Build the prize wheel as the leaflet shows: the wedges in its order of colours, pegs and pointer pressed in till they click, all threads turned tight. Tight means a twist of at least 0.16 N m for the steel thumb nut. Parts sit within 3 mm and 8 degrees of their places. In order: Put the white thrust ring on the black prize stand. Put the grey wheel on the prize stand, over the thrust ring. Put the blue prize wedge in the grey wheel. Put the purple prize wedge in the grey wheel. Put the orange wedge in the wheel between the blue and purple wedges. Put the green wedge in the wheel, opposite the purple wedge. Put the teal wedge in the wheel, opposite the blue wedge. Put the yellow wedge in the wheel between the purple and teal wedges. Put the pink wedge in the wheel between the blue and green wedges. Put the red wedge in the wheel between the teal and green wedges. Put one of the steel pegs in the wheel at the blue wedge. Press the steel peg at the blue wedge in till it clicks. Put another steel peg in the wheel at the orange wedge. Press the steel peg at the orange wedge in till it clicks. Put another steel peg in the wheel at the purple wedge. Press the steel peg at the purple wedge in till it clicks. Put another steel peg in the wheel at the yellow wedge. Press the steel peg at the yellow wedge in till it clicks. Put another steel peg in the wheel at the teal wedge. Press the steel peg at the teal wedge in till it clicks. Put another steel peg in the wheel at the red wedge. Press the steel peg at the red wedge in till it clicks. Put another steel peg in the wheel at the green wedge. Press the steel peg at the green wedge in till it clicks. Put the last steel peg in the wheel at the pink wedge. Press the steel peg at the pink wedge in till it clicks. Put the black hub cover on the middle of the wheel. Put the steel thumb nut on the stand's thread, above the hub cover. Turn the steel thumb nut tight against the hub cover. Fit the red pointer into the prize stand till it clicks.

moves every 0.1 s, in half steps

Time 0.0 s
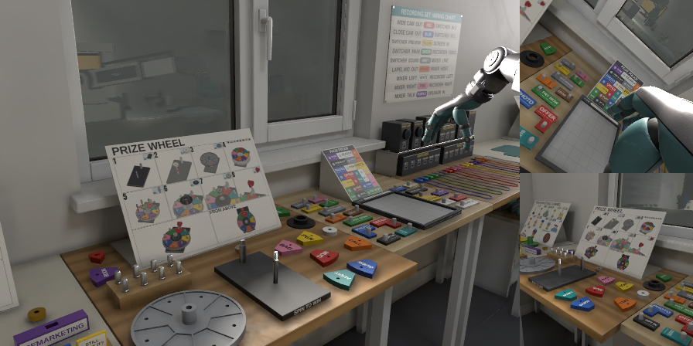C515 R622555519500600500440500580093t515490622i521603619m504605623r487605619l472601598e642508474

R499500502
R499496502
R499484502e500484500
R500470500e500470500
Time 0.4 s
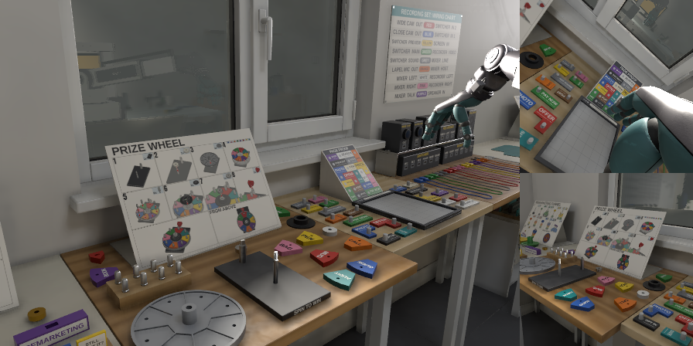C515 R622552519500600500440500580093t515490622i521603619m504605623r487605619l472601598e642506474

R500456500e500456500
R499448502e500448500
R497448500e499448502
R497454500e500454500
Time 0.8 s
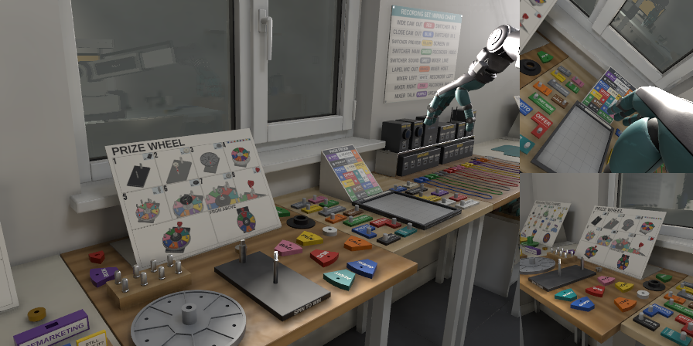C515 R622541519500600500440500580093t515490622i521603619m504605623r487605619l472601598e642496474

R499456502e498454499
R499456502e502456501
R500458500e500456500
R500458500e500456500
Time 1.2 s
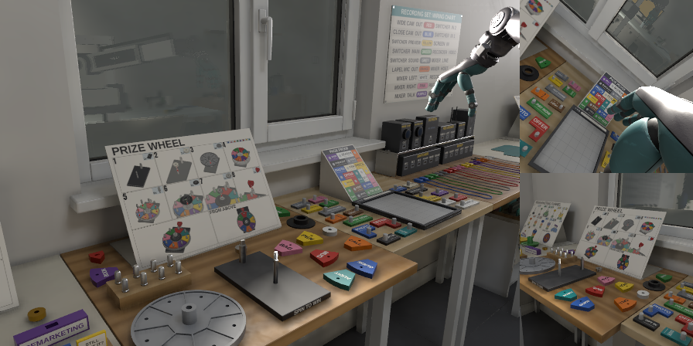C515 R622532519500600500440500580093t515490622i521603619m504605623r487605619l472601598e642486474

R499462502e500460500
R499474502e500472500
hold
hold
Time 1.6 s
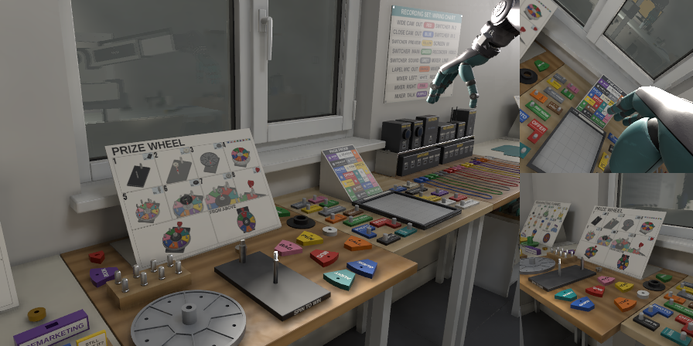C515 R622528519500600500440500580093t515490622i521603619m504605623r487605619l472602598e642481474

hold
hold
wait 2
Rr500498501
Ri501500500m501500500r500479503l500492504
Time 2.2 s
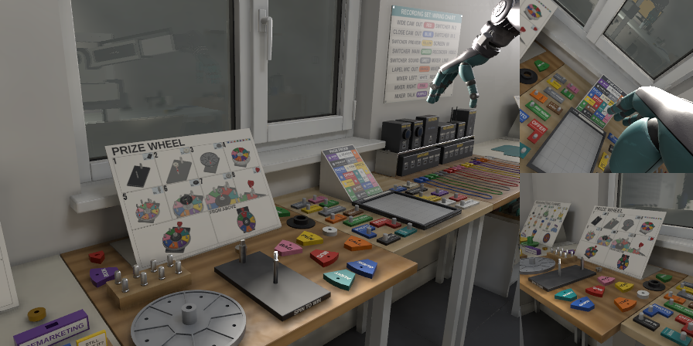C515 R622528519500600500440500580093t515490622i521603619m504605623r487604620l472601599e642481474

Ri502500500m502500500r500454495l502470507
Rr503436471l507443493
Rr504450461l509442472
Ri501500500l508463470
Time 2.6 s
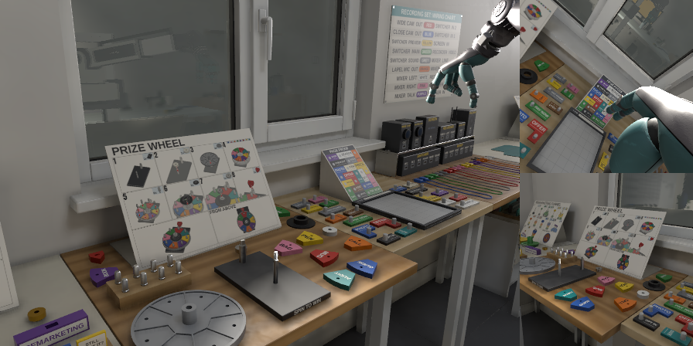C515 R622528519500600500440500580093t515490622i523603619m506605623r490537592l479540588e642481474

Rr501492485l504486477
Rr500498496
R494502501t500502500i500499501m500498500r500498493l501499495
R481516499t500506500i500496502m500494500
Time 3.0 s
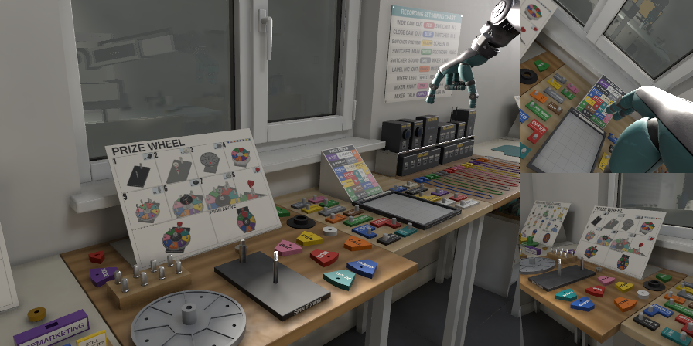C515 R621528519500600500440500580093t515490622i524603619m506605623r491533583l481533573e642481474

R465534497t500509500i500492502m500491500
R447552495t500510500i500490503m500490500
R433564494t500511500i500491502m500489500r500499499
R427570493t500511500i500493502m501489500l501500500
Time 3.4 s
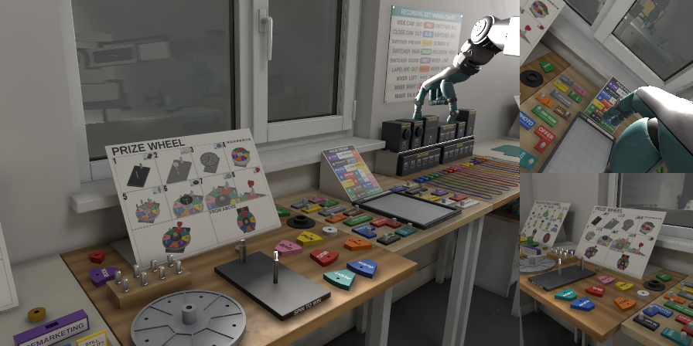C515 R609540517500600499440500580073t515504622i524592622m506591623r491532579l481533571e634489473

R427572493t500511500i500492501m501489500
R427572493t500509500i500492501m500495500
R424572493i500495500m500495500
R427572493t500498500i500497500
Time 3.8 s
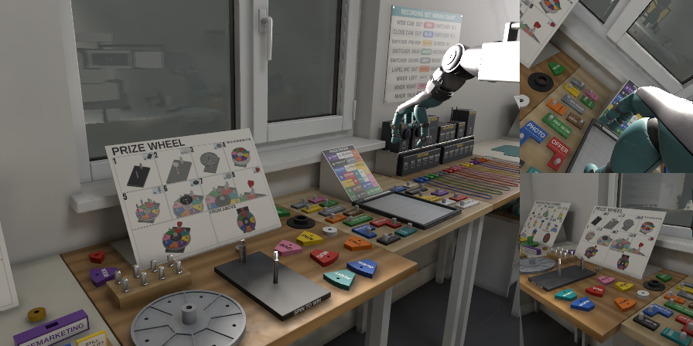C515 R594555516500600499440501580055t515514622i524584623m506583623r491531579l482532570e620502472

R427574493t500498500i500498500
R427572493t499500500i500498500
R427570493t500502500i500499500m500498500
R427570493t501512499i500495500m500493499r500499496l501499498
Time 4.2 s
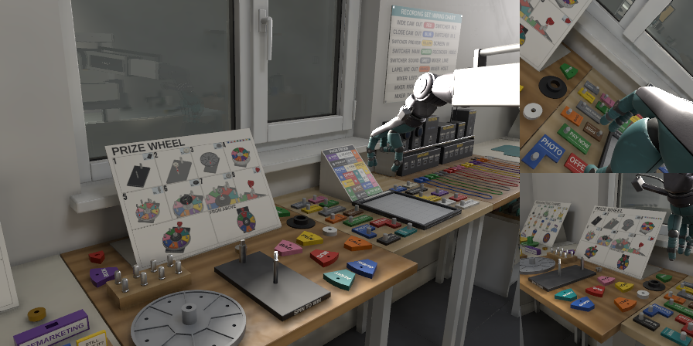C515 R580569514500600499440501580054t515513622i524582623m507581623r491531579l482532570e607515471

R427572493t500501500i500499500m499500500r500500499l500500501
R427572493t500506499i500498500m500498499r500500499l501500500
R427570493t499496500i500502500m500504500r500500501l500501502
R427572493
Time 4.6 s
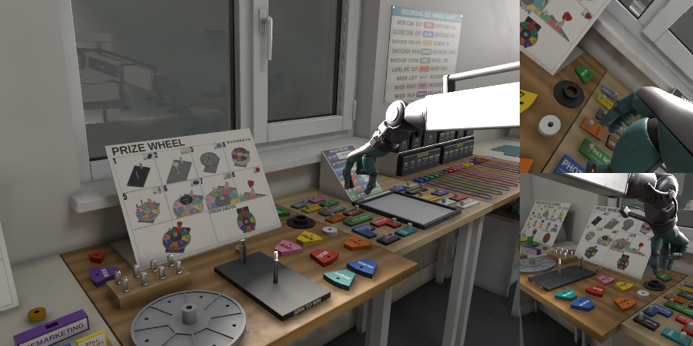C515 R562586512500600499440501580048t515517622i524580623m506579622r491531578l482532570e593529470

R430570492
R431568493t500498500
R436562494
R452548495
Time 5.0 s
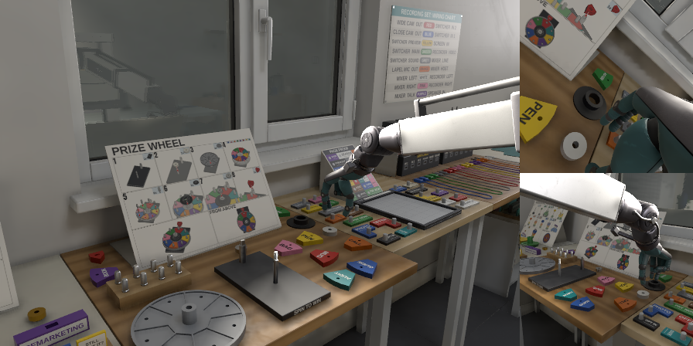C515 R548601511500600499440501580052t515515622i524581623m506581623r491531579l481532571e580541470

R468532497
R484514498
R496504499
hold
hold
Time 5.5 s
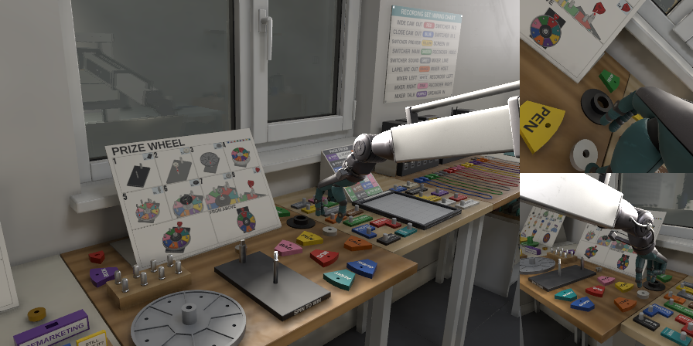C515 R545603510500600500440500580052t515514622i524581623m506581623r491531579l481532571e576545470

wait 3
R500500503
hold
R502500501
hold
hold
R501508498
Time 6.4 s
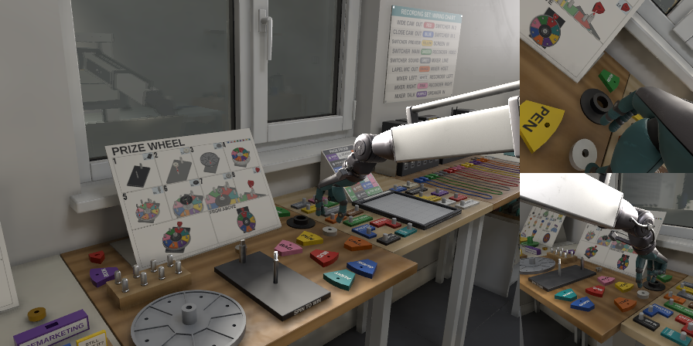C515 R545604510500600500440500580052t515514622i524581623m506581623r491531579l481532571e577545470

R505522493501500498500
R505532493
R502536497
R500532500
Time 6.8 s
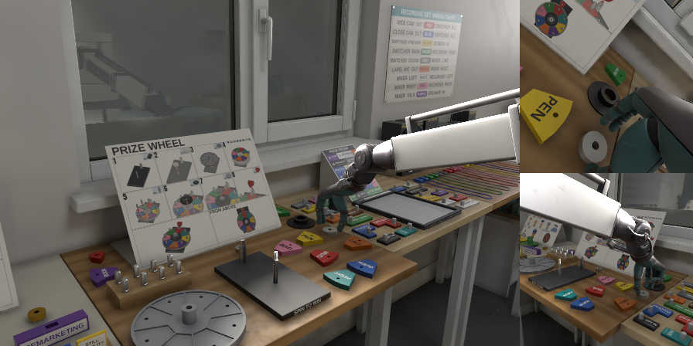C515 R546609509501600500440500580052t515514622i524581623m506581623r491531579l481532571e577550469

R500524500
R500514500
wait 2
Ri500503500
Rt500503500i500499500m500497500
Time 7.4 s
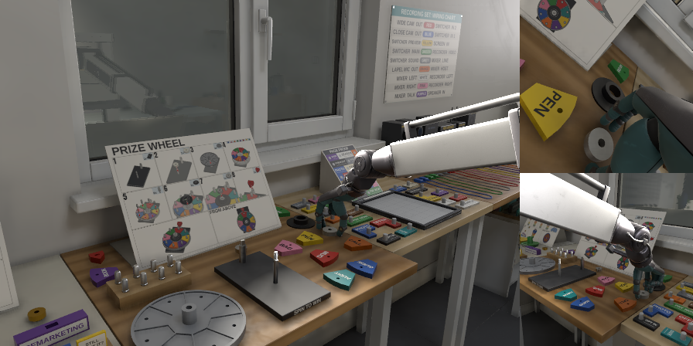C515 R546613509501600500440500580052t515514622i524582623m506581623r491531579l481532571e577553469

Rt500507500i500495500m500493500
Rt500510500i500491499m500490500
Ri500492500m500496500
Ri500495500m500496500
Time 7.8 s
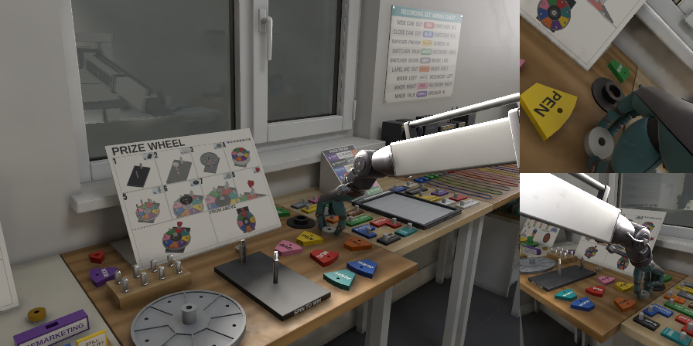C515 R546613509501600500440500580036t515523622i524574623m506573623r491531579l481532571e577553469

Rt500495500i500496500m500500501
Rt500498499i500498499m500497499r500500499l501500500
Rt501508497i499495499m500493498r500499496l501499497
Rt502522494i499487498m499486496l502499496
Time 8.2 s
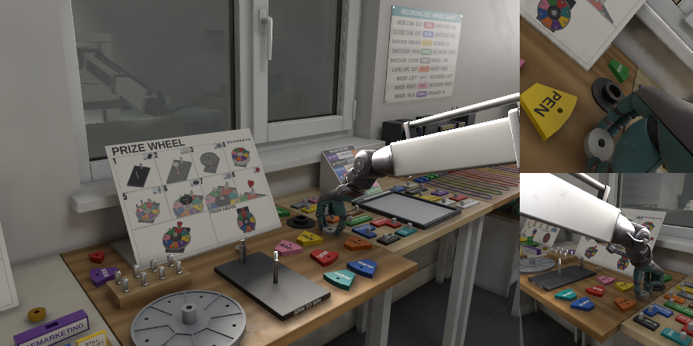C515 R546613509501600500440500580035t515521621i524571622m506571622r491531578l482532570e577553469

Rt502522494m499487497r500499496
Rt502520495r500499496l502500496
Ri498488497r500499496l502499496
Rt501518495i498490498m500490497r500499496l501499496
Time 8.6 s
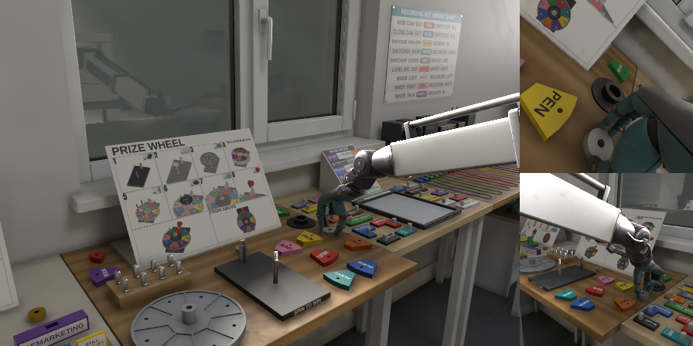C515 R546613509501600500440500580031t515522621i523569623m505568623r491530573l484531563e577553469

Rt501516496i499491498m501492497r500499496l501499496
Rt500513497i500493499m501494498r500499496l500500496
R498486499t500511497i500494499m500495498r500499496
R496466495r500499496l500500498
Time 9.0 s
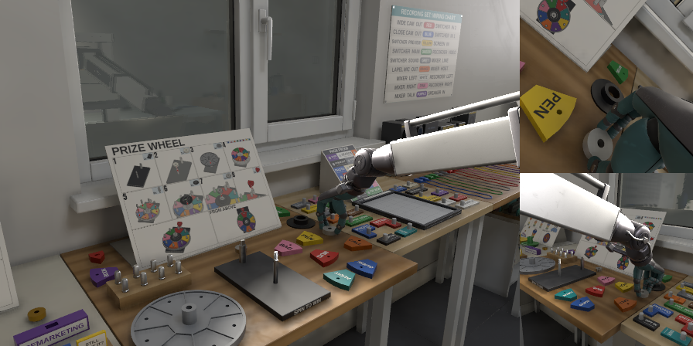C515 R546611509501600500440500580032t515522622i524569623m506568623r492528569l483530559e577553468

R484456474500496500500t500510498i499495499r500500496l500501498
R467460443500492500500m500495499r500500496
R454468419500492500500t500511498i499494499
R451472414500492500500t500512497m500494498r500500497
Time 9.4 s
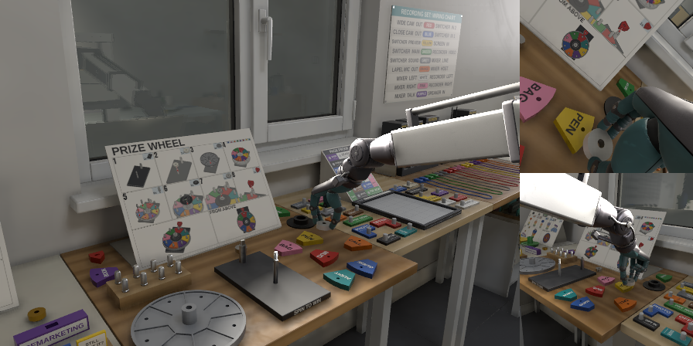C515 R538603496501600501436500577032t515522622i524569623m506568623r492528565l483531557e573545459

R449472413500490500500t501513497
R449472413500490500500t501512497r500501498
R451470414499490502500r500501498
R449470413497490500500t501511497
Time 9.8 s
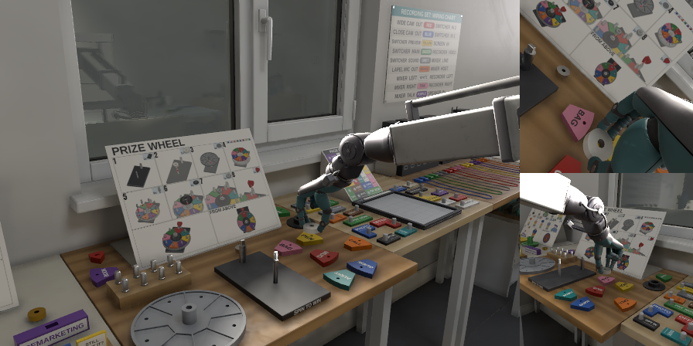C515 R528596477501600501431500572032t515522622i524569623m506568623r492529564l483531556e566539442

R449472413498490499500
R450472415500490500500
R450472415499490502500
R451472414499490502500
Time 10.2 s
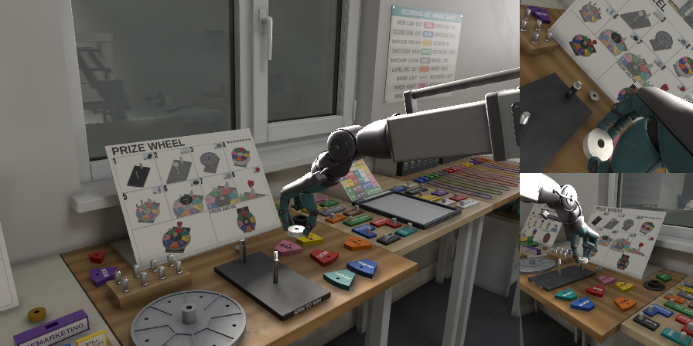C515 R517590458501600502426500567032t515522621i524569623m506568623r492529564l483531556e558534427

R452472415497490500500t501513497
R453472421498490499500
R461478434500492500500
R471484450499494502500
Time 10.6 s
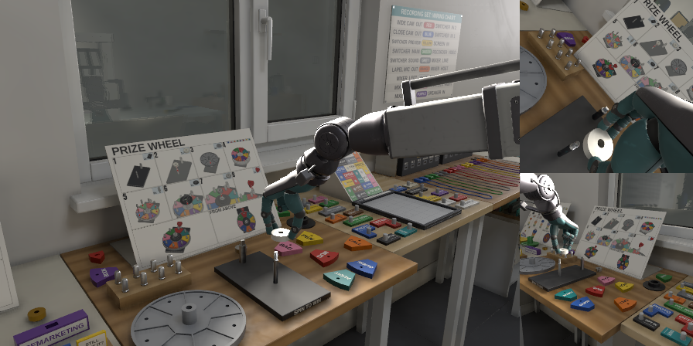C515 R508585442501600502422500562032t515522621i524569623m506568623r492529564l483531556e551529413

R484490474
R494496491
hold
hold
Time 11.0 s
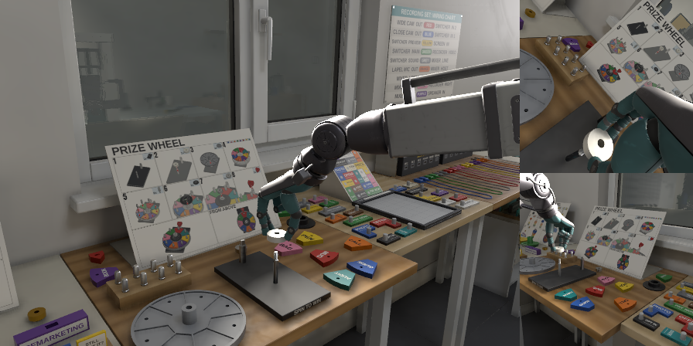C515 R506584439501600501421500562032t515522621i524569623m506568623r492529564l483531556e550528411

R502504504
R500518503
R499534504
R498544506501500498500
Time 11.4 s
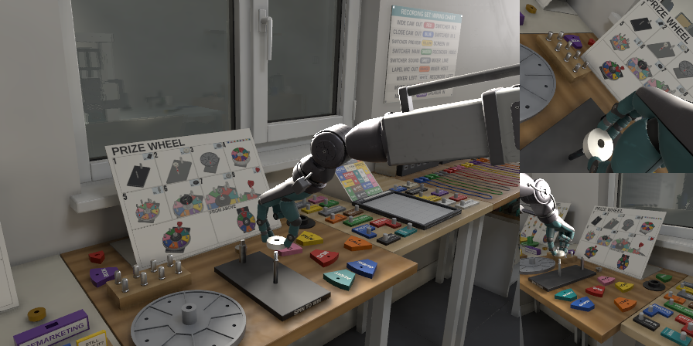C515 R506589440501600501421500562032t515522621i524569623m506568623r492529564l483531556e550531411

R499542504t500512497
R499534502502500501500
R500520503
R502514501
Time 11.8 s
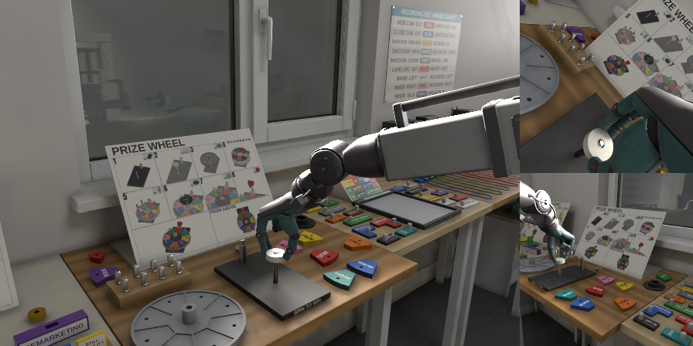C515 R506596440501600502421499562032t515522621i524569623m506568623r492529564l483531556e549537411

R502510501
R500508503
R500506503
R500504503
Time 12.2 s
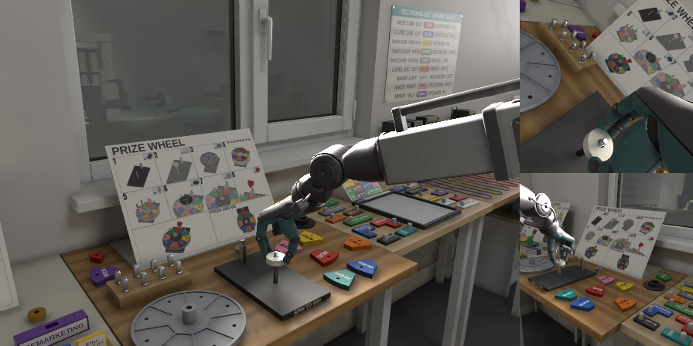C515 R506597440501600502421499562032t514522621i524569623m506568623r492529564l483531556e549539411

hold
hold
R502500501
R502504501
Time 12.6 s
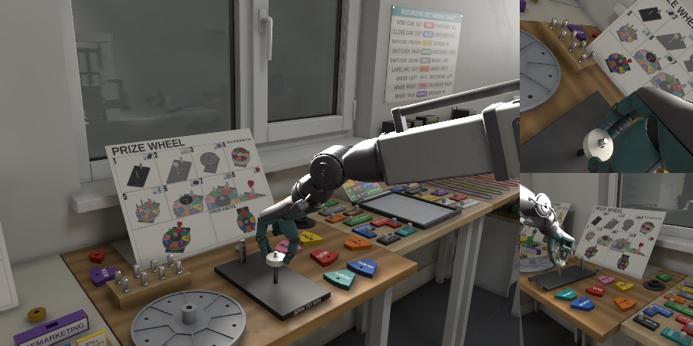C515 R506597440501600502421499562032t514522621i524569623m506568623r492529564l483531556e549539411

R502520501
R500540503
R500550503
R500546503
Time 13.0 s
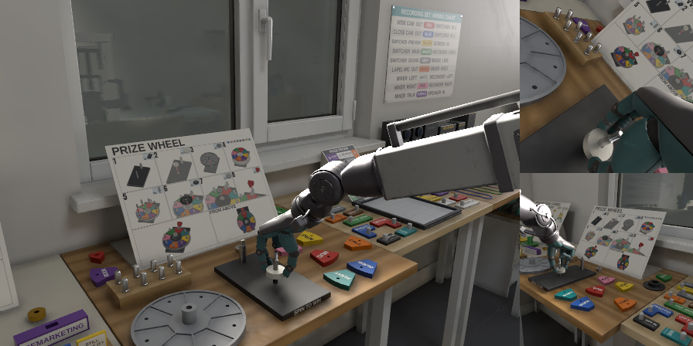C515 R506606440501600502421499562032t515522621i524569623m506568623r492529564l483531556e549545411

R502534501
R502520501
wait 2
R499502502t501509498i499495499m500495498
Rt500503500i500498500m500498500r500500499
Rt500499500i500501500m500501500r500500501l501500500
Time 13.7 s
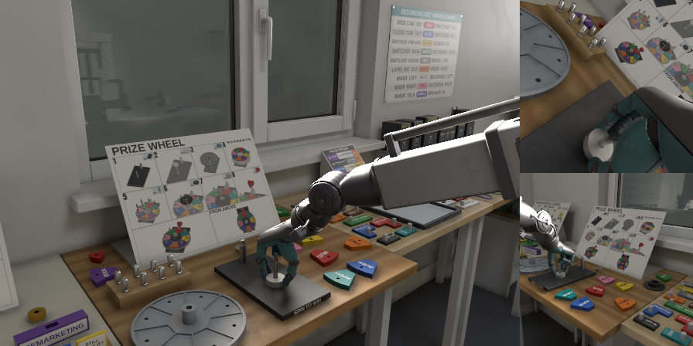C515 R506609440501600502421499562033t514521621i524569623m506568622r492529564l483531556e548550412

R502502501r499500500l499500500
Ri500501500m500501500r500500499l499500500
Rt500499500i500501500m500501500r500500499l500500501
Rt500497500i500503500m500503500l501500500
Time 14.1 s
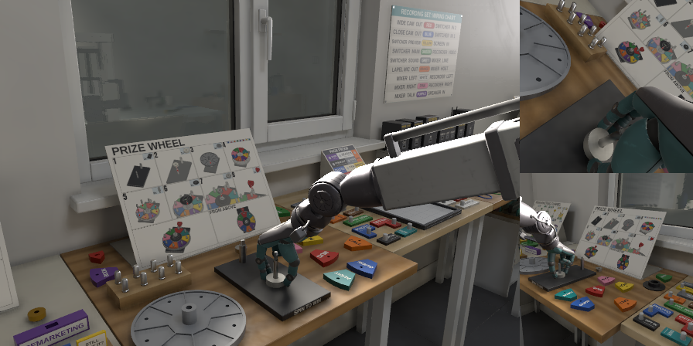C515 R506610440501600502421499562036t514520621i524571623m506570623r492529564l482531557e549550412

Rt501495500i500506500m500507500r500500503l501500504
Rt501496500i500506500m500507500l500500508
Rt501499500r499501509l500500506
Rm500503500l500501508
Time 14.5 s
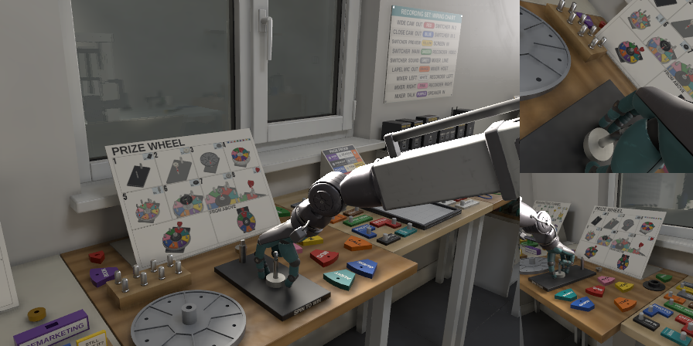C515 R506610440501600502421499562046t515516621i524577623m506577623r492529571l482531563e549550412

Rl500501505
Rr500501503l500501502
Rr500501503l500501502
Rr500501503l500501502
R500496503l500500504
R500478503l500500504
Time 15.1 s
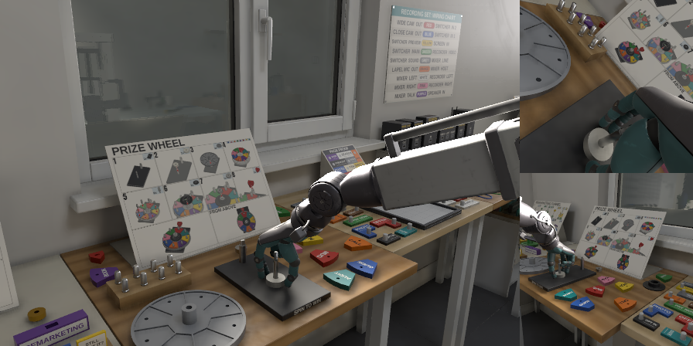C515 R506609440501600502421499562046t515517621i524577623m506578623r491531577l482533568e549550412

R498460499
R485448487500496500500
R467450474498492499500
R446468459498488499500
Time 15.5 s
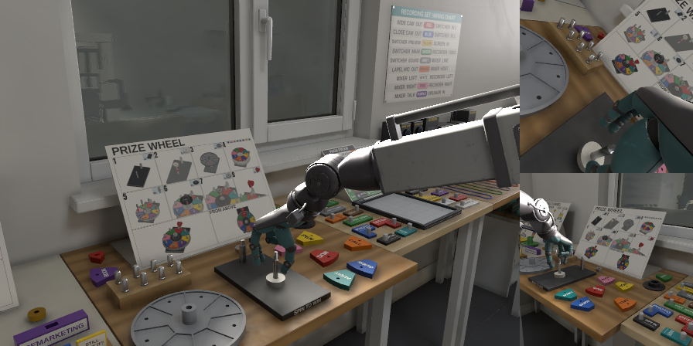C515 R502600437501600502420500560046t515517621i524577623m506578623r491531578l482532570e546541409

R430490446499484502500
R423502439499482502500
R423502439497482500500
R424502441497482500500
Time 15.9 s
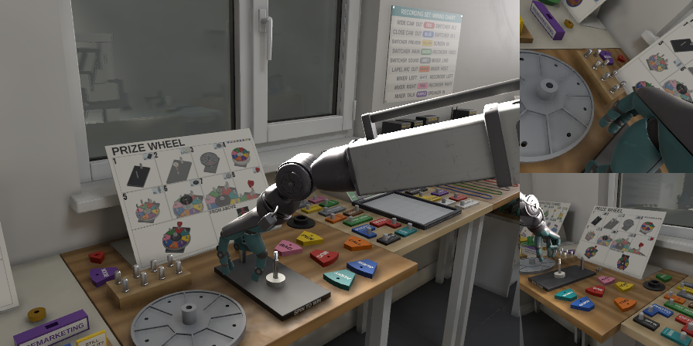C515 R489599426501600502414500551046t515517621i524577623m506578623r491531578l482532570e533541402

R424502441499480502500
R428500442499482502500
R433500446499484502500
R448502459497488500500
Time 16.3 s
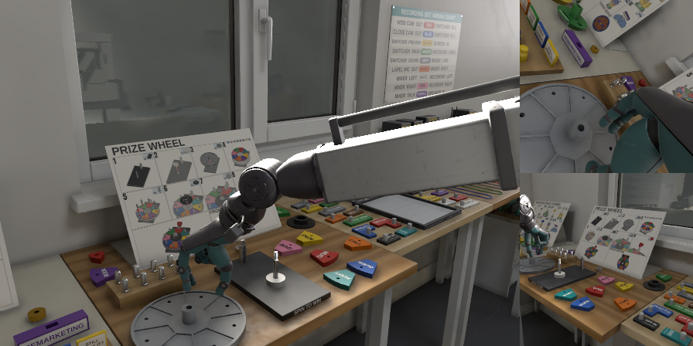C515 R471599412501600501407500537046t515517621i524577623m506578623r491531578l482532570e520541395

R467502474497492500500
R484500488
R494498498499498502500
hold
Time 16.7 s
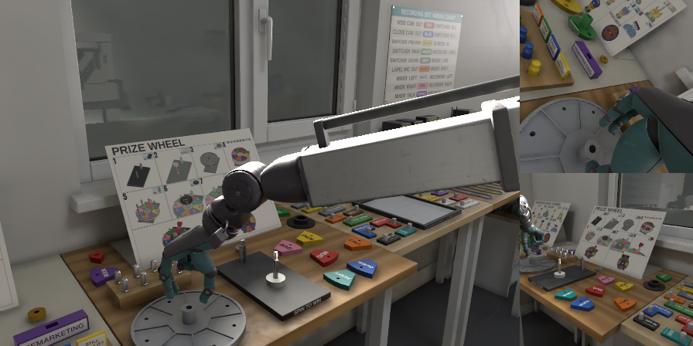C515 R466599408501600500406501534046t515517621i524577623m506578623r491531578l482532570e516541393

hold
R502514504t500501500m500499500
R503526507499500502500t500503500i500498500l501500500
R501532506t500508499i499496500m500496499r500499497l501500498
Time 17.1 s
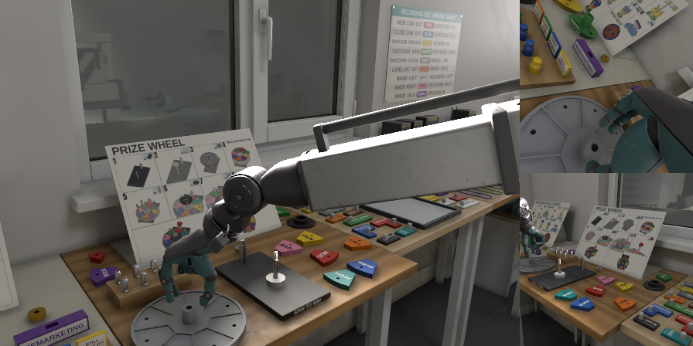C515 R466602408500600500406500534045t515518621i524577623m506578623r491531578l482532570e516544394

R500532503t500500501i500499500m501500500r500500499l500500501
R502526501i500501500m500500501
R502518501m500501501r500501501
R502510501t500499500
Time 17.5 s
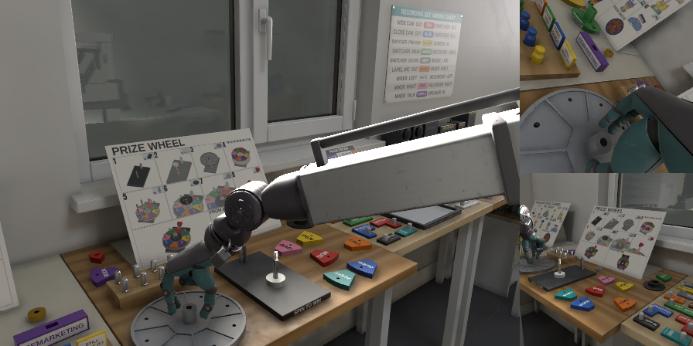C515 R466608409500600500406500534044t515518622i524576623m506577623r491531578l481532571e516549394

hold
hold
hold
Rt500504500i500497500m500496500
Rt500507500i500493500m500492500
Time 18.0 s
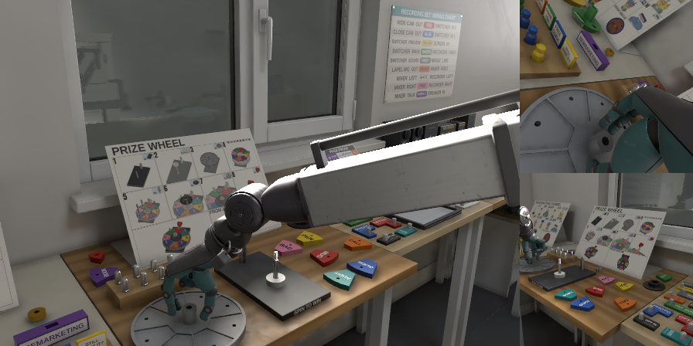C515 R467608409500600500406500534040t515520622i524575623m506575623r491532578l481532571e516549394

Rt500510500i500490500m500489500
Rt500511500i500489500m500489500
Rt500511500i500489500m500489500
Rt500507500i500495500m500494500
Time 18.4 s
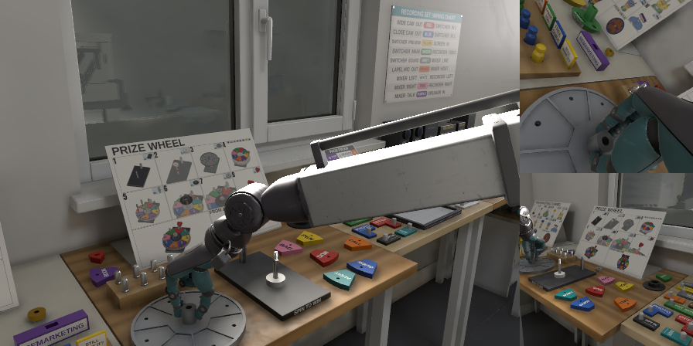C515 R467608409500600500406500534019t515529623i524564623m506564624r491532578l481532571e516549394

Rt500501499i500499500m500498499
Rt501509496i499496499m500495497r500499498l501500498
Rt501516493i498492498m499491495r500499496l502499496
Rt502521492i498490497m499489495
Rt502520493r500499496l502500496
Rr500499496l502500496
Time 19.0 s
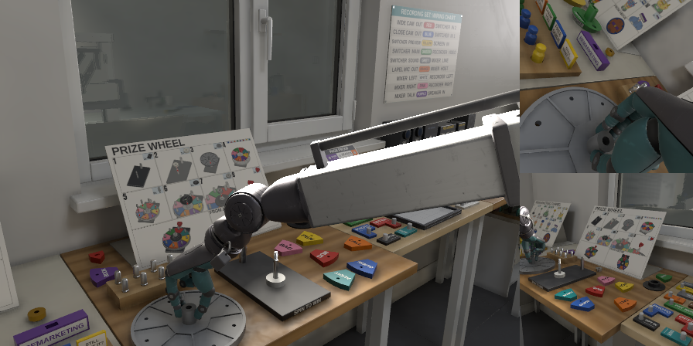C515 R467608409500600500406500534017t515530622i524563623m506563623r492531575l483531567e516549394

Rr500499496
Rr500499496l501499496
Rr500499496l500499496
R499486502
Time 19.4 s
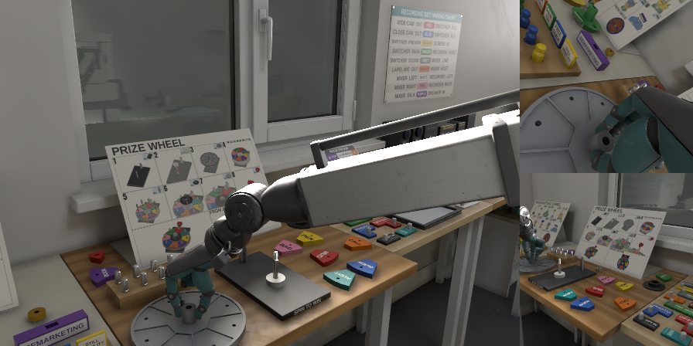C515 R467608409500600500406500534017t515531622i524563623m506563623r492529571l483530561e516549394

R499462502t501519493i498490498r500499496l500500497
R502434504r500499496
R510412507500502500500
R528412522500506500500r500500496l501501498
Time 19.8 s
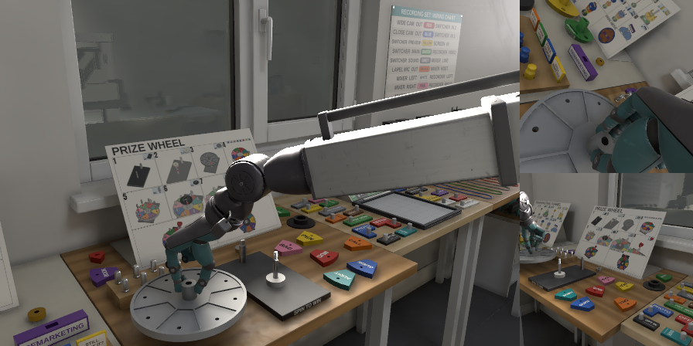C515 R468594410500600500406500535017t515531622i524563623m505562623r492528567l483530558e517539394

R555436544500512500500
R575456560500518500500
R582468565500518500500
R585476567500518500500
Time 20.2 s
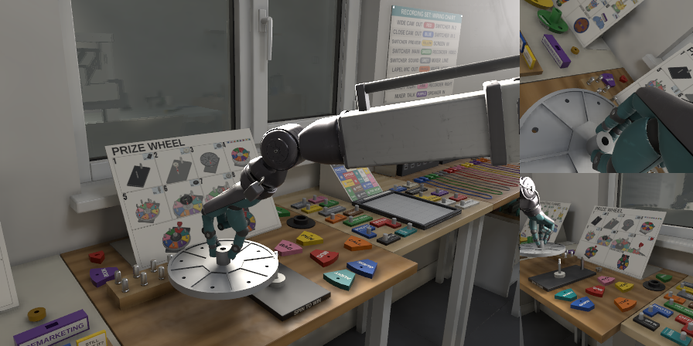C515 R481585420499600500410499544017t515531622i524563623m505562623r492528565l483531556e530529400

R585488567500518500500
R585496567501520498500
R580500564500518497500
R568502556498516499500
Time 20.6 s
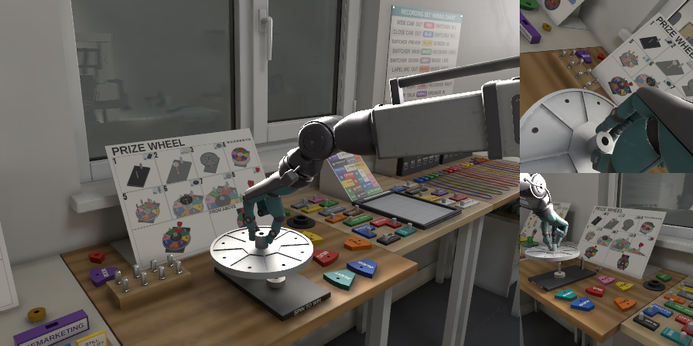C515 R501584435500600500418500557017t515531622i524563623m505562623r492529565l483531556e544528408

R553502542500512500500
R532502525501508498500
R514500512
R504500505
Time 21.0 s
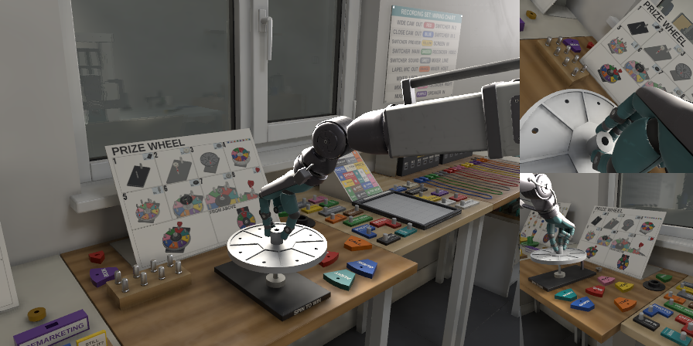C515 R506584440500600500421500561017t515531622i524563623m505562623r492529565l483531556e550528412

hold
hold
R500504500498500503500
R499510502497500505500
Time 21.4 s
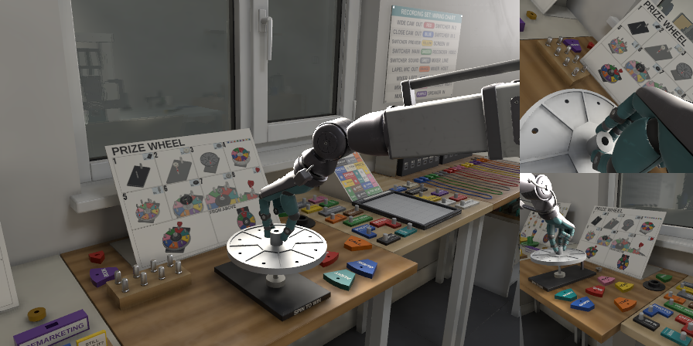C515 R506585440499600499421500561017t515531622i524563623m505562623r492529565l483531556e550529412

R500510503
R502508501499500502500
R502506501
R502506501
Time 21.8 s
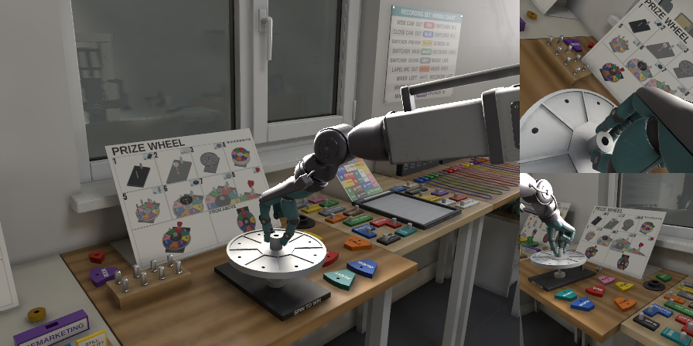C515 R506588440498600498421499561017t515531622i524563623m505562623r492529565l483531556e551531412

hold
hold
R500498503
hold
R500500503
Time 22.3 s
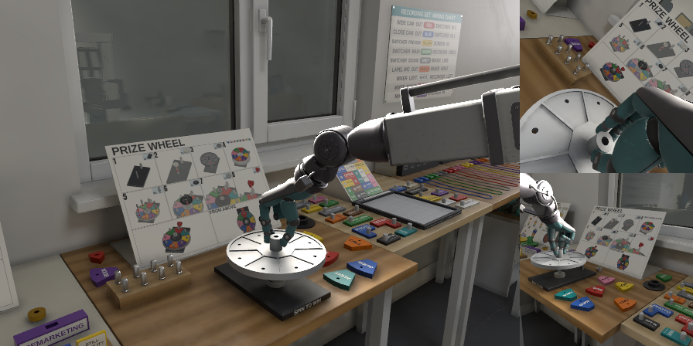C515 R506588440498600498421499561017t515531622i524563623m505562623r492529565l483531556e551532412

R502506501
R502514501
R502514501
R502510501i498489497m501491497r500500498l500500501
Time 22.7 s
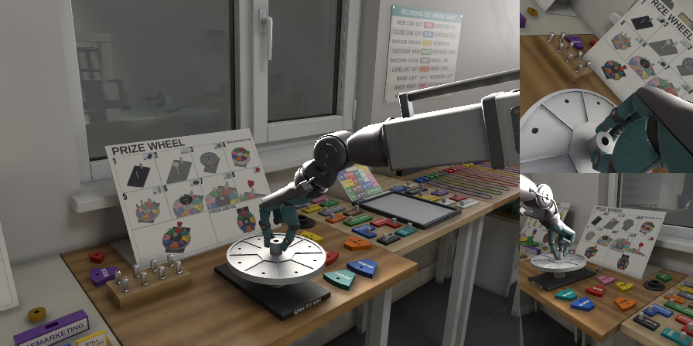C515 R506591440498600498421499561017t515531622i524563623m505562623r492529565l483531556e551534412

R502506501
R500506503
hold
hold
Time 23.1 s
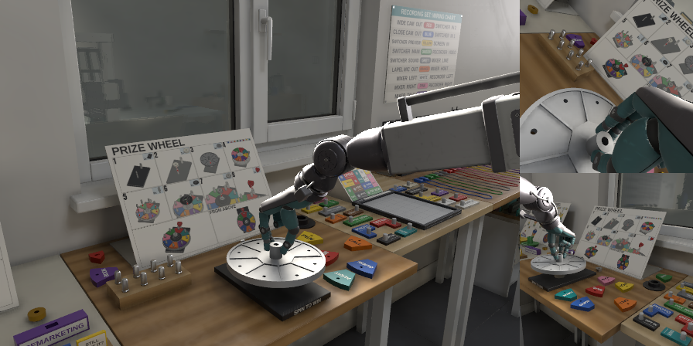C515 R506592440498600498421499561017t515531622i524563623m506562623r492528564l483531556e551535412

hold
R502512501
R502528501
R500534500
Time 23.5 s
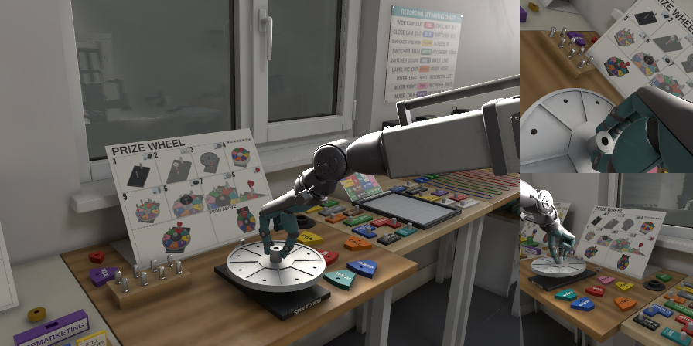C515 R506596440498600498421499561017t515531622i524563623m506562623r492528564l483531556e551538413

R500532500
R500524503
R500516503
R502506501
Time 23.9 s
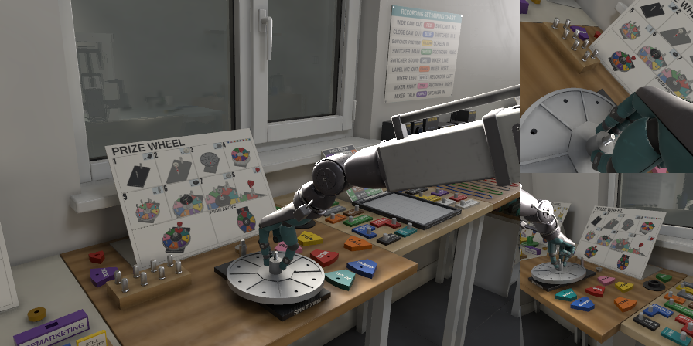C515 R506601440498600498421499561017t515531622i524563623m506562623r492528564l483531556e550543413

hold
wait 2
R502502501t502509497i499494499m500495498r500500499
Rt500501500i500501500m500501500r500500499l500500499
Rt500499500r499500500l500500499
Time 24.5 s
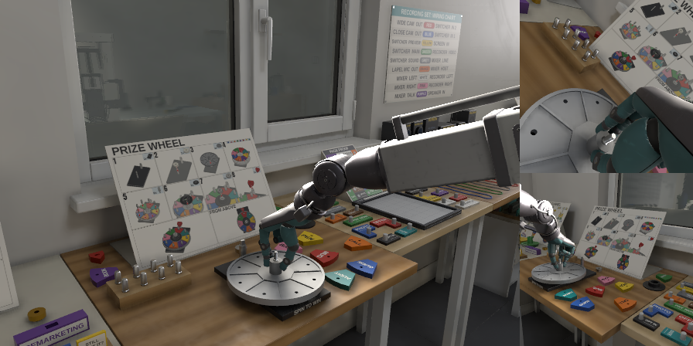C515 R506601440498600499421499561019t515530622i524564623m506564623r492528564l483531556e551543413

Rr499500500l500500501
Rt500499500i500501500m500501500r500500501l500500501
Rt500499500i500502500m500501500r501500500
Rt500495500i500506500m500505500r501500500
Rt500492500i500512499m500511499r500500504l500500505
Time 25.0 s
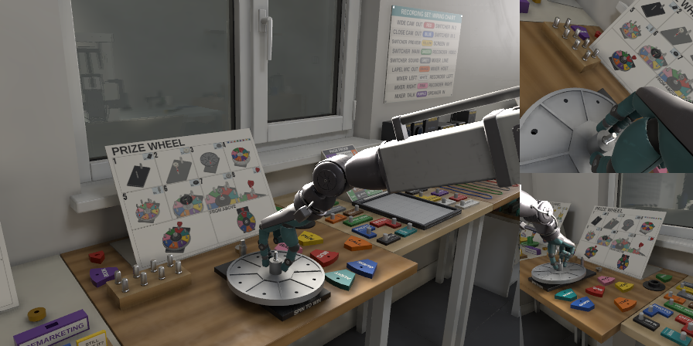C515 R506602440498600498421499561027t514527622i524569623m506567623r493528565l483531556e551543413

R500500503t500492500i499509499m500512499r499502509l500500509
Ri499504500m500507500l500499508
Rm500501500r499501504l500501507
Rr500501503
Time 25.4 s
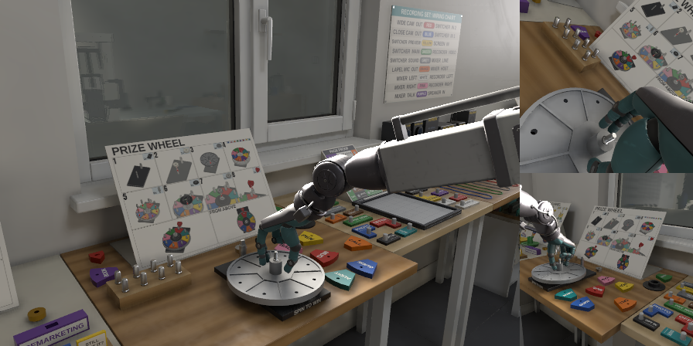C515 R506602440498600498421499561040t514520622i523575623m506576623r492530574l482531566e550543413

Rr500501503l500502505
Rr500501503l500501504
Rr499501502
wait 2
R500484500
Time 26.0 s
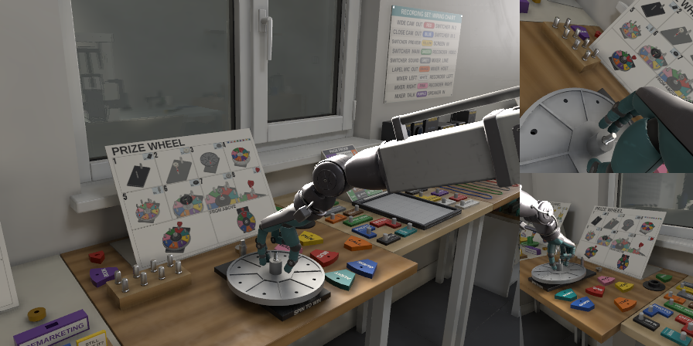C515 R506601440498600498421499561040t514520622i523575623m506575623r491532578l482532570e550543413

R502466501
R502450501
R500444503
R500450503
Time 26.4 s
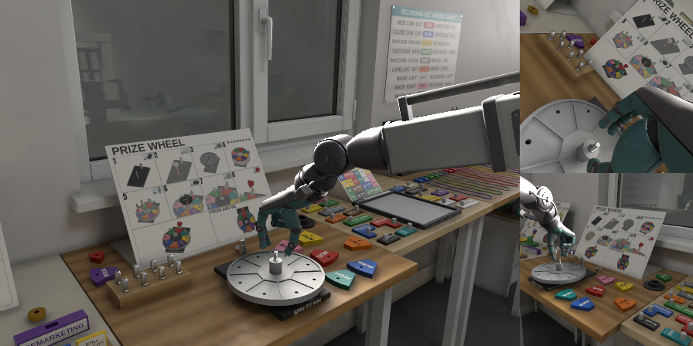C515 R506591440498600498421499561040t514520622i523575623m506575623r491532578l482532570e551535412

R500466503
R500482503
hold
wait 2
Rt500499500i500502500m500499500
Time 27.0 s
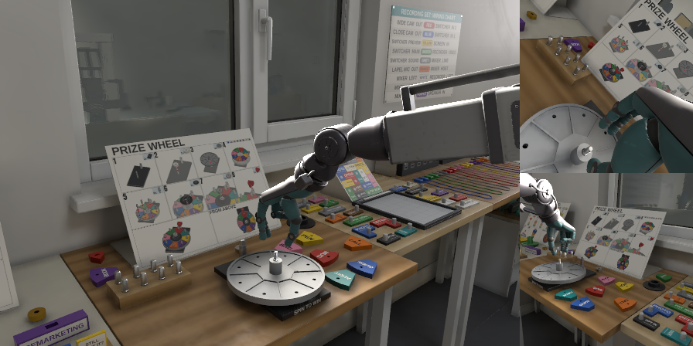C515 R506587440498600498421499561040t514520622i523575623m506575623r491532578l482532570e551531412

Rt501493501i499509500m499491497
Rt500483502i496519499m499482491
Rt501475500i494524496m499468475
Rt500479499i494519495m500473472
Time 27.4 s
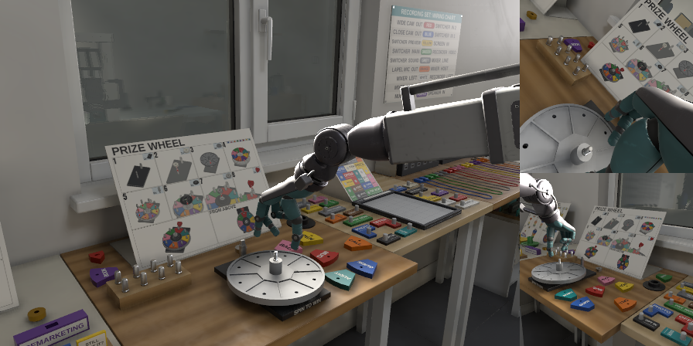C515 R506587440498600498421499561055t515505624i520593622m505556613r491532578l482532570e551531412

R502500501t500485498m501482479
Rm501493490
Rm501496492
hold
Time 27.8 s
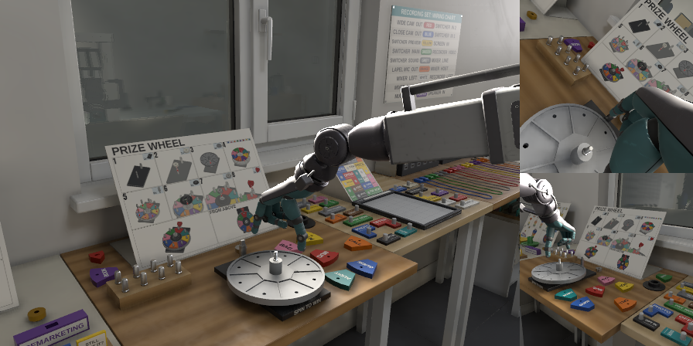C515 R506587440498600498421499561065t515490622i516603619m506537589r491532578l482532570e551531412

R513504506t500504500i499497501m500499496
R532512513500504500500t500508500i499494502
R557520523500506500500t500510500i499491502
R580528532500508500500t500511500i500490503
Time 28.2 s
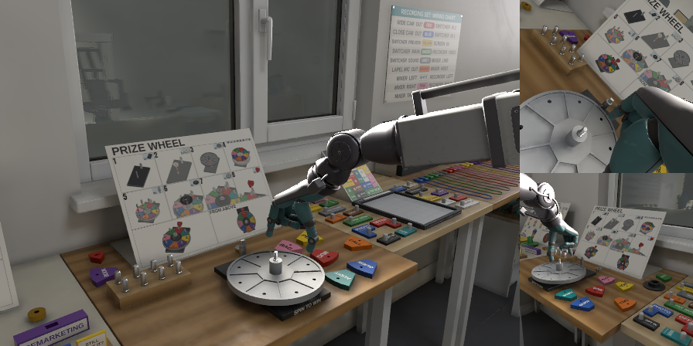C515 R515591443498600499423499563052t515499622i515596621m506537587r491532578l482532570e556533413

R594534540501510498500t500511500i500490502
R599536540501512498500t500505500
R597536539501512498500t500503500i500498500
R597536539500512497500t500501500i500498500
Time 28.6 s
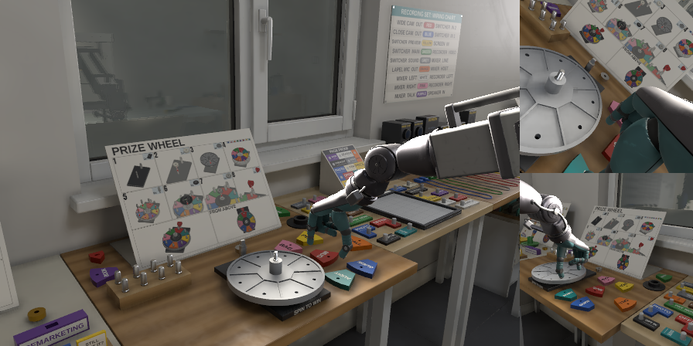C515 R536598451498600499428499570041t515506622i515588622m506537587r491532578l482532570e573539417

R597534539501510496500
R594534537502510497500i500498501
R582530533502508497500t500502500
R559522524500506497500
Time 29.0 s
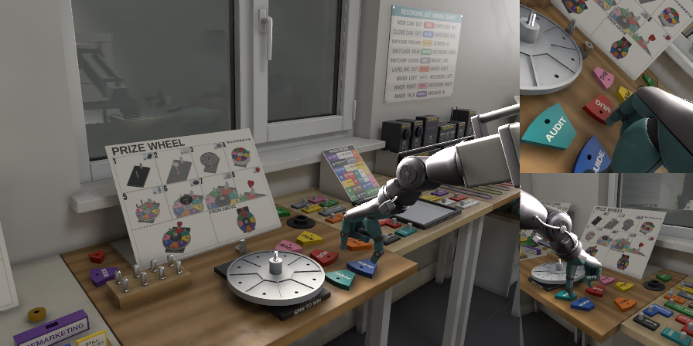C515 R554605458499600500433499574039t515508622i515586623m506537587r491532578l482532570e588544421

R536514515500504497500t500501500
hold
hold
hold
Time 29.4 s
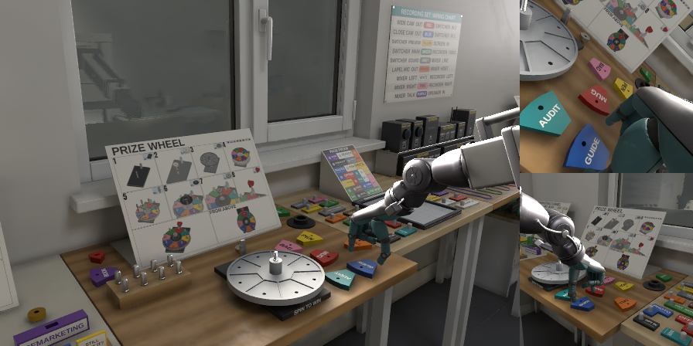C515 R557606459500600500434500575038t515509622i515586623m506537587r491532578l482532570e591545422

hold
R500516503500502500500
R500532503
R499534502
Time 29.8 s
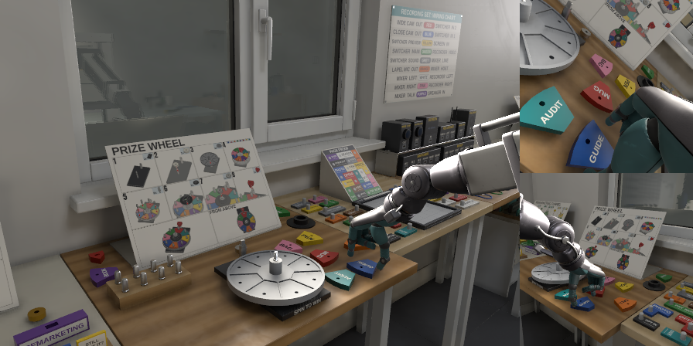C515 R557610459500600500435500576038t515509622i515586623m506537587r491532578l482532570e591548423

R500526500
hold
R500504503
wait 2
Ri500498500
Rt500503500i500494500
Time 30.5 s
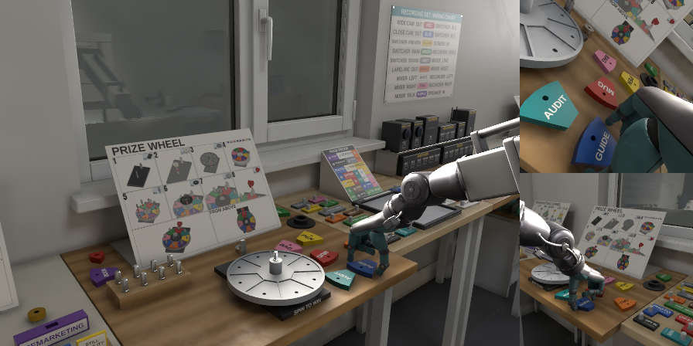C515 R557613459500600500434500576038t515509622i515586623m506537587r491532578l482532570e591551423

Rt500507500i500491500
Rt500510500
Rt500509500i500493500
Rt500501500i500498500
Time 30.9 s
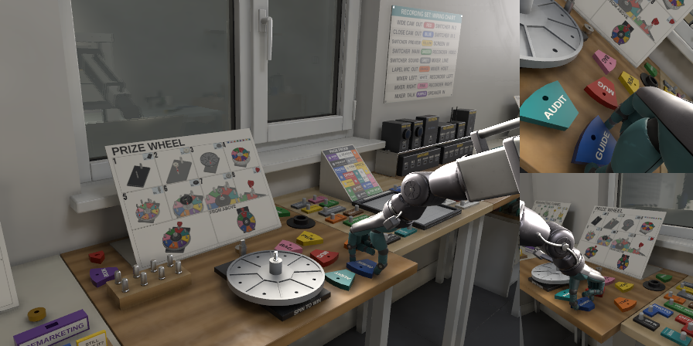C515 R557613459500600500434500576027t515515622i515579623m506537587r491532578l482532570e591551423

Rt500498499i500493500m500499499r500499499
Rt501503499i501488500m500498496r501499496l501500497
Rt501508499i501487499l502499496
Rt501511499i501490499m500498496r500499496
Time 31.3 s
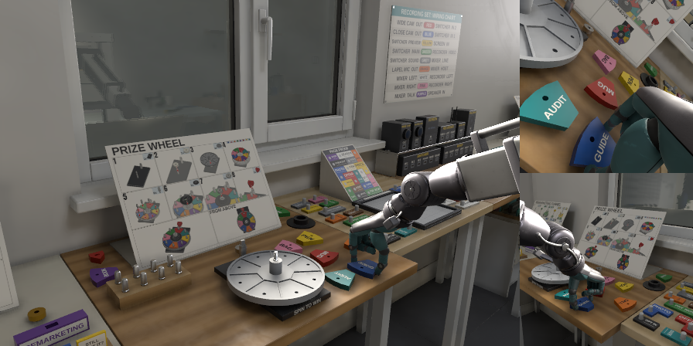C515 R557613459500600500434500576027t515513622i516574623m506535584r492531575l482532567e591551423

R500500500t501516497i501486498m500498496r500499496l502500496
Rm500498496r500499496l501500496
Rm501499496r500499496
R500496503t500513498i501485498m501499496r500499496l501499496
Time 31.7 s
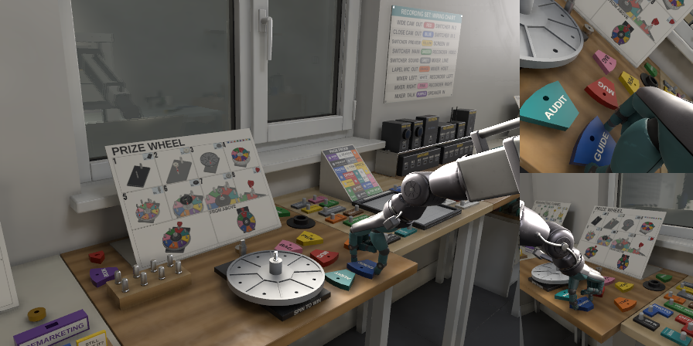C515 R557613459500600500435500576024t515515622i515575623m506533579r492530571l483531562e591551423

R499478502m500499496r500499496l501500496
R494460498m500499496r500499496
R472452485500494500500t501513498m500499496r500499496l500500498
R447454468500486500500m500500496r500500496l500500498
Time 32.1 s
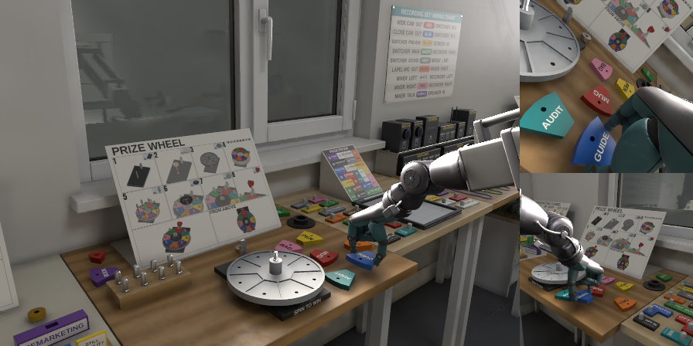C515 R554605458500600500433500574024t515514622i515574623m507532574r492528567l484531558e589545421

R430458458500482500500
R420464453500480500500
R419468452499480502500m500501498r500500497
R419466452499478502500
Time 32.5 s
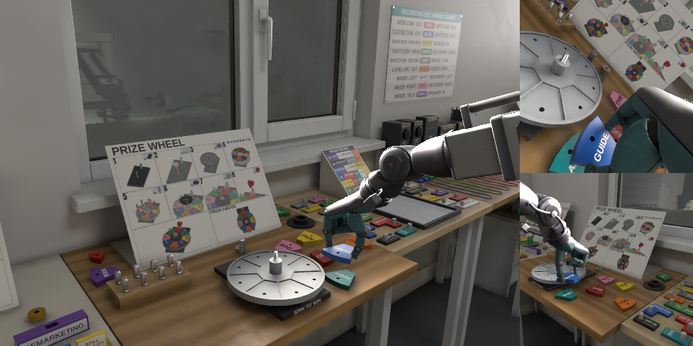C515 R541598449501600501425500566024t515514622i515574623m507532572r492529565l483531557e578538416

R419466452497478500500
R419468452497478500500
R419472452499480502500
R415476450499478502500
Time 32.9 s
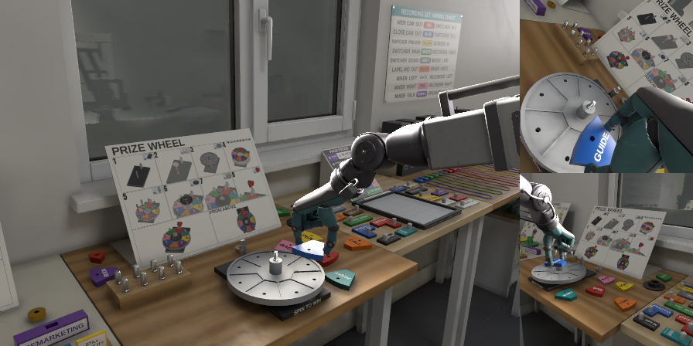C515 R521590437501600500414500552024t515514622i515574623m507533570r492528564l483531556e565533411

R417492451499478502500
R419510452499480502500
R432538462499482502500t499513497
R449558471499486502500
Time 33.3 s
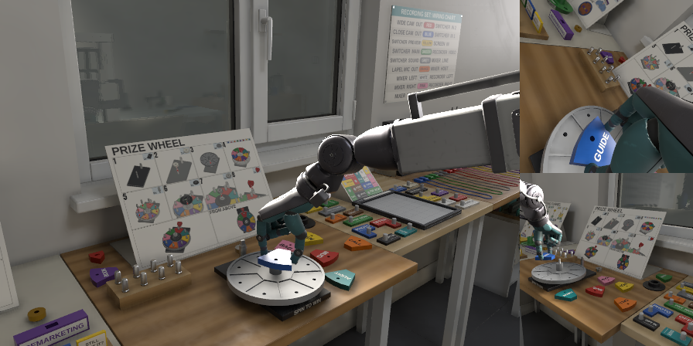C515 R504592427501600500408501539024t515514622i515574623m507533570r492528564l483531556e551535406

R467554481499492502500
R481540489499494502500
R491520496
R497508500
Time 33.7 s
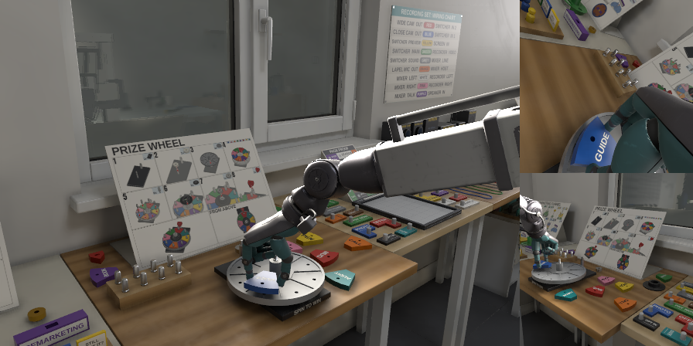C515 R499601424500600500406500534024t514515622i515575623m507533570r492528564l483531556e546542406

hold
hold
R506500502497498500500t501513498
R509500501496494502500
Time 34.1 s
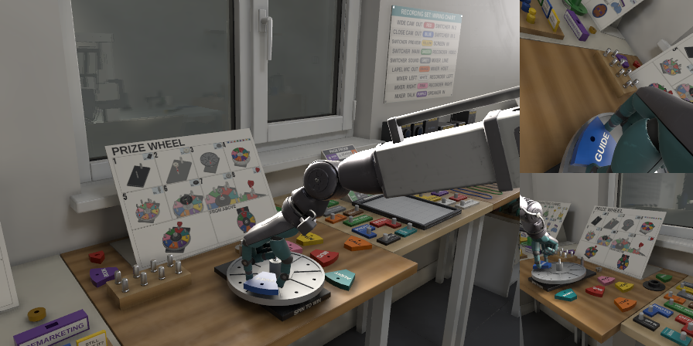C515 R499601424500600499406500534024t514515622i515575623m507533570r492528564l483531556e547542406

R508502503
R503506502
R500508503
R500506503
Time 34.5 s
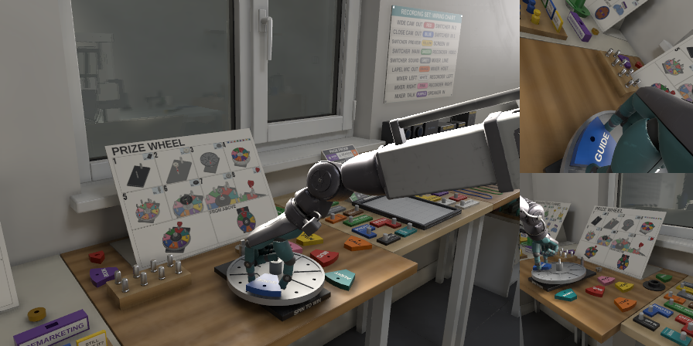C515 R500602424499600498405500532024t514515622i515575623m507533570r492528564l483531556e548544407

R502506501
R502506501
hold
hold
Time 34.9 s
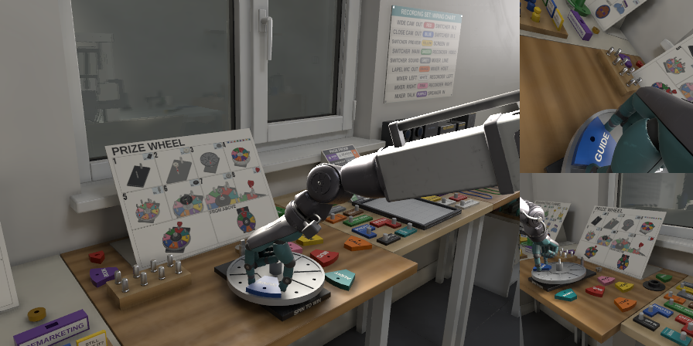C515 R500604424499600498405500532024t514515622i515575623m507533570r492528564l483531556e548544407

hold
Rt501507499i501492499r500500499
Rt501500500i500499500r500500501
Rt500499500i500501500r499500500
Rr500500499
Rt500499500i500501500r500500499
Rt500499500
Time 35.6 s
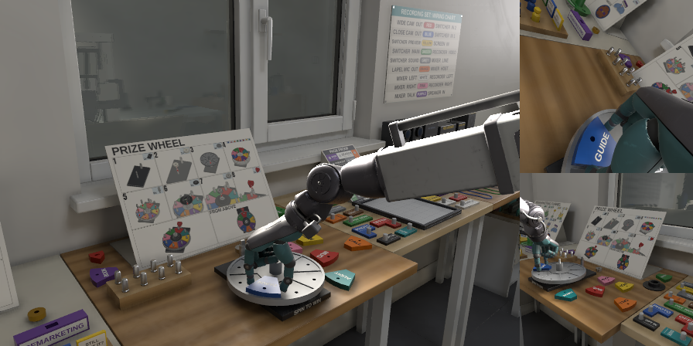C515 R500604424499600498405500532027t514513622i514577623m507533570r492528564l483531556e548544407

Rt500495500i500505500m500500501r500500501l500500501
Rt500493500i500510500m500502505r499501506l499500505
Rt501492499i501510499m500501511l500499507
Rt501496500m499502511r499503507l500501507
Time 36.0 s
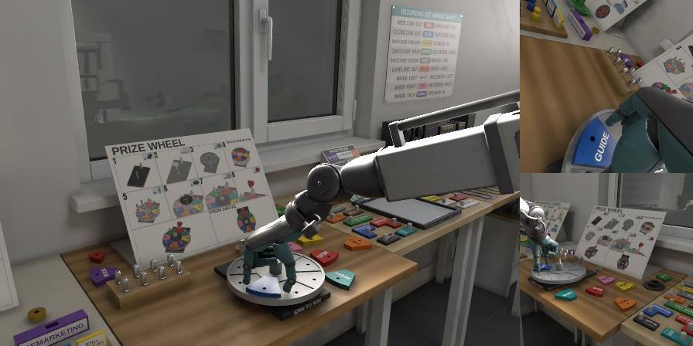C515 R500604424499600498405500532040t514505622i515587623m507534578r492529570l483530562e548544407

Rt501500500m499502510r500502507l500501504
Rm499502507r500501506l500501503
Rm500501503l500501502
Rt500501500m500501502r500500502l500501506
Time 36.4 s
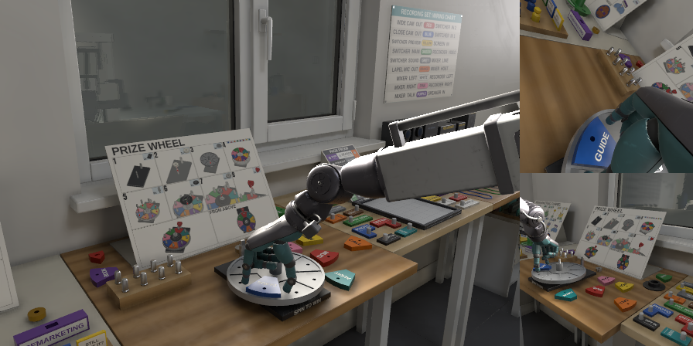C515 R500604424499600498405500532041t515506622i515588622m506536585r492531577l482532565e548544407

hold
hold
R502480501m500500501
R502460501
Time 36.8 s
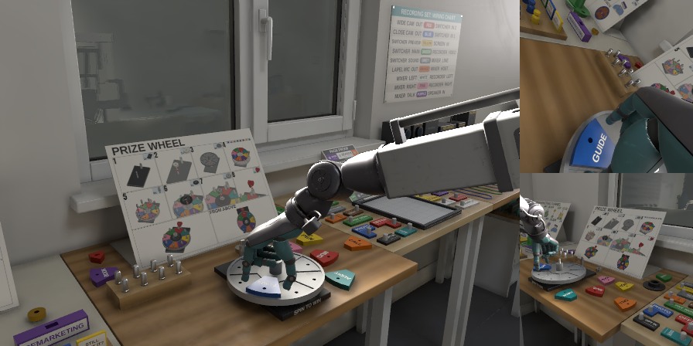C515 R500601424499600498405500532041t515506622i515588622m506536587r492531578l482532570e548543407

R502444501
R500436503
R500442503
R500460503
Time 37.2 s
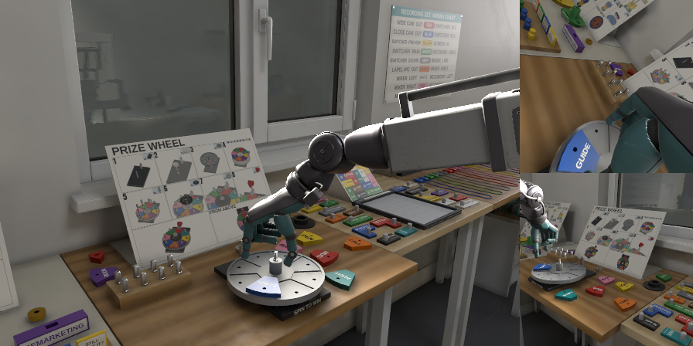C515 R500589424499600498405500532041t515506622i515588622m506536587r492531578l482532570e548533406

R499480502
R502494501
hold
R500500503
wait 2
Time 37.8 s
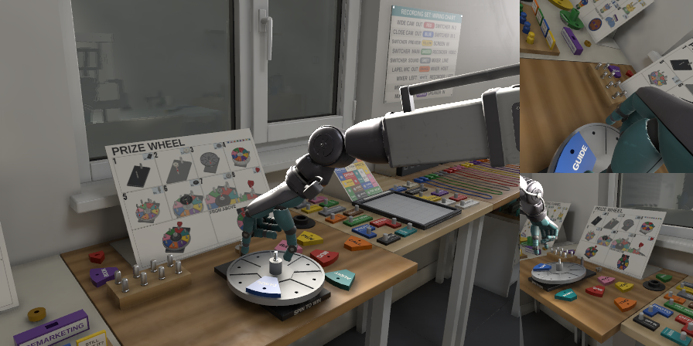C515 R500587424499600498405500532041t515506622i515588622m506536587r492531578l482532570e548531406

B503501500
B514503500
B528507500
B540510501
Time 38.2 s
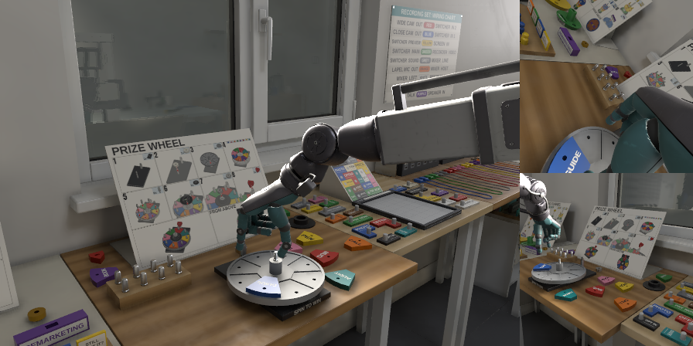C515 R496587428499600499405499532041t515506622i515588622m506536587r492531578l482532570e544531410

B549513501
B554514501
B555514501
B549512500
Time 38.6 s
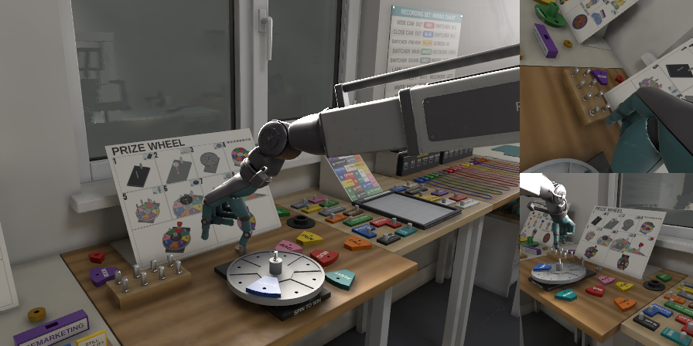C515 R479588440499600498405500531041t515506622i515588622m506536587r492531578l482532570e526531424

B540510500
B529507500
B514504500
R504496498500500500500 B504507500
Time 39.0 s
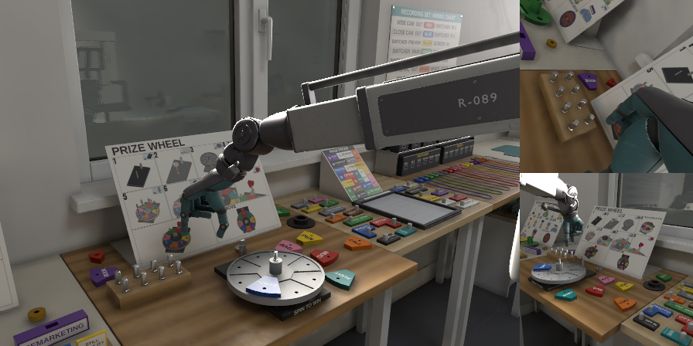C515 R467588450499600498405500531041t515506622i515588622m506536587r492531578l482532570e516531432

B500519500
B499532501
B499538501
B499535500
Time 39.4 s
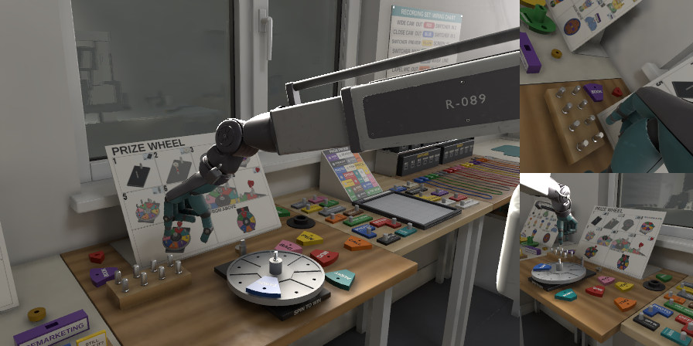C515 R458587442500600498405500531041t515506622i515588622m506536587r492531578l482532570e506531425

B499525500
hold
hold
hold
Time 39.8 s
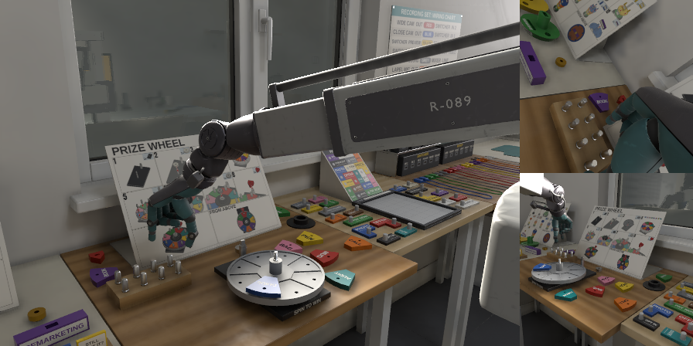C515 R453587438500600498405500531041t515506622i515588622m506536587r492531578l482532570e502530421

R499500502
hold
hold
hold
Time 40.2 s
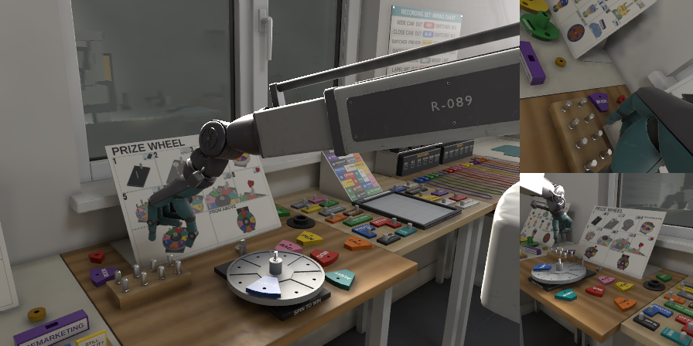C515 R453587438500600498405500531041t515506622i515588622m506536587r492531578l482532570e501531421

R485504507500508500500t500499500
R466508513503518500500t500501500
R446512518504526498500t500504500i500495501m500500499r500500499
R435514522506532499500t500501500i500499500m500501500r500501500
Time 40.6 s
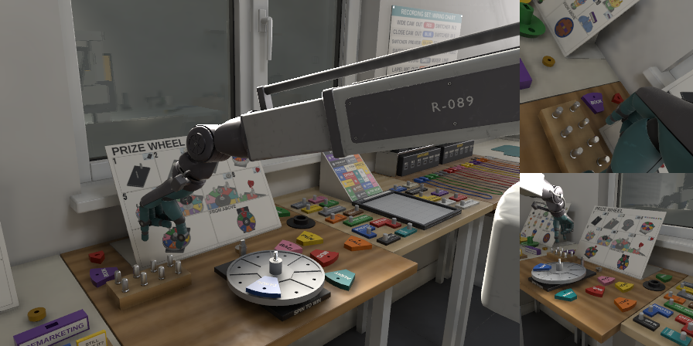C515 R447589440500600500409501542040t515507622i515587623m506536587r492531578l482532570e494532420

R429514523507536497500i500499500m500501500
R427516524507538497500t500501500m500500501
R425516525507538497500t500501500
R425516525505536496500
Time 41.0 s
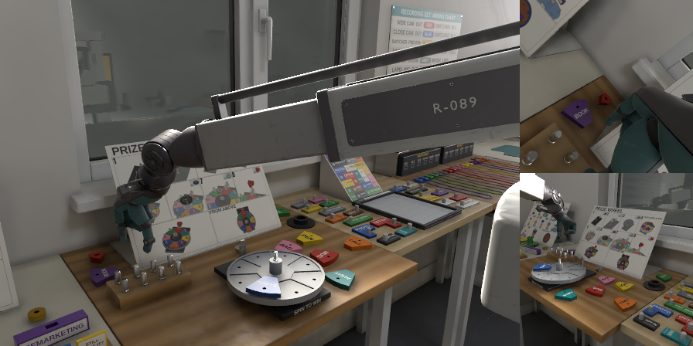C515 R433592445503600503421500562038t515508622i515586623m506537587r492532578l482532570e475535418

R425514525505536496500r500499499
R429516523505536496500
R439530520505532496500
R451544517504526498500
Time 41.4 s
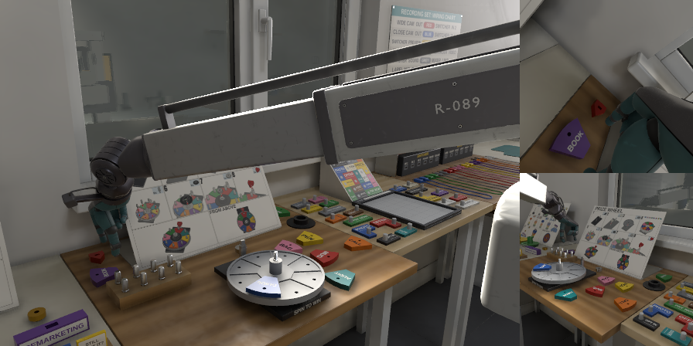C515 R417597450508600505443500582037t515509622i515586623m506536587r492531578l482532570e454540418

R472548512
R492542504501504498500
R500524500
hold
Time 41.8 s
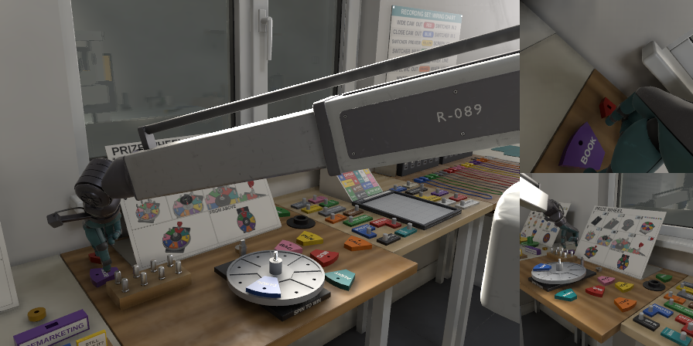C515 R413606451509599505448500585037t515509622i515586623m506536587r492531578l482532570e448548418

R502500501
hold
R502502501
R500518500
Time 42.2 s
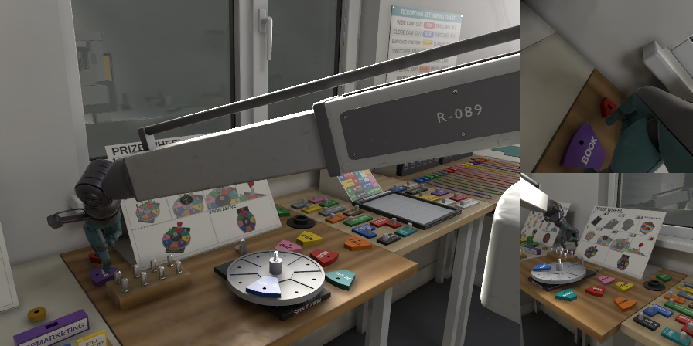C515 R413606451509599505448500585037t515509622i515586623m506536587r492531578l482532570e449548418

R500532500500502500500
R500534500
R502526501
R502514501
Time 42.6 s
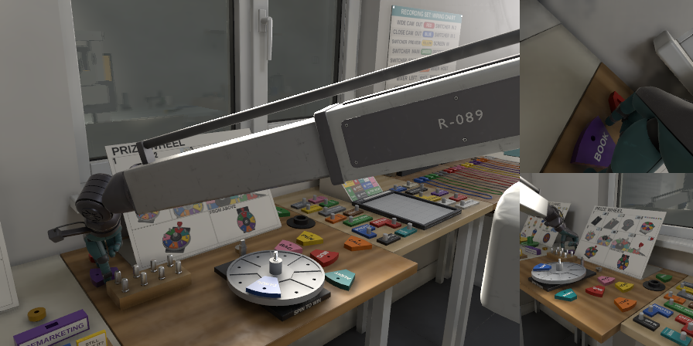C515 R413612451509599505449500586037t515509622i515586623m506536587r492531578l482532570e448554418

hold
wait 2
Rt500502500i499492501
Rt500506500i499490501
Rt500509500i500492500
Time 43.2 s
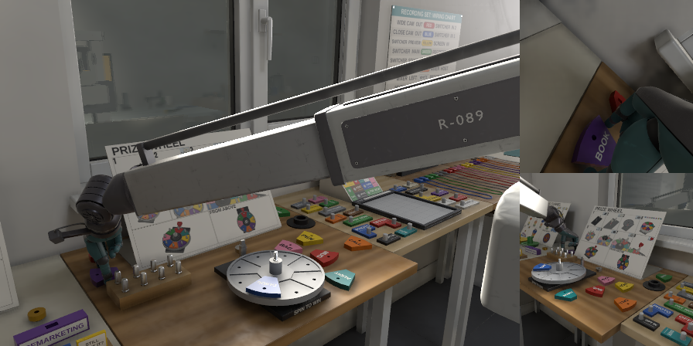C515 R413613451509599505449500586033t515511622i515580623m506536587r492531578l482532570e448554418

Rt500509500i500498500
Rt500501500i500504500
Rt500498500i501500500m500500499
Rt501501499i501493500m500498496r500499496l501500497
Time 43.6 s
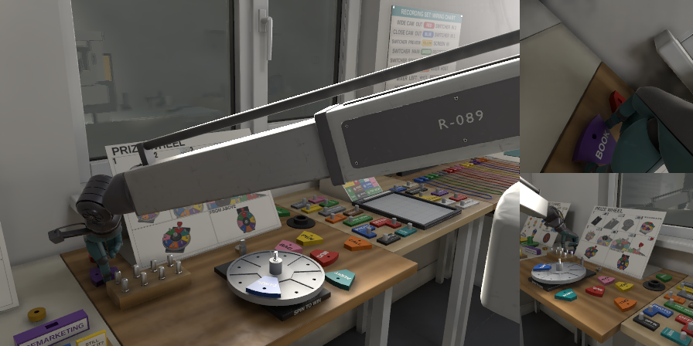C515 R413613451509599505449500586029t515515622i515581623m506536587r492531578l482532570e448554418

Rt501510498i501488500l501499496
Rt501512498i501489499m500498496r500499496l502499496
Rm500498496r500499496l501499496
Rt501517497i501485498m500498496r500499496l501499496
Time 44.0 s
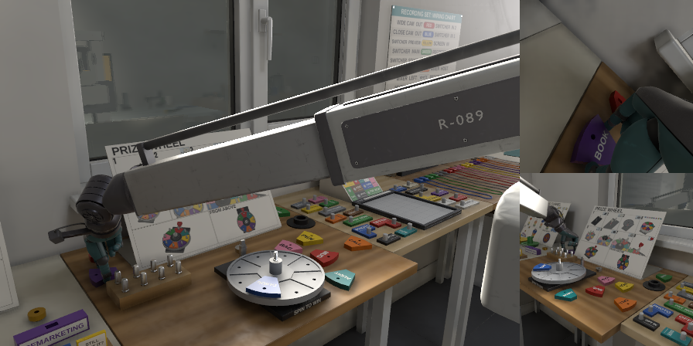C515 R413613451509599505449500586024t515516622i516576623m506534582r492530574l483531565e448554418

Rm500499496r500499496l501499496
Rm501499496r500499496l501500496
R502486501i501485498m501499496r500499496l501500497
R502462501m500499496r500499496l500500498
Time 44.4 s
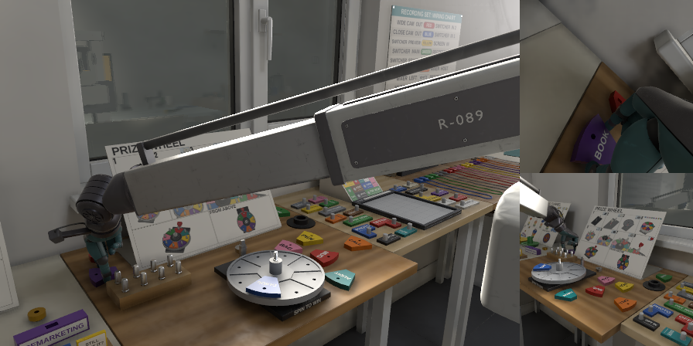C515 R413612451509599505449500586023t515517622i515576623m507532577r492529569l484530560e448553418

R504434501500498500500m500499496r500499496l500500498
R510412500500494500500
R527422497500486500500t500516497m500500497r500500497l500501499
R548456495500472500500
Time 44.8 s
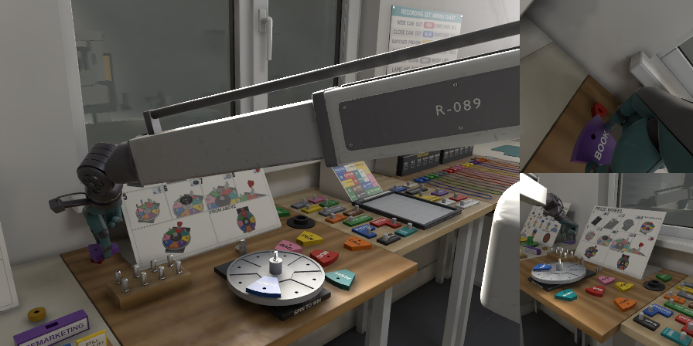C515 R416597450509599506444500583022t515516622i515576623m507531573r492528566l483530557e452540417

R562486492500464500500
R567496492500462500500m500501498r500501497
R567494492500460500500
R569494493500460500500
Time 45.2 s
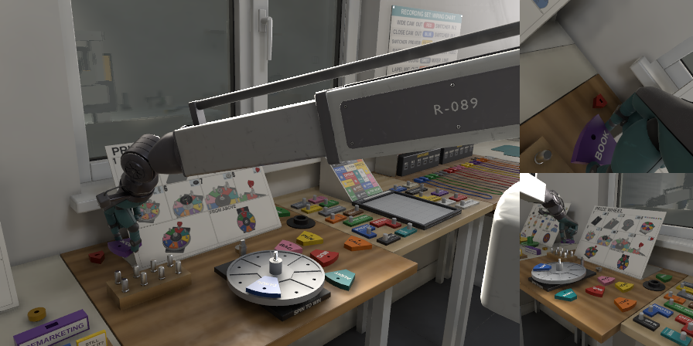C515 R429594448507599509423499564023t514516622i515576623m507532571r492529565l483531557e471537419

R567496492498462499500
R567496492498462499500
R567494492498460499500
R566494493497460500500
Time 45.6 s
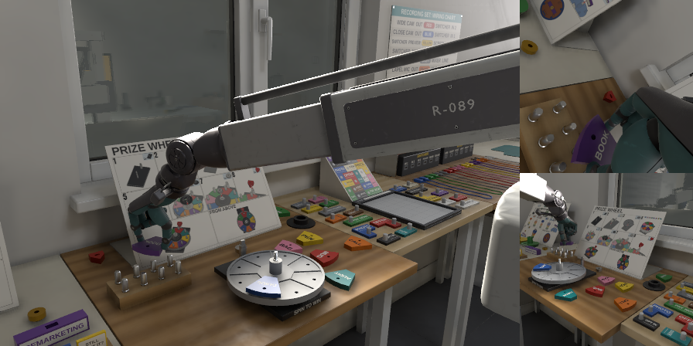C515 R441593446504599510410499543023t514516622i515576623m507533570r492529564l483531557e489536421

R569496493497460500500
R569496493498460499500
R567494492498460499500
R567494492498460499500
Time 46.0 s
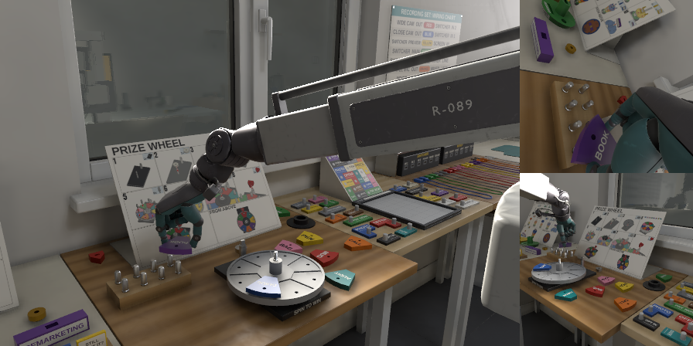C515 R457592444501599511401499511023t514516622i515576623m507533570r492529564l483531557e505534425

R567496492498460499500
R566496493498460499500
R567496492498460499500
R569496493498460499500
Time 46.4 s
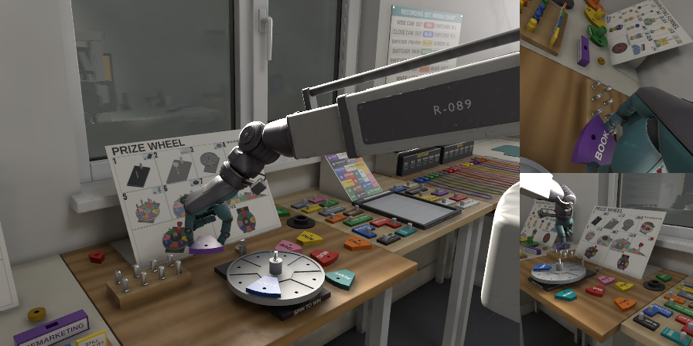C515 R472590442497599511402499481023t514516622i515576623m507533570r492529564l483531557e518533429

R568496494500462497500
R569496493498460496500
R567496492497460498500
R567496492497460498500
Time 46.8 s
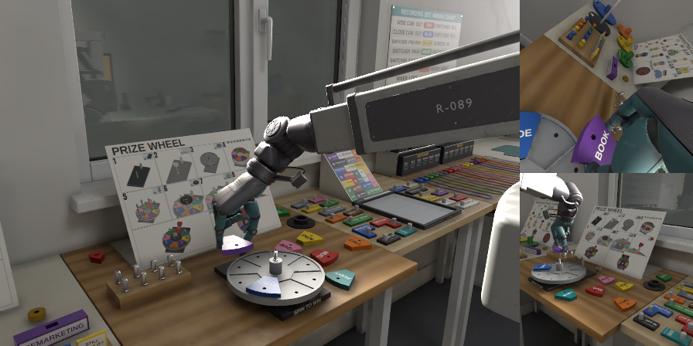C515 R486589440494599510411499454023t514516622i515576623m507533570r492529564l483531557e528532434

R569498493500460497500
R569498493500460497500
R566500493498460496500
R569500493498460496500
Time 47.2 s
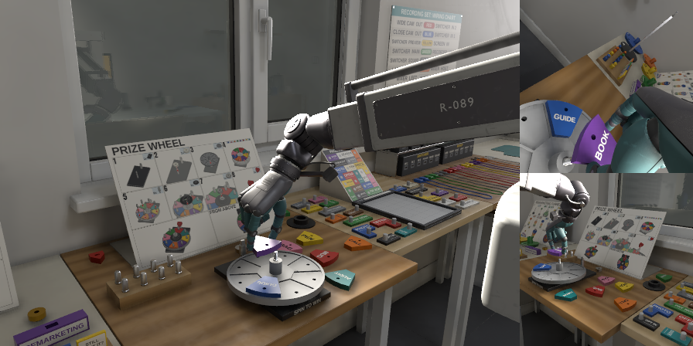C515 R500588438491599508428499431023t514516622i515576623m507533570r492529564l483531557e537531437

R569502493498460496500
R567502492498460496500
R566516493498460496500
R563538494500462497500
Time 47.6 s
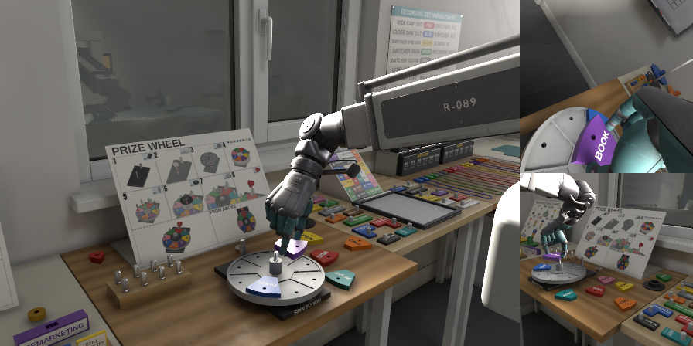C515 R514590435490599505451500413023t514516622i515576623m507533570r492529564l483531557e543532439

R551550497500470497500
R536550498498478496500
R520536500498486496500
R510516500500494497500
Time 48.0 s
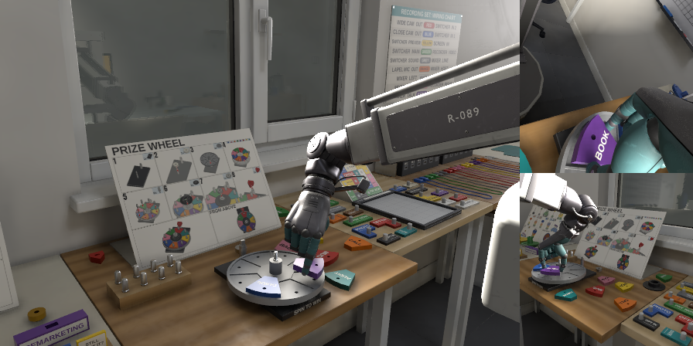C515 R522599434489599503467499406023t514516622i515576623m507533570r492529564l483531557e546540441

hold
hold
hold
R495508504500502497500
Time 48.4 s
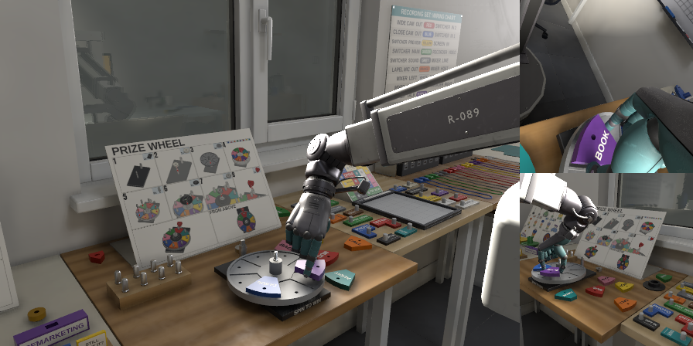C515 R523599434490599503467500405023t514516622i515576623m507533570r492529564l483531557e546540441

R490514503499502494500
R493514503
R498510503
R499508502
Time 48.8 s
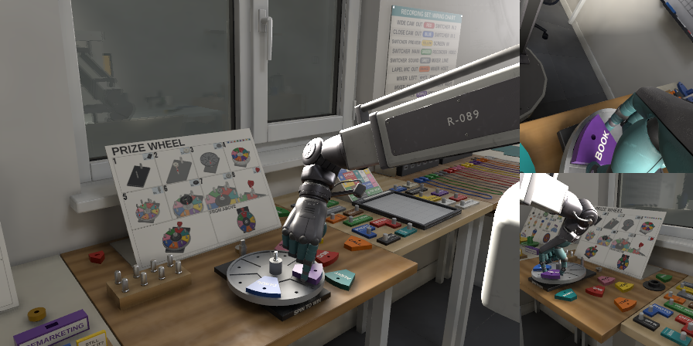C515 R521602434493600503467500406023t514516622i515576623m507533570r492529564l483531557e544542441

R500506500
R500504500
R500504503
hold
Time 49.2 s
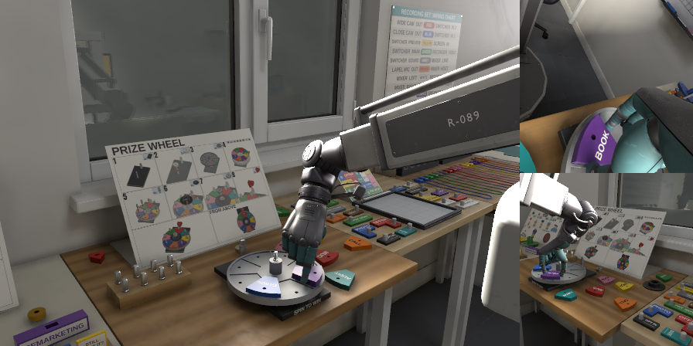C515 R521603434492600503467500406023t514516622i515576623m507533570r492529564l483531557e544543441

hold
hold
Rt502508499i501492500r500500499
Rt501500500i500499500r500500501l499500500
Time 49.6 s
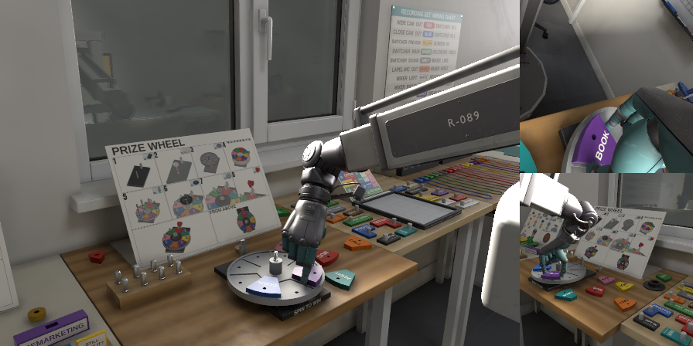C515 R521603434492600503467500406023t514516622i515577623m507533570r493529564l483531557e544543441

Rt500499500i500501500r499500500l499500500
Rr500500499l501500500
Rt500499500r500500499l501500500
Rt500499500i500501500
Rt500495500i500505500m500500501r500500501l500500501
Rt500492500i500510499m500501508r499501507l500499505
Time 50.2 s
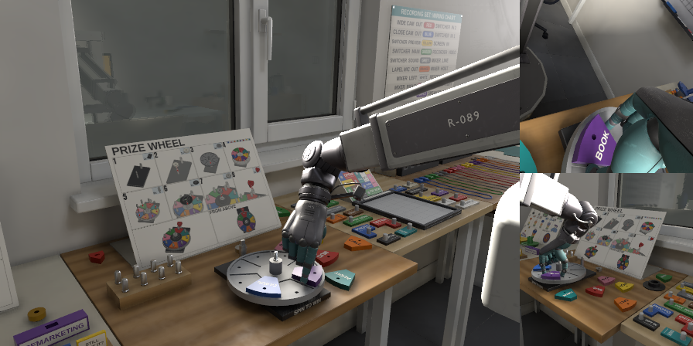C515 R521603434492600503467500406028t514513622i515580623m507533570r492529564l483531557e544543442

Rt501493500m500501511r499501506l500500509
Rm499502511l500500506
Rm499503508r500501503l500500506
Rm499502506r500501503l500500505
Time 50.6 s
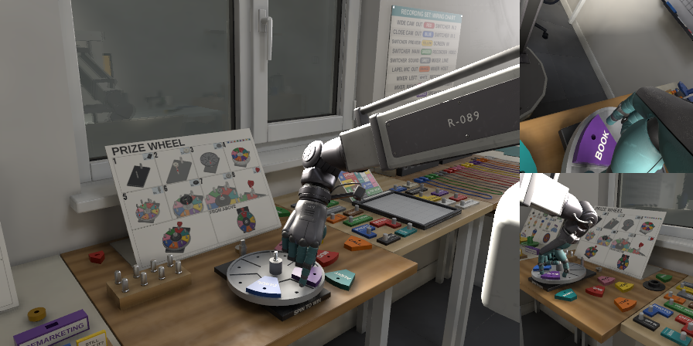C515 R521603434492600503467500406040t515506622i515588622m506535583r492530572l482530564e544543442

Rm500502504r500501503
Rr499501503
Rr500501503l500501502
Rr500500502
Rr500500502l500501502
Rl500501502
hold
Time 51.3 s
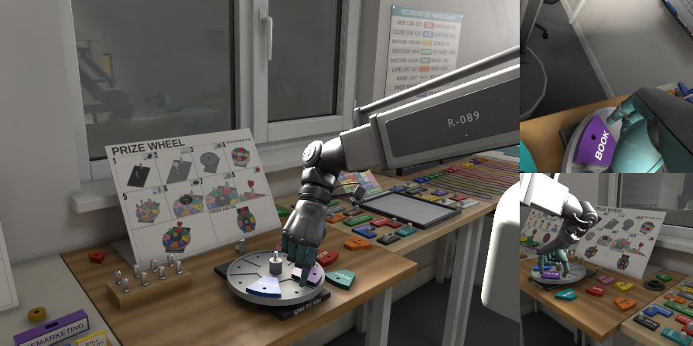C515 R521603434492600503467500406041t515506622i515588622m506536587r491531578l482532570e544543442

Rl500501501
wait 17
R500498500
R500482500
R500462503
R500444503
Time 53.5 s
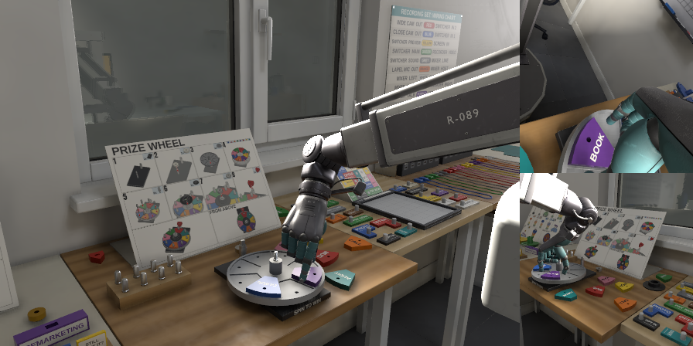C515 R521599434493600503467500406041t515506622i515588622m506536587r491531578l482532570e544540441

R499436502
R500446500
R502460501
R500480503
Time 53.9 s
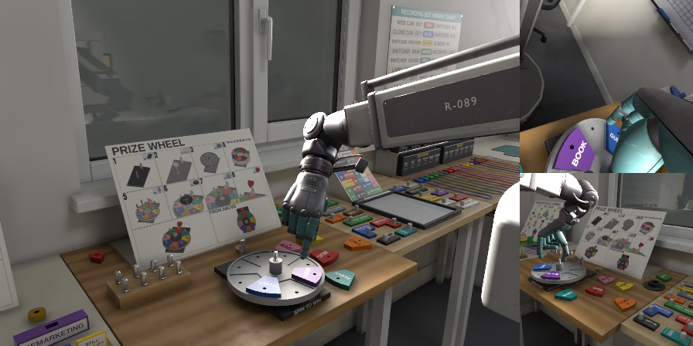C515 R521589434492600503467500406041t515506622i515588622m506536587r491531578l482532570e544530441

hold
R499500502
hold
hold
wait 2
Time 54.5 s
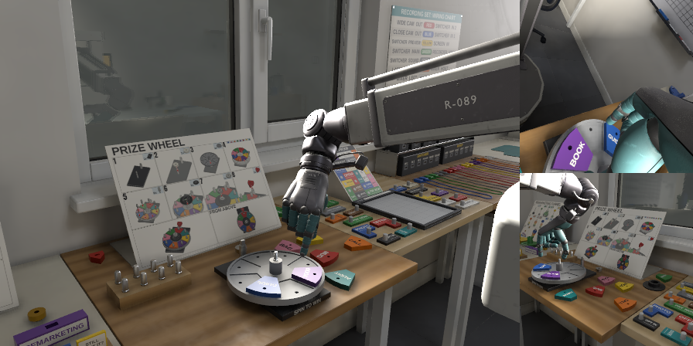C515 R521587434492600503467500406041t515506622i515588622m506536587r491531578l482532570e544530441

B500494500
B499482500
B499469500
B499458499
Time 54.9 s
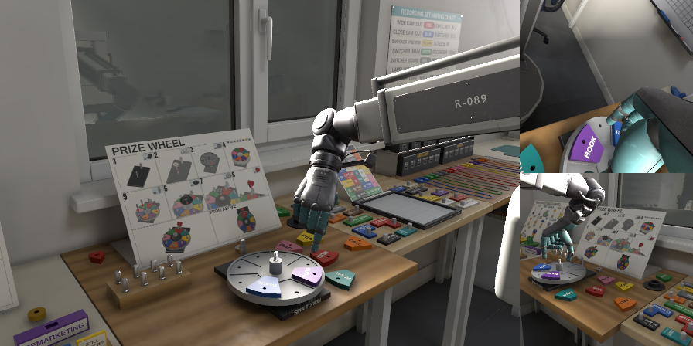C515 R529587440493600503467500406041t515506622i515588622m506536587r491531578l482532570e550530445

B498449499
B498442500
B498438500
B498435499
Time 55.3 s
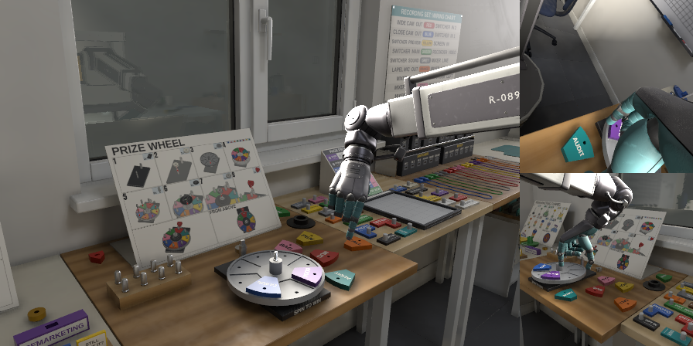C515 R550587454492600503467500406041t515506622i515588622m506536587r491531578l482532570e570530459

B498435499
B498438499
B498445500
B498455500
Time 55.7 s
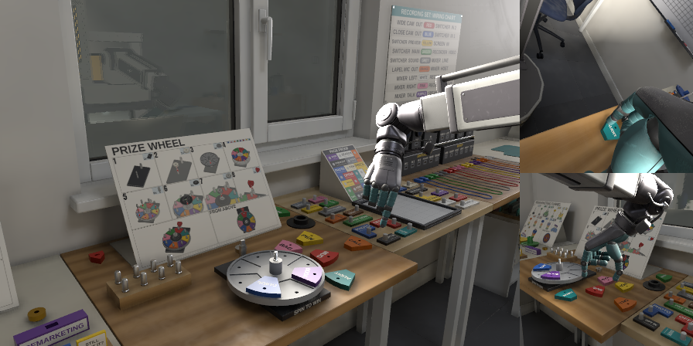C515 R570587469492600503466500406041t515506622i515588622m506536587r491531578l482532570e591530474

B499466500
B499478500
B500490500
hold
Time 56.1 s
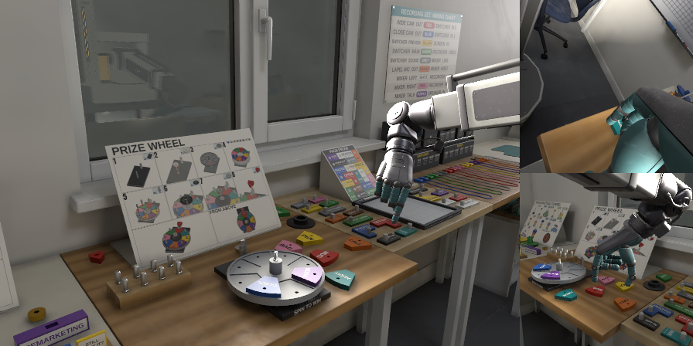C515 R577587473492600503466500406041t515506622i515588622m506536587r491531578l482532570e599530479

hold
hold
hold
hold
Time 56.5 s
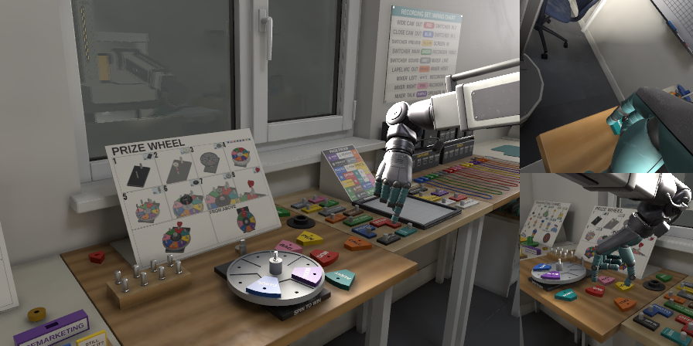C515 R577587473492600503466500406041t515506622i515588622m506536587r491531578l482532570e599530480

R493508507498508499500t500502500i500499501
R485516514498516499500t501500500i500501500
R477524523500522497500
R470530525500528497500t500499500
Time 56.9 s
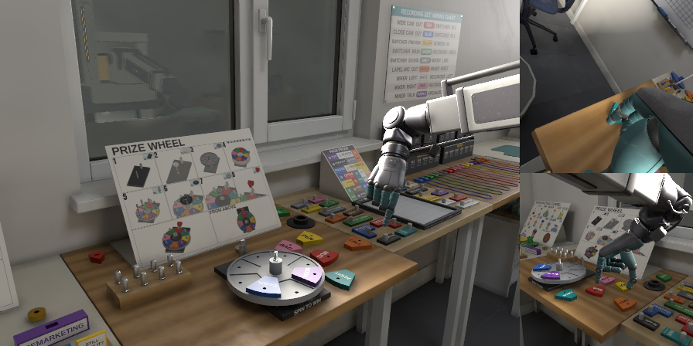C515 R573591476495600503455500411041t515507622i515589622m506536587r491531578l482532570e598532481

R466534527498534496500
R466536530497534498500
R466536530497534498500i500499500
R466536530497534498500
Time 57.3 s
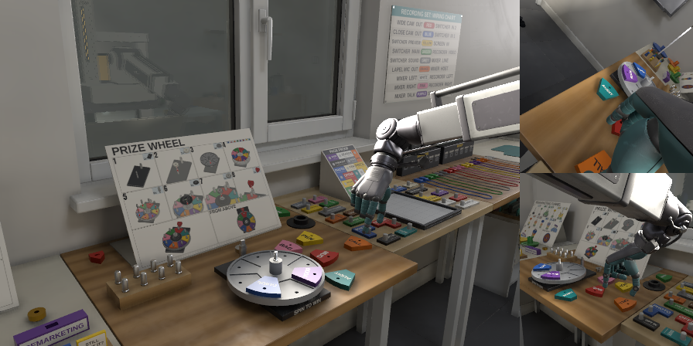C515 R566599482498600501434500425042t515506622i515589622m506536587r491531578l482532570e595539485

R468532529498534499500
R472530526498530499500
R478524521498524499500
R485516514500516500500
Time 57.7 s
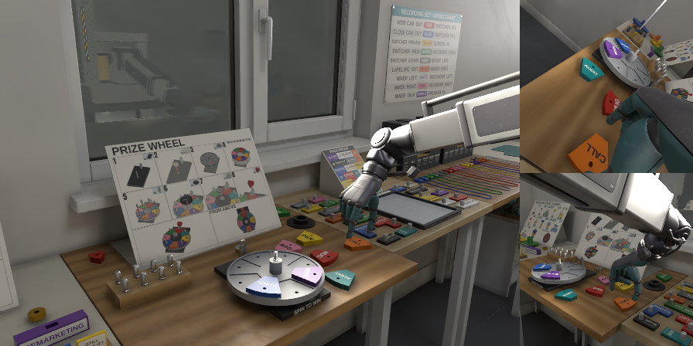C515 R560604487500600500421500438042t515506622i515588622m506536587r491531578l482532570e593545488

R493508507500508500500
R498502503
hold
hold
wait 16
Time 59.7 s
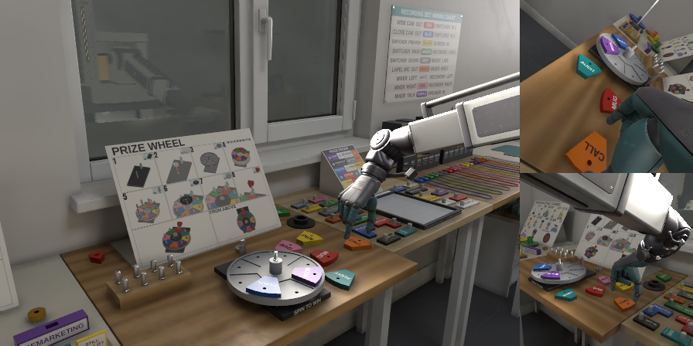C515 R559605487500600500419500441042t515506622i515589622m506536587r491531578l482532570e593545488

R499518502500502500500
R499534502
R499536502
R499526502
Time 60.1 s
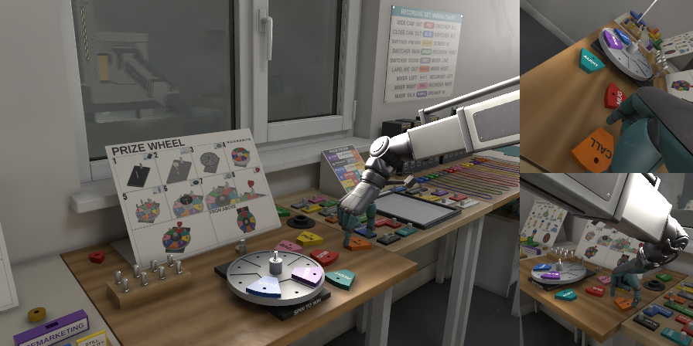C515 R559610487500600500419500442042t515506622i515589622m506536587r491531578l482532570e592550488

R499514502
hold
hold
hold
Ri500491501
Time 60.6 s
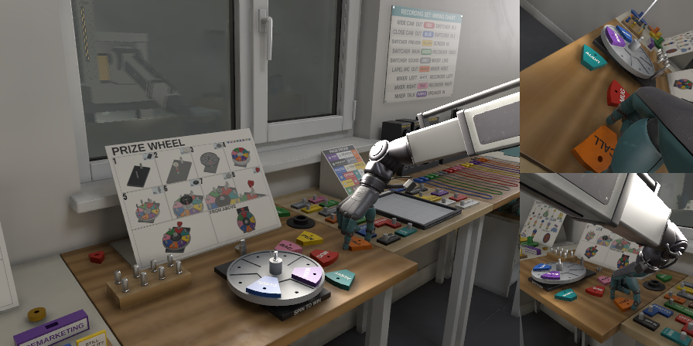C515 R559612487500600500419500442042t515506622i515588622m506536587r491531578l482532570e592551488

Rt500504500i500488501
Rt500508500
Rt500510500
Rt500503500i500501500
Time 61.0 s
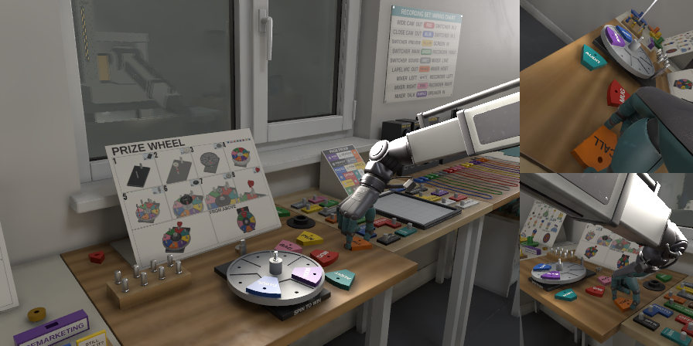C515 R559612487500600500419500442033t515511622i515580623m506536587r491531578l482532570e592551488

Ri501495500m500499499r500499498l501500499
Rt501507499i501487499m500498496r500499496l502499496
Rt501511499i501484499
Rt501512499m500498496r500499496l502499496
Rt501517498i502482498m500498496r500499496l501499496
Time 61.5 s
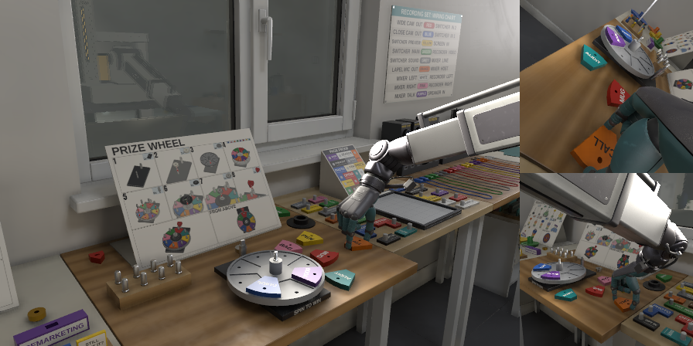C515 R559612487500600500419500442031t515510622i515578623m506535583r492531575l483531567e592551488

Rm500498496r500499496l501499496
Rm500499496r500499496l501499496
Rm500499496r500499496l501500496
R500498500t501517497m500499496r500499496
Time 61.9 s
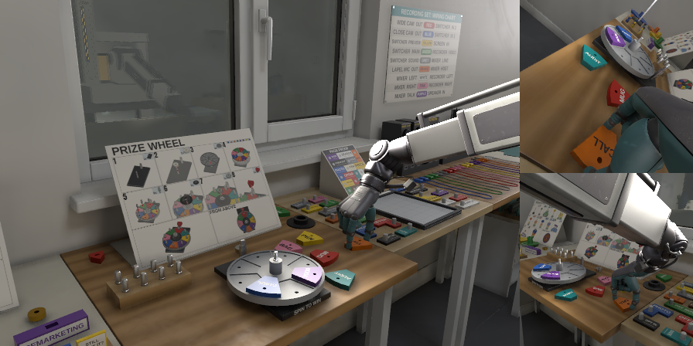C515 R559612487500600500419500442030t515511623i516577623m506533578r492529571l484530561e592551488

R497480498499504502500m500499496r500499496
R493462493499508502500m501499496r500499496l500500498
R482464477500518500500
R471476462500530500500t501516497i501482498m500500497r500500496l500501499
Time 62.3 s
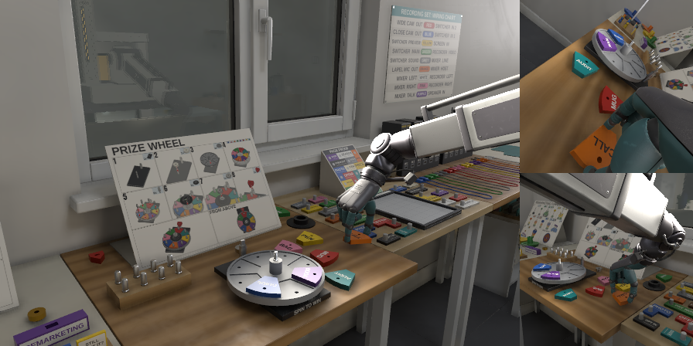C515 R557606485500600500415500448029t515511623i516578623m507531573r492528567l484530558e592546484

R466484454500536500500
R465484453502538501500
R465484453502538501500m500501498r500501498
R465484453500538500500
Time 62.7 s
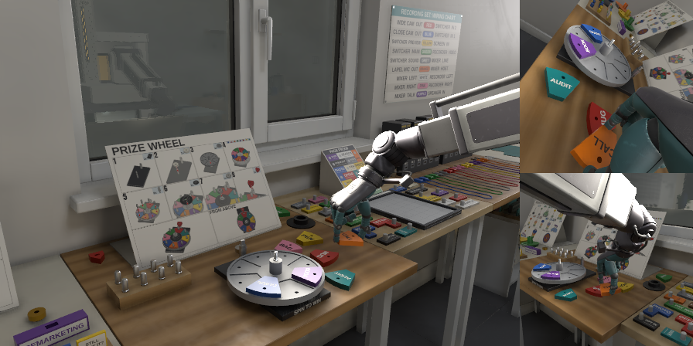C515 R550603475500600500404500473029t516511623i515578623m507532571r492528565l483531557e590542469

R465486453500538500500
R464486455500538503500
R462486456500538503500
R458486458500538500500
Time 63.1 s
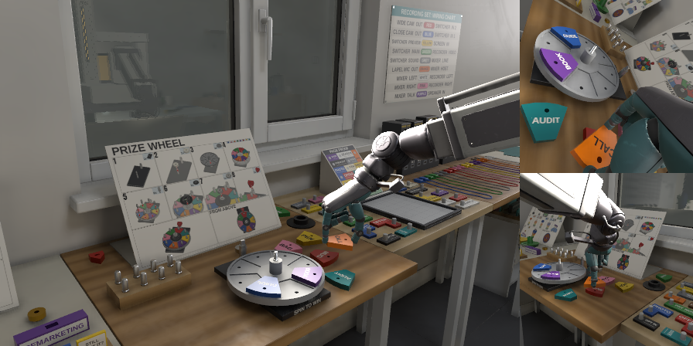C515 R542600465501600500400501501029t516511623i515578623m507533570r492529565l483531557e587539453

R452484461500538500500
R448484463500538500500
R449486461499538502500
R454490458499538502500
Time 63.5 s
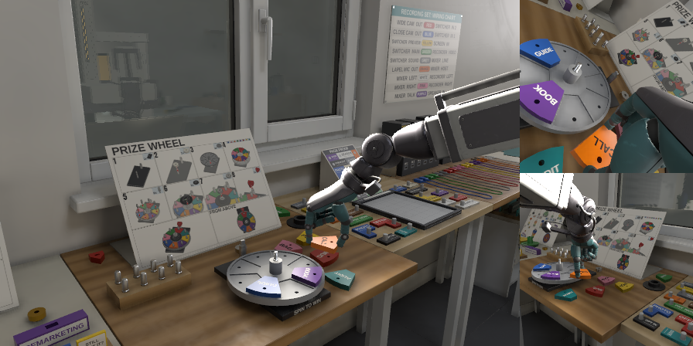C515 R531597456501600500404501528029t516511622i515578623m507533570r492529565l483531557e578537440

R460490452499540502500
R467488450500538500500
R474488447500538500500t499515497r500500498
R478490448500540500500
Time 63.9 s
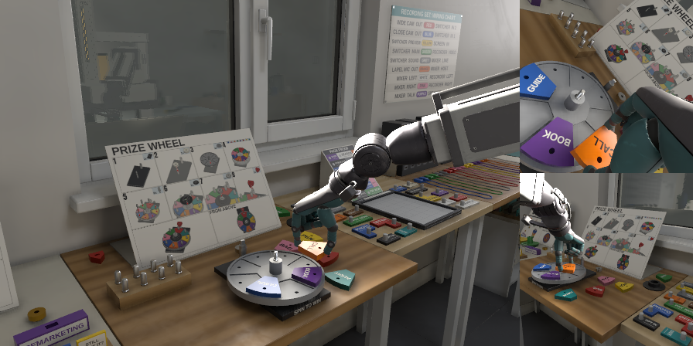C515 R524595445502600500416501554029t516511622i515578623m507533570r492529565l483531557e571535426

R480490449499540502500
R479490451499538502500
R473492452498538499500
R466496454498538499500
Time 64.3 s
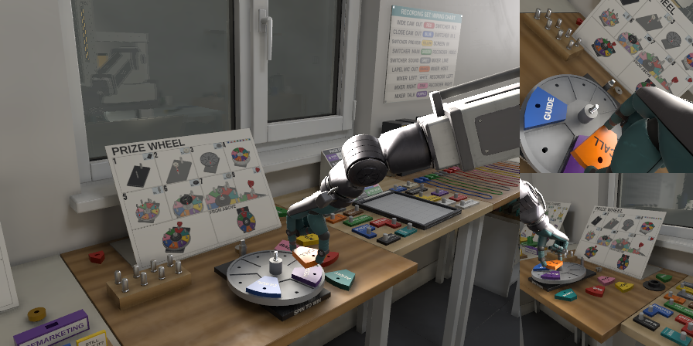C515 R519593434501600499435501576029t514512622i515578623m507533570r492529564l483531557e562533411

R466506459500536500500
R469516461500534500500
R478530472498524499500
R488536486497512500500
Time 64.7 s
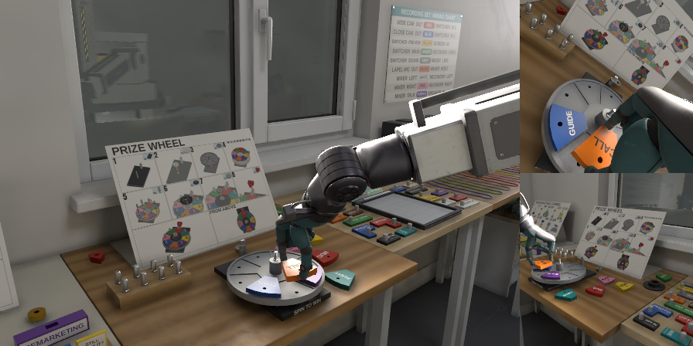C515 R513596425501600499455501589029t514512622i515578623m507533570r492529564l483531557e552537402

R495524497
hold
R500500503500500500500
hold
hold
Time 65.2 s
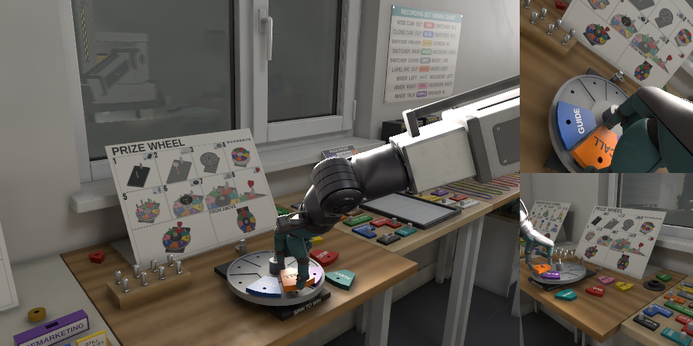C515 R512599425501600499456501590029t514512622i515578623m507533570r492529564l483531557e550539401

R500502503498500499500
R501506506
R501512506
R499516504
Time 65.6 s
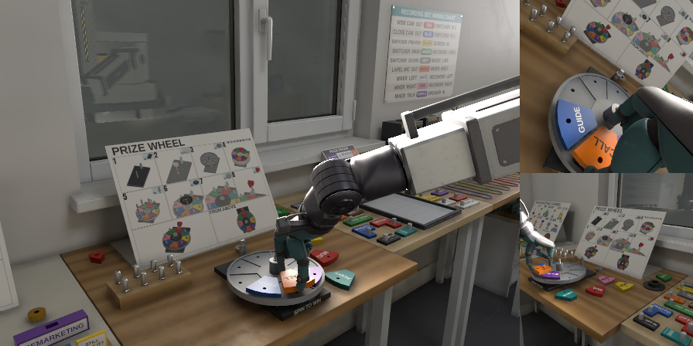C515 R512601425502600498456502590029t514512622i515578623m507533570r492529564l483531557e550540401

R499514502
R499508502
R500506503t501515497
R500506503
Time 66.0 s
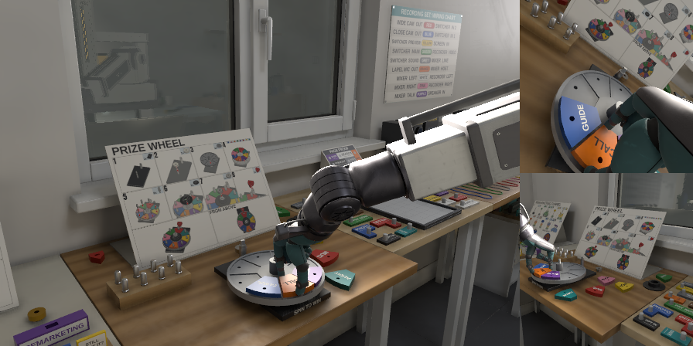C515 R512603425501600498456502590029t514512622i515578623m507533570r492529564l483531557e550542401

hold
hold
hold
Rt501508499i501491500r500500499
Rt500499500i500499500r500500501l501500500
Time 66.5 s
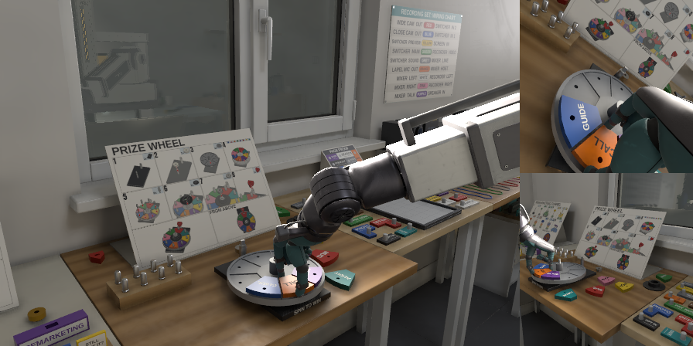C515 R512603425501600498456502590029t515512622i515579623m507533570r492529564l483531557e550543401

Ri500501500r499500500l500500499
Rr500500499l499500500
Rt500499500r500500499l500500501
Rt500499500i500501500l500500501
Rt500495500i500505500m500500501r500500501
Rt500495499i500508499m500501508r499501507l500499505
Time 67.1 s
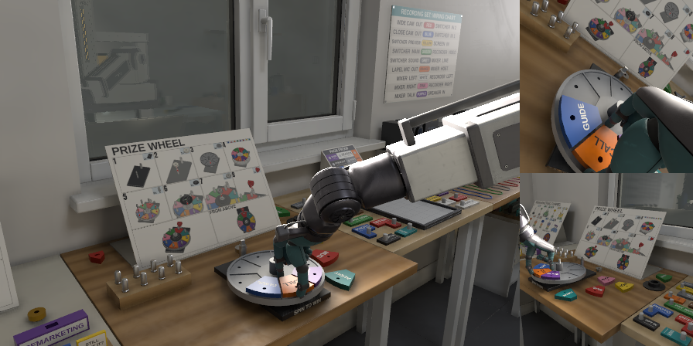C515 R512603425501600498456502590036t515507623i515583623m507533570r492529565l483531557e550543401

Rt500498499i500505499m500502509r499501506l500499507
Rt500501500i500502500m500502509l500500506
Rt500503500m499503508r500501503l500501504
Rm499502507r500501503l500501503
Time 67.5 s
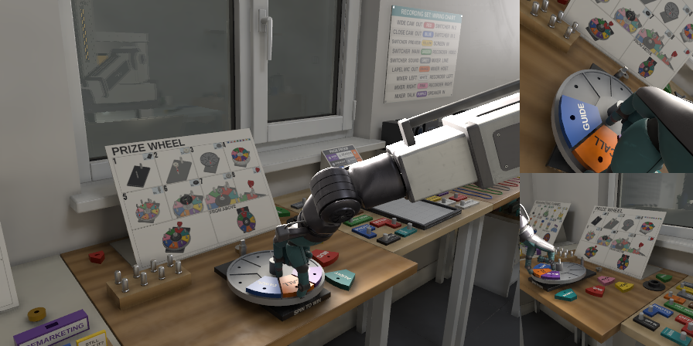C515 R512603425501600498456502590040t515507622i515587622m507535581r492530572l482530563e550543401

Rm500501506r500501503l500502507
Rm500501502r500501503
Rm500501502r500501503l500501505
R500488503t500499500i500499500r500500503
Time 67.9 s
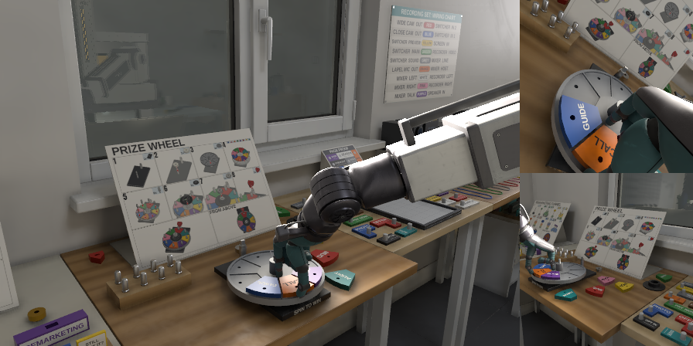C515 R512603425501600498456502590039t515508622i515587622m506536586r492531577l482532569e550543401

R500464503t500503500i500494501m500499500r499500500l500500501
R501440508t500499500i500499500m500500501r500500501l500501501
R503420517t500501500i500501500
R506436543500498500500t500499500
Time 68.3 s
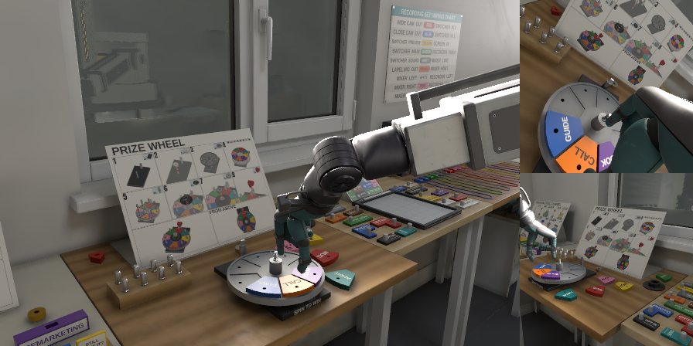C515 R512590427501600498456502590037t515509622i515586623m506536587r492531578l482533570e551533403

R508476579500496500500
R512504604500496500500
R515514611500496500500
R518516610502496501500
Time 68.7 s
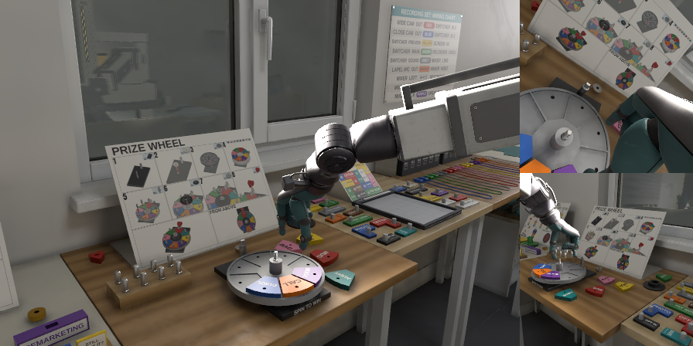C515 R515590448502600498453503588038t515508622i515586623m506536587r492532579l482533571e553531419

R519516612502496501500
R519516609502496501500
R519516609502496501500
R517516608502496501500
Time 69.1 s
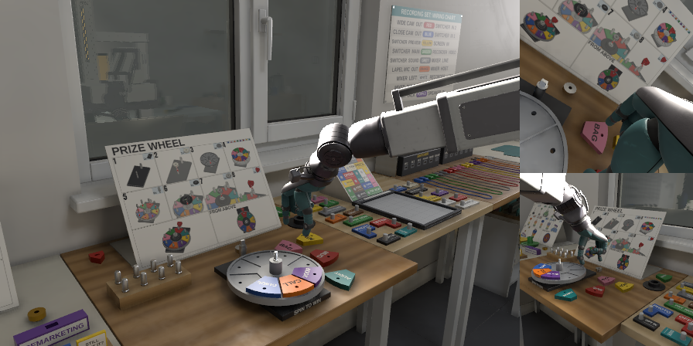C515 R519594471501600498450503587038t515508622i515586623m506536587r492532579l482533571e556534438

R516516609503496500500
R515516611503496500500
R512516611502496501500
R509516609502496501500
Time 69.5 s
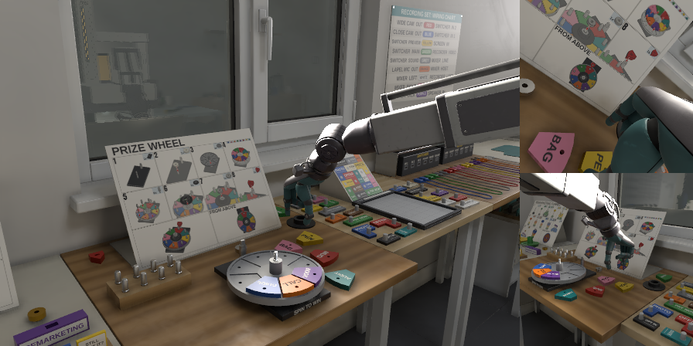C515 R521597494501600498448502585038t515508622i515586623m506536587r492532579l482533571e558538458

R506516609502496501500
R502516612502496501500
R496516610502494501500
R490516608503494500500
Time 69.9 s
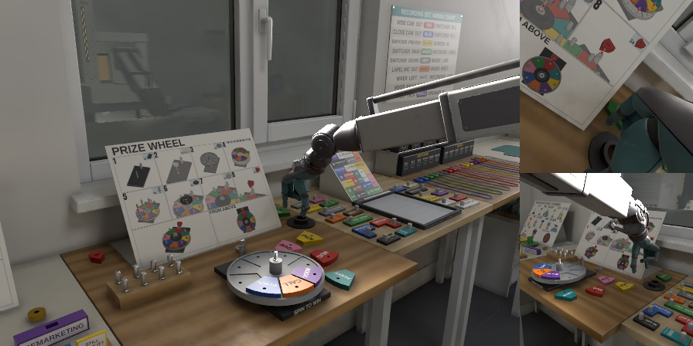C515 R521601517501600499444502583038t515508622i515586623m506536587r492532579l482533571e557541479

R483516608503496500500
R475516605502496501500
R470516599502496501500
R469514581502496501500
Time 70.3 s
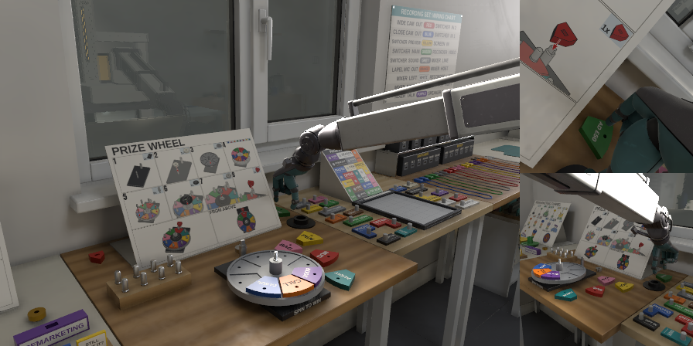C515 R516604539501600499441501581038t515508622i515586623m506536587r492532579l482533571e552545500

R474512558
R483508534502498501500
hold
hold
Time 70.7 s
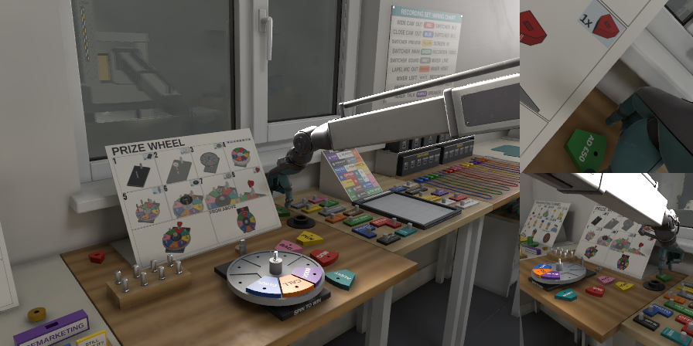C515 R512605545501600500440501580038t515508622i515586623m506536587r492532579l482533571e548547508

R500500500
hold
R500510500
R500526500
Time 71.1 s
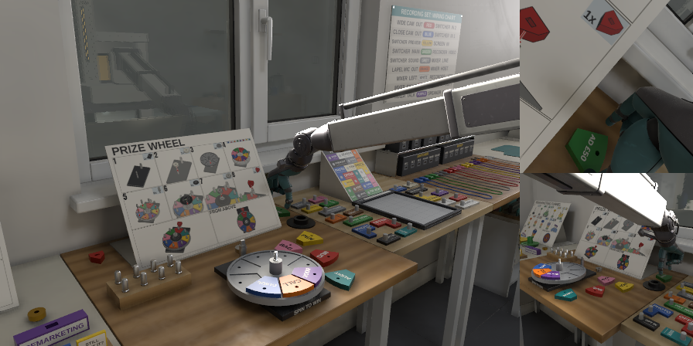C515 R512607545501600500440500580038t515508622i515586623m506536587r492532579l482533571e548548508

R500536500
R499532502
R500520500
hold
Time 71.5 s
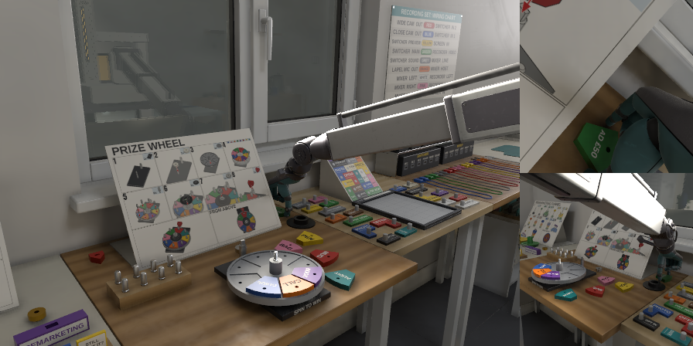C515 R512613545501600500440500580038t515508622i515586623m506536587r492532579l482533571e548554508

R502502501
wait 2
Rt500503500i500496500
Rt500507500i500492500
Rt500510500i500494500
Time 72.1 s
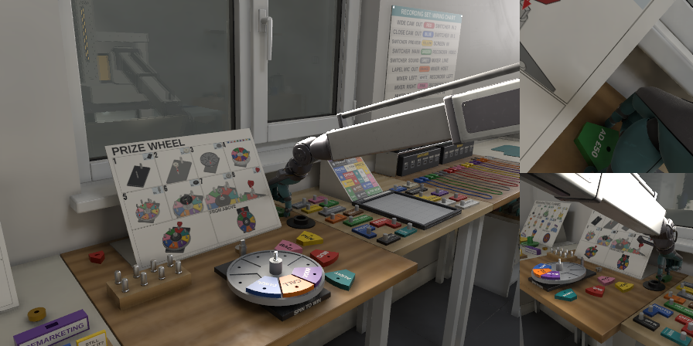C515 R512613545501600500440500580031t515512622i515581623m506536587r492532579l482533571e548554508

Rt500509500i500493500
Rt500501500i500498500
Rt500498500i500492500m500499498r500499498l501499499
Rt501503499i501488500m500498496r500499496l501499497
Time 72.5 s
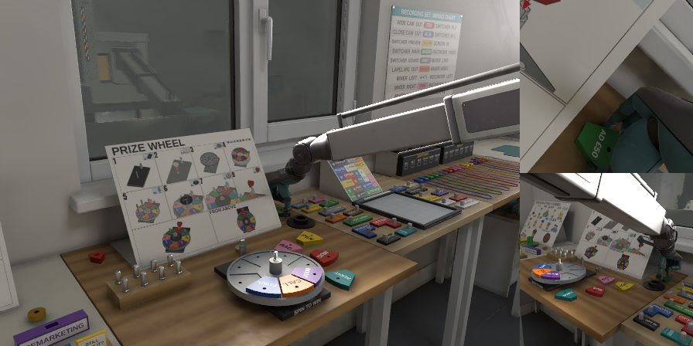C515 R512613545501600500440500580029t515513622i515578623m506536586r492531578l482532570e548554508

Rt501508498i501486499m500498496l502499496
Rt501511498i501490499m500498496r500499496l502499496
Rt500514498i501486499m500498496r500499496l502499496
Rm500498496r500499496l501499496
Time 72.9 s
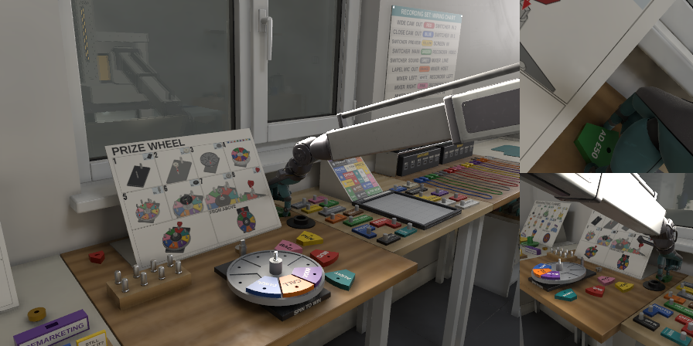C515 R512613545501600500440500580026t515514622i515577623m506533581r492530573l483531564e548554508

Rm500499496r500499496l501499496
Ri501486498m500499496r500499496l501499496
R501488498t501513498m500499496r500499496
R505464496500498500500t501512498m500499496r500499496l500500498
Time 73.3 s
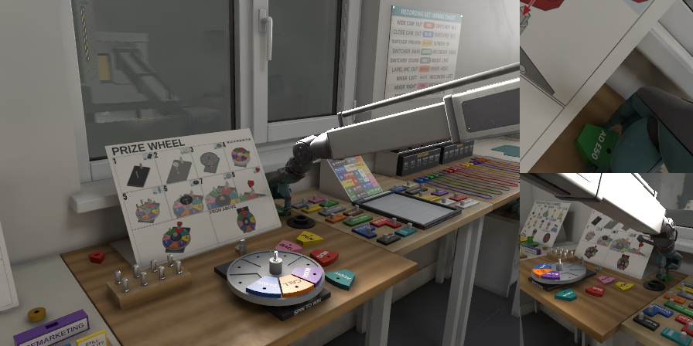C515 R512612545501600500440500580025t515514622i515576623m506532577r492529570l484530560e548553508

R515454482500490500500t501513498m500499496r500499496
R530464460500476500500
R538476446500466500500m500500497r500500496l500501499
R537484441499462502500
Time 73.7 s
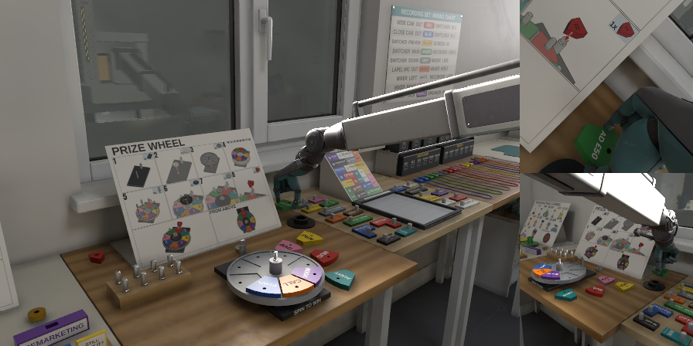C515 R518604536501600501427500568025t515514622i515576623m507531572r492528566l483530558e556546503

R531490439499460502500
R524492438498460499500m500501498r499501498l501501499
R518492437498460499500
R512492435497460500500
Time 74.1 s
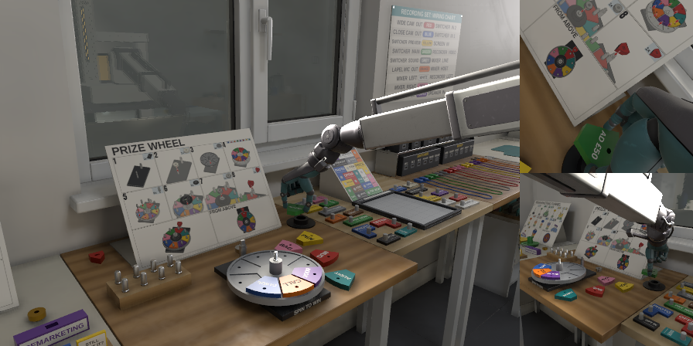C515 R523602522500600501410500544025t515514622i515576623m507532570r492529564l483531556e565544496

R506492436497460500500
R503492436498462499500
R499490436498462499500
R495490435497460500500
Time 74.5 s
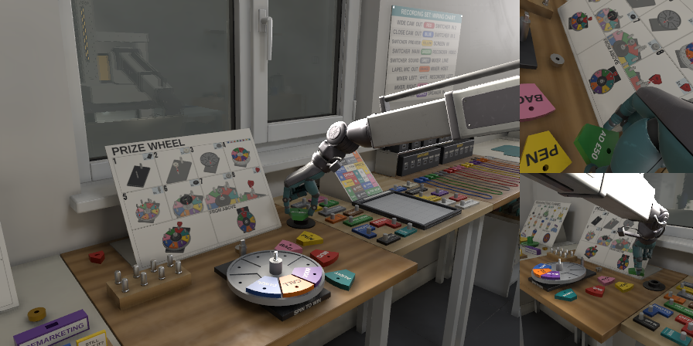C515 R523600508500600501401500517025t515514622i515576623m507532570r492529564l483531556e567542490

R490492434497460500500
R486492434497460500500
R482492436497460500500
R479492436498460499500
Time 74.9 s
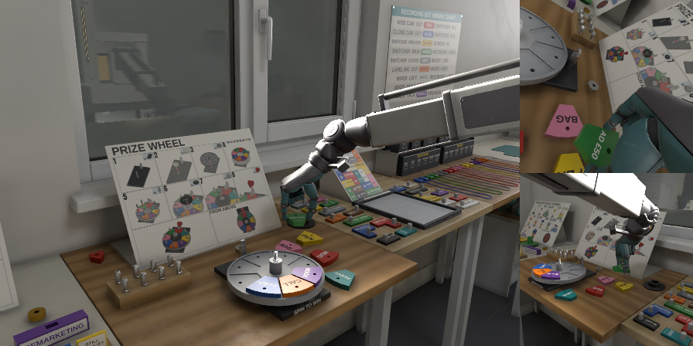C515 R520598494500600501401500488025t515514622i515576623m507532570r492529564l483531556e565540485

R476492437500460500500
R475492435499462502500
R472492436497462500500
R469492436498460499500
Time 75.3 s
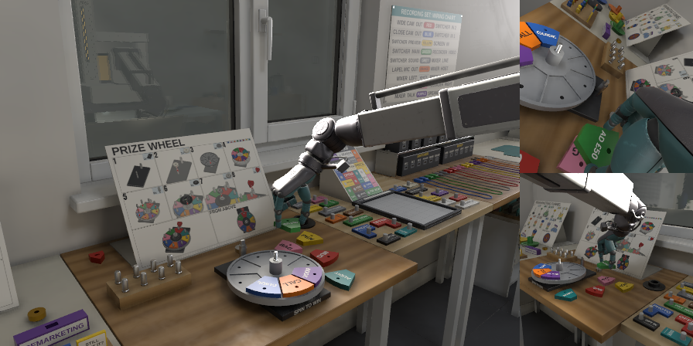C515 R516596482500600501407500464025t515514622i515576623m507532570r492529564l483531556e558539479

R465492439498460499500
R464492440498460499500
R464490440498460499500
R461490441497462500500
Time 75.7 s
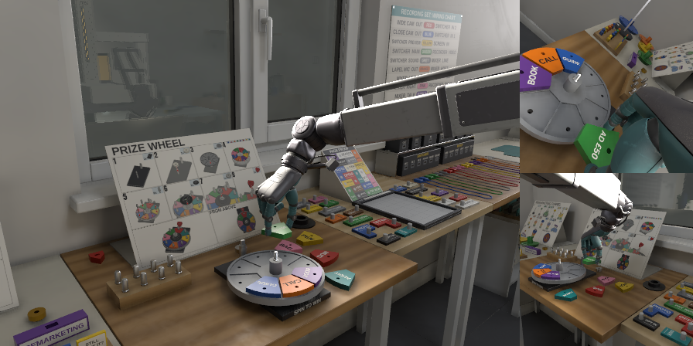C515 R507594467500600501424501436025t515514622i515576623m507532570r492529564l483531556e547537474

R460490442497462500500
R459492444498462499500
R458492448500462500500
R457494450499462502500
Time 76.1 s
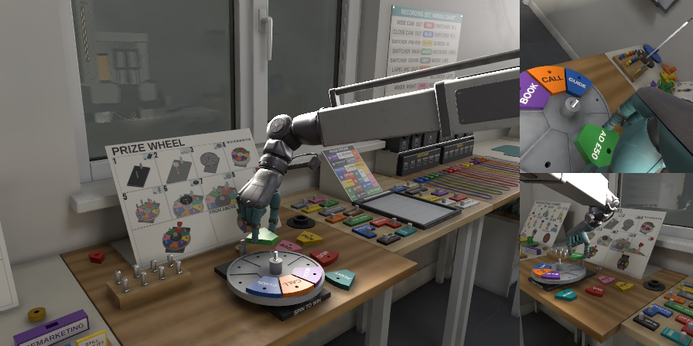C515 R498593455500600501445501417025t515514622i515576623m507532570r492529564l483531556e533536468

R457500450497462500500
R457512453498464499500
R465524463500470500500
R476534475500480500500
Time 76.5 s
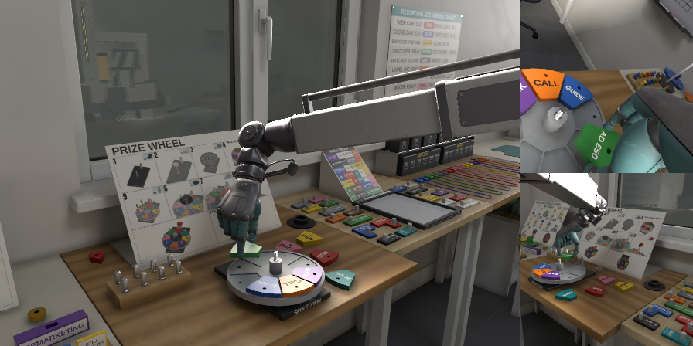C515 R490596445500600501467501406025t515514622i515576623m507532570r492529564l483531556e518538462

R488528489499490502500
R495514497499496502500
hold
hold
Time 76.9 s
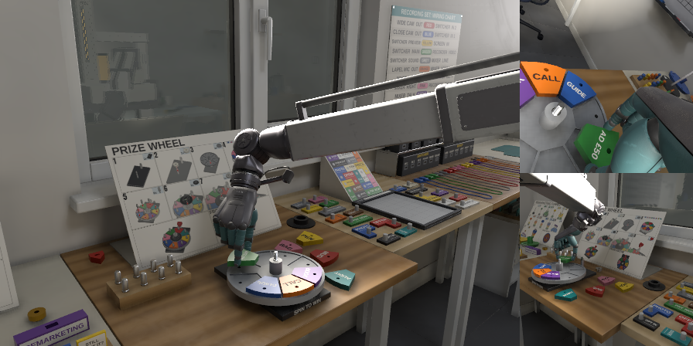C515 R489599444500600500469500405025t515514622i515576623m507532570r492529564l483531556e516542461

R504508501498500499500
R507516500
R506516502
R503510502
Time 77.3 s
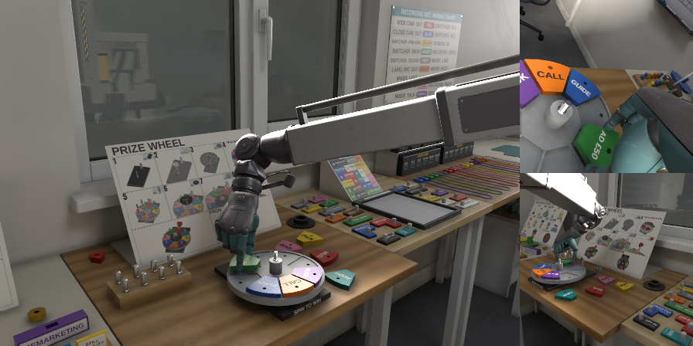C515 R490602444500600500469500405025t515514622i515576623m507532570r492529564l483531556e516544462

R502508501
R500506500t500513498r500500498l500500501
R500504500
R500504503
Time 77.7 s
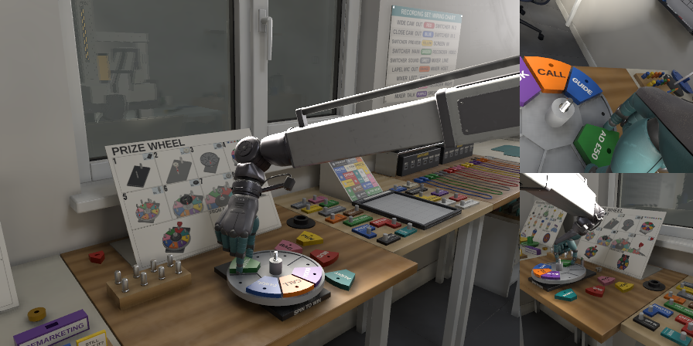C515 R490603444500600500470500405026t515514622i515576623m507532570r492529564l483531556e516545461

hold
hold
hold
Rt500507499i501493500r500500499
Rt501500500i500501500r500500501l499500500
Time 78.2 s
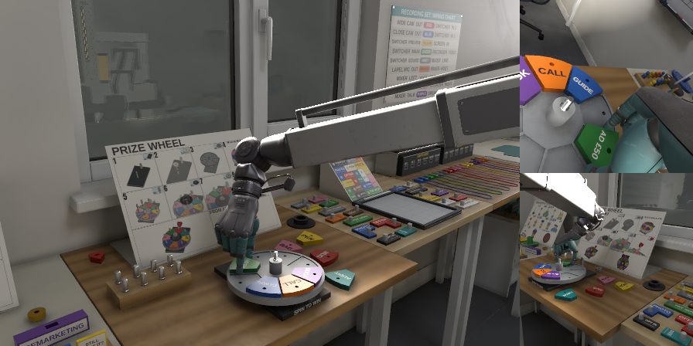C515 R490604444500600500469500405026t515514622i515577623m507532570r492529564l483531556e516546462

Rt500499500r499500500l499500500
Rr500500499l501500500
Rt500499500i500499500r500500499l501500500
Rt500498500i500501500
Rt500495500i500505500m500500501r500500501l500500501
Rt500492499i500511499m500501508r500501507l500500505
Rt500495499i500509499m500501511r500501506l500500509
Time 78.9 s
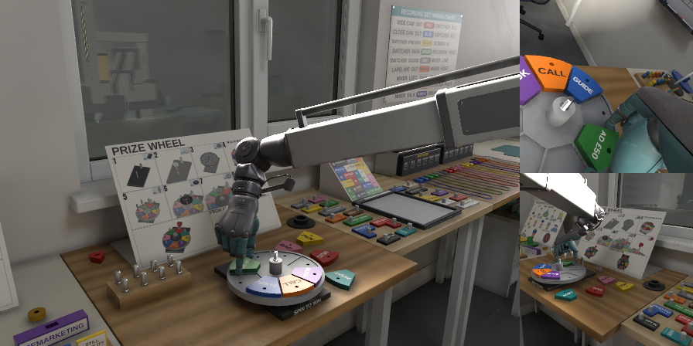C515 R490604444500600500469500405035t515508622i515583623m507532572r492529566l482531558e516546462

Rt500499500m500502511r500500507l500501510
Rm500503509r499502508l500501505
Rm500503506l500502504
Rm500502504r499501503l500501502
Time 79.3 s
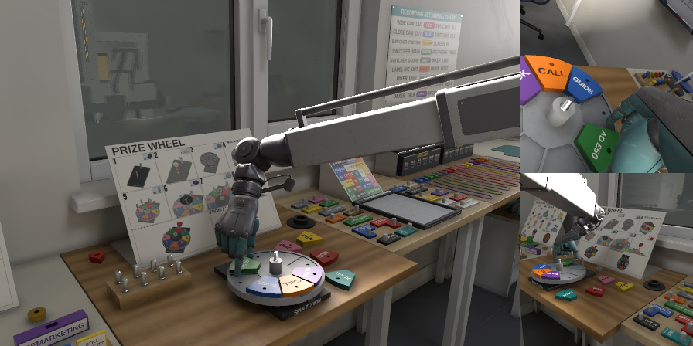C515 R490604444500600500469500405041t515506622i515588622m507535584r492530575l482532566e516546462

Rr500501502l500500504
hold
Rl500500503
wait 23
R502496501
R502476501
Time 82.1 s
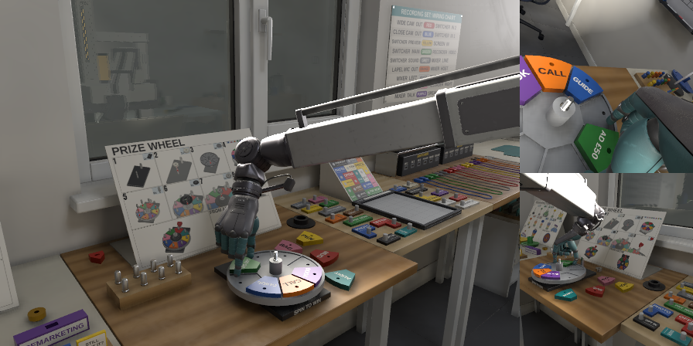C515 R490603444500600500469500405041t515506622i515588622m507536586r491532578l482532570e516546462

R507456500500498500500
R528448502500484500500
R551452504500472500500
R563460505498466499500
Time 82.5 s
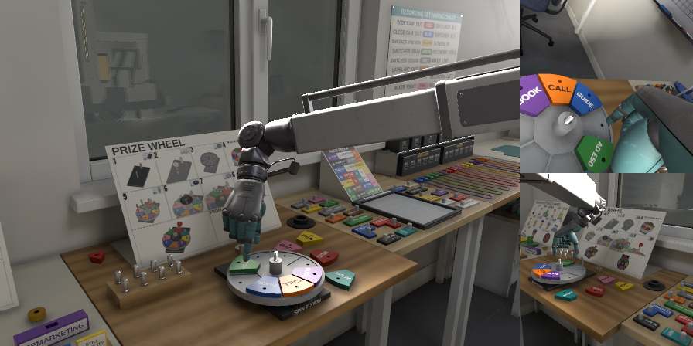C515 R495594444500600500480500402041t515506622i515588622m507536586r491532578l482532570e519537462

R567466503498462499500
R567484503500462500500
R568500504501462498500
R570512505500460497500
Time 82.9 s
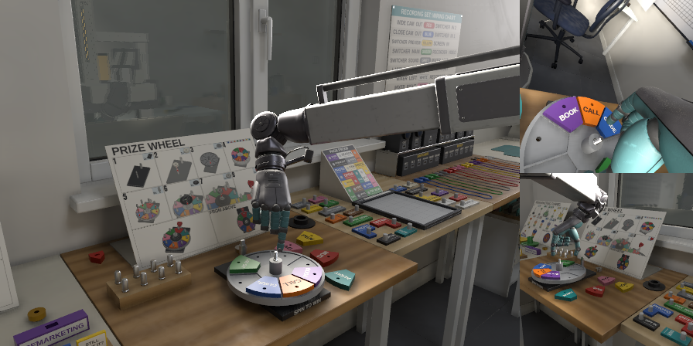C515 R507590444499600500503500400041t515506622i515588622m507536586r491532578l482532570e526533461

R567518506500460497500
R567522506500462497500
R567522503501462498500
R567520503501462498500
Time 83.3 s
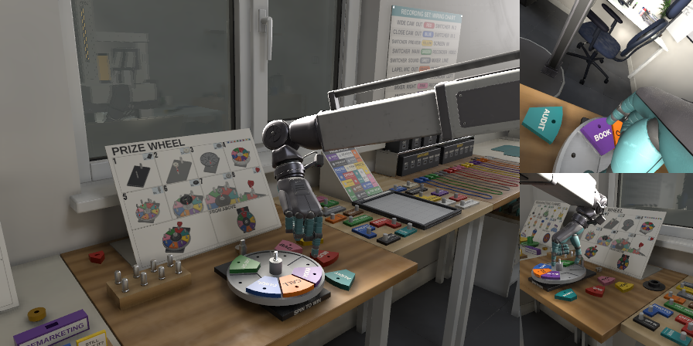C515 R523594445500600500535500406041t515506622i515588622m507536586r491532578l482532570e532537459

R567524503501462498500
R565534505498462499500
R561544504498464499500
R549544503501472498500
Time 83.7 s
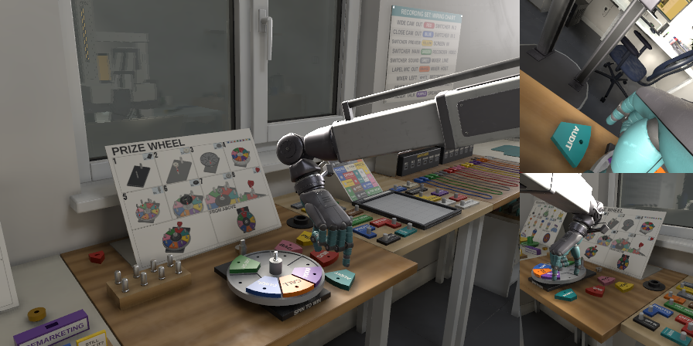C515 R537601445499600499559500419041t515506622i515588622m507536586r491532578l482532570e539542455

R532536503501482498500
R518520503501490498500
hold
hold
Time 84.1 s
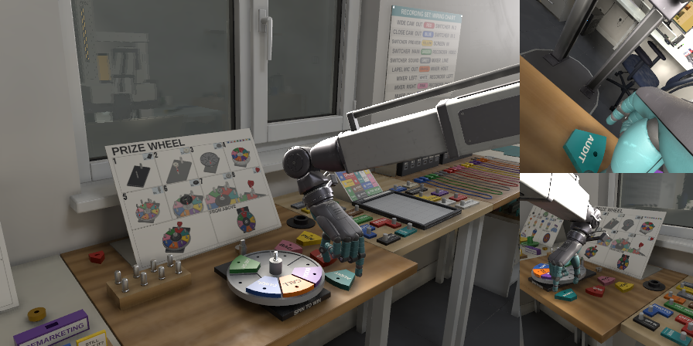C515 R542605446500600500566500424041t515506622i515588622m507536586r491532578l482532570e541546453

hold
hold
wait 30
R500518503t500502500i500498501
R501534506497502500500
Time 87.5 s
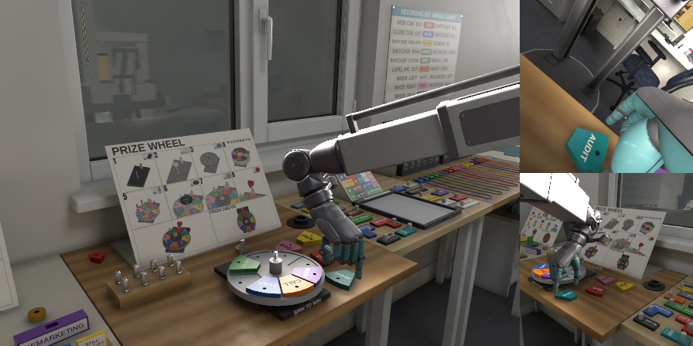C515 R541608446500600500565500424040t515507622i515588622m507536586r491532578l482532570e541547454

R501534506
R500526503
hold
R502504501
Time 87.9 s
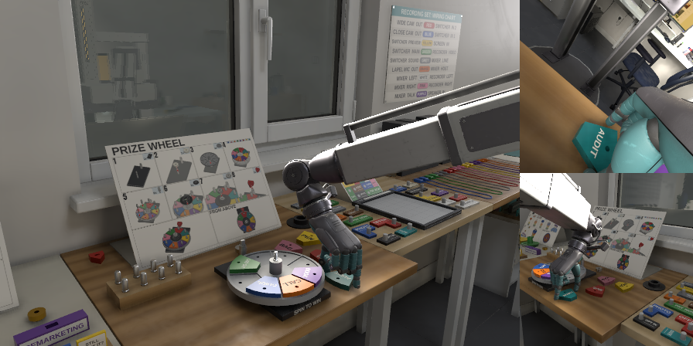C515 R542613446500600499565500424038t515508622i515586623m507536586r491532578l482532570e541553455

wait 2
Rt500499500i500497500
Rt500502500i500494501
Rt500506500i500491500
Rt500509500
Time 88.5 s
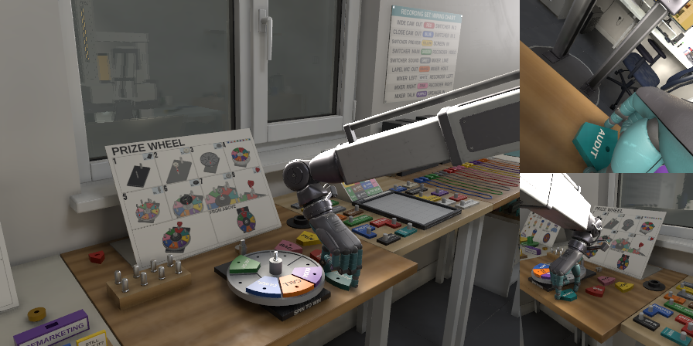C515 R542613446500600499565500424032t515511622i515579623m507536586r491532578l482532570e541553455

Rt500509500i500497500
Rt500498500
Rt501501499i501492500m500499499r500499498l501500499
Rt501505499i501486499m500498496r500499496l502499496
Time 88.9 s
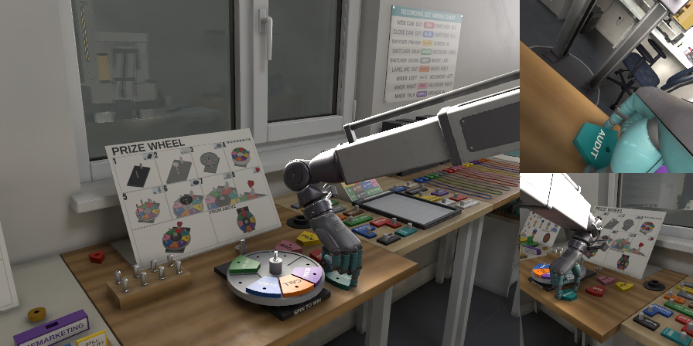C515 R542613446500600499565500424030t515511622i515577623m507536586r491531578l482532570e541553455

Rt500510498
Rt500514498i501487499m500498496r500499496l502499496
Rt500514498m500498496r500499496l501499496
Ri501486499m500499496r500499496l501499496
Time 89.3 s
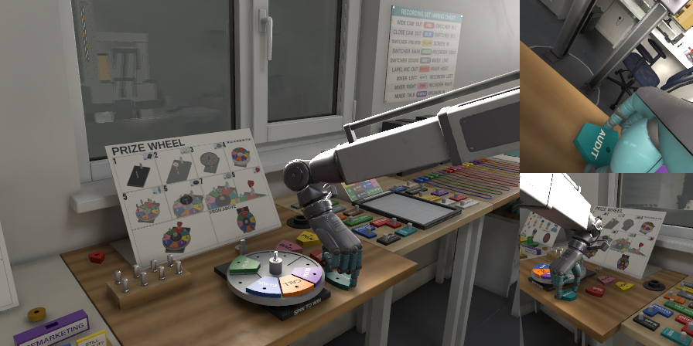C515 R542613446500600499565500424027t515514622i515577623m507533580r492530573l483530564e541553455

Rt500512498m500499496r500499496l501499496
R499496502m500499496r500499496l501500496
R499476502m500499496r500499496
R499454502500502500500m500499496r500499496
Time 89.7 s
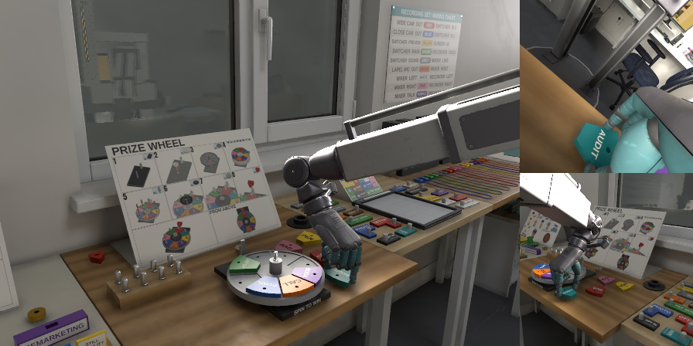C515 R541609446500600499565500424026t515514622i515577623m507532576r492529569l484530559e541551455

R495444504500514500500m500499496r500499496l500501498
R491448506500528500500
R487462508500536500500m500500497r500500496
R485476507500538500500
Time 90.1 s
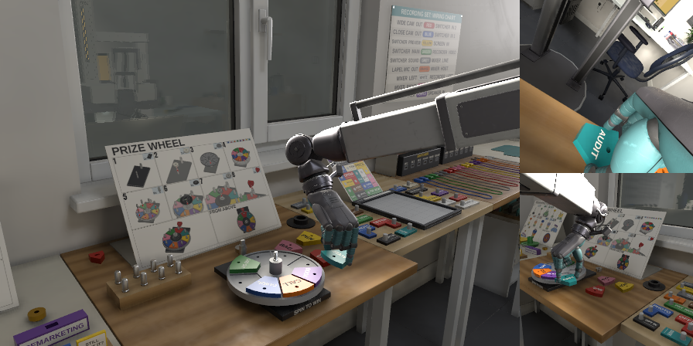C515 R540600447500600500551500414025t515514622i515577623m507531572r492528566l483531557e543542457

R484484508499540502500
R485488507499540502500m500501498r500500497
R485494507499538502500
R485498507500538500500
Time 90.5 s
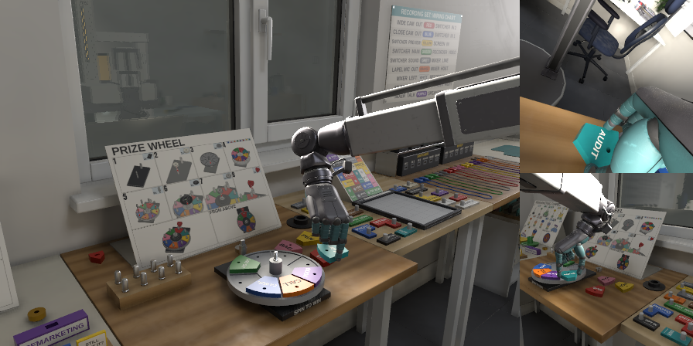C515 R536598448500600500521500402026t515514622i515577623m507532569r492528564l483531557e546540462

R485498507500538500500
R485498507499538502500
R487500508499538502500
R487500508499538502500
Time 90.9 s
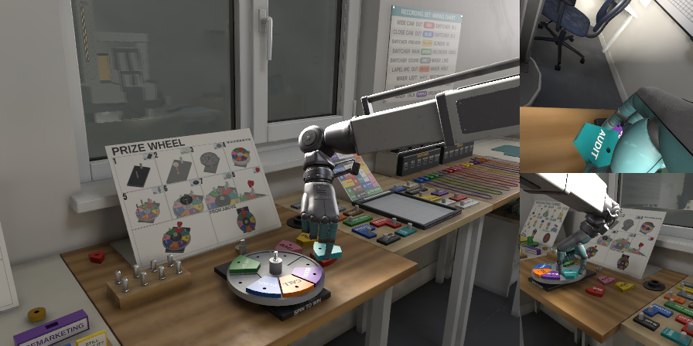C515 R532598449500600500492500400026t515514622i515577623m507532570r492528564l483531557e550540464

R485498507499536502500
R485498507500538500500
R484500508502538501500
R485500507500538503500
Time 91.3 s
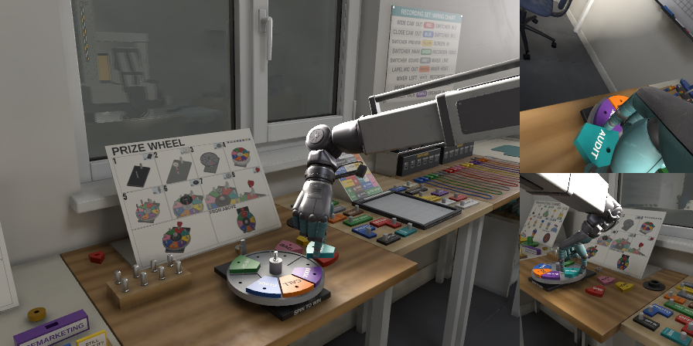C515 R529598450500600500468500405026t515514622i515577623m507532570r492528564l483531557e554539464

R487498508499538502500
R487498508500538500500
R485500507500538500500
R484500506502536501500
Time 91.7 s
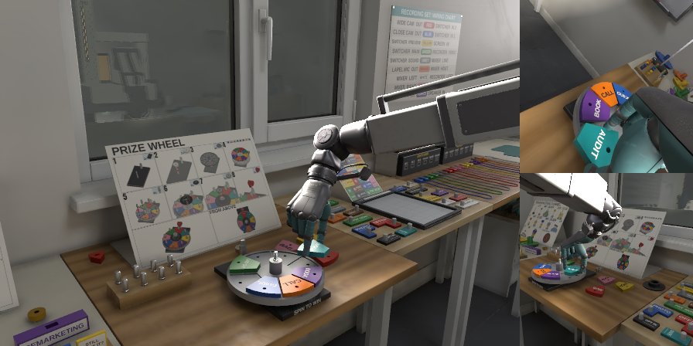C515 R526598451500600500440500420026t515514622i515577623m507532570r492528564l483531557e558539463

R485498507502536501500
R487498505499538502500
R487500505499538502500
R485500507502538501500
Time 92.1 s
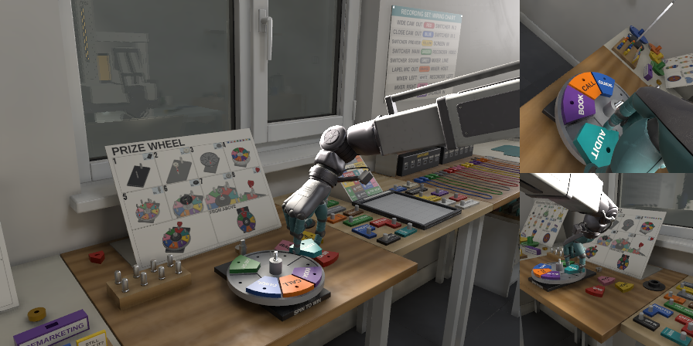C515 R523597452500600500422500437026t515514622i515577623m507532570r492528564l483531557e561539460

R485500507502538501500
R487498508500538500500
R487498508500538500500
R485500507500538503500
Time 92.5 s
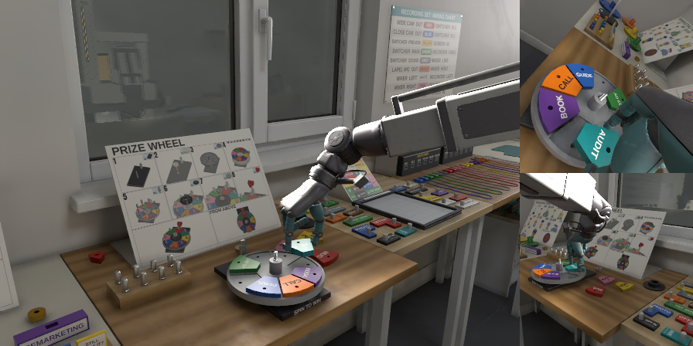C515 R519597454501600500406500465026t515514622i515577623m507532570r492528564l483531557e563538455

R484500506500538503500
R485498507500538500500
R485498507500538500500
R485500507502538501500
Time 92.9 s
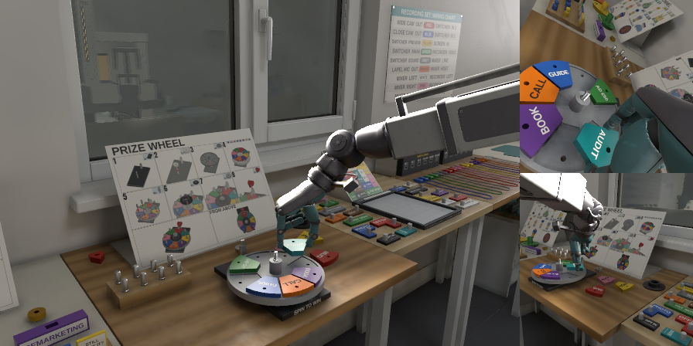C515 R516597455500600500400500492026t515514622i515577623m507532570r492528564l483531557e563538450

R485500507502538501500
R485498507500538500500
R485500507500536500500
R485502507502534501500
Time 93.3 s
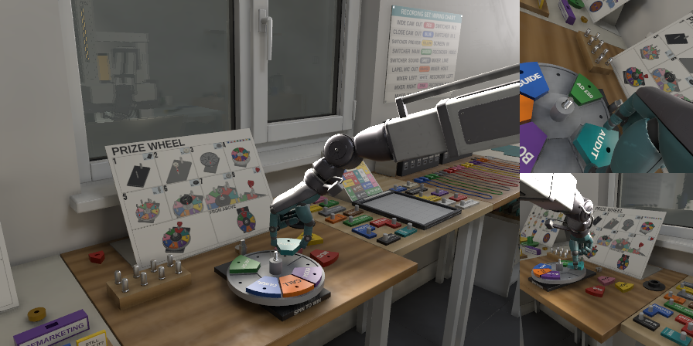C515 R512598456500600500402500520026t515514622i515577623m507532570r492528564l483531557e561538444

R489508505502526501500
R495512504500518500500
R498508503
R499502502500502500500
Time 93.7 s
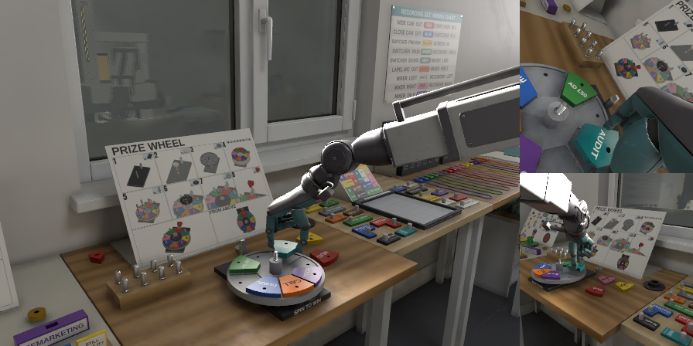C515 R511599456500600500405500531026t515514622i515577623m507532570r492528564l483531557e560540441

hold
hold
R499508502499500502500
R499516502
R499514502499500502500
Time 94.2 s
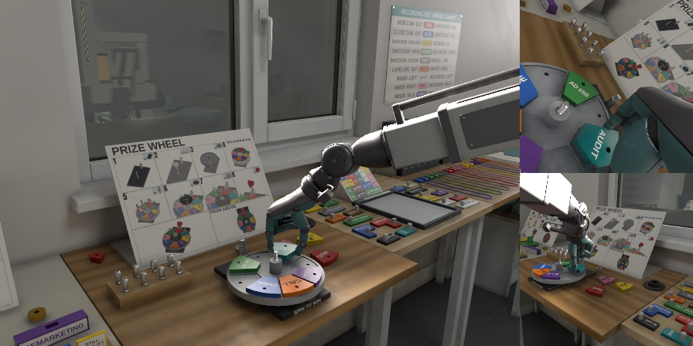C515 R511601456499600500405500531026t515514622i515577623m507532570r492528564l483531557e560542441

R500510503
R500506503
R500506503
R502506501
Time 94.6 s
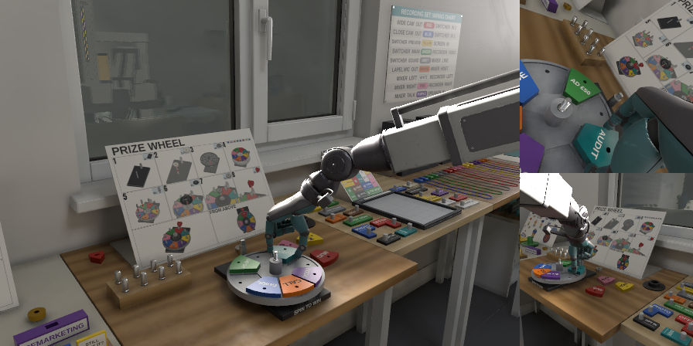C515 R511603456499600499405499531026t515514622i515577623m507532570r492528564l483531557e560543442

R502506501
hold
hold
hold
Rt500506499i501493499r500500499l501500500
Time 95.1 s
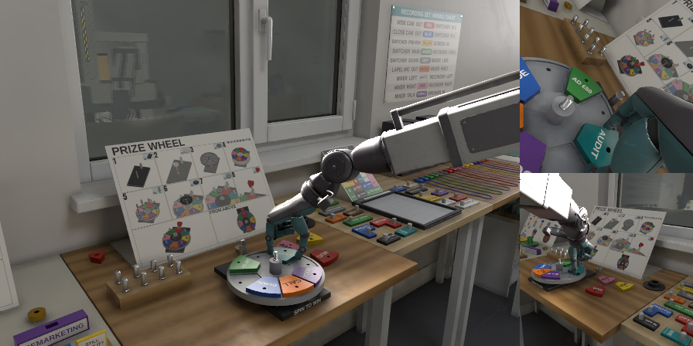C515 R511604456499600499405499531026t515514622i515577623m507532570r492528564l483531557e560544441

Rt500501500i500499500r500500501l500500501
Rt500499500i500501500r499500500l500500501
Rr500500499l500500501
Rt500499500i501500500r500500499l501500500
Rt500498500i500501500l501500500
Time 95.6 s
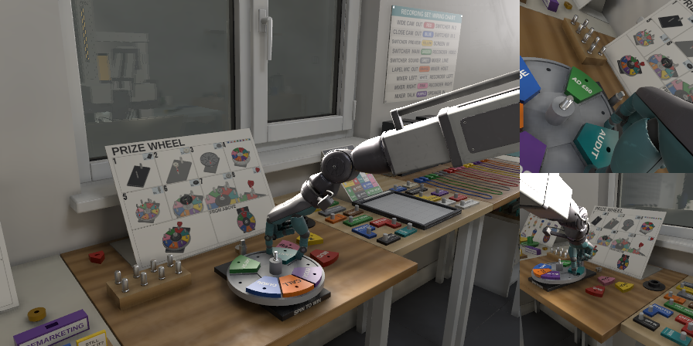C515 R511604456499600499405499531029t515512622i515579623m507532570r492528565l483531557e560544441

Rt500495500i500504500m500500501r500500501l500500501
Rt500492499i500509499m500501508r499501506l500500502
Rt500492500i500509499m500502509l500500508
Rt500496500i500506499m500502509l500500508
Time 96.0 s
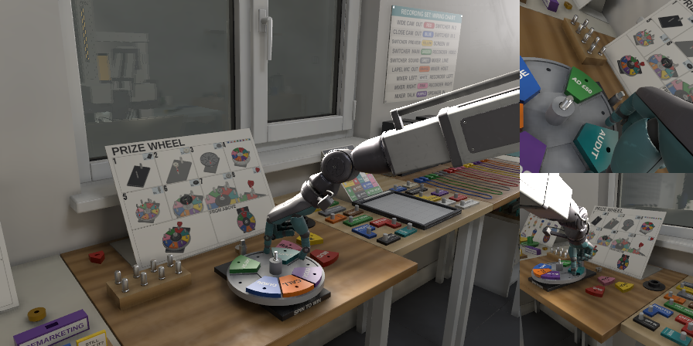C515 R511603456499600499405499531040t515505622i515587623m507533576r492529570l483531560e560544441

Rt500499500i500502500m499503508r500502507l499501509
Rt500502500m499502507r500502506
Rt500503500m500502506r500501503l500501505
Rr500501502
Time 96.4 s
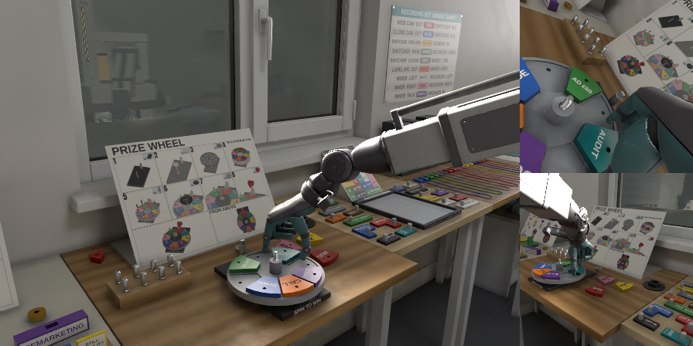C515 R511603456499600499405499531043t515504622i515589622m506536584r492531576l482531568e560544441

Rl500501502
Rl500501502
hold
R500488503
R500466503
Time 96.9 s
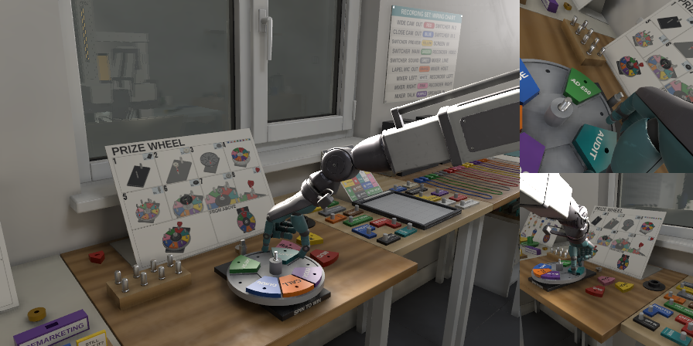C515 R511602456499600499405499531041t515506622i515589622m507537586r492532578l482532570e560543441

R507460515498492499500
R516474533498478499500
R523494548500468500500
R525504552500464500500
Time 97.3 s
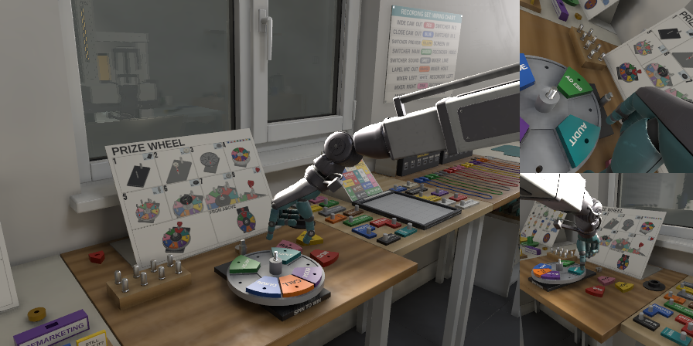C515 R514597463499600499401500514041t515506622i515589622m507537586r492532578l482532570e562539449

R525508552500462500500
R525510552500462500500
R525512552500464500500
R525512552500464500500
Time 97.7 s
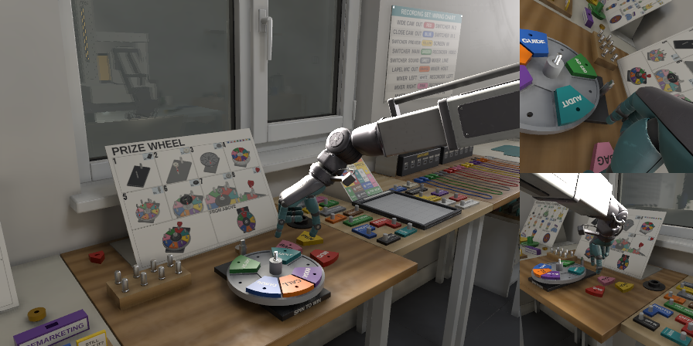C515 R519600473499600499401499487041t515506622i515589622m507537586r492532578l482532570e565541465

R526514553501462498500
R525514552501464498500
R525514552500464500500
R525512552500462500500
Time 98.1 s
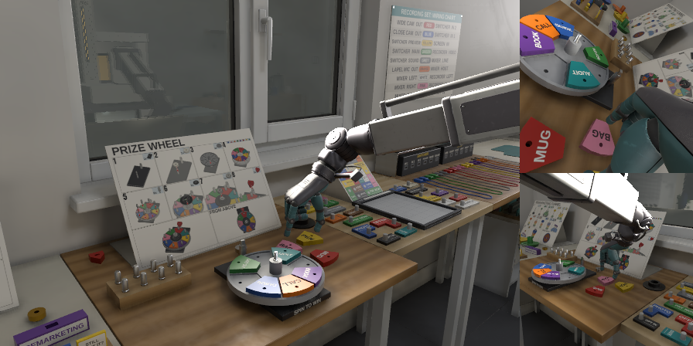C515 R524602483499600500407499463041t515506622i515589622m507537586r492532578l482532570e566544481

R525512552501464498500
R524512549501466498500
R520510541500472497500
R515508530498478499500
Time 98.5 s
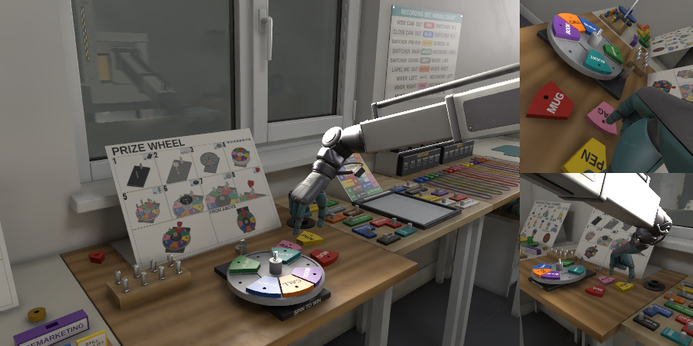C515 R529605493500600500420500440041t515506622i515589622m507537586r492532578l482532570e565546495

R509506519500486500500
hold
hold
hold
R500516503
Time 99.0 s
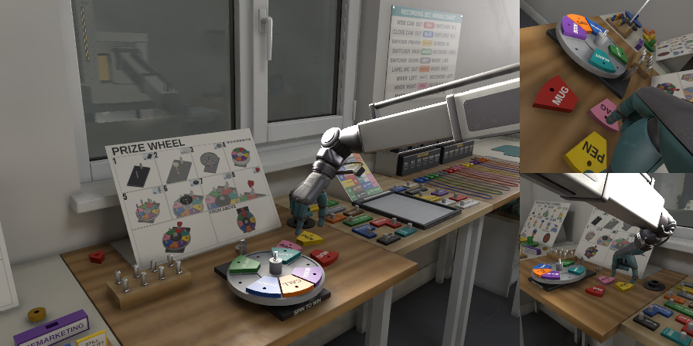C515 R530605495500600500423500437041t515506622i515589622m507537586r492532578l482532570e565547498

R500534503498500499500
R500534503
R500526503
R502514501
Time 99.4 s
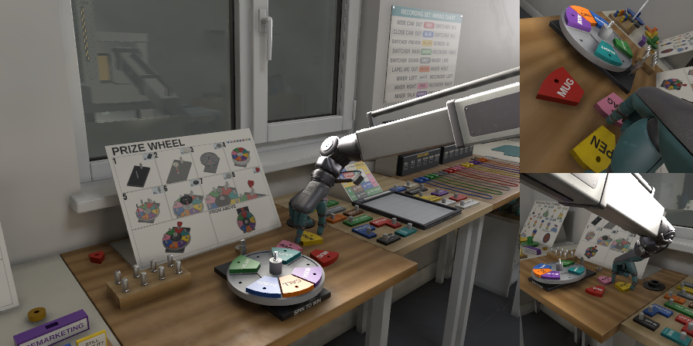C515 R530611495500600499423500436041t515506622i515589622m507537586r492532578l482532570e564552499

hold
hold
hold
Rt500502500i500497501
Rt500505500i500493501
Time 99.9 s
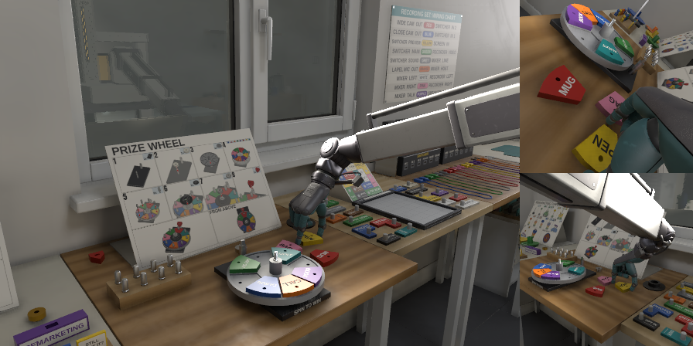C515 R530612495500600499423500437040t515507622i515587623m507537586r492532578l482532570e564553499

Rt500508500i500490501
Rt500509500i500489500
Rt500507500i500491500
Rt500499500i500499500
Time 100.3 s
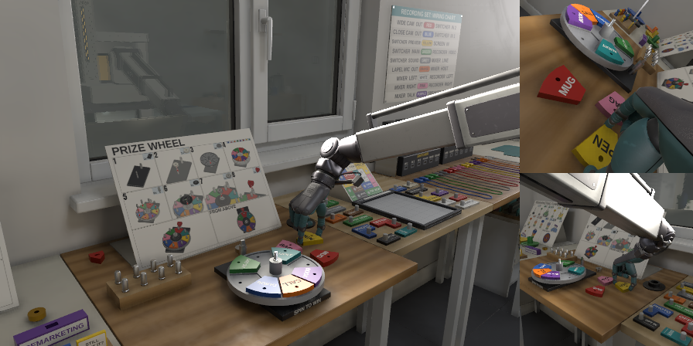C515 R530612495500600500423500437032t515512623i515580623m507537586r492532578l482532570e564553498

Rt500505499i500494500m500498497r500499496l501500498
Rt501512498i501488500m500498496l501499496
Rm500498496r500499496l502499496
Rt501516498i501484499m500498496r500499496l502499496
Ri501483499m500498496r500499496l502500496
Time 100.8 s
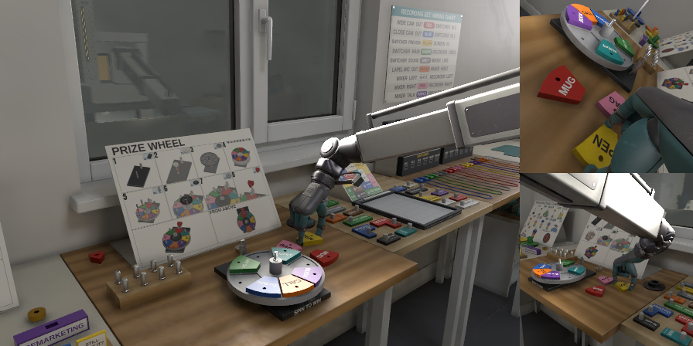C515 R530612495500600500423500437030t515513622i515580623m507534582r492531574l483531566e564553499

Rm500499496r500499496l501499496
Rm500499496r500499496l501499496
R500490503i502485499m500499496r500499496l500499496
R500470503m500499496r500499496
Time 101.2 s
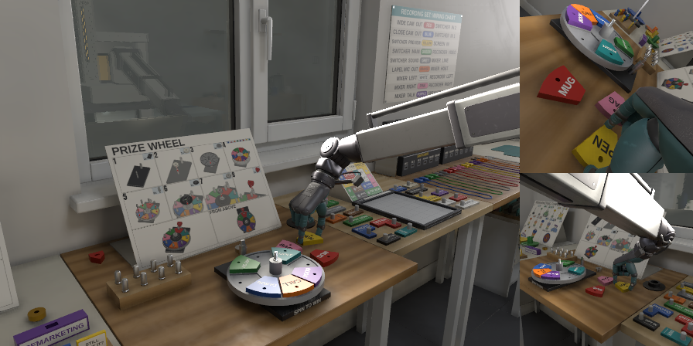C515 R530612495500600500423500437029t515512622i515579623m507533577r492529570l484530560e564552499

R499456484500502500500m500499496r500499496
R492456455500506500500t501516497m500499496r500500496l500501498
R488460430500510500500
R486468416500510500500m500500497r500500497
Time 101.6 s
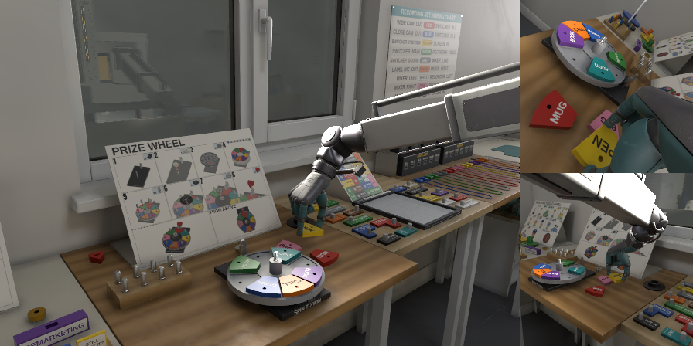C515 R528603487500600500420500440028t515513622i516580623m507531572r492529566l483531557e565544490

R485474411500510500500
R484476408500512500500
R485480406500512500500
R486490409500512500500
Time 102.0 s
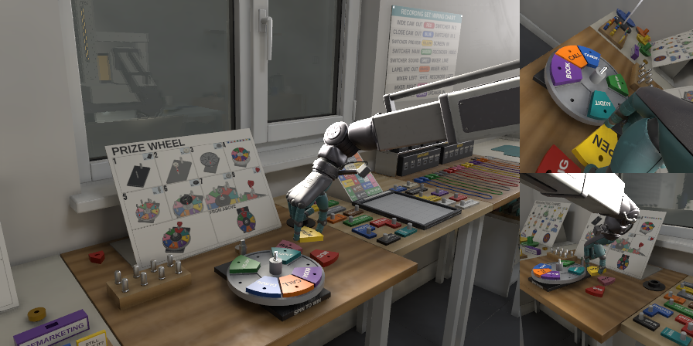C515 R525597467501600501415501447028t515513622i516580623m507532570r492529565l483531557e564539470

R484496408499512502500
R485498414499510502500
R490504431497508500500
R492512455497506500500
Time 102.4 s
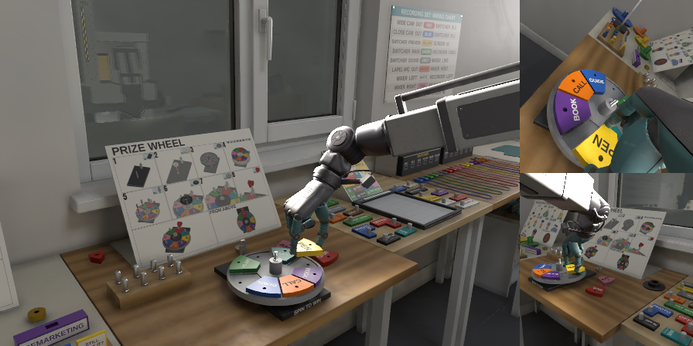C515 R522597450501600501412501453028t515513622i516580623m507532570r492529565l483531557e564538453

R495512477
R499506492
R500502500500500500500
hold
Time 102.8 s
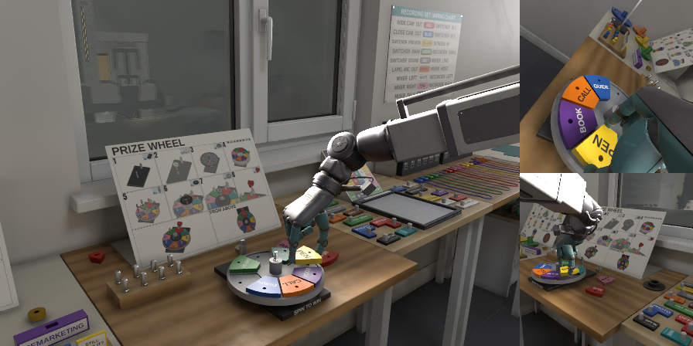C515 R521599445501600500411501455028t515513622i516580623m507532570r492529565l483531557e564540449

hold
R500502503500502500500
R499506504
R499512502
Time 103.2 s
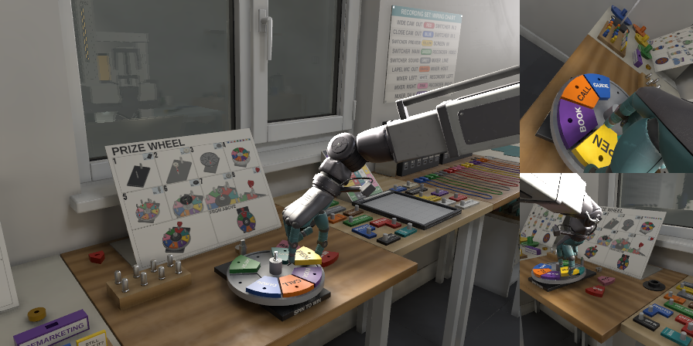C515 R521600446501600500411501455028t515513622i516580623m507532570r492529565l483531557e564540449

R499516502
R500514503
R500508503
R500506503
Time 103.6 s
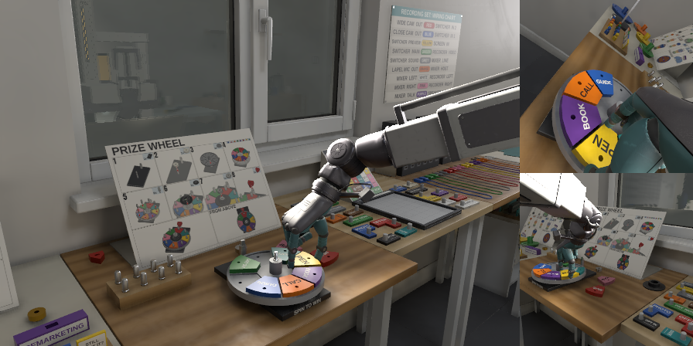C515 R521603446501600500410501455028t515513622i516580623m507532570r492529565l483531557e564543449

R500506503
hold
hold
Rt501511498i500488499
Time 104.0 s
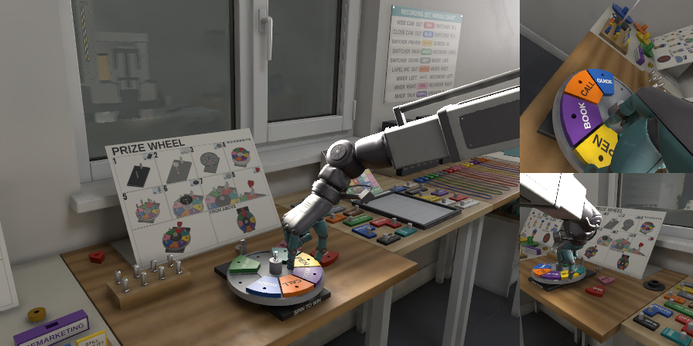C515 R521603446501600500410501455028t515513622i516580623m507532570r492529565l483531557e563543450

Rt500504500i500496500
Rt500499500i501500500r500500501
Ri501500500r500500501
Rt500499500i500501500r500500499
Rt500499500r500500499
Rt500497500i500502500
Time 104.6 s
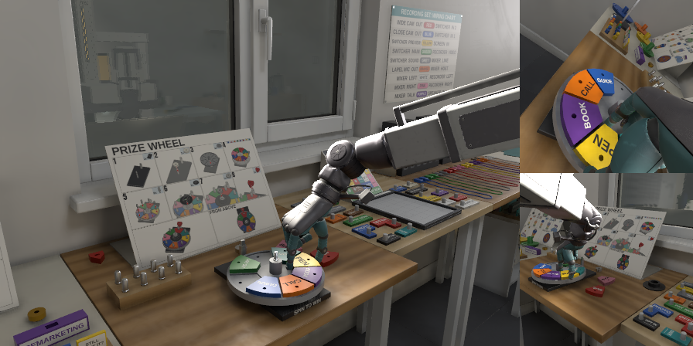C515 R521603446501600500410501455032t515511622i516583623m507532570r492529565l483531557e563543450

Rt500496500i500503500
Ri500502500m500500501r500500501
Rt500499500i500502500m500501508r500500504l500500502
Rm500502509r499502509l499500509
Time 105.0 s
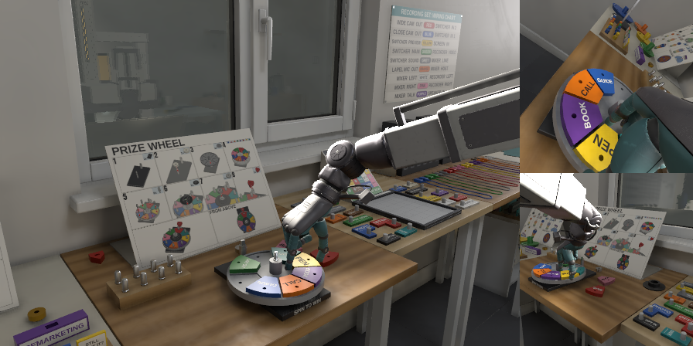C515 R521603446501600500410501455036t515507622i516585623m507532572r493528566l483531557e563543450

Rm500502509l499500506
Rm499503509r499502508l499501507
Ri499501500m499503507l500502507
hold
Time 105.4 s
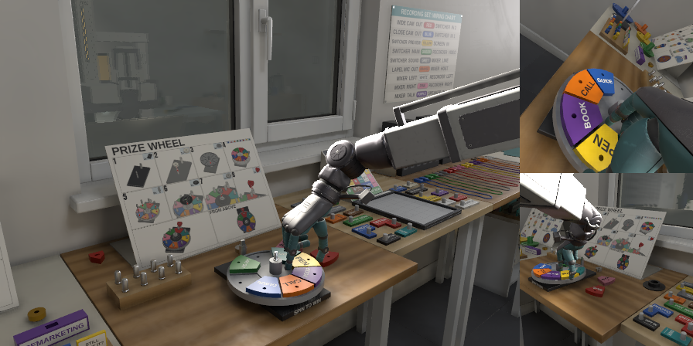C515 R521603446501600500411501455038t515508622i515586623m506536585r491531577l482532568e563543450

R502496501t500499500i500502500m500501502
R502480501t500498500i500502500
R501460506m500500501
R498448520500496500500l500500501
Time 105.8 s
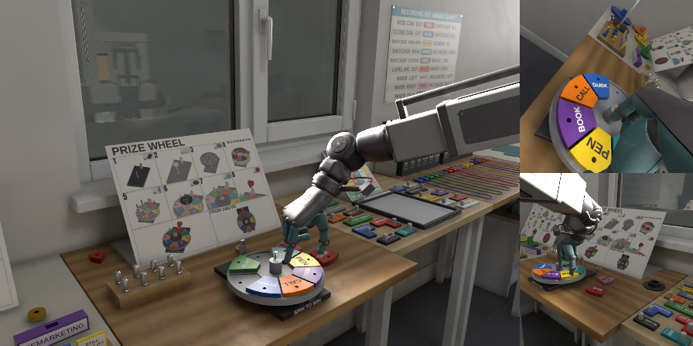C515 R521598446501600501411501455041t515506622i515588622m506536586r491531578l482532570e564540449

R494450540500492500500
R489476568500486500500
R485506590500482500500
R484522599499478502500
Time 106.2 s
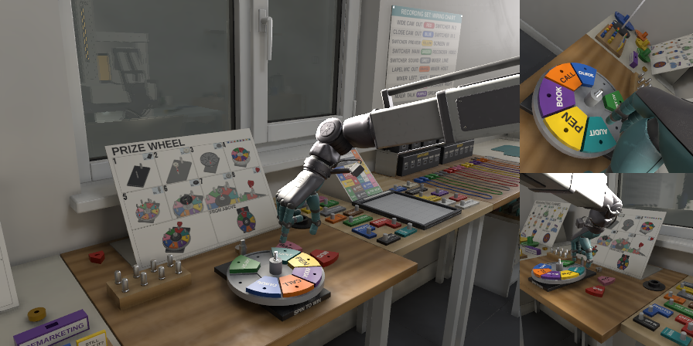C515 R518595461501600501416501445042t515506622i515588622m506536587r491531578l482532570e559536463

R484524596499478502500
R486534588500482500500
R489544575500484500500
R492540553500488500500
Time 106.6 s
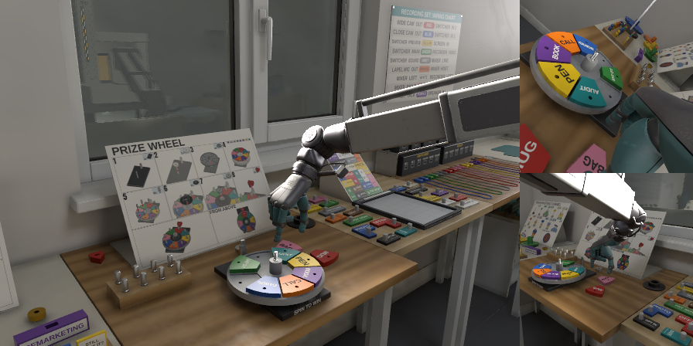C515 R515603478500600500425500434042t515506622i515588622m506536587r491531578l482532570e553543483

R496528534500494500500
R500516517
hold
hold
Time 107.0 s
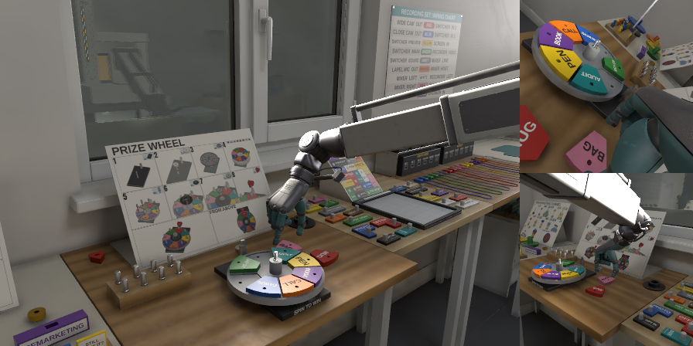C515 R515606481500600500426500433042t515506622i515588622m506536587r491531578l482532570e551547487

hold
R499516502
R499532502
R502534501
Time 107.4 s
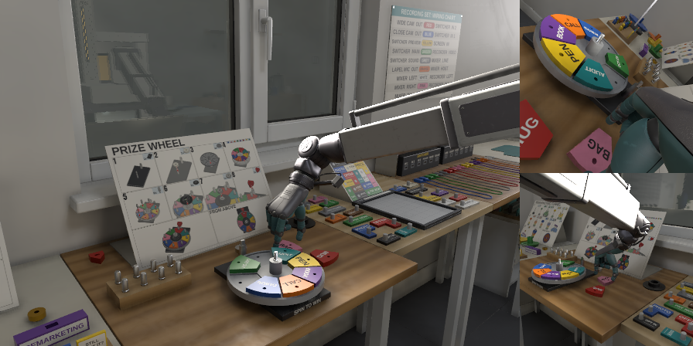C515 R515610481500600500426500433042t515506622i515588622m506536587r491531578l482532570e551550487

R502524501
R500514503
hold
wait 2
Rt500503500i500497501
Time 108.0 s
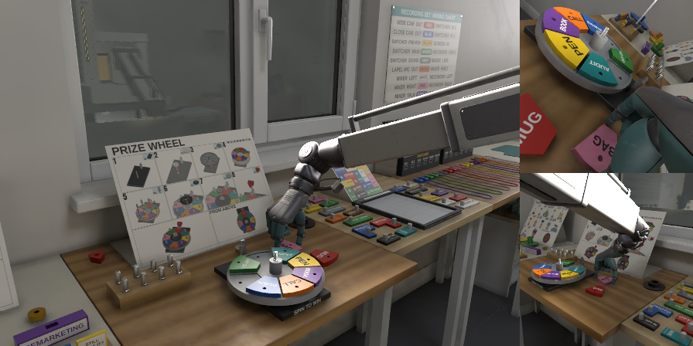C515 R515612481500600500425500433042t515506622i515588622m506536587r491531578l482532570e551553487

Rt500507500i500493501
Rt500510500i500490501
Rt500509500i500489500
Rt500503500i499500500
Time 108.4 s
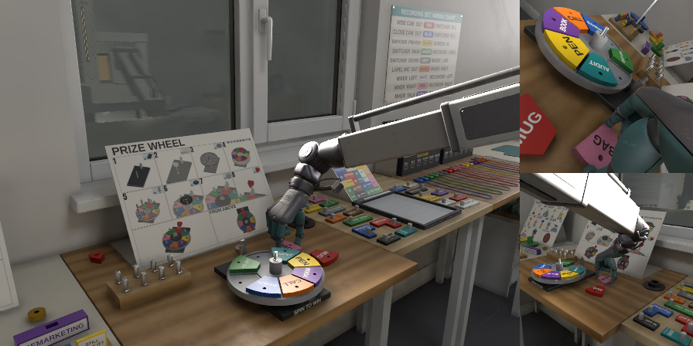C515 R515612481500600500425500433032t515512622i515581623m506536587r491531578l482532570e551553487

Rt500500499i500497500m500500499r500500499
Rt501507499i501491500m500498496r500499496l501499497
Rt500511499i501485500l502499496
Ri501488500m500498496r500499496
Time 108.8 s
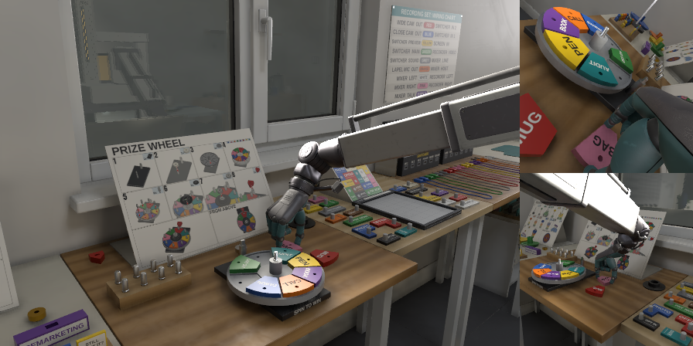C515 R515612481500600500425500433031t515512622i516580623m506535584r491530576l482531567e551553487

Rt501516498i501485499m501498496r500499496l502500496
Rm501499496r500499496l501499496
Rt501517497m500499496r500499496l501499496
Rt501516497m500499496r500499496l501499496
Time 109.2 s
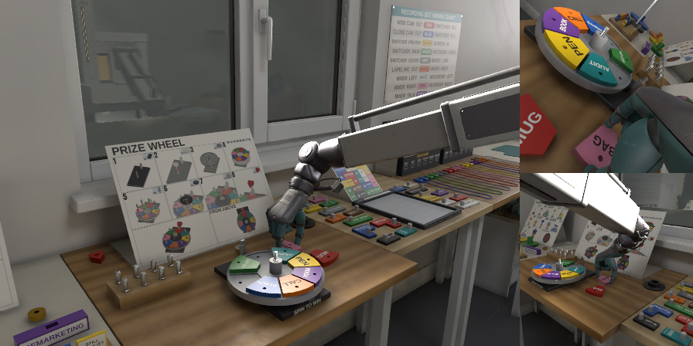C515 R515612481500600500425500433029t515513622i516580623m507533578r492529571l484530562e551553487

R502488501m500499496r500499496
R502468501t501514498i501484499m500499496r500499496l500500498
R502446501m500499496r500499496l500501498
R502424501
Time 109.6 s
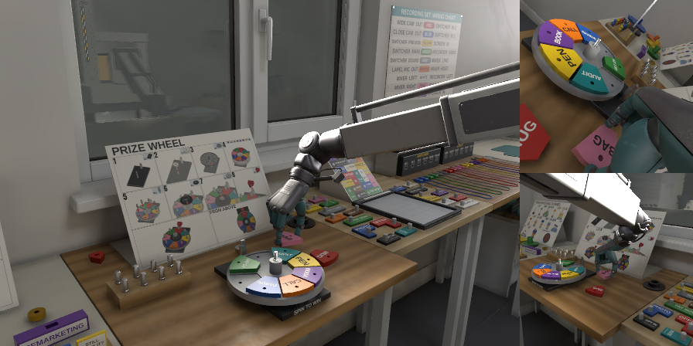C515 R515606481500600500425500433028t515513622i515580623m507532574r492528568l483530559e551547487

R502414501m500500497r500500497l500501499
R502412501
R499426502
R499446502m500501498r500501498l501500500
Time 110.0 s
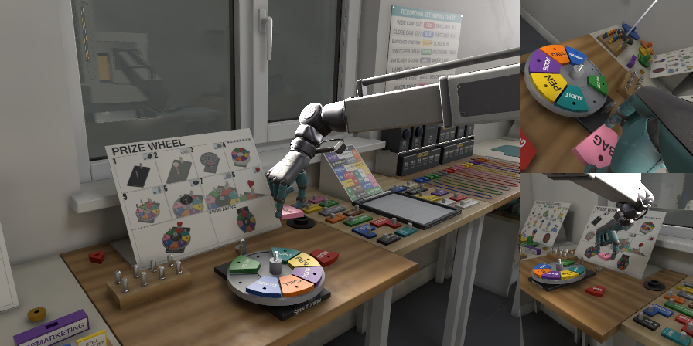C515 R515587481500600500426500433028t515513622i515580623m507532571r492528566l483531557e552532486

R500468503
hold
R502498501
hold
hold
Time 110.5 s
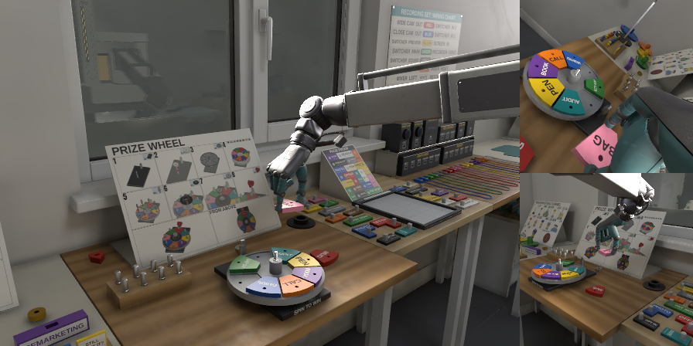C515 R515584481500600500425500433029t515513622i515580623m507533570r492529565l484531557e552529486

B500503500
B500513500
B500528500
B499540501
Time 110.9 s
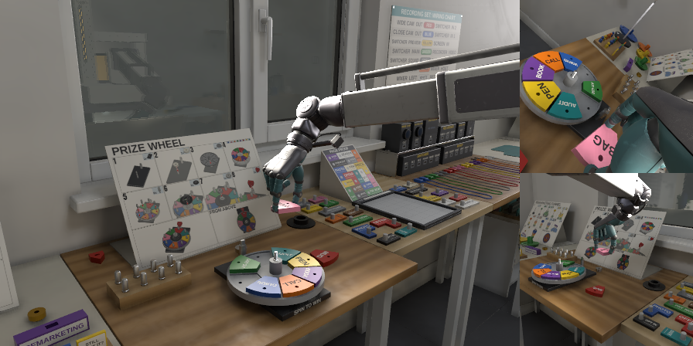C515 R513584479500600500425500433029t515513622i515580623m507533570r492529565l484531557e547529483

B499548501
B499550500
B500547500
B500539501
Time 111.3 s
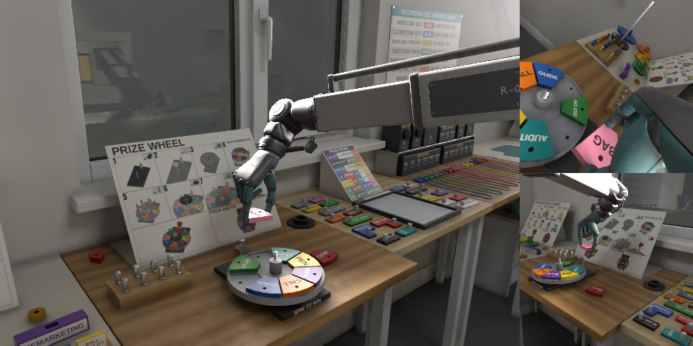C515 R494584465500600500426500433029t515513622i515580623m507533570r492529565l484531557e531529470

B500528500
B499514500
B492507500
B481509500
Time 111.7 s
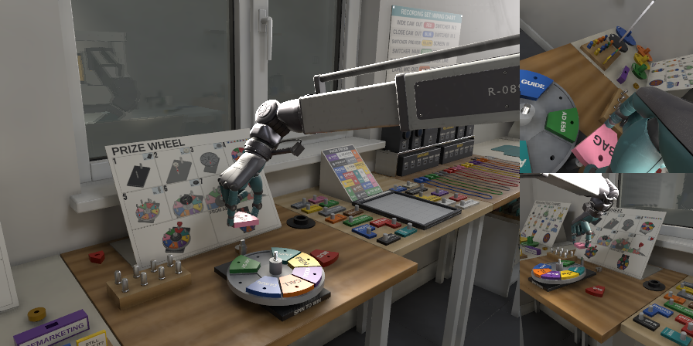C515 R488585460500600500426500433029t515513622i515580623m507533570r492529565l484531557e525529465

B472513500
B472513500
B481509500
hold
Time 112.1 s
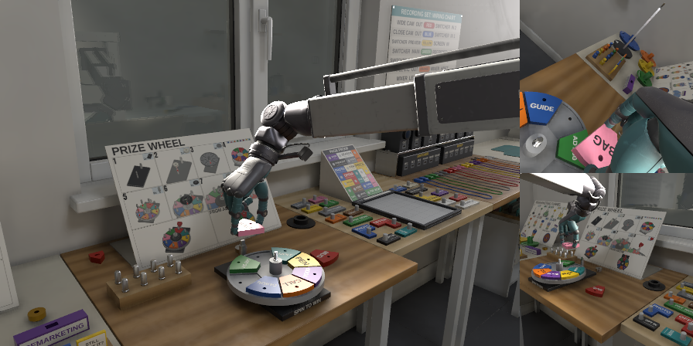C515 R491584447500600501426500433029t515513622i515580623m507533570r492529565l484531557e527529453

hold
hold
hold
hold
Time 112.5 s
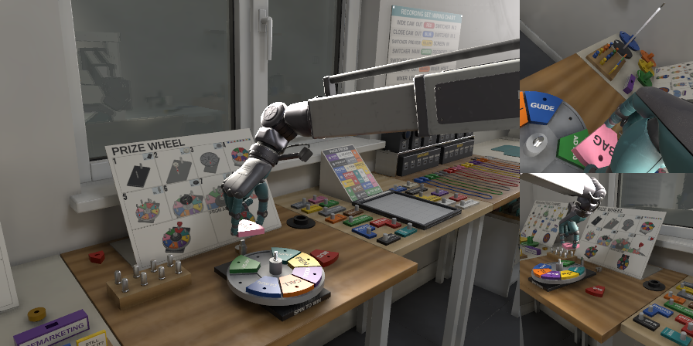C515 R491584448500600500426500433029t515513622i515580623m507533570r492529565l484531557e527529453

hold
hold
R502480501500504500500
R502462501500510500500
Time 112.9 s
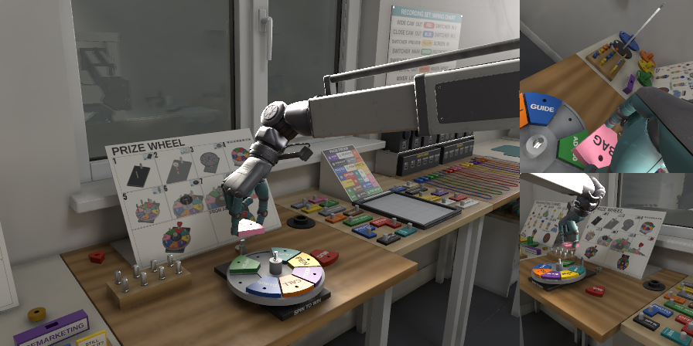C515 R491583447500600500425500434029t515513622i515580623m507533570r492529565l484531557e528527453

R501472498500520500500
R500494497500532500500
R501506496500538500500
R502506497500538500500
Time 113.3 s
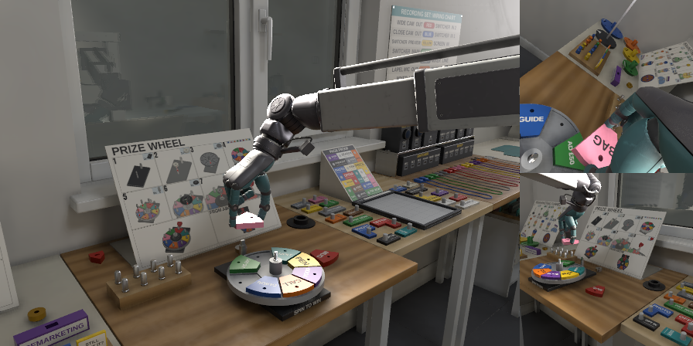C515 R491580447501600500413500451029t515513622i515580623m507533570r492529565l484531557e532525448

R502506497499538502500
R501506496500540503500
R501506496502540501500
R502506494500538500500
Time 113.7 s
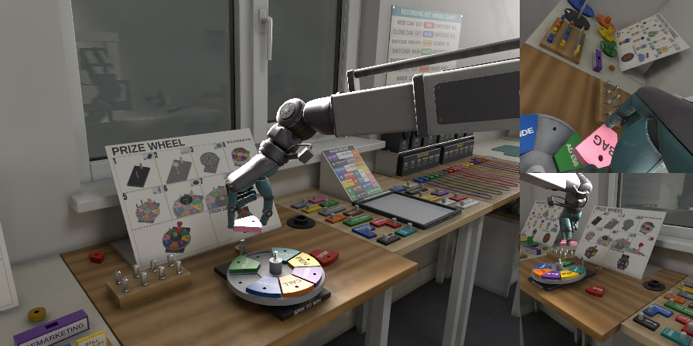C515 R491581445500600500402500478029t515513622i515580623m507533570r492529565l484531557e536526440

R501506496500538500500
R501506496500538500500
R501506496502540501500
R502506497502540501500
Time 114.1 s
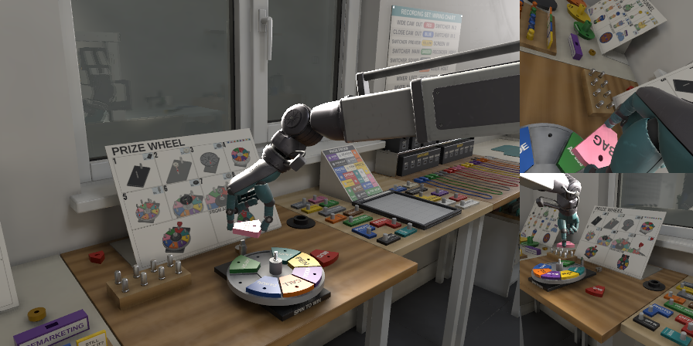C515 R491583444500600500400500507029t515513622i515580623m507533570r492529565l484531557e538527432

R502506497500538500500
R501506496500538500500
R501506496500538500500
R501506496500538500500
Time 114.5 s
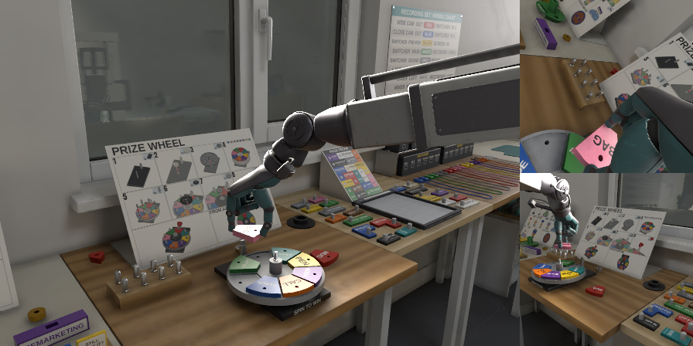C515 R491584443500600499406500535029t515513622i515580623m507533570r492529565l484531557e539528424

R501506496500540500500
R501506496500540500500
R501506496501538498500
R501506496501538498500
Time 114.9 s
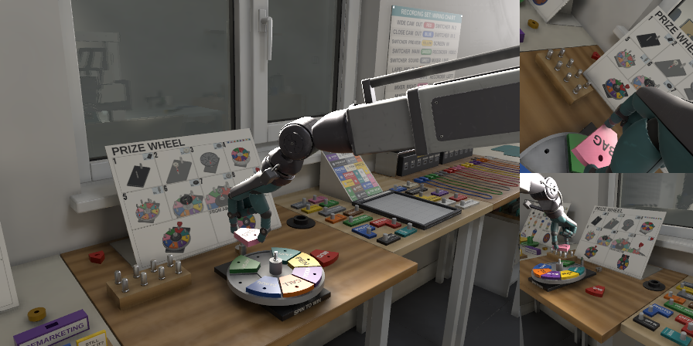C515 R491586442500600500420501560029t515513622i515580623m507533570r492529565l484531557e536529416

R502506497500540500500
R500506497500540500500
R500508497500540500500
R501508496500538500500
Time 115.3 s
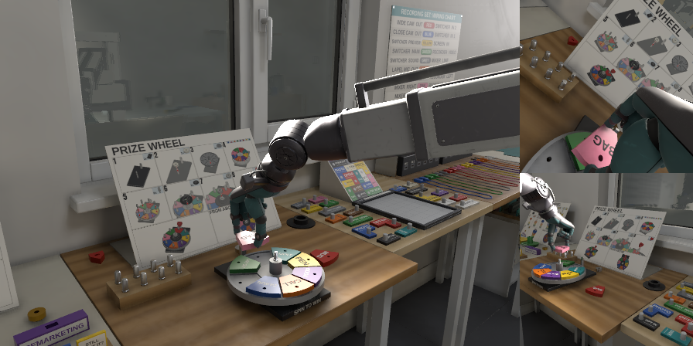C515 R491587441500600500438500578029t515513622i515580623m507533570r492529565l484531557e532530410

R502506497500538500500
R501506496500540500500
R501508496500540500500
R501508496500538500500
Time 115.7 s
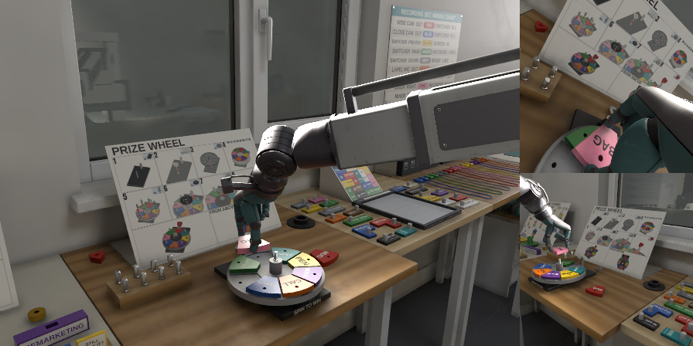C515 R491589439500600500466500594029t515513622i515580623m507533570r492529565l484531557e527532406

R500508497500538500500
R500508497498540499500
R500508497498540499500
R501506496500538500500
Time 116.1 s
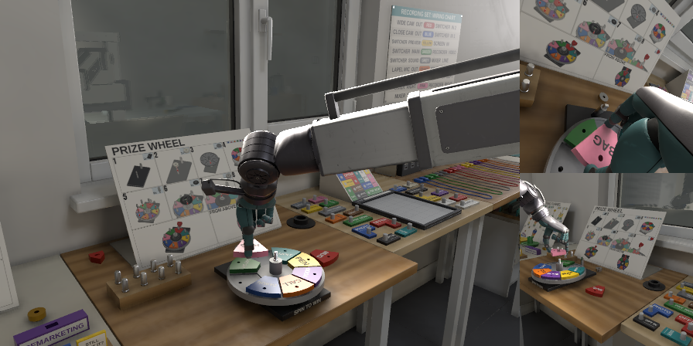C515 R491591438500600499495501600029t515513622i515580623m507533570r492529565l484531557e520533403

R501508496500538500500
R501508496498538499500
R500508497498538499500
R500508497498538499500
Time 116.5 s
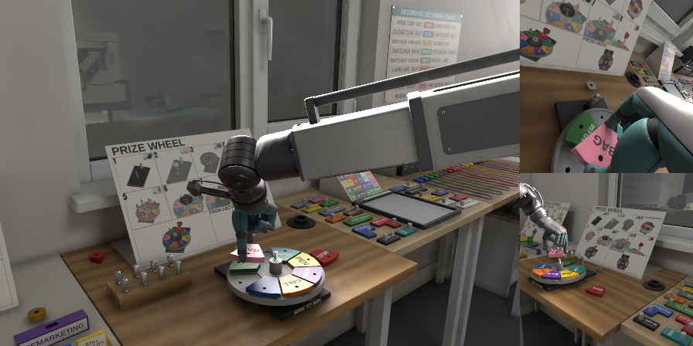C515 R491592437499600499523501597029t515513622i515580623m507533570r492529565l484531557e512535402

R501508496500540500500
R501508496500538500500
R500508497498538499500
R501508498498538499500
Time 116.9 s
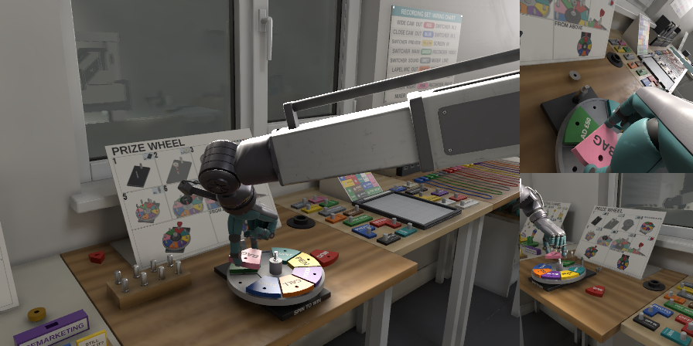C515 R491594436499600500550501587029t515513622i515580623m507533570r492529565l484531557e504537403

R502508497498538499500
R501508496498538499500
R500508497498540499500
R501508498500540500500
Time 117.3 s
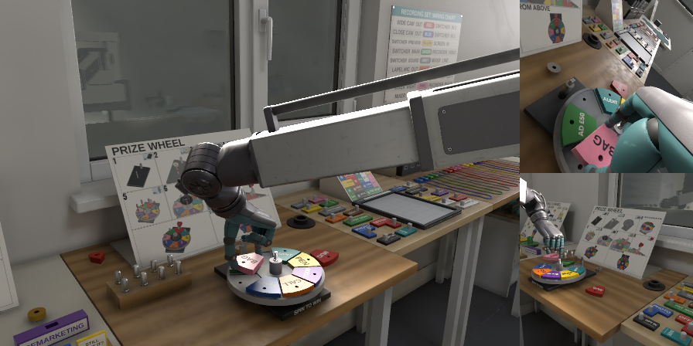C515 R492596435499600500570501571029t515513622i515580623m507533570r492529565l484531557e497538406

R501508498500538500500
R501510496498534499500
R500512497498526499500
R500514500500518500500
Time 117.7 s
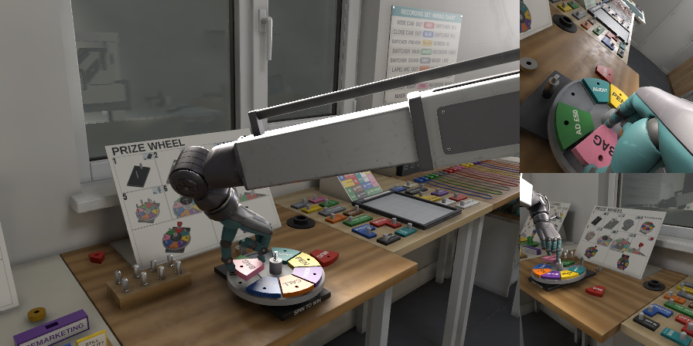C515 R492598434499600500587501548029t515513622i515580623m507533570r492529565l484531557e492540409

R502510501500510500500
hold
hold
R498502503496498499500
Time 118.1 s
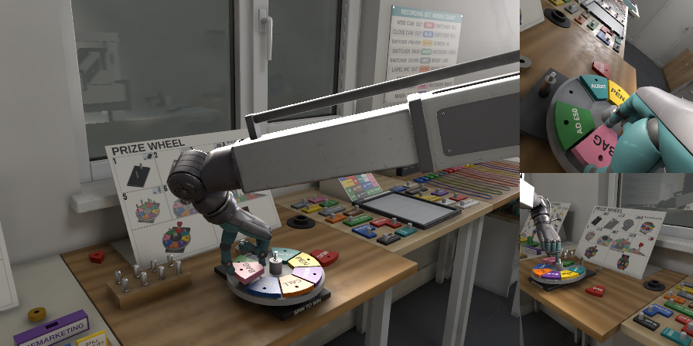C515 R492599433499600500590500544029t515513622i515580623m507533570r492529565l484531557e492542410

R496506502493498500500
R496512502
R499516502
R500514503
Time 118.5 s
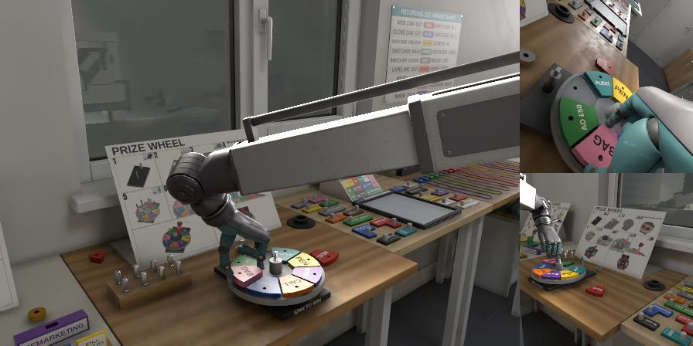C515 R491601433500600497589502545029t515513622i515580623m507533570r492529565l484531557e491543411

R502510501
R502506501
R502506501
hold
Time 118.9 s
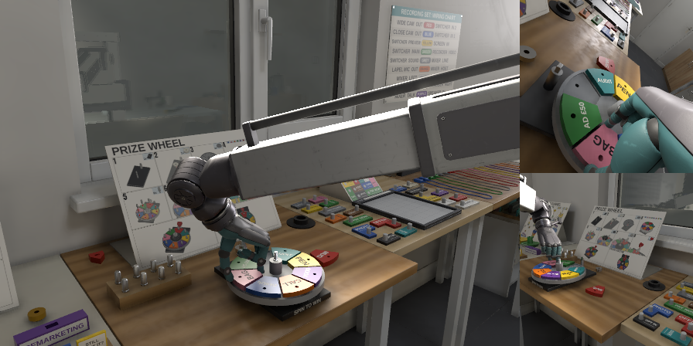C515 R491604433500600497589502545029t515513622i515580623m507533570r492529565l484531557e491545411

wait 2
Rt500507499i501492500
Rt500499500i500499500r500500499
Ri500501500r500500499
Rr499500500
Rt500499500i500501500r499500500
R500500503i500501500r500500499
Rt500496500i500503500r500500499
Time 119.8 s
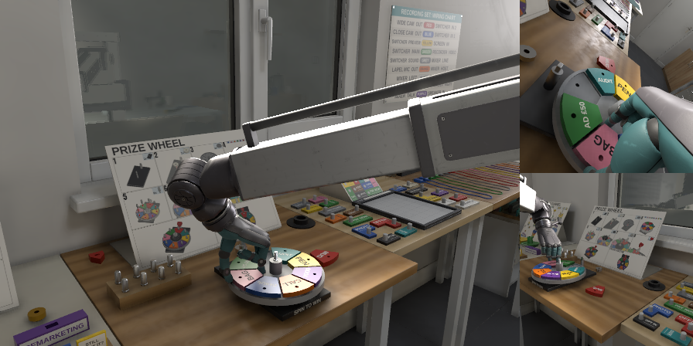C515 R491604433500600497589502545032t515510622i515583623m507533570r492528565l484531557e491545411

Ri500503500
Rt500498500i500502500
hold
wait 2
R502476501t500498500i500502500m500500503r500500502l500500502
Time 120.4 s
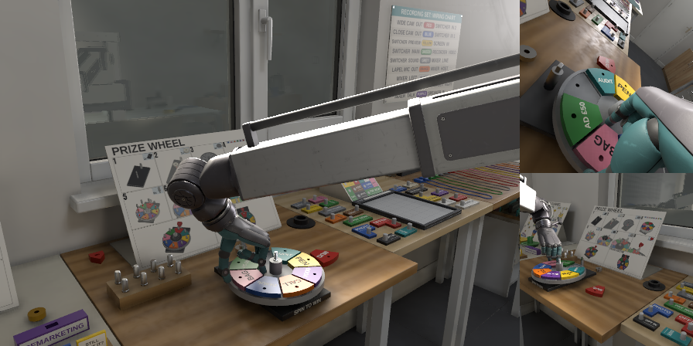C515 R491603433500600497589502545036t515508622i515585623m507533570r492528565l484531557e491545411

R502448501i500503500m500502508r500500503l500499505
R504424505500496500500m500502509r499502506l499501507
R509420509500490500500i500502500m500502509r499502506l500500507
R518448516501478498500m499502508r500501505l499501508
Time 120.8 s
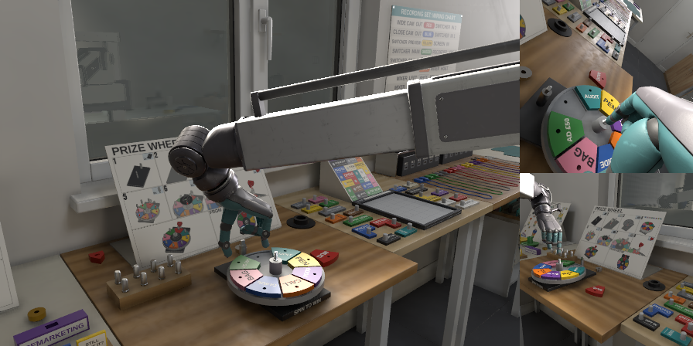C515 R492588434500600497587502550041t515506622i515588622m507534580r491530573l483531564e493533411

R525482523501466498500m499502507r500500505l500501506
R529500528500462500500m500501505r500501503l500501505
R529502528500462500500r500501502
R529502528500462500500r500501501l500501502
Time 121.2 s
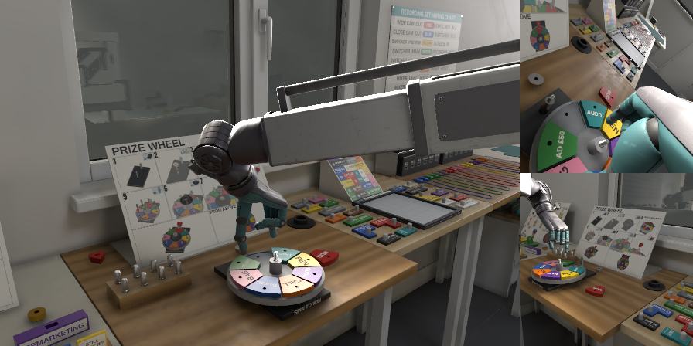C515 R498588439501600497572502569042t515506622i515588622m506536586r492531577l482532569e503531410

R530500526503460500500l500501502
R532500528503460500500
R530502526502462501500
R532502528500462500500
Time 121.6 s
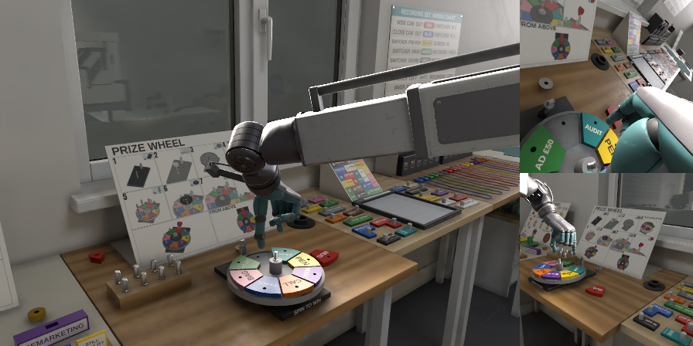C515 R505588445501600498546501589042t515506622i515588622m507536586r492531578l482532570e515531410

R530502526500462500500
R529502528502462501500
R530502526502462501500
R532506528502462501500
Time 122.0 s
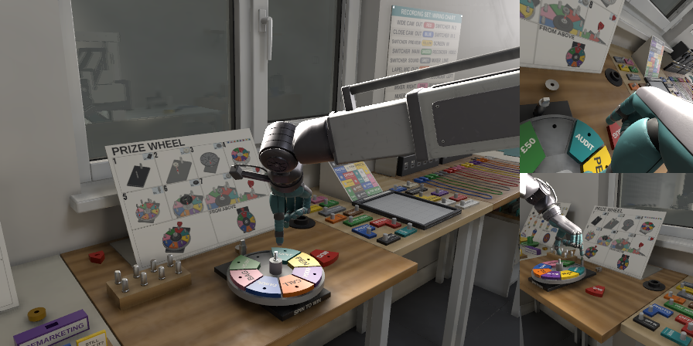C515 R511588451502600499519501598042t515506622i515588622m507536586r492531578l482532570e528531412

R530512526502462501500
R529518528500462500500
R531520529499462502500
R532520528500462503500
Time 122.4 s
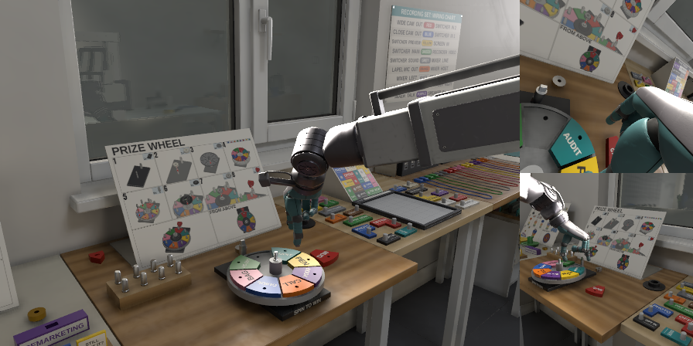C515 R517592457502600499490501600042t515506622i515588622m507536586r492531578l482532570e541533417

R530520526502462501500
R530520526500462500500
R532522528500462500500
R531522529500462503500
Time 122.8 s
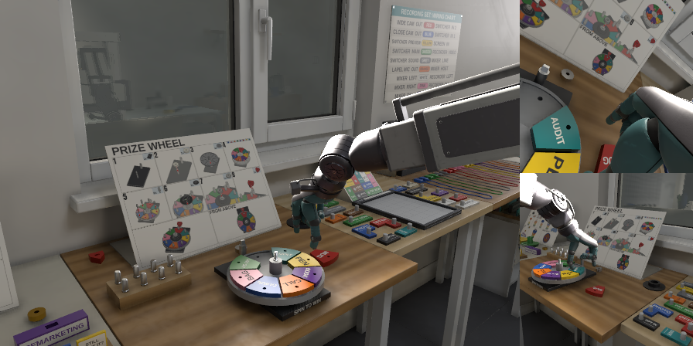C515 R524597462501600500463501593042t515506622i515588622m507536586r492531578l482532570e554537422

R529522528499462502500
R532524528500462500500
R532524528500462500500
R530524526500462500500
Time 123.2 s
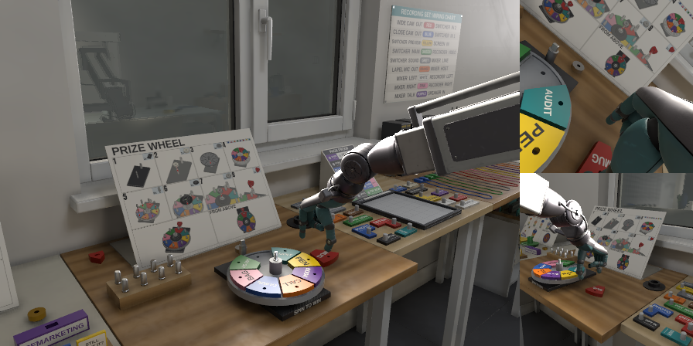C515 R529601467501600500441501581042t515506622i515588622m507536586r492531578l482532570e564541430

R526522526500466500500
R522516521500474500500
R515512513500482500500
R509506509500490500500
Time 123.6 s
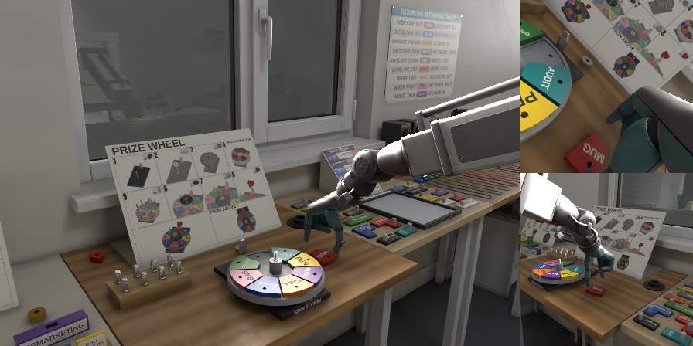C515 R534605471501600500425500567042t515506622i515588622m507536586r492531578l482532570e571544437

R502502504500496500500
hold
hold
R502518501
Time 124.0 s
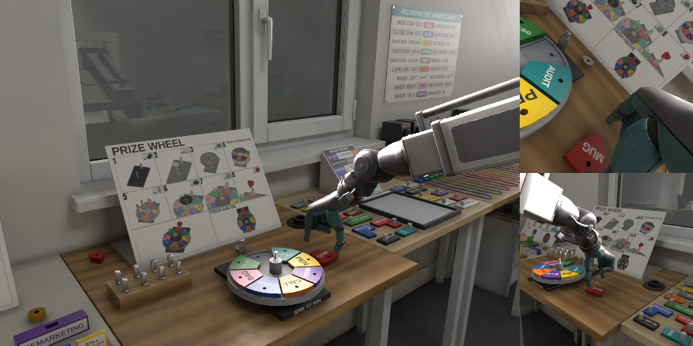C515 R534605471501600500425500566042t515506622i515588622m507536586r492531578l482532570e571544438

R502534501499502502500
R502536501
R500528500
R500516500
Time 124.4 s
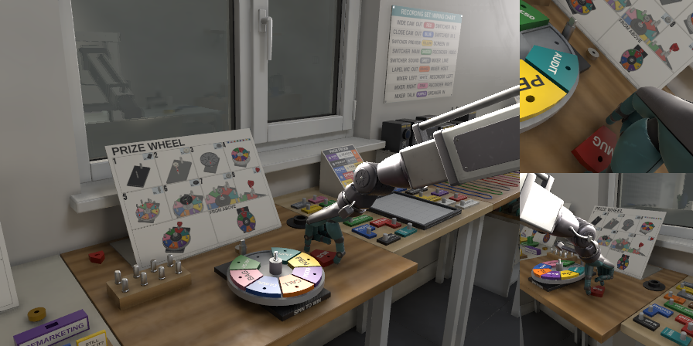C515 R534612471500600500425500567042t515506622i515588622m507536586r492531578l482532570e571550438

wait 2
Rt500501500i500499500
R500500503t500504500i500495501
Rt500508500i500492501
Rt500510500i500491501
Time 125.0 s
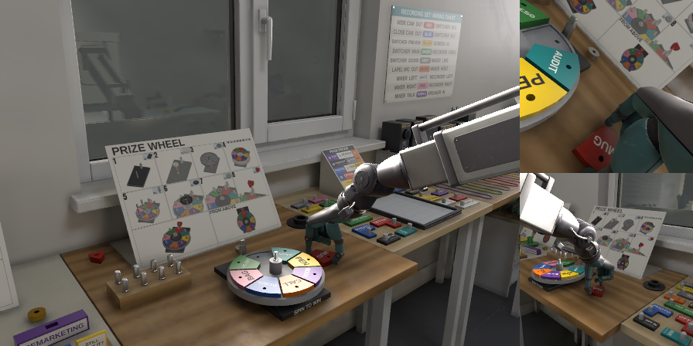C515 R534612471500600500425500567034t515511622i515583623m507536586r492531578l482532570e571551438

Rt500508500i500493500
Rt500499500i500501500
Rt500502499i500495500m500500498r500499498l501500499
Rt501508499i501488500m500498496r500499496l501499496
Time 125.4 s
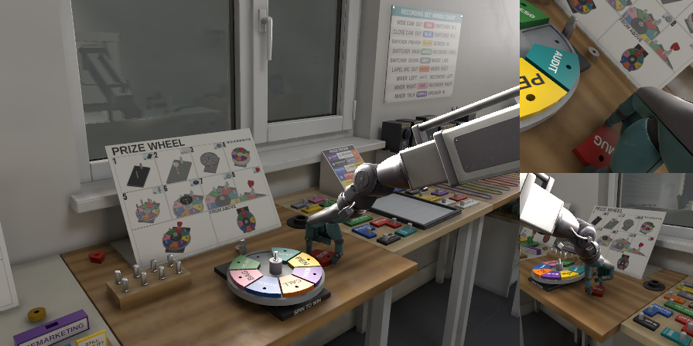C515 R534612471500600500425500567032t515512622i515581623m507536585r492531578l482532570e571551438

Rt501511499i501486500m500498496l502499496
Rt501513498i501486499m500498496r500499496l502499496
Rt501516498i501485499m500498496r500499496l502499496
Rm500499496r500499496l501499496
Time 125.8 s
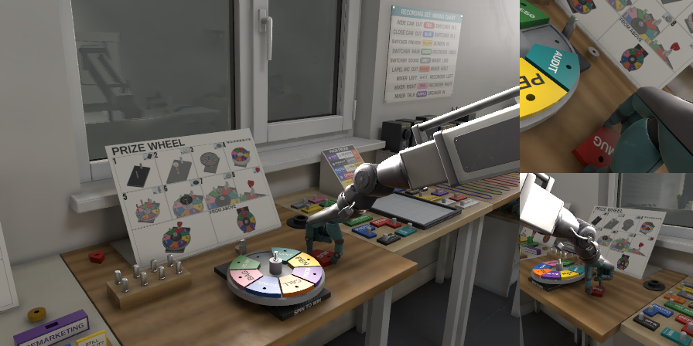C515 R534612471500600500425500567029t515512622i516579623m507533580r492530573l484531564e571551438

Rm500499496r500499496l501499496
R500496500m500499496r500499496l500500497
R499478502500496500500m500499496r500499496l500500497
R497460500500492500500m500499496r500499496
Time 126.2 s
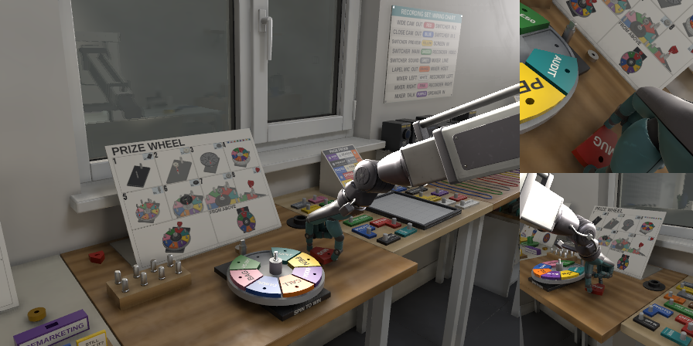C515 R534609471500600500424500565029t515512622i516579623m507532575r492529569l483530559e571549438

R492464497500480500500m500500496r500499496l500500498
R486478495500468500500
R483484496500462500500
R483486493500462500500m500501497r500500497l500501499
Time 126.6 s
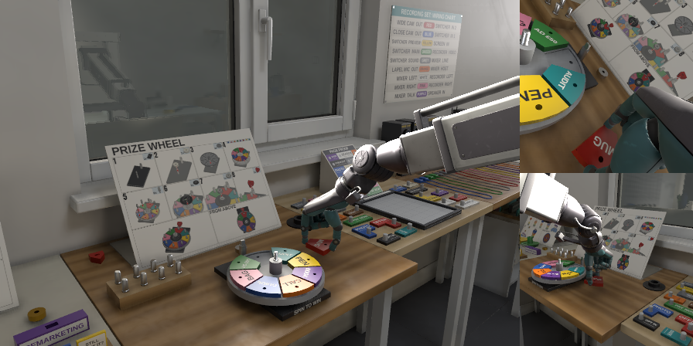C515 R531604469500600501411500546029t515512622i515579623m507532572r492528566l483530558e571544441

R483486493500462500500
R482484494497462500500
R483484496497462500500
R485486494500462500500
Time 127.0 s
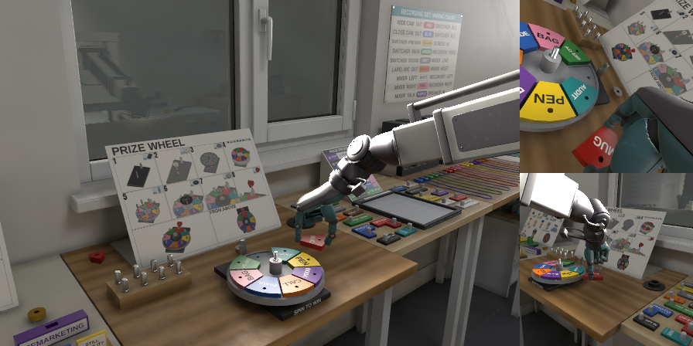C515 R527601468500600500402500520029t515512622i515579623m507533570r492528564l483531556e569542446

R485486494500462500500r500501498
R485486494497462500500
R483488496497462500500
R482488494500460500500
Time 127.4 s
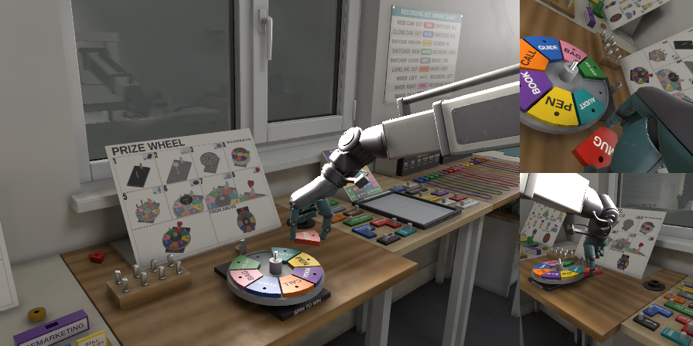C515 R524598466500600501400500491029t515512622i515579623m507533570r492529563l483531556e566539452

R483492493500462500500
R485494494498462499500
R485496494498462499500
R483496496498462499500
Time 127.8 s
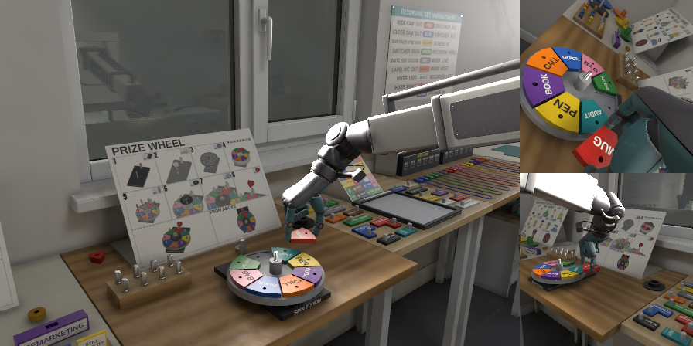C515 R520597464500600501407500463029t515512622i515579623m507533570r492529563l483531556e560538458

R482496494497462500500
R482494494499462502500
R483496493500462500500
R485496494498462499500
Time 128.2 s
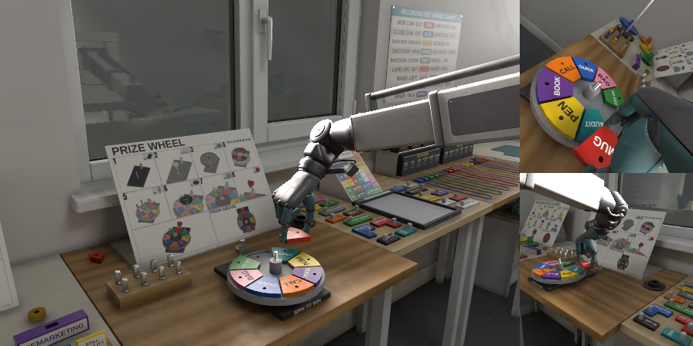C515 R517596462500600501421500438029t515512622i515579623m507533570r492529563l483531556e552538463

R485496494498462499500
R485494494500462500500
R483494493500462500500
R482494494498462499500
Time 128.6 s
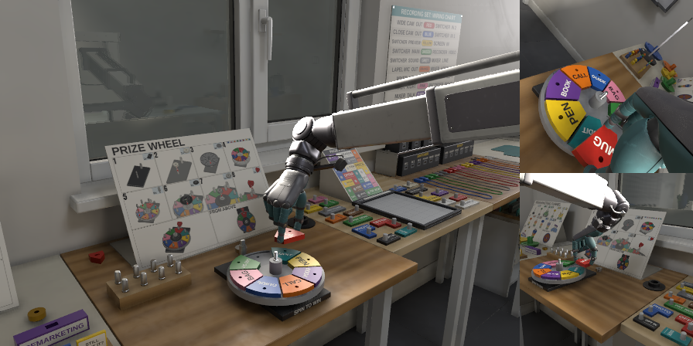C515 R514595461500600501439500421029t515512622i515579623m507533570r492529563l483531556e543537467

R483496496498462499500
R485496494500462500500
R483496493500462500500
R483494493500462500500
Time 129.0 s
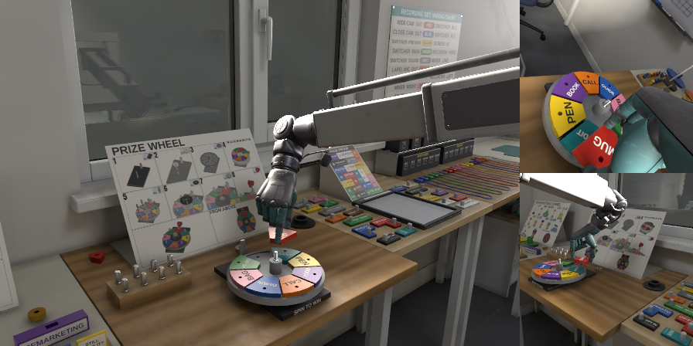C515 R509594459500600500468500405029t515512622i515579623m507533570r492529563l483531556e533537469

R483494493498462499500
R485494494498462499500
R482496494500462500500
R483496493500462500500
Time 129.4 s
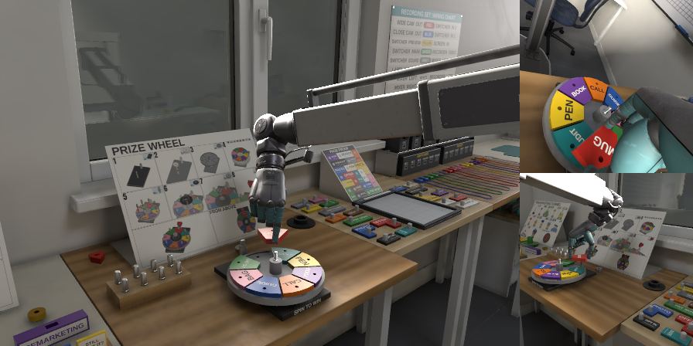C515 R506593457499600500496500400029t515512622i515579623m507533570r492529563l483531556e522536469

R485496494501462498500
R485496494501462498500
R485498494500462500500
R483500493500464500500
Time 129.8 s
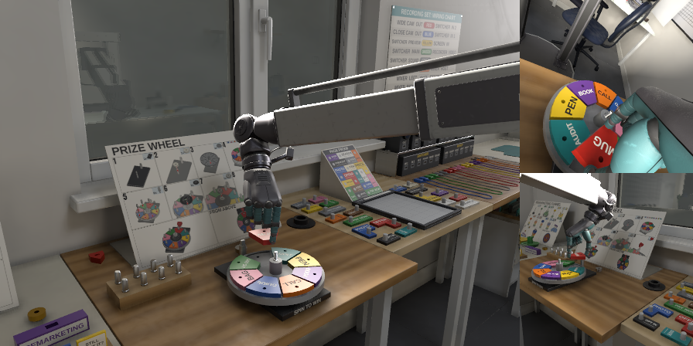C515 R502592456500600501524501403029t515512622i515579623m507533570r492529563l483531556e512536466

R485508494500464500500
R485518494498466499500
R490530497498476499500
R494536498500486500500
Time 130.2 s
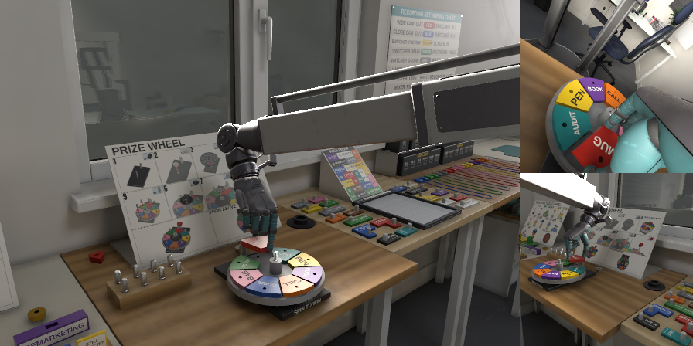C515 R499597455500600500544500410029t515512622i515579623m507533570r492529563l483531556e503539463

R498526499
hold
hold
hold
R503502502
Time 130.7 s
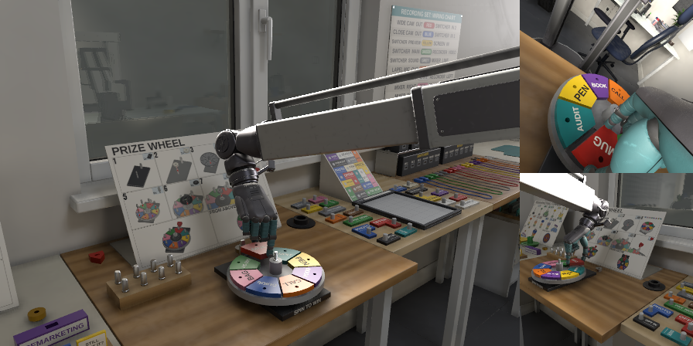C515 R499599454500600500545500411029t515512622i515579623m507533570r492529563l483531556e503542463

R506506502499500502500
R506512502
R504516501
R502514501
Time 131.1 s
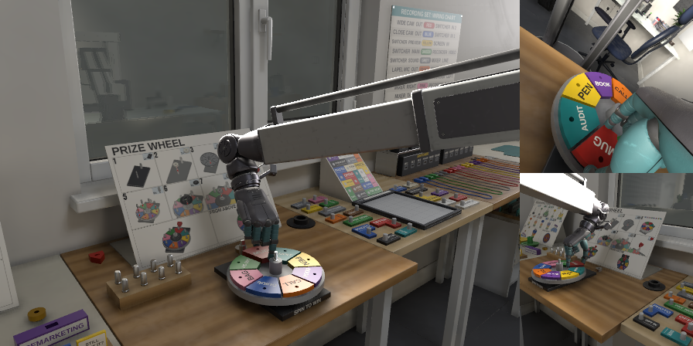C515 R500602454499600500545500411029t515512622i515579623m507533570r492529563l483531556e504544463

R502510501
R500506503
R500506503
hold
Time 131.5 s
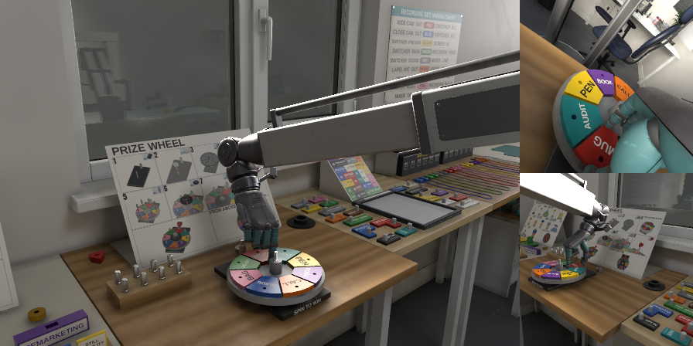C515 R500604454499600500545500411029t515512622i515579623m507533570r492529563l483531556e504546463

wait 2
Rt501512498i501489499
Rt500504500i500496500r500500499
Rt500499500i500501500r500500499
Rr499500500
Rt500499500r499500500
R500500500t500499500i500501500r500501500
Rt500497500i500502500r501500500
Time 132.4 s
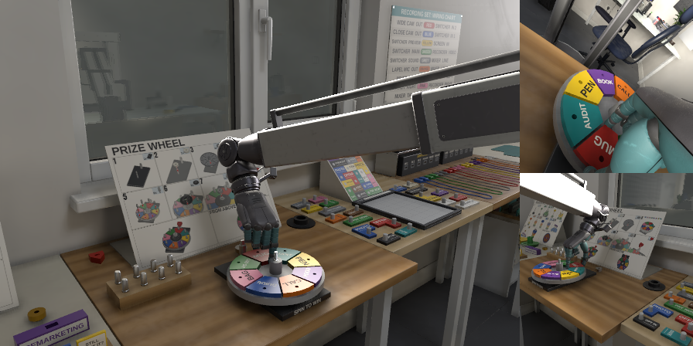C515 R500604454499600500545500411032t515510622i515582623m507533570r492529564l483531556e504546463

Rt500496500i500503500
Rm500500503r500500502l500500502
Rt500499500i500502500m500501508r499499505l500499505
Ri500502500m500502509r499501509l500500507
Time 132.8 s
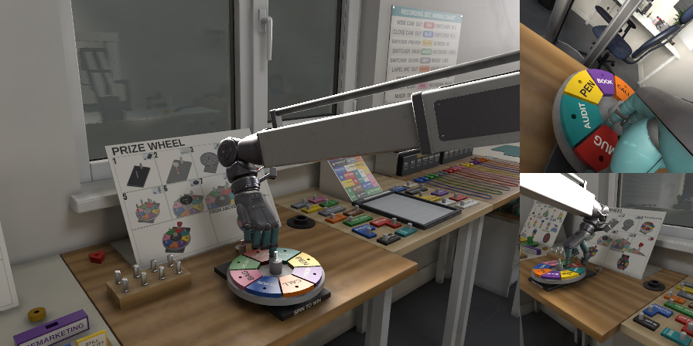C515 R500604454499600500545500411037t515507622i515585623m507533573r493529566l483531558e503546463

Rm500502509l500501509
Rt500501500m499502508r499501505l500501507
Ri500501500m499502507r499501503l500501504
Rr500501503l500501502
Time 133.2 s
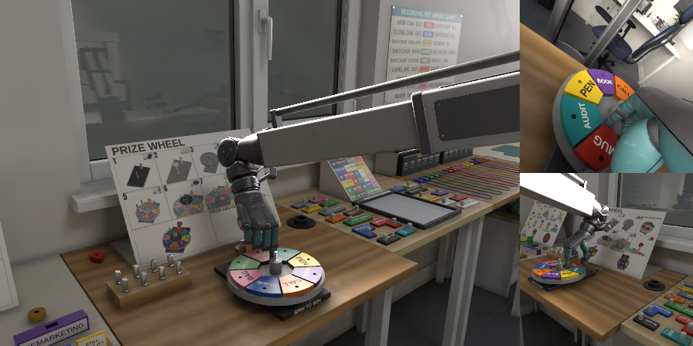C515 R500604454499600500545500411038t515508622i515586623m506535584r492530575l482531567e503546463

R502496501r500501502l500501502
R502476501m500500502r500501502l500501502
R502458501m500500501l500501503
R502470501
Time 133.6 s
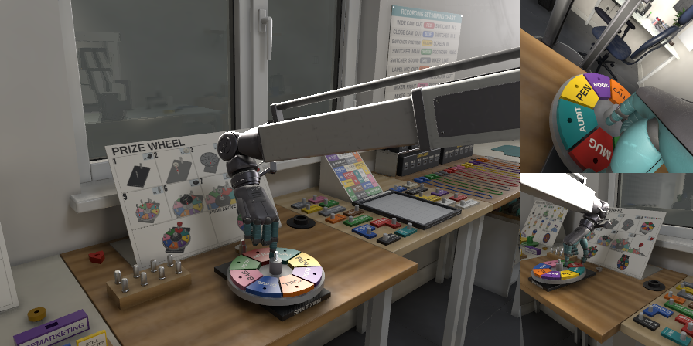C515 R500599454499600500545500411039t515508622i515587623m506536587r492531578l482532569e504542463

R502488501
Rl500500501
hold
R499496502i500497500
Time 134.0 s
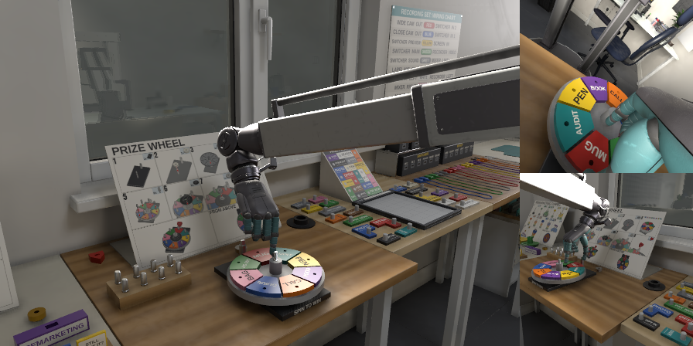C515 R500598454499600500545500411039t515508622i515587623m506536587r491531578l482532570e504541463

R493476500500508500500t500504499i500494500
R484460498500518500500t500508499i500491500
R478468497500528500500t500510500i500490500
R472488495499534502500t500508500i500489500
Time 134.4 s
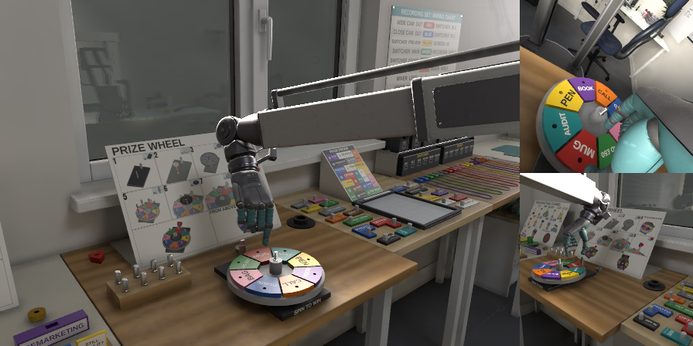C515 R497592454499600500534500406028t515514622i516578623m506536587r491531578l482532570e503536464

R469500495499538502500t500506500i500489500
R469502495500538500500t500505500i500491500
R467500494500538500500t500505500i500498500
R467500494499538502500t500506500i500497500
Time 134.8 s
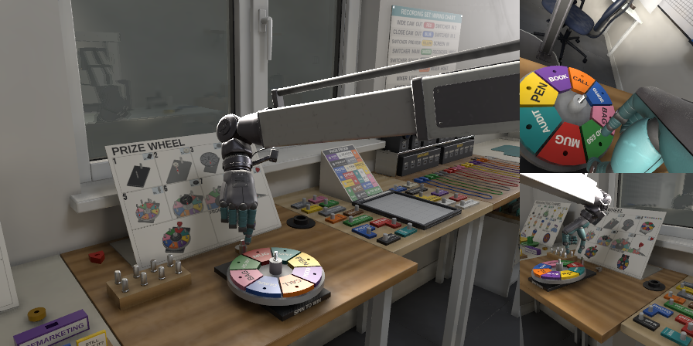C515 R490592452500600500507500400015t515522622i516567623m506536587r491531578l482532570e503536464

R469500495499536502500t500508500
R469500495499536502500t500504500
R469500495502538501500t500504500
R469502495502538501500t500503499i500495499r500500499
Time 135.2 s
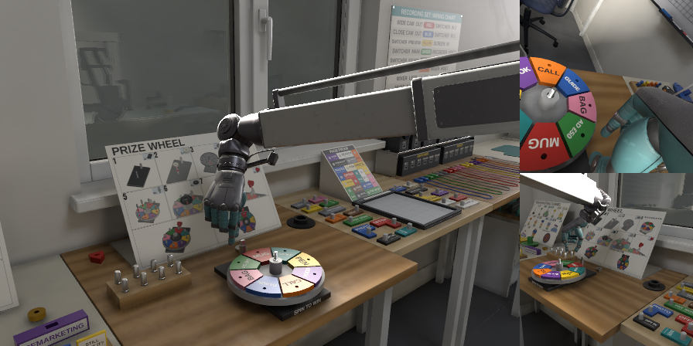C515 R483592451500600501479501402008t515528622i516565623m506536587r491531578l482532570e504536463

R470502494499538502500t500501500i499500500r500500499
R469502492499538502500t500502500i500498500
R467504494499536502500t500506498i501494499m500499498r500499498l501500499
R469506495500536503500t501512496i502488497m501498496r500499496l501499496
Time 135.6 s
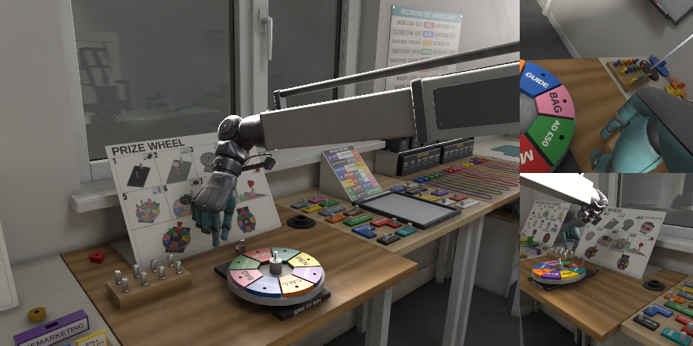C515 R476593449500600500453500412003t515531622i516562622m506536586r491531578l482532570e504536461

R469506495500538503500t500499500i500503500m500500501r499500500l500500501
R470506494500538500500i499508501m500501502r500501501
R469506495500538500500l500501502
R469506495502536501500i499502500l501500501
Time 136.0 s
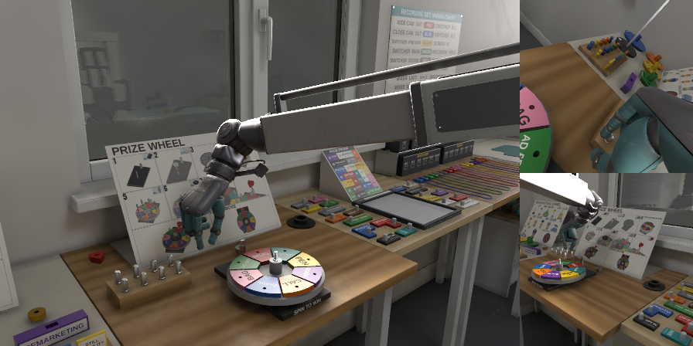C515 R469594448501600500430500428004t515531621i516564622m506536587r491532578l482532570e504537456

R470506494500536503500
R469504492499536502500i500499500
R469504495499538502500i500499500
R469506495502538501500
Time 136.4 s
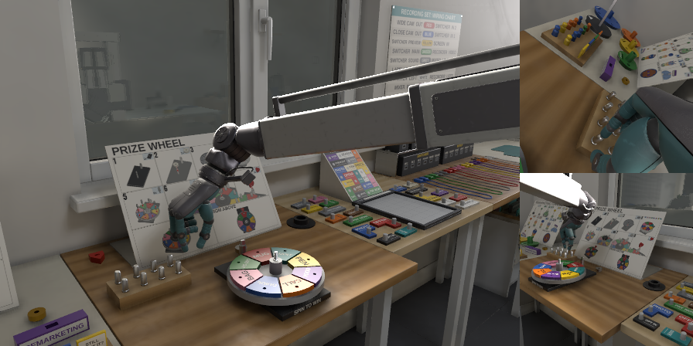C515 R461595446500600499414500450005t515530621i516564622m506536587r492532578l482532570e503538450

R470506494502536501500i500501500
R472506495502532501500
R478510497502526501500i500502501
R485512497500518500500
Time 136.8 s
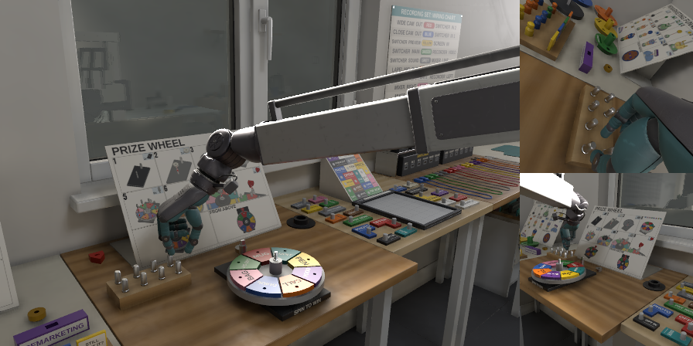C515 R455597445500600500404500472005t515530621i516565622m506536587r492532578l482532570e501540444

R496508499i500500501
hold
R502500501
hold
R502502501
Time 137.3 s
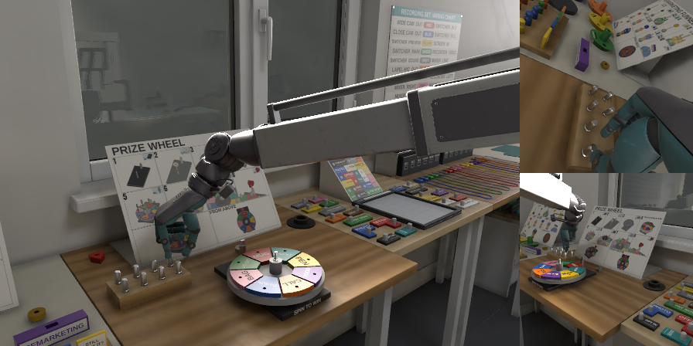C515 R455598445501600500403500475006t515530621i516565623m506536587r492532578l482532570e501541443

R503516502
R504528501499502502500
R503528502
R502520501
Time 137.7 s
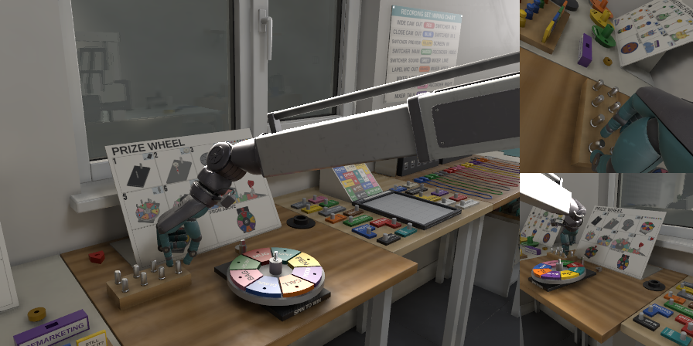C515 R455603445500600500403500476006t515530621i516565623m506536587r492532578l482532570e502545443

R502512501
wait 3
Rt500502500i500497499
Rt500504500i501495499
Ri500498500
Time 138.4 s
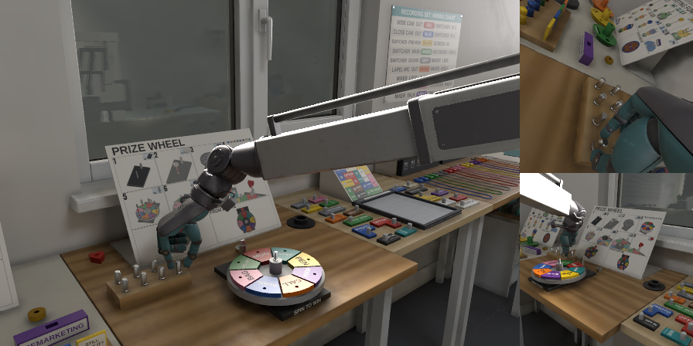C515 R455604444500600500403500476003t515532621i516562622m506536587r492532578l482532570e502546443

Rt500504501i500503501
Rt499503501i499503501
Rt500504500i500499500
Ri501496499
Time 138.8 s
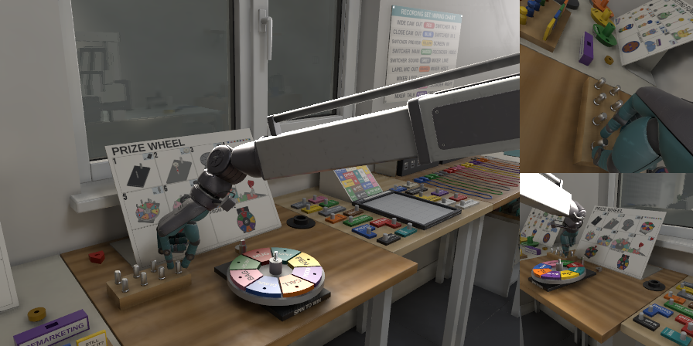C515 R455604444500600500403500476000t515536622i516564622m506536587r492532578l482532570e502546443

Ri501495499
Rt499500500i499500500
Rt501507497i500496499m500500499r500499499
Rt501513494i501489497m500498496r500499496l501500497
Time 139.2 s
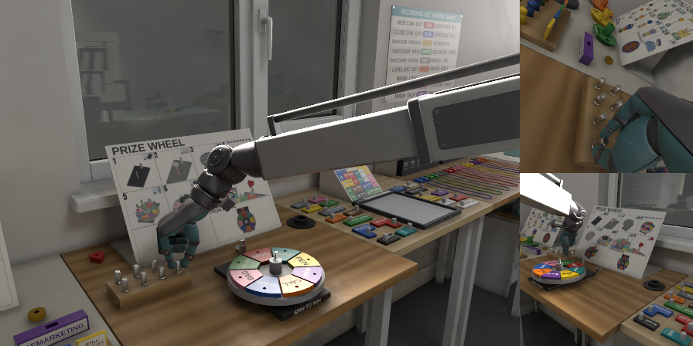C515 R455604444500600500403500476000t515537622i516562622m506536587r492532578l482532570e502546443

Rt503518492i503483495l501499496
Rt502516493m500498496r500499496l502499496
Rt502515494m500498496r500499496l502499496
Rm501498496r500499496l502500496
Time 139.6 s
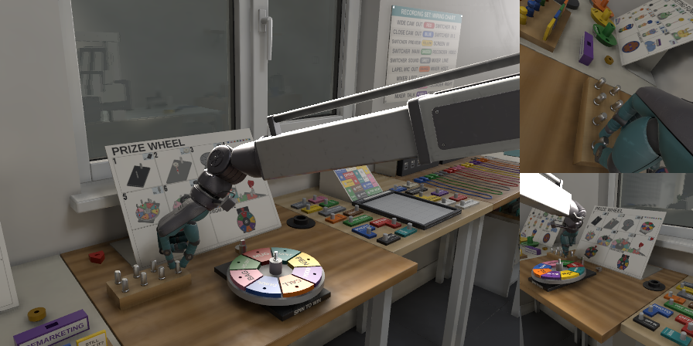C515 R455604444500600500403500476000t515539621i517560622m506534583r492530574l483531565e502546443

Rm501499496r500499496l501499496
Rm500499496r500499496l501499496
R500488503m500499496r500499496l500500497
R500466503m500499496r500499496
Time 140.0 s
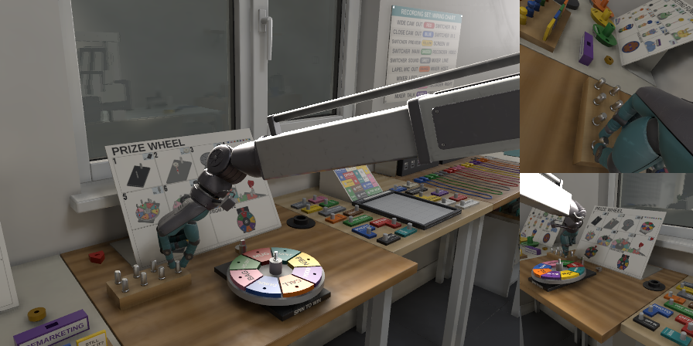C515 R455604445500600500403500476000t515539621i517560622m507533578r492529570l484530560e502546443

R506440499m500499496r500499496l500501498
R515422493m500499496r500500496
R537432482502500501500m500499496r500500496l500501498
R568468467500500503500
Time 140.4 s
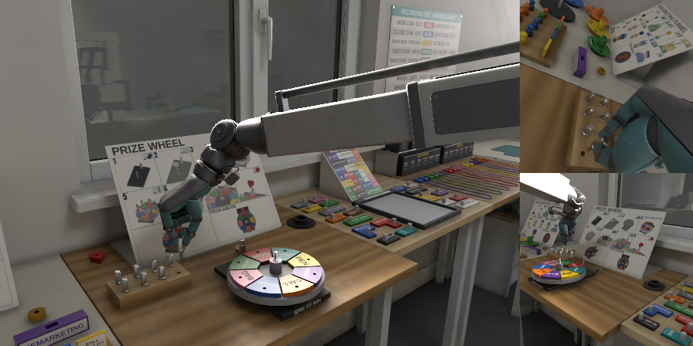C515 R459590443499600500403500476000t515539621i517560622m507532574r492529566l483531557e506534440

R588496455499500504500m500500497r500500497
R595506452
R594506451498500503500
R594504451499498504500
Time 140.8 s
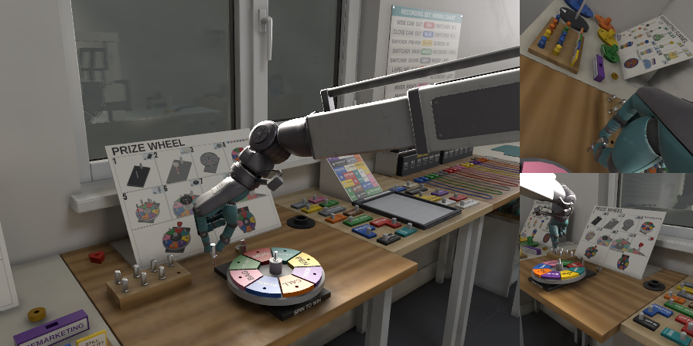C515 R478590432496600500403496476000t515539621i517560622m507532571r492529564l483531556e526534430

R592506453
R588504455499500502500
R573506463499500502500
R555510475499500502500
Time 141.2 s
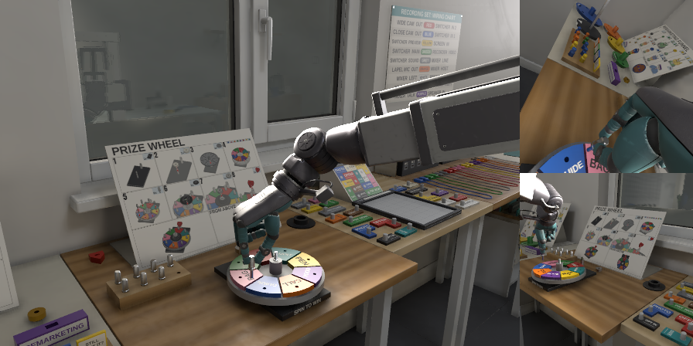C515 R496591423493600501403494476000t515539621i517560622m507532571r492529564l483531556e545534420

R531510488
R513506495
hold
hold
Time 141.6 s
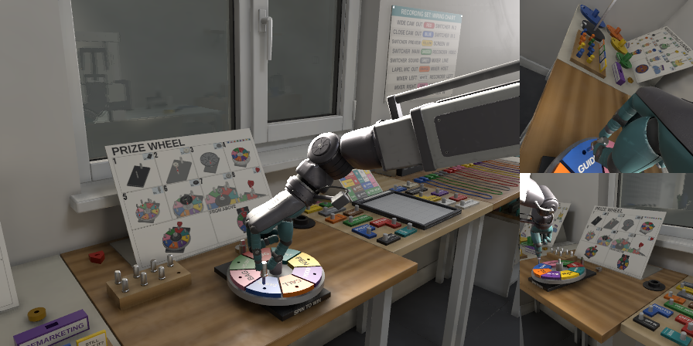C515 R500592420493600500403493476000t515539621i517560622m507532571r492529564l483531556e549535418

hold
R500504503
R503508502
R503508502
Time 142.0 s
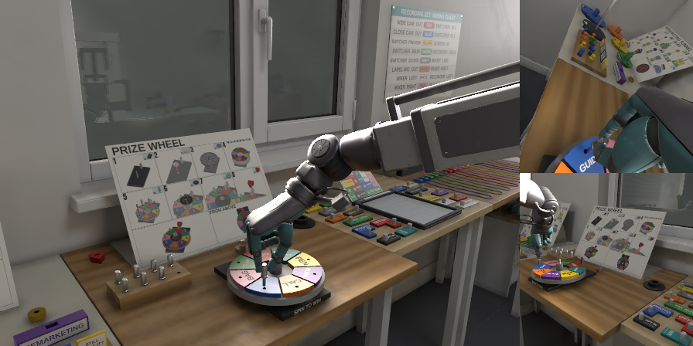C515 R500593420493600500403493476000t515539621i517560622m507532571r492529564l483531556e549536418

R502508501
R500508500
R502508501
R500508503
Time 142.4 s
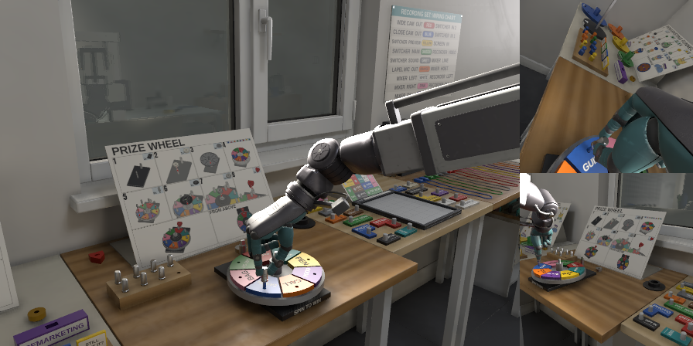C515 R500595420493600500403493476000t515539621i517560622m507532571r492529564l483531556e549537418

R500508503
hold
hold
hold
R500506503
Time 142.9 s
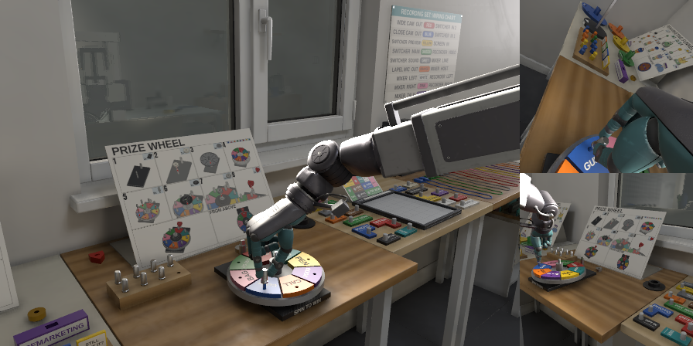C515 R500596420493600500403493476000t515539621i517560622m507532571r492529564l483531556e549538418

R500510503
R500512503t503514494i502484495m500501499
R500512503
hold
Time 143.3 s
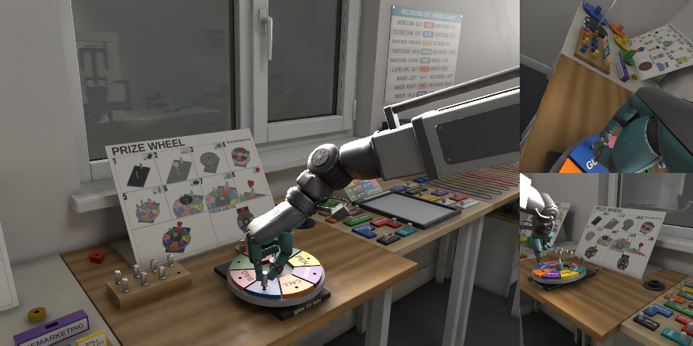C515 R501598420493600500403493476000t516539621i516560622m507533570r492529564l483531556e549540418

hold
hold
Rt501507497i501492498r500500499
R499498502t499500500i501500500r500500501
R499494502t500499500i500501500r499500500
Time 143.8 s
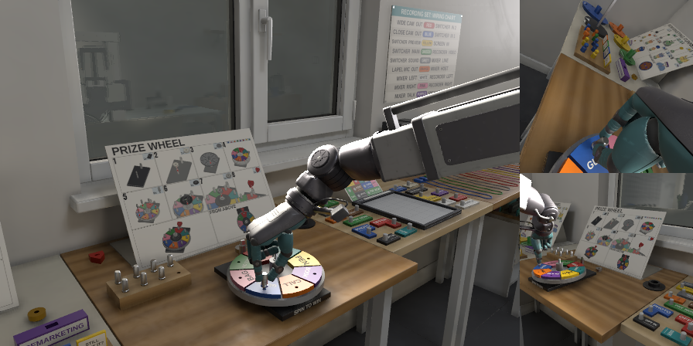C515 R500598420493600500403493476000t515538621i516561622m507533570r492529565l483531556e549540418

R500490503r500500499
R503484502t500499500i499500500r500500499
R503480502i499501500
R509480504t500497500i499503501
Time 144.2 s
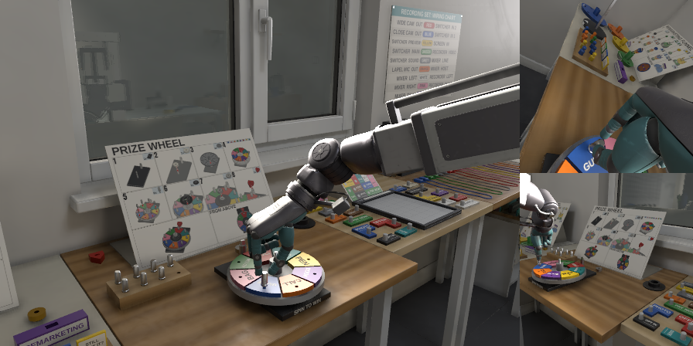C515 R501594420493600500403493476000t516537621i516562622m507533570r492528564l483531556e549537418

R515484506t500495500m500500503r500500503l500500502
R514490505t500495500i500502500m500501510r499501506l500499506
Rt500496500m500501507l499500510
Rm500502510r499502509l500500506
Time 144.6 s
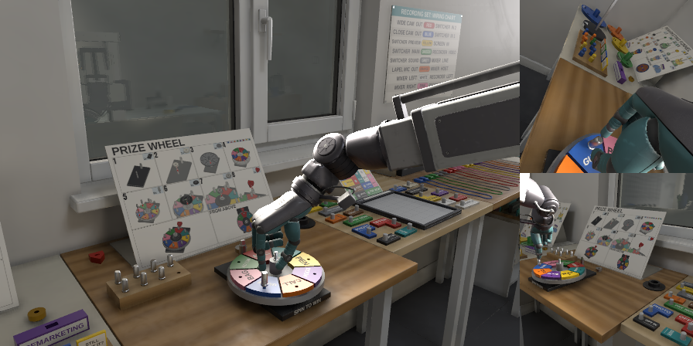C515 R503592421493600500403493476002t515532621i516565622m507533577r492529570l483531562e552535418

Rm500502507l500500505
Rm499502507r500502505l500500505
R505500503t500499501m499501503r500501503l500502506
R510500507m500501503l500502504
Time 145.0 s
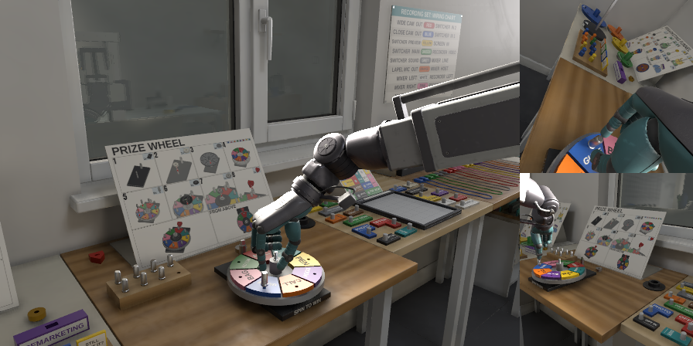C515 R503592421493600500403493476005t515530622i516565622m506536585r491531578l482532569e552535418

R508504506l500501502
R502508504
R500510503
R500512503
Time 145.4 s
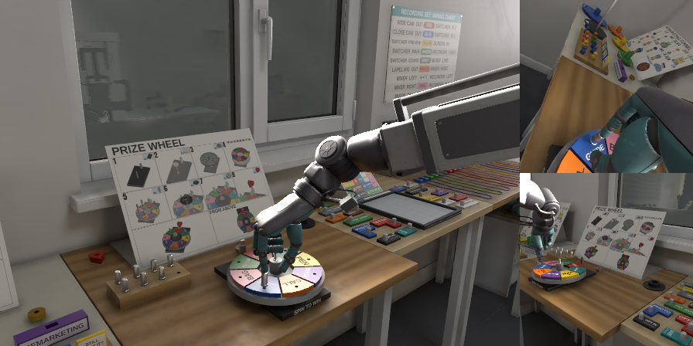C515 R504594422493600500403493476006t515530622i516565622m507536587r491531578l482532570e552536418

R500512503
R499514502
R502516501
R502518501i500499500
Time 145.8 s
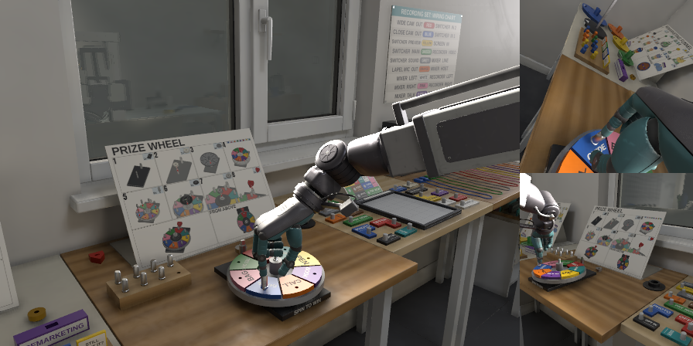C515 R504596421492600500403493476007t515530622i515567622m507536587r491531578l482532570e552538418

hold
Ri500498500
hold
Ri500498499
Ri500497499
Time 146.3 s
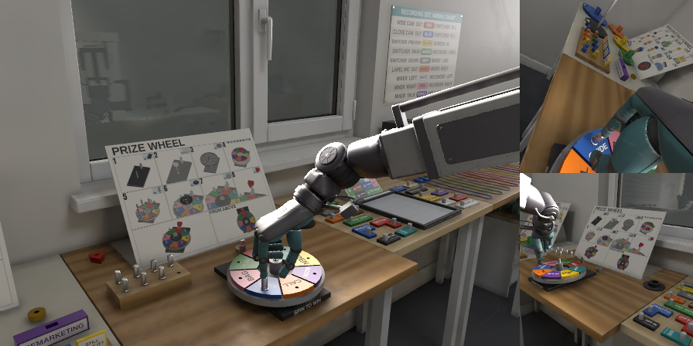C515 R504597421493600500403493476006t515530622i515566623m507536587r491531578l482532570e552539418

R500502503i501496499
R500496503i501495499
R502490504i501493499
R500486503i501493499
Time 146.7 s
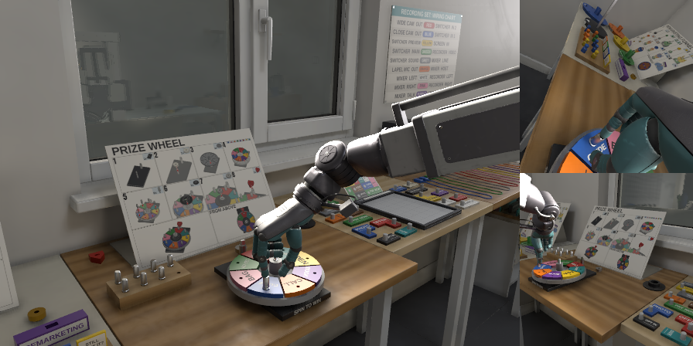C515 R504596421493600500403493476005t515530622i516562622m507536587r491531578l482532570e552538418

R494472505
R483462507498500499500i499503501
R451476517i499507502
R420496526500500497500
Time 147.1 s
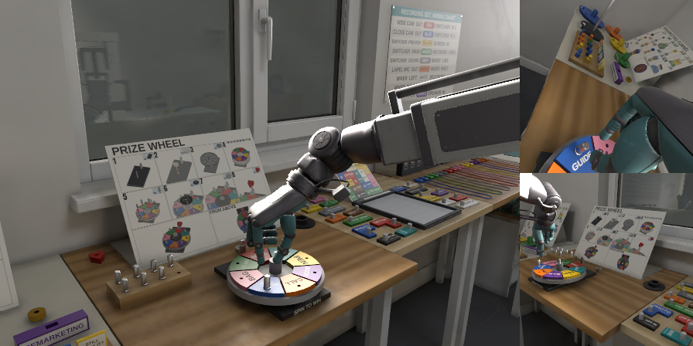C515 R501590422494600500403494476003t515530622i516560622m507536587r491531578l482532570e548533420

R406508532
R401512533500500497500
R401512533500500497500
R402512531501500498500
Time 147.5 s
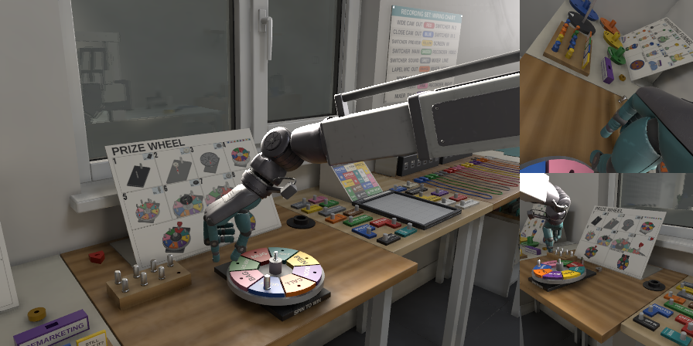C515 R478592429497600499403497475006t515530622i516565623m507536587r491531578l482532570e526536428

R404512532501500498500
R404514532501500498500
R408512530501500498500
R413512529501500498500
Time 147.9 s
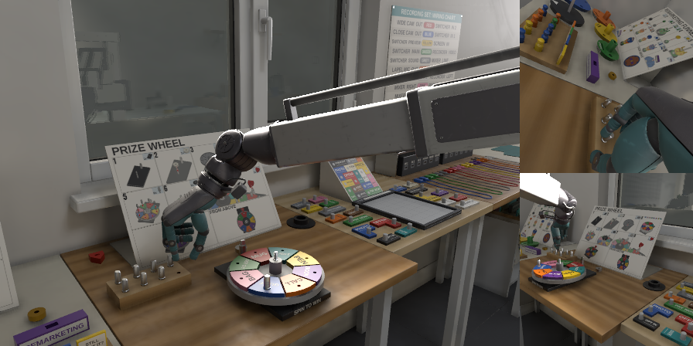C515 R460595435499600500403499475006t515530622i516565623m507536587r491531578l482532570e505538434

R435516522
R458518514
R481510506
hold
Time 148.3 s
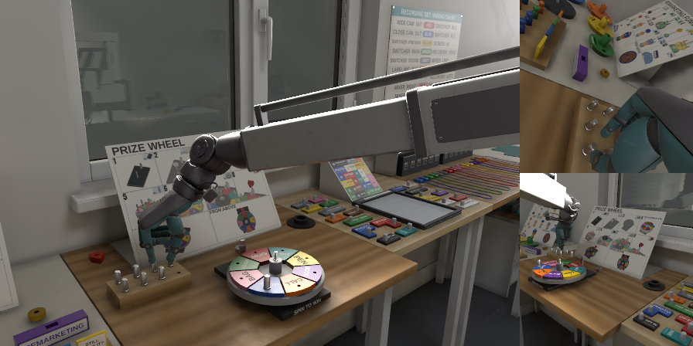C515 R447598439500600500403500475006t515530622i516565623m507536587r491531578l482532570e495541438

R502500501500500500500
hold
R502502501
R502516501
R504528501
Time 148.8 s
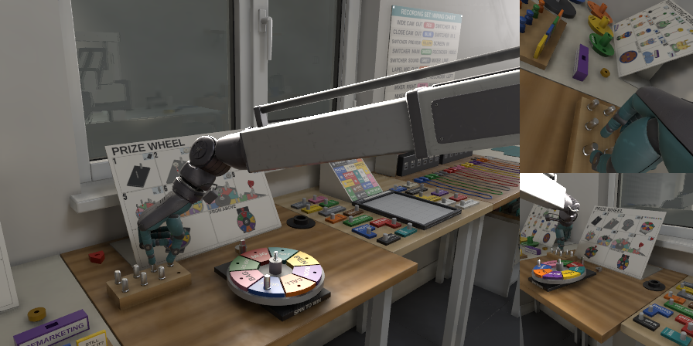C515 R448599439500600500403500475006t515530622i516565623m507536587r491531578l482532570e495542438

R502530501
R502522501
hold
R502502501
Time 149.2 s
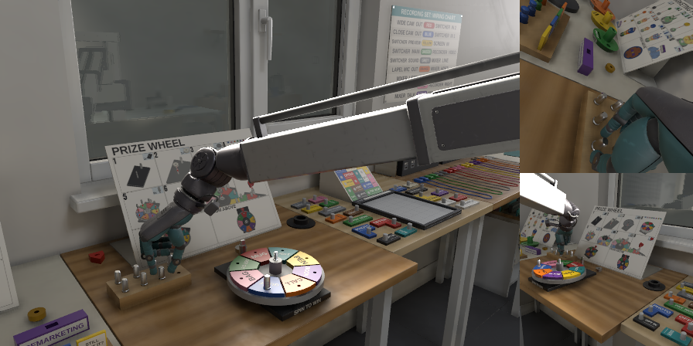C515 R448604439500600500403500475006t515530622i516565623m507536587r491531578l482532570e495546438

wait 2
Rt500505500i500497500
Rt500507499i501495499
hold
Rt500505500i501497500
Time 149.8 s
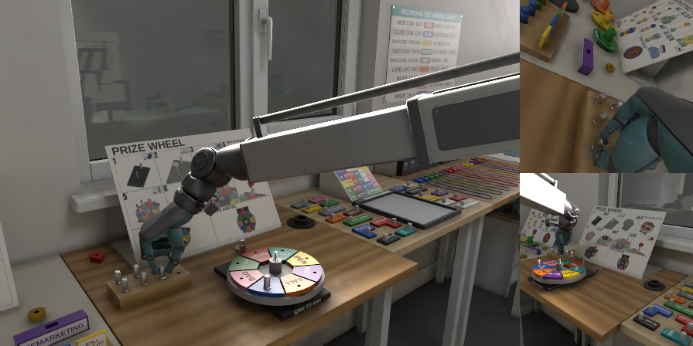C515 R448604439500600500403500475000t515535622i516561622m507536587r491531578l482532570e495546438

Rt500501500i499507501
Rt500505498i499500500m500500499r500500498
Rt501510495i500493498m500498496r500499496l501499497
Rt501514495i502485497l502499496
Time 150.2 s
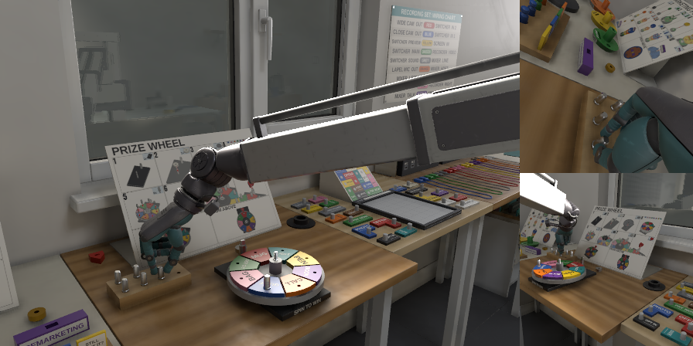C515 R448604439500600500403500475000t515539621i516563622m507536586r492531577l482532569e495546438

Rm500498496r500499496
Rt501513496m500498496r500499496l502500496
Rt501515495i502487497m500498496r500499496l501499496
Rt502516494m500498496r500499496l501499496
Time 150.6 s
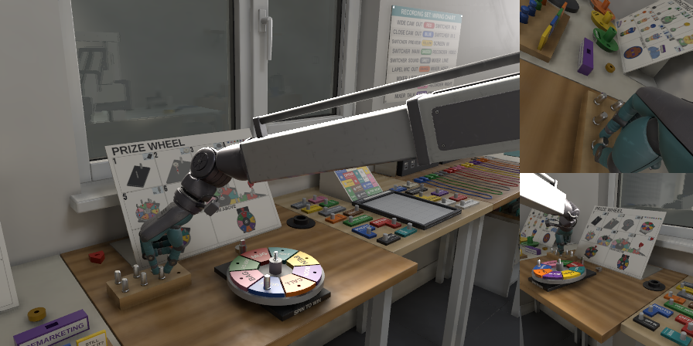C515 R448604439500600500403500475000t515539622i516560622m507534582r492530573l483531564e495546438

Ri502489497m500499496r500499496l501499496
Rt501514494i501490497m500499496r500499496
Rt502513495i501491498m500499496r500499496
R500488503t502512495i501492498m500499496r500499496l500501499
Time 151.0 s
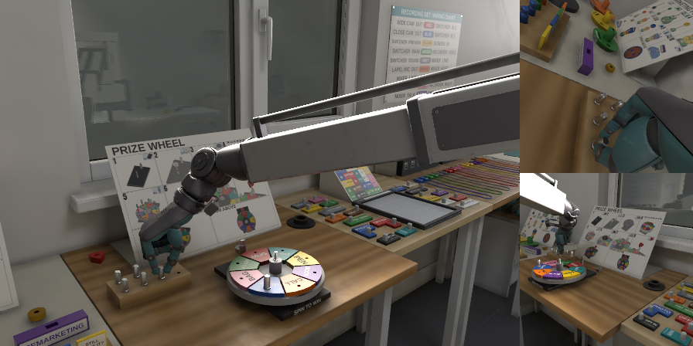C515 R448604439500600500403500475000t515539622i516560622m506533579r492529569l484530560e495546438

R500468503i501493498m500499496r500500496l500501499
R504444501m501499496r500500496l500501499
R511422498i501492498m501499496l500501499
R535432493500494500500t501513495i501490498m500500496r500500497
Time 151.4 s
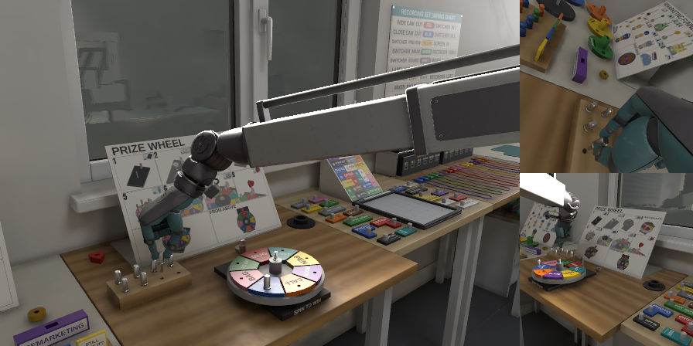C515 R448596439500600500403500475000t516539622i516561622m507532575r492528566l483530558e496537437

R566466486500488500500t502515494i502487497m500500497
R591492479498484499500t502517493i503484495m500500497
R599502477498484499500i503484495
R598504479501484498500
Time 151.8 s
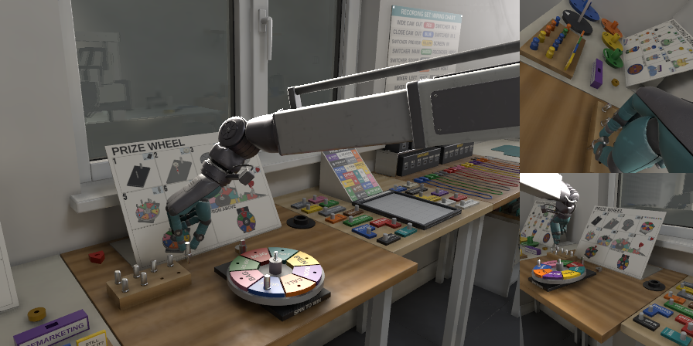C515 R466589434500600500406500466000t515540621i517562622m507532570r492528564l483531557e511533435

R601504476501482498500
R599504477500482497500
R599504477500482497500
R599504477500484497500
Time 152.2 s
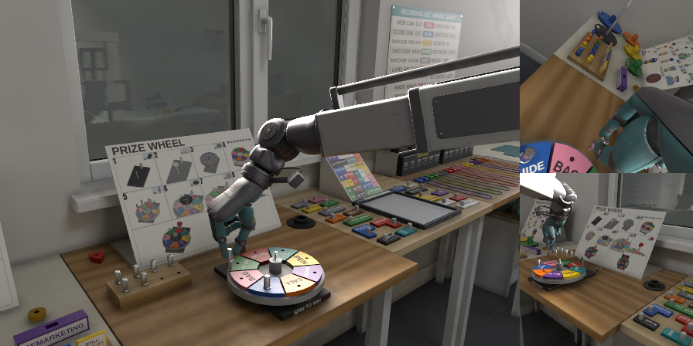C515 R487590429500600501411501454000t515541621i517561622m507532570r492528564l483531557e530533431

R599506477500484497500
R599506477500482497500
R593504480501484498500
R579506482500486497500t504517492
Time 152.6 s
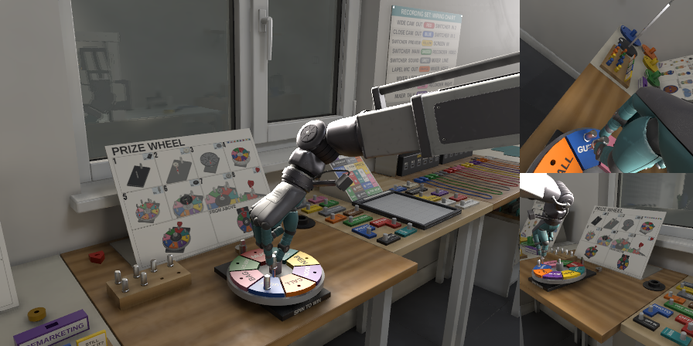C515 R507590424500600502417501444000t515541621i517561622m507532570r492528564l483531557e547532427

R557510489500490497500
R531510495498494499500
R513504499t503514494i501486496
Rt502508497i500492498r500500498l501500500
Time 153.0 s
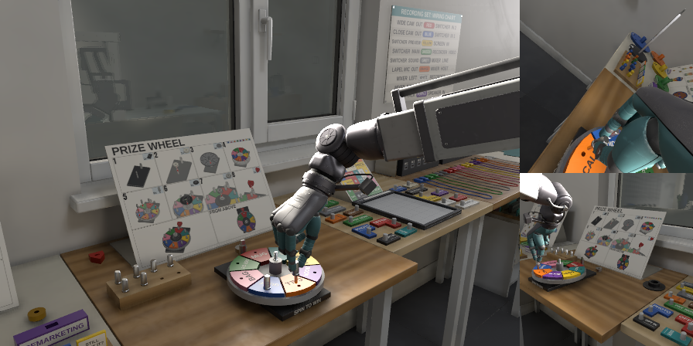C515 R515592422500600502420501440000t516541621i517562622m507532570r492528564l483531557e553533426

Rt502507498i500494499
Rm500500501r499501499l501500501
R504502505499500502500
R512506511495500507500t501507497i501492498
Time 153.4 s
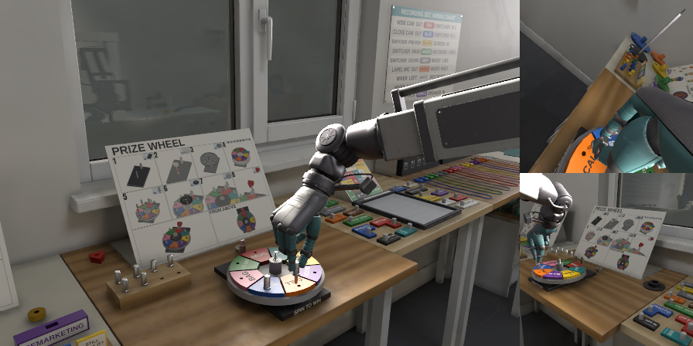C515 R515592422500600501420501440000t517540622i516562622m507532571r492529564l483531557e553534426

R515508510494500508500
R508508506t501509496i501492498m500500499
R502508504499500502500i501491498r500500498
R499508502
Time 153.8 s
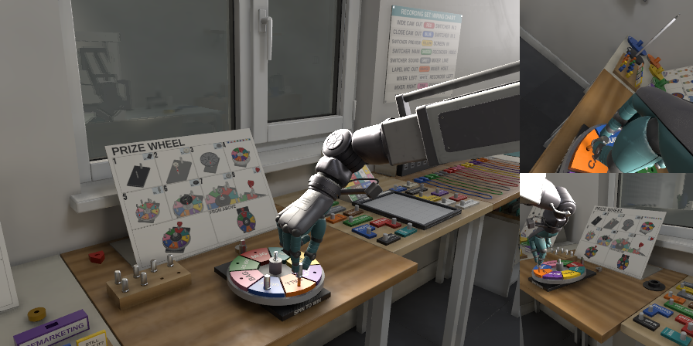C515 R517594423497600499420497440000t517540621i516562622m507532571r492529565l483531557e556536428

R499508502t500509496i501490498
R502508501
R502506501i502489497
Rt500510496
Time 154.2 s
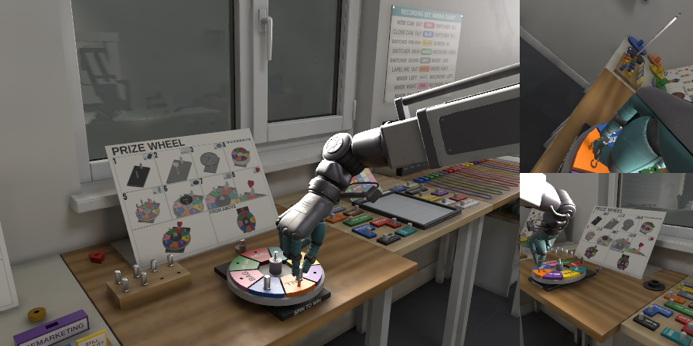C515 R517595423496600499420496440000t517540621i516562622m507532570r492529564l483531557e556537428

Rt501511496
Ri501489497
hold
R500504503t501512495i502488497
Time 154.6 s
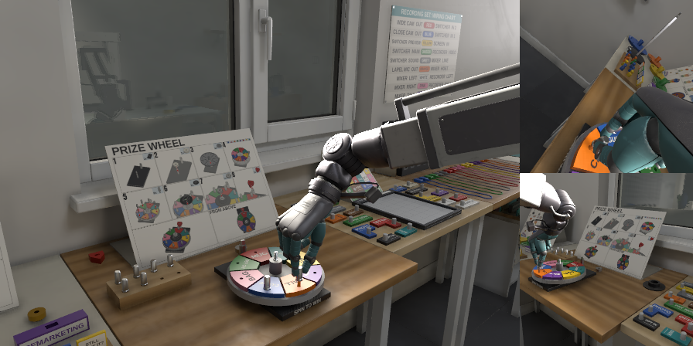C515 R517595423496600499420496440000t517541621i516562622m507532570r492529564l483531557e556537428

R500508503i502487497
R500510503
R500512503t500513494i502485496
R500512503t501514494i503483496
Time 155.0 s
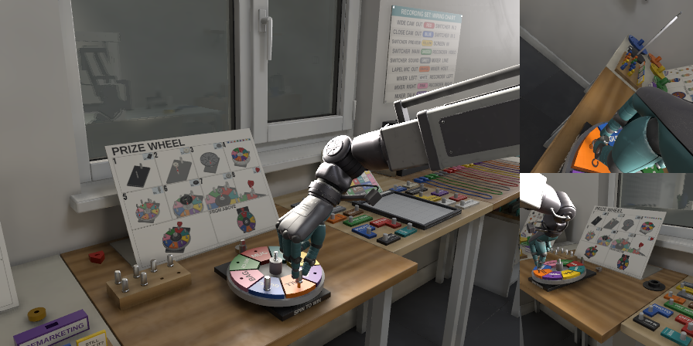C515 R517597423496600499420496440000t517541621i516563622m507532570r492529564l483531557e556539428

Rt501516493i503482495
hold
hold
R499500502t501512495i502487497r500500499
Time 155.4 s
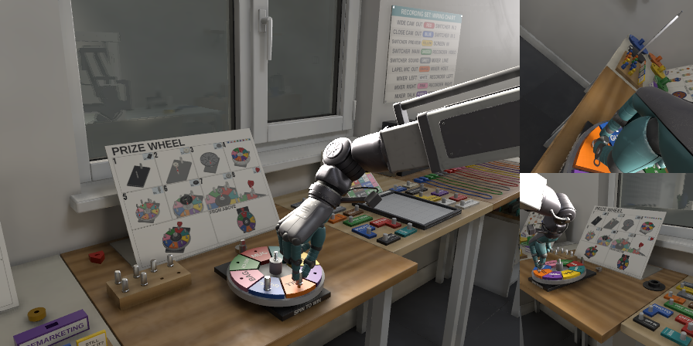C515 R517598423496600499420496440000t516541621i516562622m507532570r492529564l483531557e556539428

Rt500504498i500496499l500500501
R500496503t500499500i500501500r499500500l499500500
R500490503r499500500l501500500
R500484503i500501500r500500499l501500500
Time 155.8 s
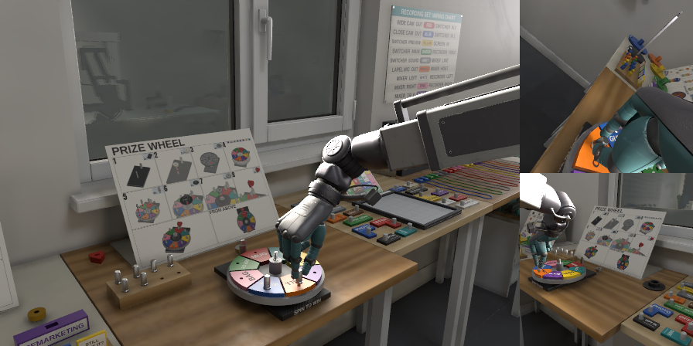C515 R517596423496600499420496440000t516539622i516563622m507532570r492529565l483531556e556538428

R503480502t500500499i500501500r501500500l501500500
R510478507t500498499i500503500
R514482512t500495500i500504500m500500501r500500501l500500501
R510490510t499493501i499502500m500500503r499500503l500500506
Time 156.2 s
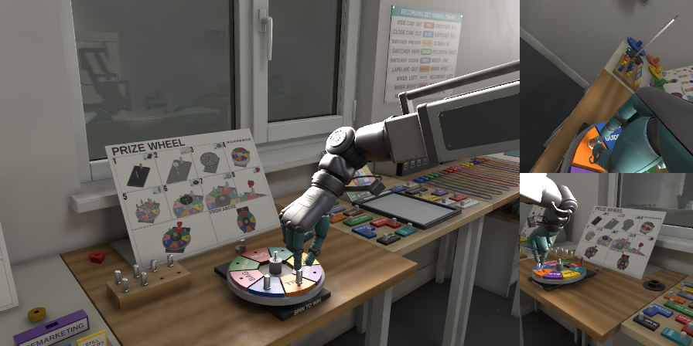C515 R518593424496600499420496440000t516537621i516566623m507532570r493529565l483531556e558535429

Rt499494501i499500500m499502511r499501509l500500505
Rt499496501m499501508l500501509
Rt500497500r500501506l500500504
Ri500499500m500501506r500502505l499501507
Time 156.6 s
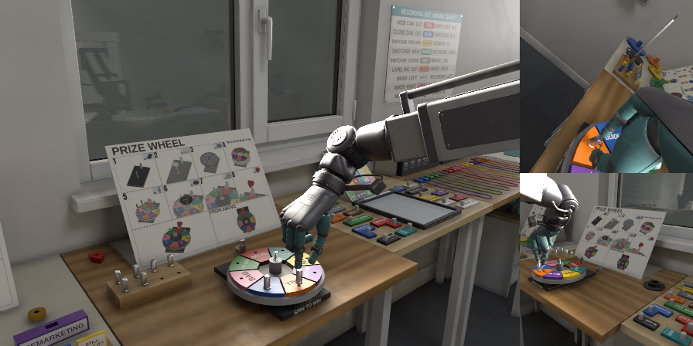C515 R519592425496600499420496440004t515531622i515566623m506533579r492530574l483531565e558535429

R504500505t500499500r500501503l500500502
R507500507r499501503l500501505
R505504506m500501503
R502508504m500502503
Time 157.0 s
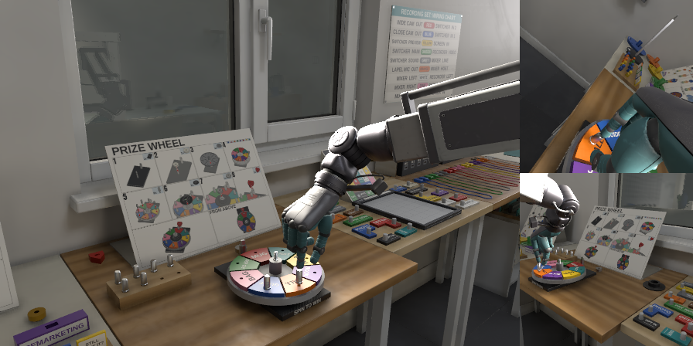C515 R520593425496600499420496440005t515530622i515565623m506534585r491531578l482532569e559535430

R500510503
R502510501
R502512501
R502514501
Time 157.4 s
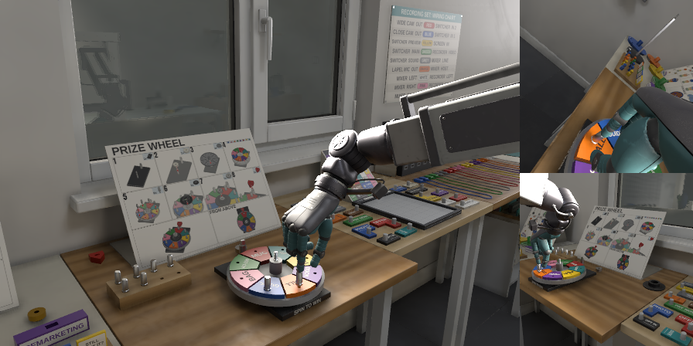C515 R520594425496600499420496440006t515530622i515566623m506536587r491531579l482532570e559536430

R502518501
R500518503
R500516503
R500510503i500499500
hold
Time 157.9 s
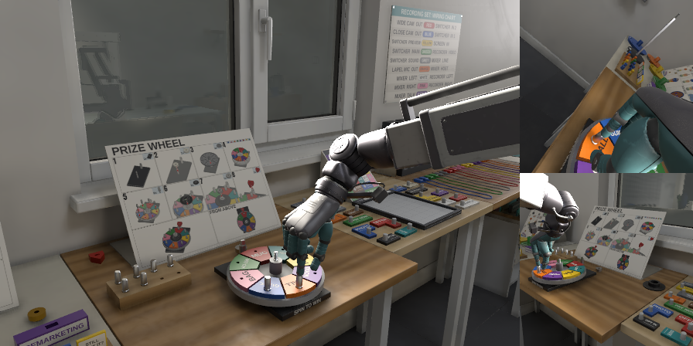C515 R520596425496600498420495440006t515530622i515565623m506536587r491531579l482532570e559538430

hold
R500504503
R500500503
R500494503
R500488503
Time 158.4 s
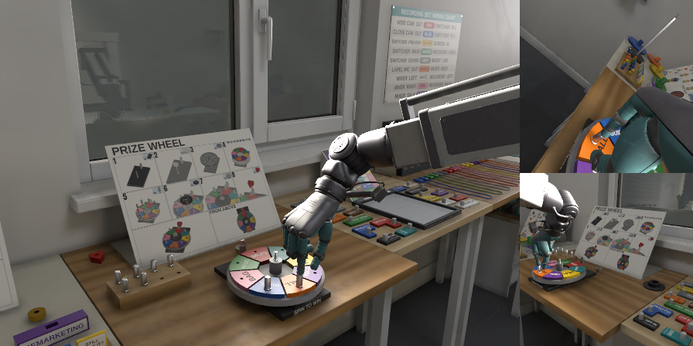C515 R520596425496600499420496440006t515530622i515565623m506536587r491531579l482532570e559537430

R494474501
R483464503500502500500
R451474507500508500500
R419496511500512500500
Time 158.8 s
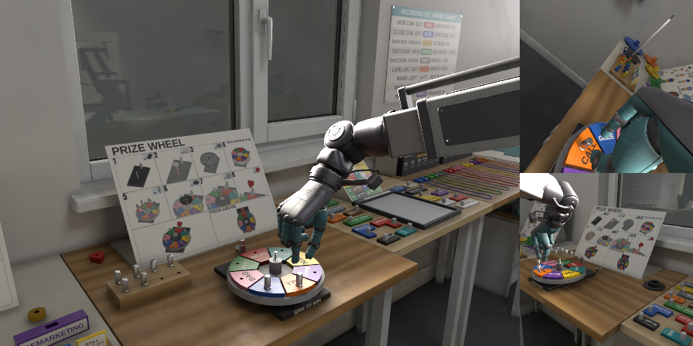C515 R517590425496600499419496441005t515530622i515565623m506536587r491531579l482532570e555533430

R400506513501514498500
R399508511501514498500
R399510511500514500500
R399510511499514502500
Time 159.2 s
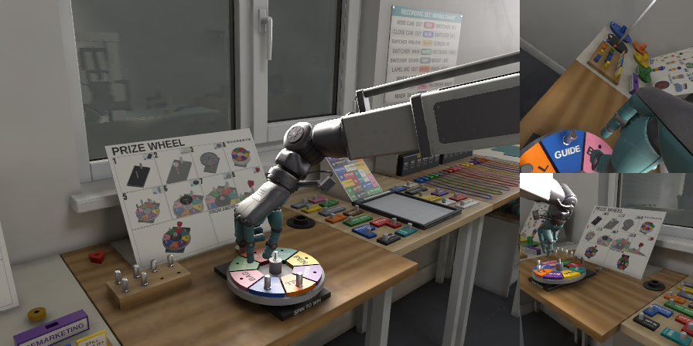C515 R494591428498600500413498450005t515530622i515565623m506536587r491531579l482532570e537534431

R398510513500516500500
R398508513500516500500
R398508513502516501500
R399510511502514501500
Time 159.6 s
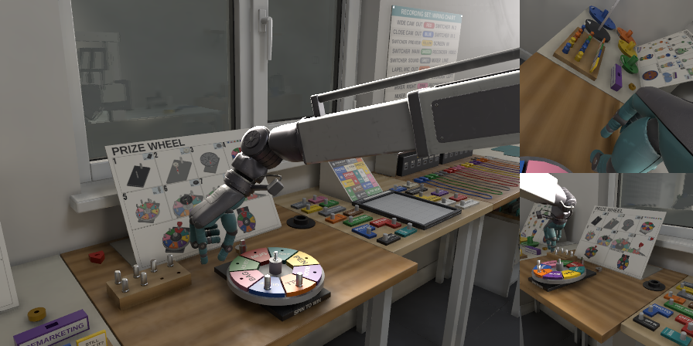C515 R472593430499600500408499460005t515530622i515565623m506536587r491531579l482532570e517536432

R396510512500514500500
R400508513500514500500
R403508512500516500500
R411510511502514501500
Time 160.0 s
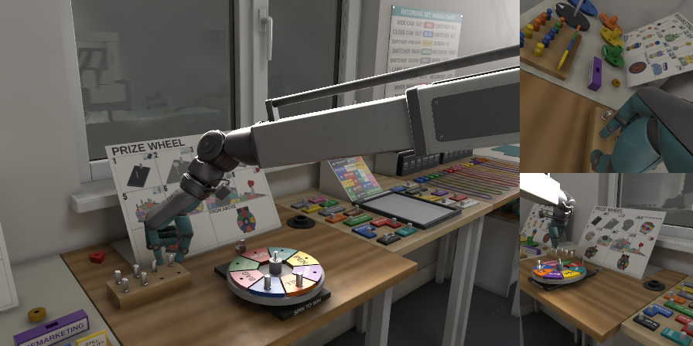C515 R451595432501600500405501470005t515530622i515565623m506536587r491531579l482532570e497538433

R434514507500510503500
R457516506500506503500
R480510503
hold
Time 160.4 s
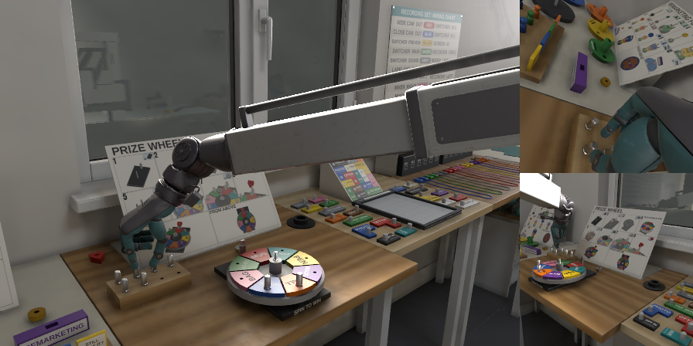C515 R440598433500600500403500475005t515530622i515565623m506536587r491531579l482532570e488541433

hold
R500500503
R500502503
R500516503
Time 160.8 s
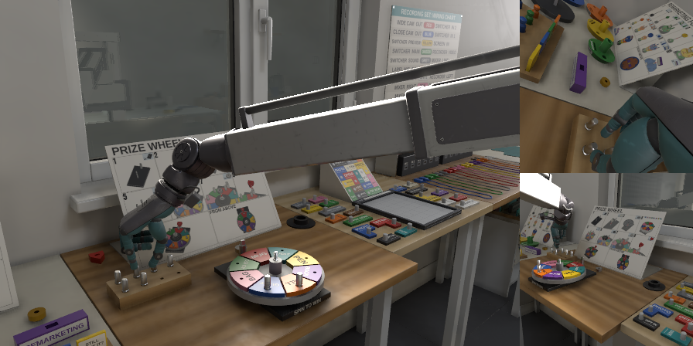C515 R440598433500600500403500475005t515530622i515565623m506536587r491531579l482532570e488541433

R502528501
R502530501
R502524501
hold
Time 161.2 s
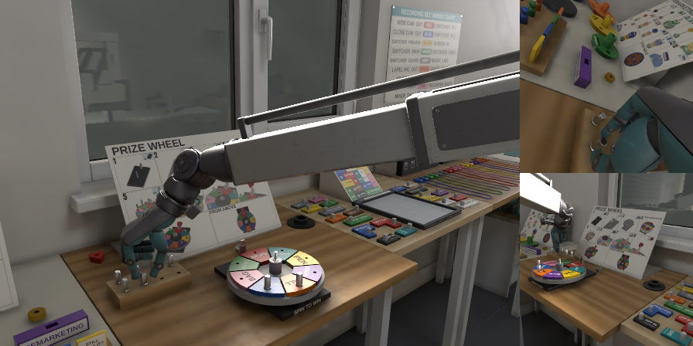C515 R440604433500600500403500475005t515530622i515565623m506536587r491531579l482532570e488546433

hold
hold
Rt500503500i501497499
Rt500505500i501495499
Ri500499500
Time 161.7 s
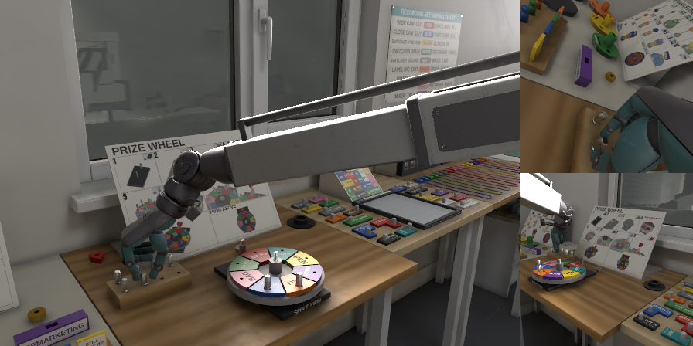C515 R440604433500600500403500475002t515532622i516562622m506536587r491531579l482532570e488547433

Rt499504500i499503501
Rt499504500i499503500
Rt500503500i500498500
Ri500499500
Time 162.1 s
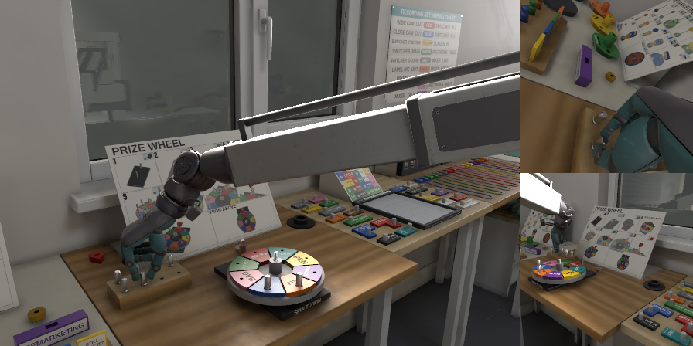C515 R440604433500600500403500475000t515537622i516564622m506536587r491531579l482532570e488547433

Ri500501500
Ri500499500
Ri501496499
hold
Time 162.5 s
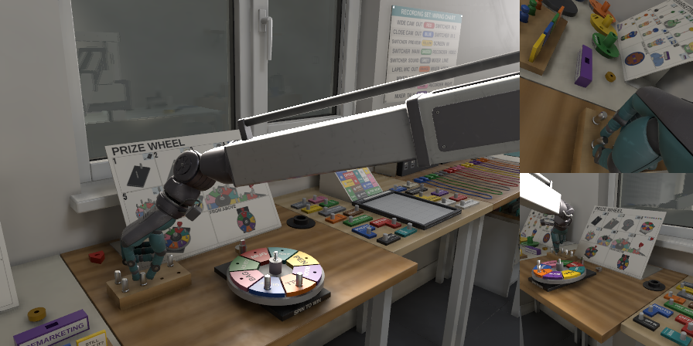C515 R440604433500600500403500475000t515537622i516562622m506536587r491531579l482532570e488547433

Ri500501500
Rt501508497i501495499m500500499r500500498
Rt502514494i502488497m500498496r501499496l501500497
R500500500t502517492i503482495l502499496
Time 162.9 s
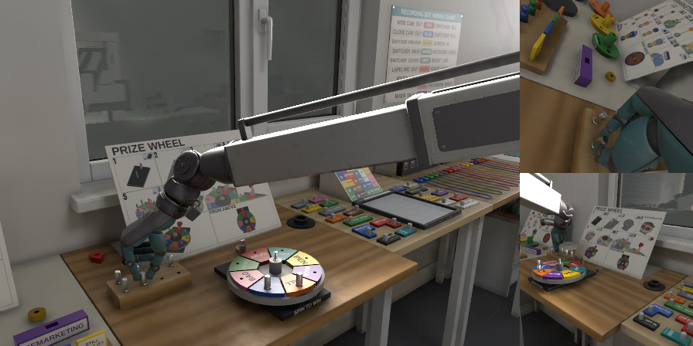C515 R440604433500600500403500475000t515539621i516561622m506536586r491531578l482532569e488547433

Ri502483495m500498496r500499496
Rt502515494m500498496r500499496l501499496
Rm500498496r500499496l501499496
Rm500498496r500499496l501499496
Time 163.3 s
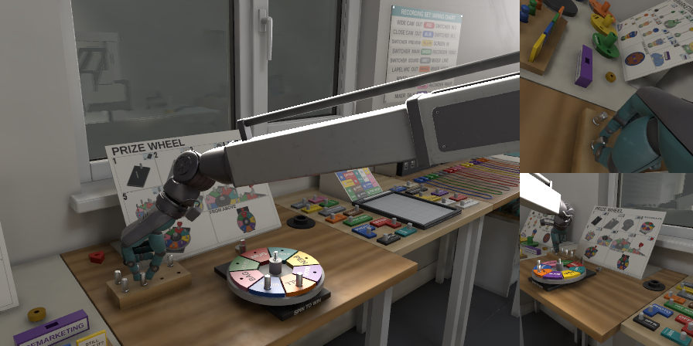C515 R440605433500600500403500475000t515539621i516560622m506534582r492530574l483531564e488547433

Rt502516493m500499496r500499496l501500496
Rm500499496r500499496
R500488503m501499496r500499496
R500464503m501499496r500499496l500500498
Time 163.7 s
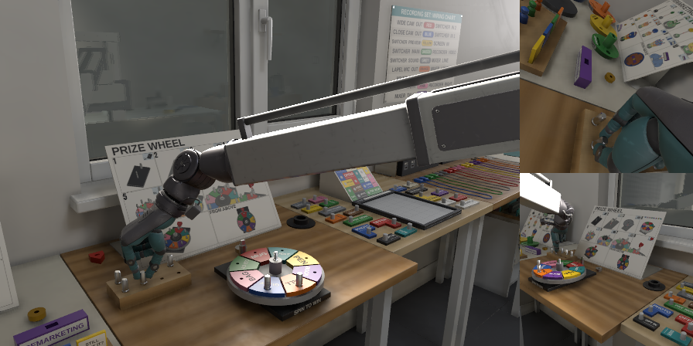C515 R440604433500600500403500475000t516539621i516560622m506533578r492529569l484530559e488546433

R508440503m500499496r500500496
R519422501m500499496r500500496l500501499
R543432501498498499500
R576464503497492500500m500500497r500500497l500501500
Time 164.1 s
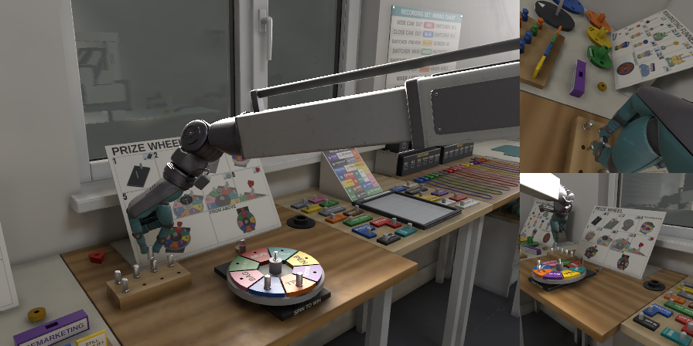C515 R447589433500600500403500474000t515539621i516560622m507532573r492528566l483531557e493534433

R600488505499490502500
R607496505500490500500
R610496504500490500500m500501498
R607498505498490499500
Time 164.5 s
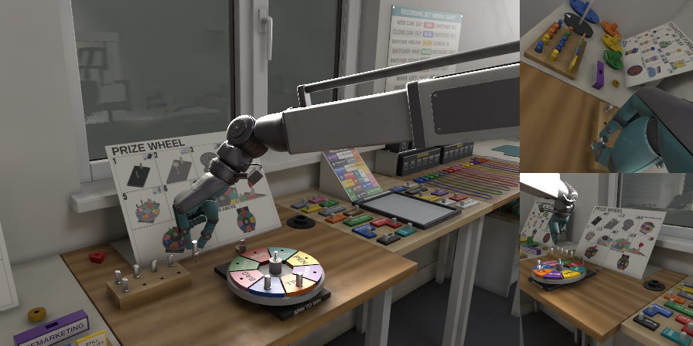C515 R469588434498600500406498467000t515539621i516560622m507533571r492528565l483531557e513532434

R607498505497490500500
R610498504498490499500
R610496504500490500500
R609496506500490500500
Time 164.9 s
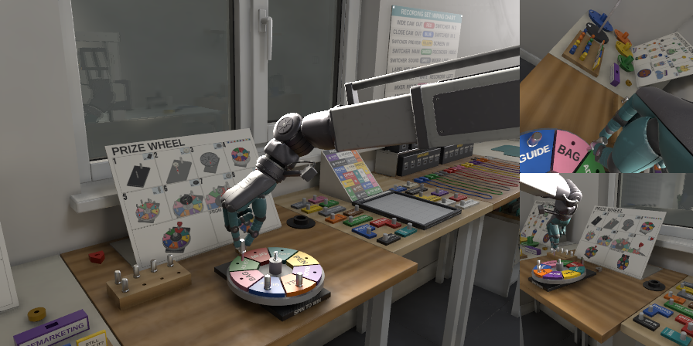C515 R492587434497600500408497460000t515539621i516560622m507533570r492528565l483531557e534531434

R607500505498490499500
R607504505498490499500
R604510505498490499500
R599520506498490499500
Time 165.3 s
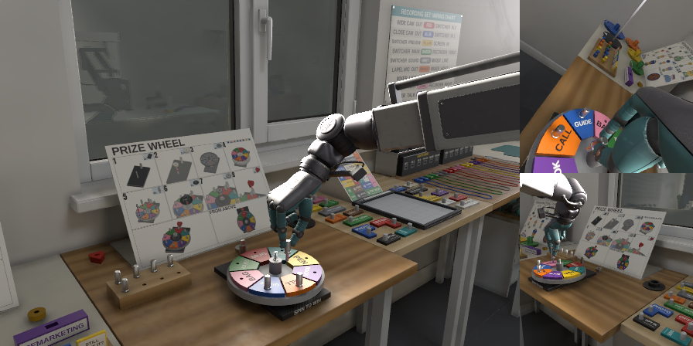C515 R514588435496600499411496454000t515539621i516560622m507533570r492528565l483531557e554531435

R584526506498492499500
R559524503
R535516503500496497500
R513510502
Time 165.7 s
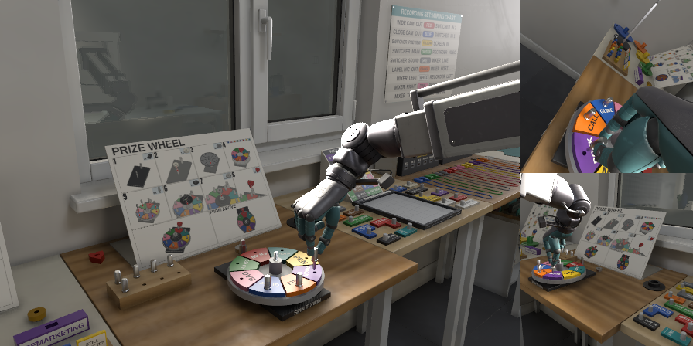C515 R526592435497600498413496451000t515539621i516560622m507533570r492528565l483531557e565534435

hold
R500500503
hold
R500502503
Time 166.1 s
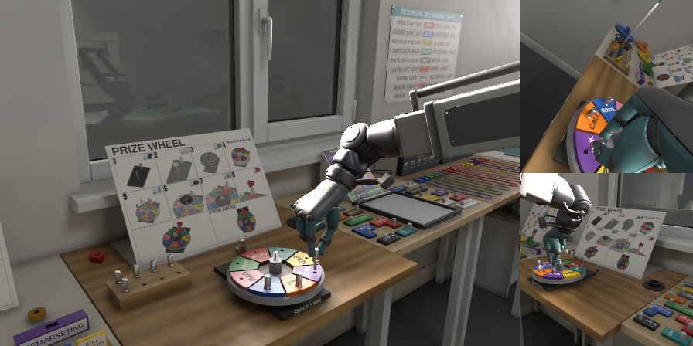C515 R526592435497600498413497451000t515539621i516560622m507533570r492528565l483531557e565535436

R497506505498500499500
R497508505497500498500
R499508504
R500508503
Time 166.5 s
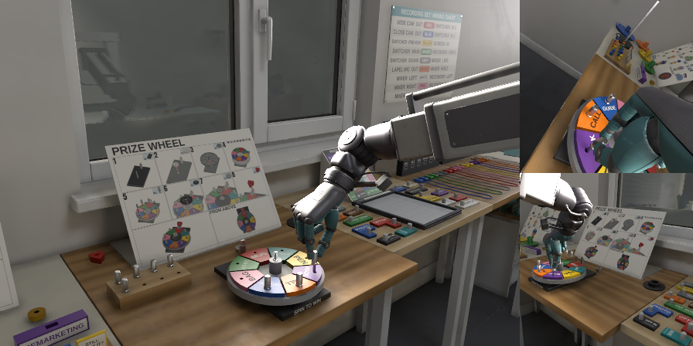C515 R525594436498600497413497451000t515539621i516560622m507533570r492528565l483531557e564536437

R502508501
R502508501
R500508503
R499506502
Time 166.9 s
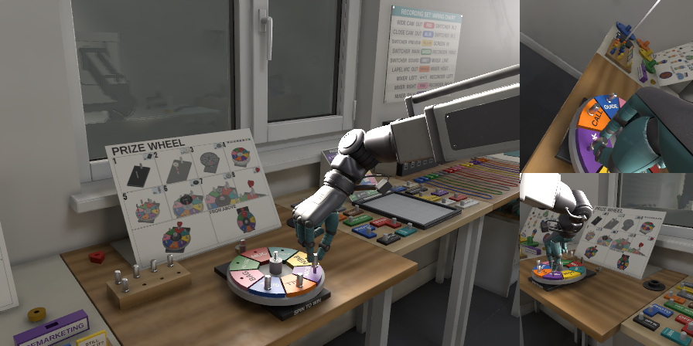C515 R525596436498600497413497451000t515539621i516560622m507533570r492528565l483531557e564537437

R499504502
hold
hold
R502506501
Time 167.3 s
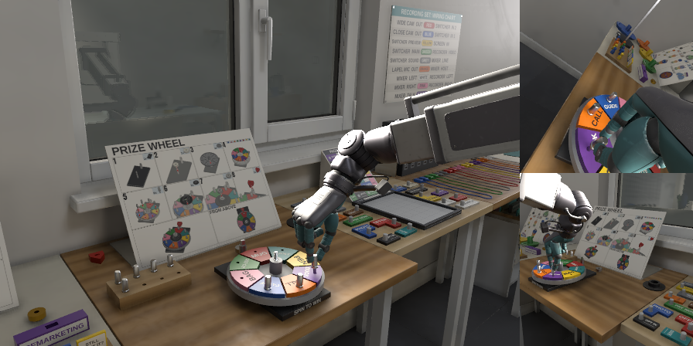C515 R525596436498600497413497451000t515539621i516560622m507533570r492528565l483531557e564538437

R502510501
R500512503
R500514503t502515494
hold
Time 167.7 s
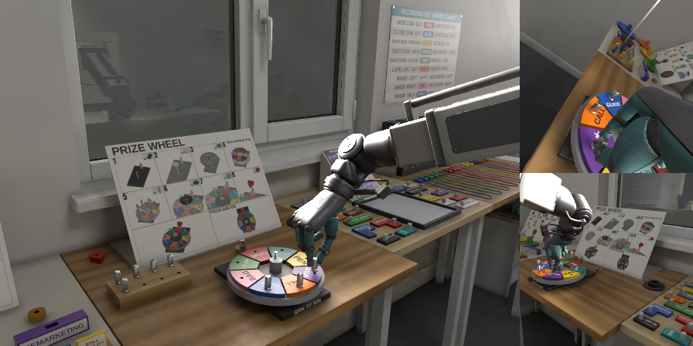C515 R525598436498600497413497451000t515539621i516560622m507533570r492528565l483531557e564539437

hold
Rt502511496i502488497
R499502502t501504499i501496499r500500499
R499498502t500499500i500501500r500500501
R500494503r499500500
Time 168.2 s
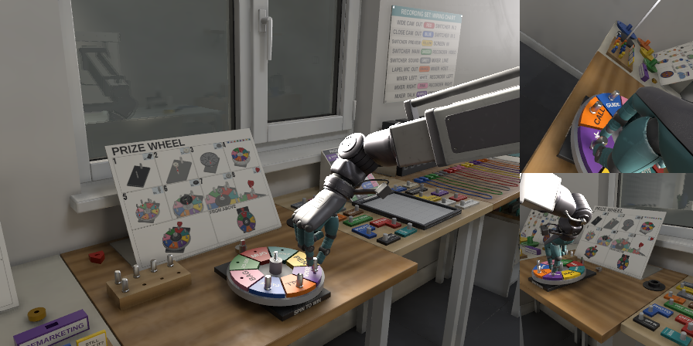C515 R525597436498600497413497451000t515538621i516562622m507533570r492528565l483531557e564539437

R500486503t500499500r500500499
R502478504i500501500r500500499
R510478507t500497499i499503500
R515482510t500497500m500500501r500500501
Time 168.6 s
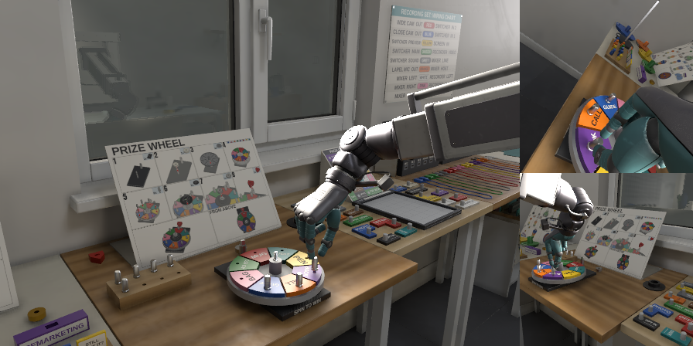C515 R527593436498600497413497451000t515536621i516564622m507533570r492528565l483531557e565536437

Rt500494500m500502505r500500504l499501504
R503498502t500495501m500501510r499502509l499500506
Rm500500509l500500510
Rm499502509r499502508l500501507
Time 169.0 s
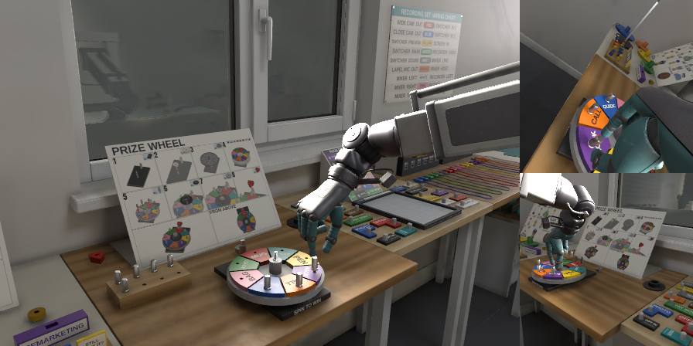C515 R527593437498600497413497451004t515531622i515565622m507534580r491530574l482531565e566535438

R500500503m499502507l500501506
R507498505m499502506r500501503l500501502
R510498507m500501503l500500502
R508504506l500500502
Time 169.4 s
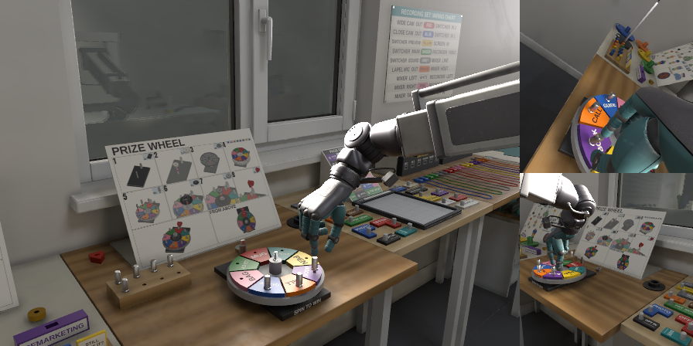C515 R529592437498600497413497451005t515530622i515565622m506536586r491531578l482532568e567535438

R503510502l500500503
R502512501
R503512500
R503512500
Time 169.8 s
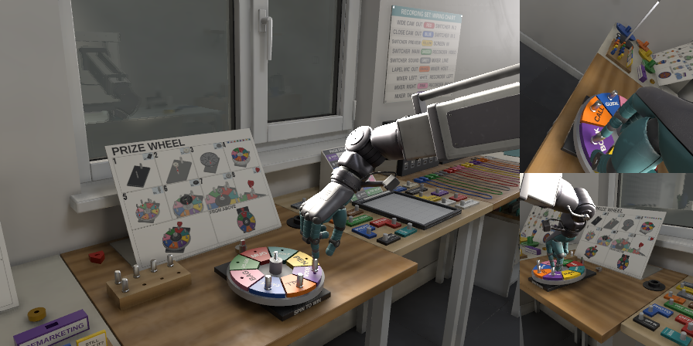C515 R529594437498600497413497451005t515530622i515565622m506536586r491531578l482532570e567536438

R502516501
R500518503
R502520504
hold
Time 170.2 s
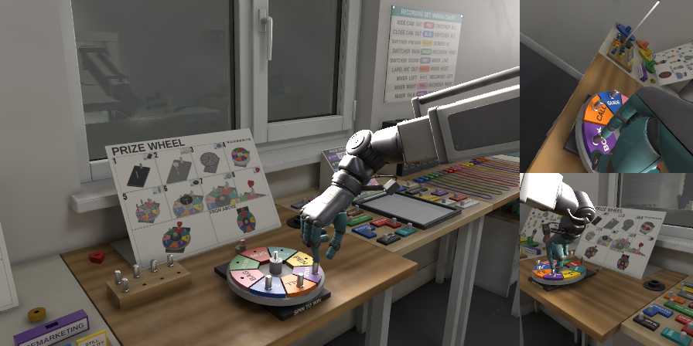C515 R529596437497600496413496451005t515530622i515565622m506536586r491531578l482532570e568538438

R500512503
Ri500498500
Ri500497499
Ri501496499
R503510502i501495499
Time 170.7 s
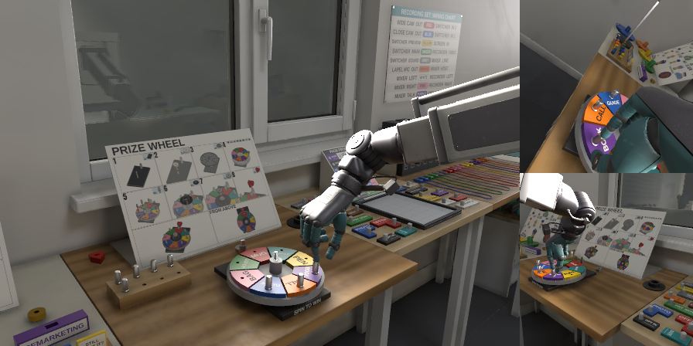C515 R529596437497600496413496451004t515530622i516563622m506536586r491531578l482532570e568538438

R503504502i501494499
R503500502i501492499
R502494501i501491498
R496480502501500498500i501493498
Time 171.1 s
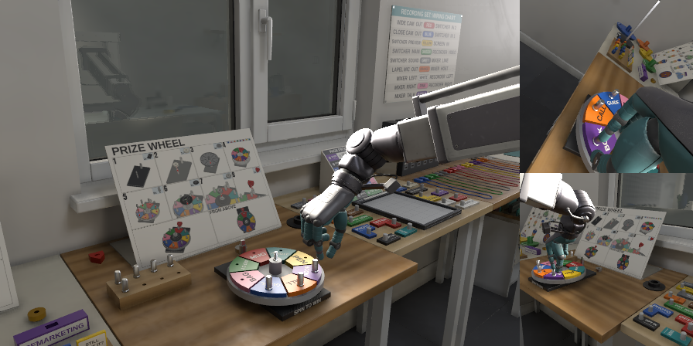C515 R529595437498600497413497451000t515530622i517556620m506536586r491531578l482532570e568537438

R489464502501502498500i500502501
R465462497500506500500i499509502
R429478493500512500500i498510502
R401490491500516500500
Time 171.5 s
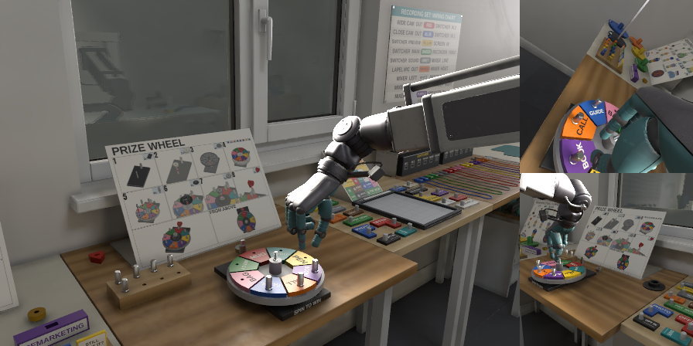C515 R519589436499600497410498456004t515530622i516563622m506536586r491531578l482532570e561532436

R394496491500516500500
R394498491502516501500
R391502491502518501500i500501500
R392506490502518501500
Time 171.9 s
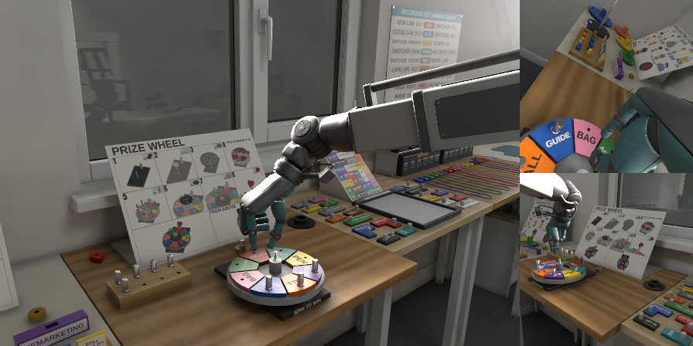C515 R496589434500600498405499467005t515530622i515565623m506536586r491531578l482532570e542532433

R392510490500518503500
R392512490500518503500
R394514491502518501500
R393514492502518501500
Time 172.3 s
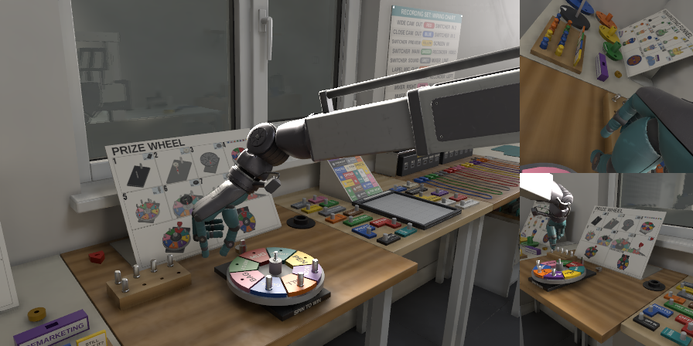C515 R473591431500600499402500480005t515530622i515565623m506536586r491531578l482532570e523534429

R391514491502518501500
R392512490502516501500
R394512491500516503500
R394512491500518503500
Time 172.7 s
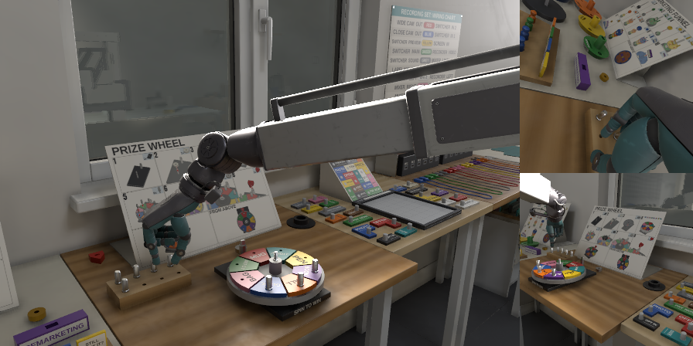C515 R450594429500600499400500492005t515530622i515565623m506536586r491531578l482532570e501537425

R400512493502518501500
R416514494502514501500
R439518496500510500500
R467516498
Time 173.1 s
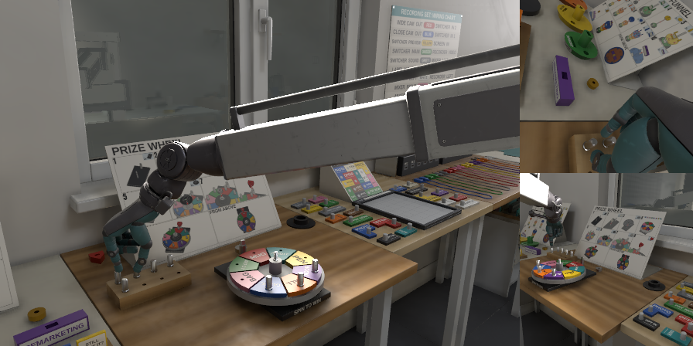C515 R434598427501600500400501501005t515530622i515565623m506536586r491531578l482532570e485540422

R486508500500502503500
hold
hold
R502516501
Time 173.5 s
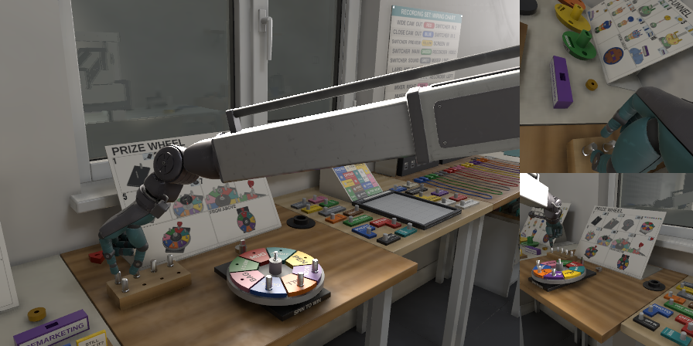C515 R433598427500600500400500501005t515530622i515565623m506536586r491531578l482532570e483541422

R502530501
R500532500
R499522502
R500512503
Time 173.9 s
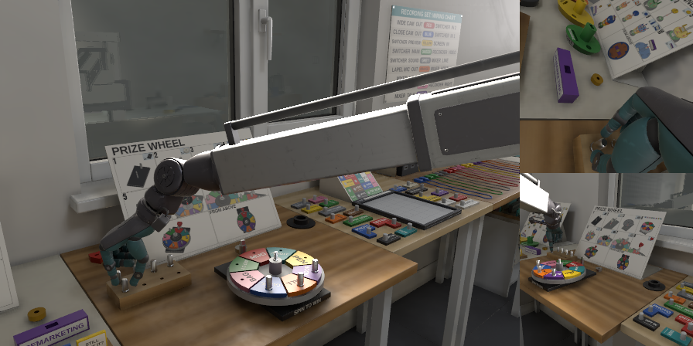C515 R433604427500600500400500501005t515530622i515565623m506536586r491531578l482532570e483546422

hold
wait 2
Rt500504500i500497499
Rt500505500i501495499
Rt500505500i500498500
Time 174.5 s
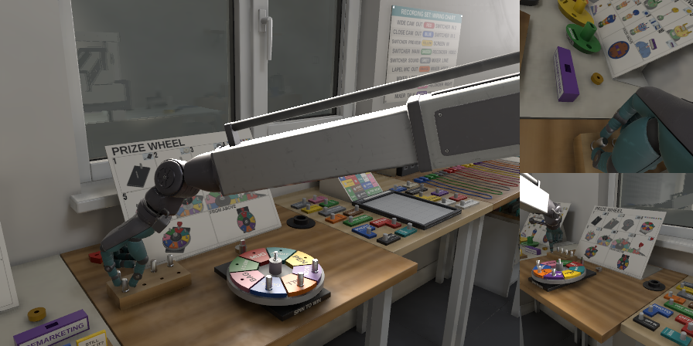C515 R433605427500600500400500501000t515534622i516561622m506536586r491531578l482532570e483547422

Rt500504500i500503501
Rt500503500i500503501
Ri500499500
Ri500496499
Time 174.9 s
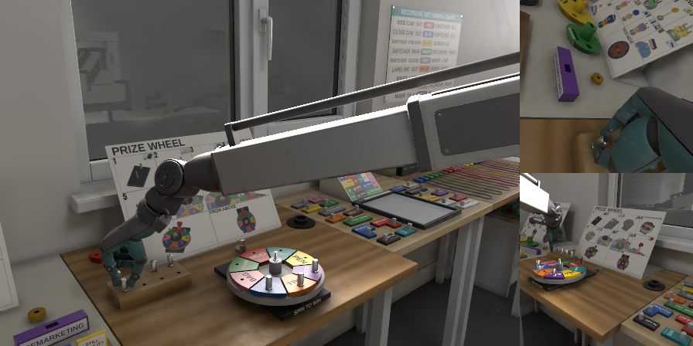C515 R433605427500600500400500501000t515537622i516563622m506536586r491531578l482532570e483547422

Rt500501500i500495499
Rt500499500i500499500
Rt501507497i501496499m500500499r500500498l500500499
Rt502514494i502489497m500498496r500499496l501500497
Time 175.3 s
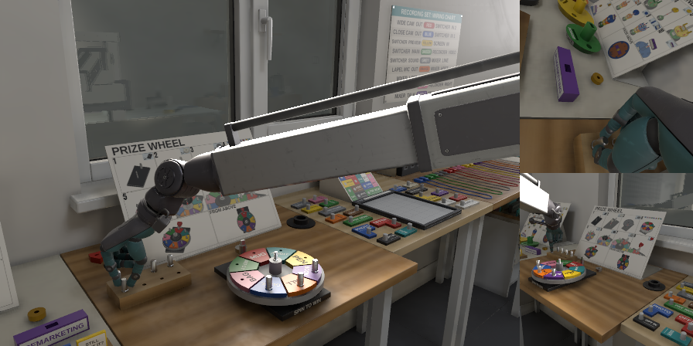C515 R433605427500600500400500501000t515538621i516561622m506536586r491531578l482532570e483547422

Rt502518492i502484495l502499496
Ri502484495m500498496r500499496l502499496
Rm500498496r500499496l502499496
Rt502515494m500498496r500499496l501499496
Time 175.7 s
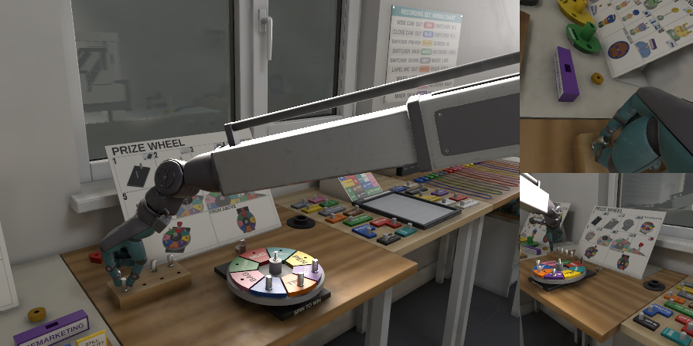C515 R433605427500600500400500501000t515539621i516560622m506534581r492530573l484531564e483547422

Rm500499496r500499496l501499496
Rm501499496r500499496l501499496
R502486501m501499496r500499496
R502466501m500499496r500499496l500500498
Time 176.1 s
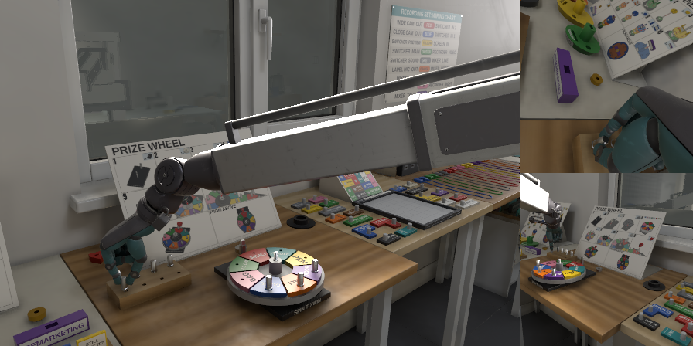C515 R433603427500600500400500501000t515539621i516560622m507533577r492529569l484530559e483546422

R506442502m500499496r500499496l500501499
R512422504m500499496r500500496l500501499
R537430509m500499496r500500496l500501499
R572462519499500502500
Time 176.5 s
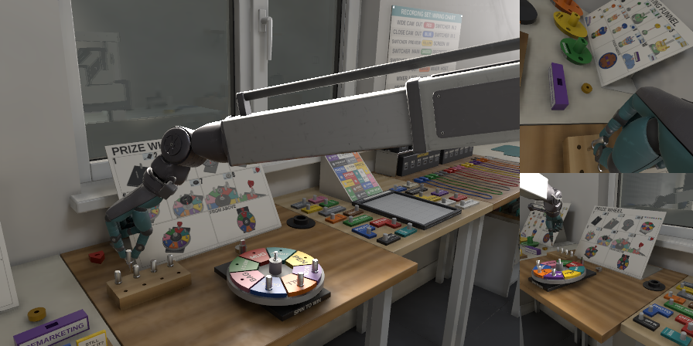C515 R438589428499600500400499501000t515539621i516560622m507532573r492528566l483531557e487534422

R596488527m500500497r500500497
R602496529499500502500
R602496529
R602498529500500500500
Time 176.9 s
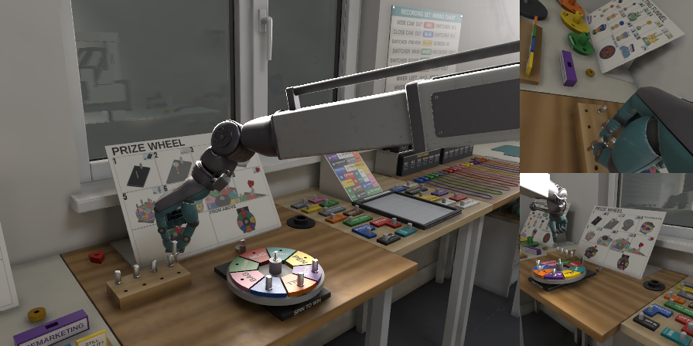C515 R460588434498600500400498502000t515539621i516560622m507532570r492528565l483531557e508532426

R604498530500500500500
R602498529500500500500
R604498527499500502500
R601498527
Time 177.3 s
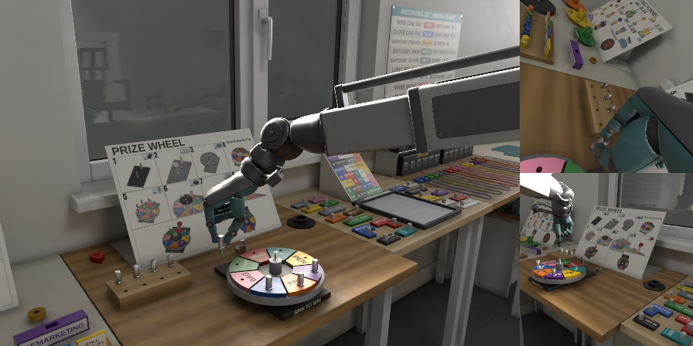C515 R482587439496600500400496502000t515539621i516560622m507532570r492528565l483531557e529532429

R601496527500500500500
R602498529
R602502529500500500500
R601506527
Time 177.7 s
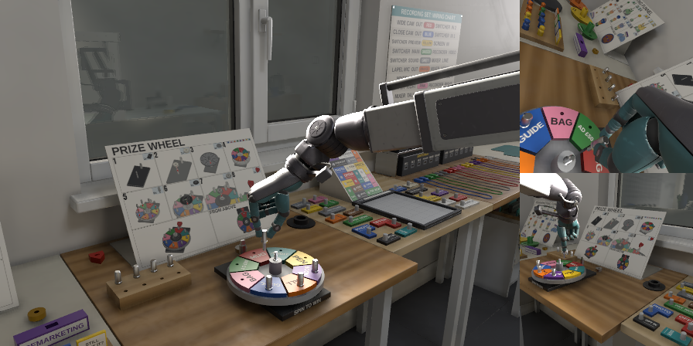C515 R501587444495600500400495502000t515539621i516560622m507532570r492528565l483531557e549531432

R596512527500498500500
R592520526500498500500
R577524523500500500500
R556522518
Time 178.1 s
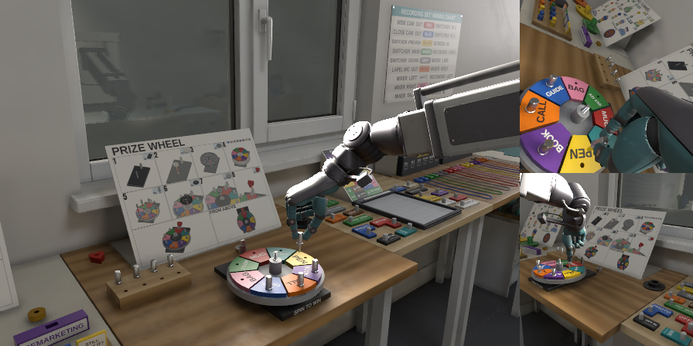C515 R521591449493600500400493501000t515539621i516560622m507532570r492528565l483531557e566534435

R534516512
hold
hold
hold
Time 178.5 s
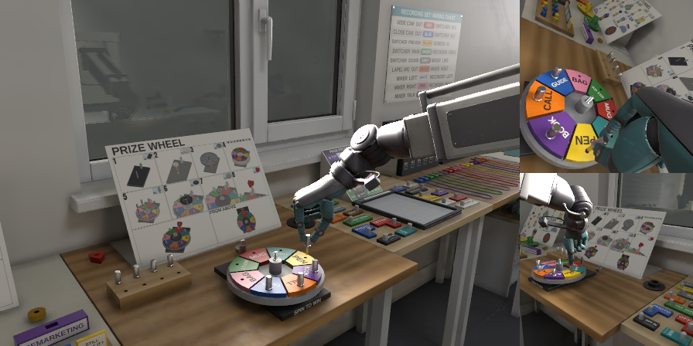C515 R524592450494600500400494501000t515539621i516560622m507532570r492528565l483531557e570535436

R499506504
R497510508500500497500
R497510508
R499508504
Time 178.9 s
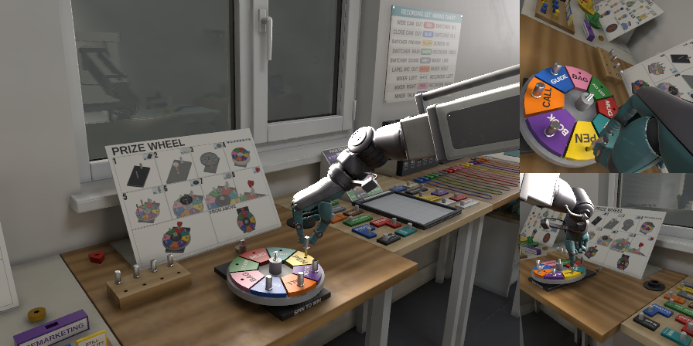C515 R523594451495600500400495501000t515539621i516560622m507532570r492528565l483531557e568536437

R502508501
R500508500
R499508502
R500508503
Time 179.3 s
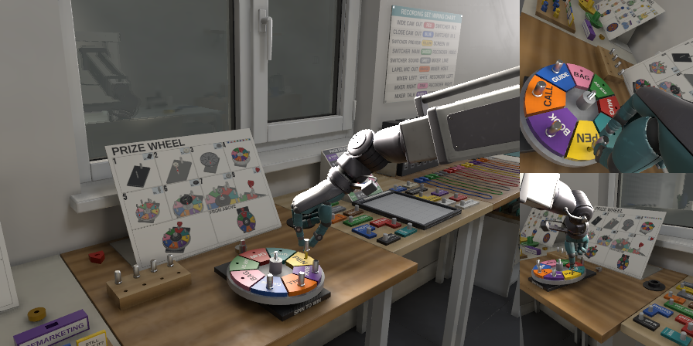C515 R523595451495600500400495501000t515539621i516560622m507532570r492528565l483531557e568537437

R500508503
hold
hold
R500494503
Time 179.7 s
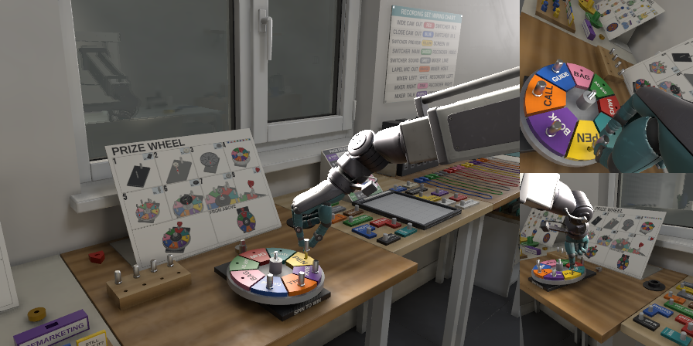C515 R523595451495600500400495501000t515539621i516560622m507532570r492528565l483531557e568538437

R500484503
hold
R500494500
hold
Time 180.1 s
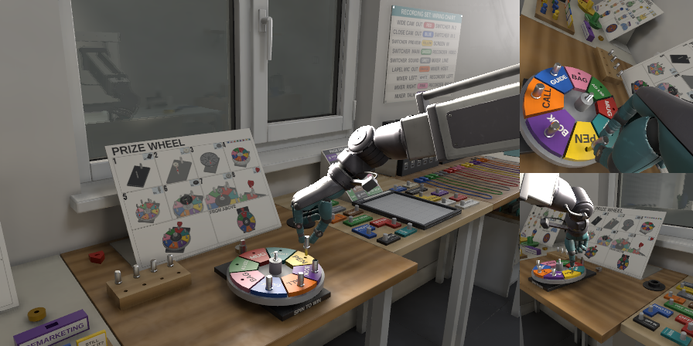C515 R523593451495600500400495501000t515539621i516560622m507532570r492528565l483531557e568536437

hold
R499500502499500502500
hold
R499502502
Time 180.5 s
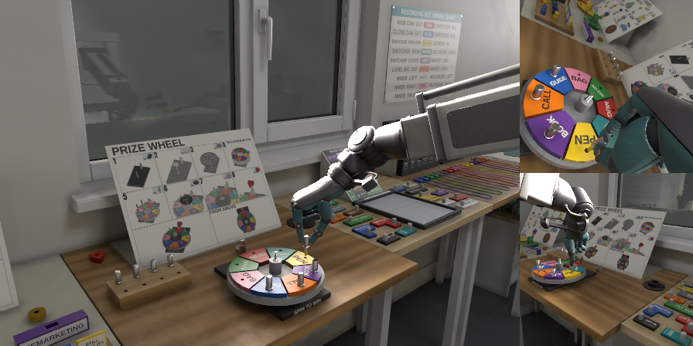C515 R523593451495600500400495501000t515539621i516560622m507532570r492528565l483531557e569536437

R500506500t504515494r500500498
R500508500
R500510503
R500510503
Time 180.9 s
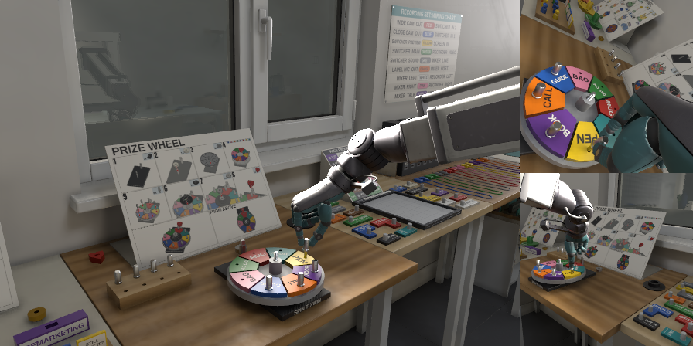C515 R523595451495600500400495501000t516539621i516560622m507532570r492528565l483531557e568537437

R500508503
hold
hold
hold
R502506501
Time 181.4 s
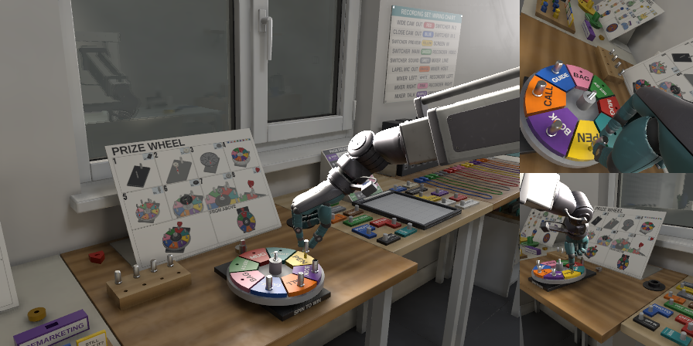C515 R523596451495600500400495501000t516539621i516560622m507532570r492528564l483531557e568538437

R500510500t502514494
R499512502
R500510503
R500508503
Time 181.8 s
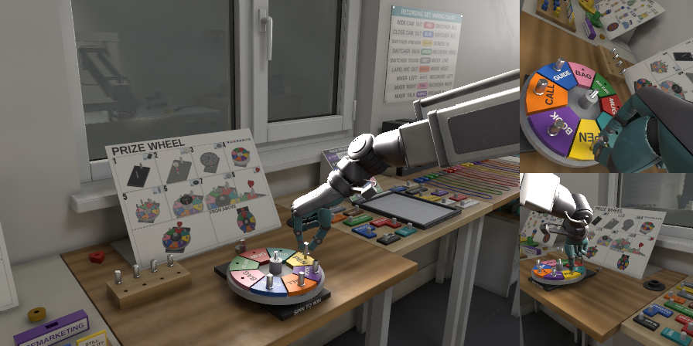C515 R523597451495600500400495501000t516539621i516560622m507532570r492528564l483531557e568539437

hold
hold
hold
Rt500507497i501492498r500500499
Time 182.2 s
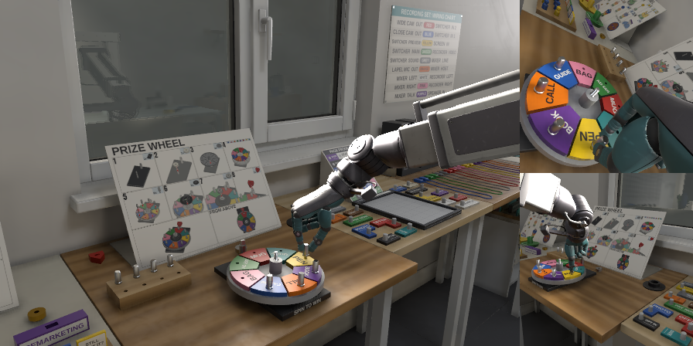C515 R523598451495600500400495501000t516539621i516560622m507532570r492528564l483531557e568540437

R499500502t500501500i500499500r500500501l500500501
R499496502t500499500i500501500r499500500l500500499
R502490501r500500499l501500500
R502484501r500500499l501500500
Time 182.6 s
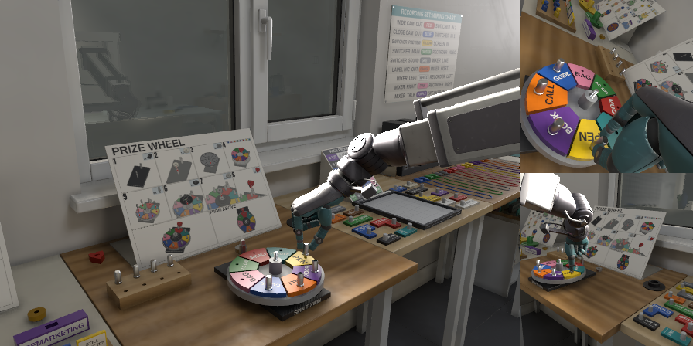C515 R523596451495600500400495501000t516537621i516562622m507532570r492528565l483531556e568539437

R503480502
R510480503
R516484502t500499500i500500499m500500501r500500501l500500501
R513490502t500495500i500503500m500500506r499501506l499500505
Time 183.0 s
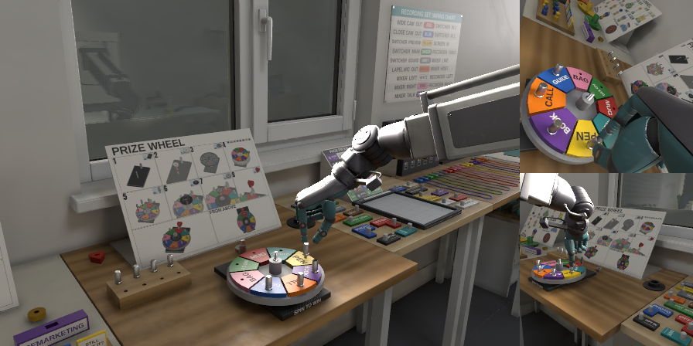C515 R525592451495600500400495501000t516537621i516562622m507532571r492528566l483531557e570535436

Rt499493501i499504501m500502510l500499507
Rm500502507l500501509
Rm500501504r500501503l500501505
Rm499503505r500501503l500501503
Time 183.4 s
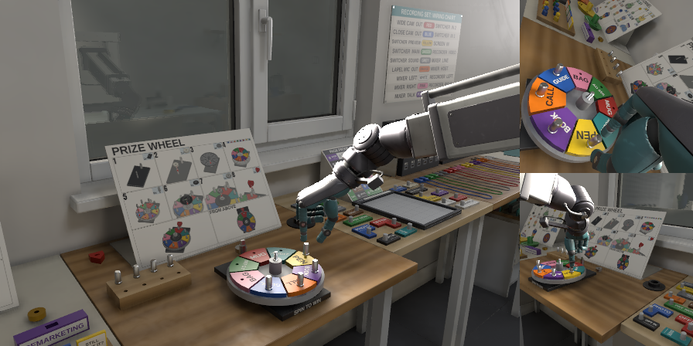C515 R526592451495600500400495501004t515531622i515566623m507534579r492530573l482531565e571535436

R503500500t500499500i500499500m499503507r500501503l500501502
R506502502m499502506r500501503l500501502
R506506502m500501504r500501503l500501502
R502510501r500501503l500501502
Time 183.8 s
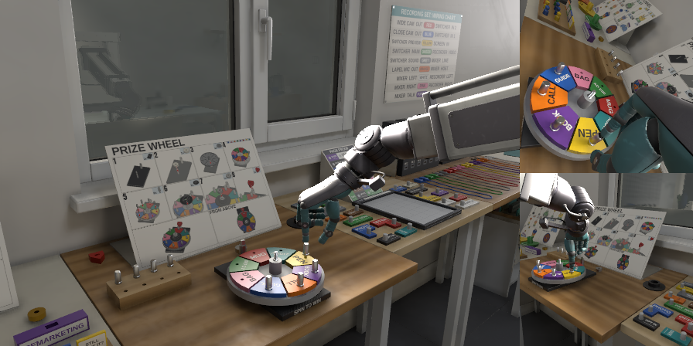C515 R526593451495600500400495501005t515530622i515565623m506536586r492531576l482532567e572535436

R500512503l500501504
R500512503
R502512501
R502514501l500500501
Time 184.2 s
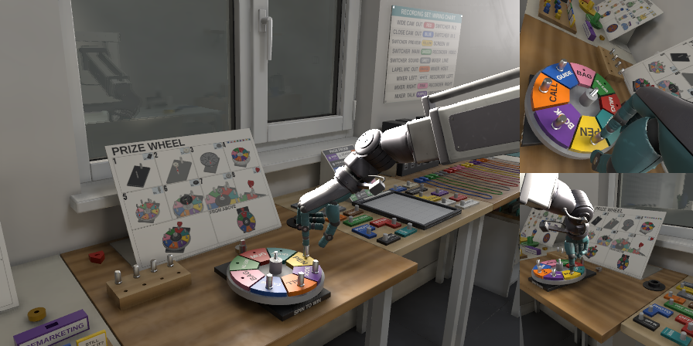C515 R527595451494600500400494501005t515530622i515565623m506536587r492532578l482533570e572537436

R500516503i500501500
R500516503500500500500
R500516503
hold
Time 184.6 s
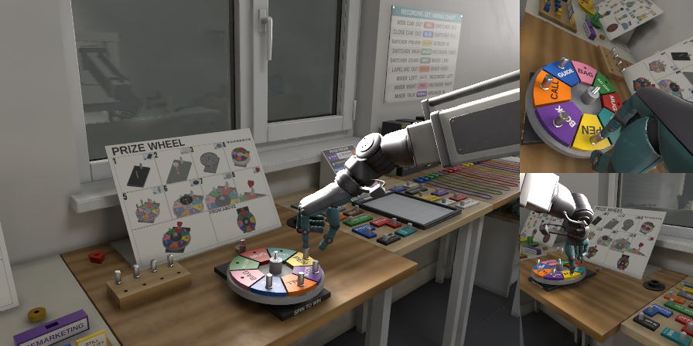C515 R527597451494600500400494501005t515530622i515565623m506536587r492532578l482532570e572539436

hold
R500502503
R500498503
R499494502i500501500
R499486502
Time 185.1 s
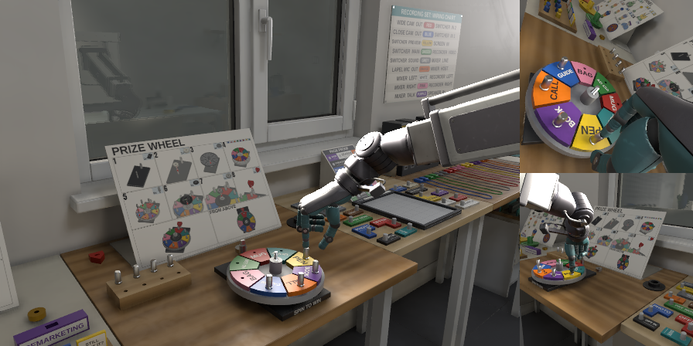C515 R527596451494600500400494501006t515530622i515565623m506536587r492532578l482532570e572538436

R492472501
R477462501500504500500
R442476503498508499500
R409496504500514497500
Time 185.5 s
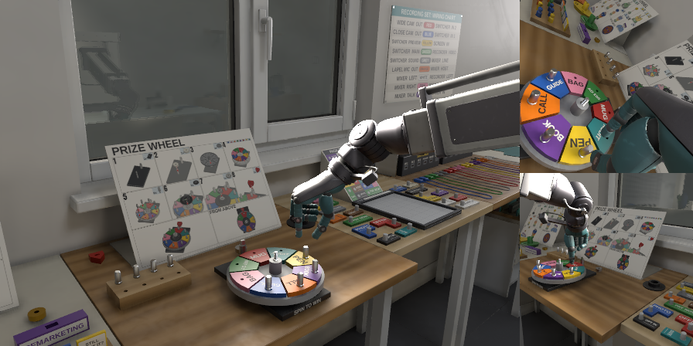C515 R521590451495600500400495504006t515530622i515566623m506536587r492532578l482532570e567533436

R392508504500516497500
R386510502500516500500
R386510502500516500500
R390510503501518498500
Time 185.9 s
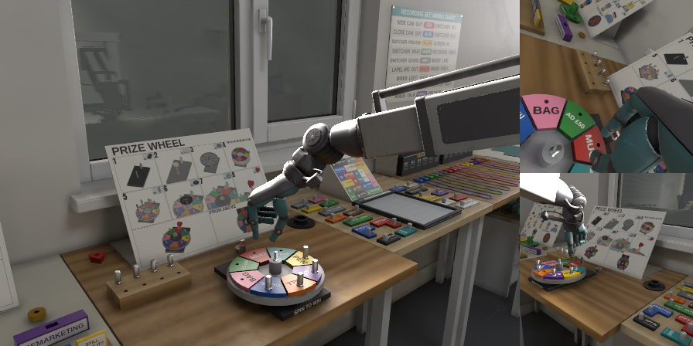C515 R497592451497600500401497516006t515530622i515566623m506536587r492532578l482532570e545535435

R387510503501518498500
R389510504500516500500
R387510503500516500500
R390510503500516500500
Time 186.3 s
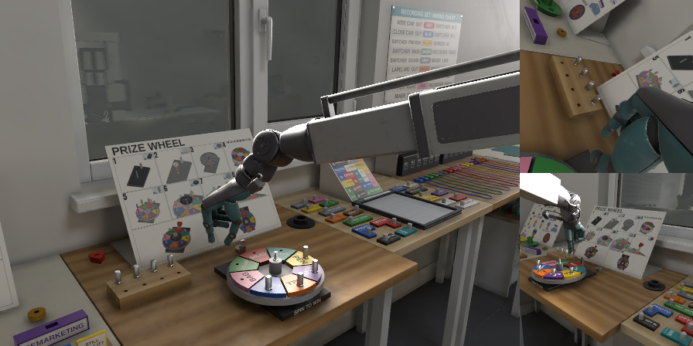C515 R473594451499600500404499528006t515530622i515566623m506536587r492532578l482532570e522537434

R392510504500516500500
R400510503500516500500
R424514503500512500500
R450518504500508500500
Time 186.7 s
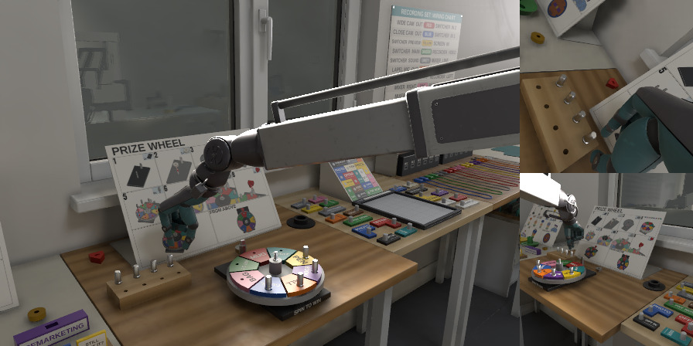C515 R453597452501600500407501538006t515530622i515566623m506536587r492532578l482532570e501539434

R476512503
R494504501
hold
hold
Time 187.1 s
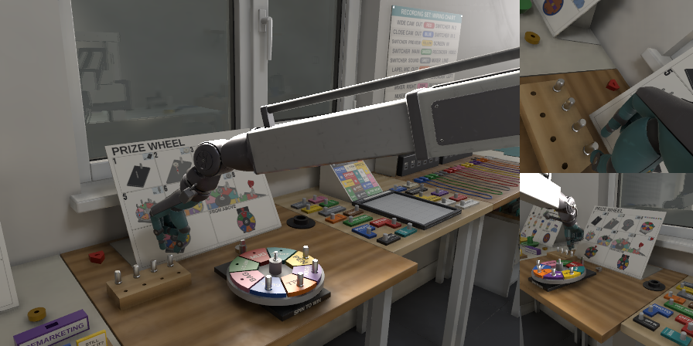C515 R450598452500600500408501539006t515530622i515566623m506536587r492532578l482532570e498541433

R502516501
R502530501502500501500
R502530501
R500522503
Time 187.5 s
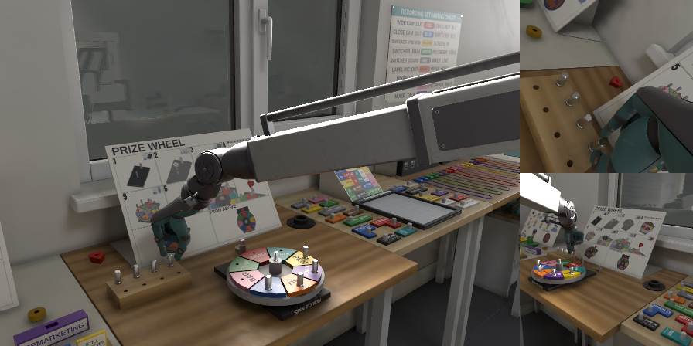C515 R450603452500600500408500539006t515530622i515566623m506536587r492532578l482532570e498545433

hold
R502504501
hold
hold
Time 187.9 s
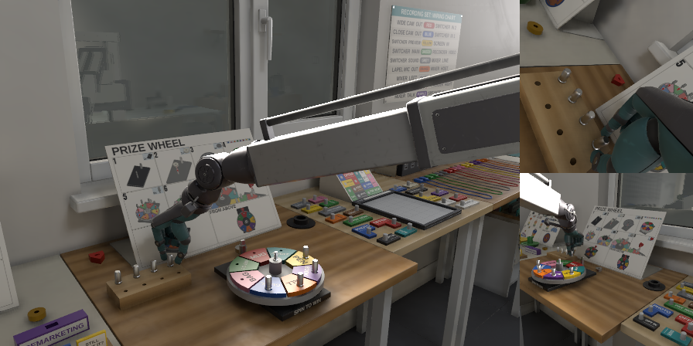C515 R450605452500600500408500539006t515530622i515566623m506536587r492532578l482532570e498547433

Rt500502500i500498500
Rt500505500i501495499
Rt500505500
Rt500505500
Rt500504500i499502501
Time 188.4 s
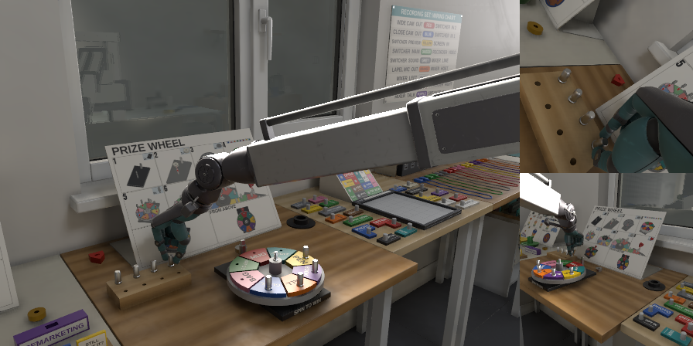C515 R450605452500600500408500539000t515535622i516561622m506536587r492532578l482532570e498547433

Ri499504501
Rt500499500i499502501
Ri500498500
Ri501496500
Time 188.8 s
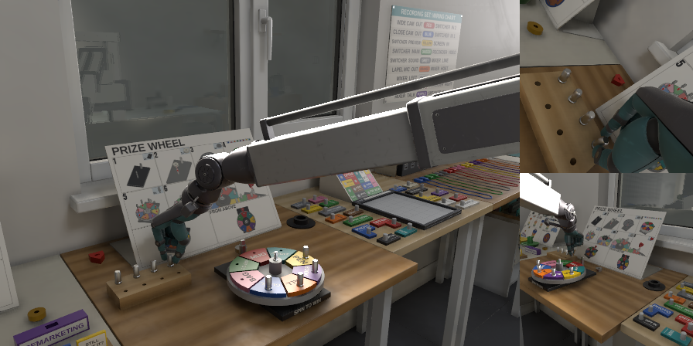C515 R450605452500600500408500539000t515536622i515564623m506536587r492532578l482532570e498547433

Ri501495499
Ri501495499
Rt501507498i501495499m500500499r500499499
Rt501514495i501489497m500498496r500499496l501499497
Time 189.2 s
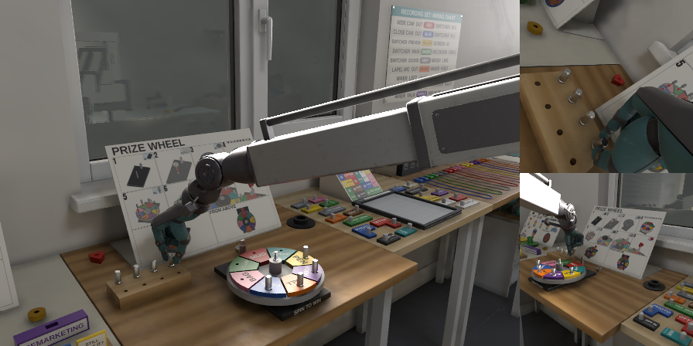C515 R450605452500600501408500539000t515535622i516560622m506536587r492532578l482532570e498547433

Rt502520492i502484495
Rt502517493i503483495m500498496r500499496l502499496
Ri503482494m500498496r500499496l502500496
Rm500498496r500499496l502500496
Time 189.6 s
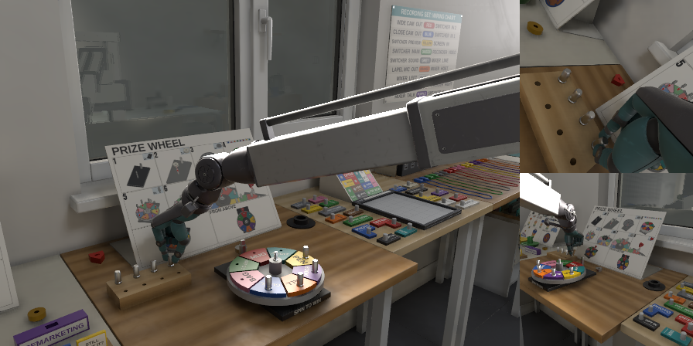C515 R450605452500600501408500539000t515538622i517559622m506534582r492530574l483531566e498547433

Rt502515494i502485495m500499496r500499496l501499496
Ri502486496m501499496r500499496l500499496
R499496502t501514494m501499496r500499496l500499496
R499476502t502516493i503483494m500499496r500499496
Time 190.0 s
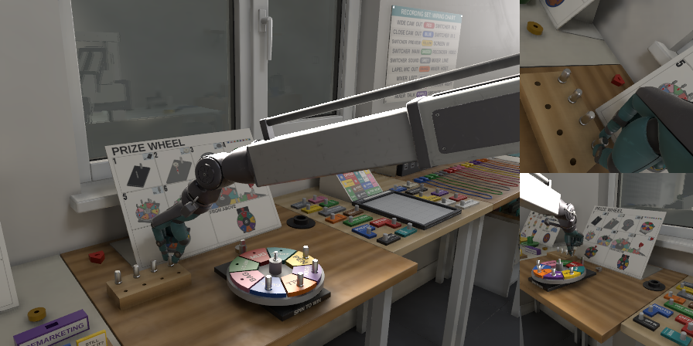C515 R450604452500600500408500539000t515537622i516559622m507533577r492529570l483530560e498546433

R503454502t502515494i503485496m500499496r500499496l500500498
R512432501t501514495i502487496m500499496r500500496l500501498
R524424505t502515494i502485495m500500496r500500496
R555448509498500499500t502514494i501487496
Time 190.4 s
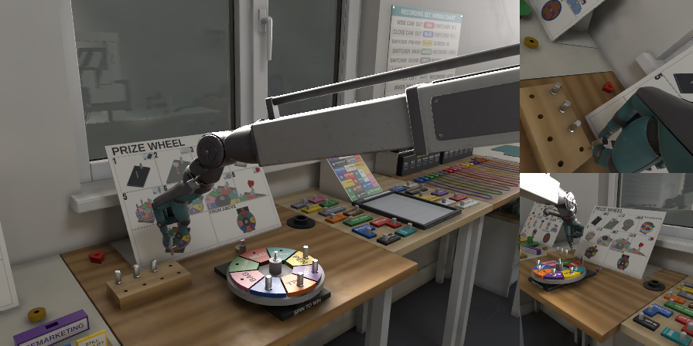C515 R452592452500600501408500539000t515537622i517558622m507532572r492528566l483531557e501535433

R587482513497500498500t501512495i501489497m500501498r500500497
R603502514
R606504516497500498500m500500499
R604504515497500498500
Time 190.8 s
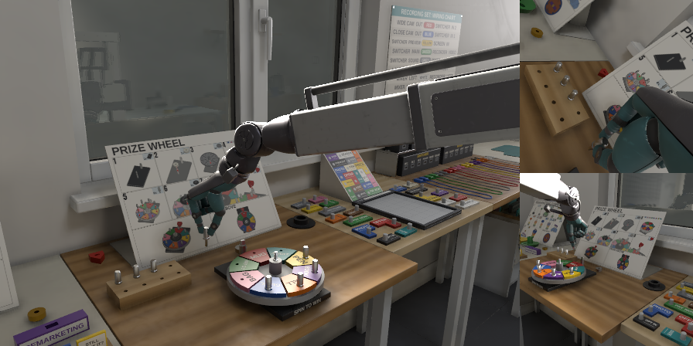C515 R472590455501600499408501539000t515537622i516558622m507532570r492528564l483531557e519533435

R604504515497500498500i502490497
R604504515497500498500
R602504516497500498500
R597504515497500498500t502514495i502486496
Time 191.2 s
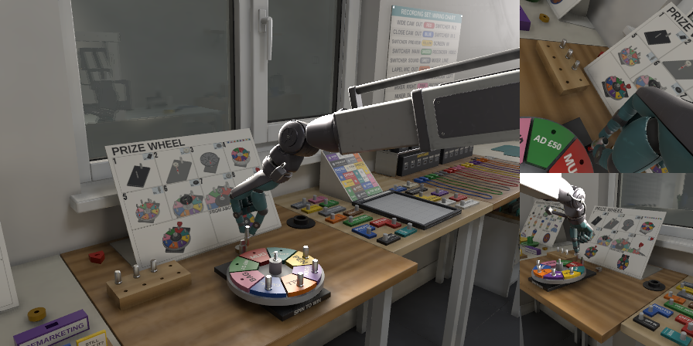C515 R494590457501600497408502539000t515537621i517559622m507532570r492528564l483531557e539533436

R591504513498500496500t502516494i502483495
R571508511498500496500
R546510508t502517493
R523508506t502515494i502488496
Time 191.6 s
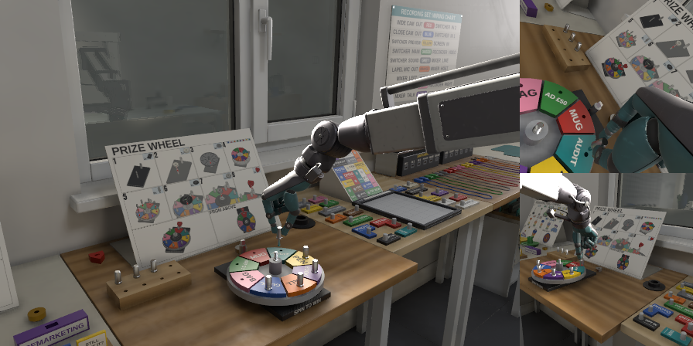C515 R509592459503600496408504539000t515537622i516558621m507532570r492528564l483531557e552533438

Rt502513495i502491497
Rt501511497i501493498
Rt501510497i501494498
R499500502498500499500t501509497m500500501r499501499l501500501
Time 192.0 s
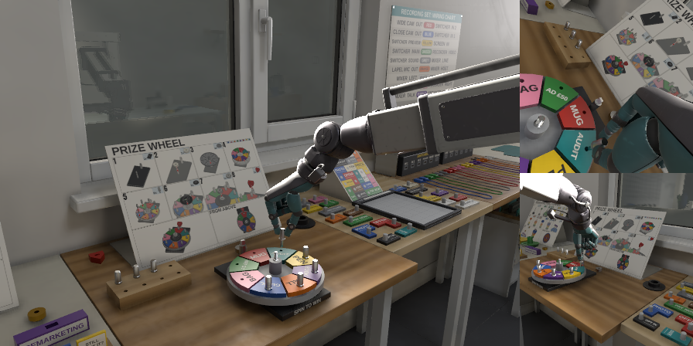C515 R510592459503600496408505539000t515536622i517558622m507532570r492528564l483531557e553533438

R499504502t501508497i501495499m500500502l501500502
R496508502498500496500m500500503r499501500l501500503
R496508502r500501501
R499508502t501509497i501493498
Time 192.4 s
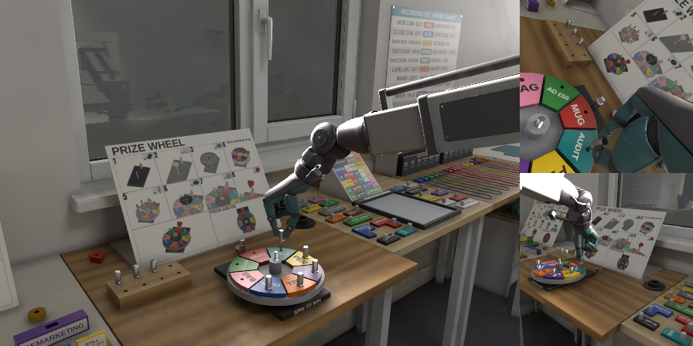C515 R510594459505600494408507539000t515536622i517559622m507532573r492529566l483531558e551534439

R502508501t501510497i501492498r500500498
R500508503t501511496i501490497m500500498l501500500
R500508503t502515494i502485495
R500508503i502484495r500500497l500500499
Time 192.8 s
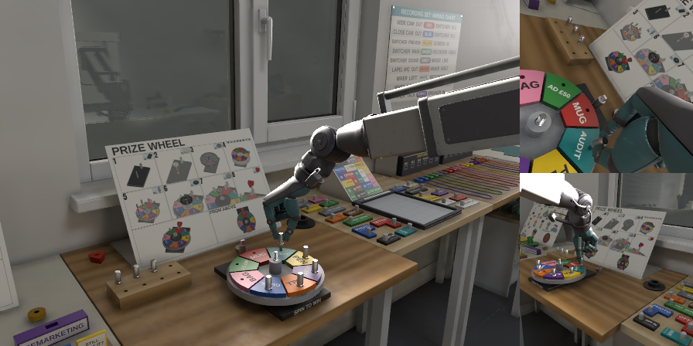C515 R510595459505600494408507539000t515537622i516559622m507532572r492529566l483531558e551536439

Rt502516493i503483494m500500499
Rt502517493i503483494m500500499
Ri503482494
Rt502518493
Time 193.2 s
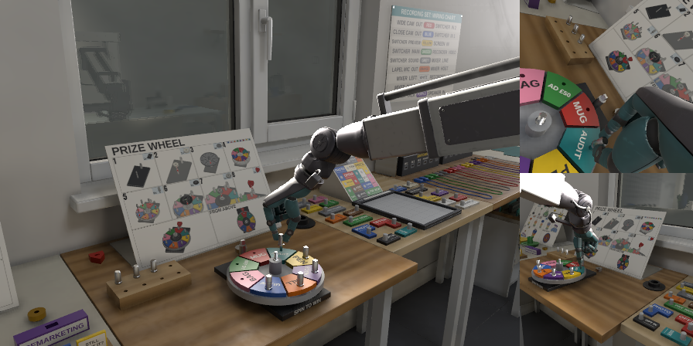C515 R510596460505600494408507539000t515538622i516559622m507532571r492529564l483531557e551536439

hold
R500506500
R500510500t502516493i503483494
R500512503t501515494i502485495
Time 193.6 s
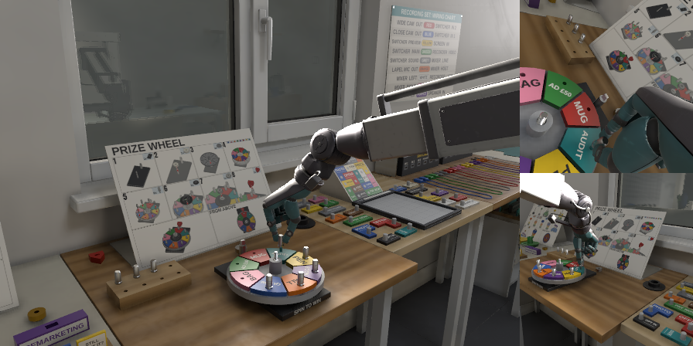C515 R510597459505600494408507539000t515538622i516559622m507532570r492529564l483531557e551537439

R500512503t501514495i502486496
R502510501t502516494i503484495
Rt502517493i503482494
Rt502515494i503485495
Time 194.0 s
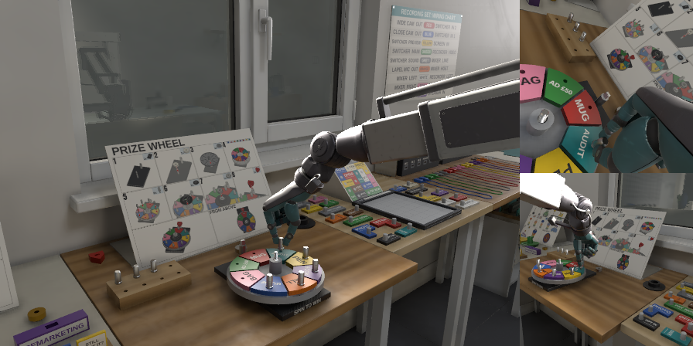C515 R510598459505600494408507539000t515538622i517559622m507532570r492529564l483531557e551538439

Rt501512495i502488496m500500499
Rt501509497i501492498
Rt500503499i499497499m500501500r500500499
R499500502t500499500i499500500m500500501r500500499
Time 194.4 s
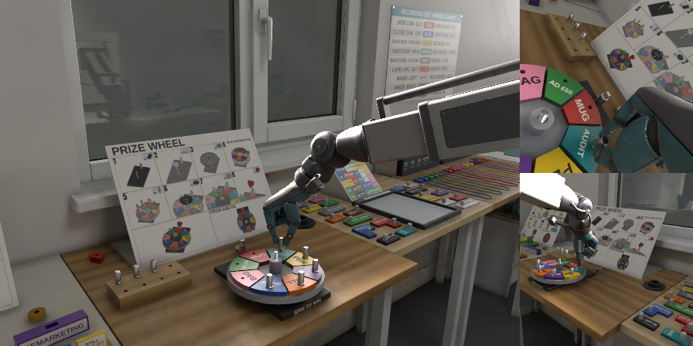C515 R510598459505600494408507539000t515537622i516560622m507532570r492529564l483531557e551538439

R499496502r499500500
R500490503t500499500i500501500r499500500
R502484501r500500499
R504480501t500498500i500503501r501500500
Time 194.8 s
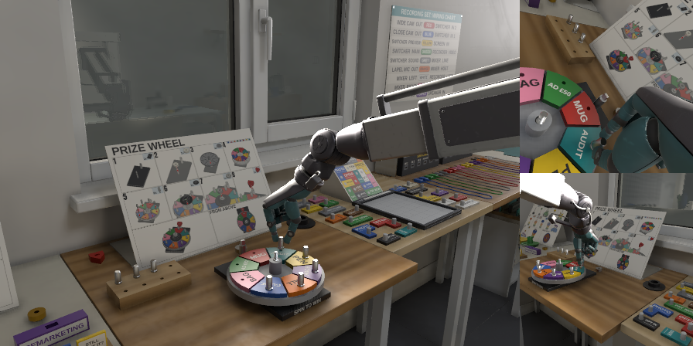C515 R510597459505600494408507539000t515535622i516561622m507532571r492529564l483531557e551536439

R510478497t500494500i499506501m500501503r500500503l500500504
R515482496t500495500m500502506r499501506l500500505
R511490498i499502500m500501506l500501509
R504498501m499502511l500500505
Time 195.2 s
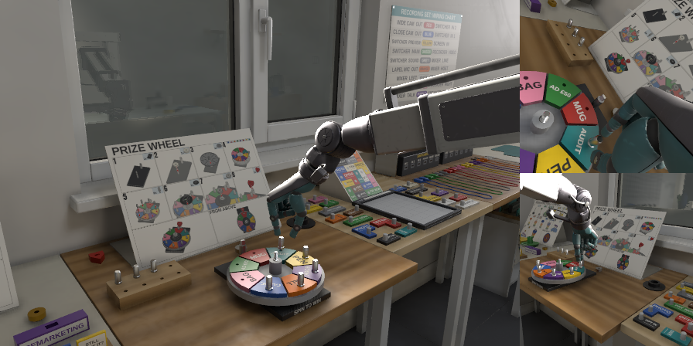C515 R512592458505600494408507539005t515530622i515566623m507534576r492530570l482531562e554533437

Ri500499500r500501503
Rr500501503l500500505
R502500501m500501503
R508498499m500501503r499501503
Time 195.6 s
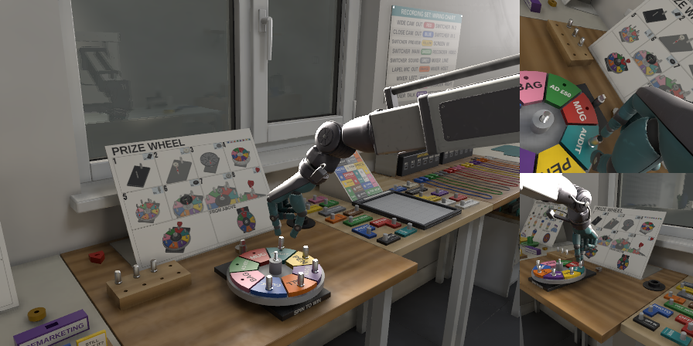C515 R512593458505600494408507539005t515530622i515565623m506535584r492531574l482531567e554533437

R513496495r499500502l500501502
R511502495r500500502l501501502
R504508501l501501502
R500512503r500500502
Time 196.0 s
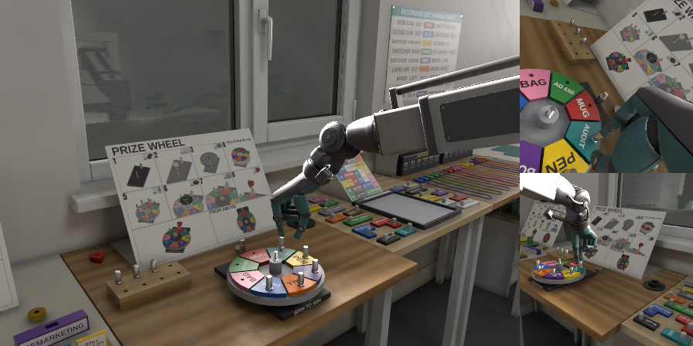C515 R514593457505600494408507539006t515530622i515565623m506536587r492531577l482531569e555534436

R499512504r500500501
R500514503l500501501
R500516503
R500520503
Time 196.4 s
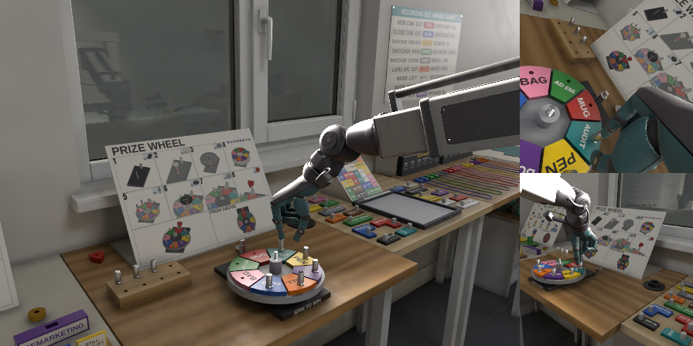C515 R514594458504600494408506539005t515530622i515564623m506536587r492532578l482532570e555535437

R500522503
Ri500501500
hold
Ri500503501
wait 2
R502508501i499504501
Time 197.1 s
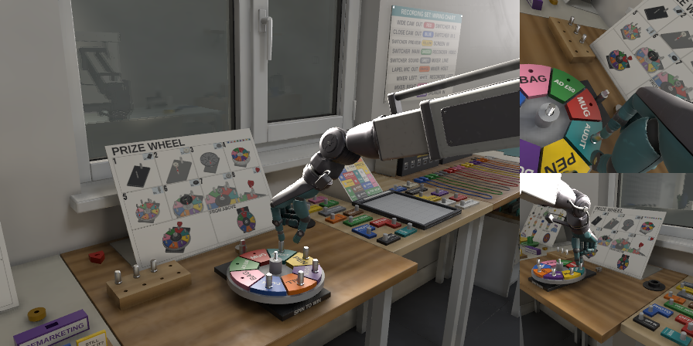C515 R513595458504600495408505540005t515530622i516563622m506536587r492532578l482532570e555536437

R502504501
R502498501i499504501
R500490500
R493474500500500500500i499503500
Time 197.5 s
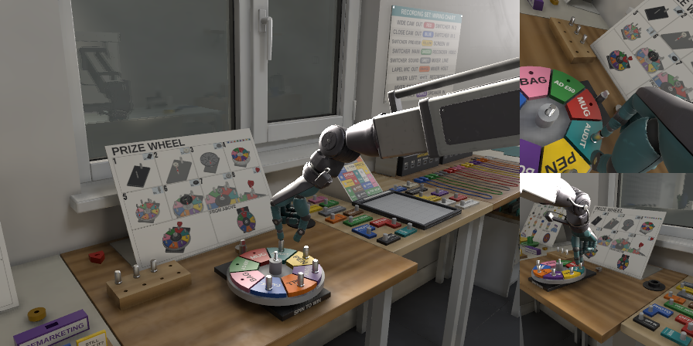C515 R514595458505600494408507539006t515530622i515567623m506536587r492532578l482532570e555535437

R480464498i500501500
R449476493i500498500
R416498487502500501500
R397508486503500502500
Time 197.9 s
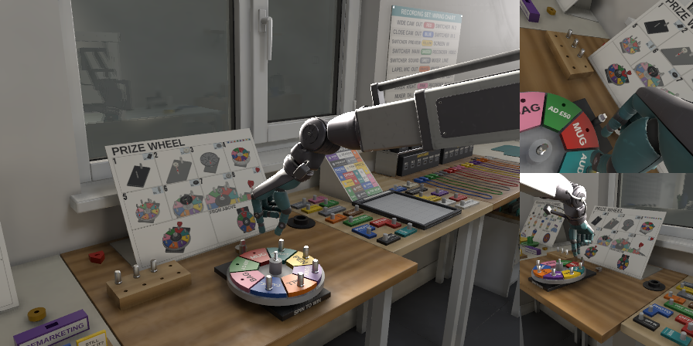C515 R500590455504600495408506539006t515530622i515566623m506536587r492532578l482532570e546531435

R396510485
R397510486502500504500
R398510484
R397510483502500504500
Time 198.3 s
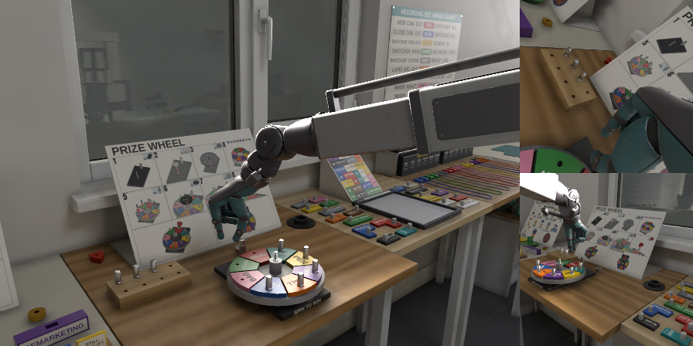C515 R481592452503600497408504539006t515530622i515566623m506536587r492532578l482532570e526534433

R394510484502500504500
R396512485502500504500
R398512484502500504500
R403510485502500504500
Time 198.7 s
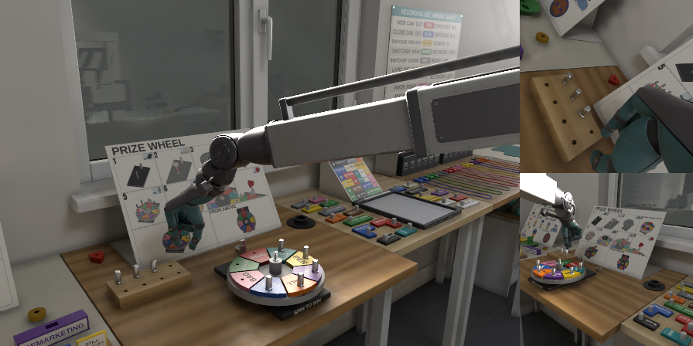C515 R456595448502600499408502539006t515530622i515566623m506536587r492532578l482532570e506537431

R409510487502500504500
R431514490
R457516494
R480510498
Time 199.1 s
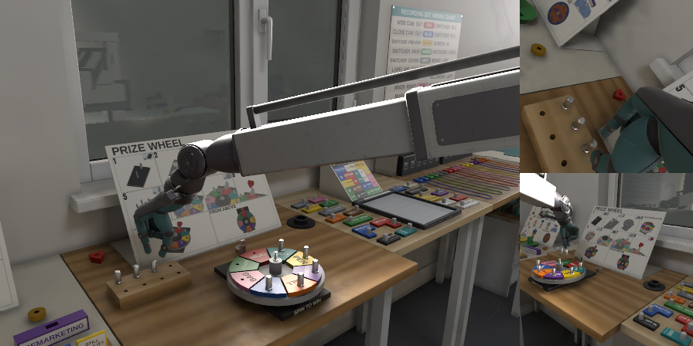C515 R442598446501600499408501539006t515530622i515566623m506536587r492532578l482532570e492540429

R496502499502500501500
R502500501
hold
R500502503
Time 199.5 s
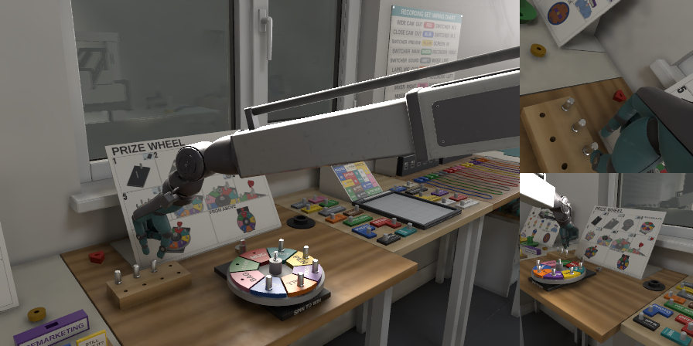C515 R442598446500600500408500539006t515530622i515566623m506536587r492532578l482532570e491541428

R502514501
R502528501
R502530501
R502522501
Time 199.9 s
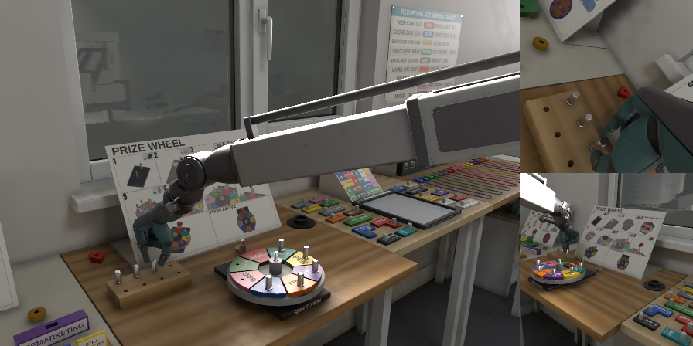C515 R442604446500600500408500539006t515530622i515566623m506536587r492532578l482532570e491545428

R502512501
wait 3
Rt500504500i500496500
Rt501506499i501495499
Ri501495499
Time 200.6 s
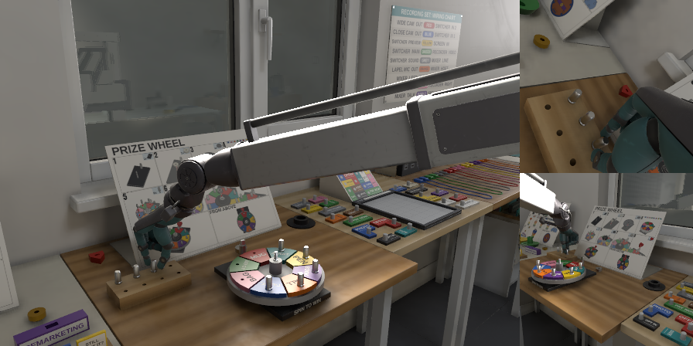C515 R442605446500600500408500540001t515533622i516563622m506536587r492532578l482532570e491546428

Rt500505500
Ri500503500
Rt500501499i499505501
Rt501507496i500496499m500499497r500499497l501500498
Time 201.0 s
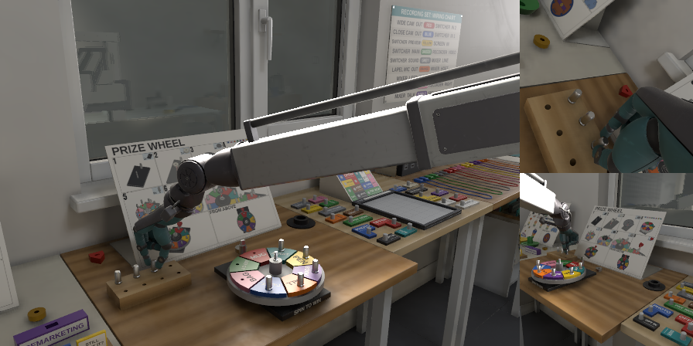C515 R442605446500600500408500540000t515537622i516563622m506536587r492532578l482532570e491546428

Rt502514494i502487497m500498496r500499496l502499496
Rt502515494i503485496m500498496r500499496
Rm501498496r500499496l502499496
Rt501512495m501498496r500499496l501499496
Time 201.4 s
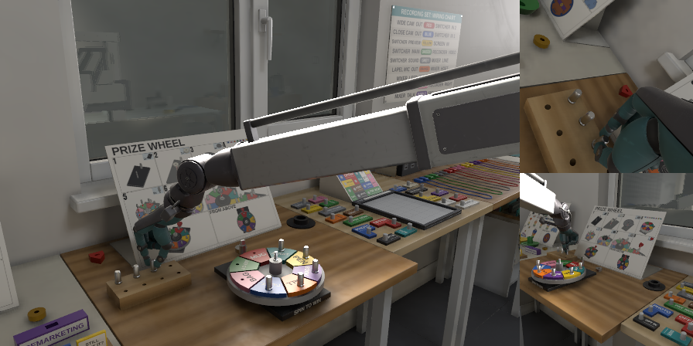C515 R442605446500600500408500540000t516540620i517562622m506534583r492530575l483531566e491546428

Rm501498496r500499496l501499496
Rm500499496r500499496l501499496
R500486503i501487496m500499496r500499496l501500496
R500462503m500499496r500499496
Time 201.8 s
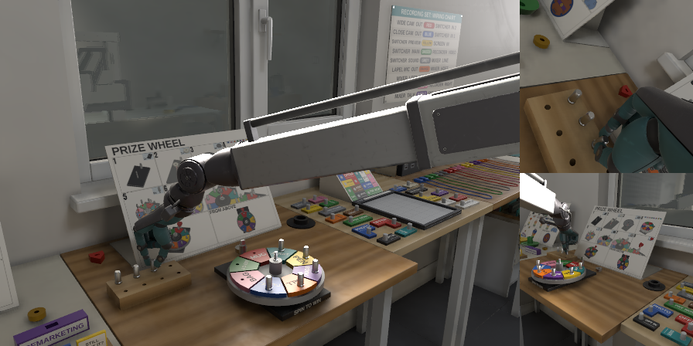C515 R442604446500600500408500540000t515540620i517561622m507533579r492529570l484530561e491546428

R509440501t502513495m500499496r500499496l500500498
R522424503500500503500m500499496r500499496l500500498
R549438510m500499496r500500496
R580470518m500499496l500501499
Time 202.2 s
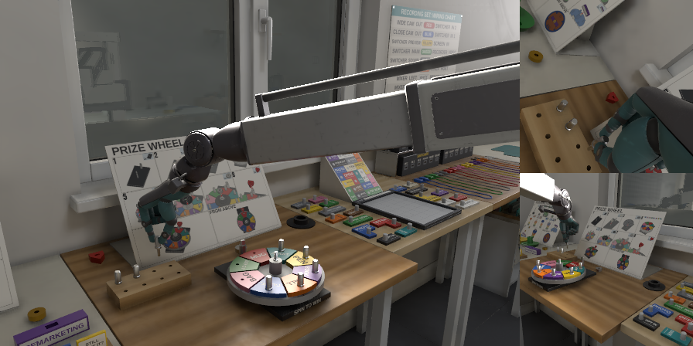C515 R447590447499600500408499540000t515540620i517562622m507532575r492528566l483530557e497534428

R603496521500500503500
R609504523m500500497r500500497
R611506523499500502500
R609504523499500502500
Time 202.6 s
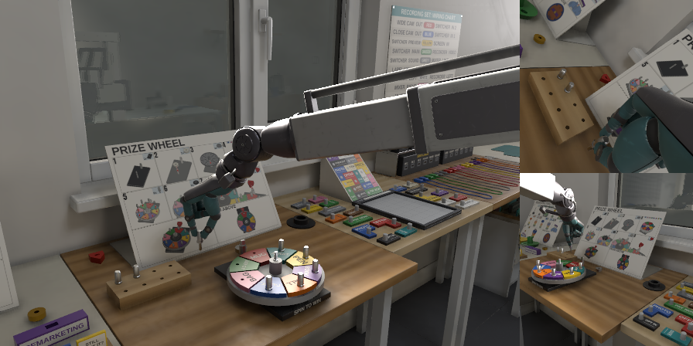C515 R470590451497600501408497540000t515540620i517562622m507532572r492528564l483531557e519534431

R604504523500500503500t503512494m500500498
R603506521500500503500
R588506518499500502500
R564510514
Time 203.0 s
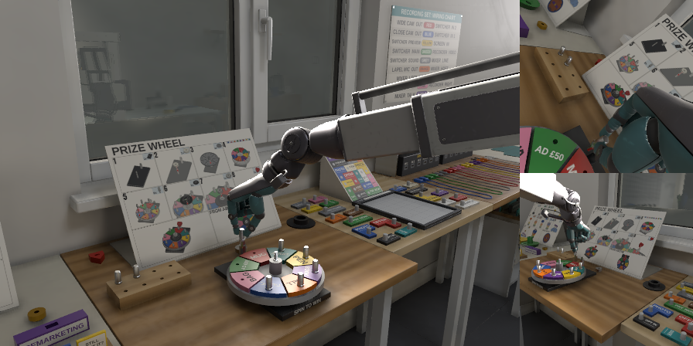C515 R489591455494600501408494540000t516540620i517562622m507532570r492528564l483531556e540535433

R537510509500500500500
R515506506
hold
hold
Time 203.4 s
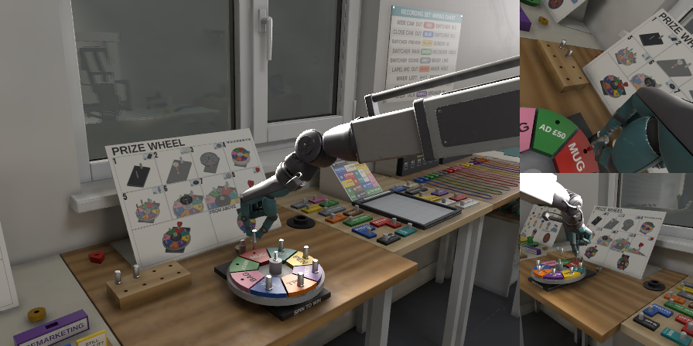C515 R496592456494600501408494540000t516540620i517562622m507532570r492528564l483531556e544536433

hold
R502504501
R502508501502500501500
R500510500
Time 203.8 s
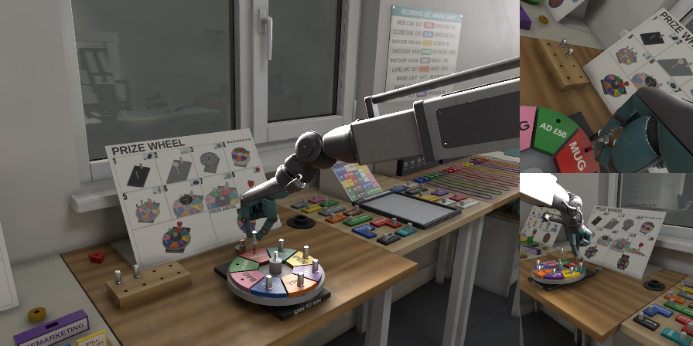C515 R496593456493600502408493540000t516540620i517562622m507532570r492528564l483531556e544537433

R500508500502500501500
R502508501
R502508501
R500508503
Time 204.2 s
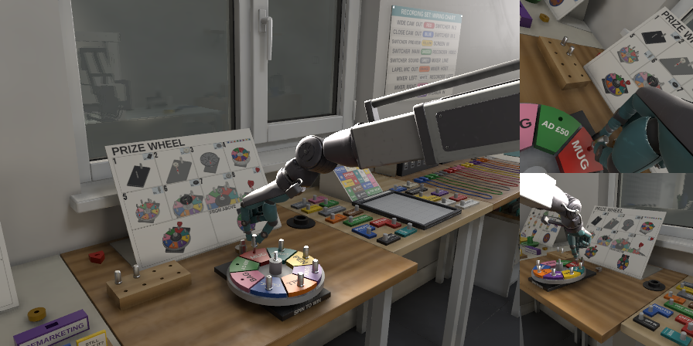C515 R496595456493600502408493540000t516540620i517562622m507532570r492528564l483531556e544539433

R500508503
hold
hold
hold
R500506503
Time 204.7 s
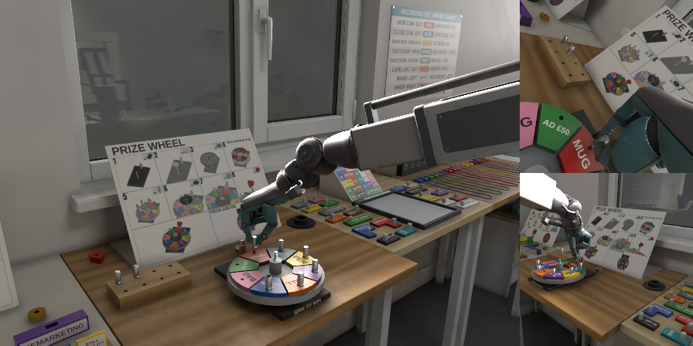C515 R496596456493600502408493540000t516540620i517562622m507532570r492528564l483531556e544539433

R500510503
R500512503
R500512500
R500510500
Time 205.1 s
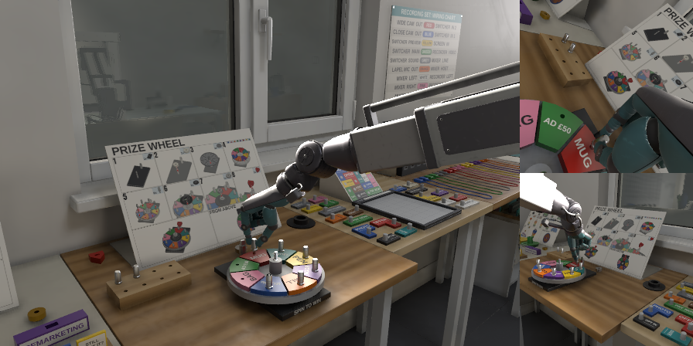C515 R496598456493600502408493540000t516540620i517562622m507532570r492528564l483531556e544541433

hold
R500502503t503511496
hold
Rt502508497i501490498
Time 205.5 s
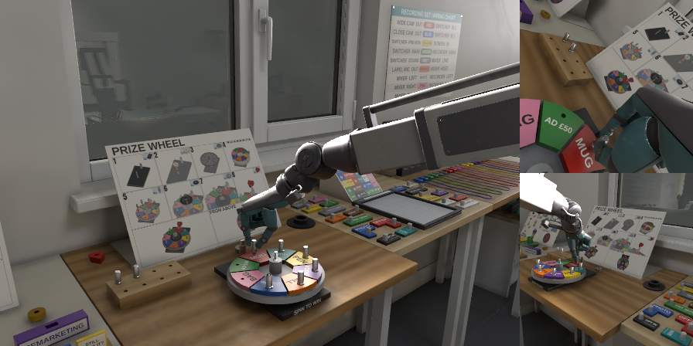C515 R495598456493600502408493540000t516540620i517562622m507532570r492528564l483531556e544541433

Rt500503499i500497500r500500499
R500500503t500500499i500500499r500500499
R500496503r499500500
R502492501t500501500r499500500
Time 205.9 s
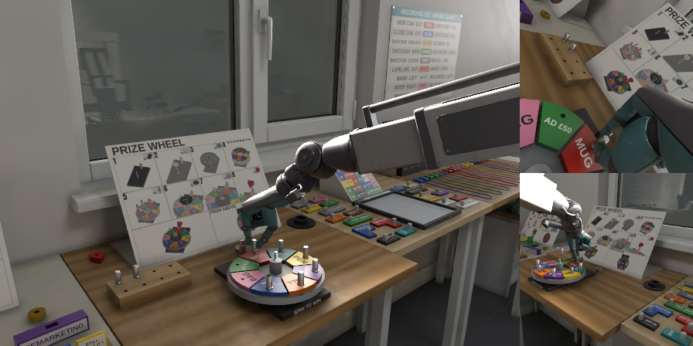C515 R496598456493600502408493540000t516539620i516563622m507532570r492528564l483531557e544541433

R502484501t500502500r500500499
R504478501r500500499
R511478498i500499499
R515484496t500502499
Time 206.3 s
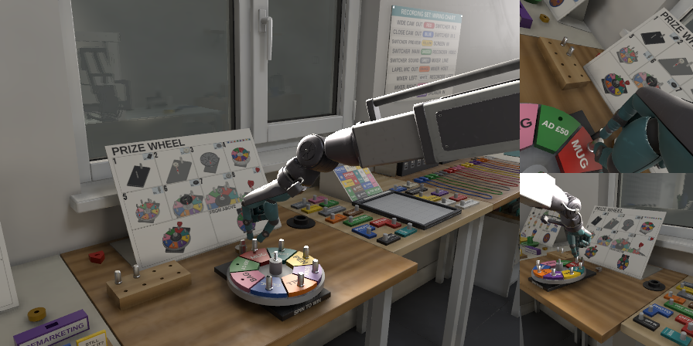C515 R496594456493600502408493540000t516540620i516562622m507532570r492528564l483531557e545538432

R510492497t500499500i500501500m500500503r500500502l500500502
Rt499493501i499504501r500501505l500499505
R502500501t499491502i499504501m500502508r500501505l500500507
Rt499492502m500501507r499502509l500501510
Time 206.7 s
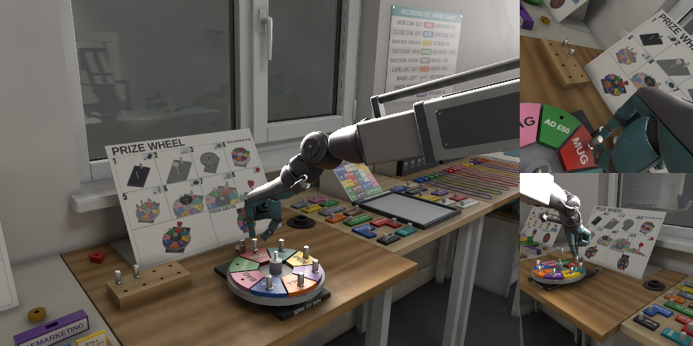C515 R498593455493600502408493540000t515535621i516565623m507532573r492529569l482530561e547537431

Rt500495501m499503511
R504498501r499502506
R507498500i500499500m500503507r500501503
R506504502m500501503l500501502
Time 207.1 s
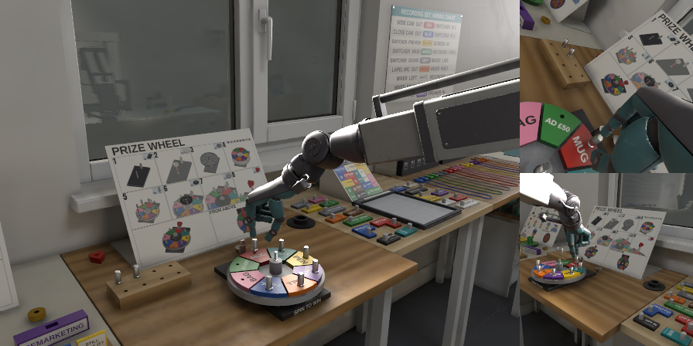C515 R498593455493600502408493540005t515531622i516566623m506535584r491531576l482531568e547536431

R502510501m500501502r500500501l500501502
R499512502l500501502
R499512502
R499512502m500500501
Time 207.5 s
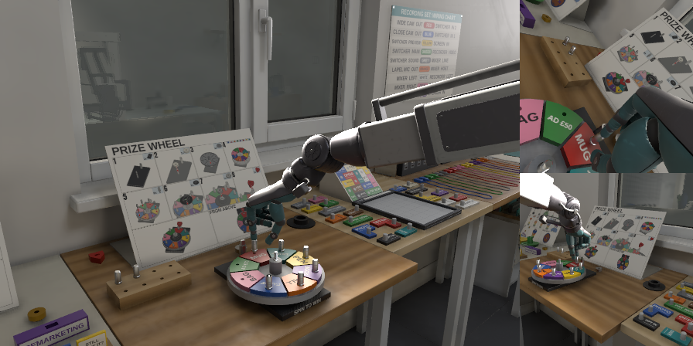C515 R499595455493600502408493540005t515530622i516565623m506536586r491531578l482532570e547538431

R499514502l500500501
R500516503
R500518503
hold
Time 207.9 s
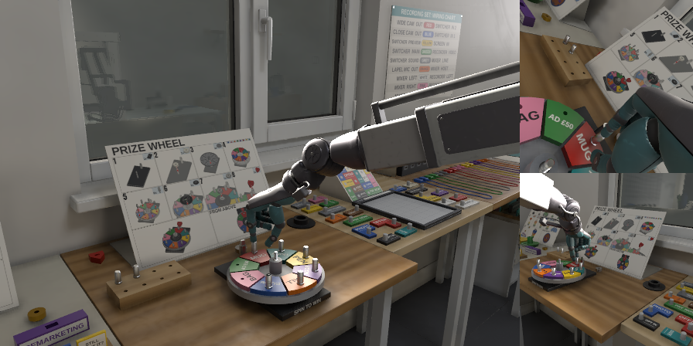C515 R499596455493600503409492540005t515530622i515565623m506536587r491531578l482532570e547540431

hold
hold
R502502501i500501500
R502498501
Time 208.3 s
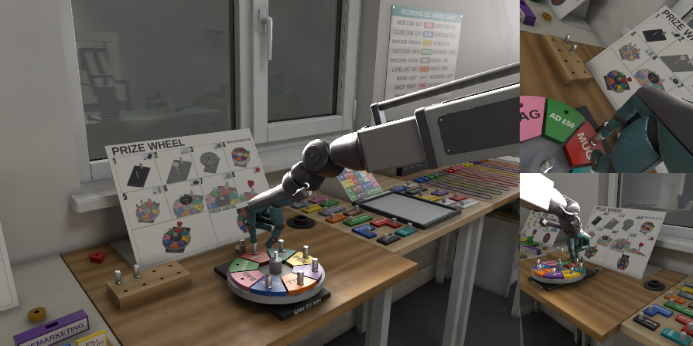C515 R499596455493600502408492540005t515530622i515565623m506536587r491531578l482532570e547540431

R500494503
R499486502
R490472500
R475462497
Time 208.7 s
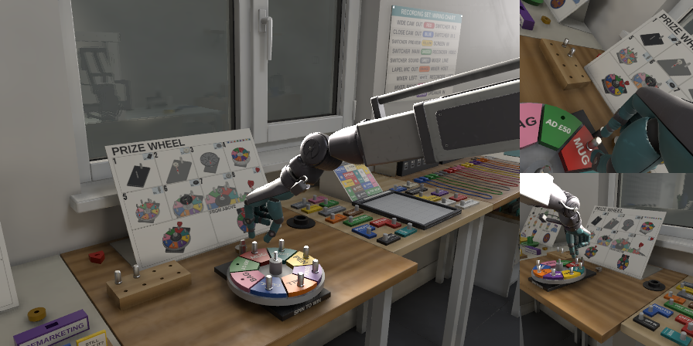C515 R497592455493600502408493540005t515530622i515566623m506536587r491531578l482532570e546537431

R444476489500500497500
R411496481
R393510478498500496500
R390512476
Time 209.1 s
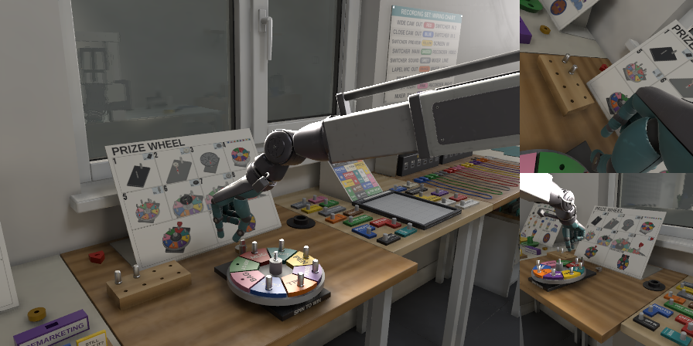C515 R478592450496600501408496540006t515530622i515566623m506536587r491531578l482532570e530535429

R390512476498500499500
R391510477498500499500
R393510478498500499500
R393512475500500497500
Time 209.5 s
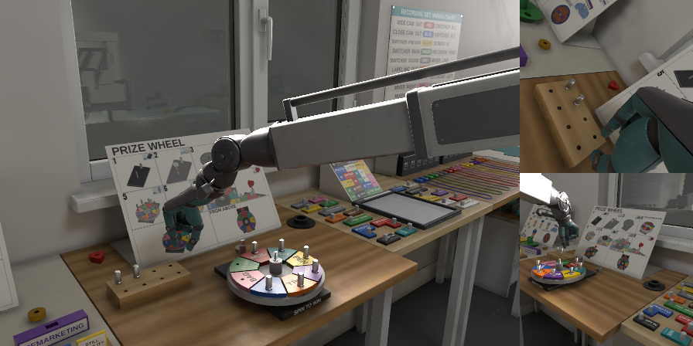C515 R455594445498600500408498540006t515530622i515566623m506536587r491531578l482532570e507537427

R397512476
R402510479498500499500
R424514486
R453516491
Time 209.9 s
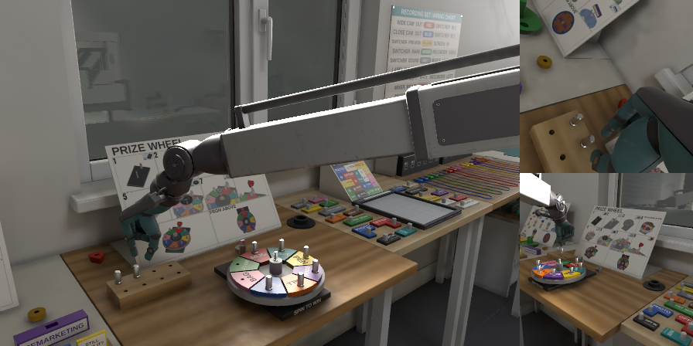C515 R436597441500600500408500540006t515530622i515566623m506536587r491531578l482532570e487540424

R479512495
hold
hold
hold
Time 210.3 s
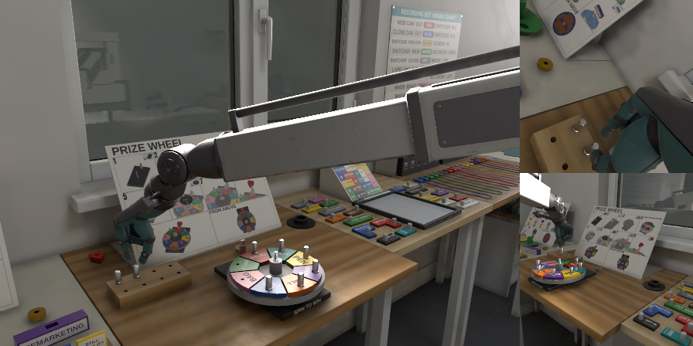C515 R435598440500600500408500540006t515530622i515566623m506536587r491531578l482532570e484541423

R500514503
R500528503
R500530503
R502522501
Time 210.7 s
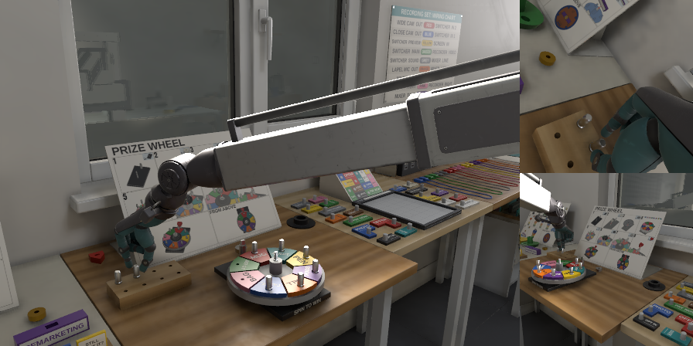C515 R435604440500600500408500540006t515530622i515566623m506536587r491531578l482532570e484545424

R502512501
hold
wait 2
Rt500503500i500497499
Rt500504500i501496499
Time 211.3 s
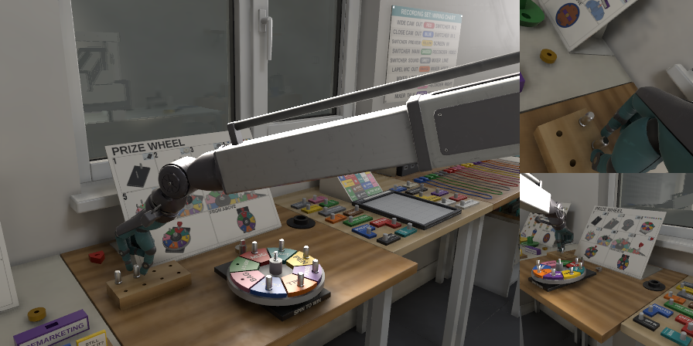C515 R435605440500600500408500540005t515531622i515565623m506536587r491531578l482532570e484547424

Rt500504500i500498500
Rt500504500i500502500
Rt500503500
Rt500503500i500499500
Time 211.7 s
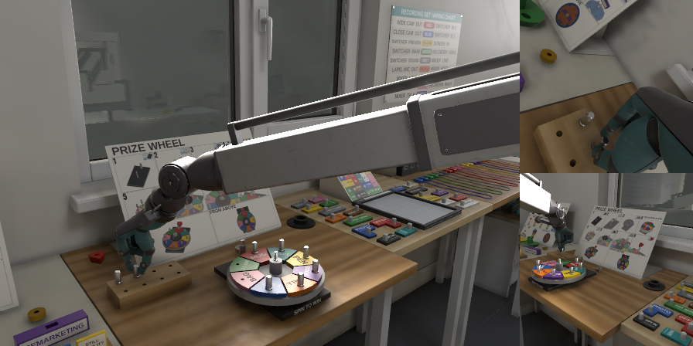C515 R435605440500600500408500540000t515536622i516564623m506536587r491531578l482532570e484547424

Ri501496499
Ri501495499
hold
Rt500504498i499502500m500500499r500500499
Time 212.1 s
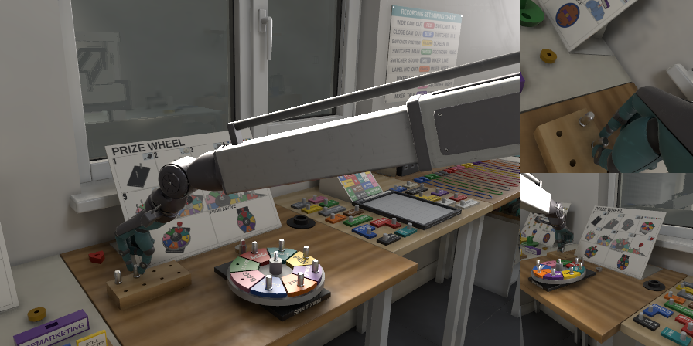C515 R435605440500600500408500540000t515537622i516561622m506536587r491531578l482532570e484547424

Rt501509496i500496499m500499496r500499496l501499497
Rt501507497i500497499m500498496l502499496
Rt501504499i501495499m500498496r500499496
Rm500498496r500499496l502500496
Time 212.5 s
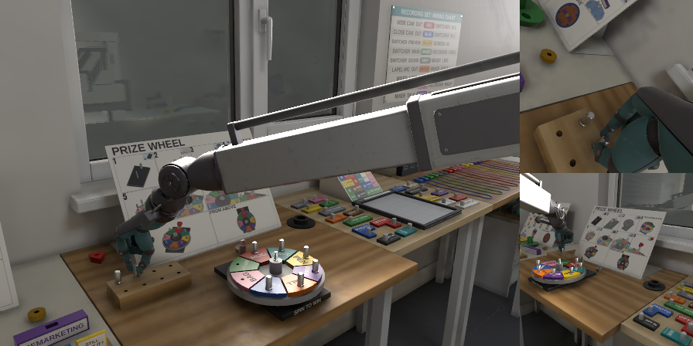C515 R435605440500600500408500540000t516539621i516563622m506535584r492530575l483531567e484547424

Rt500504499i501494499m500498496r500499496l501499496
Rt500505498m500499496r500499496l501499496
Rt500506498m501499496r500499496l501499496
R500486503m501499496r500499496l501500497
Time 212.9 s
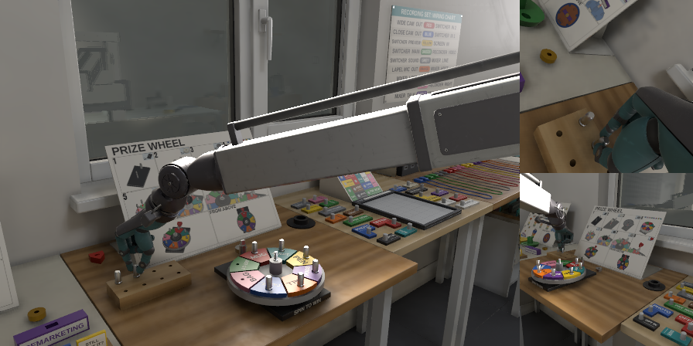C515 R435604440500600500408500540000t515539621i516562622m507533578r492529570l484530561e484547424

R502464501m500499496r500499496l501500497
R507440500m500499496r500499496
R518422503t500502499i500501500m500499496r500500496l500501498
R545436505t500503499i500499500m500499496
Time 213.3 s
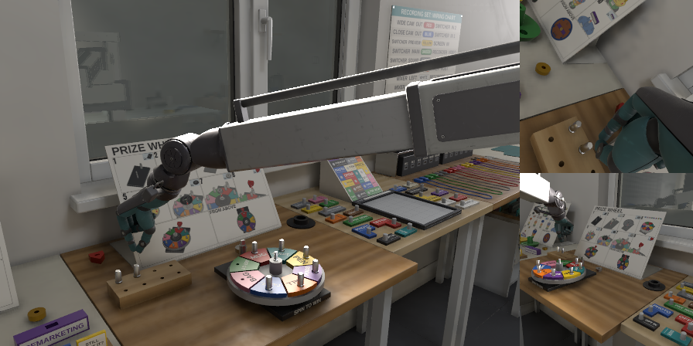C515 R437591440499600500408499540000t516543619i517558621m507533575r492528567l484531558e486537423

R579468507502500501500t499495503i498510502m499504512r499503511l498502513
R600496507i499506501
R607504508502500501500t499495502i500501500
R607506508i500498500l500501504
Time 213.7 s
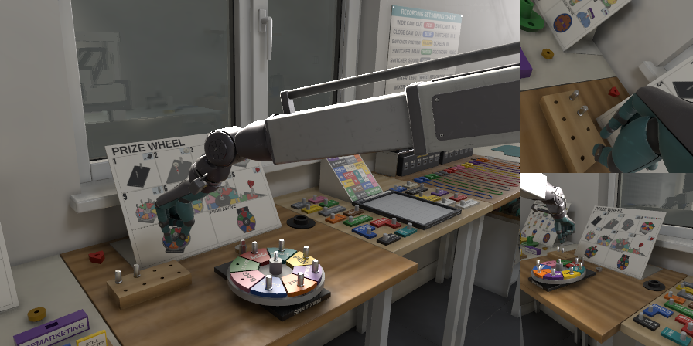C515 R458590441498600501408498540000t515538622i516562622m506536586r491531578l481532570e505534423

R577504506500500500500i500501500
R531502505i500502500
R503502502i500498500
Ri500498500
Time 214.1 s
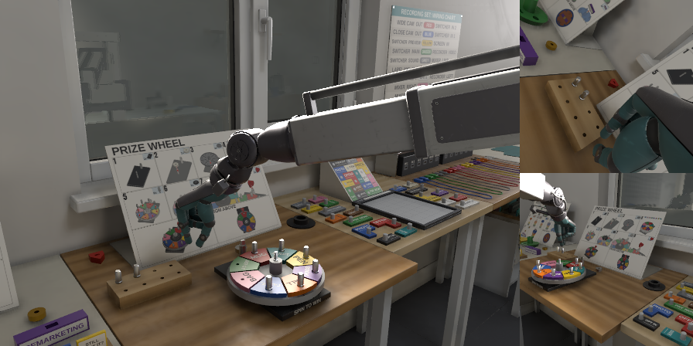C515 R465590442498600501408497540000t515538622i516563622m506537587r491531578l482532570e515534423

Ri500501500
Ri500499500
Rt500498500
R487502501t500493500i500501500
R466506500t500492500i500504500
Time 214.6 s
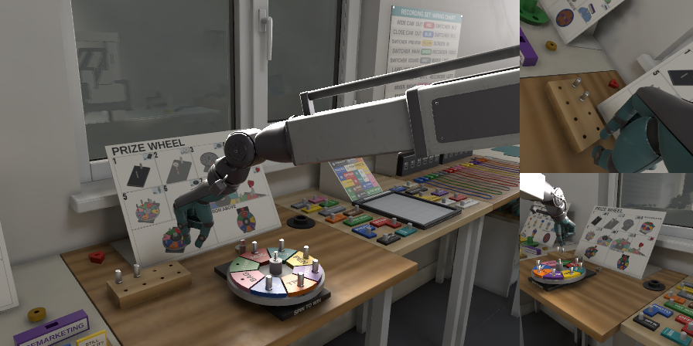C515 R463591442498600501408498540000t515534622i516562622m506537587r491531578l482532570e513534423

R437512499
R415518499498500499500
R405520496
R405520496498500499500
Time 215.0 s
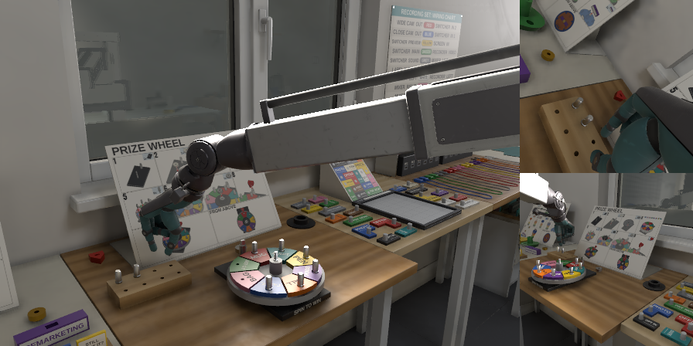C515 R445595441500600501408499540006t515530622i516565622m506537587r491531579l482532570e497537423

R421520498
R446520496
R471514499
R492506501
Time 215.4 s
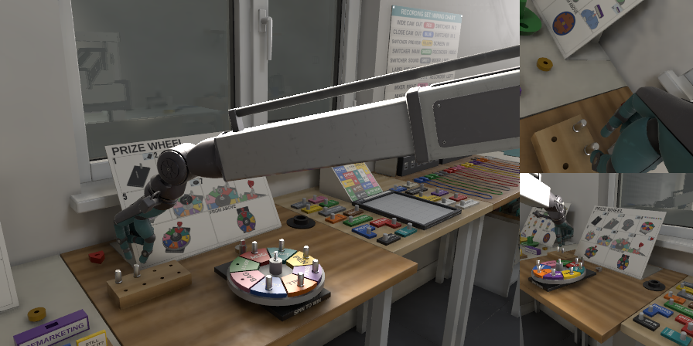C515 R434598440500600500408500540006t515530622i516565622m506537587r491531579l482532570e484541423

hold
hold
hold
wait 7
R499514504498500499500
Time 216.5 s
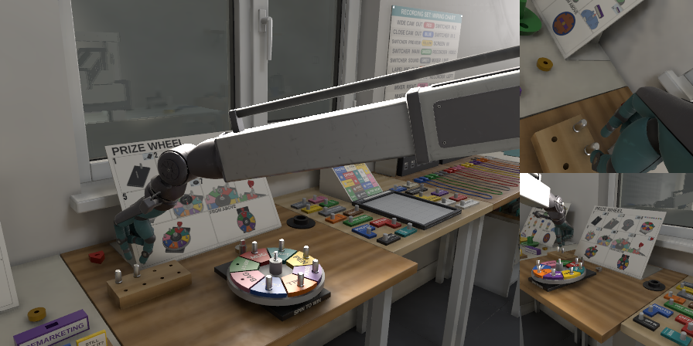C515 R435598440500600500408499540006t515530622i516565622m506537587r491531579l482532570e484541423

R499528504
R499530504
R500522503
R500512503
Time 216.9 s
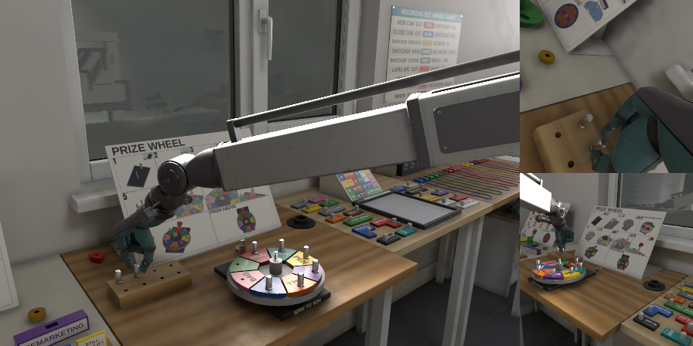C515 R434604441500600500408500540006t515530622i516565622m506537587r491531579l482532570e484546424

R502504501
hold
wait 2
Rt500504500i499504501
Rt500505500i499503501
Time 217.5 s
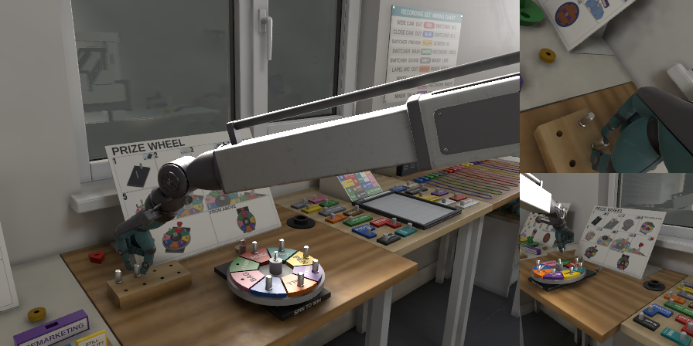C515 R435605441500600500408500540006t515531622i516566622m506537587r491531579l482532570e484547424

Rt500505500i499500500
Rt500505500i500495499
hold
Ri500499500
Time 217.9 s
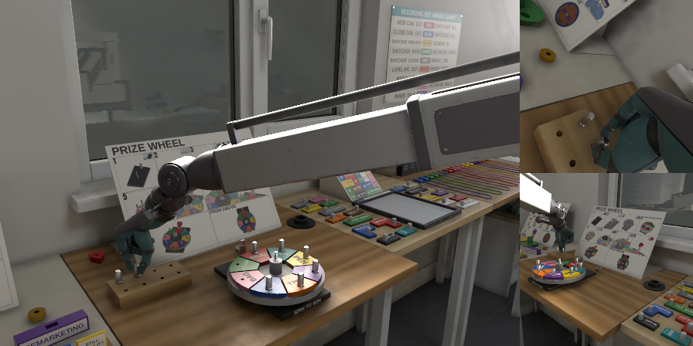C515 R435605441500600500408500540000t515537622i516564622m506537587r491531579l482532570e484547424

Ri500502501
Rt500501500i500501500
Ri500498500
hold
Ri500499500
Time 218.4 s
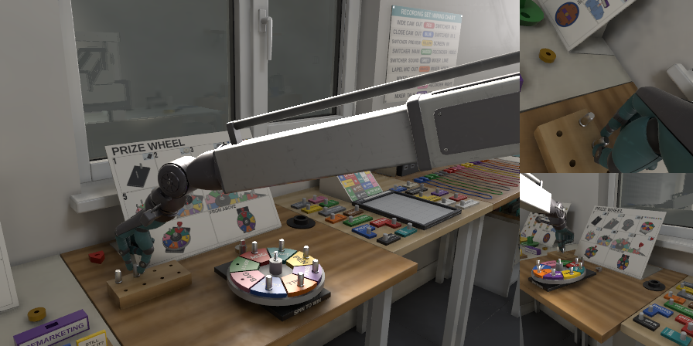C515 R435605441500600500408500540000t515538622i515564622m506537587r491531579l482532570e484547424

Ri501498500
Ri501496499
Ri501495499
Rt500501499i499500500
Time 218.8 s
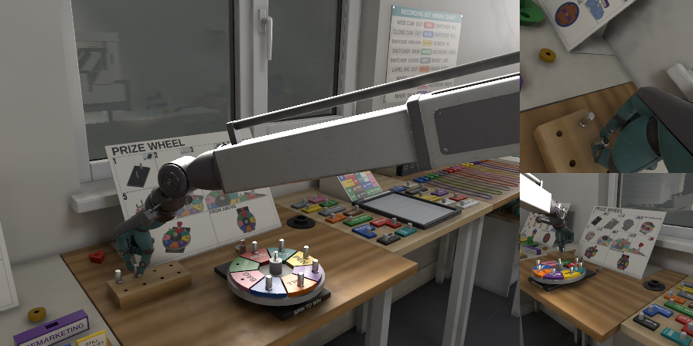C515 R435605441500600500408500540000t515537622i516561622m506537587r491531579l482532570e484547424

Rt501507497i500496499m501499498r500500498l501500499
Rt501512495i501491498m501498496r500499496l502499496
Rt501513495i502487497
Rm500498496r500499496l502499496
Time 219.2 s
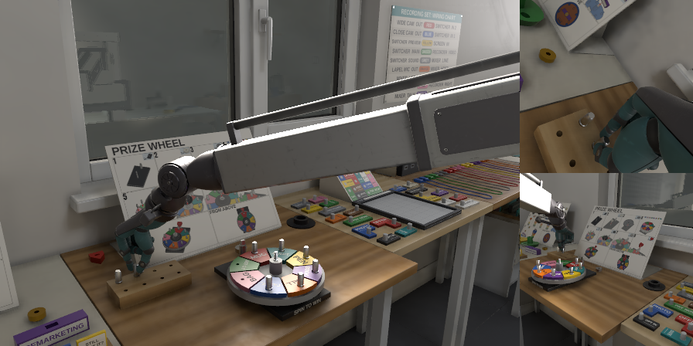C515 R435605441500600500408500540000t515539621i516561622m507536585r491531576l482531568e484547424

Ri502487496m500498496r500499496l502500496
Rt501514495m500498496r500499496l501499496
Rm500498496r500499496l501499496
Rt501515494i502487496m500499496r500499496l501499496
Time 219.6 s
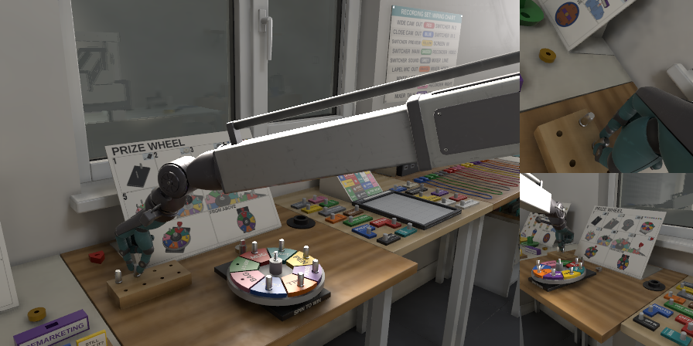C515 R435605441500600500408500540000t515539621i516560622m506534581r491529572l484530562e484547424

R502486501i502486496m500499496r500499496
R502464501t502515494m500499496r500499496
R506440502i502485496m500499496r500499496l500501499
R518422503t502516494m500499496r500500496
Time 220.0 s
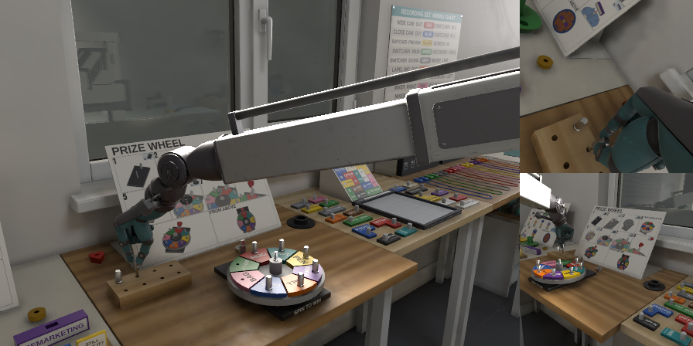C515 R435598441500600500408500540000t515540621i516561622m506533577r492528568l484530559e484541424

R544434504i503484495m501499496r500500496l500501499
R577466506502500501500t502516493m501499496l500501499
R601494506500500503500t502514494i502488496m500500496r500500497
R610504507500500503500m500500497r500500497
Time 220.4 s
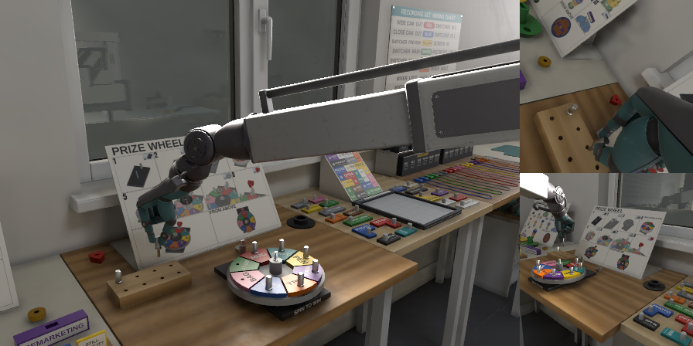C515 R449589441499600500408499540000t515540622i517560622m507532572r492528566l483531556e499533423

R607506508t502516493i502484495m500500498
R609506506502500501500i502483495
R606504506t502517493m500500499r500501498
R601506506500500500500i503483495
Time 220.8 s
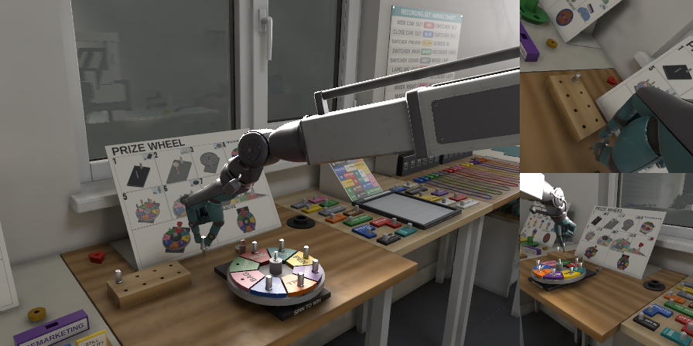C515 R472590442497600502408496540000t515540622i516561622m507532570r492528565l483531556e522534422

R586508507500500500500
R563510505
R537510504500500500500t503514494i502485496
R515506503t502513494i501487496
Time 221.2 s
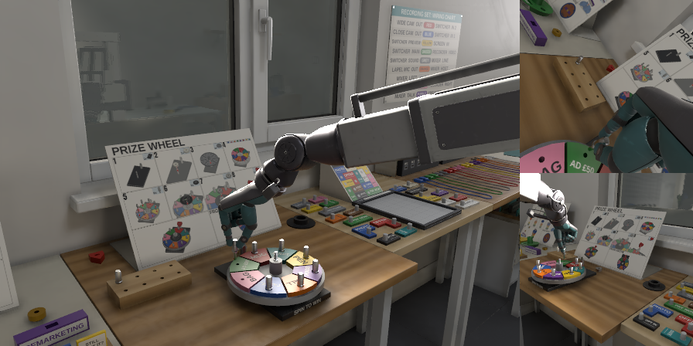C515 R486592443496600502408495540000t515540622i517560622m507532570r492529564l483531556e535535422

Rt503512495i501488497
Rt502511496i501491498
Rt502510496i501492498
R500502503500500497500t501509497i500493499
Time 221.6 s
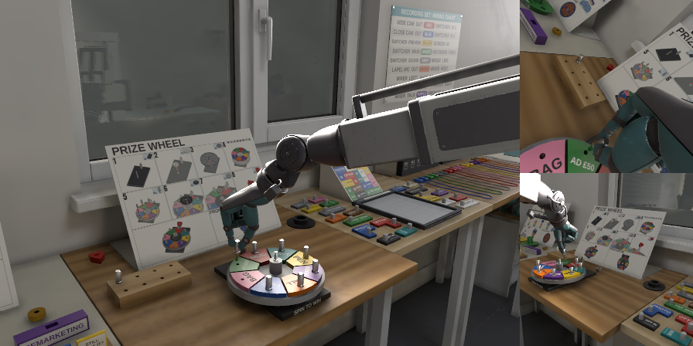C515 R486592443496600502408496540000t515539622i517560622m507532570r492529564l483531556e536535422

R500506503497500493500i500494499
R500508503495500494500t502508497
R502508501m500500501l500500502
R502508501i501495499
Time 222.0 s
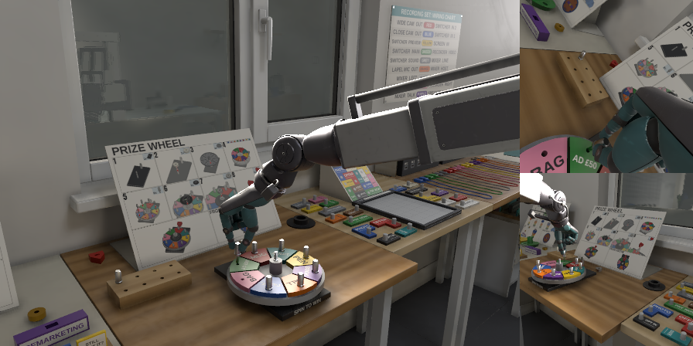C515 R487594443500600500408500540000t516538622i516560622m507532570r492529564l483531556e534536423

R502508501t501510496
R500508503i501493498l501500501
R500508503t501511496i501492498
R500506503t502513495i502488497m500500499
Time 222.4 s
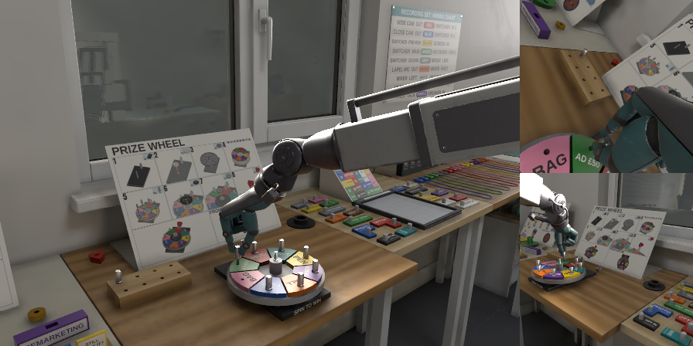C515 R487596443500600500408500540000t516539622i516561622m507532571r492529564l483531557e534537423

Rt502516493i502484495
Rt502516493i503482495
hold
Rt502517493
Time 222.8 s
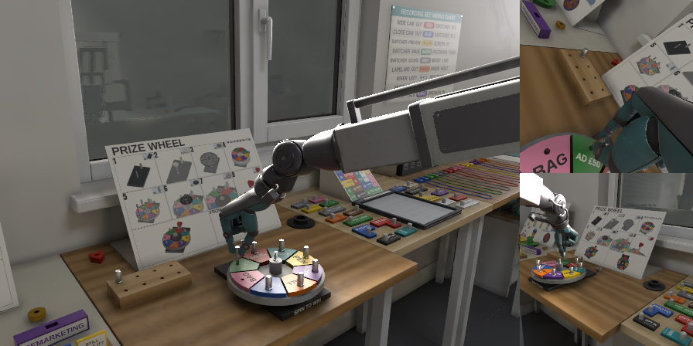C515 R487596443500600500408500540000t516540622i517560622m507532570r492529564l483531557e534538423

R500504503t502516494i502486496l501500500
R500508503t501513495i500489497
R502510501t502511496i500492498
R502512501t502509497i500494499
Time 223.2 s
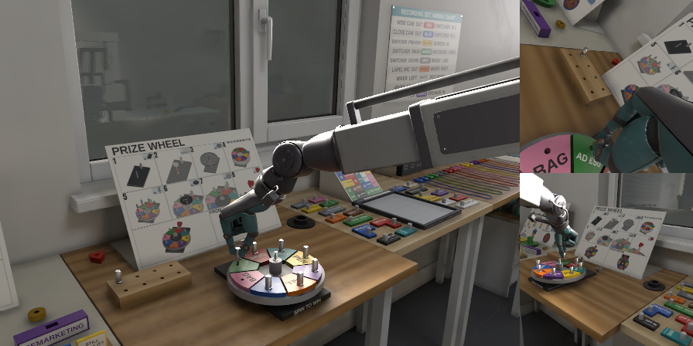C515 R487597443499600500408500540000t515539622i516559622m507532570r492529564l483531556e534538423

R500512503t502508497i501496499m500500501l500500502
R500508503t501507497i500496499m500500503r499500500l500500503
Rr500500501
Rt501510496i500492498
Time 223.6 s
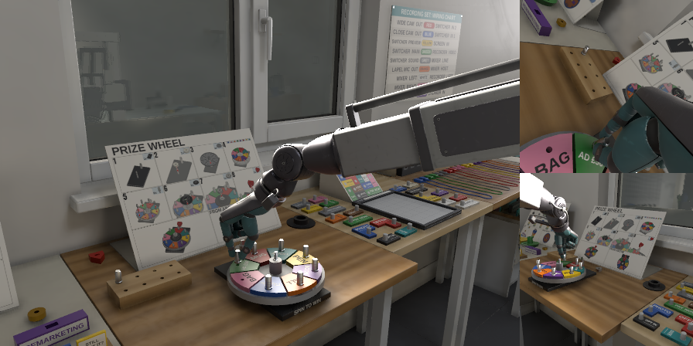C515 R487598443499600500408500540000t515539622i516561622m507532572r492529565l482531558e534539423

Rt502514495i502488497m500501500r500500498l501500501
Rt501507498i501494499m500500499r500500499
Rt500499500i500501500l500500499
R500498503
R500494503t500499500i500501500
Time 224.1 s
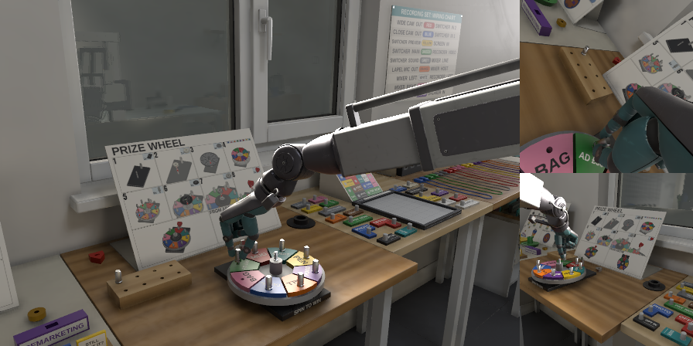C515 R487598443500600500408500540000t515538622i516562622m507532572r492529565l482531557e534539423

R502486501t500499500i500501500m500500501
R502480501t500499500i499502500
R506478499t500495500i499505501r500500501l500500501
R512480496t500493500m500501503r500500505l500500505
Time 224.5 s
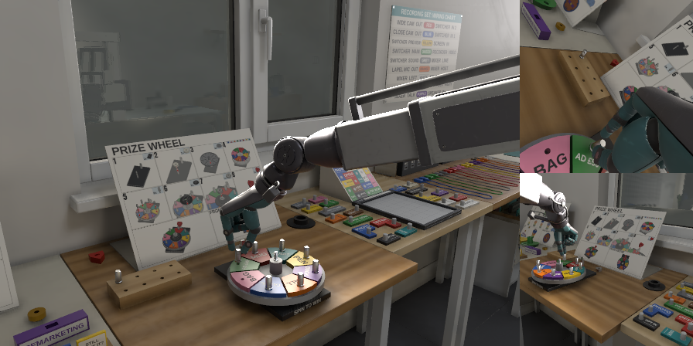C515 R487594443500600500408500540000t515535622i515565623m507533573r492529566l482531558e534536423

R515486496i500502500m500500507r500499506l501499507
Ri500499500m499502510r499501508l500500506
Rm499502506r499502506l500500506
Rm499503505r499502505l500500504
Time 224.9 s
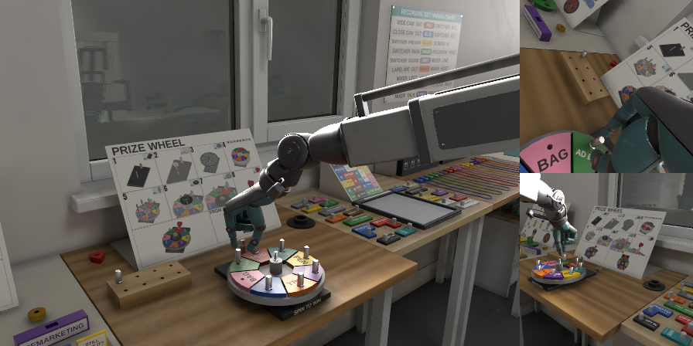C515 R489593442500600500408500540005t515530622i515565623m506534582r491530575l482530566e536535422

Rm500501503l500501504
R504498501m500501505r500501502
R510496503l500501502
R512500504m500501502l500501502
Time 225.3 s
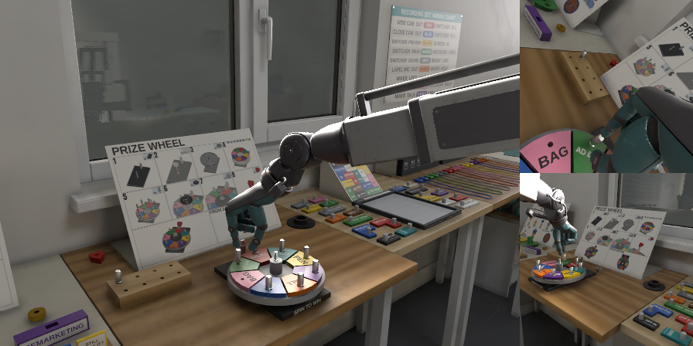C515 R490592442499600500408500540005t515530622i515565623m506536587r491531577l482531569e537534422

R506506502l500501502
R502510501l500501502
R499512502
R499512502
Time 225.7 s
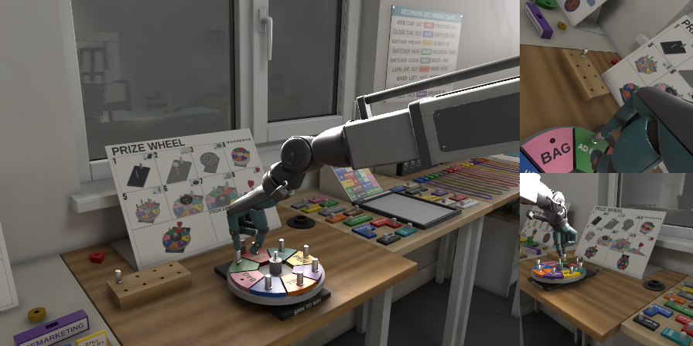C515 R490594442499600500408500540005t515530622i515565623m506536587r491531578l482532570e538536422

R499514502
R500516500
R502518501
R502518501
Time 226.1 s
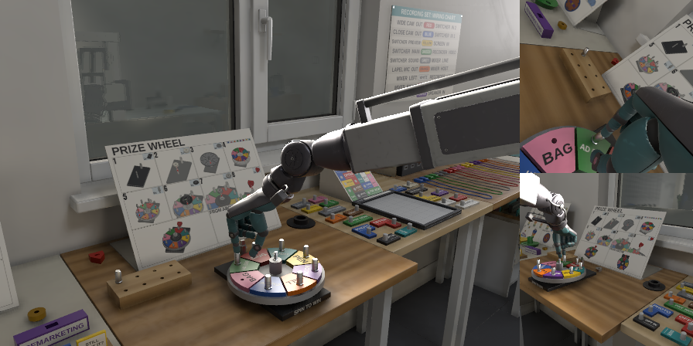C515 R490596442499600500408499540006t515530622i515566623m506536587r491531578l482532570e538537422

hold
hold
R502506501
R502500501
R502494501
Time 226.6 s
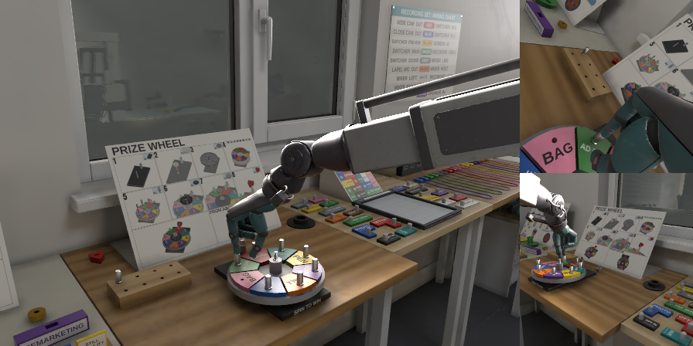C515 R490596442499600500408499540005t515530622i515565623m506536587r491531578l482532570e538538422

R499488502
R492474501
R478462499
R445476495
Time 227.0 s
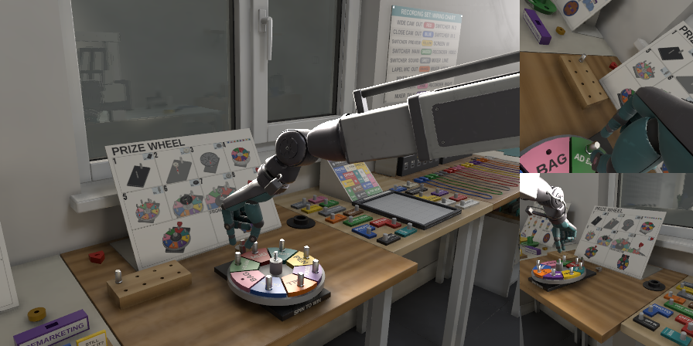C515 R487590441500600500408500540005t515530622i515565623m506536587r491531578l482532570e536533421

R413500492
R395510492
R392512490
R393512488
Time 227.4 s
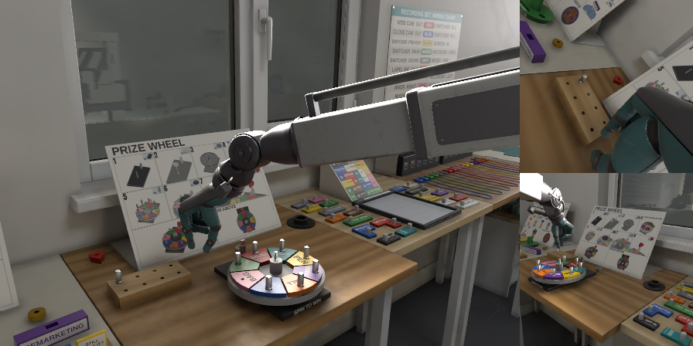C515 R467592439500600500408500540005t515530622i515565623m506536587r491531578l482532570e516534421

R393512488
R392512490
R392512490
R397512490
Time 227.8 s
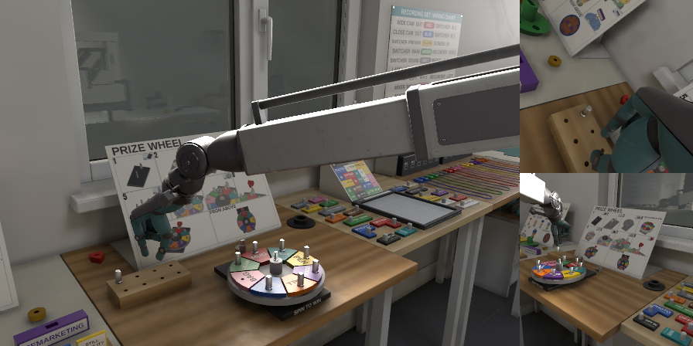C515 R441595436500600500408501540005t515530622i515565623m506536587r491531578l482532570e493537420

R404512490
R425514491
R452516495
R478512499
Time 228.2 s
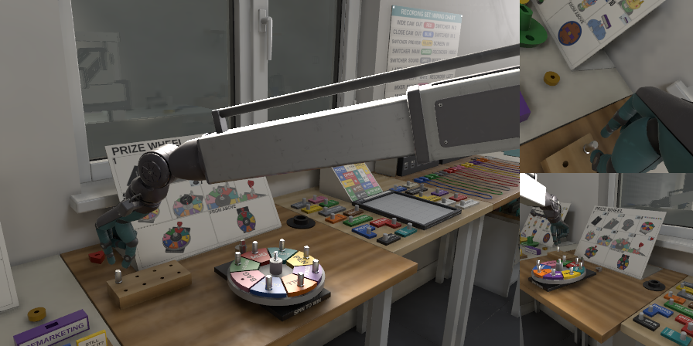C515 R427598434500600500408500540005t515530622i515565623m506536587r491531578l482532570e478541419

hold
hold
R502498501
R500502503
R500514503
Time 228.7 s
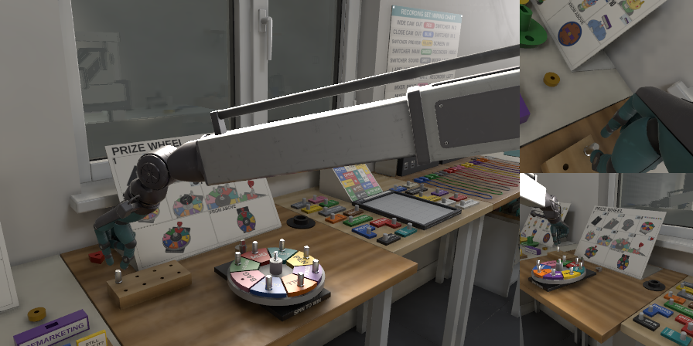C515 R427598434500600500408500540005t515530622i515565623m506536587r491531578l482532570e477541419

R502528504501500498500
R500530503
R500522503
R502512501
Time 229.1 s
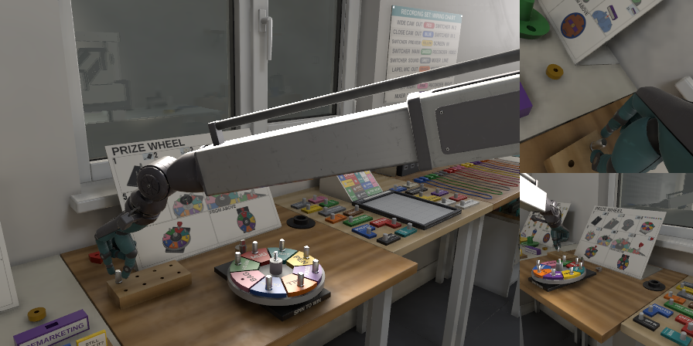C515 R427604435501600500408500540005t515530622i515565623m506536587r491531578l482532570e476546419

hold
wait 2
Rt500503500i501497499
Rt500505500i501495499
Ri500498500
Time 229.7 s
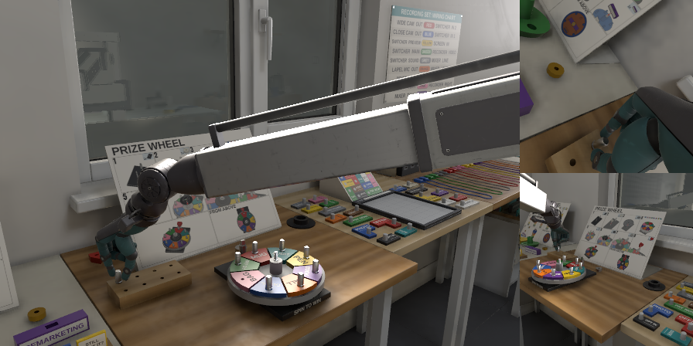C515 R427605435500600500408500540003t515532622i516563622m506536587r491531578l482532570e477547419

Rt500505500i499503501
Rt500504500i499503501
Ri500499500
Ri501496499
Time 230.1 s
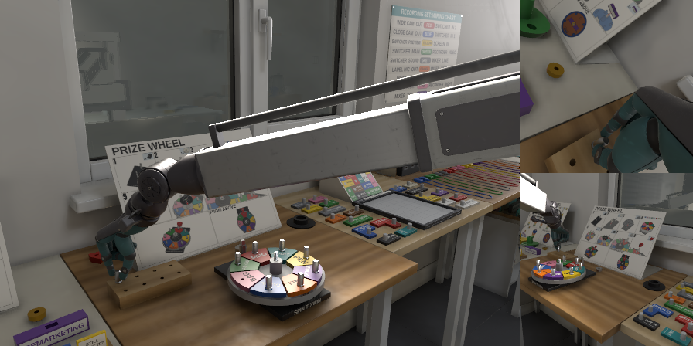C515 R427605435500600500408500540000t515537622i515564622m506536587r491531578l482532570e477547419

Ri501495499
Ri500499500
Rt501508497i501495499m500499498r500499498l501500499
Rt502514494i502489497m500498496r500499496l501499496
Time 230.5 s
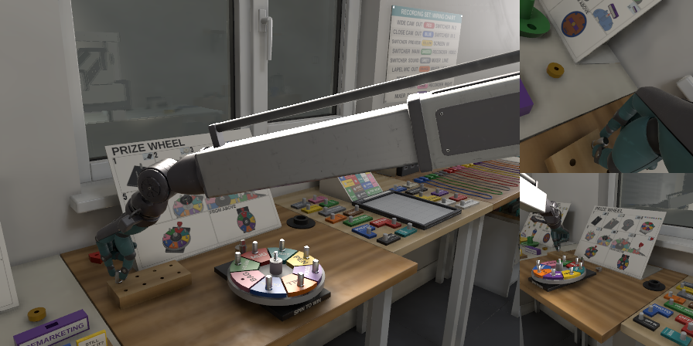C515 R427605435500600500408500540000t515537622i516562622m506536587r491531578l482532570e477547419

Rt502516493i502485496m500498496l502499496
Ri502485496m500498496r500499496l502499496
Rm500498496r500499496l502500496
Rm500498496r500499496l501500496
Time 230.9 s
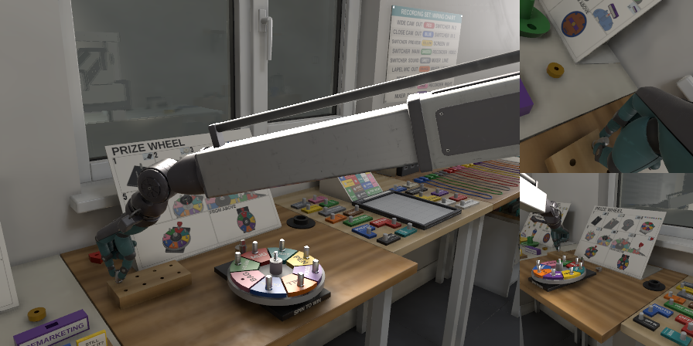C515 R427605435500600500408500540000t516539621i516560622m506534582r492530573l483531564e477547419

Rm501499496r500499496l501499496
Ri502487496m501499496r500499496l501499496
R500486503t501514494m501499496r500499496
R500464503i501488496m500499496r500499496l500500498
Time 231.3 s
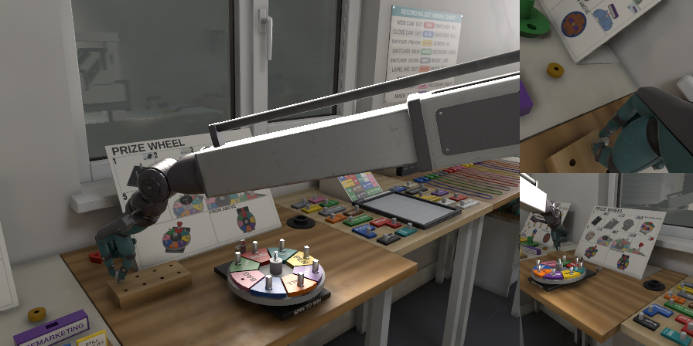C515 R427604435500600500408500540000t516539621i517560622m507533579r492529570l484530560e477546419

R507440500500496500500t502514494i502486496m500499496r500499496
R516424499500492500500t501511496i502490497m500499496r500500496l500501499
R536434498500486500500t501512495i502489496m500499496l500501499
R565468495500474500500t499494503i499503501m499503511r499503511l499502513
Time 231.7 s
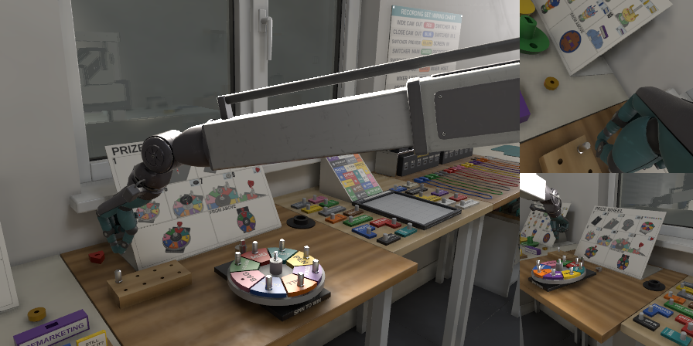C515 R429591434500600501407500536000t516544620i518554621m507533575r492528566l483530557e481534420

R585494494499466502500m500502507r499502509l499501510
R574502496499470502500
R537502499500484500500m500501503r500501503l500501502
Rm500501503r500501503l500501502
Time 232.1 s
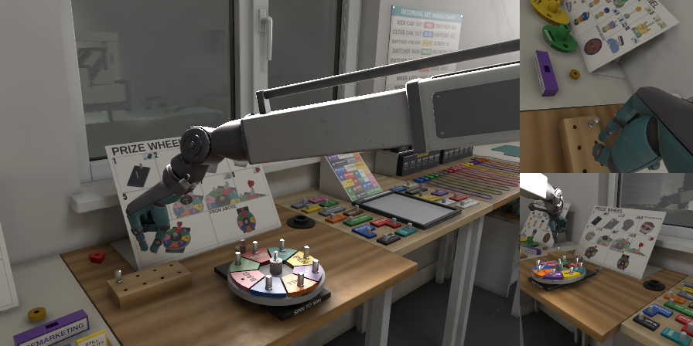C515 R444589433499600501401499516000t516538622i517557621m507535582r491531576l482531567e495533422

Rl500501502
R496502502500502500500t499498499i499502500m500501503l500501503
R478508504500510500500t499495500i499505501
R457518506498520499500t500492500i499507501m500501502
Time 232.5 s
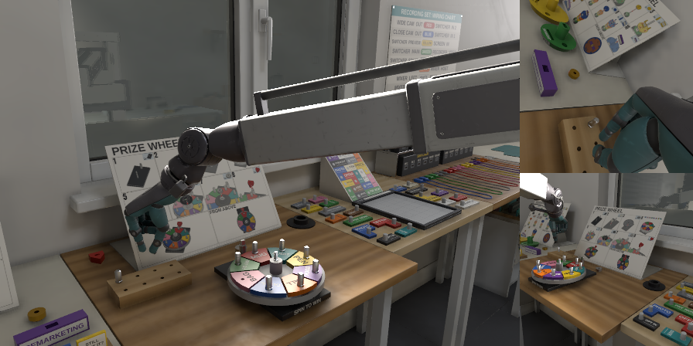C515 R443590433499600501401499517000t515537622i516558622m506536585r491531578l482532569e493534422

R437528509498526499500i499506501
R429532511499528502500m500500501
R444530507499524502500
R465524505500516500500
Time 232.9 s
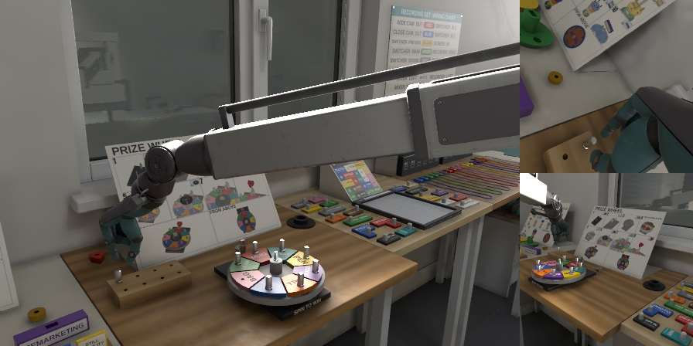C515 R430596435500600500406500535006t515530622i515565623m506536587r491532579l482533570e479540420

R485512504
hold
hold
R500516503
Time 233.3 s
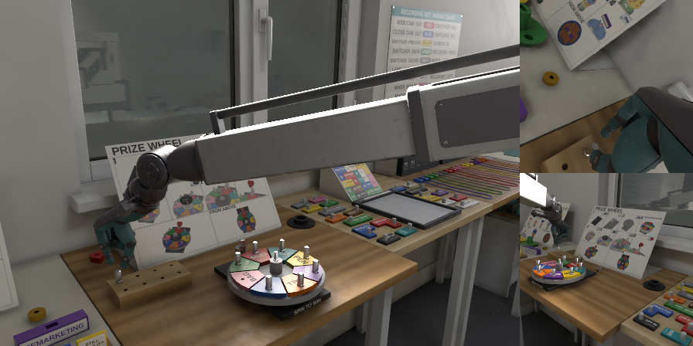C515 R427598435500600500408500539006t515530622i515565623m506536587r491532579l482533570e477541419

R500530507
R501532506
R500524503
hold
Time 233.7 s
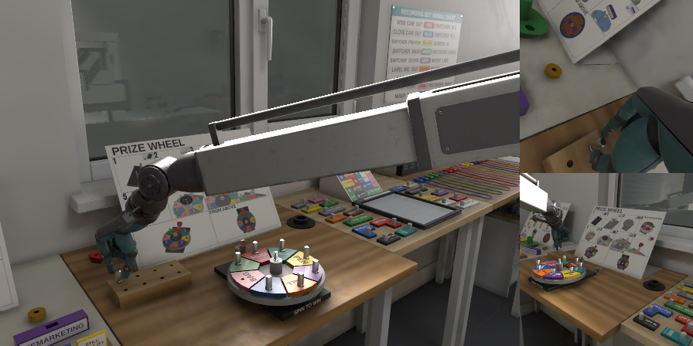C515 R427604436500600500408500539006t515530622i515565623m506536587r491532579l482533570e476547420

R502502501
hold
hold
Rt500503500i500498500
Rt500507500i501495499
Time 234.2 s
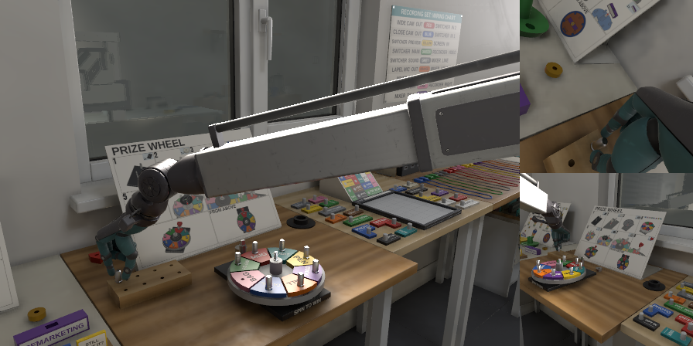C515 R427605436500600500408500539005t515530622i515565623m506536587r491532579l482533570e476547420

hold
Rt500505500
Rt500503500i500503501
Rt500504498r500500499
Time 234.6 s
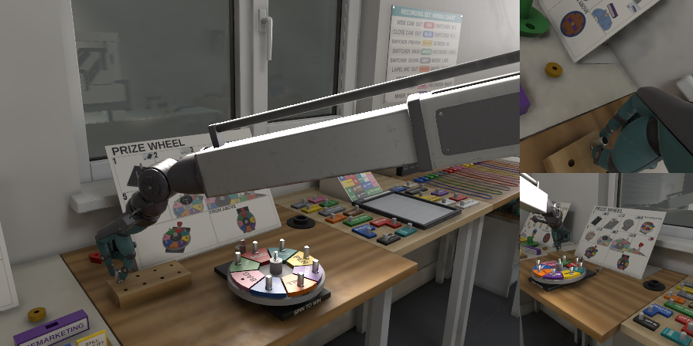C515 R427605436500600500408500539000t515536623i516562622m506536587r491532579l482533570e476547420

Rt501510495i501495499m500499496r500499496l501499498
Rt502516493i502487497m500498496l501499496
Ri502485496m500498496r500499496l502499496
Rt501515494i501485496m500498496r500499496l502500496
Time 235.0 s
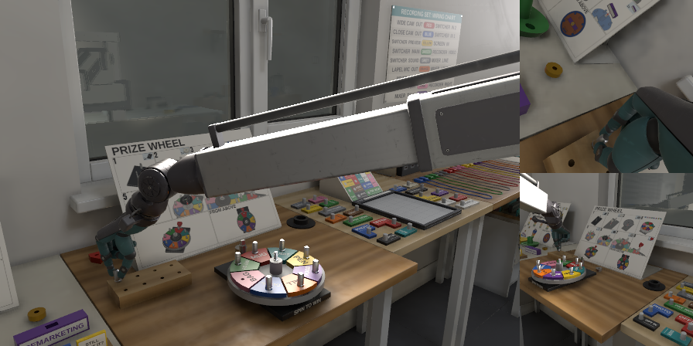C515 R427605436500600500408500539000t516540621i517562622m506535584r491531575l483532566e476547420

Rt502516494i502484496m500498496r500499496l501500496
Rm500498496r500499496l501499496
Rm500499496r500499496l501499496
R499496502t501513495i501491498m500499496r500499496l501500496
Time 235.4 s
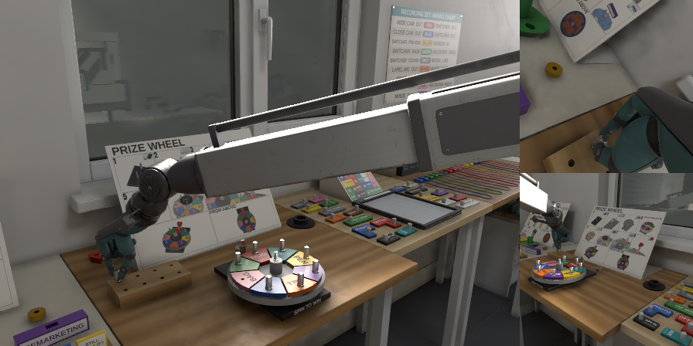C515 R427605436500600500408500539000t516539622i517560622m506533580r492529571l484531561e476547420

R499476502t500507498i499498500m501499496r500499496l500500497
R502450501m501499496r500499496
R512428501502498501500m500499496r500500496
R526422499502492501500t501508497i501495499
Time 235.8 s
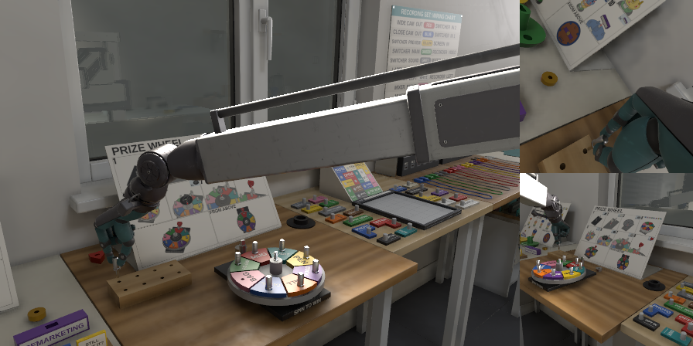C515 R427596436500600501408500539000t515539622i516562622m507533576r492528567l483531558e478539420

R552448495500478503500t501509497i501493498m500500497
R577482496499468504500t501511496i502490498m500500497r500500497
R589500495499464504500t501512496i502488497m500500497
R592504494499462504500t501513495i502486497m500500497r500500497l501500500
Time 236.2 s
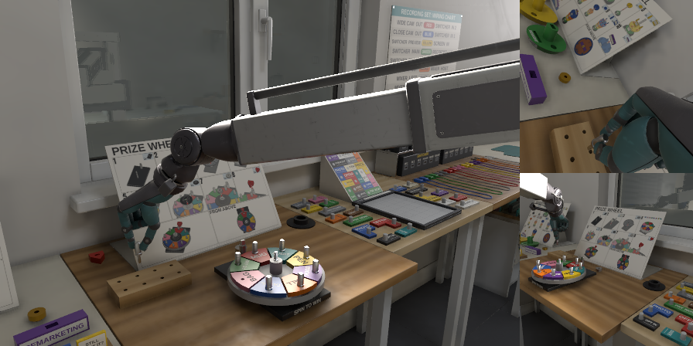C515 R442589434497600501402497519000t515541621i516563622m507533572r492529566l483531558e494534422

R592504494498462503500t501515494i502484496
R592506494497462505500t502517493i503483495
R591506493497462505500r500500497
R591504496497462505500t502516493i502486496
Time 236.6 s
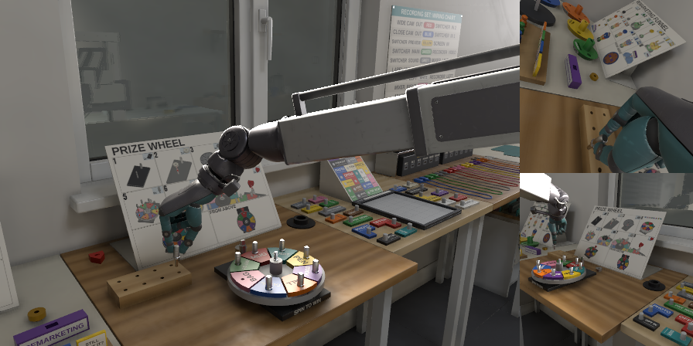C515 R458590432493600499400493495000t515540622i517562622m507533570r492528565l484531557e513535427

R594504496496460502500
R592506494496462502500t502517492i501483495
R588508494496462502500
R581506496496466502500t503517492
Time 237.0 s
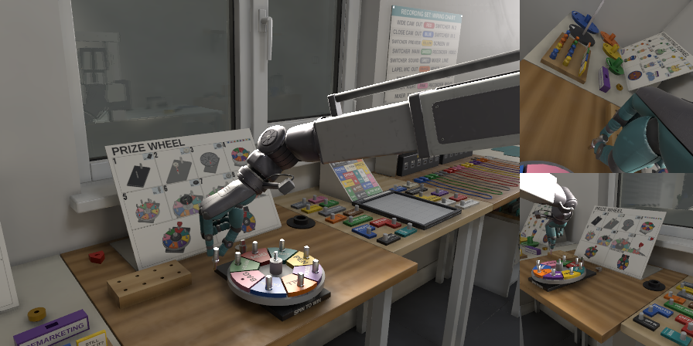C515 R480590430490599495407489465000t515541622i516562622m507533570r492528565l484531557e529536433

R564508499496472502500i503482495
R546512498494480501500
R523510499
R508504503498496499500t502514494i502487496m500500499
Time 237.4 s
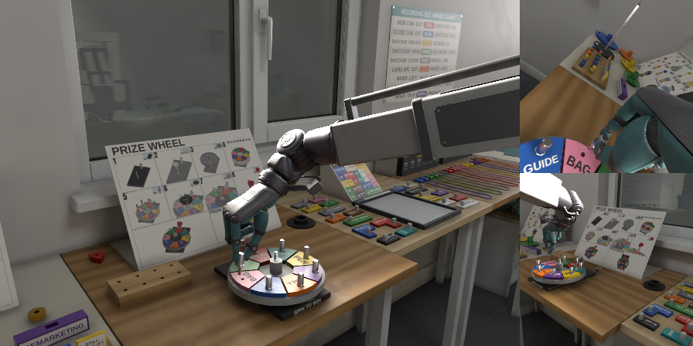C515 R490592429490599491413487452000t515541622i516562622m507533570r492528565l484531557e536538436

Rt502508497i501493498l500501500
Rt501506498i500495499m500500501r500501499l500500501
R502500501500500497500t501507497i501492498l500500502
R502504501504500491500
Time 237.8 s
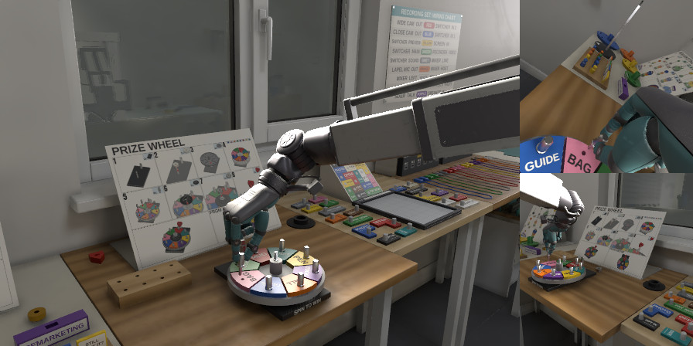C515 R490592430491599491414488451000t515541622i516563622m507533571r492529564l483531557e535538436

R500508503506500485500
R500510503504500488500t501508497
R500508503
R502508501i501493499
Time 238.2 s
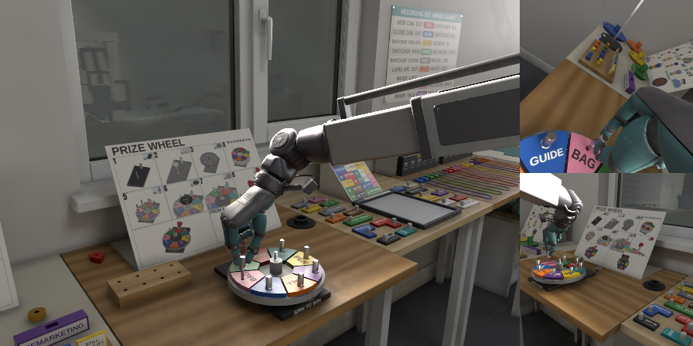C515 R490594430498600494413496451000t515540622i516562622m507533571r492529565l483531557e532538436

R502508501
R502508501
R500506503
R500504503
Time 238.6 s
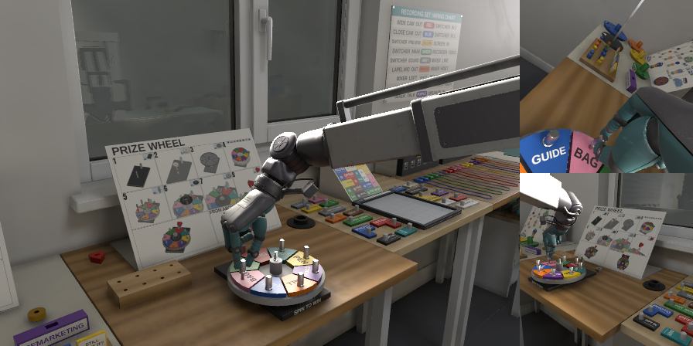C515 R490596430498600494413496451000t515540622i516562622m507533571r492529565l483531557e532539436

hold
hold
hold
R502504501
R502508501
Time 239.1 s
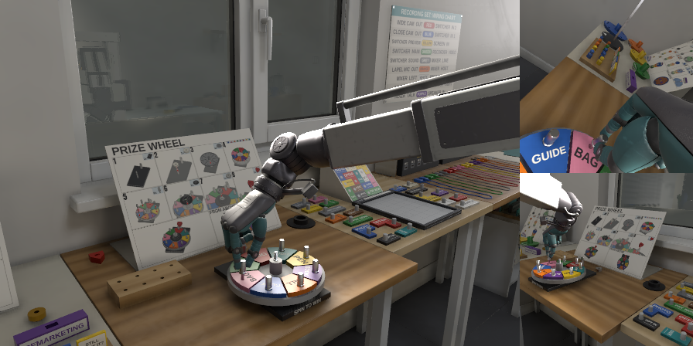C515 R490596430498600494413496451000t515540622i516562622m507533571r492529565l483531557e532539436

R500512503
R500512503t501510496i501491498
R500510503t502512495i502489497m500500499r499500498l501500500
Rt501513495i502487497
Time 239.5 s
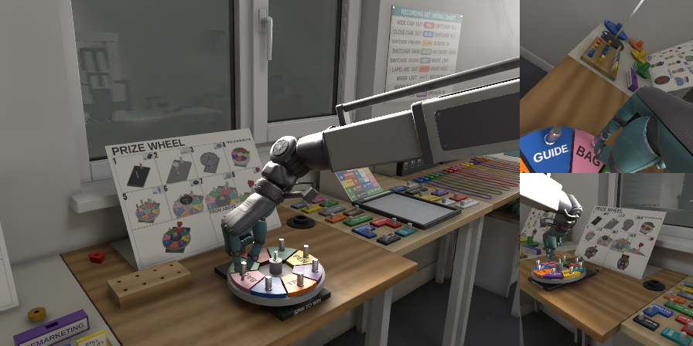C515 R490598430498600494413495451000t515541621i516562622m507533571r492529565l483531557e532541436

Rt501514494i502485496
Rt502516493i503483495
Ri503482495
R503500500500496500500i503483495
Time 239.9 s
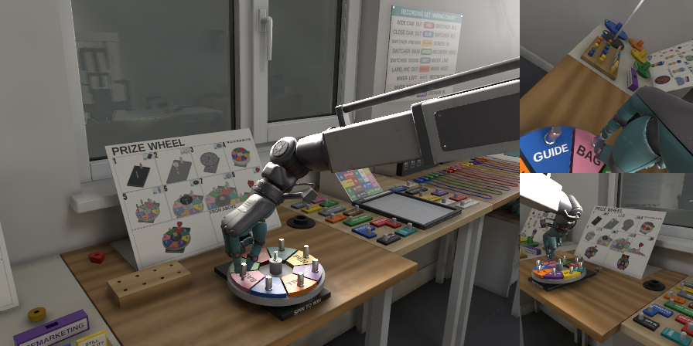C515 R490598430498600494413496451000t515542621i516562622m507533571r492529564l483531557e532541436

R505500496500490500500
R503500495500490500500t502515493i502486496
R503500495500490500500t501509496i500492498m500500499
Rt501505498i500497499m500499500
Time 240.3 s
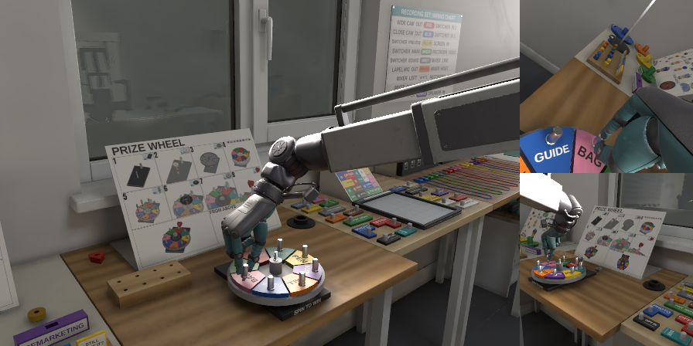C515 R491598429499600494416496445000t515541621i516561622m507533570r492529564l483531557e532541436

Rm500500503r500501500l501500503
Rm500500505r500501502l501500504
Rt502507498i501495499
Rt502508498i501494499m500500502
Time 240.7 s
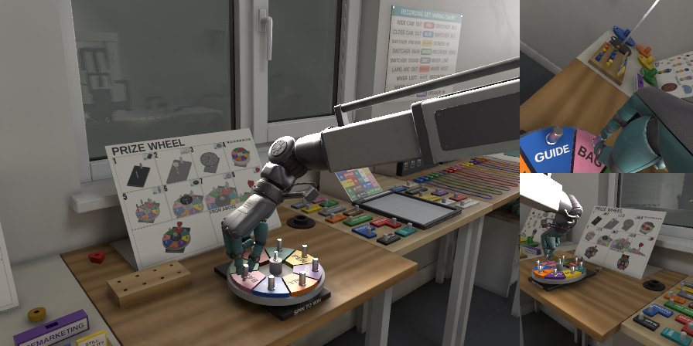C515 R491598428499600494417496445000t515540621i516562622m507533573r492530566l483531559e532541436

R502500501500498500500m500500499r499500498l501500501
R503500500500496500500t501508497i501493498l501500500
Rr500500497
Rt501507497r500500497
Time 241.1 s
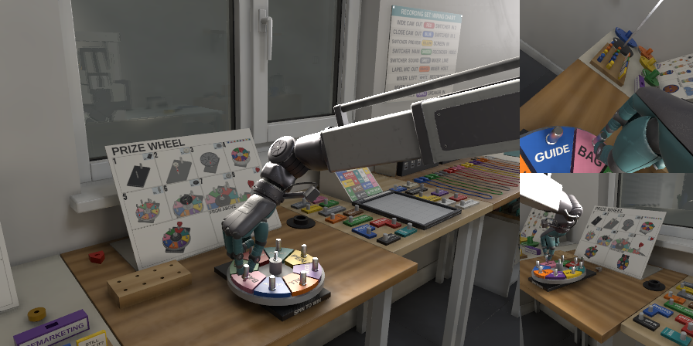C515 R491598428499600494418496443000t515541622i516562622m507533573r492530567l483530559e532541436

Rt501507497m500500499
hold
Rt501506498i501494499l500501500
Rt500502500i500498500r500500499l500501500
R500498503t500499500i500501500m500500501r500500501l500500501
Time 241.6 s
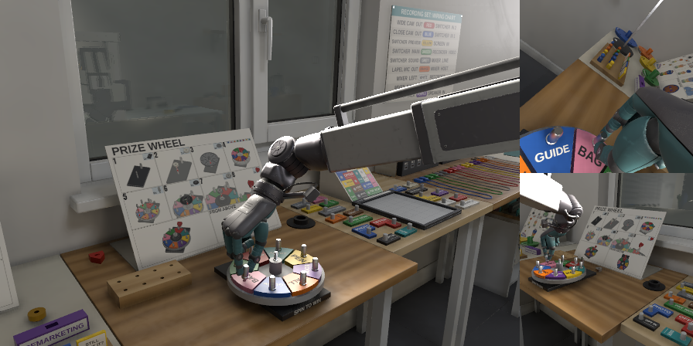C515 R491598428499600494418496443000t515541622i516563622m507533572r492530566l483531558e532541436

R500494503r500500501l500499501
R502490501t500499500i500501500
R502484501
R503478502
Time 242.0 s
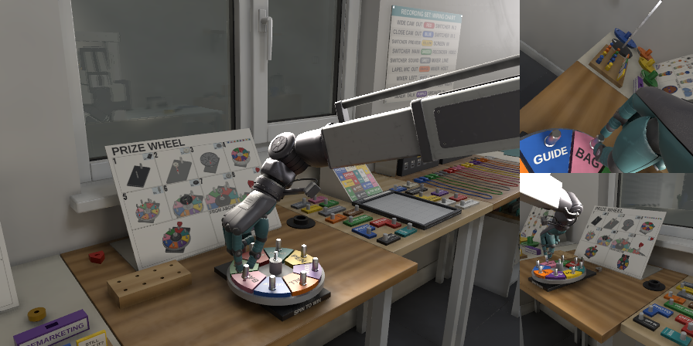C515 R491595428499600494418496443000t515539622i516564622m507533573r492530567l482530559e532539436

R509478509
R514484512t500497500i499502500m500501503r500500503l501501502
R511492508t500492500i499503500m500502505r499501507
Rt500491500m500502509r499501507l500501508
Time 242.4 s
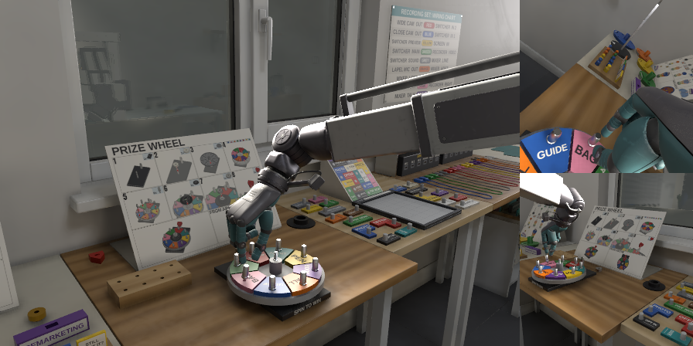C515 R493592429499600494418496443000t515537622i515566622m507534576r492530570l483531560e534536437

Rm500501506r499501507l499501507
Rr500501505l499501507
Ri500499500m499501503l500501502
R506500502i500498500l500501504
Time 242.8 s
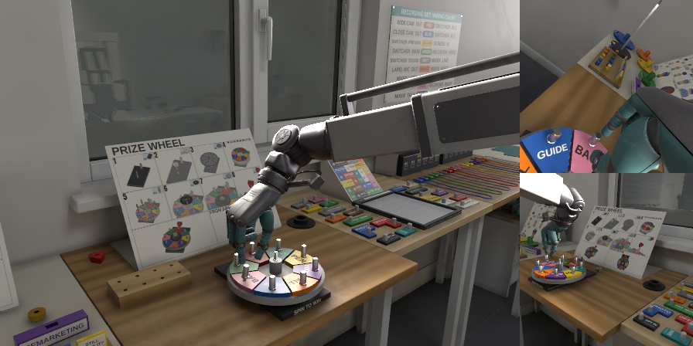C515 R493592429499600494418496443006t515530622i515567622m507535582r491531577l482532568e534536437

R510500500m500501503
R508504499m500501502
R503508500m500500502
R499512504m500500502
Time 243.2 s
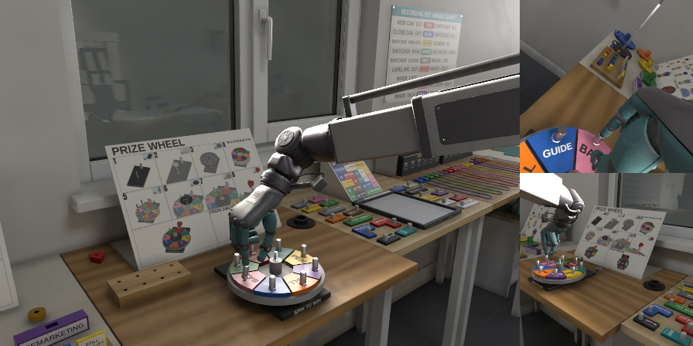C515 R494594429499600494418496443006t515530622i515565622m506536586r492531578l482532570e535537436

R495512507
R495514507
R498514503
R500518503
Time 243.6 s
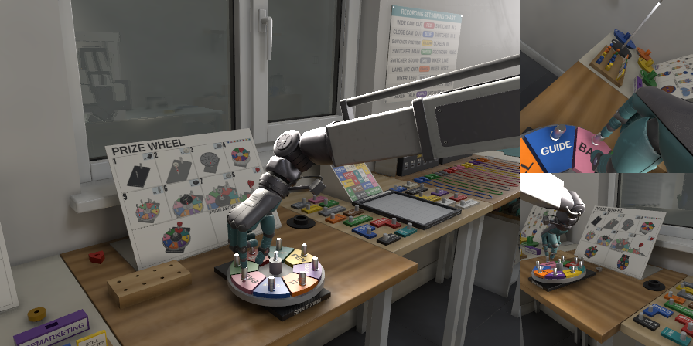C515 R494595430498600494418495443006t515530622i515565622m506536587r492531578l482532570e534539437

R500520503
hold
Ri500499500
hold
hold
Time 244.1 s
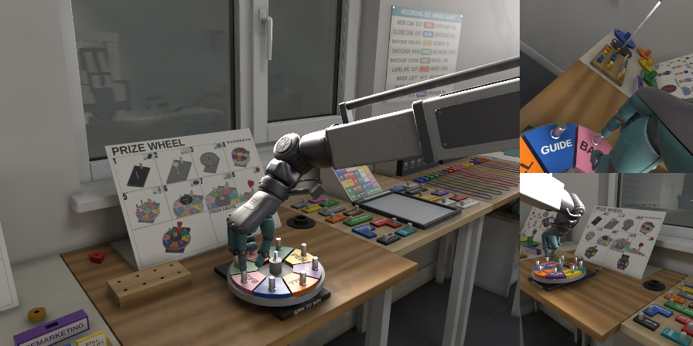C515 R493596430498600494418495443006t515530622i515566623m506536587r492531578l482532570e534540437

R502504504t500502500i500501500
R502498504t500499500i500499500
R502494501
R502488501
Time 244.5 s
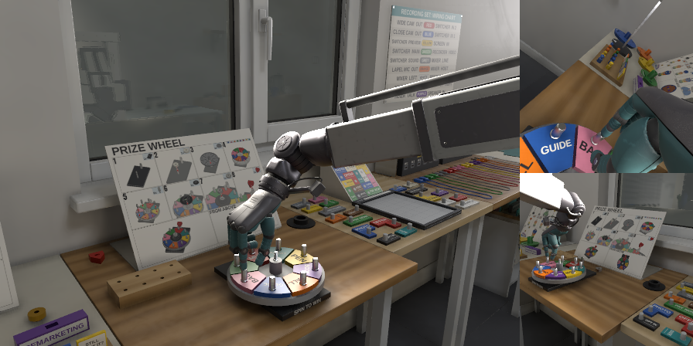C515 R494595430498600494418495443006t515530622i515566623m506536587r492531578l482532570e534539437

R502476501
R500464503
R500462503
R500468503i500501500
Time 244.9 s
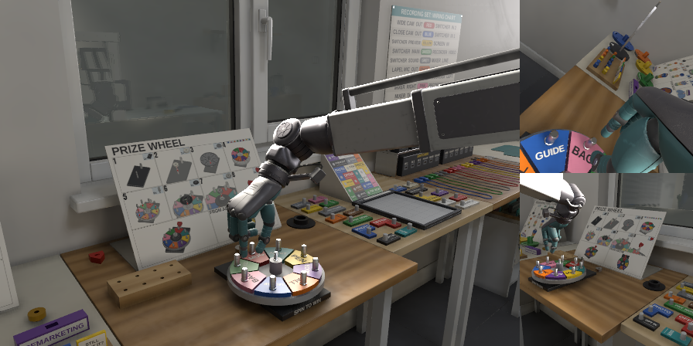C515 R494588430499600494418496443007t515529622i515565623m506536587r492531578l482532570e534534437

R502482501
hold
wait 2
Rt500499500i500502500
Rt500491502i501511501m499506511
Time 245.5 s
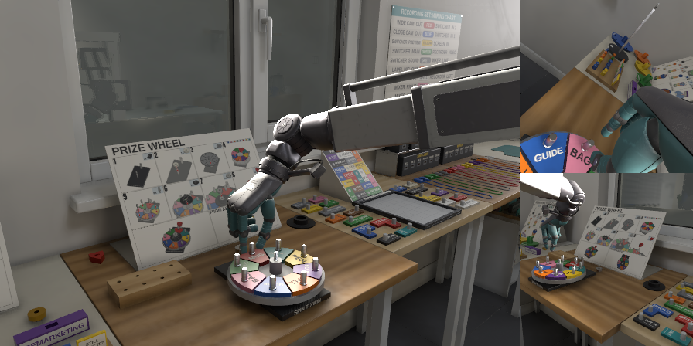C515 R494587430499600494418496443007t515529622i515567623m506536587r492531578l482532570e534532437

Rt500477503i503525500m498521527
Rt501470501i506529497m499550534
Rt501472499i505526496m501559525
Rt500480497i506515496m502542511
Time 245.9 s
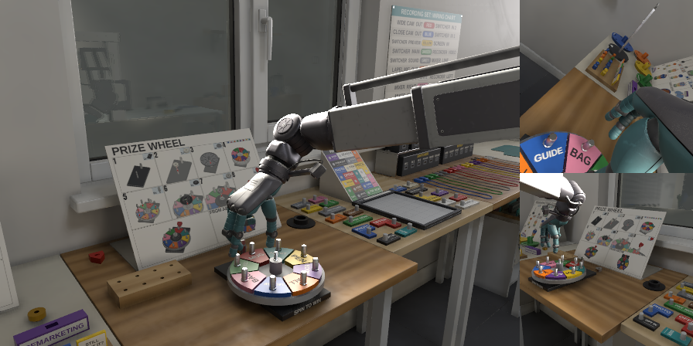C515 R494587430499600494418496443073t515501624i520596621m505580623r492531578l482532570e534532437

Rm501525500
hold
Rm500506499
R505500513500504500500t500503500i500497501m500497500
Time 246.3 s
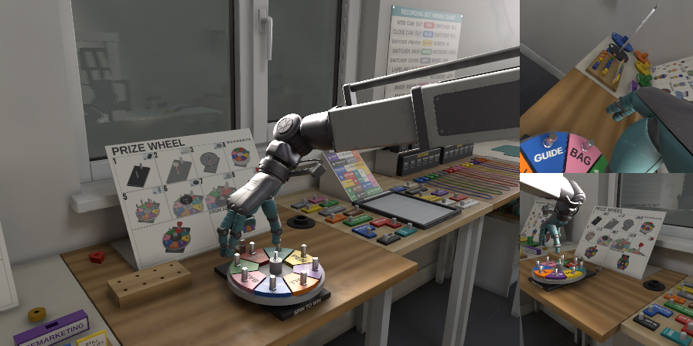C515 R494587430499600494418496443093t515490622i524603619m506604623r492531578l482532570e534532437

R511500533500510500500t500507500i500494502m500492500
R519504556501516498500t500510500i500491503m500488500
R530508575501522498500t500511500i500490503m500489500
R538510591503526500500t500511500i500489502m500489500
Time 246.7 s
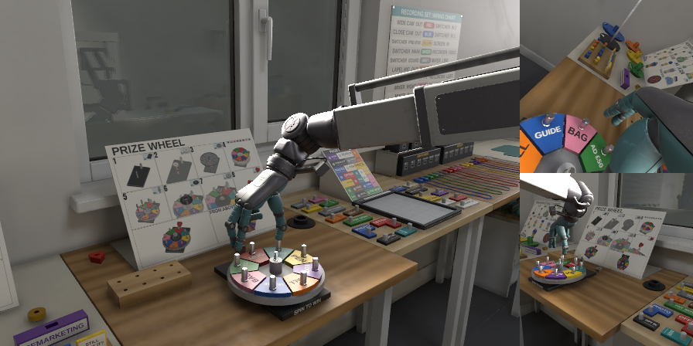C515 R497588438499600495413497450082t515498622i524596621m506595623r492531578l482532570e539532444

R542510596503528500500t500511500i500490501m500495500
R542510596503526500500t500505500i500496501m500495500
R543510595503526500500t500501500i500497500m500496500
R543512595503524500500t501500500i500498500
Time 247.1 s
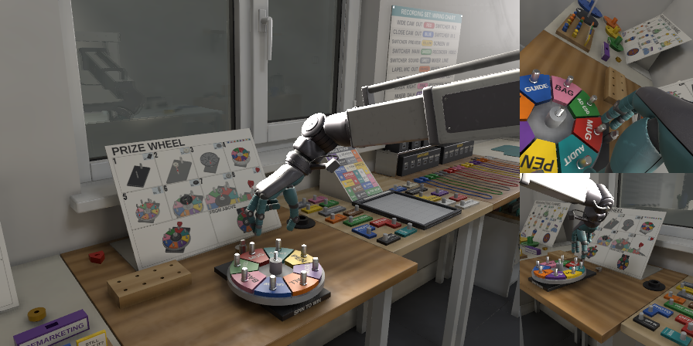C515 R506590460498600496404497471063t515508622i524586623m506586623r492531578l482532570e549534456

R543512595501522498500t500501500
R544514593501522498500i499500500m500498500
R544514593503522500500t500509499i500496500m500495499r500499498l501500498
R543514592503522500500t500501500i500501500m501500500r499500500l501500500
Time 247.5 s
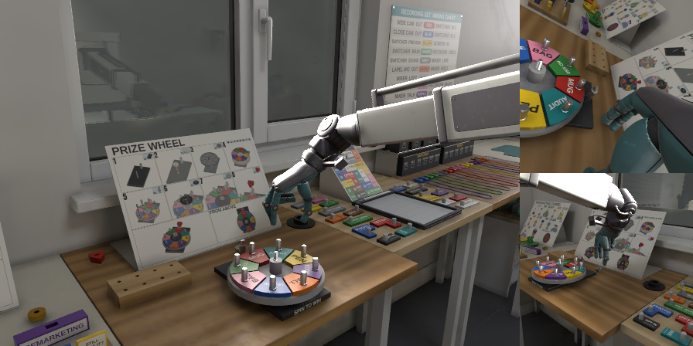C515 R516593480498600497401498487057t515511622i523584623m506582623r492531578l482532570e557537469

R543514595501522498500i501500500m500502500
R542516593502522497500t500497500i500502500r500500501
R539516597502522497500t500499500
R538518595503522500500
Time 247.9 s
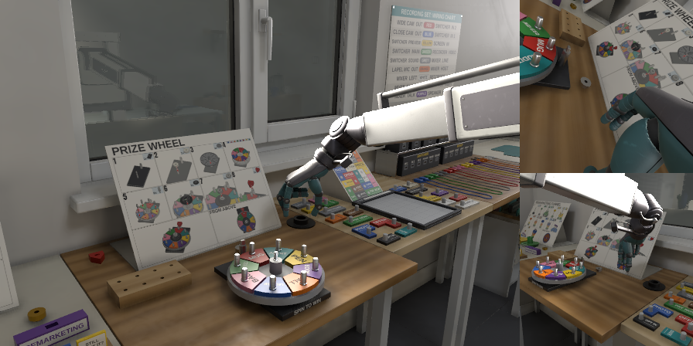C515 R525596500499600498400499503058t515511622i524584623m506584623r491531579l482532570e565539483

R533518595503522500500
R526522592501522498500r500500499
R513524588502524497500
R501526574504522498500
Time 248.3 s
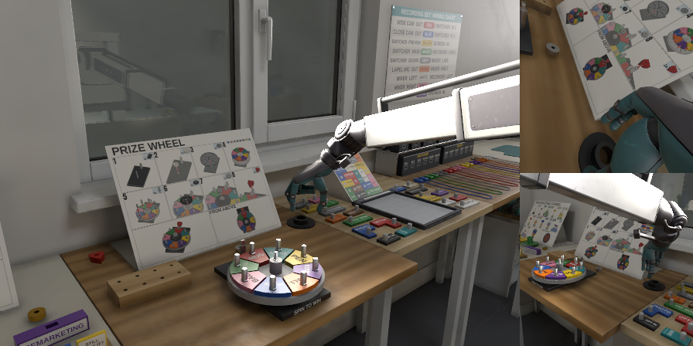C515 R530601520500600499402500520058t515511622i524584623m506584623r491531578l482532570e568544497

R487522550503516500500
R483514527
R489506509
R497502500
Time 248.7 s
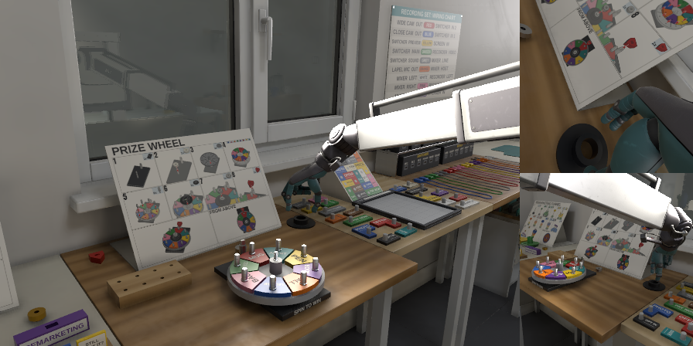C515 R528604527500600500404500527058t515511622i524584623m506584623r491531578l482532570e566547502

R501500498500502500500
hold
R500500500500500500500
hold
R500504500
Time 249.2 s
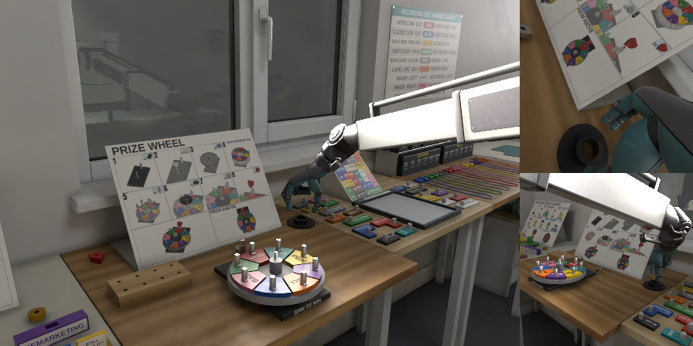C515 R528604527500600500404500527058t515511622i524584623m506584623r491531578l482532570e566547502

R499518502
R499532502
R499532502
R502524501
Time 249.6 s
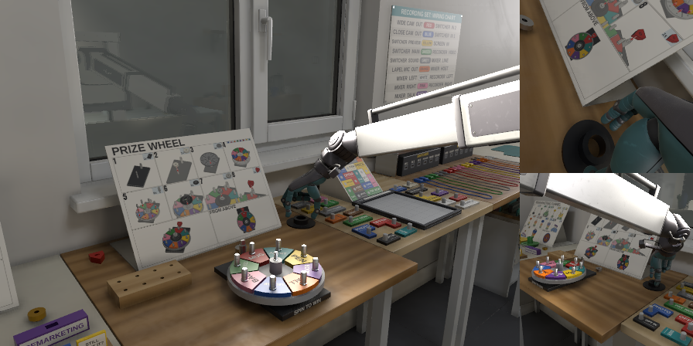C515 R528610527500600500404500527058t515511622i524584623m506584623r491531578l482532570e566551502

R502514501
hold
R500500500
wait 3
Rt500503500i500498500m500497500
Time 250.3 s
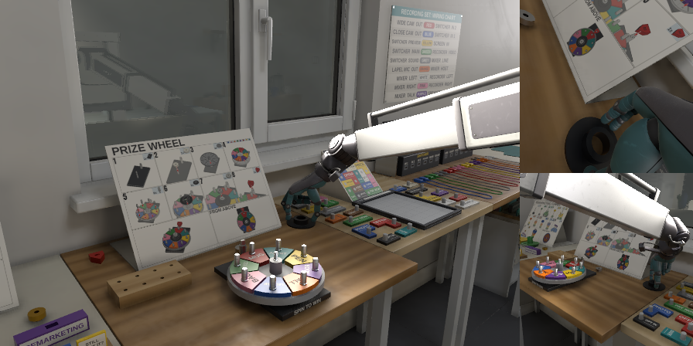C515 R528611527500600500404500527058t515511622i524584623m506584623r491531578l482532570e566553502

Rt500507500i500494500m500493500
Rt500510500i500491500m500490500
Rt500510500i500490500m500489500
Ri500491500m500495500
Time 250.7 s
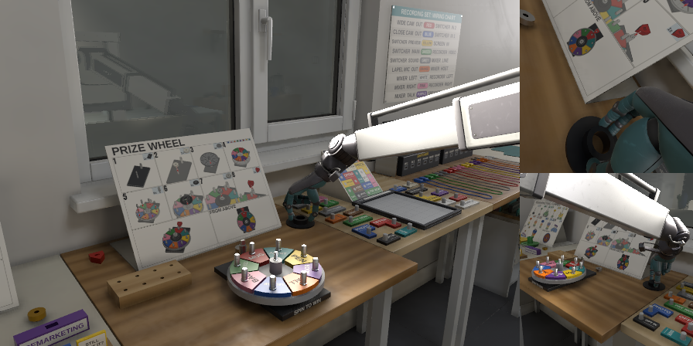C515 R528611527500600500404500527039t515520622i524575623m506573623r491531578l482532570e566553502

Rt500504500i500496500m500496500
Rt500498499m500498499
Rt501507497i499493499m500493498r500499496l501500497
Rt502517495i499489498m500490497l501499496
Rt502519495m500491497r500499496l502499496
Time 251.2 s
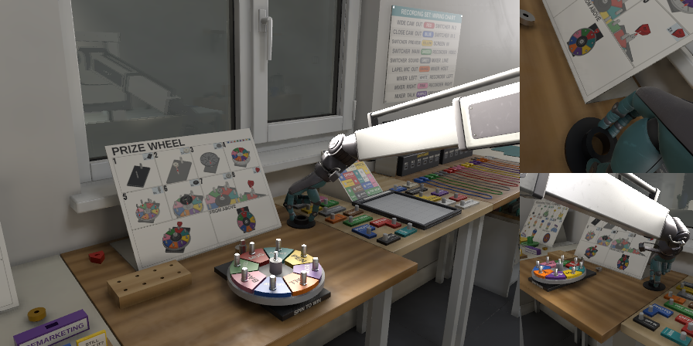C515 R528611527500600500404500527037t515520621i524572623m506571622r492531576l482532568e566553502

Rt502522494i499487498m500488497r500499496l502499496
Rr500499496l502500496
Rr500499496l501499496
Rt502522494r500499496l501499496
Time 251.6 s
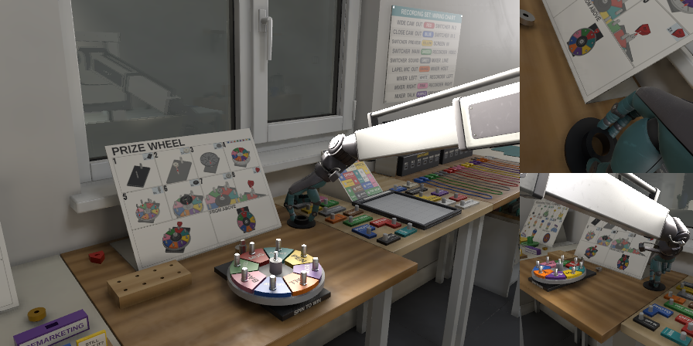C515 R528611527500600500404500527035t515520622i524570623m506570623r492529572l484531562e566553502

Rr500499496
R500488497t502519495i498489498m500490497r500499496l500500498
R497468493i498490498r500499496
R492458473t501518496m500491497r500499496l500501499
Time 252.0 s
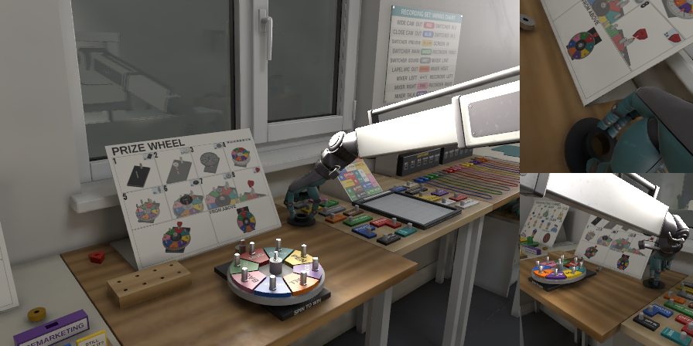C515 R528610527500600500404500527036t515520622i524570623m506570623r492528569l484530559e566550501

R484462440t501517496i499491498r500500496l500501499
R479468416l500501499
R476470407t502519495
R477472405t502521495i498490499m499490497r500501498
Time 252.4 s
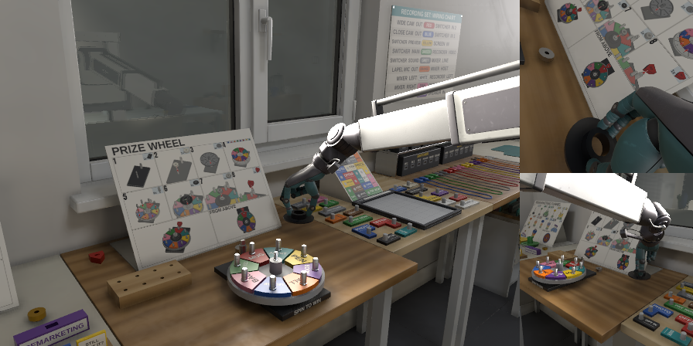C515 R524602513500600500404500527036t515519622i524570623m506570623r492528566l483531557e563543485

R476472407t502522494i498489498r500501498
R475472404r500501498
R474472405t502518495i499489498
R476472407t502517496i499490498m500491497
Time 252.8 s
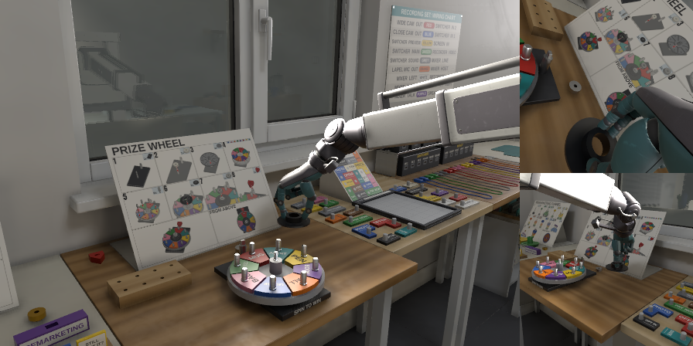C515 R518595489500600500404500527035t515520622i524570623m506570623r492529564l483531557e560537466

R476472407t502516496i499491498
R475474404t501516496
R473478403t501518496
R475482401t501520495i498490499m500490497
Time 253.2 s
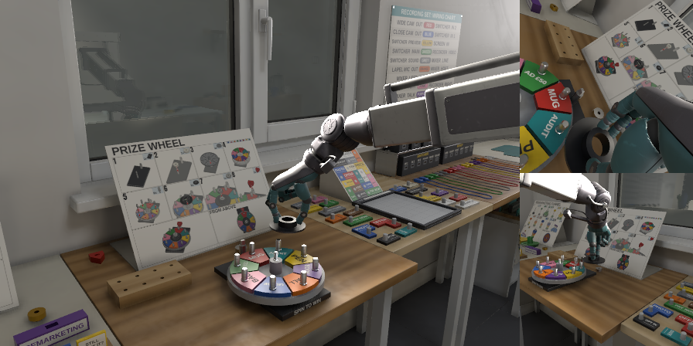C515 R513589469500600500404500527036t516519622i524570623m506569623r492529564l483531557e556532447

R476486402499500502500t502522494i498489498
R477490405
R476496409t501519495
R478502423t501517496i499490498m500491497
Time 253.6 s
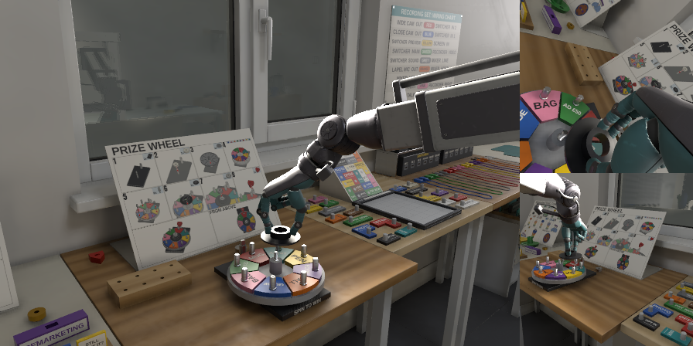C515 R508587448500600501404500528035t516520622i524570623m506569623r492529564l483531557e554530428

R485508448i499491498
R492510473t501518495
R498506489t501519495
Rt501520495i498490499m500490497
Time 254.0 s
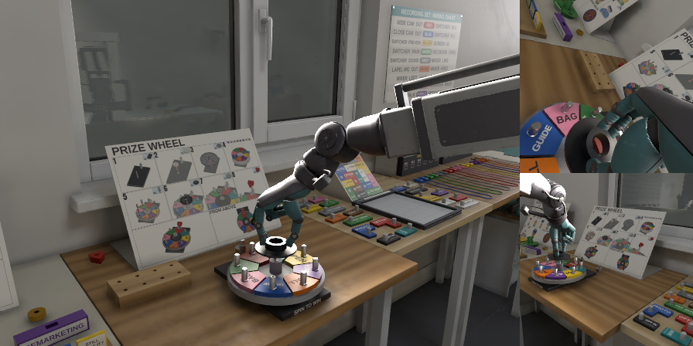C515 R505589440500600500404500527036t515519622i524570623m506569623r492529564l483531557e552531421

R500500503t502522494i498489498
Rm500489496
Rt501519495m500490496
R500502503t501517496i499491498m500491497
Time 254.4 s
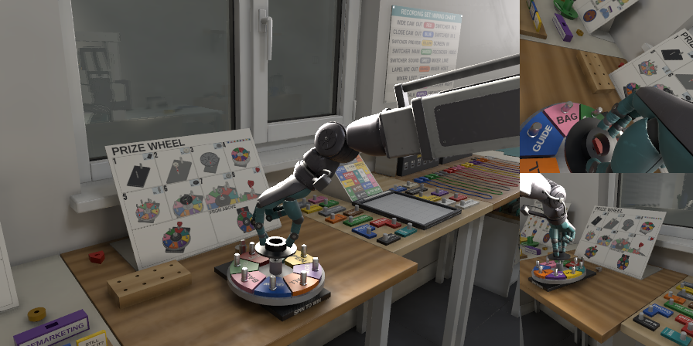C515 R505589440500600500404500527035t515519622i524570623m506569623r492529564l483531557e552531422

R502514504
R502528504t501520495
R500528503t502521495i499490499m500490497
R500520503t502522494i498489498
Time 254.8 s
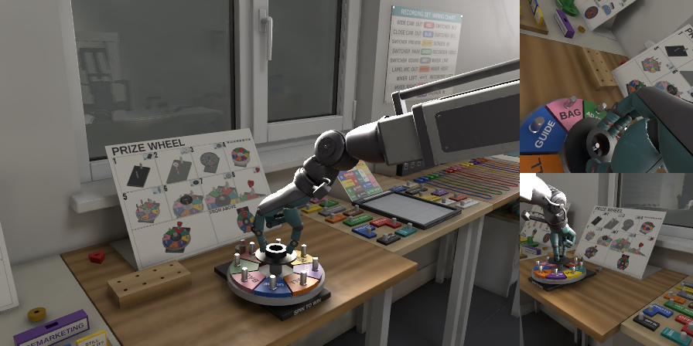C515 R506592440500600500404500527036t515519622i524570623m506569623r492529564l483531557e552535422

R500512503
R500508503t501518496i498490498
R502508501t501516496i499491498m499491497
R502508501
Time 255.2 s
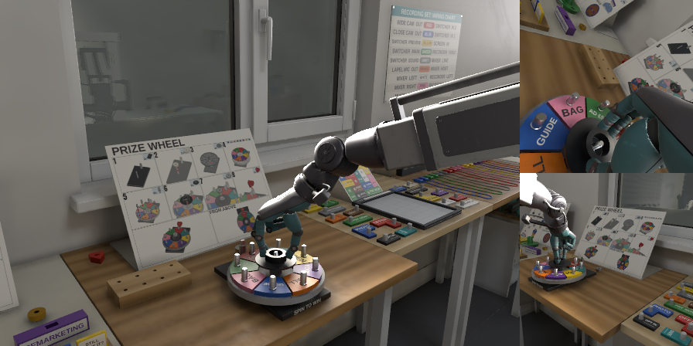C515 R506595440500600500404500527036t515519622i524570623m506570623r492529564l483531557e552537422

Rt501515496m500492497
R499502502t501518496m500491497
Rt502520495i498490499
Rt502523494i498489498m500490497
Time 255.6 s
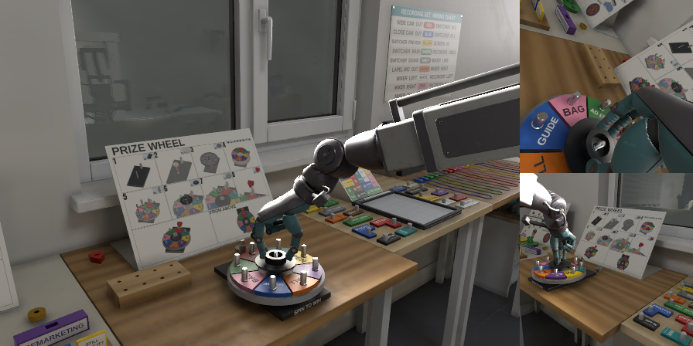C515 R505596440500600500404500527036t515519622i524570623m506569623r492529564l483531557e552537422

hold
R502508501t502519495i499490498
R502516501t501517496i499491498m500491497
R500516503t501516496
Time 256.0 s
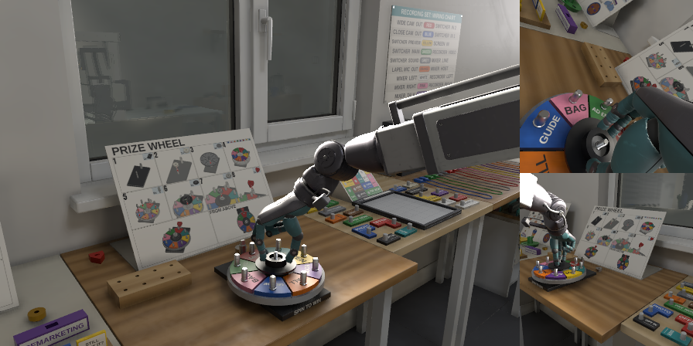C515 R506598440500600500404500527036t515519622i524570623m506569623r492529564l483531557e552539422

R500512503
Rt502519495
Rt502521495i498490499m499490497
Rt502522494i498489498
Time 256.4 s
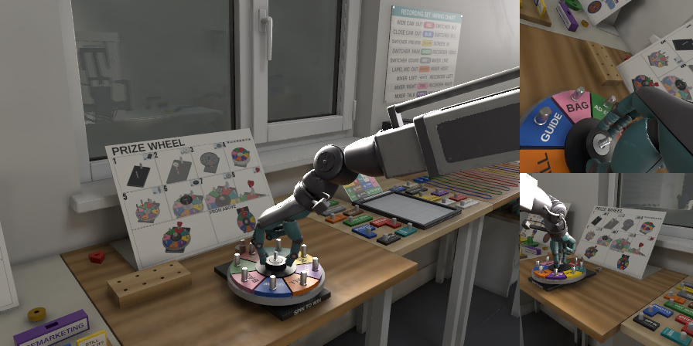C515 R506599440500600500404500527036t515519622i524570623m506569623r492529564l483531557e552540422

Rm500489496
Rt501515497i499492499m500492498
Rt500505499i500497500m500497499
Rt500499500i500501500m500501500r500500499
Rr500501500
R500502503t500499500i500501500m500501500r499500500
Ri500501500m500501500r500500499
Rt500497500i500503500m500503500r500500499
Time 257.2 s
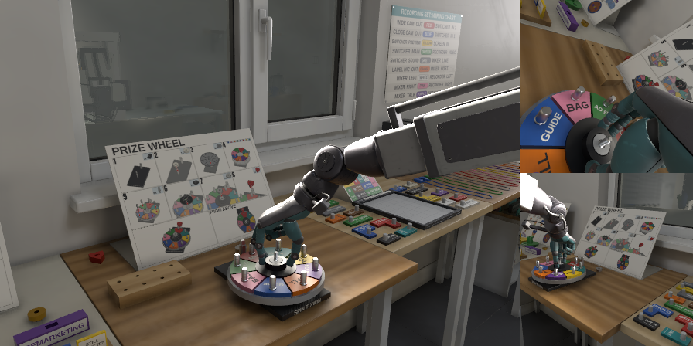C515 R506600440500600500404500527040t515517622i524572623m506571623r492529565l483531557e552540422

Rt500494500i500508500m500508500r500500503l500500504
Rt500493500i500510500m500510500
Rt500496500i500507500r499501509l500500509
Rt499500500l500500505
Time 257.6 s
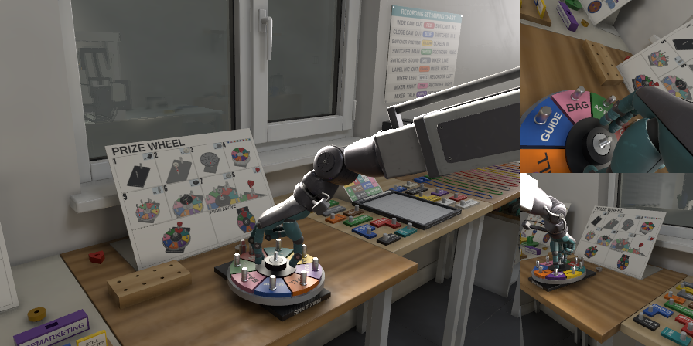C515 R506600440500600500404500527056t515511622i524582623m506581623r492529570l483531561e552540422

Rr499501506l500500506
Rt500502500r500501503l500500504
Rr500501503l500500504
Rl500501502
Rl500501502
Rr500500501
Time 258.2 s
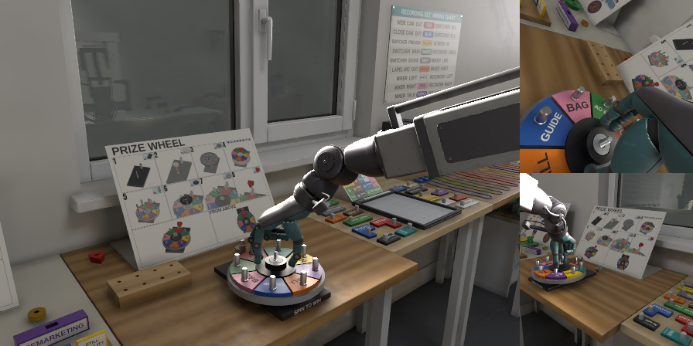C515 R506600440500600500404500527054t515513622i524582623m506582623r492531578l482532569e552540422

Rl500501502
hold
R500496503
R500478503
R498462506500498500500
R490458525500488500500
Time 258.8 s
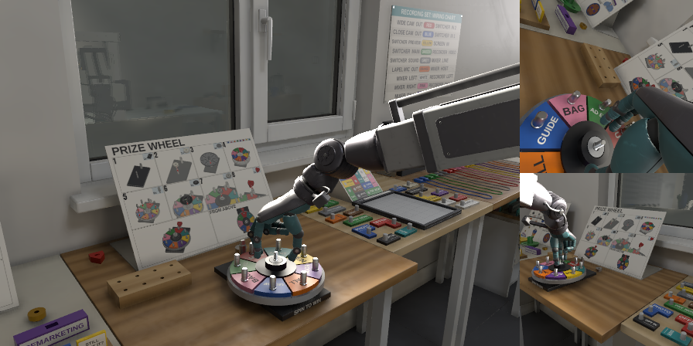C515 R505596440500600500404500527054t515513622i524582623m506582623r492531578l482532570e552536422

R480466545500476500500
R473480559500468500500
R470492562500466500500
R470500562498466499500
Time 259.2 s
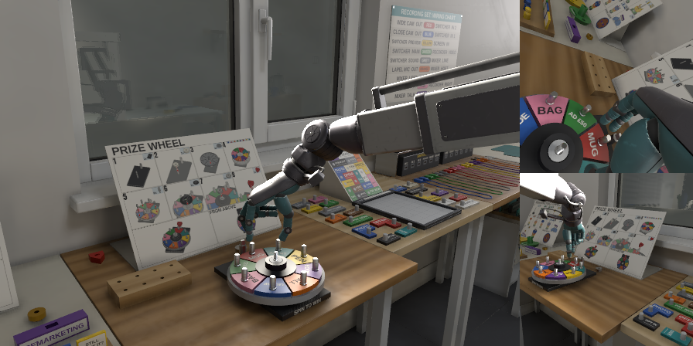C515 R500590451500600500400500506054t515513622i524582623m506582623r492531578l482532570e546533437

R471500565500466500500
R471504565500466500500
R472510564500466500500
R470522562500466500500
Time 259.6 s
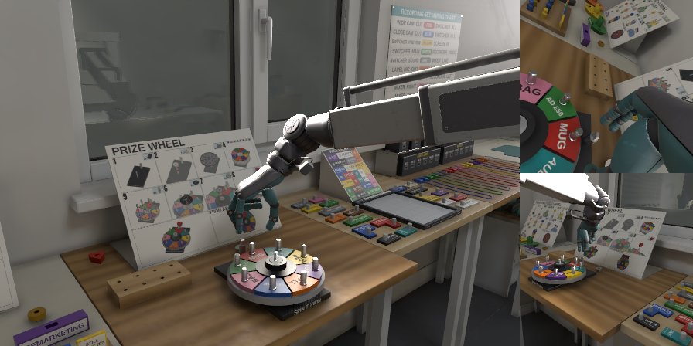C515 R494592464500600500402500481054t515513622i524582623m506582623r492531578l482532570e537535456

R471536565500466500500
R472550561500468500500
R475556556500470500500
R481546541499478502500
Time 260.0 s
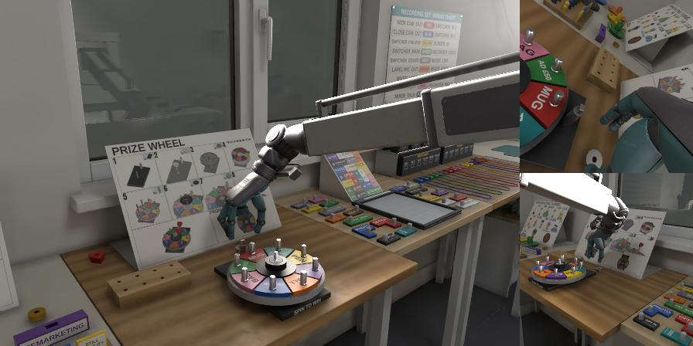C515 R488600476500600500408500460054t515513622i524582623m506582623r492531578l482532570e527544475

R488532528500486500500
R494516515500492500500
hold
R502500501
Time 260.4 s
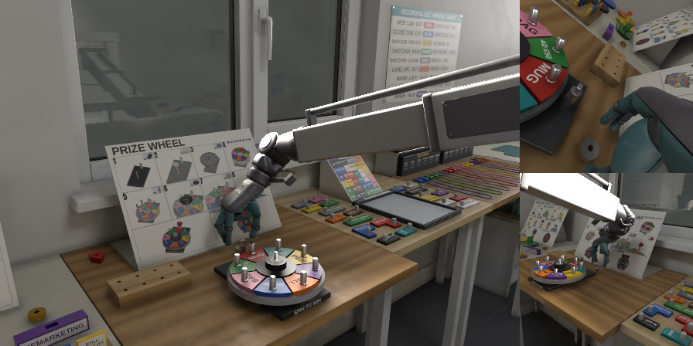C515 R486606481500600500413500451054t515513622i524582623m506582623r492531578l482532570e524548480

hold
R502502501t500501500i500502500m500498500
R500516500t500504500i500499500m500495500
R500532500
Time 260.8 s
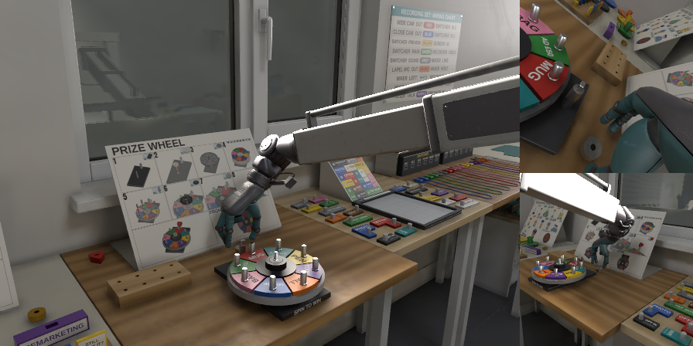C515 R486608480500600500413500451051t515515622i524583623m506579623r492531578l482532570e524549480

R500532500t500504500i500496500
R502524501i500499500
R502514501
hold
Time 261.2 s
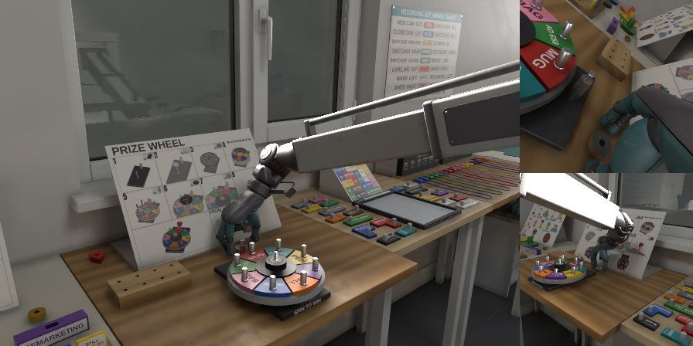C515 R486613481500600500413500451046t515518622i524581623m506577623r492531578l482532570e524554480

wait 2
Rt500502500i500498500m500498500
Rt500505500i500495500m500495500
Rt500508500i500493500m500492500
Rt500509500i500506500m500490500
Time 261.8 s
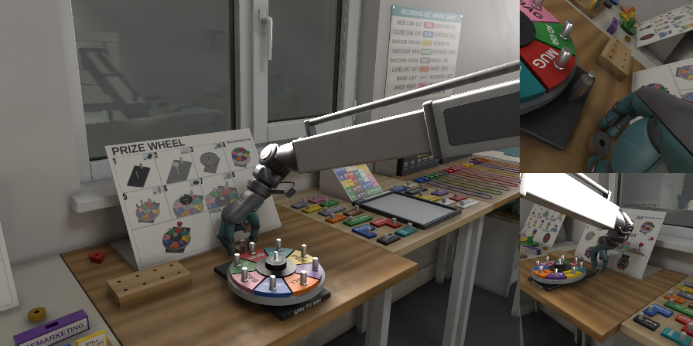C515 R486613480500600500413500451035t515524622i524576623m506571623r492531578l482532570e524554480

Rt500510500m500489500
Rt500509500m500494500
Rt500499500i500506500
Rt500504498i499500500m500496498r500500498
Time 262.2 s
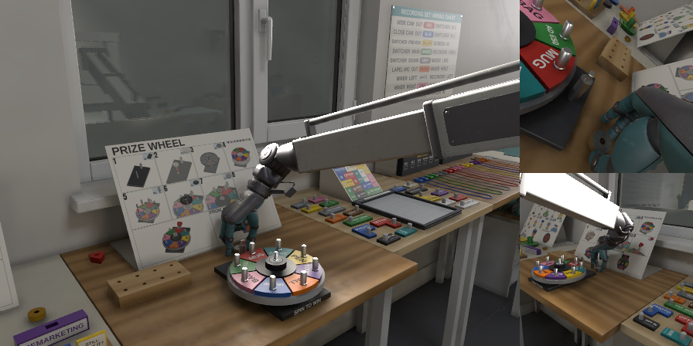C515 R486613481500600500413500451033t516528623i524586623m506565624r492531578l482532570e524554480

Rt501511495i499495500m500492496r500499496l501499497
Rt501517494i499492501m500491496l502499496
Rm500491496r500499496
Rt500513496i500496500m500489496r500499496l502500496
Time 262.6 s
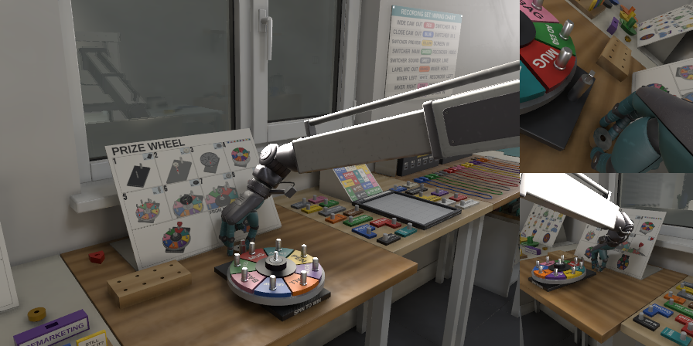C515 R486613480500600500413500451025t517533621i523579624m506566623r492530575l483531566e524554480

Rt499511496m500488495r500499496l501499496
Rm499487495r500499496l501499496
Rm499487495r500499496l501499496
Rt499508498m500490497l500500498
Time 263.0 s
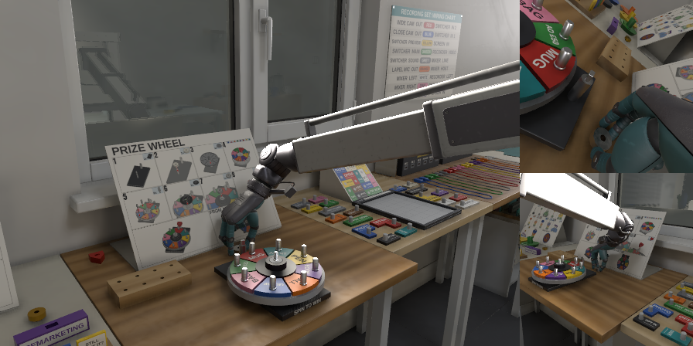C515 R486613480500600500413500451024t517533621i523577624m506566623r492529570l484530561e524554480

Rt500503499m501497499r500500501l500500501
Rt500499500m501500500
Ri500501500m500501500r500501502
Rt500500499i500502500l500501501
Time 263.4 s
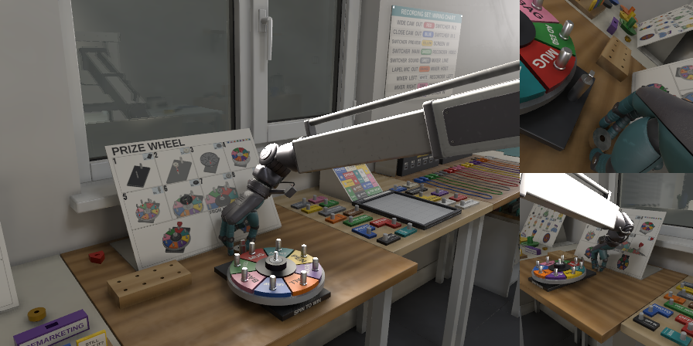C515 R486613481500600500413500451027t517531621i523577624m507568624r492529572l484530562e524554480

Rt500500499m500501499
Rt500497500i500504500m500503499
Rt500496500m500504499
Ri500502500m500503500
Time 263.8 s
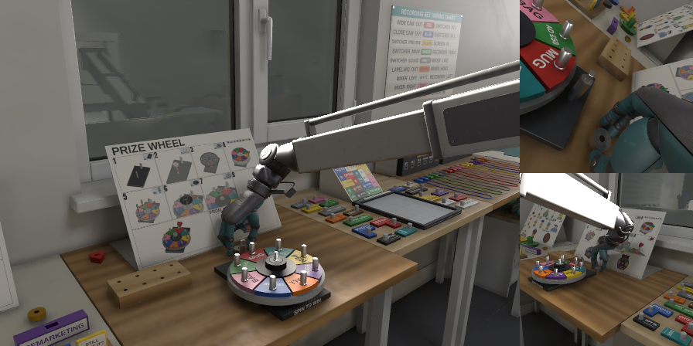C515 R486613480500600500413500451033t517528621i523581624m507571623r492530572l483531562e524554480

Rt499493501i500504500m500504500r500500502l500500504
R502496501t499492501i500505499m500506500r500501503l499501506
R502484501t499493501
R500470500t499495501r499501503l499502504
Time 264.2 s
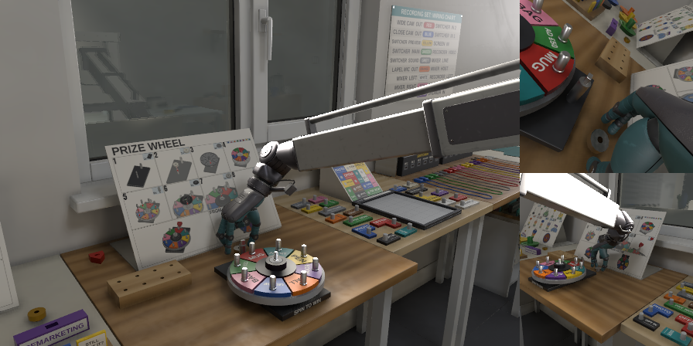C515 R486611480500600500413500451046t516520622i523586623m507577623r492531576l482531568e524553480

R500466500l500501502
R502472501i501500500l500501502
R500484503i501499500r500500501
Ri500498500l500500502
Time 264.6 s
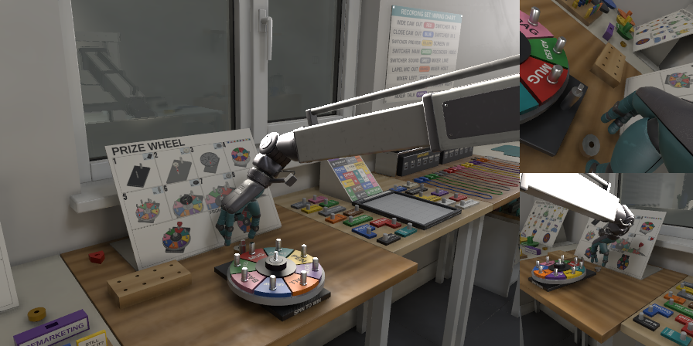C515 R486606481500600500413500451049t515518622i524585623m507577623r491531578l482532569e524548480

Ri500498500
Ri500498500
Ri500497500
hold
Ri500497500
Ri500497500
Ri500497500
Ri500497500
hold
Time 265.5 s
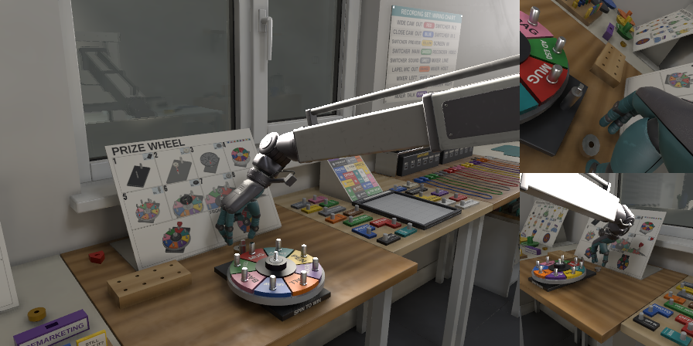C515 R486606480500600500413500451045t515518622i524578623m507577623r491531578l482532570e524548480

hold
R497516498
R495532494
R496534495
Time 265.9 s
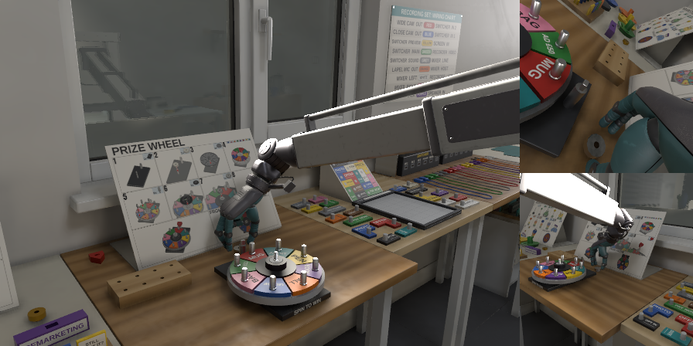C515 R485609480500600500413500451044t515518622i524577623m507577623r491531578l482532570e524551479

R498524499
R500514500
R502506501
hold
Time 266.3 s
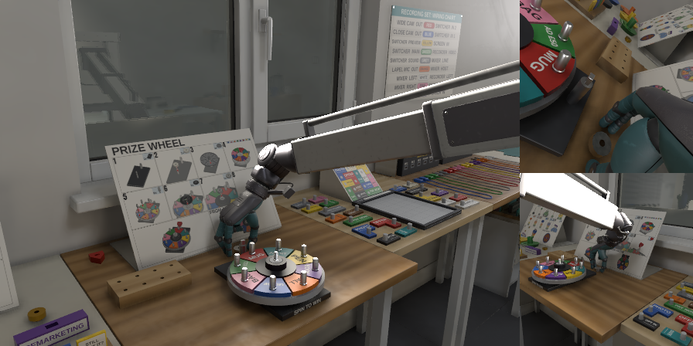C515 R485613479500600500413500451044t515518622i524577623m507577623r491531578l482532570e523554479

hold
Rt500501500i500494500m500498500
Rt500505500i500491500m500495500
Rt500508500i500489500m500492500
Rt500510499i500491499m500490500
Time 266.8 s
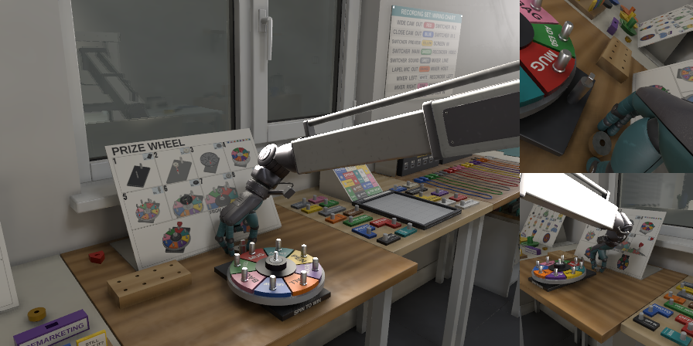C515 R485613479500600500413500451037t515521622i524571623m507574623r491531578l482532570e524554479

Rt500511500i500492499m500489500
Rt500502499m500500499r500500499
Rt501507498i499493499m499500499r500500497l501500498
Rt502514495i498489498m499497498r500499496l502499496
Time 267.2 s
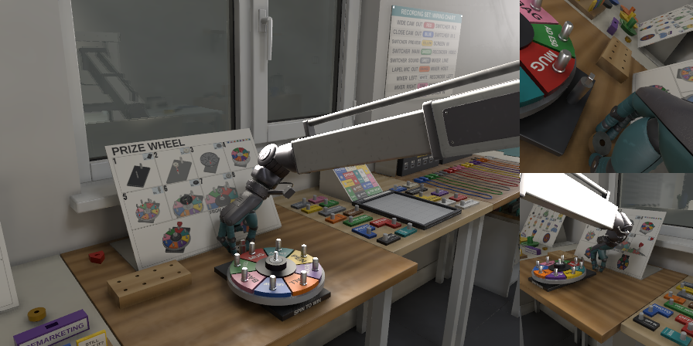C515 R485613479500600500413500451025t515526622i524565623m506567622r491531578l482532570e524554479

Rt502517494i498489498m499494498r500499496
Rt503518494i498486497m500493498r500499496l502499496
Rr500499496l502499496
Rr500499496l501499496
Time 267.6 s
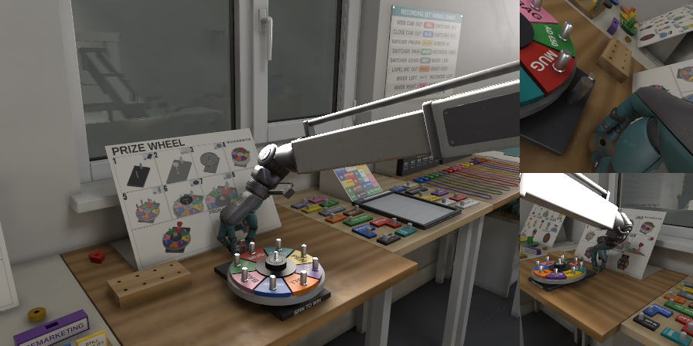C515 R485613479500600500413500451021t514528622i524564623m506563621r492530574l483531564e524554479

Rr500499496l501499496
R499494502r500499496
R500476500t505518494r500499496l501500497
R503454500500498500500r500499496
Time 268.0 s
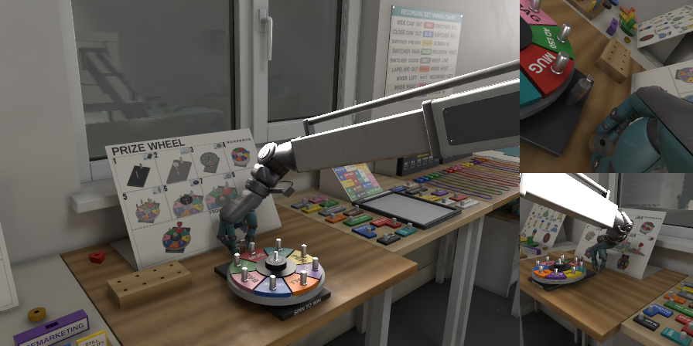C515 R485611479500600500413500451021t514528622i524563623m506563621r492529570l484530560e523552479

R507436490500488500500
R511430481500476500500m500497499r500500496l500501499
R516434474498468499500
R517442473498464499500
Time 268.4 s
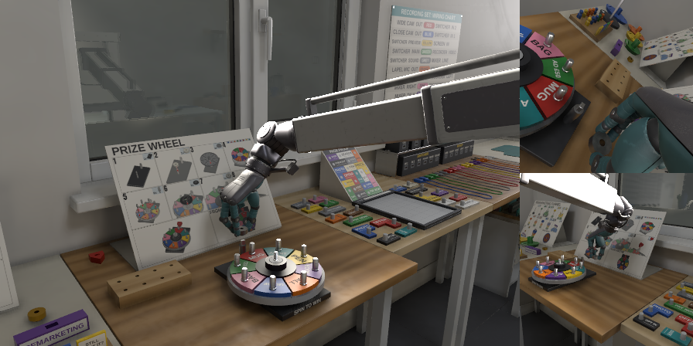C515 R487597476500600500421500438021t515528622i524563623m506563621r492528566l484530558e523540478

R516460470500462500500
R516478470500462500500r500500497l500501500
R516488470498462499500
R515492472498464499500
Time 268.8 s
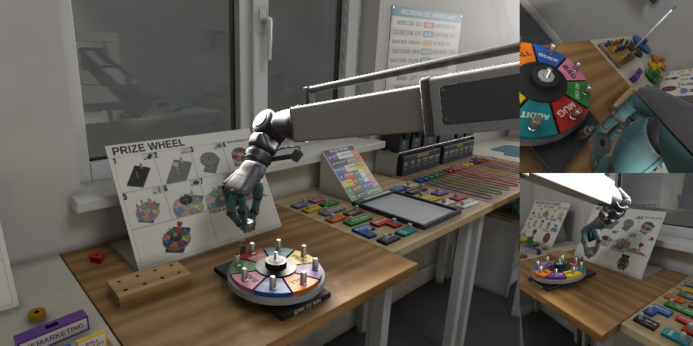C515 R490591469500600500441500419021t515528622i524563623m506563621r492528565l483531557e521535476

R515494472498462499500
R516494470498462499500
R516496470500462497500
R516496470500464497500
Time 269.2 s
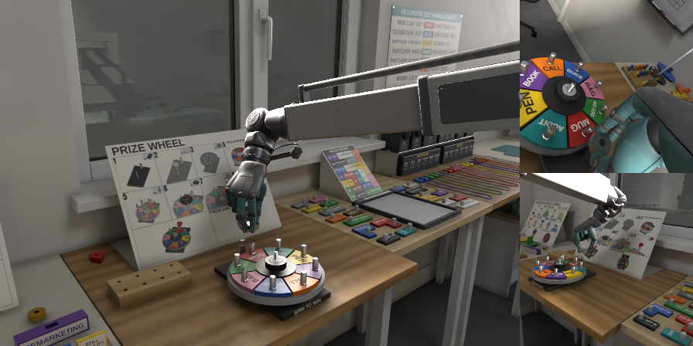C515 R493590463500600500462500407021t515528622i524563623m506563621r492528564l483531557e517534473

R517496473500464500500
R515494472500462500500
R516496470498462499500t505519494r500501498
R516496470498464499500
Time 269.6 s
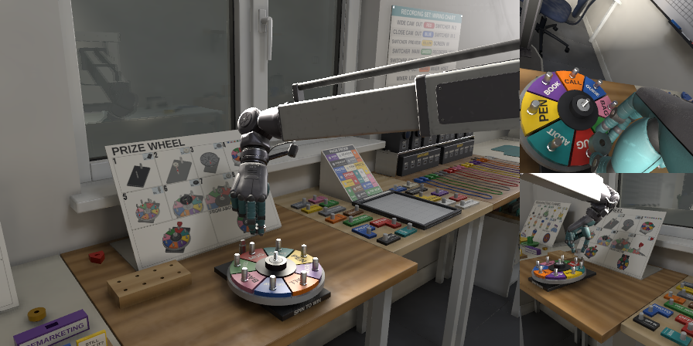C515 R497589457500600501489501401021t515528622i524563623m506563621r492528564l483531557e514533468

R516496470498464499500
R515494472501464498500
R515496472500464500500
R516498470498464499500
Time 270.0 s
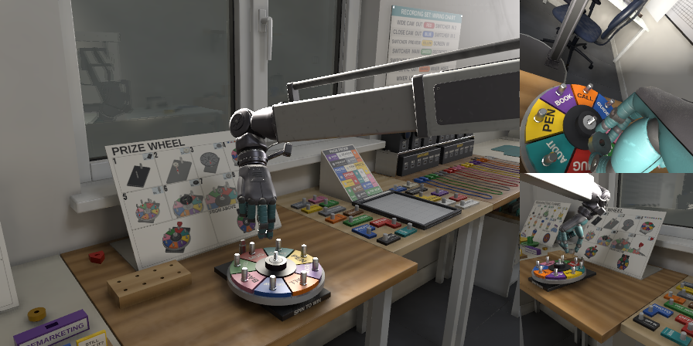C515 R500588449500600500519501402021t516527622i524563623m506563621r492529564l483531556e510532460

R518498471498462499500
R516498470501462498500
R515500472501464498500
R514502473498468499500
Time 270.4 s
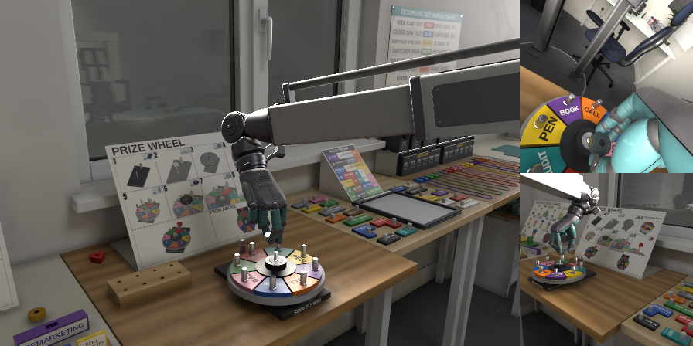C515 R504588442500600501546501411021t516527622i524563623m506563621r492529564l483531556e508532451

R511506481498476499500
R508510489500482500500
R503506495
hold
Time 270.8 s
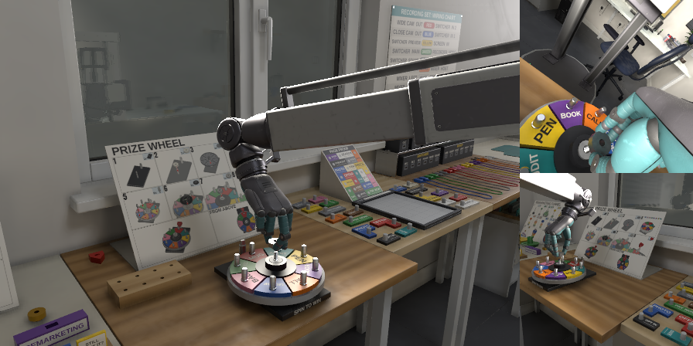C515 R505590439500600500557500418021t516527622i524563623m506563621r492529564l483531556e507534446

hold
R503506502
R504512501
R502512501
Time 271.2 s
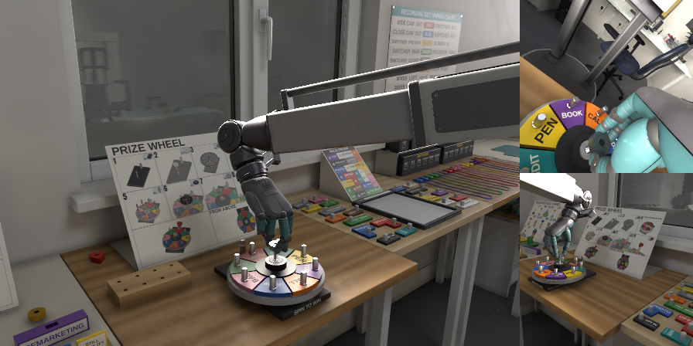C515 R506591439500600500557500418021t516527622i524563623m506563621r492529564l483531556e507535446

R502508501
R502508501
R502508501
hold
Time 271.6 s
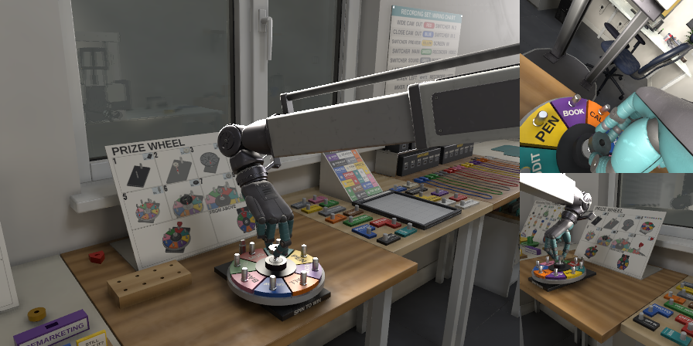C515 R506593439500600500557500418021t516527622i524563623m506563621r492529564l483531556e507536446

hold
hold
R500504503
R500506503
R500508503
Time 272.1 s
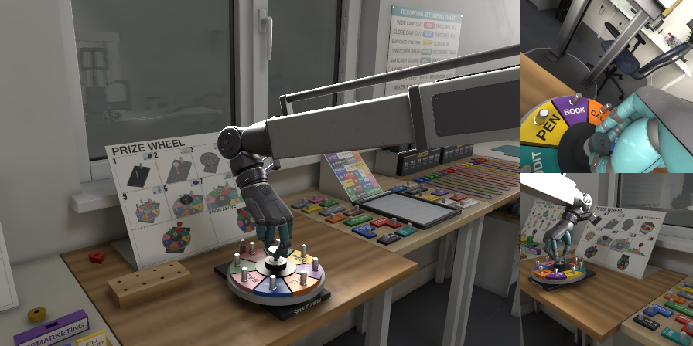C515 R506594439500600500557500418021t516527622i524563623m506563621r492529564l483531556e507537446

R502508501
hold
hold
R500502503500526500500
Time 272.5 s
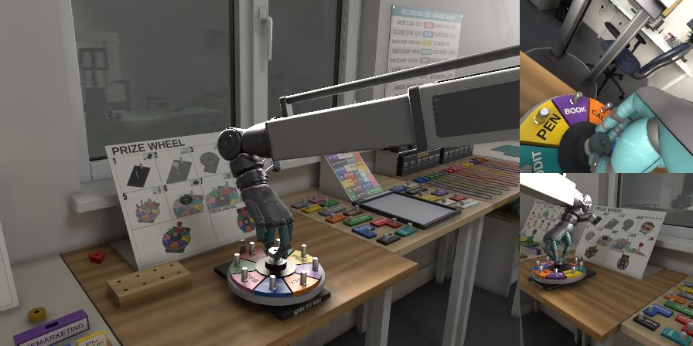C515 R506595439500600500557500418021t516527622i524563623m506562621r492529564l483531556e507538446

R500502503500558500500
R503502502500584500500t506519494i497486497
R503502502500602500500
R503502502499610502500
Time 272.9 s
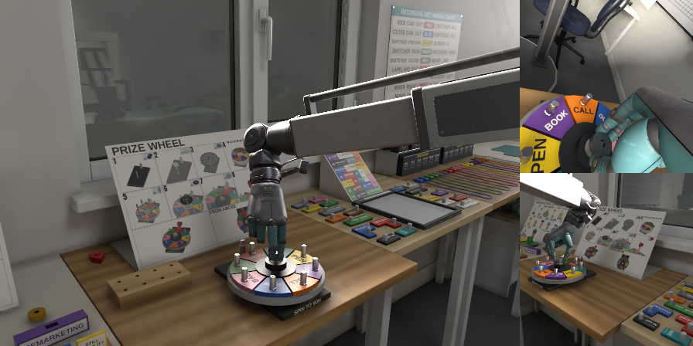C515 R505595439501600501495501400021t515527622i524563623m506562621r492529564l483531556e519538452

R503502502499612502500
R504502501500614503500
R504502501500612503500
R504502501500612503500
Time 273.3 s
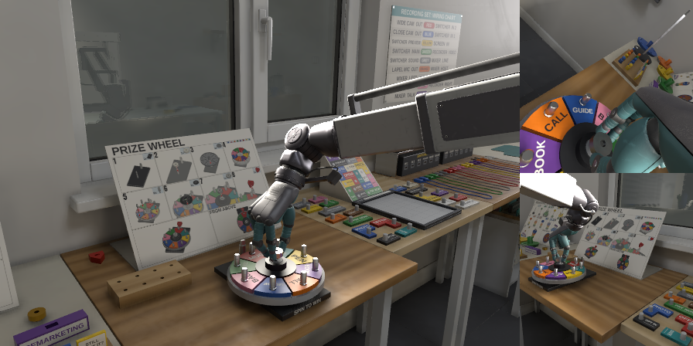C515 R505595439501600500423501436021t514527622i523563623m506563621r492529564l483531556e539537446

R504502498499612502500
R504502498499612502500
R504502498502612501500
R505502496502602501500t509519494i498487497
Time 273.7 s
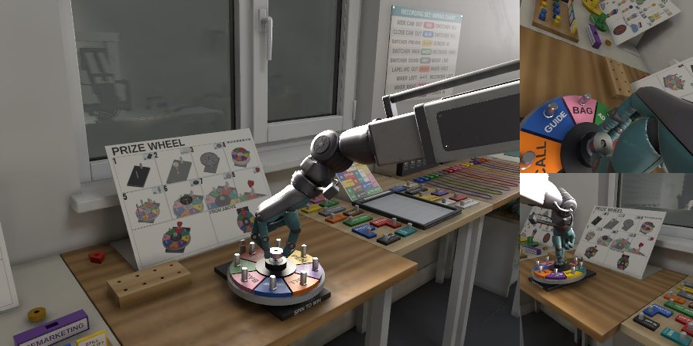C515 R506595440501600499401501511021t514528622i523563623m506563621r492529564l483531556e551536429

R503502495502592501500
R502502497502586501500
R501502496502584501500
R501502496502584501500
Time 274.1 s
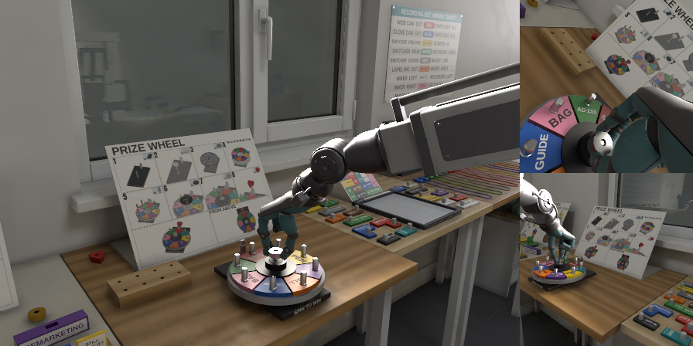C515 R506595440500600499422501562021t515528622i523564623m506564622r492529564l483531556e550536414

R501502496500588500500
R499502494500600500500
R498502496503608500500t508517494m500494498
R497502498503610500500
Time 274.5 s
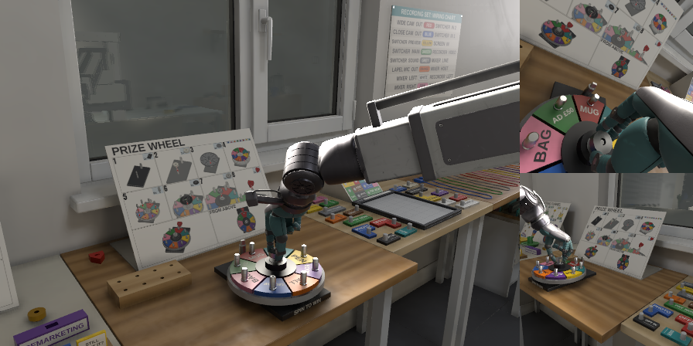C515 R506595440499600499480501598021t515529622i524565623m506564622r492529564l483531556e537536404

R497502498500612500500
R497502498498614499500
R497502498498612499500
R496502499498612499500
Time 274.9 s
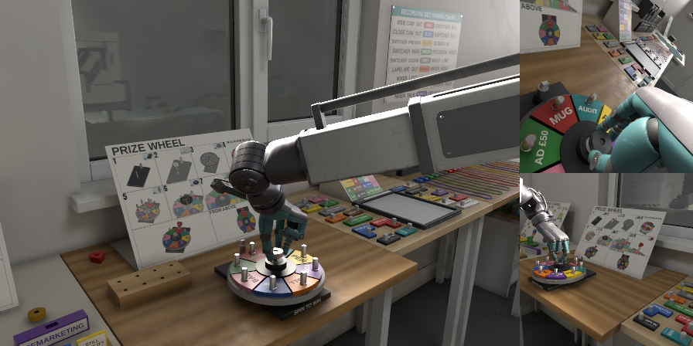C515 R506595439498600501566501575021t518529622i524565623m506563621r492529564l483531556e516537406

R496502499498612499500t504517494m500496499
R494502501498612499500
R496502502498604499500
R498502503498588499500
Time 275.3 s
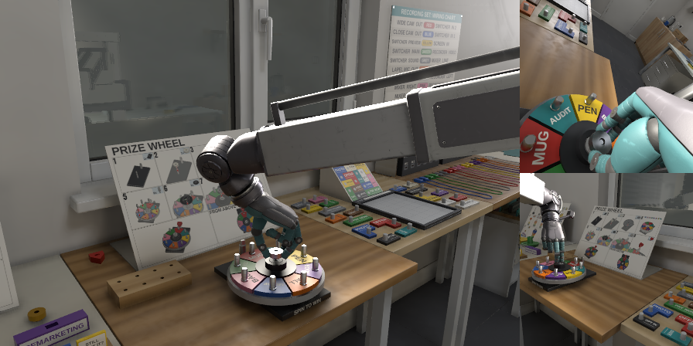C515 R506595439499600502599500515021t517529622i524565623m506563622r492529564l483531556e501538421

R499502502497562500500
R499502502497528500500
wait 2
Rt502512496i499489498m500497499r500500499
Rt501504499i500497500m500499500r500500499
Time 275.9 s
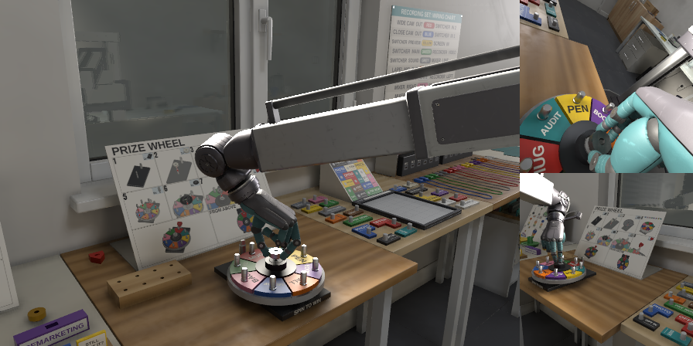C515 R506595439500600501599500488021t518528622i524565623m506563622r492529564l483531556e499538428

Rt500499500i500501500m500501500r499500500l499500500
R499502504500494500500r499500500l500500499
R499502504500472500500t500499500i499501500m500501500r500500499l501500500
R500502503500446500500m500501500r501500500l501500500
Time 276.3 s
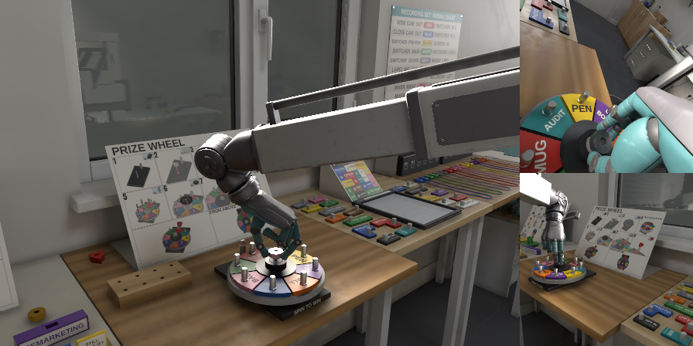C515 R506595439500600501600500502025t517527622i524568624m506565622r492529564l483531556e500538426

R502500501500420500500t500497500i500503500m500503500
R499500502500400500500t499495500i500508499m500508500r500500503l500499504
R499500502500390500500t499496500i500508499m500509500r499501506l500499507
R502500501502390501500t498498500i500504499m500506501l500499508
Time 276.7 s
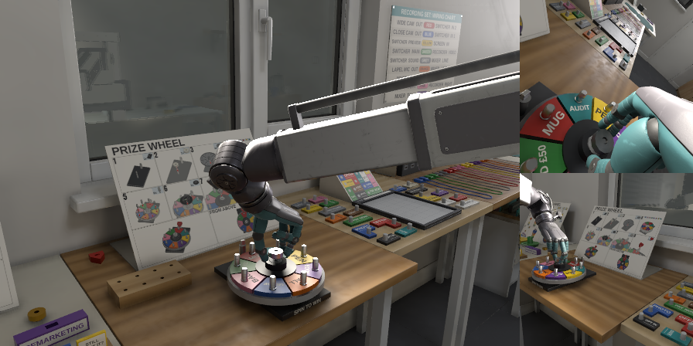C515 R506596439500600499573501568037t517523622i523575624m506573622r492529568l483530561e508538411

R503498500502388501500i500499499m500501501r499502509l500501508
R502498501502388501500i500497500
R502500501502388501500r499501506
R502500501502388501500l500501502
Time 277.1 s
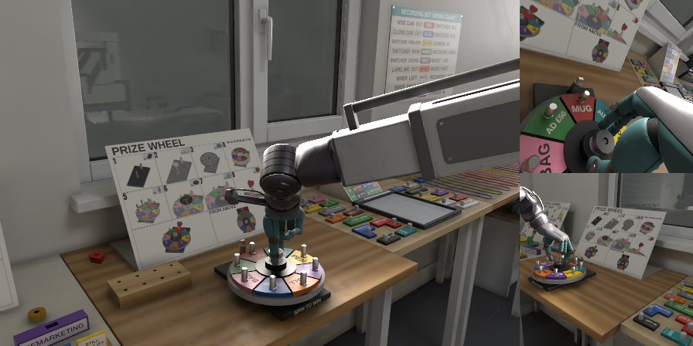C515 R506596439501600499500501600036t515522622i523573623m506573623r491531577l482531567e528537403

R502500501500390503500l500501502
R502500501499394502500l500501504
R502498501500404503500l500501502
R502498504500412503500l500500502
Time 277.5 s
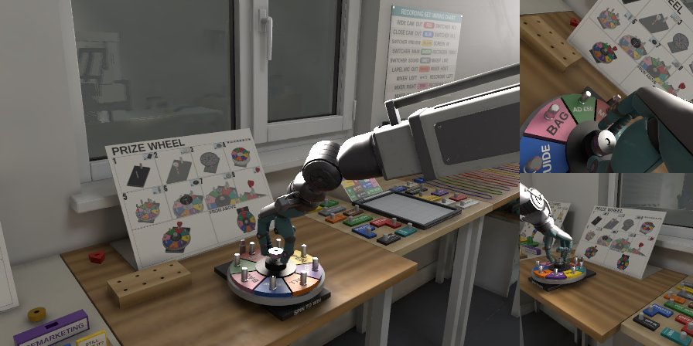C515 R506596439501600500432501573035t515522622i523572623m506573623r491531578l482532569e546536408

R504500505498418503500
R502500504498418503500
R499498504499420502500
R499498504497412500500
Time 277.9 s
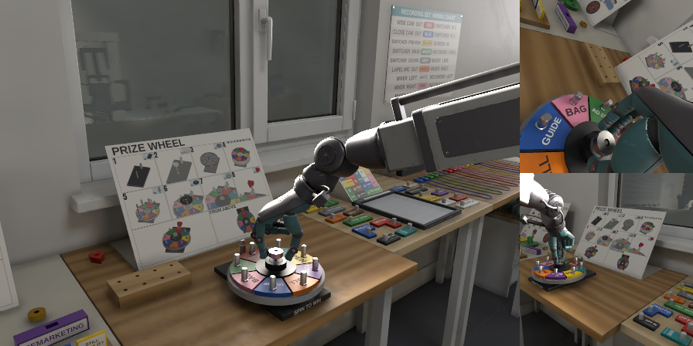C515 R506596439502600501402501521035t515522622i523572623m506573623r491531578l482532570e552536420

R499500504496400502500
R499498504496392502500
R499498502497388500500
R499498502496388499500
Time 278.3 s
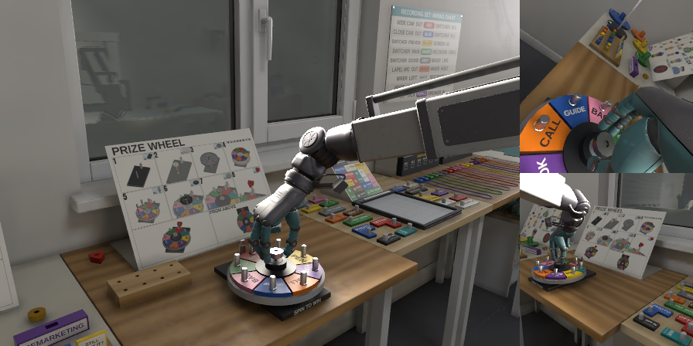C515 R506596439501600502412501453035t515522622i523572623m506573623r491531578l482532570e546537439

R500498503496390499500
R499498504497388498500
R499500502497388498500
R499498502497388498500
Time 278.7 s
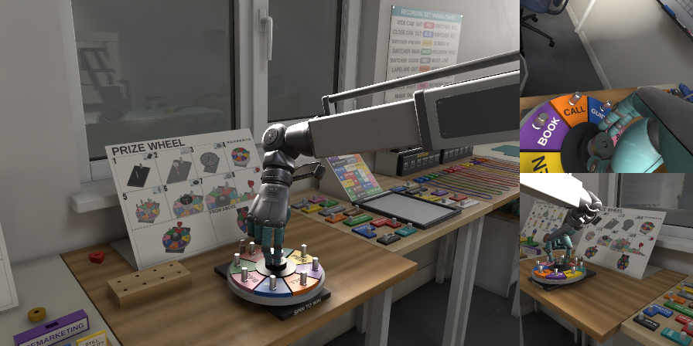C515 R506596439500600501474501403035t515522622i523572623m506573623r491531578l482532570e528538451

R500498503498390496500
R499498502500398497500
R499498502500410497500
R499498502498436496500
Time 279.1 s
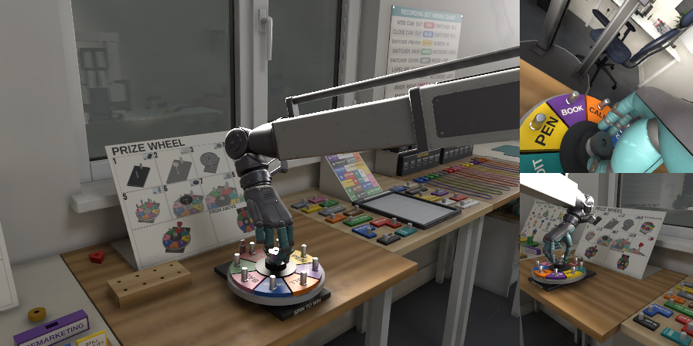C515 R506596439499600501552501414035t515522622i523572623m506573623r491531578l482532570e510538448

R499498502500470497500
R502498501500492497500
hold
hold
Rt500504500i500494500m500496500
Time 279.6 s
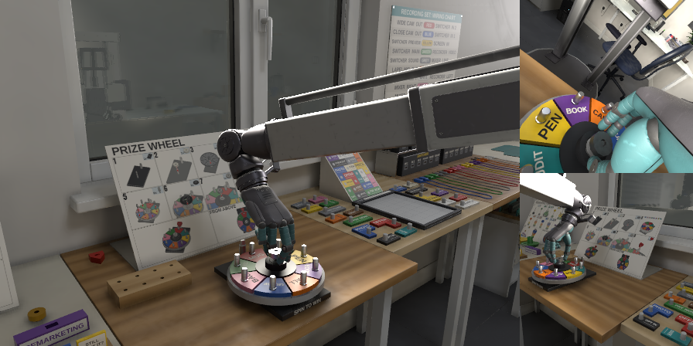C515 R506595439501600500558500418035t515522622i523572623m506573623r491531578l482532570e506539446

Rt500507500i500493500m500493500
R500500503500502500500t500510500i500492500m500490500
Rt500500499i500493499m500494500
Ri500497500m500495500
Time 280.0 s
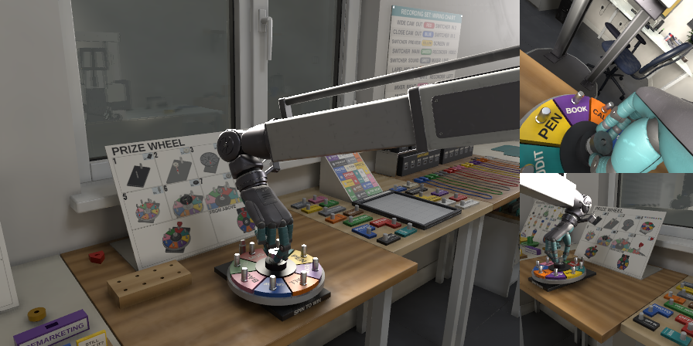C515 R506595439501600500557500418024t515527623i524565623m506564623r491531578l482532570e506539446

R502500501500506500500t501508497i499495499m500498498r500500499
R502500501500526500500t502517496i499493499m500496498r500499496l501500497
R500500503499552502500t502522494i499490498m500493497l502499496
R502500501500580503500t503520494m500493497r501499496
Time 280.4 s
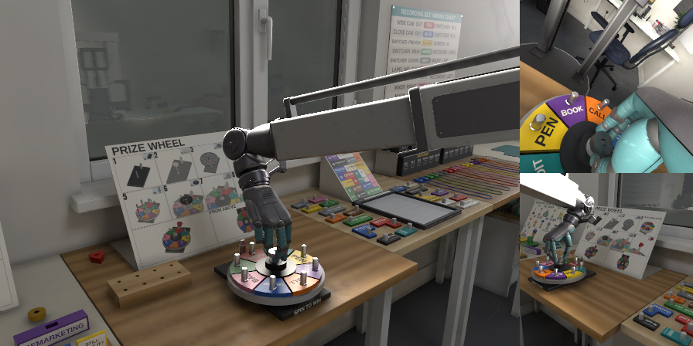C515 R506596439501600500541500409021t514528622i524564623m506563623r491530576l482532567e510539449

R502500501502602501500i498490498r501499496l502499496
R503500500499610502500t505519494m500492497r500499496l501499496
R503500500499610502500r500499496
R503500500499610502500r500499496l501499496
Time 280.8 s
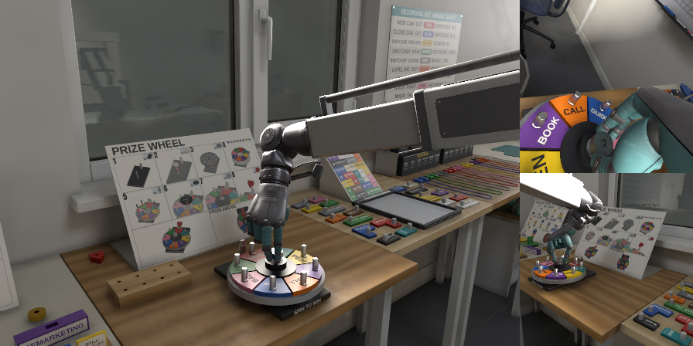C515 R506596439501600500475501403021t513527622i524563623m506563622r492529573l484530563e529538451

R503500500499612502500r500499496l501500497
R503500500500612503500
R504500498500612503500t506520494m499493497r500499496l500501498
R504500498500612503500
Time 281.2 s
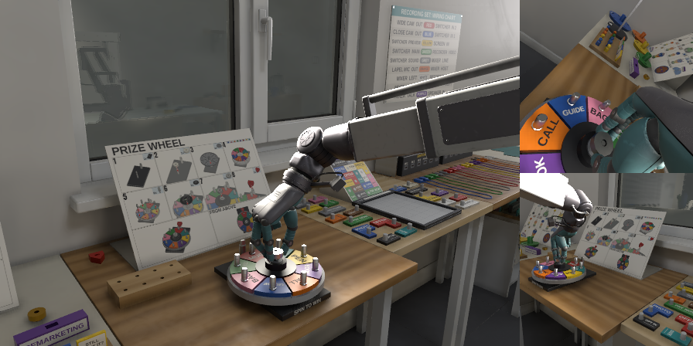C515 R505596439501600499408501462021t513527622i523563623m506563623r492528569l484530559e547537438

R504500498502610501500
R504500498502602501500t507520494r500500497l500501499
R502500497502592501500
R501500496502586501500t507518494i499488498
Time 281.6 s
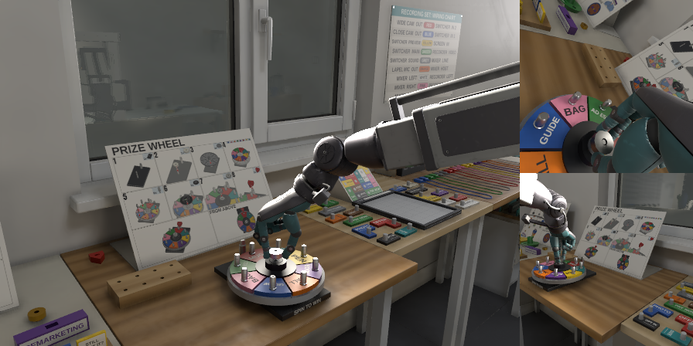C515 R506596440501600499406501535021t513529622i523565623m506564623r492528566l483531557e552536420

R501500496502584501500
R501500496502582501500m500491496r500501498
R498500496502588501500
R498500496503600500500
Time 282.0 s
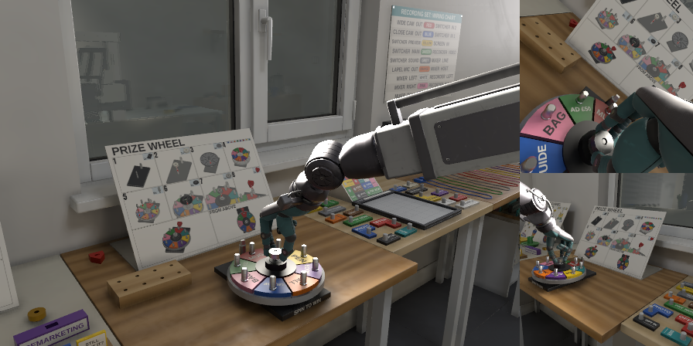C515 R506596440500600498444501583021t513529622i524565623m506565623r492528565l483531557e546536408

R500500497503608500500
R498500499501610498500
R497500498500612500500
R497500498500612500500
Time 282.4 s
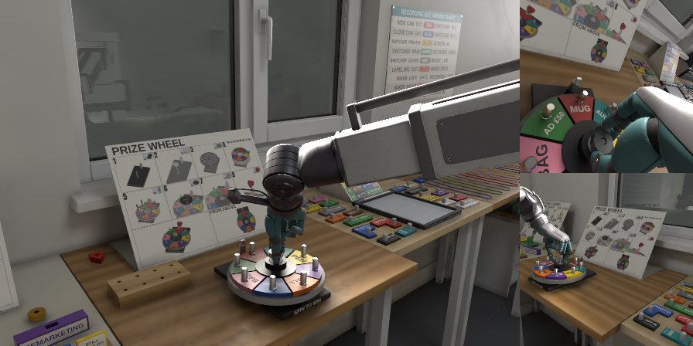C515 R506596439499600500521501598021t514529622i525565623m506564622r492529565l483531557e527537403

R497500498500612497500t507517494i497487497m500491497r499500498
R497500500500612497500
R497500500498612499500
R497500500498612499500
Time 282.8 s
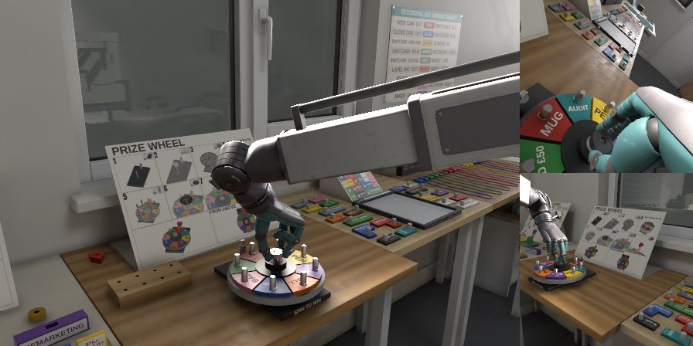C515 R506596439499600501586501551021t518529622i524565623m506563622r492528564l483531556e507538412

R496500502498602499500
R498500503498588499500t501518494m500494498
R498498503498560499500
R499498504497528500500
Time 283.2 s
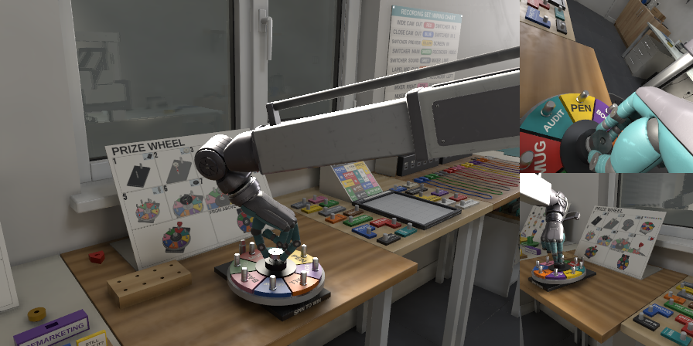C515 R506596439500600502600500491021t517529622i524565623m506563622r492528564l483531556e499539426

R500500503497508500500
hold
Rt502517494i498487497
Rt501508498i499494499m500497499r500500499
Rt500499500i500501500m500501500r500500501l500501500
R500500503500498500500r499500500l499500500
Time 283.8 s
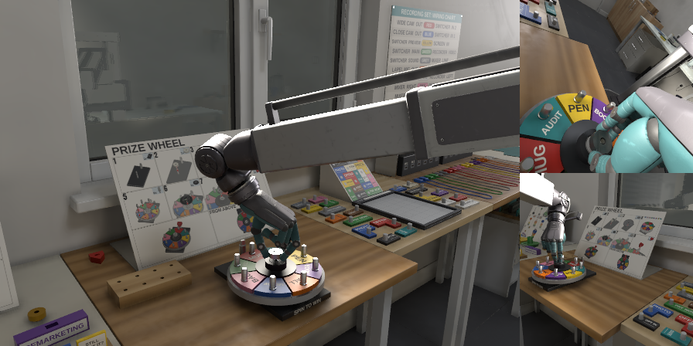C515 R506596439500600501599500488022t516528622i524566623m506564623r492528564l483532556e499539428

Ri500501500m500501500r500500499l500499500
R500500503500482500500t500499500i500501500m500501500r500500499l501500500
R502500501500458500500i500501500m500501500l501500500
R500500500500430500500t500495500i500507500m500506500r500500501l500500502
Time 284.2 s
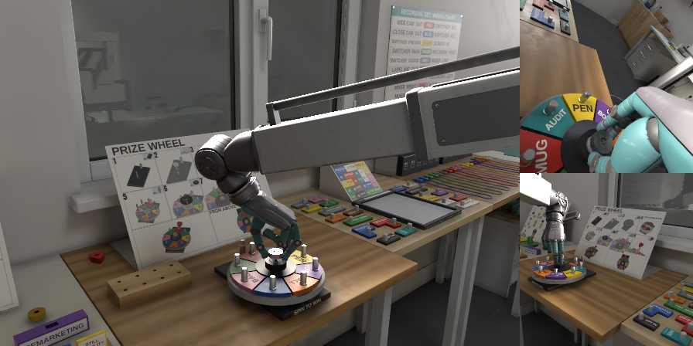C515 R506596439500600500600500503026t516526622i524568624m506566623r492528564l483531556e500539424

R500500500500406500500t499495500i500507500m500508500r500500505l500500508
R502498501500392500500t499496500i500505500m500507500r500502509l500499508
R502498501502388501500t499499500i500501499m500503500l500500505
R500498500502388501500i500499499r500501505l500500505
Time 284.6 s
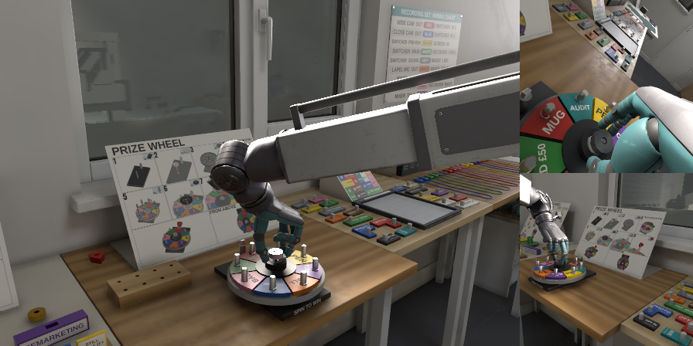C515 R506596439500600499572501570037t516522622i524574624m506574623r492530573l482531563e511538409

R500500500502390501500m500499500r499501505l500502507
R502500501502388501500i500499500r499501504
R502498501502386501500l500501502
R502498501502392501500l500501502
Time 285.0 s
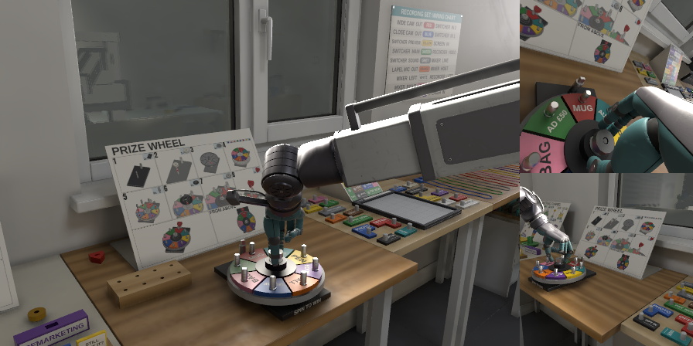C515 R506596439501600499497501600036t515522622i524573623m506573623r491531578l482532569e532537403

R502500501500392503500
R502500501500400503500
R502500504500410503500l500500501
R502500504499416502500
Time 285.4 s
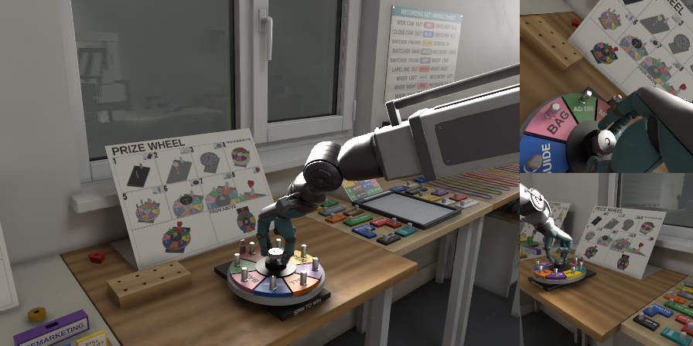C515 R506596439501600500431501572036t515522622i524573623m506573623r491531578l482532570e547537410

R502498504498418503500
R501498506498418503500
R499498504499416502500
R499500504497404500500
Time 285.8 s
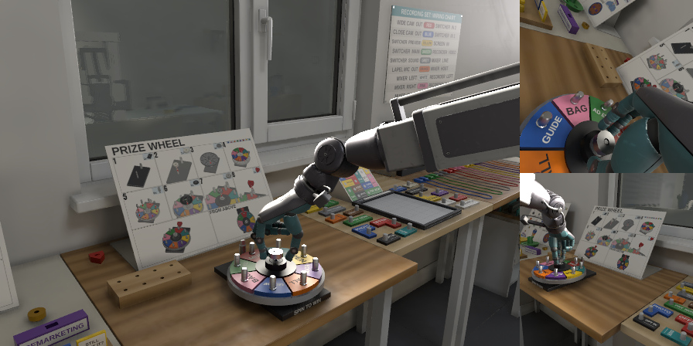C515 R506596439501600501402501519036t515522622i524573623m506573623r491531578l482532570e552537423

R500500503497394500500
R498498503496388502500
R498498503496390499500
R500498503496390499500
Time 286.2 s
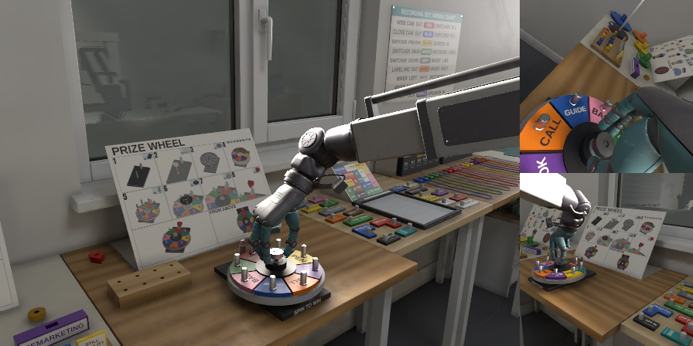C515 R506596439501600501418501443036t515522622i524573623m506573623r491531578l482532570e544538441

R500498503496388499500
R500498503497388498500
R499498502500388497500
R499498502498388499500
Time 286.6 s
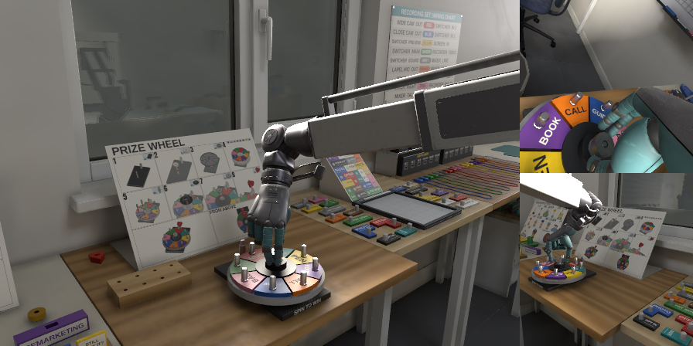C515 R506596439500600501485501401036t515522622i524573623m506573623r491531578l482532570e525538451

R499498502498390496500
R499498502498404496500
R499498502498424496500
R499498502500456497500
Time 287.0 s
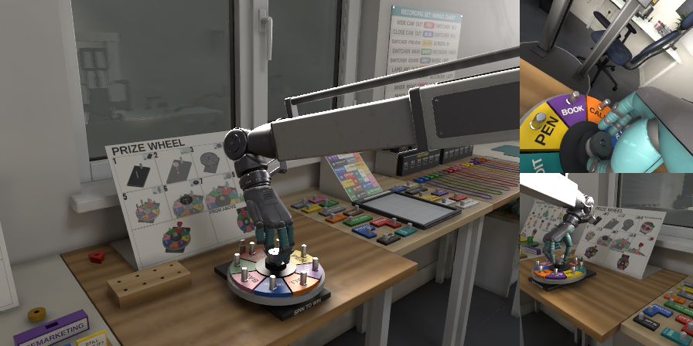C515 R506596439500600500553500415036t515522622i524573623m506573623r491531578l482532570e508539447

hold
hold
Rt500501500i500498500
R502500501t500504500i500494500m500496500
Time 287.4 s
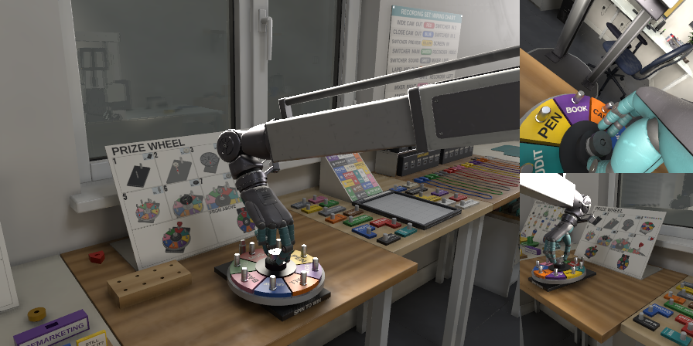C515 R506596439500600500558500419035t515522622i524572623m506573623r491531578l482532570e506539446

Rt500508500i500493500m500492500
R502500501500502500500t500510500i500493500m500490500
Rt500500499i500493500m500495500
Rt500502499i500498500m500499500
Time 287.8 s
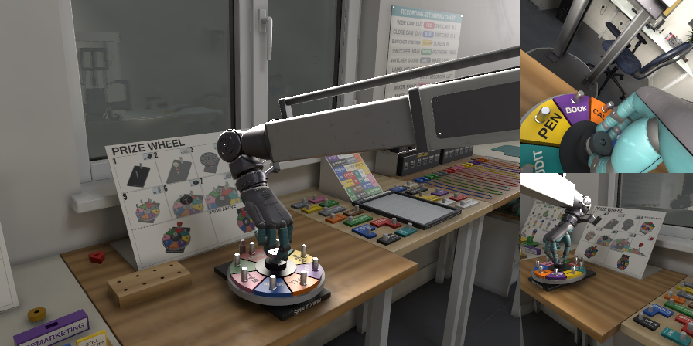C515 R506596439500600501557500418023t515526623i524565623m506564623r491531578l482532570e507539446

R502500501500506500500t501510497i499495499m500498499r500500498l501500500
R500500503500528500500t502517495i499493498m500495497r501499496l501499496
R500500503499552502500t501513497i499495499m500496498l502499496
R503500502499580502500t502510497m500498499r500499496l502499496
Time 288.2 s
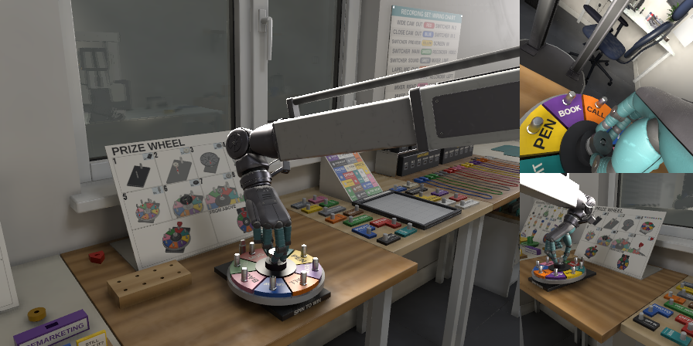C515 R505596439500600501534500406022t514527622i524565623m506563622r492530575l483531566e510539449

R503500502499600502500t503512497i499494499m500497499r500499496l502500496
R503500500499610502500t504514496i499493498m500495498r500499496l501499496
R503500500499612502500t504516495i499492498m500494498r500499496l501499496
R503500500499612502500t505518494i499492498r500499496l500499496
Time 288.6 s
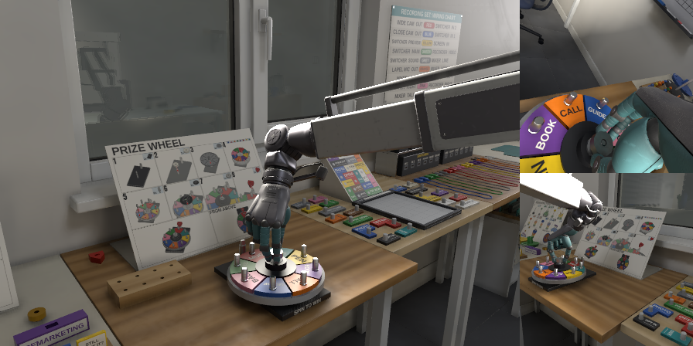C515 R505596439501600500456501410021t513527622i524564623m506563622r492529571l484530561e529538451

R503500500499612502500t506520493i499491498m499493497r500499496
R504500498500612503500r500499496
R504500498500614503500t506519494i498491498r500499496l500501498
R504500498500612503500r500500496
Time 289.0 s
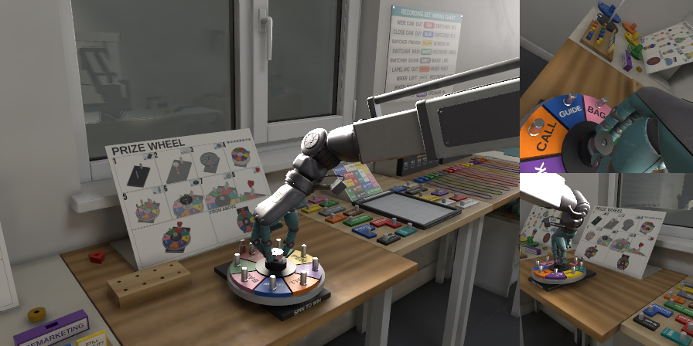C515 R506596440501600499404501471021t513528622i524564623m505563622r492528567l483530558e547538438

R502500497502610501500
R502500497502602501500
R502500497502592501500t507518494i498489497r500500497
R501500496502586501500
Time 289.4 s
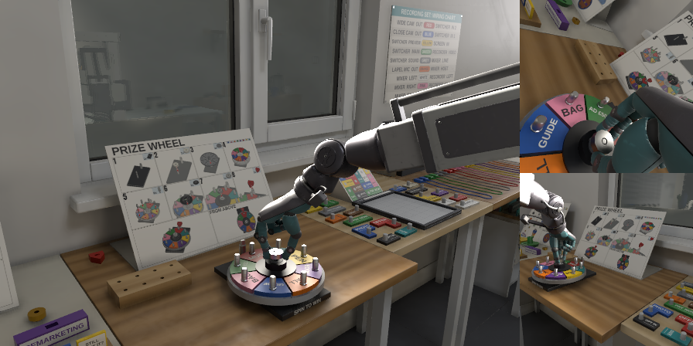C515 R506596440501600499409501542021t514529622i523565623m505564622r492528565l483531557e552537420

R499500494502584501500
R499500494500582500500
R498500496500590500500t506516495i499487497m501491497r500501498
R497498498503600500500
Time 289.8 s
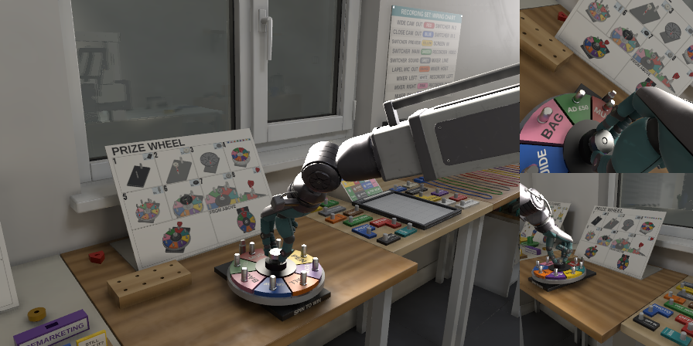C515 R506596439500600498453501588021t514530622i524566623m506565622r492529564l483531557e545537408

R497498498503606500500
R497500498503610500500
R496500499500610500500
R496498499500612500500
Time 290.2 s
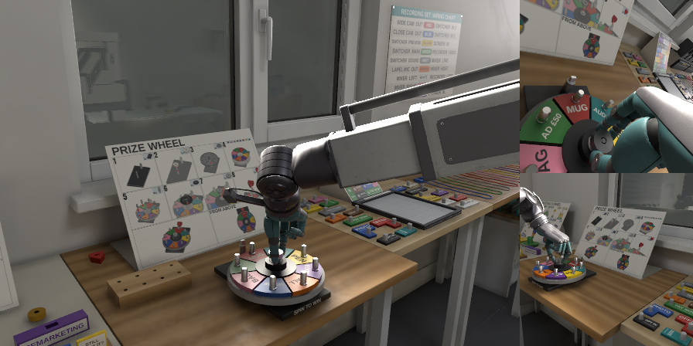C515 R506596439498600500530501595021t515529622i524566623m506564623r493529564l483531557e527538403

R496498499500612497500
R496500499500612497500
R496500502498612499500
R498498503498612499500
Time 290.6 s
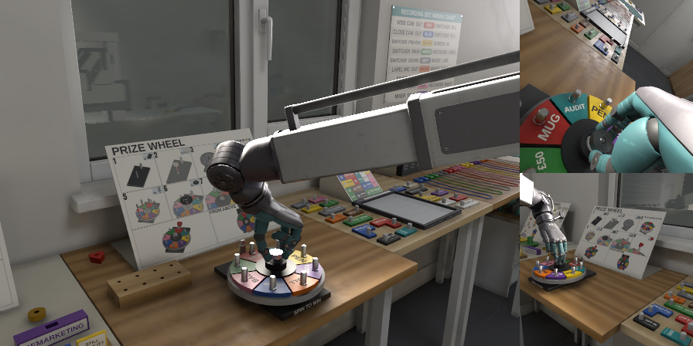C515 R506596439499600501591500542021t517529622i524566623m506564622r493529564l483531557e507539412

R498498503498602499500
R498500503498588499500t502516495
R500498503498562499500
R500498503
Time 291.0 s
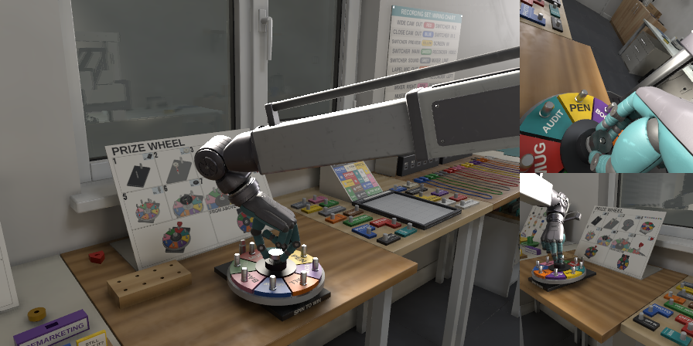C515 R506596439500600501599500489021t516528622i524565623m506563622r493529564l483531557e499539427

hold
R500498503499502502500
hold
R500498503500500500500t502516494i498488497m499493497
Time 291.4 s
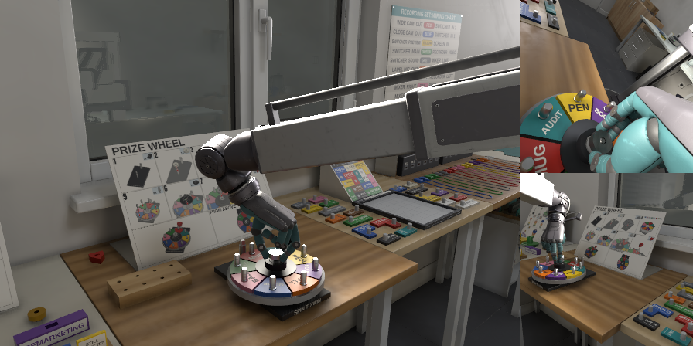C515 R506596439500600501599500488021t516529622i524565623m506563622r493529564l483531557e500539428

Rt501508498i499494499m500497499r500500499
Rt501500500i500501500m501500500r500500499l501500500
Rt500499500m501501500r499500500l499500500
R500500503500498500500i500501500m500501500r499500500l499500500
R500500503500482500500t500499500r500500499l500500501
R500500503500458500500t500499500i500501500m500501500r501500500l501500500
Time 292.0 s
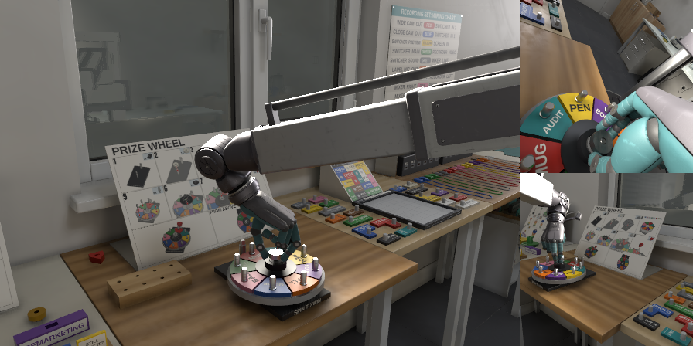C515 R506596439500600501600500493025t516527622i524567623m507565623r492529564l482531557e500539427

R500500500500430500500t500495500i500505500m500506500r500500501l501500502
R500500500500404500500i499507500m500508500r500499505l501499505
R502500501500392500500i499505499m500508499r499501510l500499507
R502498501501388498500t499499500i500501500m500503500l500501507
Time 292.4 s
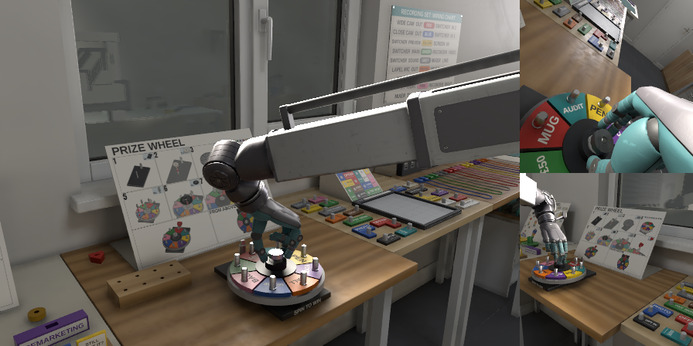C515 R506596439500600500585501553036t516522622i524574623m507573623r492528569l483530561e507539413

R500498500502388501500i500499500l500501505
R500500500502390501500m500498500r499502505l500502507
R502500501502388501500m500499500r500501503
R502498501502390501500r500501503
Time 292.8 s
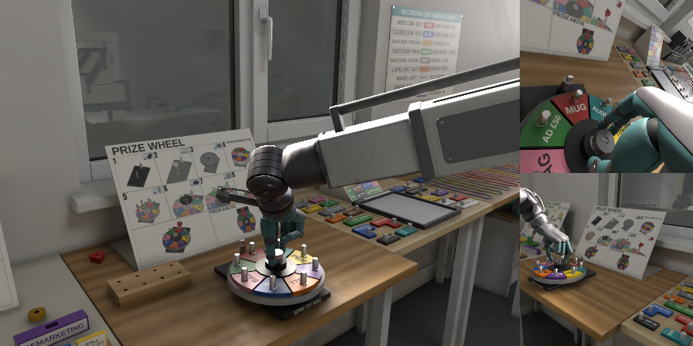C515 R506596439500600499519500598036t515522622i524573623m507573623r491531577l482532568e526538403

R503498502500390503500l500501502
R502500501499392502500
R502500501499398502500
R502500501500408503500
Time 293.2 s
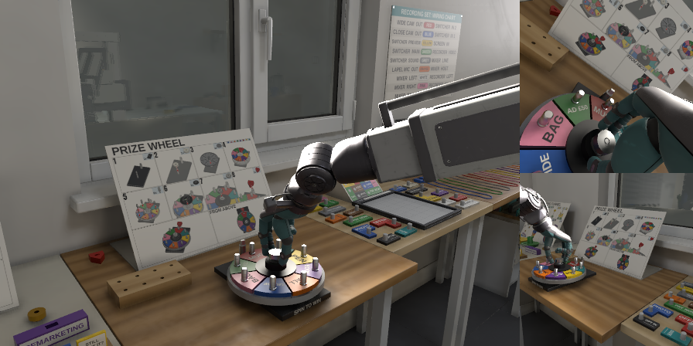C515 R506596439502600499451501587036t515522622i524573623m507573623r492531578l482532570e544537408

R502500504499416504500l500500501
R502500504498418503500
R501498506499418502500
R499498504499414502500
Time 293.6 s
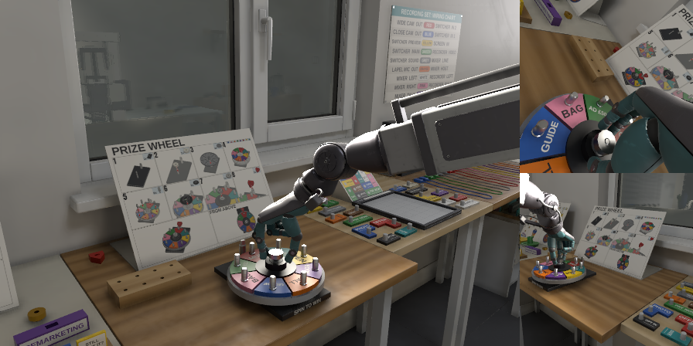C515 R506596439501600500406501535036t515522622i524573623m507573623r492531579l482532570e552537419

R499498504496404502500
R500498503496394502500
R498498503497390500500
R498500503497388500500
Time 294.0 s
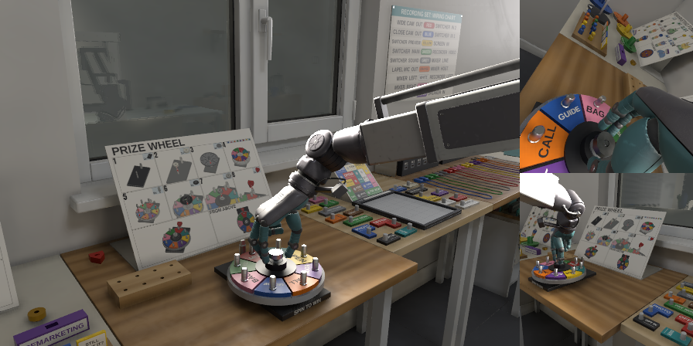C515 R506596439501600501404501471036t515522622i524573623m507573623r492531579l482532570e547537437

R500500503496388499500
R500498503496388499500
R499498502497388498500
R499498502498388496500
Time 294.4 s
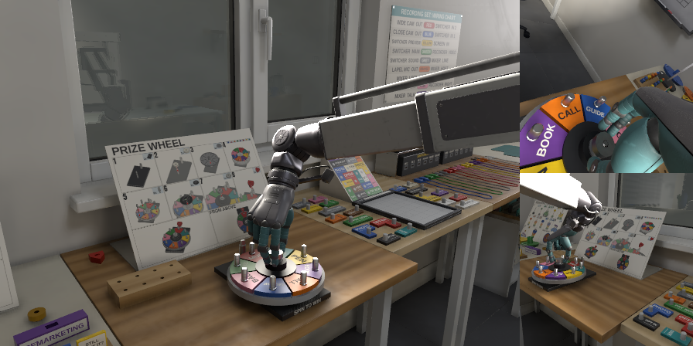C515 R506596439500600501465501406036t515522622i524573623m507573623r492531579l482532570e530539450

R499498502498388496500
R499498502497394498500
R499498502498404499500
R499498502500424497500
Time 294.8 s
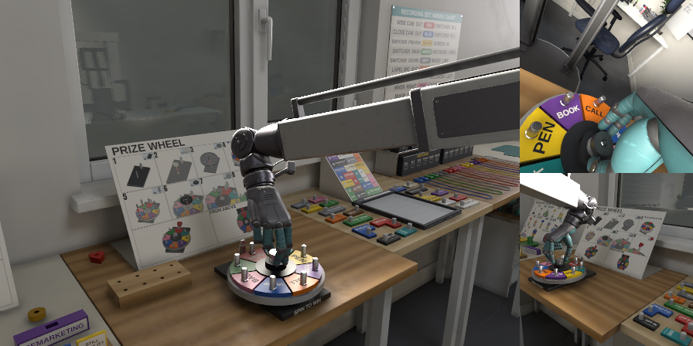C515 R506596439499600500541501409036t515522622i524573623m507573623r492531579l482532570e511539449

R499498502500456497500
hold
hold
R502500501t500501500i500498500
Rt500505500i500494500m500497500
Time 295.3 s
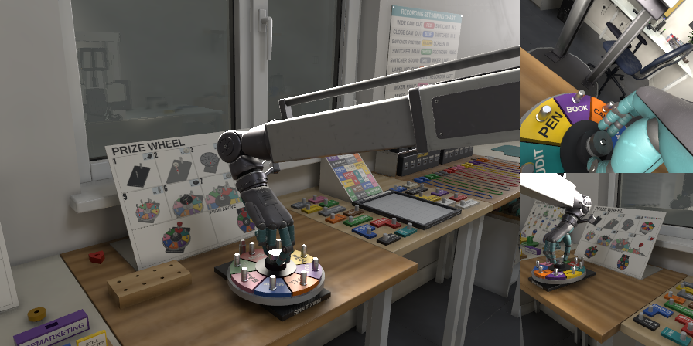C515 R506596439500600500558500419036t515522622i524572623m507573623r492531579l482532570e507539446

Rt500508500i500493500m500493500
R502500501500502500500t500511500i500493500m500490500
Rt500500499i500493499m500495500
R502498501500502500500m500495500
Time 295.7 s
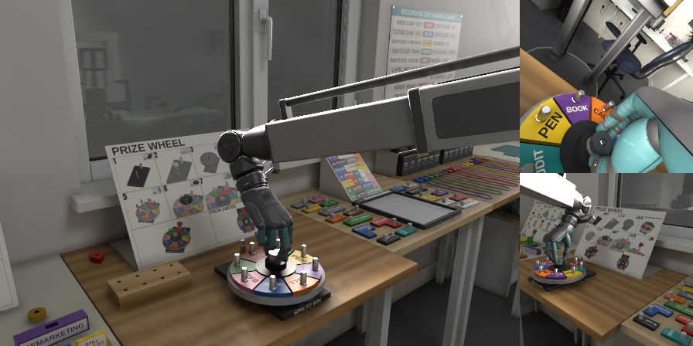C515 R506596439500600500557500418024t514526623i524565623m507565623r492531579l482532570e507539446

R502500501500506500500t501508498i500497500m500499500
R500500503500526500500t502516496i499495499m499496498r500499496l501500497
R500500503500552500500t502518496i499494499m499496498l501499496
R502500501500580500500t503517495i498492498m500494497r500499496l502499496
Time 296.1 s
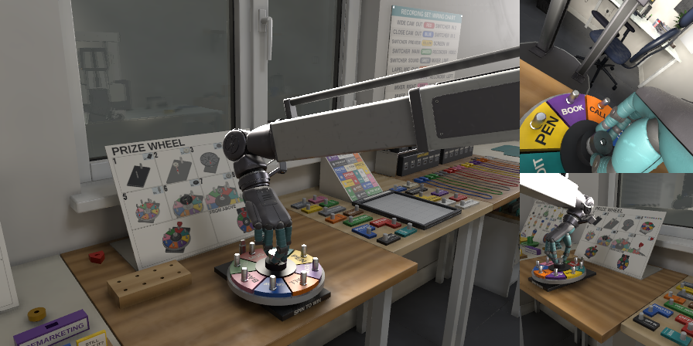C515 R505596439501600501541501409022t514528622i524565623m506564622r492531576l482532568e510539449

R503500502499602502500t504518494i498491498r500499496l502499496
R504500501499610502500t504519494i498490498m500493497r500499496l501499496
R503500500499612502500t505520493m499492497r500499496l501499496
R503500500499612502500i499490497r500499496l501499496
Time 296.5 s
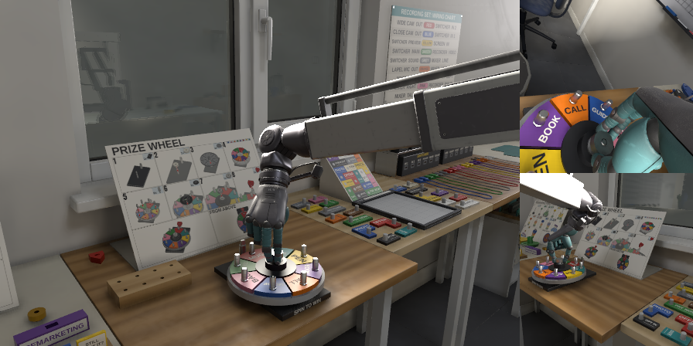C515 R505596439501600500466501406021t512528622i524564623m506563622r492529572l484530563e529539451

R503500500500614503500t506521493i499490498m500493497r500499496l501500497
R504500498500614503500
R504500498500612503500r500499496l500500498
R504500498500610503500
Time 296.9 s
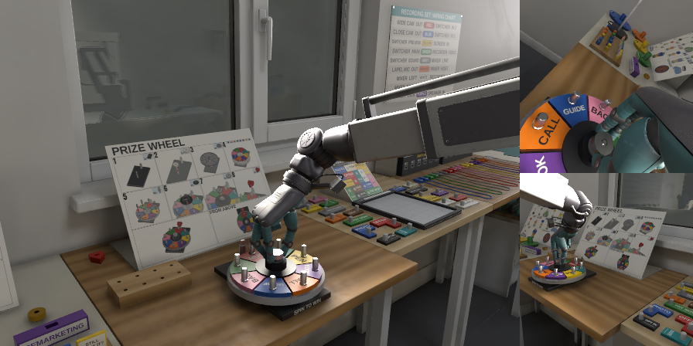C515 R505596440501600500408501462020t512528622i524563623m506564622r492528569l484530559e547538438

R502500497500610503500t508520493r500500496l500501499
R502500497500600503500
R502500497502590501500
R501500496502584501500m499491497r500500497l500500499
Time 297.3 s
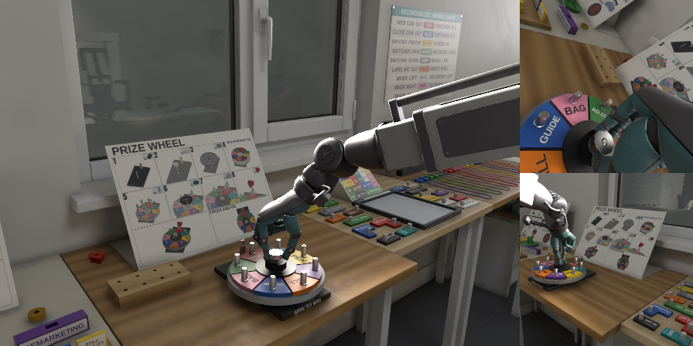C515 R506596440501600499406501534020t512529622i524564623m506564622r492528566l483531557e552537421

R501500496502582501500
R499500494500582500500
R499500494500588500500t508519494i498488497r499501498
R498500496503598500500
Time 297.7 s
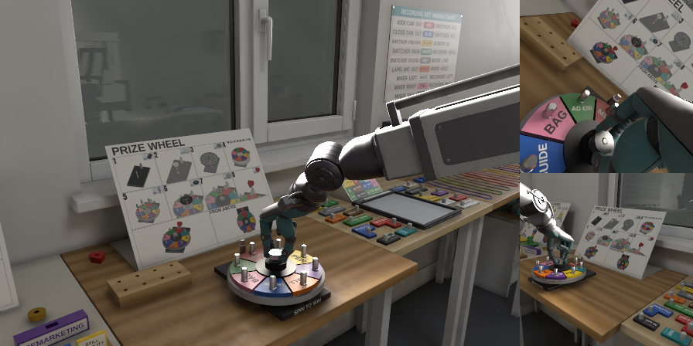C515 R506596440500600498443501582020t513530622i524565623m505565623r492528564l483531556e546537409

R497500498503606500500
R497498498502612501500
R496498499500612500500
R496500499500612497500t506517494i497485496m500490496
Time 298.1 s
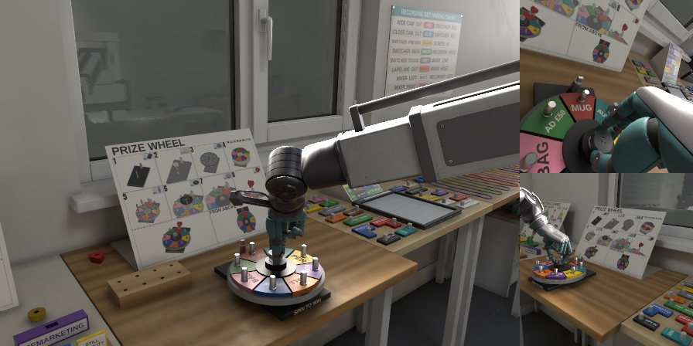C515 R506596439498600500519501598020t515530622i525566623m505564623r492529564l483531556e528538403

R496500499500612497500
R497498500498612499500
R496498502498612499500
R496500502498612499500t502517494m500492497
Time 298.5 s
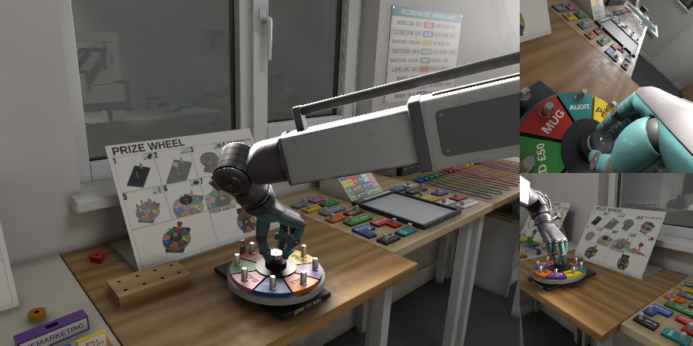C515 R506597439499600501585501553020t517529622i524566623m506563622r492529564l483531556e508539412

R498498503498604499500
R498498503498592499500
R499498502498566499500
R500498503498532499500
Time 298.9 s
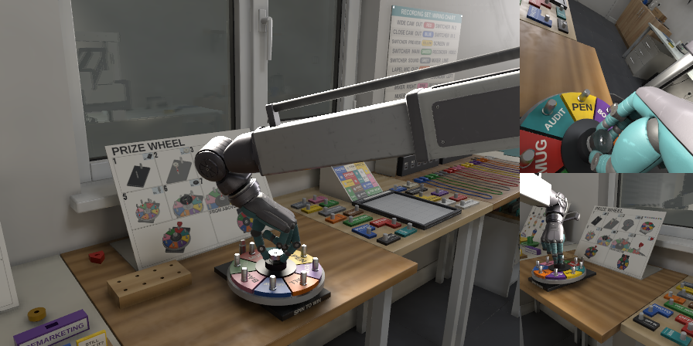C515 R506597439500600501600500491020t516529622i524566623m506563622r492529564l483531556e500539427

hold
hold
Rt501514496i499490498m500495498r500500499
R500498503500498500500t500505499i500497499m500498499
Rt500499500i500501500m500501500r499500500
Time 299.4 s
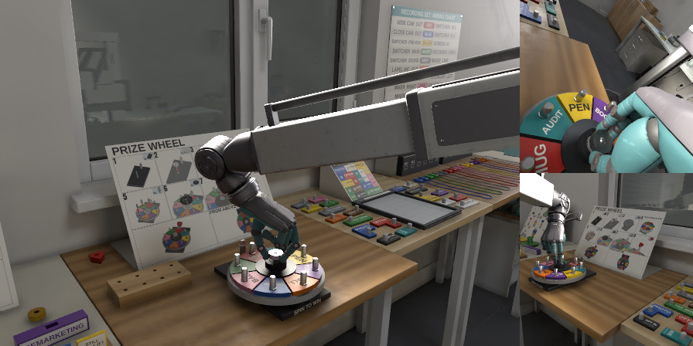C515 R506596439500600501599500488021t516528622i524566623m506563622r492529564l483531556e499539428

R500500503500494500500r499500500
R500500503500472500500t500499500i500501500m500501500r500500499
R502500501500446500500i500501500m500501500r500500499
R500500500500420500500t500497500i500503500m500503500
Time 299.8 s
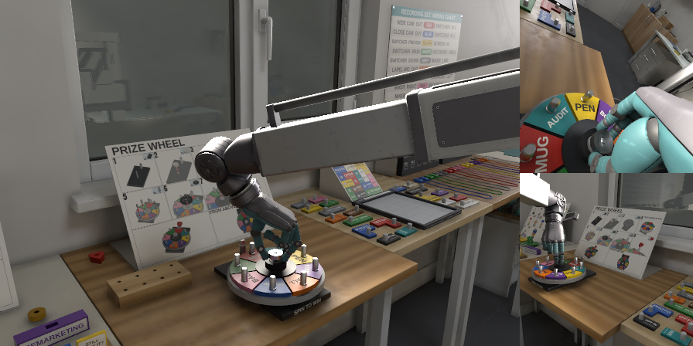C515 R506597439500600501600500509025t516527622i524568623m506565623r492529564l483531556e500539423

R500500500500400500500t500494500i499506500m500507500r500500503l500499503
R500498500500390500500t500496500m501508500r500499505l500500508
R502498501502388501500i500502500r500502509l500500507
R502498501502388501500m500501500r500502507l500502510
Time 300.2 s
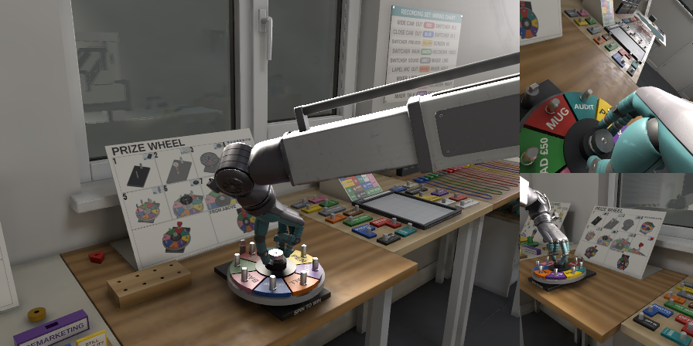C515 R506597439500600499565501576036t516523622i523574623m506573623r492528570l482530562e513538408

R502500501502390501500m500499500r500501504
R502500501502388501500r500501503
R502500501502390501500t499500500r499501503
R502500501502392501500l500501502
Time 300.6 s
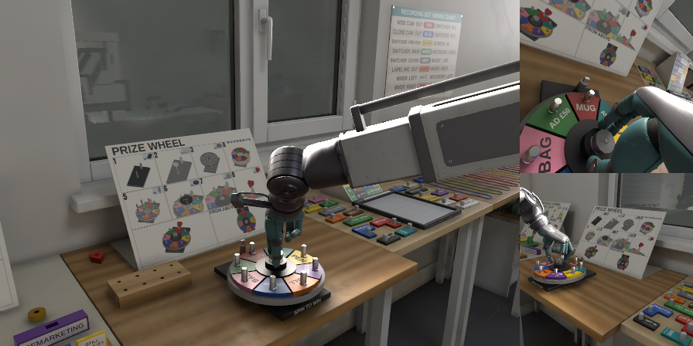C515 R506597439501600499490501600035t515522622i524573623m506573623r492531576l482532568e534538403

R502500501499392502500l500501502
R502498501498402503500r500500501
R502498504499414504500
R502498504500420503500l500500501
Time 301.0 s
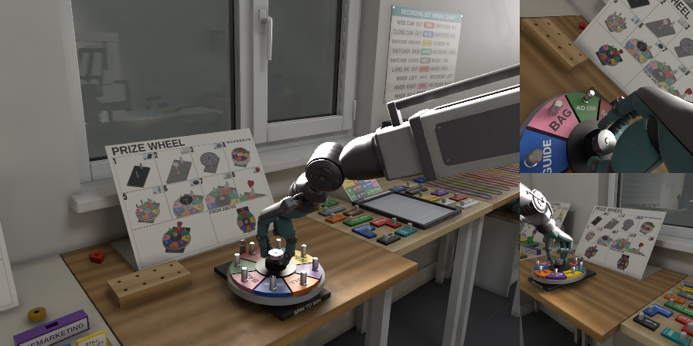C515 R506597439501600500427501568035t515522622i524573623m506573623r491531578l482532570e548537411

R501500506499420502500
R499500504499420502500
R499500504498412503500
R500498503496402502500
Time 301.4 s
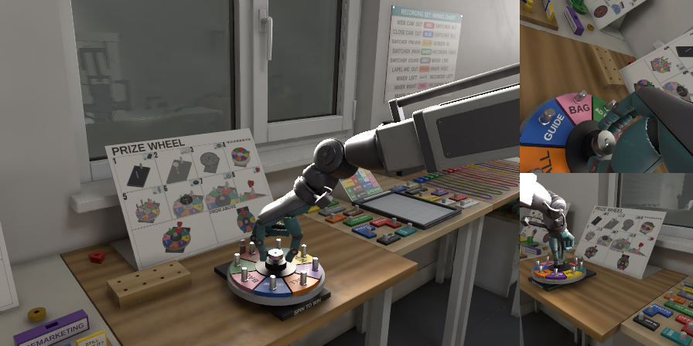C515 R506597439501600501401501514035t515522622i524573623m506573623r491531579l482532570e552537424

R499498504497392500500
R498498503497388500500
R498498503496388499500
R499498502496388499500
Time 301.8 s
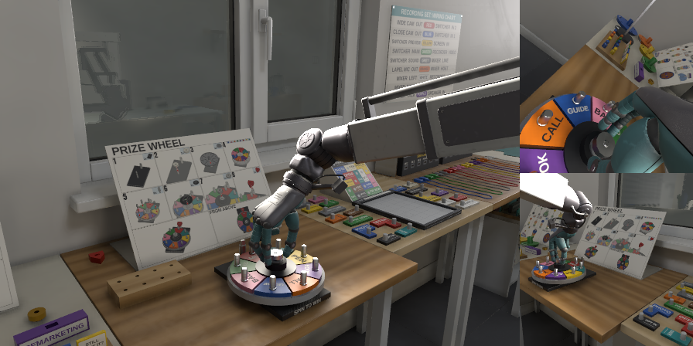C515 R506597439500600502421501438035t515522622i524573623m506573623r491531579l482532570e543538442

R500498503497388498500
R500500503497388498500
R499500502497388498500
R498498503498390496500
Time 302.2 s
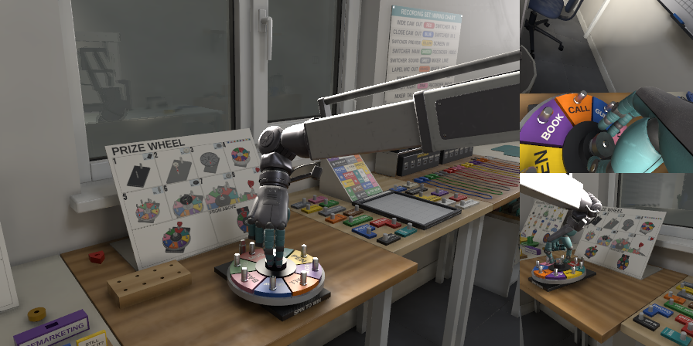C515 R506597439499600501492501400035t515522622i524573623m506573623r491531579l482532570e523539451

R499496502498396496500
R499498502500408497500
R499498502500432497500
R500498500500466497500
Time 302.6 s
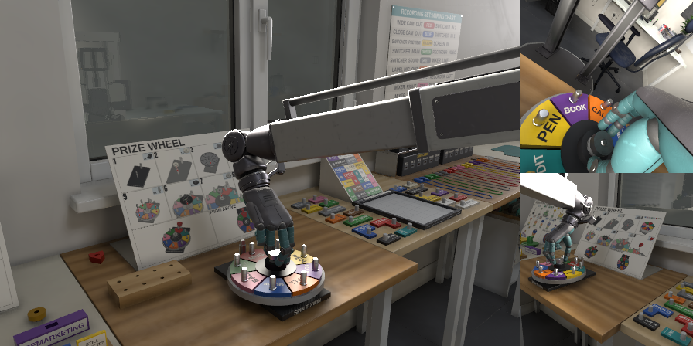C515 R506597439500600501555501416035t515522622i524573623m506573623r491531579l482532570e508539447

hold
hold
R500500503
Rt500504500i500494500m500497500
Rt500508500i500492500m500494500
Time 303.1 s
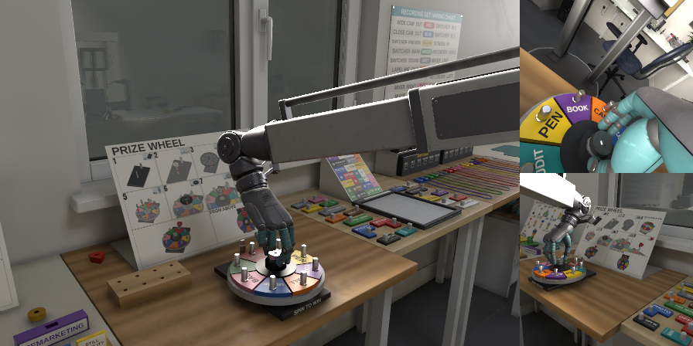C515 R506596439500600501558500418034t515523622i524572623m506572623r491531579l482532570e506539446

Rt500511499i500492499m500491500
R502500501500502500500t500501499i500493499m500495500
Ri500498500m500495500
Rt501506498i499498499m500499499r500500499
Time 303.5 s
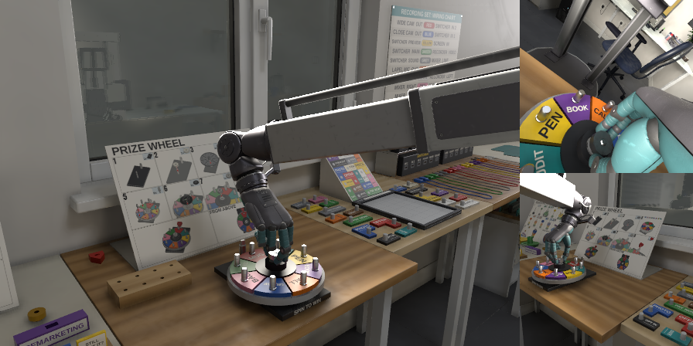C515 R506597439500600501557500418024t514525622i524565623m506564623r491531579l482532570e507539446

R500498503500512500500t502517496i499494499m500495498r500499497l501500498
R500498503500534500500t503524492i498490497m500492496r500499496l502499496
R502500501499558502500t504525491i498488497m499491496r500499496
R503500500499582502500i498487497m499490496r500499496l502499496
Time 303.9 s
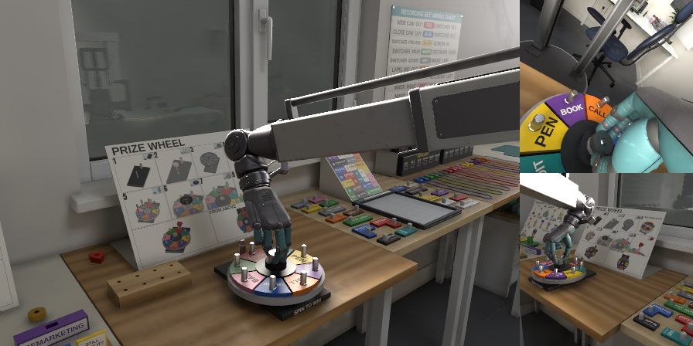C515 R505597439500600501537501407021t514528622i524564623m506563622r491530575l483531567e511539449

R504498501499598502500r500499496l501499496
R503500500499604502500r500499496
R503500500499602502500r500499496l501500496
R503500500499604502500i498489497r500499496l501500496
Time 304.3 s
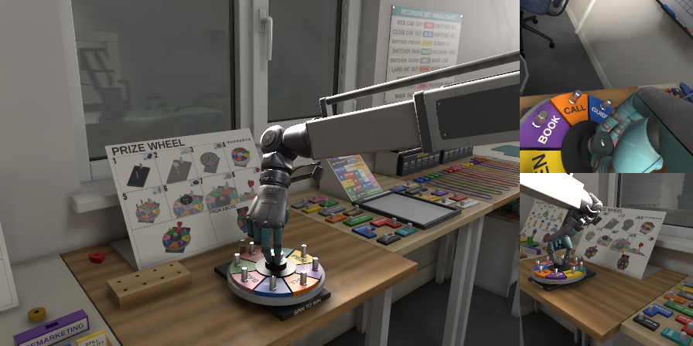C515 R505597439501600500465501406020t512528622i524563623m506563622r492529572l483530562e529539451

R503500500499604502500
R503500500499602502500t507524491r500499496l500500497
R504500498500602503500
R504500498502604501500r500500496
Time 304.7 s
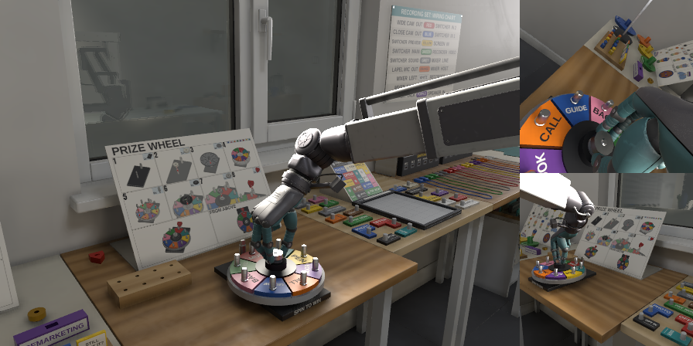C515 R505597440501600499410500456020t513528622i523564623m506563622r492528567l483530558e546538440

R502500497502604501500
R502500497502602501500
R502500497502600501500i499487497r500500497
R501500496502592501500
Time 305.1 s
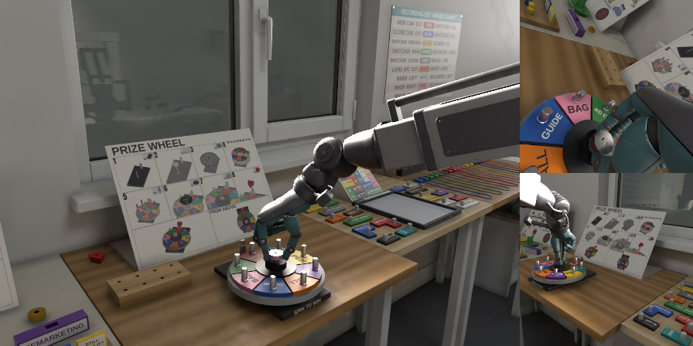C515 R506597440501600499404501529020t513529622i524565623m506564622r492528566l483531557e552537422

R501500496502586501500
R499500494502582501500
R498500496502582501500
R498500496502588501500
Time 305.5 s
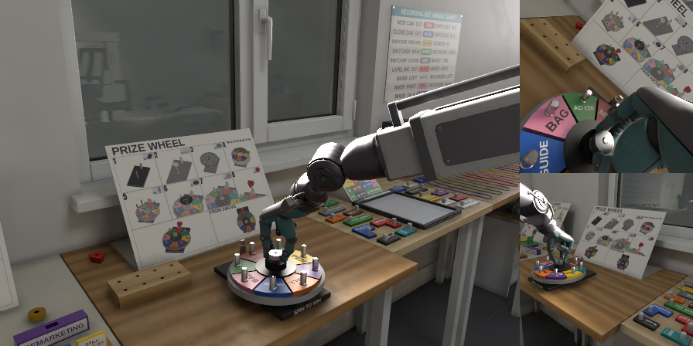C515 R506597439500600499439501579020t511530621i525565623m506565623r492528565l483531557e547537409

R498500499501594498500t510521492i497486496m500487495r500501498
R498500499501600498500
R498500499501604498500
R498500499500598500500t515521493m499485494
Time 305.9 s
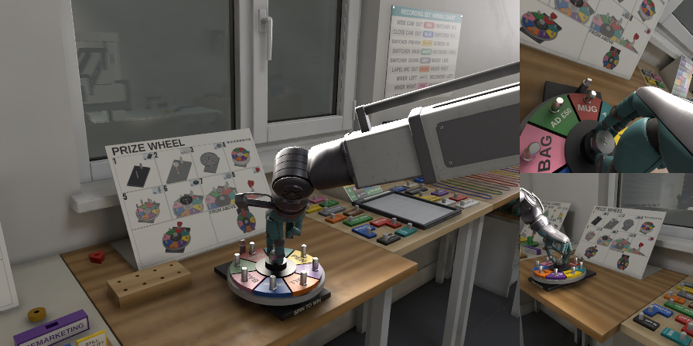C515 R505597439499600500505500600020t511530621i525564623m507568623r492529564l483531557e530538403

R503500500498588499500m498483493
R506500499500566497500
R507500497500534497500t507520492m499481492
Rt500517494m500482493
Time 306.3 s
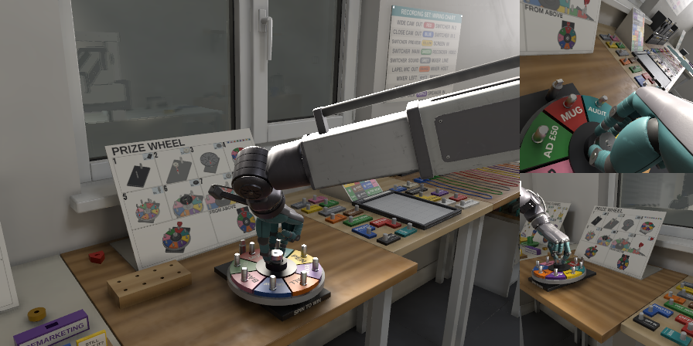C515 R504597440499600501548500588016t520533621i525560622m506568623r492529564l483530557e518539405

hold
Rt498519492i497491498m499485495
R511500495498512499500
R511500495498530499500
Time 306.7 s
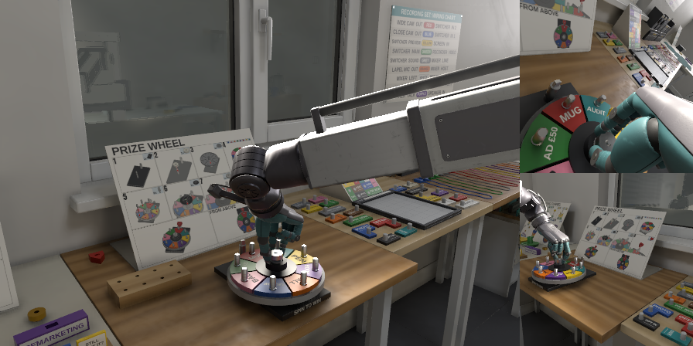C515 R504597440499600501551500586016t519533621i525561623m507569624r492529564l483530557e517538405

R511500495498544499500
R511500495498550499500t500518493i497493498m499485495
R512500494498542499500t501517493m499486495
R509500494498522499500
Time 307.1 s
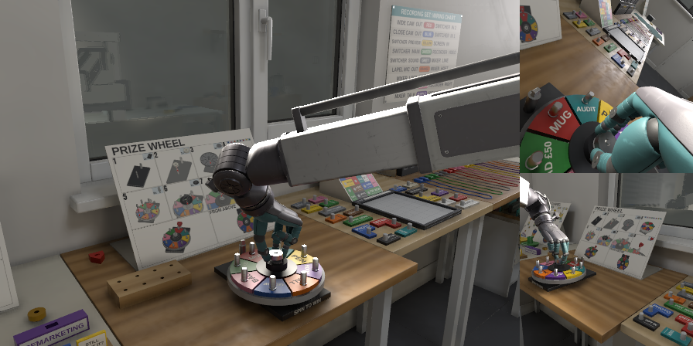C515 R505597440499600501575500566019t516531622i525562623m508569624r492529564l483530557e510539409

R509500494t502520492i498490497m498485495
Rt502522491
hold
R509500494498512499500t503522491
R509500494498530499500m499484494
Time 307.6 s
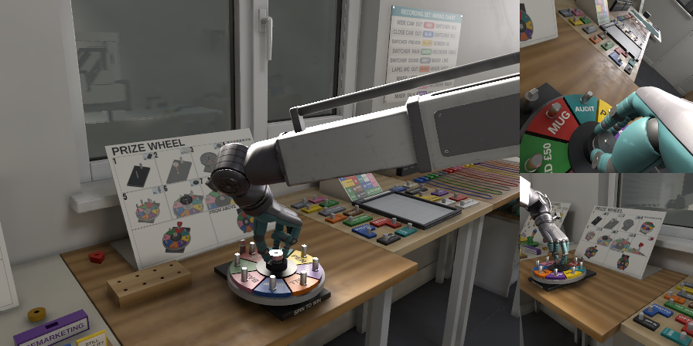C515 R505597440499600501577500563019t515531622i525561622m507569624r492529564l483530557e509539410

R509500494498544499500
R507500493497548500500
R507500493497540500500
R507500493498524499500
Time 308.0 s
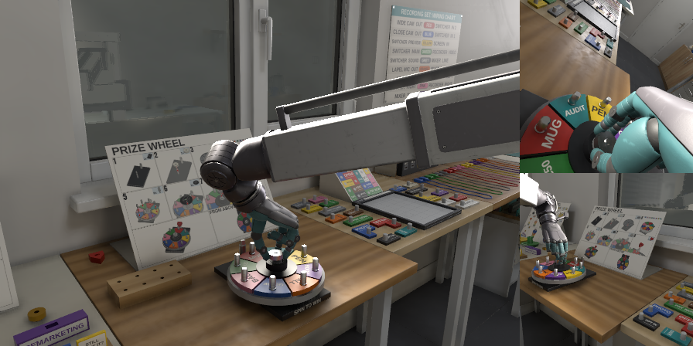C515 R505597440499600501592500538018t516532621i526560622m507569624r492529564l483530557e504539416

hold
hold
R506500492497520500500
R506500492497540500500
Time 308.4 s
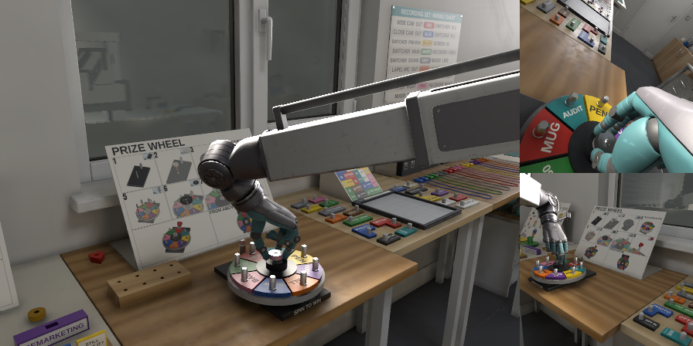C515 R505597440499600502595500531017t515532621i526560622m507569624r492529564l483530557e502539418

R507500490497550500500
R508500489498546499500
R506500487498530499500
hold
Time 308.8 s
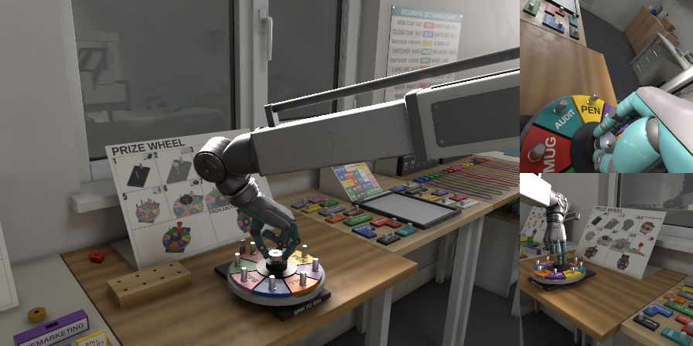C515 R505597441500600502600500502016t512532621i525557621m508569624r492529564l483530557e499539425

Rt505520492
hold
Rt504516494i498496499m498488496
Rt502505499i499499500m499496499r500500499l501500500
R506500485497502500500t501500500i500501500m500501500r500500501l499500500
Rt500499500r499500500l500500501
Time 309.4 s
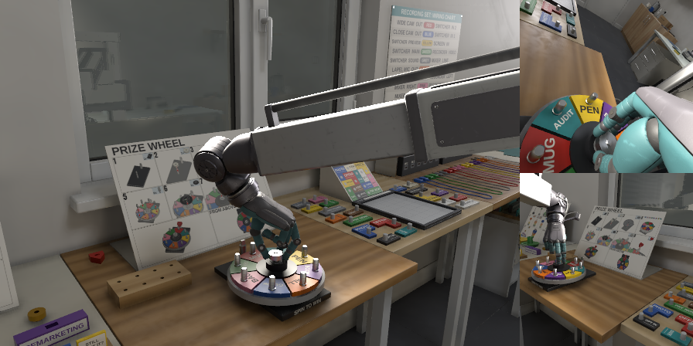C515 R505597440500600501600500501020t513530622i527561622m508570624r492529565l483530556e499539425

R504500491499496502500i499498499m500501500r500500499l500500501
R501500496500474500500t499501499i498497499m500502500r500500499l501500500
R500500497500450500500t499499499i498498499m500504500
R501500498500424500500t500494499i499503499m500506499r500500503l500500503
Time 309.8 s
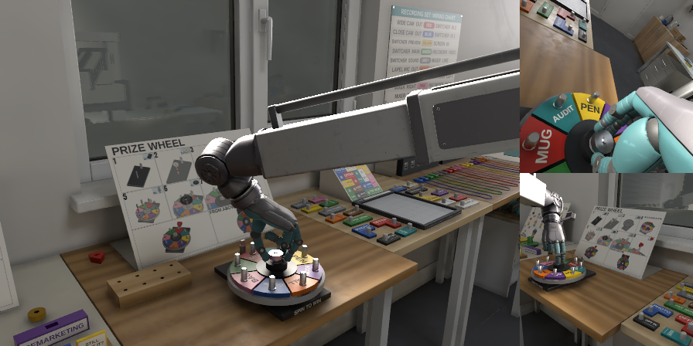C515 R506597439500600501598500519026t513528622i527565623m508572624r492529565l483530557e501539420

R501500498500404500500t501493500i499506500m499503500r500499505l500500505
R500498500500394500500t502495500i498507500m499500499r499502509l500501510
R500498500501392498500t502499501i497507501m499498500r499502507l500501506
R502500501503394500500i497503500r499501504
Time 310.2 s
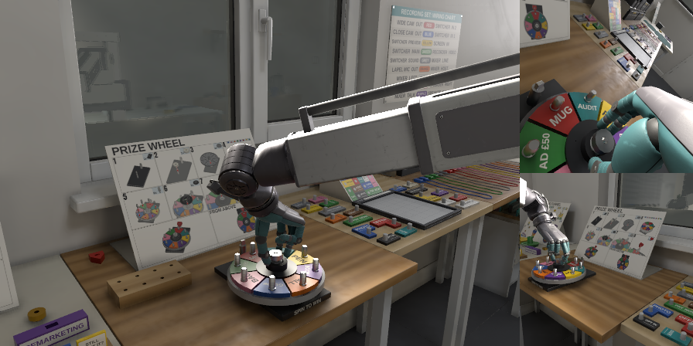C515 R506597439500600499560500580037t514522621i525572623m507574623r492530573l483531565e514539407

R502500501502394501500r500501503l500501502
R502498501502394501500i500499500m500499500r500501503l500501502
R502498501502394501500l500501502
R502498501502406501500r500501502l500501505
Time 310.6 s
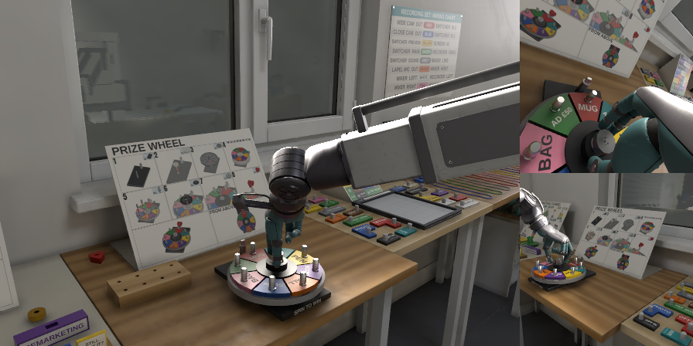C515 R506597439500600499488501599036t515523622i524573623m507573623r491531577l482532567e534538403

R502498504502424501500
R500498503500454503500l500500502
Rl500500501
hold
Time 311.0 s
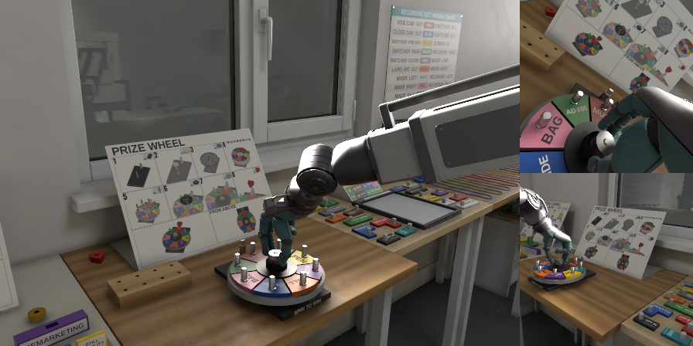C515 R506596439500600500453500588035t515523622i524573623m507573623r492532578l482532570e543537406

hold
R503500507
R506498509
hold
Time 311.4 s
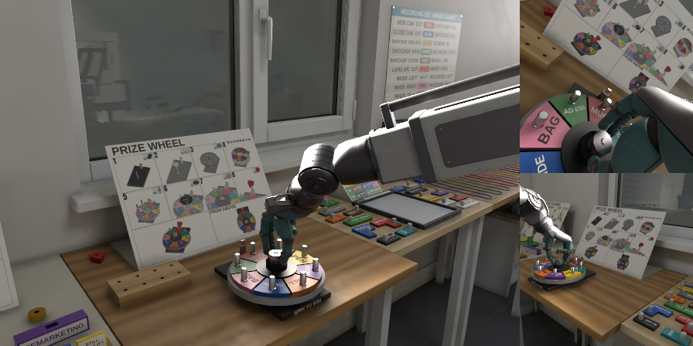C515 R506596440499600500453500588035t515523622i524573623m507573623r492532578l482532570e544537407

hold
hold
Rt500504500i500497500m500495500
Rt500507500i500493500m500492500
R500500503500502500500t500510500i500490500m500494500
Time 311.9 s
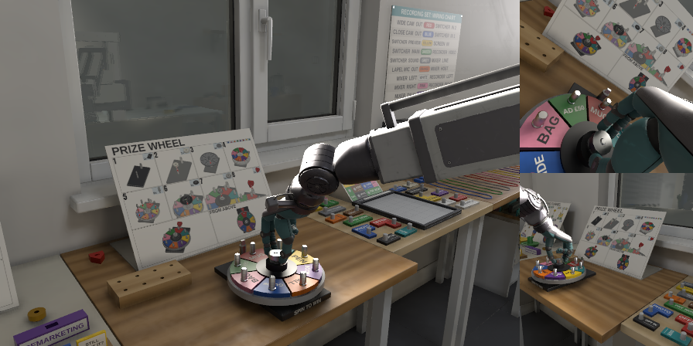C515 R506596440499600500453500588026t515527622i524568623m507567623r492532578l482532570e544537407

Rt500505500i500495500m500494500
Rt501499500i500496500m500495500
R500500503500504500500t502509497i499495499m499495498r500499498
R500500503500518500500t502518494i499491498m499493497r500499496l501499497
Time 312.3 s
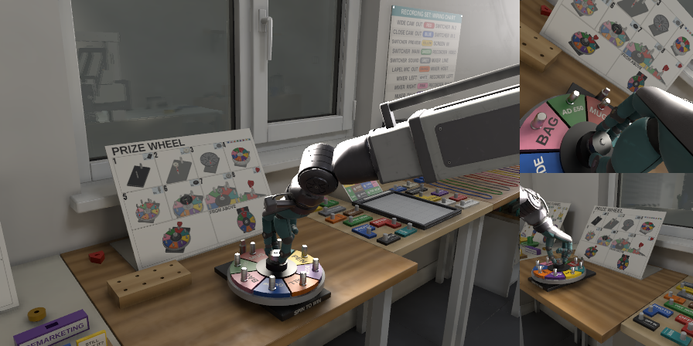C515 R506596440499600500456500590022t515527622i524565623m506563623r492531578l482532570e543537406

R500500503498536499500t503525490i498489497m499490495l501499496
R499500502498556499500i498489497r500499496l502499496
R499500502500570500500t506525491i498488497m500489496r500499496l502500496
R500500503500568500500m500488495r500499496l501500496
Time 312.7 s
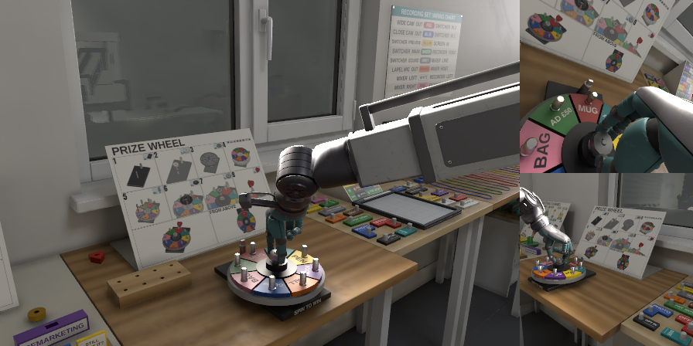C515 R506596440499600500497500600019t507530621i525564623m506564623r492530573l484531564e535538403

R500498503500558500500t512523491r500499496l501499496
R500498503500534500500t515523491r500499496l500499496
Rt516523491i497487496m499491496r500499496l501500496
Rt516523491r500499496
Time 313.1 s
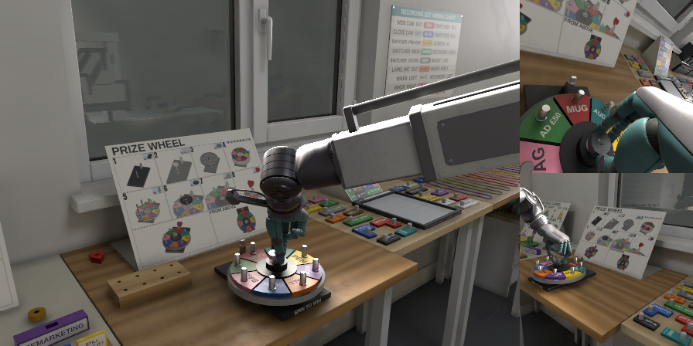C515 R507596440499600500517500598017t507531621i525564623m506560622r492529568l484531559e528538403

Rt517523491m499493497r500499496
R495500504498504499500r500500496l500500498
R495500504500520500500
R495498504500536500500t518524491i497486497r500500497
R495500504500546500500
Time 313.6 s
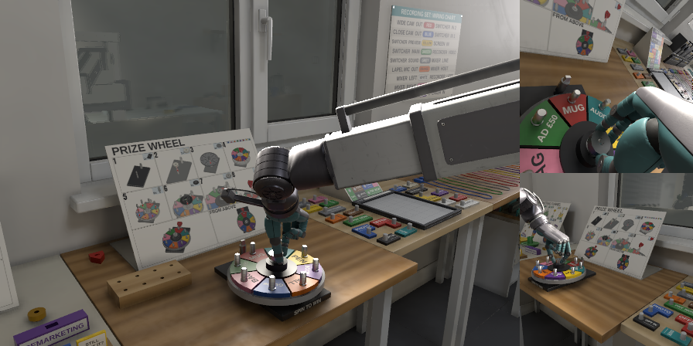C515 R507596440500600501527499596017t508530621i525564623m506560622r492528566l483531557e524538403

R495500504499546502500
R497500505499528502500t515523491i497488496m500493497r500501498
Rt514521492i497489497
R497500505498504499500t514519493i497490497m500493497
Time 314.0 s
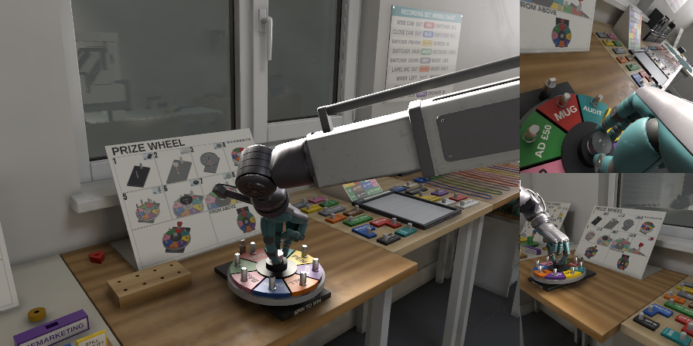C515 R507596439499600501549500587019t510529622i524563623m506563622r492529564l483531556e519538405

Rt514520492i497489497
Rt515522492i497488497m500491497
Rt512518494i498491498m500493498
Rt504506498i500497499m500498499r500500499
Rt500499500i501500500m499500500r500499500
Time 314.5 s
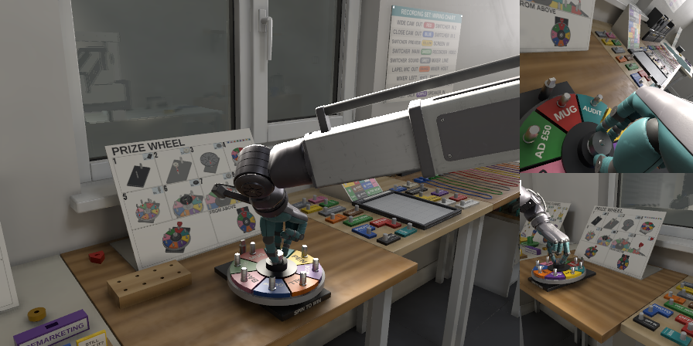C515 R507596440500600500550500587021t509528622i524564623m506563623r493529564l483531556e518538405

Ri500501500m500501500r499500500
Rt501499500m500501500r500501500
Ri500501500m500501500r500501500
R500500503t502498500i500503500m500503500
Rt504494500i500507500m500507500r500500503l500500503
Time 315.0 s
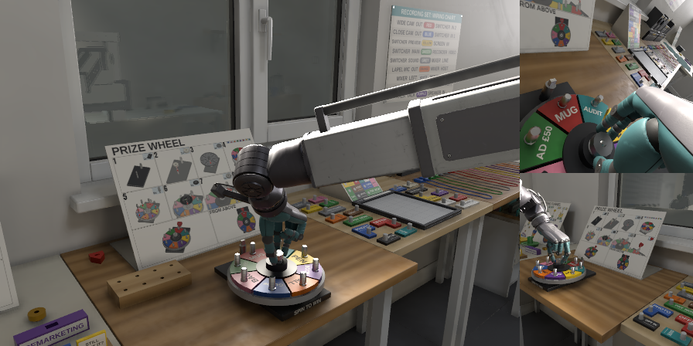C515 R506596440500600500550500586025t509526622i524566623m506566623r493529565l483531556e518538405

Rt506492500i500509500m500509500r499501505l499500508
Rt504495500i500506500m500506500r499501506l499500507
Rt502499500r499501506l499501509
Rr499502504
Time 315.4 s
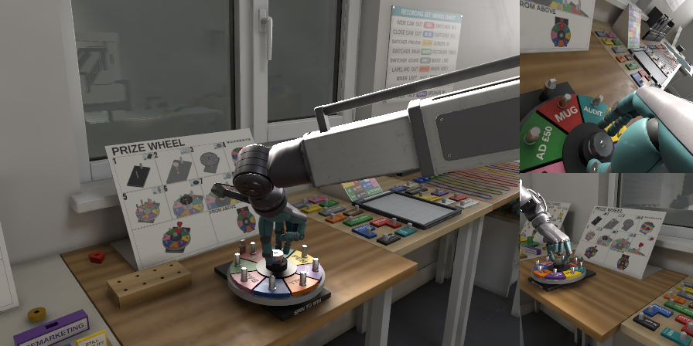C515 R506596440500600500550500586040t514519622i524574623m506574623r492530571l482530563e518538406

Rt501502500r500501503l500502505
Rr500501503l501501502
Rr500500503l500501502
Rr500500502l500501502
hold
Rt500498500i500502500m500502500
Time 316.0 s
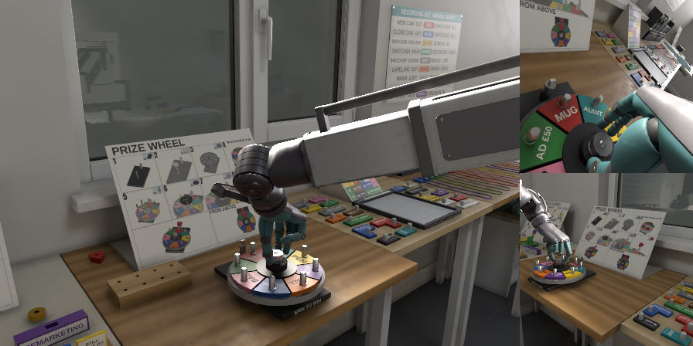C515 R506596440500600500550500586038t515521622i524574623m506574623r492532578l482533570e518538406

Rt500495500i500505500m500506500
Rt500491500i500508500m500509500l501500501
Ri500507500
hold
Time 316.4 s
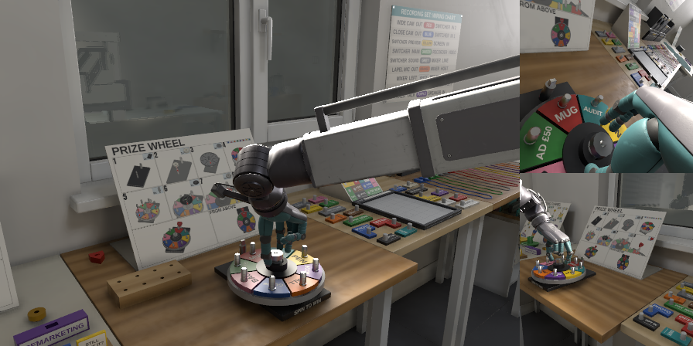C515 R506596440500600500550500586054t515513622i524582623m506582623r492532578l482532570e518538406

Rl500500501
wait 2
R502506501
R502514497
R502516497
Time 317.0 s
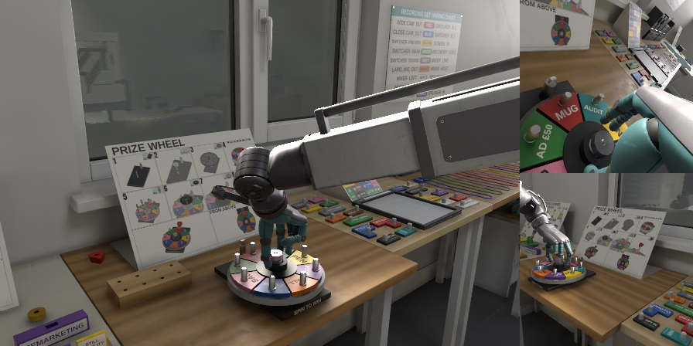C515 R506598439500600500550500586056t515512622i524583623m506583623r492532578l482532570e518539405

R502514497
hold
hold
hold
Rt500503500i500497500m500497500
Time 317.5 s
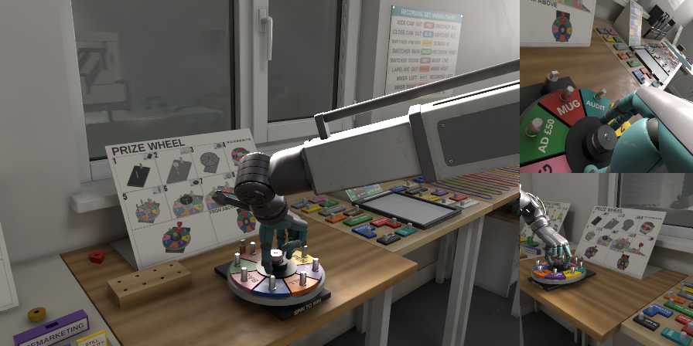C515 R507599439500600500550500586056t515512622i524583623m506583623r492532578l482532570e518541405

Rt500506500i500494500m500493500
Rt500509500i500491500m500490500
Rt500510500i500490500m500493500
Ri500495500m500495500
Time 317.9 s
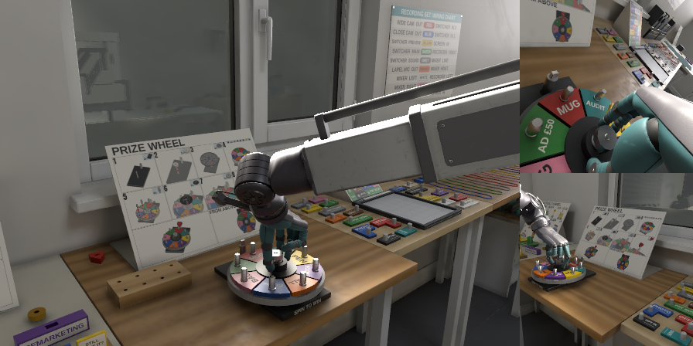C515 R507599439500600500550500586039t515521622i524574623m506574623r492532578l482532570e518541405

Rt500496500i499498500m500499500
Rt501502499i499494499m500496499r500499498l501500499
Rt501511497i499490499m500492498r500499496l501499496
Rt502519495i499487498m500489497l502499496
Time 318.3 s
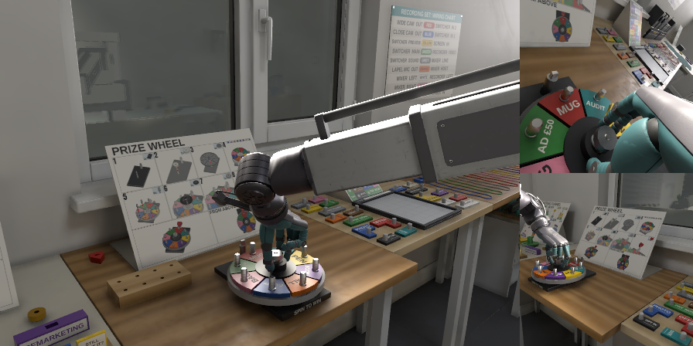C515 R507600439500600500550500586036t515520622i524572623m506571623r492531576l482532568e518541405

Rr500499496l502499496
Ri498486498m500489497r500499496l502500496
Rt501514497i498488498m500491498r500499496l501499496
Rr500499496l501499496
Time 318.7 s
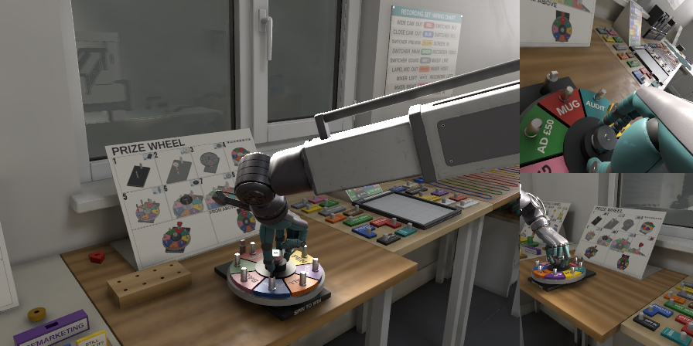C515 R507599439500600500550500586035t515521622i524571623m506570623r492530572l484531563e518541405

Rm500492498r500499496l501499496
Rt502513497i499490498m500493498r500499496
Rr500499496l500500498
R500500503t502511498i499491499m500494499r500499496l500501498
R501498506t502513497m500494498r500500496
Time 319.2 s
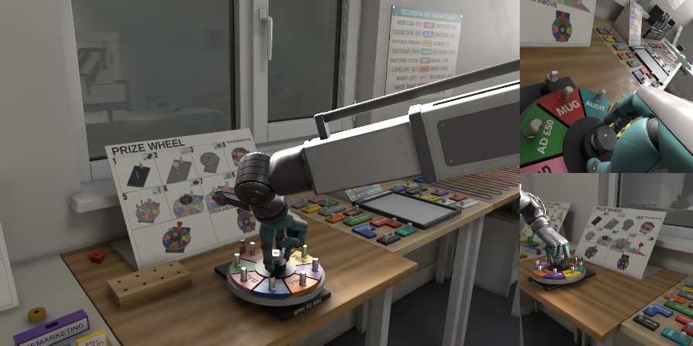C515 R507599439500600500550500586035t515520622i525571623m506569623r492528567l483530558e518541405

R501500506t501511498l500501499
Rt501510498i498492498m500495498r500500497
Rt501508499i498493499m500496499
Rm500497499r500500497
Rt501512498i499493499m500496499
hold
Rt501509498i500494499m500497499r500500499
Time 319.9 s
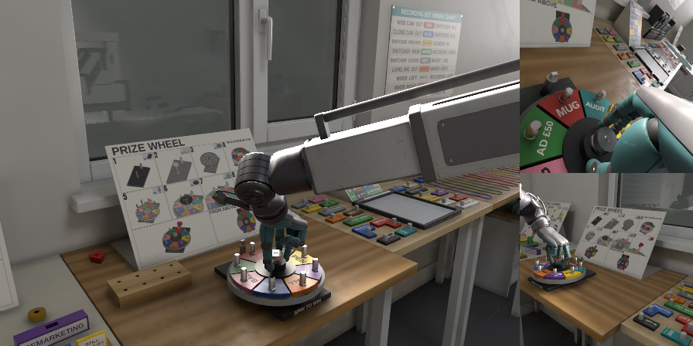C515 R507599439500600500550500586036t515519622i524570623m506569623r492528564l483531557e518541405

Rt500503500i500498500m500499500
Rt500499500i499500500m500501500r500500501l500500501
Ri499501500r500500501l500500501
R500502503t500499500m500501500r499500500l501500500
Rt500499500i500501500m500501500r500500499l500500499
R500500503t500497500i500503500m500503500
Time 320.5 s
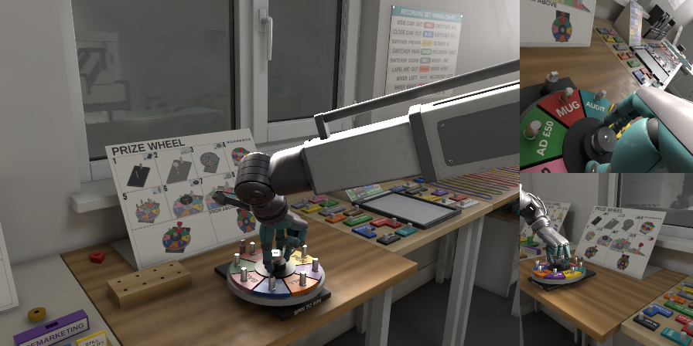C515 R507600439500600500550500586039t515517622i523572623m506571623r492528565l483531557e518541405

Rt500494500i500507500m500508500r500500503l500500502
Rt500493500i500511500m500511500r499501507l500500508
Rt500496500i500508500r499501505l500500506
Rt500499500r499502508l500501509
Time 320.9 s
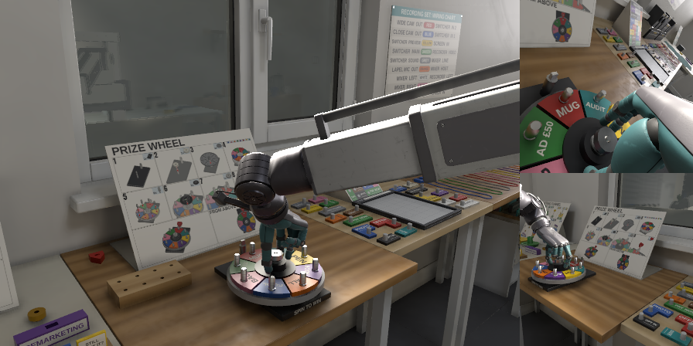C515 R507600439500600500550500586056t515511622i524582624m506581623r492529570l482531562e518541405

Rt500502500r500502506l500501505
Rr500502506l500501505
Ri500499500
Rt500501500l500501504
hold
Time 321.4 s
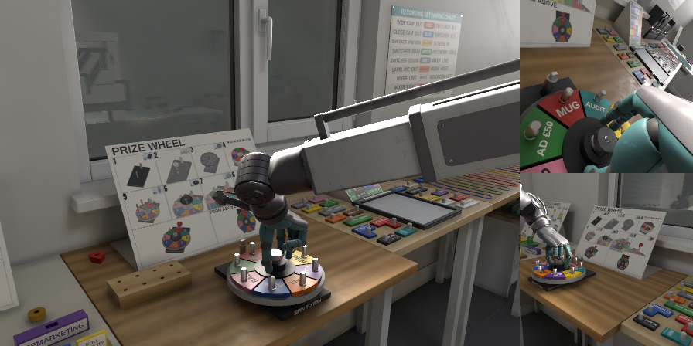C515 R507600439500600500550500586055t515512622i523582623m506582623r492531577l482532568e518541405

hold
R500486503
R500470503
R502456501
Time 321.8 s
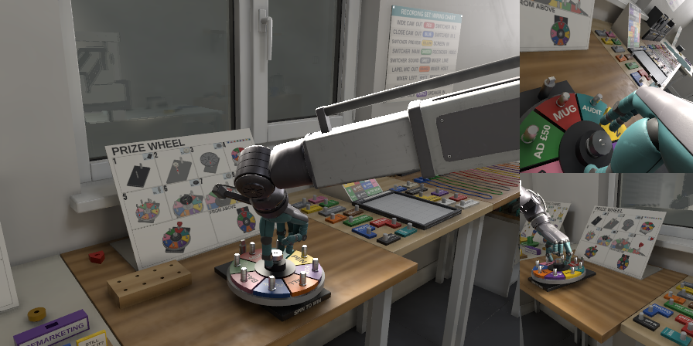C515 R507595439500600500550500586054t515513622i523582623m506582623r492532578l482532570e518538405

R502452501
R502458501
R500470503
R499486502
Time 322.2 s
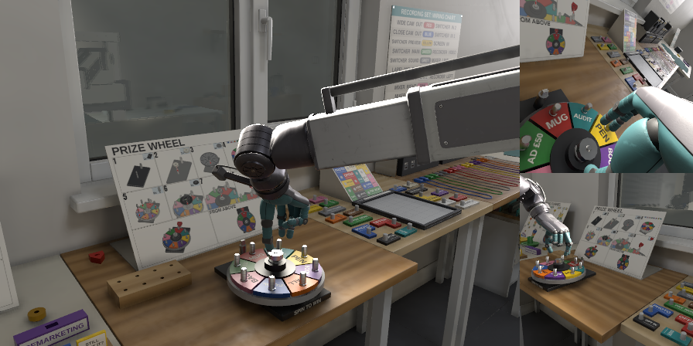C515 R507588439500600500550500586054t515513622i523582623m506582623r492532578l482532570e519531405

hold
R500500503
hold
B501500500
B508504500
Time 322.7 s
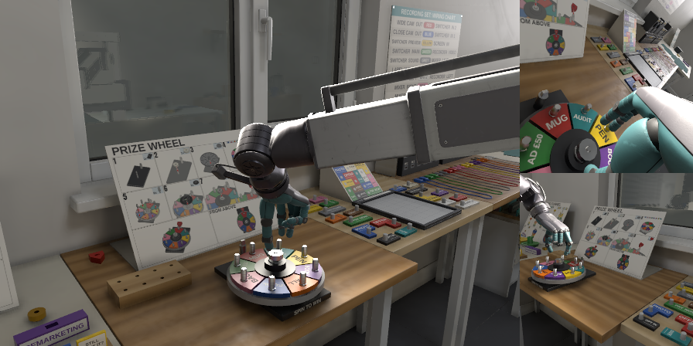C515 R507587440500600500550500586054t515513622i523582623m506582623r492532578l482532570e519531405

B521511500
B534517500
B544522499
B548524499
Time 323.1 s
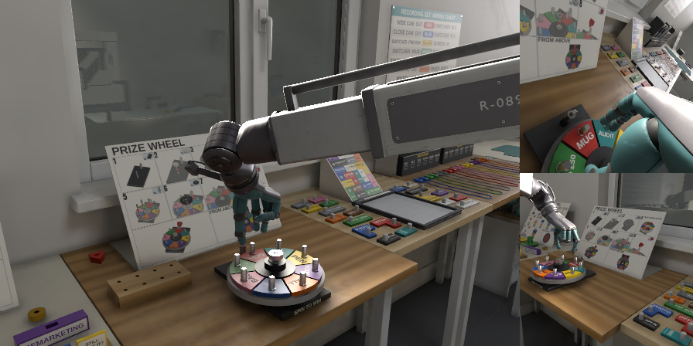C515 R491588448500600500551500586054t515513622i523582623m506582623r492532578l482532570e505531412

B547523499
B541520499
B531515499
B517508500
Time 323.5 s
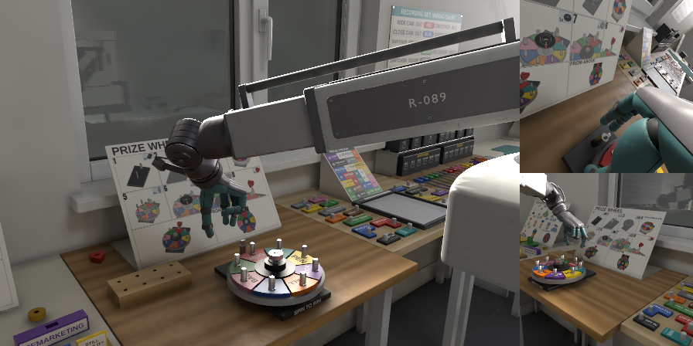C515 R476588455500600500551500586054t515513622i523582623m506582623r492532578l482532570e489531421

B505506500
B500513500
B500525500
B500536500
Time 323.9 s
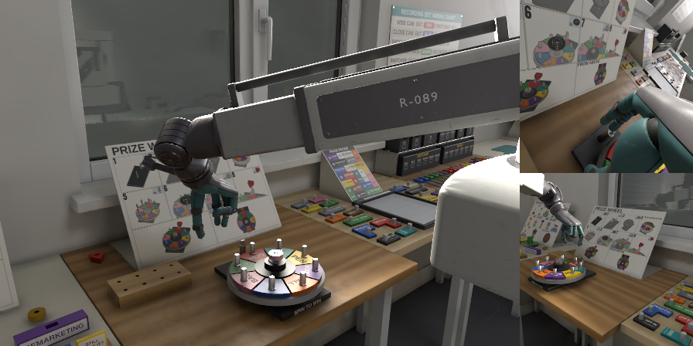C515 R470587452499600500551500586054t515513622i523582623m506582623r492532578l482532570e483531418

B500544500
B499551500
B499555500
B499557499
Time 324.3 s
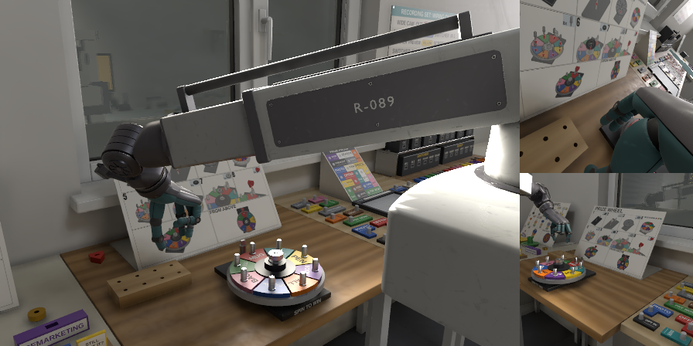C515 R452587438500600500551500586054t515513622i523582623m506582623r492532578l482532570e467531405

B500555499
B500551500
B499544500
B499535500
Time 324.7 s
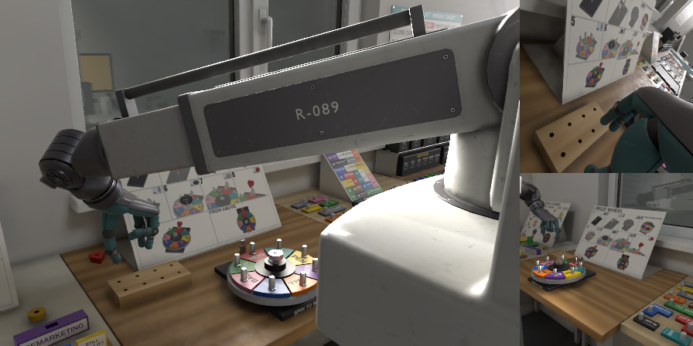C515 R436588426500600500551500586054t515513622i523582623m506582623r492532578l482532570e450531393

B500524500
B500512500
hold
hold
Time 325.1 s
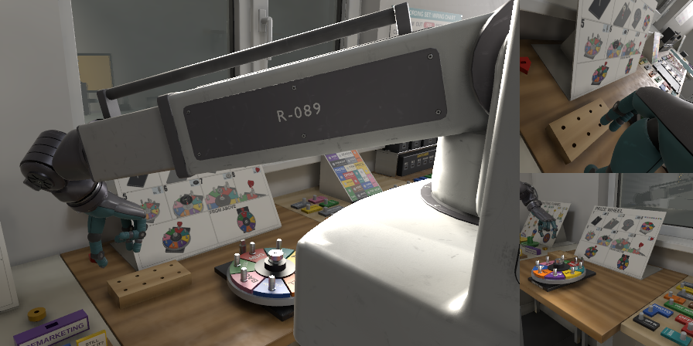C515 R433587423500600500551500586054t515513622i523582623m506582623r492532578l482532570e445531389

hold
R497500500
hold
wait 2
Rt500499500i500502499m500498500
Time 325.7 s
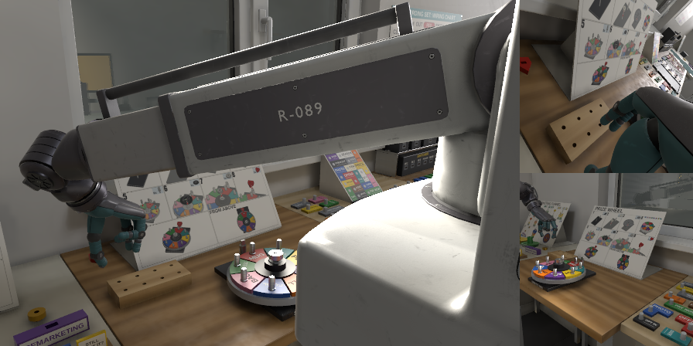C515 R432587423500600500551500586054t515513622i523582623m506582623r492532578l482532570e444531388

Rt500493501i498508499m499488498
Rt500485501i495516497m499472486
Rt500481500i494518496m500462473
Rt500484499i494514496m501469472
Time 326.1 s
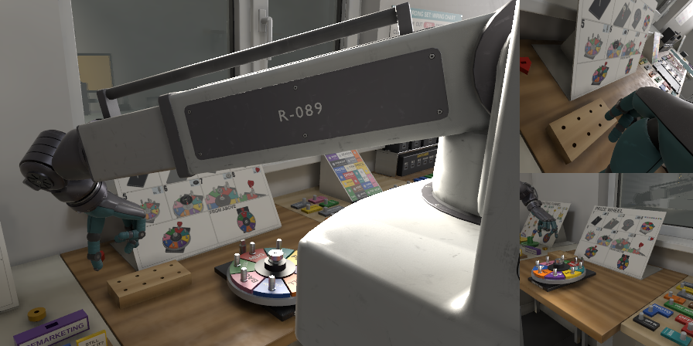C515 R432587423500600500551500586061t515500623i519596621m505555611r492532578l482532570e444531389

hold
hold
Rm500497493
Ri500499500
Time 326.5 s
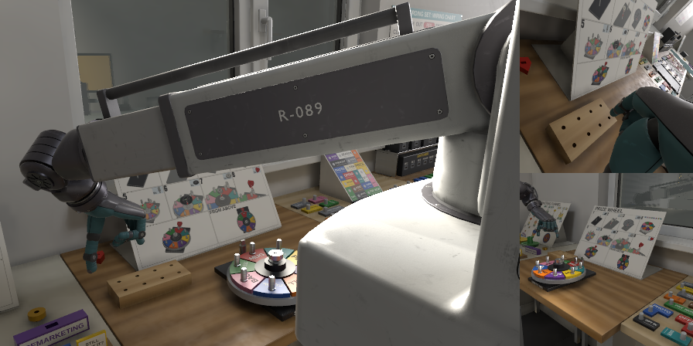C515 R432587423500600500551500586066t515490622i516603618m506538591r492532578l482532570e444531389

R491504513502504504500t501504500i500496501m500498496
R479510529504508508500t501508500i500494502
R467516547506514512500t500510500i499492503
R454522563511520515500t500511500i500493502
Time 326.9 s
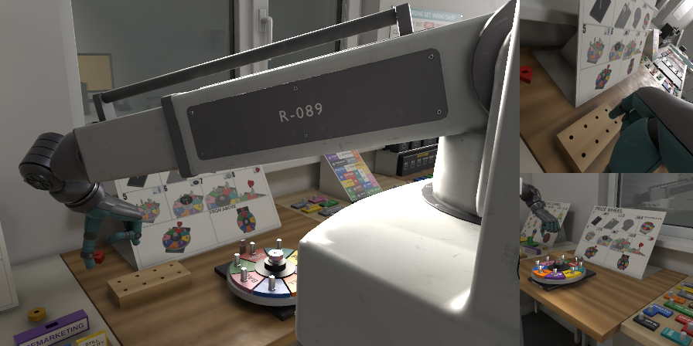C515 R428589429495600503556500583055t515497622i515598620m506536587r492532578l482532570e441533393

R446526570513524516500t500511500i500494502
R443528575515524518500t500511500i500493502
R444528573516524519500t500509500i500491502
R443528575517526517500t500507500i500489501
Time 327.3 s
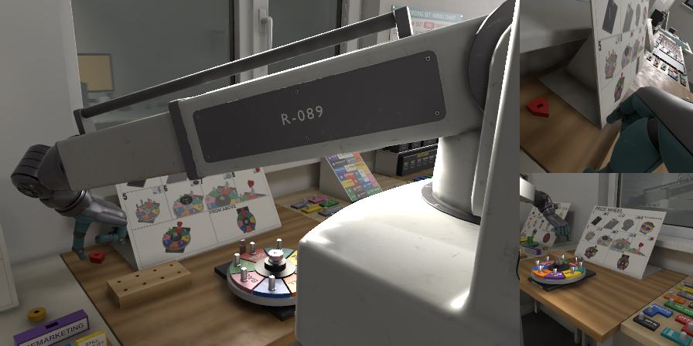C515 R416595444484598515570500572037t515510622i515588622m506536587r492532578l482532570e429540404

R444528576517524517500t500505500i500490501
R446528577517522514500t500504500i500496500
R456530577514516512500t500501500
R469532576508508506500t500499500i500494500m500500498r500499498l500500499
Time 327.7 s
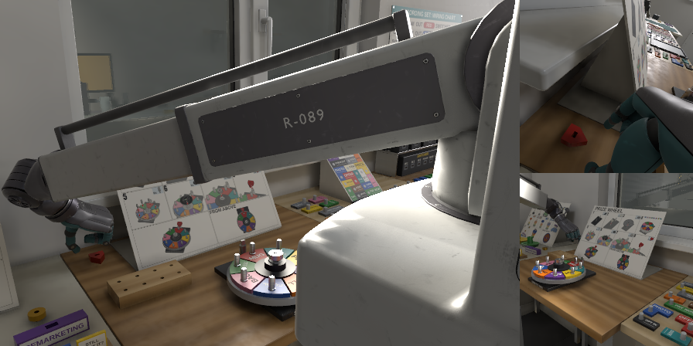C515 R404601461478593529580500559028t515516622i516580623m506536587r492532578l482532570e416548416

R482528563t500496500i500499500m500500499r499500500l500500501
R488520548502500501500t500500499i500499500m500501500
R496510527t500503500m500500501
Rt500504500
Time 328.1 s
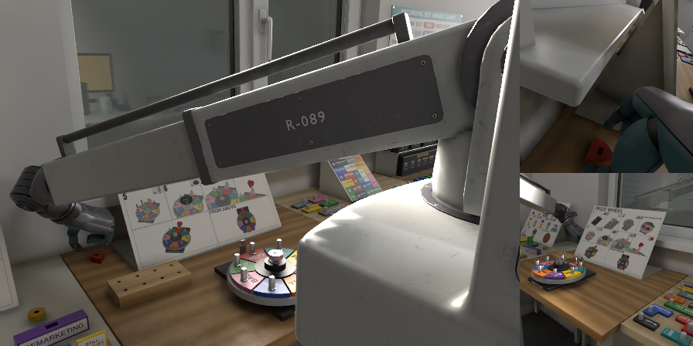C515 R401606471478592531581500558028t515514622i516578623m506537586r491532579l482532570e412553425

R500500503i499500500r501500499
hold
hold
R500512500
R500528500
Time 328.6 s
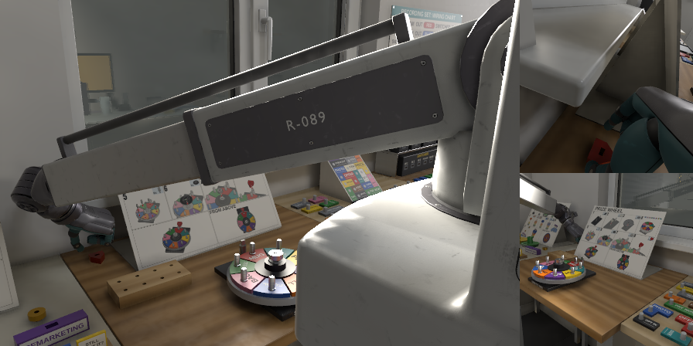C515 R401607471478592531581500559025t515517622i515578623m506536587r492532578l482532571e412554425

R500534500
R501528498
R500516500
R502506501
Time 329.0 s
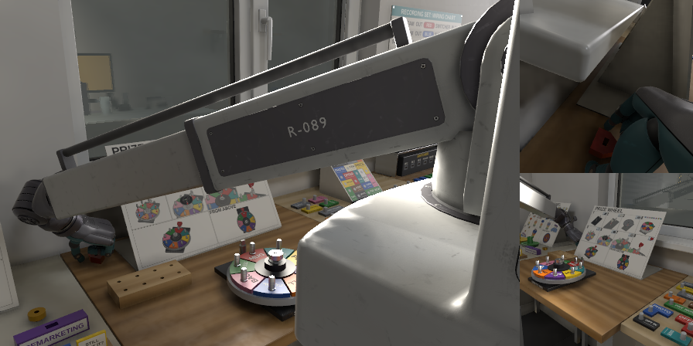C515 R401613471478592531581500559025t515517622i515578623m506536587r492532578l482532571e412559425

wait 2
Rt500499500i500502500
Rt500502500i500499500
Rt500506500i500495500
Rt500509500i500491500
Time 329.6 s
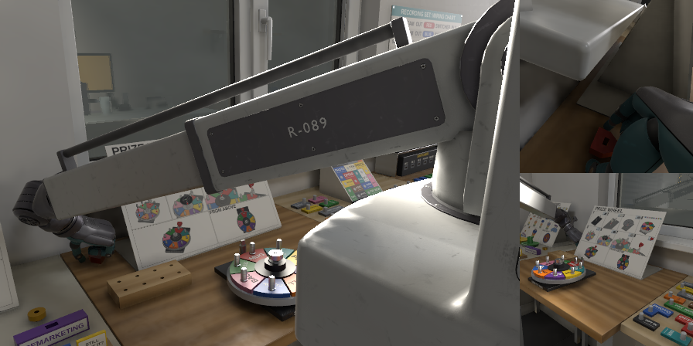C515 R401613471478592531581500559021t515520622i515576623m506536587r492532578l482532571e412559425

Rt500510500i500492500
Rt499509500i500492500
Rt500503500i501493500
Rt500503498i501491499l501500500
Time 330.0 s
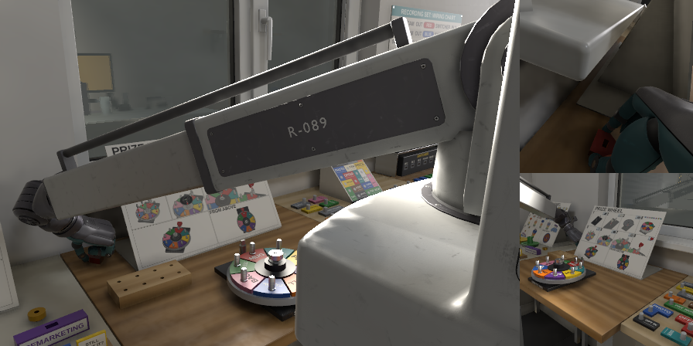C515 R401613471478592531581500559012t515526623i515569623m506536587r492532578l482532571e412559425

Rt501512495i502483497m500499496r500499496l501500497
Rt502522491i503477494m500498496l502499496
Rt503524492i504477494m500498496r500499496
Ri504477494m500498496r500499496l502499496
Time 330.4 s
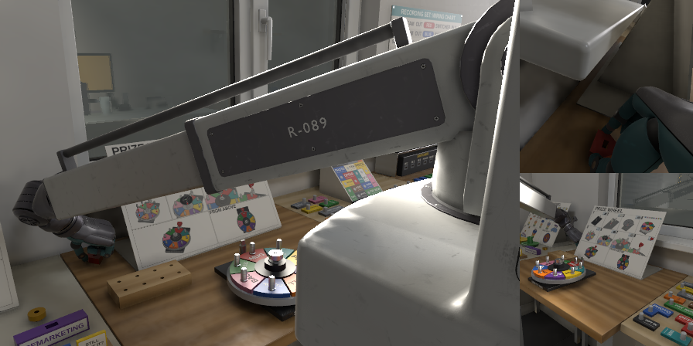C515 R401613471478592531581500559010t515526622i515567623m506535583r492531575l483531567e412559425

Rm500498496r500499496l501499496
Rm501499496r500499496l501499496
Rm501499496r500499496l501499496
Ri502476494m500499496r500499496l501500497
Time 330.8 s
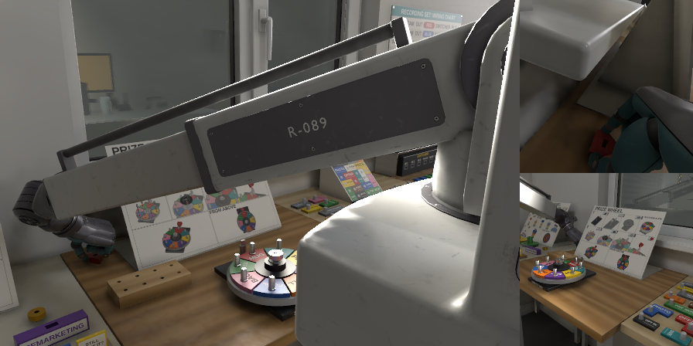C515 R401613471478592531581500559009t515526622i516567623m507533578r492529570l483530561e412559425

R500484493m500499496r500499496l501500497
R500464483t503523492m500499496r500499496
R511448464t503523492i504478494m500499496r500499496l500501498
R523440443
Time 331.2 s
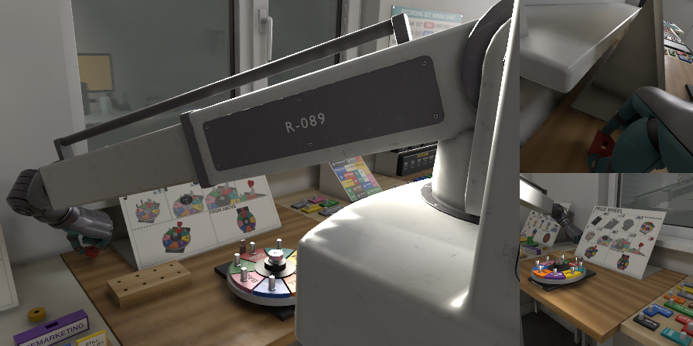C515 R401607467478592531581500559009t516525622i515566623m507532573r492528567l484530558e413553421

R539444430m500500497r499500497l500501499
R557456425t502525491m500501498
R570466425
R573468427t502524491m500501499r500501498
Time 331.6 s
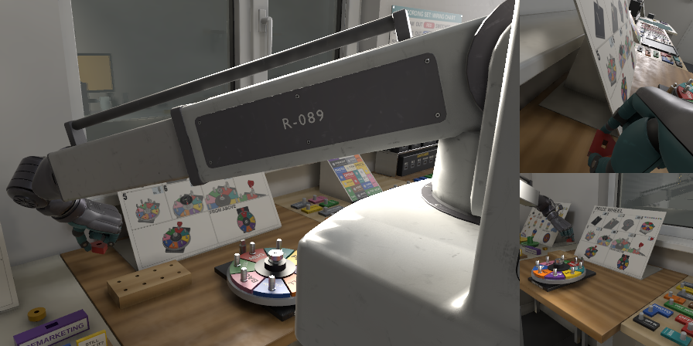C515 R414595449477592532581500559009t516526622i517567623m507532571r492528565l483531557e425544406

R583472444498502499500
R595478466
R603486496498502499500
R605490520498502499500
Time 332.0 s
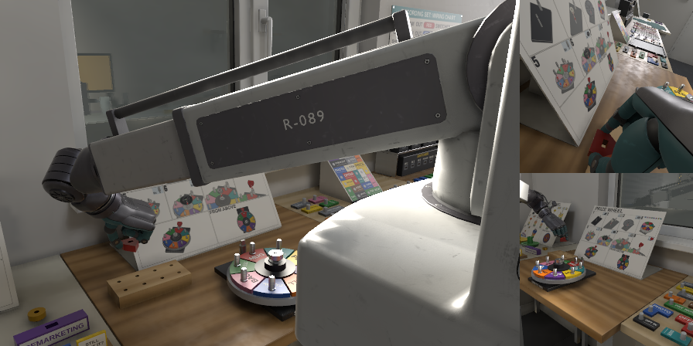C515 R435591444478592531582500558009t516526622i517567623m507533570r492529564l483531557e444538398

R605494535
R603496538498502499500
R602494540
R602494540500504500500t503523492i502476493
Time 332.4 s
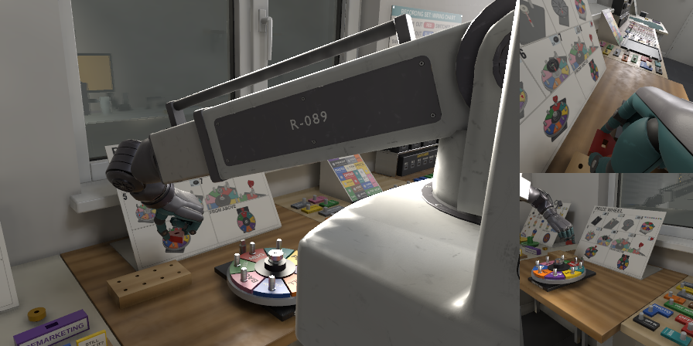C515 R457590451478593530582501557009t516526622i517567623m507533570r492529564l483531557e464536404

R604496539
R604498539500502497500
R600502539
R594506537
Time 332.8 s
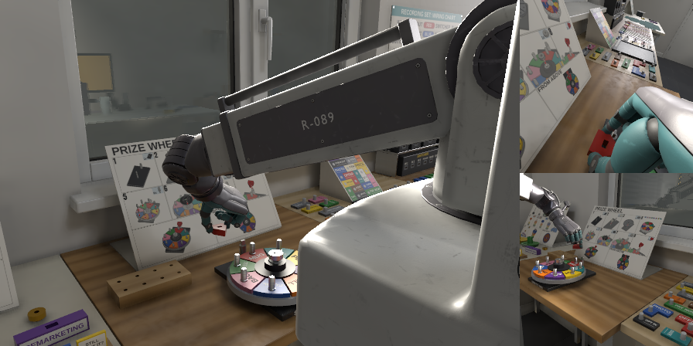C515 R478590459479593530583501556009t517526622i515567623m507533570r492529564l483531557e483535409

R580506532
R559504524
R532502513
R511502505
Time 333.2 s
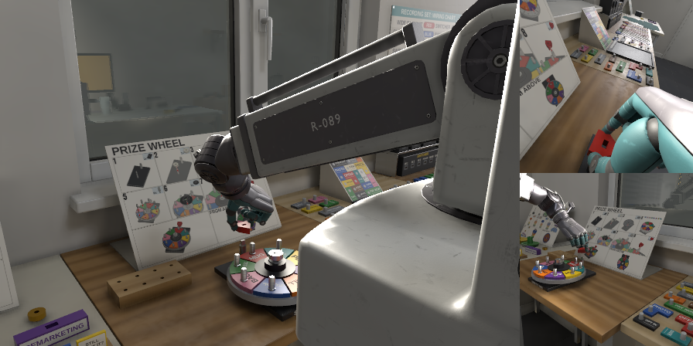C515 R489590463479593530583501556009t517526622i515567623m507533570r492529564l483531557e494536412

hold
hold
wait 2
Rt501522492
R499500502
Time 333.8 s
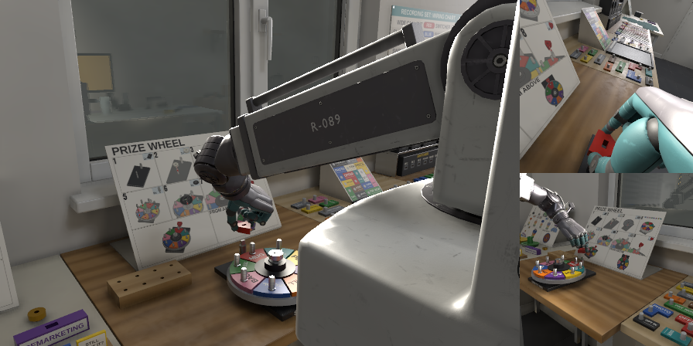C515 R489590463479593530583500556009t517526622i515567623m507533570r492529564l483531557e494536412

hold
hold
R496514502501492498500
R493526500501486498500
R496524499501488498500
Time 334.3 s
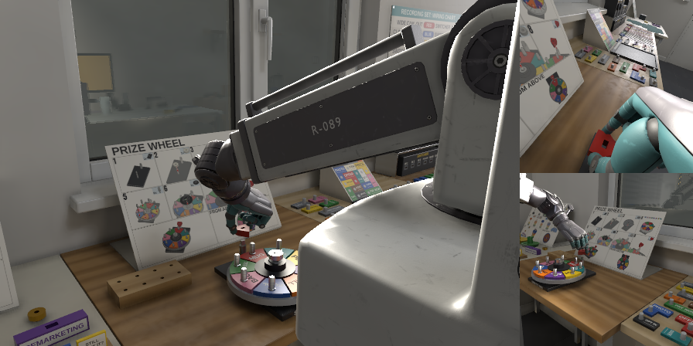C515 R488593463478593530580499560009t516526622i515567623m507533570r492529564l483531557e494538412

R498518499
R499514502
R500512503
R502510501
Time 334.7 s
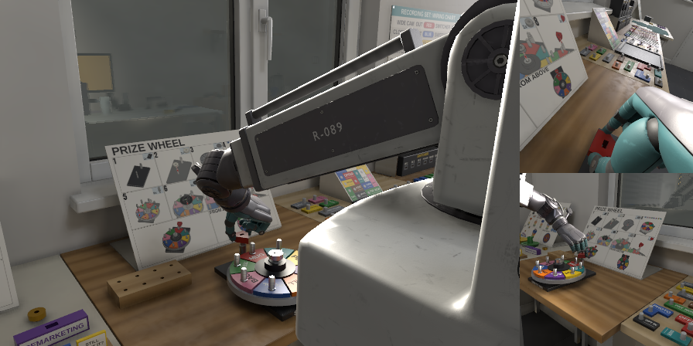C515 R488596463478593530578499562009t516526622i515567623m507533570r492529564l483531557e495541411

R502508501
hold
R499502502
hold
hold
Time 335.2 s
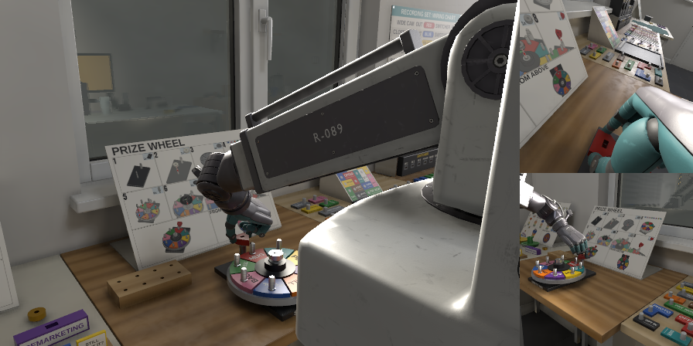C515 R488597463478593530578499562009t516526622i515567623m507533570r492529564l483531557e495542411

R499504502t502527489i505472491
R499508502t504538482i508460484
R500510503500502500500t504539480i506459482
R499512504t505539480i504458481
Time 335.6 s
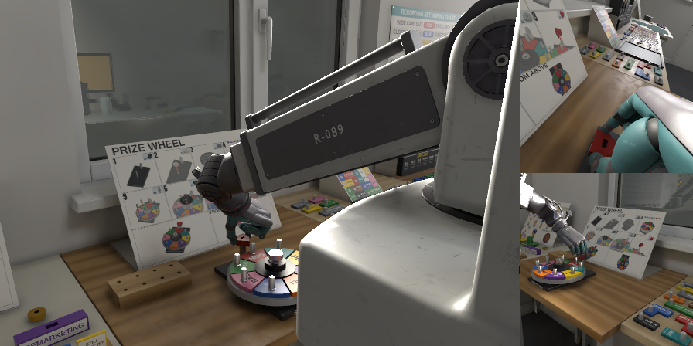C515 R488598462478593530579499562008t515527622i516567623m507533570r492529564l483531557e494543411

R499514504
R499514502
R499518502
R500520503
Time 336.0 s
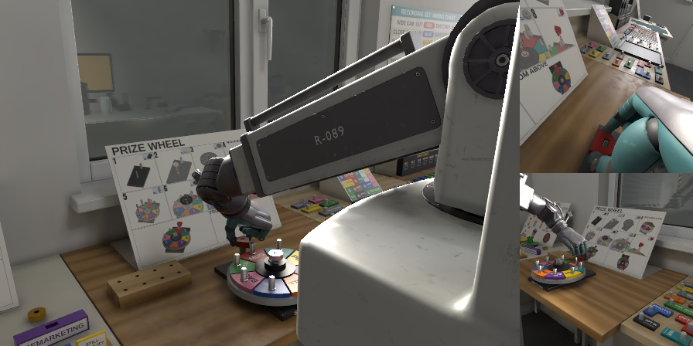C515 R488599463478593530579498561008t516528621i515567623m507533570r492529564l483531557e494544411

R499520504497500500500
R499516504
R499508502
R499498502
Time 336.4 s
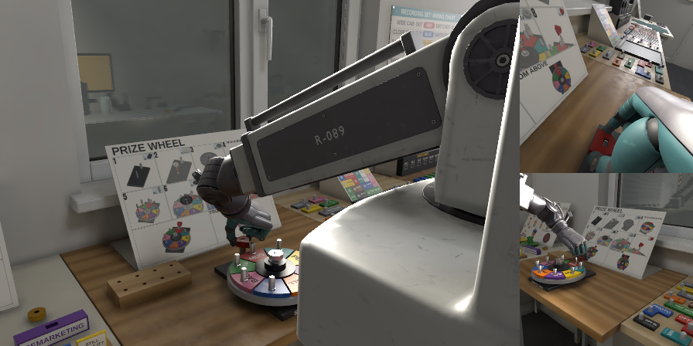C515 R488599463478593530579499562008t517527621i515567623m507533570r492529564l483531557e494544412

R500494503
R500492503
hold
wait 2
R500498500t503521493i504477494r500500499
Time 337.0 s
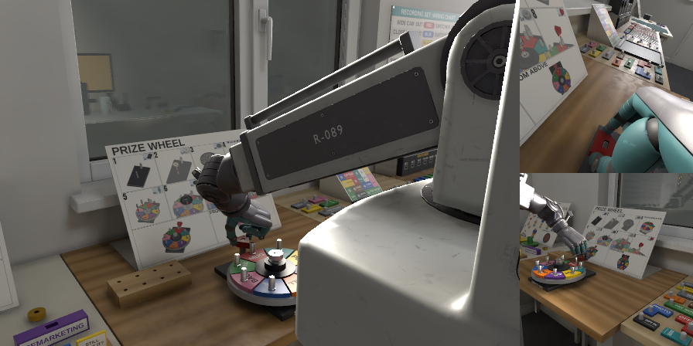C515 R488599463478593529579499561008t515527621i515567623m507533570r492529564l483531557e494543412

R500500500t501500500i500499500r500500501
Rt500499500i500501500r499500500
Rr500500499
Rt500500499i500500499r500500499
Rt500499500i500501500
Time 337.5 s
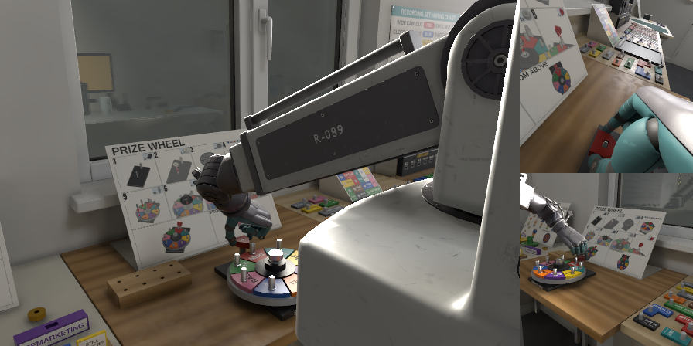C515 R488599463478593530579499561012t515525621i515570623m507533570r492529565l483531557e494543412

Rt500495500i500504500m500500501r500500501l500500501
Rt500492500i500509500m500502505r500500503l500500502
Rm500501510r500499506l500500509
Rt500497500i500504499m499502512r499502509l500500506
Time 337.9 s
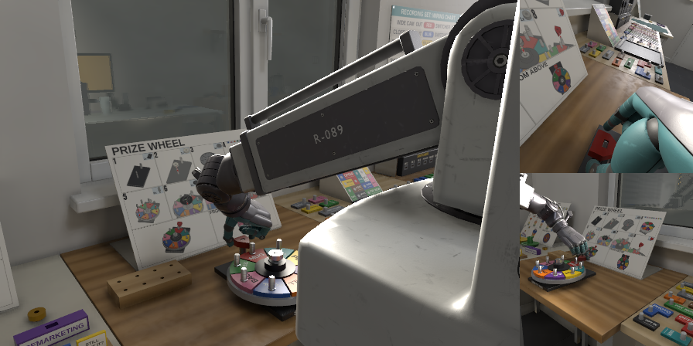C515 R488599463478593529579499561023t515518621i515578623m507534577r492528570l483530562e494543412

Rr499502507l500501509
Ri500499500m500502504r499502505
Rm500501503r500501503l500501505
Rm500501503r500501502
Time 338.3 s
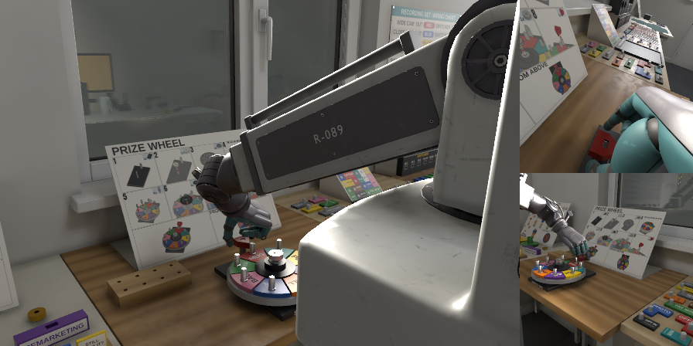C515 R488599463478593529579499561024t515518622i515577623m506536584r492531577l482531568e494543412

R500490503l500501502
R502468504m500501502l500501502
R515452513
R544452535
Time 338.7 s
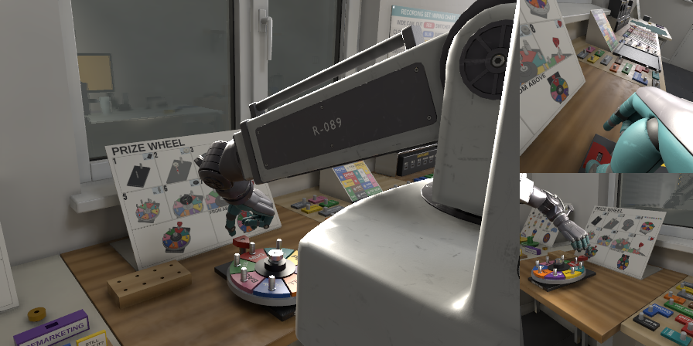C515 R490591464478593529579499562024t515518622i515577623m506536586r492532578l482532570e496538412

R566458556
R579464568
R582470567
R588472567
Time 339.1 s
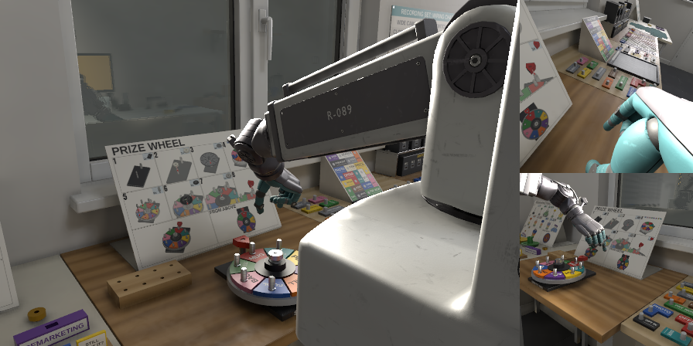C515 R507584478477593529579500562024t515518622i515577623m506537587r492532578l482532570e508531422

R588472562
R588470562
R586472563
R583472563
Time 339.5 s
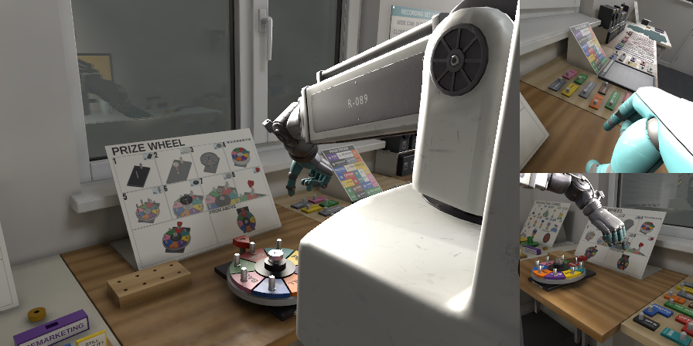C515 R525578491477593529579500562024t515518622i515577623m506537587r492532578l482532570e523526433

R571476555
R555482544
R532490527
R514496512
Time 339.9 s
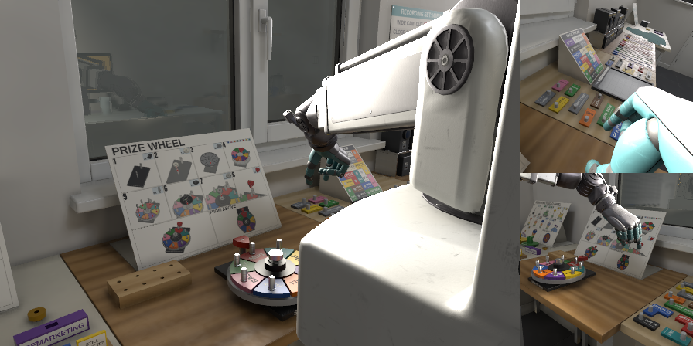C515 R535574498477593529579500562024t515518622i515577623m506537587r492532578l482532570e533523441

hold
R499500502501500498500
hold
hold
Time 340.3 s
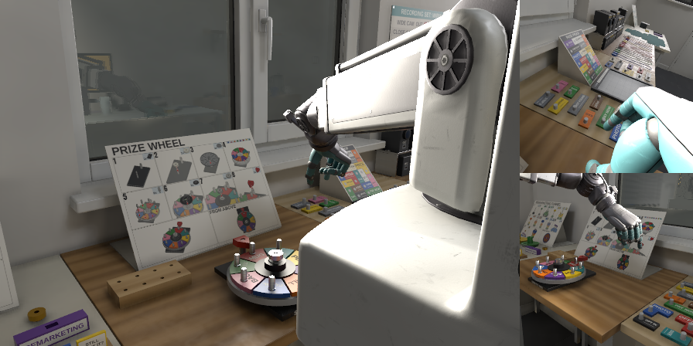C515 R535574499478593530579499562024t515518622i515577623m506537587r492532578l482532570e533523441

hold
hold
hold
hold
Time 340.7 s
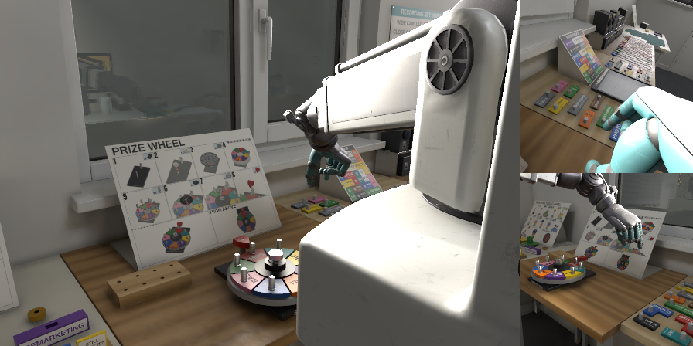C515 R535574499478593530579499562024t515518622i515577623m506537587r492532578l482532570e533523441

hold
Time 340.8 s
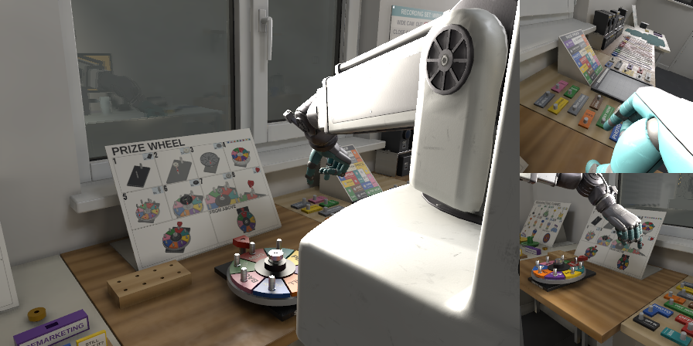C515 R535574499478593530579499562024t515518622i515577623m506537587r492532578l482532570e533523441

hold
hold
hold
hold
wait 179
done
